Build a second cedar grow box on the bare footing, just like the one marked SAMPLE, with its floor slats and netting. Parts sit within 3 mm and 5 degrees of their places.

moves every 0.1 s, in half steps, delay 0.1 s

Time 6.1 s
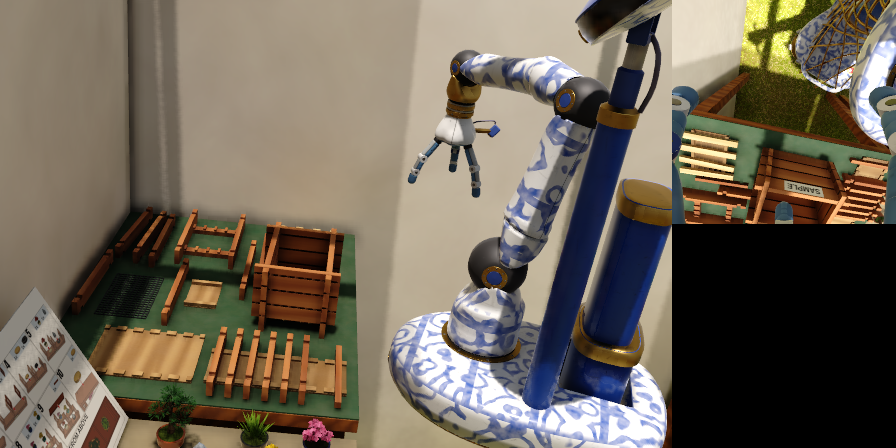C525 R579641628500600499471499404142t500418647i571541647m429541647e618572557

hold
R500494500
R500484500e500484500
R500468500e500466500
R500456500e500458500
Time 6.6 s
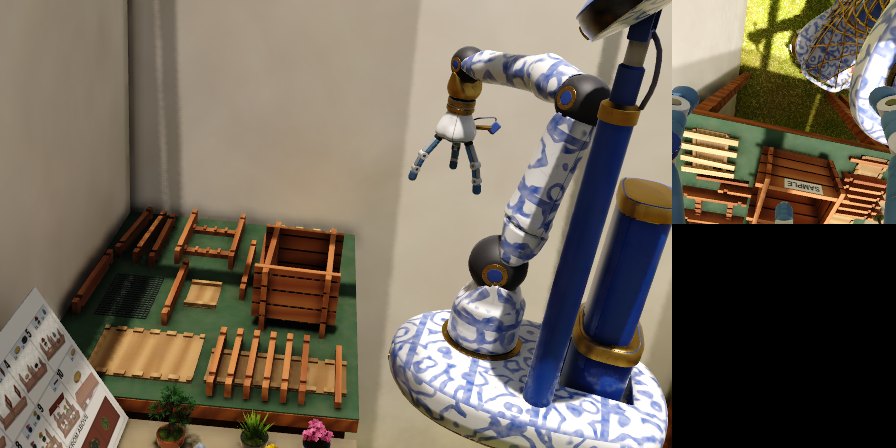C525 R579638628500600499471499404142t500418647i571541647m429541647e618571557

R500450500e500458500
R500454500e500458500
R500456500e500458500
R500458500e500460500
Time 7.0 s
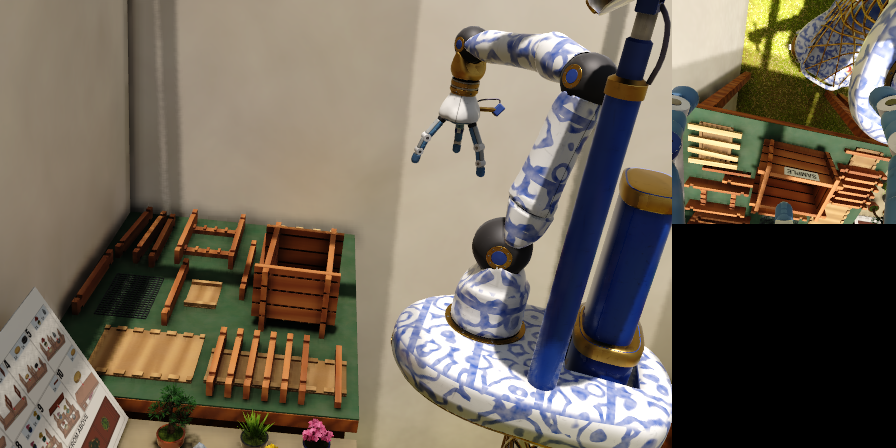C525 R580627628500600499471499404142t500418647i571541647m429541647e618562557

R500460500e500460500
R500462500e500460500
R500462500e500458500
R500470500e498458500
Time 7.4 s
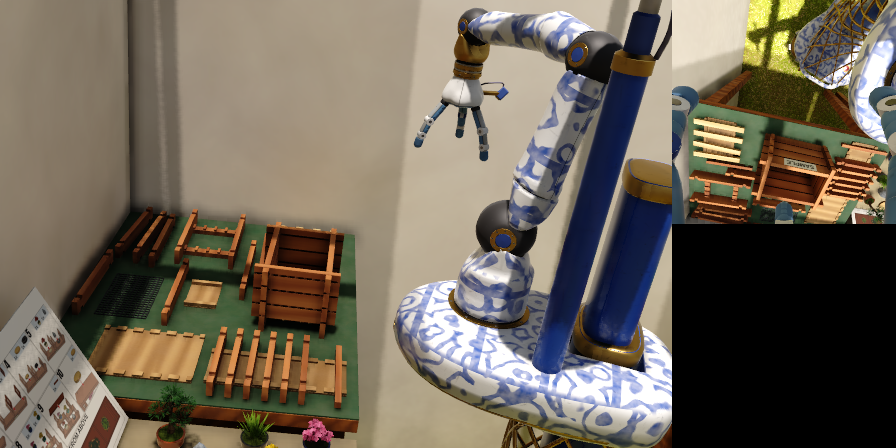C525 R580617628500600499471499404142t500418647i571541647m429541647e618551557

R500484500e498474500
hold
hold
B500499501
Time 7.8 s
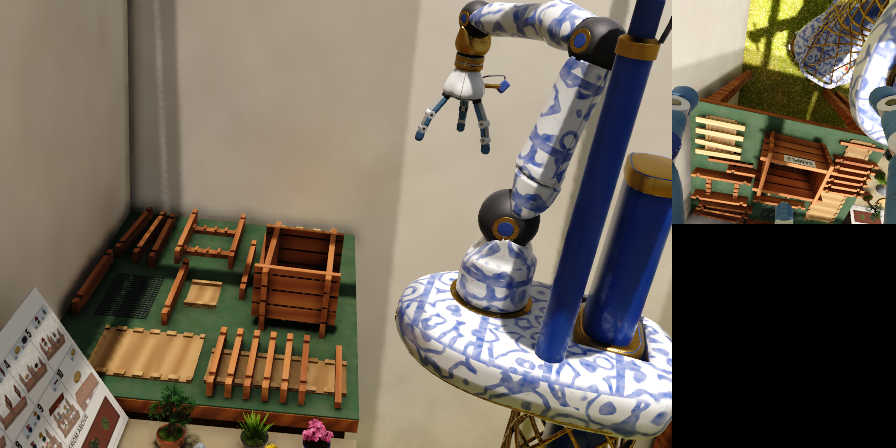C525 R580616628500600499471499404142t500418647i571541647m429541647e618547557

B503495508
B506487520
B510479532
B514472543
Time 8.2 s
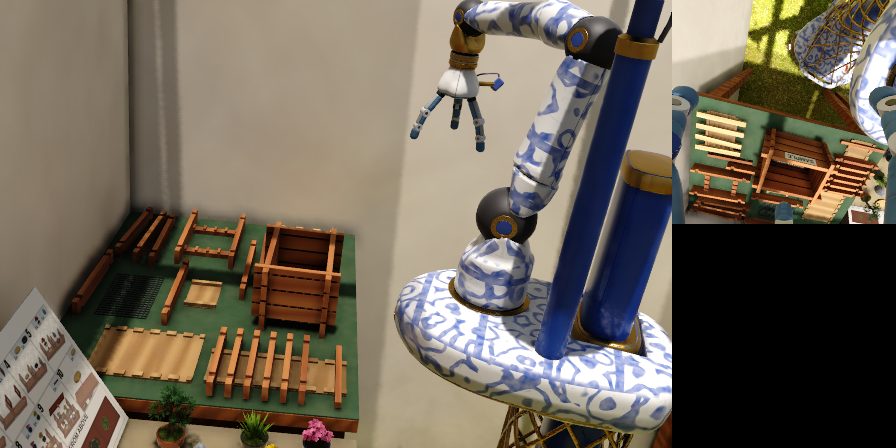C525 R574615632500600499477499403142t500418647i571541647m429541647e617547563

B518465553
B521460562
B523457568
B525453573
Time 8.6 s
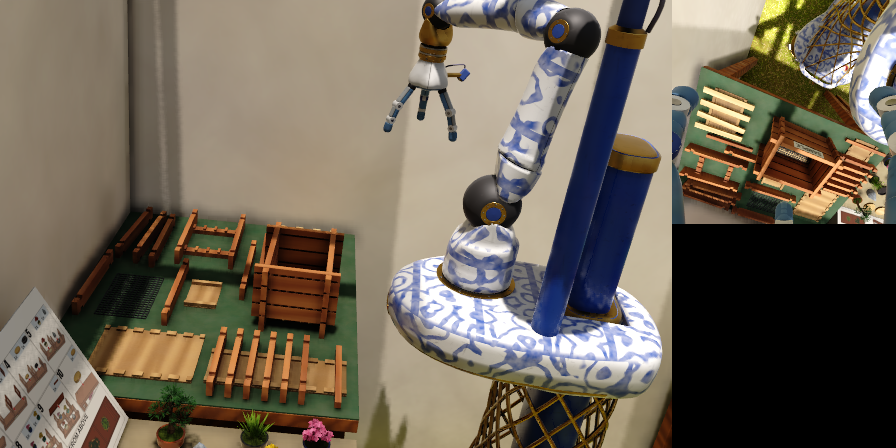C525 R559616642500600499492499400142t500418647i571541647m429541647e613547577

B526452575
B526452575
B525454572
B523456568
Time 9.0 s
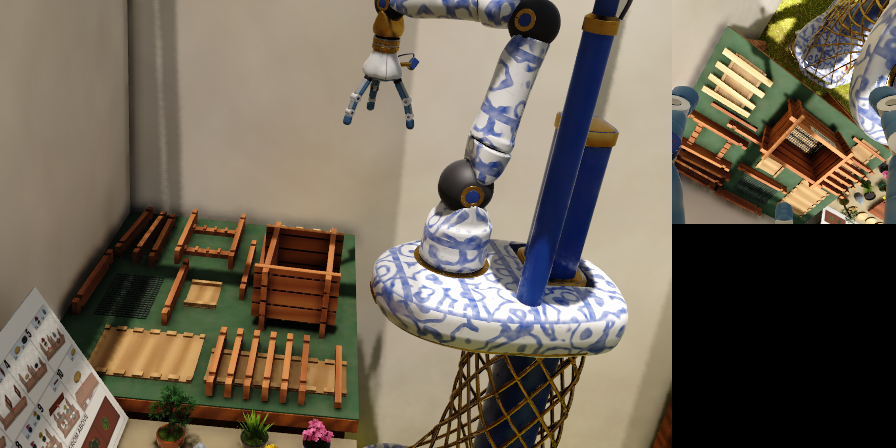C525 R534616651500600499515499401142t500418647i571541647m429541647e601547600

B521459562
B518465553
B515472544
B511479533
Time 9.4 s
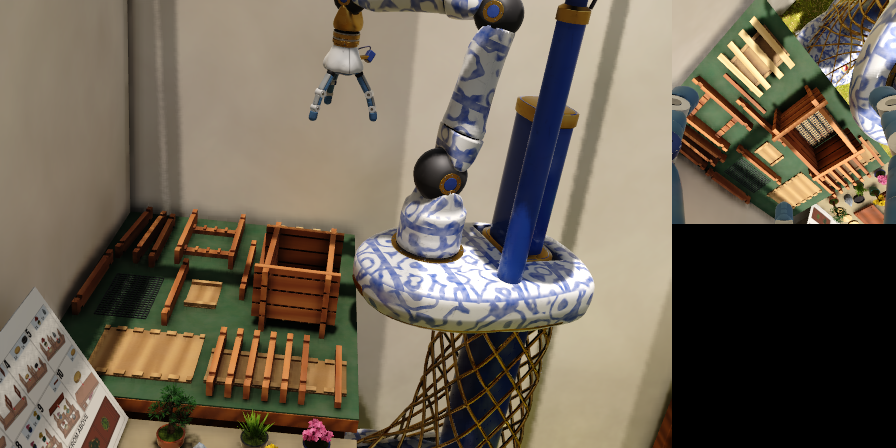C525 R514616653501600499533499405142t500418647i571541647m429541647e588547617

B506486520
B502494509
hold
hold
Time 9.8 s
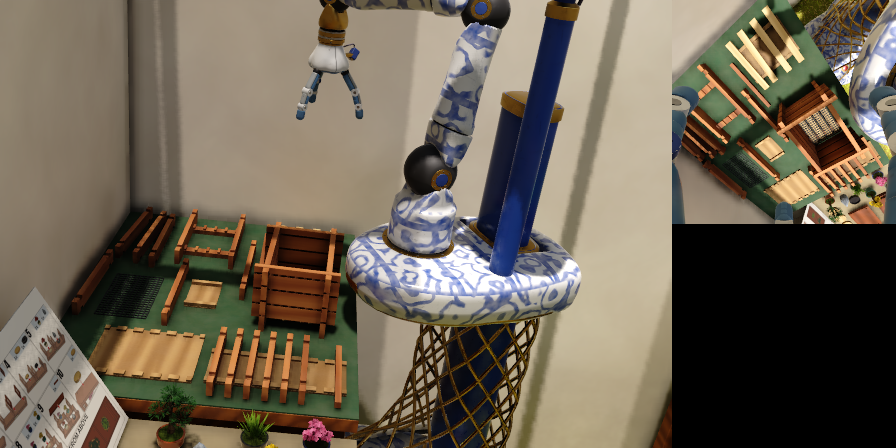C525 R508616654501600499538499407142t500418647i571541647m429541647e582547622

hold
hold
hold
hold
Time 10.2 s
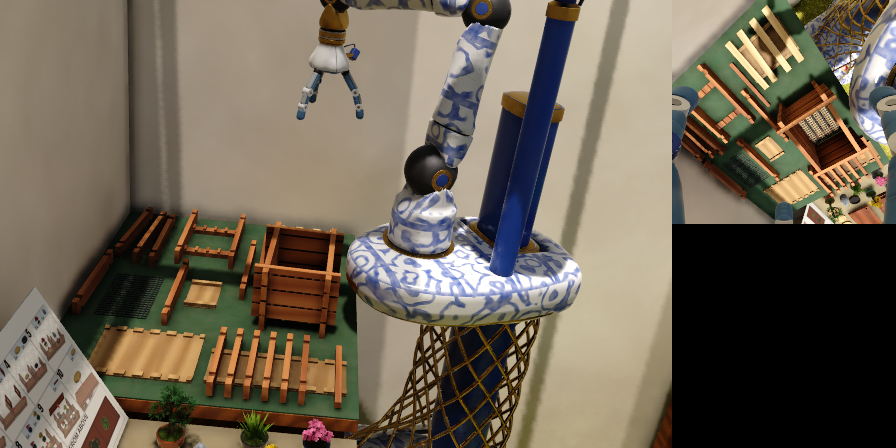C525 R508615653501600499537499407142t500418647i571541647m429541647e583547622

hold
R498506500500514500500t500503500i498499500m502499500
R498512500500526500500t500508500i493496500m507496500
R496516502500530500500t500512500i490494500m510494500
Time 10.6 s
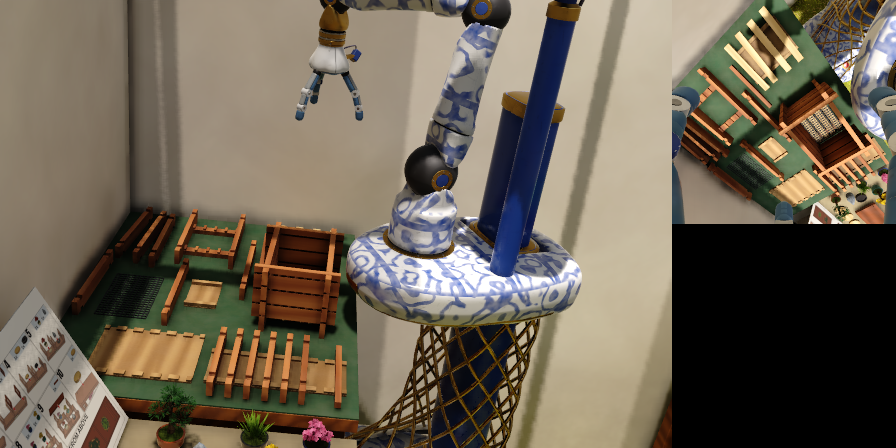C525 R508616653501600499530499405142t500420647i569540647m431540647e582547622

R495520505500532500500t500510500i491495500m509495500
R493526507500532500500t500508500i491495500m509495500
R493530505500532500500t500506500i491495500m509495500
R491534505500532502500t500505500i491495500m509495500
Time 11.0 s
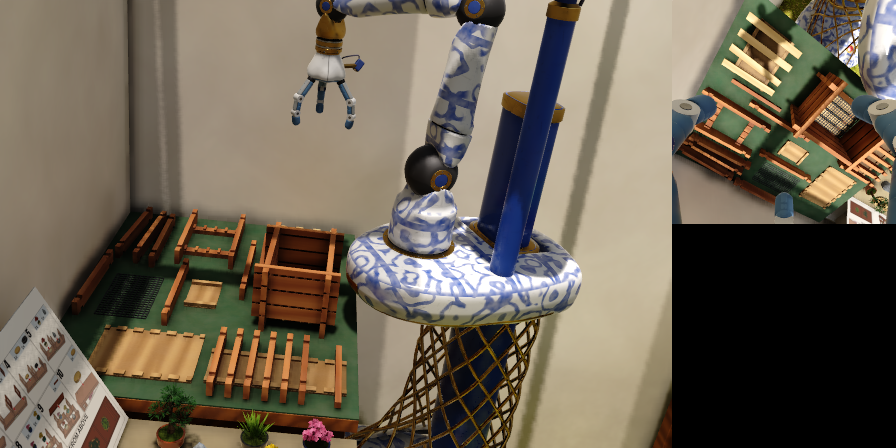C525 R506623654501600499503499400114t500434647i556532647m444532647e578546619

R489538507500530502500t500506500i491495500m509495500
R487540510500530500500t500507500i491495500m509495500
R487544510502530500500t500507500i491494500m509494500
R487544508502530500500t500508500i491494500m509494500
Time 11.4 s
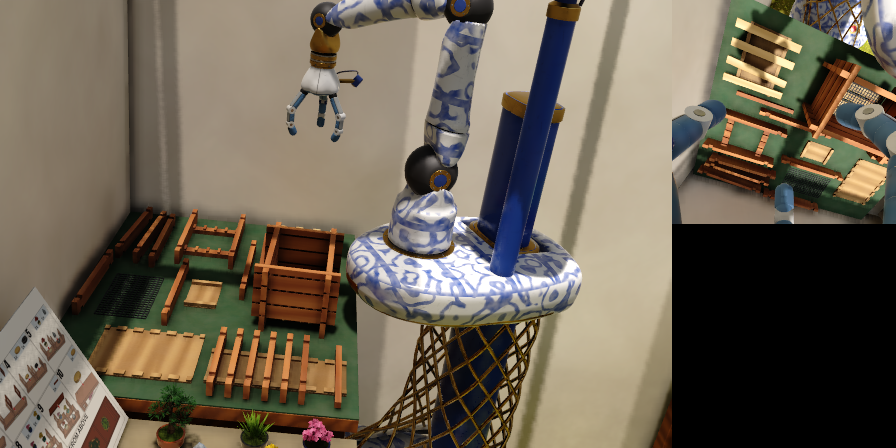C525 R504631656501600499482499402095t500441647i546527647m454527647e572545617

R487544510500528502500t500508500i490494500m510494500
R485544510500526502500t500508500i490494500m510494500
R487544510500526500500t500508500i489494500m511494500
R487544508500526500500t500510500i489494500m511494500
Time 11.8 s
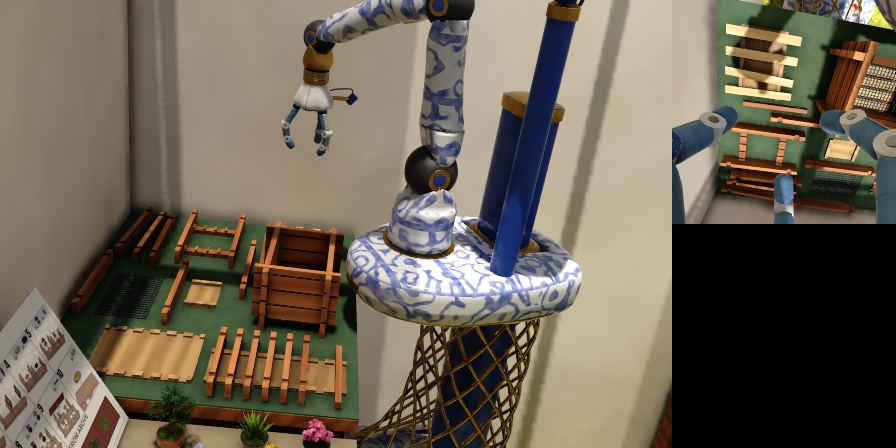C525 R501641658500600499462499408070t500451647i535520647m465520647e563545615

R487544508502524502500t500512499i495497499m505497499
R487544508502524502500t500512499i494497499m506497499
R487544510500524502500t500512500
R487544510500522502500t500502500i494497499m506497499
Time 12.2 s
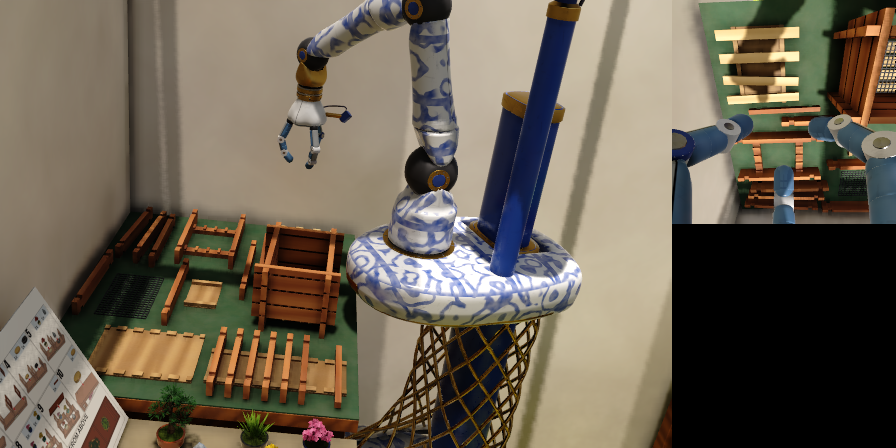C525 R498651660500600500445500417048t500465646i526515646m474515646e551546613

R487544508500522500500t500509497i484491494m516491494
R489546507500524500500t500504500i500500501m500500501
R489546507500522502500t500507499i496497499m504497499
R489544507500522502500t500500502i508504503m492504503
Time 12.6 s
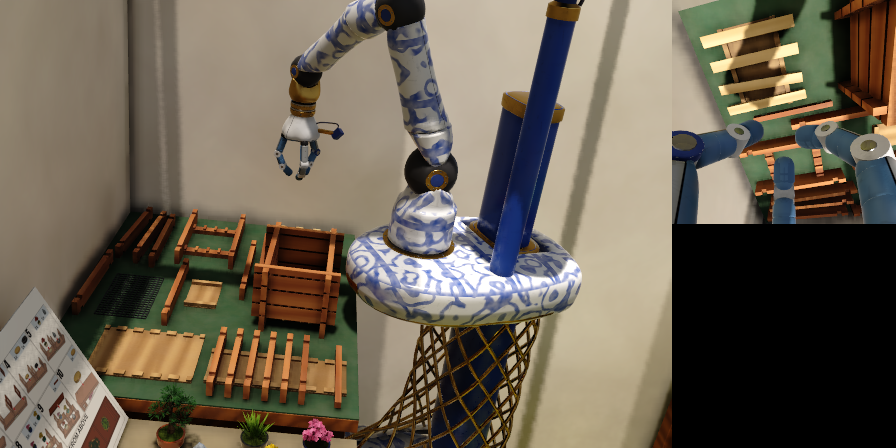C525 R495661662500600499431500428030t500473646i518511645m482511645e539550612

R489544507502522500500t500499501
R489546507502522500500
R489546507500522502500
R491544507500524502500
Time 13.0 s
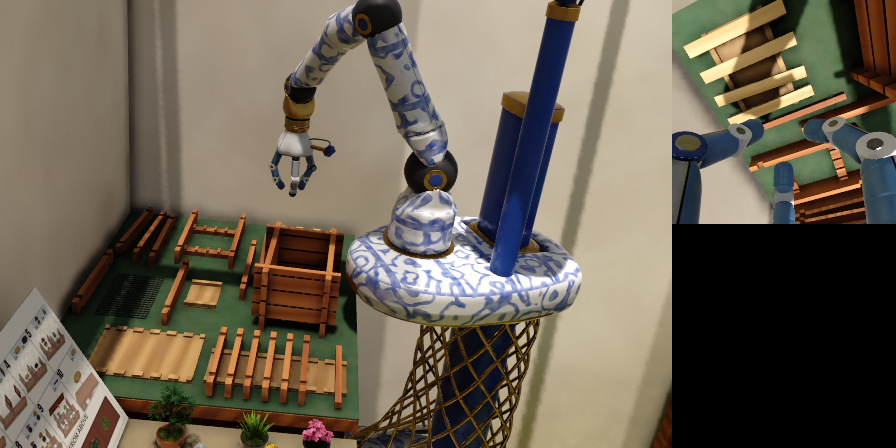C525 R493673664500600500418500443039t500473647i524513647m476514647e526556614

R491544507500524500500
R491546505500522500500
R491546505500522502500e461528507
R493546505500524502500
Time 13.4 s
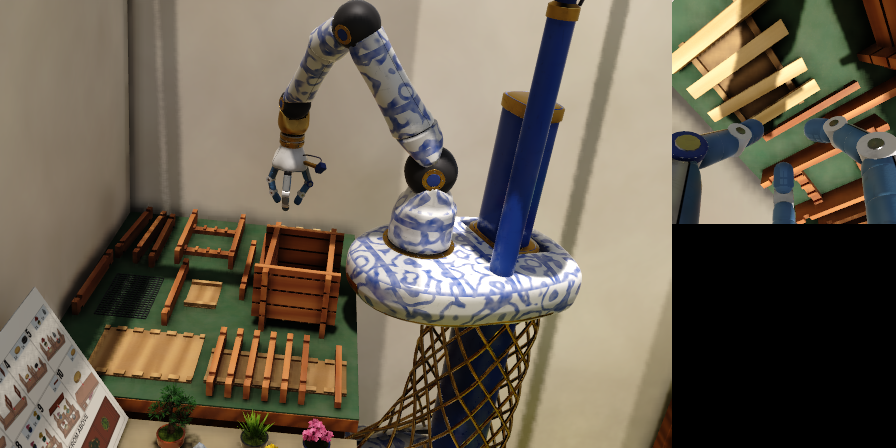C525 R491682665501600500410500456039t500472647i524514647m476514647e519560616

R493546505500524500500
R493546505500524500500
R493546505500524502500
R494546503500526502500
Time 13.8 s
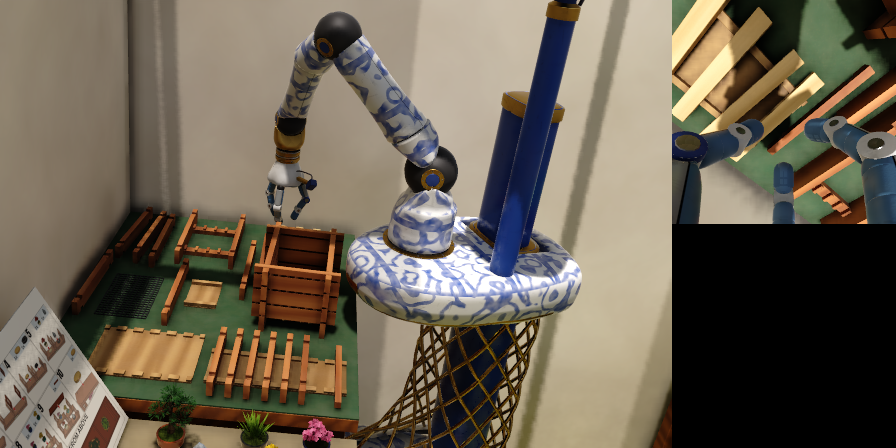C525 R489694666500600499403500477039t500472647i524514647m476514647e509569619

R496546502500526500500
R498544502502526500500
R498538500502524502500
R500522500500514502500
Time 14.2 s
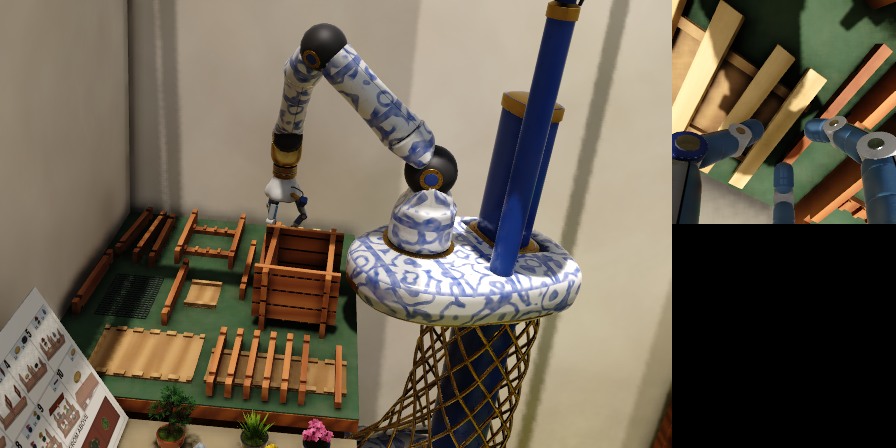C525 R488704667501600500400501496039t500472647i524514647m476514647e503575621

hold
hold
hold
R496514519
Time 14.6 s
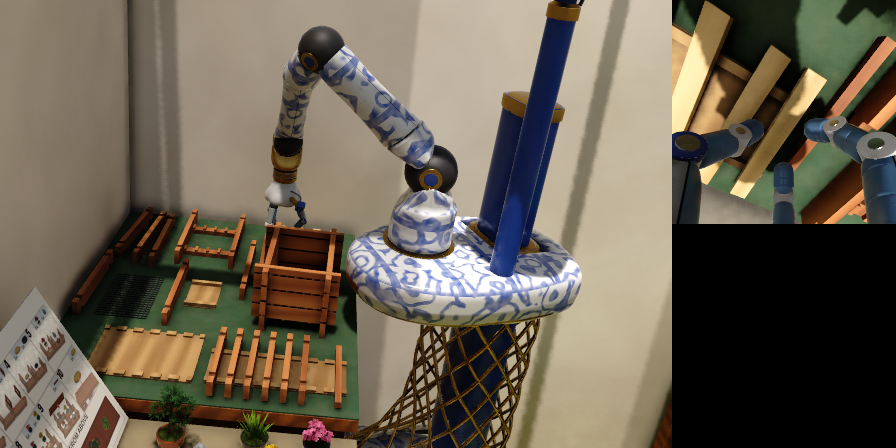C525 R488705667500600500400500498039t500472647i524514647m476514647e503575622

R492530533498500500500
R495534525e481532525
R499526506
R500514498
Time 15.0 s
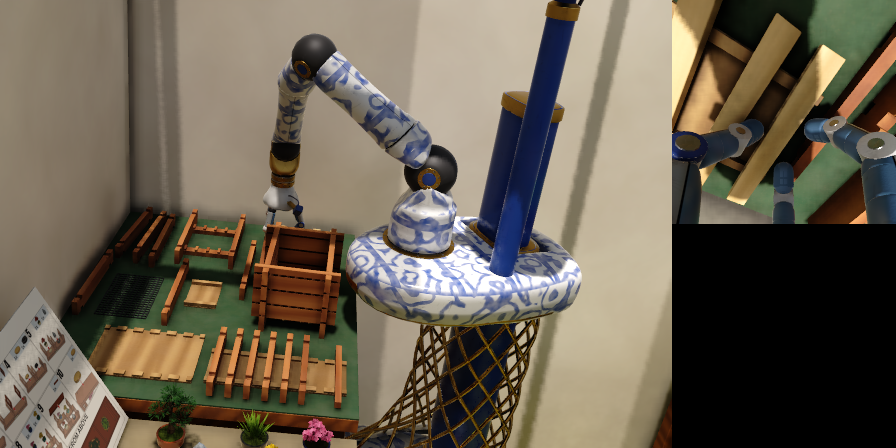C525 R487711671500600499400500498039t500472647i524514647m476514647e500581626

hold
hold
hold
R500500500t500503500i497499500m503499500
Rt500509500i492496500m508496500
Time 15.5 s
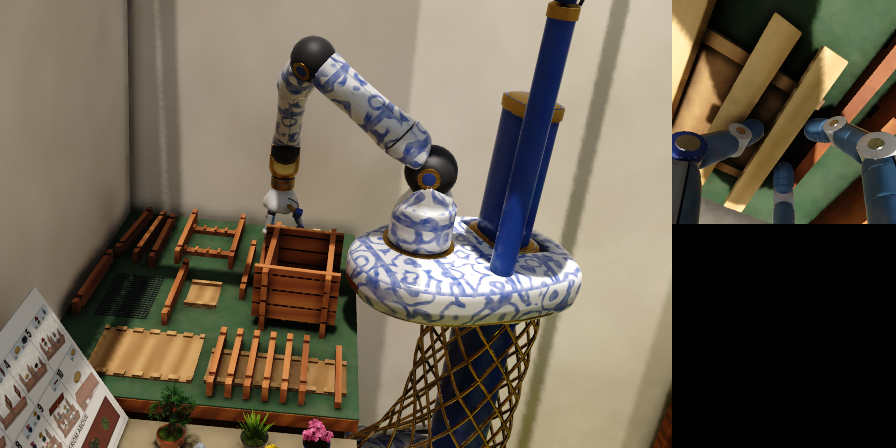C525 R487712671500600499400500498039t500473647i524513647m476514647e499582627

Rt500510500i492495500m508495500
Rt500504499i495497498m505497498
Rt500506497i493495496m507495496
hold
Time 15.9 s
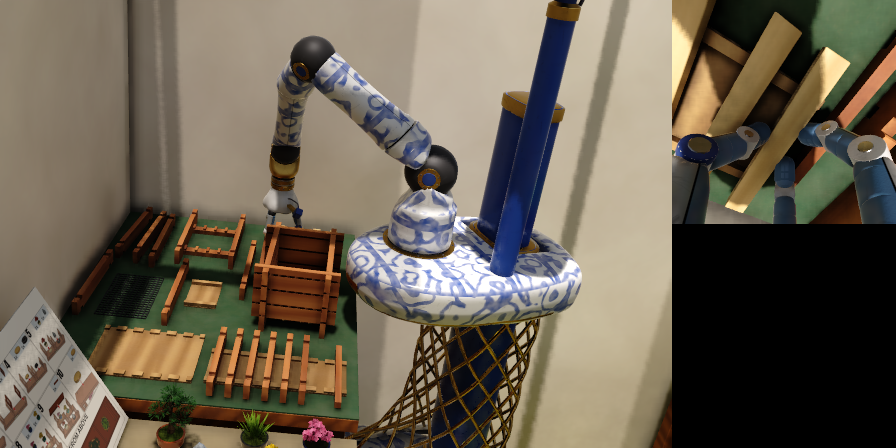C525 R487712671500600499400500498026t500478647i517511646m483511646e499582627

Rt500509497i495495498m505495498
Rt500508497i495495498m505495498
hold
hold
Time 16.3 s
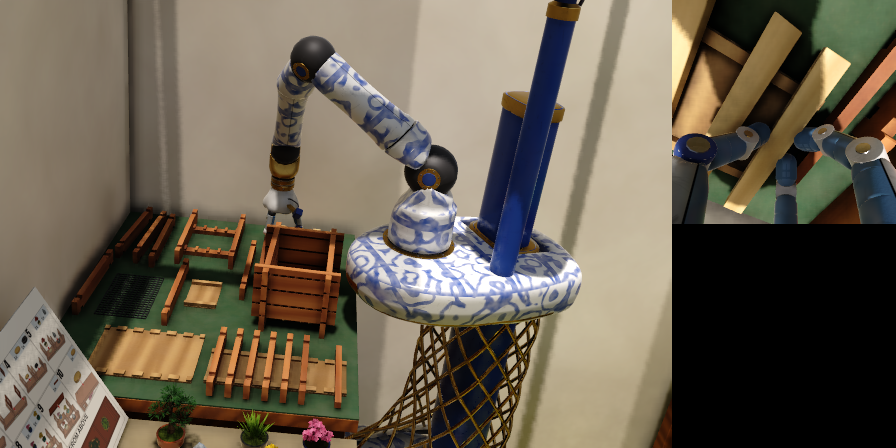C525 R487712671500600499400500498020t500479647i513510645m487510645e499582627

R500480500
R498460500
R485452496500502500500
R465454492500502498500
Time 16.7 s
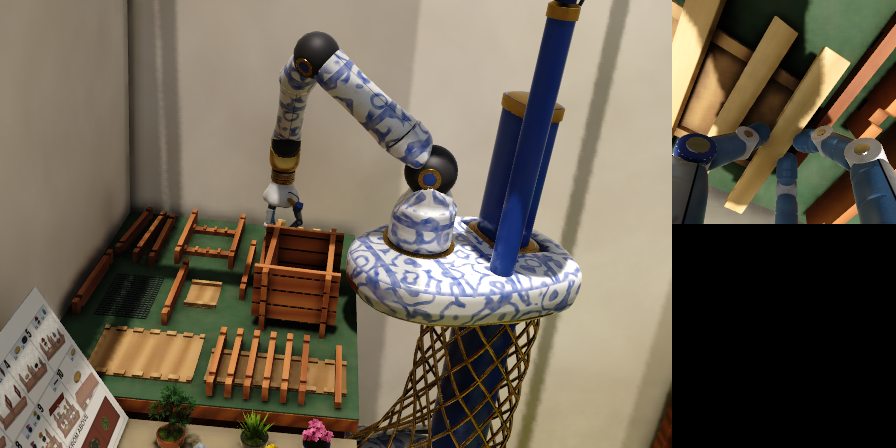C525 R486705671500600499400500498019t500478647i512510644m488510644e502578624

R434460488501502496500
R409468483
R399482481499500496500
R399494483e466548474
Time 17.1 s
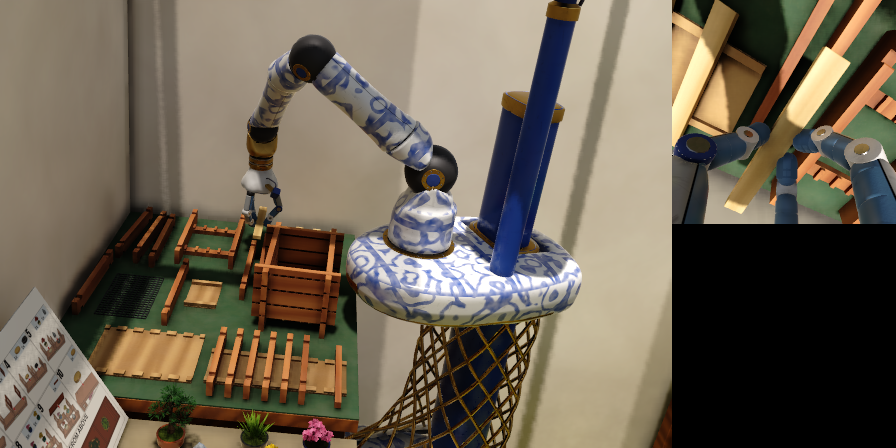C525 R471698668502600500400502499019t500478647i512510644m488510644e499579617

R413508485500500498500
R430518487502502500500
R452526490
R473528495500500500500
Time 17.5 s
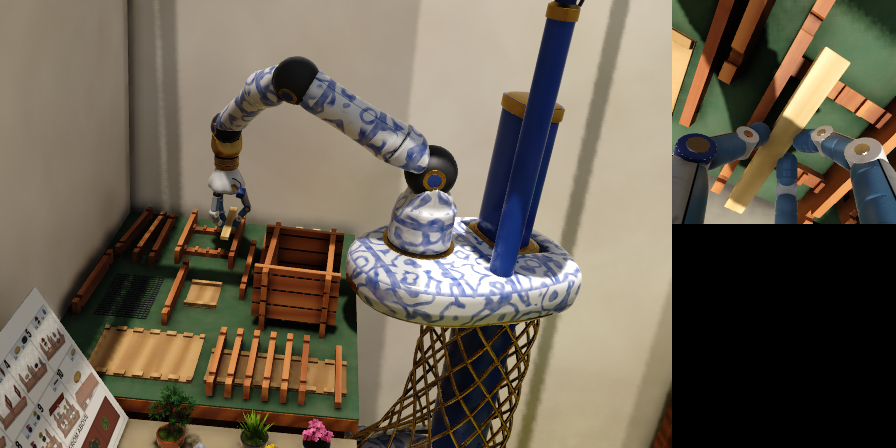C525 R453700665505600500400505500019t500478647i512510644m488510644e492590613

R490518499
hold
hold
R500500500
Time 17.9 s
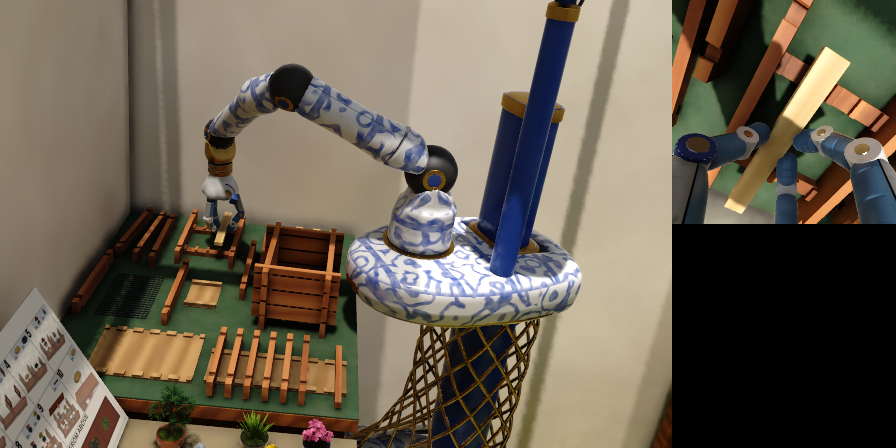C525 R451704664505600500400505500019t500478647i512510644m488510644e490594613

hold
R499502504506502501500
R499502506510504501500
R499504504508504501500
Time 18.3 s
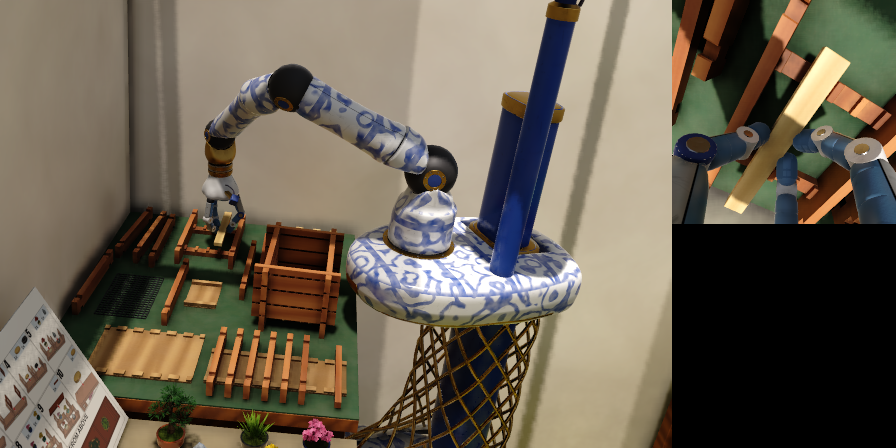C525 R451704665504600503400504501019t500478647i512510644m488510644e490594612

R500510502
R500516500
R500518500
R500518500
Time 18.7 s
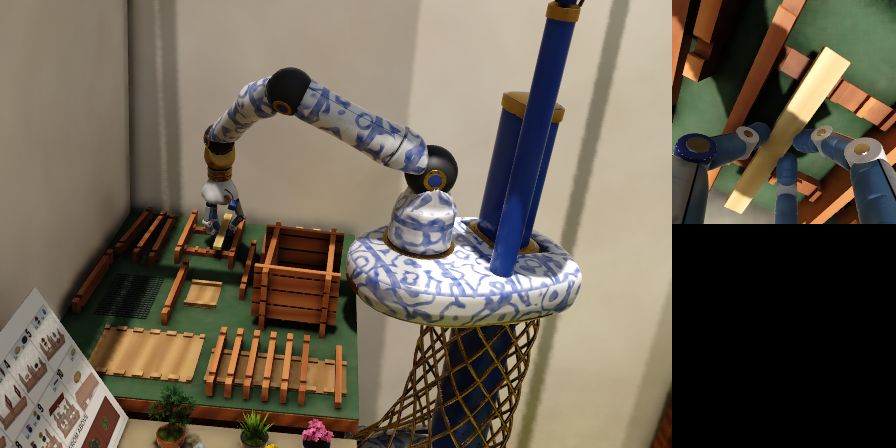C525 R450707665504600505400504503019t500478647i512510644m488510644e490596611

R500518500
R500512500
R500506500
hold
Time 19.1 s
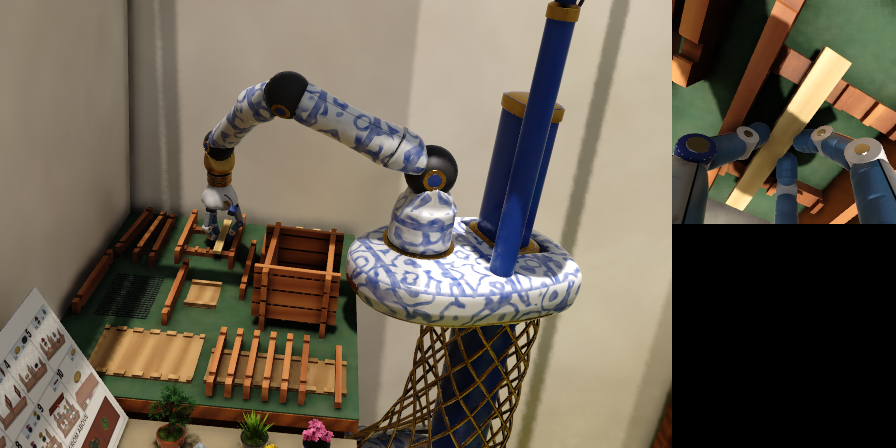C525 R451710665504600505400504503019t500478647i512510644m488510644e489598612

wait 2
Rt500504498i499497499m501498499
Rt500501500i499500500m501500500
Rt500499500i501501500m499501500
Rt500499500i502501500m498501500
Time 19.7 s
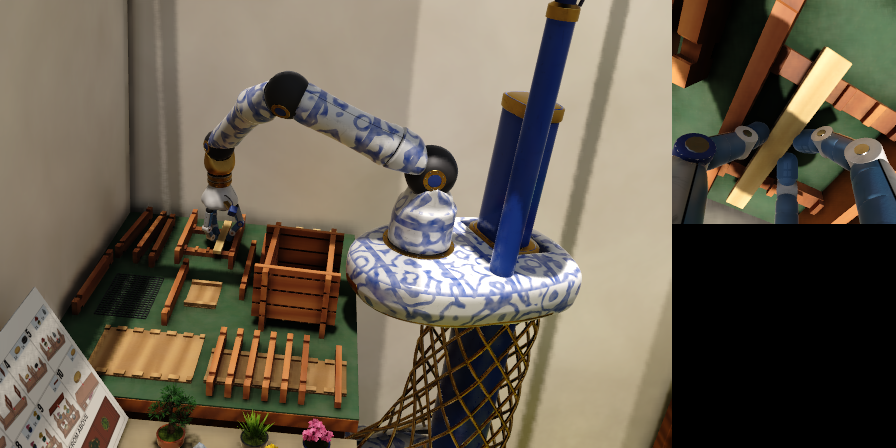C525 R451710665504600505400504503020t500477647i512511644m488511645e489598612

Rt500498500i503501500m497501500
Rt500497500i503501500m497501500
hold
Rt500497500
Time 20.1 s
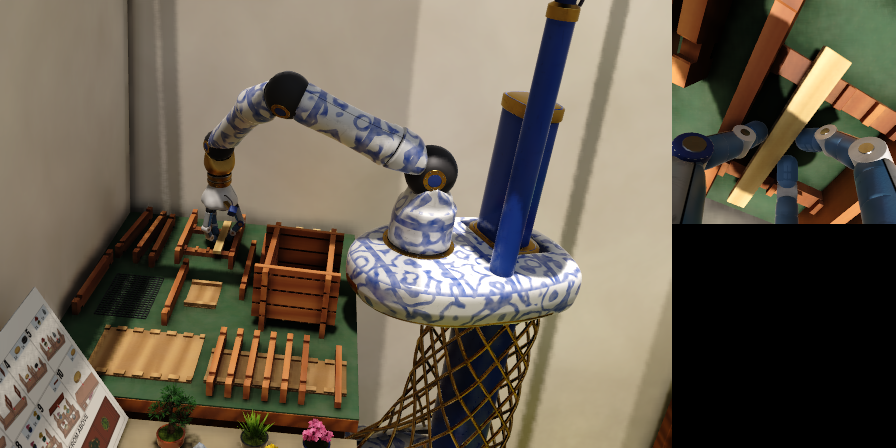C525 R450710665504600505400504503025t500476647i514512644m485512645e489598612

Ri501500500
Rt500498500
R502490500t500498500
R502476500
R480474503496498502500t500500499i502500501m498500501
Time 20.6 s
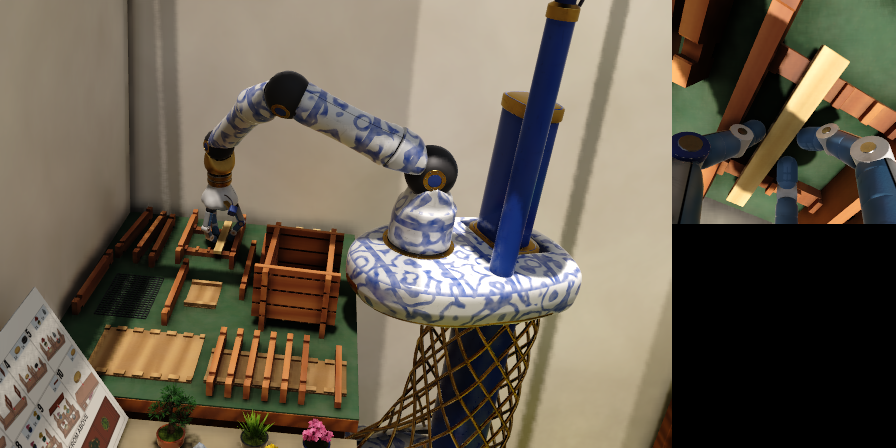C525 R451709665504600505400504503028t500473647i516512644m485512645e489596612

R442486507491498505500t500502500i504500501m496500501
R439502508491498505500i504501501m495500501
R470514504i504501501m496500501
R500514500
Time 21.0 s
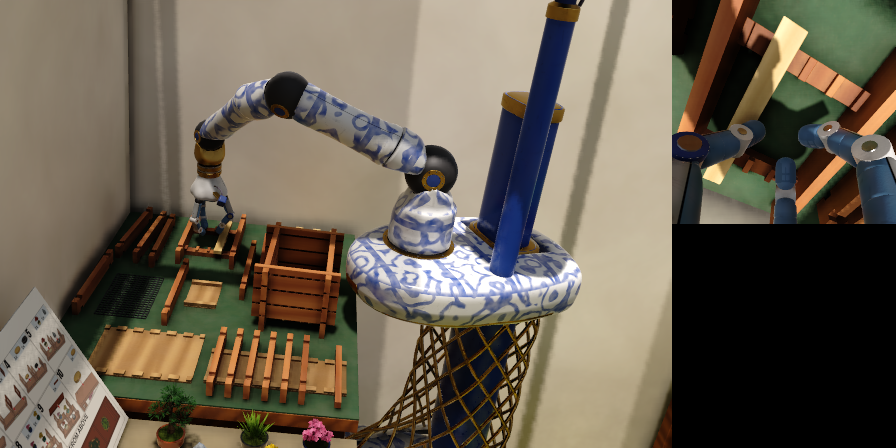C525 R441706666502600500400502501030t500474647i518512645m481512645e488600616

R514508498i502500501e499498494
R520504499500500502500
R520502499m499501501
R516502500
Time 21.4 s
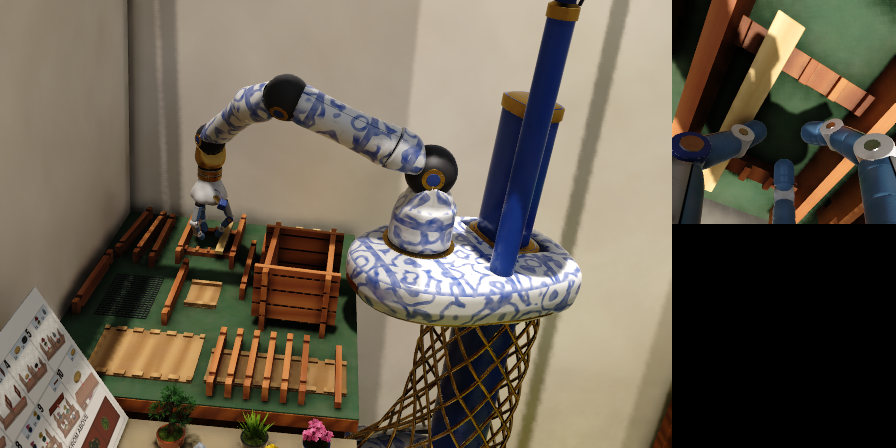C525 R443709666501600500400501501033t500475647i521513646m479512646e488600616

R510502501
R506502499
R502504500
R498504500
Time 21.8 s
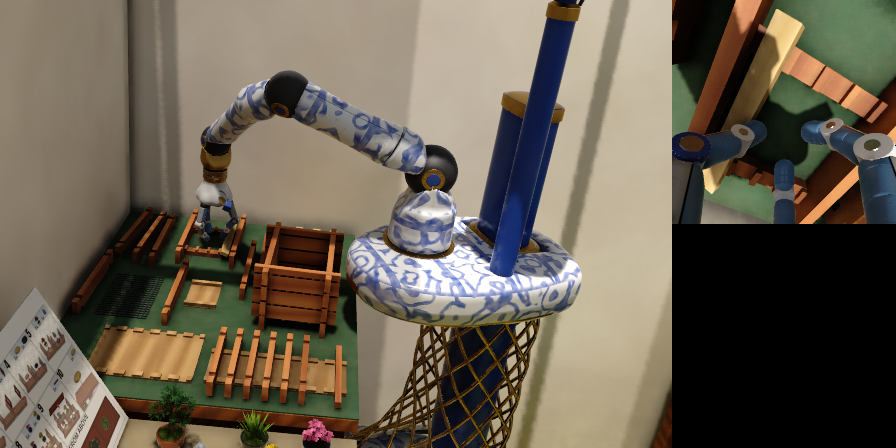C525 R446709666500600500400500501034t500475647i521513646m478513647e489598616

R494502501
hold
R498500500
hold
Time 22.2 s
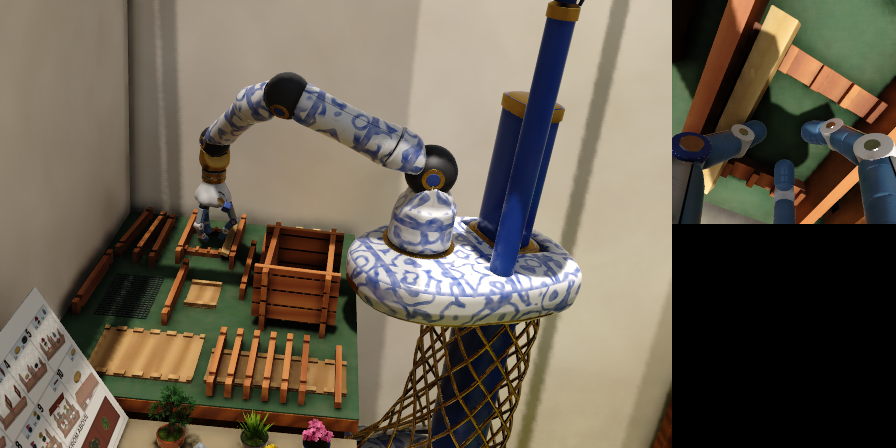C525 R445710666500600500400500501034t500475647i521513646m478513647e488599616

hold
R500484498
R498472498
R486480500
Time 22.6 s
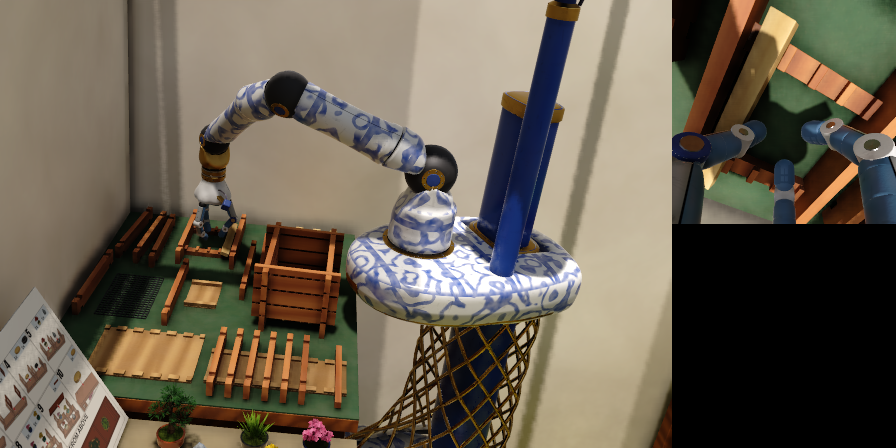C525 R445707666500600500400500501034t500475647i521513646m478513647e489598616

R474494501
R480508501
R494516501
R508512501
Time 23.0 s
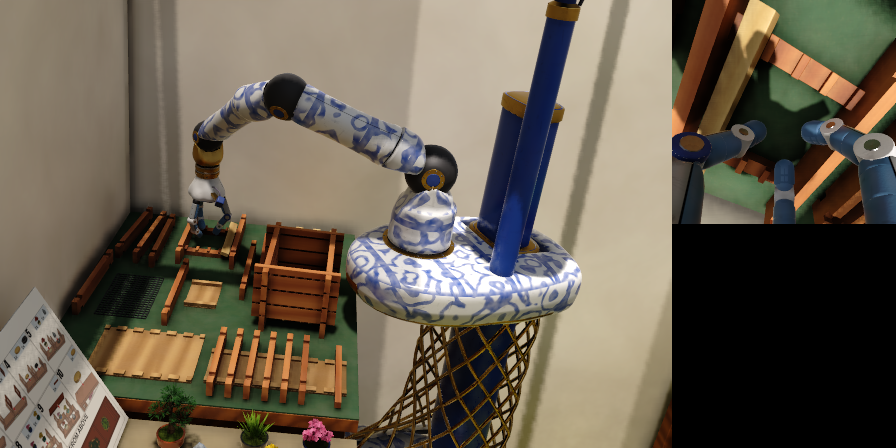C525 R441708666501600500400501501034t500475647i521513646m478513647e488601616

R518506500
R522502499
R520500499
R516502500
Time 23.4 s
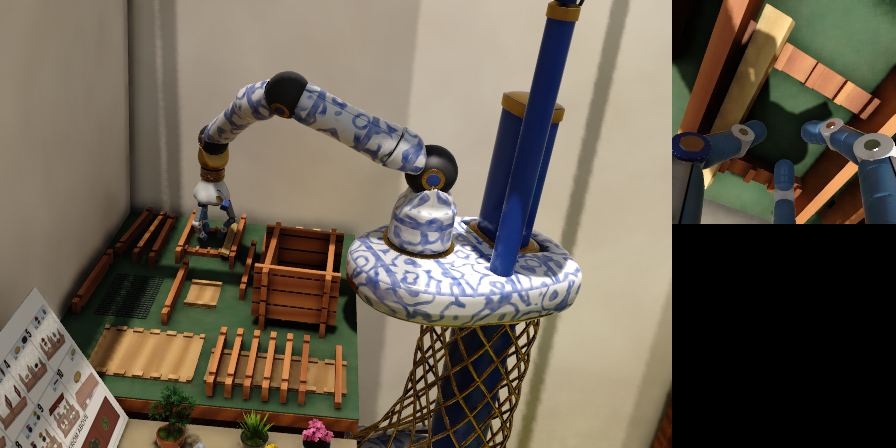C525 R445709666500600500400500501034t500475647i521513646m478513647e488599616

R510502499
R504502499
R500504500
R496504501
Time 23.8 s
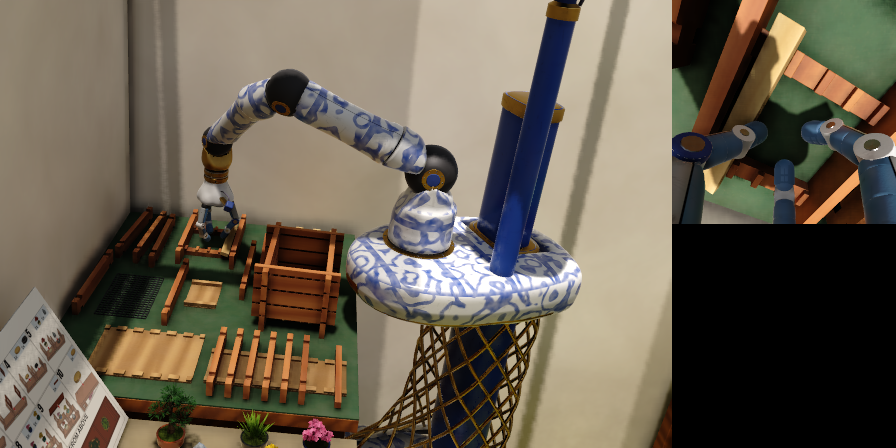C525 R446709666500600500400500501033t500476646i521513646m478513647e489598616

R492502501
hold
hold
hold
R500492500
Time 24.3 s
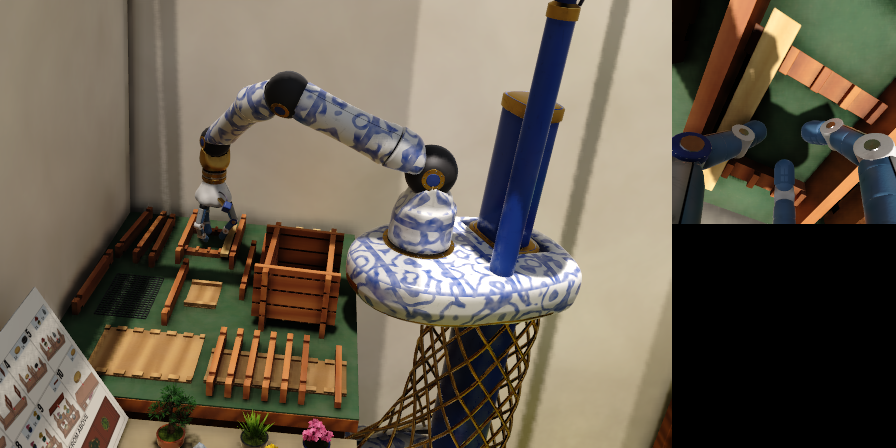C525 R445710666500600500400500501034t500475647i521513646m478513647e489599616

R504486499
R514490500e503490492
R522496499
R516502498
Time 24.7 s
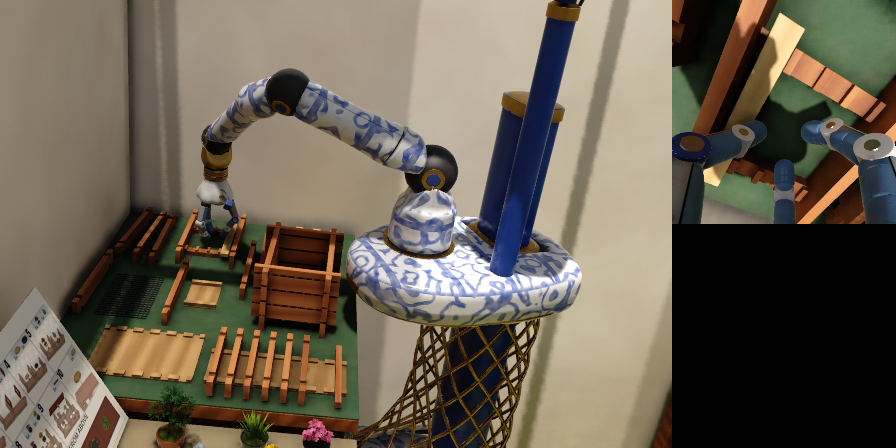C525 R447708666500600500400500501034t500475647i521513646m478513647e489597616

R508504499
R504504499
R502504500
R500502500
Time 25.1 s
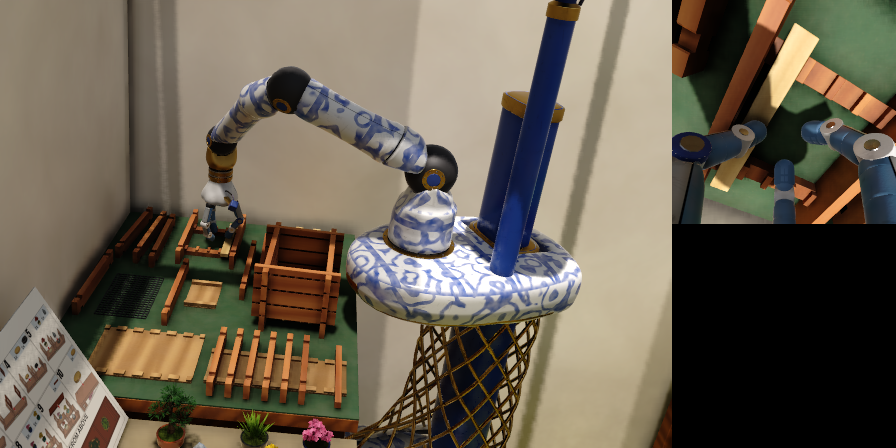C525 R449709666500600500400500501034t500475647i521513646m478513647e489596615

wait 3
R500502498
R499502496
hold
R499500496
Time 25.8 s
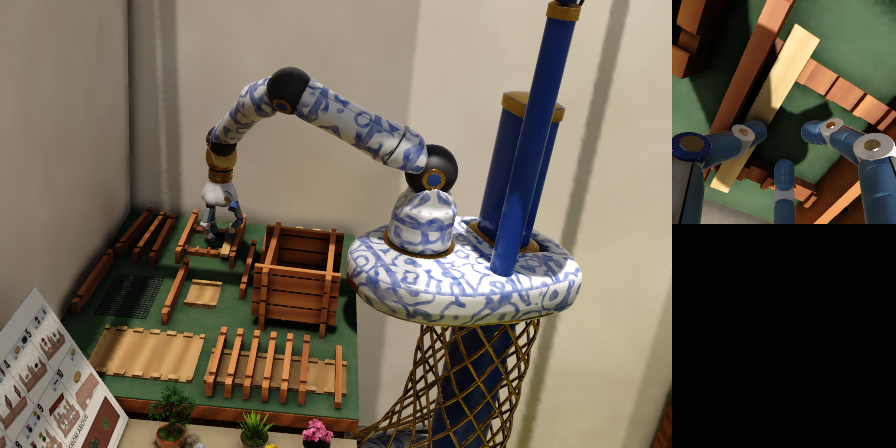C525 R449709666500600500400500501034t500475647i521513646m478513647e489596615

R499500496
hold
R500498500
R500494500
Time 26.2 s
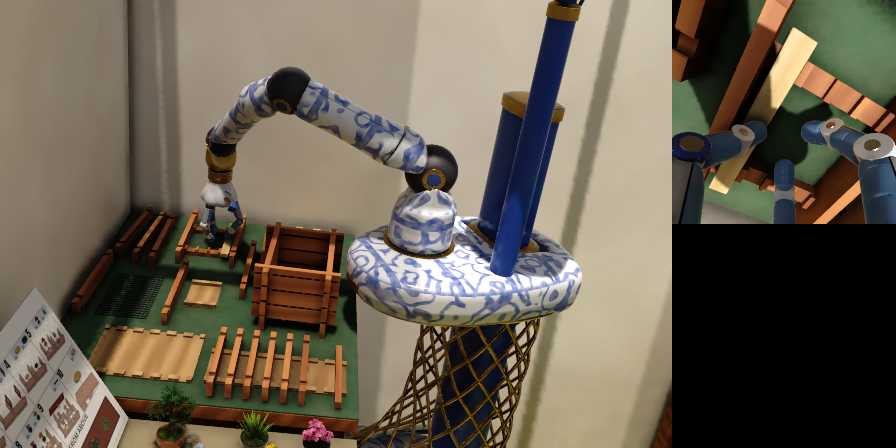C525 R449709665500600500400500501034t500475647i521513646m478513647e489596615

R500490500
R500492500
R500496500
hold
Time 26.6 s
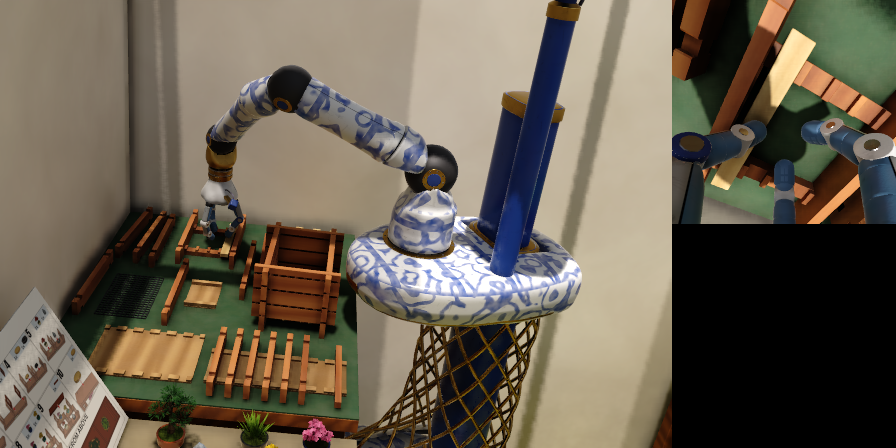C525 R449707665500600500400500501034t500475647i521513646m478513647e490595615

hold
R501482504502502502500t500505500i496498500m505497500
R502466512506504503500
R504466530510504503500t500505500i496497500m505497500
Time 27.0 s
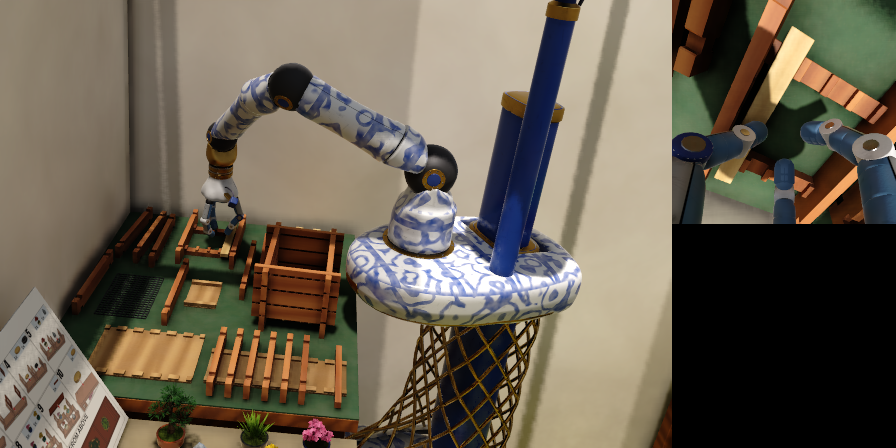C525 R449705666499600502400499502030t500477647i520512646m480512647e490594614

R504472546514504502500t500505500i496497500m505497499
R505484556514504502500t500505500i496497500
R507496558512504502500t500501499i499499499
R506506560512504502500t500505498i493496497m507495497
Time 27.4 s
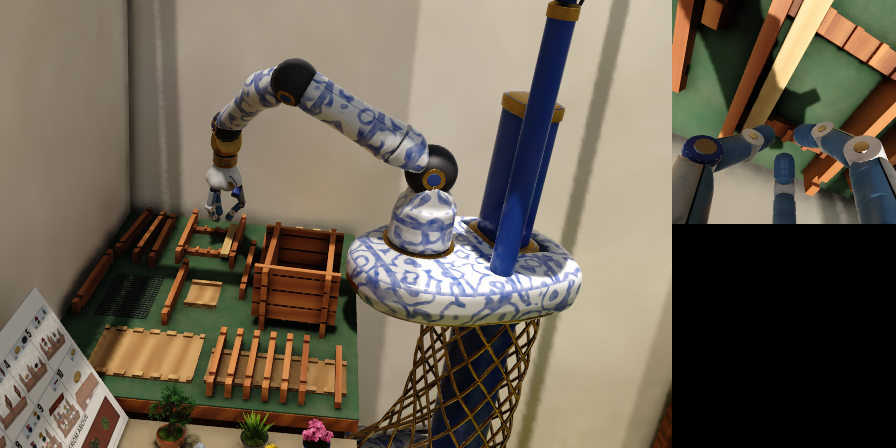C525 R450700678497599512400497505017t500483647i515508646m486509646e491592616

R505516558512504502500t500501500i498499500m501499500
R505528552513504504500t500503499i496498499m503498498e487532512
R503536542513504504500t500507497i492496496m508496496e487534506
R503538524510502503500t500499501i501501501m498501501e488530504
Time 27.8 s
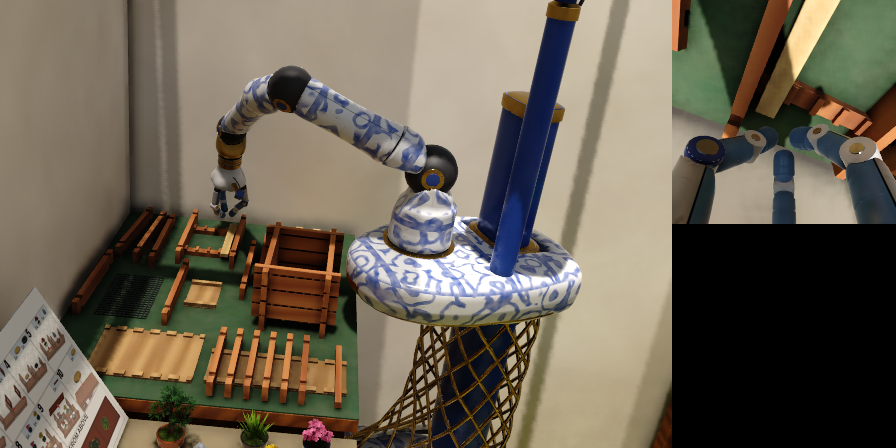C525 R451705689496598520400494508010t500486645i511507645m489506645e490596619

R501536508508502501500e492522501
R500520500e496510501
Re498502500
R500500500
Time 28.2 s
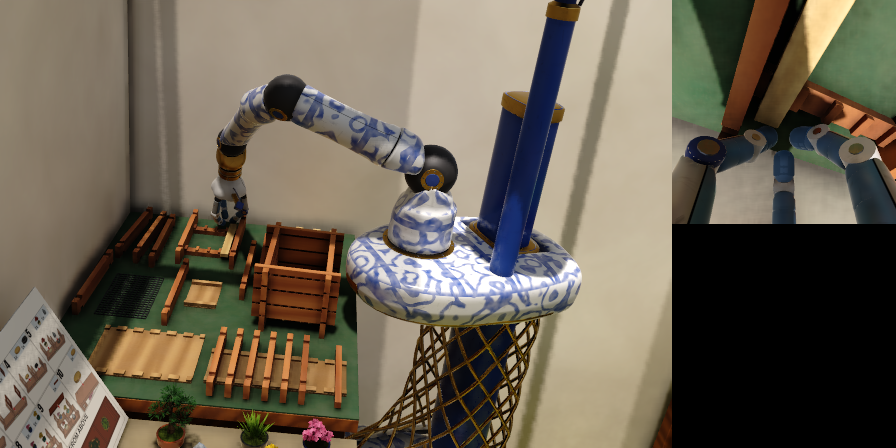C525 R451710691496597525401493509013t500485647i512507646m488507646e488601619

hold
hold
R499498496
R499498492
R499500492
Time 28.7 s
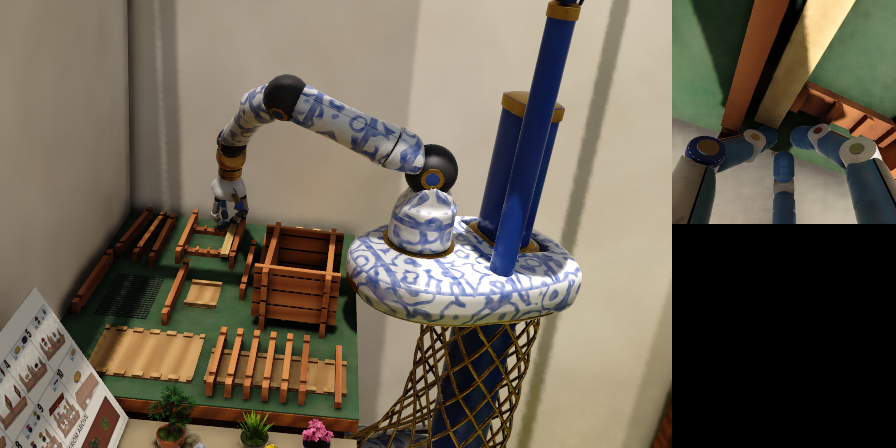C525 R451710691495597525401493509014t500485647i513508646m487507646e488601619

R499500494
hold
hold
R501496504
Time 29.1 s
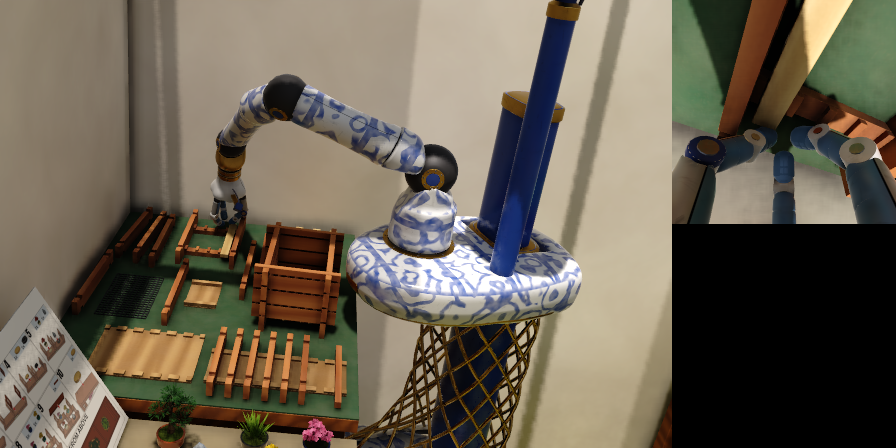C525 R451710689495597525401493509014t500485647i513508646m487507646e488601618

R501494506
R501494504
R500498502
hold
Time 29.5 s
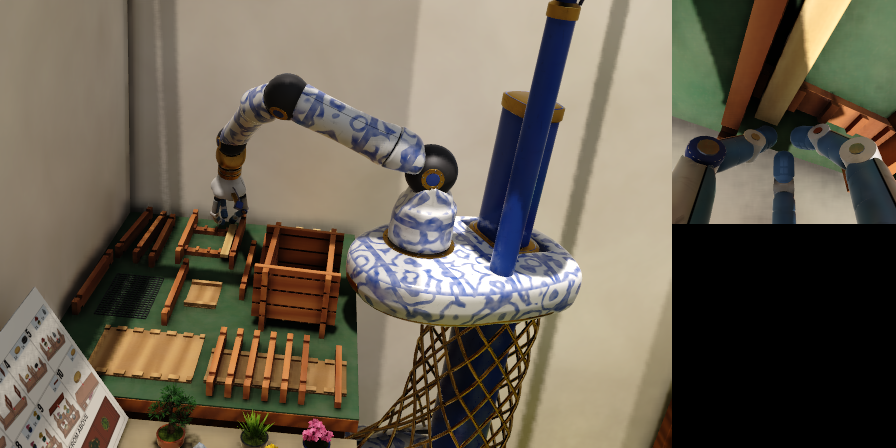C525 R451709690495597525401493509014t500485647i513508646m487507646e488601619

hold
R500480500t500497500i503501500m497502500
R502460500t500492500i508504500m492505500
R504456499498508500500t500488500i511506500m489506500
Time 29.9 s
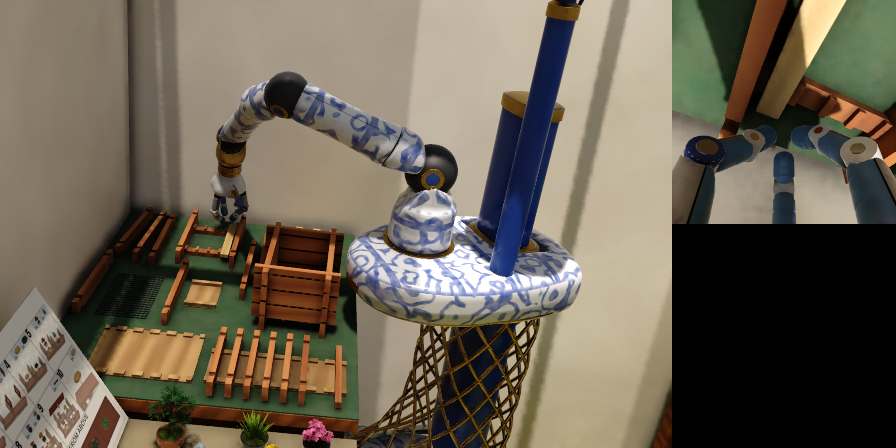C525 R451707690495597525401493509017t500483647i514508646m486508646e488600618

R508460497496518499500
R525464491492528499500
R548472482490536499500
R575480472490544499500e513470478
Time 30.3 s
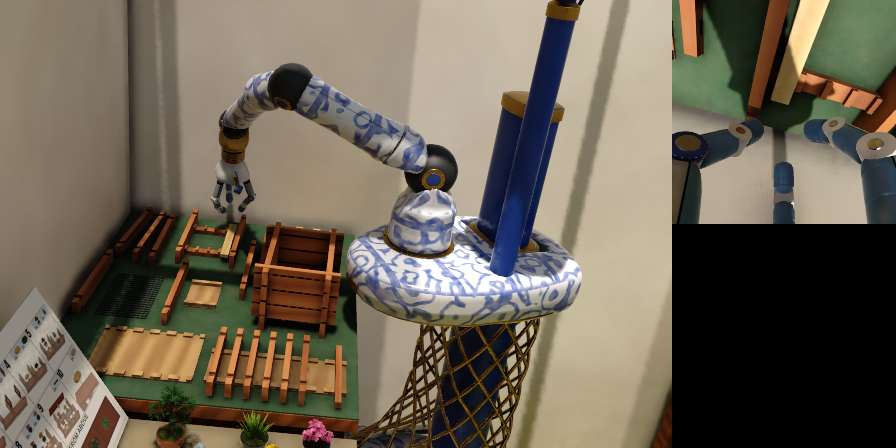C525 R457697688500598520404494529039t500472647i524514646m476514646e491593615

R596488464488548502500e519462475
R606496458488546502500
R608504460488544502500
R604512461488542502500
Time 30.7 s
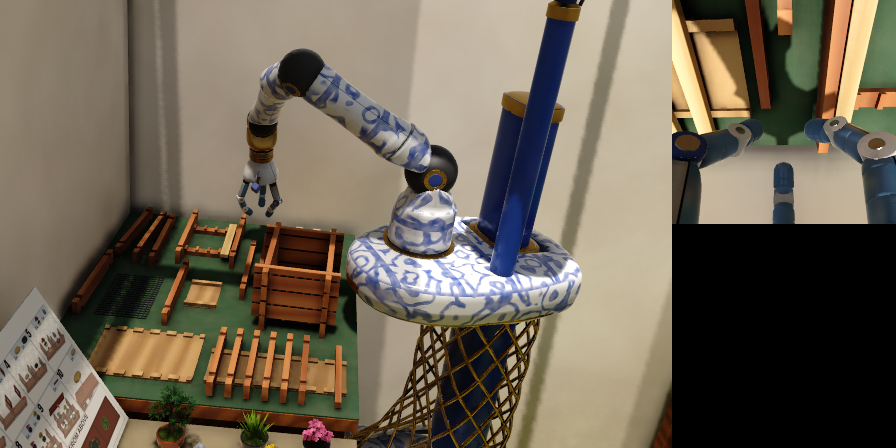C525 R479696680503599511420496560040t500472647i524514646m476514646e496583612

R596518464488540504500
R581524468490540503500e512484515
R565526476490538503500e504496518
R542528484493534505500
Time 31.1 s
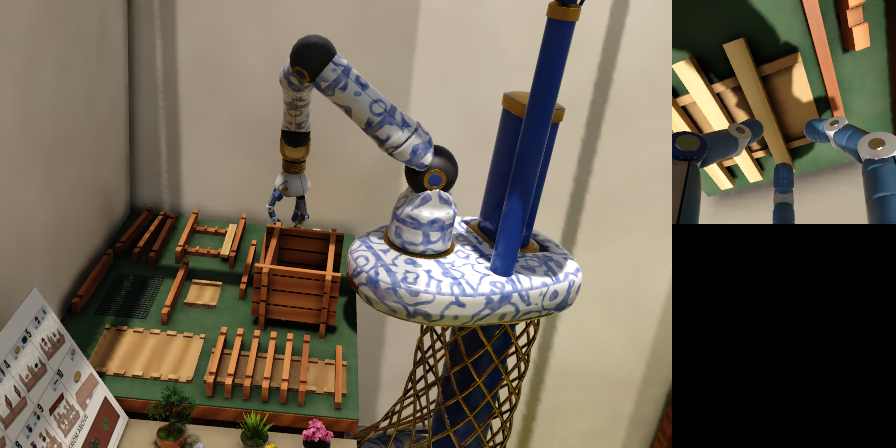C525 R496700673502600504439498579040t500472647i524514646m476514646e499579614

R525528493493530505500
R512516496496518502500
R504504498
hold
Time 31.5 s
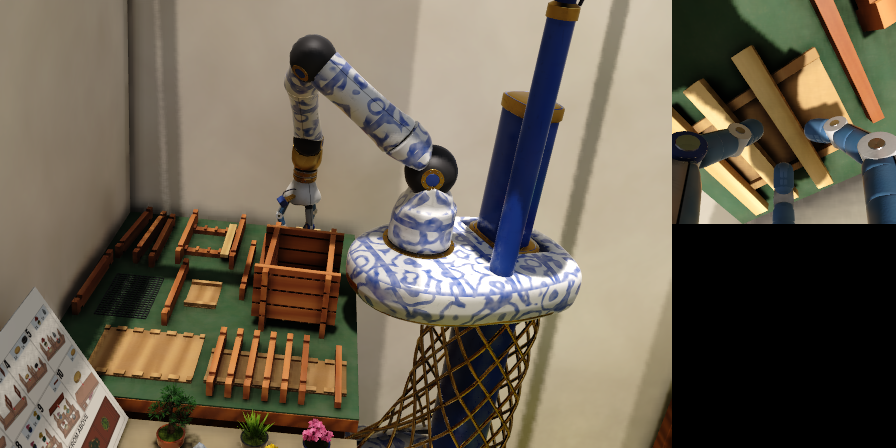C525 R501705671500600500454500589040t500472647i524514646m476514646e499580619

hold
R500516502498500500500
R500530502496502501500
R499532504
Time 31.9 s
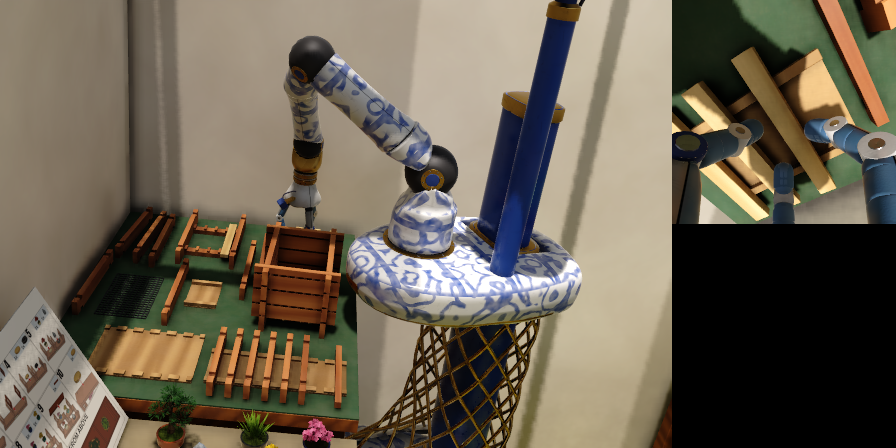C525 R501708671500600499455501589040t500472647i524514646m476514646e498582621

R500526502500500500500
R500516500
hold
hold
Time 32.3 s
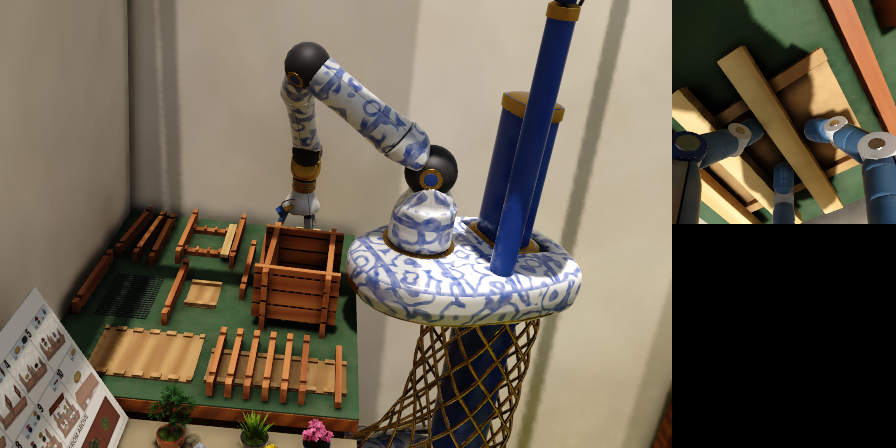C525 R501712672500600499455501589040t500472647i524514646m476514646e497584623

hold
Rt500506500i495498500m504498500
Rt500512500i491495500m509495500
Rt500511500i490494500m510495500
Rt500506500i496497500m504498500
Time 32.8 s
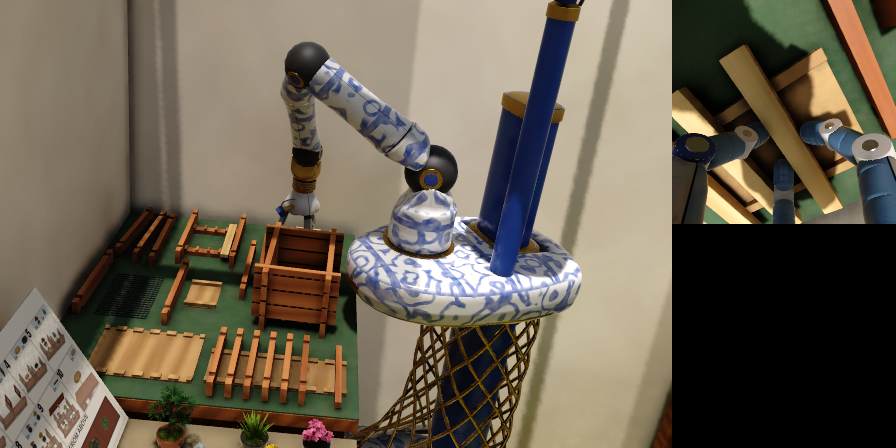C525 R501712672500600499455501589026t500481647i519511647m481510647e497584623

Rt500499499i501500499m505498500
Rt500505498i494496497m504499498
Rt500508496i489493495m508496496
Rt500509497i487493495m507497496
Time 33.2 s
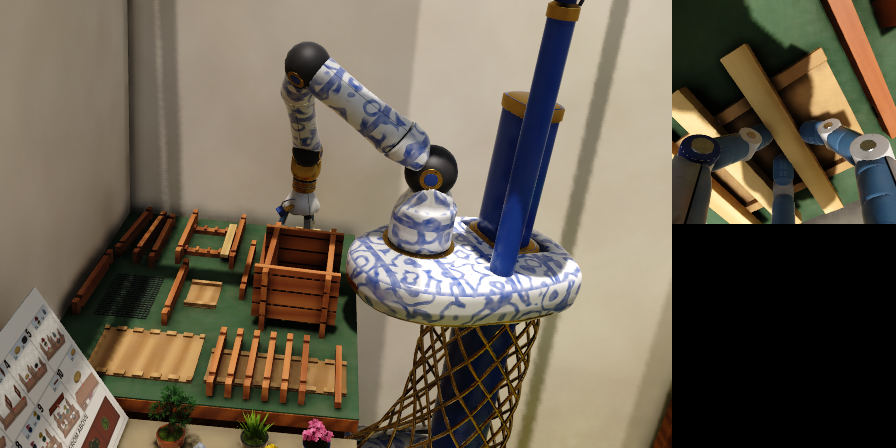C525 R501712672500600499455501589023t500482647i520511647m484508646e497584623

hold
Rt500505498i489493495m505501498
Ri490491495m505503499
Rm505504500
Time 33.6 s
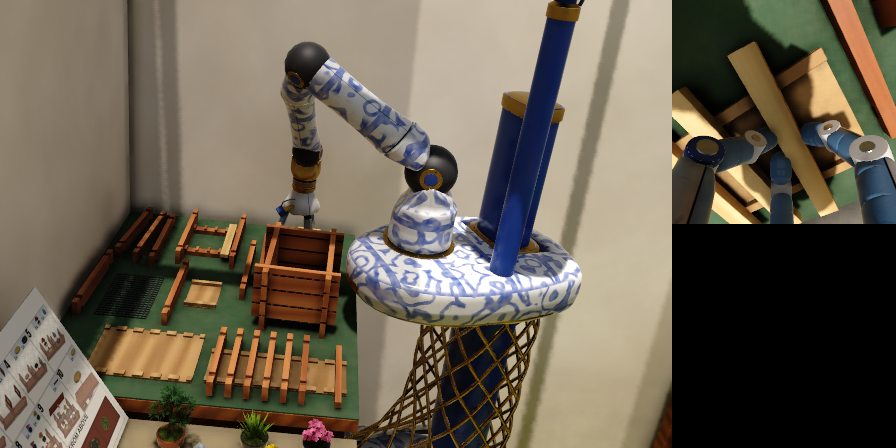C525 R501712672500600499455501589018t500486645i519513647m486505644e497584623

hold
R500488500
R500468500
R486454498500500502500
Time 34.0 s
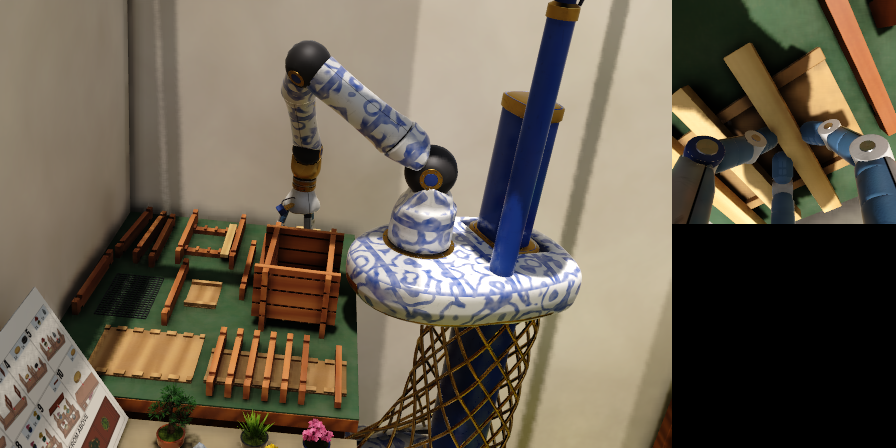C525 R501709672500600499455501589019t500486645i520512647m487506645e498582622

R461454495501498506500t500503499i488490494m505504499
R430462491501498508500e503490463
R400468491501498506500e491506459
R381476487501498506500e483518464
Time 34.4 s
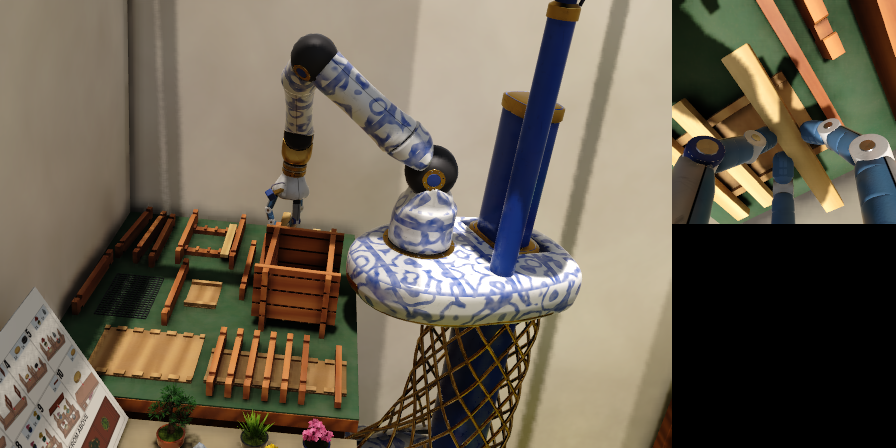C525 R489701670495600499454498589019t500485646i521511647m487507645e500579616

R377486487501498508500e480526472
R377494485499498508500t501503499m503504499e477532481
R379500485499498508500e476538489
R390508488501498510500e477540495
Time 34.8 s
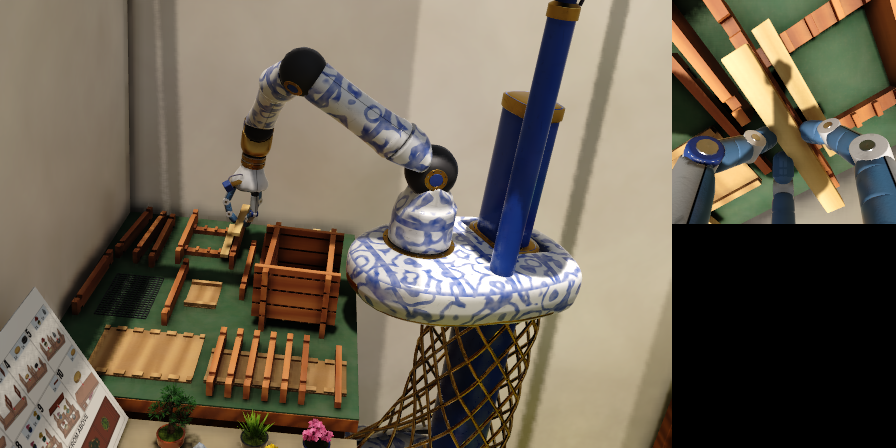C525 R462698667491600499453497588019t500485646i521511647m487507645e495584610

R406514490501498510500e480538501
R429520493501498510500e483534506
R453528496499498508500
R473524497499500506500
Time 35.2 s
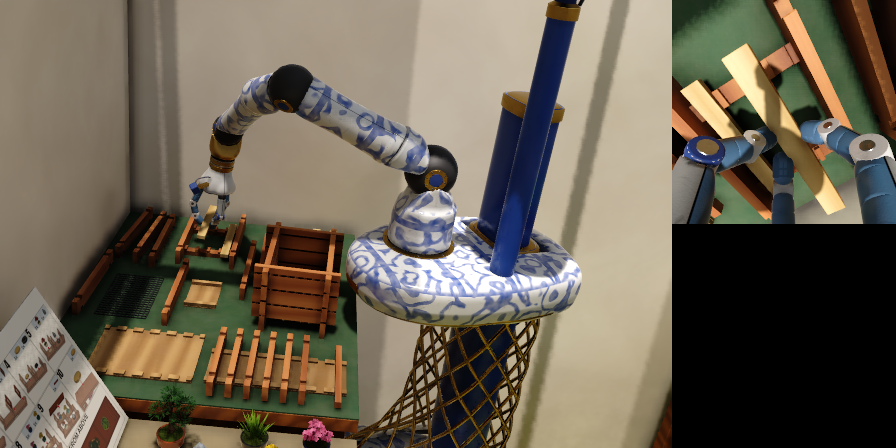C525 R442702665486599499452494587019t500485646i521511647m487507645e490595610

R490512501501500506500
hold
hold
R500500500
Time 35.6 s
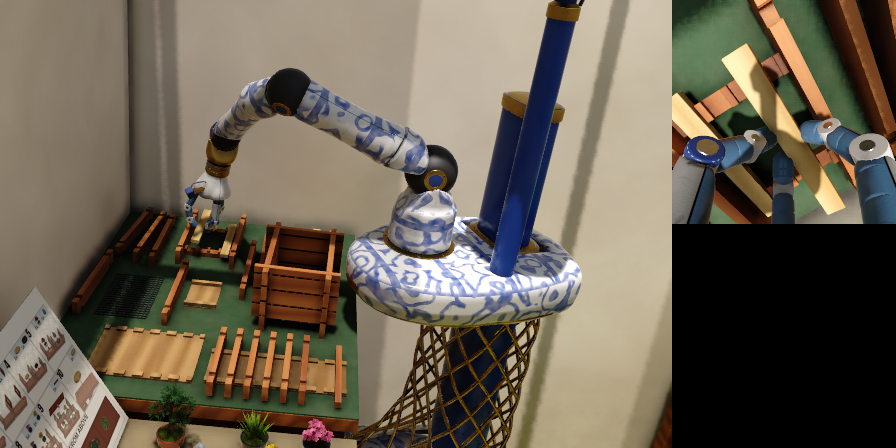C525 R441704665483599500452492587019t500485646i521511647m487507645e490596610

R502502500
R504506501498498500500
R504512501498496500500
R502518502
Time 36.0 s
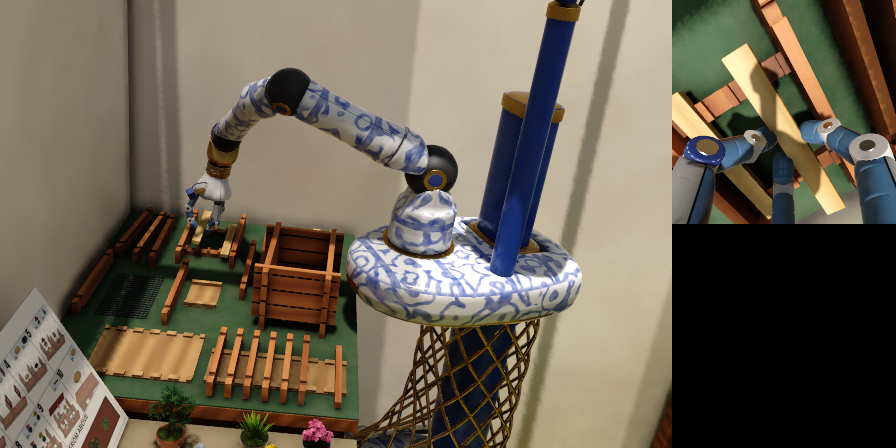C525 R441705665483599499451493587019t500485646i521511647m487507645e489596611

R502520500
R502520500
R500514500
R500508500
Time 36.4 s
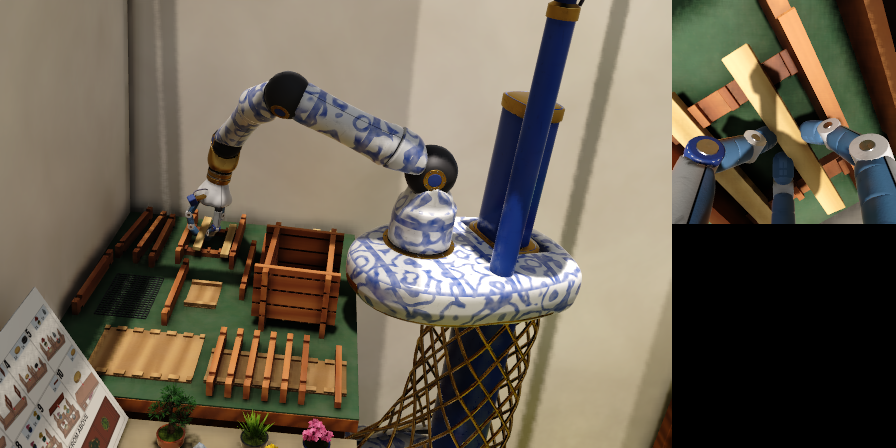C525 R441709665483599498450493586019t500485646i521511647m487507645e489598612

R500504500
hold
hold
Rt501503499i490494496m502503500
Rt500501500i497498499m501501500
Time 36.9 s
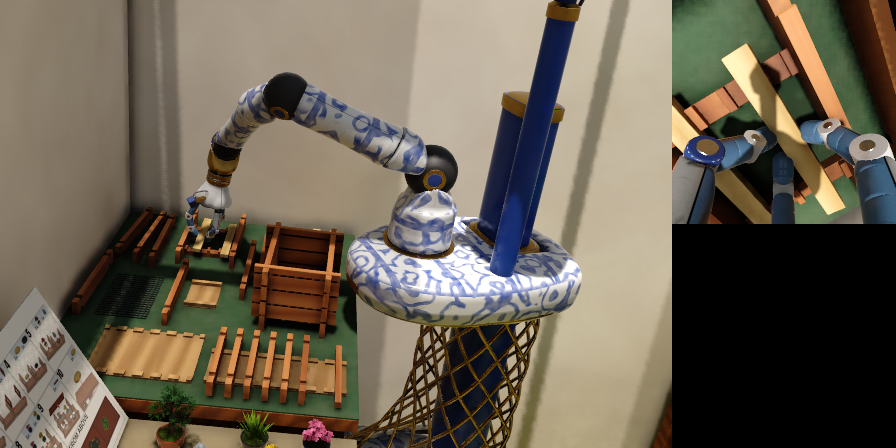C525 R441710665483599498450493586019t500485646i521511647m487507645e488599613

Rt500499500i501500500m499500500
Rt500498500i501500500m499501500
Rt500498500i501500500m498502500
Rt500497500i502501500m498502500
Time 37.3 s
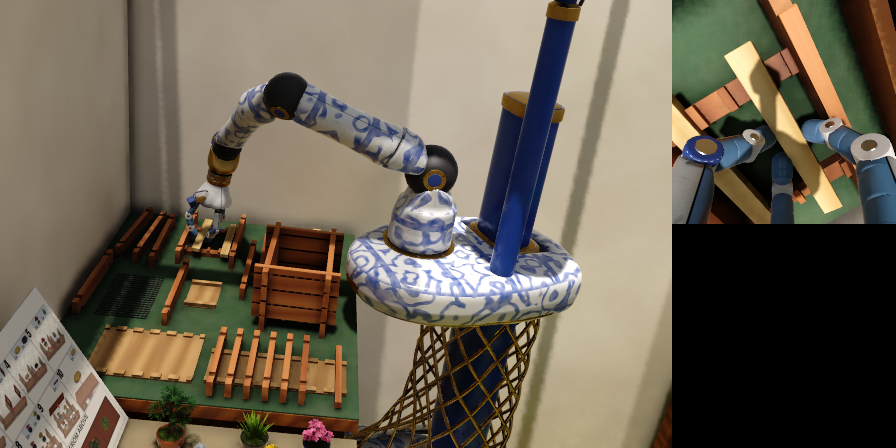C525 R441710665483599498450493586022t500484646i522513648m486506645e488599613

Rt500492500i505502499m495504500
Rt500491500i504502499m493505501
Rt500494500i504502499m495504502
Rt500498500
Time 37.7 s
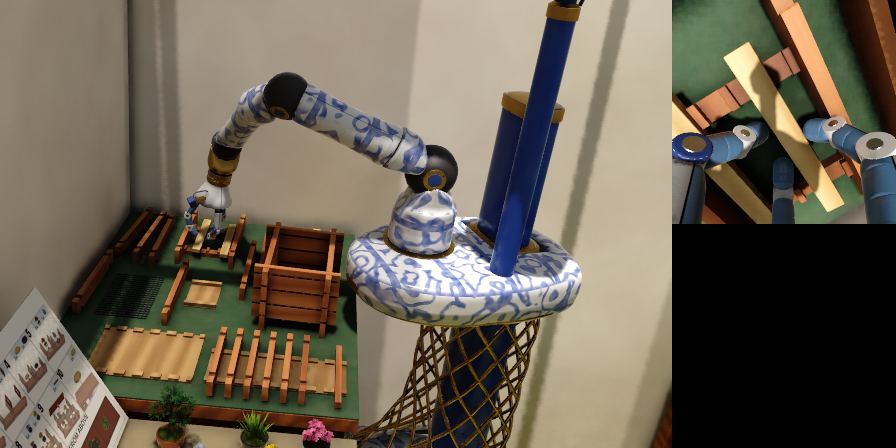C525 R441710665483599498450493586034t500475646i524513647m480511645e488598613

R500498500i502502500
R500484500
R502472500
R516478502501500490500i498499500
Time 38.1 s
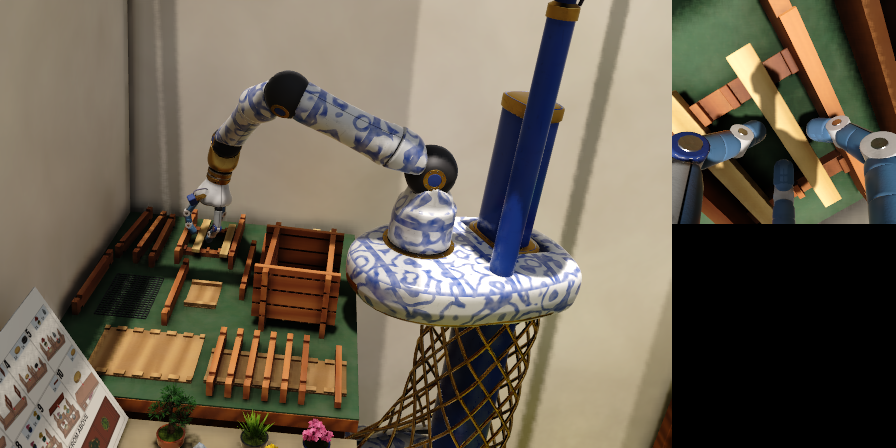C525 R441707665483599498450493586037t500474646i526515646m479512647e489596612

R531492506502502482500i497498500
R537500505501502478500i496498500
R535500506501500478500i497498500
R521508503502500486500
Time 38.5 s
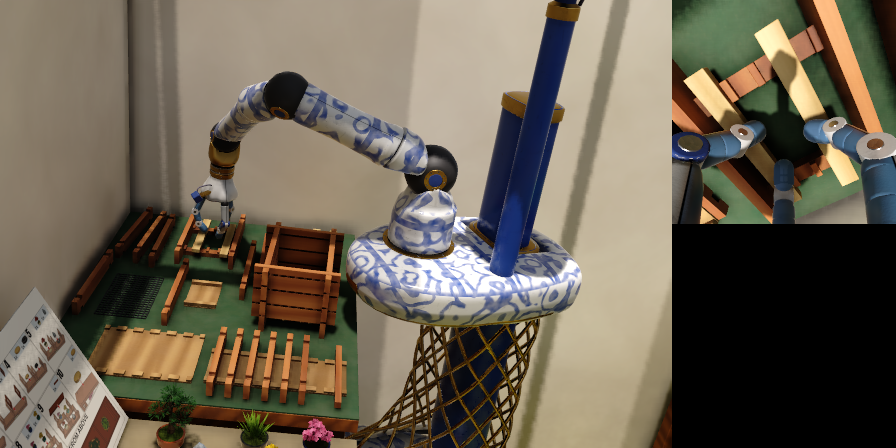C525 R449706666498600500450499587034t500475646i522513646m479512647e488598610

R506516501
R492514499
R482506500
R480502501
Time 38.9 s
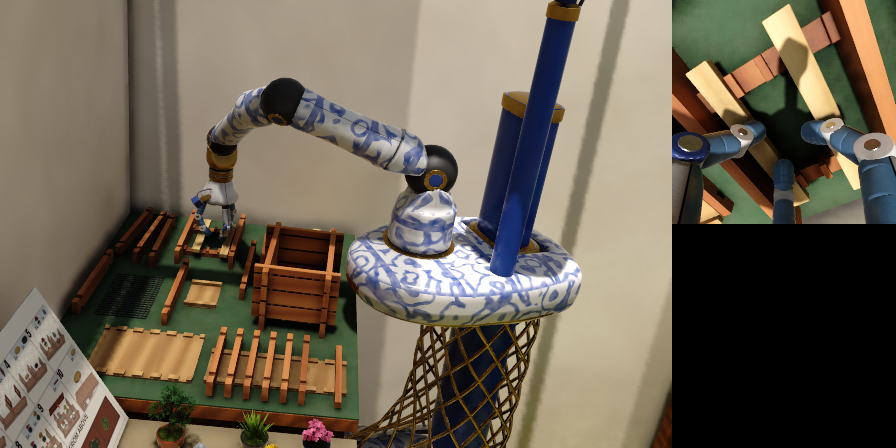C525 R449709666500600500450500587034t500475646i521512646m479512647e487601610

R482502500
R486502500
R490502501
R496502501e498508496
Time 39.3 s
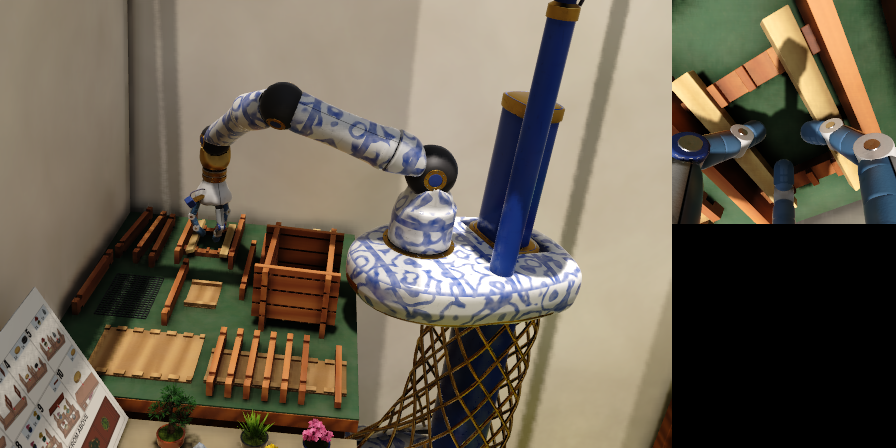C525 R445709666500600500450500587034t500475646i521512646m479512647e486604611

R502504500
R506502499
R506500501
R504500499
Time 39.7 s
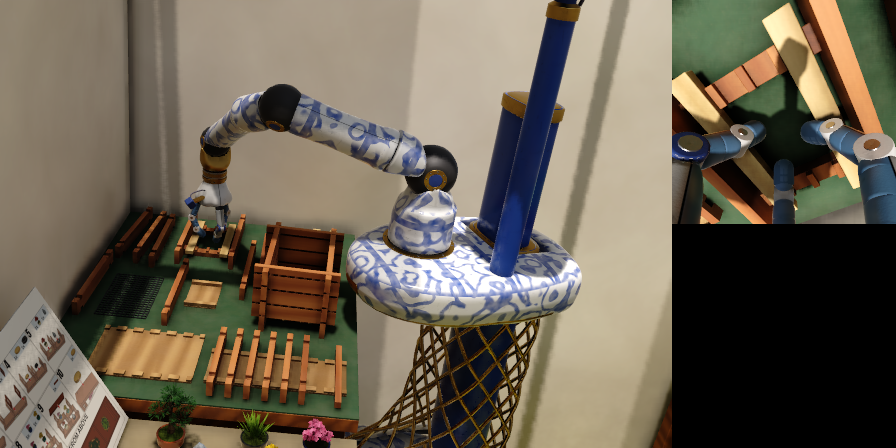C525 R446710666500600500450500587034t500475646i521512646m479512647e486604610

hold
hold
hold
R500482500500498500500t500498500i503502500m497502500
R504464499500494500500
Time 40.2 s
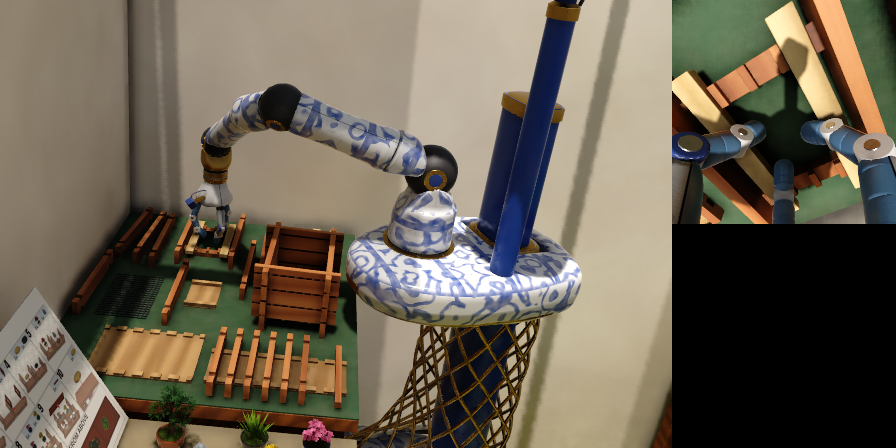C525 R446708666500600500450500586035t500474646i522513646m478512647e487603610

R518456500500482500500t500498500
R534456502500468500500
R565462502500460498500
R593470500500456498500e534434498
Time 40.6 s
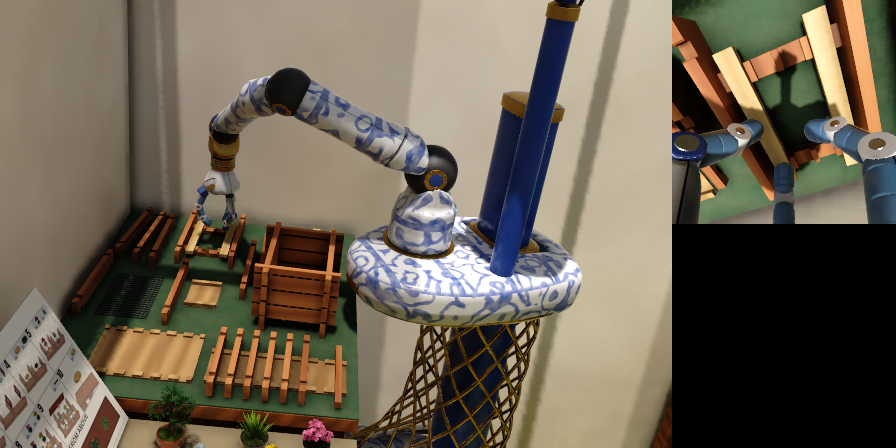C525 R454699667500600500432499574040t500472646i524514646m476514647e491591609

R609480500500458498500e539434503
R619488501500460498500e540438513
R621498501500462498500
R621506501499462496500
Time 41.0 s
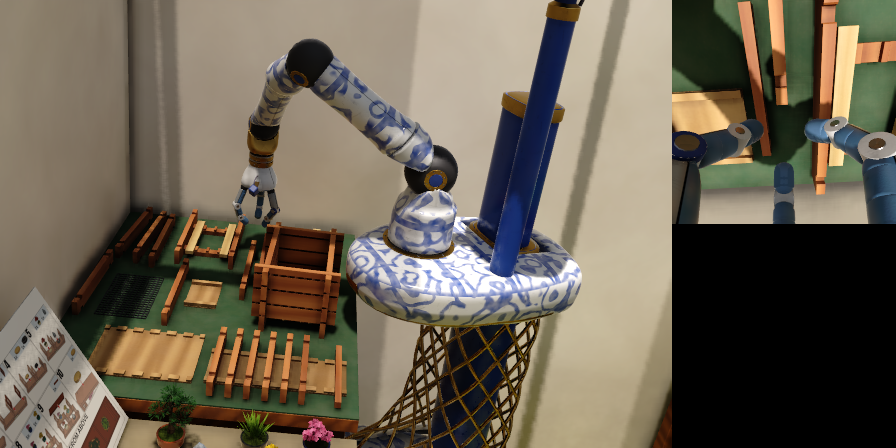C525 R479696667499600500413499549040t500472646i524514646m476514647e501577612

R617512501499462496500
R607516500500462498500
R593522500500462498500
R575526501500464498500e522492548
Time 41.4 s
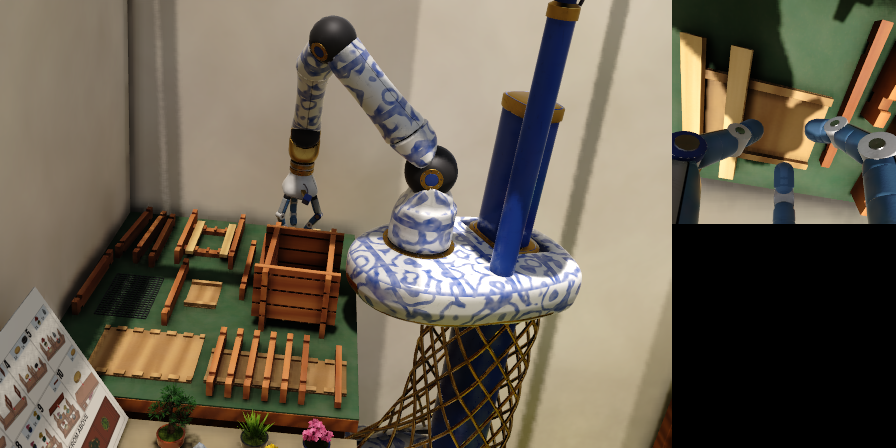C525 R503700667499600500402499522040t500472646i524514646m476514647e510568623

R551526502500466498500e512502543
R530526500500468498500
R514516500500480498500
hold
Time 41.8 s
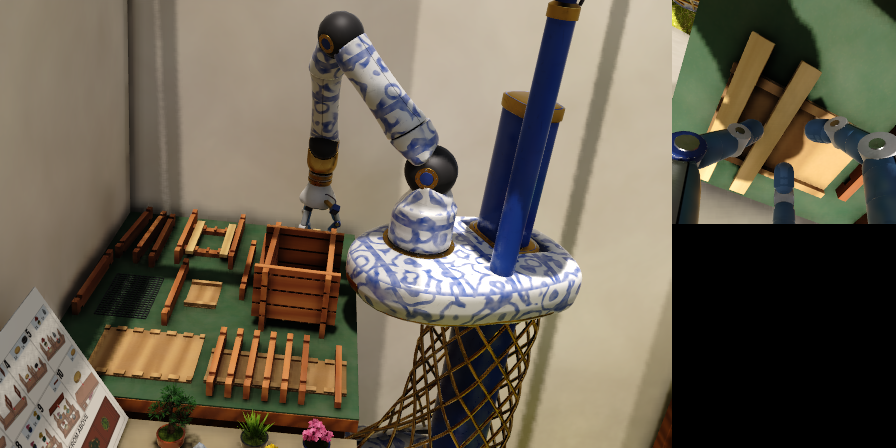C525 R510705667500600500400500501040t500472646i524514646m476514647e512568631

hold
R500500500
R500504502
R500516514498502500500
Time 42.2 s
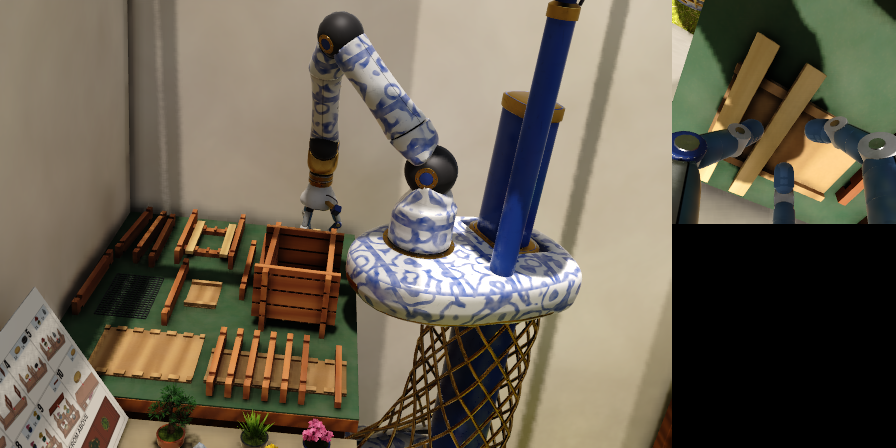C525 R511705667500600500400500500040t500472646i524514646m476514647e512569631

R499526526
R501530520498502500500
R501526506
R500514500
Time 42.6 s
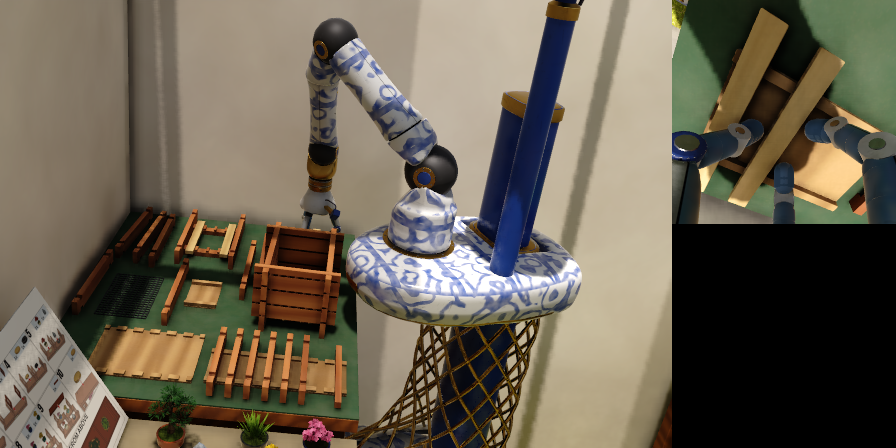C525 R511711671500600498400500501040t500472646i524514646m476514647e510573637

R500504500
hold
hold
Rt500502500i498499500m503498500
Rt500508500i493496500m507496500
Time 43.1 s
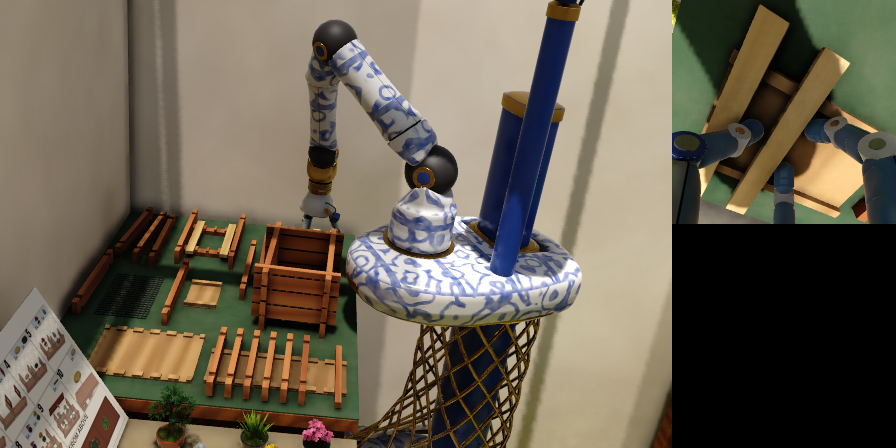C525 R511712671500600499400500501040t500472646i524514646m476514647e510575639

Rt500511500i490494500m511494500
Rt500506500i495497500m504497500
Rt500502498i497498498m504497497
Rt500505496i495495496m506495495
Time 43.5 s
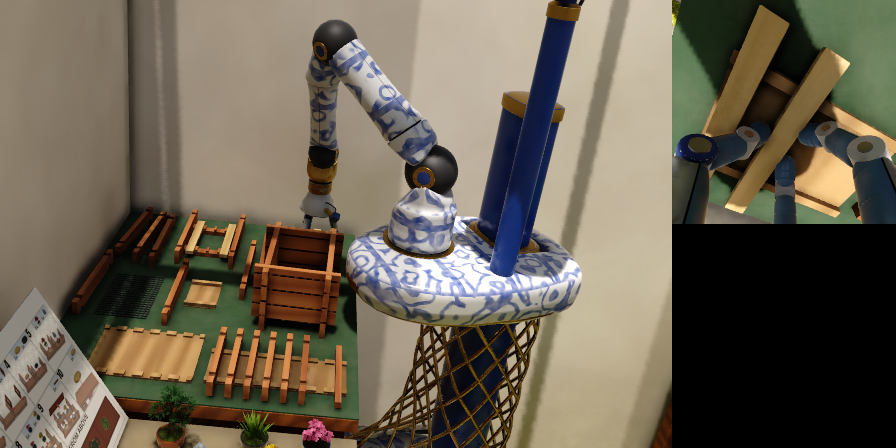C525 R511712671500600499400500501026t500478647i518511647m482511647e510574639

Rm505495496
Rt500508497m504495498
Ri498496499m502495500
Rm501495500
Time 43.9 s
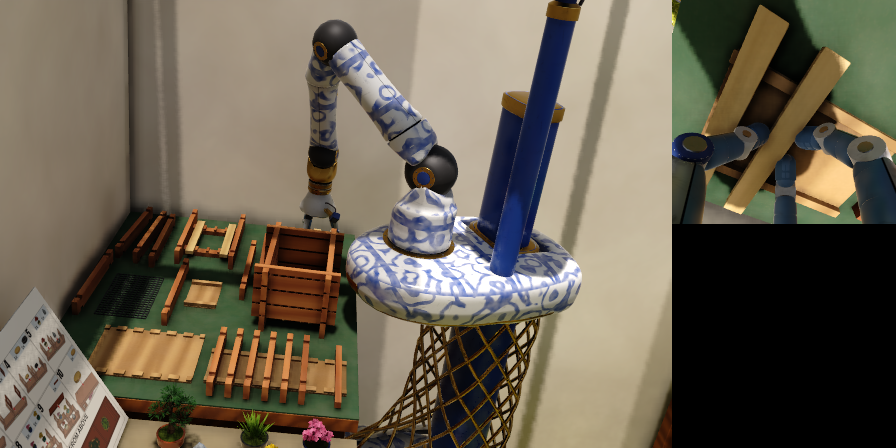C525 R511712671500600499400500501022t500478646i515510645m486510645e510574639

Rt500507498i499495499
R500496500
R500480500
R496462499
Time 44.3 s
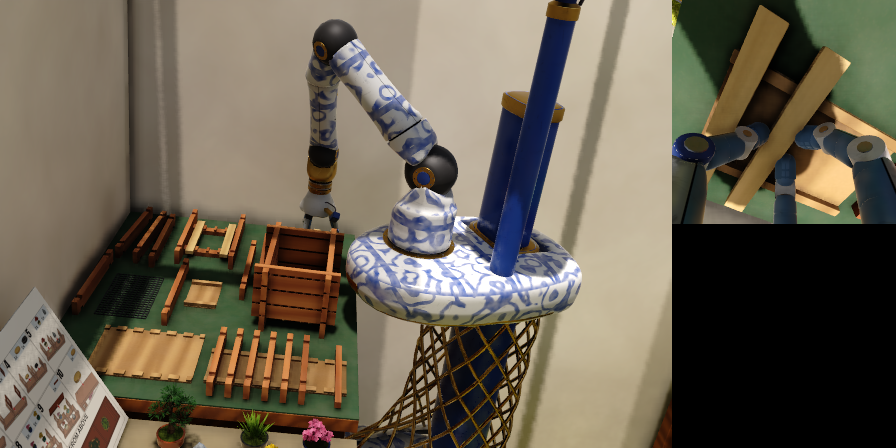C525 R511711671500600499400500502022t500478646i515510645m486510645e510574638

R475456497t500508497i499495499m500494498
R451458496500500498500
R421466494
R396474491502500498500
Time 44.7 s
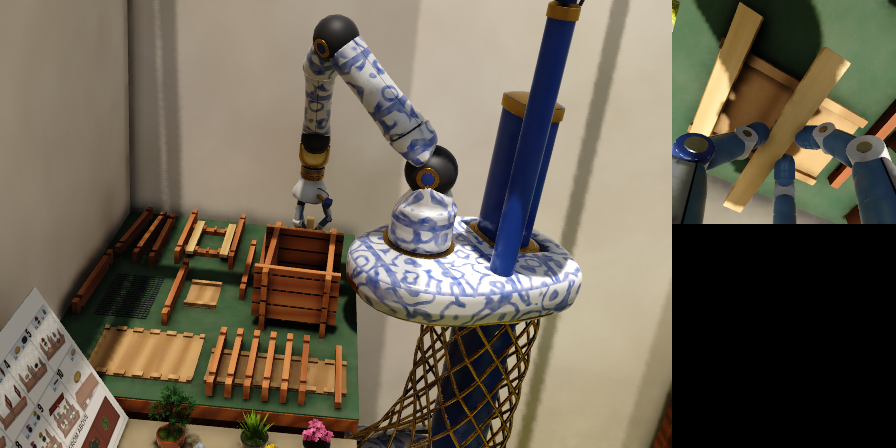C525 R503702670501600499400501501022t500478647i515510645m485509645e510570629

R384482491e456534443
R380486491500500498500i500494499m500495500
R378492489
R380498491500500500500
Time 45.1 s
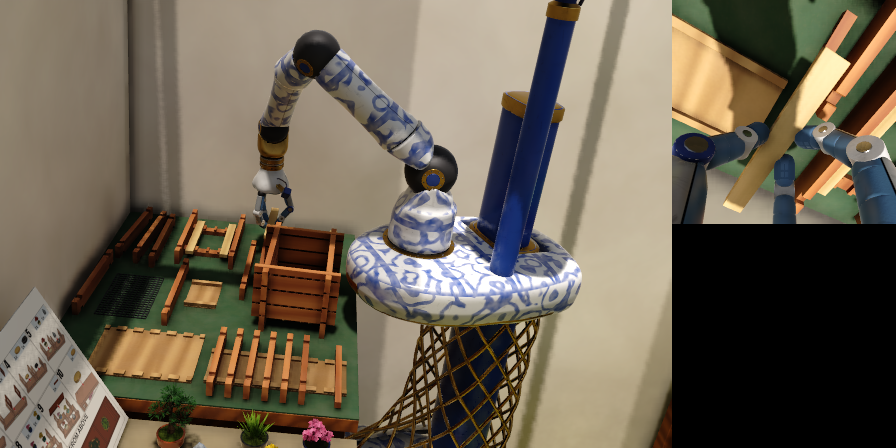C525 R477698668503600499400503501022t500478647i515509645m485509645e501577617

R382502491
R388508490
R404514494502500500500e467560498
R423518496e472558502
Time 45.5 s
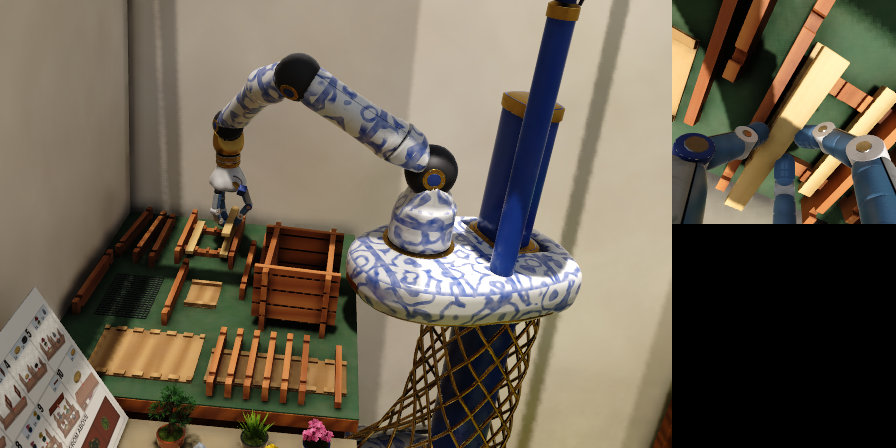C525 R452699666504600499400504501022t500478647i515509645m485509646e493589614

R443522495e481544508
R464524499e487532510
R484516502e493518505
R496506501
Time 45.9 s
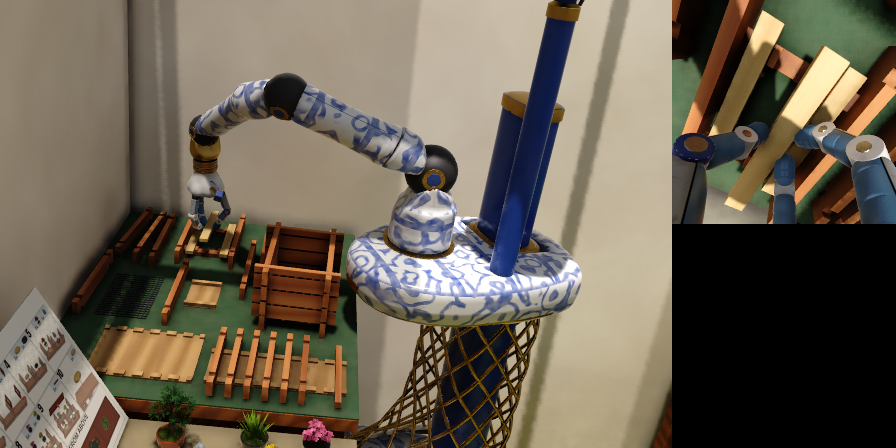C525 R441704665505600499400505501022t500478647i515509645m485509646e488599615

hold
hold
R500504500
R498510498498498500500
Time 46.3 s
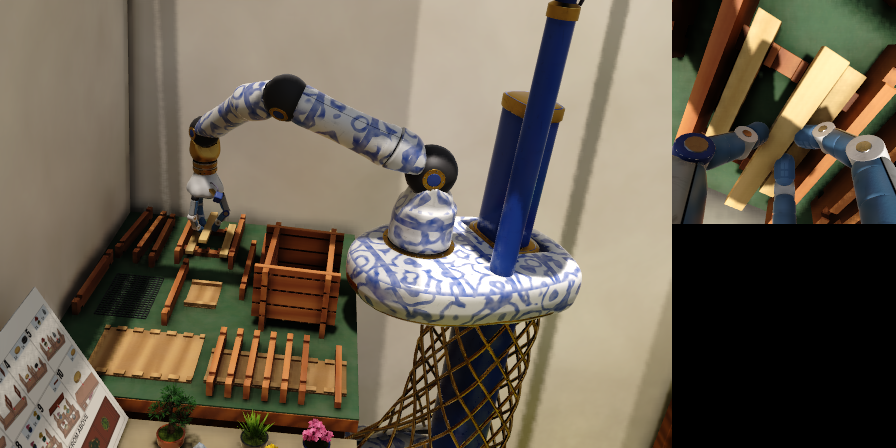C525 R441704665504600499400504501022t500478647i515509645m485509646e488600615

R498516498
R500520500
R500520500
R500516500
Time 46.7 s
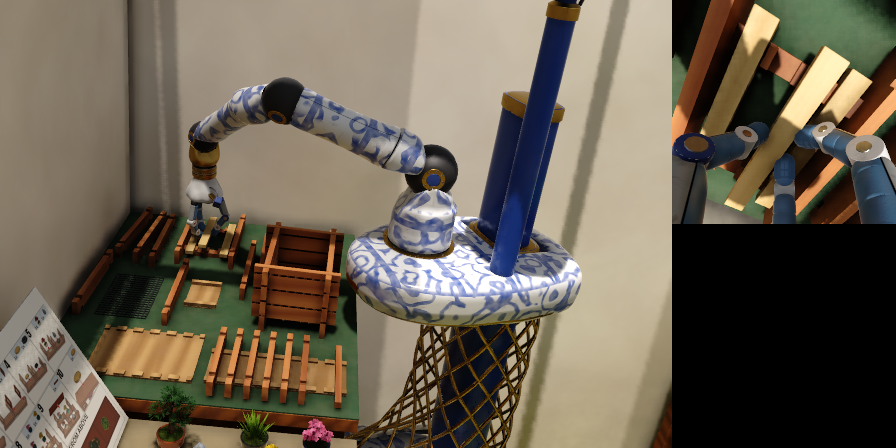C525 R441708664504600499400504500022t500478647i515509645m485509646e487602616

R500510500
R500506500
hold
hold
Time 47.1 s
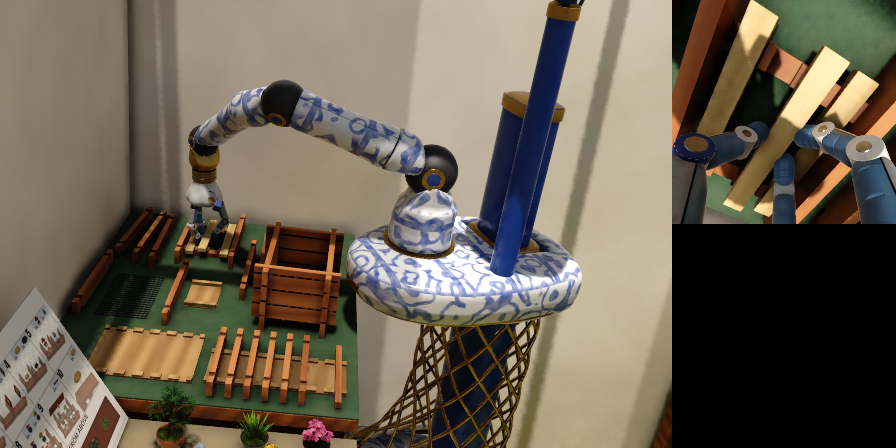C525 R441710664504600499400504501022t500477647i515509645m486508645e487604616

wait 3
Rt500507497i500497499m500496499
Rt500502499i500499500m500499500
Rt500499500i501500500m499500500
Rt500499500i501501500m498501500
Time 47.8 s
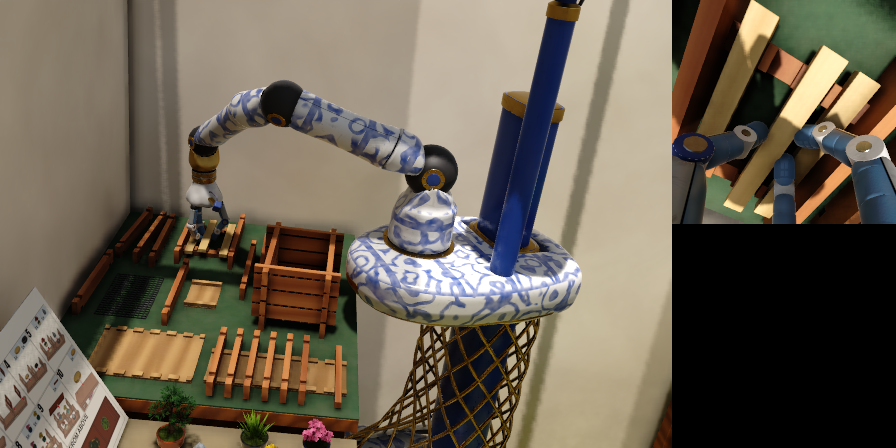C525 R441710664504600499400504501023t500476647i516509645m486509646e487604616

Rt500499500i502501500
Rt500498500i503501500m497501500
Ri503501500m497501500
hold
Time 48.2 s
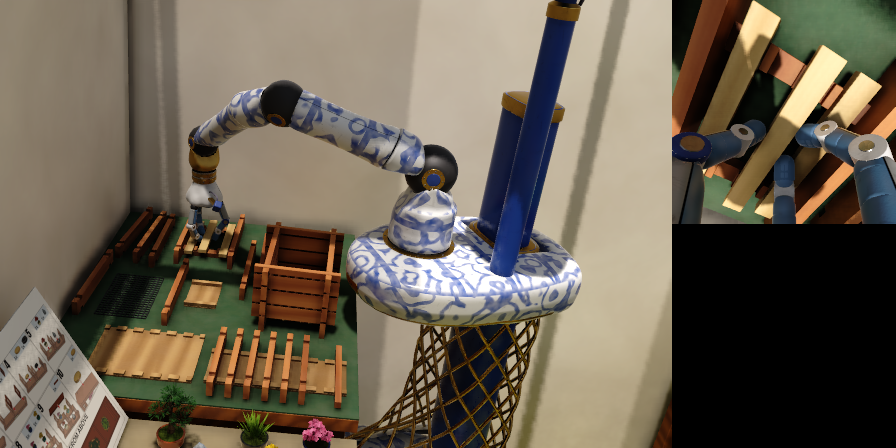C525 R441710664504600499400504501028t500474647i518510645m483510646e487604616

R500498502t500501499
R503490506502500512500
R505482509503500522500t500501500
R503486506502500516500
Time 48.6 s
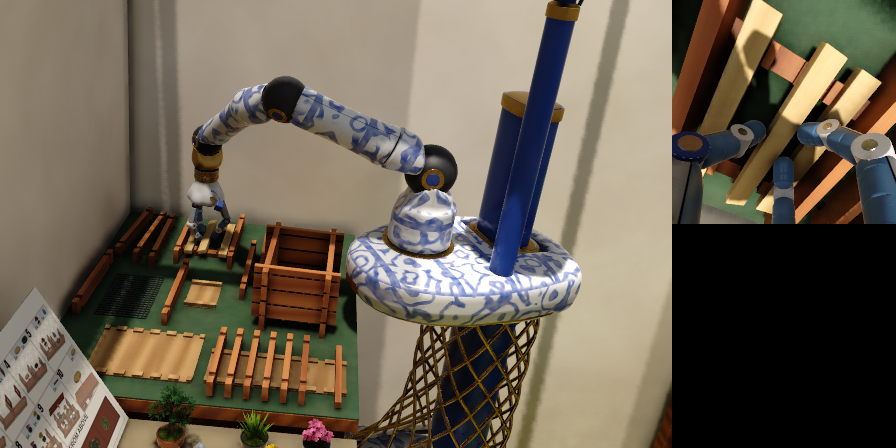C525 R441709665498600499400498501029t500474646i519510645m482510645e487601616

R494498503i501501501m498502501
R488502502i502502501m497502501
R490502499
R494502499
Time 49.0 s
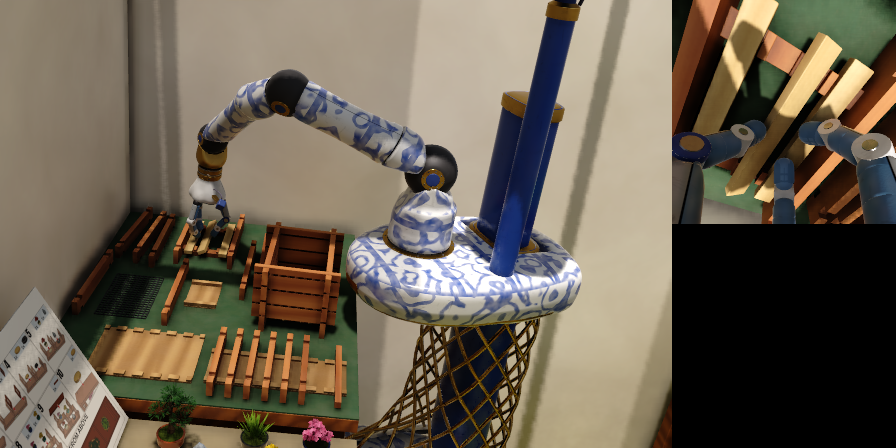C525 R439708666494600500400494501032t500474647i520512646m480512646e489598617

hold
R504500499
R506498499
R504498499
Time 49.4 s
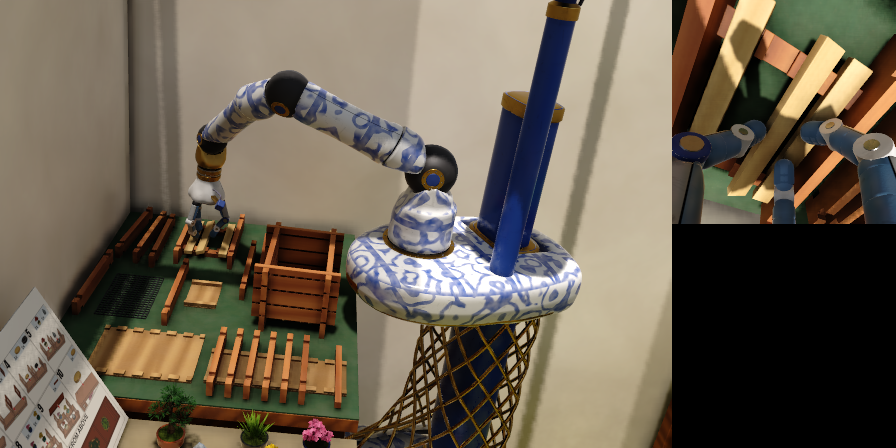C525 R440708666494600500400494501033t500474647i521512646m479512646e489599617

hold
hold
R500488500
R502480500
R506484501
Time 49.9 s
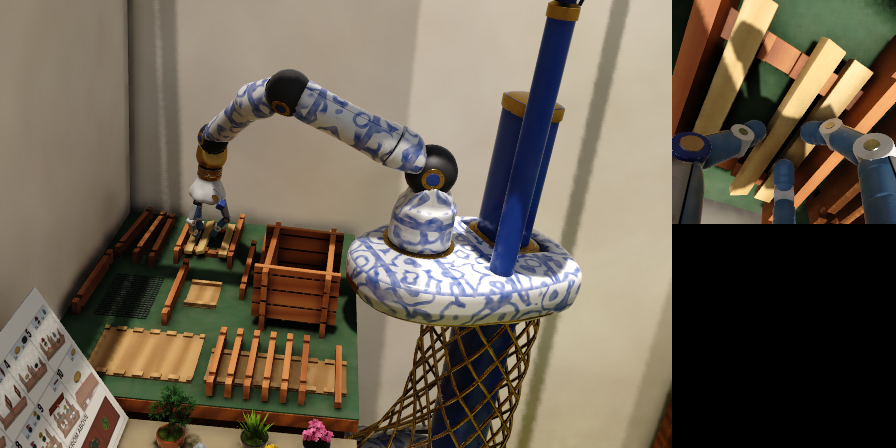C525 R440707666494600500400494501033t500474647i521512646m479512646e489598617

R508496501
R506508501
R502514500
R496510501
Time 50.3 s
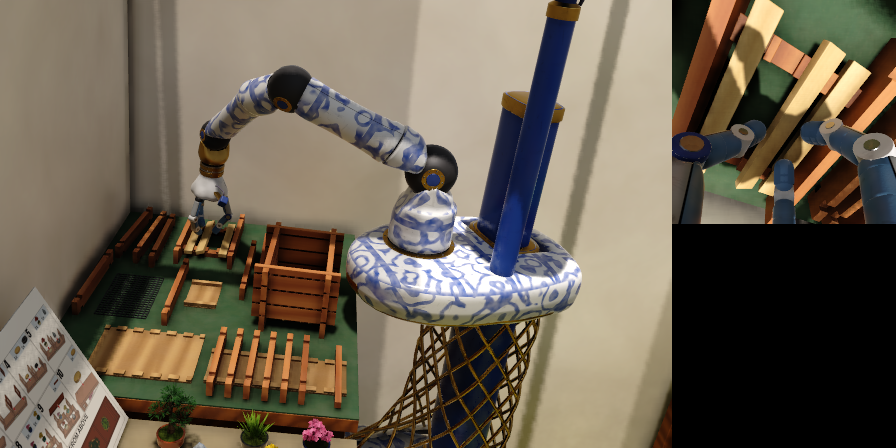C525 R441706666494600500400494501033t500474647i521512646m479512646e489597617

R490506499
R488504500
R488502500
R492502501
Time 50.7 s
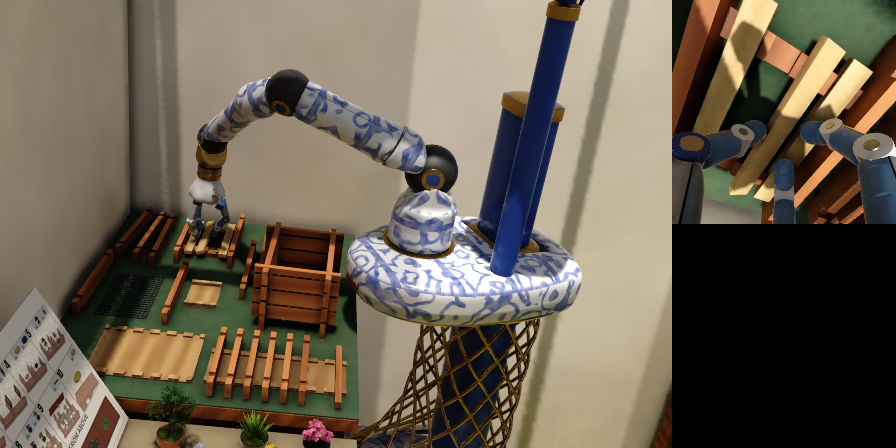C525 R439708666494600500400494501033t500474647i521512646m479512646e489598617

hold
R504500499
R508498499
R506498499
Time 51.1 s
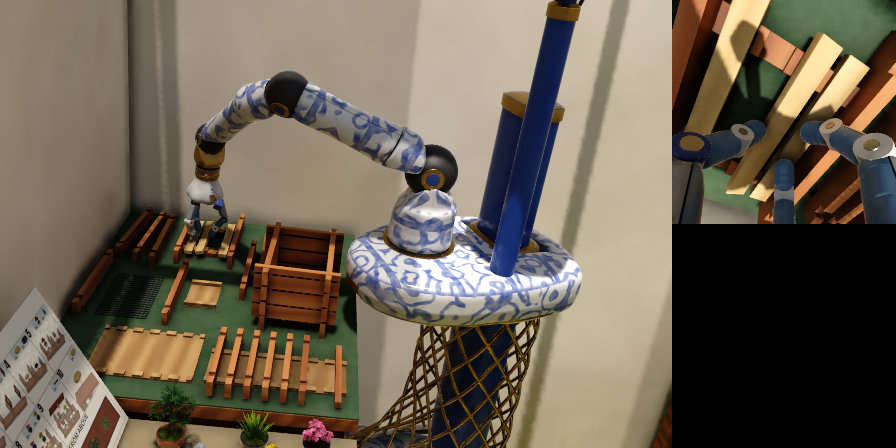C525 R439708666494600500400494501033t500474647i521512646m479512646e489598617

hold
hold
R502480500t500498499i503502500m497502500
R510460501
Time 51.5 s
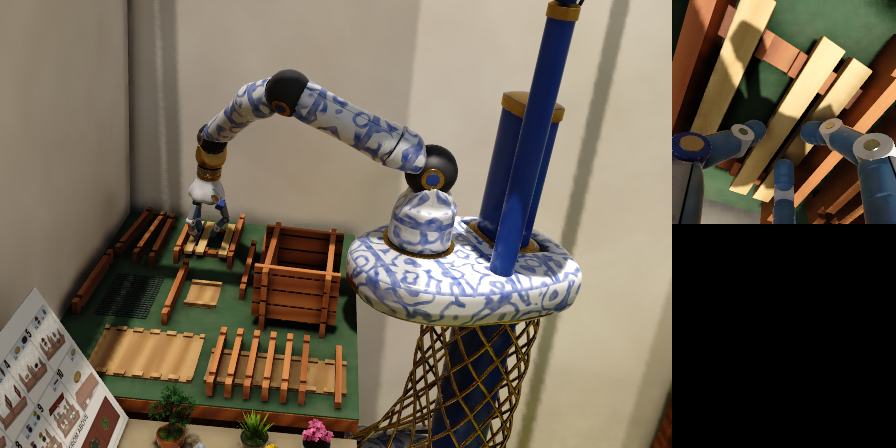C525 R439708666494600500400494501033t500474647i521512646m479512646e489598617

R532456500t500498500e516462486
R557460501500500498500
R583468501499500496500
R605476501
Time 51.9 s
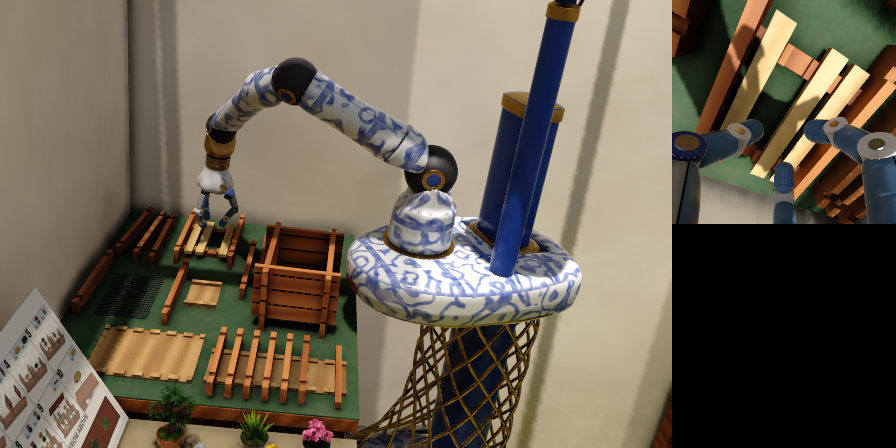C525 R446699666494600500400494500039t500472647i524514646m476514646e493590615

R615484501499500496500
R619492501
R619498503499500496500e537456509
R621502503499500494500
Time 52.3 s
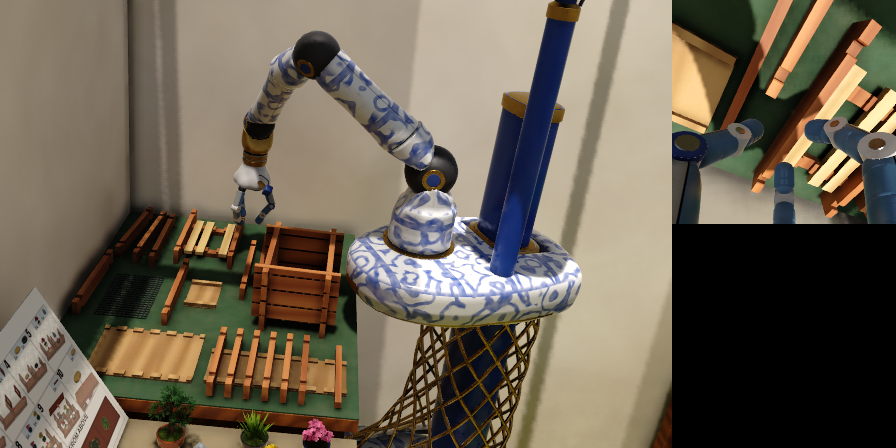C525 R474696666495600500400495500039t500472647i524514646m476514646e505573617

R621506501
R619510501499500496500
R615514501499500496500
R609518502499500494500
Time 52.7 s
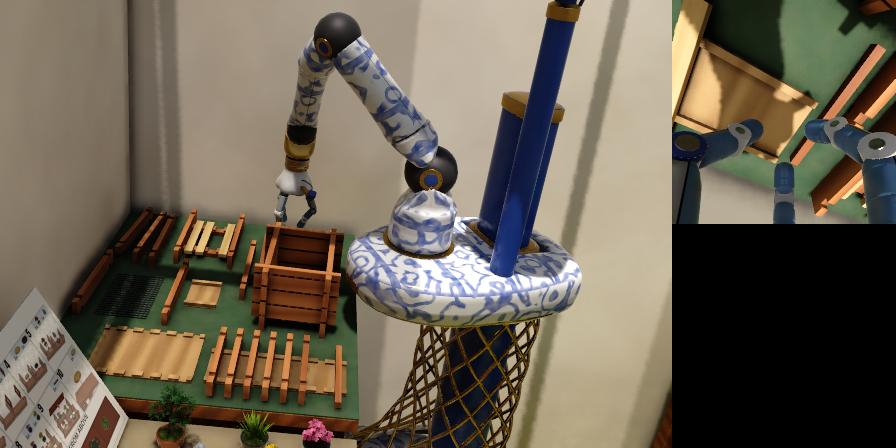C525 R500697667497600500400497500039t500472647i524514646m476514646e514566625

R593522502e522494544
R575524501
R554526499501500496500
R534526500
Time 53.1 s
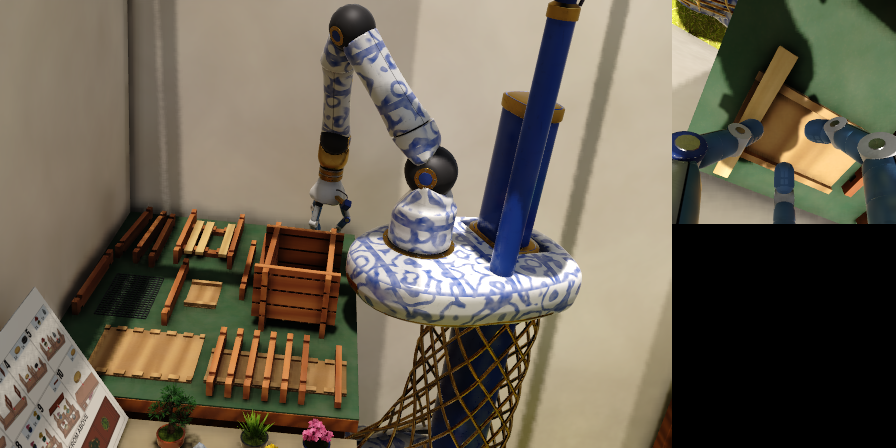C525 R519702667499600500400499500039t500472647i524514646m476514646e519565635

R516518500
R506506501500500498500
hold
hold
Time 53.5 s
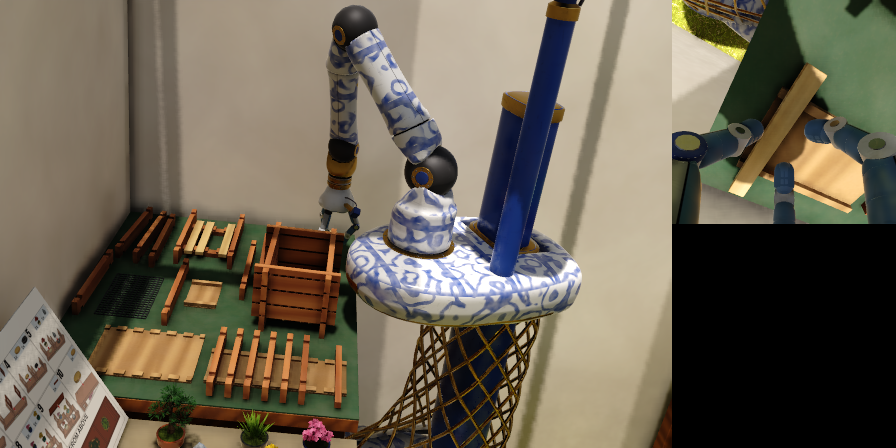C525 R522705667500600500400500500039t500472647i524514646m476514646e519566638

R500514514
R499528526498502500500
R499530520
R499526506
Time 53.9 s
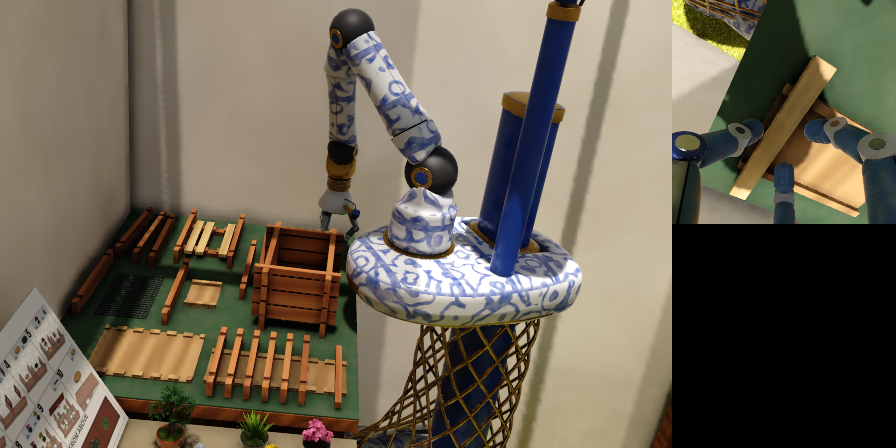C525 R522708670500600500400500501039t500472647i524514646m476514646e518569642

R500514500
R502504500
hold
hold
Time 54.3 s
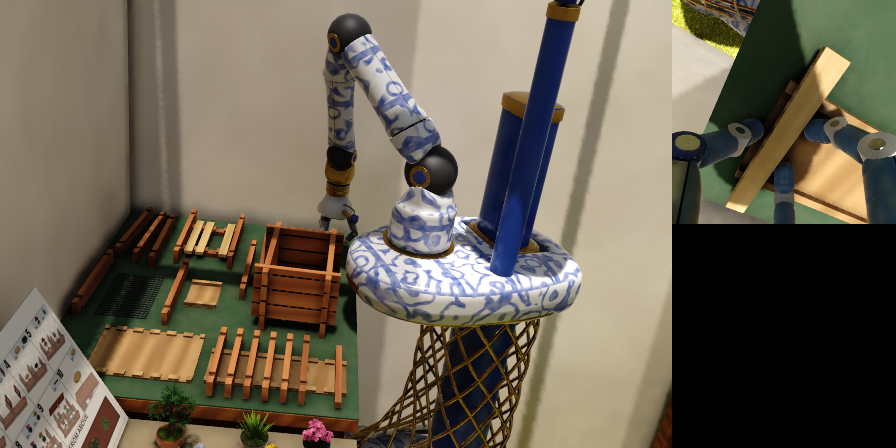C525 R522712671500600499400500501039t500472647i524514646m476514646e518572646

Rt500503500i499499500m502499500
Rt500509500i494496500m507496500
R500500500t500512500i491494500m510494500
Rt500505500i491495500
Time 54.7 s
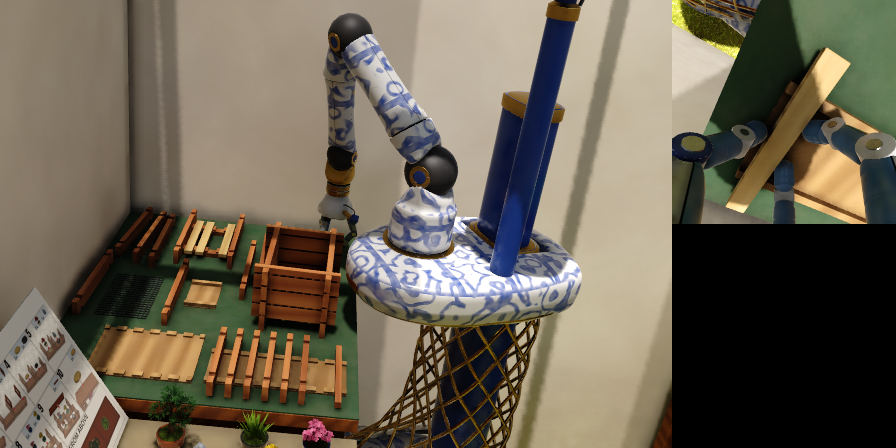C525 R522712671500600499400500501031t500477647i521512646m480512647e518571646

Rt500499499i496497500m499500500
Rt500502498m500498499
Rt500509497i497497498m505496497
Rt500512496i493495496m510493495
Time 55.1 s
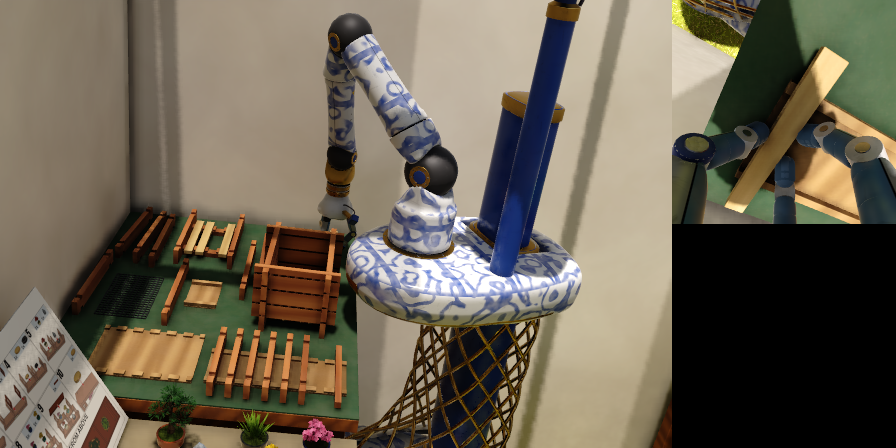C525 R522712671500600499400500501025t500478647i516511647m483511647e518572646

Rt500511497i493494496m509493496
Ri495493497m505493498
Ri498493498m501493499
Ri497495497m504494497
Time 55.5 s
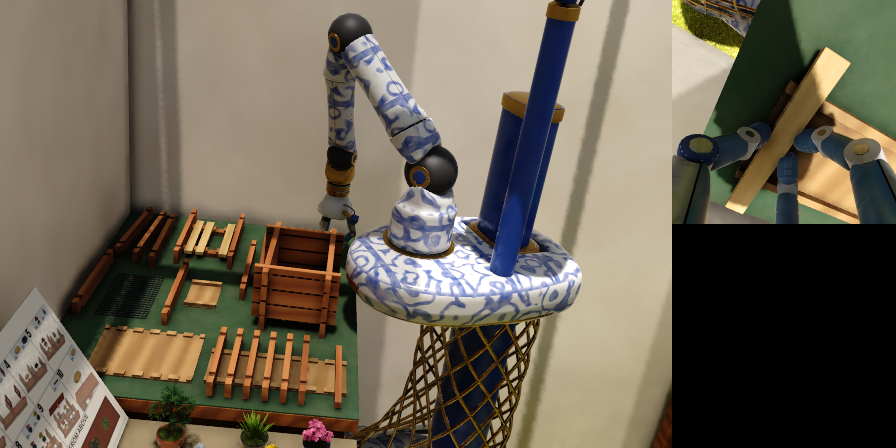C525 R522712671500600499400500501019t500479647i512511645m489511645e518571646

hold
R500496500
R498478500
R494460499
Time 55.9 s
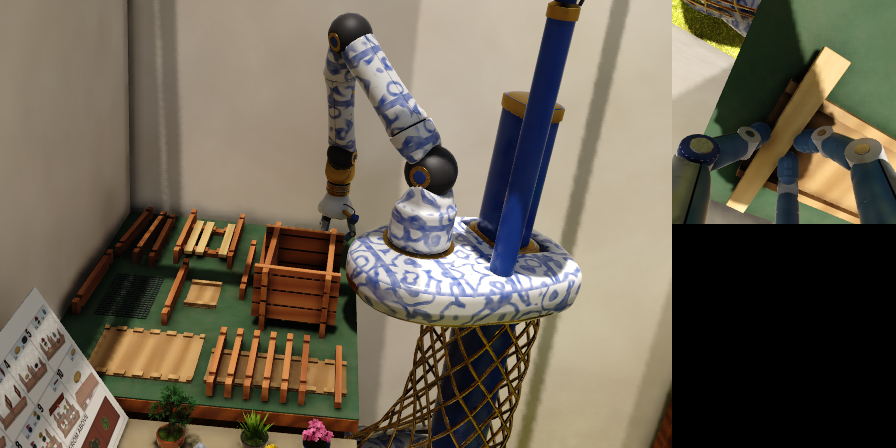C525 R522711671500600499400500501018t500479648i512510644m489510645e518571646

R471454496500500498500
R441456495
R408462494e457504417
R386468492500500498500e451518420
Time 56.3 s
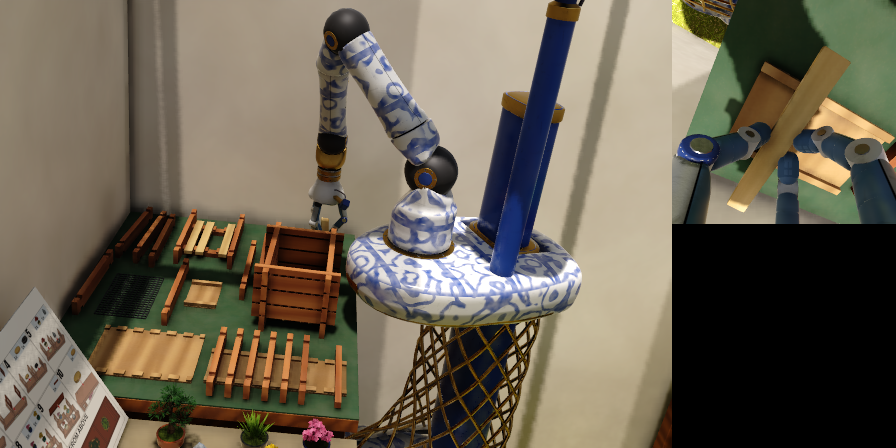C525 R513701670501600499400501501018t500479648i512510644m489510645e515567633

R376476490
R371482488502500498500
R371488488
R371494488500500500500
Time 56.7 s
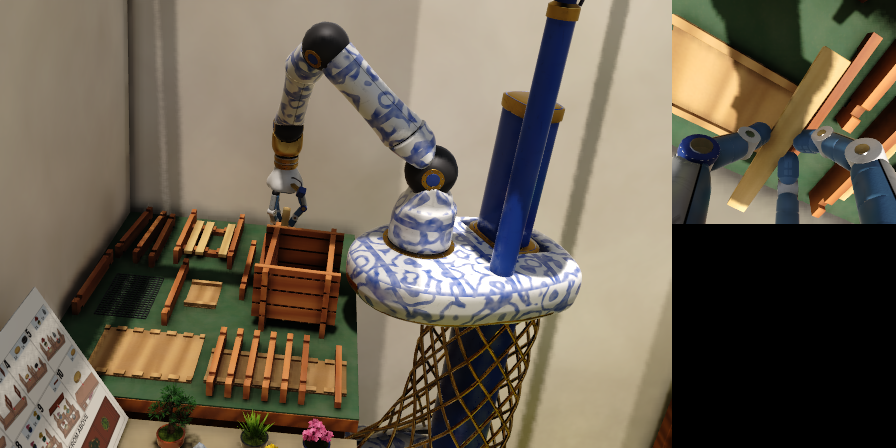C525 R486696668503600500400503501018t500479648i512510644m490510645e505572617

R374502490e457554479
R380508491e456560487
R394518491500500500500
R415526495
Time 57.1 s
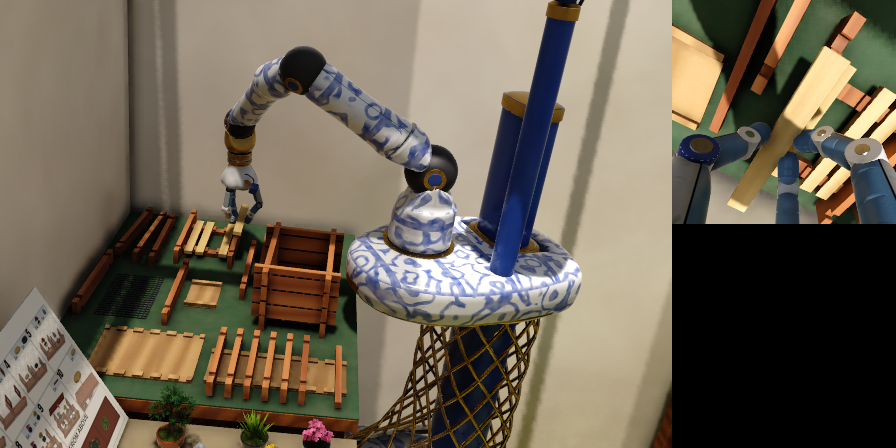C525 R459697665505600499400505501018t500479648i512510644m490510645e495584612

R443532497
R467534498
R486522500
R496508501
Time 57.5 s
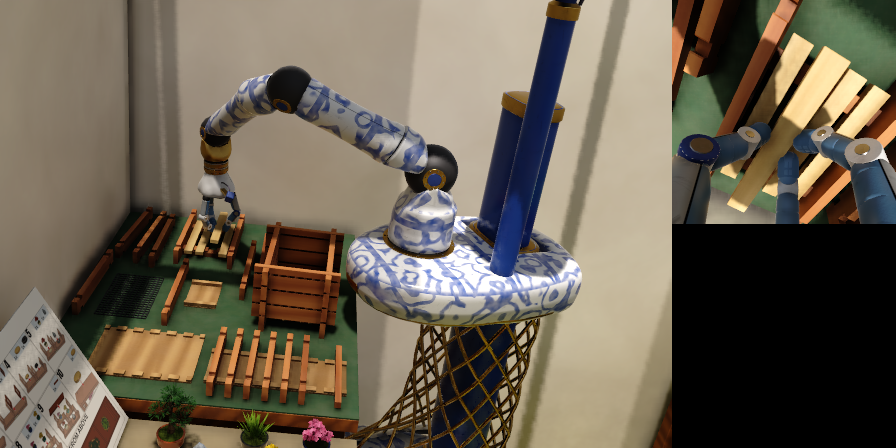C525 R448704664505600499400505501018t500479648i512510644m490510645e490595613

hold
hold
R500504500504502499500
R500508500508504499500
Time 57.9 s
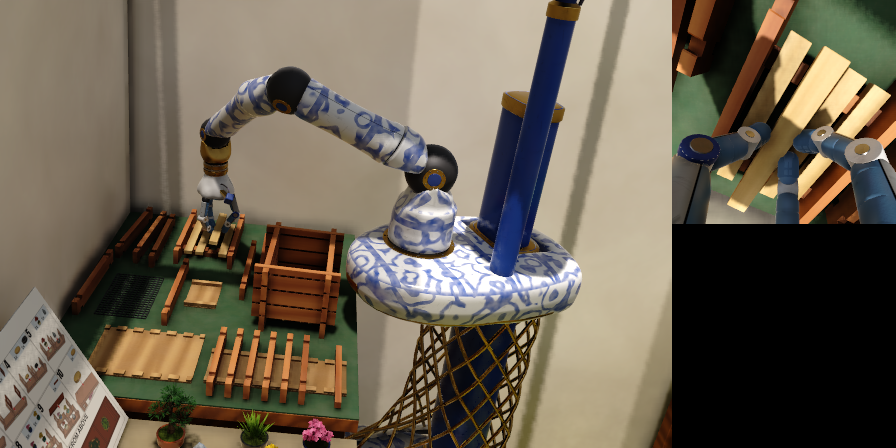C525 R448704664504600500400504502018t500479648i512510644m490510645e489596613

R500514500
R502520500
R500516500
R500510500
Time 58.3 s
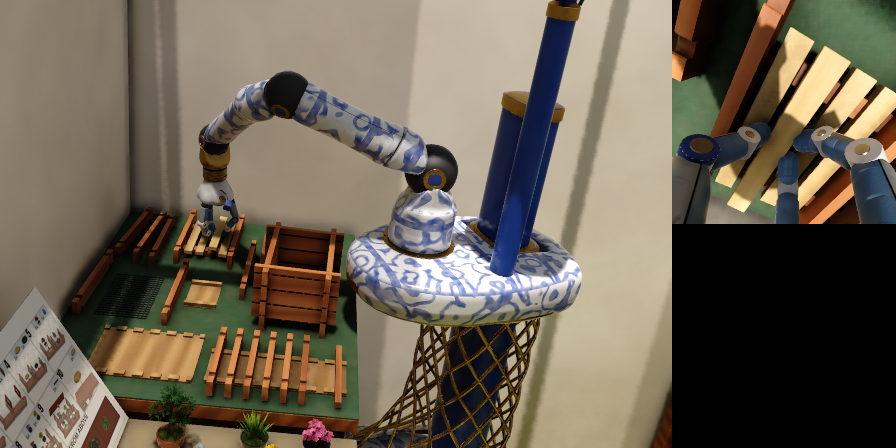C525 R448708664505600503400505503018t500479648i512510644m490510645e489598612

R500506500
R500504500
Ri498495499m502493498
hold
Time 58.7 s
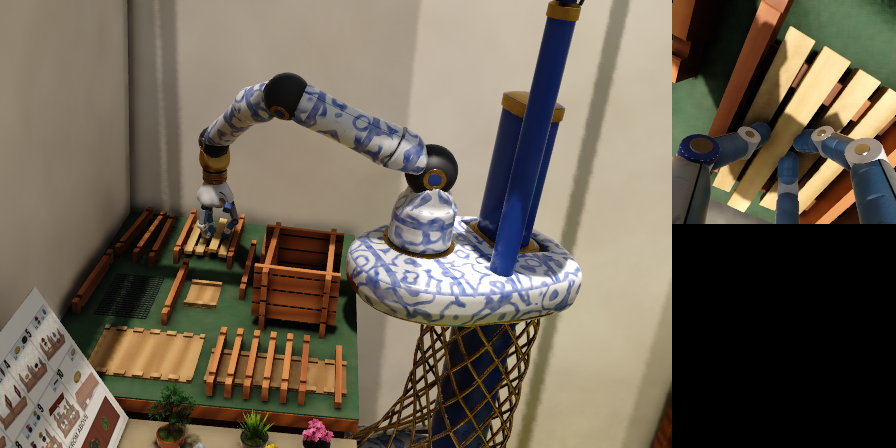C525 R448709664505600503400505503018t500479648i512510644m490510645e488599612

hold
Rt500505498i499497499m501497499
Rt500501500i500500499m501500500
Rt500499500i501500500m499500500
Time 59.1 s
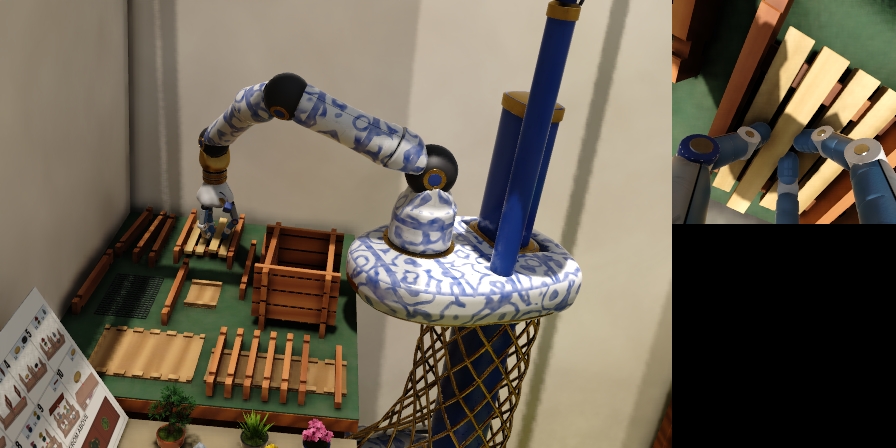C525 R448709664505600503400505503019t500479648i512511645m489511645e488599612

Rt500498500i502501500m498500500
Rt500497500m497500500
Rt500497500i503501500m497501500
Rt500495500i507502501m493502501
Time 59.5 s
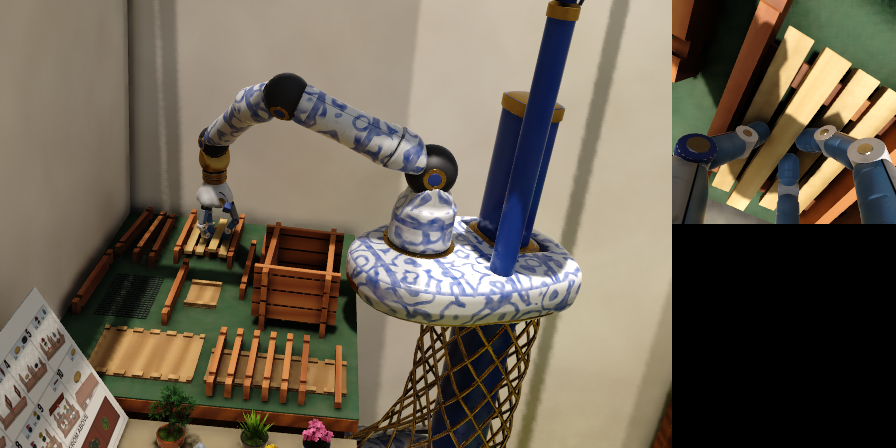C525 R448709664505600503400505503023t500477647i514512645m487512645e488599612

Rt500495499i507501501m493501501
Ri505500501m494500501
Ri503500501
R501498504499498508500t500501500i502500501m498500501
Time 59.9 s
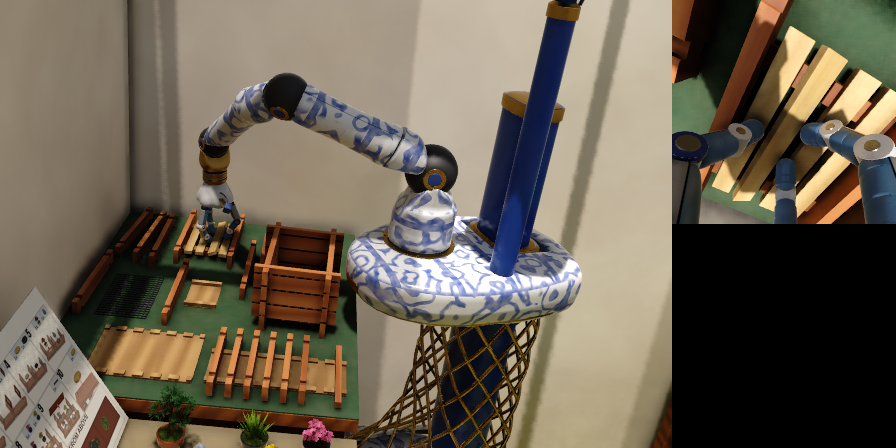C525 R448709664505600503400505503033t500472646i520512645m480513646e488599612

R503492508494496519500t500502500i502500501
R501490510494496519500t500503500
R495496507497498510500
R490500501t500501500
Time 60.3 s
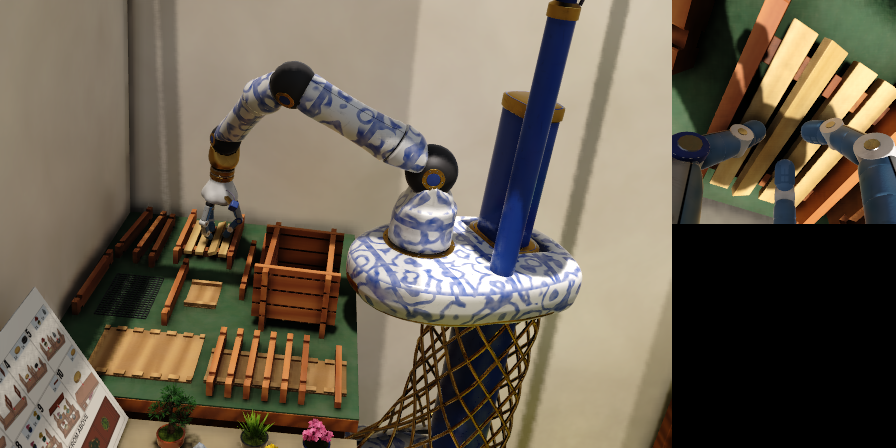C525 R448708666494600500400494501034t500475646i522512646m479513647e491594616

R488502500
R492502501
R498502500
hold
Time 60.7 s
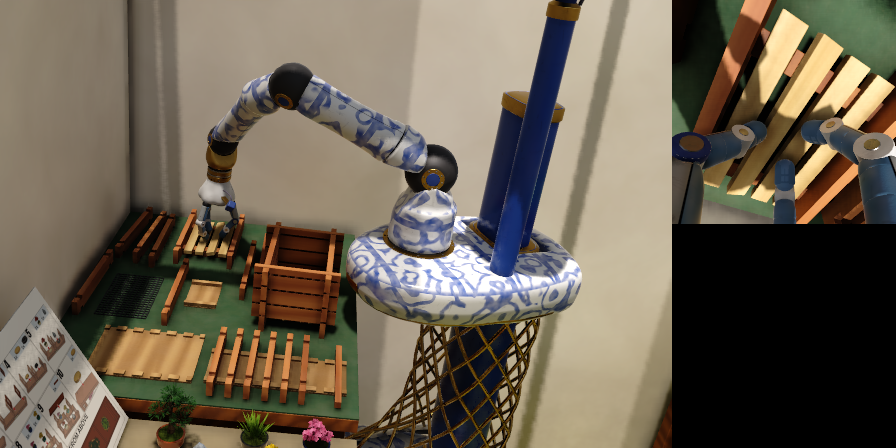C525 R446708666493600500400493501034t500475646i522512646m479513647e490595617

R504498499
R506498499
hold
hold
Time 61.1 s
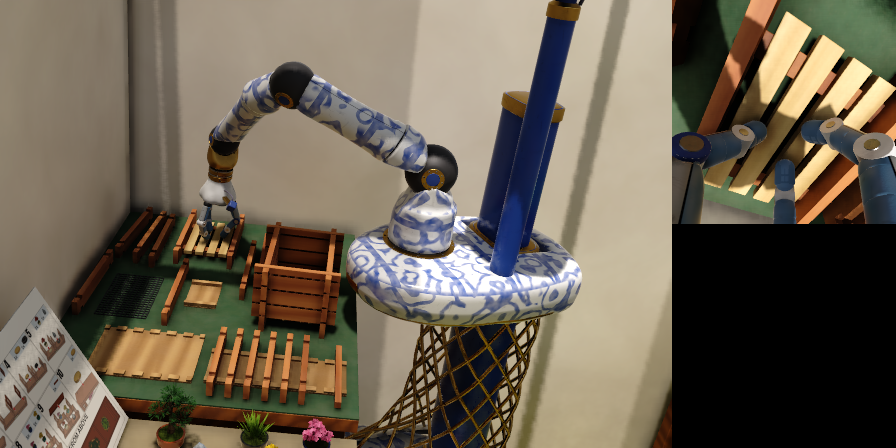C525 R446708666493600500400493501034t500475646i522512646m479513647e491594617

hold
R500480500t500494500i505503500m495502500
R500460500t500488500i510506500m490505500e508482485
R500456498500508498500t500484500i514508500m486508500
R497462494501518494500t500483500i515509500m484509500
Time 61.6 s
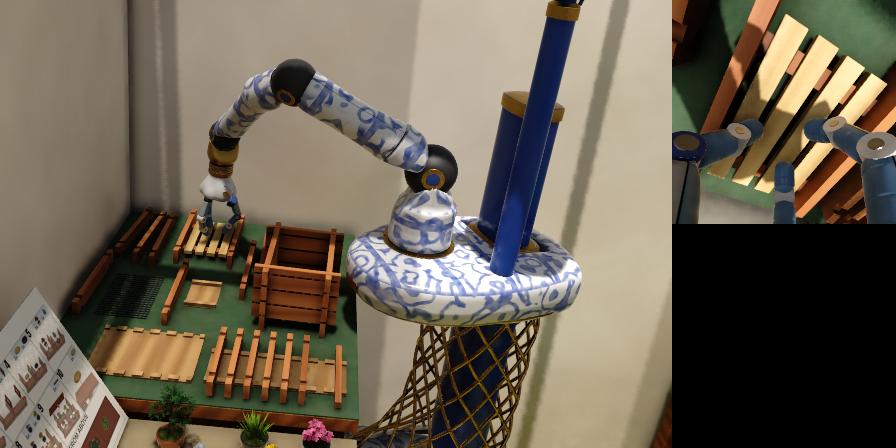C525 R446703666493600500400493502048t500467646i528516647m473516647e492591615

R489470479499530492500t500483500i516509500m483509500
R481476462499540490500t500483500i516510500m483509500
R473482447496542488500t500482500i516510500m484509500
R470486435496542488500t500486500i513508500m487508499
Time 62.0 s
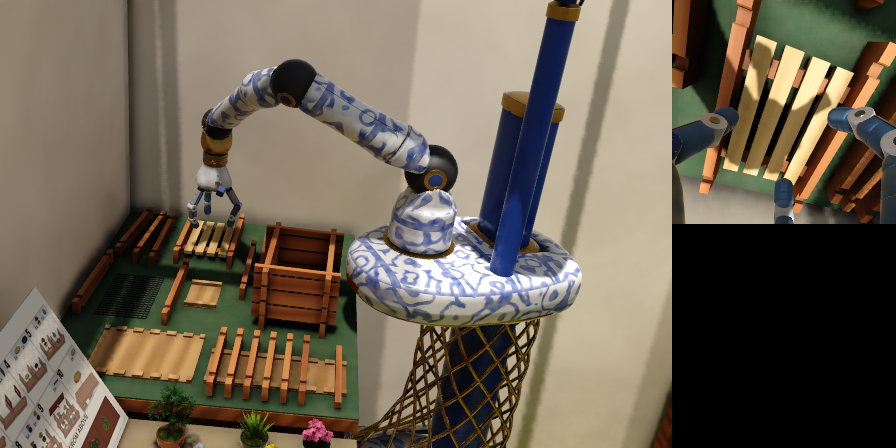C525 R444697661499600500403499523087t500448647i544525647m456525647e491591609

R467490432497538490500t500491500
R467494428495534493500
R467494430495532493500
R467496430495530493500
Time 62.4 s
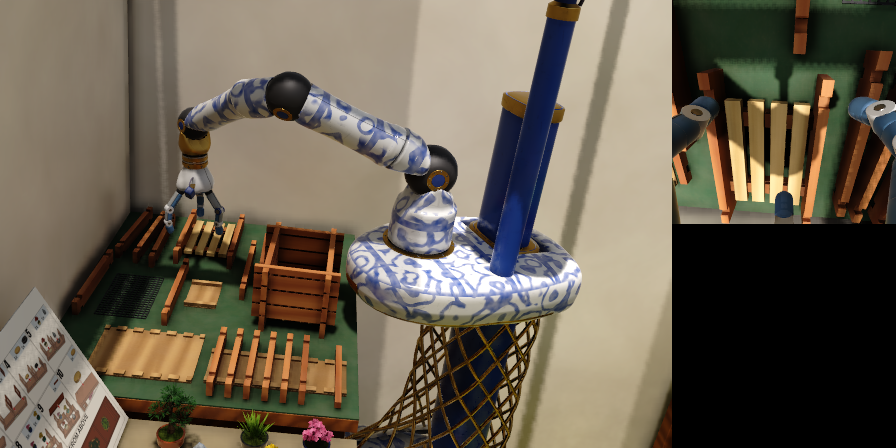C525 R437694646506600497414507550115t500434647i557533647m443533646e490596601

R467498430493530495500
R467502430494528497500
R467502432494528497500
R467502430493528495500e492530485
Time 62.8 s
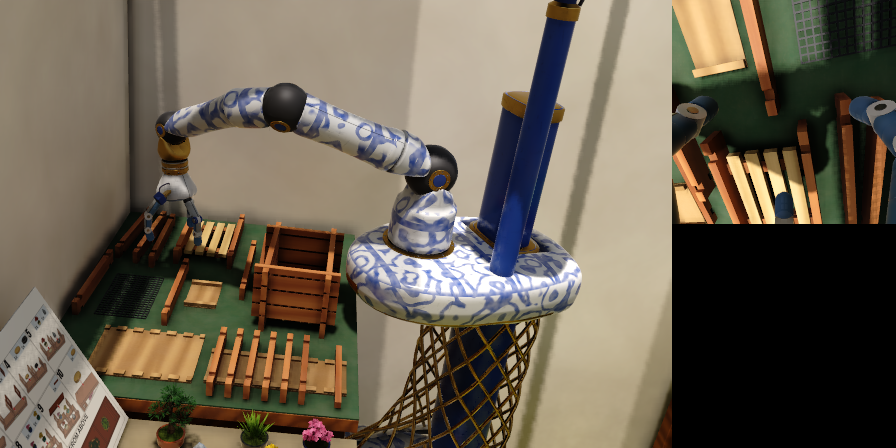C525 R430694630510599491428513568116t500433647i557533647m443533646e489600597

R467504430493528495500
R467506430494528497500
R469506431492530497500
R469508431492532497500
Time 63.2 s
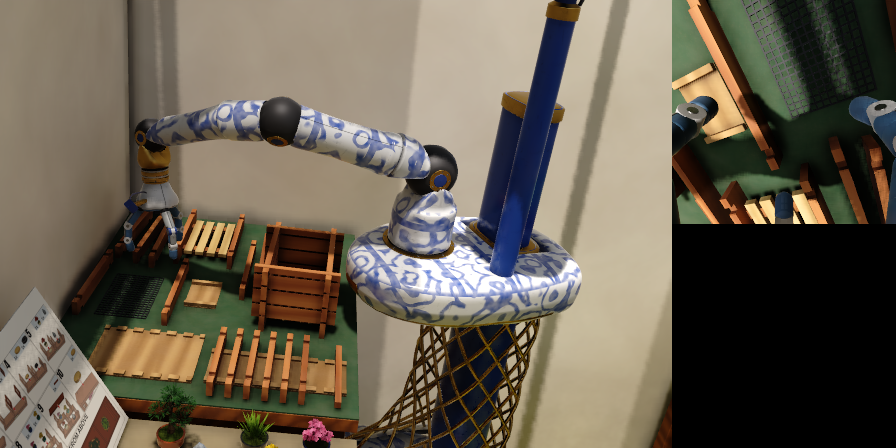C525 R422695612511598484447520583116t500433647i557533647m443533646e487608593

R467512432490534499500
R469514433490536499500
R472518439488540498500
R475522447488542498500
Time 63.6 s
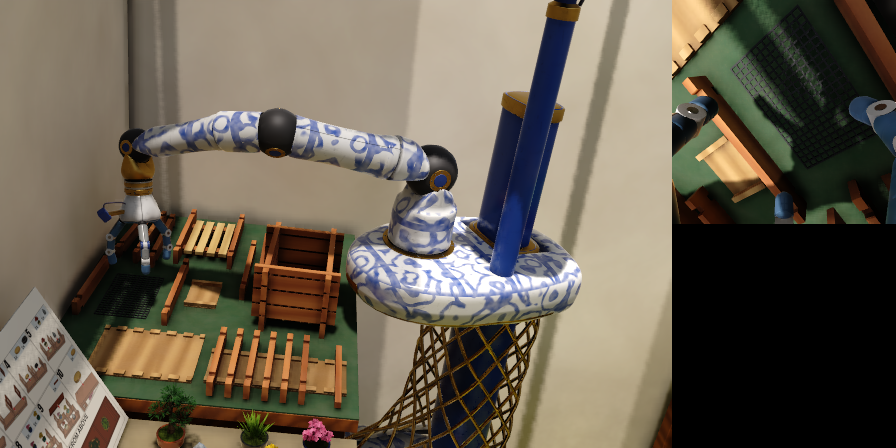C525 R415698597508596475472527592116t500433647i557533647m443533646e485614593

R484524466488540500500
R492520483490534501500
R497510494494520503500
hold
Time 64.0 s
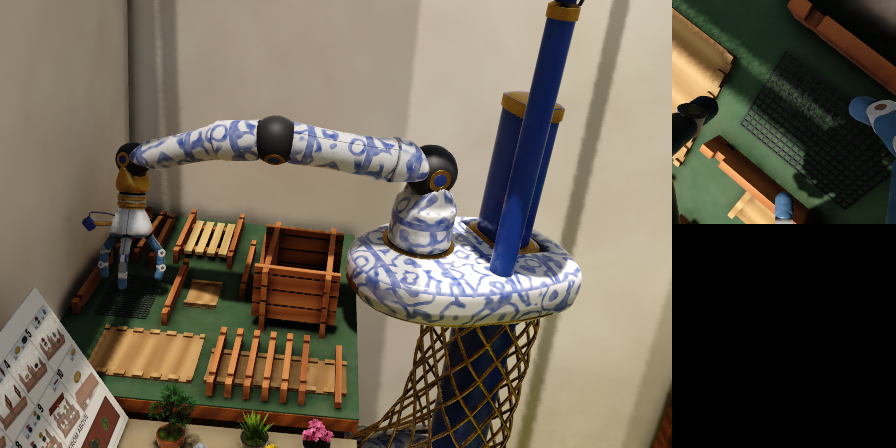C525 R412702590502594466498534594116t500433647i557533647m443533646e485615592

hold
hold
R496514502498502500500
R494530503498504502500
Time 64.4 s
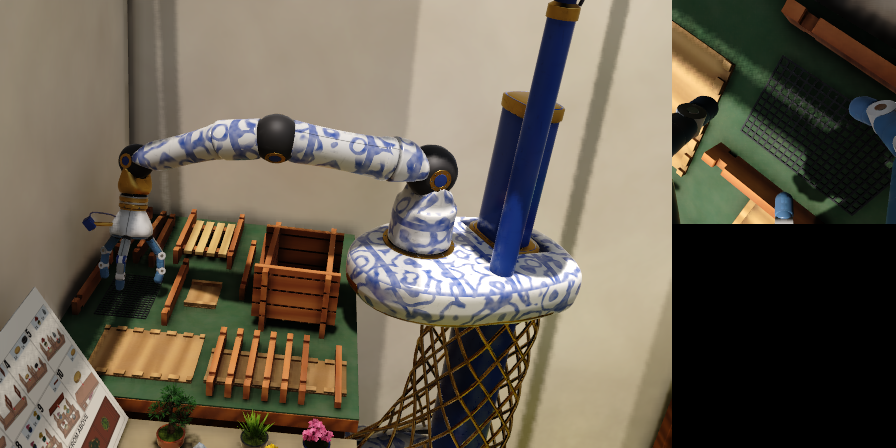C525 R412702590500594466499534594116t500433647i557533647m443533646e486614592

R496534502
R500530502e496524499
R500522502
R500516500
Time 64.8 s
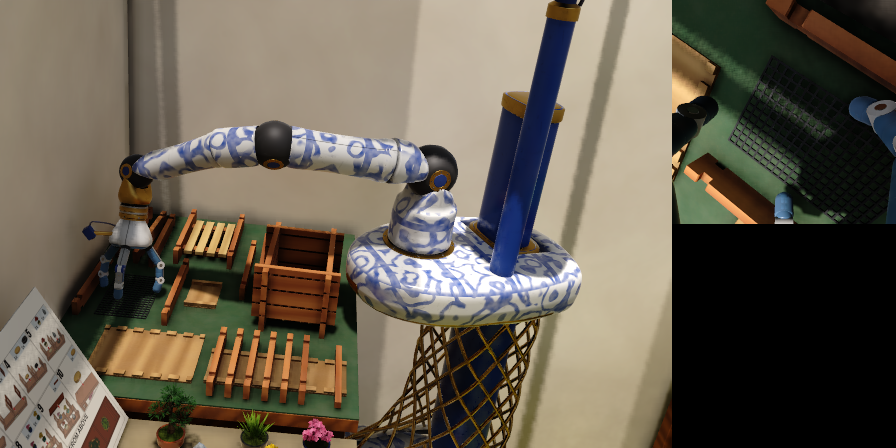C525 R411710590499594465500535594116t500433647i557533647m443533646e485620593

hold
R500502500
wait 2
Rt500506500i497498500m505497501
R500500498
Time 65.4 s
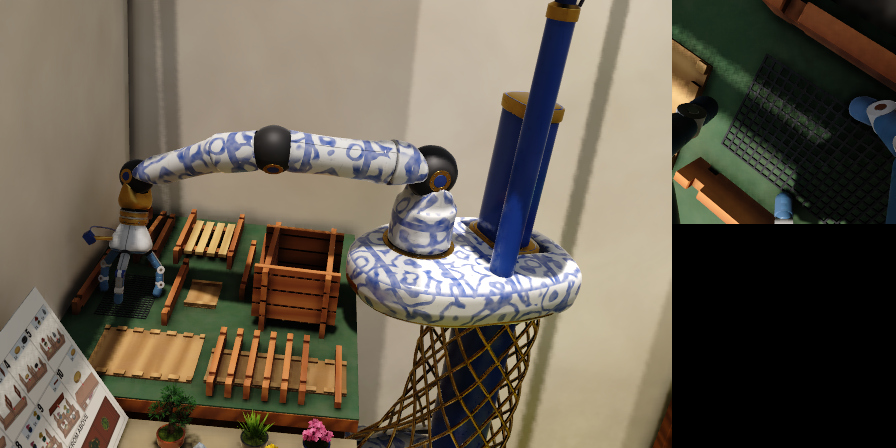C525 R411711590499594465500535594116t500434647i557533647m443533646e485621593

Ri497498500
Ri497498500m504498500
Rt500501500i501500500m500501500
Rt500501500m500501500
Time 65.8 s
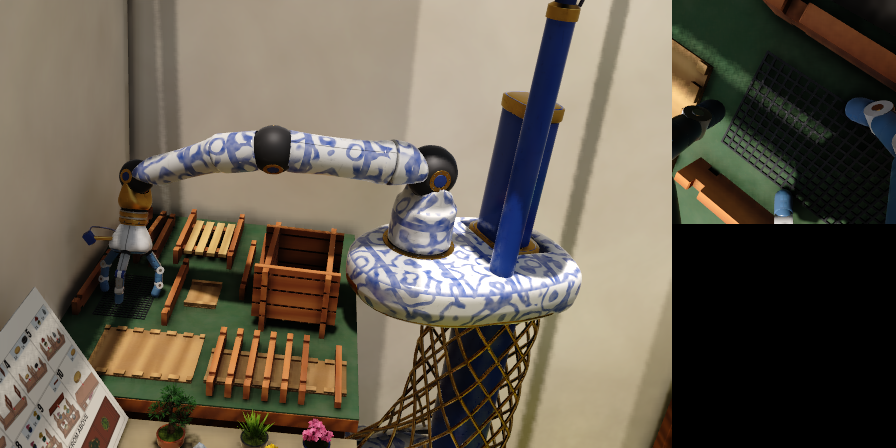C525 R411711590499594465500535594108t500439647i555531647m445531647e485621592

Rt500499500i497499500m503499500
Rt500503500i492496500m508495500
Rt500504500i491495500m509495500
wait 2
Rm509498501
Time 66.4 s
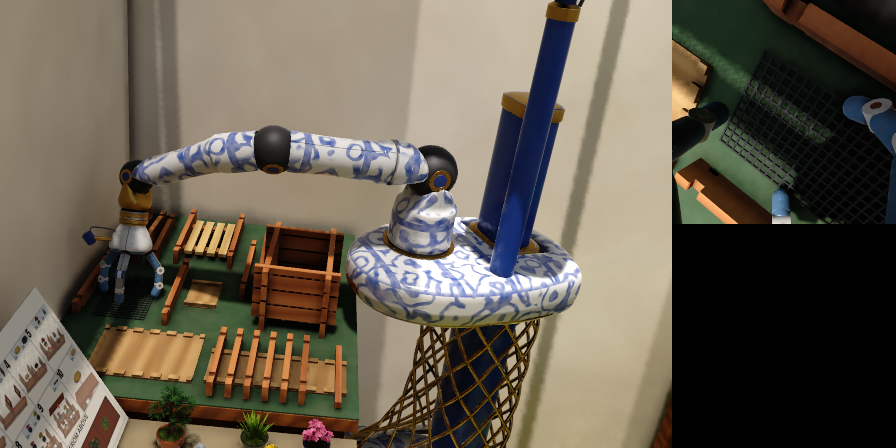C525 R411711590499594465500535594104t500443647i555528647m445528646e485621592

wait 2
R500480500
R502460502
R510450515
R518448534
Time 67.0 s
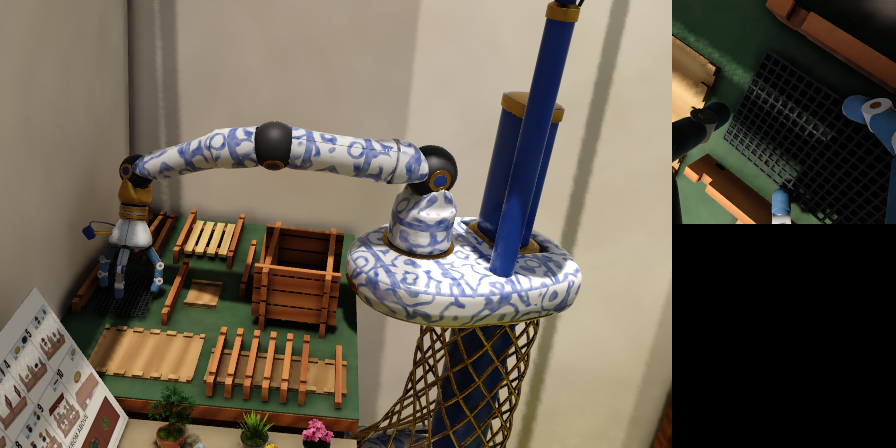C525 R411707590499594465500535594104t500443647i555528647m445528647e485617592

R530452561502500498500
R541458583
R546466595e507458523
R549472603e506466530
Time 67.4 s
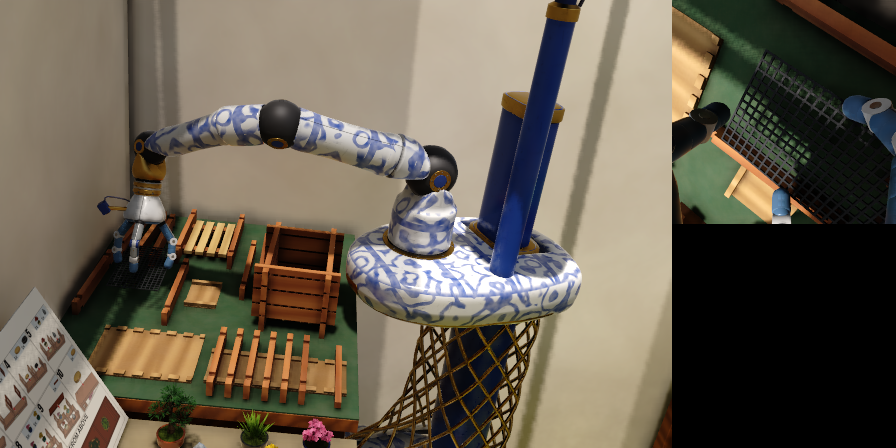C525 R417697602499594466501534594104t500443647i555528647m446528647e487606594

R552478604502500498500e505472536
R552484604e503480540
R552490606
R552494606502500498500
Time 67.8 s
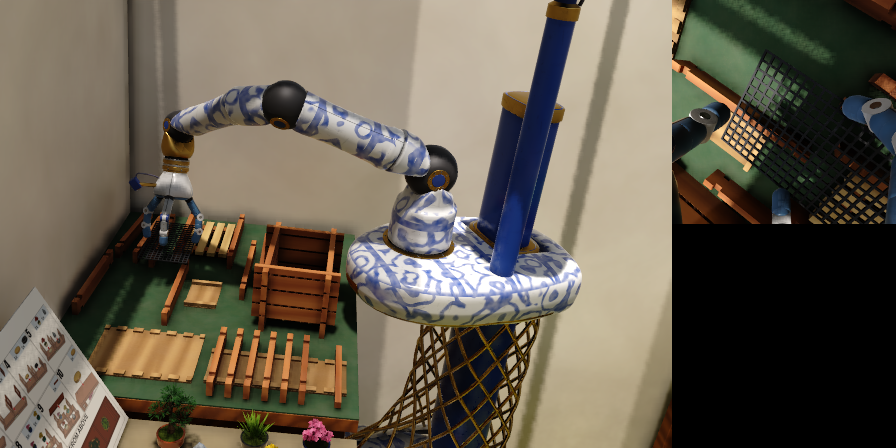C525 R428691625499594466501534594104t500443647i555528647m446528647e488599601

R549498601
R546502593
R541508581502498500500
R533514566504498499500
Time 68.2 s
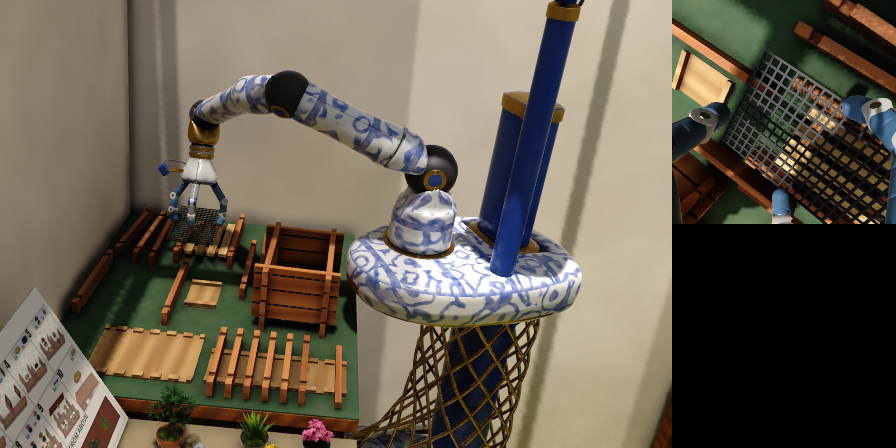C525 R439691647499594467501533594104t500443647i555528647m446528647e489597613

R522520546
R514522530
R508514515
hold
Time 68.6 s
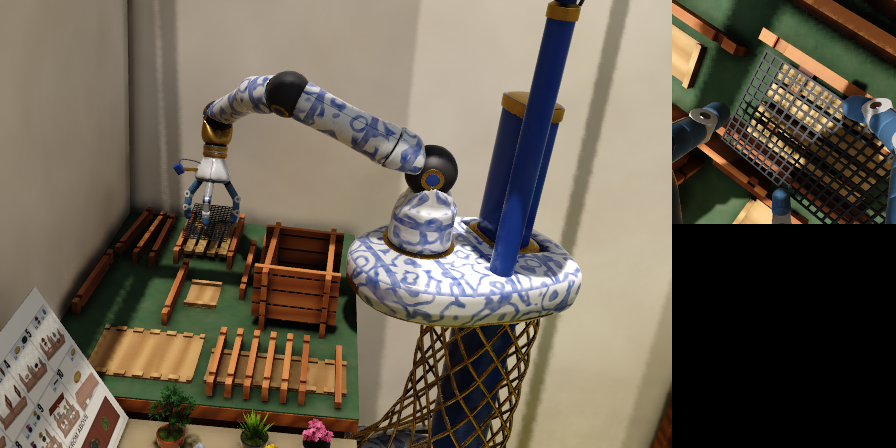C525 R445695659499595468500532595104t500443647i555528647m446528647e489600621

hold
hold
R498510498508500499500e495506480
R498518498514502500500e492508469
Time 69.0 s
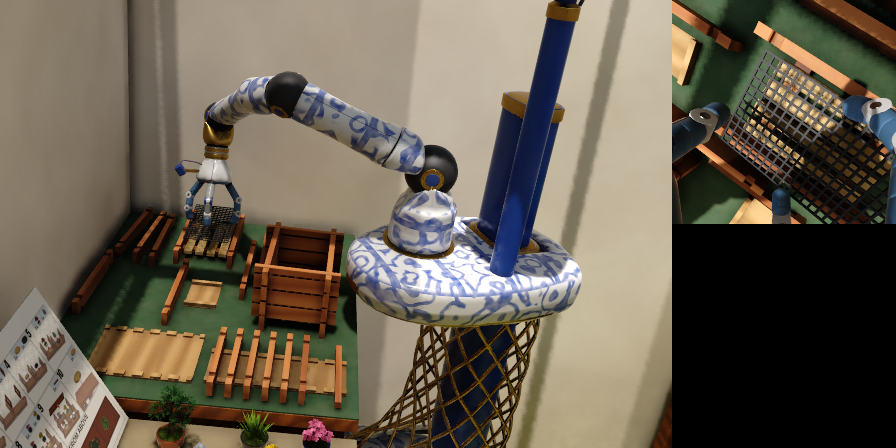C525 R445696659499595468500532595104t500443647i555528647m446528647e489600620

R498522498510502501500
R500524500504500499500
R500522500
R500518498
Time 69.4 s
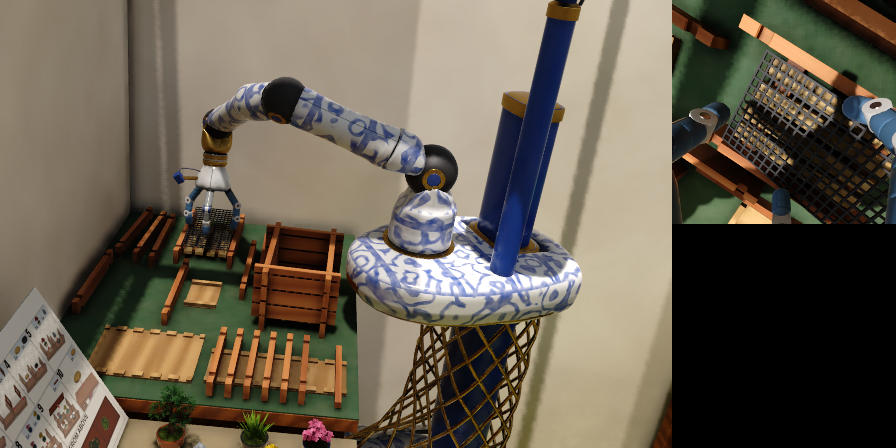C525 R444700659499597475501525597104t500443647i555528647m446528647e487602616

R500510500
R500504502
R500502500
hold
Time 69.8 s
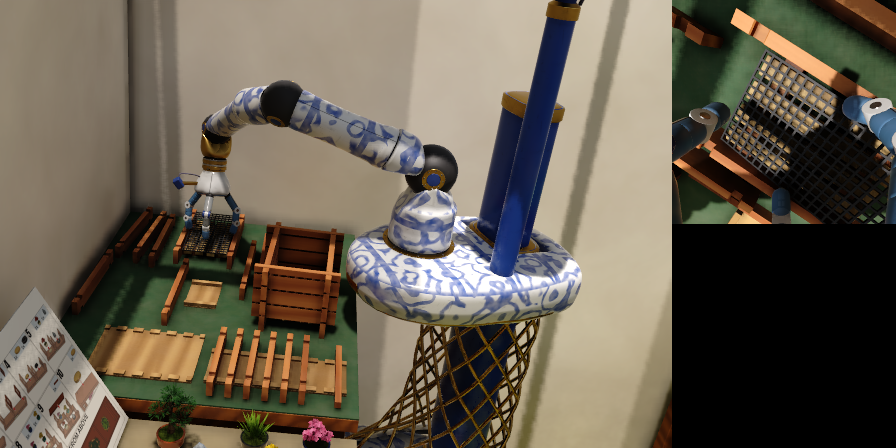C525 R444703659500597475501525597104t500443647i555528647m445528647e487604617

hold
hold
hold
R500500500
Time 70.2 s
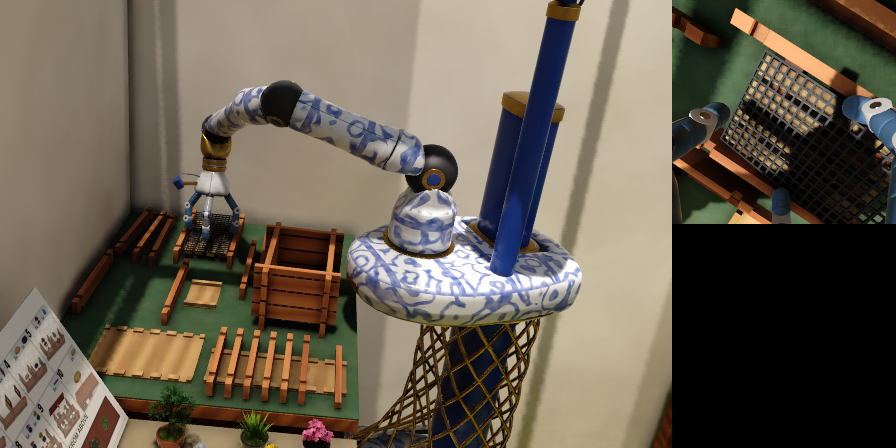C525 R444703659500597475501525597104t500443647i555528646m445528647e487604617

Rt500498501i494500501m506500501
Rt500493500i499503500m501503500
R500498500t500491500i502505500m497505500
Ri503505500m497505500
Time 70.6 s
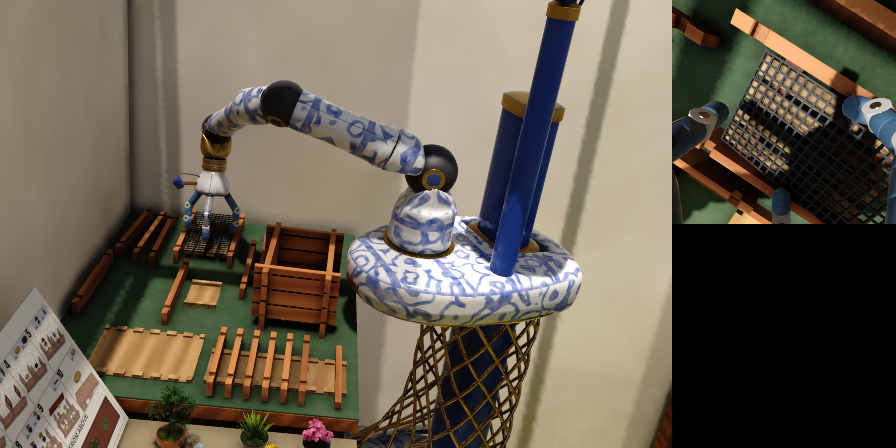C525 R444703659500597475501525597106t500441647i555528647m445528647e487604617

R500498500i503504500m496505500
R500498500i503504500
R500498500i503503500m496504499
hold
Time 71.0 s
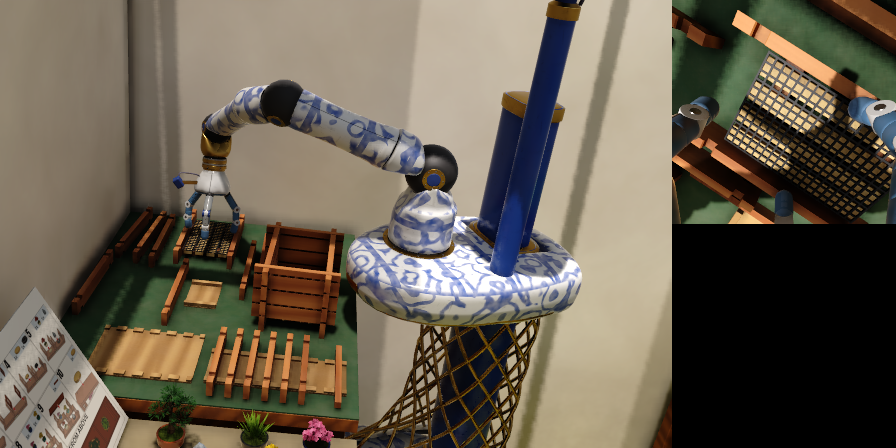C525 R444703659500597475501525597115t500434647i557533647m444533647e487604617

hold
Rm498501499
Ri501500499m499500499
R502496500t500503500i500499500m501498500
R502480500500496500500t500509500i494496500m508495501
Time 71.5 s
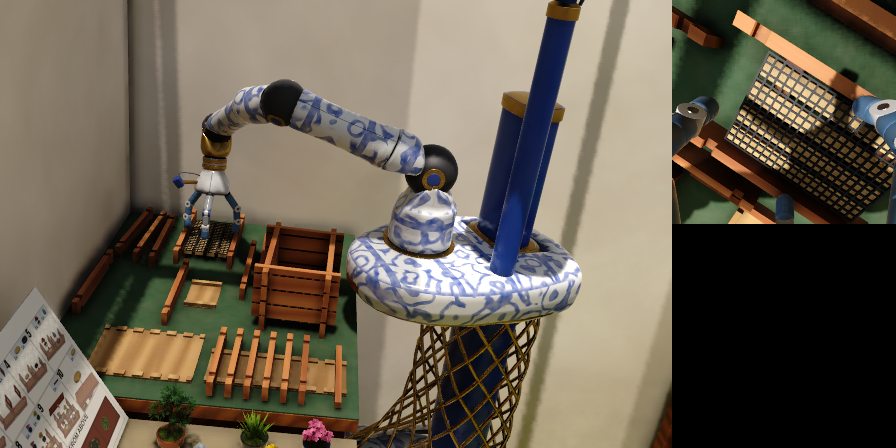C525 R444702659500597475501525597119t500435647i559535647m441535646e487603617

R501460496502490500500t500510500i490494500m512493501
R510442481504478499500t500508500i490494500m511493501
R517432461504466499500i490494500m510494500
R531430440506462501500t500503500i490494500m510494500e530436434
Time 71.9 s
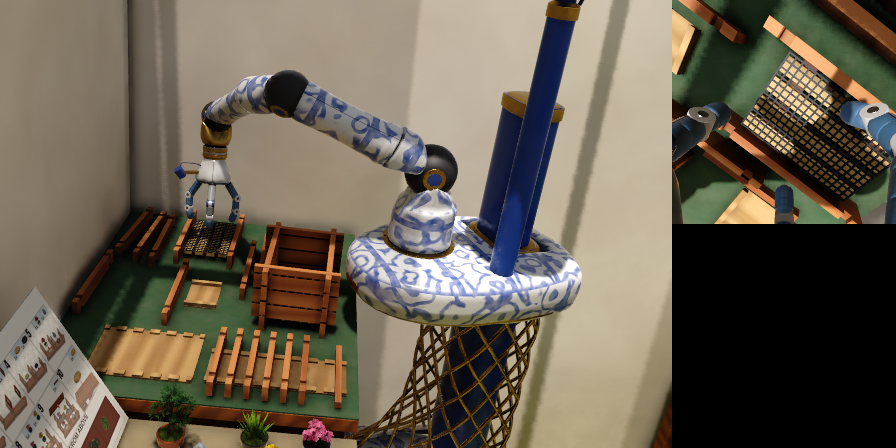C525 R446692656502597477489523597096t500445647i549529647m452528647e489598614

R542434420506462501500t500504500i490494500m510494500e542430416
R548440405506462499500t500506500i490494500m510494500
R552450399504464499500t500508500i490494500m510494500
R553458396504468499500t500510500i490494500m511494500
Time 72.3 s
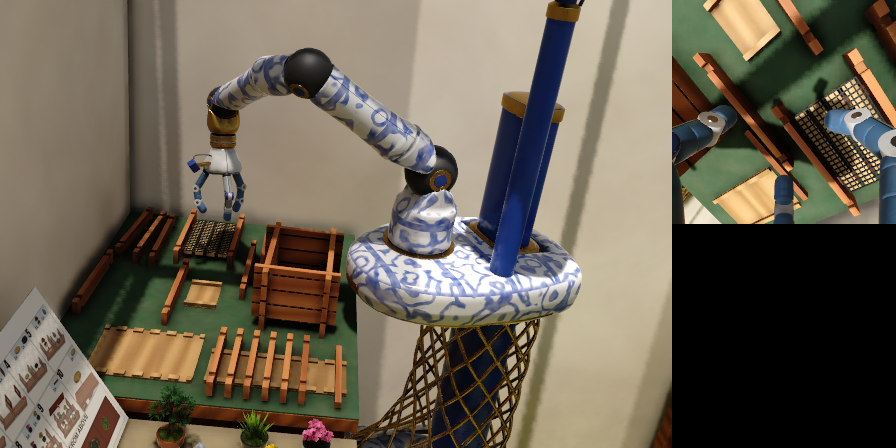C525 R457678636506598484458517589071t500451647i536521647m465520647e502578593

R557462392504470499500t500512500i489494500m511494500e577442428
R557468392504472499500t500512500i489494500m507496500
R556474390504472499500t500513500i495497500m505497500
R556478390502472500500t500512500i496497500m504498500
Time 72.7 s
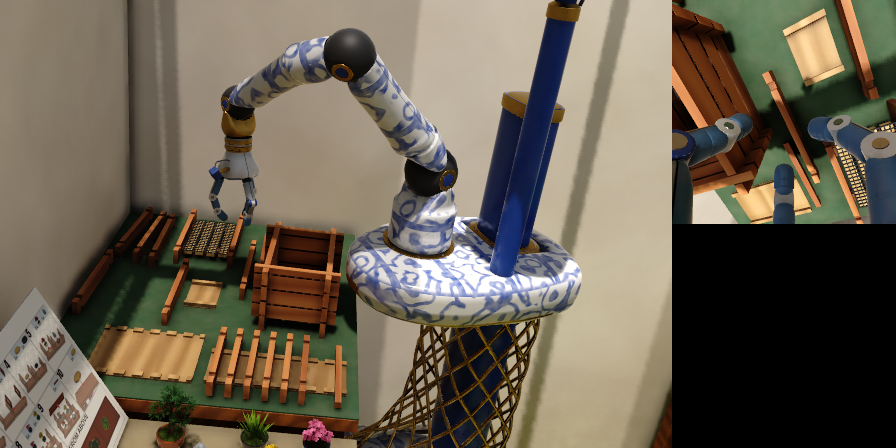C525 R470670612507599489439513578045t500466647i525514647m475515647e521565579

R558482390502472500500t500507498i491495497m510494497
R558486390502472500500t500502500i498499500m502499500e585468473
R558490388502472500500t500501500m499500500e582476477
R558494388502472502500e577480486
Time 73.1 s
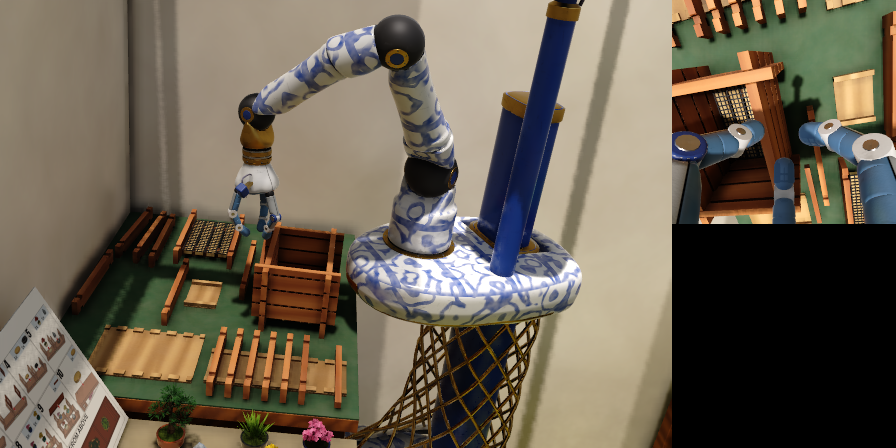C525 R481667591508599492426511566033t500473646i520512646m480511646e536558575

R558498390502472502500
R557504392502472502500t500501500
R556512390500470502500
R557520392501468504500
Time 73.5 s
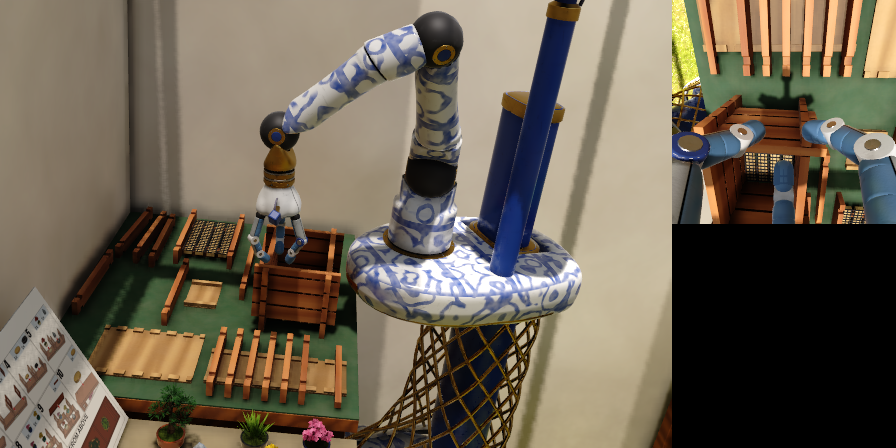C525 R496668564507600497411507545035t500474647i522513647m478513647e555555572

R555530396501466504500e538512467
R552544403501462504500e526522454
R545560412501458506500e516528452
R532570437499460506500e500532454
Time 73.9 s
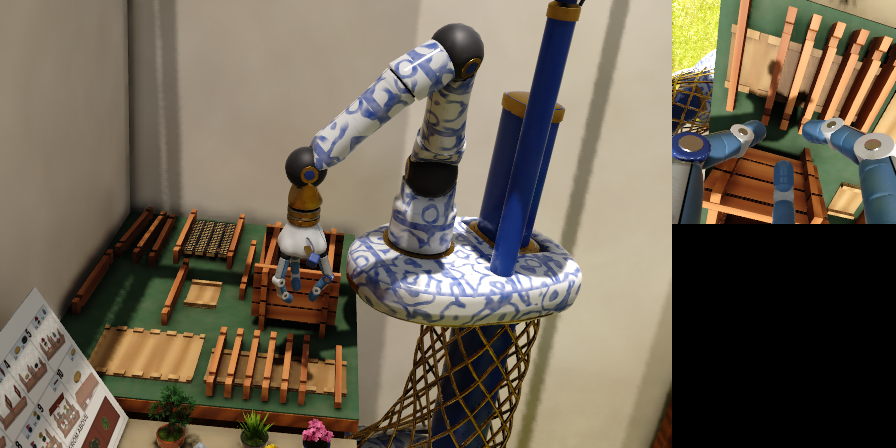C525 R506676545504600500403503522035t500474647i522513647m478513647e561557565

R519576463497466504500
R508578485498478502500
R499576496498490502500
R498562500
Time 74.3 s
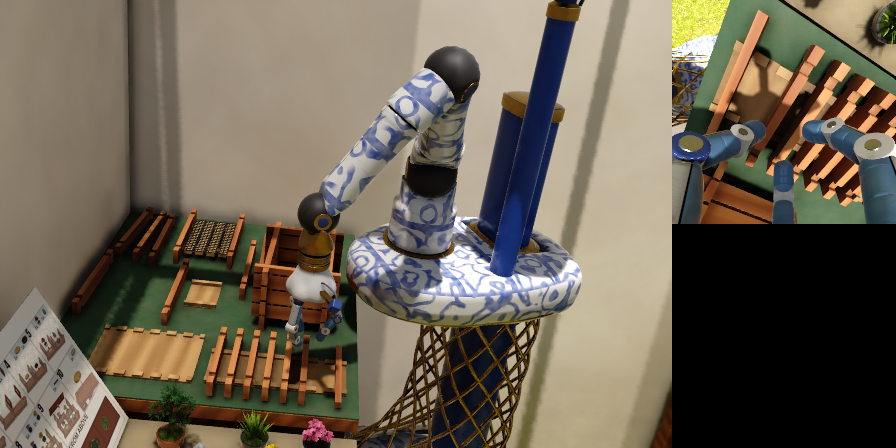C525 R510693538501600501400501501035t500474647i522513647m477513647e559565555

R498546502
R498524502
hold
R500500500
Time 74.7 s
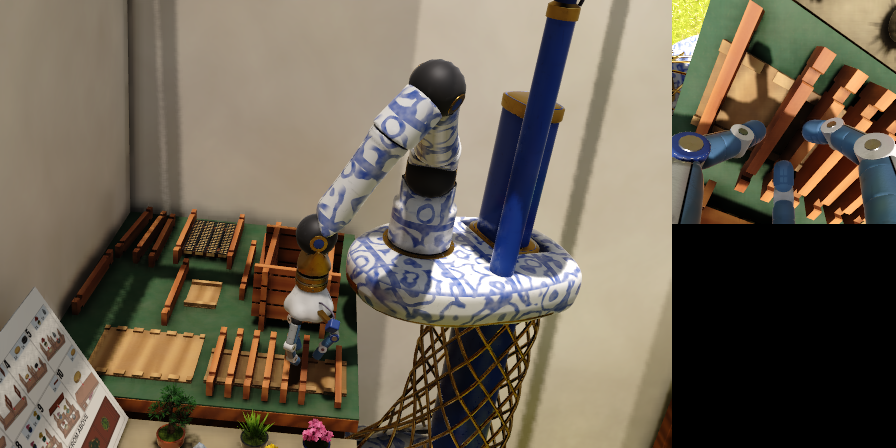C525 R510701538500600500400500500035t500474647i522513647m477513647e553570550

R500500500
R500502500t500503500i497498500m503499500
R498512502t500509500i493496500m508496500
R499522504498500500500t500512500i489494500m511494500
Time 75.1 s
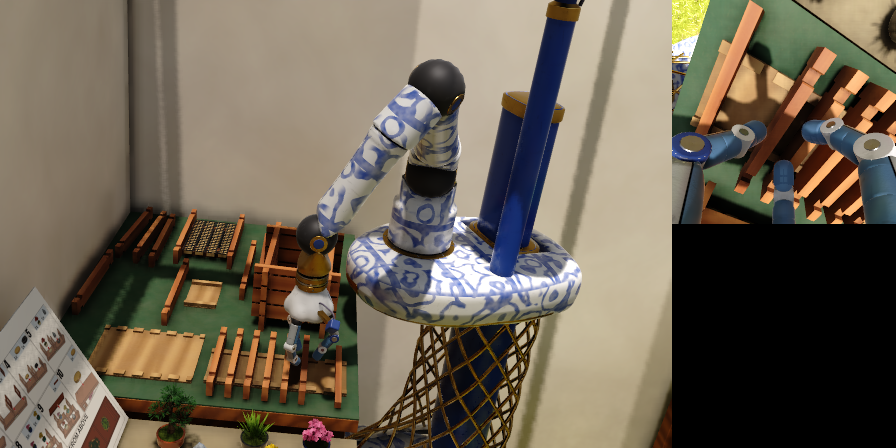C525 R510702538500600500400500500032t500476647i521512647m479512647e553570550

R498530502t500502499i497498499m503498499
R500532500t500505498i492495497m507496497
R502522500t500501500i496498500m504498500e491514489
Rt500504499i497498499m503498499e499506494
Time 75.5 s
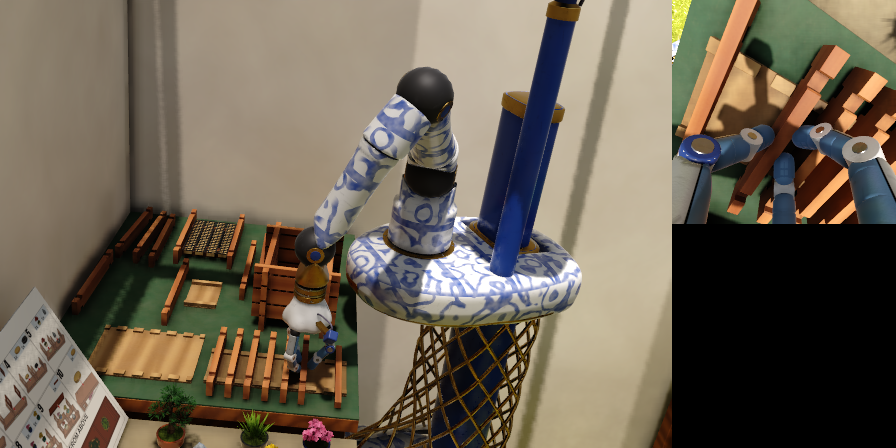C525 R510709538500600499400500500014t500483646i512508646m488508646e548574548

Rt500507497i495496497m505496497
R502500500t500509496i493494495m507494495
Rt500510496i493493496m507493496
hold
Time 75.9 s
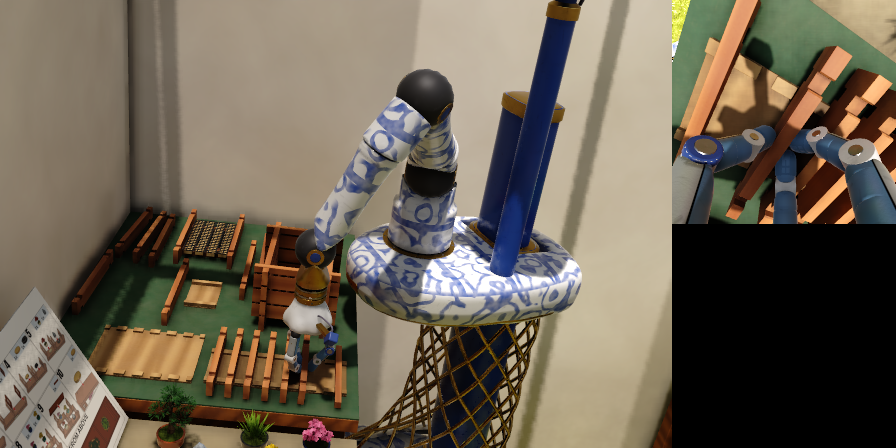C525 R510709538500600499400500500010t500484646i509507644m491507644e548574548

R500496502i497494498m503494498
R500478502
R500456500
R500432500i498493497m502493497
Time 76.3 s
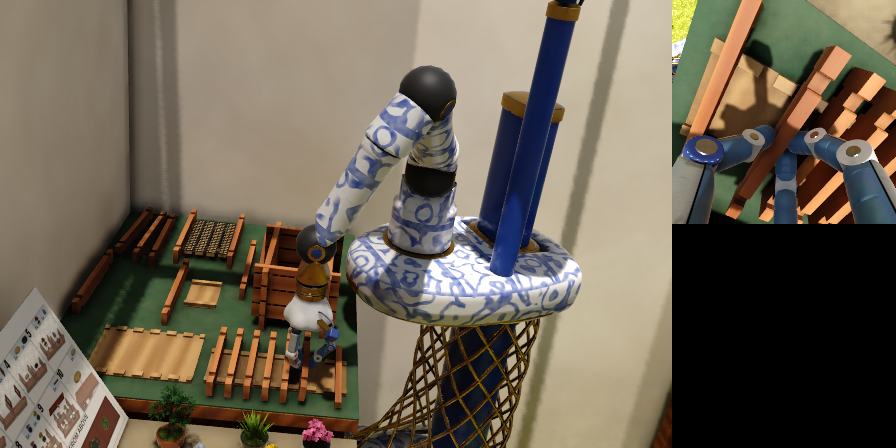C525 R510704538500600499400500500009t500484647i508507645m492507645e551571550

R500418502500502498500
R498408502500506498500
R493404507502514500500t500510495i499493498m501493498
R480408519502526498500e533468540
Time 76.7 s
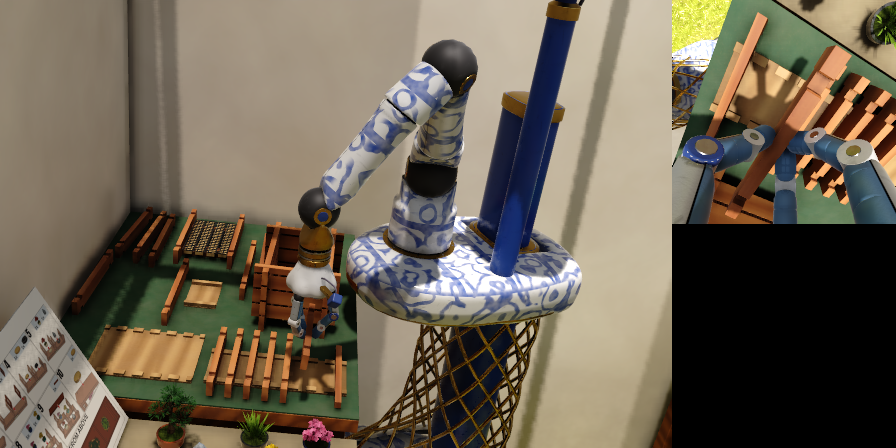C525 R510687538501600498400501504009t500483647i508507644m492506644e558563557

R462416533501536496500
R440430552501542496500
R424444570502542498500t500511495i500493498m500493498
R418458583502540498500
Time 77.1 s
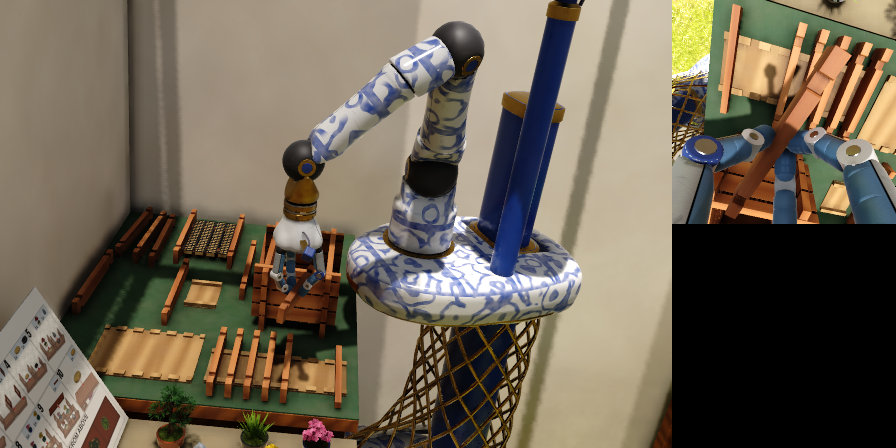C525 R500669547502600498405503531009t500483647i508506644m491506644e561557566

R418470587502538498500
R417482593500534498500e445514497
R420490597500532498500
R424496598500532500500
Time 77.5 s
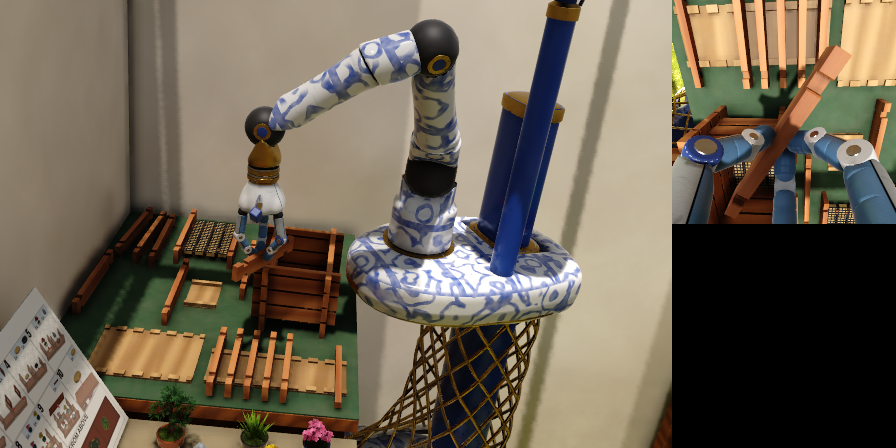C525 R482664567504600496417505556009t500483647i508506644m491506644e550558568

R428504600500530500500
R433510603500530500500
R437514605500530500500i501493499m500493499e421534512
R441518606500530500500
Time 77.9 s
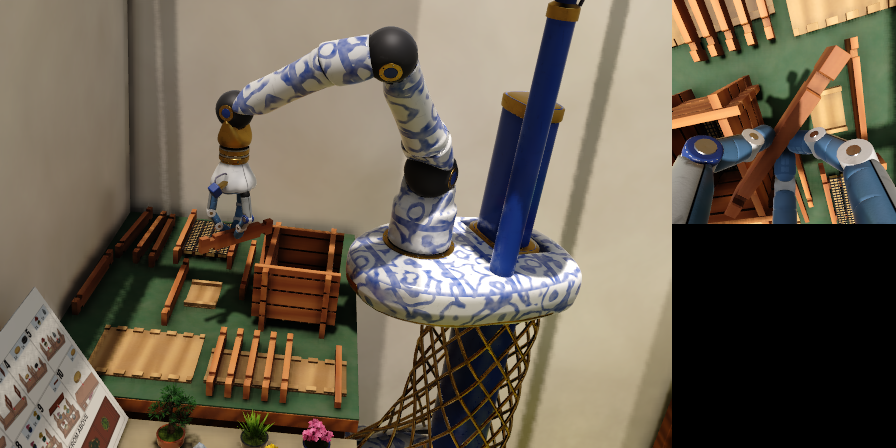C525 R466665589504600495433507574009t500483647i509506644m491506644e533563570

R443522606500530500500
R447528610500530500500t500510496i494495496m506495496
R453534609498532500500
R457542608498534502500e424552550
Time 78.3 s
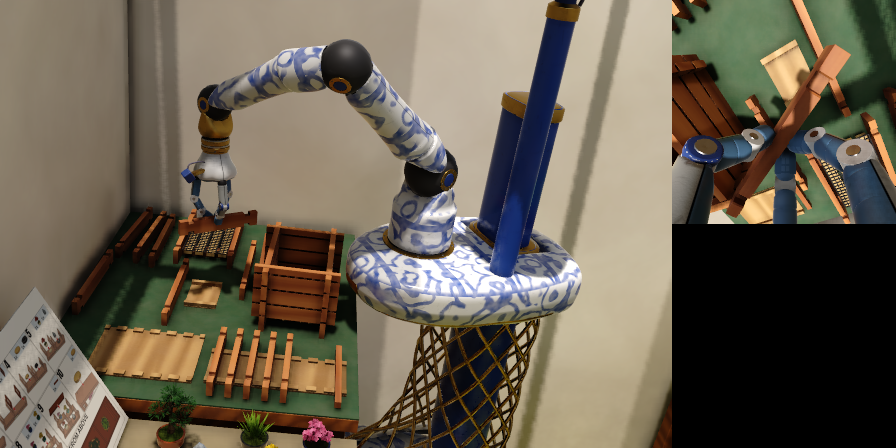C525 R453671613504600493452508587009t500483647i508507644m492507644e515572576

R461548604500534502500
R466556597500538500500
R471562588498540500500
R480566567498538502500
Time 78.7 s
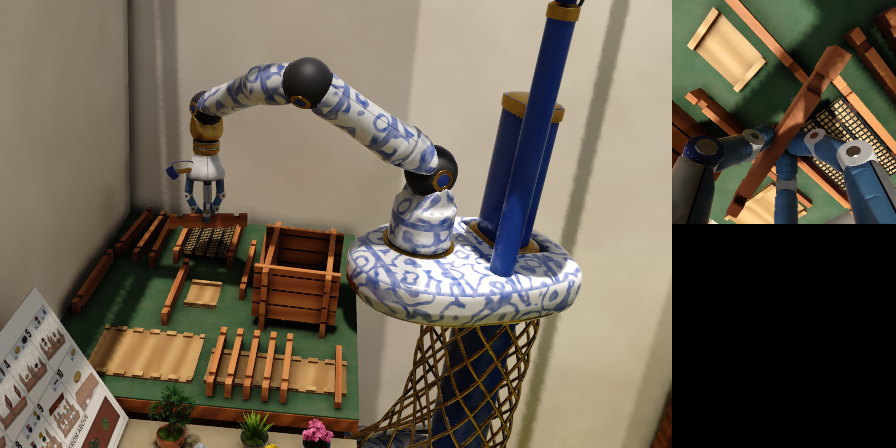C525 R445682635504599491478510597008t500484647i507507644m493507644e498584589

R489566544499536504500
R495558521500526502500
R497544506500512502500e486530500
R498524498500504502500e493516495
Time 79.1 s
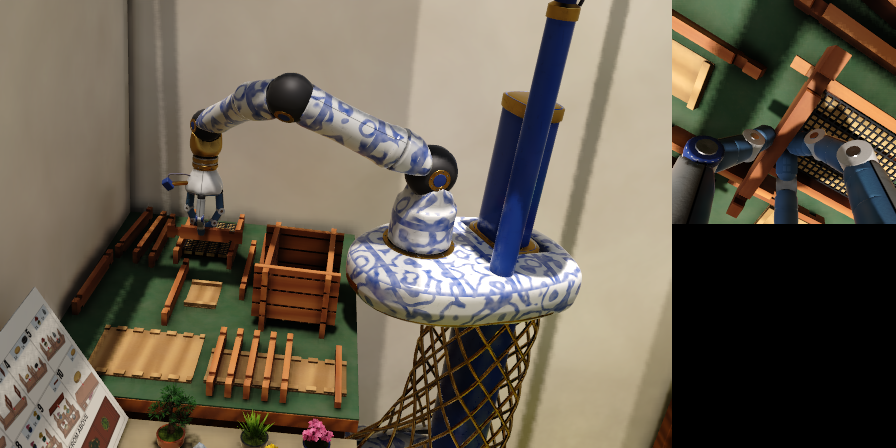C525 R442697644501599489501511599008t500484647i507507644m493507644e490597597

hold
hold
hold
hold
hold
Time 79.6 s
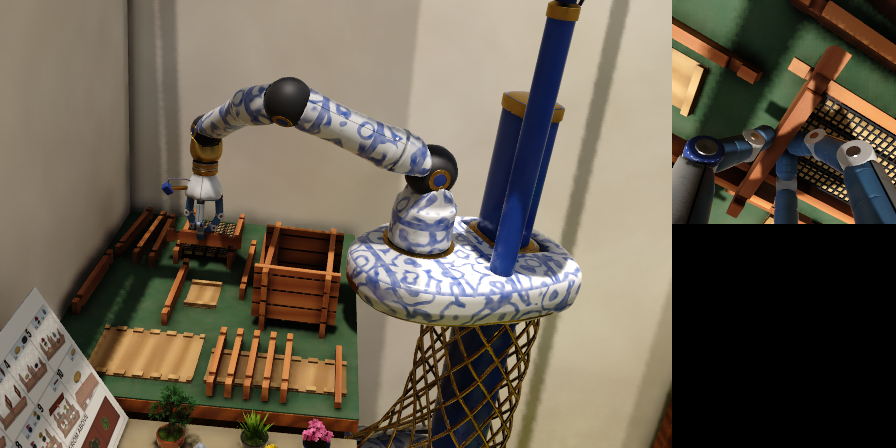C525 R442698644500599489501511599008t500484647i507507644m493507644e490597597

R500508500
R500516500
R500518502500498500500
R500516500
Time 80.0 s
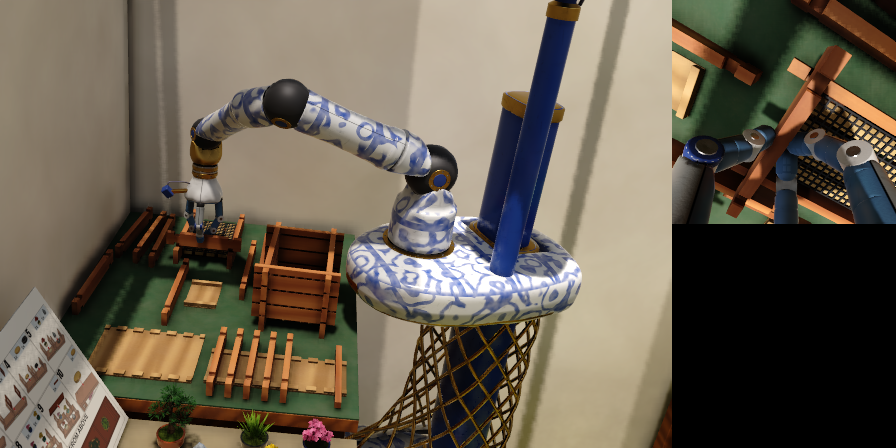C525 R442701644500599489501511599008t500484647i507507644m493507644e489598597

R500512500
R500508500
R502506500
R504504499
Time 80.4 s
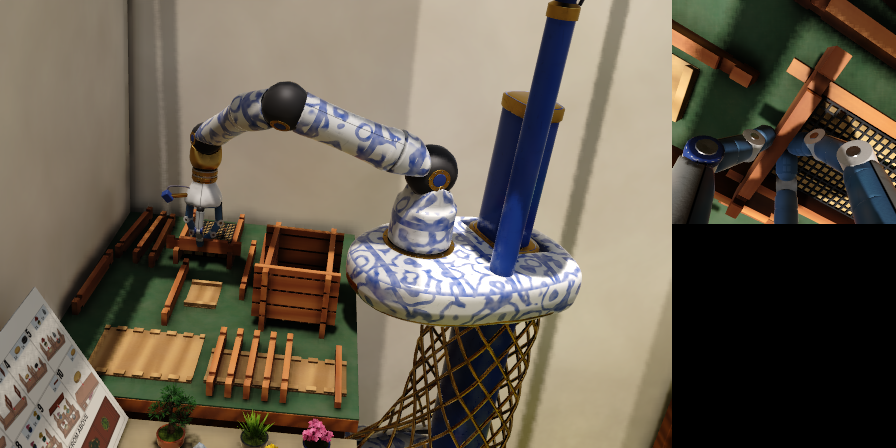C525 R442703644500599489500511599008t500484647i507507644m493507644e489599598

R502506500
R498508500
hold
hold
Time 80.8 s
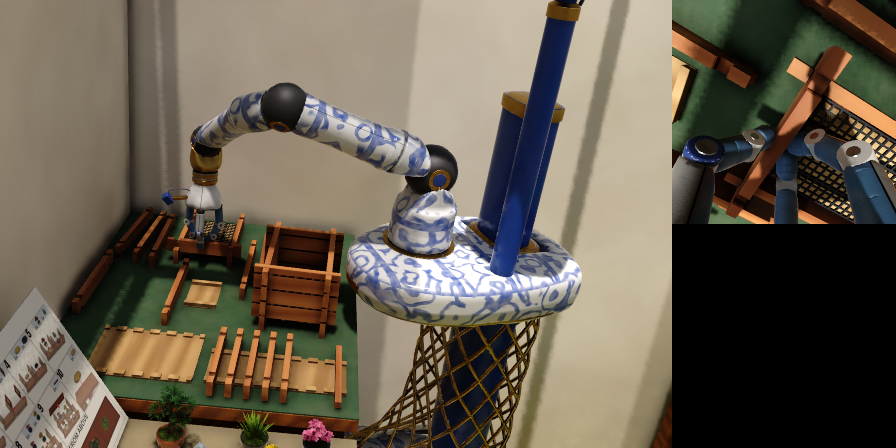C525 R442704644500599489500511599008t500484647i507507644m493507644e488600598

hold
R500502500t500507497i497496498m503496498
Rt500502499i499499499m501499499
Rt500499500i501500500m499500500
R500500500t500499500i501501500m499501500
R500494500t500498500i502501500m498501500
R500484500t500498500i503501500m497501500
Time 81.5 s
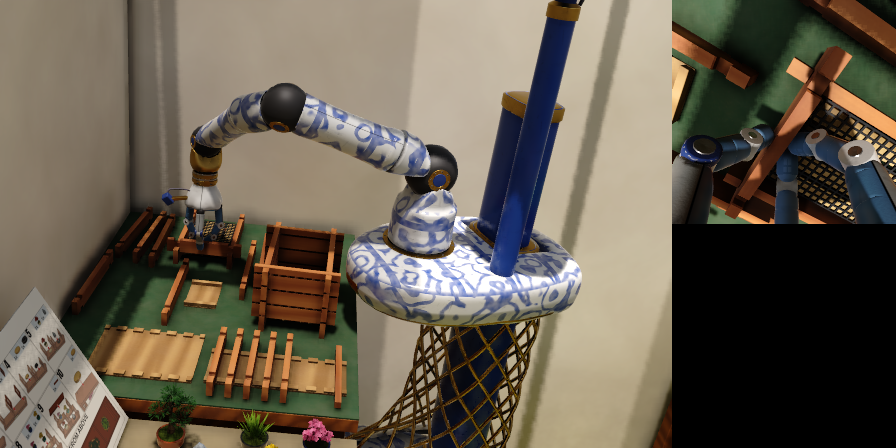C525 R442704644500599489500511599012t500481647i508508644m492508644e488600598

R500474500t500495500i507503501m493503501
R500470500t500493500i511504502m489504502
R500480500i510504502m490504502
Ri508502502m493502502
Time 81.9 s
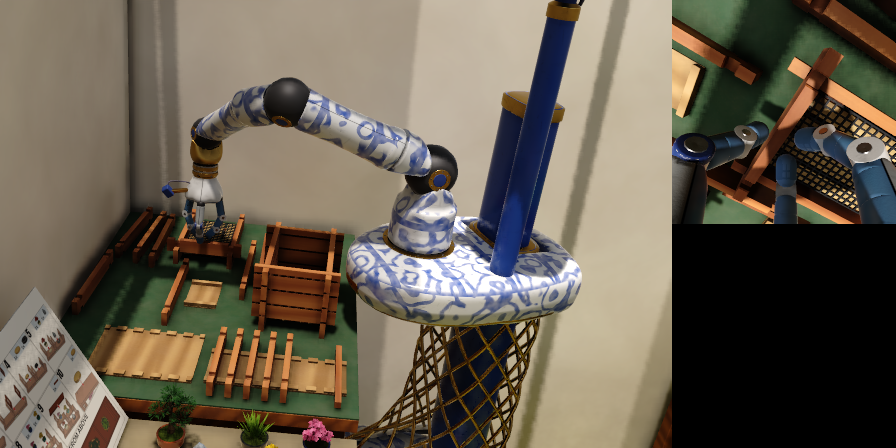C525 R442699644500599489500511599026t500476647i516511645m484511645e490597597

Rm496501501
hold
R500496500
R501478496500492500500m499500500
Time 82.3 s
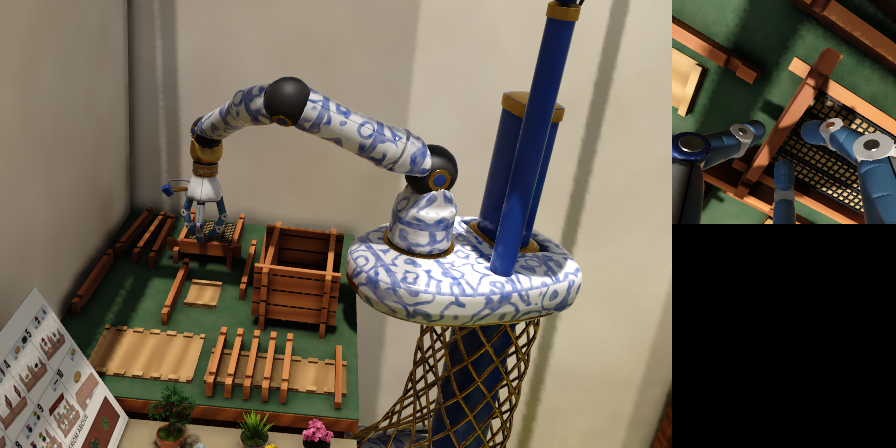C525 R442699644500599489500511599034t500474647i521513647m479513647e490597597

R502458488500480500500
R506442467502470500500e524464469
R513436444504462499500e534454451
R519438413502458500500e547446440
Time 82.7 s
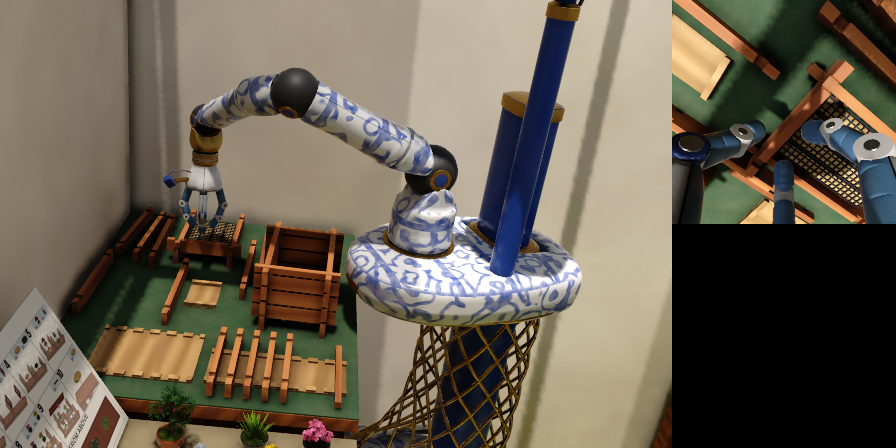C525 R444687637502600491479509597035t500474647i522513647m478513647e495588591

R527444394502458500500
R534454385502460500500
R537464382502462500500
R543474380502464500500e571460439
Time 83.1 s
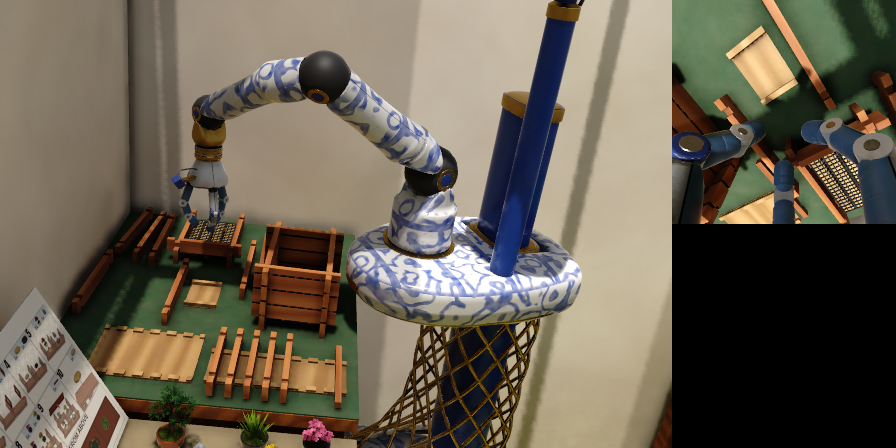C525 R450677616503600493453507588035t500474647i522513647m478513647e506579580

R549482379502466500500e573468442
R553488380502466498500
R558492386502468498500
R562500387500468500500
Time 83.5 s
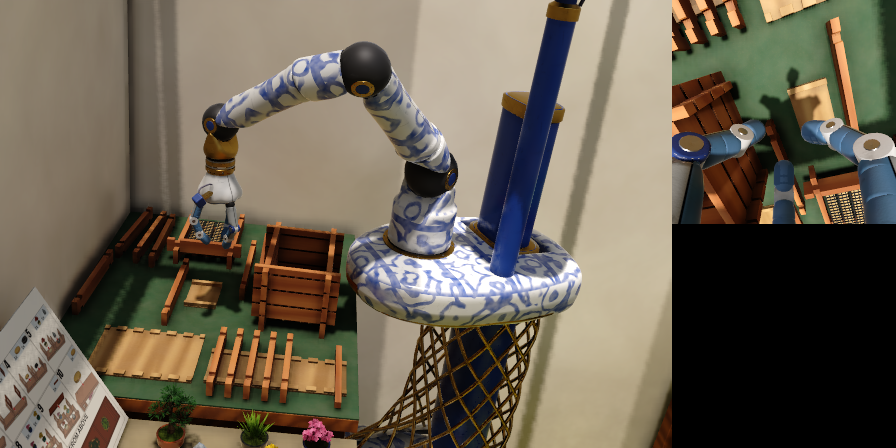C525 R461674590504600496432505573035t500474647i522513647m478513647e523570568

R566506387500468500500e571480469
R571512390502468500500e569486469
R573518396500466502500e563490476
R574528402500464502500
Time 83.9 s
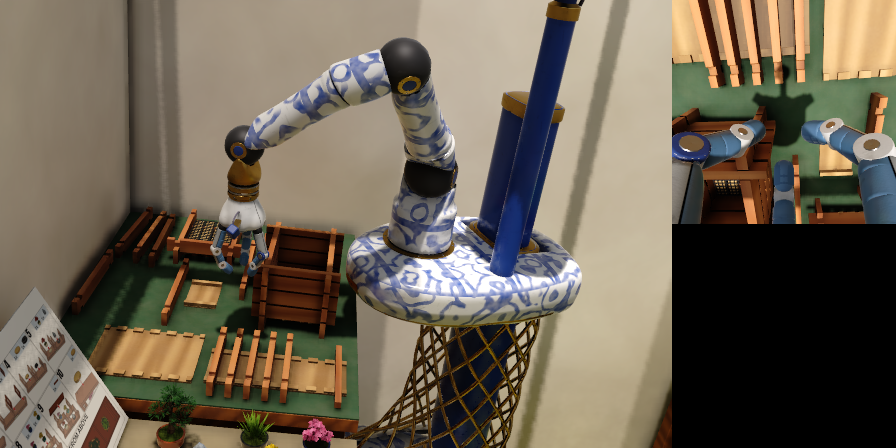C525 R479676563503600498414503551035t500474647i522513647m478513647e542565560

R577536406500462500500
R575550412500462500500
R571560422500460502500
R557568442500460502500
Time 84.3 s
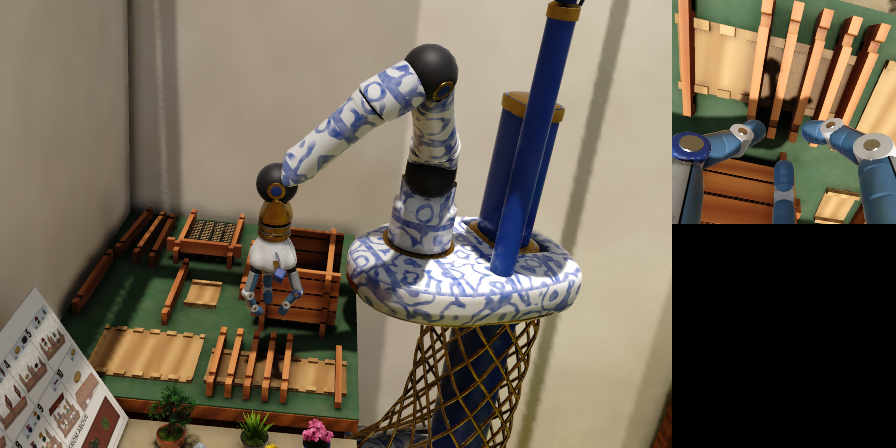C525 R494685545502600500404502527035t500474647i522513647m478513647e550566556

R539568461498466502500
R522560479498472502500e487526477
R509548493498480502500e484522482
R504526498498490500500
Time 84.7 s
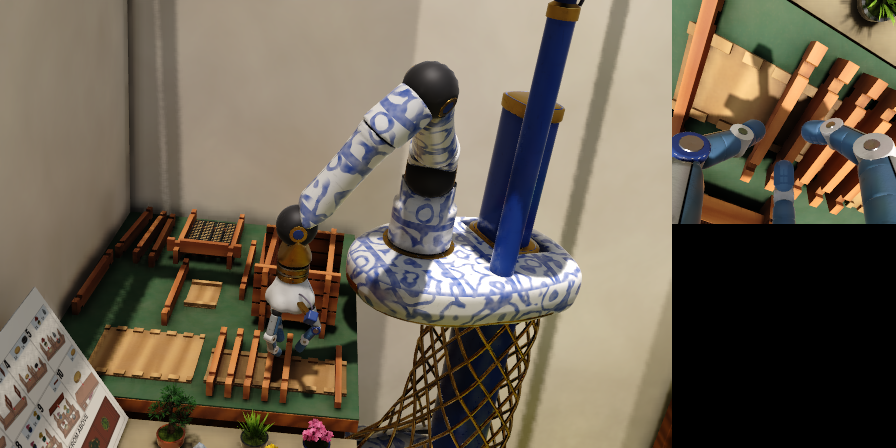C525 R501699538500600501400500503035t500474647i522513647m478513647e550571550

hold
hold
hold
hold
R498512502t500507500i495497500m505497500
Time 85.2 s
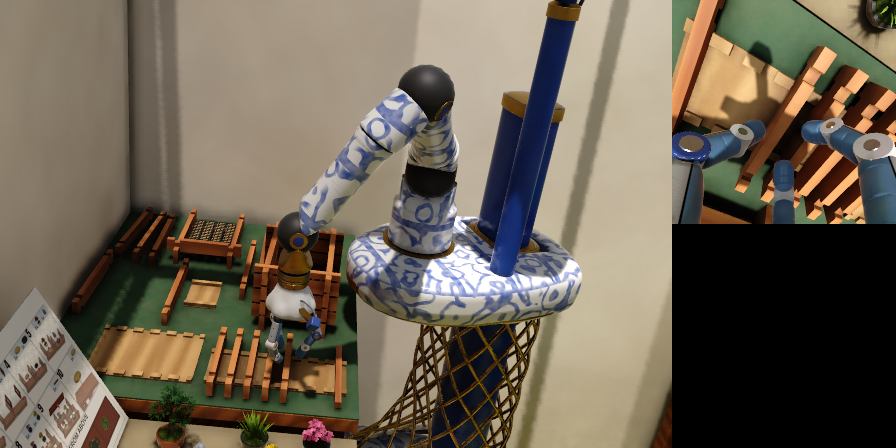C525 R502701538500600500400500500035t500474647i522513647m478513647e548573549

R499526504498500498500t500512500i490494500m510494500
R498532502t500512500i490494500m511494500
R500532500t500505498i495497498m505497498
R502520500t500501499i498499499m502499499
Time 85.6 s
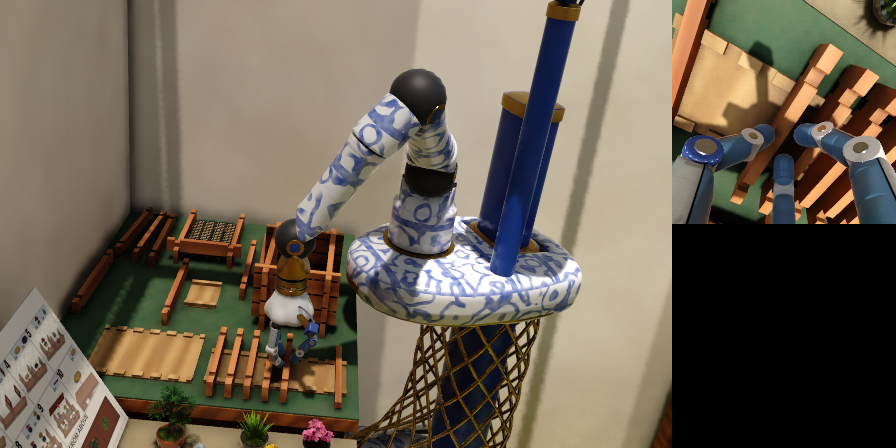C525 R501707538501600499400501500015t500484648i513508647m487508647e544576547

R502508500t500505498i498498499m502498499
Rt500508498i495495498m506495498
Rt500511496i491492495m509493495
Rt500511495i490491494m510492494
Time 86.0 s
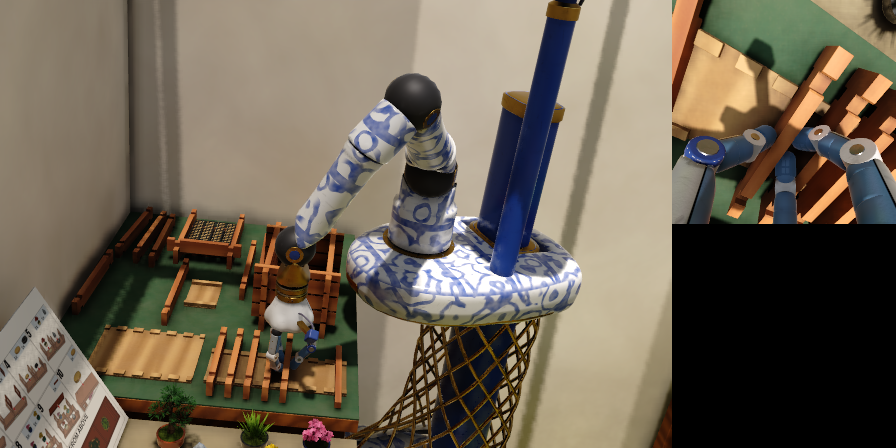C525 R502709538501600499400501501014t500484647i512509646m488509646e543577547

Rt500511495i492492495m507492495
R500496500i495492496m504492497
R500478500i493493496m506493496
R500454500
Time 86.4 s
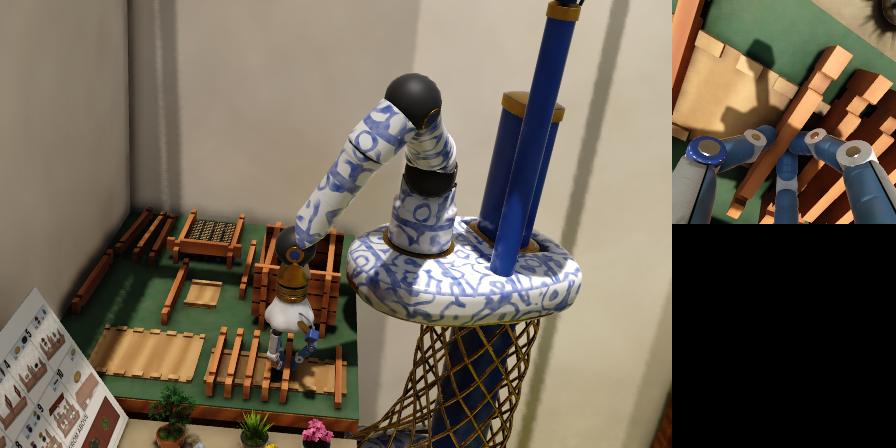C525 R502708538501600499400501501008t500485647i508508645m492508645e544576547

R500430502
R500412502
R500398500e553452540
R498388502502496500500e550452546
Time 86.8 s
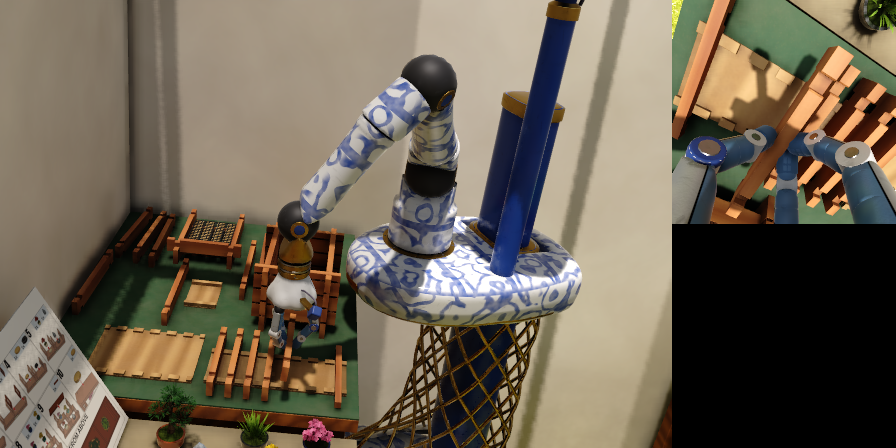C525 R502694538501600499400501500008t500485647i507508645m493508645e551568553

R492400513502484500500i496493496e529456553
R479420529502472498500e507466552
R463438555504464498500
R448450581504462498500
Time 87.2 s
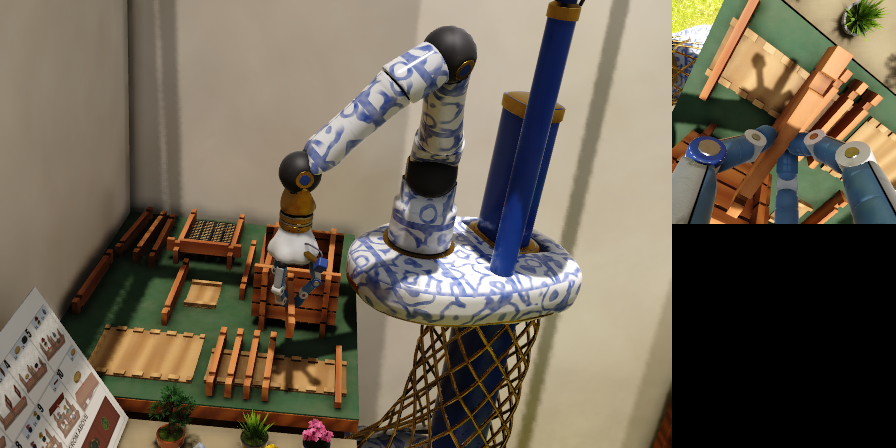C525 R500672541501600499401501489008t500485647i507508645m493508645e557558565

R440466598502462498500
R437480607502464498500
R438492611504468498500
R440502611504472498500e451506512
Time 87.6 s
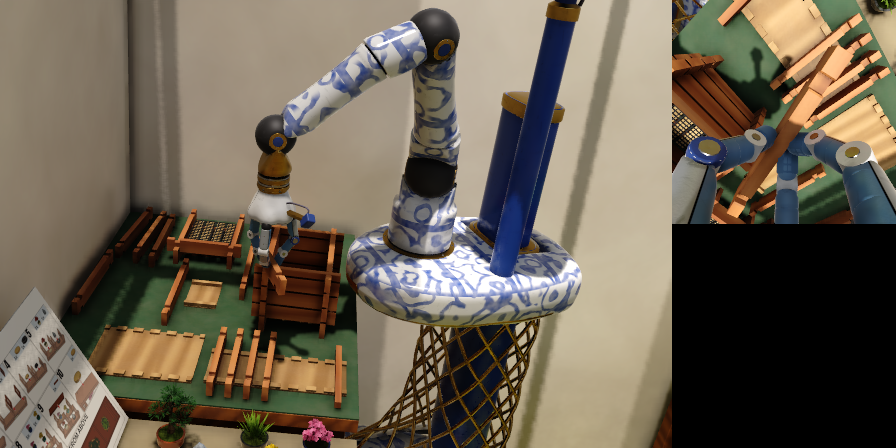C525 R485664564503600500409503458008t500485647i507508645m493508645e547554577

R444508612504474499500e449510511
R446512614502476500500e445512515
R448514616502476500500
R450518615502476500500
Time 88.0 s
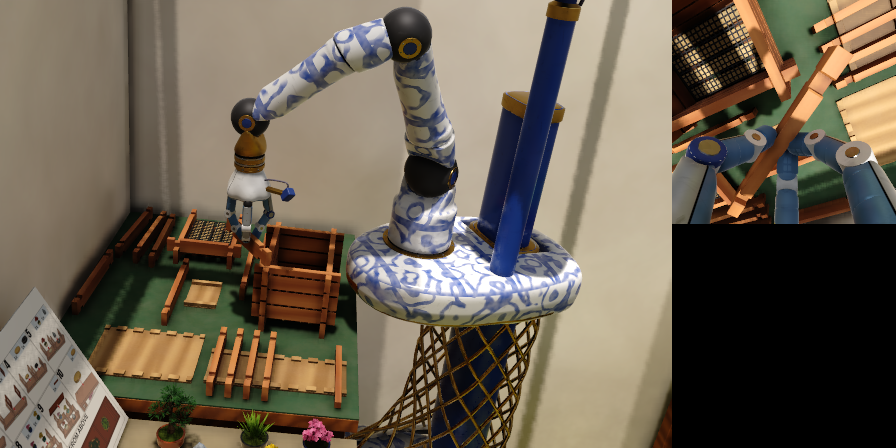C525 R473666589505600502419505441008t500485647i507508645m493508645e534557581

R454520617504476499500
R456522616504478501500
R458526616502478502500e438528538
R461528618502476500500i496492497m505492496e437534542
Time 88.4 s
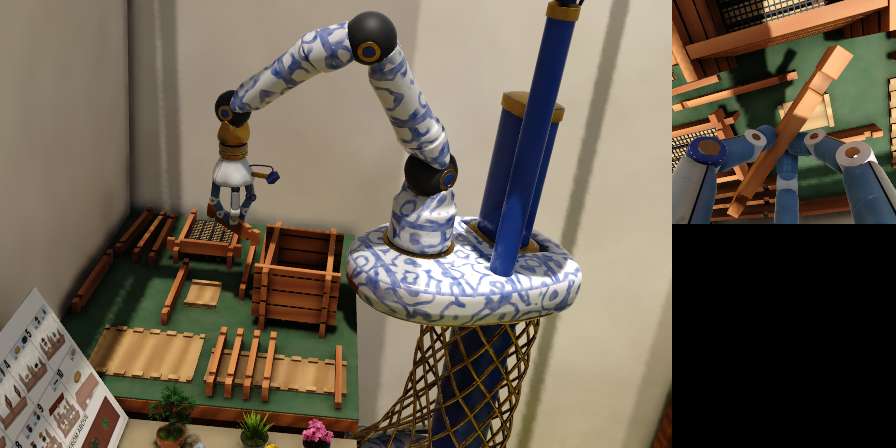C525 R463671615505600503431506428008t500485647i507508645m493508645e519562589

R465528617502476500500e442534550
R467530617502476502500
R471532619504476501500i494493496m506493496
R473534618504476501500
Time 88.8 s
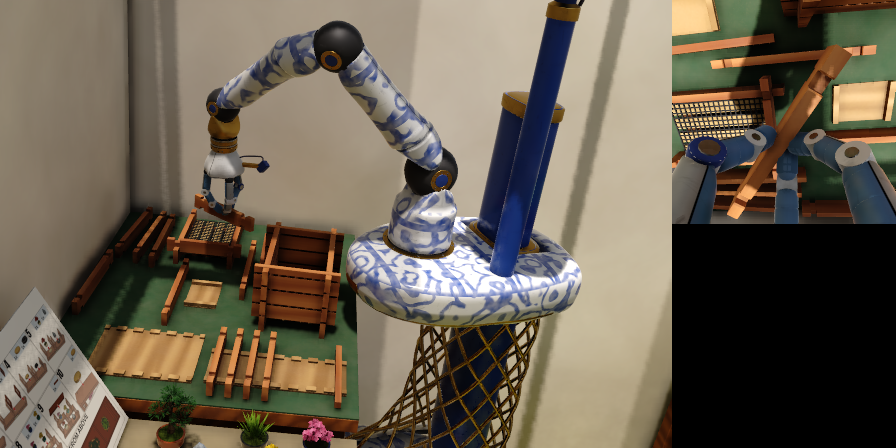C525 R456677638505600504444506417008t500484647i507507645m493507645e509569598

R475536616502474502500
R477538616502472502500
R478540614504470501500e467552571
R481542605504468501500t500511495i495494496m505494496e472554568
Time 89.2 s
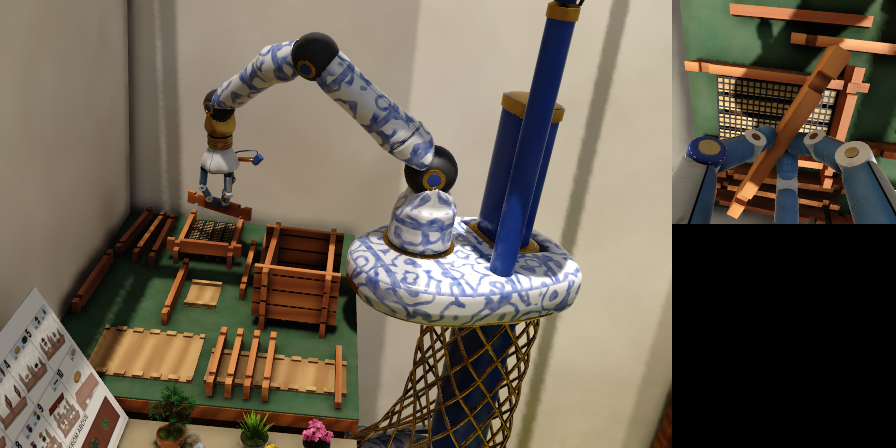C525 R450685664504600506462508408008t500484647i507507645m493507645e500579615

R487538588504470501500e484546563
R491536574502470502500e491540556
R493532553502468502500
R494526531504470501500
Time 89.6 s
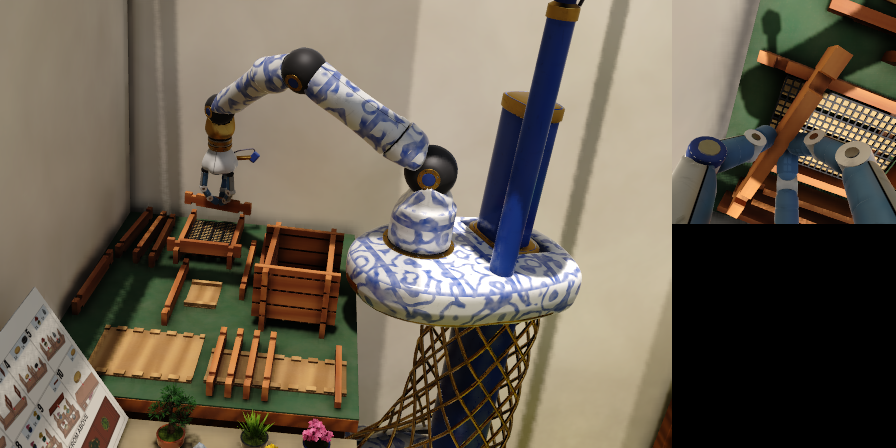C525 R447695686502600509487509401008t500484647i507508645m493508644e495591632

R496514515502482502500
R498504502500494502500
R500500500
R500498498502500502500
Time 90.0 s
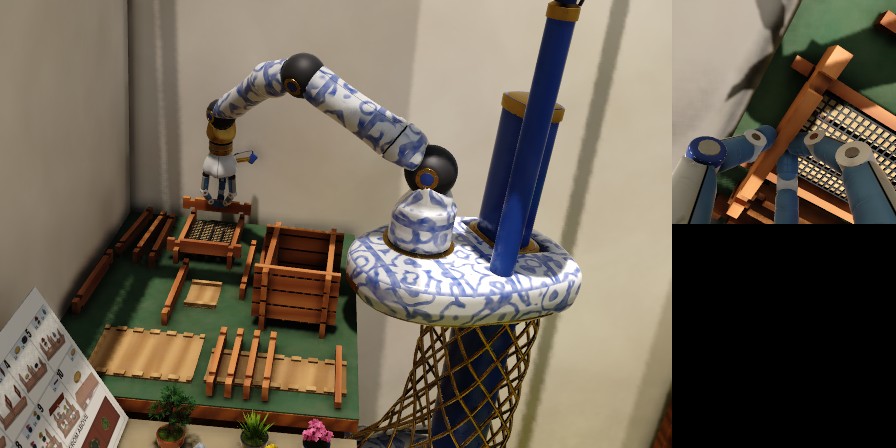C525 R446698689501600510499510400008t500484647i507508645m493508644e495592634

hold
hold
R502506500
R504512499498500500500
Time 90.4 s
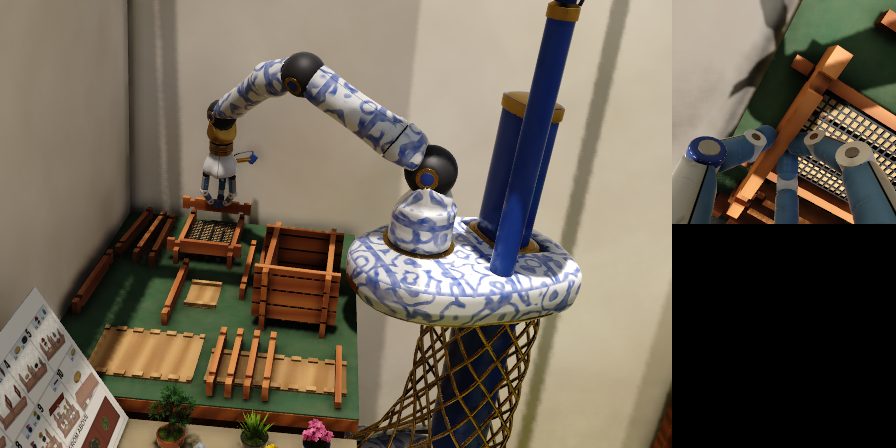C525 R446698689500599511499511401008t500484647i507508645m493508644e495592633

R502514500
R500514500
R500514498
R500512498
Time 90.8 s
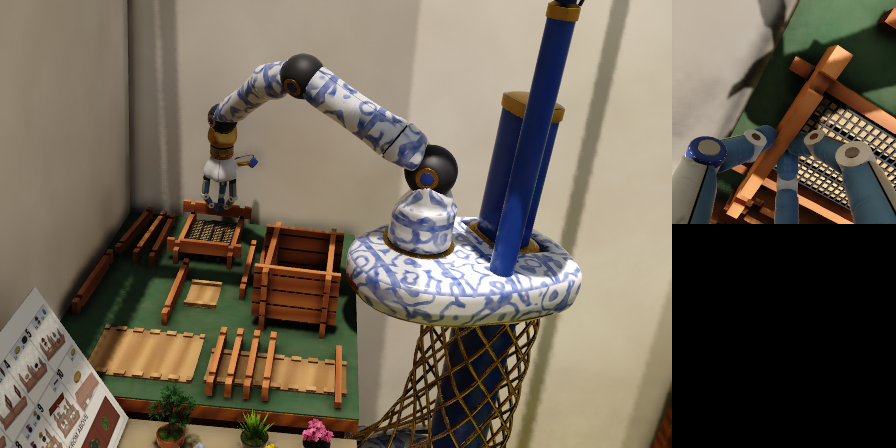C525 R446701688500600510499510400008t500484647i507508645m493508644e495593634

R498508500
R498506500
R502504500
R506504499
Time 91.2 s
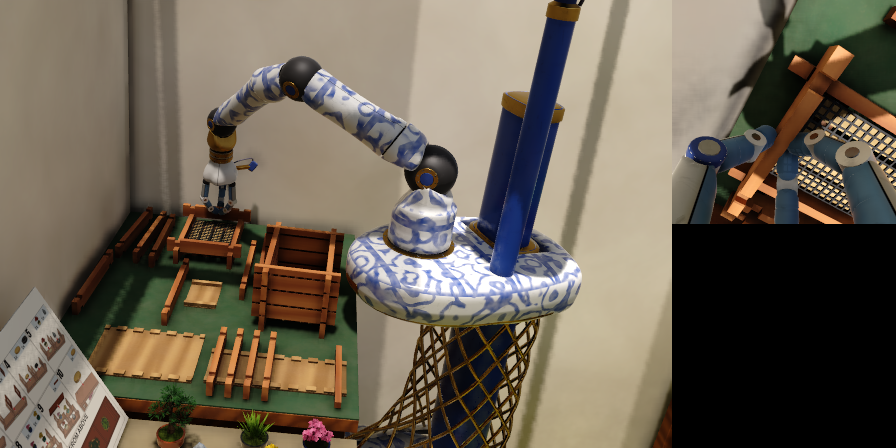C525 R446703688500600510499510400008t500484647i507508645m493508644e494595634

R502506500
R498508500
hold
hold
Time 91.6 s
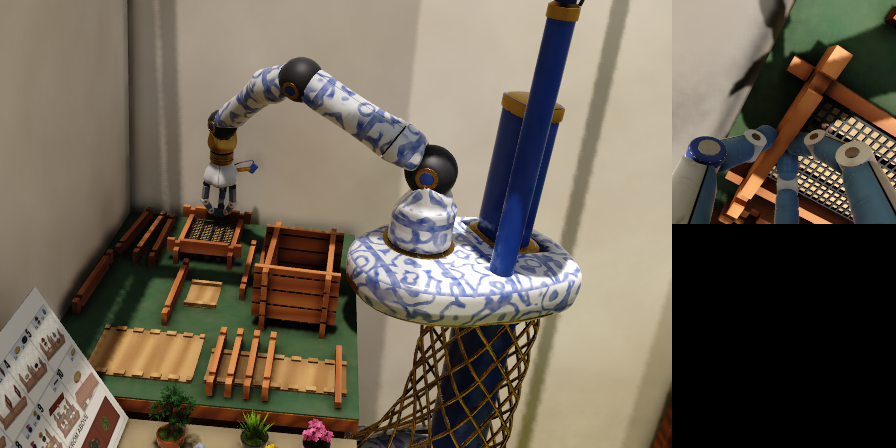C525 R446704688500600510499510400008t500484647i507508645m493508644e494595635

hold
Rt500506496i500496498m500496498
R500498500t500497498i509501501m491501501
Rt500491499i515505502m485505502
R500494500t500490500i516505503m485506503
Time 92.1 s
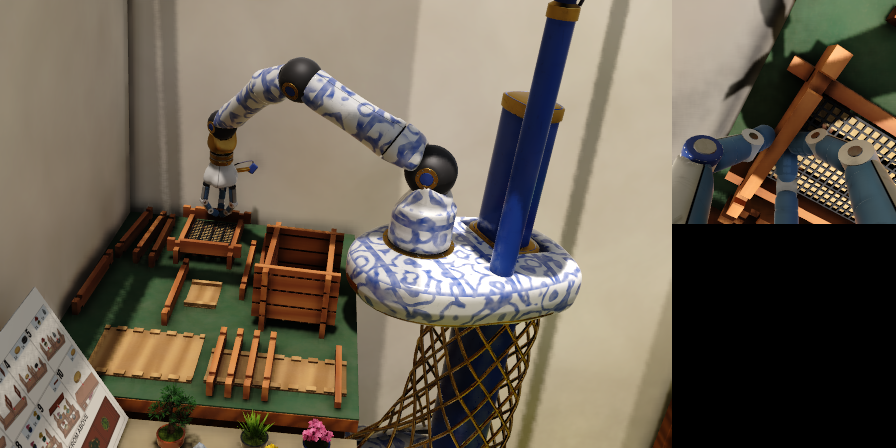C525 R446704688500600510499510400013t500482646i510508644m490508644e494595635

R500488500i511505502m490505502
R500478500t500497501i504502501m496502501
R500472500
R500480500500500498500t500501500
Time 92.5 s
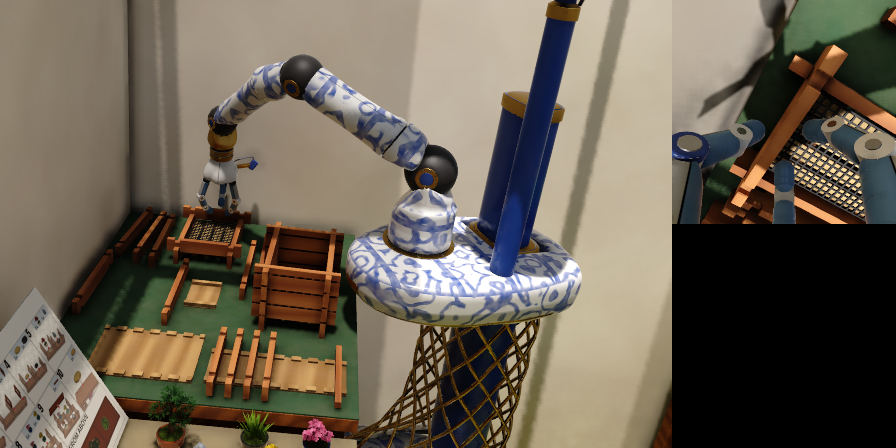C525 R446701688500600510499510400036t500473647i523513647m478513647e495594634

hold
R500500500
hold
R500498500500502500500
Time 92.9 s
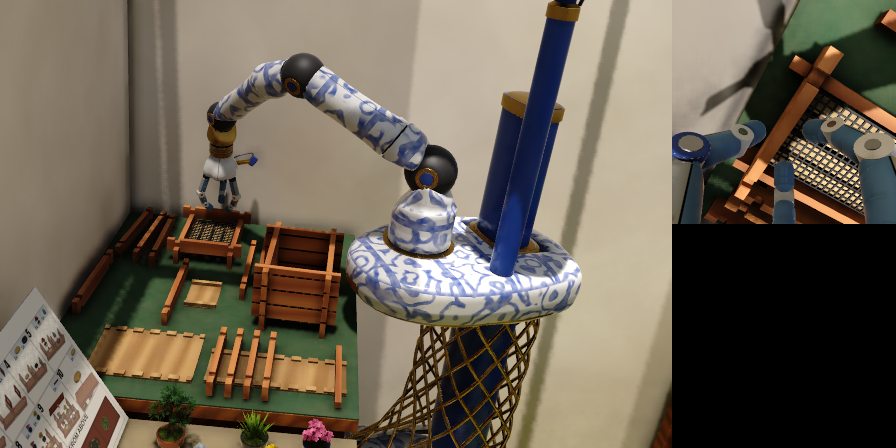C525 R446699688501600510499510400036t500474647i523513647m477513647e495593634

R500490498500510500500
R497482494498520500500
R490478487498532500500
R479478480498542502500
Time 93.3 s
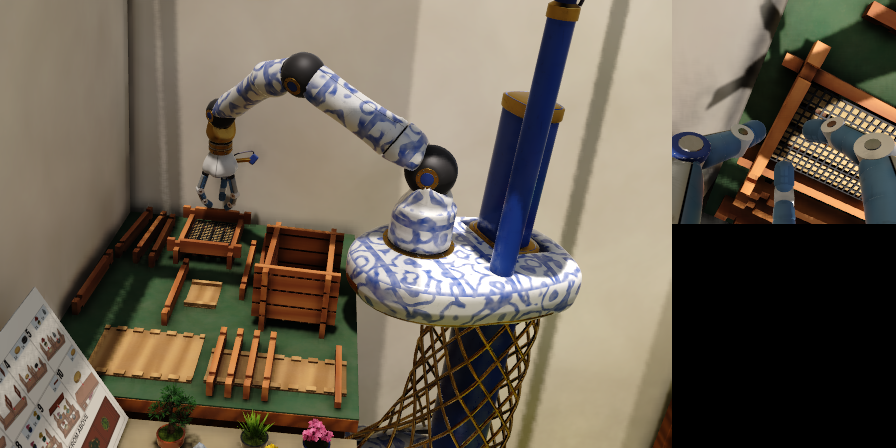C525 R445696687502600509484509402036t500474647i523513647m477513647e495592632

R467482464496552502500
R457486449496558501500
R443492435496562502500e475532459
R434500426497564504500
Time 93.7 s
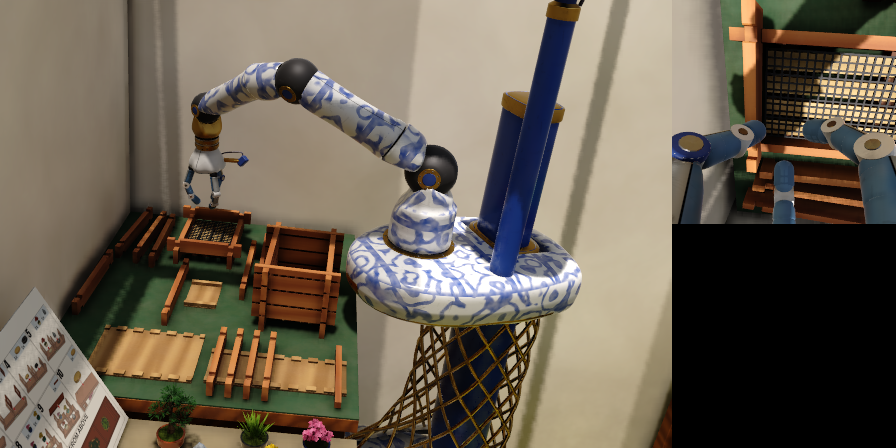C525 R436693676504600505444507418036t500474647i523513647m477513647e491596625

R431506420497564504500
R434512422497564504500
R438520427497564504500
R445524434497564504500
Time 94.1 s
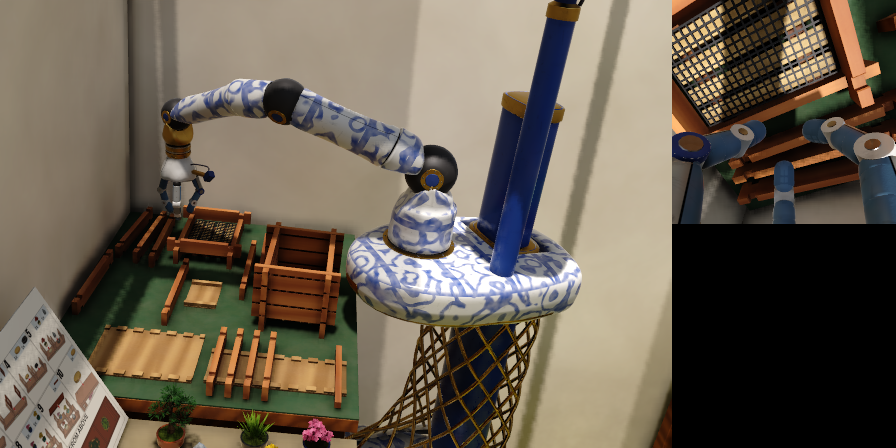C525 R422695659503600502411504454036t500474647i523513647m477513647e486607618

R458526453499558506500
R472526467499550506500
R484524482499542504500
R491520491499534504500
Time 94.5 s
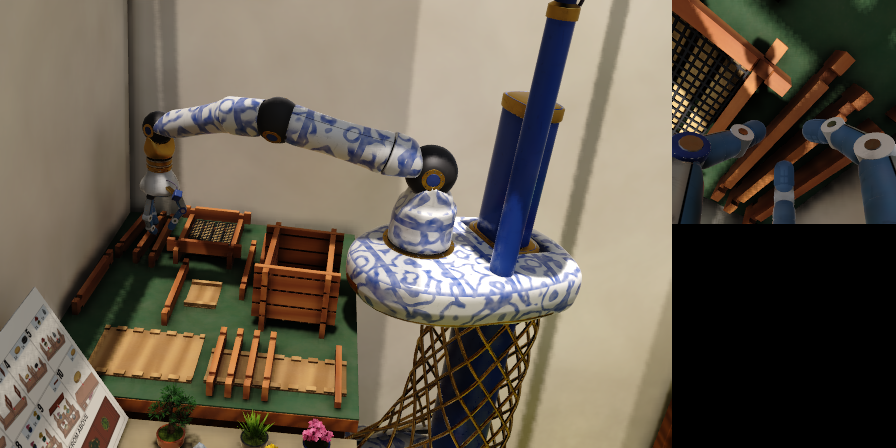C525 R415701650501600501400501492036t500474647i523513647m477513647e484614616

R496512497498518502500
hold
hold
R500500502500500502500
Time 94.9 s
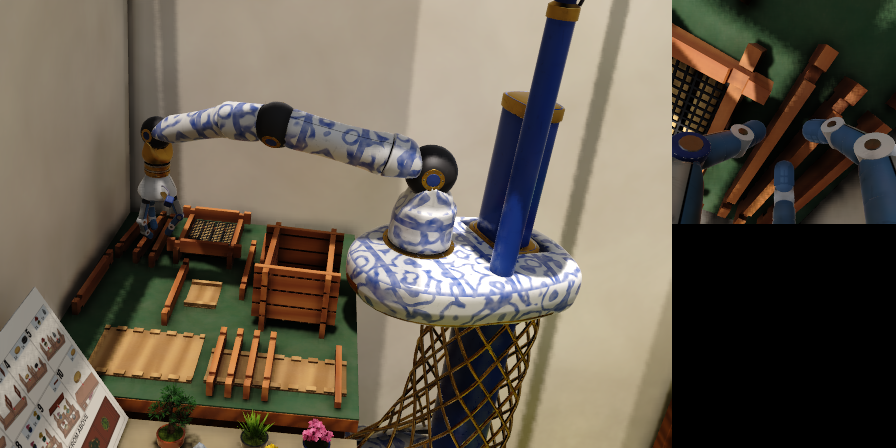C525 R414703650501600500400501500036t500474647i523513647m477513647e484616616

hold
R502498500500500500500
R500500502t500503500i497498500m503498500
R501506520498502500500t500504499i494497498m505497498
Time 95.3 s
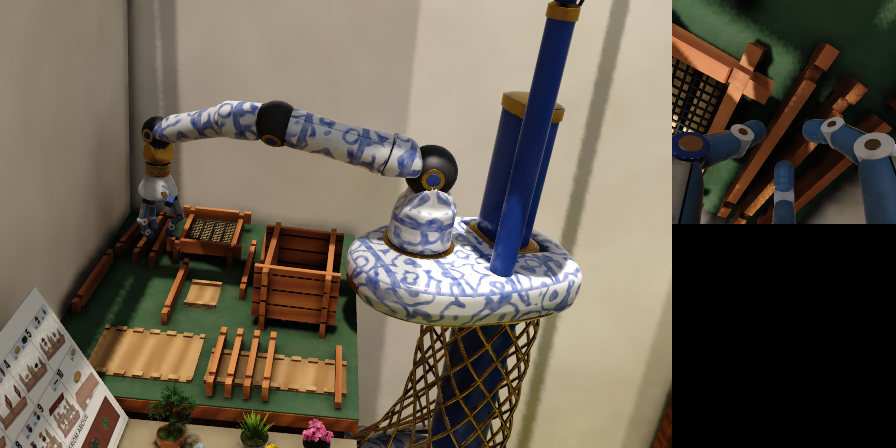C525 R414703650500600500400500500035t500475647i522513647m478513647e484615616

R501514536t500502500i497499500m502499500
R500526532i499500500
R501534520
R499522508500500500500
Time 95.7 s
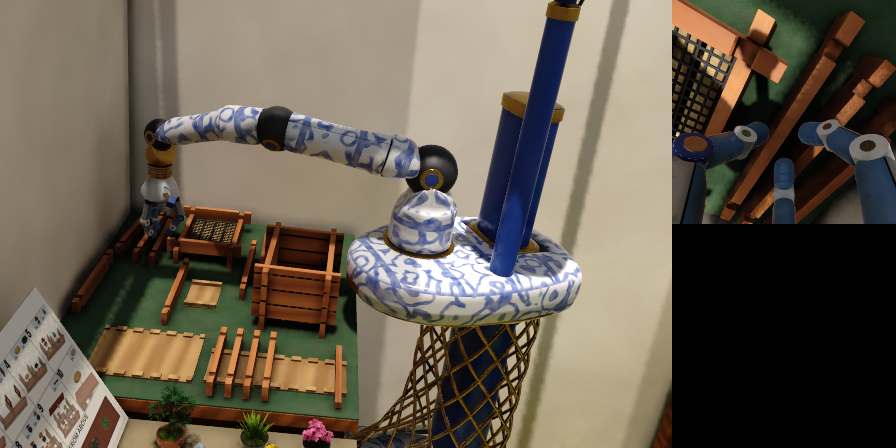C525 R414707656500600499400500501030t500477647i519511647m480512647e484619622

hold
hold
hold
R500506502t500503500i498498500m503498500
R502510502t500508500i496497500m508495500
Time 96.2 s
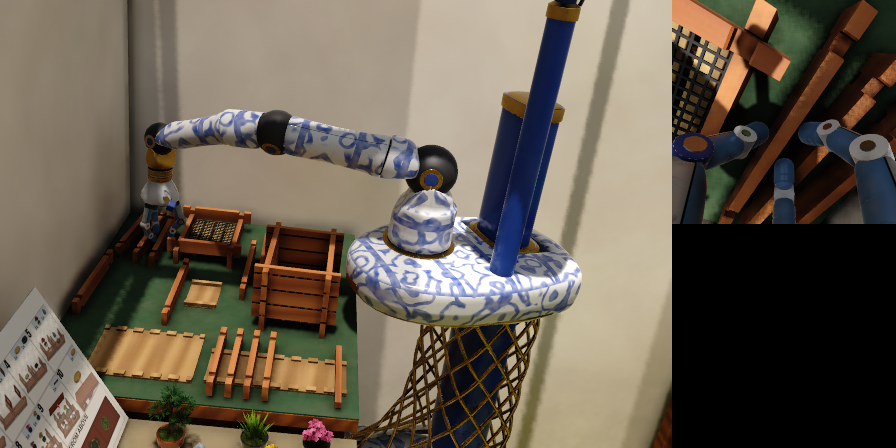C525 R414709657500600499400500501030t500477647i519511647m480512647e484622623

Ri496497500m507496500
R502502498t500505500i495497500
Rt500500499i495497500m504497500
Rt500503499i497498499m504497498
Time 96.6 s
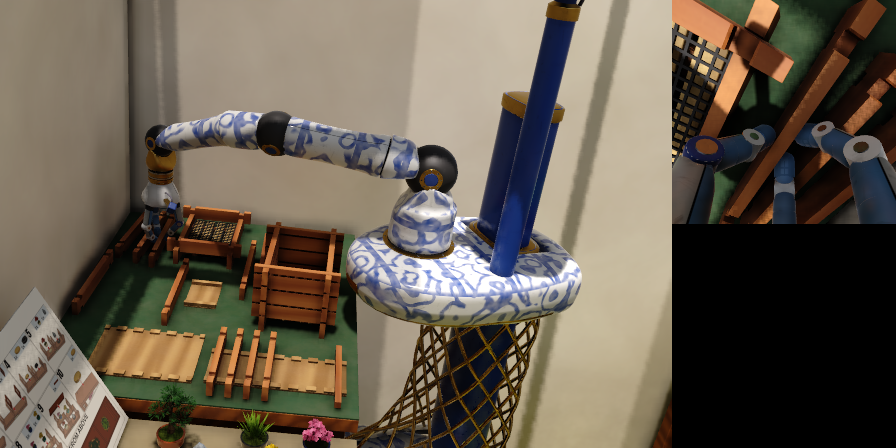C525 R415710657500600499400500501018t500483647i515509647m486509647e484622623

Rt500507497i495496496m507495496
Rt500510496i491494494m510493494
Rt500510496m509493494
hold
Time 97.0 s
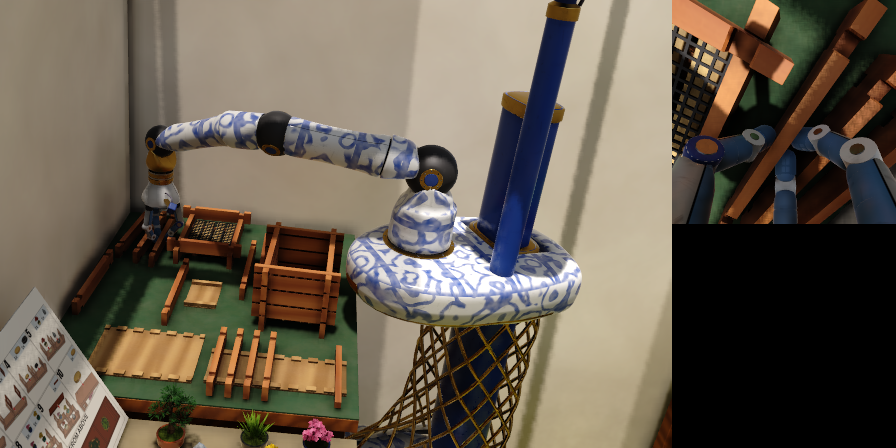C525 R415710657500600499400500501012t500484647i511508645m490508646e484622623

R500494500i495495497m506494496
R500478500
R502456500
R508434501499500496500
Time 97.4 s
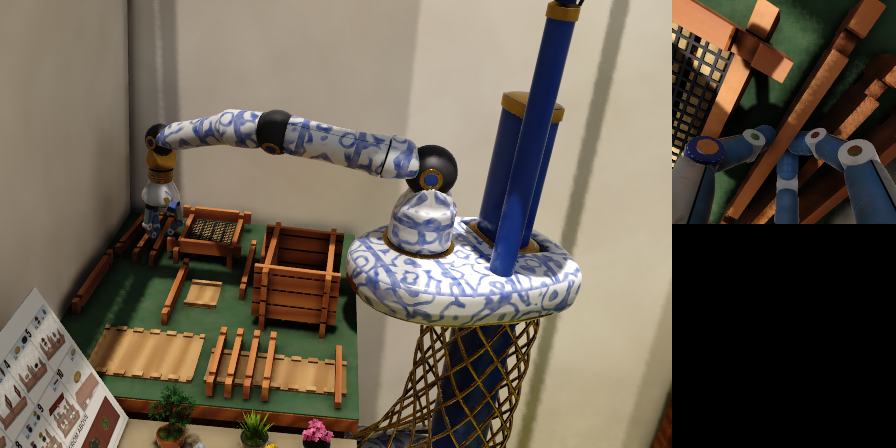C525 R414708657500600499400500501008t500484647i508507644m494507644e484621623

R516424500499500492500e507460491
R528432500501500492500e503456479
R538452499501500490500
R536484497501500490500
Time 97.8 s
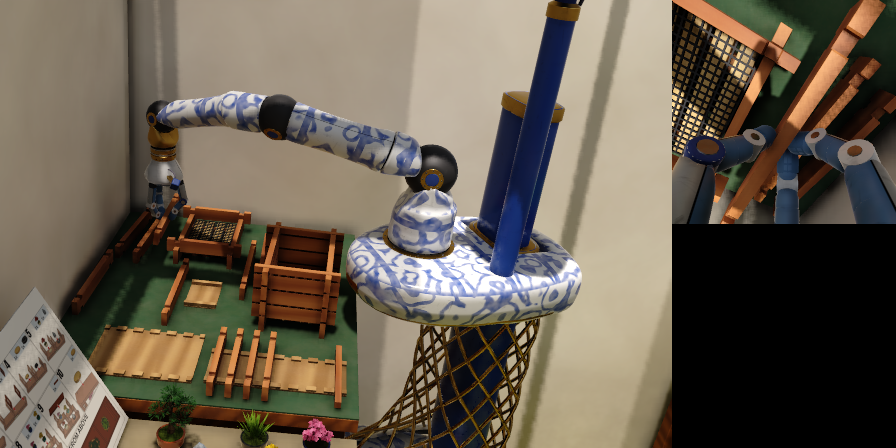C525 R418694657504600499400504501008t500484647i508507644m494507644e485611620

R526512499501500490500
R514514498
Rt500510495m504493497
hold
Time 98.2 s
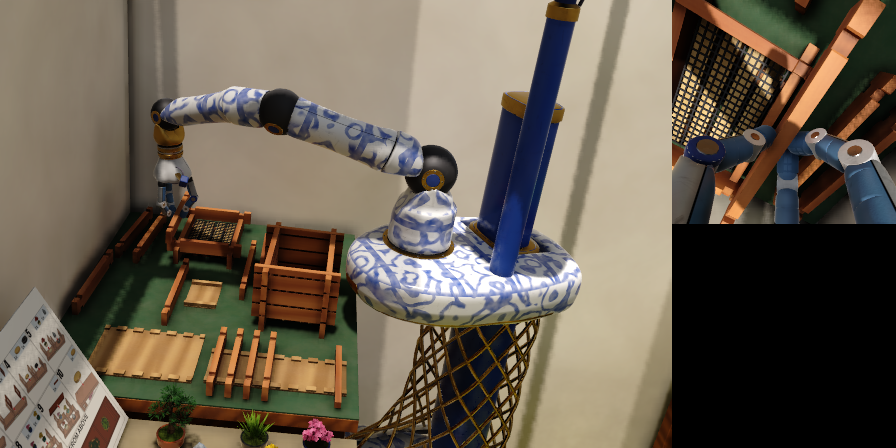C525 R424693656510600499400510501008t500484647i508507644m494507644e485608617

hold
R509504523500500498500
R517506542
R517508538
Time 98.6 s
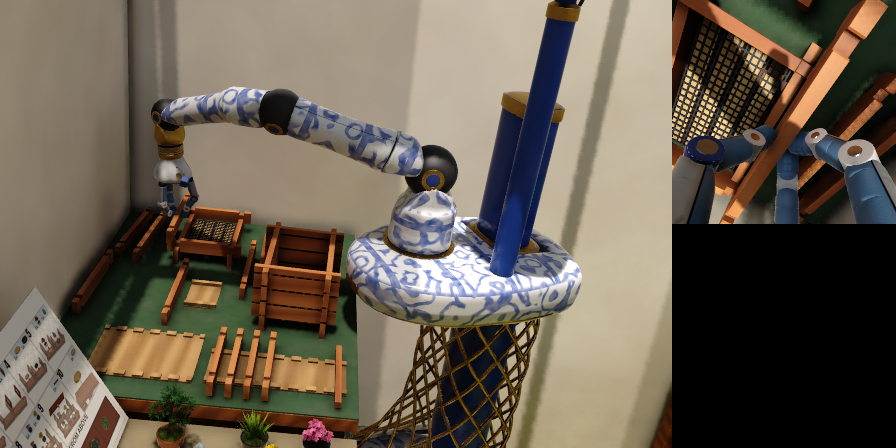C525 R425693658511599499401511501008t500484647i508507644m494507644e485609618

R511506523
R503508510
R501512504
R500512500
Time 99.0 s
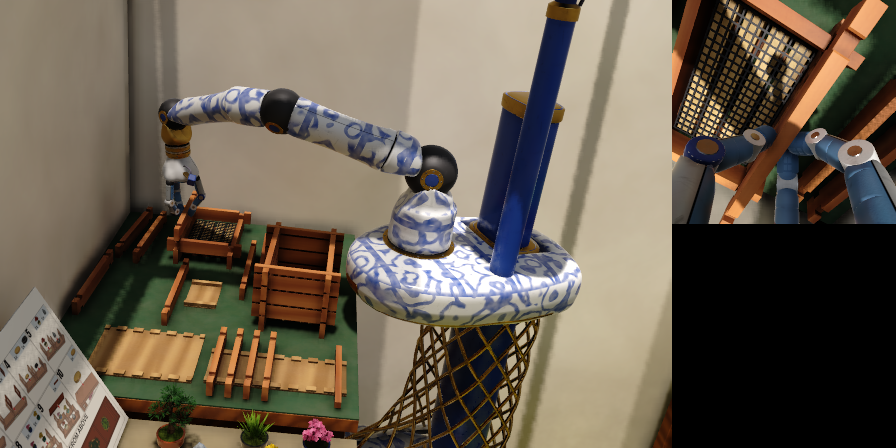C525 R427695664511599499401511501008t500484647i508507644m494507644e486610622

R502512500
R502510502
R500506500
R500504498
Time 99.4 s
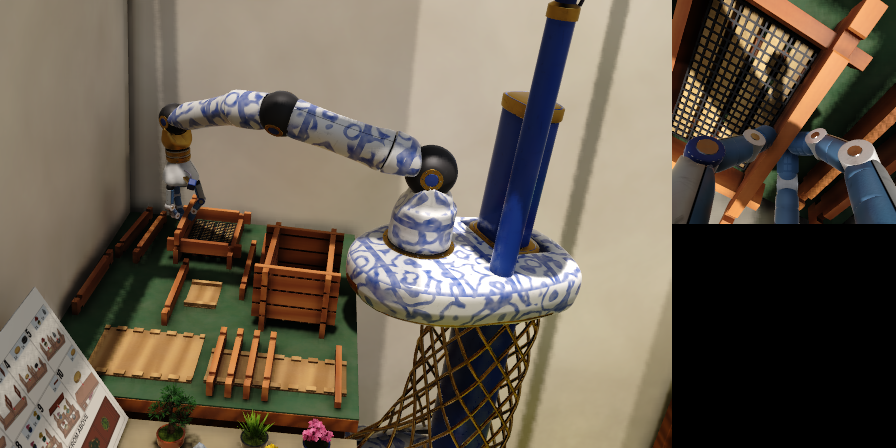C525 R427698664511599499401511501008t500484647i508507644m494507644e485611622

R499504496
R500506498
R500506500
hold
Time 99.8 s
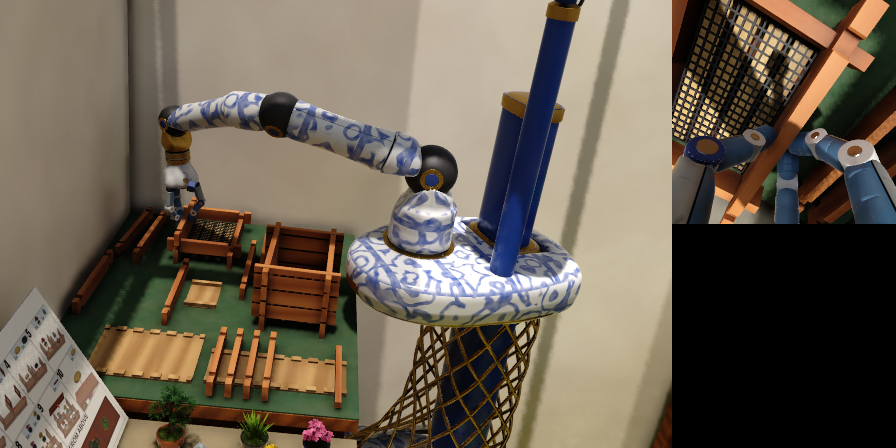C525 R427699664511599499401511501008t500484647i508507644m494507644e485612622

R500504500
hold
hold
R500502500498502500500
R500498500
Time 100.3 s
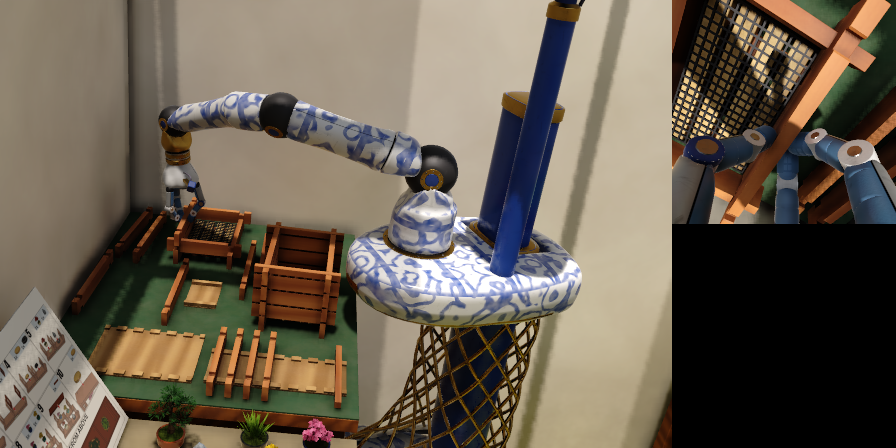C525 R427699664511599499401511501008t500484646i508507644m494507644e485612622

hold
R498500500
R498502500500502500500
R500504500
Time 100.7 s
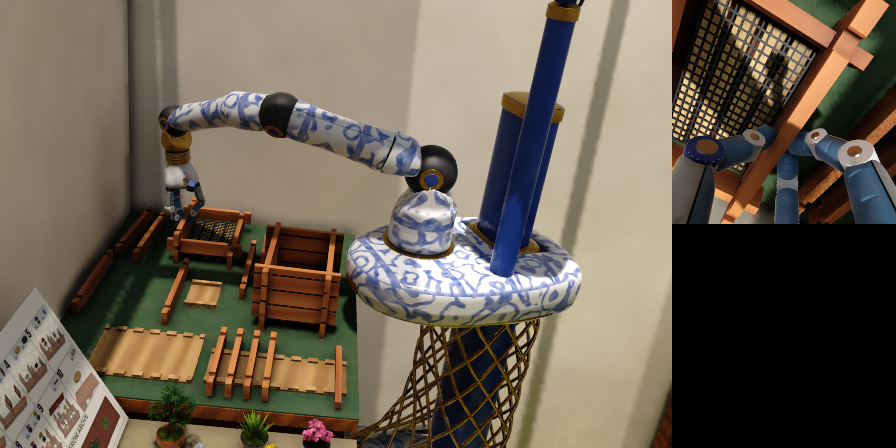C525 R427699664511599498401511502008t500484647i508507644m494507644e485612623

hold
R500502498
hold
hold
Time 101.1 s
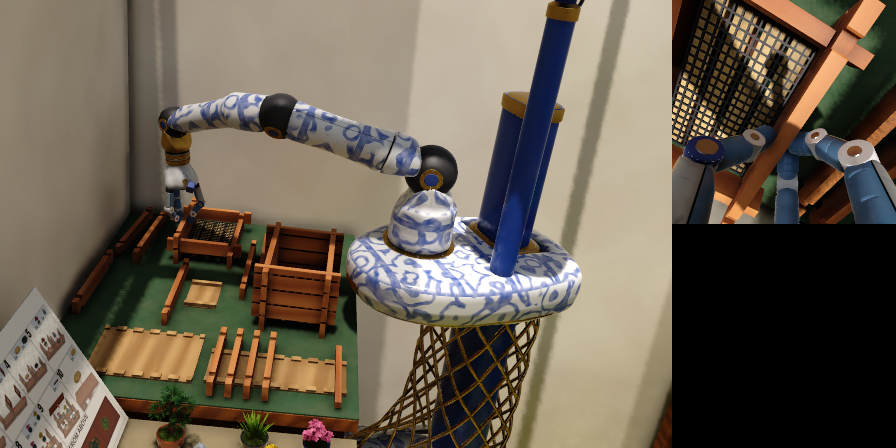C525 R427700664511599498401511503008t500484647i508507644m494507644e485613623

hold
R500502500t500505498i498497499m502497498
Rt500499500i499500500m501500500
Ri501501500m499501500
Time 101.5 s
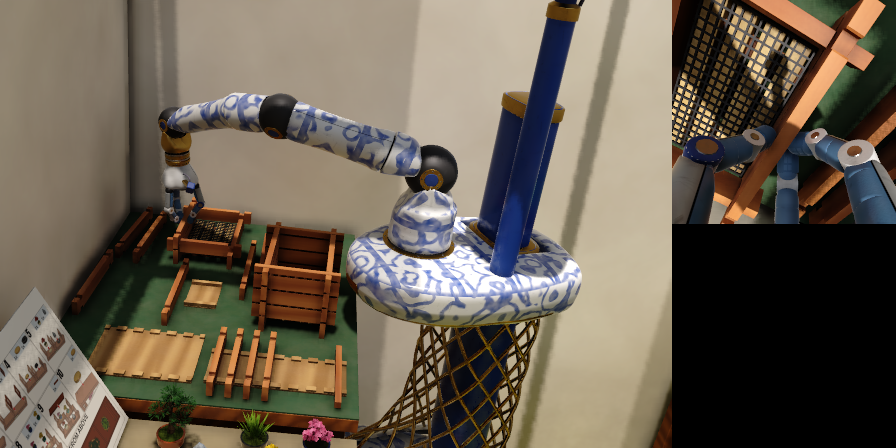C525 R427700664511599498401511503009t500483647i508508644m494508644e485613623

R500500500t500499500i502501500m498501500
R500492500t500498500i503501500m497501500
R500484500t500497500i503501500m497501500
R500476500t500492499i509504501m489504501
R502472500t500494500i510504502m488504502
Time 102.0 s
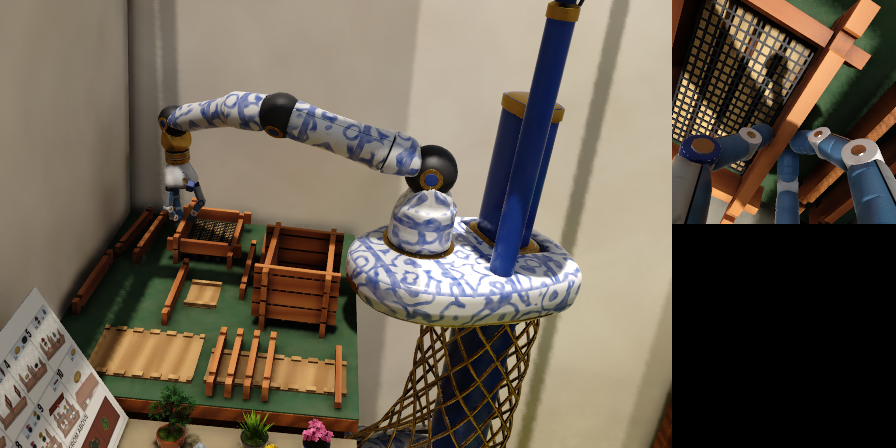C525 R427699664511599498401511503014t500481647i510509644m491509644e485612623

R502480500t500496500i509503502
Ri506501501m494501501
hold
R500500502
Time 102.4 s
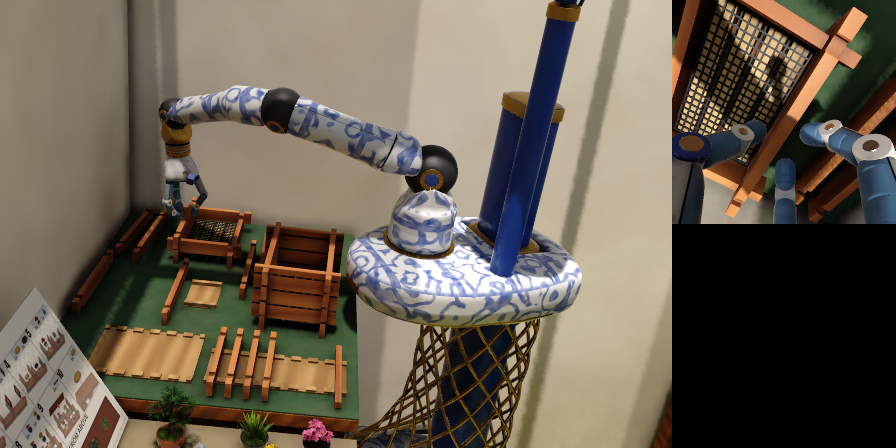C525 R427695664511599498401511503033t500475647i521512646m479513646e486609622

R500496500
R500482498500500502500
R495468495501500504500
R485468480501500508500
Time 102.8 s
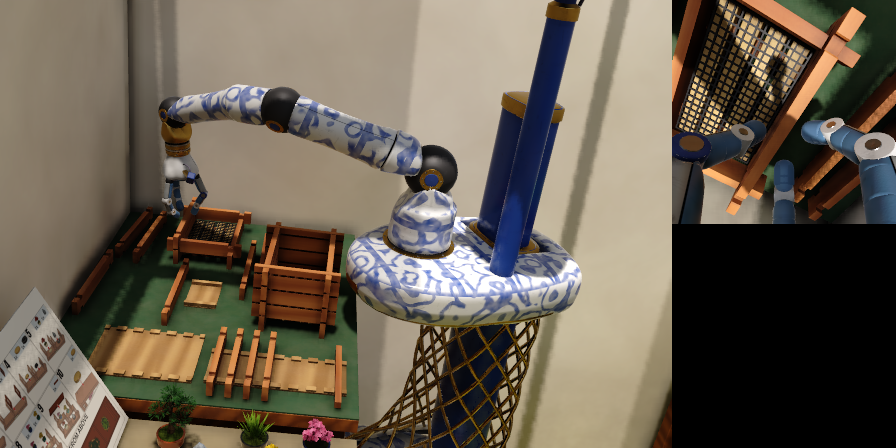C525 R427693664510599498401510503034t500475647i522513646m478513646e486608622

R471480461501502510500
R454498439502502512500
R440516427502502514500
R438530421502502512500e489532463
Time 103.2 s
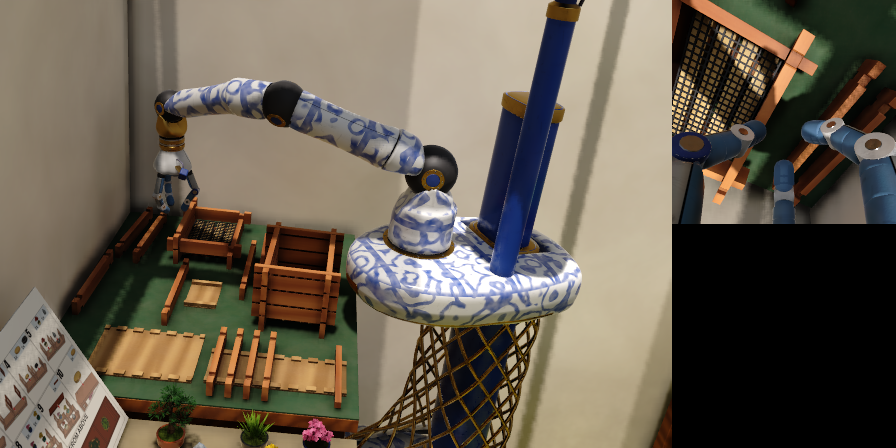C525 R420689656503600499400503504034t500475647i522512646m478512646e487605617

R442538427502502512500e488538467
R452544440500502512500e492536471
R464544454500502512500e493530479
R476542469502502512500
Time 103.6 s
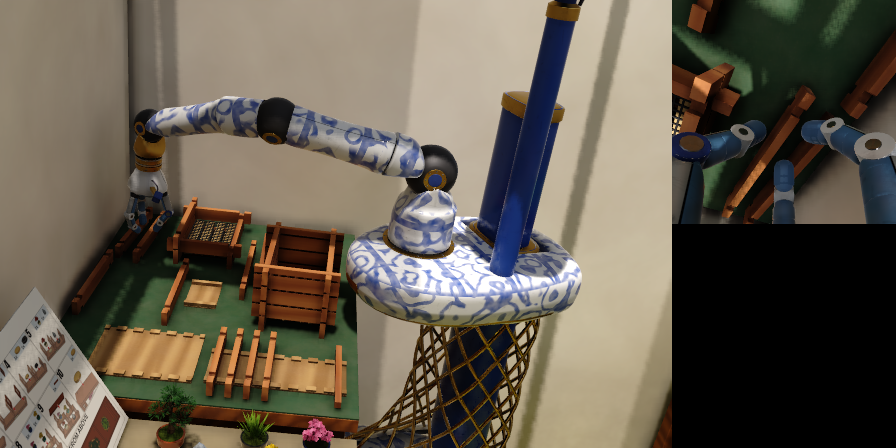C525 R408697640495600500400495506034t500475647i522513646m478512646e484613610

R488536483501502510500
R495520493
hold
hold
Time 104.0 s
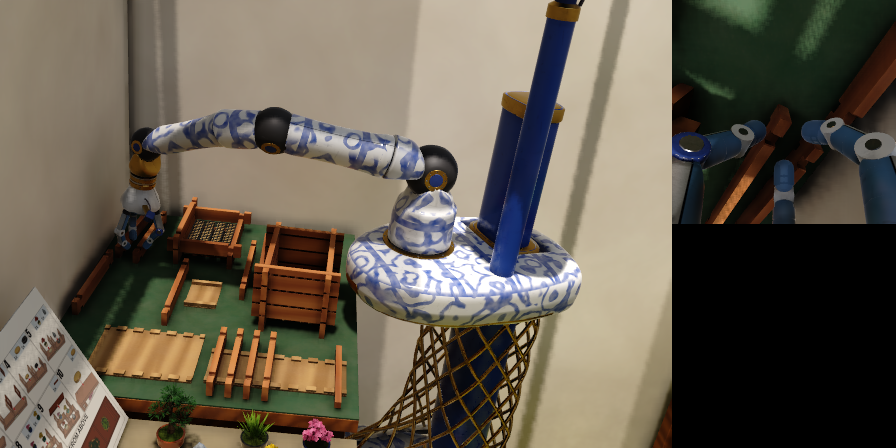C525 R404704635489599501401489507034t500475647i522512646m478512646e484616607

hold
R498502500498500502500t500502500i499500500m501499500
R498510500t500506498i495497498m506497498
R498526502498502500500t500502500i499500500m501499500
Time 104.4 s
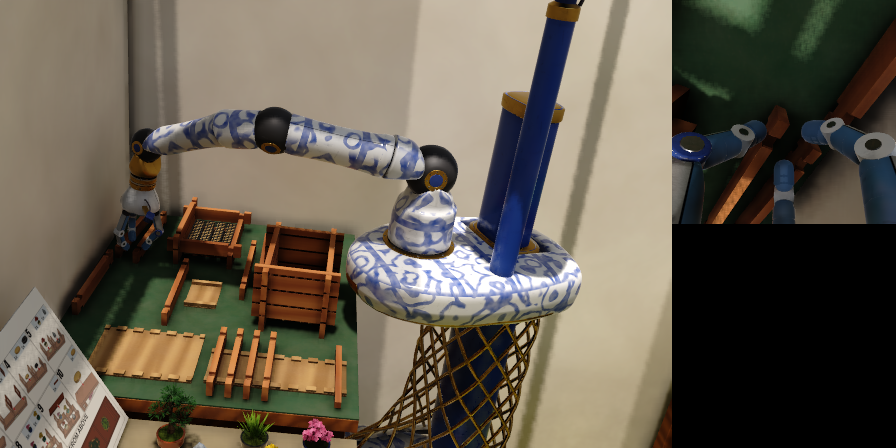C525 R404705635487599500401487507033t500476647i522512646m479512646e484616607

R498536500t500505498i495497498m505497498
R500524500t500498501i501501501m498501501
hold
R500500500
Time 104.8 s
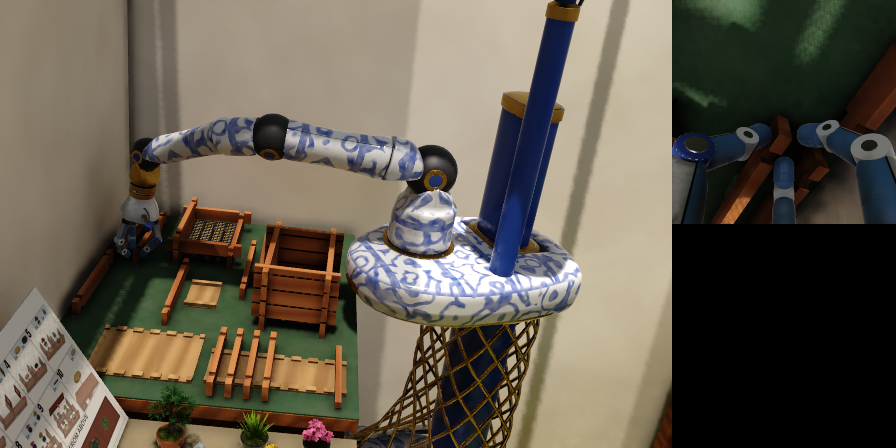C525 R404710635488599500401488508027t500479646i519511645m482510645e483620608

hold
hold
R502506500t500503500i499499501m502499501
R502510500t500509500i494496501m507496501
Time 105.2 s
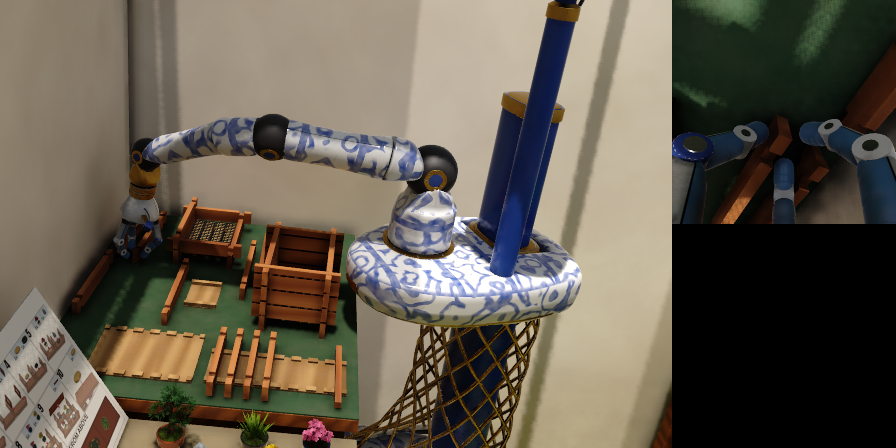C525 R404711635488599500401488508030t500477647i520512646m480512646e483620608

Rt500506500i495497500m505497500
R502502502t500505498i494496497m506497497
Rt500507497i491495495m510494495
Rt500509496i490494495m510493495
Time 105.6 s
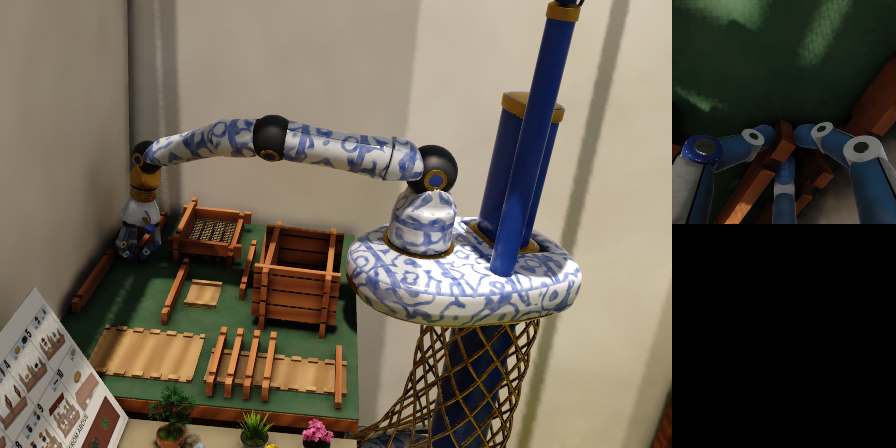C525 R404712635488599500401488508016t500484646i514508645m487508645e483620608

Rm507494496
Rt500509496i496495498m503495498
Rt500510496i500495499m500495499
Ri500494499
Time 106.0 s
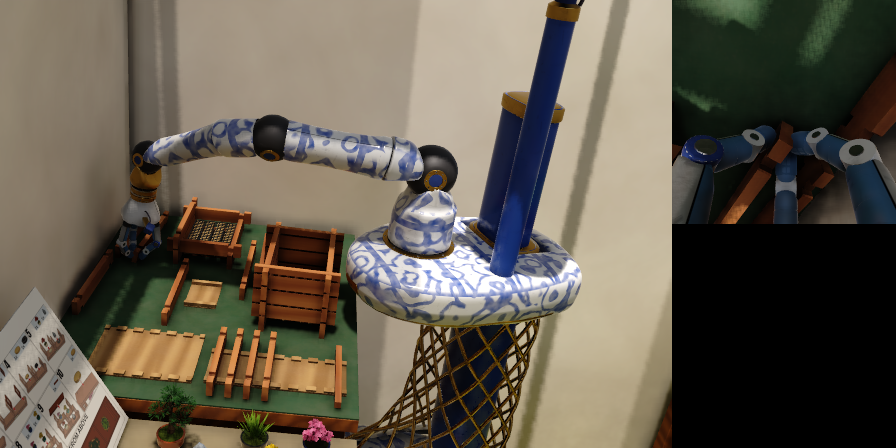C525 R404712635488599500401488508010t500484646i509508644m491507644e483620608

Rt500509496m500494499
R506498499
R514496498
R516498498i501493499m500493499
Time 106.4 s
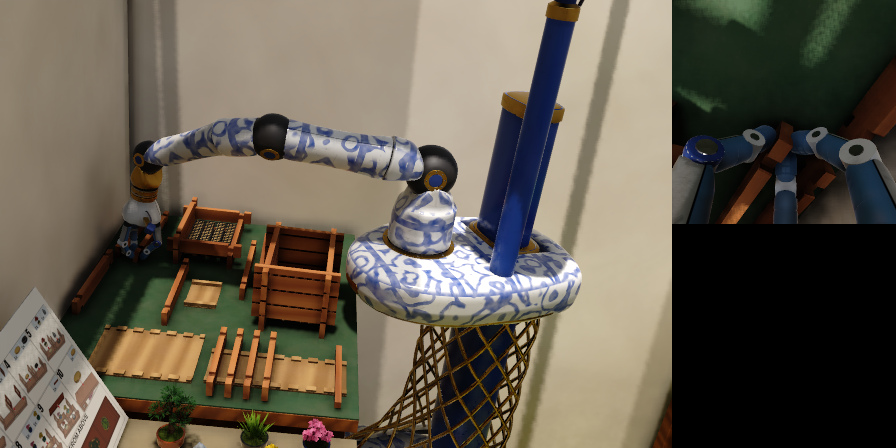C525 R406712635488599500401488508010t500484646i509507644m491507644e483618607

R514500498t500508496i496496497m505495496
R510502499
hold
Rt500509496i497496498m502495498
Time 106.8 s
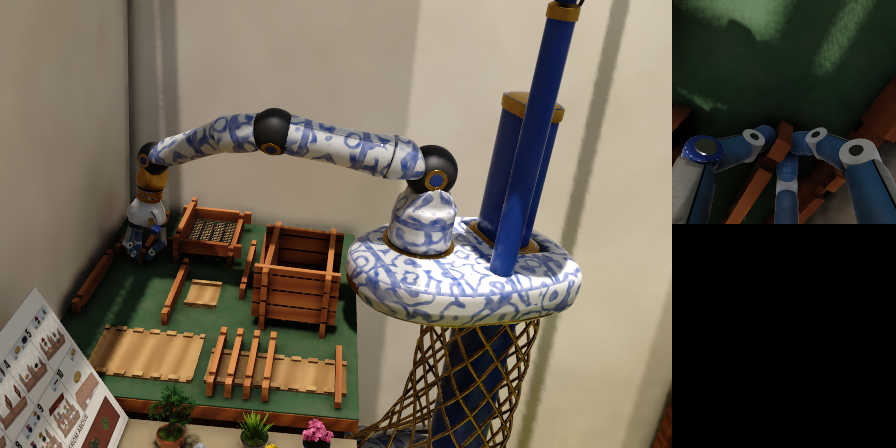C525 R408712635488599500401488508009t500484646i508507643m493508643e484616606

hold
Rt500507497i498497499m501496499
Rt500502499i499499499m500499499
Rt500499500i501500500m499500500
Rt500499500i501500500m499500500
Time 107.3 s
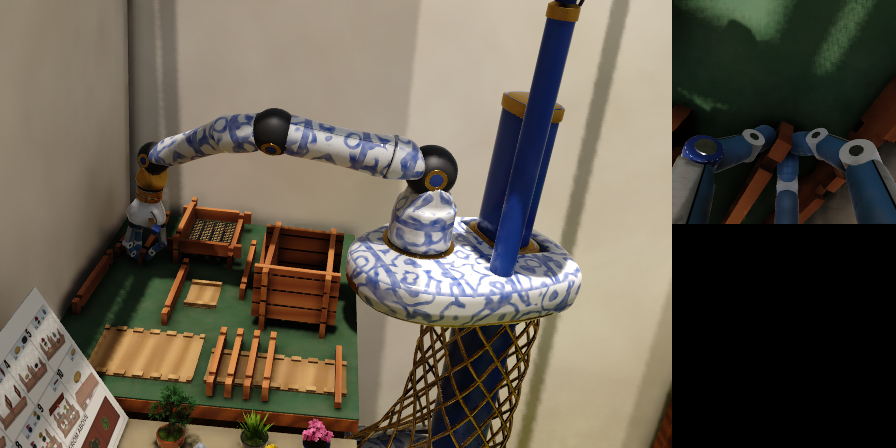C525 R408712635488599500401488508010t500483647i508508643m492508643e484616606

Rt500498500i502501500m498501500
Rt500498500i503501500m497501500
Rt500495500i506503501m494503501
Ri507502502m492502502
Ri507502503m492502503
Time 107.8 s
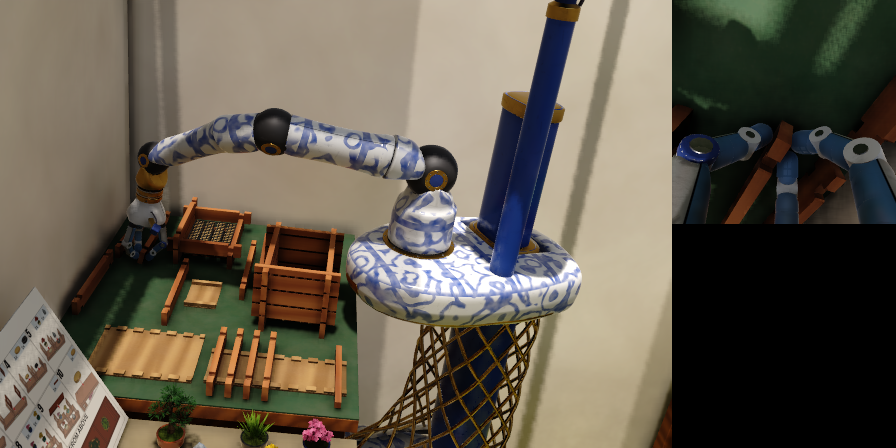C525 R408712635488599500401488508017t500480647i511509643m490510643e484616606

Ri505501502m494501502
Ri504501501m496501501
hold
hold
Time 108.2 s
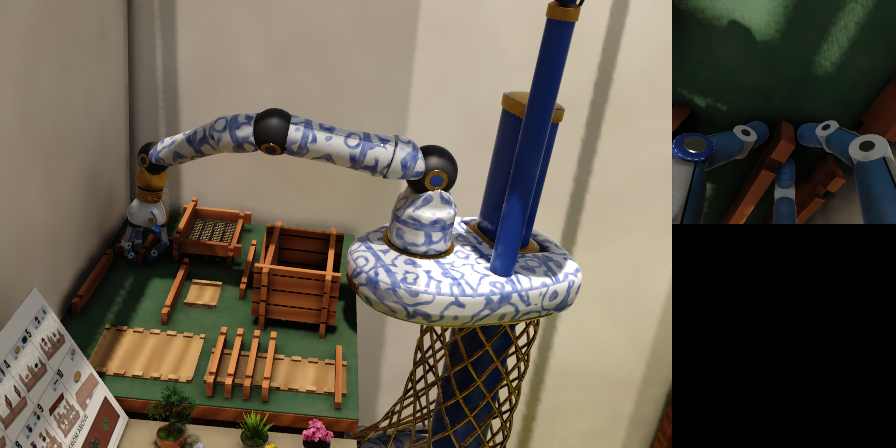C525 R408712635488599500401488508028t500477647i518511646m482511646e484616606

hold
hold
R500478500t500498500i503502501m497501501
R500458500
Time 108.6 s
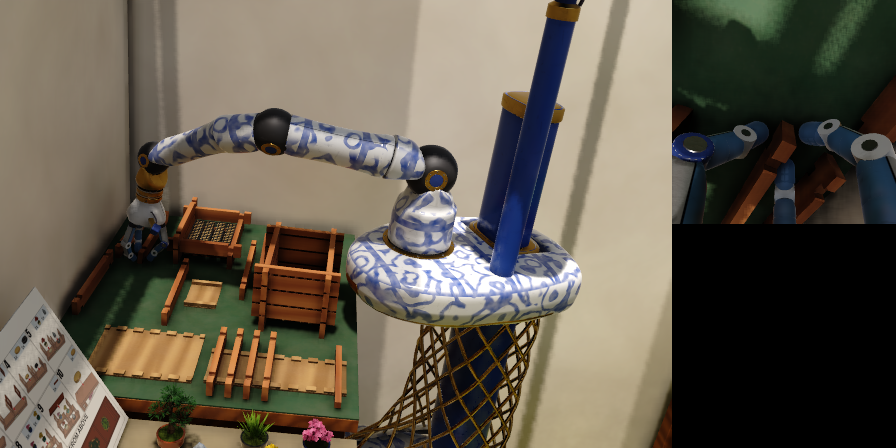C525 R408712635488599500401488508030t500477647i520511646m481512646e484615606

R502454500500508500500i502501500
R502462500500518500500t500499500m499500500
R506472499500530500500
R510476499500542500500
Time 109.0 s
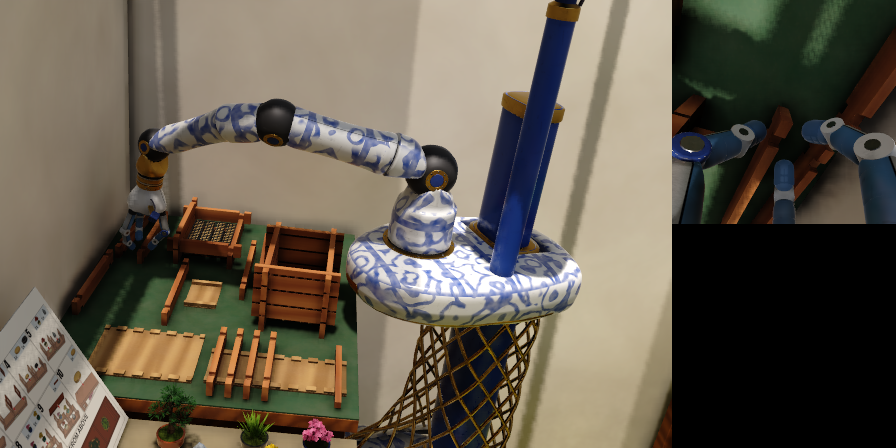C525 R408703635487599500402487514034t500475647i522513646m478513647e485610604

R520474499500554500500
R528470498500562500500e511476458
R538466499500566498500e514476454
R546462498500568498500
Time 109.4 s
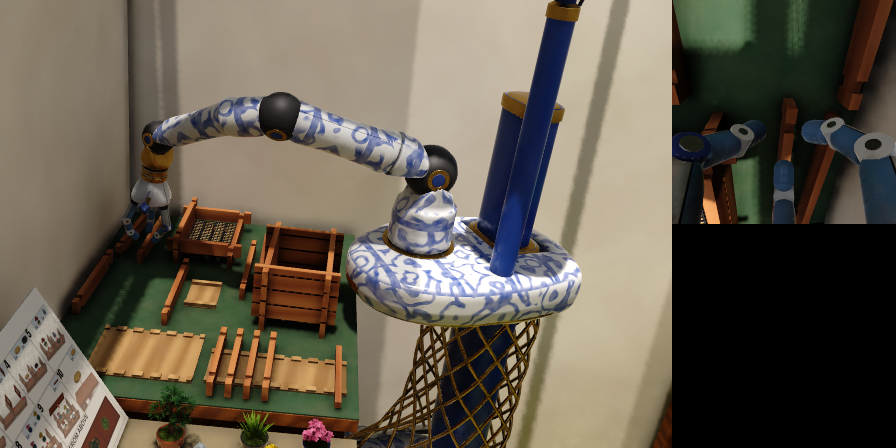C525 R413696635489599506418487557035t500474647i522513646m478513647e488603595

R556460497500568500500
R562460498500568498500
R568460497500568498500
R570462499502568498500
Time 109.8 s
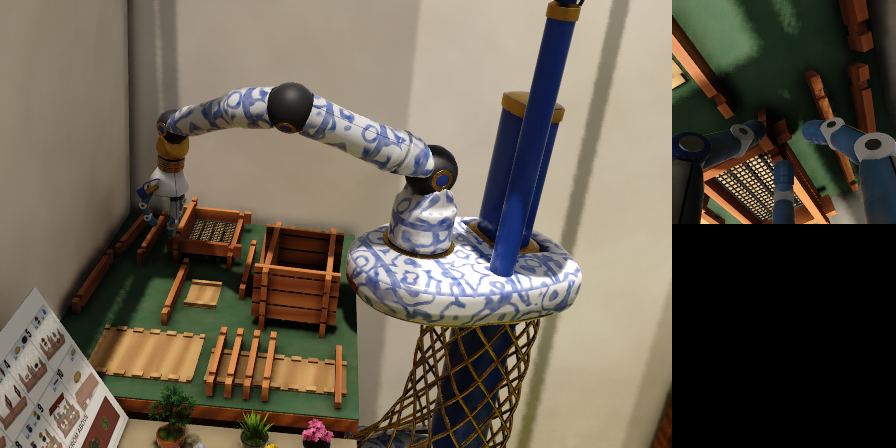C525 R424689635492599510452488587035t500474647i522513646m478513647e492596588

R574464499501570496500e528478454
R576466498499570496500e527482458
R574468499500568498500e529480462
R576472498500568498500e526484466
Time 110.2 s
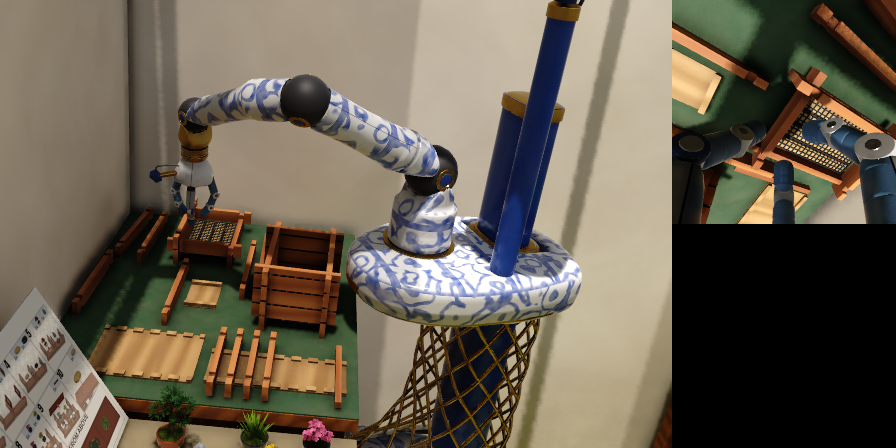C525 R440681635499599512503488599035t500474647i522513646m478513647e499589578

R574478499499568496500
R568482499499568496500
R564486500500568498500
R562492498500570498500
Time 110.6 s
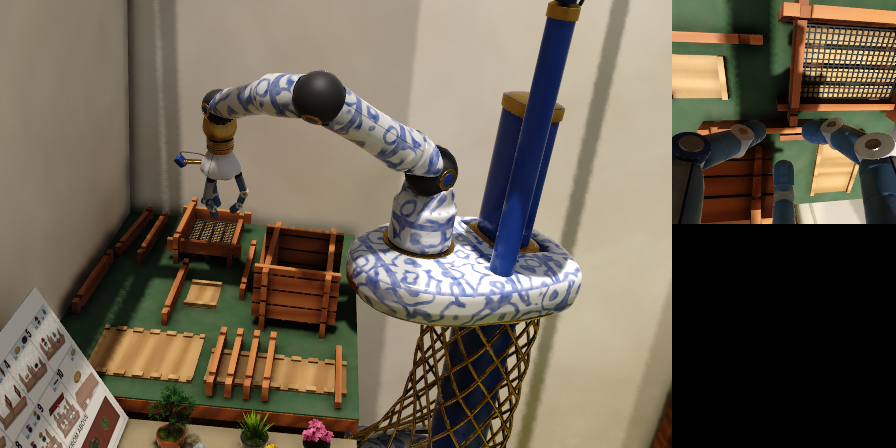C525 R456675635505599511553488584035t500474647i522513646m478513647e505586572

R556500499500568498500e504514481
R548508500500568498500
R536516499500566498500
R526520501500560498500
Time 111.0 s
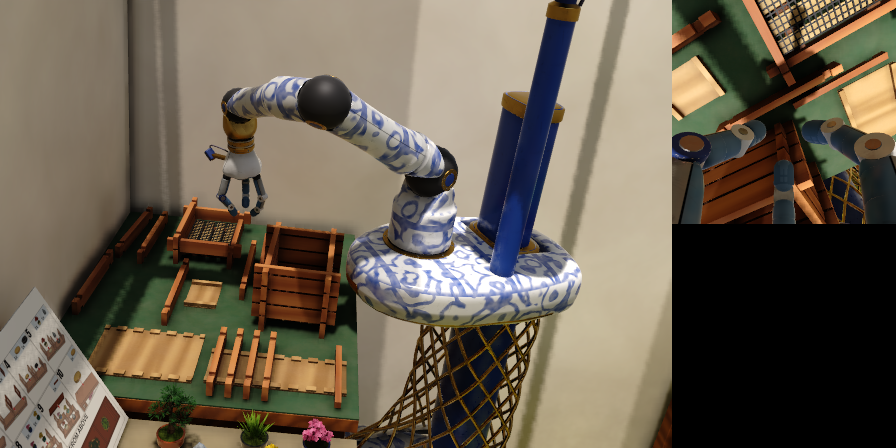C525 R470675634510599506591488540035t500474647i522513646m478513647e506588567

R518522502498552498500
R510526501498542498500
R504548499500528500500e480534501
R502568500500516500500e476542501
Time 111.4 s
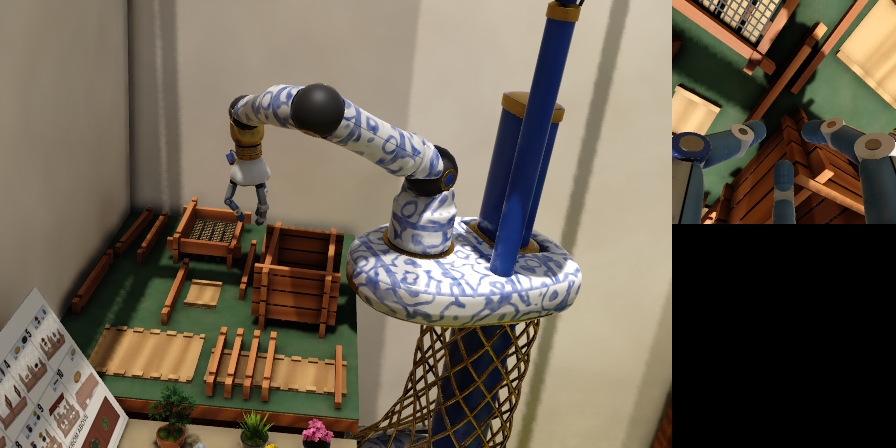C525 R473680635512599501599488507035t500474647i522513646m478513647e504591568

R500578500e476542503
R500576500e478540505
R500564500
R500548500
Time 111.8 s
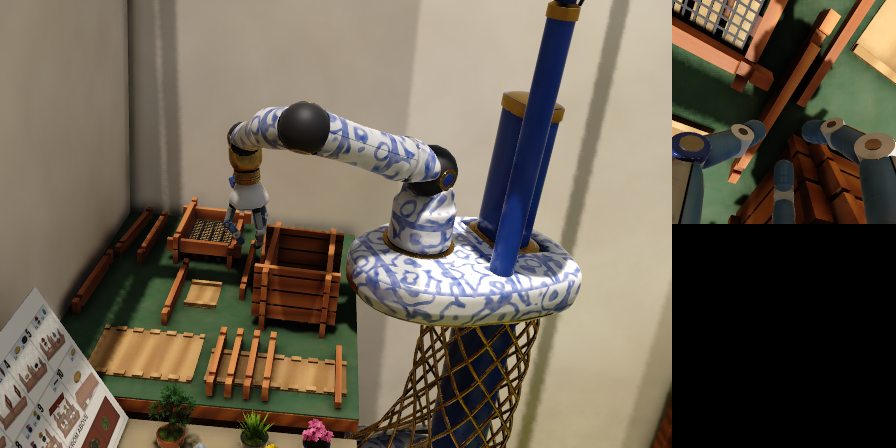C525 R474698634513599500599487500035t500474647i522513646m478513647e498603569

R500526500
hold
hold
hold
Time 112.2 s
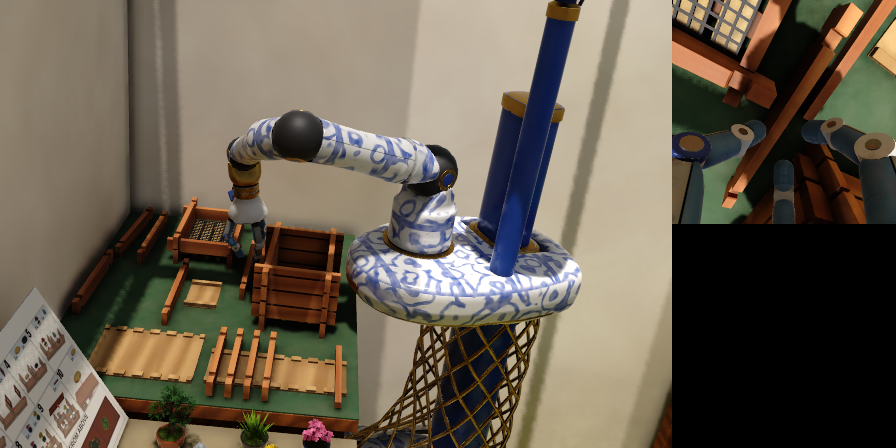C525 R474703635513599500599487500035t500474647i522513646m478513647e497604569

hold
R500502502502502500500t500502500i498499500m502499500
R500506502t500504499i497498499m504498498
R500520500t500502500i499499500m501499500
R500534502
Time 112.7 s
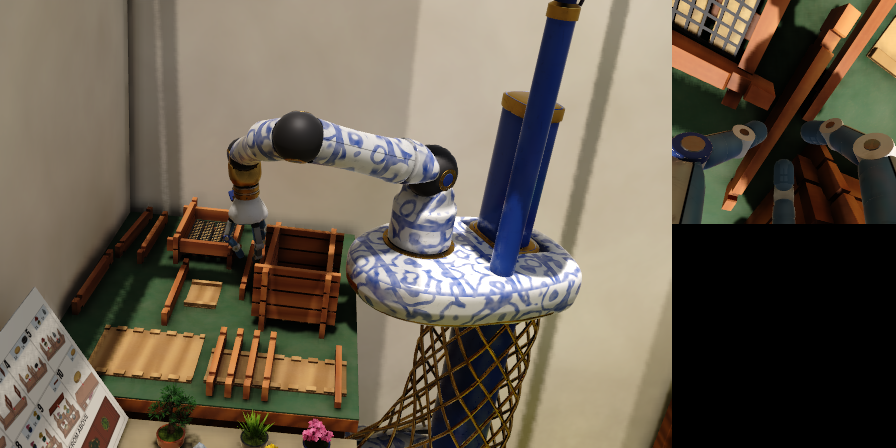C525 R474704635513599501599487499030t500477646i520512646m480511646e496606569

R500524502
hold
R502500500
hold
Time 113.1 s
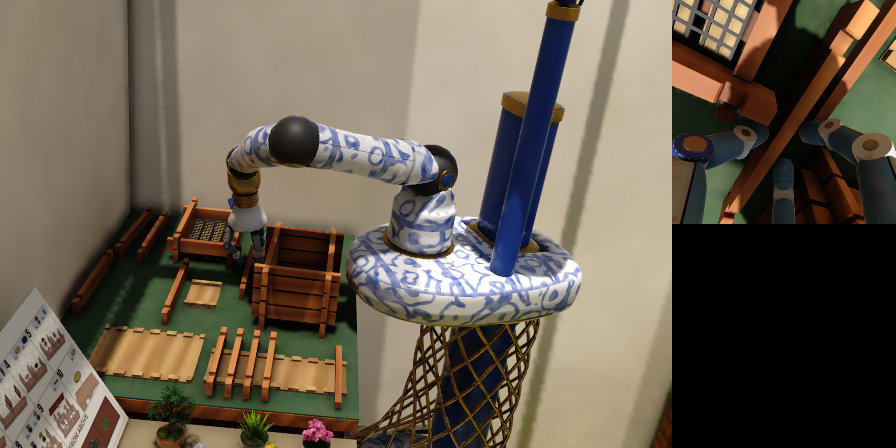C525 R474708635513599501599487499031t500477647i521512646m479512647e496607570

Rt500503500i498499501m503499500
R498504500t500509500i493497501m508496500
R498510500t500506500i494497500m506497500
R498508500t500505498i494497497m506497497
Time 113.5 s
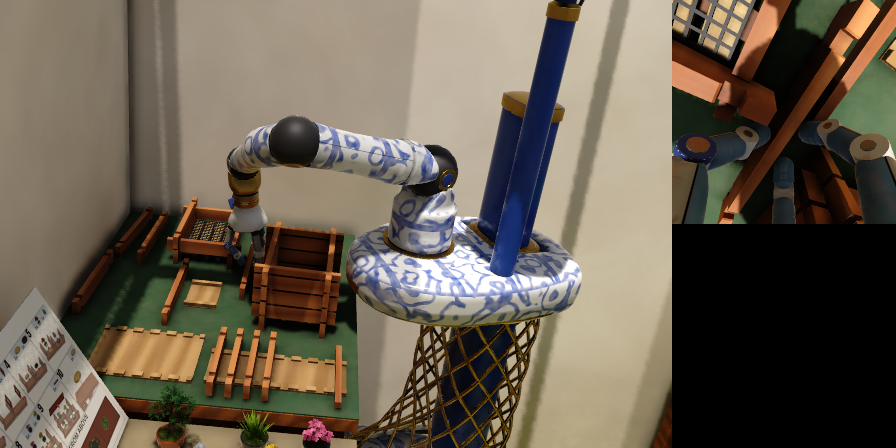C525 R474709635513599501599487499026t500480647i519511647m482510647e495608570

R498502500t500507496i491494495m509494495
Rt500509496i490494494m511493494
Ri492494496m508494496
Ri496495498m504495498
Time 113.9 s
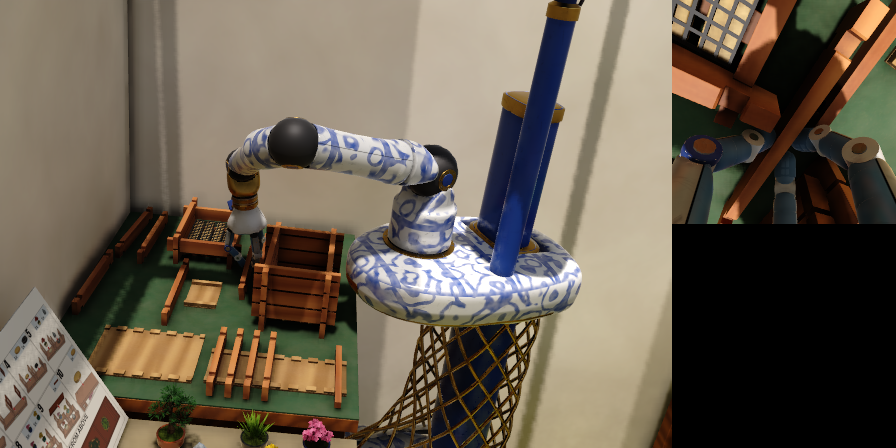C525 R473710635513599501599487499012t500484646i511508644m490508644e495608570

Rt500509496i499495499m501495499
Ri500495499
hold
R500496500
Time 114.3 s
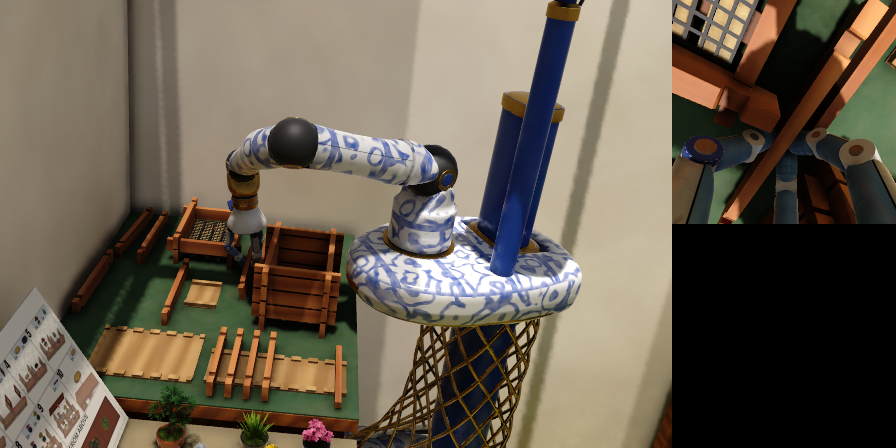C525 R473710635513599501599487499009t500484646i509507644m492507644e495608570

R500478500i500494499m500494499
R500456500t500508496i497496497m504495497e511480491
R500434500e517468490
R502416500e523456491
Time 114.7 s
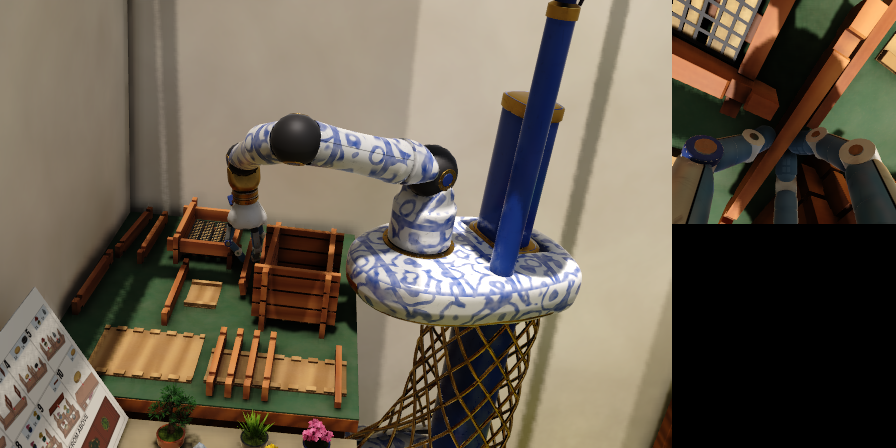C525 R473705635512599501599488499009t500484646i509507644m492507644e496606569

R502406502500502500500e527450490
R501404506e526450497
R495428523501500504500e512460515
R490460548499500510500e494474533
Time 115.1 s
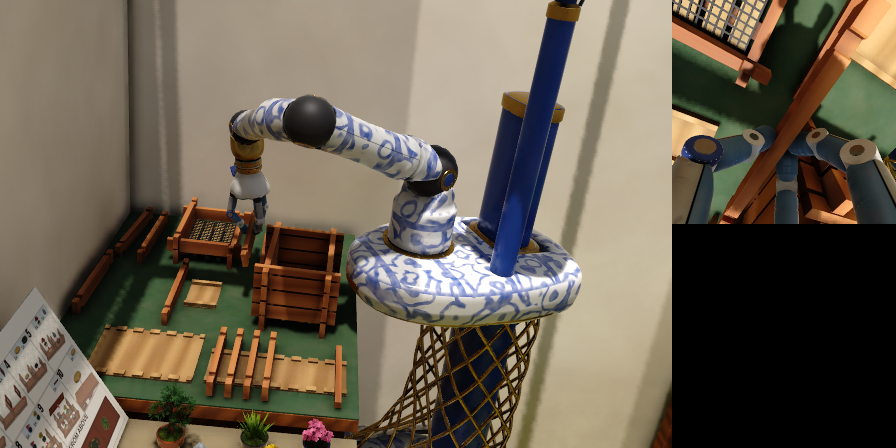C525 R473685635512599501599488499009t500484646i508507643m493507643e502595567

R486486582498500512500e472490562
R481506607500500512500e459502586
R480522613500500514500e456512594
R481530605500500514500e461520592
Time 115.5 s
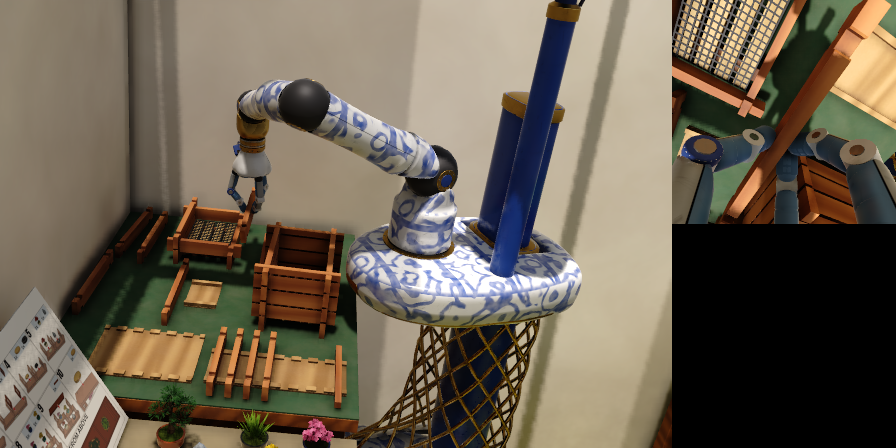C525 R470681652503600500600497499009t500484646i508507643m493507643e497592581

R485536589502500512500
R489540570502500512500
R492540547502500512500
R495536527501500510500
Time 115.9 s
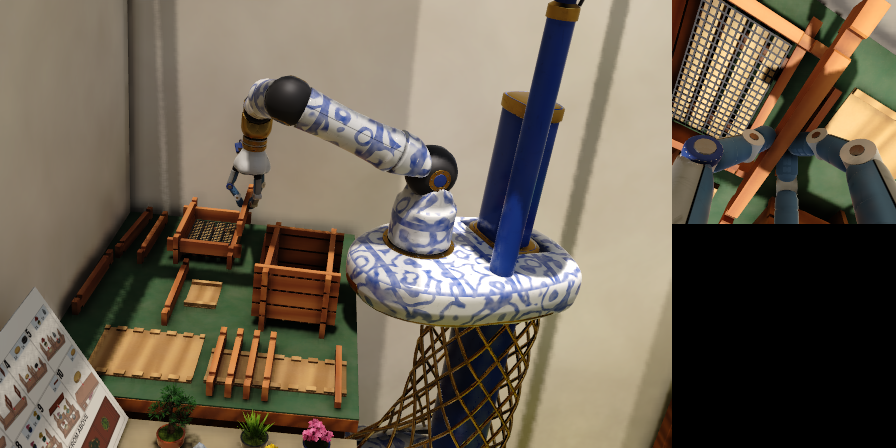C525 R466689672495600499600505499009t500484646i508507643m493507643e490597599

R499522510501500506500
hold
hold
hold
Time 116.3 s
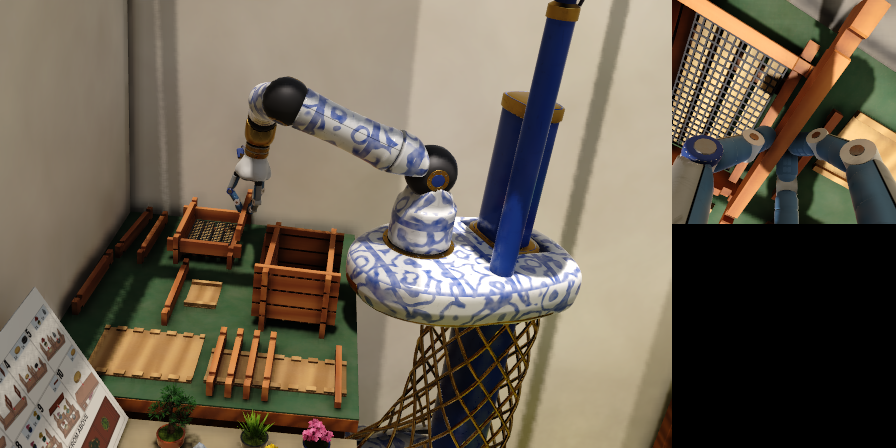C525 R465694675490600499600510499009t500484646i508507643m493507643e489598603

R487504479498498500500
R477506463496498501500
R482504466
R490504481e498508484
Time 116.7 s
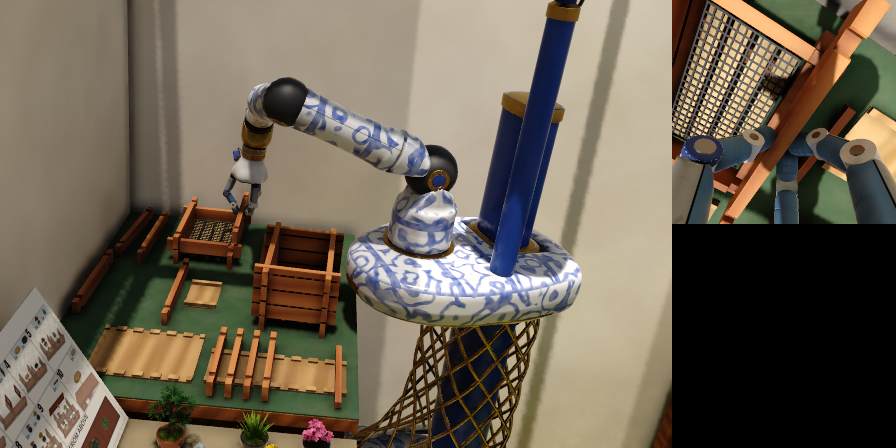C525 R462694670490599498599510499009t500484646i508507643m493507643e489598600

R495508493
R498512498
R500512500
R502512500
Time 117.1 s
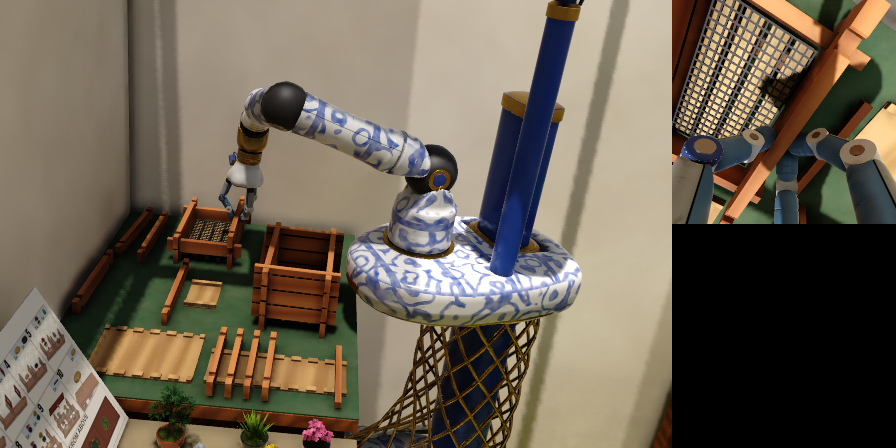C525 R461696668490599498599510499009t500484646i508507643m493507643e488600599

R500510500
R500508502
R502504498
R501504496
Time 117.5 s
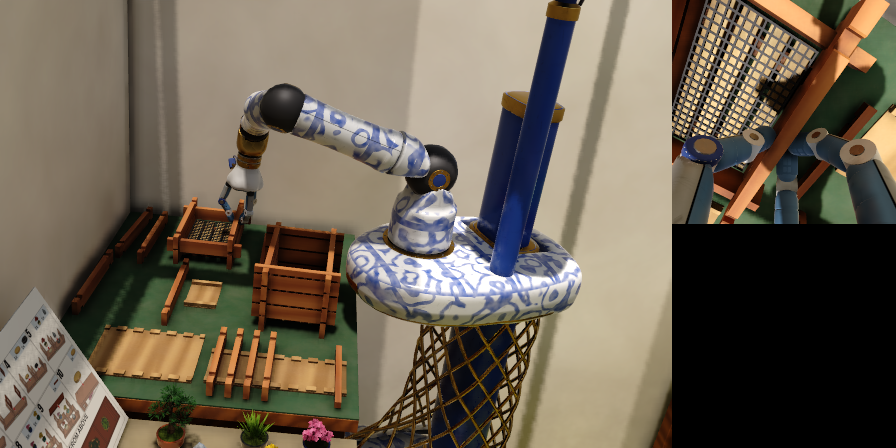C525 R461699668490599498599510499009t500484646i508507643m493507643e488601599

R500506498
R500506502
hold
hold
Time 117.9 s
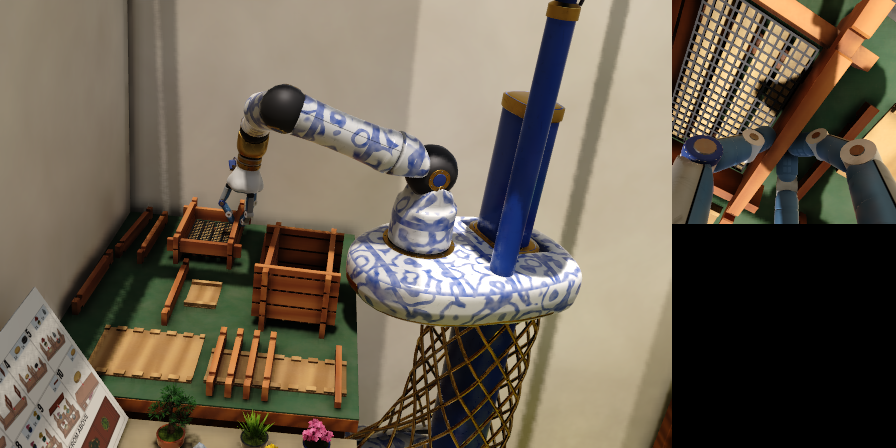C525 R462699668490599498599510499008t500484646i508507642m493507643e488601599

hold
R500500502500502498500
R500498502
R502500500
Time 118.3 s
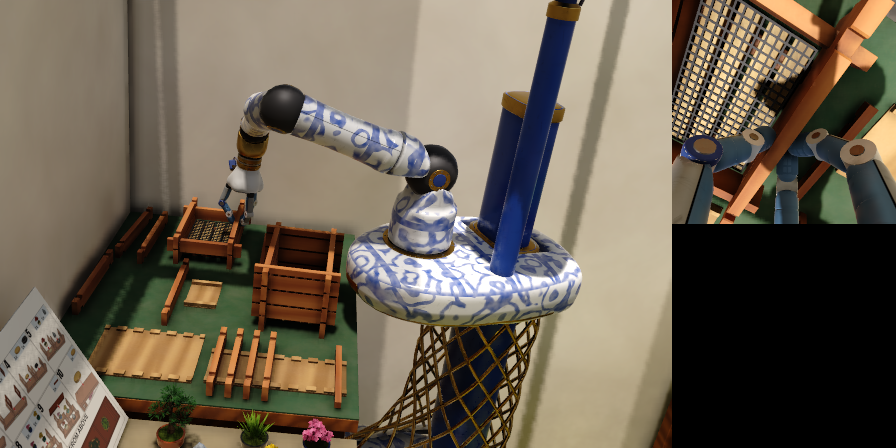C525 R462699668490600498600510499008t500484646i508507642m493507643e488601599

R502502500
R500504500
R500504500
R500502500
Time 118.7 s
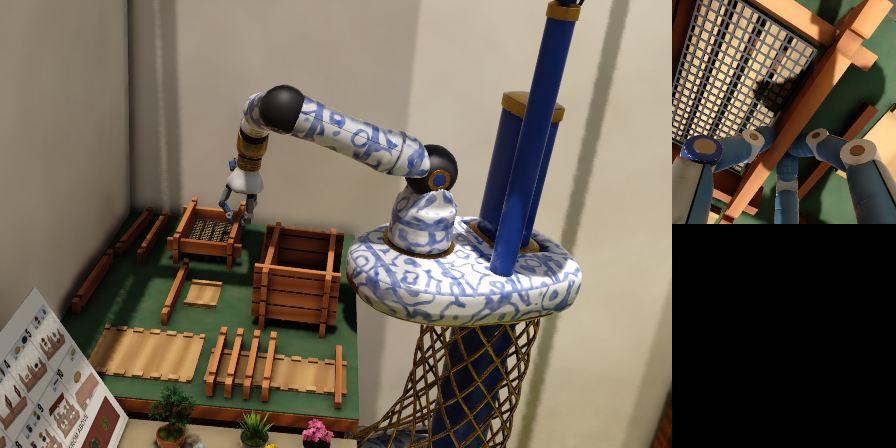C525 R462700668491600498600509498008t500484646i508507642m493507643e488602599

hold
R500500500
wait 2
R500502500t500506497i499497499m501496498
Rt500500499i505500502m495500501
Rt500493501i512504504m487504503
R500500500t500491501i514505504m485505504
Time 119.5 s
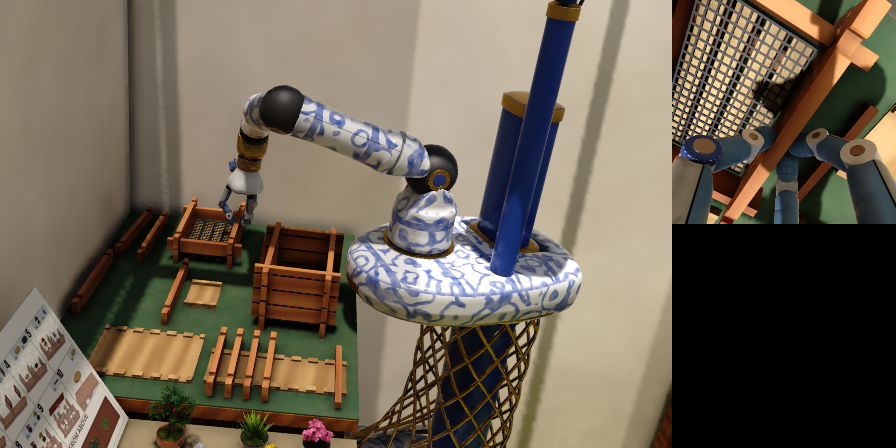C525 R462700668491600498600509498010t500483646i508508643m492508643e488602599

R500492500t500491501i513505503m486505503
R500484500t500496500i506503501m494503501
R500476500
R500472500
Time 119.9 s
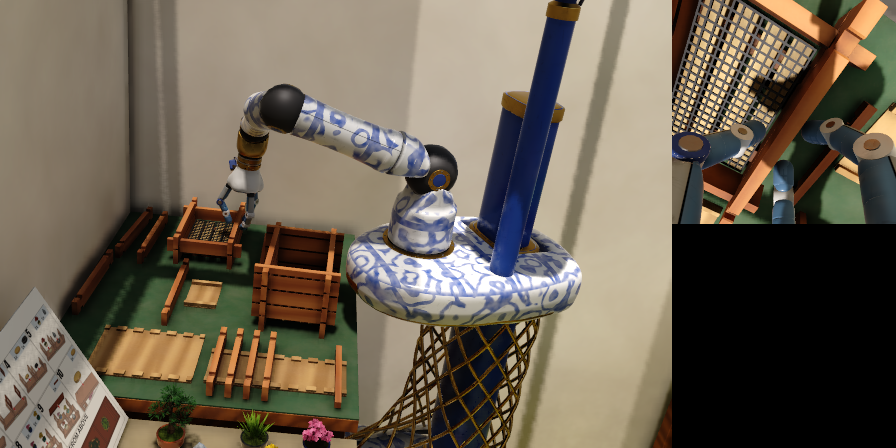C525 R462699668491600498600509498036t500474647i522513647m477513647e488601599

R500480500
hold
hold
hold
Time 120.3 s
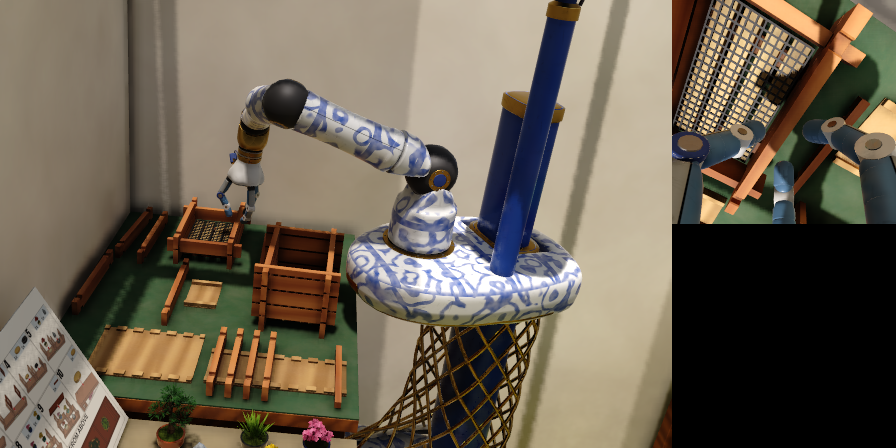C525 R462695668491600498600509499036t500474646i523513647m477513647e489599599

R500484500500494500500
R502466498500486500500e507484495
R503454492500472500500e511478491
R504448483500460498500
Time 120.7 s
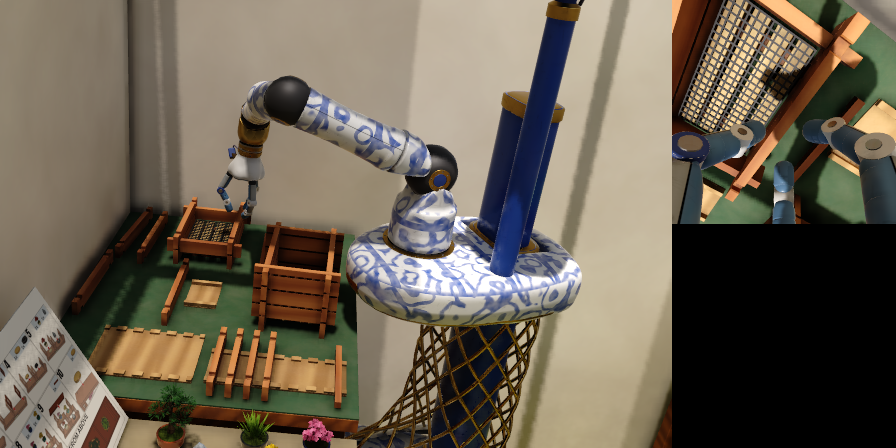C525 R462688667491600497599510510036t500474646i523513647m477513647e490595598

R506444469500450498500
R510440452502442498500
R516442433502436498500
R519448415499432496500e551448443
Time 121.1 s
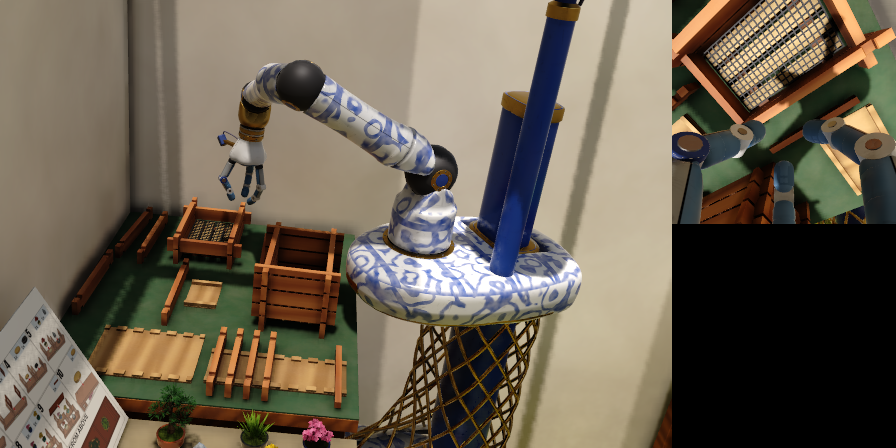C525 R464677659493600495589508545036t500474646i523513647m477513647e495587593

R522454400499432496500e560452432
R524460390502434498500e570452431
R525470384502436498500
R527478382501440496500
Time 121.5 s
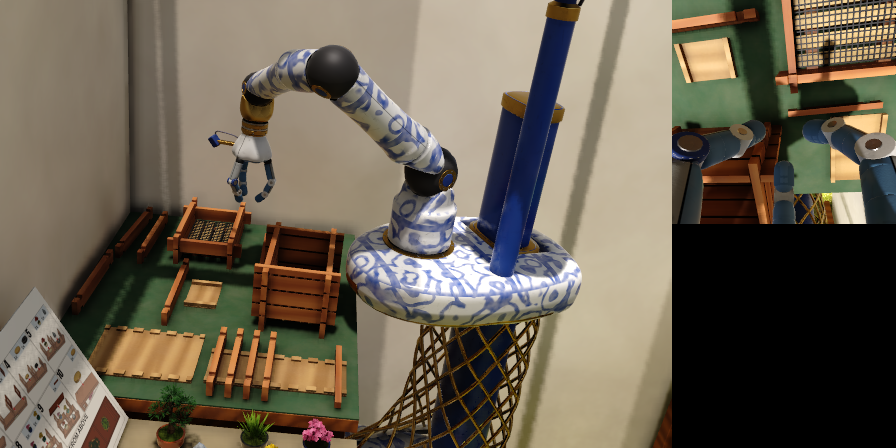C525 R469667637497600494555507583036t500474646i523513647m477513647e509575579

R527484380499442496500
R527490380500442498500e582472451
R527496380502442498500e581480455
R527500378500444498500e578484464
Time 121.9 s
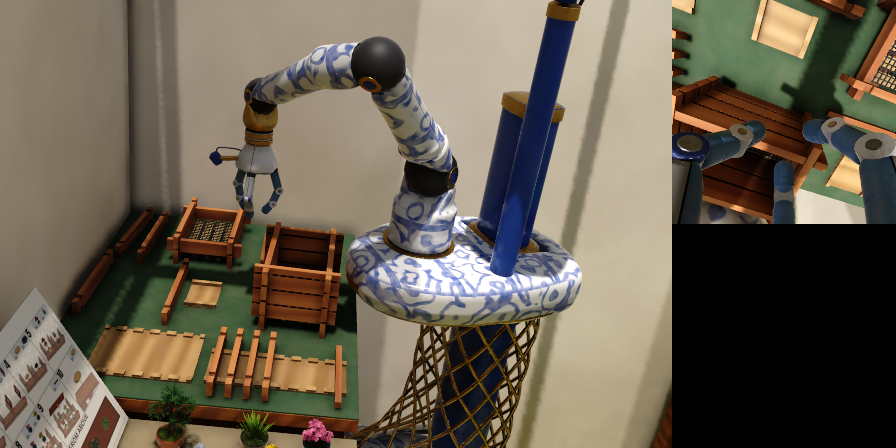C525 R476664611500600495513505599036t500474646i523513647m477513647e528567567

R527506378500444500500
R527510380500444500500
R527516380500444500500
R527520382500444500500e548502480
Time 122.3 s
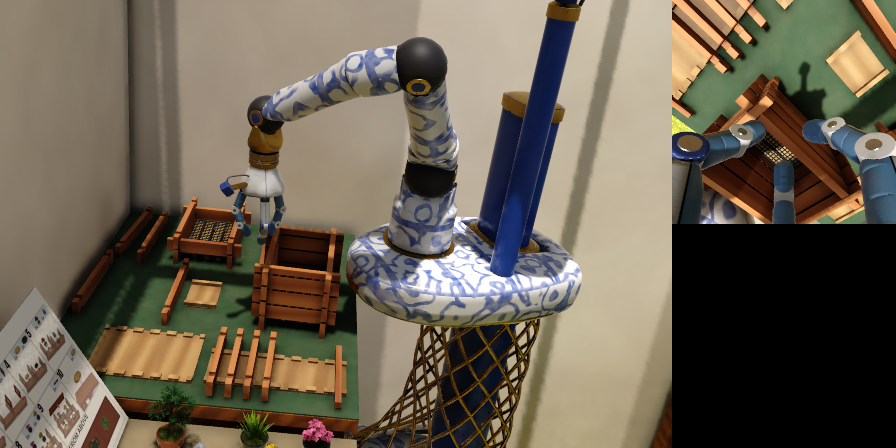C525 R482666584502600497470503595036t500474646i523513647m477513647e545564560

R525526384500440500500e537508477
R526534386500438500500e527512478
R524544392498436502500e517516478
R522550400498434502500
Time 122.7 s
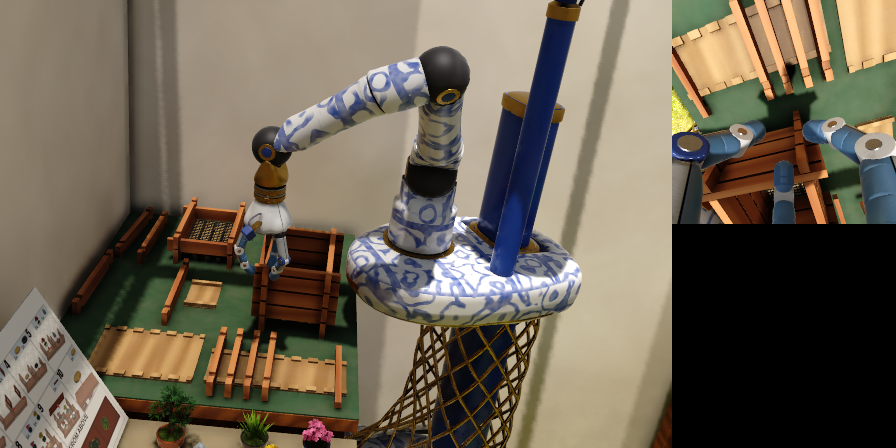C525 R488673559502600500430502571036t500474646i523513647m477513647e555566555

R519556415498432502500
R515560431498436502500
R510560450498442502500
R506558469498448502500
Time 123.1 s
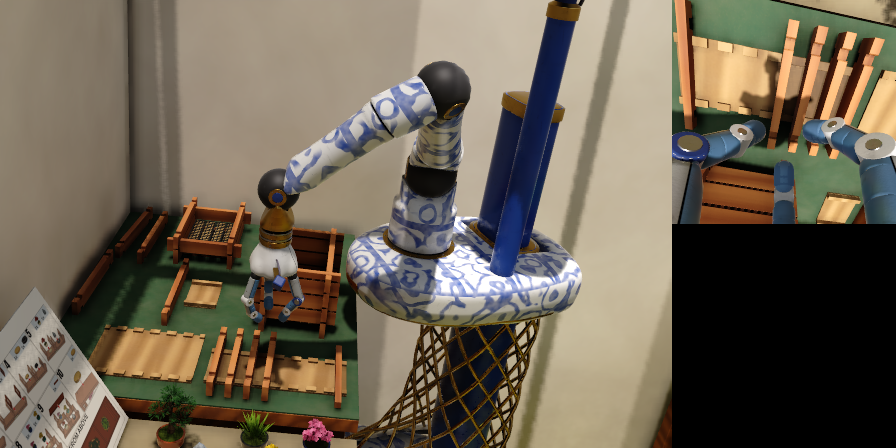C525 R493685541501600501404501529036t500474646i523513647m477513647e555571549

R502552484498460500500e478522487
R501548494498470500500e478522487
R500544498498484500500
R498540500
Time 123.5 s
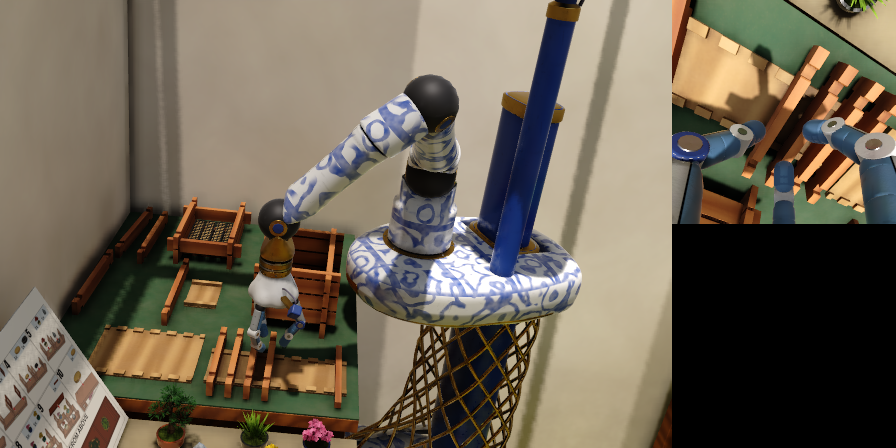C525 R493698538501600501400501500036t500474646i523513647m477513647e549577545

R500524500
hold
hold
hold
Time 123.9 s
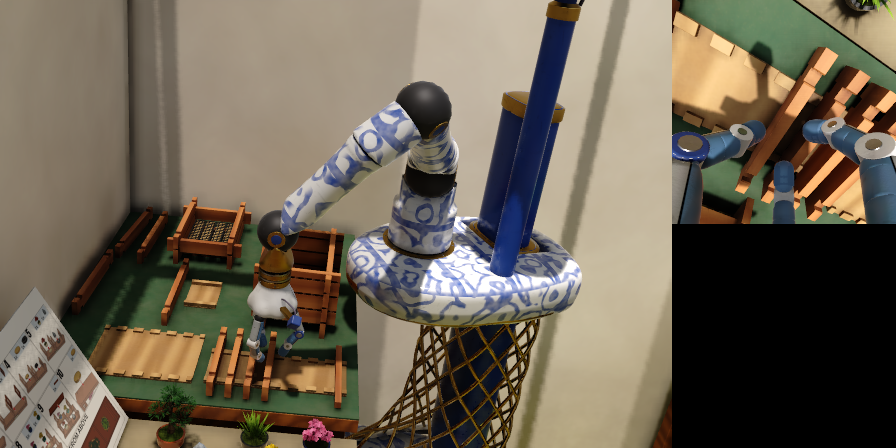C525 R493701538501600500400501500036t500474646i523513647m477513647e548579544

R496512502t500503500i497499500m502499500
R497524504498500500500t500508500i493496500m507496500
R498530502t500512500i490494500m510494500
R500532502t500508500
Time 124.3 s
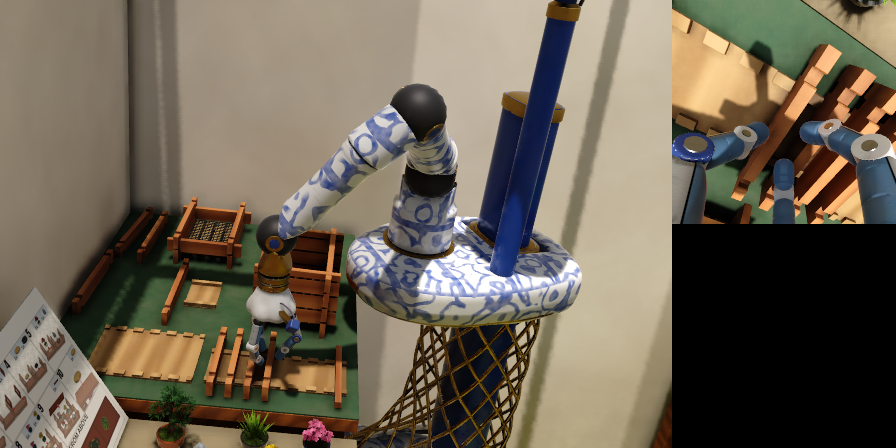C525 R493705538501600499400501500027t500479647i519511647m481511647e546580544

R502520500t500504499i495497498m505497498
R502506500t500506496i492495495m507495495
Rt500509495i491494494m509494494
Ri493494496m507495496
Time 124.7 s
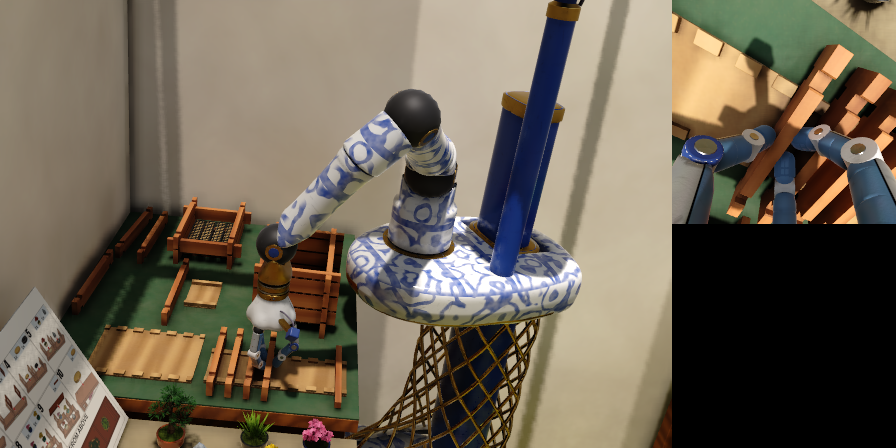C525 R493709538501600499400501500011t500484646i510508644m490508644e544582543

Rt500509496i497494498m503495498
Ri499494499m501494499
R500496500
R500478500
R500454502
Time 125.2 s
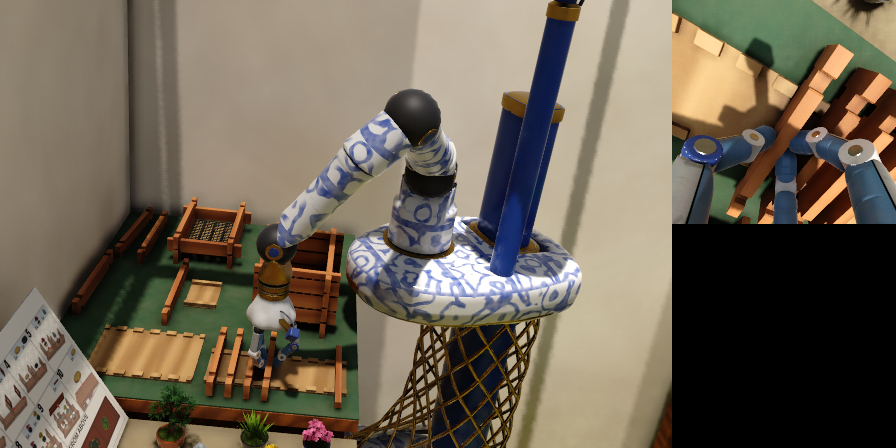C525 R493708538501600499400501500010t500484646i509507644m491507644e544582543

R500430502i500493498m500494498e535464518
R500414500
R500398500500502500500
R498392502502506500500t500508496i495496497m505496497
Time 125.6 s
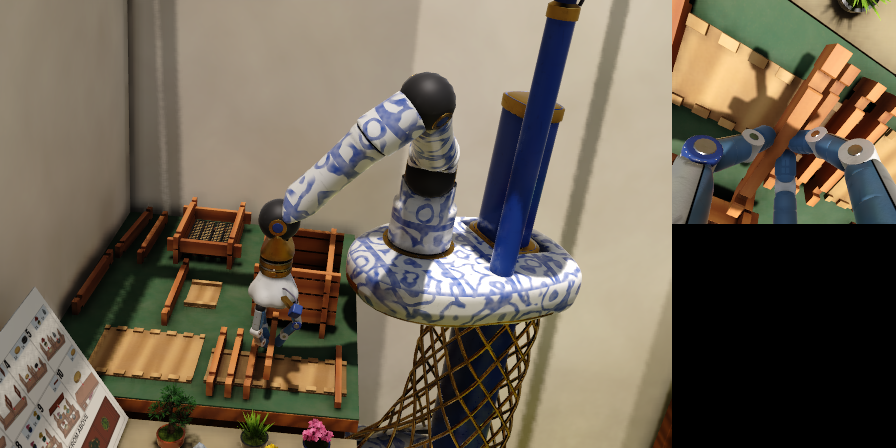C525 R493694538500600499400500500010t500484646i509507644m491507644e550574548

R495406511502518498500
R489428524502530498500e521478522
R474442552501540496500e504484518
R462448579499546496500e487484522
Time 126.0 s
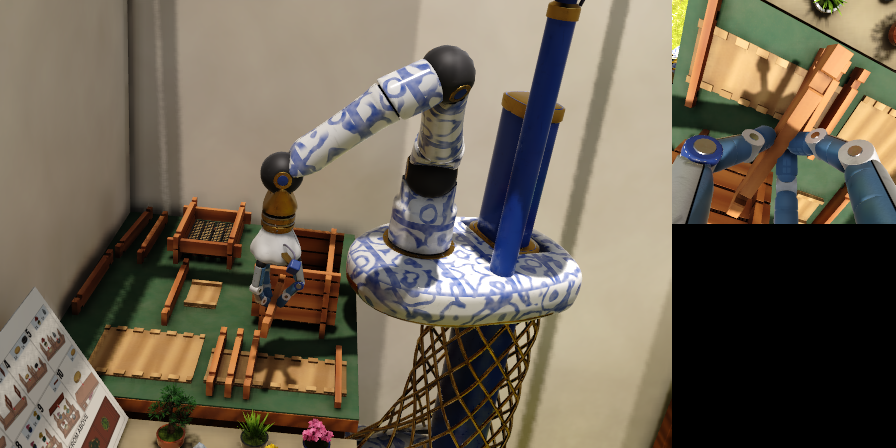C525 R492674541501600499401501513009t500484646i508507644m492507643e557565555

R452460599499546496500
R449474607501542496500
R448484612502540498500
R448492614500536498500e441508514
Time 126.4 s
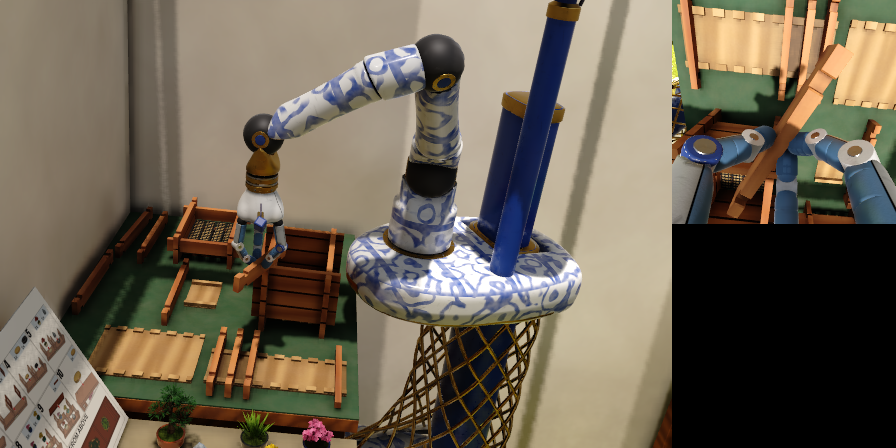C525 R482665561503600497411504546009t500484646i508507644m492507643e551562561

R446500614500534498500
R446506614500534500500
R448512614500532500500
R450514613500532498500e416532525
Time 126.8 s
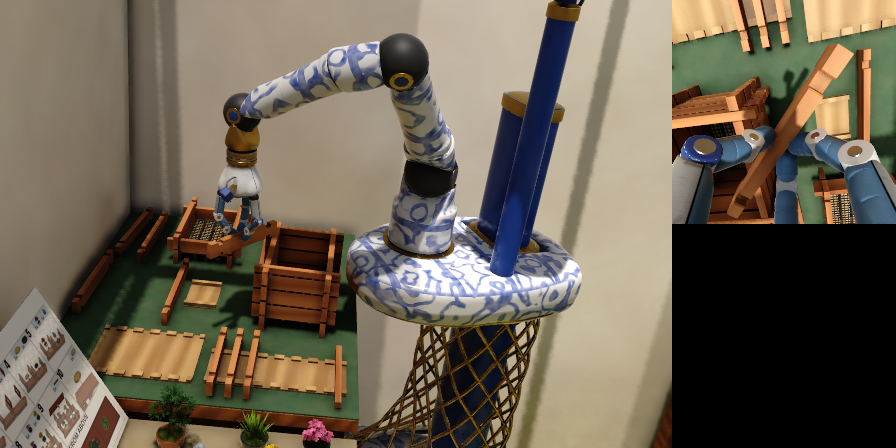C525 R470665586504600496427506568009t500484646i508507644m492507643e536564565

R448518612500532500500e415538529
R447524610500532500500e414540539
R449528609500534500500e418544549
R449534609500536500500e421550557
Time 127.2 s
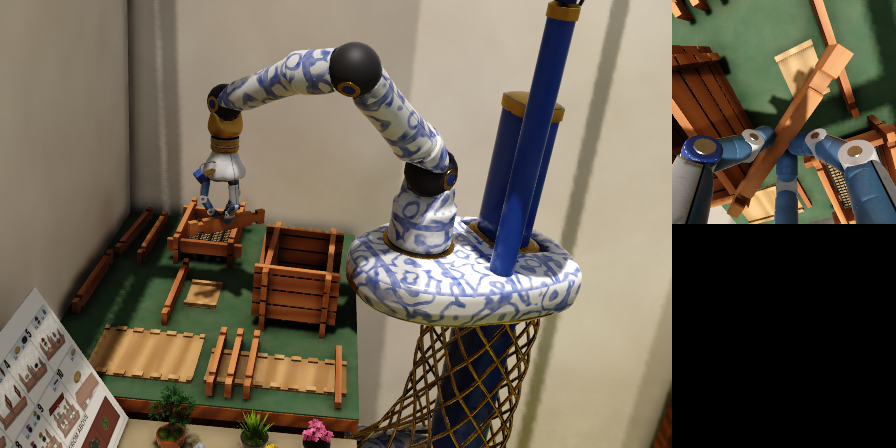C525 R457670614505600493449508586009t500484646i508507644m492507643e511575575

R453540603498538502500e425554560
R456544596498540502500
R464548577498538502500
R471548560498538502500
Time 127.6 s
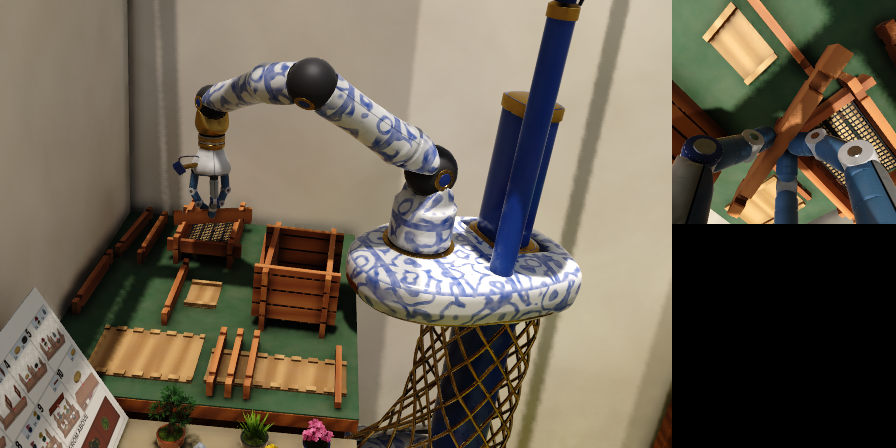C525 R448678634503600491473509596009t500484646i508507644m492507643e499585586

R481546537498536502500
R488540520500530502500
R495522507500516502500
R498506500
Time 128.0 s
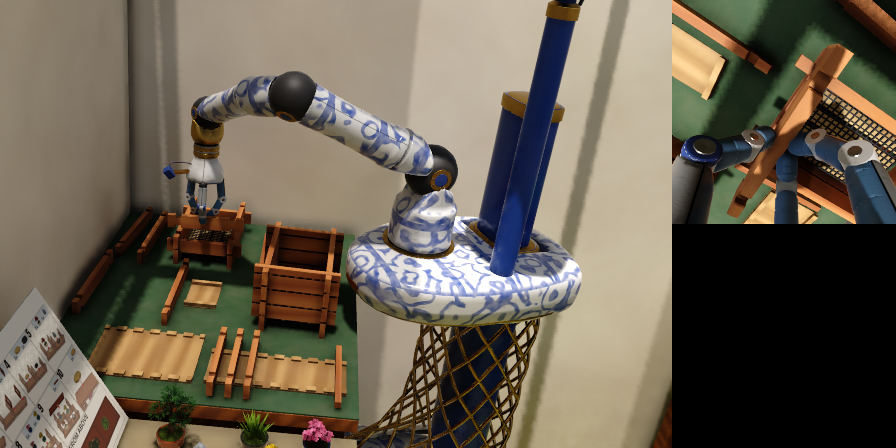C525 R443688643501599489499511599009t500484646i508507644m492507643e492594594

hold
hold
hold
hold
R500504500502502500500
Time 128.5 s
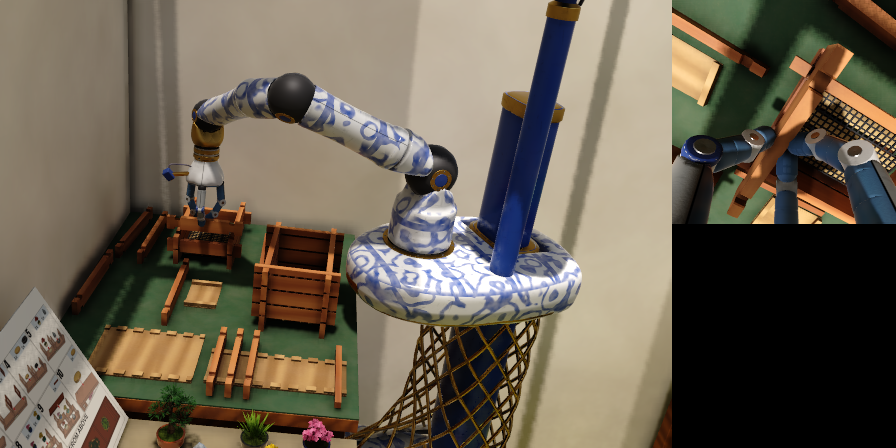C525 R443689644500599489501511599009t500484646i508507644m492507643e492594594

R502508500504502501500
R502510498504500501500
R500512498
R500514500
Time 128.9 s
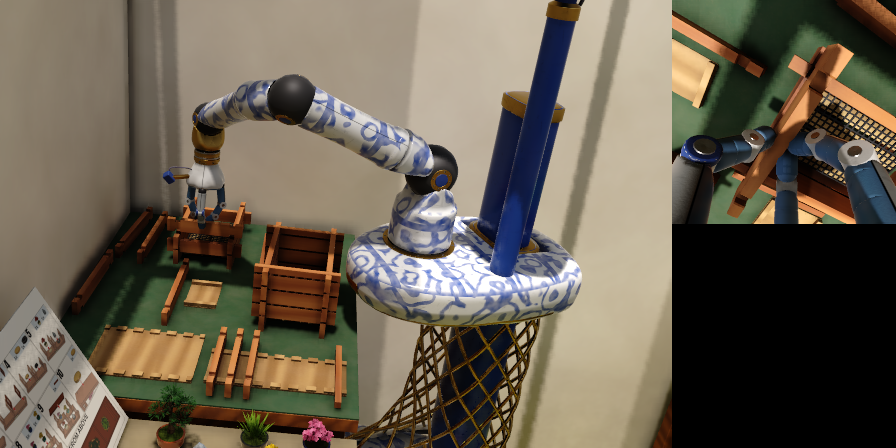C525 R443691643499600492501508600009t500484646i508507644m492507643e492594593

R500512502
R500508500e496512497
R500506500
R498506500
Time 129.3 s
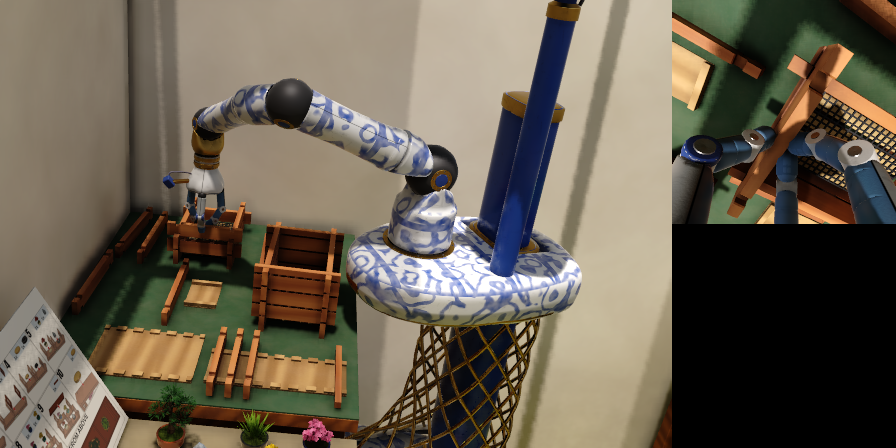C525 R443693643499600492501508600009t500484646i508507644m492507643e491597592

R496504501
R498506500
R502508500
hold
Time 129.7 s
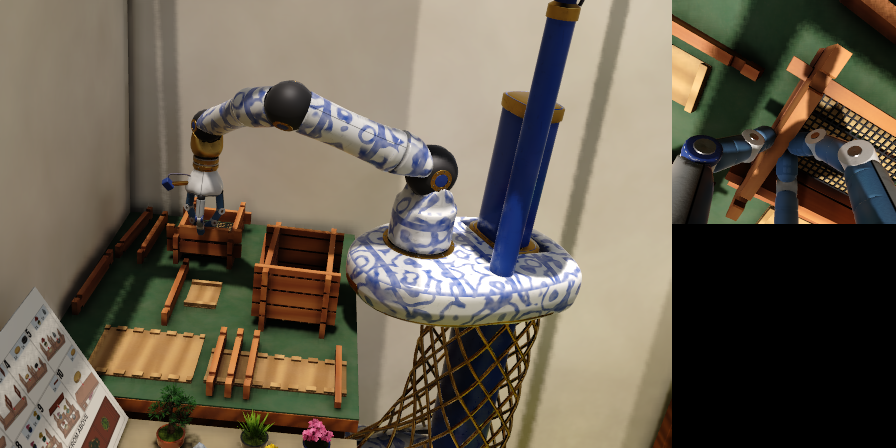C525 R442695644499600492501508600009t500484646i507507644m492507643e490597593

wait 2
R500502500t500507497i498496498m501496498
Rt500500499i505500501m495500501
Rt500493501i512504503m488504503
R500500500t500491501i514505503m486505504
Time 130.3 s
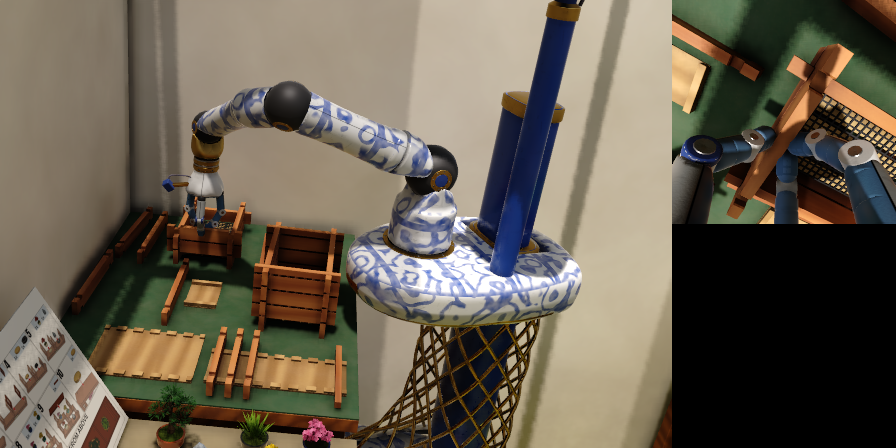C525 R443695644499600492501508600010t500483646i508508644m492508643e490598593

R500492500t500491501i513505502m487505503
R502484500t500496500i506503501m494503501
R502476500
R500472500
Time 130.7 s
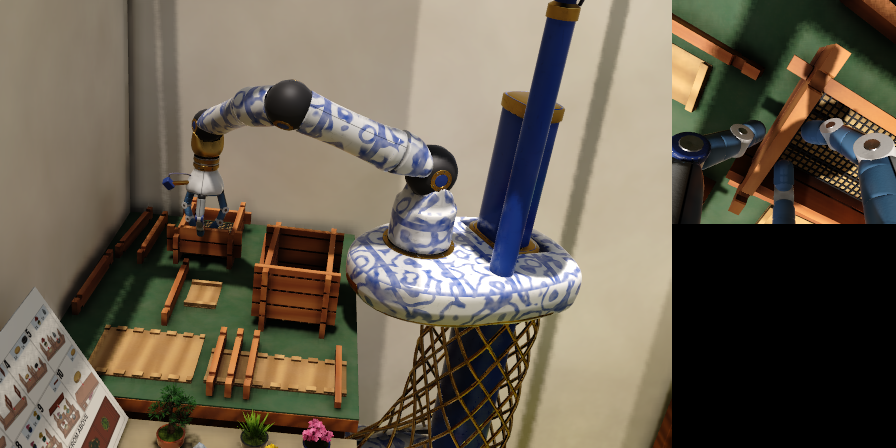C525 R443694644499600492501508600036t500474647i522513647m478513647e491597592

R500480500
hold
hold
R500500500
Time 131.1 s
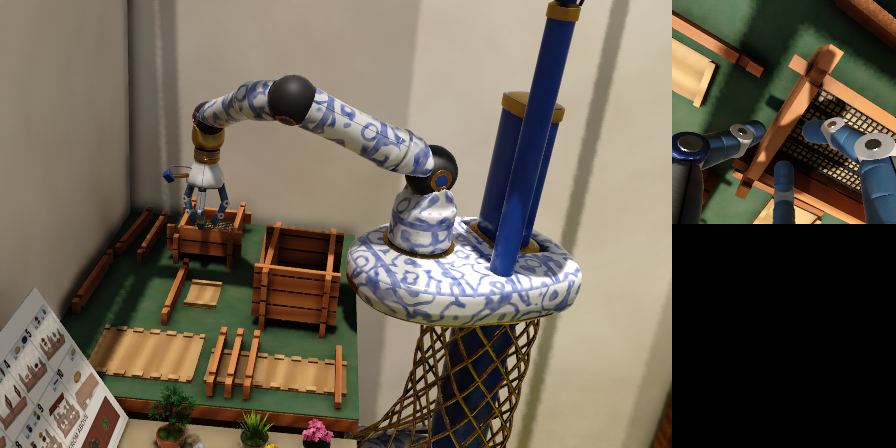C525 R443690643499600492501508600036t500474647i522513647m477513647e492594592

R500498498500498500500
R499488494500490500500
R500480488500480500500
R502478466502468500500
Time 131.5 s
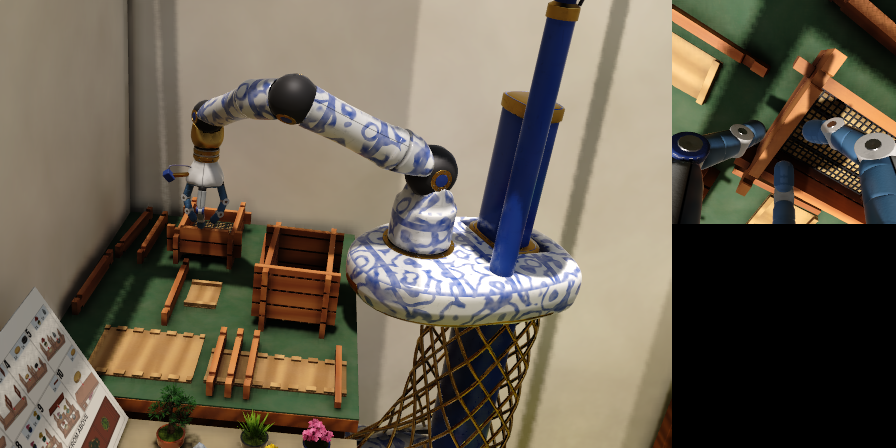C525 R443688643500600492496508600036t500474647i522513647m477513647e492594592

R504480437502458500500
R509486410502456500500e531478442
R512492392502456500500e537480429
R517496381502458500500
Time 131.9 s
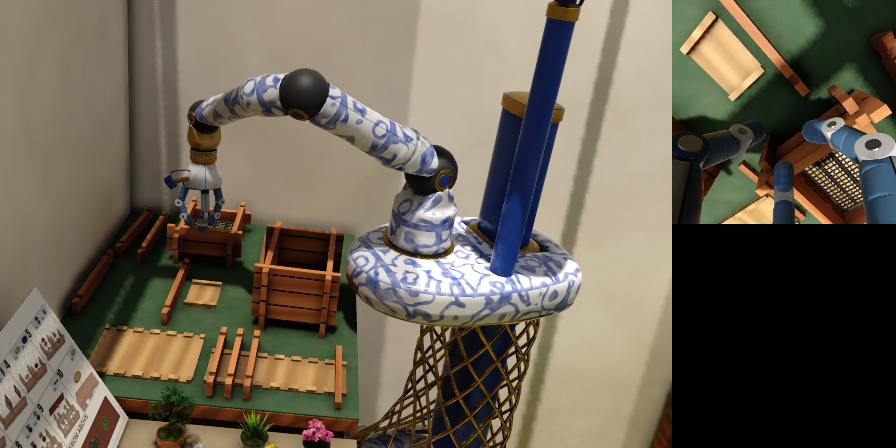C525 R444684627501600494465507594036t500474647i522513647m477513647e497589584

R522498376502462500500
R526502376502464500500
R533506379502464500500e555486439
R539510380500466500500e557488442
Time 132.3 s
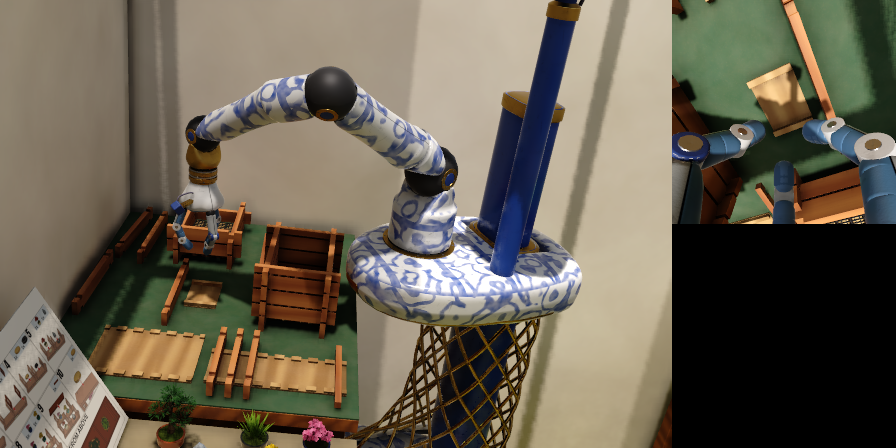C525 R450685600502600496439504579036t500474647i522513647m477513647e509583569

R543510382500468500500e558488450
R548512383500466500500e561488454
R554516386502466500500e559490458
R558518390502464500500e560492462
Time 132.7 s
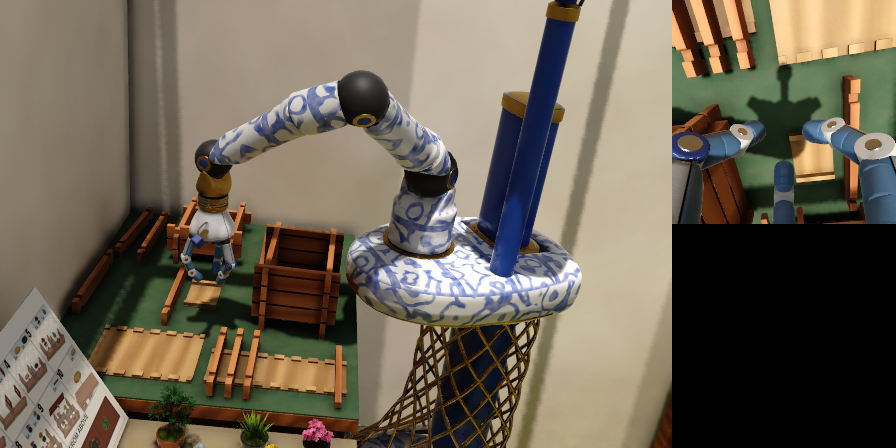C525 R462688571502600498419503558036t500474647i522513647m477513647e526580555

R563520391500462500500e560496464
R563524397500462502500e556498469
R565530407500460502500e549500474
R559532422498460500500e539504477
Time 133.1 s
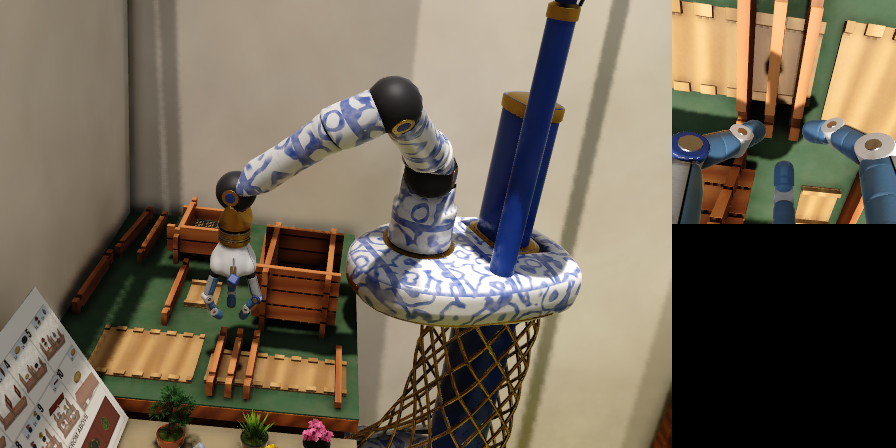C525 R475692551501600500406501535036t500474647i522513647m477513647e536579549

R546532438498460500500e526508483
R533534457500462502500e513508488
R519530477500466502500e501508494
R509518491500480500500
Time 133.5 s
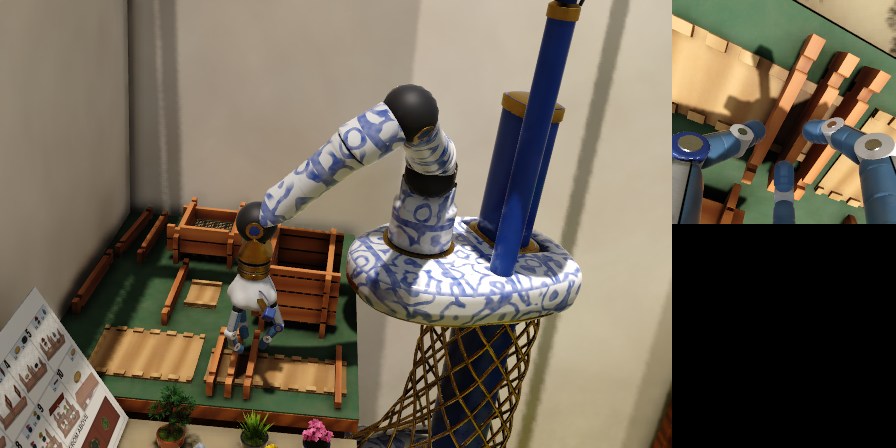C525 R484700539500600500400500506036t500474647i522513647m477513647e542581544

hold
hold
hold
hold
R498510500498500500500t500503500i497498500m502499500
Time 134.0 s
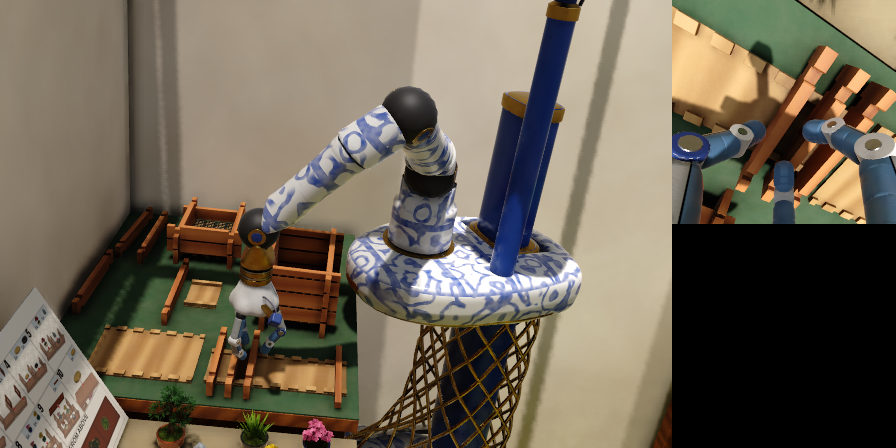C525 R485701538501600500400501500036t500474647i522513647m477513647e542582544

R496524502t500508500i493496500m507496500
R498532502498502500500t500512500i489494500m510494500
R500532500498502500500t500506500i495497500m506497500
R502520500t500504498i494496497m506497497
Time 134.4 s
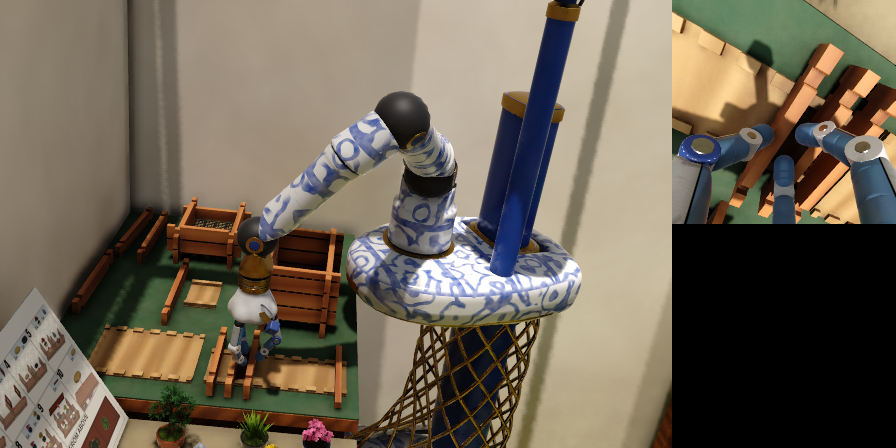C525 R484708538500600499400500501018t500483647i514509647m485509647e539585543

R502508500t500507496i491494495m508495495
Rt500509496i490493495m509493495
Ri493494496m506494497
Rt500509496i497494497m503495498
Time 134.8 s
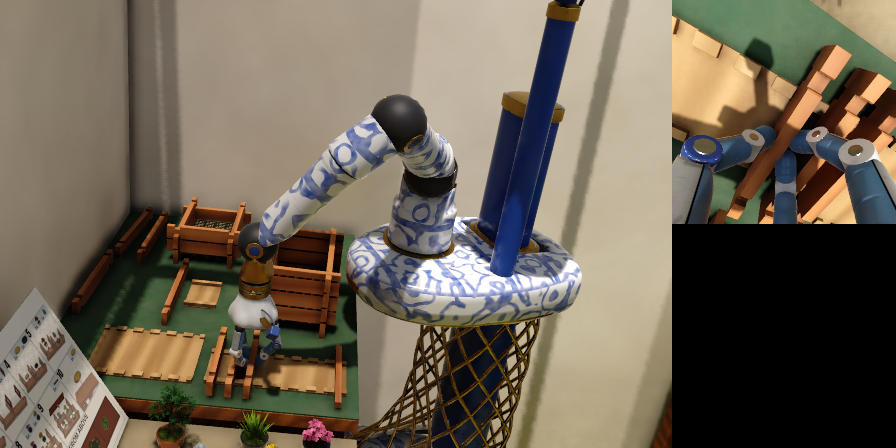C525 R485709538500600499400500501010t500484646i508507644m491507644e538585543

Ri499495498
R500496500i499494498m501495498
R500478502
R500458502500498500500
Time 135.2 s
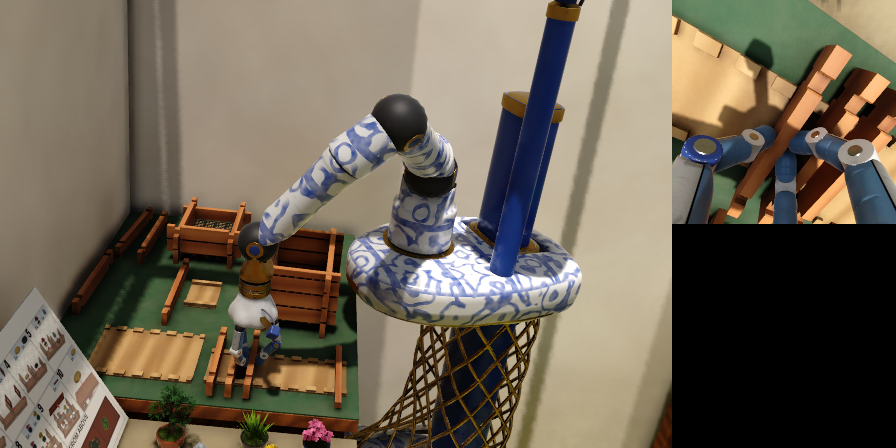C525 R485708538500600499400500501010t500484646i509507644m490507644e538585543

R497442506500490498500m501494499
R492434515502480498500i500493499m500494499
R477430541502468498500e500460534
R466432569502462498500t500508497i495495497m505496497e485460544
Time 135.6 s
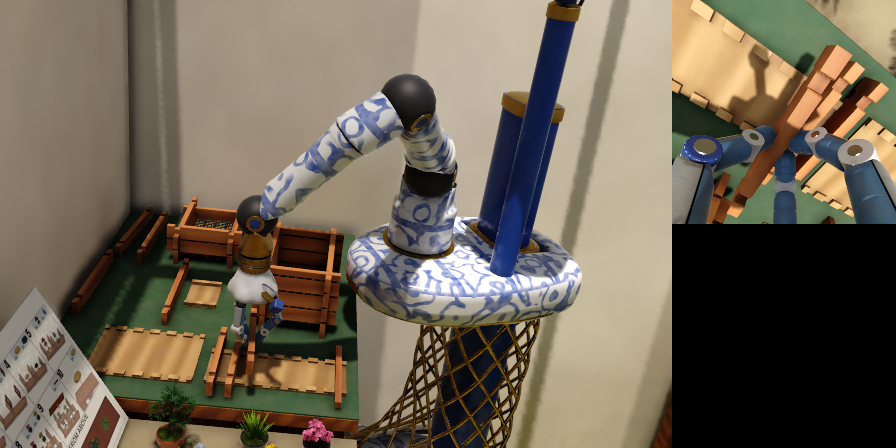C525 R483695541501600499401501490010t500484646i509507644m490507644e541577548

R457438590502462498500e472462552
R451446603502464498500e465470555
R451458609502468498500
R452464613504472498500
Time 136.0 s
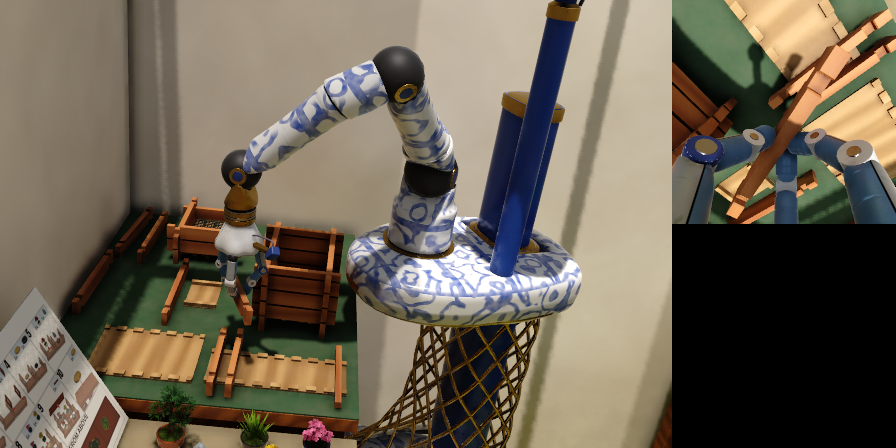C525 R473682561503600500408502462009t500484646i508507644m492507644e536569559

R454470615504472498500
R456474616504474498500e457494546
R461478618502476498500e459498544
R463482618502476500500
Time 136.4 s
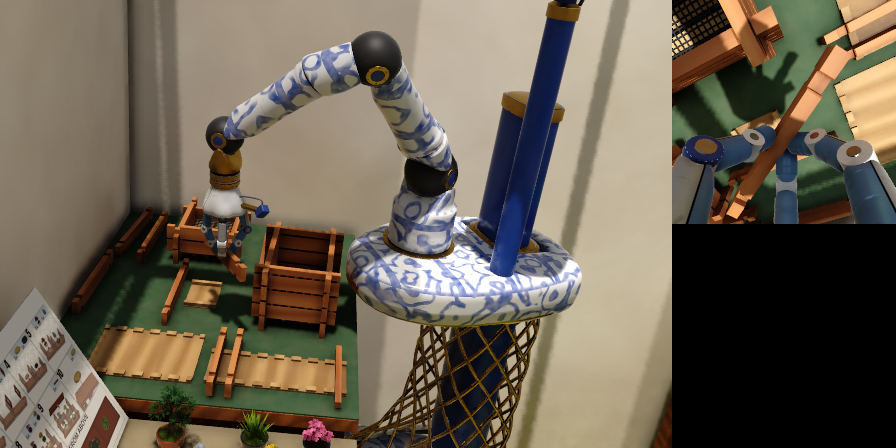C525 R463675586504600501417504444009t500484646i507507644m492507644e527566571

R465484621504476499500
R467486621504476499500
R471490621502476500500e458512554
R473492622502476500500e460514553
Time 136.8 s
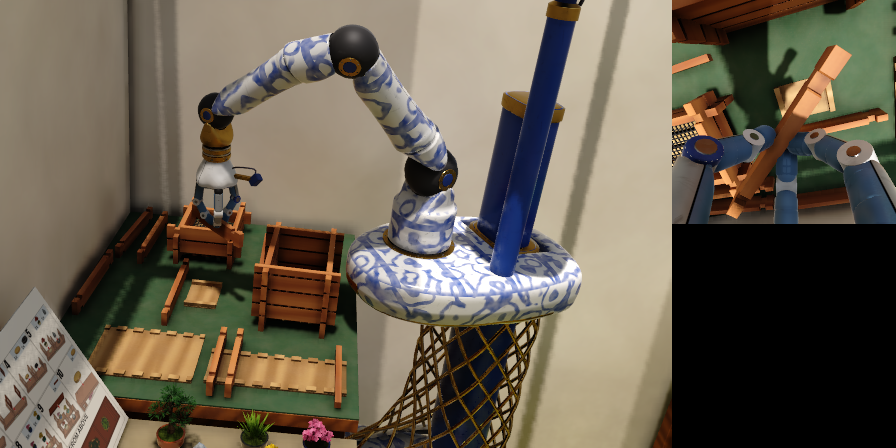C525 R455672613505600503430506429009t500484646i507507644m492507644e517566583

R476494624502474500500e461516559
R480498624502474500500e463520561
R483504623504474499500
R485508623504474499500
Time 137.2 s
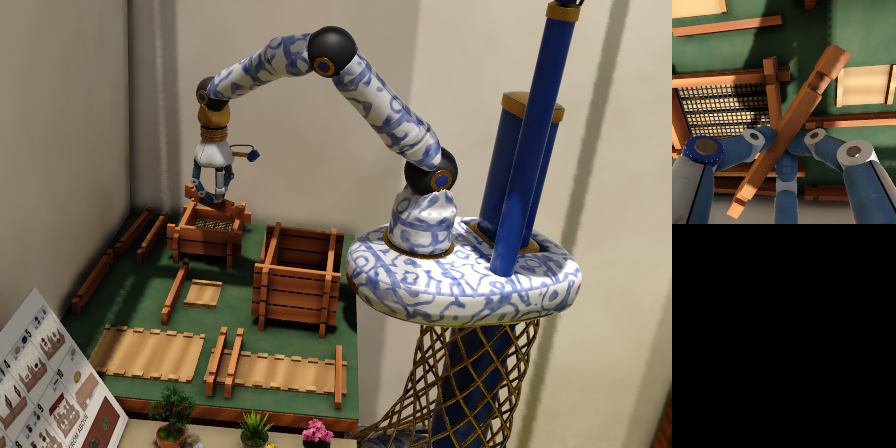C525 R449672644505600505447507415009t500484646i507507644m492507644e506572600

R488512625504472501500
R490516624504470501500
R493524620502468500500
R496534611502466500500e477542573
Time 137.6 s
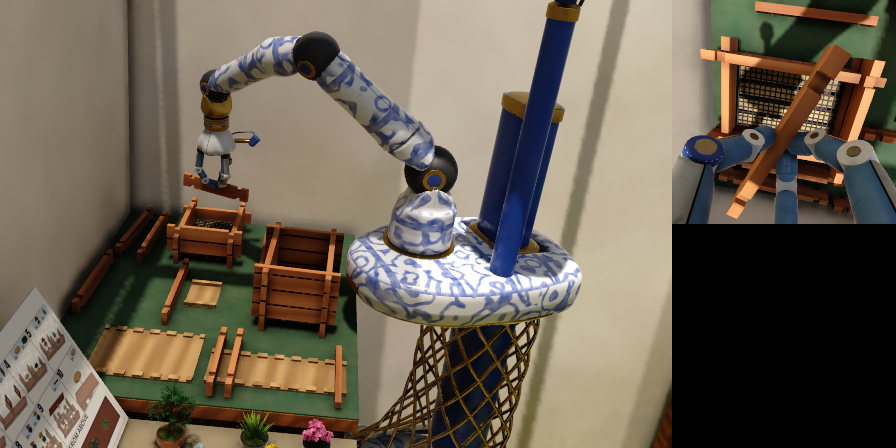C525 R447676671504600507468508406009t500484646i507507644m492507644e500579618

R498542591504464501500e483538559
R498546567504466503500e490532546
R499546540504470501500
R501542520502476502500
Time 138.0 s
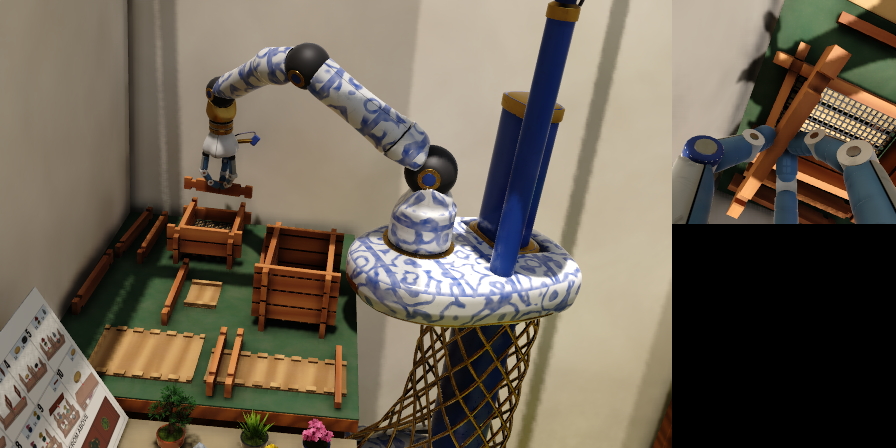C525 R447686687502600509493510401009t500484646i507507644m492507644e497587629

R499526506
R500508500
hold
hold
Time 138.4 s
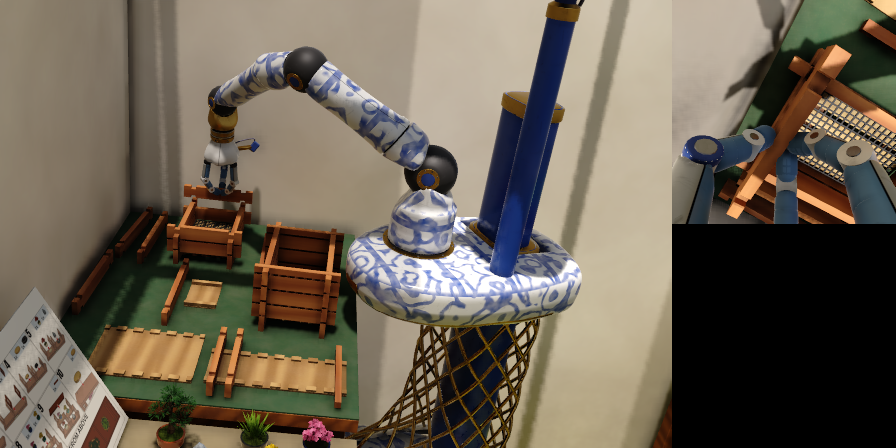C525 R447689688500600510498510400009t500484646i507507644m492507644e496588630

R500508498502498500500
R500516498
R500518498
R498516500
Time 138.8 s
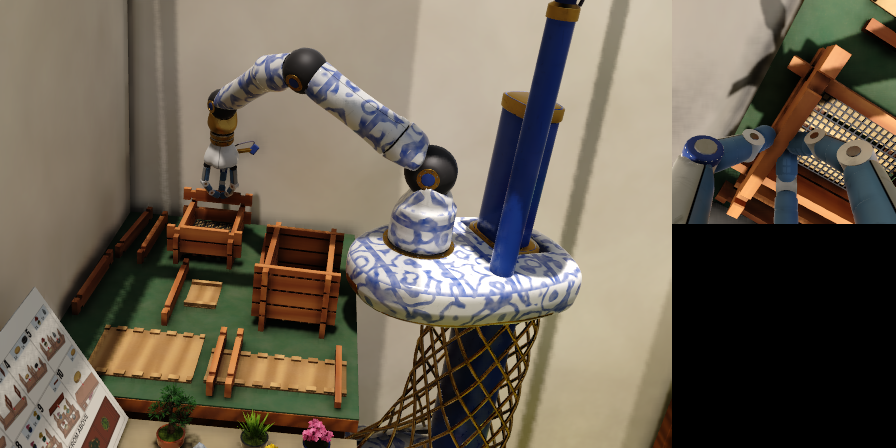C525 R446692688501599511499511401009t500484646i507507644m492507644e496589630

R498512500
R500508500
R504504499
R506504499
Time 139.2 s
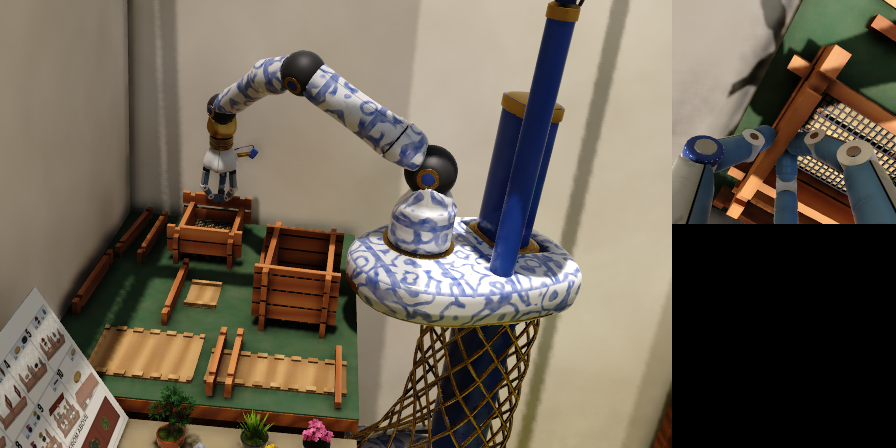C525 R447694688500599511499511401009t500484646i507507644m492507643e495590631

R502506500
R498508500
hold
R498500500
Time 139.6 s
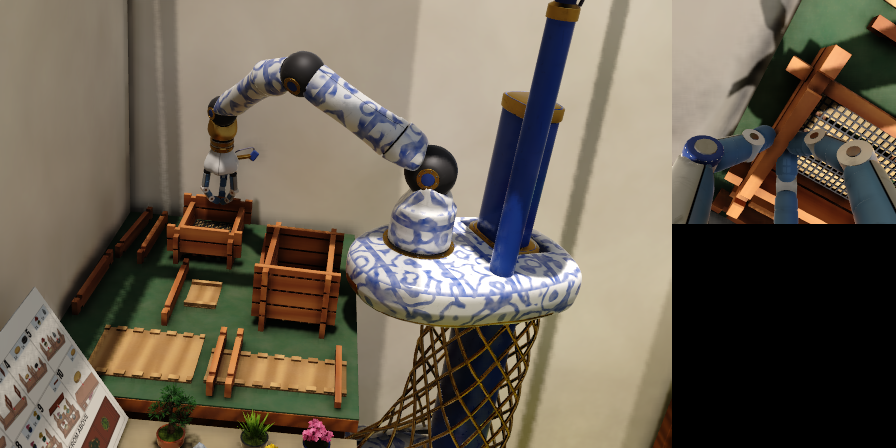C525 R447695688501599511499511401009t500484646i507507644m492507643e495591631

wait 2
R500500500t500508496
R500502500t500504497i501498499m499498499
Rt500497499i509502501m491502502
R500498500t500491500i514505503m486505503
R500492500t500491501i515506503m486506503
R500484500
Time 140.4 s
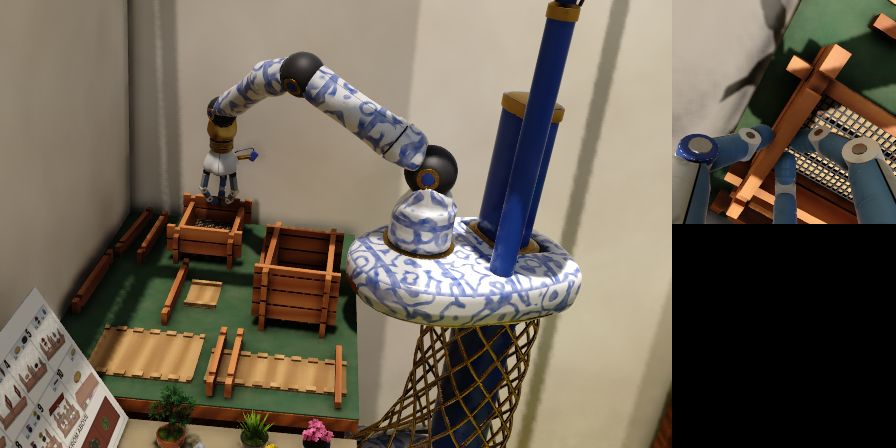C525 R446695688500599511499511401019t500480646i514509645m486509645e495591631

R500476500i504502501m496502501
R502472500m499500500
R502480500t500501500
Rt500501500
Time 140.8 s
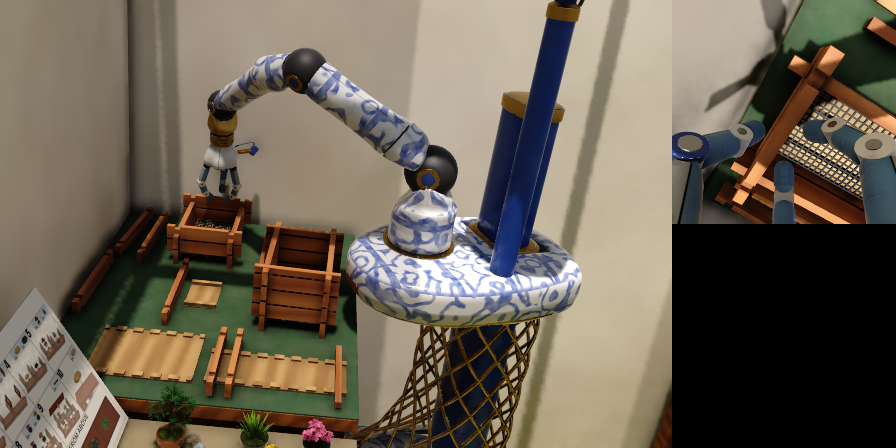C525 R447690688500599511499511401036t500474647i523513647m477513646e496588630

hold
hold
R498488498500510500500
R496476497498524500500
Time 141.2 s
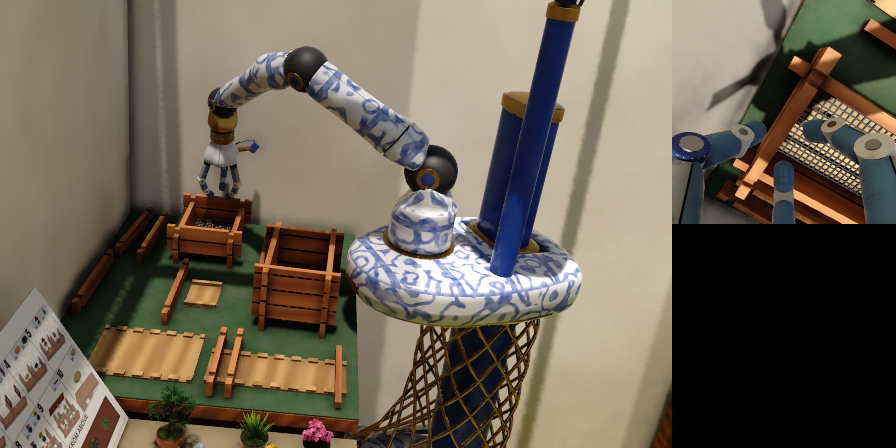C525 R447689688501599511498511401036t500475647i523513647m477513646e496588630

R486472488494534501500
R477474479492544501500
R463480466492552503500
R448490454493558505500
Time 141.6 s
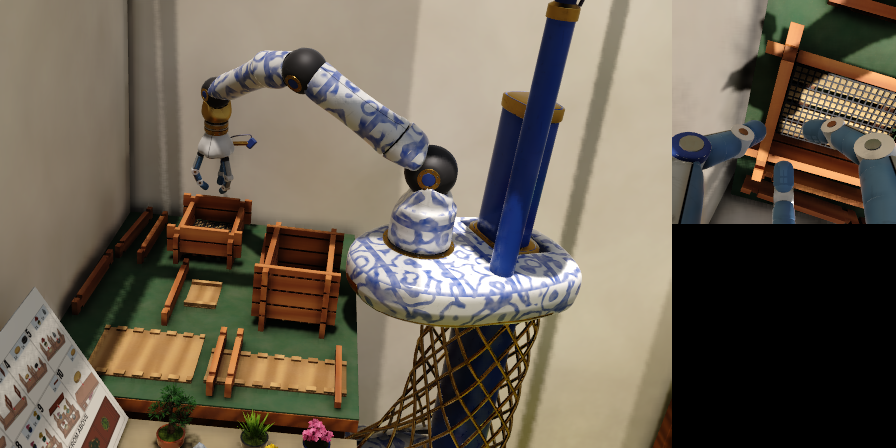C525 R443684685502600506469507405036t500475647i523513647m477513646e496589629

R434502442493564505500e471542479
R425512433491566507500e471548478
R420524428491564509500
R422534429493564509500
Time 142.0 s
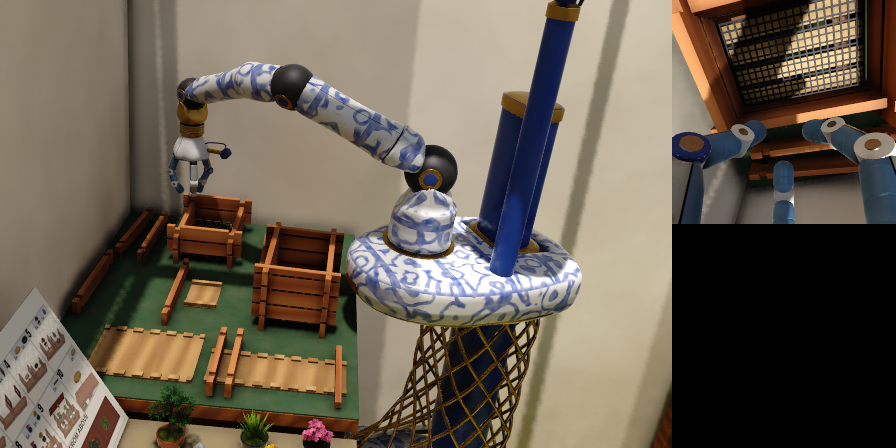C525 R427685671500600500428500431036t500475647i523513647m477513646e491597624

R429544434495566509500
R436548442495564511500
R450548456498558512500
R466546470497552510500
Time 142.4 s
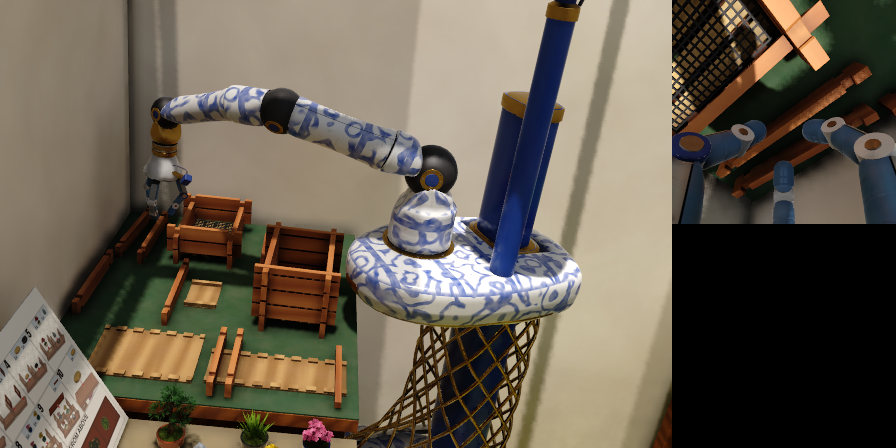C525 R412696656493600499403493478036t500475647i523513647m477513646e485611619

R480540482499542508500
R489532493501534508500
R496518497501520506500
hold
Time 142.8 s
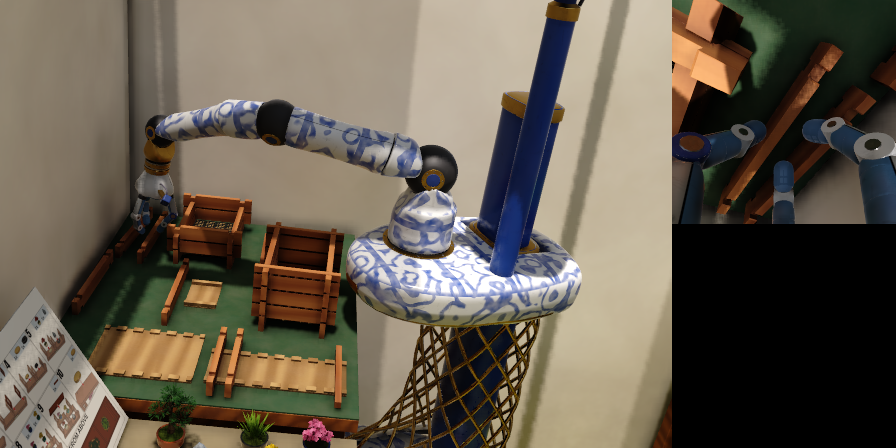C525 R408703653489599501401488503036t500475647i523513647m477513646e484614617

hold
hold
R499504520498500500500t500502500i498499500m502499501
R497512537496500499500t500503499i496498498m503499499
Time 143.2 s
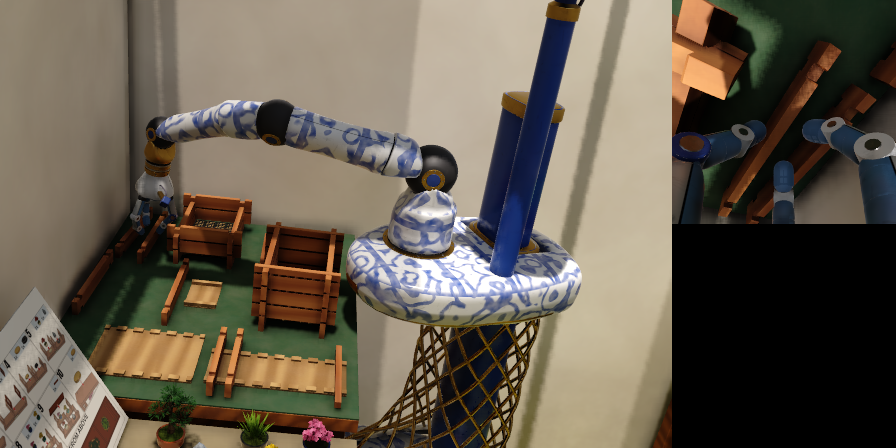C525 R408703653488599501401488504035t500475647i523513647m477513646e484614616

R496526533t500507497i491495496m508496497
R499536520498500500500t500501500i499500500m501500500
R499526508t500498501
hold
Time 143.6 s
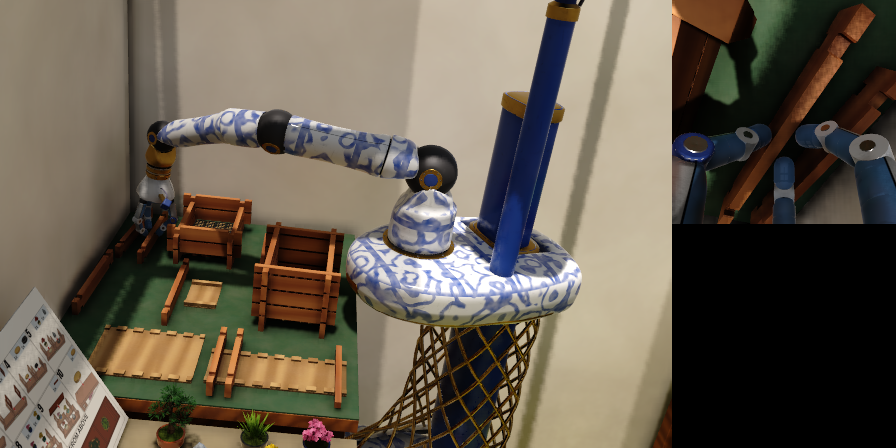C525 R408709659489599499401489504026t500479646i518510645m482511646e484622624

hold
hold
R500500500
Rt500503500i498498500m502498500
R500506500t500508500i493496500m507496500
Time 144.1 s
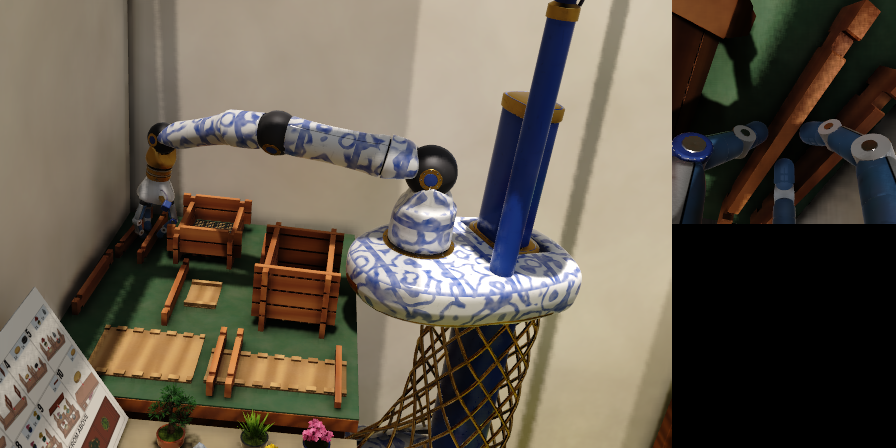C525 R408709660488599499401488504031t500476647i520512647m480512647e484623625

R502510500t500503499i498499499m502499499
Rt500505498i494496497m506496497
R502500500t500504500i497498500m503498500
Rt500503501
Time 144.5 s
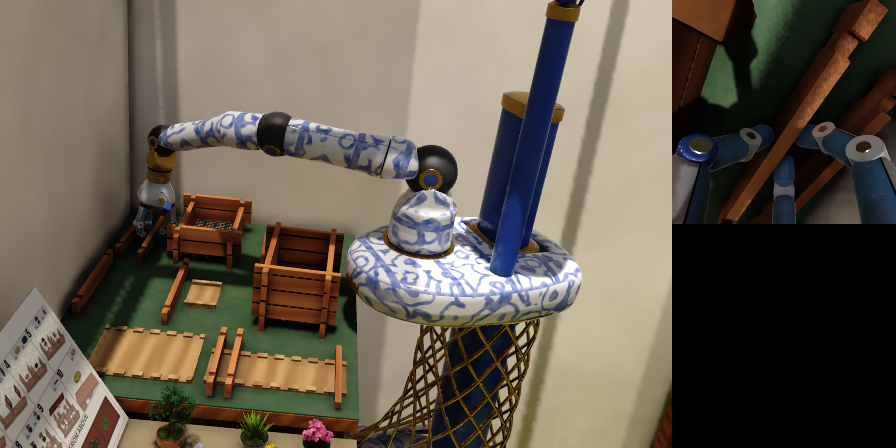C525 R408711660488599499401488504018t500483646i514509645m486508645e484623625

Rt500497500m497502501
Rt500499500m500499500
Rt500505498i496497498m504497498
Rt500509497i493495496m509494496
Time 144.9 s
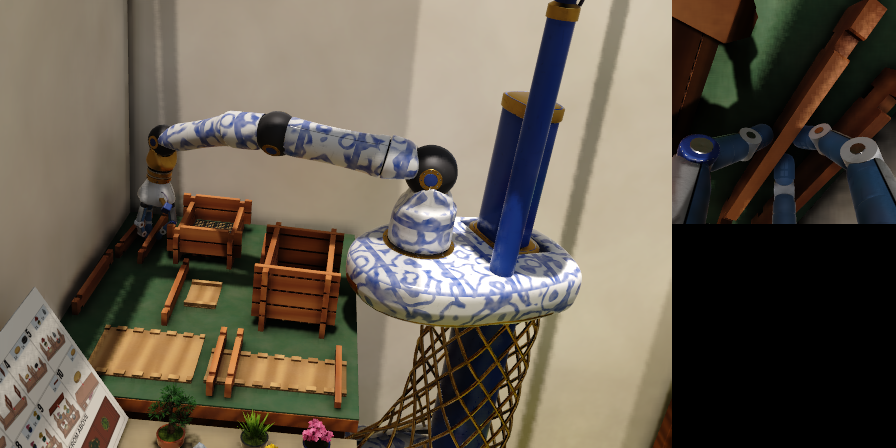C525 R408711660488599499401488504018t500481646i513508647m485509646e484623625

Rt500510496i490494494m511494494
R500496500i492494495m508494495
R500478500t500510496i495494497m504495498
R500454500i499494498m501495499
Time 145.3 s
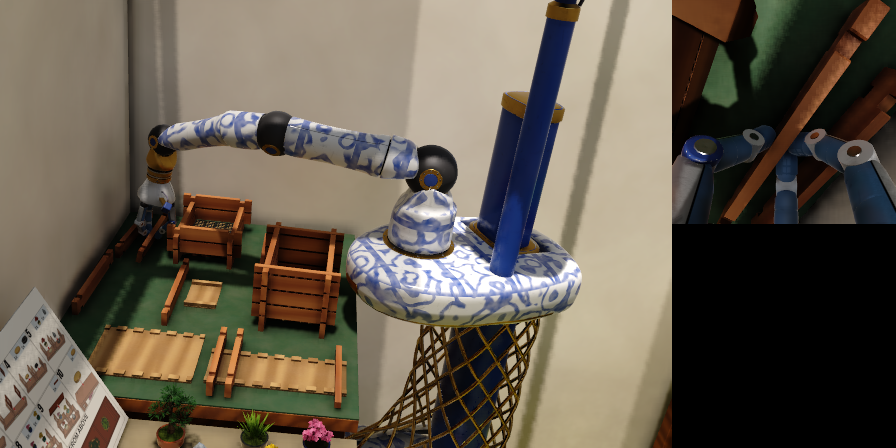C525 R408710660488599498401488504008t500484646i507507644m492507643e484623625

R504430499500500498500m501494499
R510412499501500494500e503458490
R527404492500498486500e506454483
R545410488500498482500i500493498m500494498
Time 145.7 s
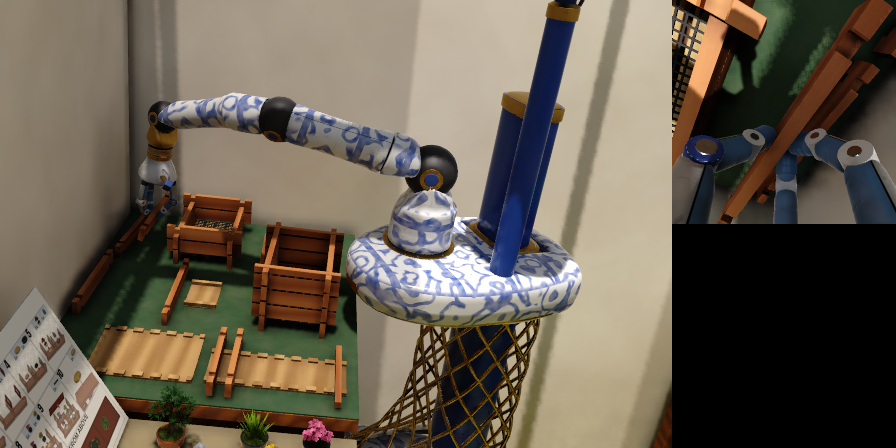C525 R411691659493600499400493503009t500484647i508507644m492507644e485612621

R557434487499498480500
R559464486501496480500
R543500488502496482500t500509496i496495497m504495497
R527522492500498484500
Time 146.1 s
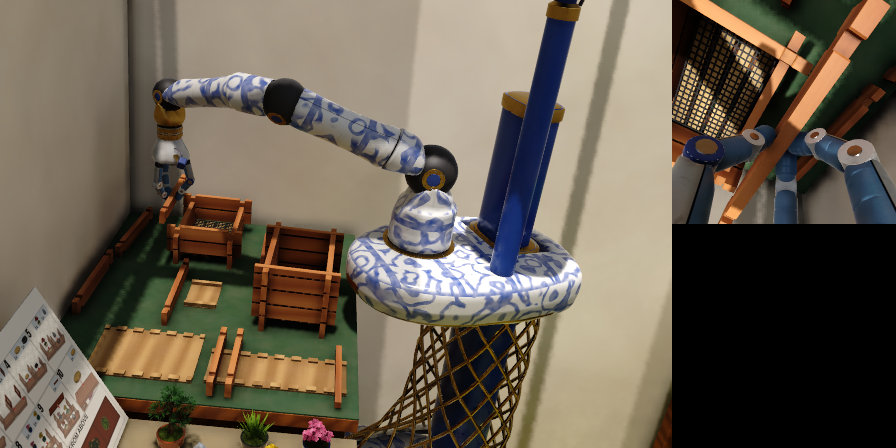C525 R422682657504600499400504501009t500484647i508507644m492507644e487603617

R512520498
R504508499499500496500
hold
hold
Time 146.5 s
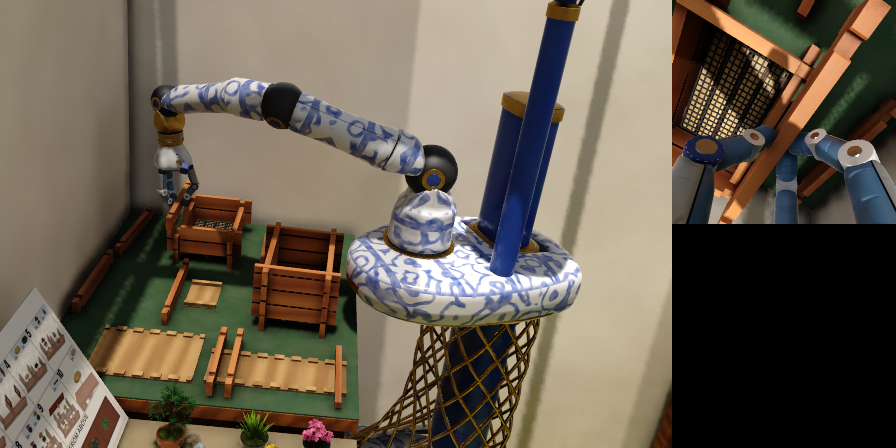C525 R424685656510599499401510501008t500484647i507507644m492507644e486605616

R509502521
R517506540502500500500
R517508536
R509506521
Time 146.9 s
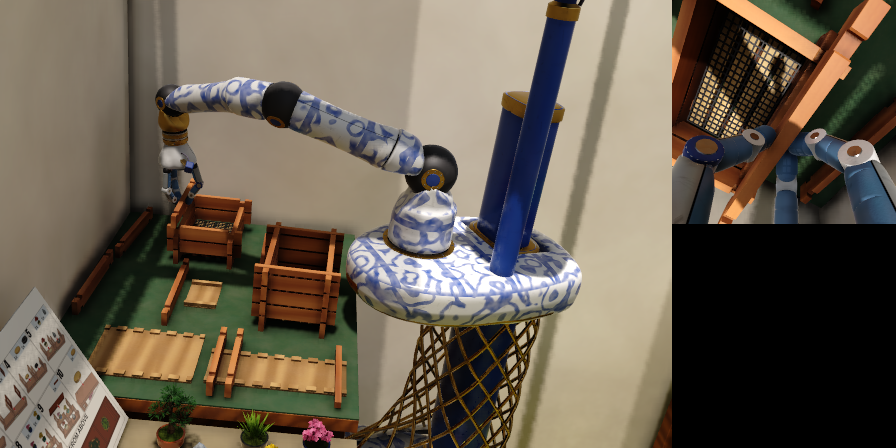C525 R427686662511599500401511501008t500484647i507507644m492507644e487605619

R503508510
R502512504
R500512500
R500512498
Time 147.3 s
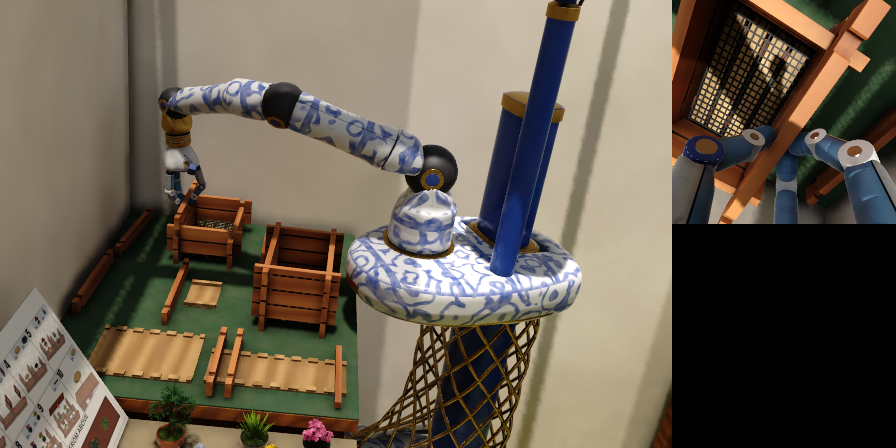C525 R427688664511599500401511501008t500484647i507507644m492507644e487606620

R500510498
R500506498
R500504502
R501506504
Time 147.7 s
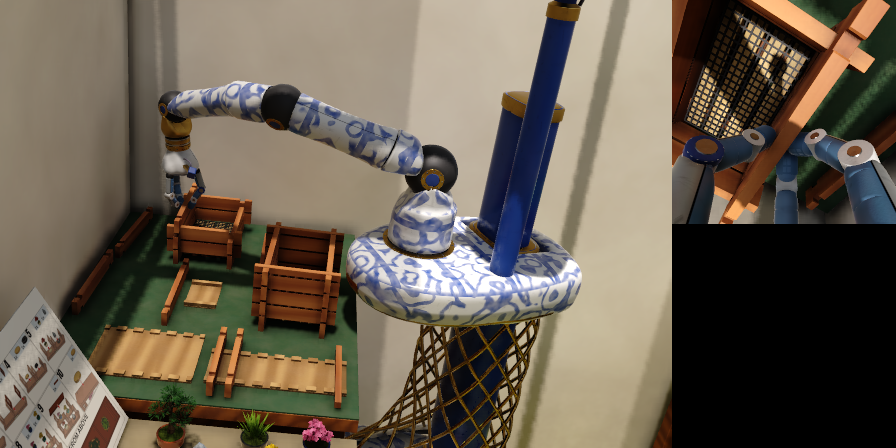C525 R427690664511599500401511501008t500484647i507507643m493507644e486607620

R500506502
R502506498
hold
hold
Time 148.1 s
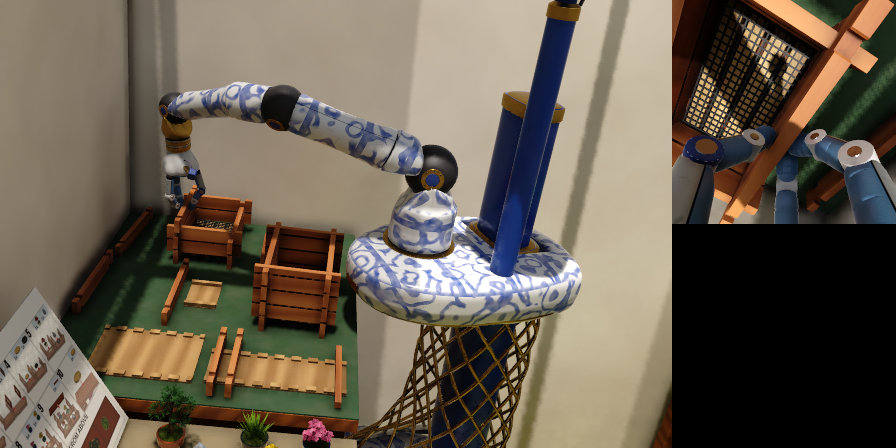C525 R427691664510599500401510501008t500484646i507507643m493507643e486607620

R500502500
R500498500
R500498498500502500500
R498500498
R498502500
R500504500
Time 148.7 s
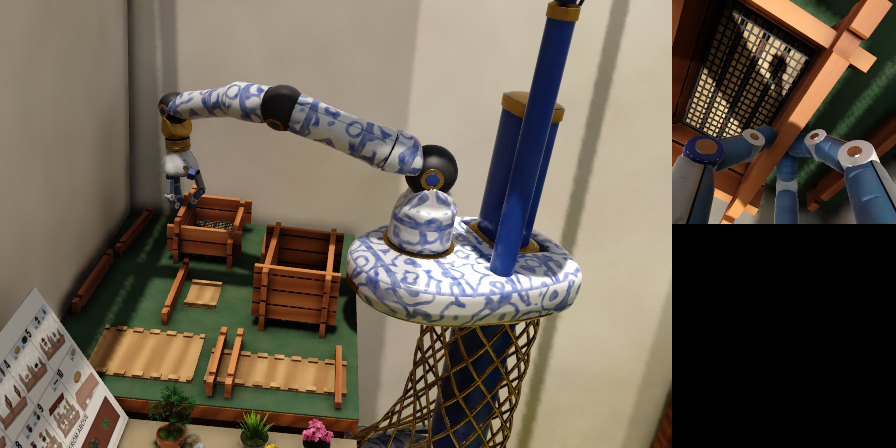C525 R427691664511599500401511501008t500484646i507507643m493507643e486607620

R500506500
hold
R500506498
hold
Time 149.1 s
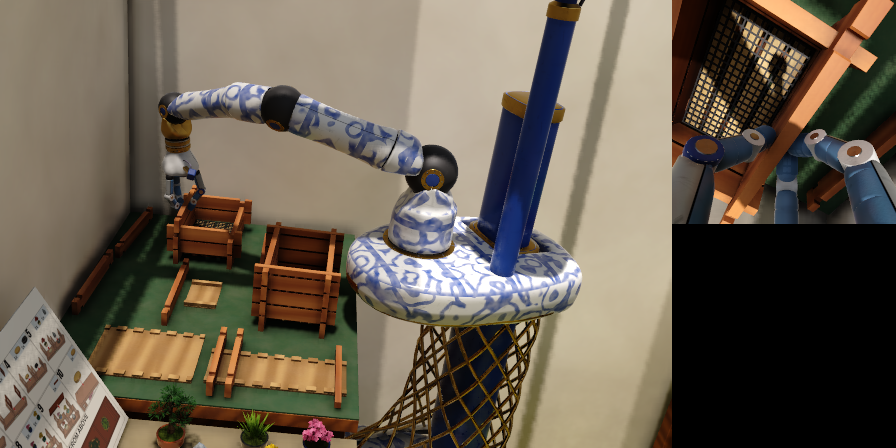C525 R427691664510599500401510501008t500484646i506507643m493507643e486608620

hold
R500496500
R500486500
R500486500
hold
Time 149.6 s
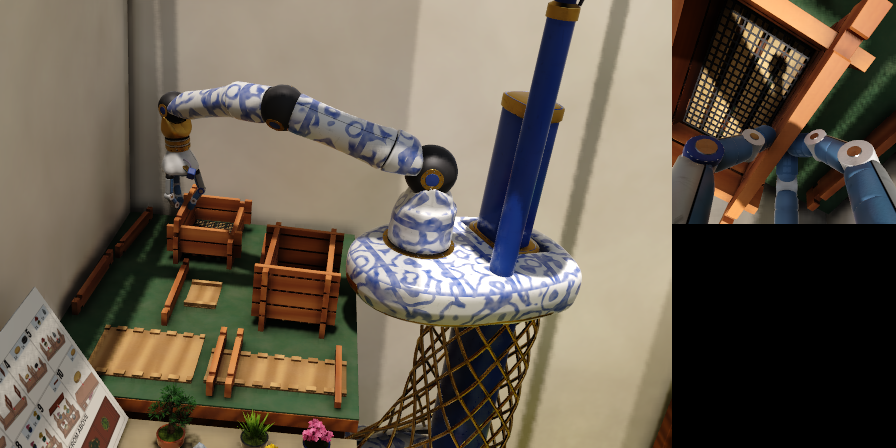C525 R427690664511599500401511501008t500484647i507507643m493507643e486607620

hold
hold
R500500500504502499500
R498500502506502499500
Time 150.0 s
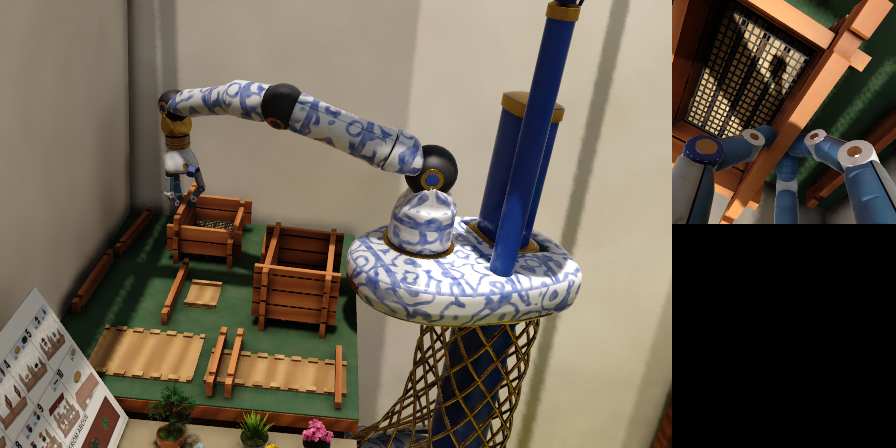C525 R427689663511599500401511501008t500484647i507507643m493507643e486606620

R498502500
R500504500
R500506498
R500506498
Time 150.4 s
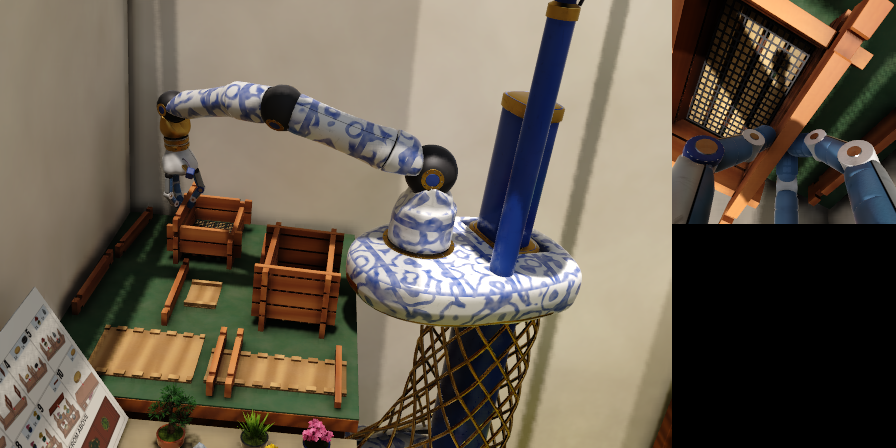C525 R427690664511599503401511503008t500484647i507507643m493507643e486607619

R500504502
R501504506
hold
R500500500
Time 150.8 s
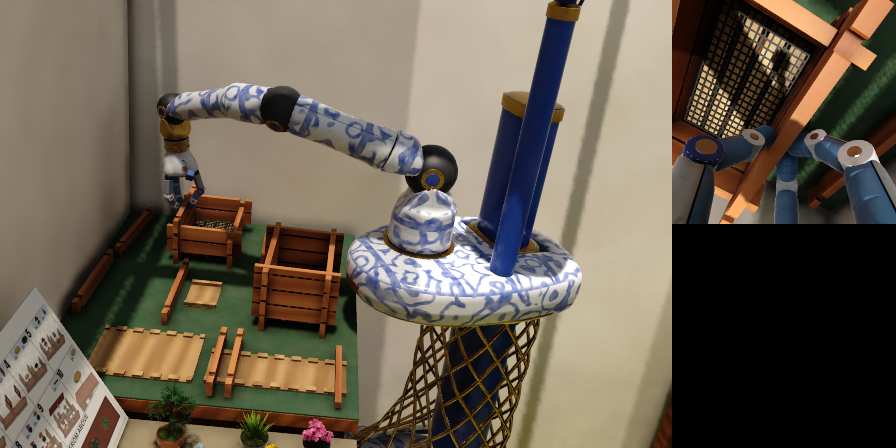C525 R427691664511599502401511503008t500484647i507507643m493507643e486608620

R500500498
hold
hold
hold
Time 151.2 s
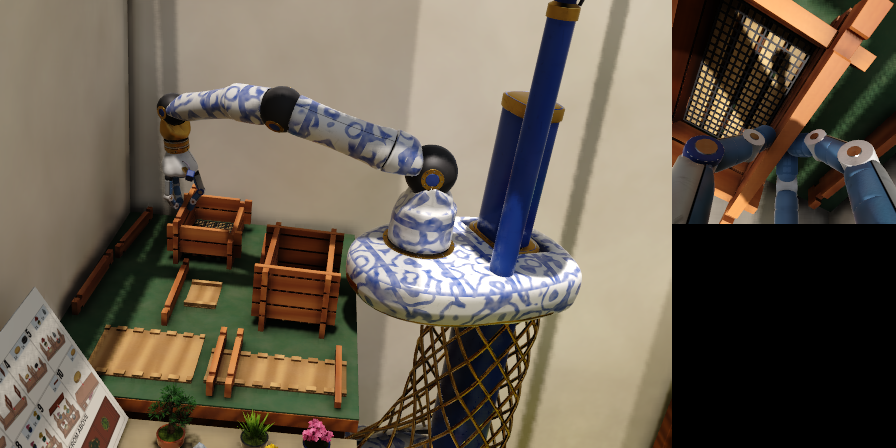C525 R427691664511599503401511503008t500484647i507507643m493507643e486608619

R500502500
R502504500
R502504502
hold
R500500500
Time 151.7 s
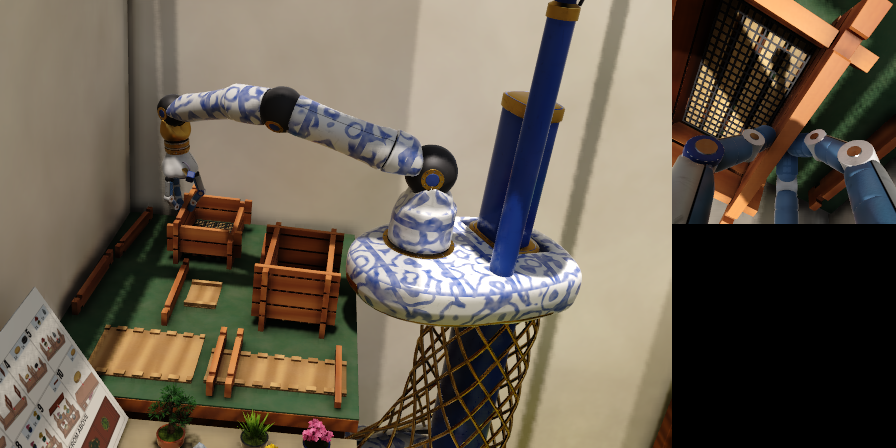C525 R427692664511599503401511503008t500484647i507507643m493507643e486608619

hold
Rt500507497i498496498m503496498
Rt500502499i499499499m501499499
R500502500t500499500i501500500m499500500
Rt500499500i501501500m499501500
R500500500t500498500i502501500m498501500
R500492500t500498500i503501500m497501500
R500484500t500494500i507503501m493503501
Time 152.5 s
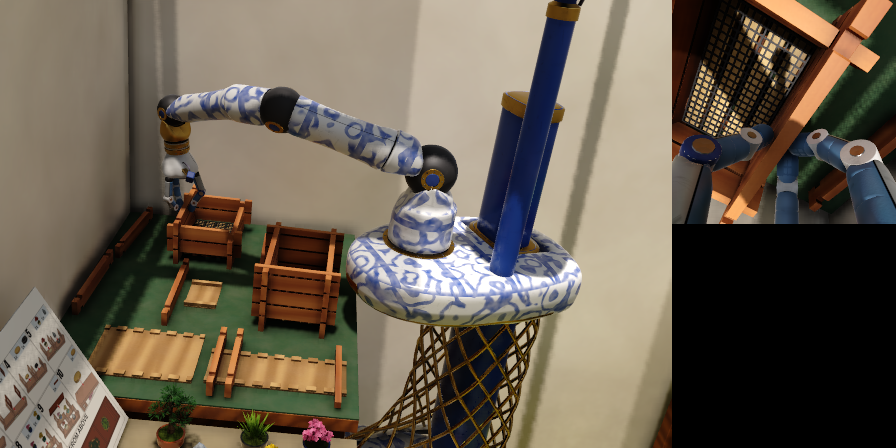C525 R427692664511599503401511503012t500481647i508508643m492509643e486608619

R500474500t500493499i510504502m490504502
R500470500t500495500i510504503m490503503
R500480500i508502502m493502502
Rm495501501
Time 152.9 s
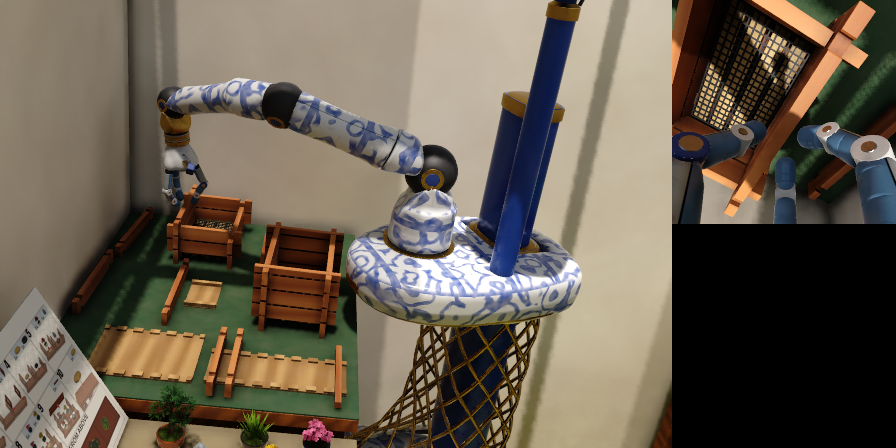C525 R427687664511599503401511503030t500475647i518512645m482512646e486606619

Ri503500501
hold
R502496500
R500480500501500504500e502486488
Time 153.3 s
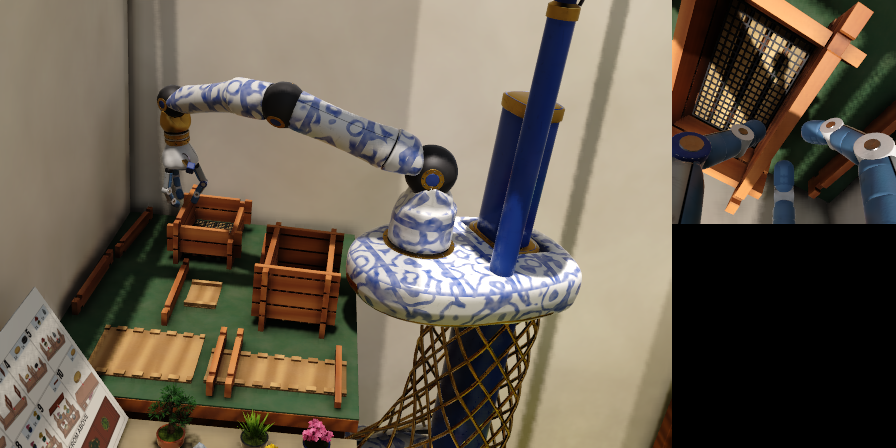C525 R427686664511599503401511503035t500474647i522512646m478513646e487605619

R494464499501502508500
R479466493500502514500
R458480489499502522500
R434506486499504526500
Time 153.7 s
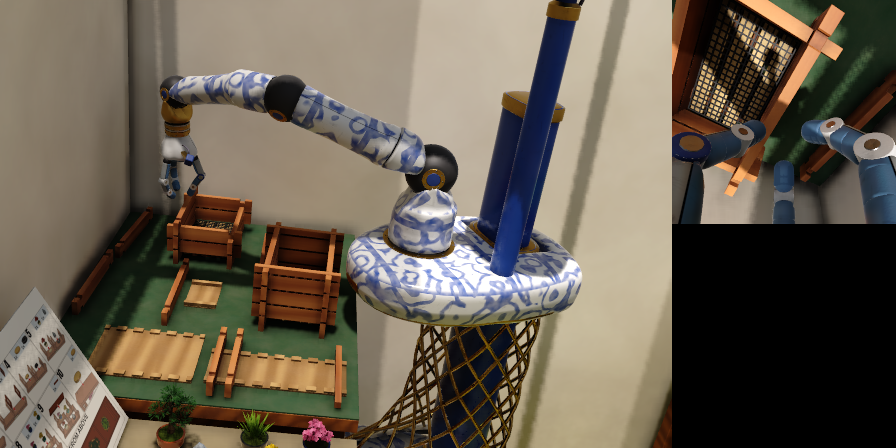C525 R423680663502600502400502504035t500474647i522512647m478513646e488601617

R415534481499504526500
R411554479499504526500
R417564480501504526500
R431566485501502526500
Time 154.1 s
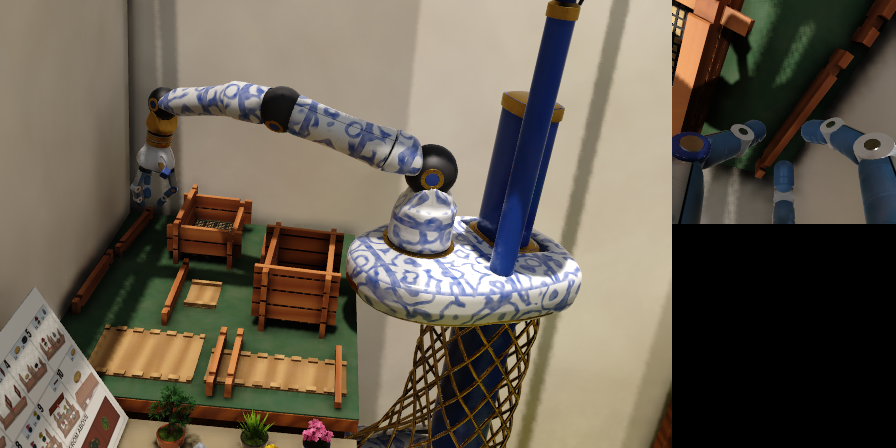C525 R405688659484599502402484507035t500474647i522512647m478513646e486608619

R448564488501502524500
R469554492501502520500
R485542496500502516500
R494524499
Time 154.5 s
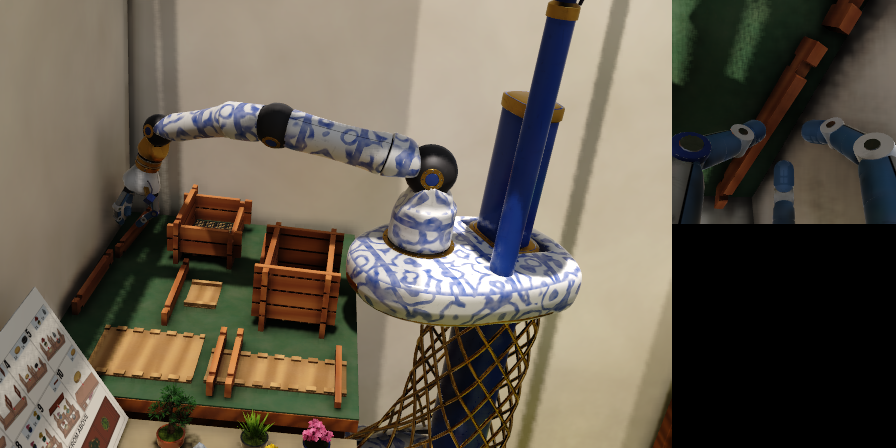C525 R395702657468595503406468509035t500474647i522512647m478513646e484617620

R498508500501500504500
hold
hold
R501502522498500502500i501501500
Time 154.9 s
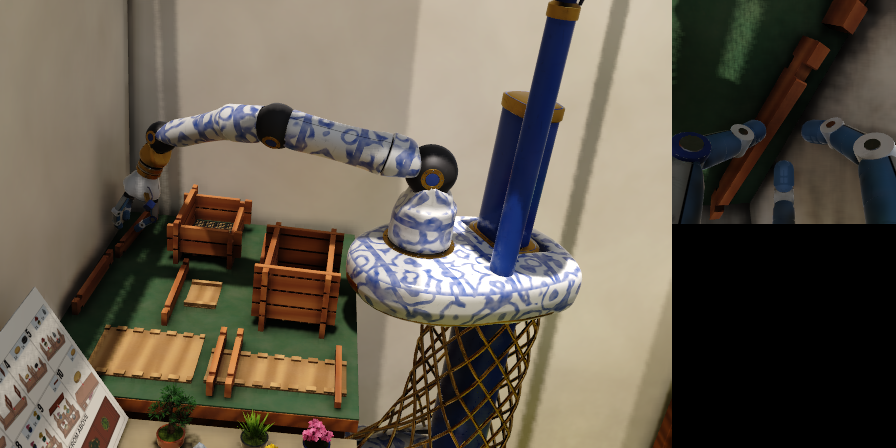C525 R394703657467594503406466509035t500474647i522512647m478513646e484617619

R501506540
R503516536
R501526522
R501528510
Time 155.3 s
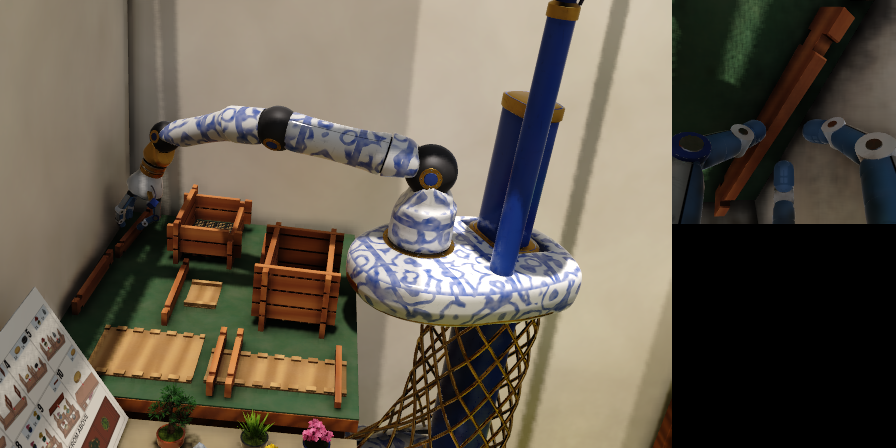C525 R395706663466594503407466509035t500474647i523513647m478513646e484620625

R501522504
R500512502
R500504500500502500500
hold
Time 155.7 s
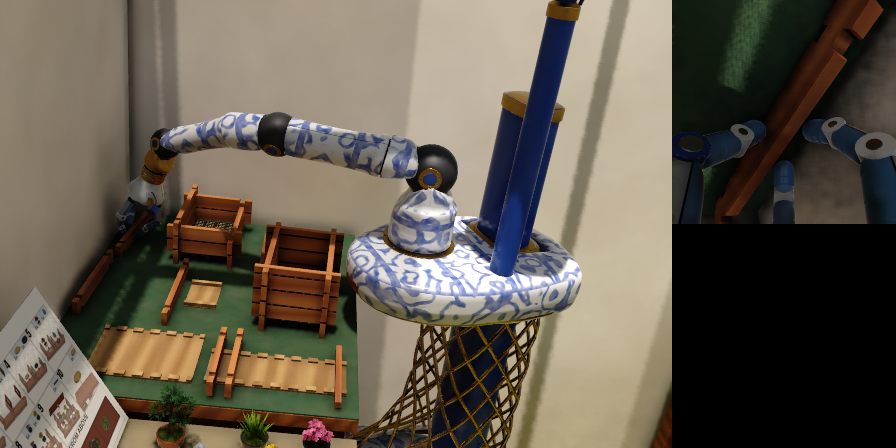C525 R395710664466594503407466510036t500474647i523513647m478513646e484624626

hold
R502504500t500504500i498499500m501499501
R502510500t500509500i493496500m506496501
R502508500t500512500i490494500m510494500e497510494
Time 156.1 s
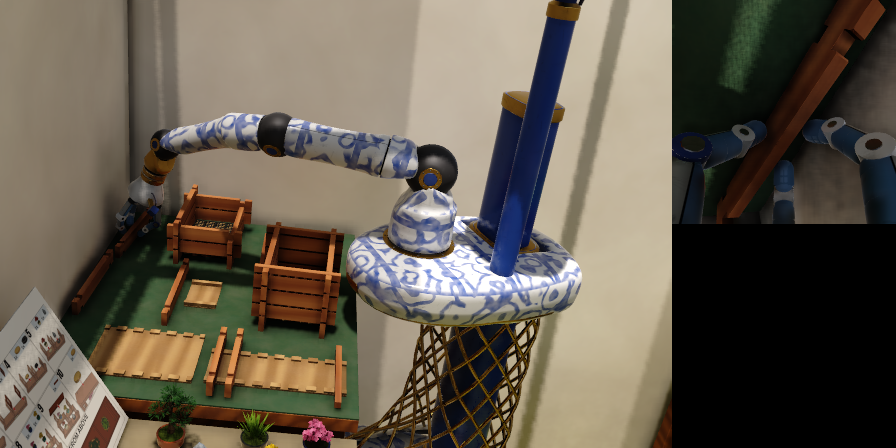C525 R395711664466594503407466510030t500478647i521512647m479512647e484625626

Rt500506500i490494500m510494500
R502500500t500500499i495497500m506497500
Rt500504499i498498499m502498499
Rt500508497i496497497m504497497
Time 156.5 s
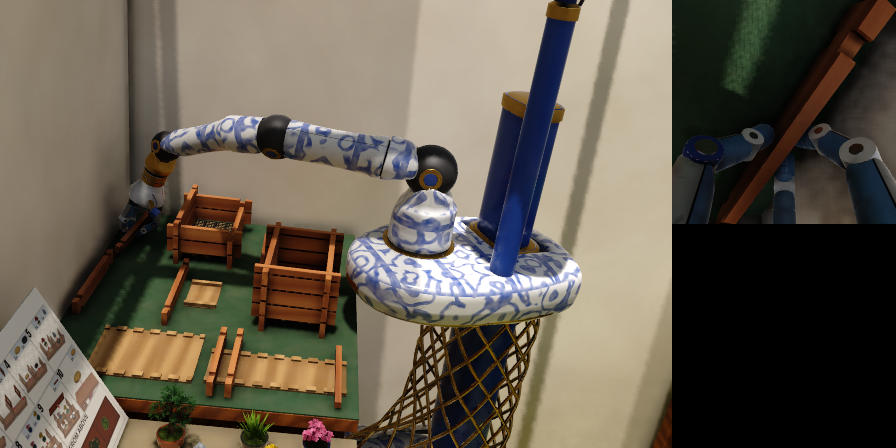C525 R395711664466594503407466510016t500482647i513508647m487508647e484625625

Rt500512496i493495495m507495495
Rt500512495i491493495m509493494
Ri493493496
Rt500510495i496493497m505493496
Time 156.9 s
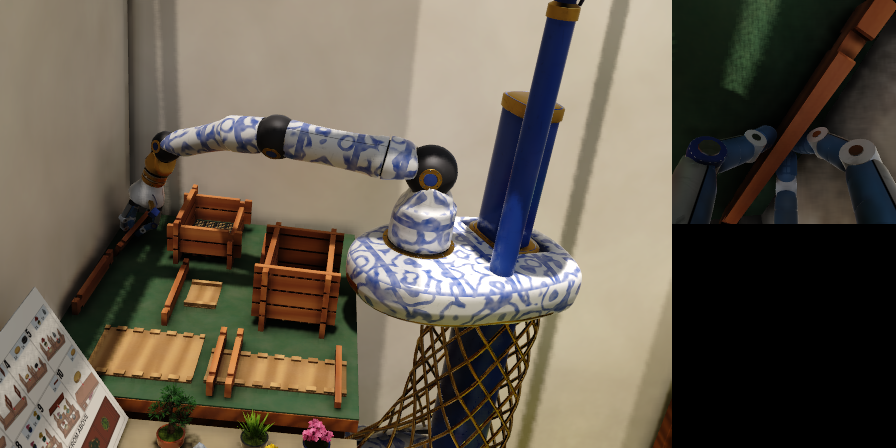C525 R395711664466594503407466510009t500485647i509508645m492508645e484625625

Ri499493498m501493498
R500494500
R500476500
R502454500
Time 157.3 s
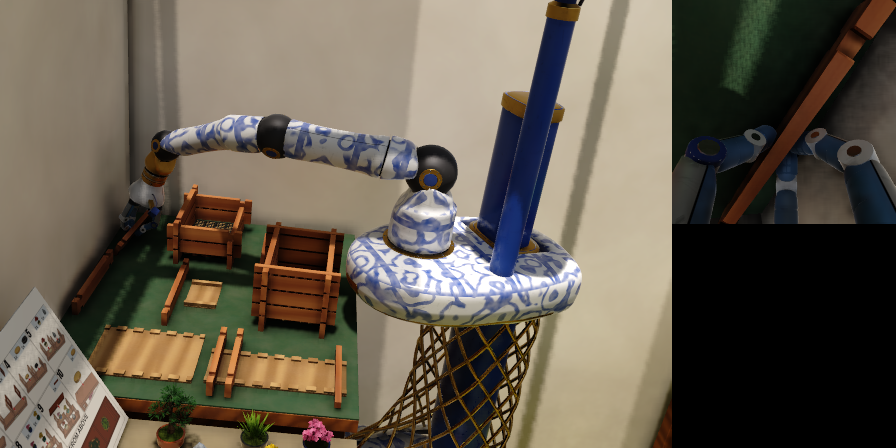C525 R395710664466594503407466510009t500484647i508507644m492507644e484625625

R508430499499498494500i500493498m500492498
R520412499498498488500
R544404500498498484500
R568404499498498482500
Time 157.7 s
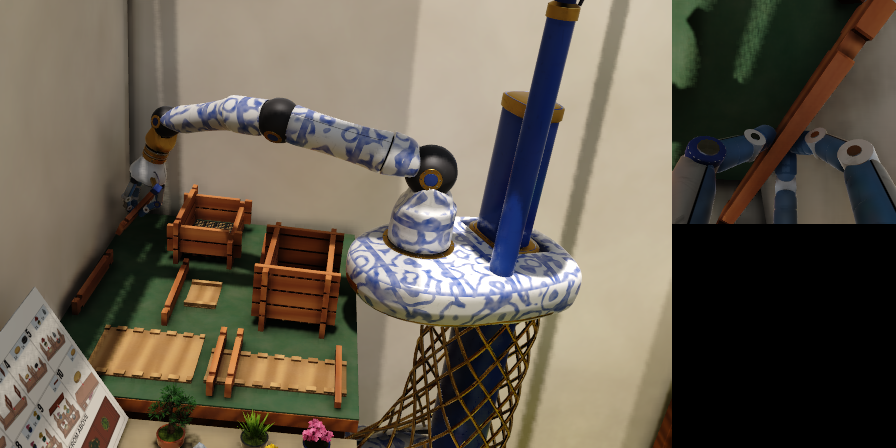C525 R398694664471596502405471509009t500484647i508507644m492507644e485615624

R593420498499498480500t500512494i501493499m499493499
R613440498499498478500e531408458
R623462496497496478500e533420459
R627478498497496480500e534432465
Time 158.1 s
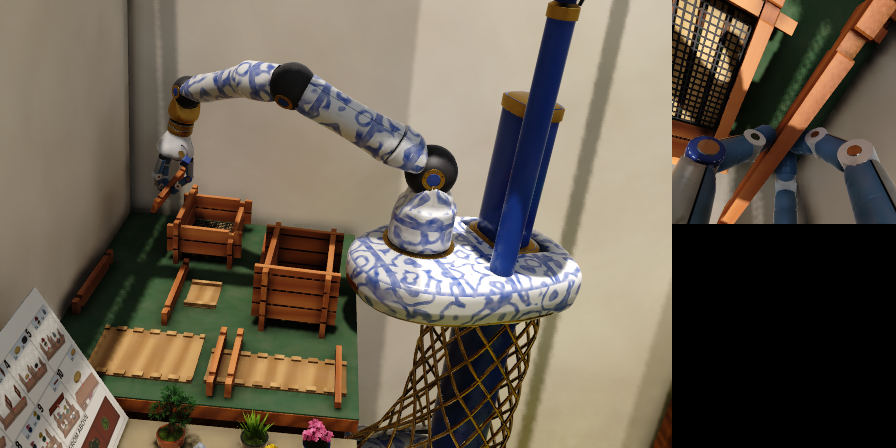C525 R424678663485599500401485507009t500484647i509507644m491507644e492590614

R627496500499498478500
R621508499499498478500
R604520497499496478500
R586528497499496478500
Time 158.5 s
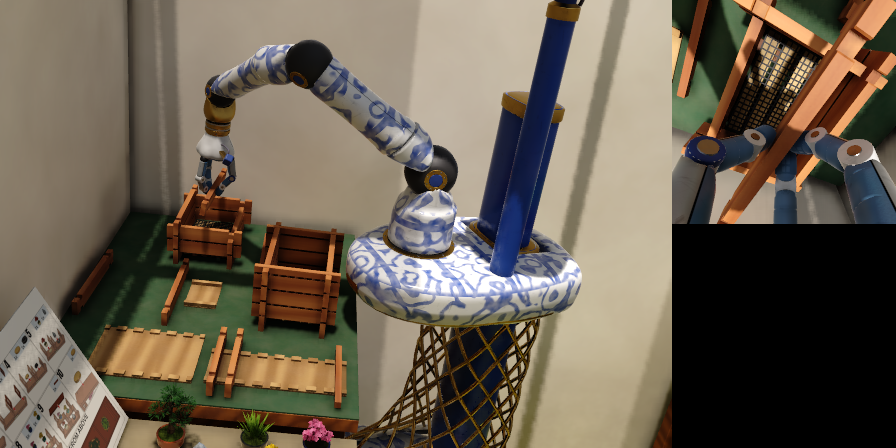C525 R447678663496600500400496505009t500484647i509507644m491507645e498580610

R560532498499498478500
R536532501500498482500
R516520502498498488500
R506506499
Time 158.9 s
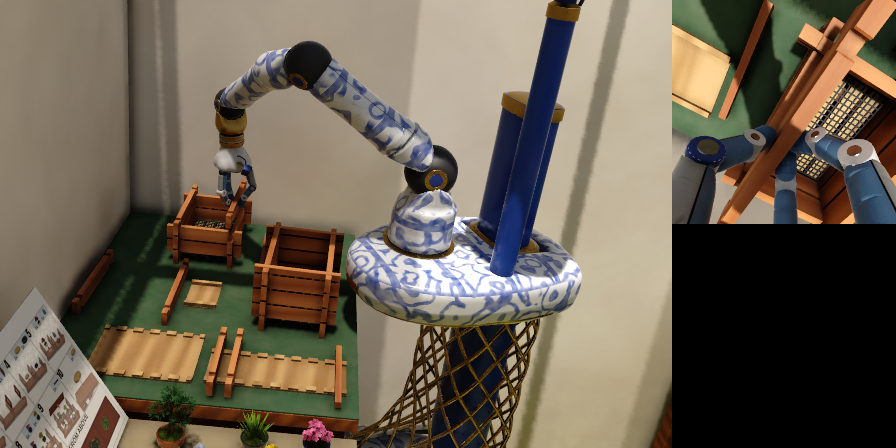C525 R459685663510600499401510503009t500484647i509507644m491507645e498581609

hold
hold
R500510502502500502500
R502518502504498503500
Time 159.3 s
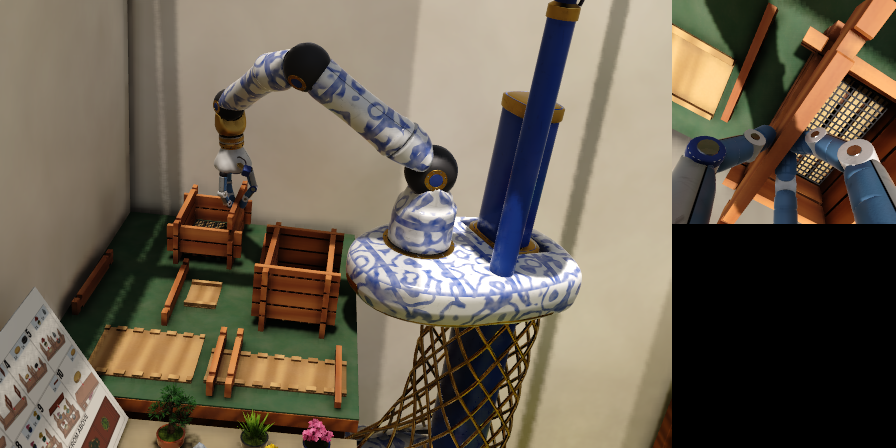C525 R459685663511599499401511502009t500484647i509507644m491507645e497582609

R502516500
R502514500
R500514500
R500512498
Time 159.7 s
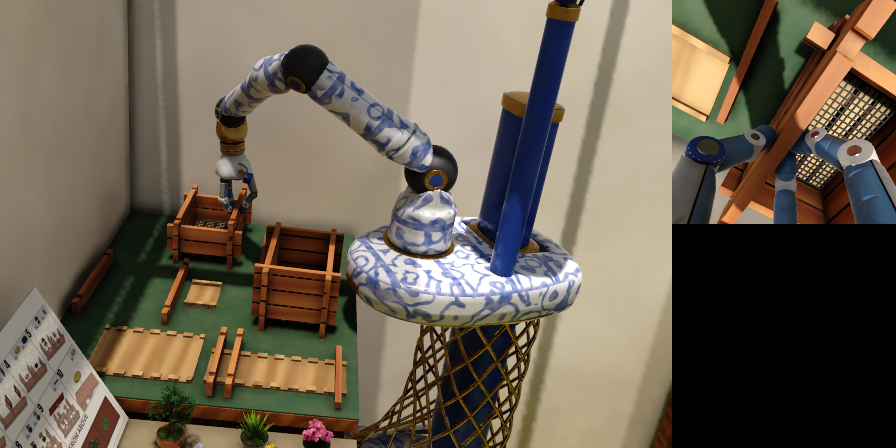C525 R460689663509600501400509502009t500484647i509507644m491507645e497583609

R500508498
R500506500
R500506502
R501504504
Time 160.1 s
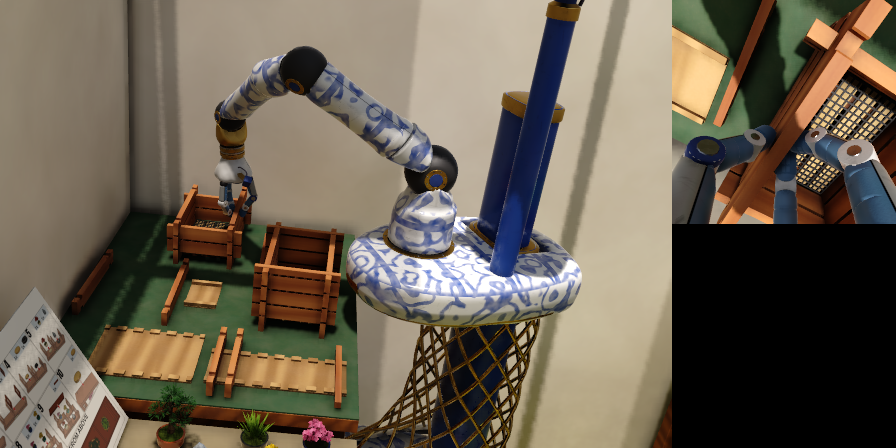C525 R459691663509600501400509502009t500484647i509507645m491507644e496584609

R500506502
R502506498
R502504498
Rt500511495i495495496m506495496
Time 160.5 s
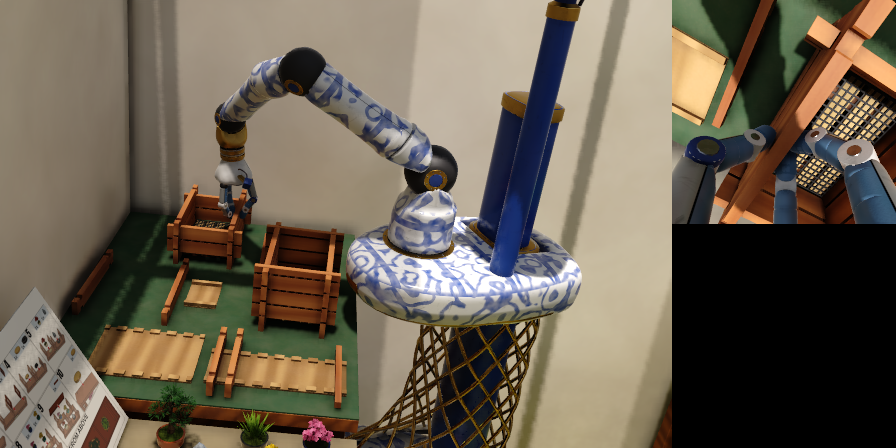C525 R460693663509600501400509502009t500484647i509507645m491507645e495584610

hold
hold
R500500500t500509496i497495498m503495498e497504494
R500502500t500501498i504499500m496499500
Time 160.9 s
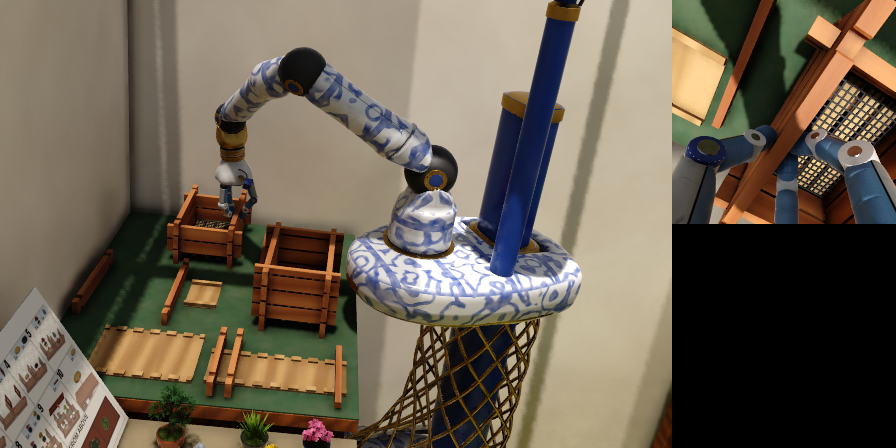C525 R460693663509600501400509502008t500484647i508508644m493508644e495584610

Rt500493499i512504502m488504502
R500500500t500490500i514505503m485505503
R500492500t500491500i514505503m486505503
R500482500t500495500i507503501m493503501
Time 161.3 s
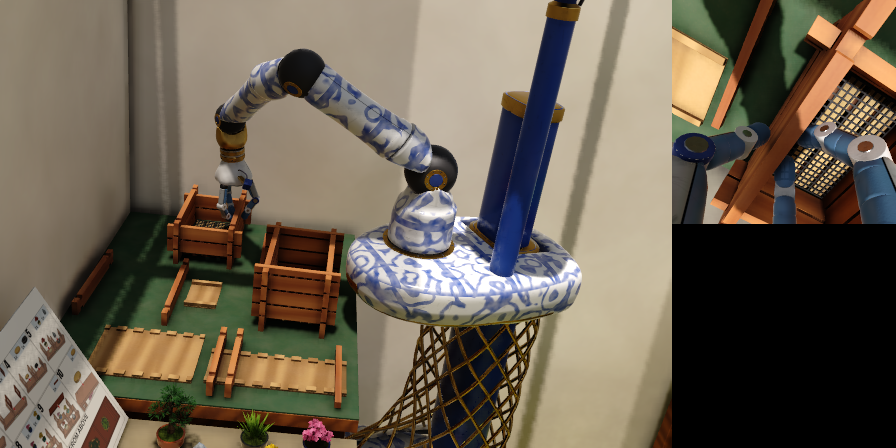C525 R460692663509600501400509502032t500475647i520512646m480512646e495585609

R500474500t500499500i502501500m498501500
R500472500
R500480500
hold
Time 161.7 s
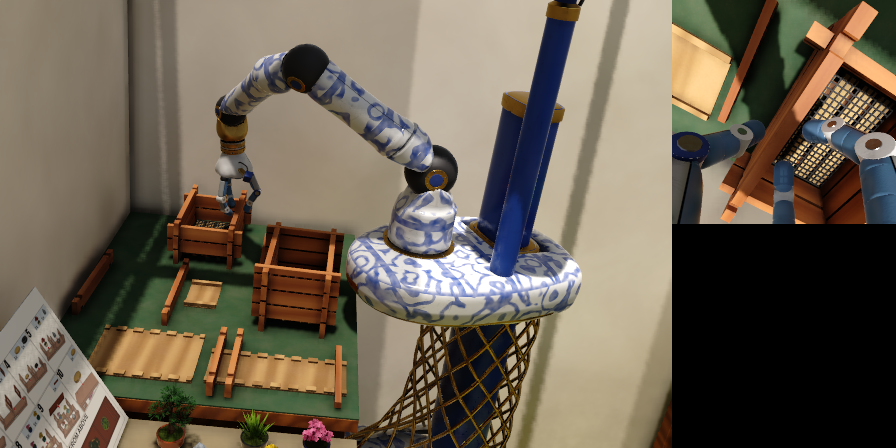C525 R460687663509600501400509502036t500474647i523513646m477513647e497582608

hold
hold
R501482496
R498466486500500502500
R495466458
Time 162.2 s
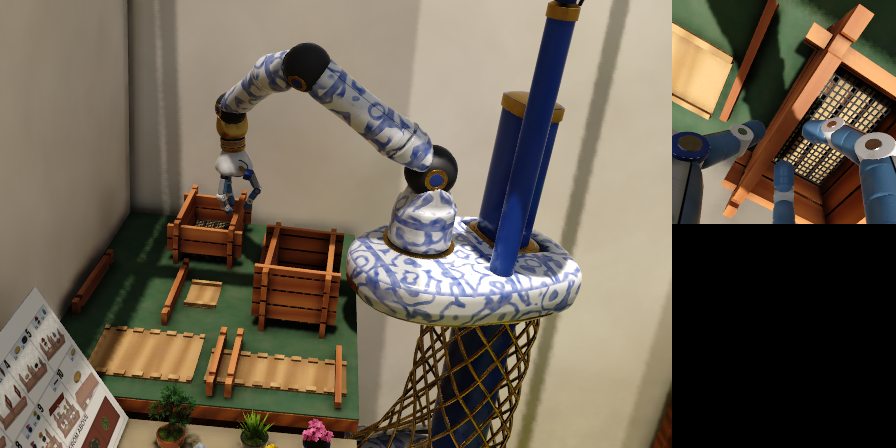C525 R460686663509600501400509502036t500474647i523513646m477513647e498581608

R489476429498498502500
R485486401e522480439
R487492385500500502500e525484428
R490496376500500502500e531482429
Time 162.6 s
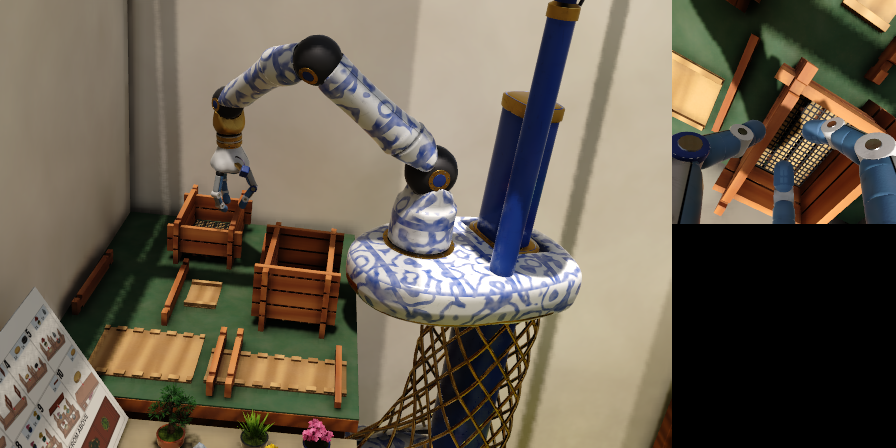C525 R457680645507600501400507501036t500474647i522513646m477513647e504575594

R494498376498500502500e532486437
R496502377e535490439
R502506377e535494441
R506506376498500502500e537494443
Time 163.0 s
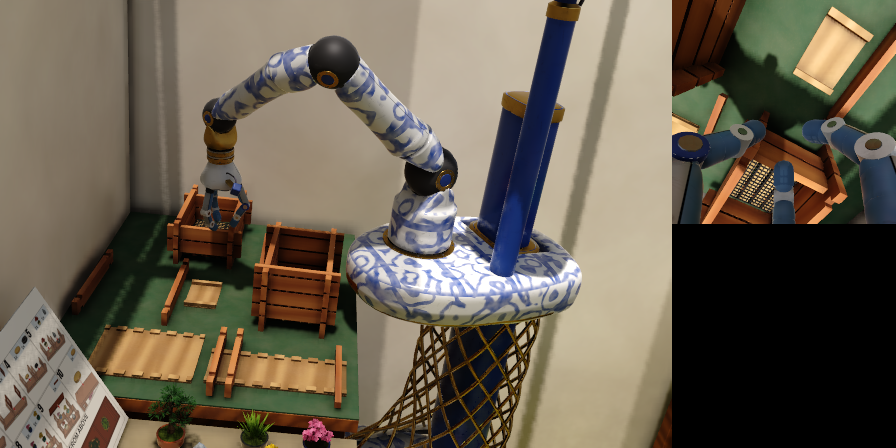C525 R456680618505600501400505501036t500474647i522513646m477513647e512572580

R511508378
R515512377
R518514377498498500500
R523516378498498502500e540506447
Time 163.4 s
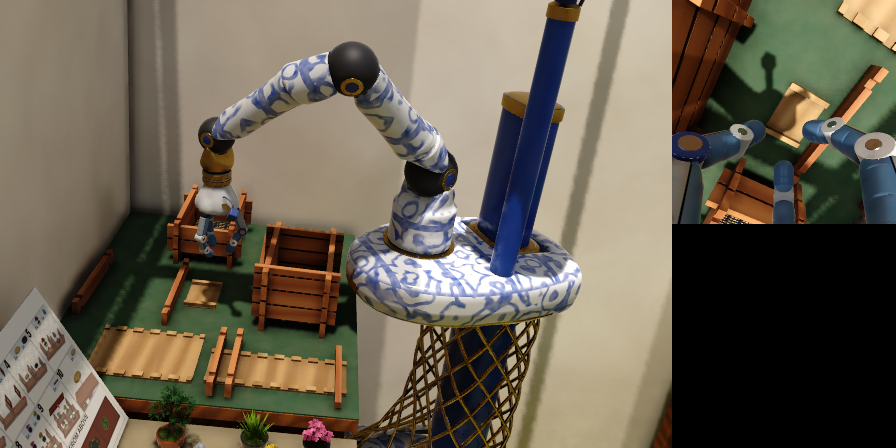C525 R459682594504600501400504501036t500474647i522513646m477513647e519572571

R527518382
R531522381498500502500
R535526383
R538532388498500502500
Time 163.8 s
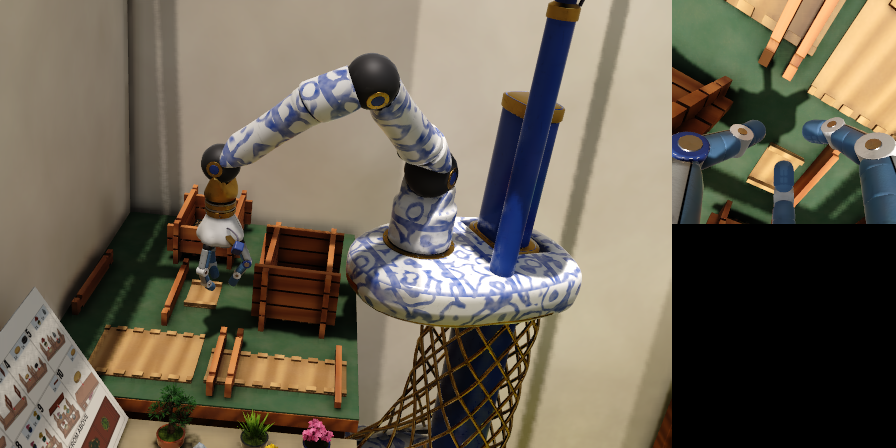C525 R465686567503600501400503501036t500474647i522513646m477513647e527573560

R537536398e534524453
R533538415498500502500
R528540432
R519540457498498502500
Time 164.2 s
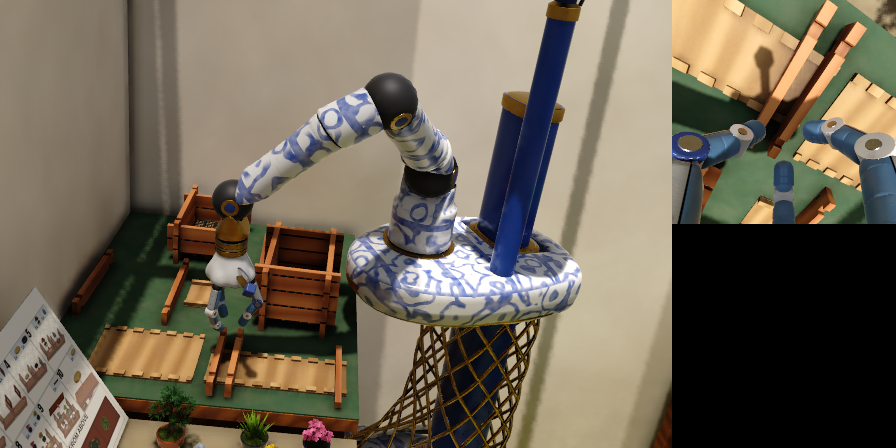C525 R473694544502600501400502501036t500474647i522513646m477513647e535579549

R509538477
R505522489498500502500
hold
hold
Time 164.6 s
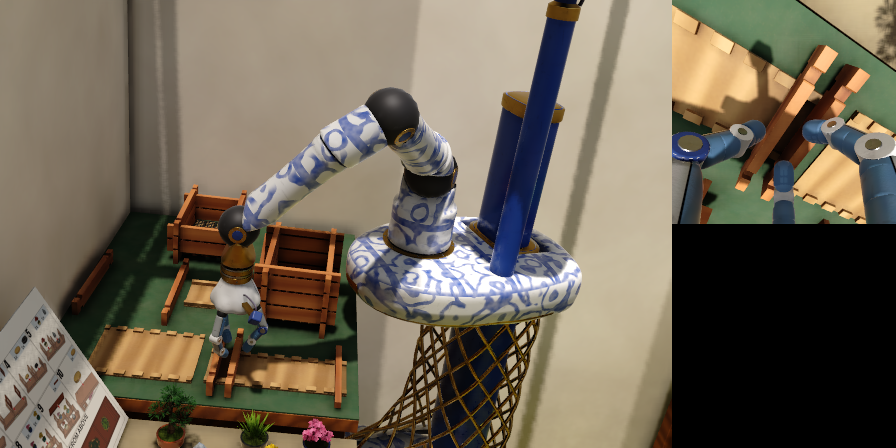C525 R476702538500600501400500500036t500474647i522513646m477513647e535583546

hold
R498512502498500498500t500503500i498499500m502499500
R496524502t500508500i493496500m507496500
R496532502t500512500i490494500m510494500
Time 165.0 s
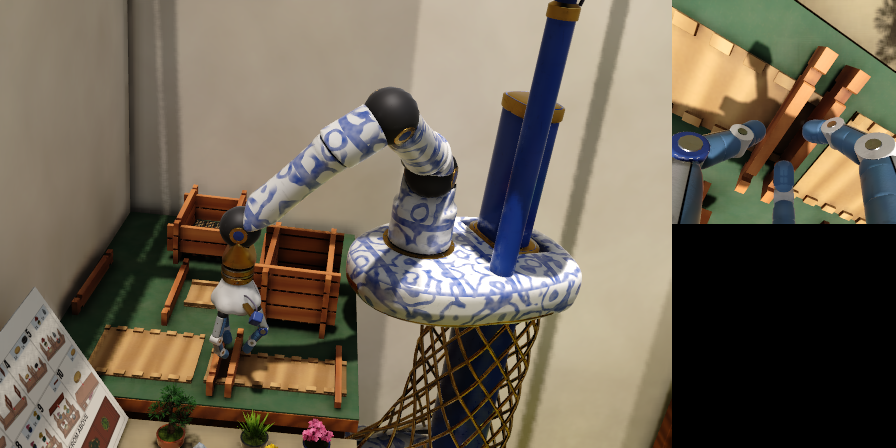C525 R476703538501600499400501500033t500476647i522512646m478512647e533584546

R502532500t500508500i492496500m508496500
R502520502t500504499i495497498m505497498
R502508502t500506497i493495496m507495496
Rt500509495i492494494m508494494
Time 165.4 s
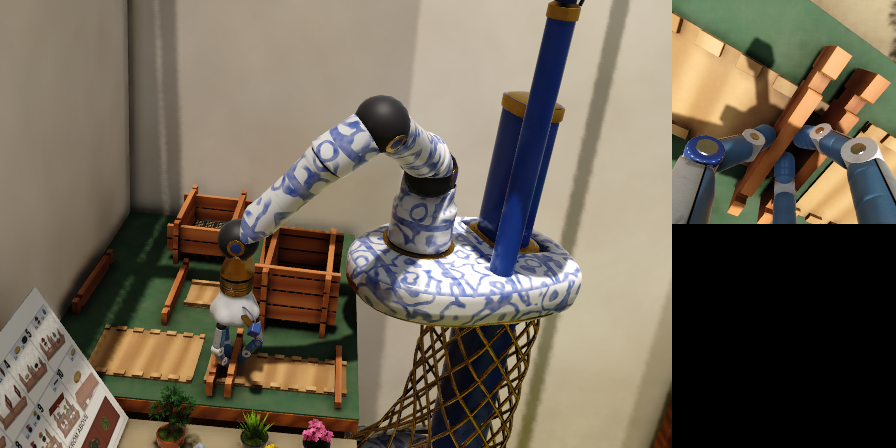C525 R476709538501600499400501500016t500483647i513509647m487509647e532587545

Ri494494496m506494496
Rt500510496i495494497m505494497
Rt500509496i497494498m503494498
R500496500i497493498
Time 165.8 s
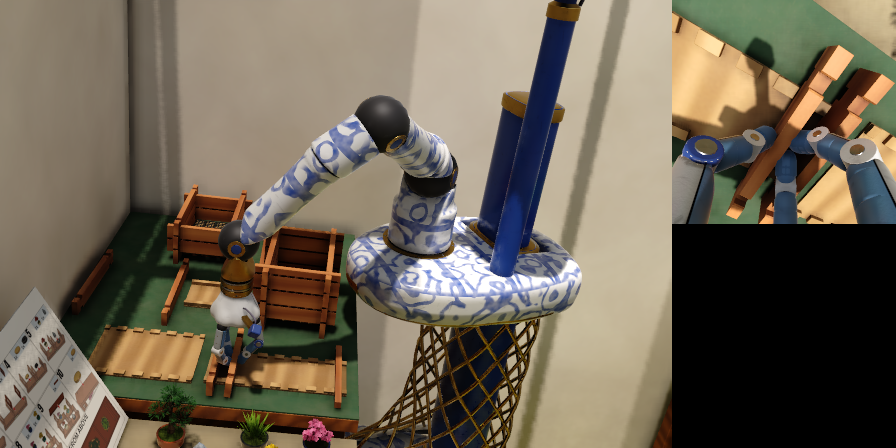C525 R476709538501600499400501500011t500484646i510508644m490508644e531587545

R500478500
R500456500500502500500i498493498m503493498e521476505
R500436500i494495496m506494496e527468509
R500424502500504500500e530460514
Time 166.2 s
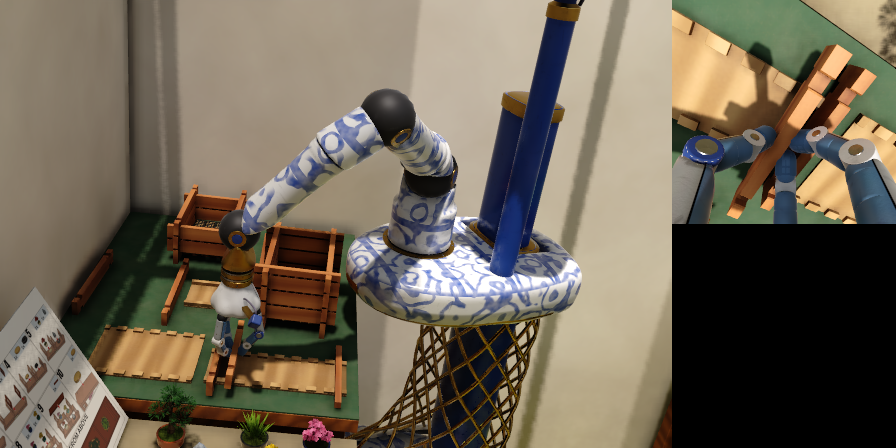C525 R476700538501600499400501501011t500484646i510507645m490507645e535582547

R493416511500518498500e527462519
R485416522500530498500i497494498m504495498
R469418542501538496500
R456420564501544496500
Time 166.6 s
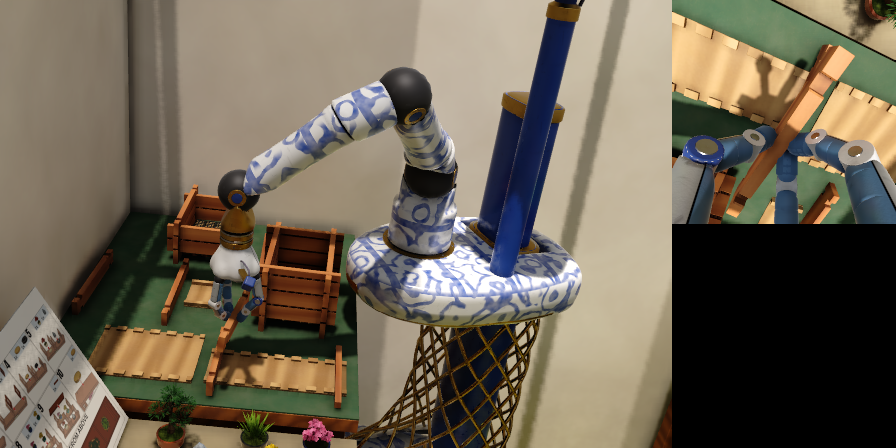C525 R473681543501600498402502521009t500484646i507508644m492508644e539574552

R446432582499544496500
R443446594500540498500
R444458600500538498500e459500525
R447466606500536498500
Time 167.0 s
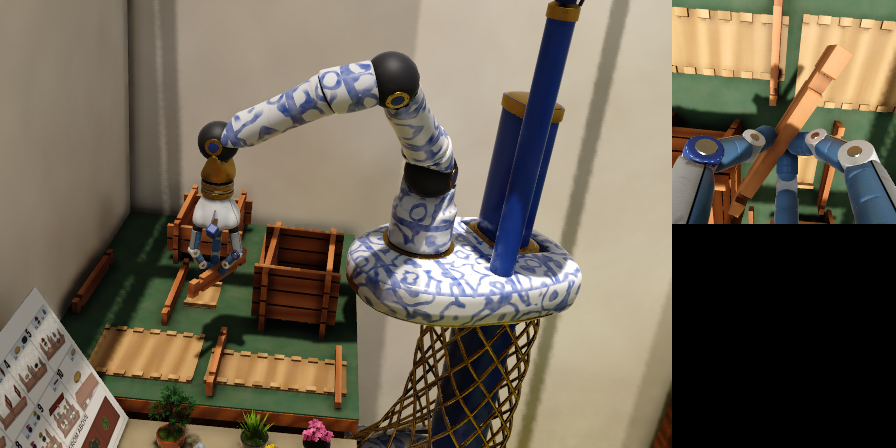C525 R462670560503600497412504547009t500484646i508508644m493508644e534571558

R451476609500534498500
R456482613500534498500
R460488614500534498500e446514535
R464494615500534498500i496495497m504494497e446518537
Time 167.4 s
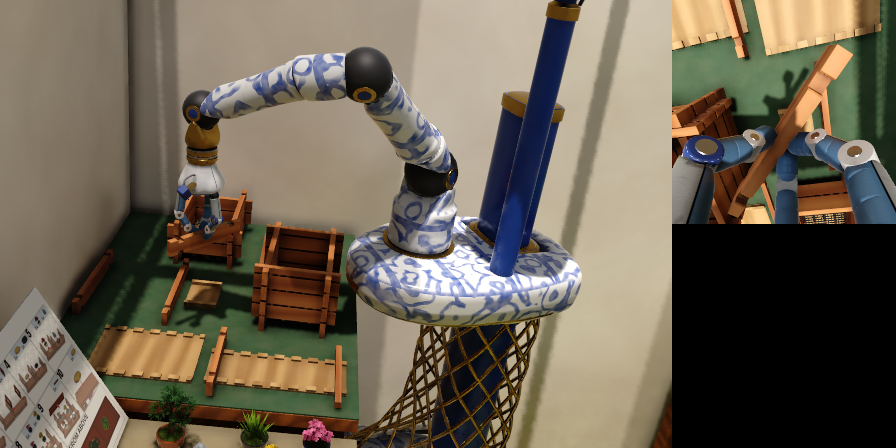C525 R451665584504600495428506569009t500484646i508508644m493508644e523572565

R471500617500534498500e447518545
R475504620500534500500e448520549
R481510619498534500500e450522551
R487516617498536500500
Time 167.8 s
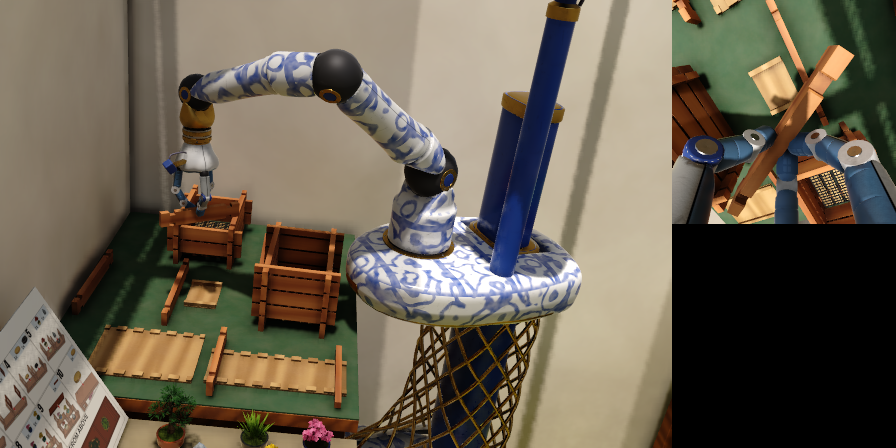C525 R444665610504600494449507585008t500484646i507508644m493508644e511576575

R490524614500540500500
R496530607500540500500
R498536591498540500500
R501540570498540500500
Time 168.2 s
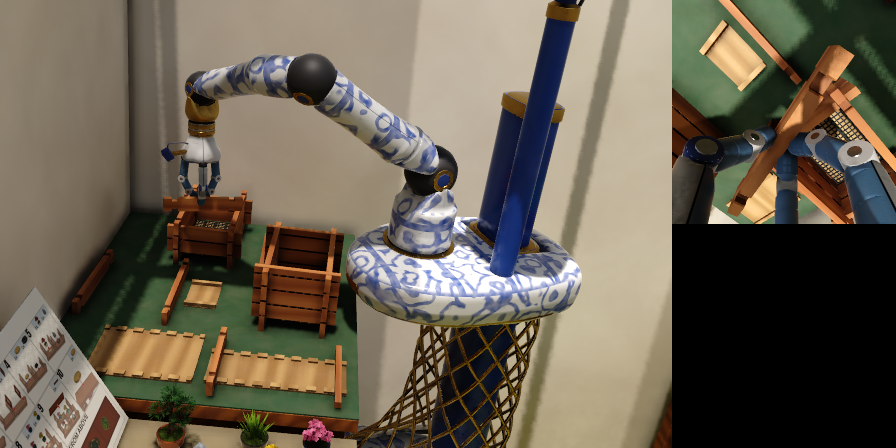C525 R442672637502600490480510598008t500484646i507508644m493508644e498584591

R502540544500536500500
R501538522500530502500e485524506
R501522508500516502500e490516499
hold
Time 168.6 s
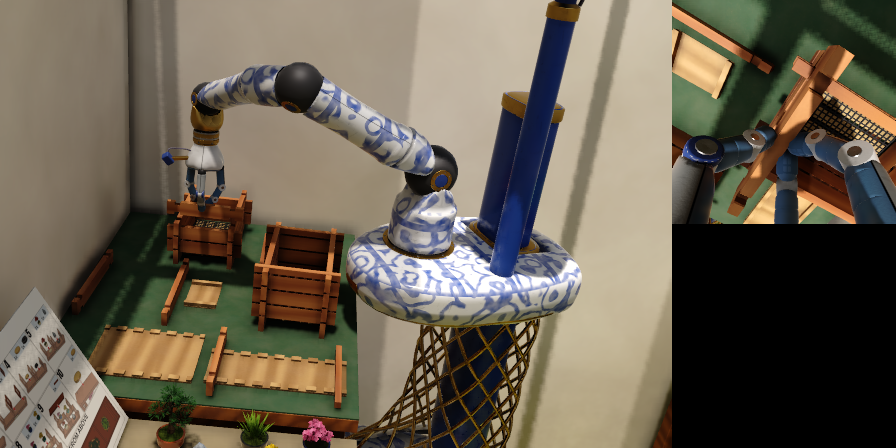C525 R442680643500599490502510599008t500484646i507508644m493508644e494589594

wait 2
R500500500
hold
R500502500
R500508500502500498500
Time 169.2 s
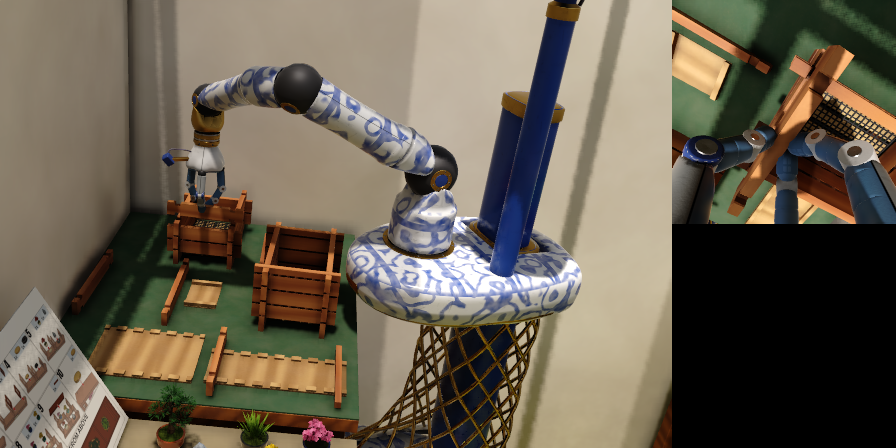C525 R442680643500599490502510599008t500484646i507508644m493508644e494589594

R500512500504500498500
R500514500
R500512500
R500512500
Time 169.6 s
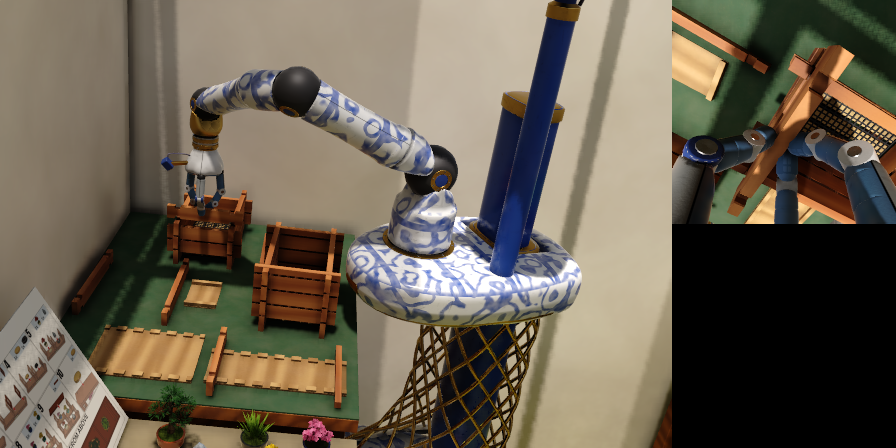C525 R442682643501600492502508600008t500484646i507508644m493508644e494591593

R500512500
R500508500
R500506500
R504504499
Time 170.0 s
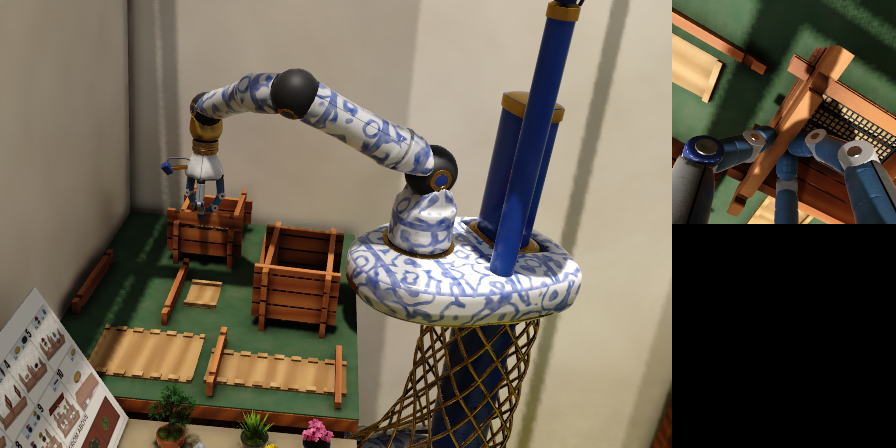C525 R442685644501600492502508600008t500484646i507508644m493508644e493592593

R504504499
R500506500
R498508500
hold
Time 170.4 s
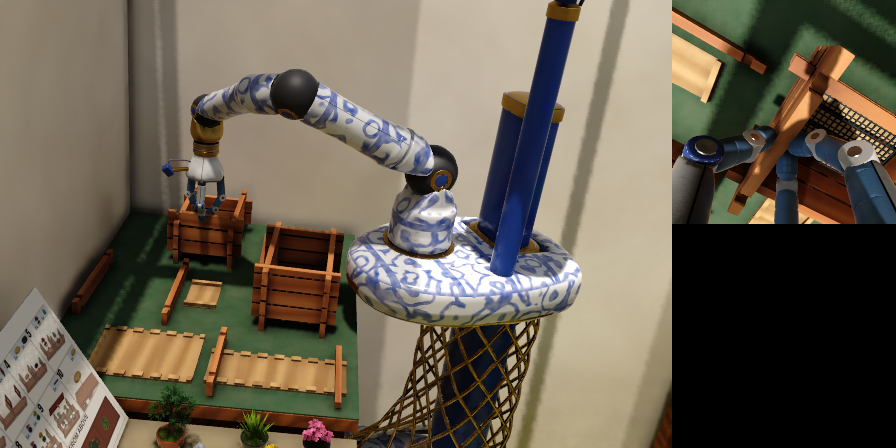C525 R443686644501600492502508600008t500484646i507508644m493508644e493592593

hold
Rt500506497i498496498m503496498
R500500500t500502499i499499499m501499499
Rt500499500i501500500m499500500
R500498500t500499500i501501500m499501500
R500494500t500498500i502501500m498501500
R500488500t500498500i503501500m497501500
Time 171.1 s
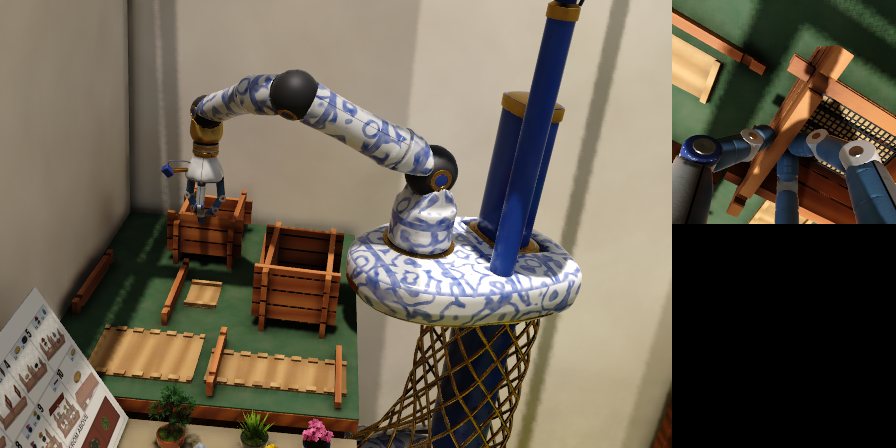C525 R443686644501600491502508600011t500482647i508509644m492509644e493592594

R500478500t500495500i506503501m493503501
R500472500t500493500i510504502m490504502
R500480500i510503502m490503502
R500492500i508502502m493502502
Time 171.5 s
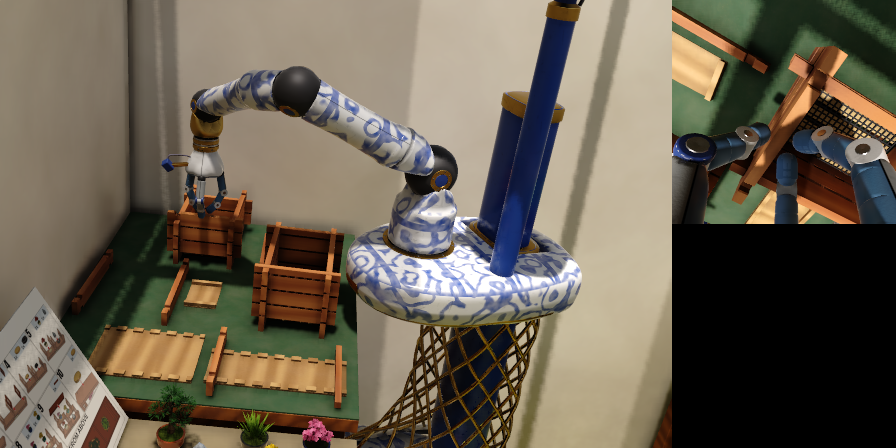C525 R443682643501600491502509600022t500477647i513511644m486511645e494590593

Rm495501501
Ri503500501
R500498500500498498500
R501488496500490500500
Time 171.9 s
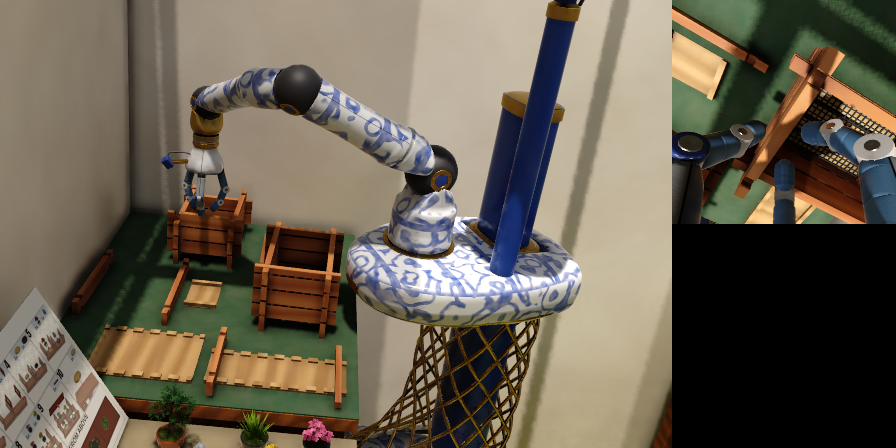C525 R443681643501600492502508600034t500474647i521513646m479513647e494589593

R503476490500480500500
R508474469502468500500e517482476
R511480446502458500500e525476459
R518490417502456500500e535470445
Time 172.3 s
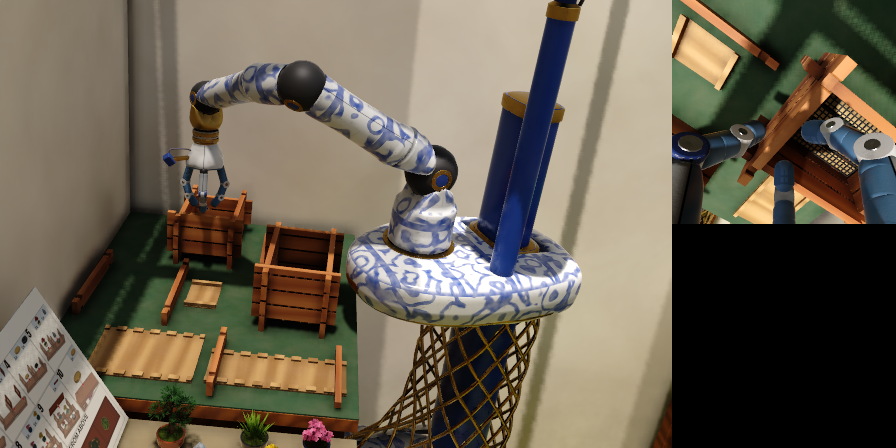C525 R443677640502600492486508599035t500474647i522512647m478513647e496587591

R523498398502456500500e544470436
R526506386502456502500e548474435
R525512382502460500500e550478437
R527518382502464500500e549486441
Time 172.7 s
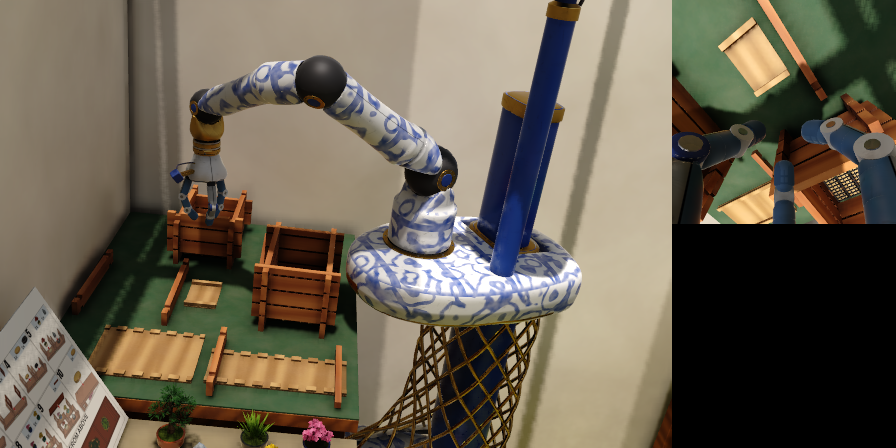C525 R448676619503600495454506589035t500474647i522512647m478513647e506580578

R527522382500464500500e547490446
R527524380500464500500e544494450
R525524382500466500500e542498452
R525528382500466502500e541504454
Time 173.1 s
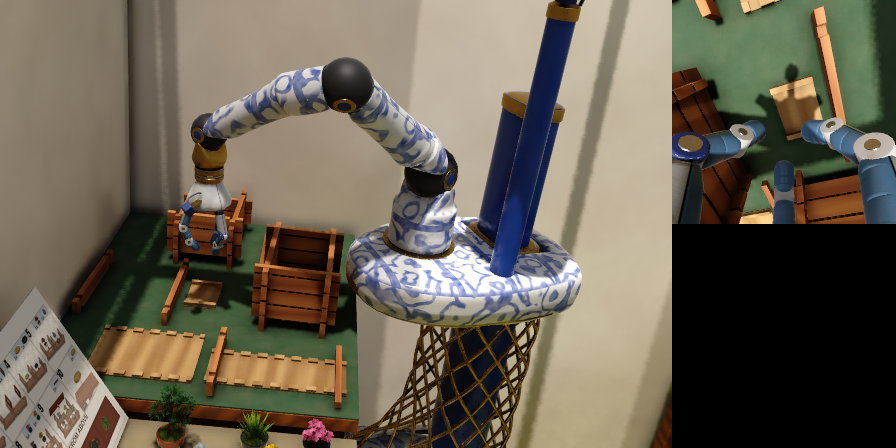C525 R455681593504600498431504572035t500474647i522512647m478513647e517577565

R527530384500466502500e537508457
R528532386500466502500e533512459
R526536386500464502500e529518460
R524538390500460502500e525522462
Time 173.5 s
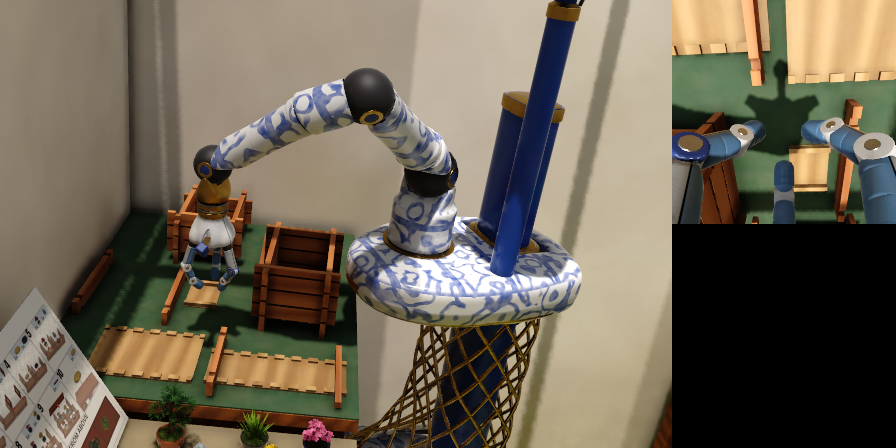C525 R461688567503600499414503552035t500474647i522512647m478513647e525579555

R523536398498460502500e520522467
R520536417498460502500
R516534433498460502500
R510530454498464502500
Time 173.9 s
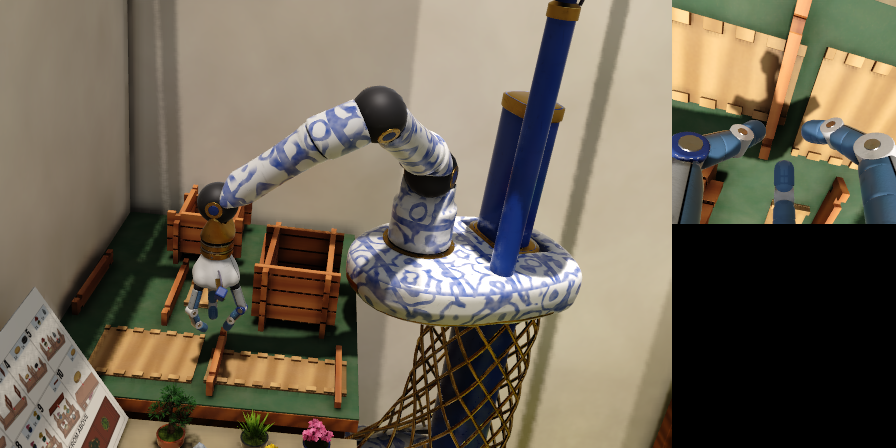C525 R467697543501600501402501519035t500474647i522512647m478513647e530585547

R505524473498468502500
R503514490498480500500
hold
R500500502500500500500
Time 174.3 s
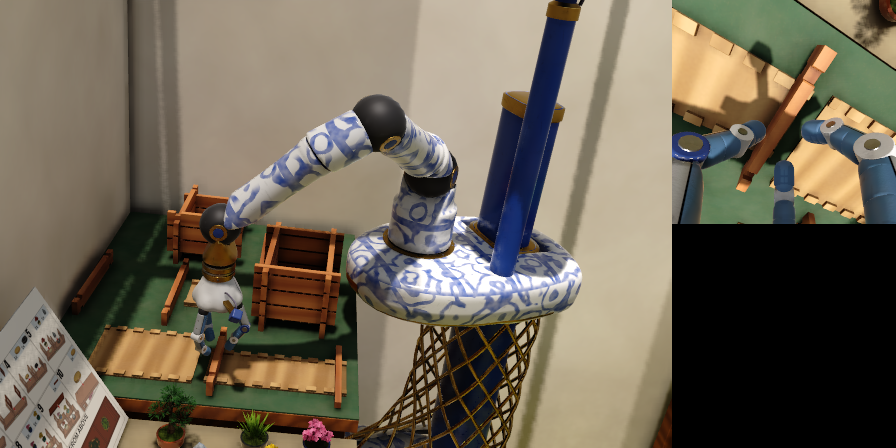C525 R468702538501600500400501500035t500474647i522512647m478513647e530587546

hold
Rt500503500i498499500m502498500
R498510500t500508500i493496500m507496500
R498524502498502500500t500512500i490494500m510494500
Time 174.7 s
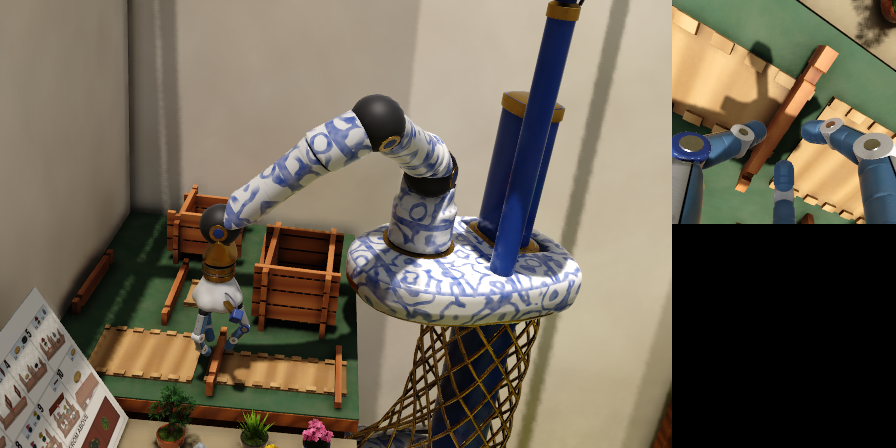C525 R468702538500600500400500500032t500476647i521512647m479512647e530587546

R498532502t500502499i498499499m502499499
R500532502t500505498i493497497m507496497
R502520500t500500501i496498500m504498500
R502506500t500503500i497498500m503498500
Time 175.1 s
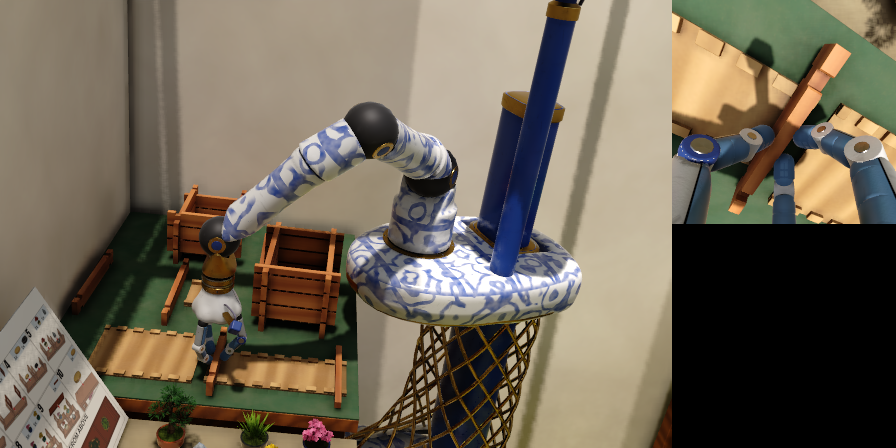C525 R468709538501600500400501501017t500483646i514509645m486508645e527590545

Rt500505498i496496498m504496498
Rt500509495i493494495m507494495
hold
Rt500509496i492494496m508494496
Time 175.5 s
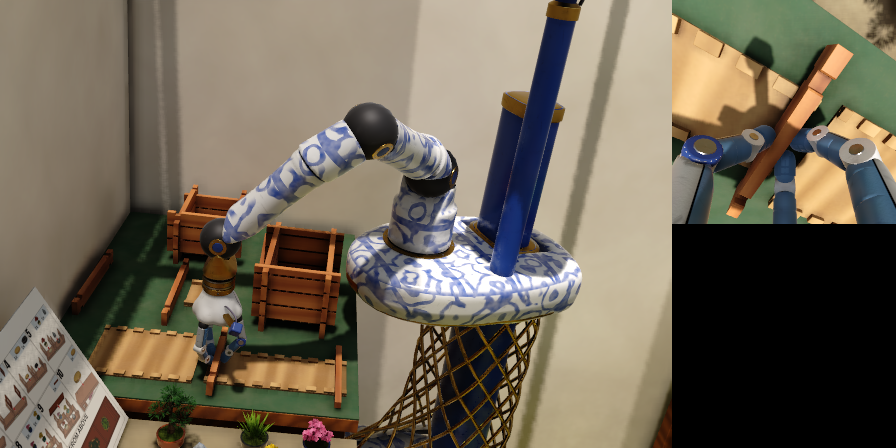C525 R468709538500600499400500501011t500484646i510507644m490507645e527591545

R500496500m506495497
R500478500500498500500i496495497
R499456504500496500500e517478504
R498440516502484498500
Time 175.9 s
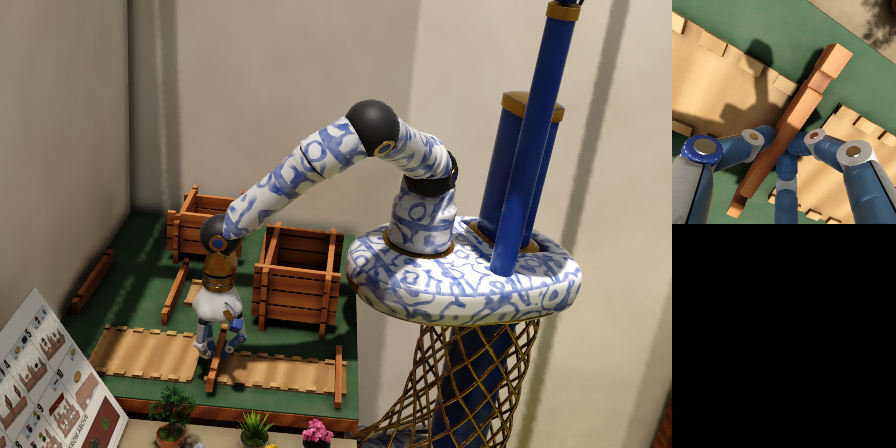C525 R468706538500600499400500500008t500483646i507507644m493507644e528589546

R496434533502468498500
R490432566502462498500
R488432592501460496500
R486440609501462496500
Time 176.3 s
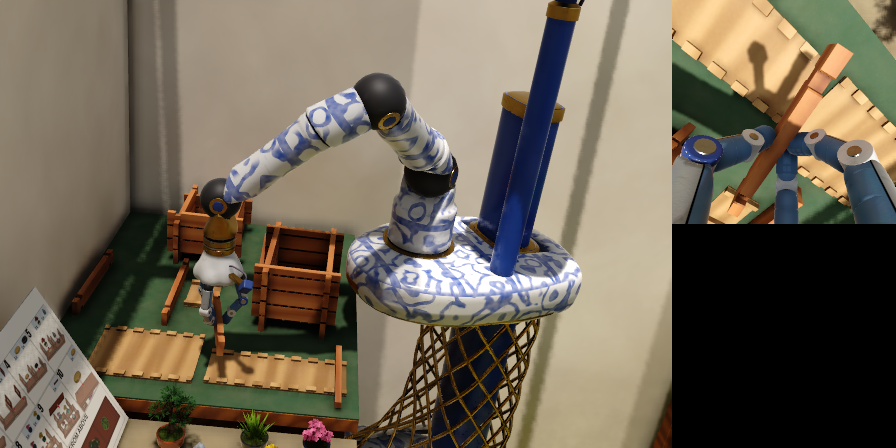C525 R466689552502600500404502473008t500484646i507507644m493507644e529576556

R483450617502466498500e484460561
R483458621502470498500e483470557
R485464623504472498500
R483468623504474498500
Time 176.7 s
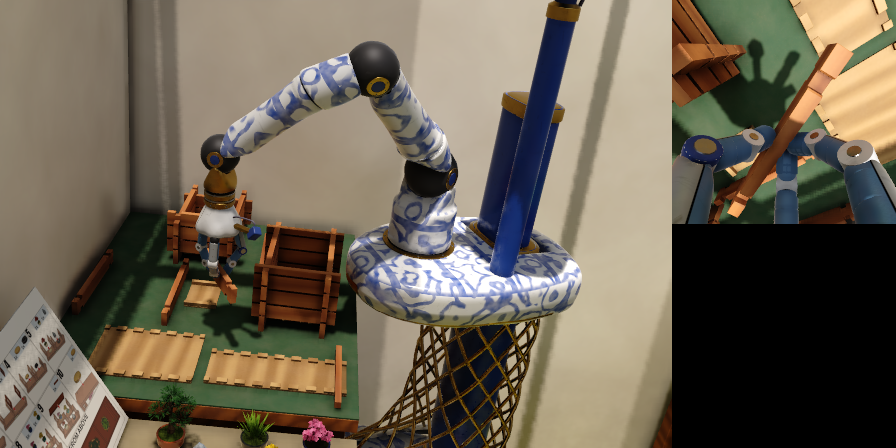C525 R463680575503600500412503453008t500484646i507507644m493507644e526569566

R482472623504474498500
R484476625504474498500
R484478625502474498500e472494552
R484480625502476498500e472500550
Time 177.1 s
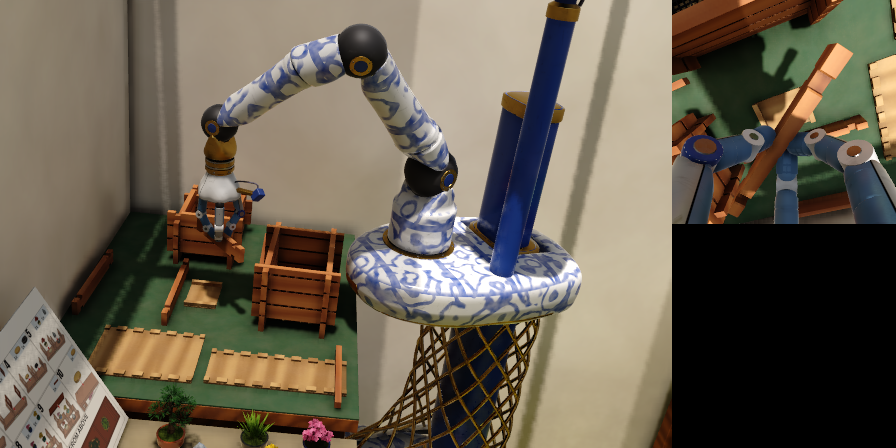C525 R459674602504600502423505436008t500484646i507507644m493507644e521565580

R484484627504476498500e471504554
R484486627504476499500e471508556
R484488625502474500500e469510558
R484490625502474500500
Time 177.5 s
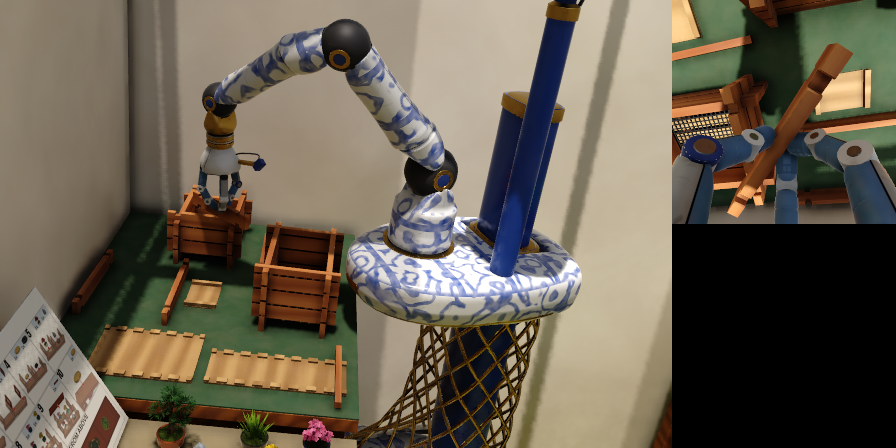C525 R455671630505600504437506422008t500484646i507507644m493507644e514566592

R484494627504474499500
R486498625504472499500
R486502625504470499500
R483508623504468499500e471536570
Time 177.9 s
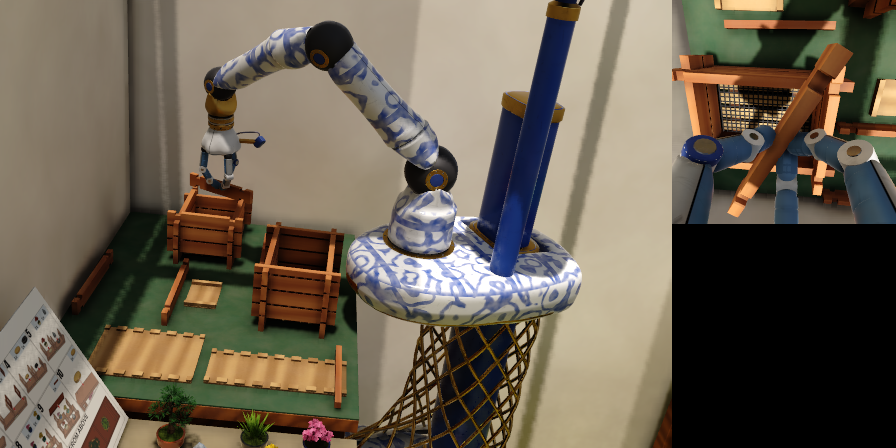C525 R451670658504600506455507411008t500484646i507507643m493507644e507570608

R485514617504466501500e474540568
R486522599504464501500
R490528578504464501500
R493534553504466501500
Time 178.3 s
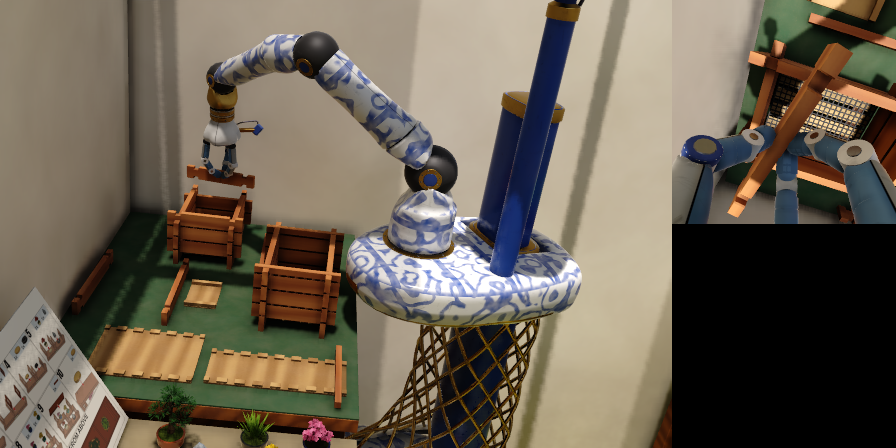C525 R448674682503600509481509402008t500484646i507507643m493507644e501579623

R494534529502470502500
R495520511502482502500
R498506502
hold
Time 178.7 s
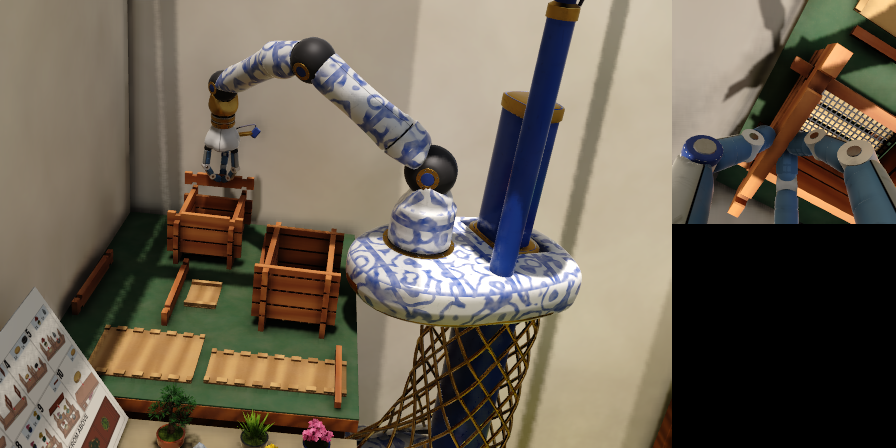C525 R447680688501599510498510401008t500484646i507507643m493507644e500583630

R500500498500500500500
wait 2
R502504500498502500500
R502510500496502502500
R500512500
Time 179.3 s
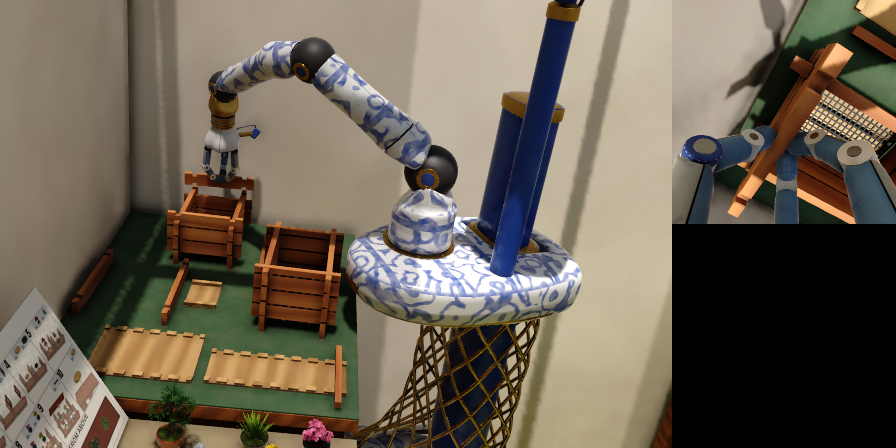C525 R447680688501600510498510401008t500484646i507507643m493507644e500583631

R500512498
R500512498
R498512500
R498510500
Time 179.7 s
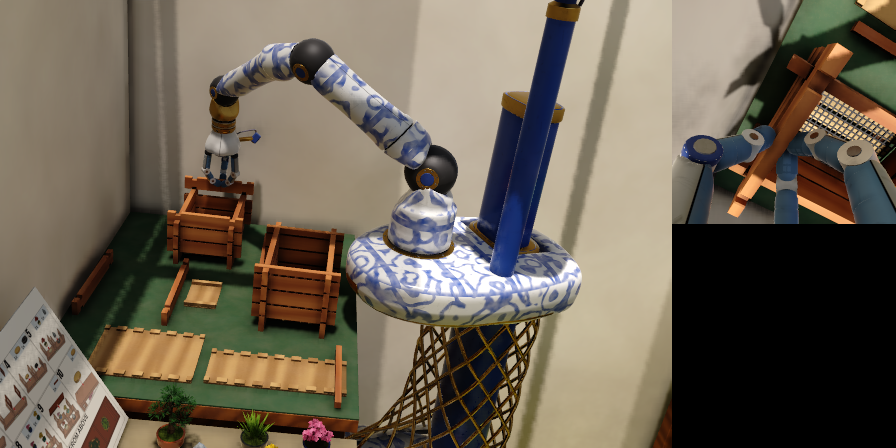C525 R447683688500600509498509400008t500484646i507507643m493507644e499584631

R500506500
R504504499
R506504499
R502506500
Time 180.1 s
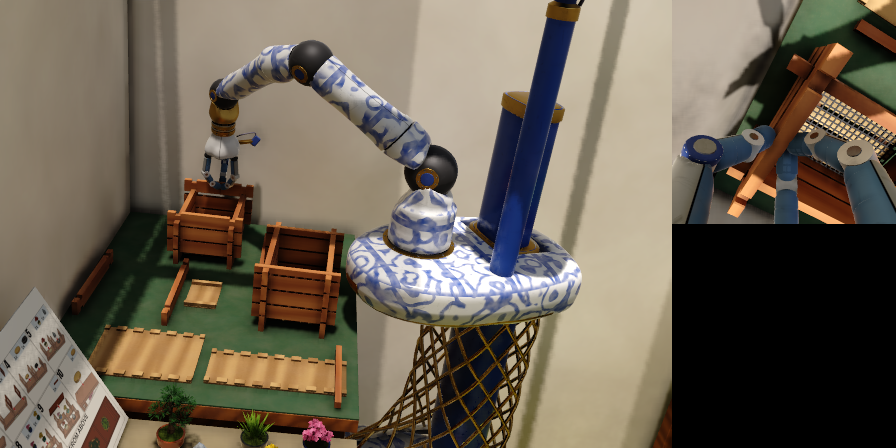C525 R447685688500600509498509400008t500484646i507507643m493507644e499585632

R498508500
R498508500
hold
hold
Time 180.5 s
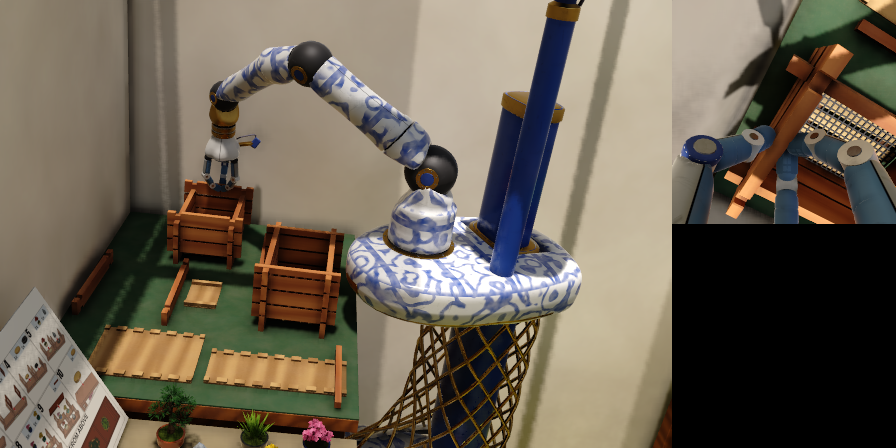C525 R447686688500600509498509400008t500484646i507507643m493507644e498586632

hold
R500500500t500505498i498497499m502497499
Rt500499500i499500500m501500500
Ri501500500m499500500
Rt500499500i502501500m498501500
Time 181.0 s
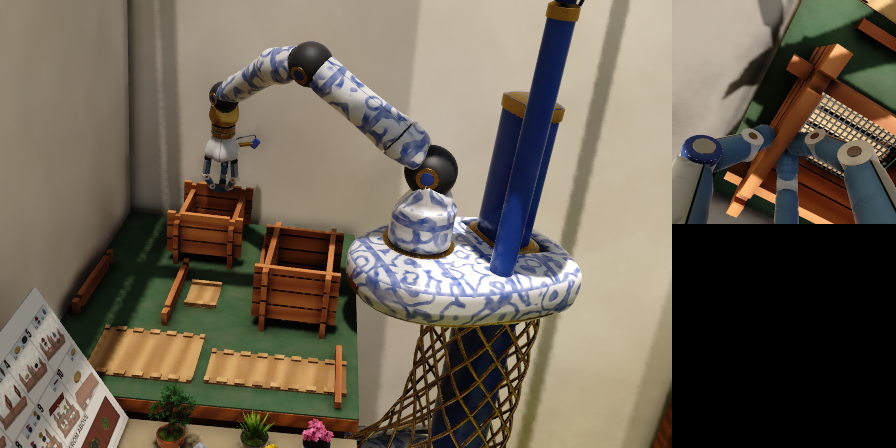C525 R447686688500600509498509400010t500482647i507508644m493508644e498586632

R500492500t500499500i502501500m498501500
R500484500t500498500i503501500m497501500
R500474500t500492499i509504501m490504501
R500472500t500494500i511504502m489504502
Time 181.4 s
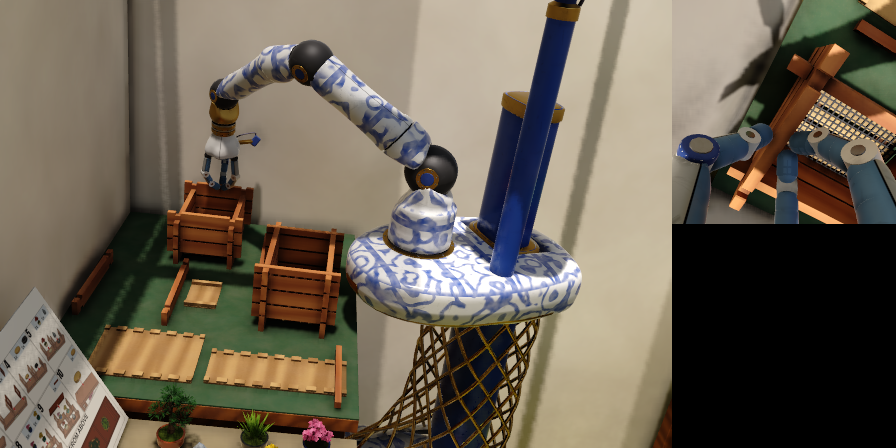C525 R447683688499600509498509400017t500479647i511509644m489509644e499584632

R502480500i510503502m490504502
Ri506502502
R500500500m496501501
Ri502501501
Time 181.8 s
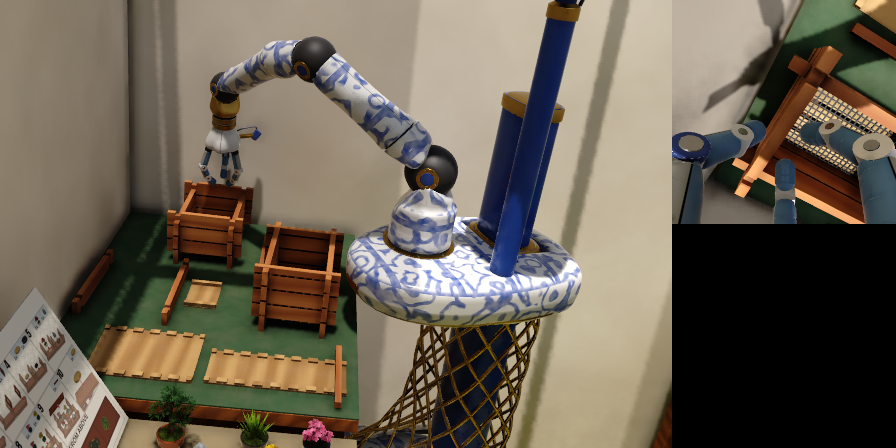C525 R447681688500600509498509400033t500474647i521513646m479513646e500583631

R500498498500502498500
R499486492500514498500
R498474482498528500500
R495470458498538502500e495488464
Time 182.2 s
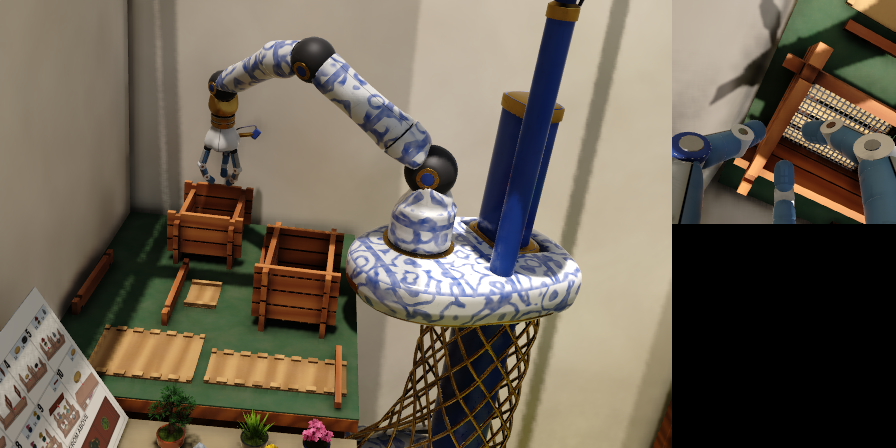C525 R446678686501600508487508401035t500474647i522513647m478513647e500582630

R491472433496544501500
R486478405496548501500
R484486387498548500500
R483494379498544500500
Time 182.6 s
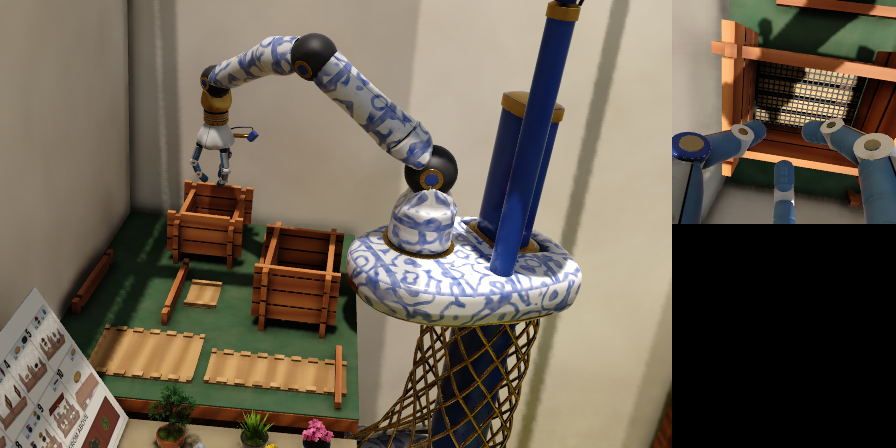C525 R444673666503600506453507412035t500474647i522513647m478513647e500578616

R484502377496542501500
R484510375496540502500e504498425
R484516375496540502500
R482520375498538500500
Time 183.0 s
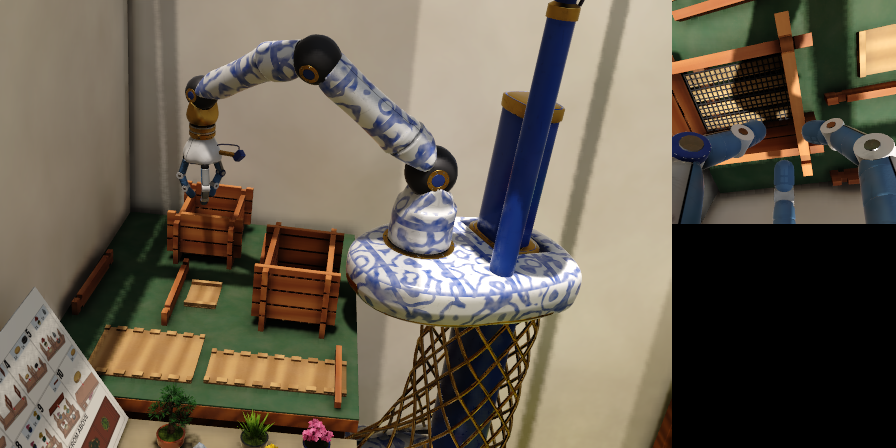C525 R441675638503600503428504431035t500474647i522513647m478513647e502577599

R483526379498538500500
R485534379496540502500
R485542381496542502500e500526434
R486550387498544502500e498536434
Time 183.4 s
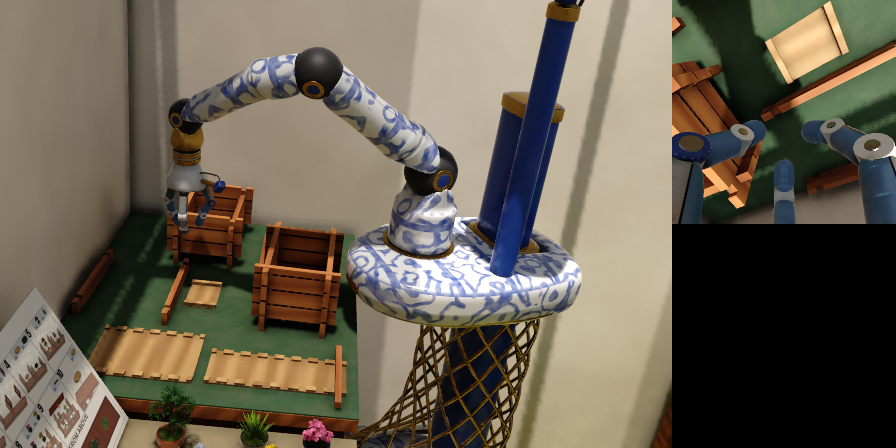C525 R438681615503600502412503453035t500474647i522513647m478513647e503579588

R487558399498544502500e497540442
R490564423497542504500e494542454
R493564444499540504500
R496556466498532502500
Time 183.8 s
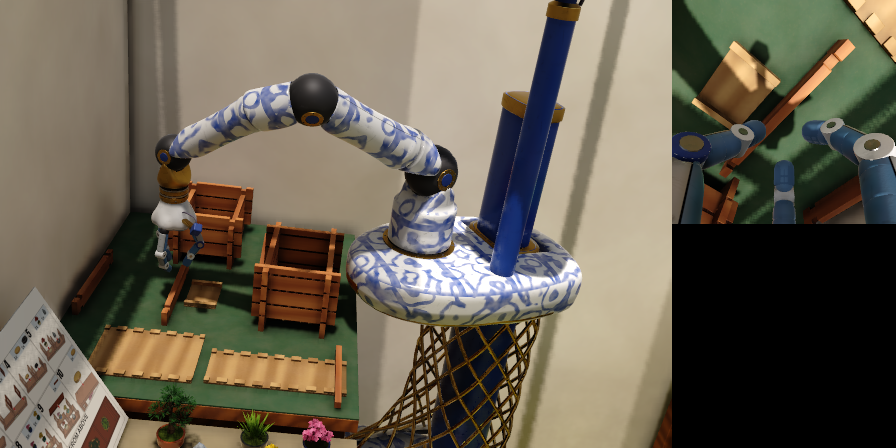C525 R435694595502600501401502484035t500474647i522513647m478513647e501588575

R498546484498524502500
R499526496498514502500
hold
hold
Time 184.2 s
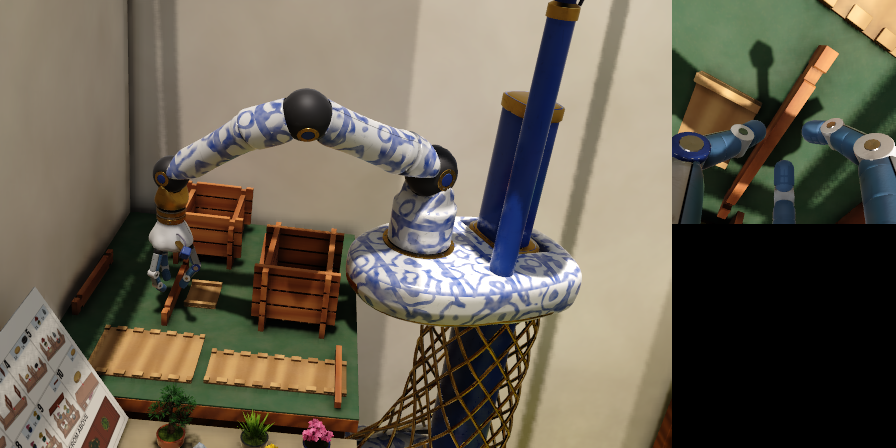C525 R435703591501600500400501500035t500474647i522513647m478513647e500595572

hold
R499506522t500501500i500499500
R499514540498502500500t500504498i495497498m505497498
R498526534t500501500i499499500m501499500
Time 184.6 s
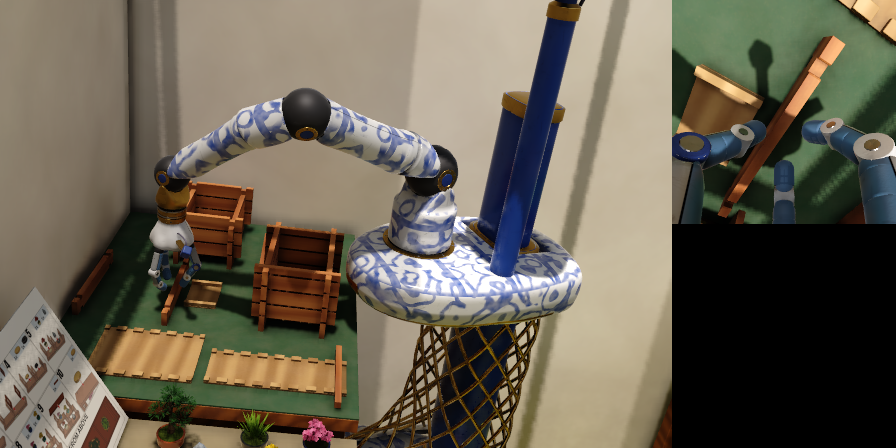C525 R435704595500600500400500500034t500475647i522513647m478513647e499595573

R499532520t500503499i496498499m504498499
R499522508t500505499i494496498m506496498
R501506504t500499501i501501501m499501501
Ri503502501
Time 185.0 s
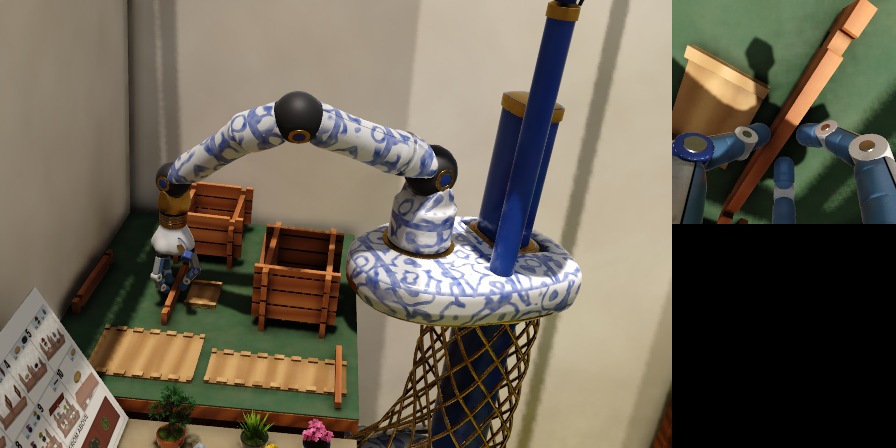C525 R435709599501600499400501501023t500480645i516509645m483510645e496598576

hold
Rt500503500i498499500m502499500
R502506500t500509500i492495500m508495500
R502510500t500502499i498499499m502498499
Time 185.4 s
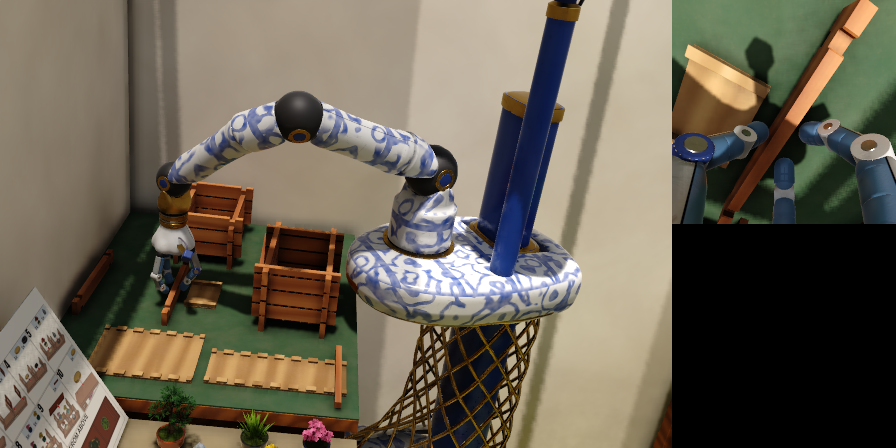C525 R435709599500600499400500501027t500478647i519511646m481511647e496597576

R502508500t500505498i494496497m507496497
R502502500t500501500i497498500m503498500
Rt500499500i498499501
Ri503502501m502499501
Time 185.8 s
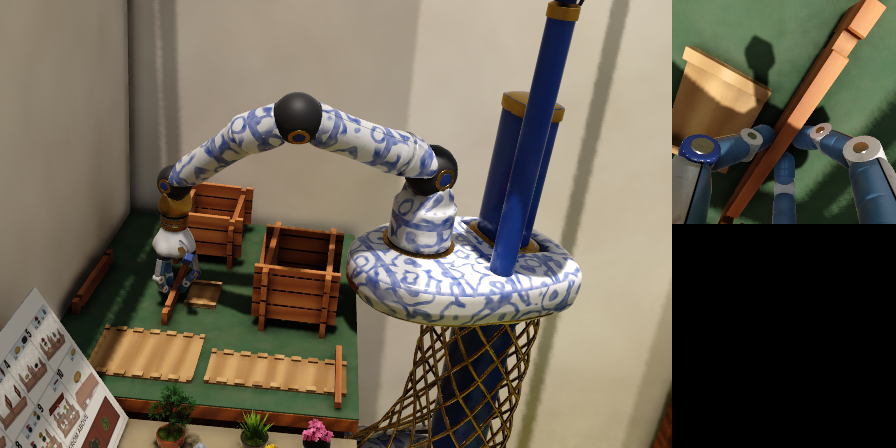C525 R435710599500600499400500501017t500482646i514508646m487508646e496598576

Rt500502499i499499499m501499499
Rt500507498i495497497m505497497
Rt500510497i490494495m508495495
Rm508494495
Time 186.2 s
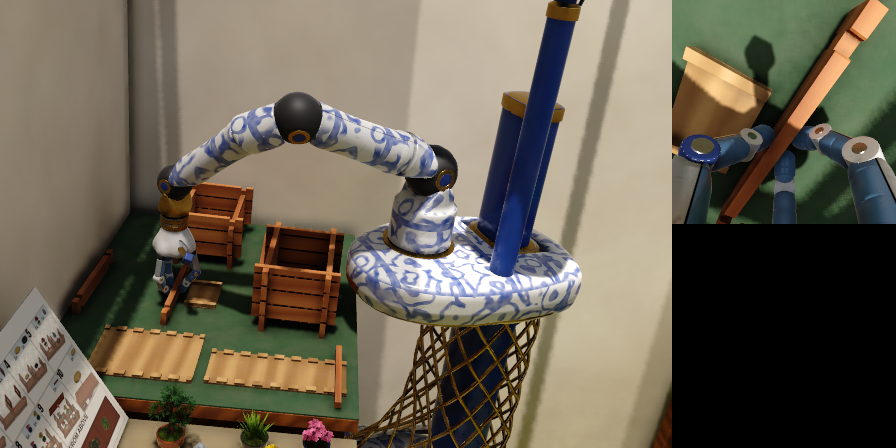C525 R435710599500600499400500501014t500483646i512508645m489508645e496598576

R500496500t500508497
R500478500t500509496i497495498m504494497
R500456500i499495499m503494498
R500434500m502494498e521464493
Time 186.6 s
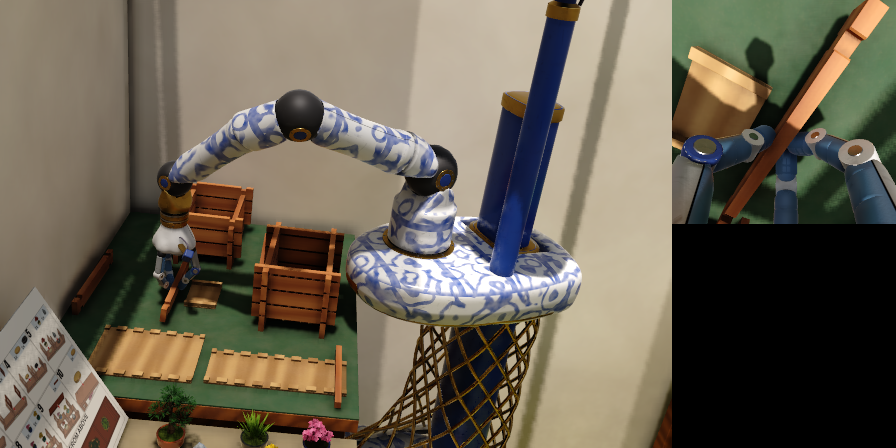C525 R435707598500600499400500501009t500483646i508507643m492507644e496597576

R500416502e527458492
R501398508
R498388518501502496500
R493394539
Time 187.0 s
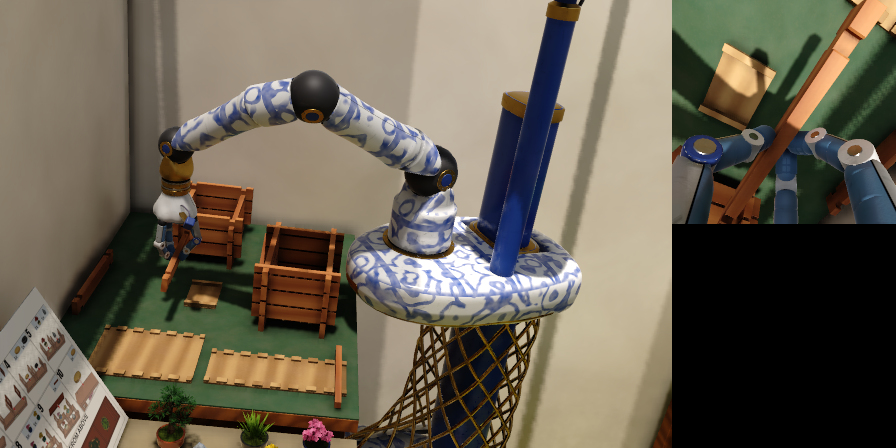C525 R435687600500600499400500501009t500483646i508507644m492507644e502587576

R486408562501502496500i499494498m501493498
R483426589499502494500
R481448605499500494500e470510562
R477470616501500494500e462526567
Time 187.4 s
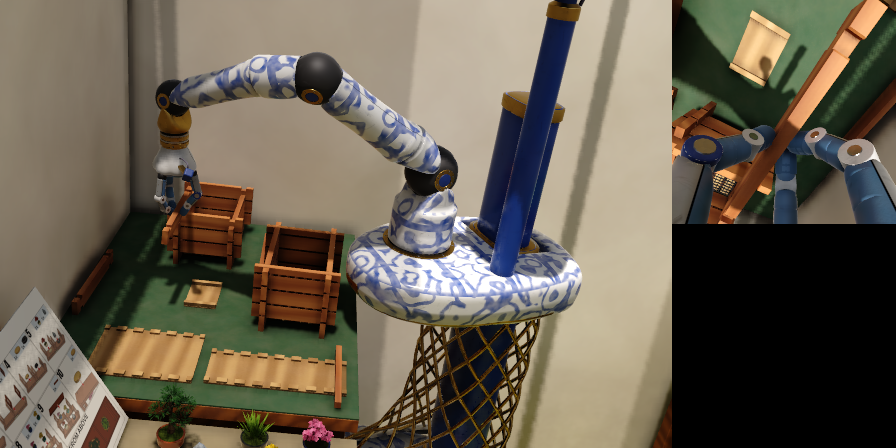C525 R432668615503600499400503502009t500483646i508507644m492506644e502581585

R477490620i500494499m500493498e455538574
R479506618499502496500
R480518609499502496500
R482528593501500496500
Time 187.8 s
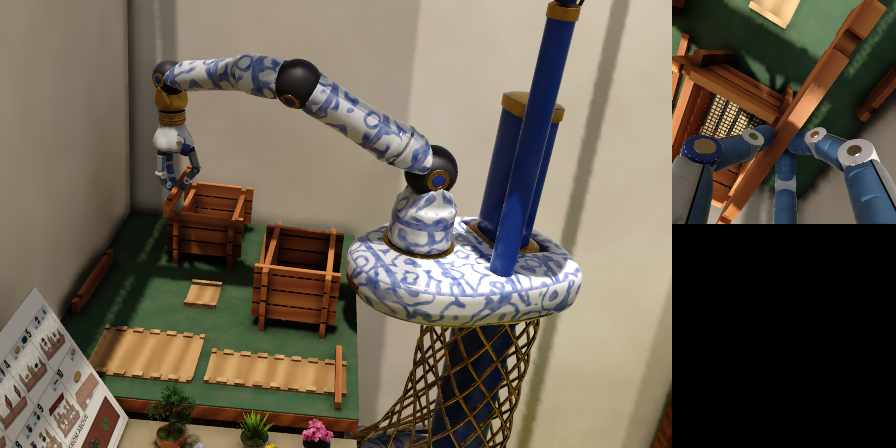C525 R426667644508600499400508503009t500483646i508507644m492506644e491592606

R485532574502500498500
R490534550500502498500t500510495i501494499m500493499
R494532531500502498500
R496520515
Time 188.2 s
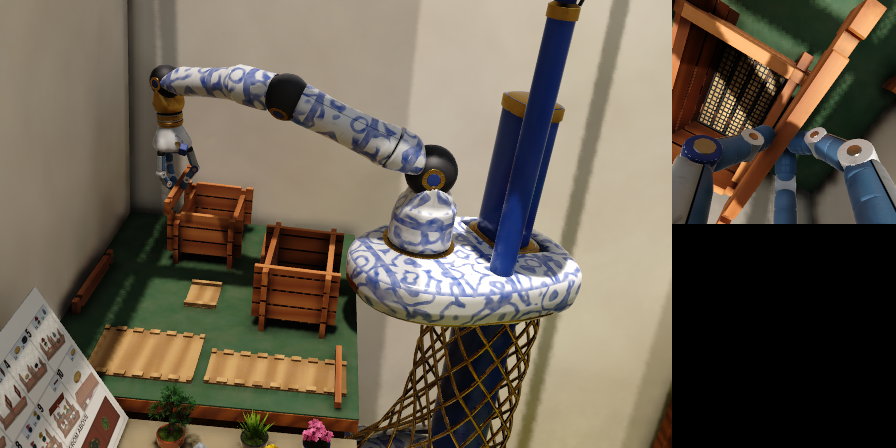C525 R424674655511599499401511503009t500483646i508506644m492506644e488600616

hold
Ri502494499
hold
R502500504
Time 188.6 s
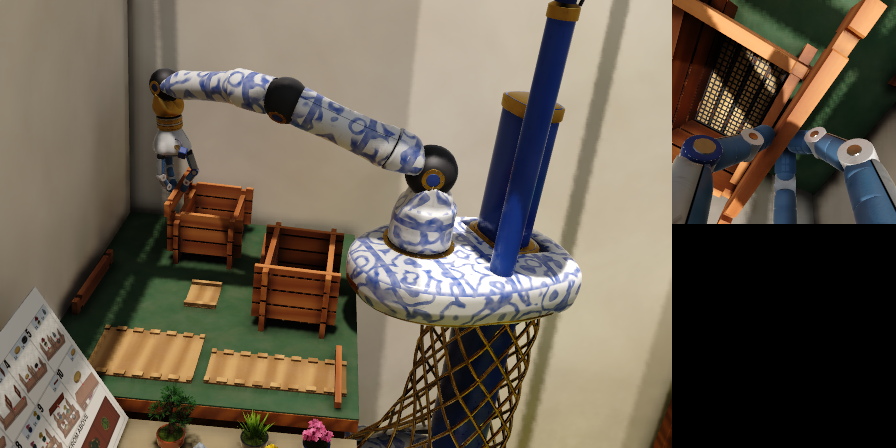C525 R424676656511599499401511503009t500483646i509506644m492506645e487602618

R509502523502498500500t500509496i495496497m505496496
R517504540502496500500
R517506536500496502500
R509506523m503495497
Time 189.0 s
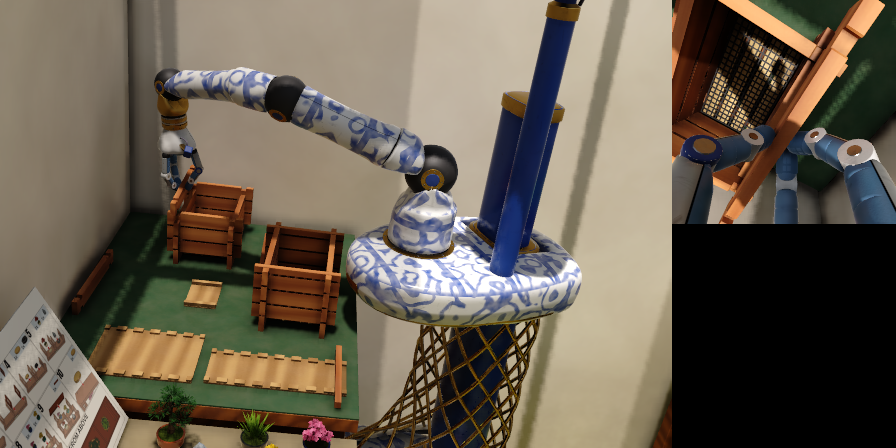C525 R426676662511599500401511502008t500483646i508507644m493507644e488602619

R503508510
R500510502
R500512500
R500512500
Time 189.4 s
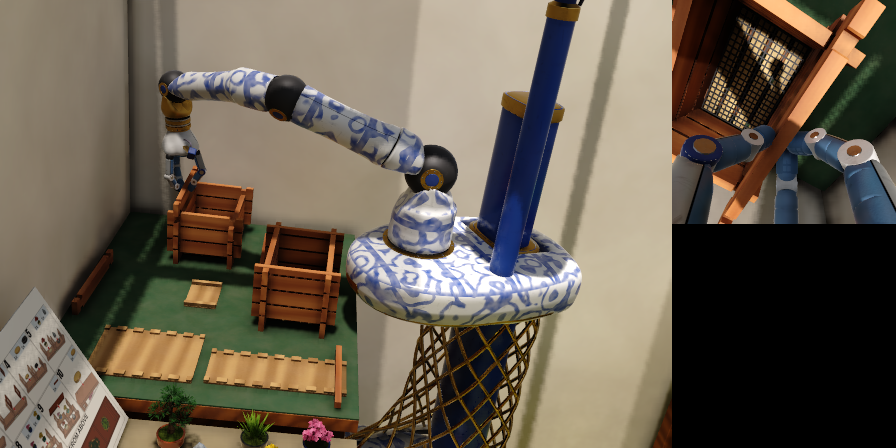C525 R427679664510600500401510501008t500483646i508507644m493507643e488602621

R500510500
R500508500
R500504498
R501504496
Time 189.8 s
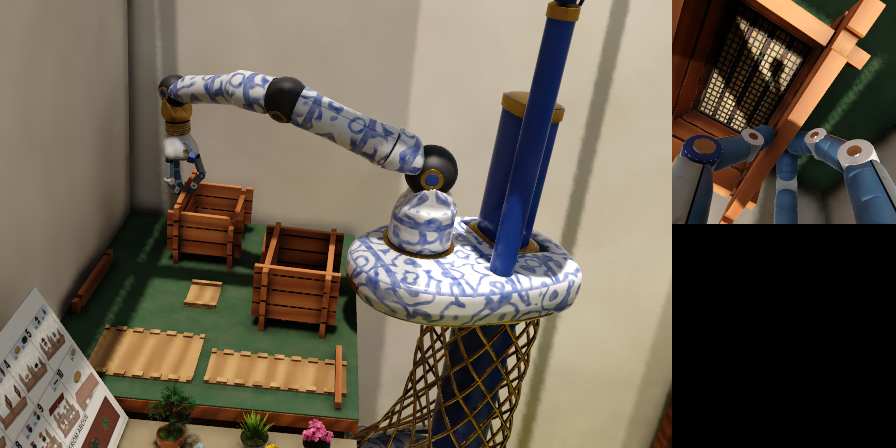C525 R427681664510600500400510501008t500483646i508507644m493507643e488603621

R501506496
R500506500
hold
R500504502
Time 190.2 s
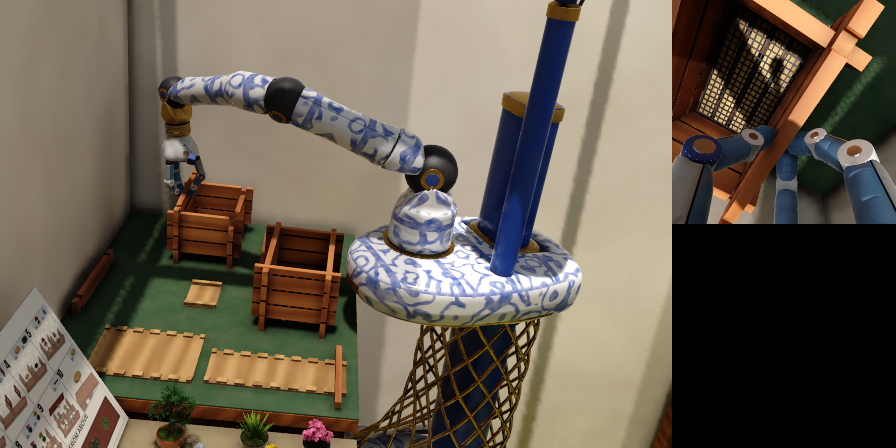C525 R427681664510600500400510501008t500483646i508507644m494507643e487603620

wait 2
R500496500
R500490500
R500490500
hold
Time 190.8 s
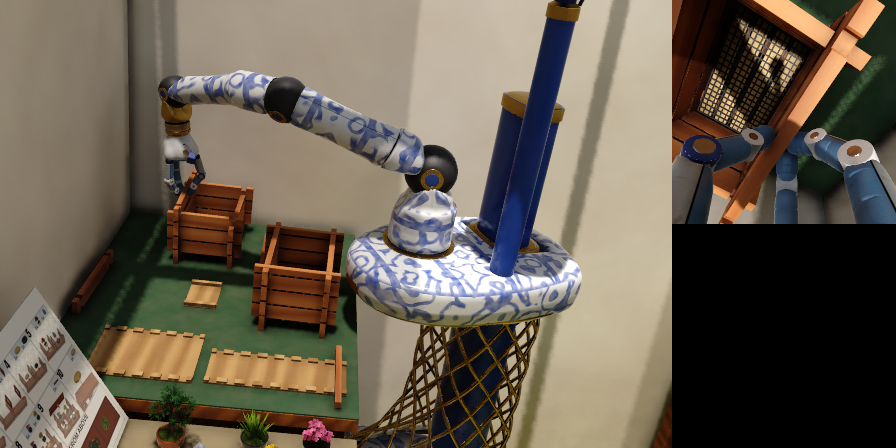C525 R427681664510600500401510501008t500483646i507507644m493507643e488603620

hold
hold
R502498500500502498500
R502498500500504498500
R500502500
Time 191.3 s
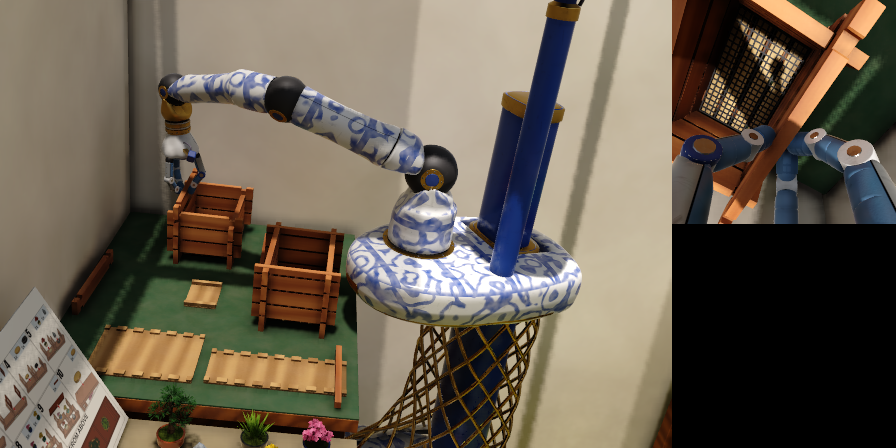C525 R427680664511599500401511502008t500483646i507507644m493507643e488603621

R500504500
R500506500
R502506500
R500504502
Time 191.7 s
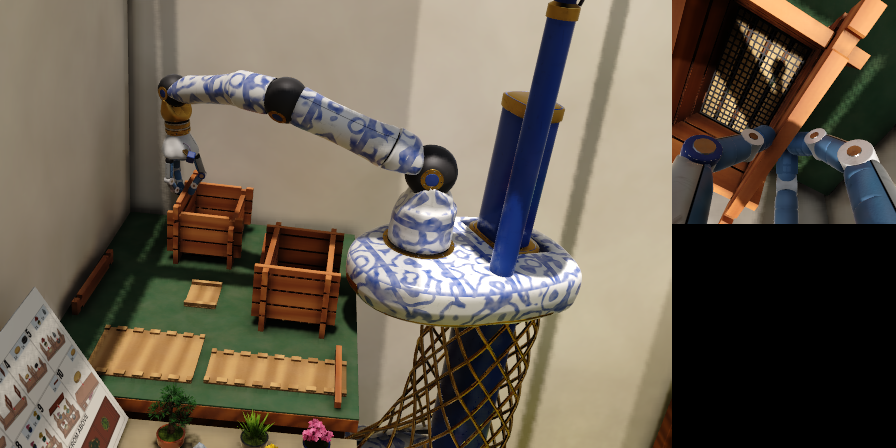C525 R427681664511599500401511503008t500483646i507507644m493507643e487603621

R501504504
hold
R500500500
R500500498
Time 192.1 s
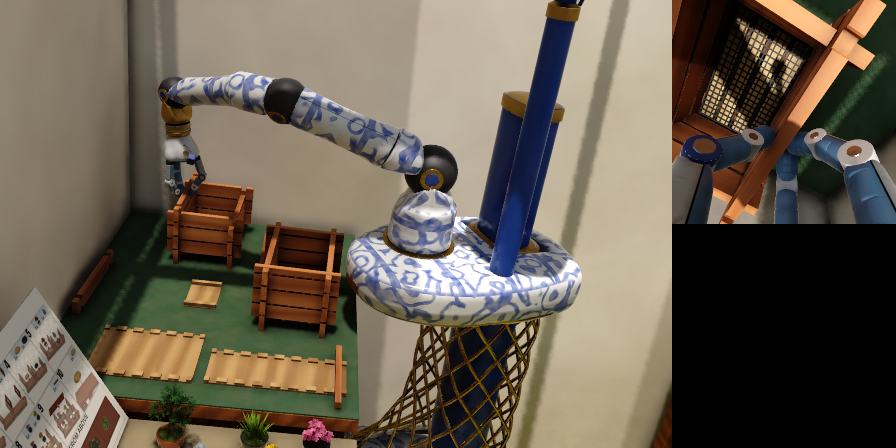C525 R427682664511599500401511503008t500483646i507507644m493507643e487604621

hold
hold
hold
R500502500
R500504498
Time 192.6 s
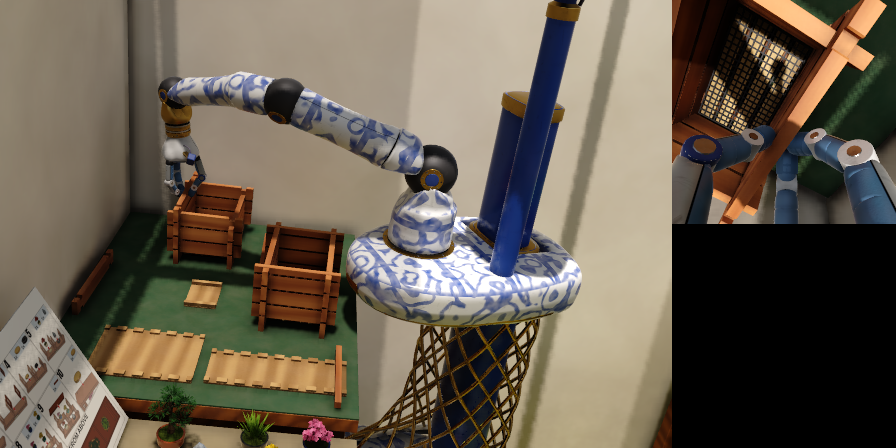C525 R427682664511599500401511503008t500483646i507507644m493507643e487604621

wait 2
R500500500
R500498500500502500500
hold
R498500500
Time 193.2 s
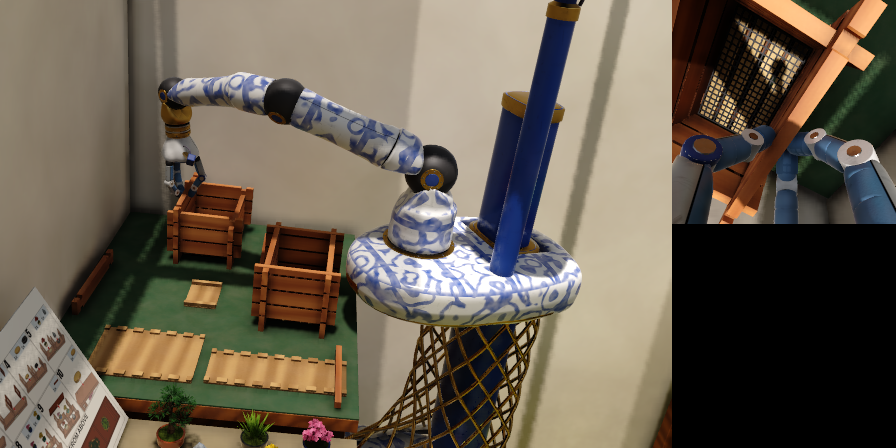C525 R427682664511599500401511504008t500483646i507507643m493507643e487604621

hold
R500502500
R500504500
hold
R500504500
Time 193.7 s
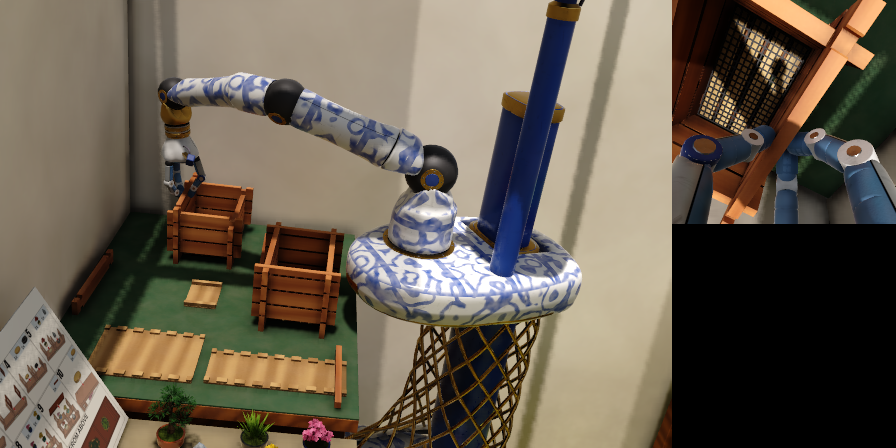C525 R427682664511599500401511504008t500483646i507507643m493507643e487604621

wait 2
R500492500
R500484500
R500486500
hold
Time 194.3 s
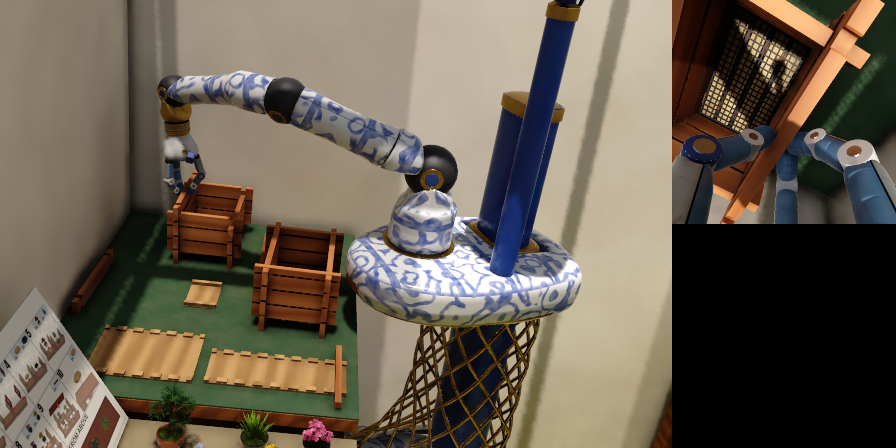C525 R427680664511599500401511504008t500483646i507507643m493507643e487603621

hold
hold
R502498500502500500500
R500498498504500498500
R500500498
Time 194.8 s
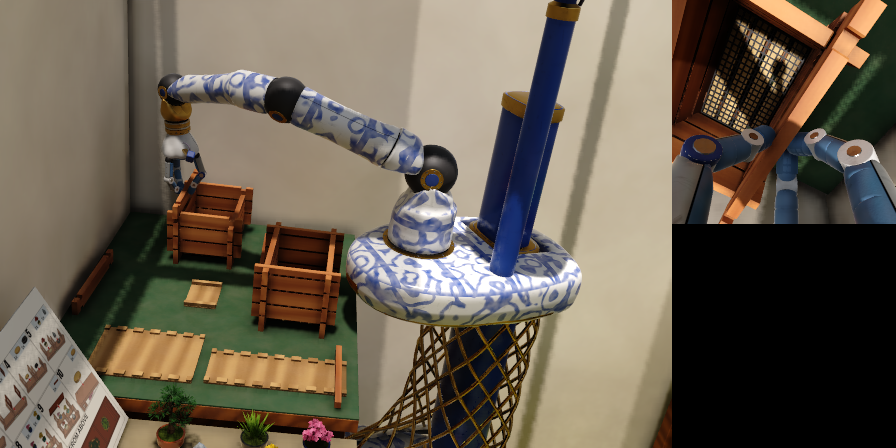C525 R427680664511599500401511504008t500483646i507507643m493507643e488603621

R500506500
R502506500
R500506498
R500504500
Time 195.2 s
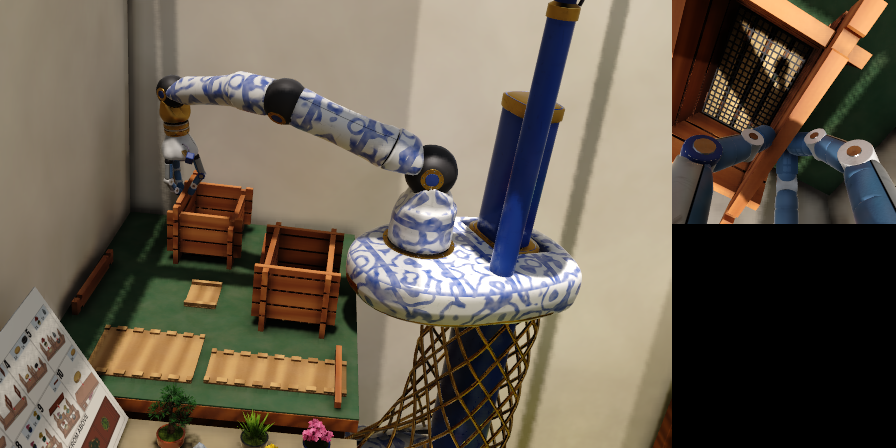C525 R427681664512599501401512504008t500483646i507507643m493507643e487604621

R501504504
hold
R500500500
hold
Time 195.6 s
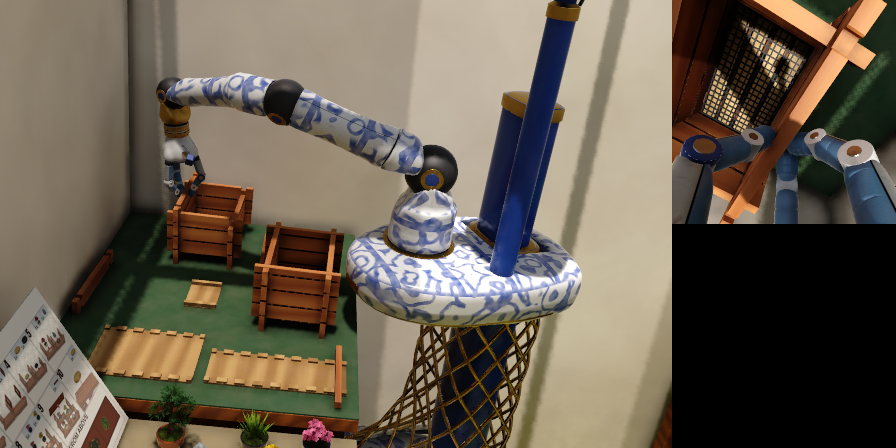C525 R427682664512599501401512504008t500483646i507507643m493507643e487604621

hold
hold
R500502500
R500506500
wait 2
R500500498
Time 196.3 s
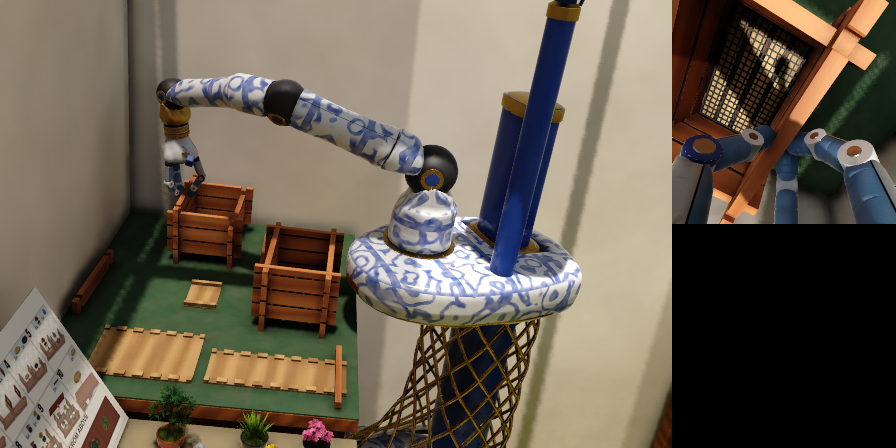C525 R427682664512599501401512504008t500483646i507507643m493507643e487604621

R502498498
R502498500500498500500e499502492
hold
R500502500
hold
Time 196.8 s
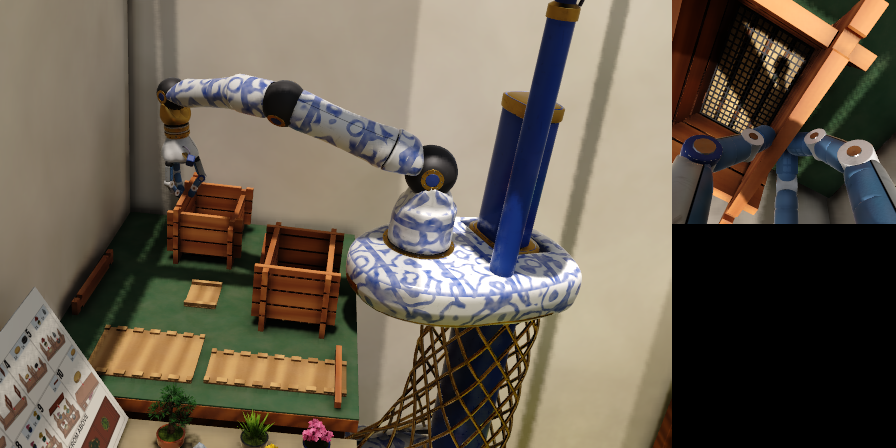C525 R427682664512599501401512503008t500483646i507507643m493507643e487605620

R500504500
hold
hold
R500494500
R500484500
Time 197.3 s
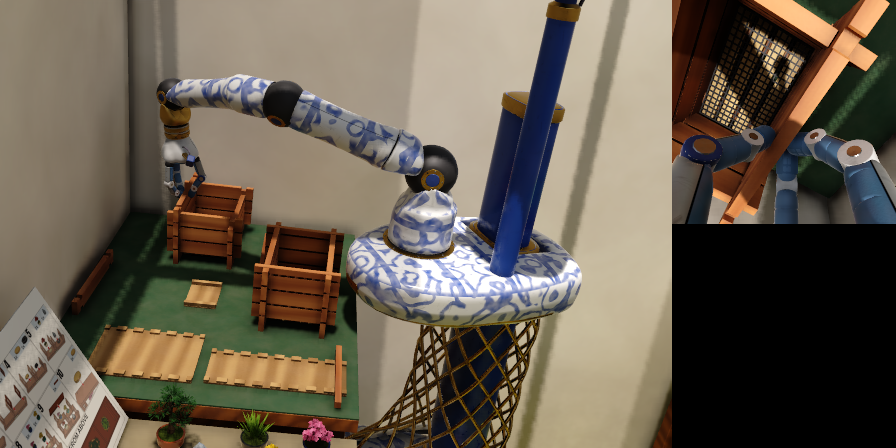C525 R427682664512599501401512503008t500483646i507507643m493507643e487605620

hold
R502494502
hold
hold
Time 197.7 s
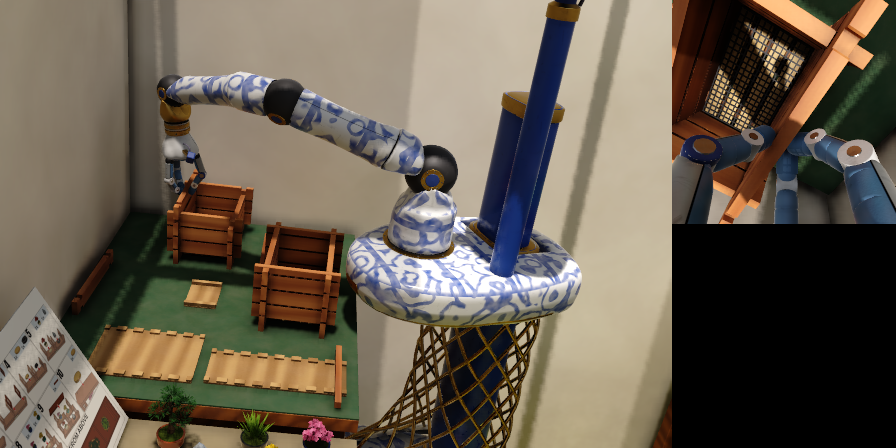C525 R427680664512599501401512503008t500483646i507507643m493507643e487604620

R498498498502500500500
hold
R498502498502498500500
R500504500
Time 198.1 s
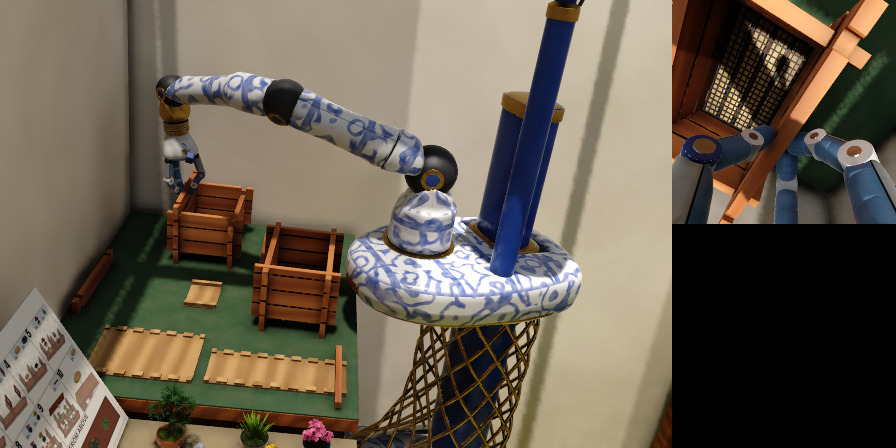C525 R427680664512599502401512503008t500483646i507507643m493507643e487604619

R500506498
R500506498
R500504502
R501502504
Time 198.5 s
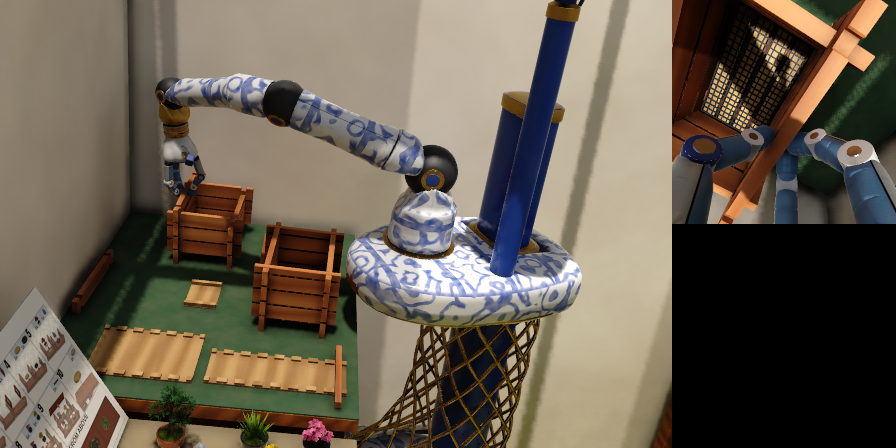C525 R427682664512599503401512502008t500483646i507507643m493507643e487604619

hold
R500502500
hold
hold
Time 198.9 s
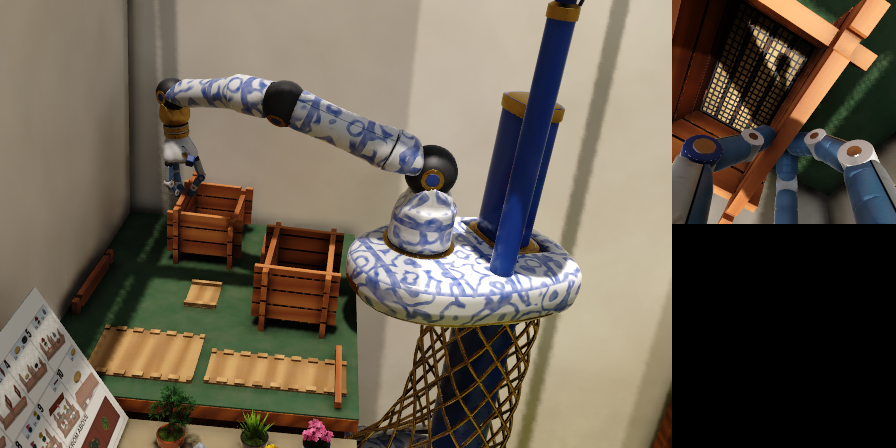C525 R427682664512599503401512502008t500483646i507507643m493507643e487605619

hold
R500502500
R500504500
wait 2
R500502500500502500500
R500500500
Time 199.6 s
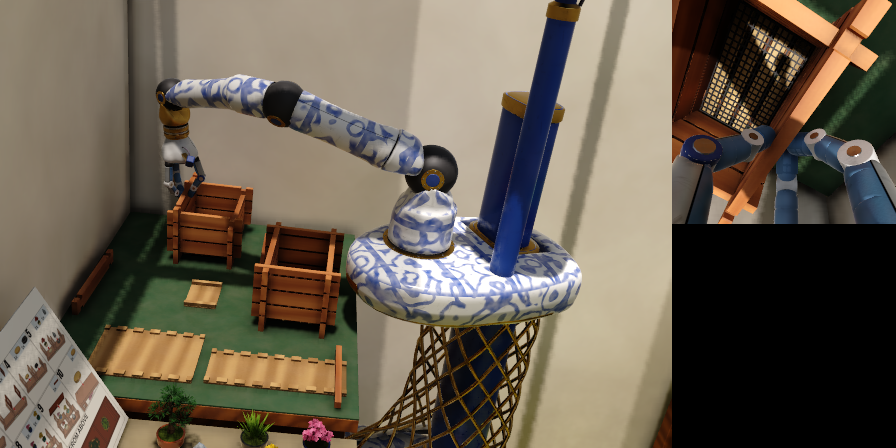C525 R427682664512599503401512503008t500483646i507507643m493507643e487605619

R498500500
hold
R500502500500502500500
R500504500
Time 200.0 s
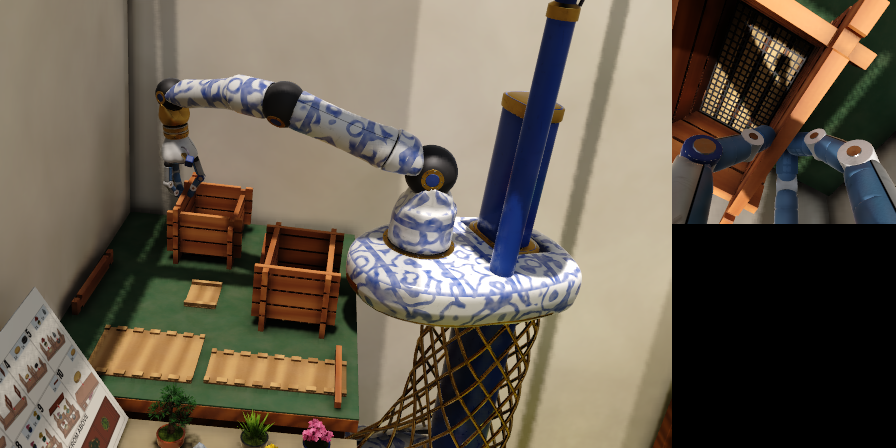C525 R427682664512599503401512504008t500483646i507507643m493507643e487605620

hold
R500506500
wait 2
R500504500t500506497i498497498m502496498
Rt500502499i499499499m501499499
R500502500t500499500i501500500m499500500
Rt500499500i501501500m499501500
R500496500t500498500i502501500m498501500
R500488500t500498500i503501500m497501500
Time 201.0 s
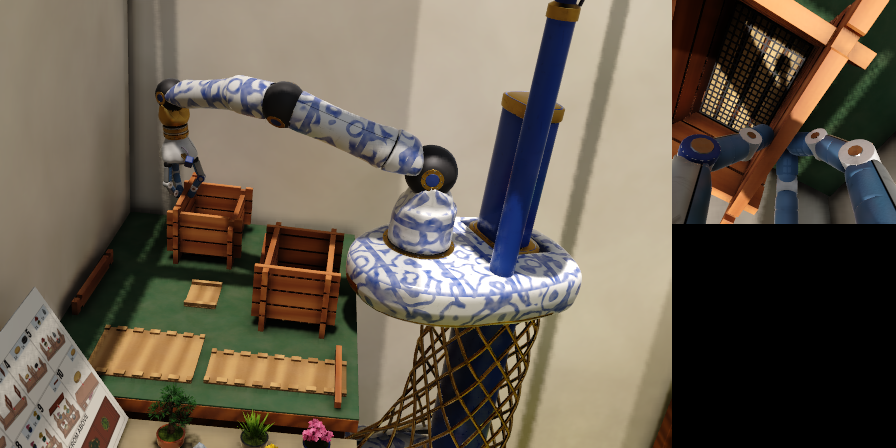C525 R426683664512599503401512504010t500481646i508507643m493508643e487605620

R500478500t500495500i507503501m493503501
R500472500t500494500i510504502m489504502
R500480500i510504503m490504503
Ri507503502m492503502
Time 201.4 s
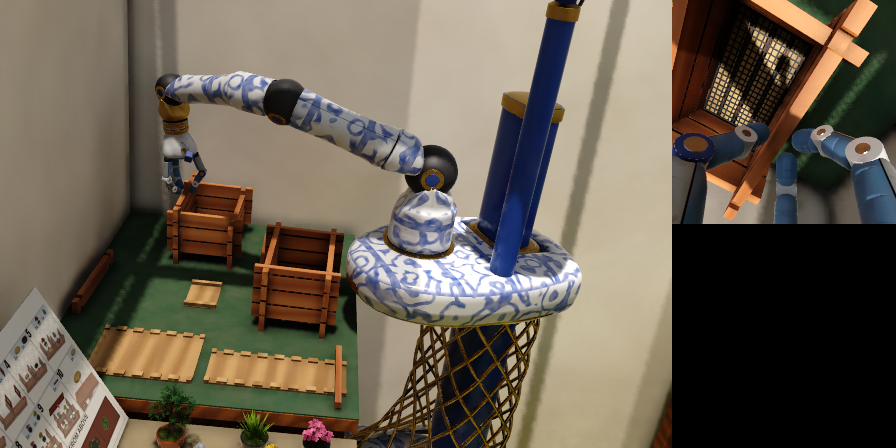C525 R426678664512599503401512504022t500477646i514510644m486510644e487604620

Ri505502501
Ri503501501m497501501
R500496500
R500480498501500504500
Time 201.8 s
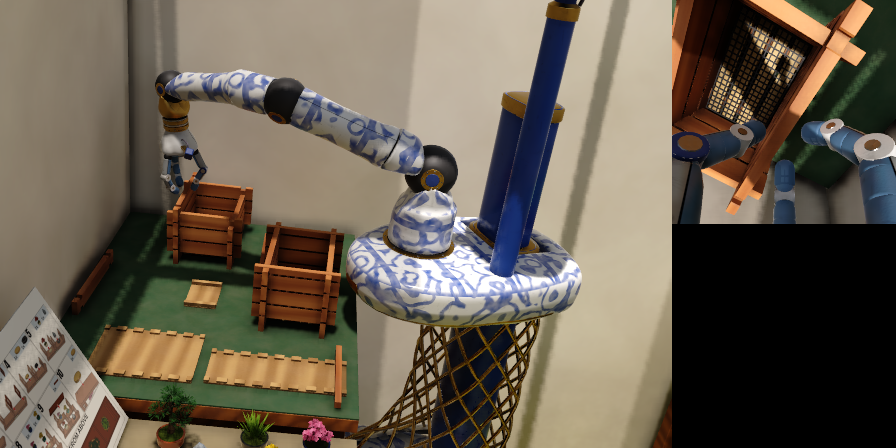C525 R426678664512599503401512504035t500474646i522513646m479513646e487603620

R497464492499498508500
R489460473500498514500
R476470453500500518500
R461488430501500520500
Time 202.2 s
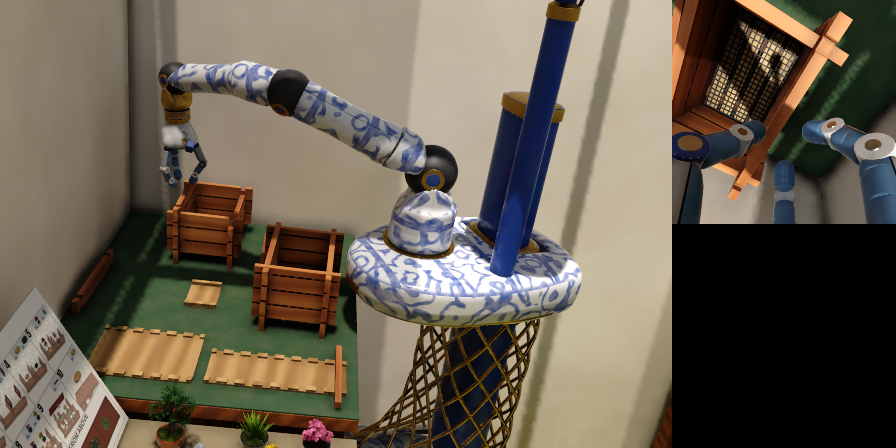C525 R425672662505600502400505503035t500474646i522513647m478513647e489597617

R451506414499498520500e507484441
R445522404499498520500e502498439
R443534400501500520500
R445542402500500518500
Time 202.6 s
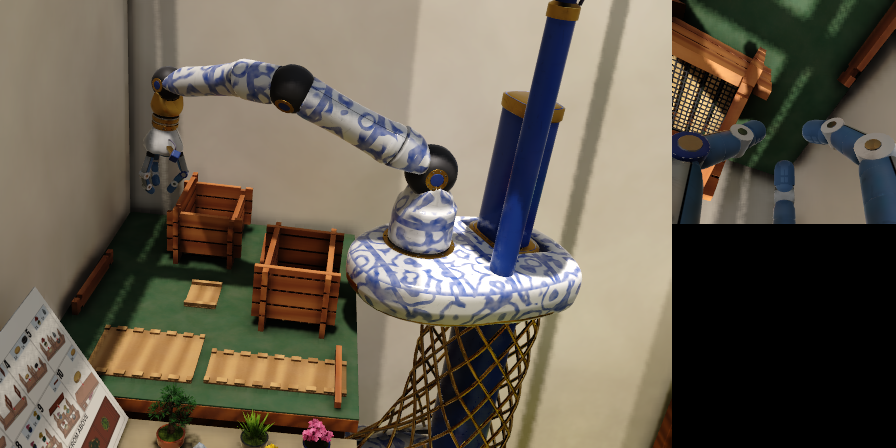C525 R414672643490599502401490503035t500474646i522513647m478513647e491593604

R446546406500500518500
R446550408498498518500
R448556408498498518500
R451558414501500520500
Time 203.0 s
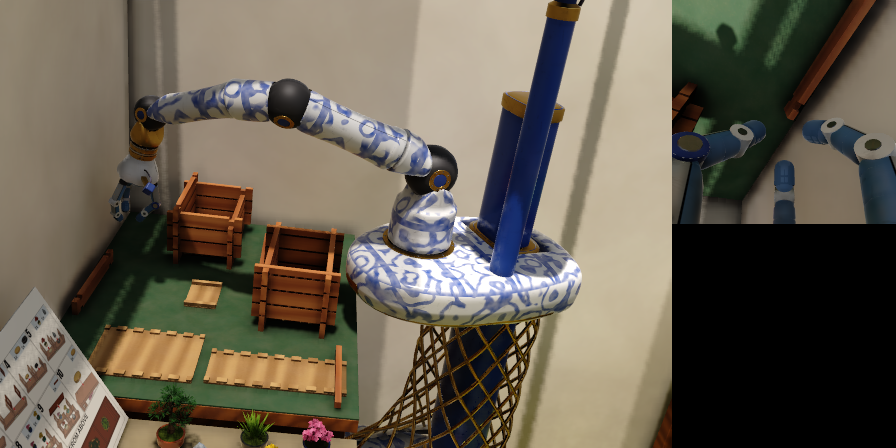C525 R402682622477597502403477503035t500474646i522513647m478513647e490598594

R453560419499500522500
R463556434499498520500e498536466
R471552449499498520500
R482548468500498518500
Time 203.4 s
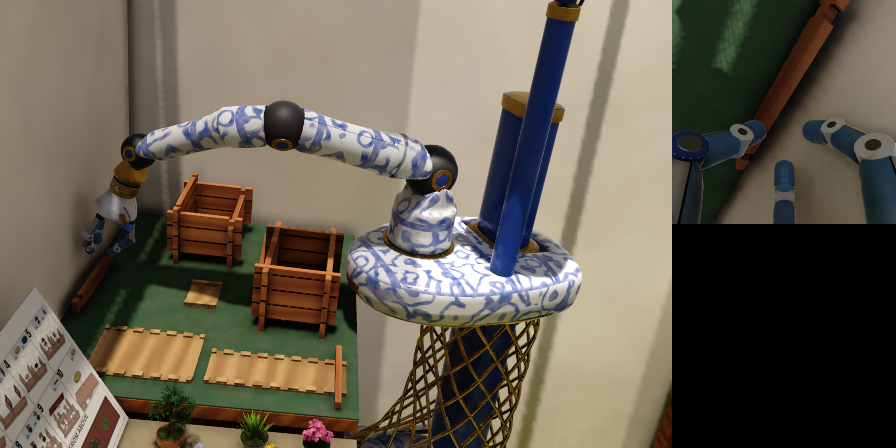C525 R391697603462593501407462502035t500474646i522513647m478513647e489609585

R494540487500500512500
R498524496499500506500
hold
R500500502500500502500
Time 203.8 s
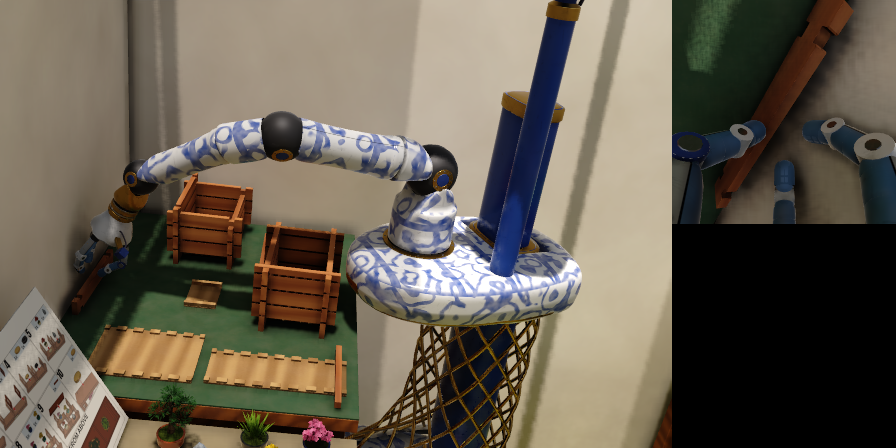C525 R389704600456590501410456502035t500474646i522513647m478513647e488611584

hold
hold
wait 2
R500498498
R498498498498500500500
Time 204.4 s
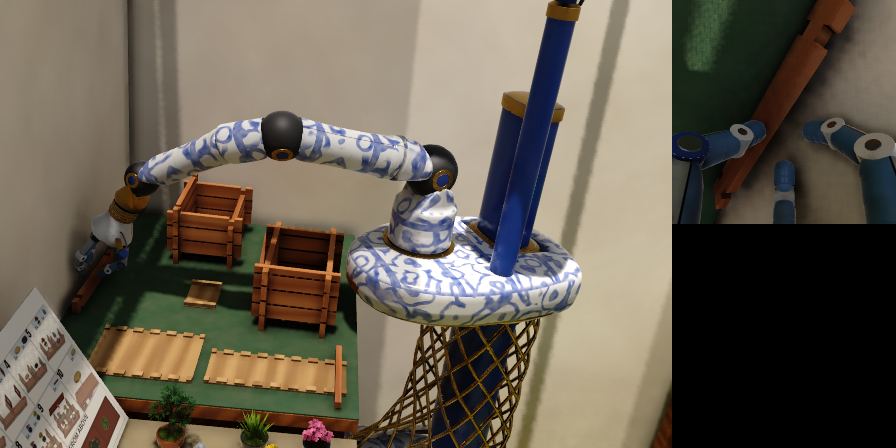C525 R389704600455589501411455502035t500474646i522513647m478513647e489610584

R498512498
R500528498
R500530500
R500524502
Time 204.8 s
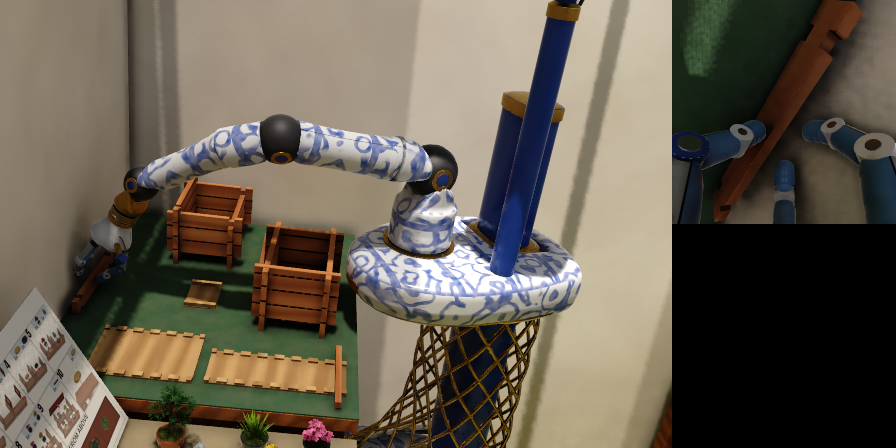C525 R389707600455589501411455503035t500474646i522513647m478513647e488612585

R500512502
R500504500
hold
hold
R500506500t500502500i498498500m502498500
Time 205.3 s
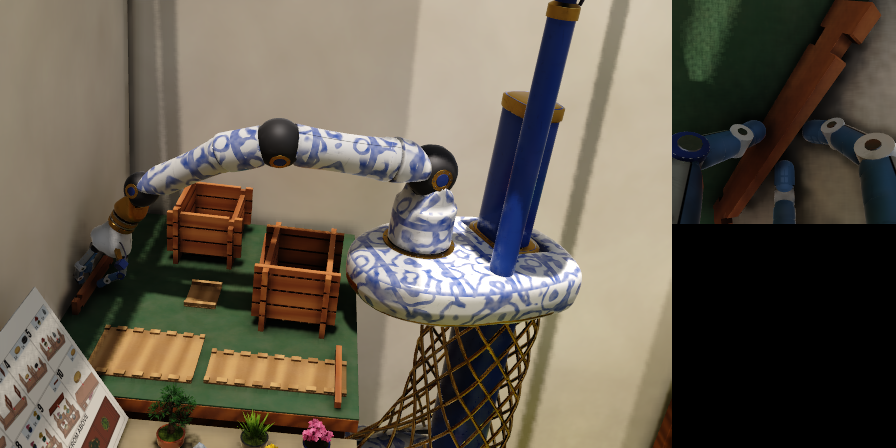C525 R389710600455589501411455503035t500474646i522513647m478513647e487614585

R502510500t500508500i493496500m507496500
Rt500511500i489494500m510494500
R504502499t500507500i495497500m505497500
R502500500t500502498i495497497m504497497
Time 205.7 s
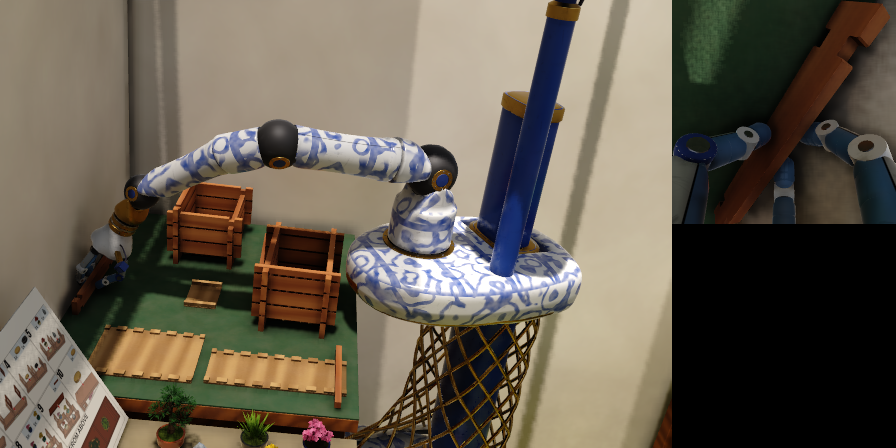C525 R389711600455589501411455503023t500481647i517510647m483510647e487615585

Rt500503497i495496496m506496496
Rt500505497i494496496m506496496
Rt500508497i494495497m506496497
Rt500509497m505496498
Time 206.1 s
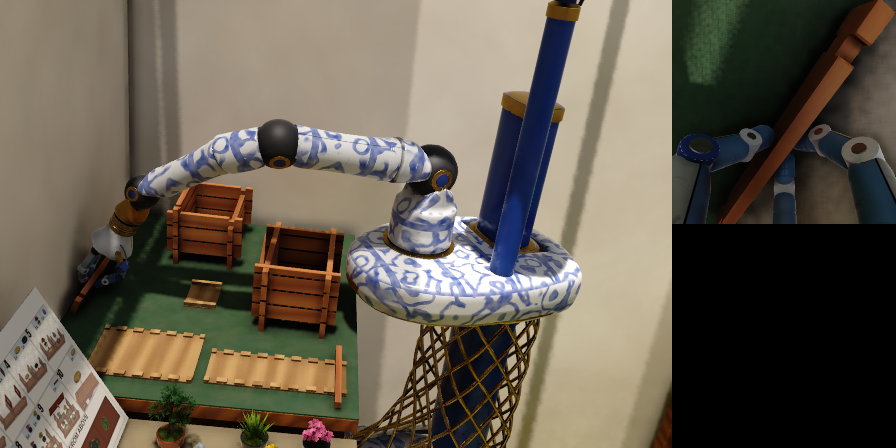C525 R390711600455589501411455503014t500482645i511507644m489507644e487615585

Rm503496499
Rm502495499
Ri498495498
R500496500m502494498
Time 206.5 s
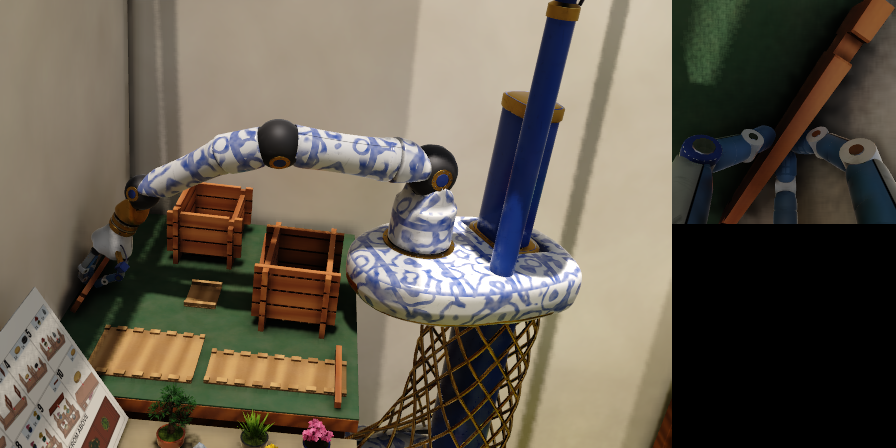C525 R390711600455589501411455503011t500483646i509507644m491507644e487615585

R500480500
R502458502
R507436507499502494500t500509496i499494499m501494498
R514420512500502488500
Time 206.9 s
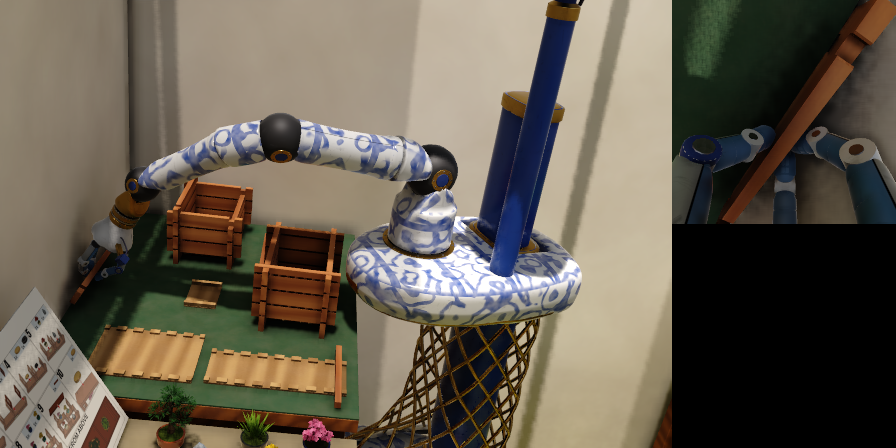C525 R390703600456590500410456503011t500483646i509507644m490507644e489609585

R528410527500500486500e516448500
R544406541500500484500
R559412555500500482500
R569424566500500482500
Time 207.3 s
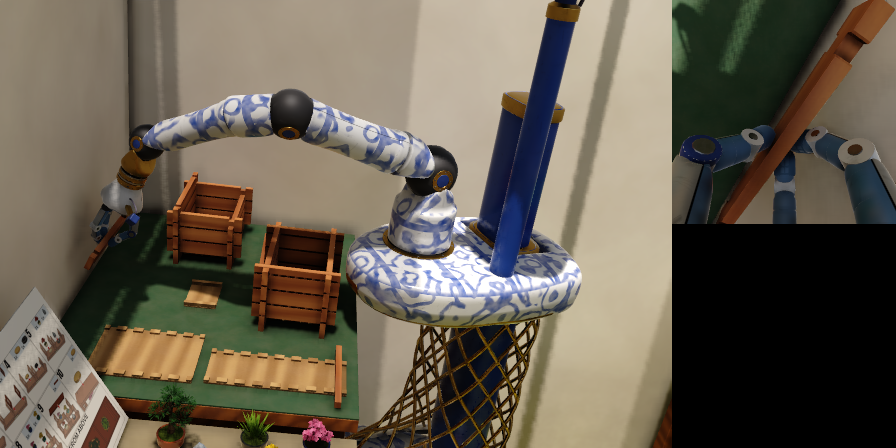C525 R397686607465594500407465503011t500483646i509507644m490506644e492599585

R576436571500500482500i500494499m500494499
R582446574500500482500
R587456578500500484500e527450521
R587464580500500484500
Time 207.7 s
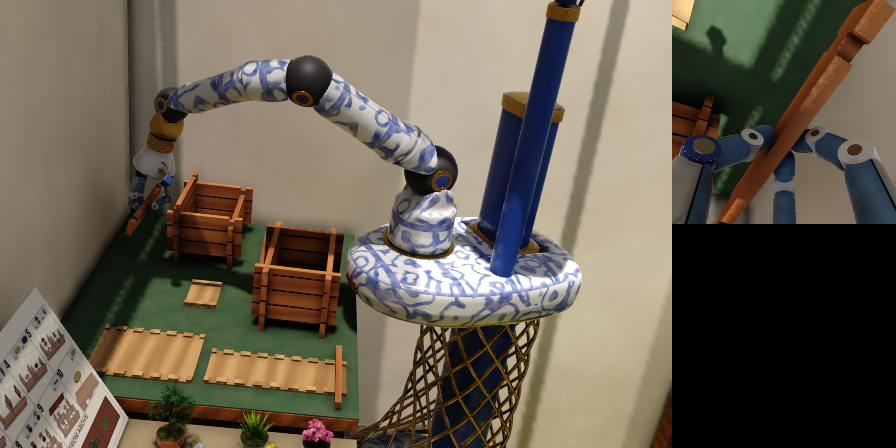C525 R417671625477597500403477503011t500483646i510506645m490506645e500581591

R587472580500500482500
R589478581500500482500
R591486583500502482500
R591494581502502482500i501494499e510484527
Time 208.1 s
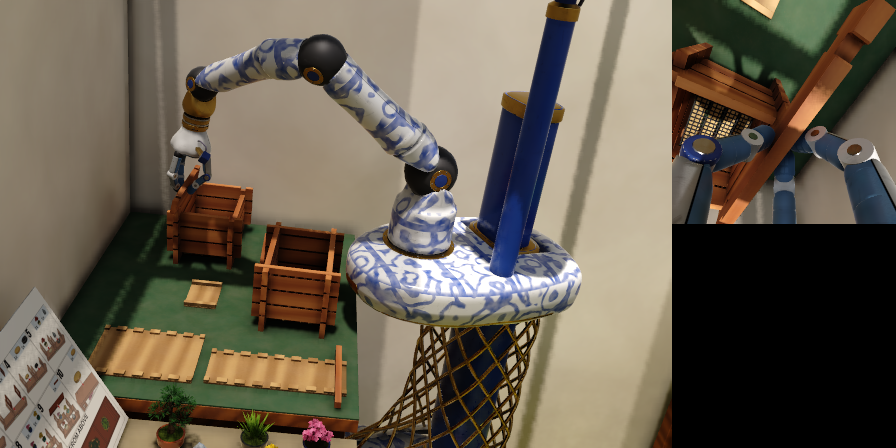C525 R434667640486599499401487503011t500483646i510506645m490506645e504575597

R589504579502500482500e501494526
R582514574499500480500
R569526564499500480500
R551536550500500482500
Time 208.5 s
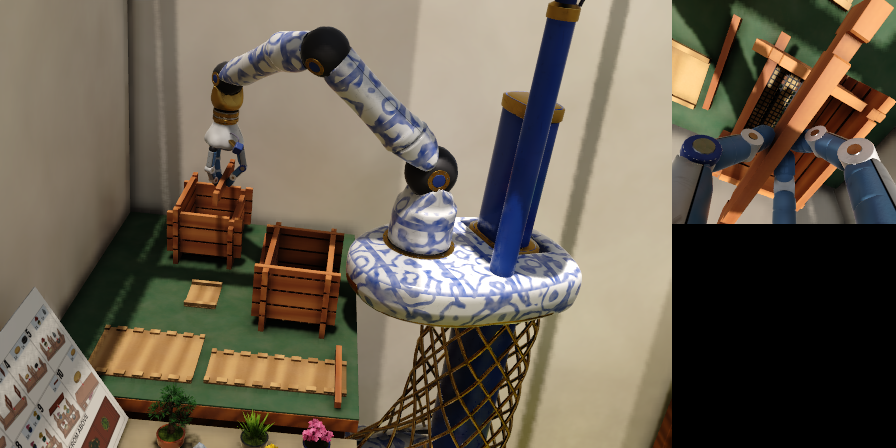C525 R454669659501600499400501503011t500483646i510506645m490506645e504573605

R532540530500500484500
R516536514500500486500
R507522505
hold
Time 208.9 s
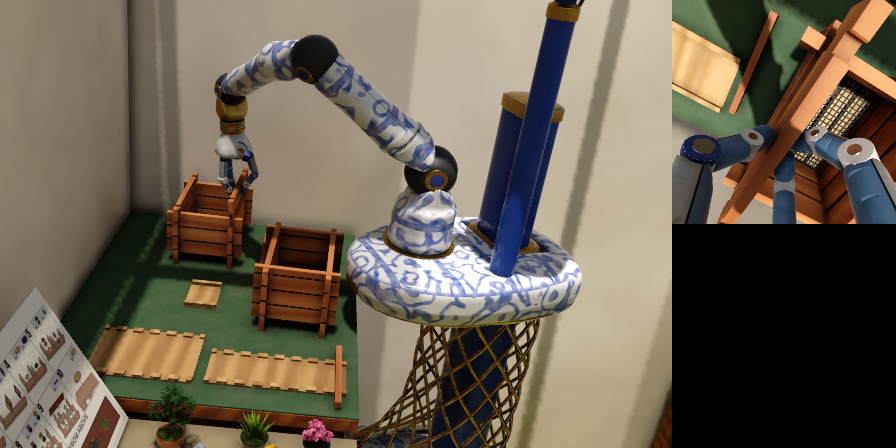C525 R459676663511599499401511503011t500483646i510506645m490506645e500577608

hold
hold
R502506500505498507500
R502512500506496515500
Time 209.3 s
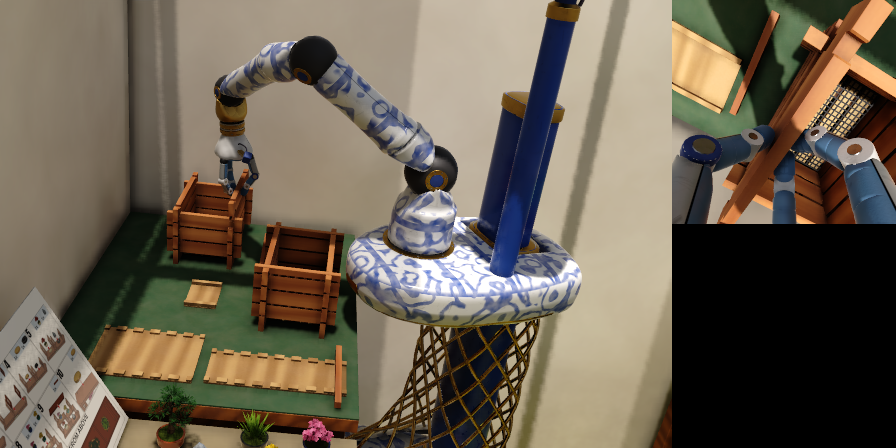C525 R459677663510600500401510503011t500483646i510506645m490506645e500578608

R502514498504498512500
R500514500
R498514498t500508496i494496496m506496496
R500512498
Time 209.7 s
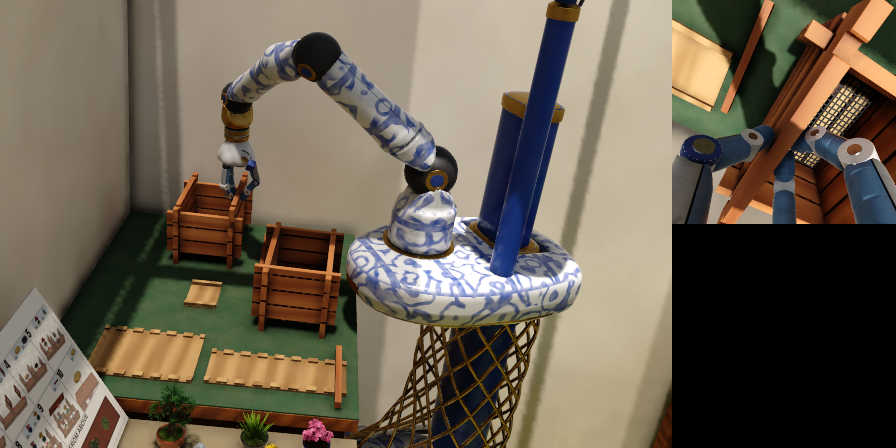C525 R459680663503600502400503502011t500483646i510506645m490506645e502576607

R502508498
R500506500i497496498m503496498
R500504502
R501504504
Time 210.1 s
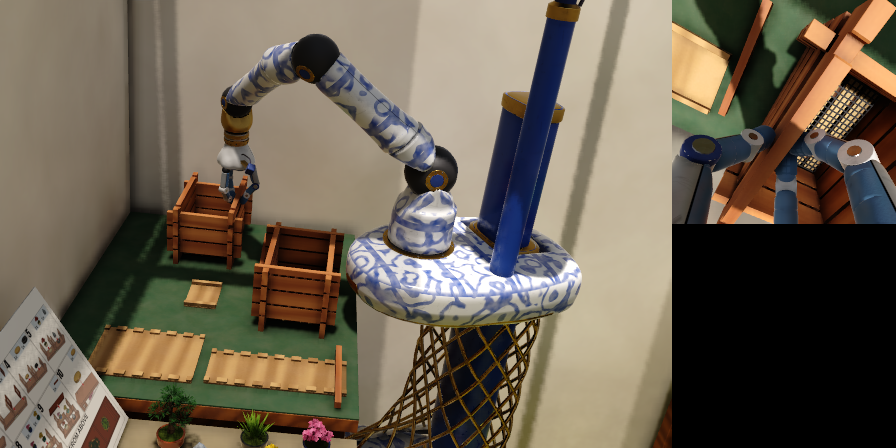C525 R459682663503600502400503502008t500483646i507507643m493507643e501577607

R500506502
R502506500i498495498m502495498
hold
hold
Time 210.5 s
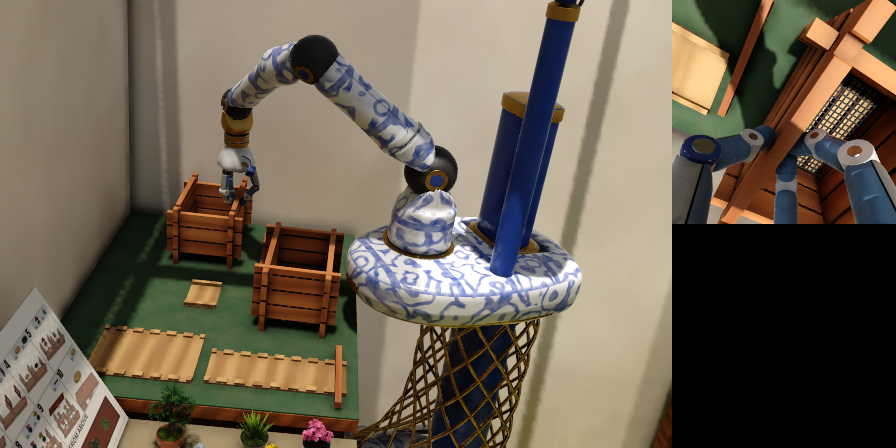C525 R460684663503600502400503502008t500483646i507507643m492507643e500577608

hold
R500502500t500506497i499497498m501497498
R500504500t500500499i505500501m495500501
Rt500493501i512504503m488505503
R500500500t500491501i514506504m486506504
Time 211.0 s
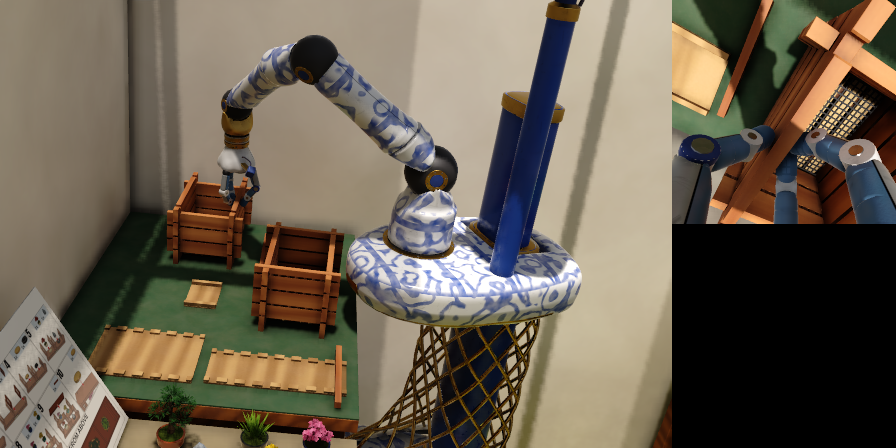C525 R459684663503600502400503502015t500481646i511508644m489508644e500578608

R500492500t500492501i513506503m487506503
R500482500t500496500i506503501m494503501e503494492
R500472498t500499500
R500470498
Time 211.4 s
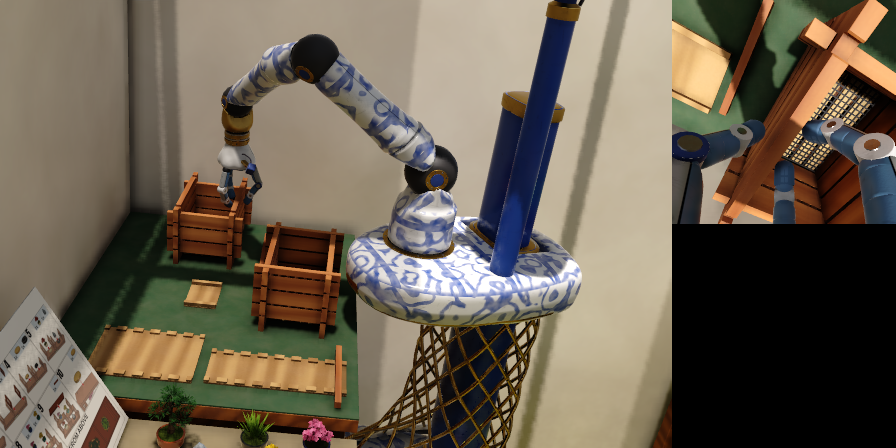C525 R459681663503600502400503502036t500474647i522513647m478513647e501577607

R500482502
R500494502
hold
hold
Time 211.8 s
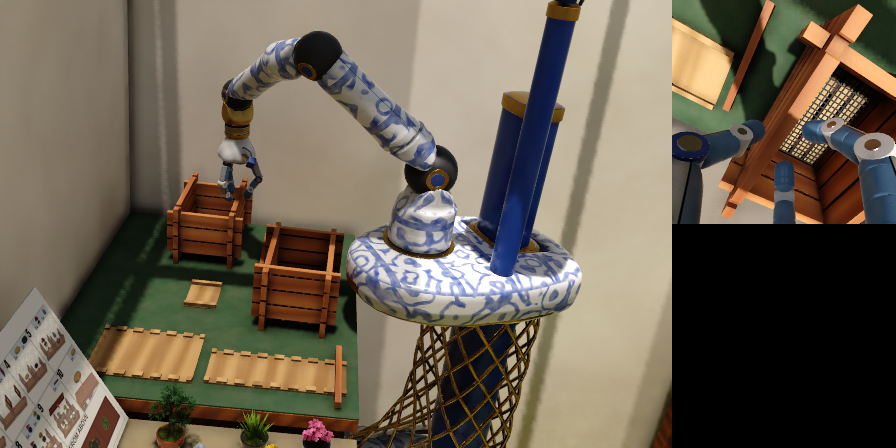C525 R459678663503600502400503502036t500474647i522513647m478513647e502575607

R503478496
R506458487
R519452463
R532456435500498500500
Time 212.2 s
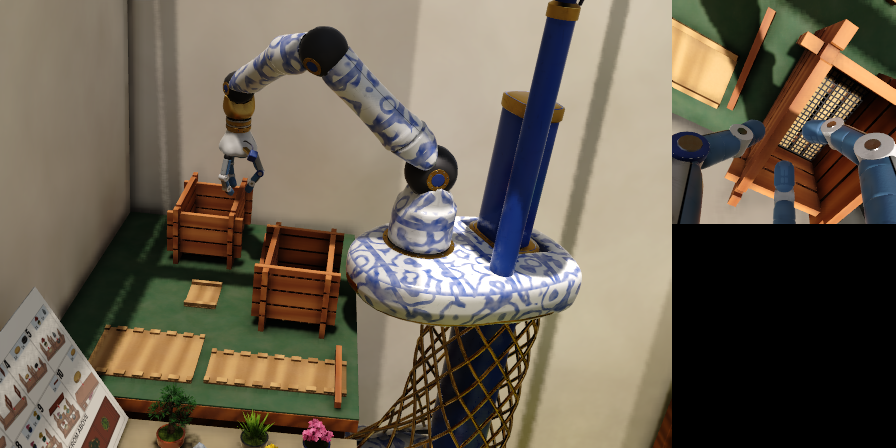C525 R461672661503600502400503502036t500474647i522513647m478513647e505572605

R545464412e568450445
R553472396498500500500e577450442
R556482388498500500500
R558490384
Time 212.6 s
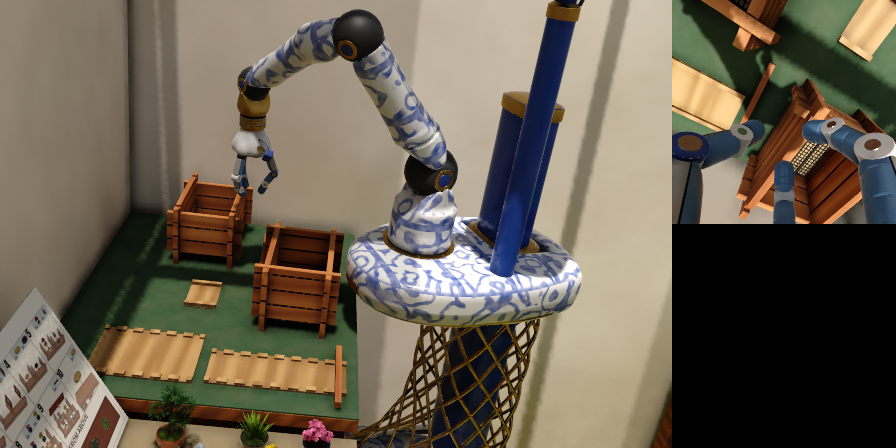C525 R471665641502600502400502501036t500474647i522513647m478513647e519561594

R558494384
R558498384498500498500e586470481
R558504384e581476488
R558506384e574480499
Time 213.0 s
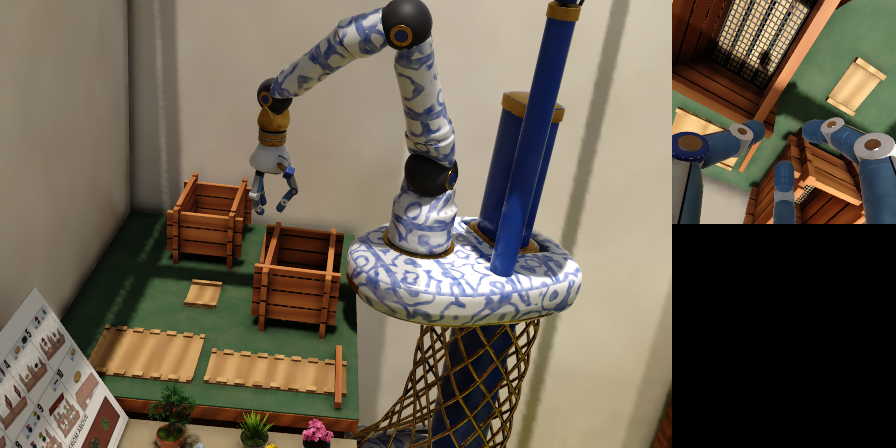C525 R484664615501600502400501501036t500474647i522513647m478513647e540552588

R559510381498500498500e565482504
R560512383e555488503
R558516384e546494494
R558520384e538500483
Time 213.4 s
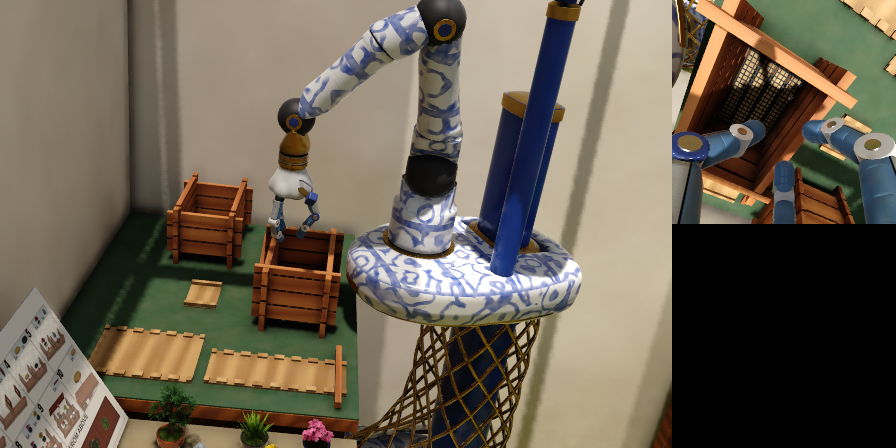C525 R499667586501600502400501501036t500474647i522513647m478513647e557548587

R558524386496498501500e532506470
R558528386
R556532388
R556538388
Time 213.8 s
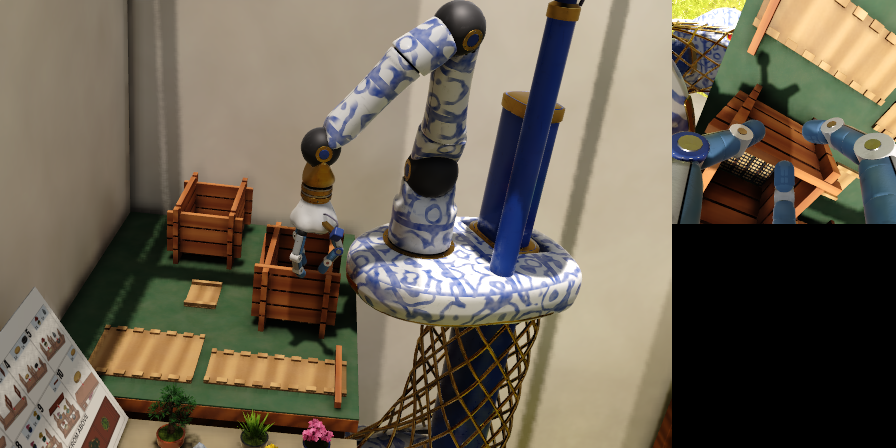C525 R512673562501600502400501500036t500474647i522513647m478513647e564551577

R555546390
R553556394496500501500
R546568405e516548423
R540580420e508554424
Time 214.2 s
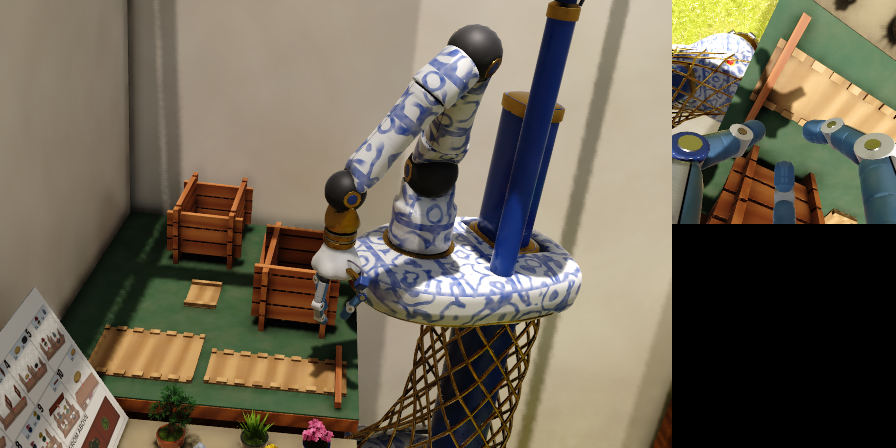C525 R522683542500600502400500500036t500474647i522513647m478513647e569557565

R527584446e490552435
R515580472e475546447
R506568487e469536462
R501550496e471526476
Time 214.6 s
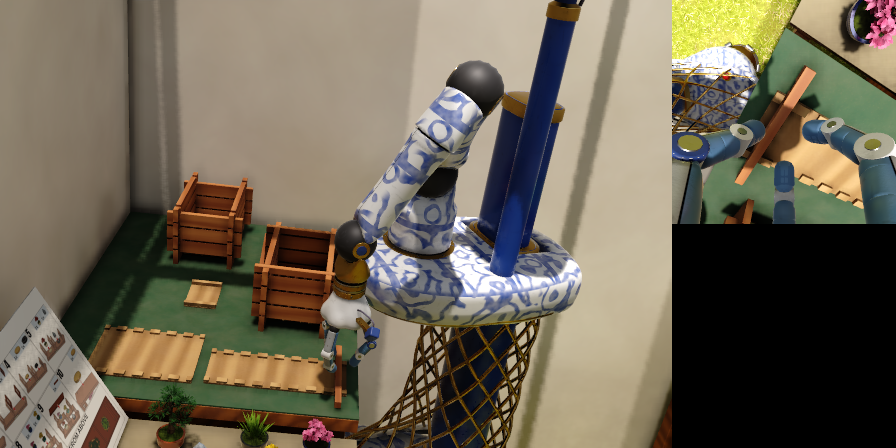C525 R527703532500600501400500500036t500474647i522513647m478513647e567571548

R500526500e480512488
R500508500e490502497
R500502500498500500500e496498501
Re498498502
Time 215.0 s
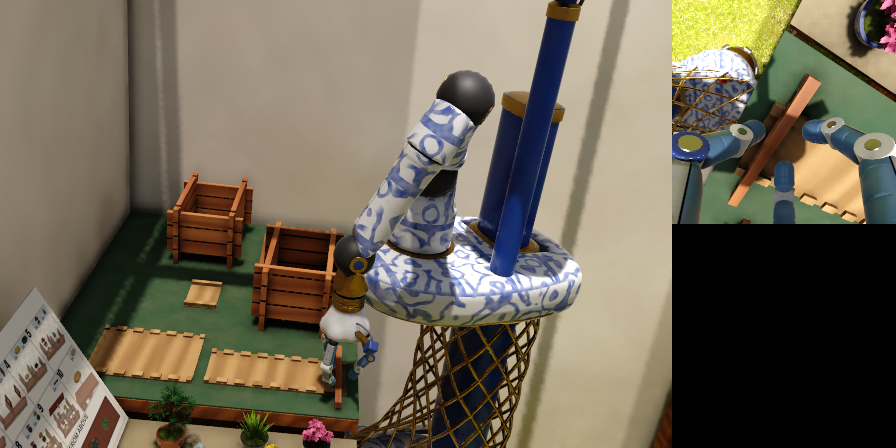C525 R527706532500600500400500500036t500474647i522513647m478513647e565573546

hold
hold
R497512525t500503500i498499500m502498500
R496524545t500504499i495497498m504497498
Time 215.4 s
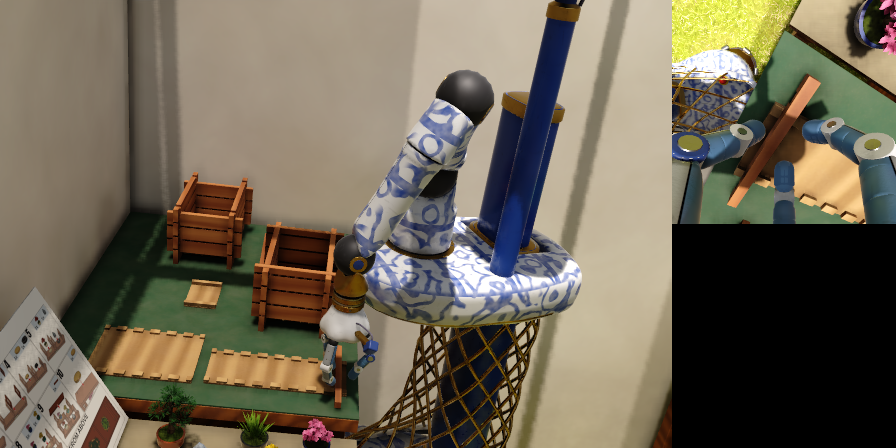C525 R527707532500600500400500500036t500474647i522513647m478513647e565573547

R496526535t500502500i498499500m502499500
R500522512t500503499i495497499m504498499
R500516500t500500501i501501501m499500501
R500510500t500499500
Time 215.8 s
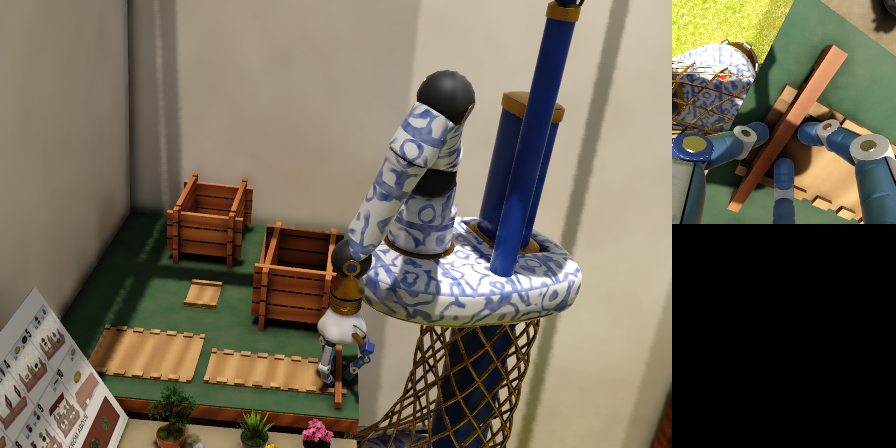C525 R527712538500600500400500500027t500478646i518511646m481511646e557574546

hold
R500502500
hold
Ri502501501m499501501
Rt500502500i499499500m501500500
R500500500t500508500i494496500m506497500
R502500500t500507500i496497500m505498500
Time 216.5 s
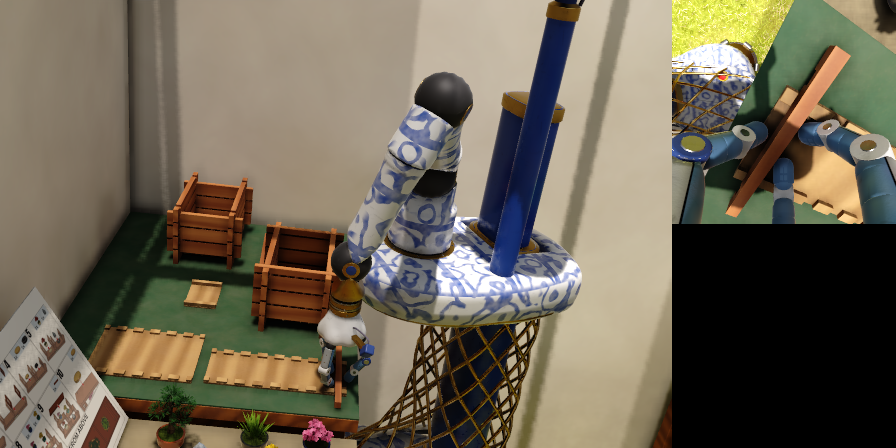C525 R527713538500600500400500500029t500476646i519511646m480511646e556574546

Rt500503499i495497498m505497498
R500500500t500504498i493496497m507496497
hold
hold
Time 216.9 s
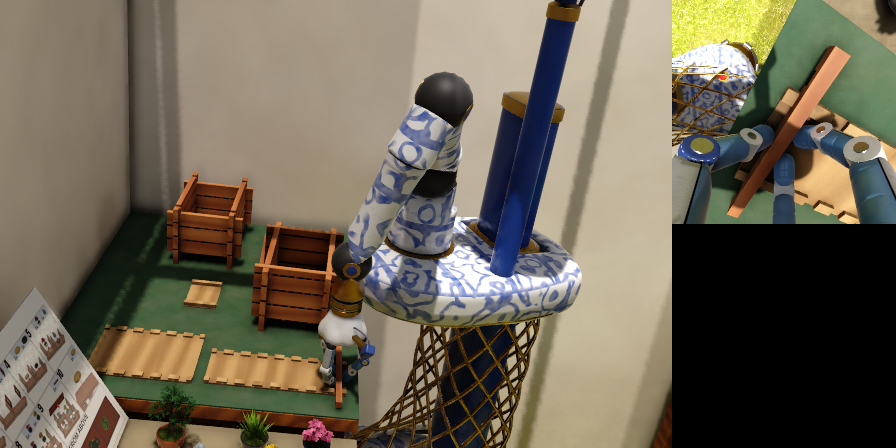C525 R527713538500600500400500500015t500482646i512508645m487508645e556574546

Rt500505499i499498500m501498500
Rt500505498i501497500
Ri498497499m502498499
Ri497497498
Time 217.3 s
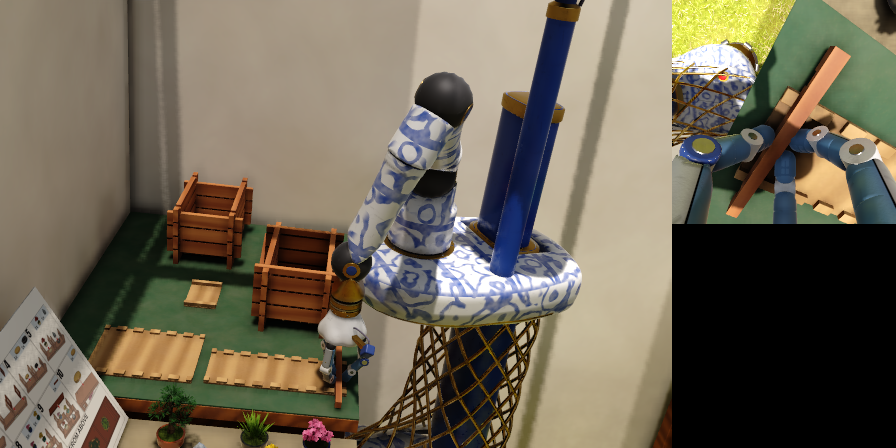C525 R527713538500600500400500500012t500483646i511507645m489508645e556574546

hold
hold
R500478502
R500454502
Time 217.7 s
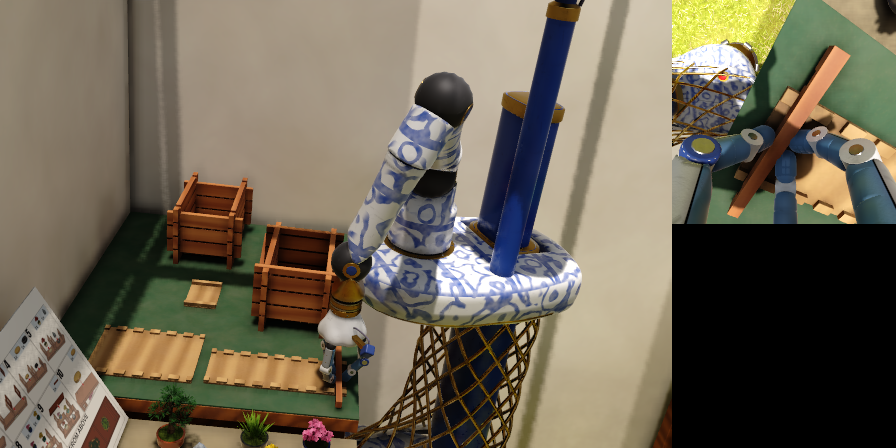C525 R527713538500600500400500500012t500483646i510507644m490508644e556574546

R502432500
R500418500500502500500e558456541
R498408502500506500500
R497406506502514500500
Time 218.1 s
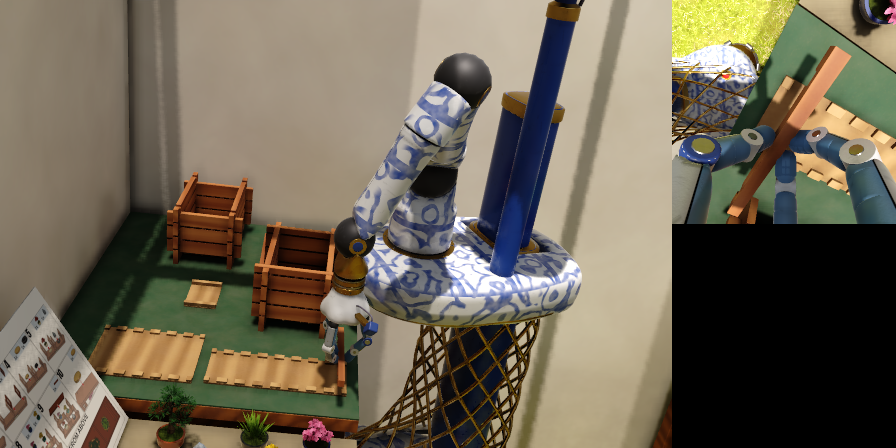C525 R527699538500600499400500501012t500483646i510507644m490508644e565566553

R485408522502526498500
R469416538502536498500
R451428559502540500500e503472552
R437440577502540500500e491478543
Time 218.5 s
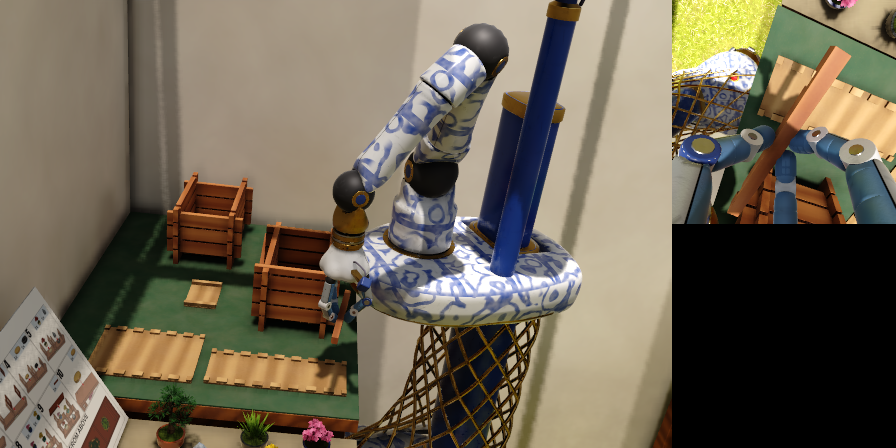C525 R522677544501600499403501523012t500483646i510507644m490508644e571554571

R431452588502538500500e478484533
R425464594502536500500e470490520
R424474596502532500500
R424480596502532500500
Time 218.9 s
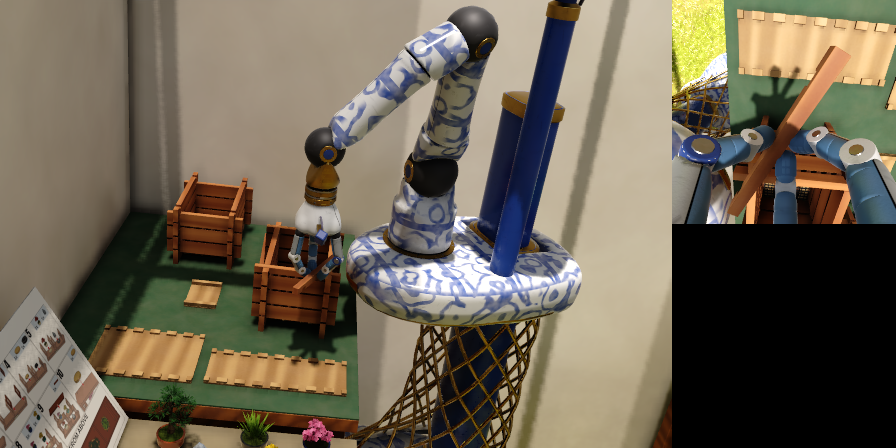C525 R509668561502600498411502546012t500483646i510507644m490508644e567551577

R424486596502530500500
R422490599502528500500
R420494599502528502500
R422498597502528502500e423528480
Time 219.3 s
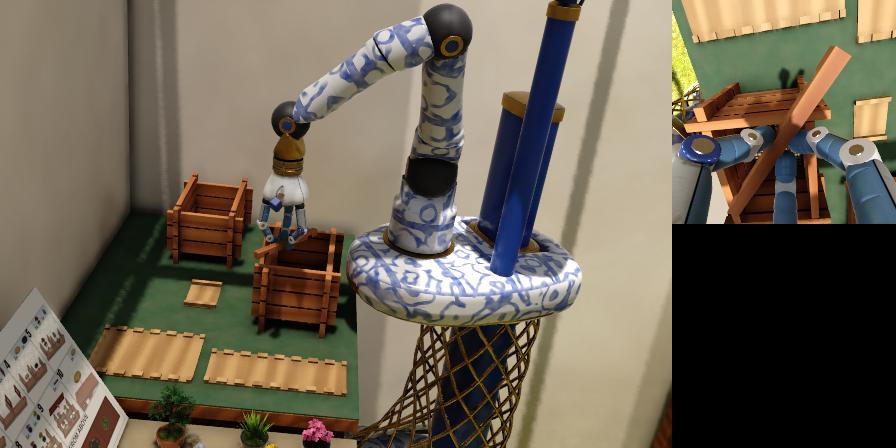C525 R492664582502600497424504565012t500483646i510507644m490508644e555552577

R422502599502528500500
R422504599502528500500
R422506601502530502500
R424510598500530502500
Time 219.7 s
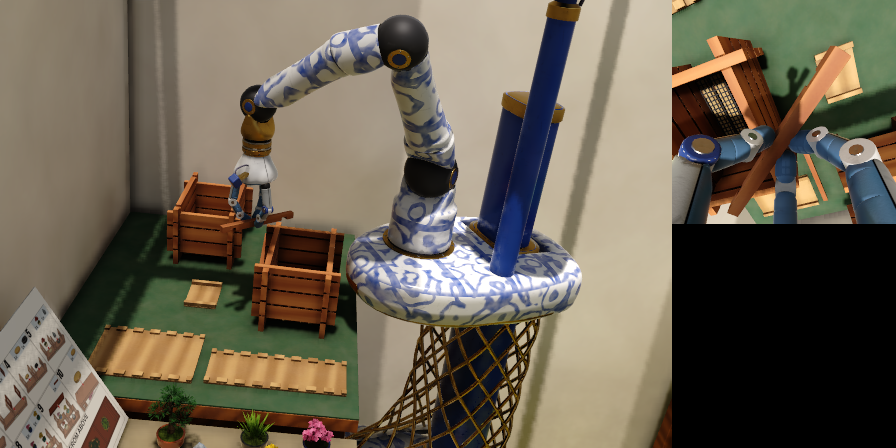C525 R474664603503600497440504580012t500483646i510507644m490508644e535559575

R424512596500530502500
R424514596500532502500e409556532
R427518592500534502500
R434522585500536502500
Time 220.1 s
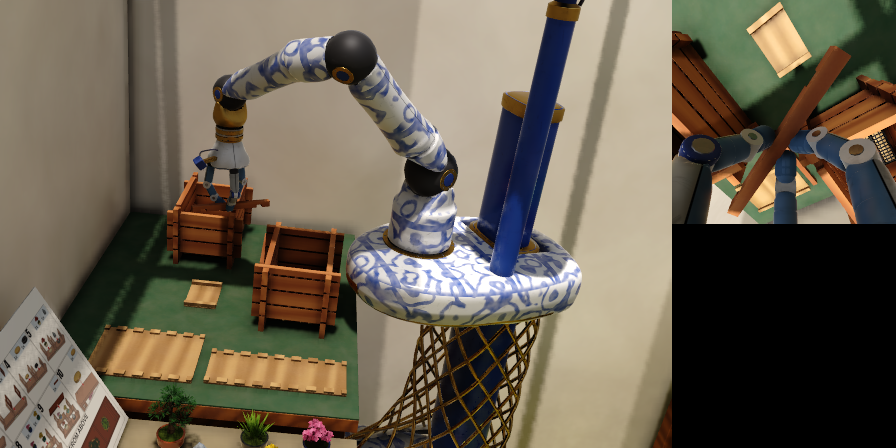C525 R457667624502600497460504592012t500483646i510507644m490508644e514570581

R443524574500536502500
R455524556501534504500
R469524538501534504500
R481522523500532502500
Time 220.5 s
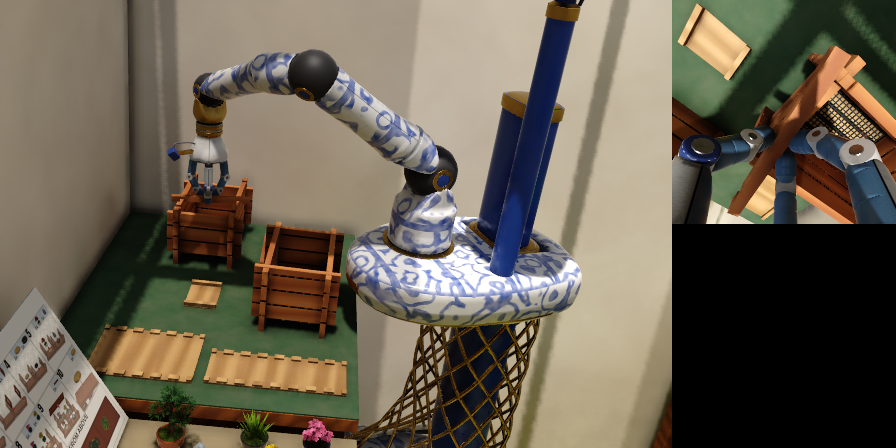C525 R444673641501600496489504599012t500483646i510507644m490508644e498583592

R489512511500520502500
R496504502
hold
hold
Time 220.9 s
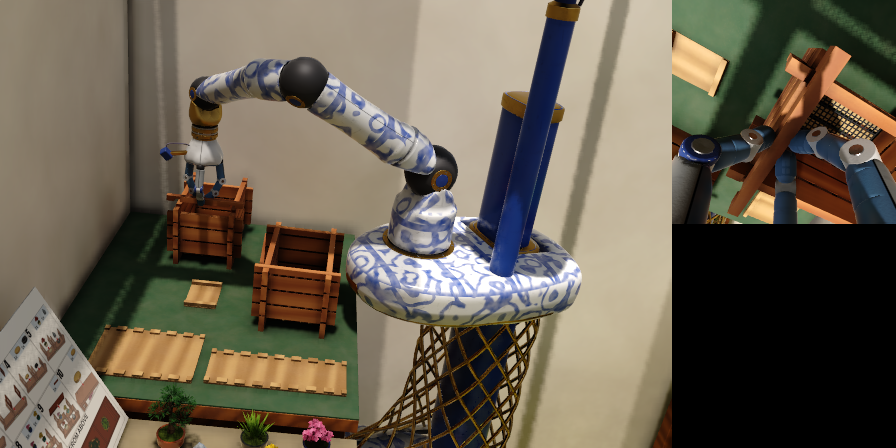C525 R442675643500600496502504600012t500483646i510507644m490508644e497585593

R500506500
R500514500500502500500
R500518500
R500518500
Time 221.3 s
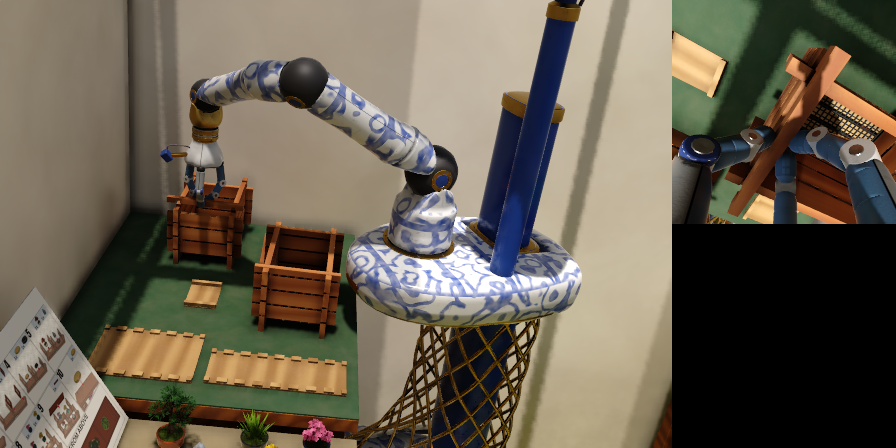C525 R442677643500600496502504600012t500483646i510507644m490508644e496586593

R500512500
R500508500e493512495
R502504500e495508495
R504504499
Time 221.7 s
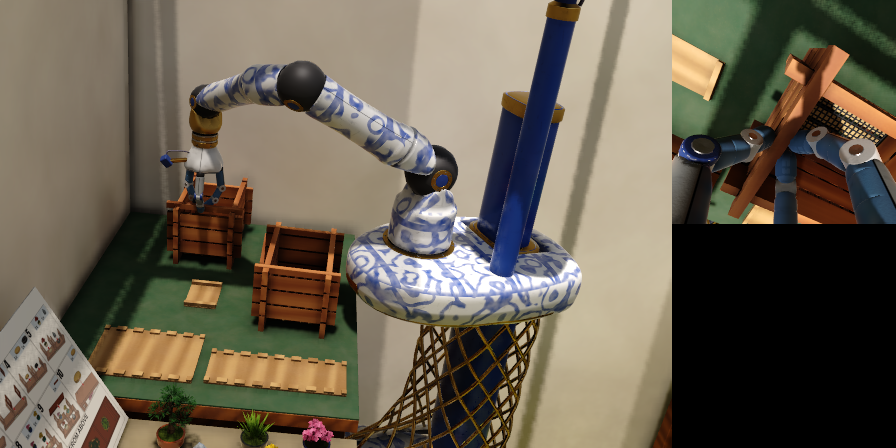C525 R442680643500600496503504600011t500483646i509507644m490508644e495588592

R502506500
R498508500
R498506500500500498500
hold
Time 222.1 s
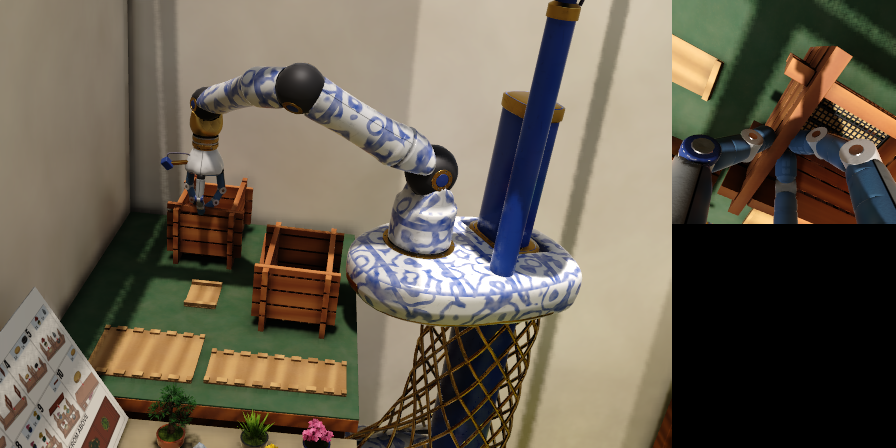C525 R442681643500600496502504600011t500483646i509507644m490508644e495588592

Ri499497499m502496499
hold
Rt500503499m501497499
Rt500501500i500499500m500499500
R500500500t500499500i501500500m499501500
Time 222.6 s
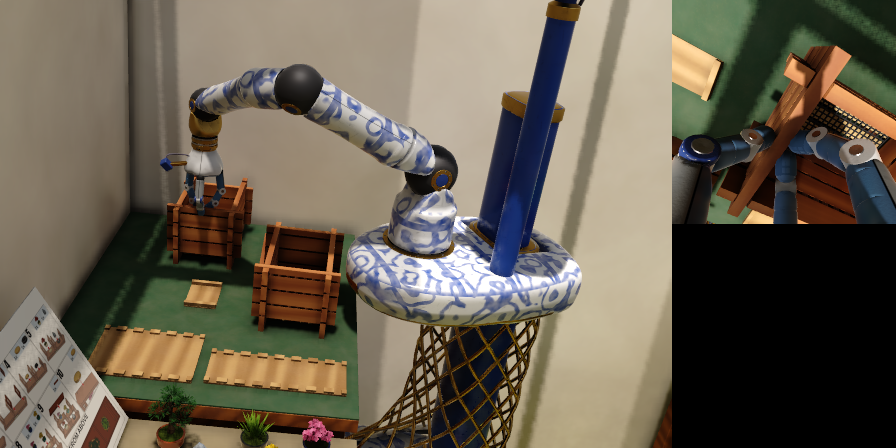C525 R442681643501600496502504600011t500483646i509507644m490507644e495589592

Ri501501500m498501500
Rt500498500i502501500m498501500
R500492500t500498500i503501500m497501500
R500484500t500494500i507503501m493503501
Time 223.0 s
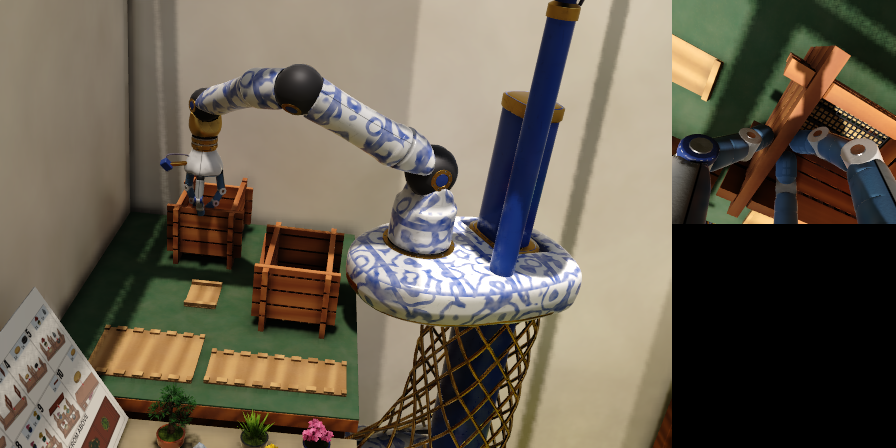C525 R442681643501600496502504600015t500481646i511509644m489509644e495589592

R500474500i509504501m492503501
R500470500i508503502m492503502
R500482500t500498500i506502501
R500494500m497501501
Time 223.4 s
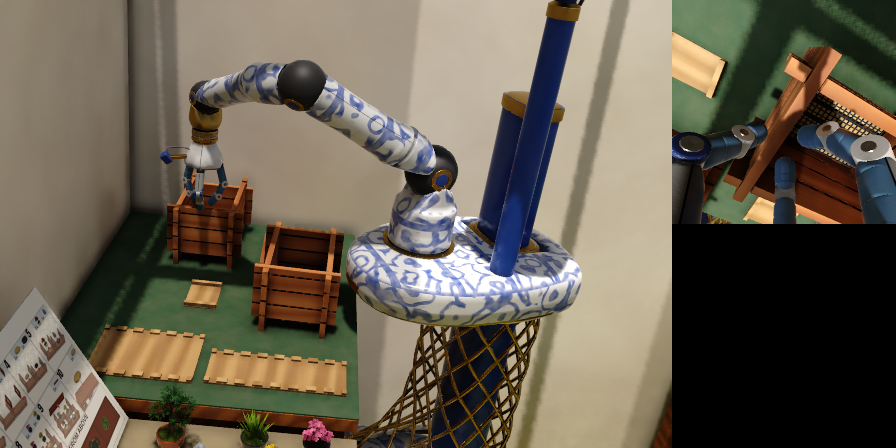C525 R442676643501600496502504600029t500476646i518512645m481512646e496586592

Ri502501501
Rm499501500
R500498500500502500500
R502494502500514500500m499500500
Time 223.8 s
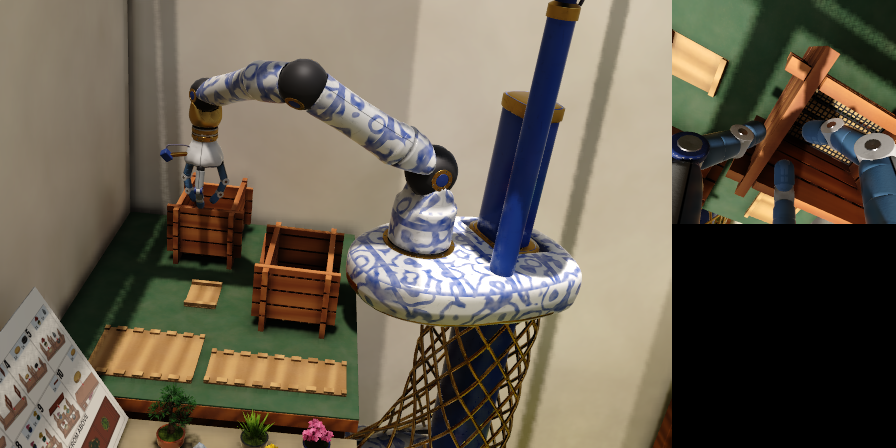C525 R442676643501600496503504600034t500475646i522513647m479513646e496586592

R509488505502528500500
R519482510502540500500
R530478516502548500500
R548478526502556500500
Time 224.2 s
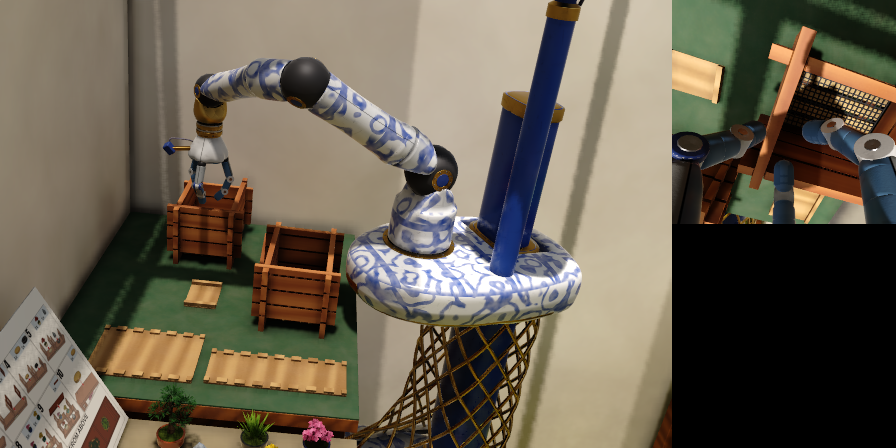C525 R446672646500600497531503595035t500475646i522513647m478513646e498584590

R565482534502562500500e515486488
R576488541502564500500e511488491
R582496544500564498500e508490497
R582510546500564498500e499500504
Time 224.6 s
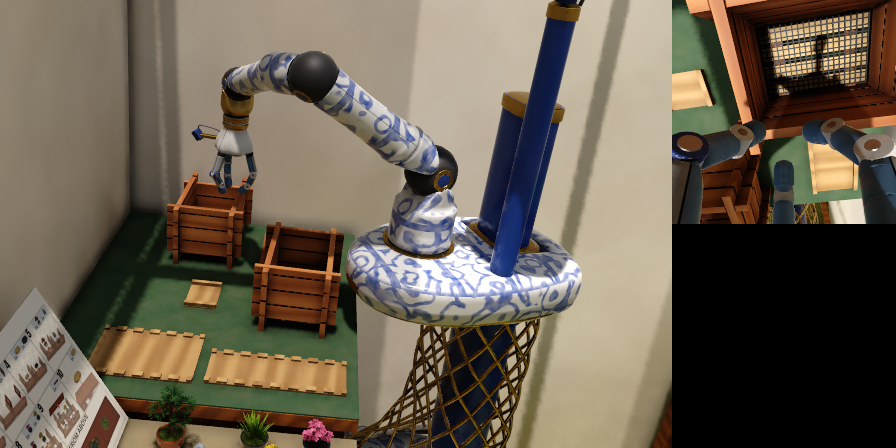C525 R459669653498600498568502574035t500475646i522513647m478513646e501581589

R580524544502566498500
R569538538501562496500
R554552531501558496500
R537560521502550498500
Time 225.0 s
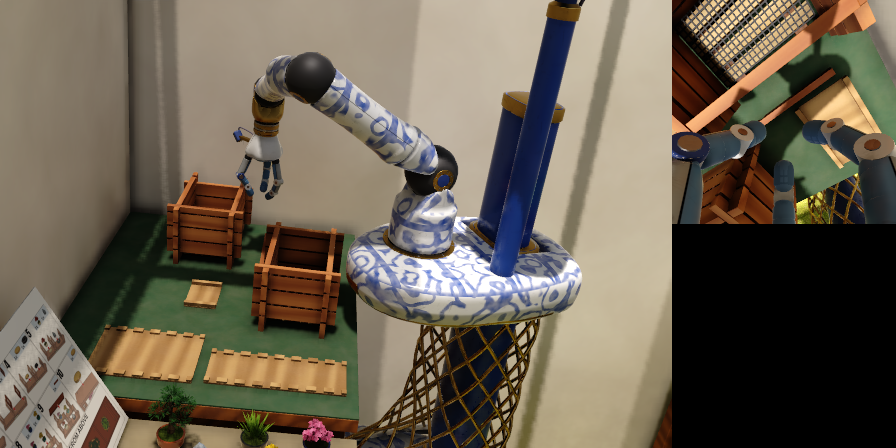C525 R476676662499600499594501533035t500475646i522513647m478513646e499582590

R524564513502542498500
R513570506502532498500e473546508
R504574501500520500500e473548508
R502574500500508500500
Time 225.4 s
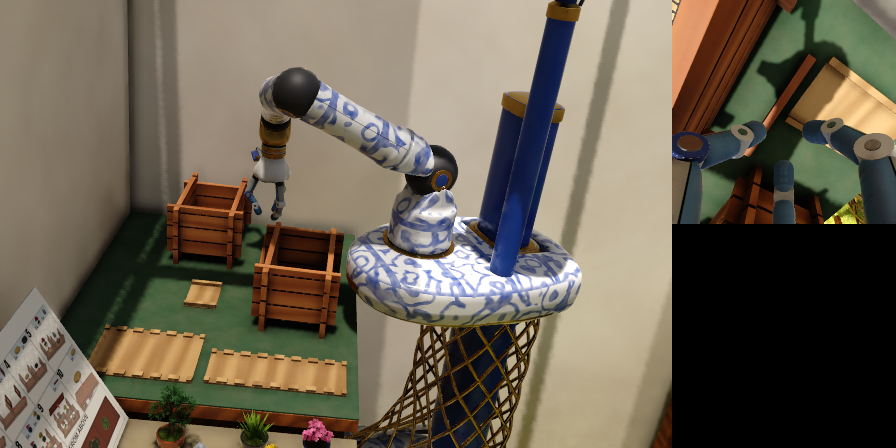C525 R480691665501600500600500504035t500475646i522513647m478513646e493591593

R500572500
R500560500
R500544498
R500522500
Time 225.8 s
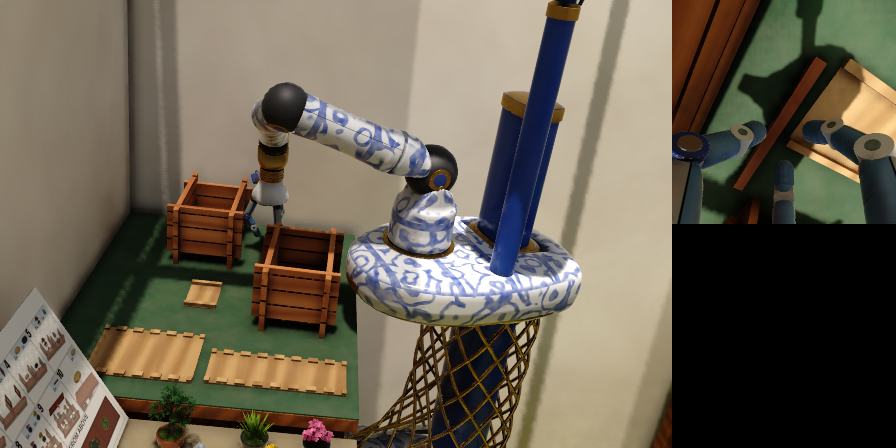C525 R481706665501600500600499502035t500475646i522513647m478513646e489600596

R500506500
hold
hold
R500510484500502502500t500502501i497498500m502499500
R500522470t500502500i496497499m503498499e501510478
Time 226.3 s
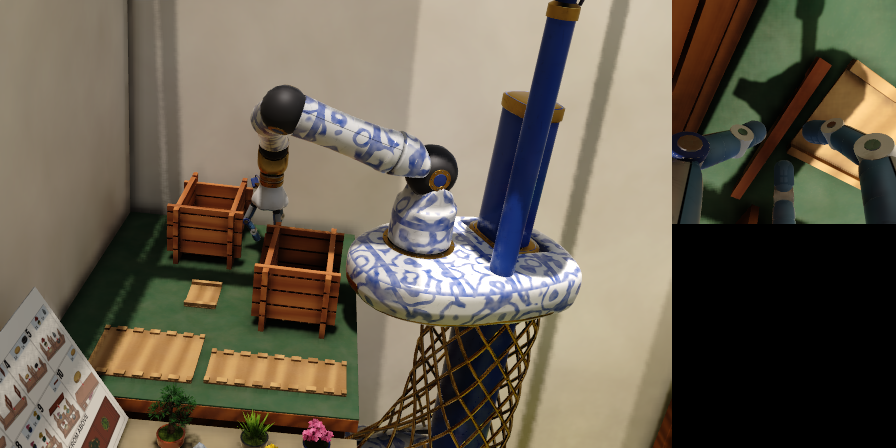C525 R481707665501600500600499502035t500475646i522513647m478513646e488601597

R501524478t500509497i487492494m513493495
R499520492t500502499i498499499m501499499
R500514500t500507498i492495497m508496497
R500508502t500497502i506503503m495503503
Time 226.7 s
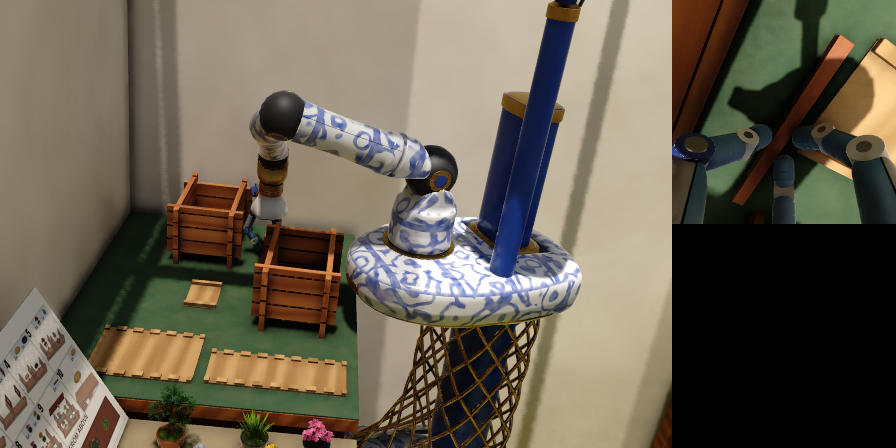C525 R481713661500600500600500501020t500480645i514508644m485509644e488604594

hold
Rt500496502i507504503
Ri503502501m498501501
hold
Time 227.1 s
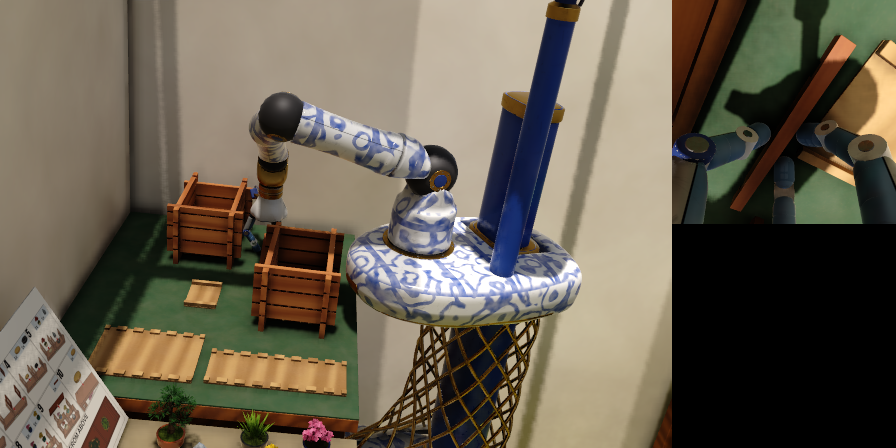C525 R481713661500600500600500501028t500478647i519511647m481511647e488604595

Rt500503500i497498500m502498500
Rt500506500i495497500m504497500
Rm505497500
Rt500506500i495497500m505498500
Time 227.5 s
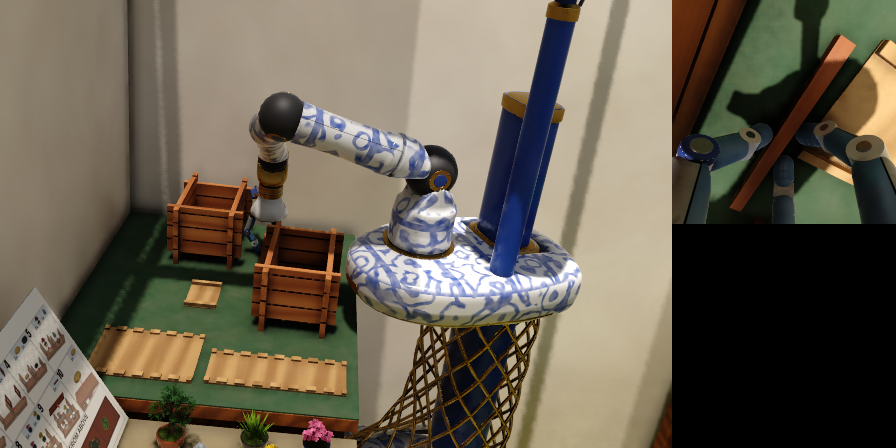C525 R481713661500600500600500501022t500482647i517509647m483509647e488604595

Rt500501500i495497500m505497500
Rt500503498i497498498m503498498
Rt500506497i494496496m506495496
Rt500507497m505496496
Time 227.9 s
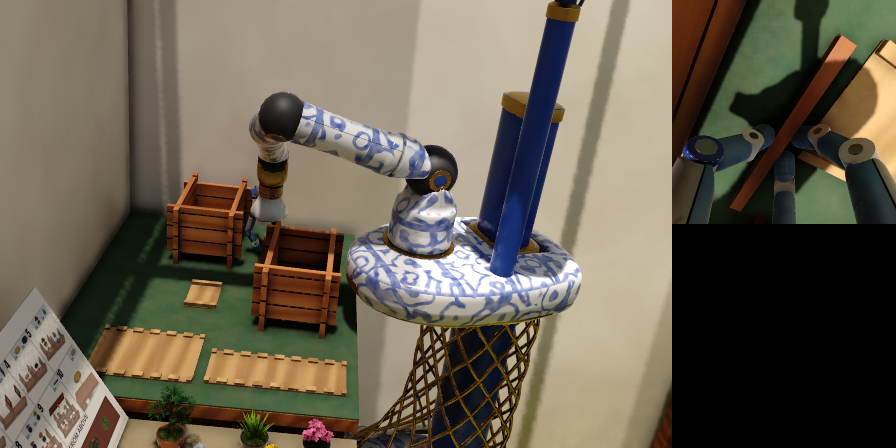C525 R481713661500600500600500501015t500483647i512508646m488508646e488604595

Rt500507497
Rt500507497i498496499m502497499
hold
Ri499496499m501496499
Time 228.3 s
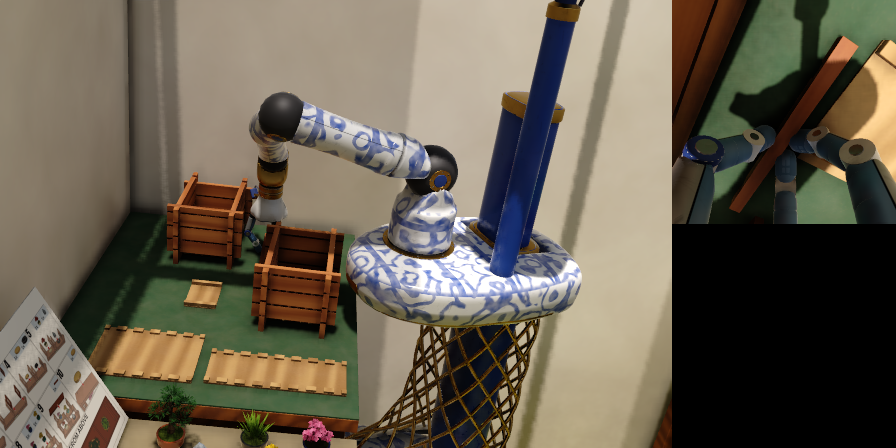C525 R481713661500600500600500501012t500484647i510508645m490508645e488604595

hold
hold
R500478500
R500454500
R500432498
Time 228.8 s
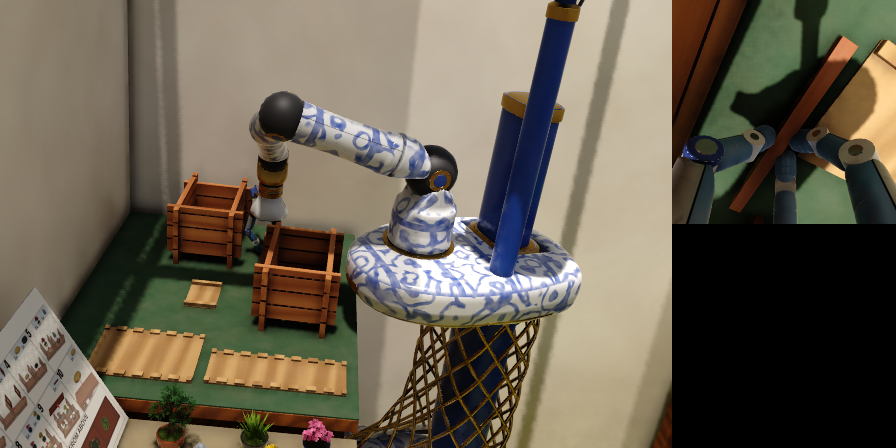C525 R481712661500600500600500501012t500484647i510508645m490508645e488603594

R500418500e522456481
R500408500500496500500t500507497i500495499e525454479
R498404502500488500500e528450484
R493406507500474498500i497497498m503496498e528452494
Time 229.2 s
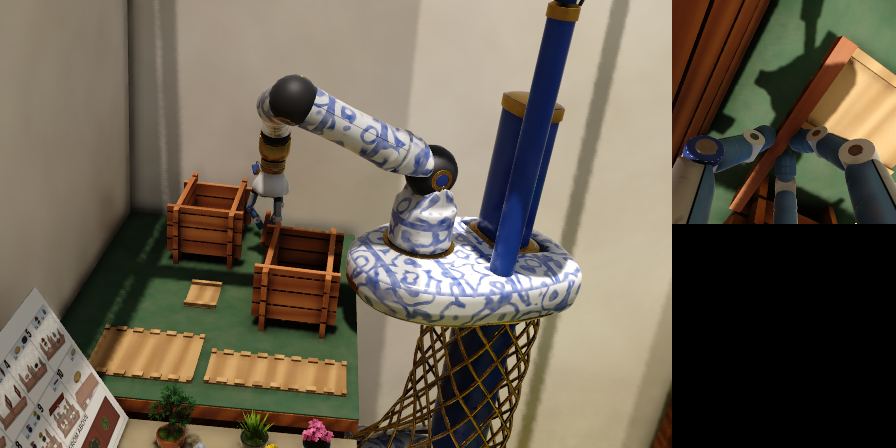C525 R480694661499600500600501502012t500484647i510508645m490508645e493592590

R482410514499460496500e525458505
R467414526499450496500e517466522
R453420540500442498500e507476537
R436438555500436498500
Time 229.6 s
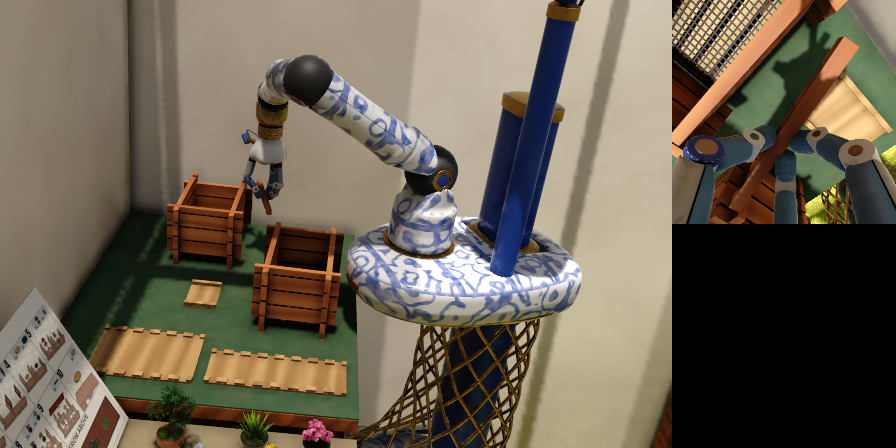C525 R475672665500600500594500535011t500484647i510508645m490508645e499582594

R423460562500434498500
R416482565502432498500
R414500567502430500500
R421518562500432502500
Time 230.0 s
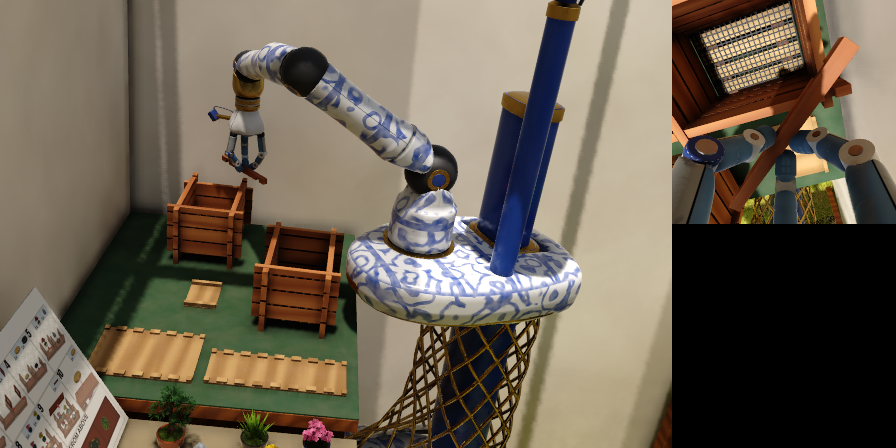C525 R460664677502600501569498572011t500484647i509508645m490508645e496584606

R430530555500434502500e479552573
R447534541502440502500
R463536527502448502500
R480532515501458504500i498495498
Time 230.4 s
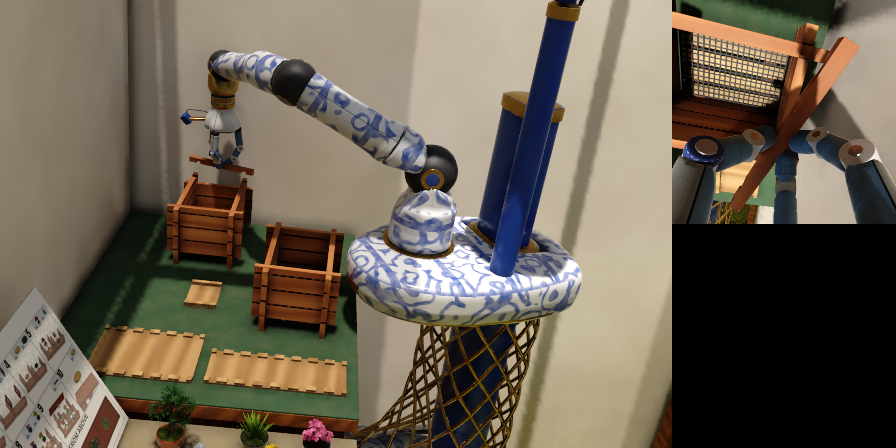C525 R445670688502600502526497596011t500484647i509508645m490508645e491594622

R491526507501468504500
R496514502500484502500
hold
hold
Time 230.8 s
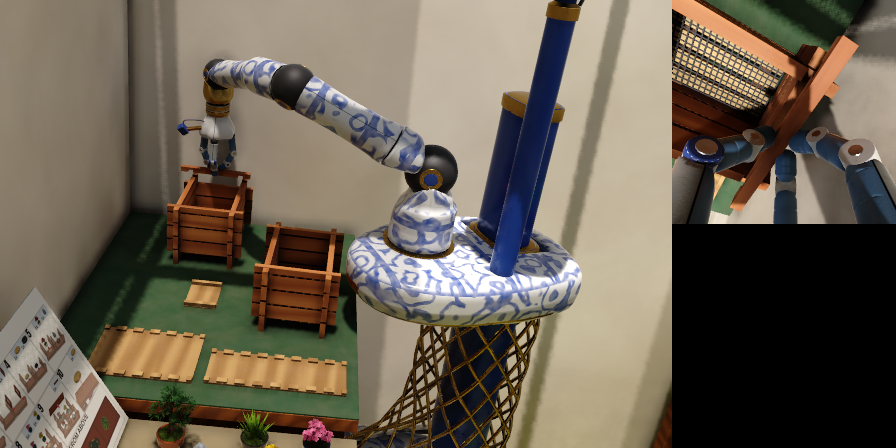C525 R442675691500600503503497600011t500484647i510508645m490508645e491597626

hold
R508502499500498500500
R516506498500496498500
R512510498
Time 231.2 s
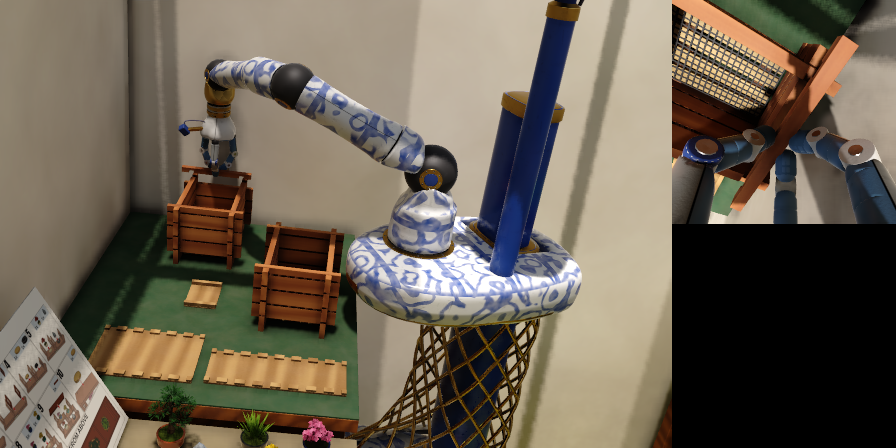C525 R443675691500600503502497600011t500484647i510508645m490508645e491597625

R504512499
R500514500
R500512500
R502510500
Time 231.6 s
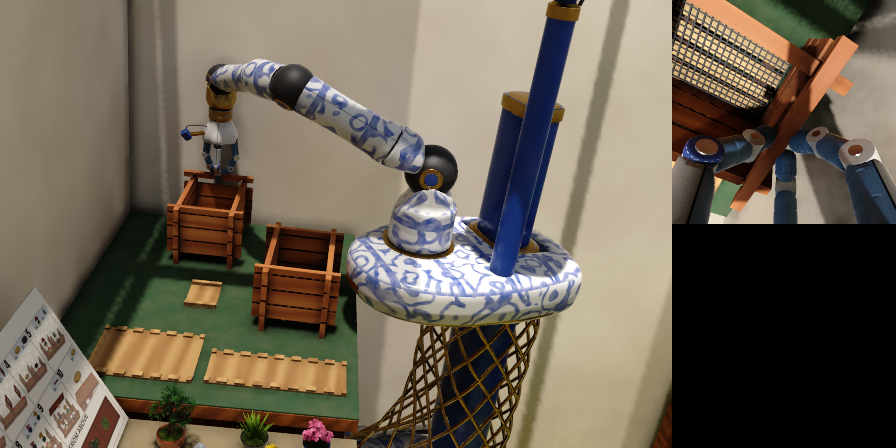C525 R444678691501600503501497600011t500484647i510508645m490508645e490597625

R502508500
R498504500
R496504501
R498506500
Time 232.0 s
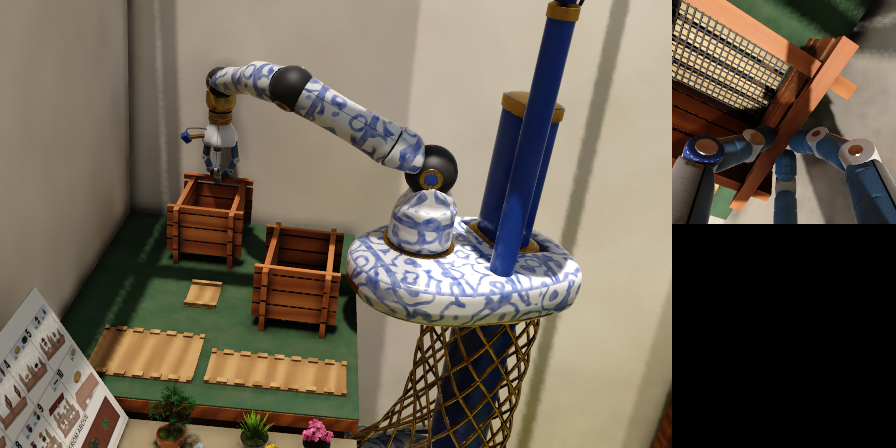C525 R444680691501600503501497600011t500484647i509508645m490508645e490598625

R502506500
R502504500
hold
hold
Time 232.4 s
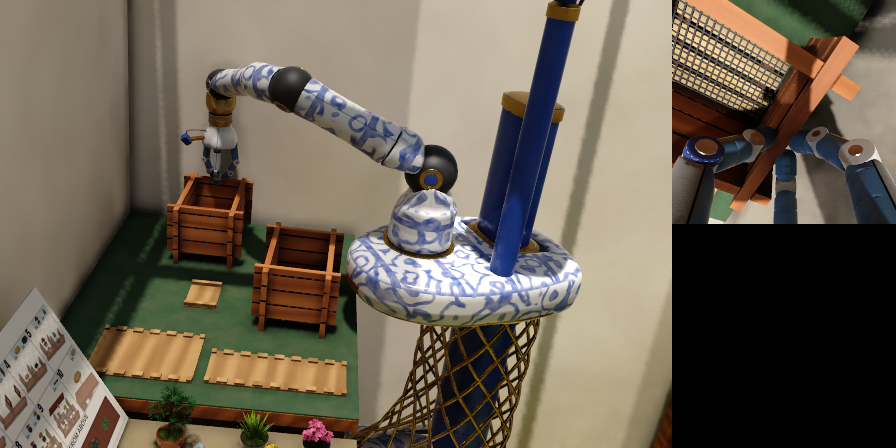C525 R444681691501600502501497600011t500484647i509508645m490508645e490598625

R500502500t500503499i499498499m501498499
Rt500500501i499500500m501500500
Rt500499500i501500500m499500500
R500500500t500498499i502501500m498501500
R500492500t500498499i503501500m497501500
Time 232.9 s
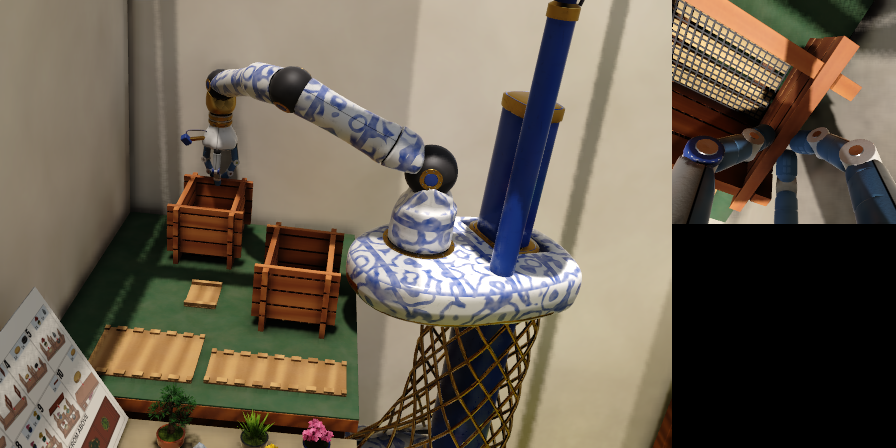C525 R444681691501600502501498600012t500482648i509508645m490508645e490598625

R500484500t500497500i503501500m497501500
R500474500t500493500i509504501m491504501
R500470500i509503501m491504501
R502482500i508503501m492503501
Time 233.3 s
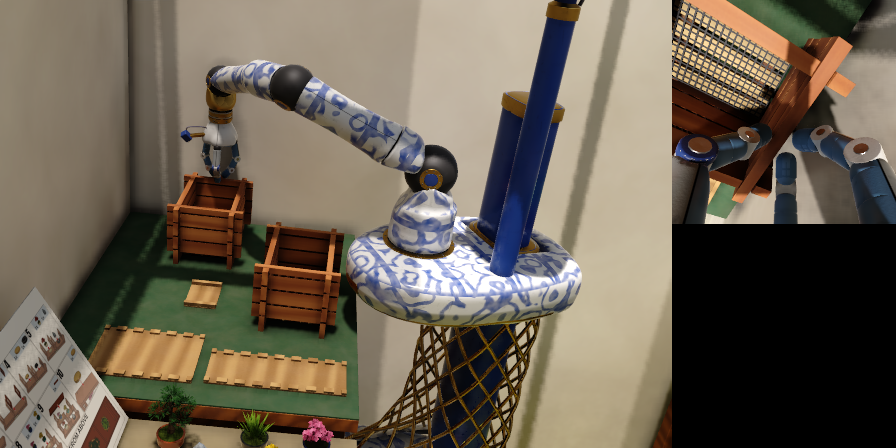C525 R444678691501600503501497600021t500478647i514510645m486510645e491597625

Ri505501501
hold
hold
R500482500t500497500i503502500m497501500
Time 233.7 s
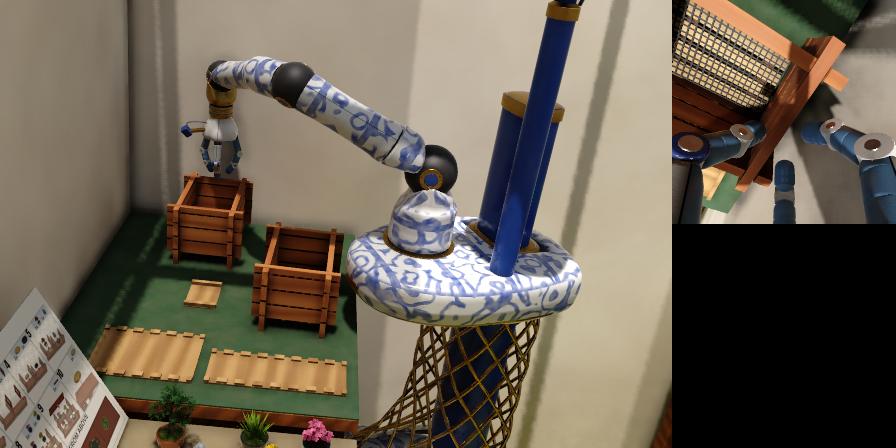C525 R444676691501600503501497600034t500474646i522513646m479513646e491596625

R500462500t500491500i508505500m492504500
R505444495t500489500i510506500m489506500e507480491
R511436493
R522436483
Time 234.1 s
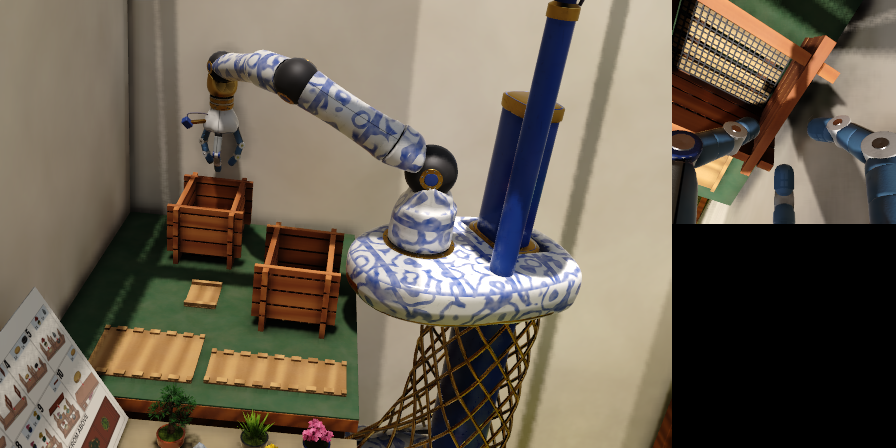C525 R445668690501600503501497600049t500467647i528516646m472516646e492593624

R535442477
R545454470
R548470468
R543484472
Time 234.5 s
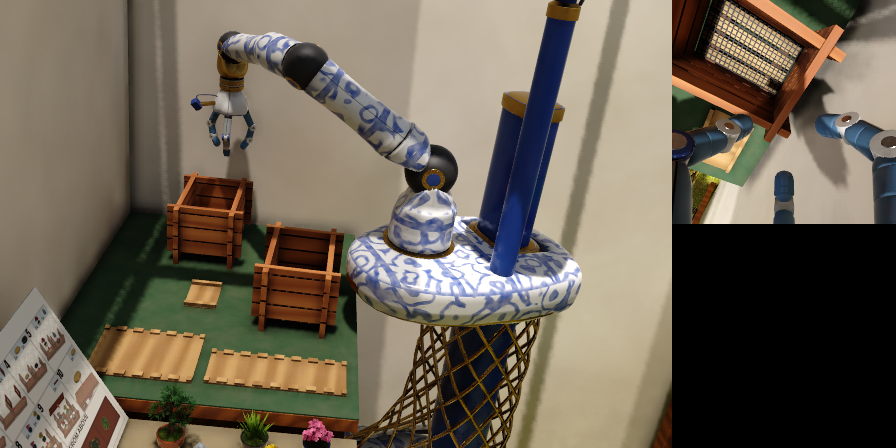C525 R452656686500600503501497600059t500463647i532519646m467519646e497582617

R532492480
R517498488
R505500495
hold
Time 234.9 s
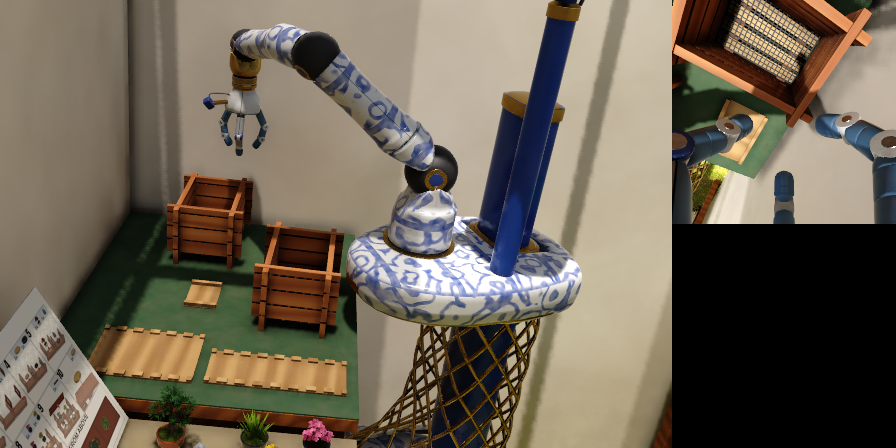C525 R459653681500600503501497600059t500463647i532519646m467519646e501576611

hold
hold
hold
hold
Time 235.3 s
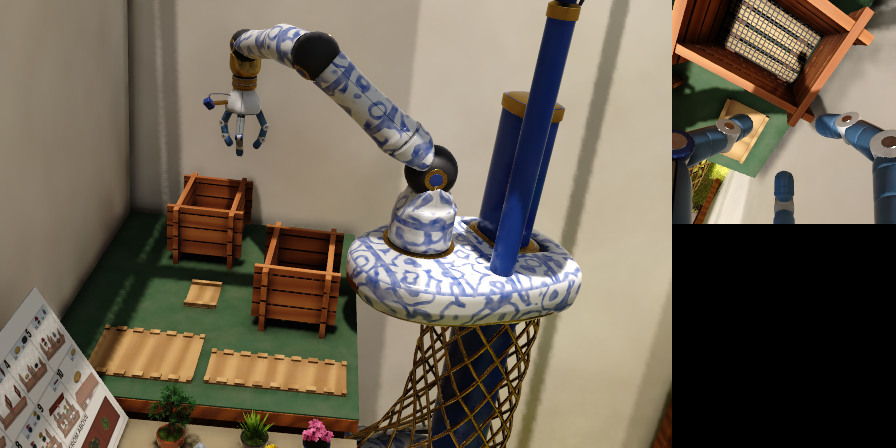C525 R459653681501600503501497600059t500463647i532519646m467519646e501577611

hold
hold
hold
hold
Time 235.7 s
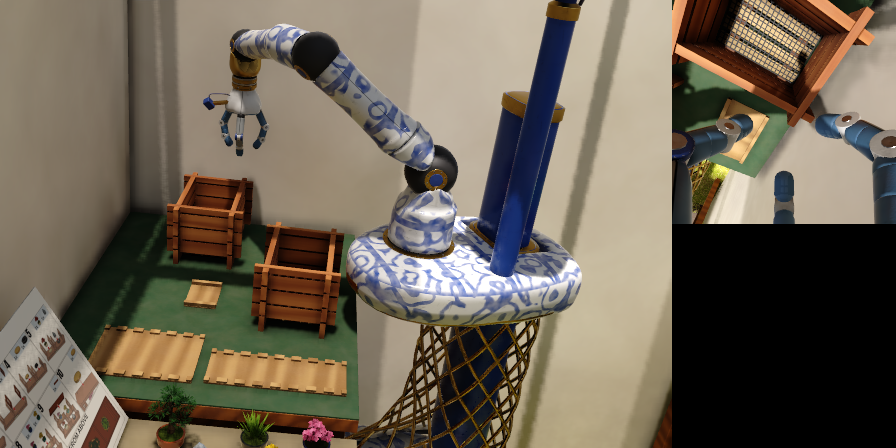C525 R459653681501600503501497600059t500463647i532519646m467519646e501577611

done
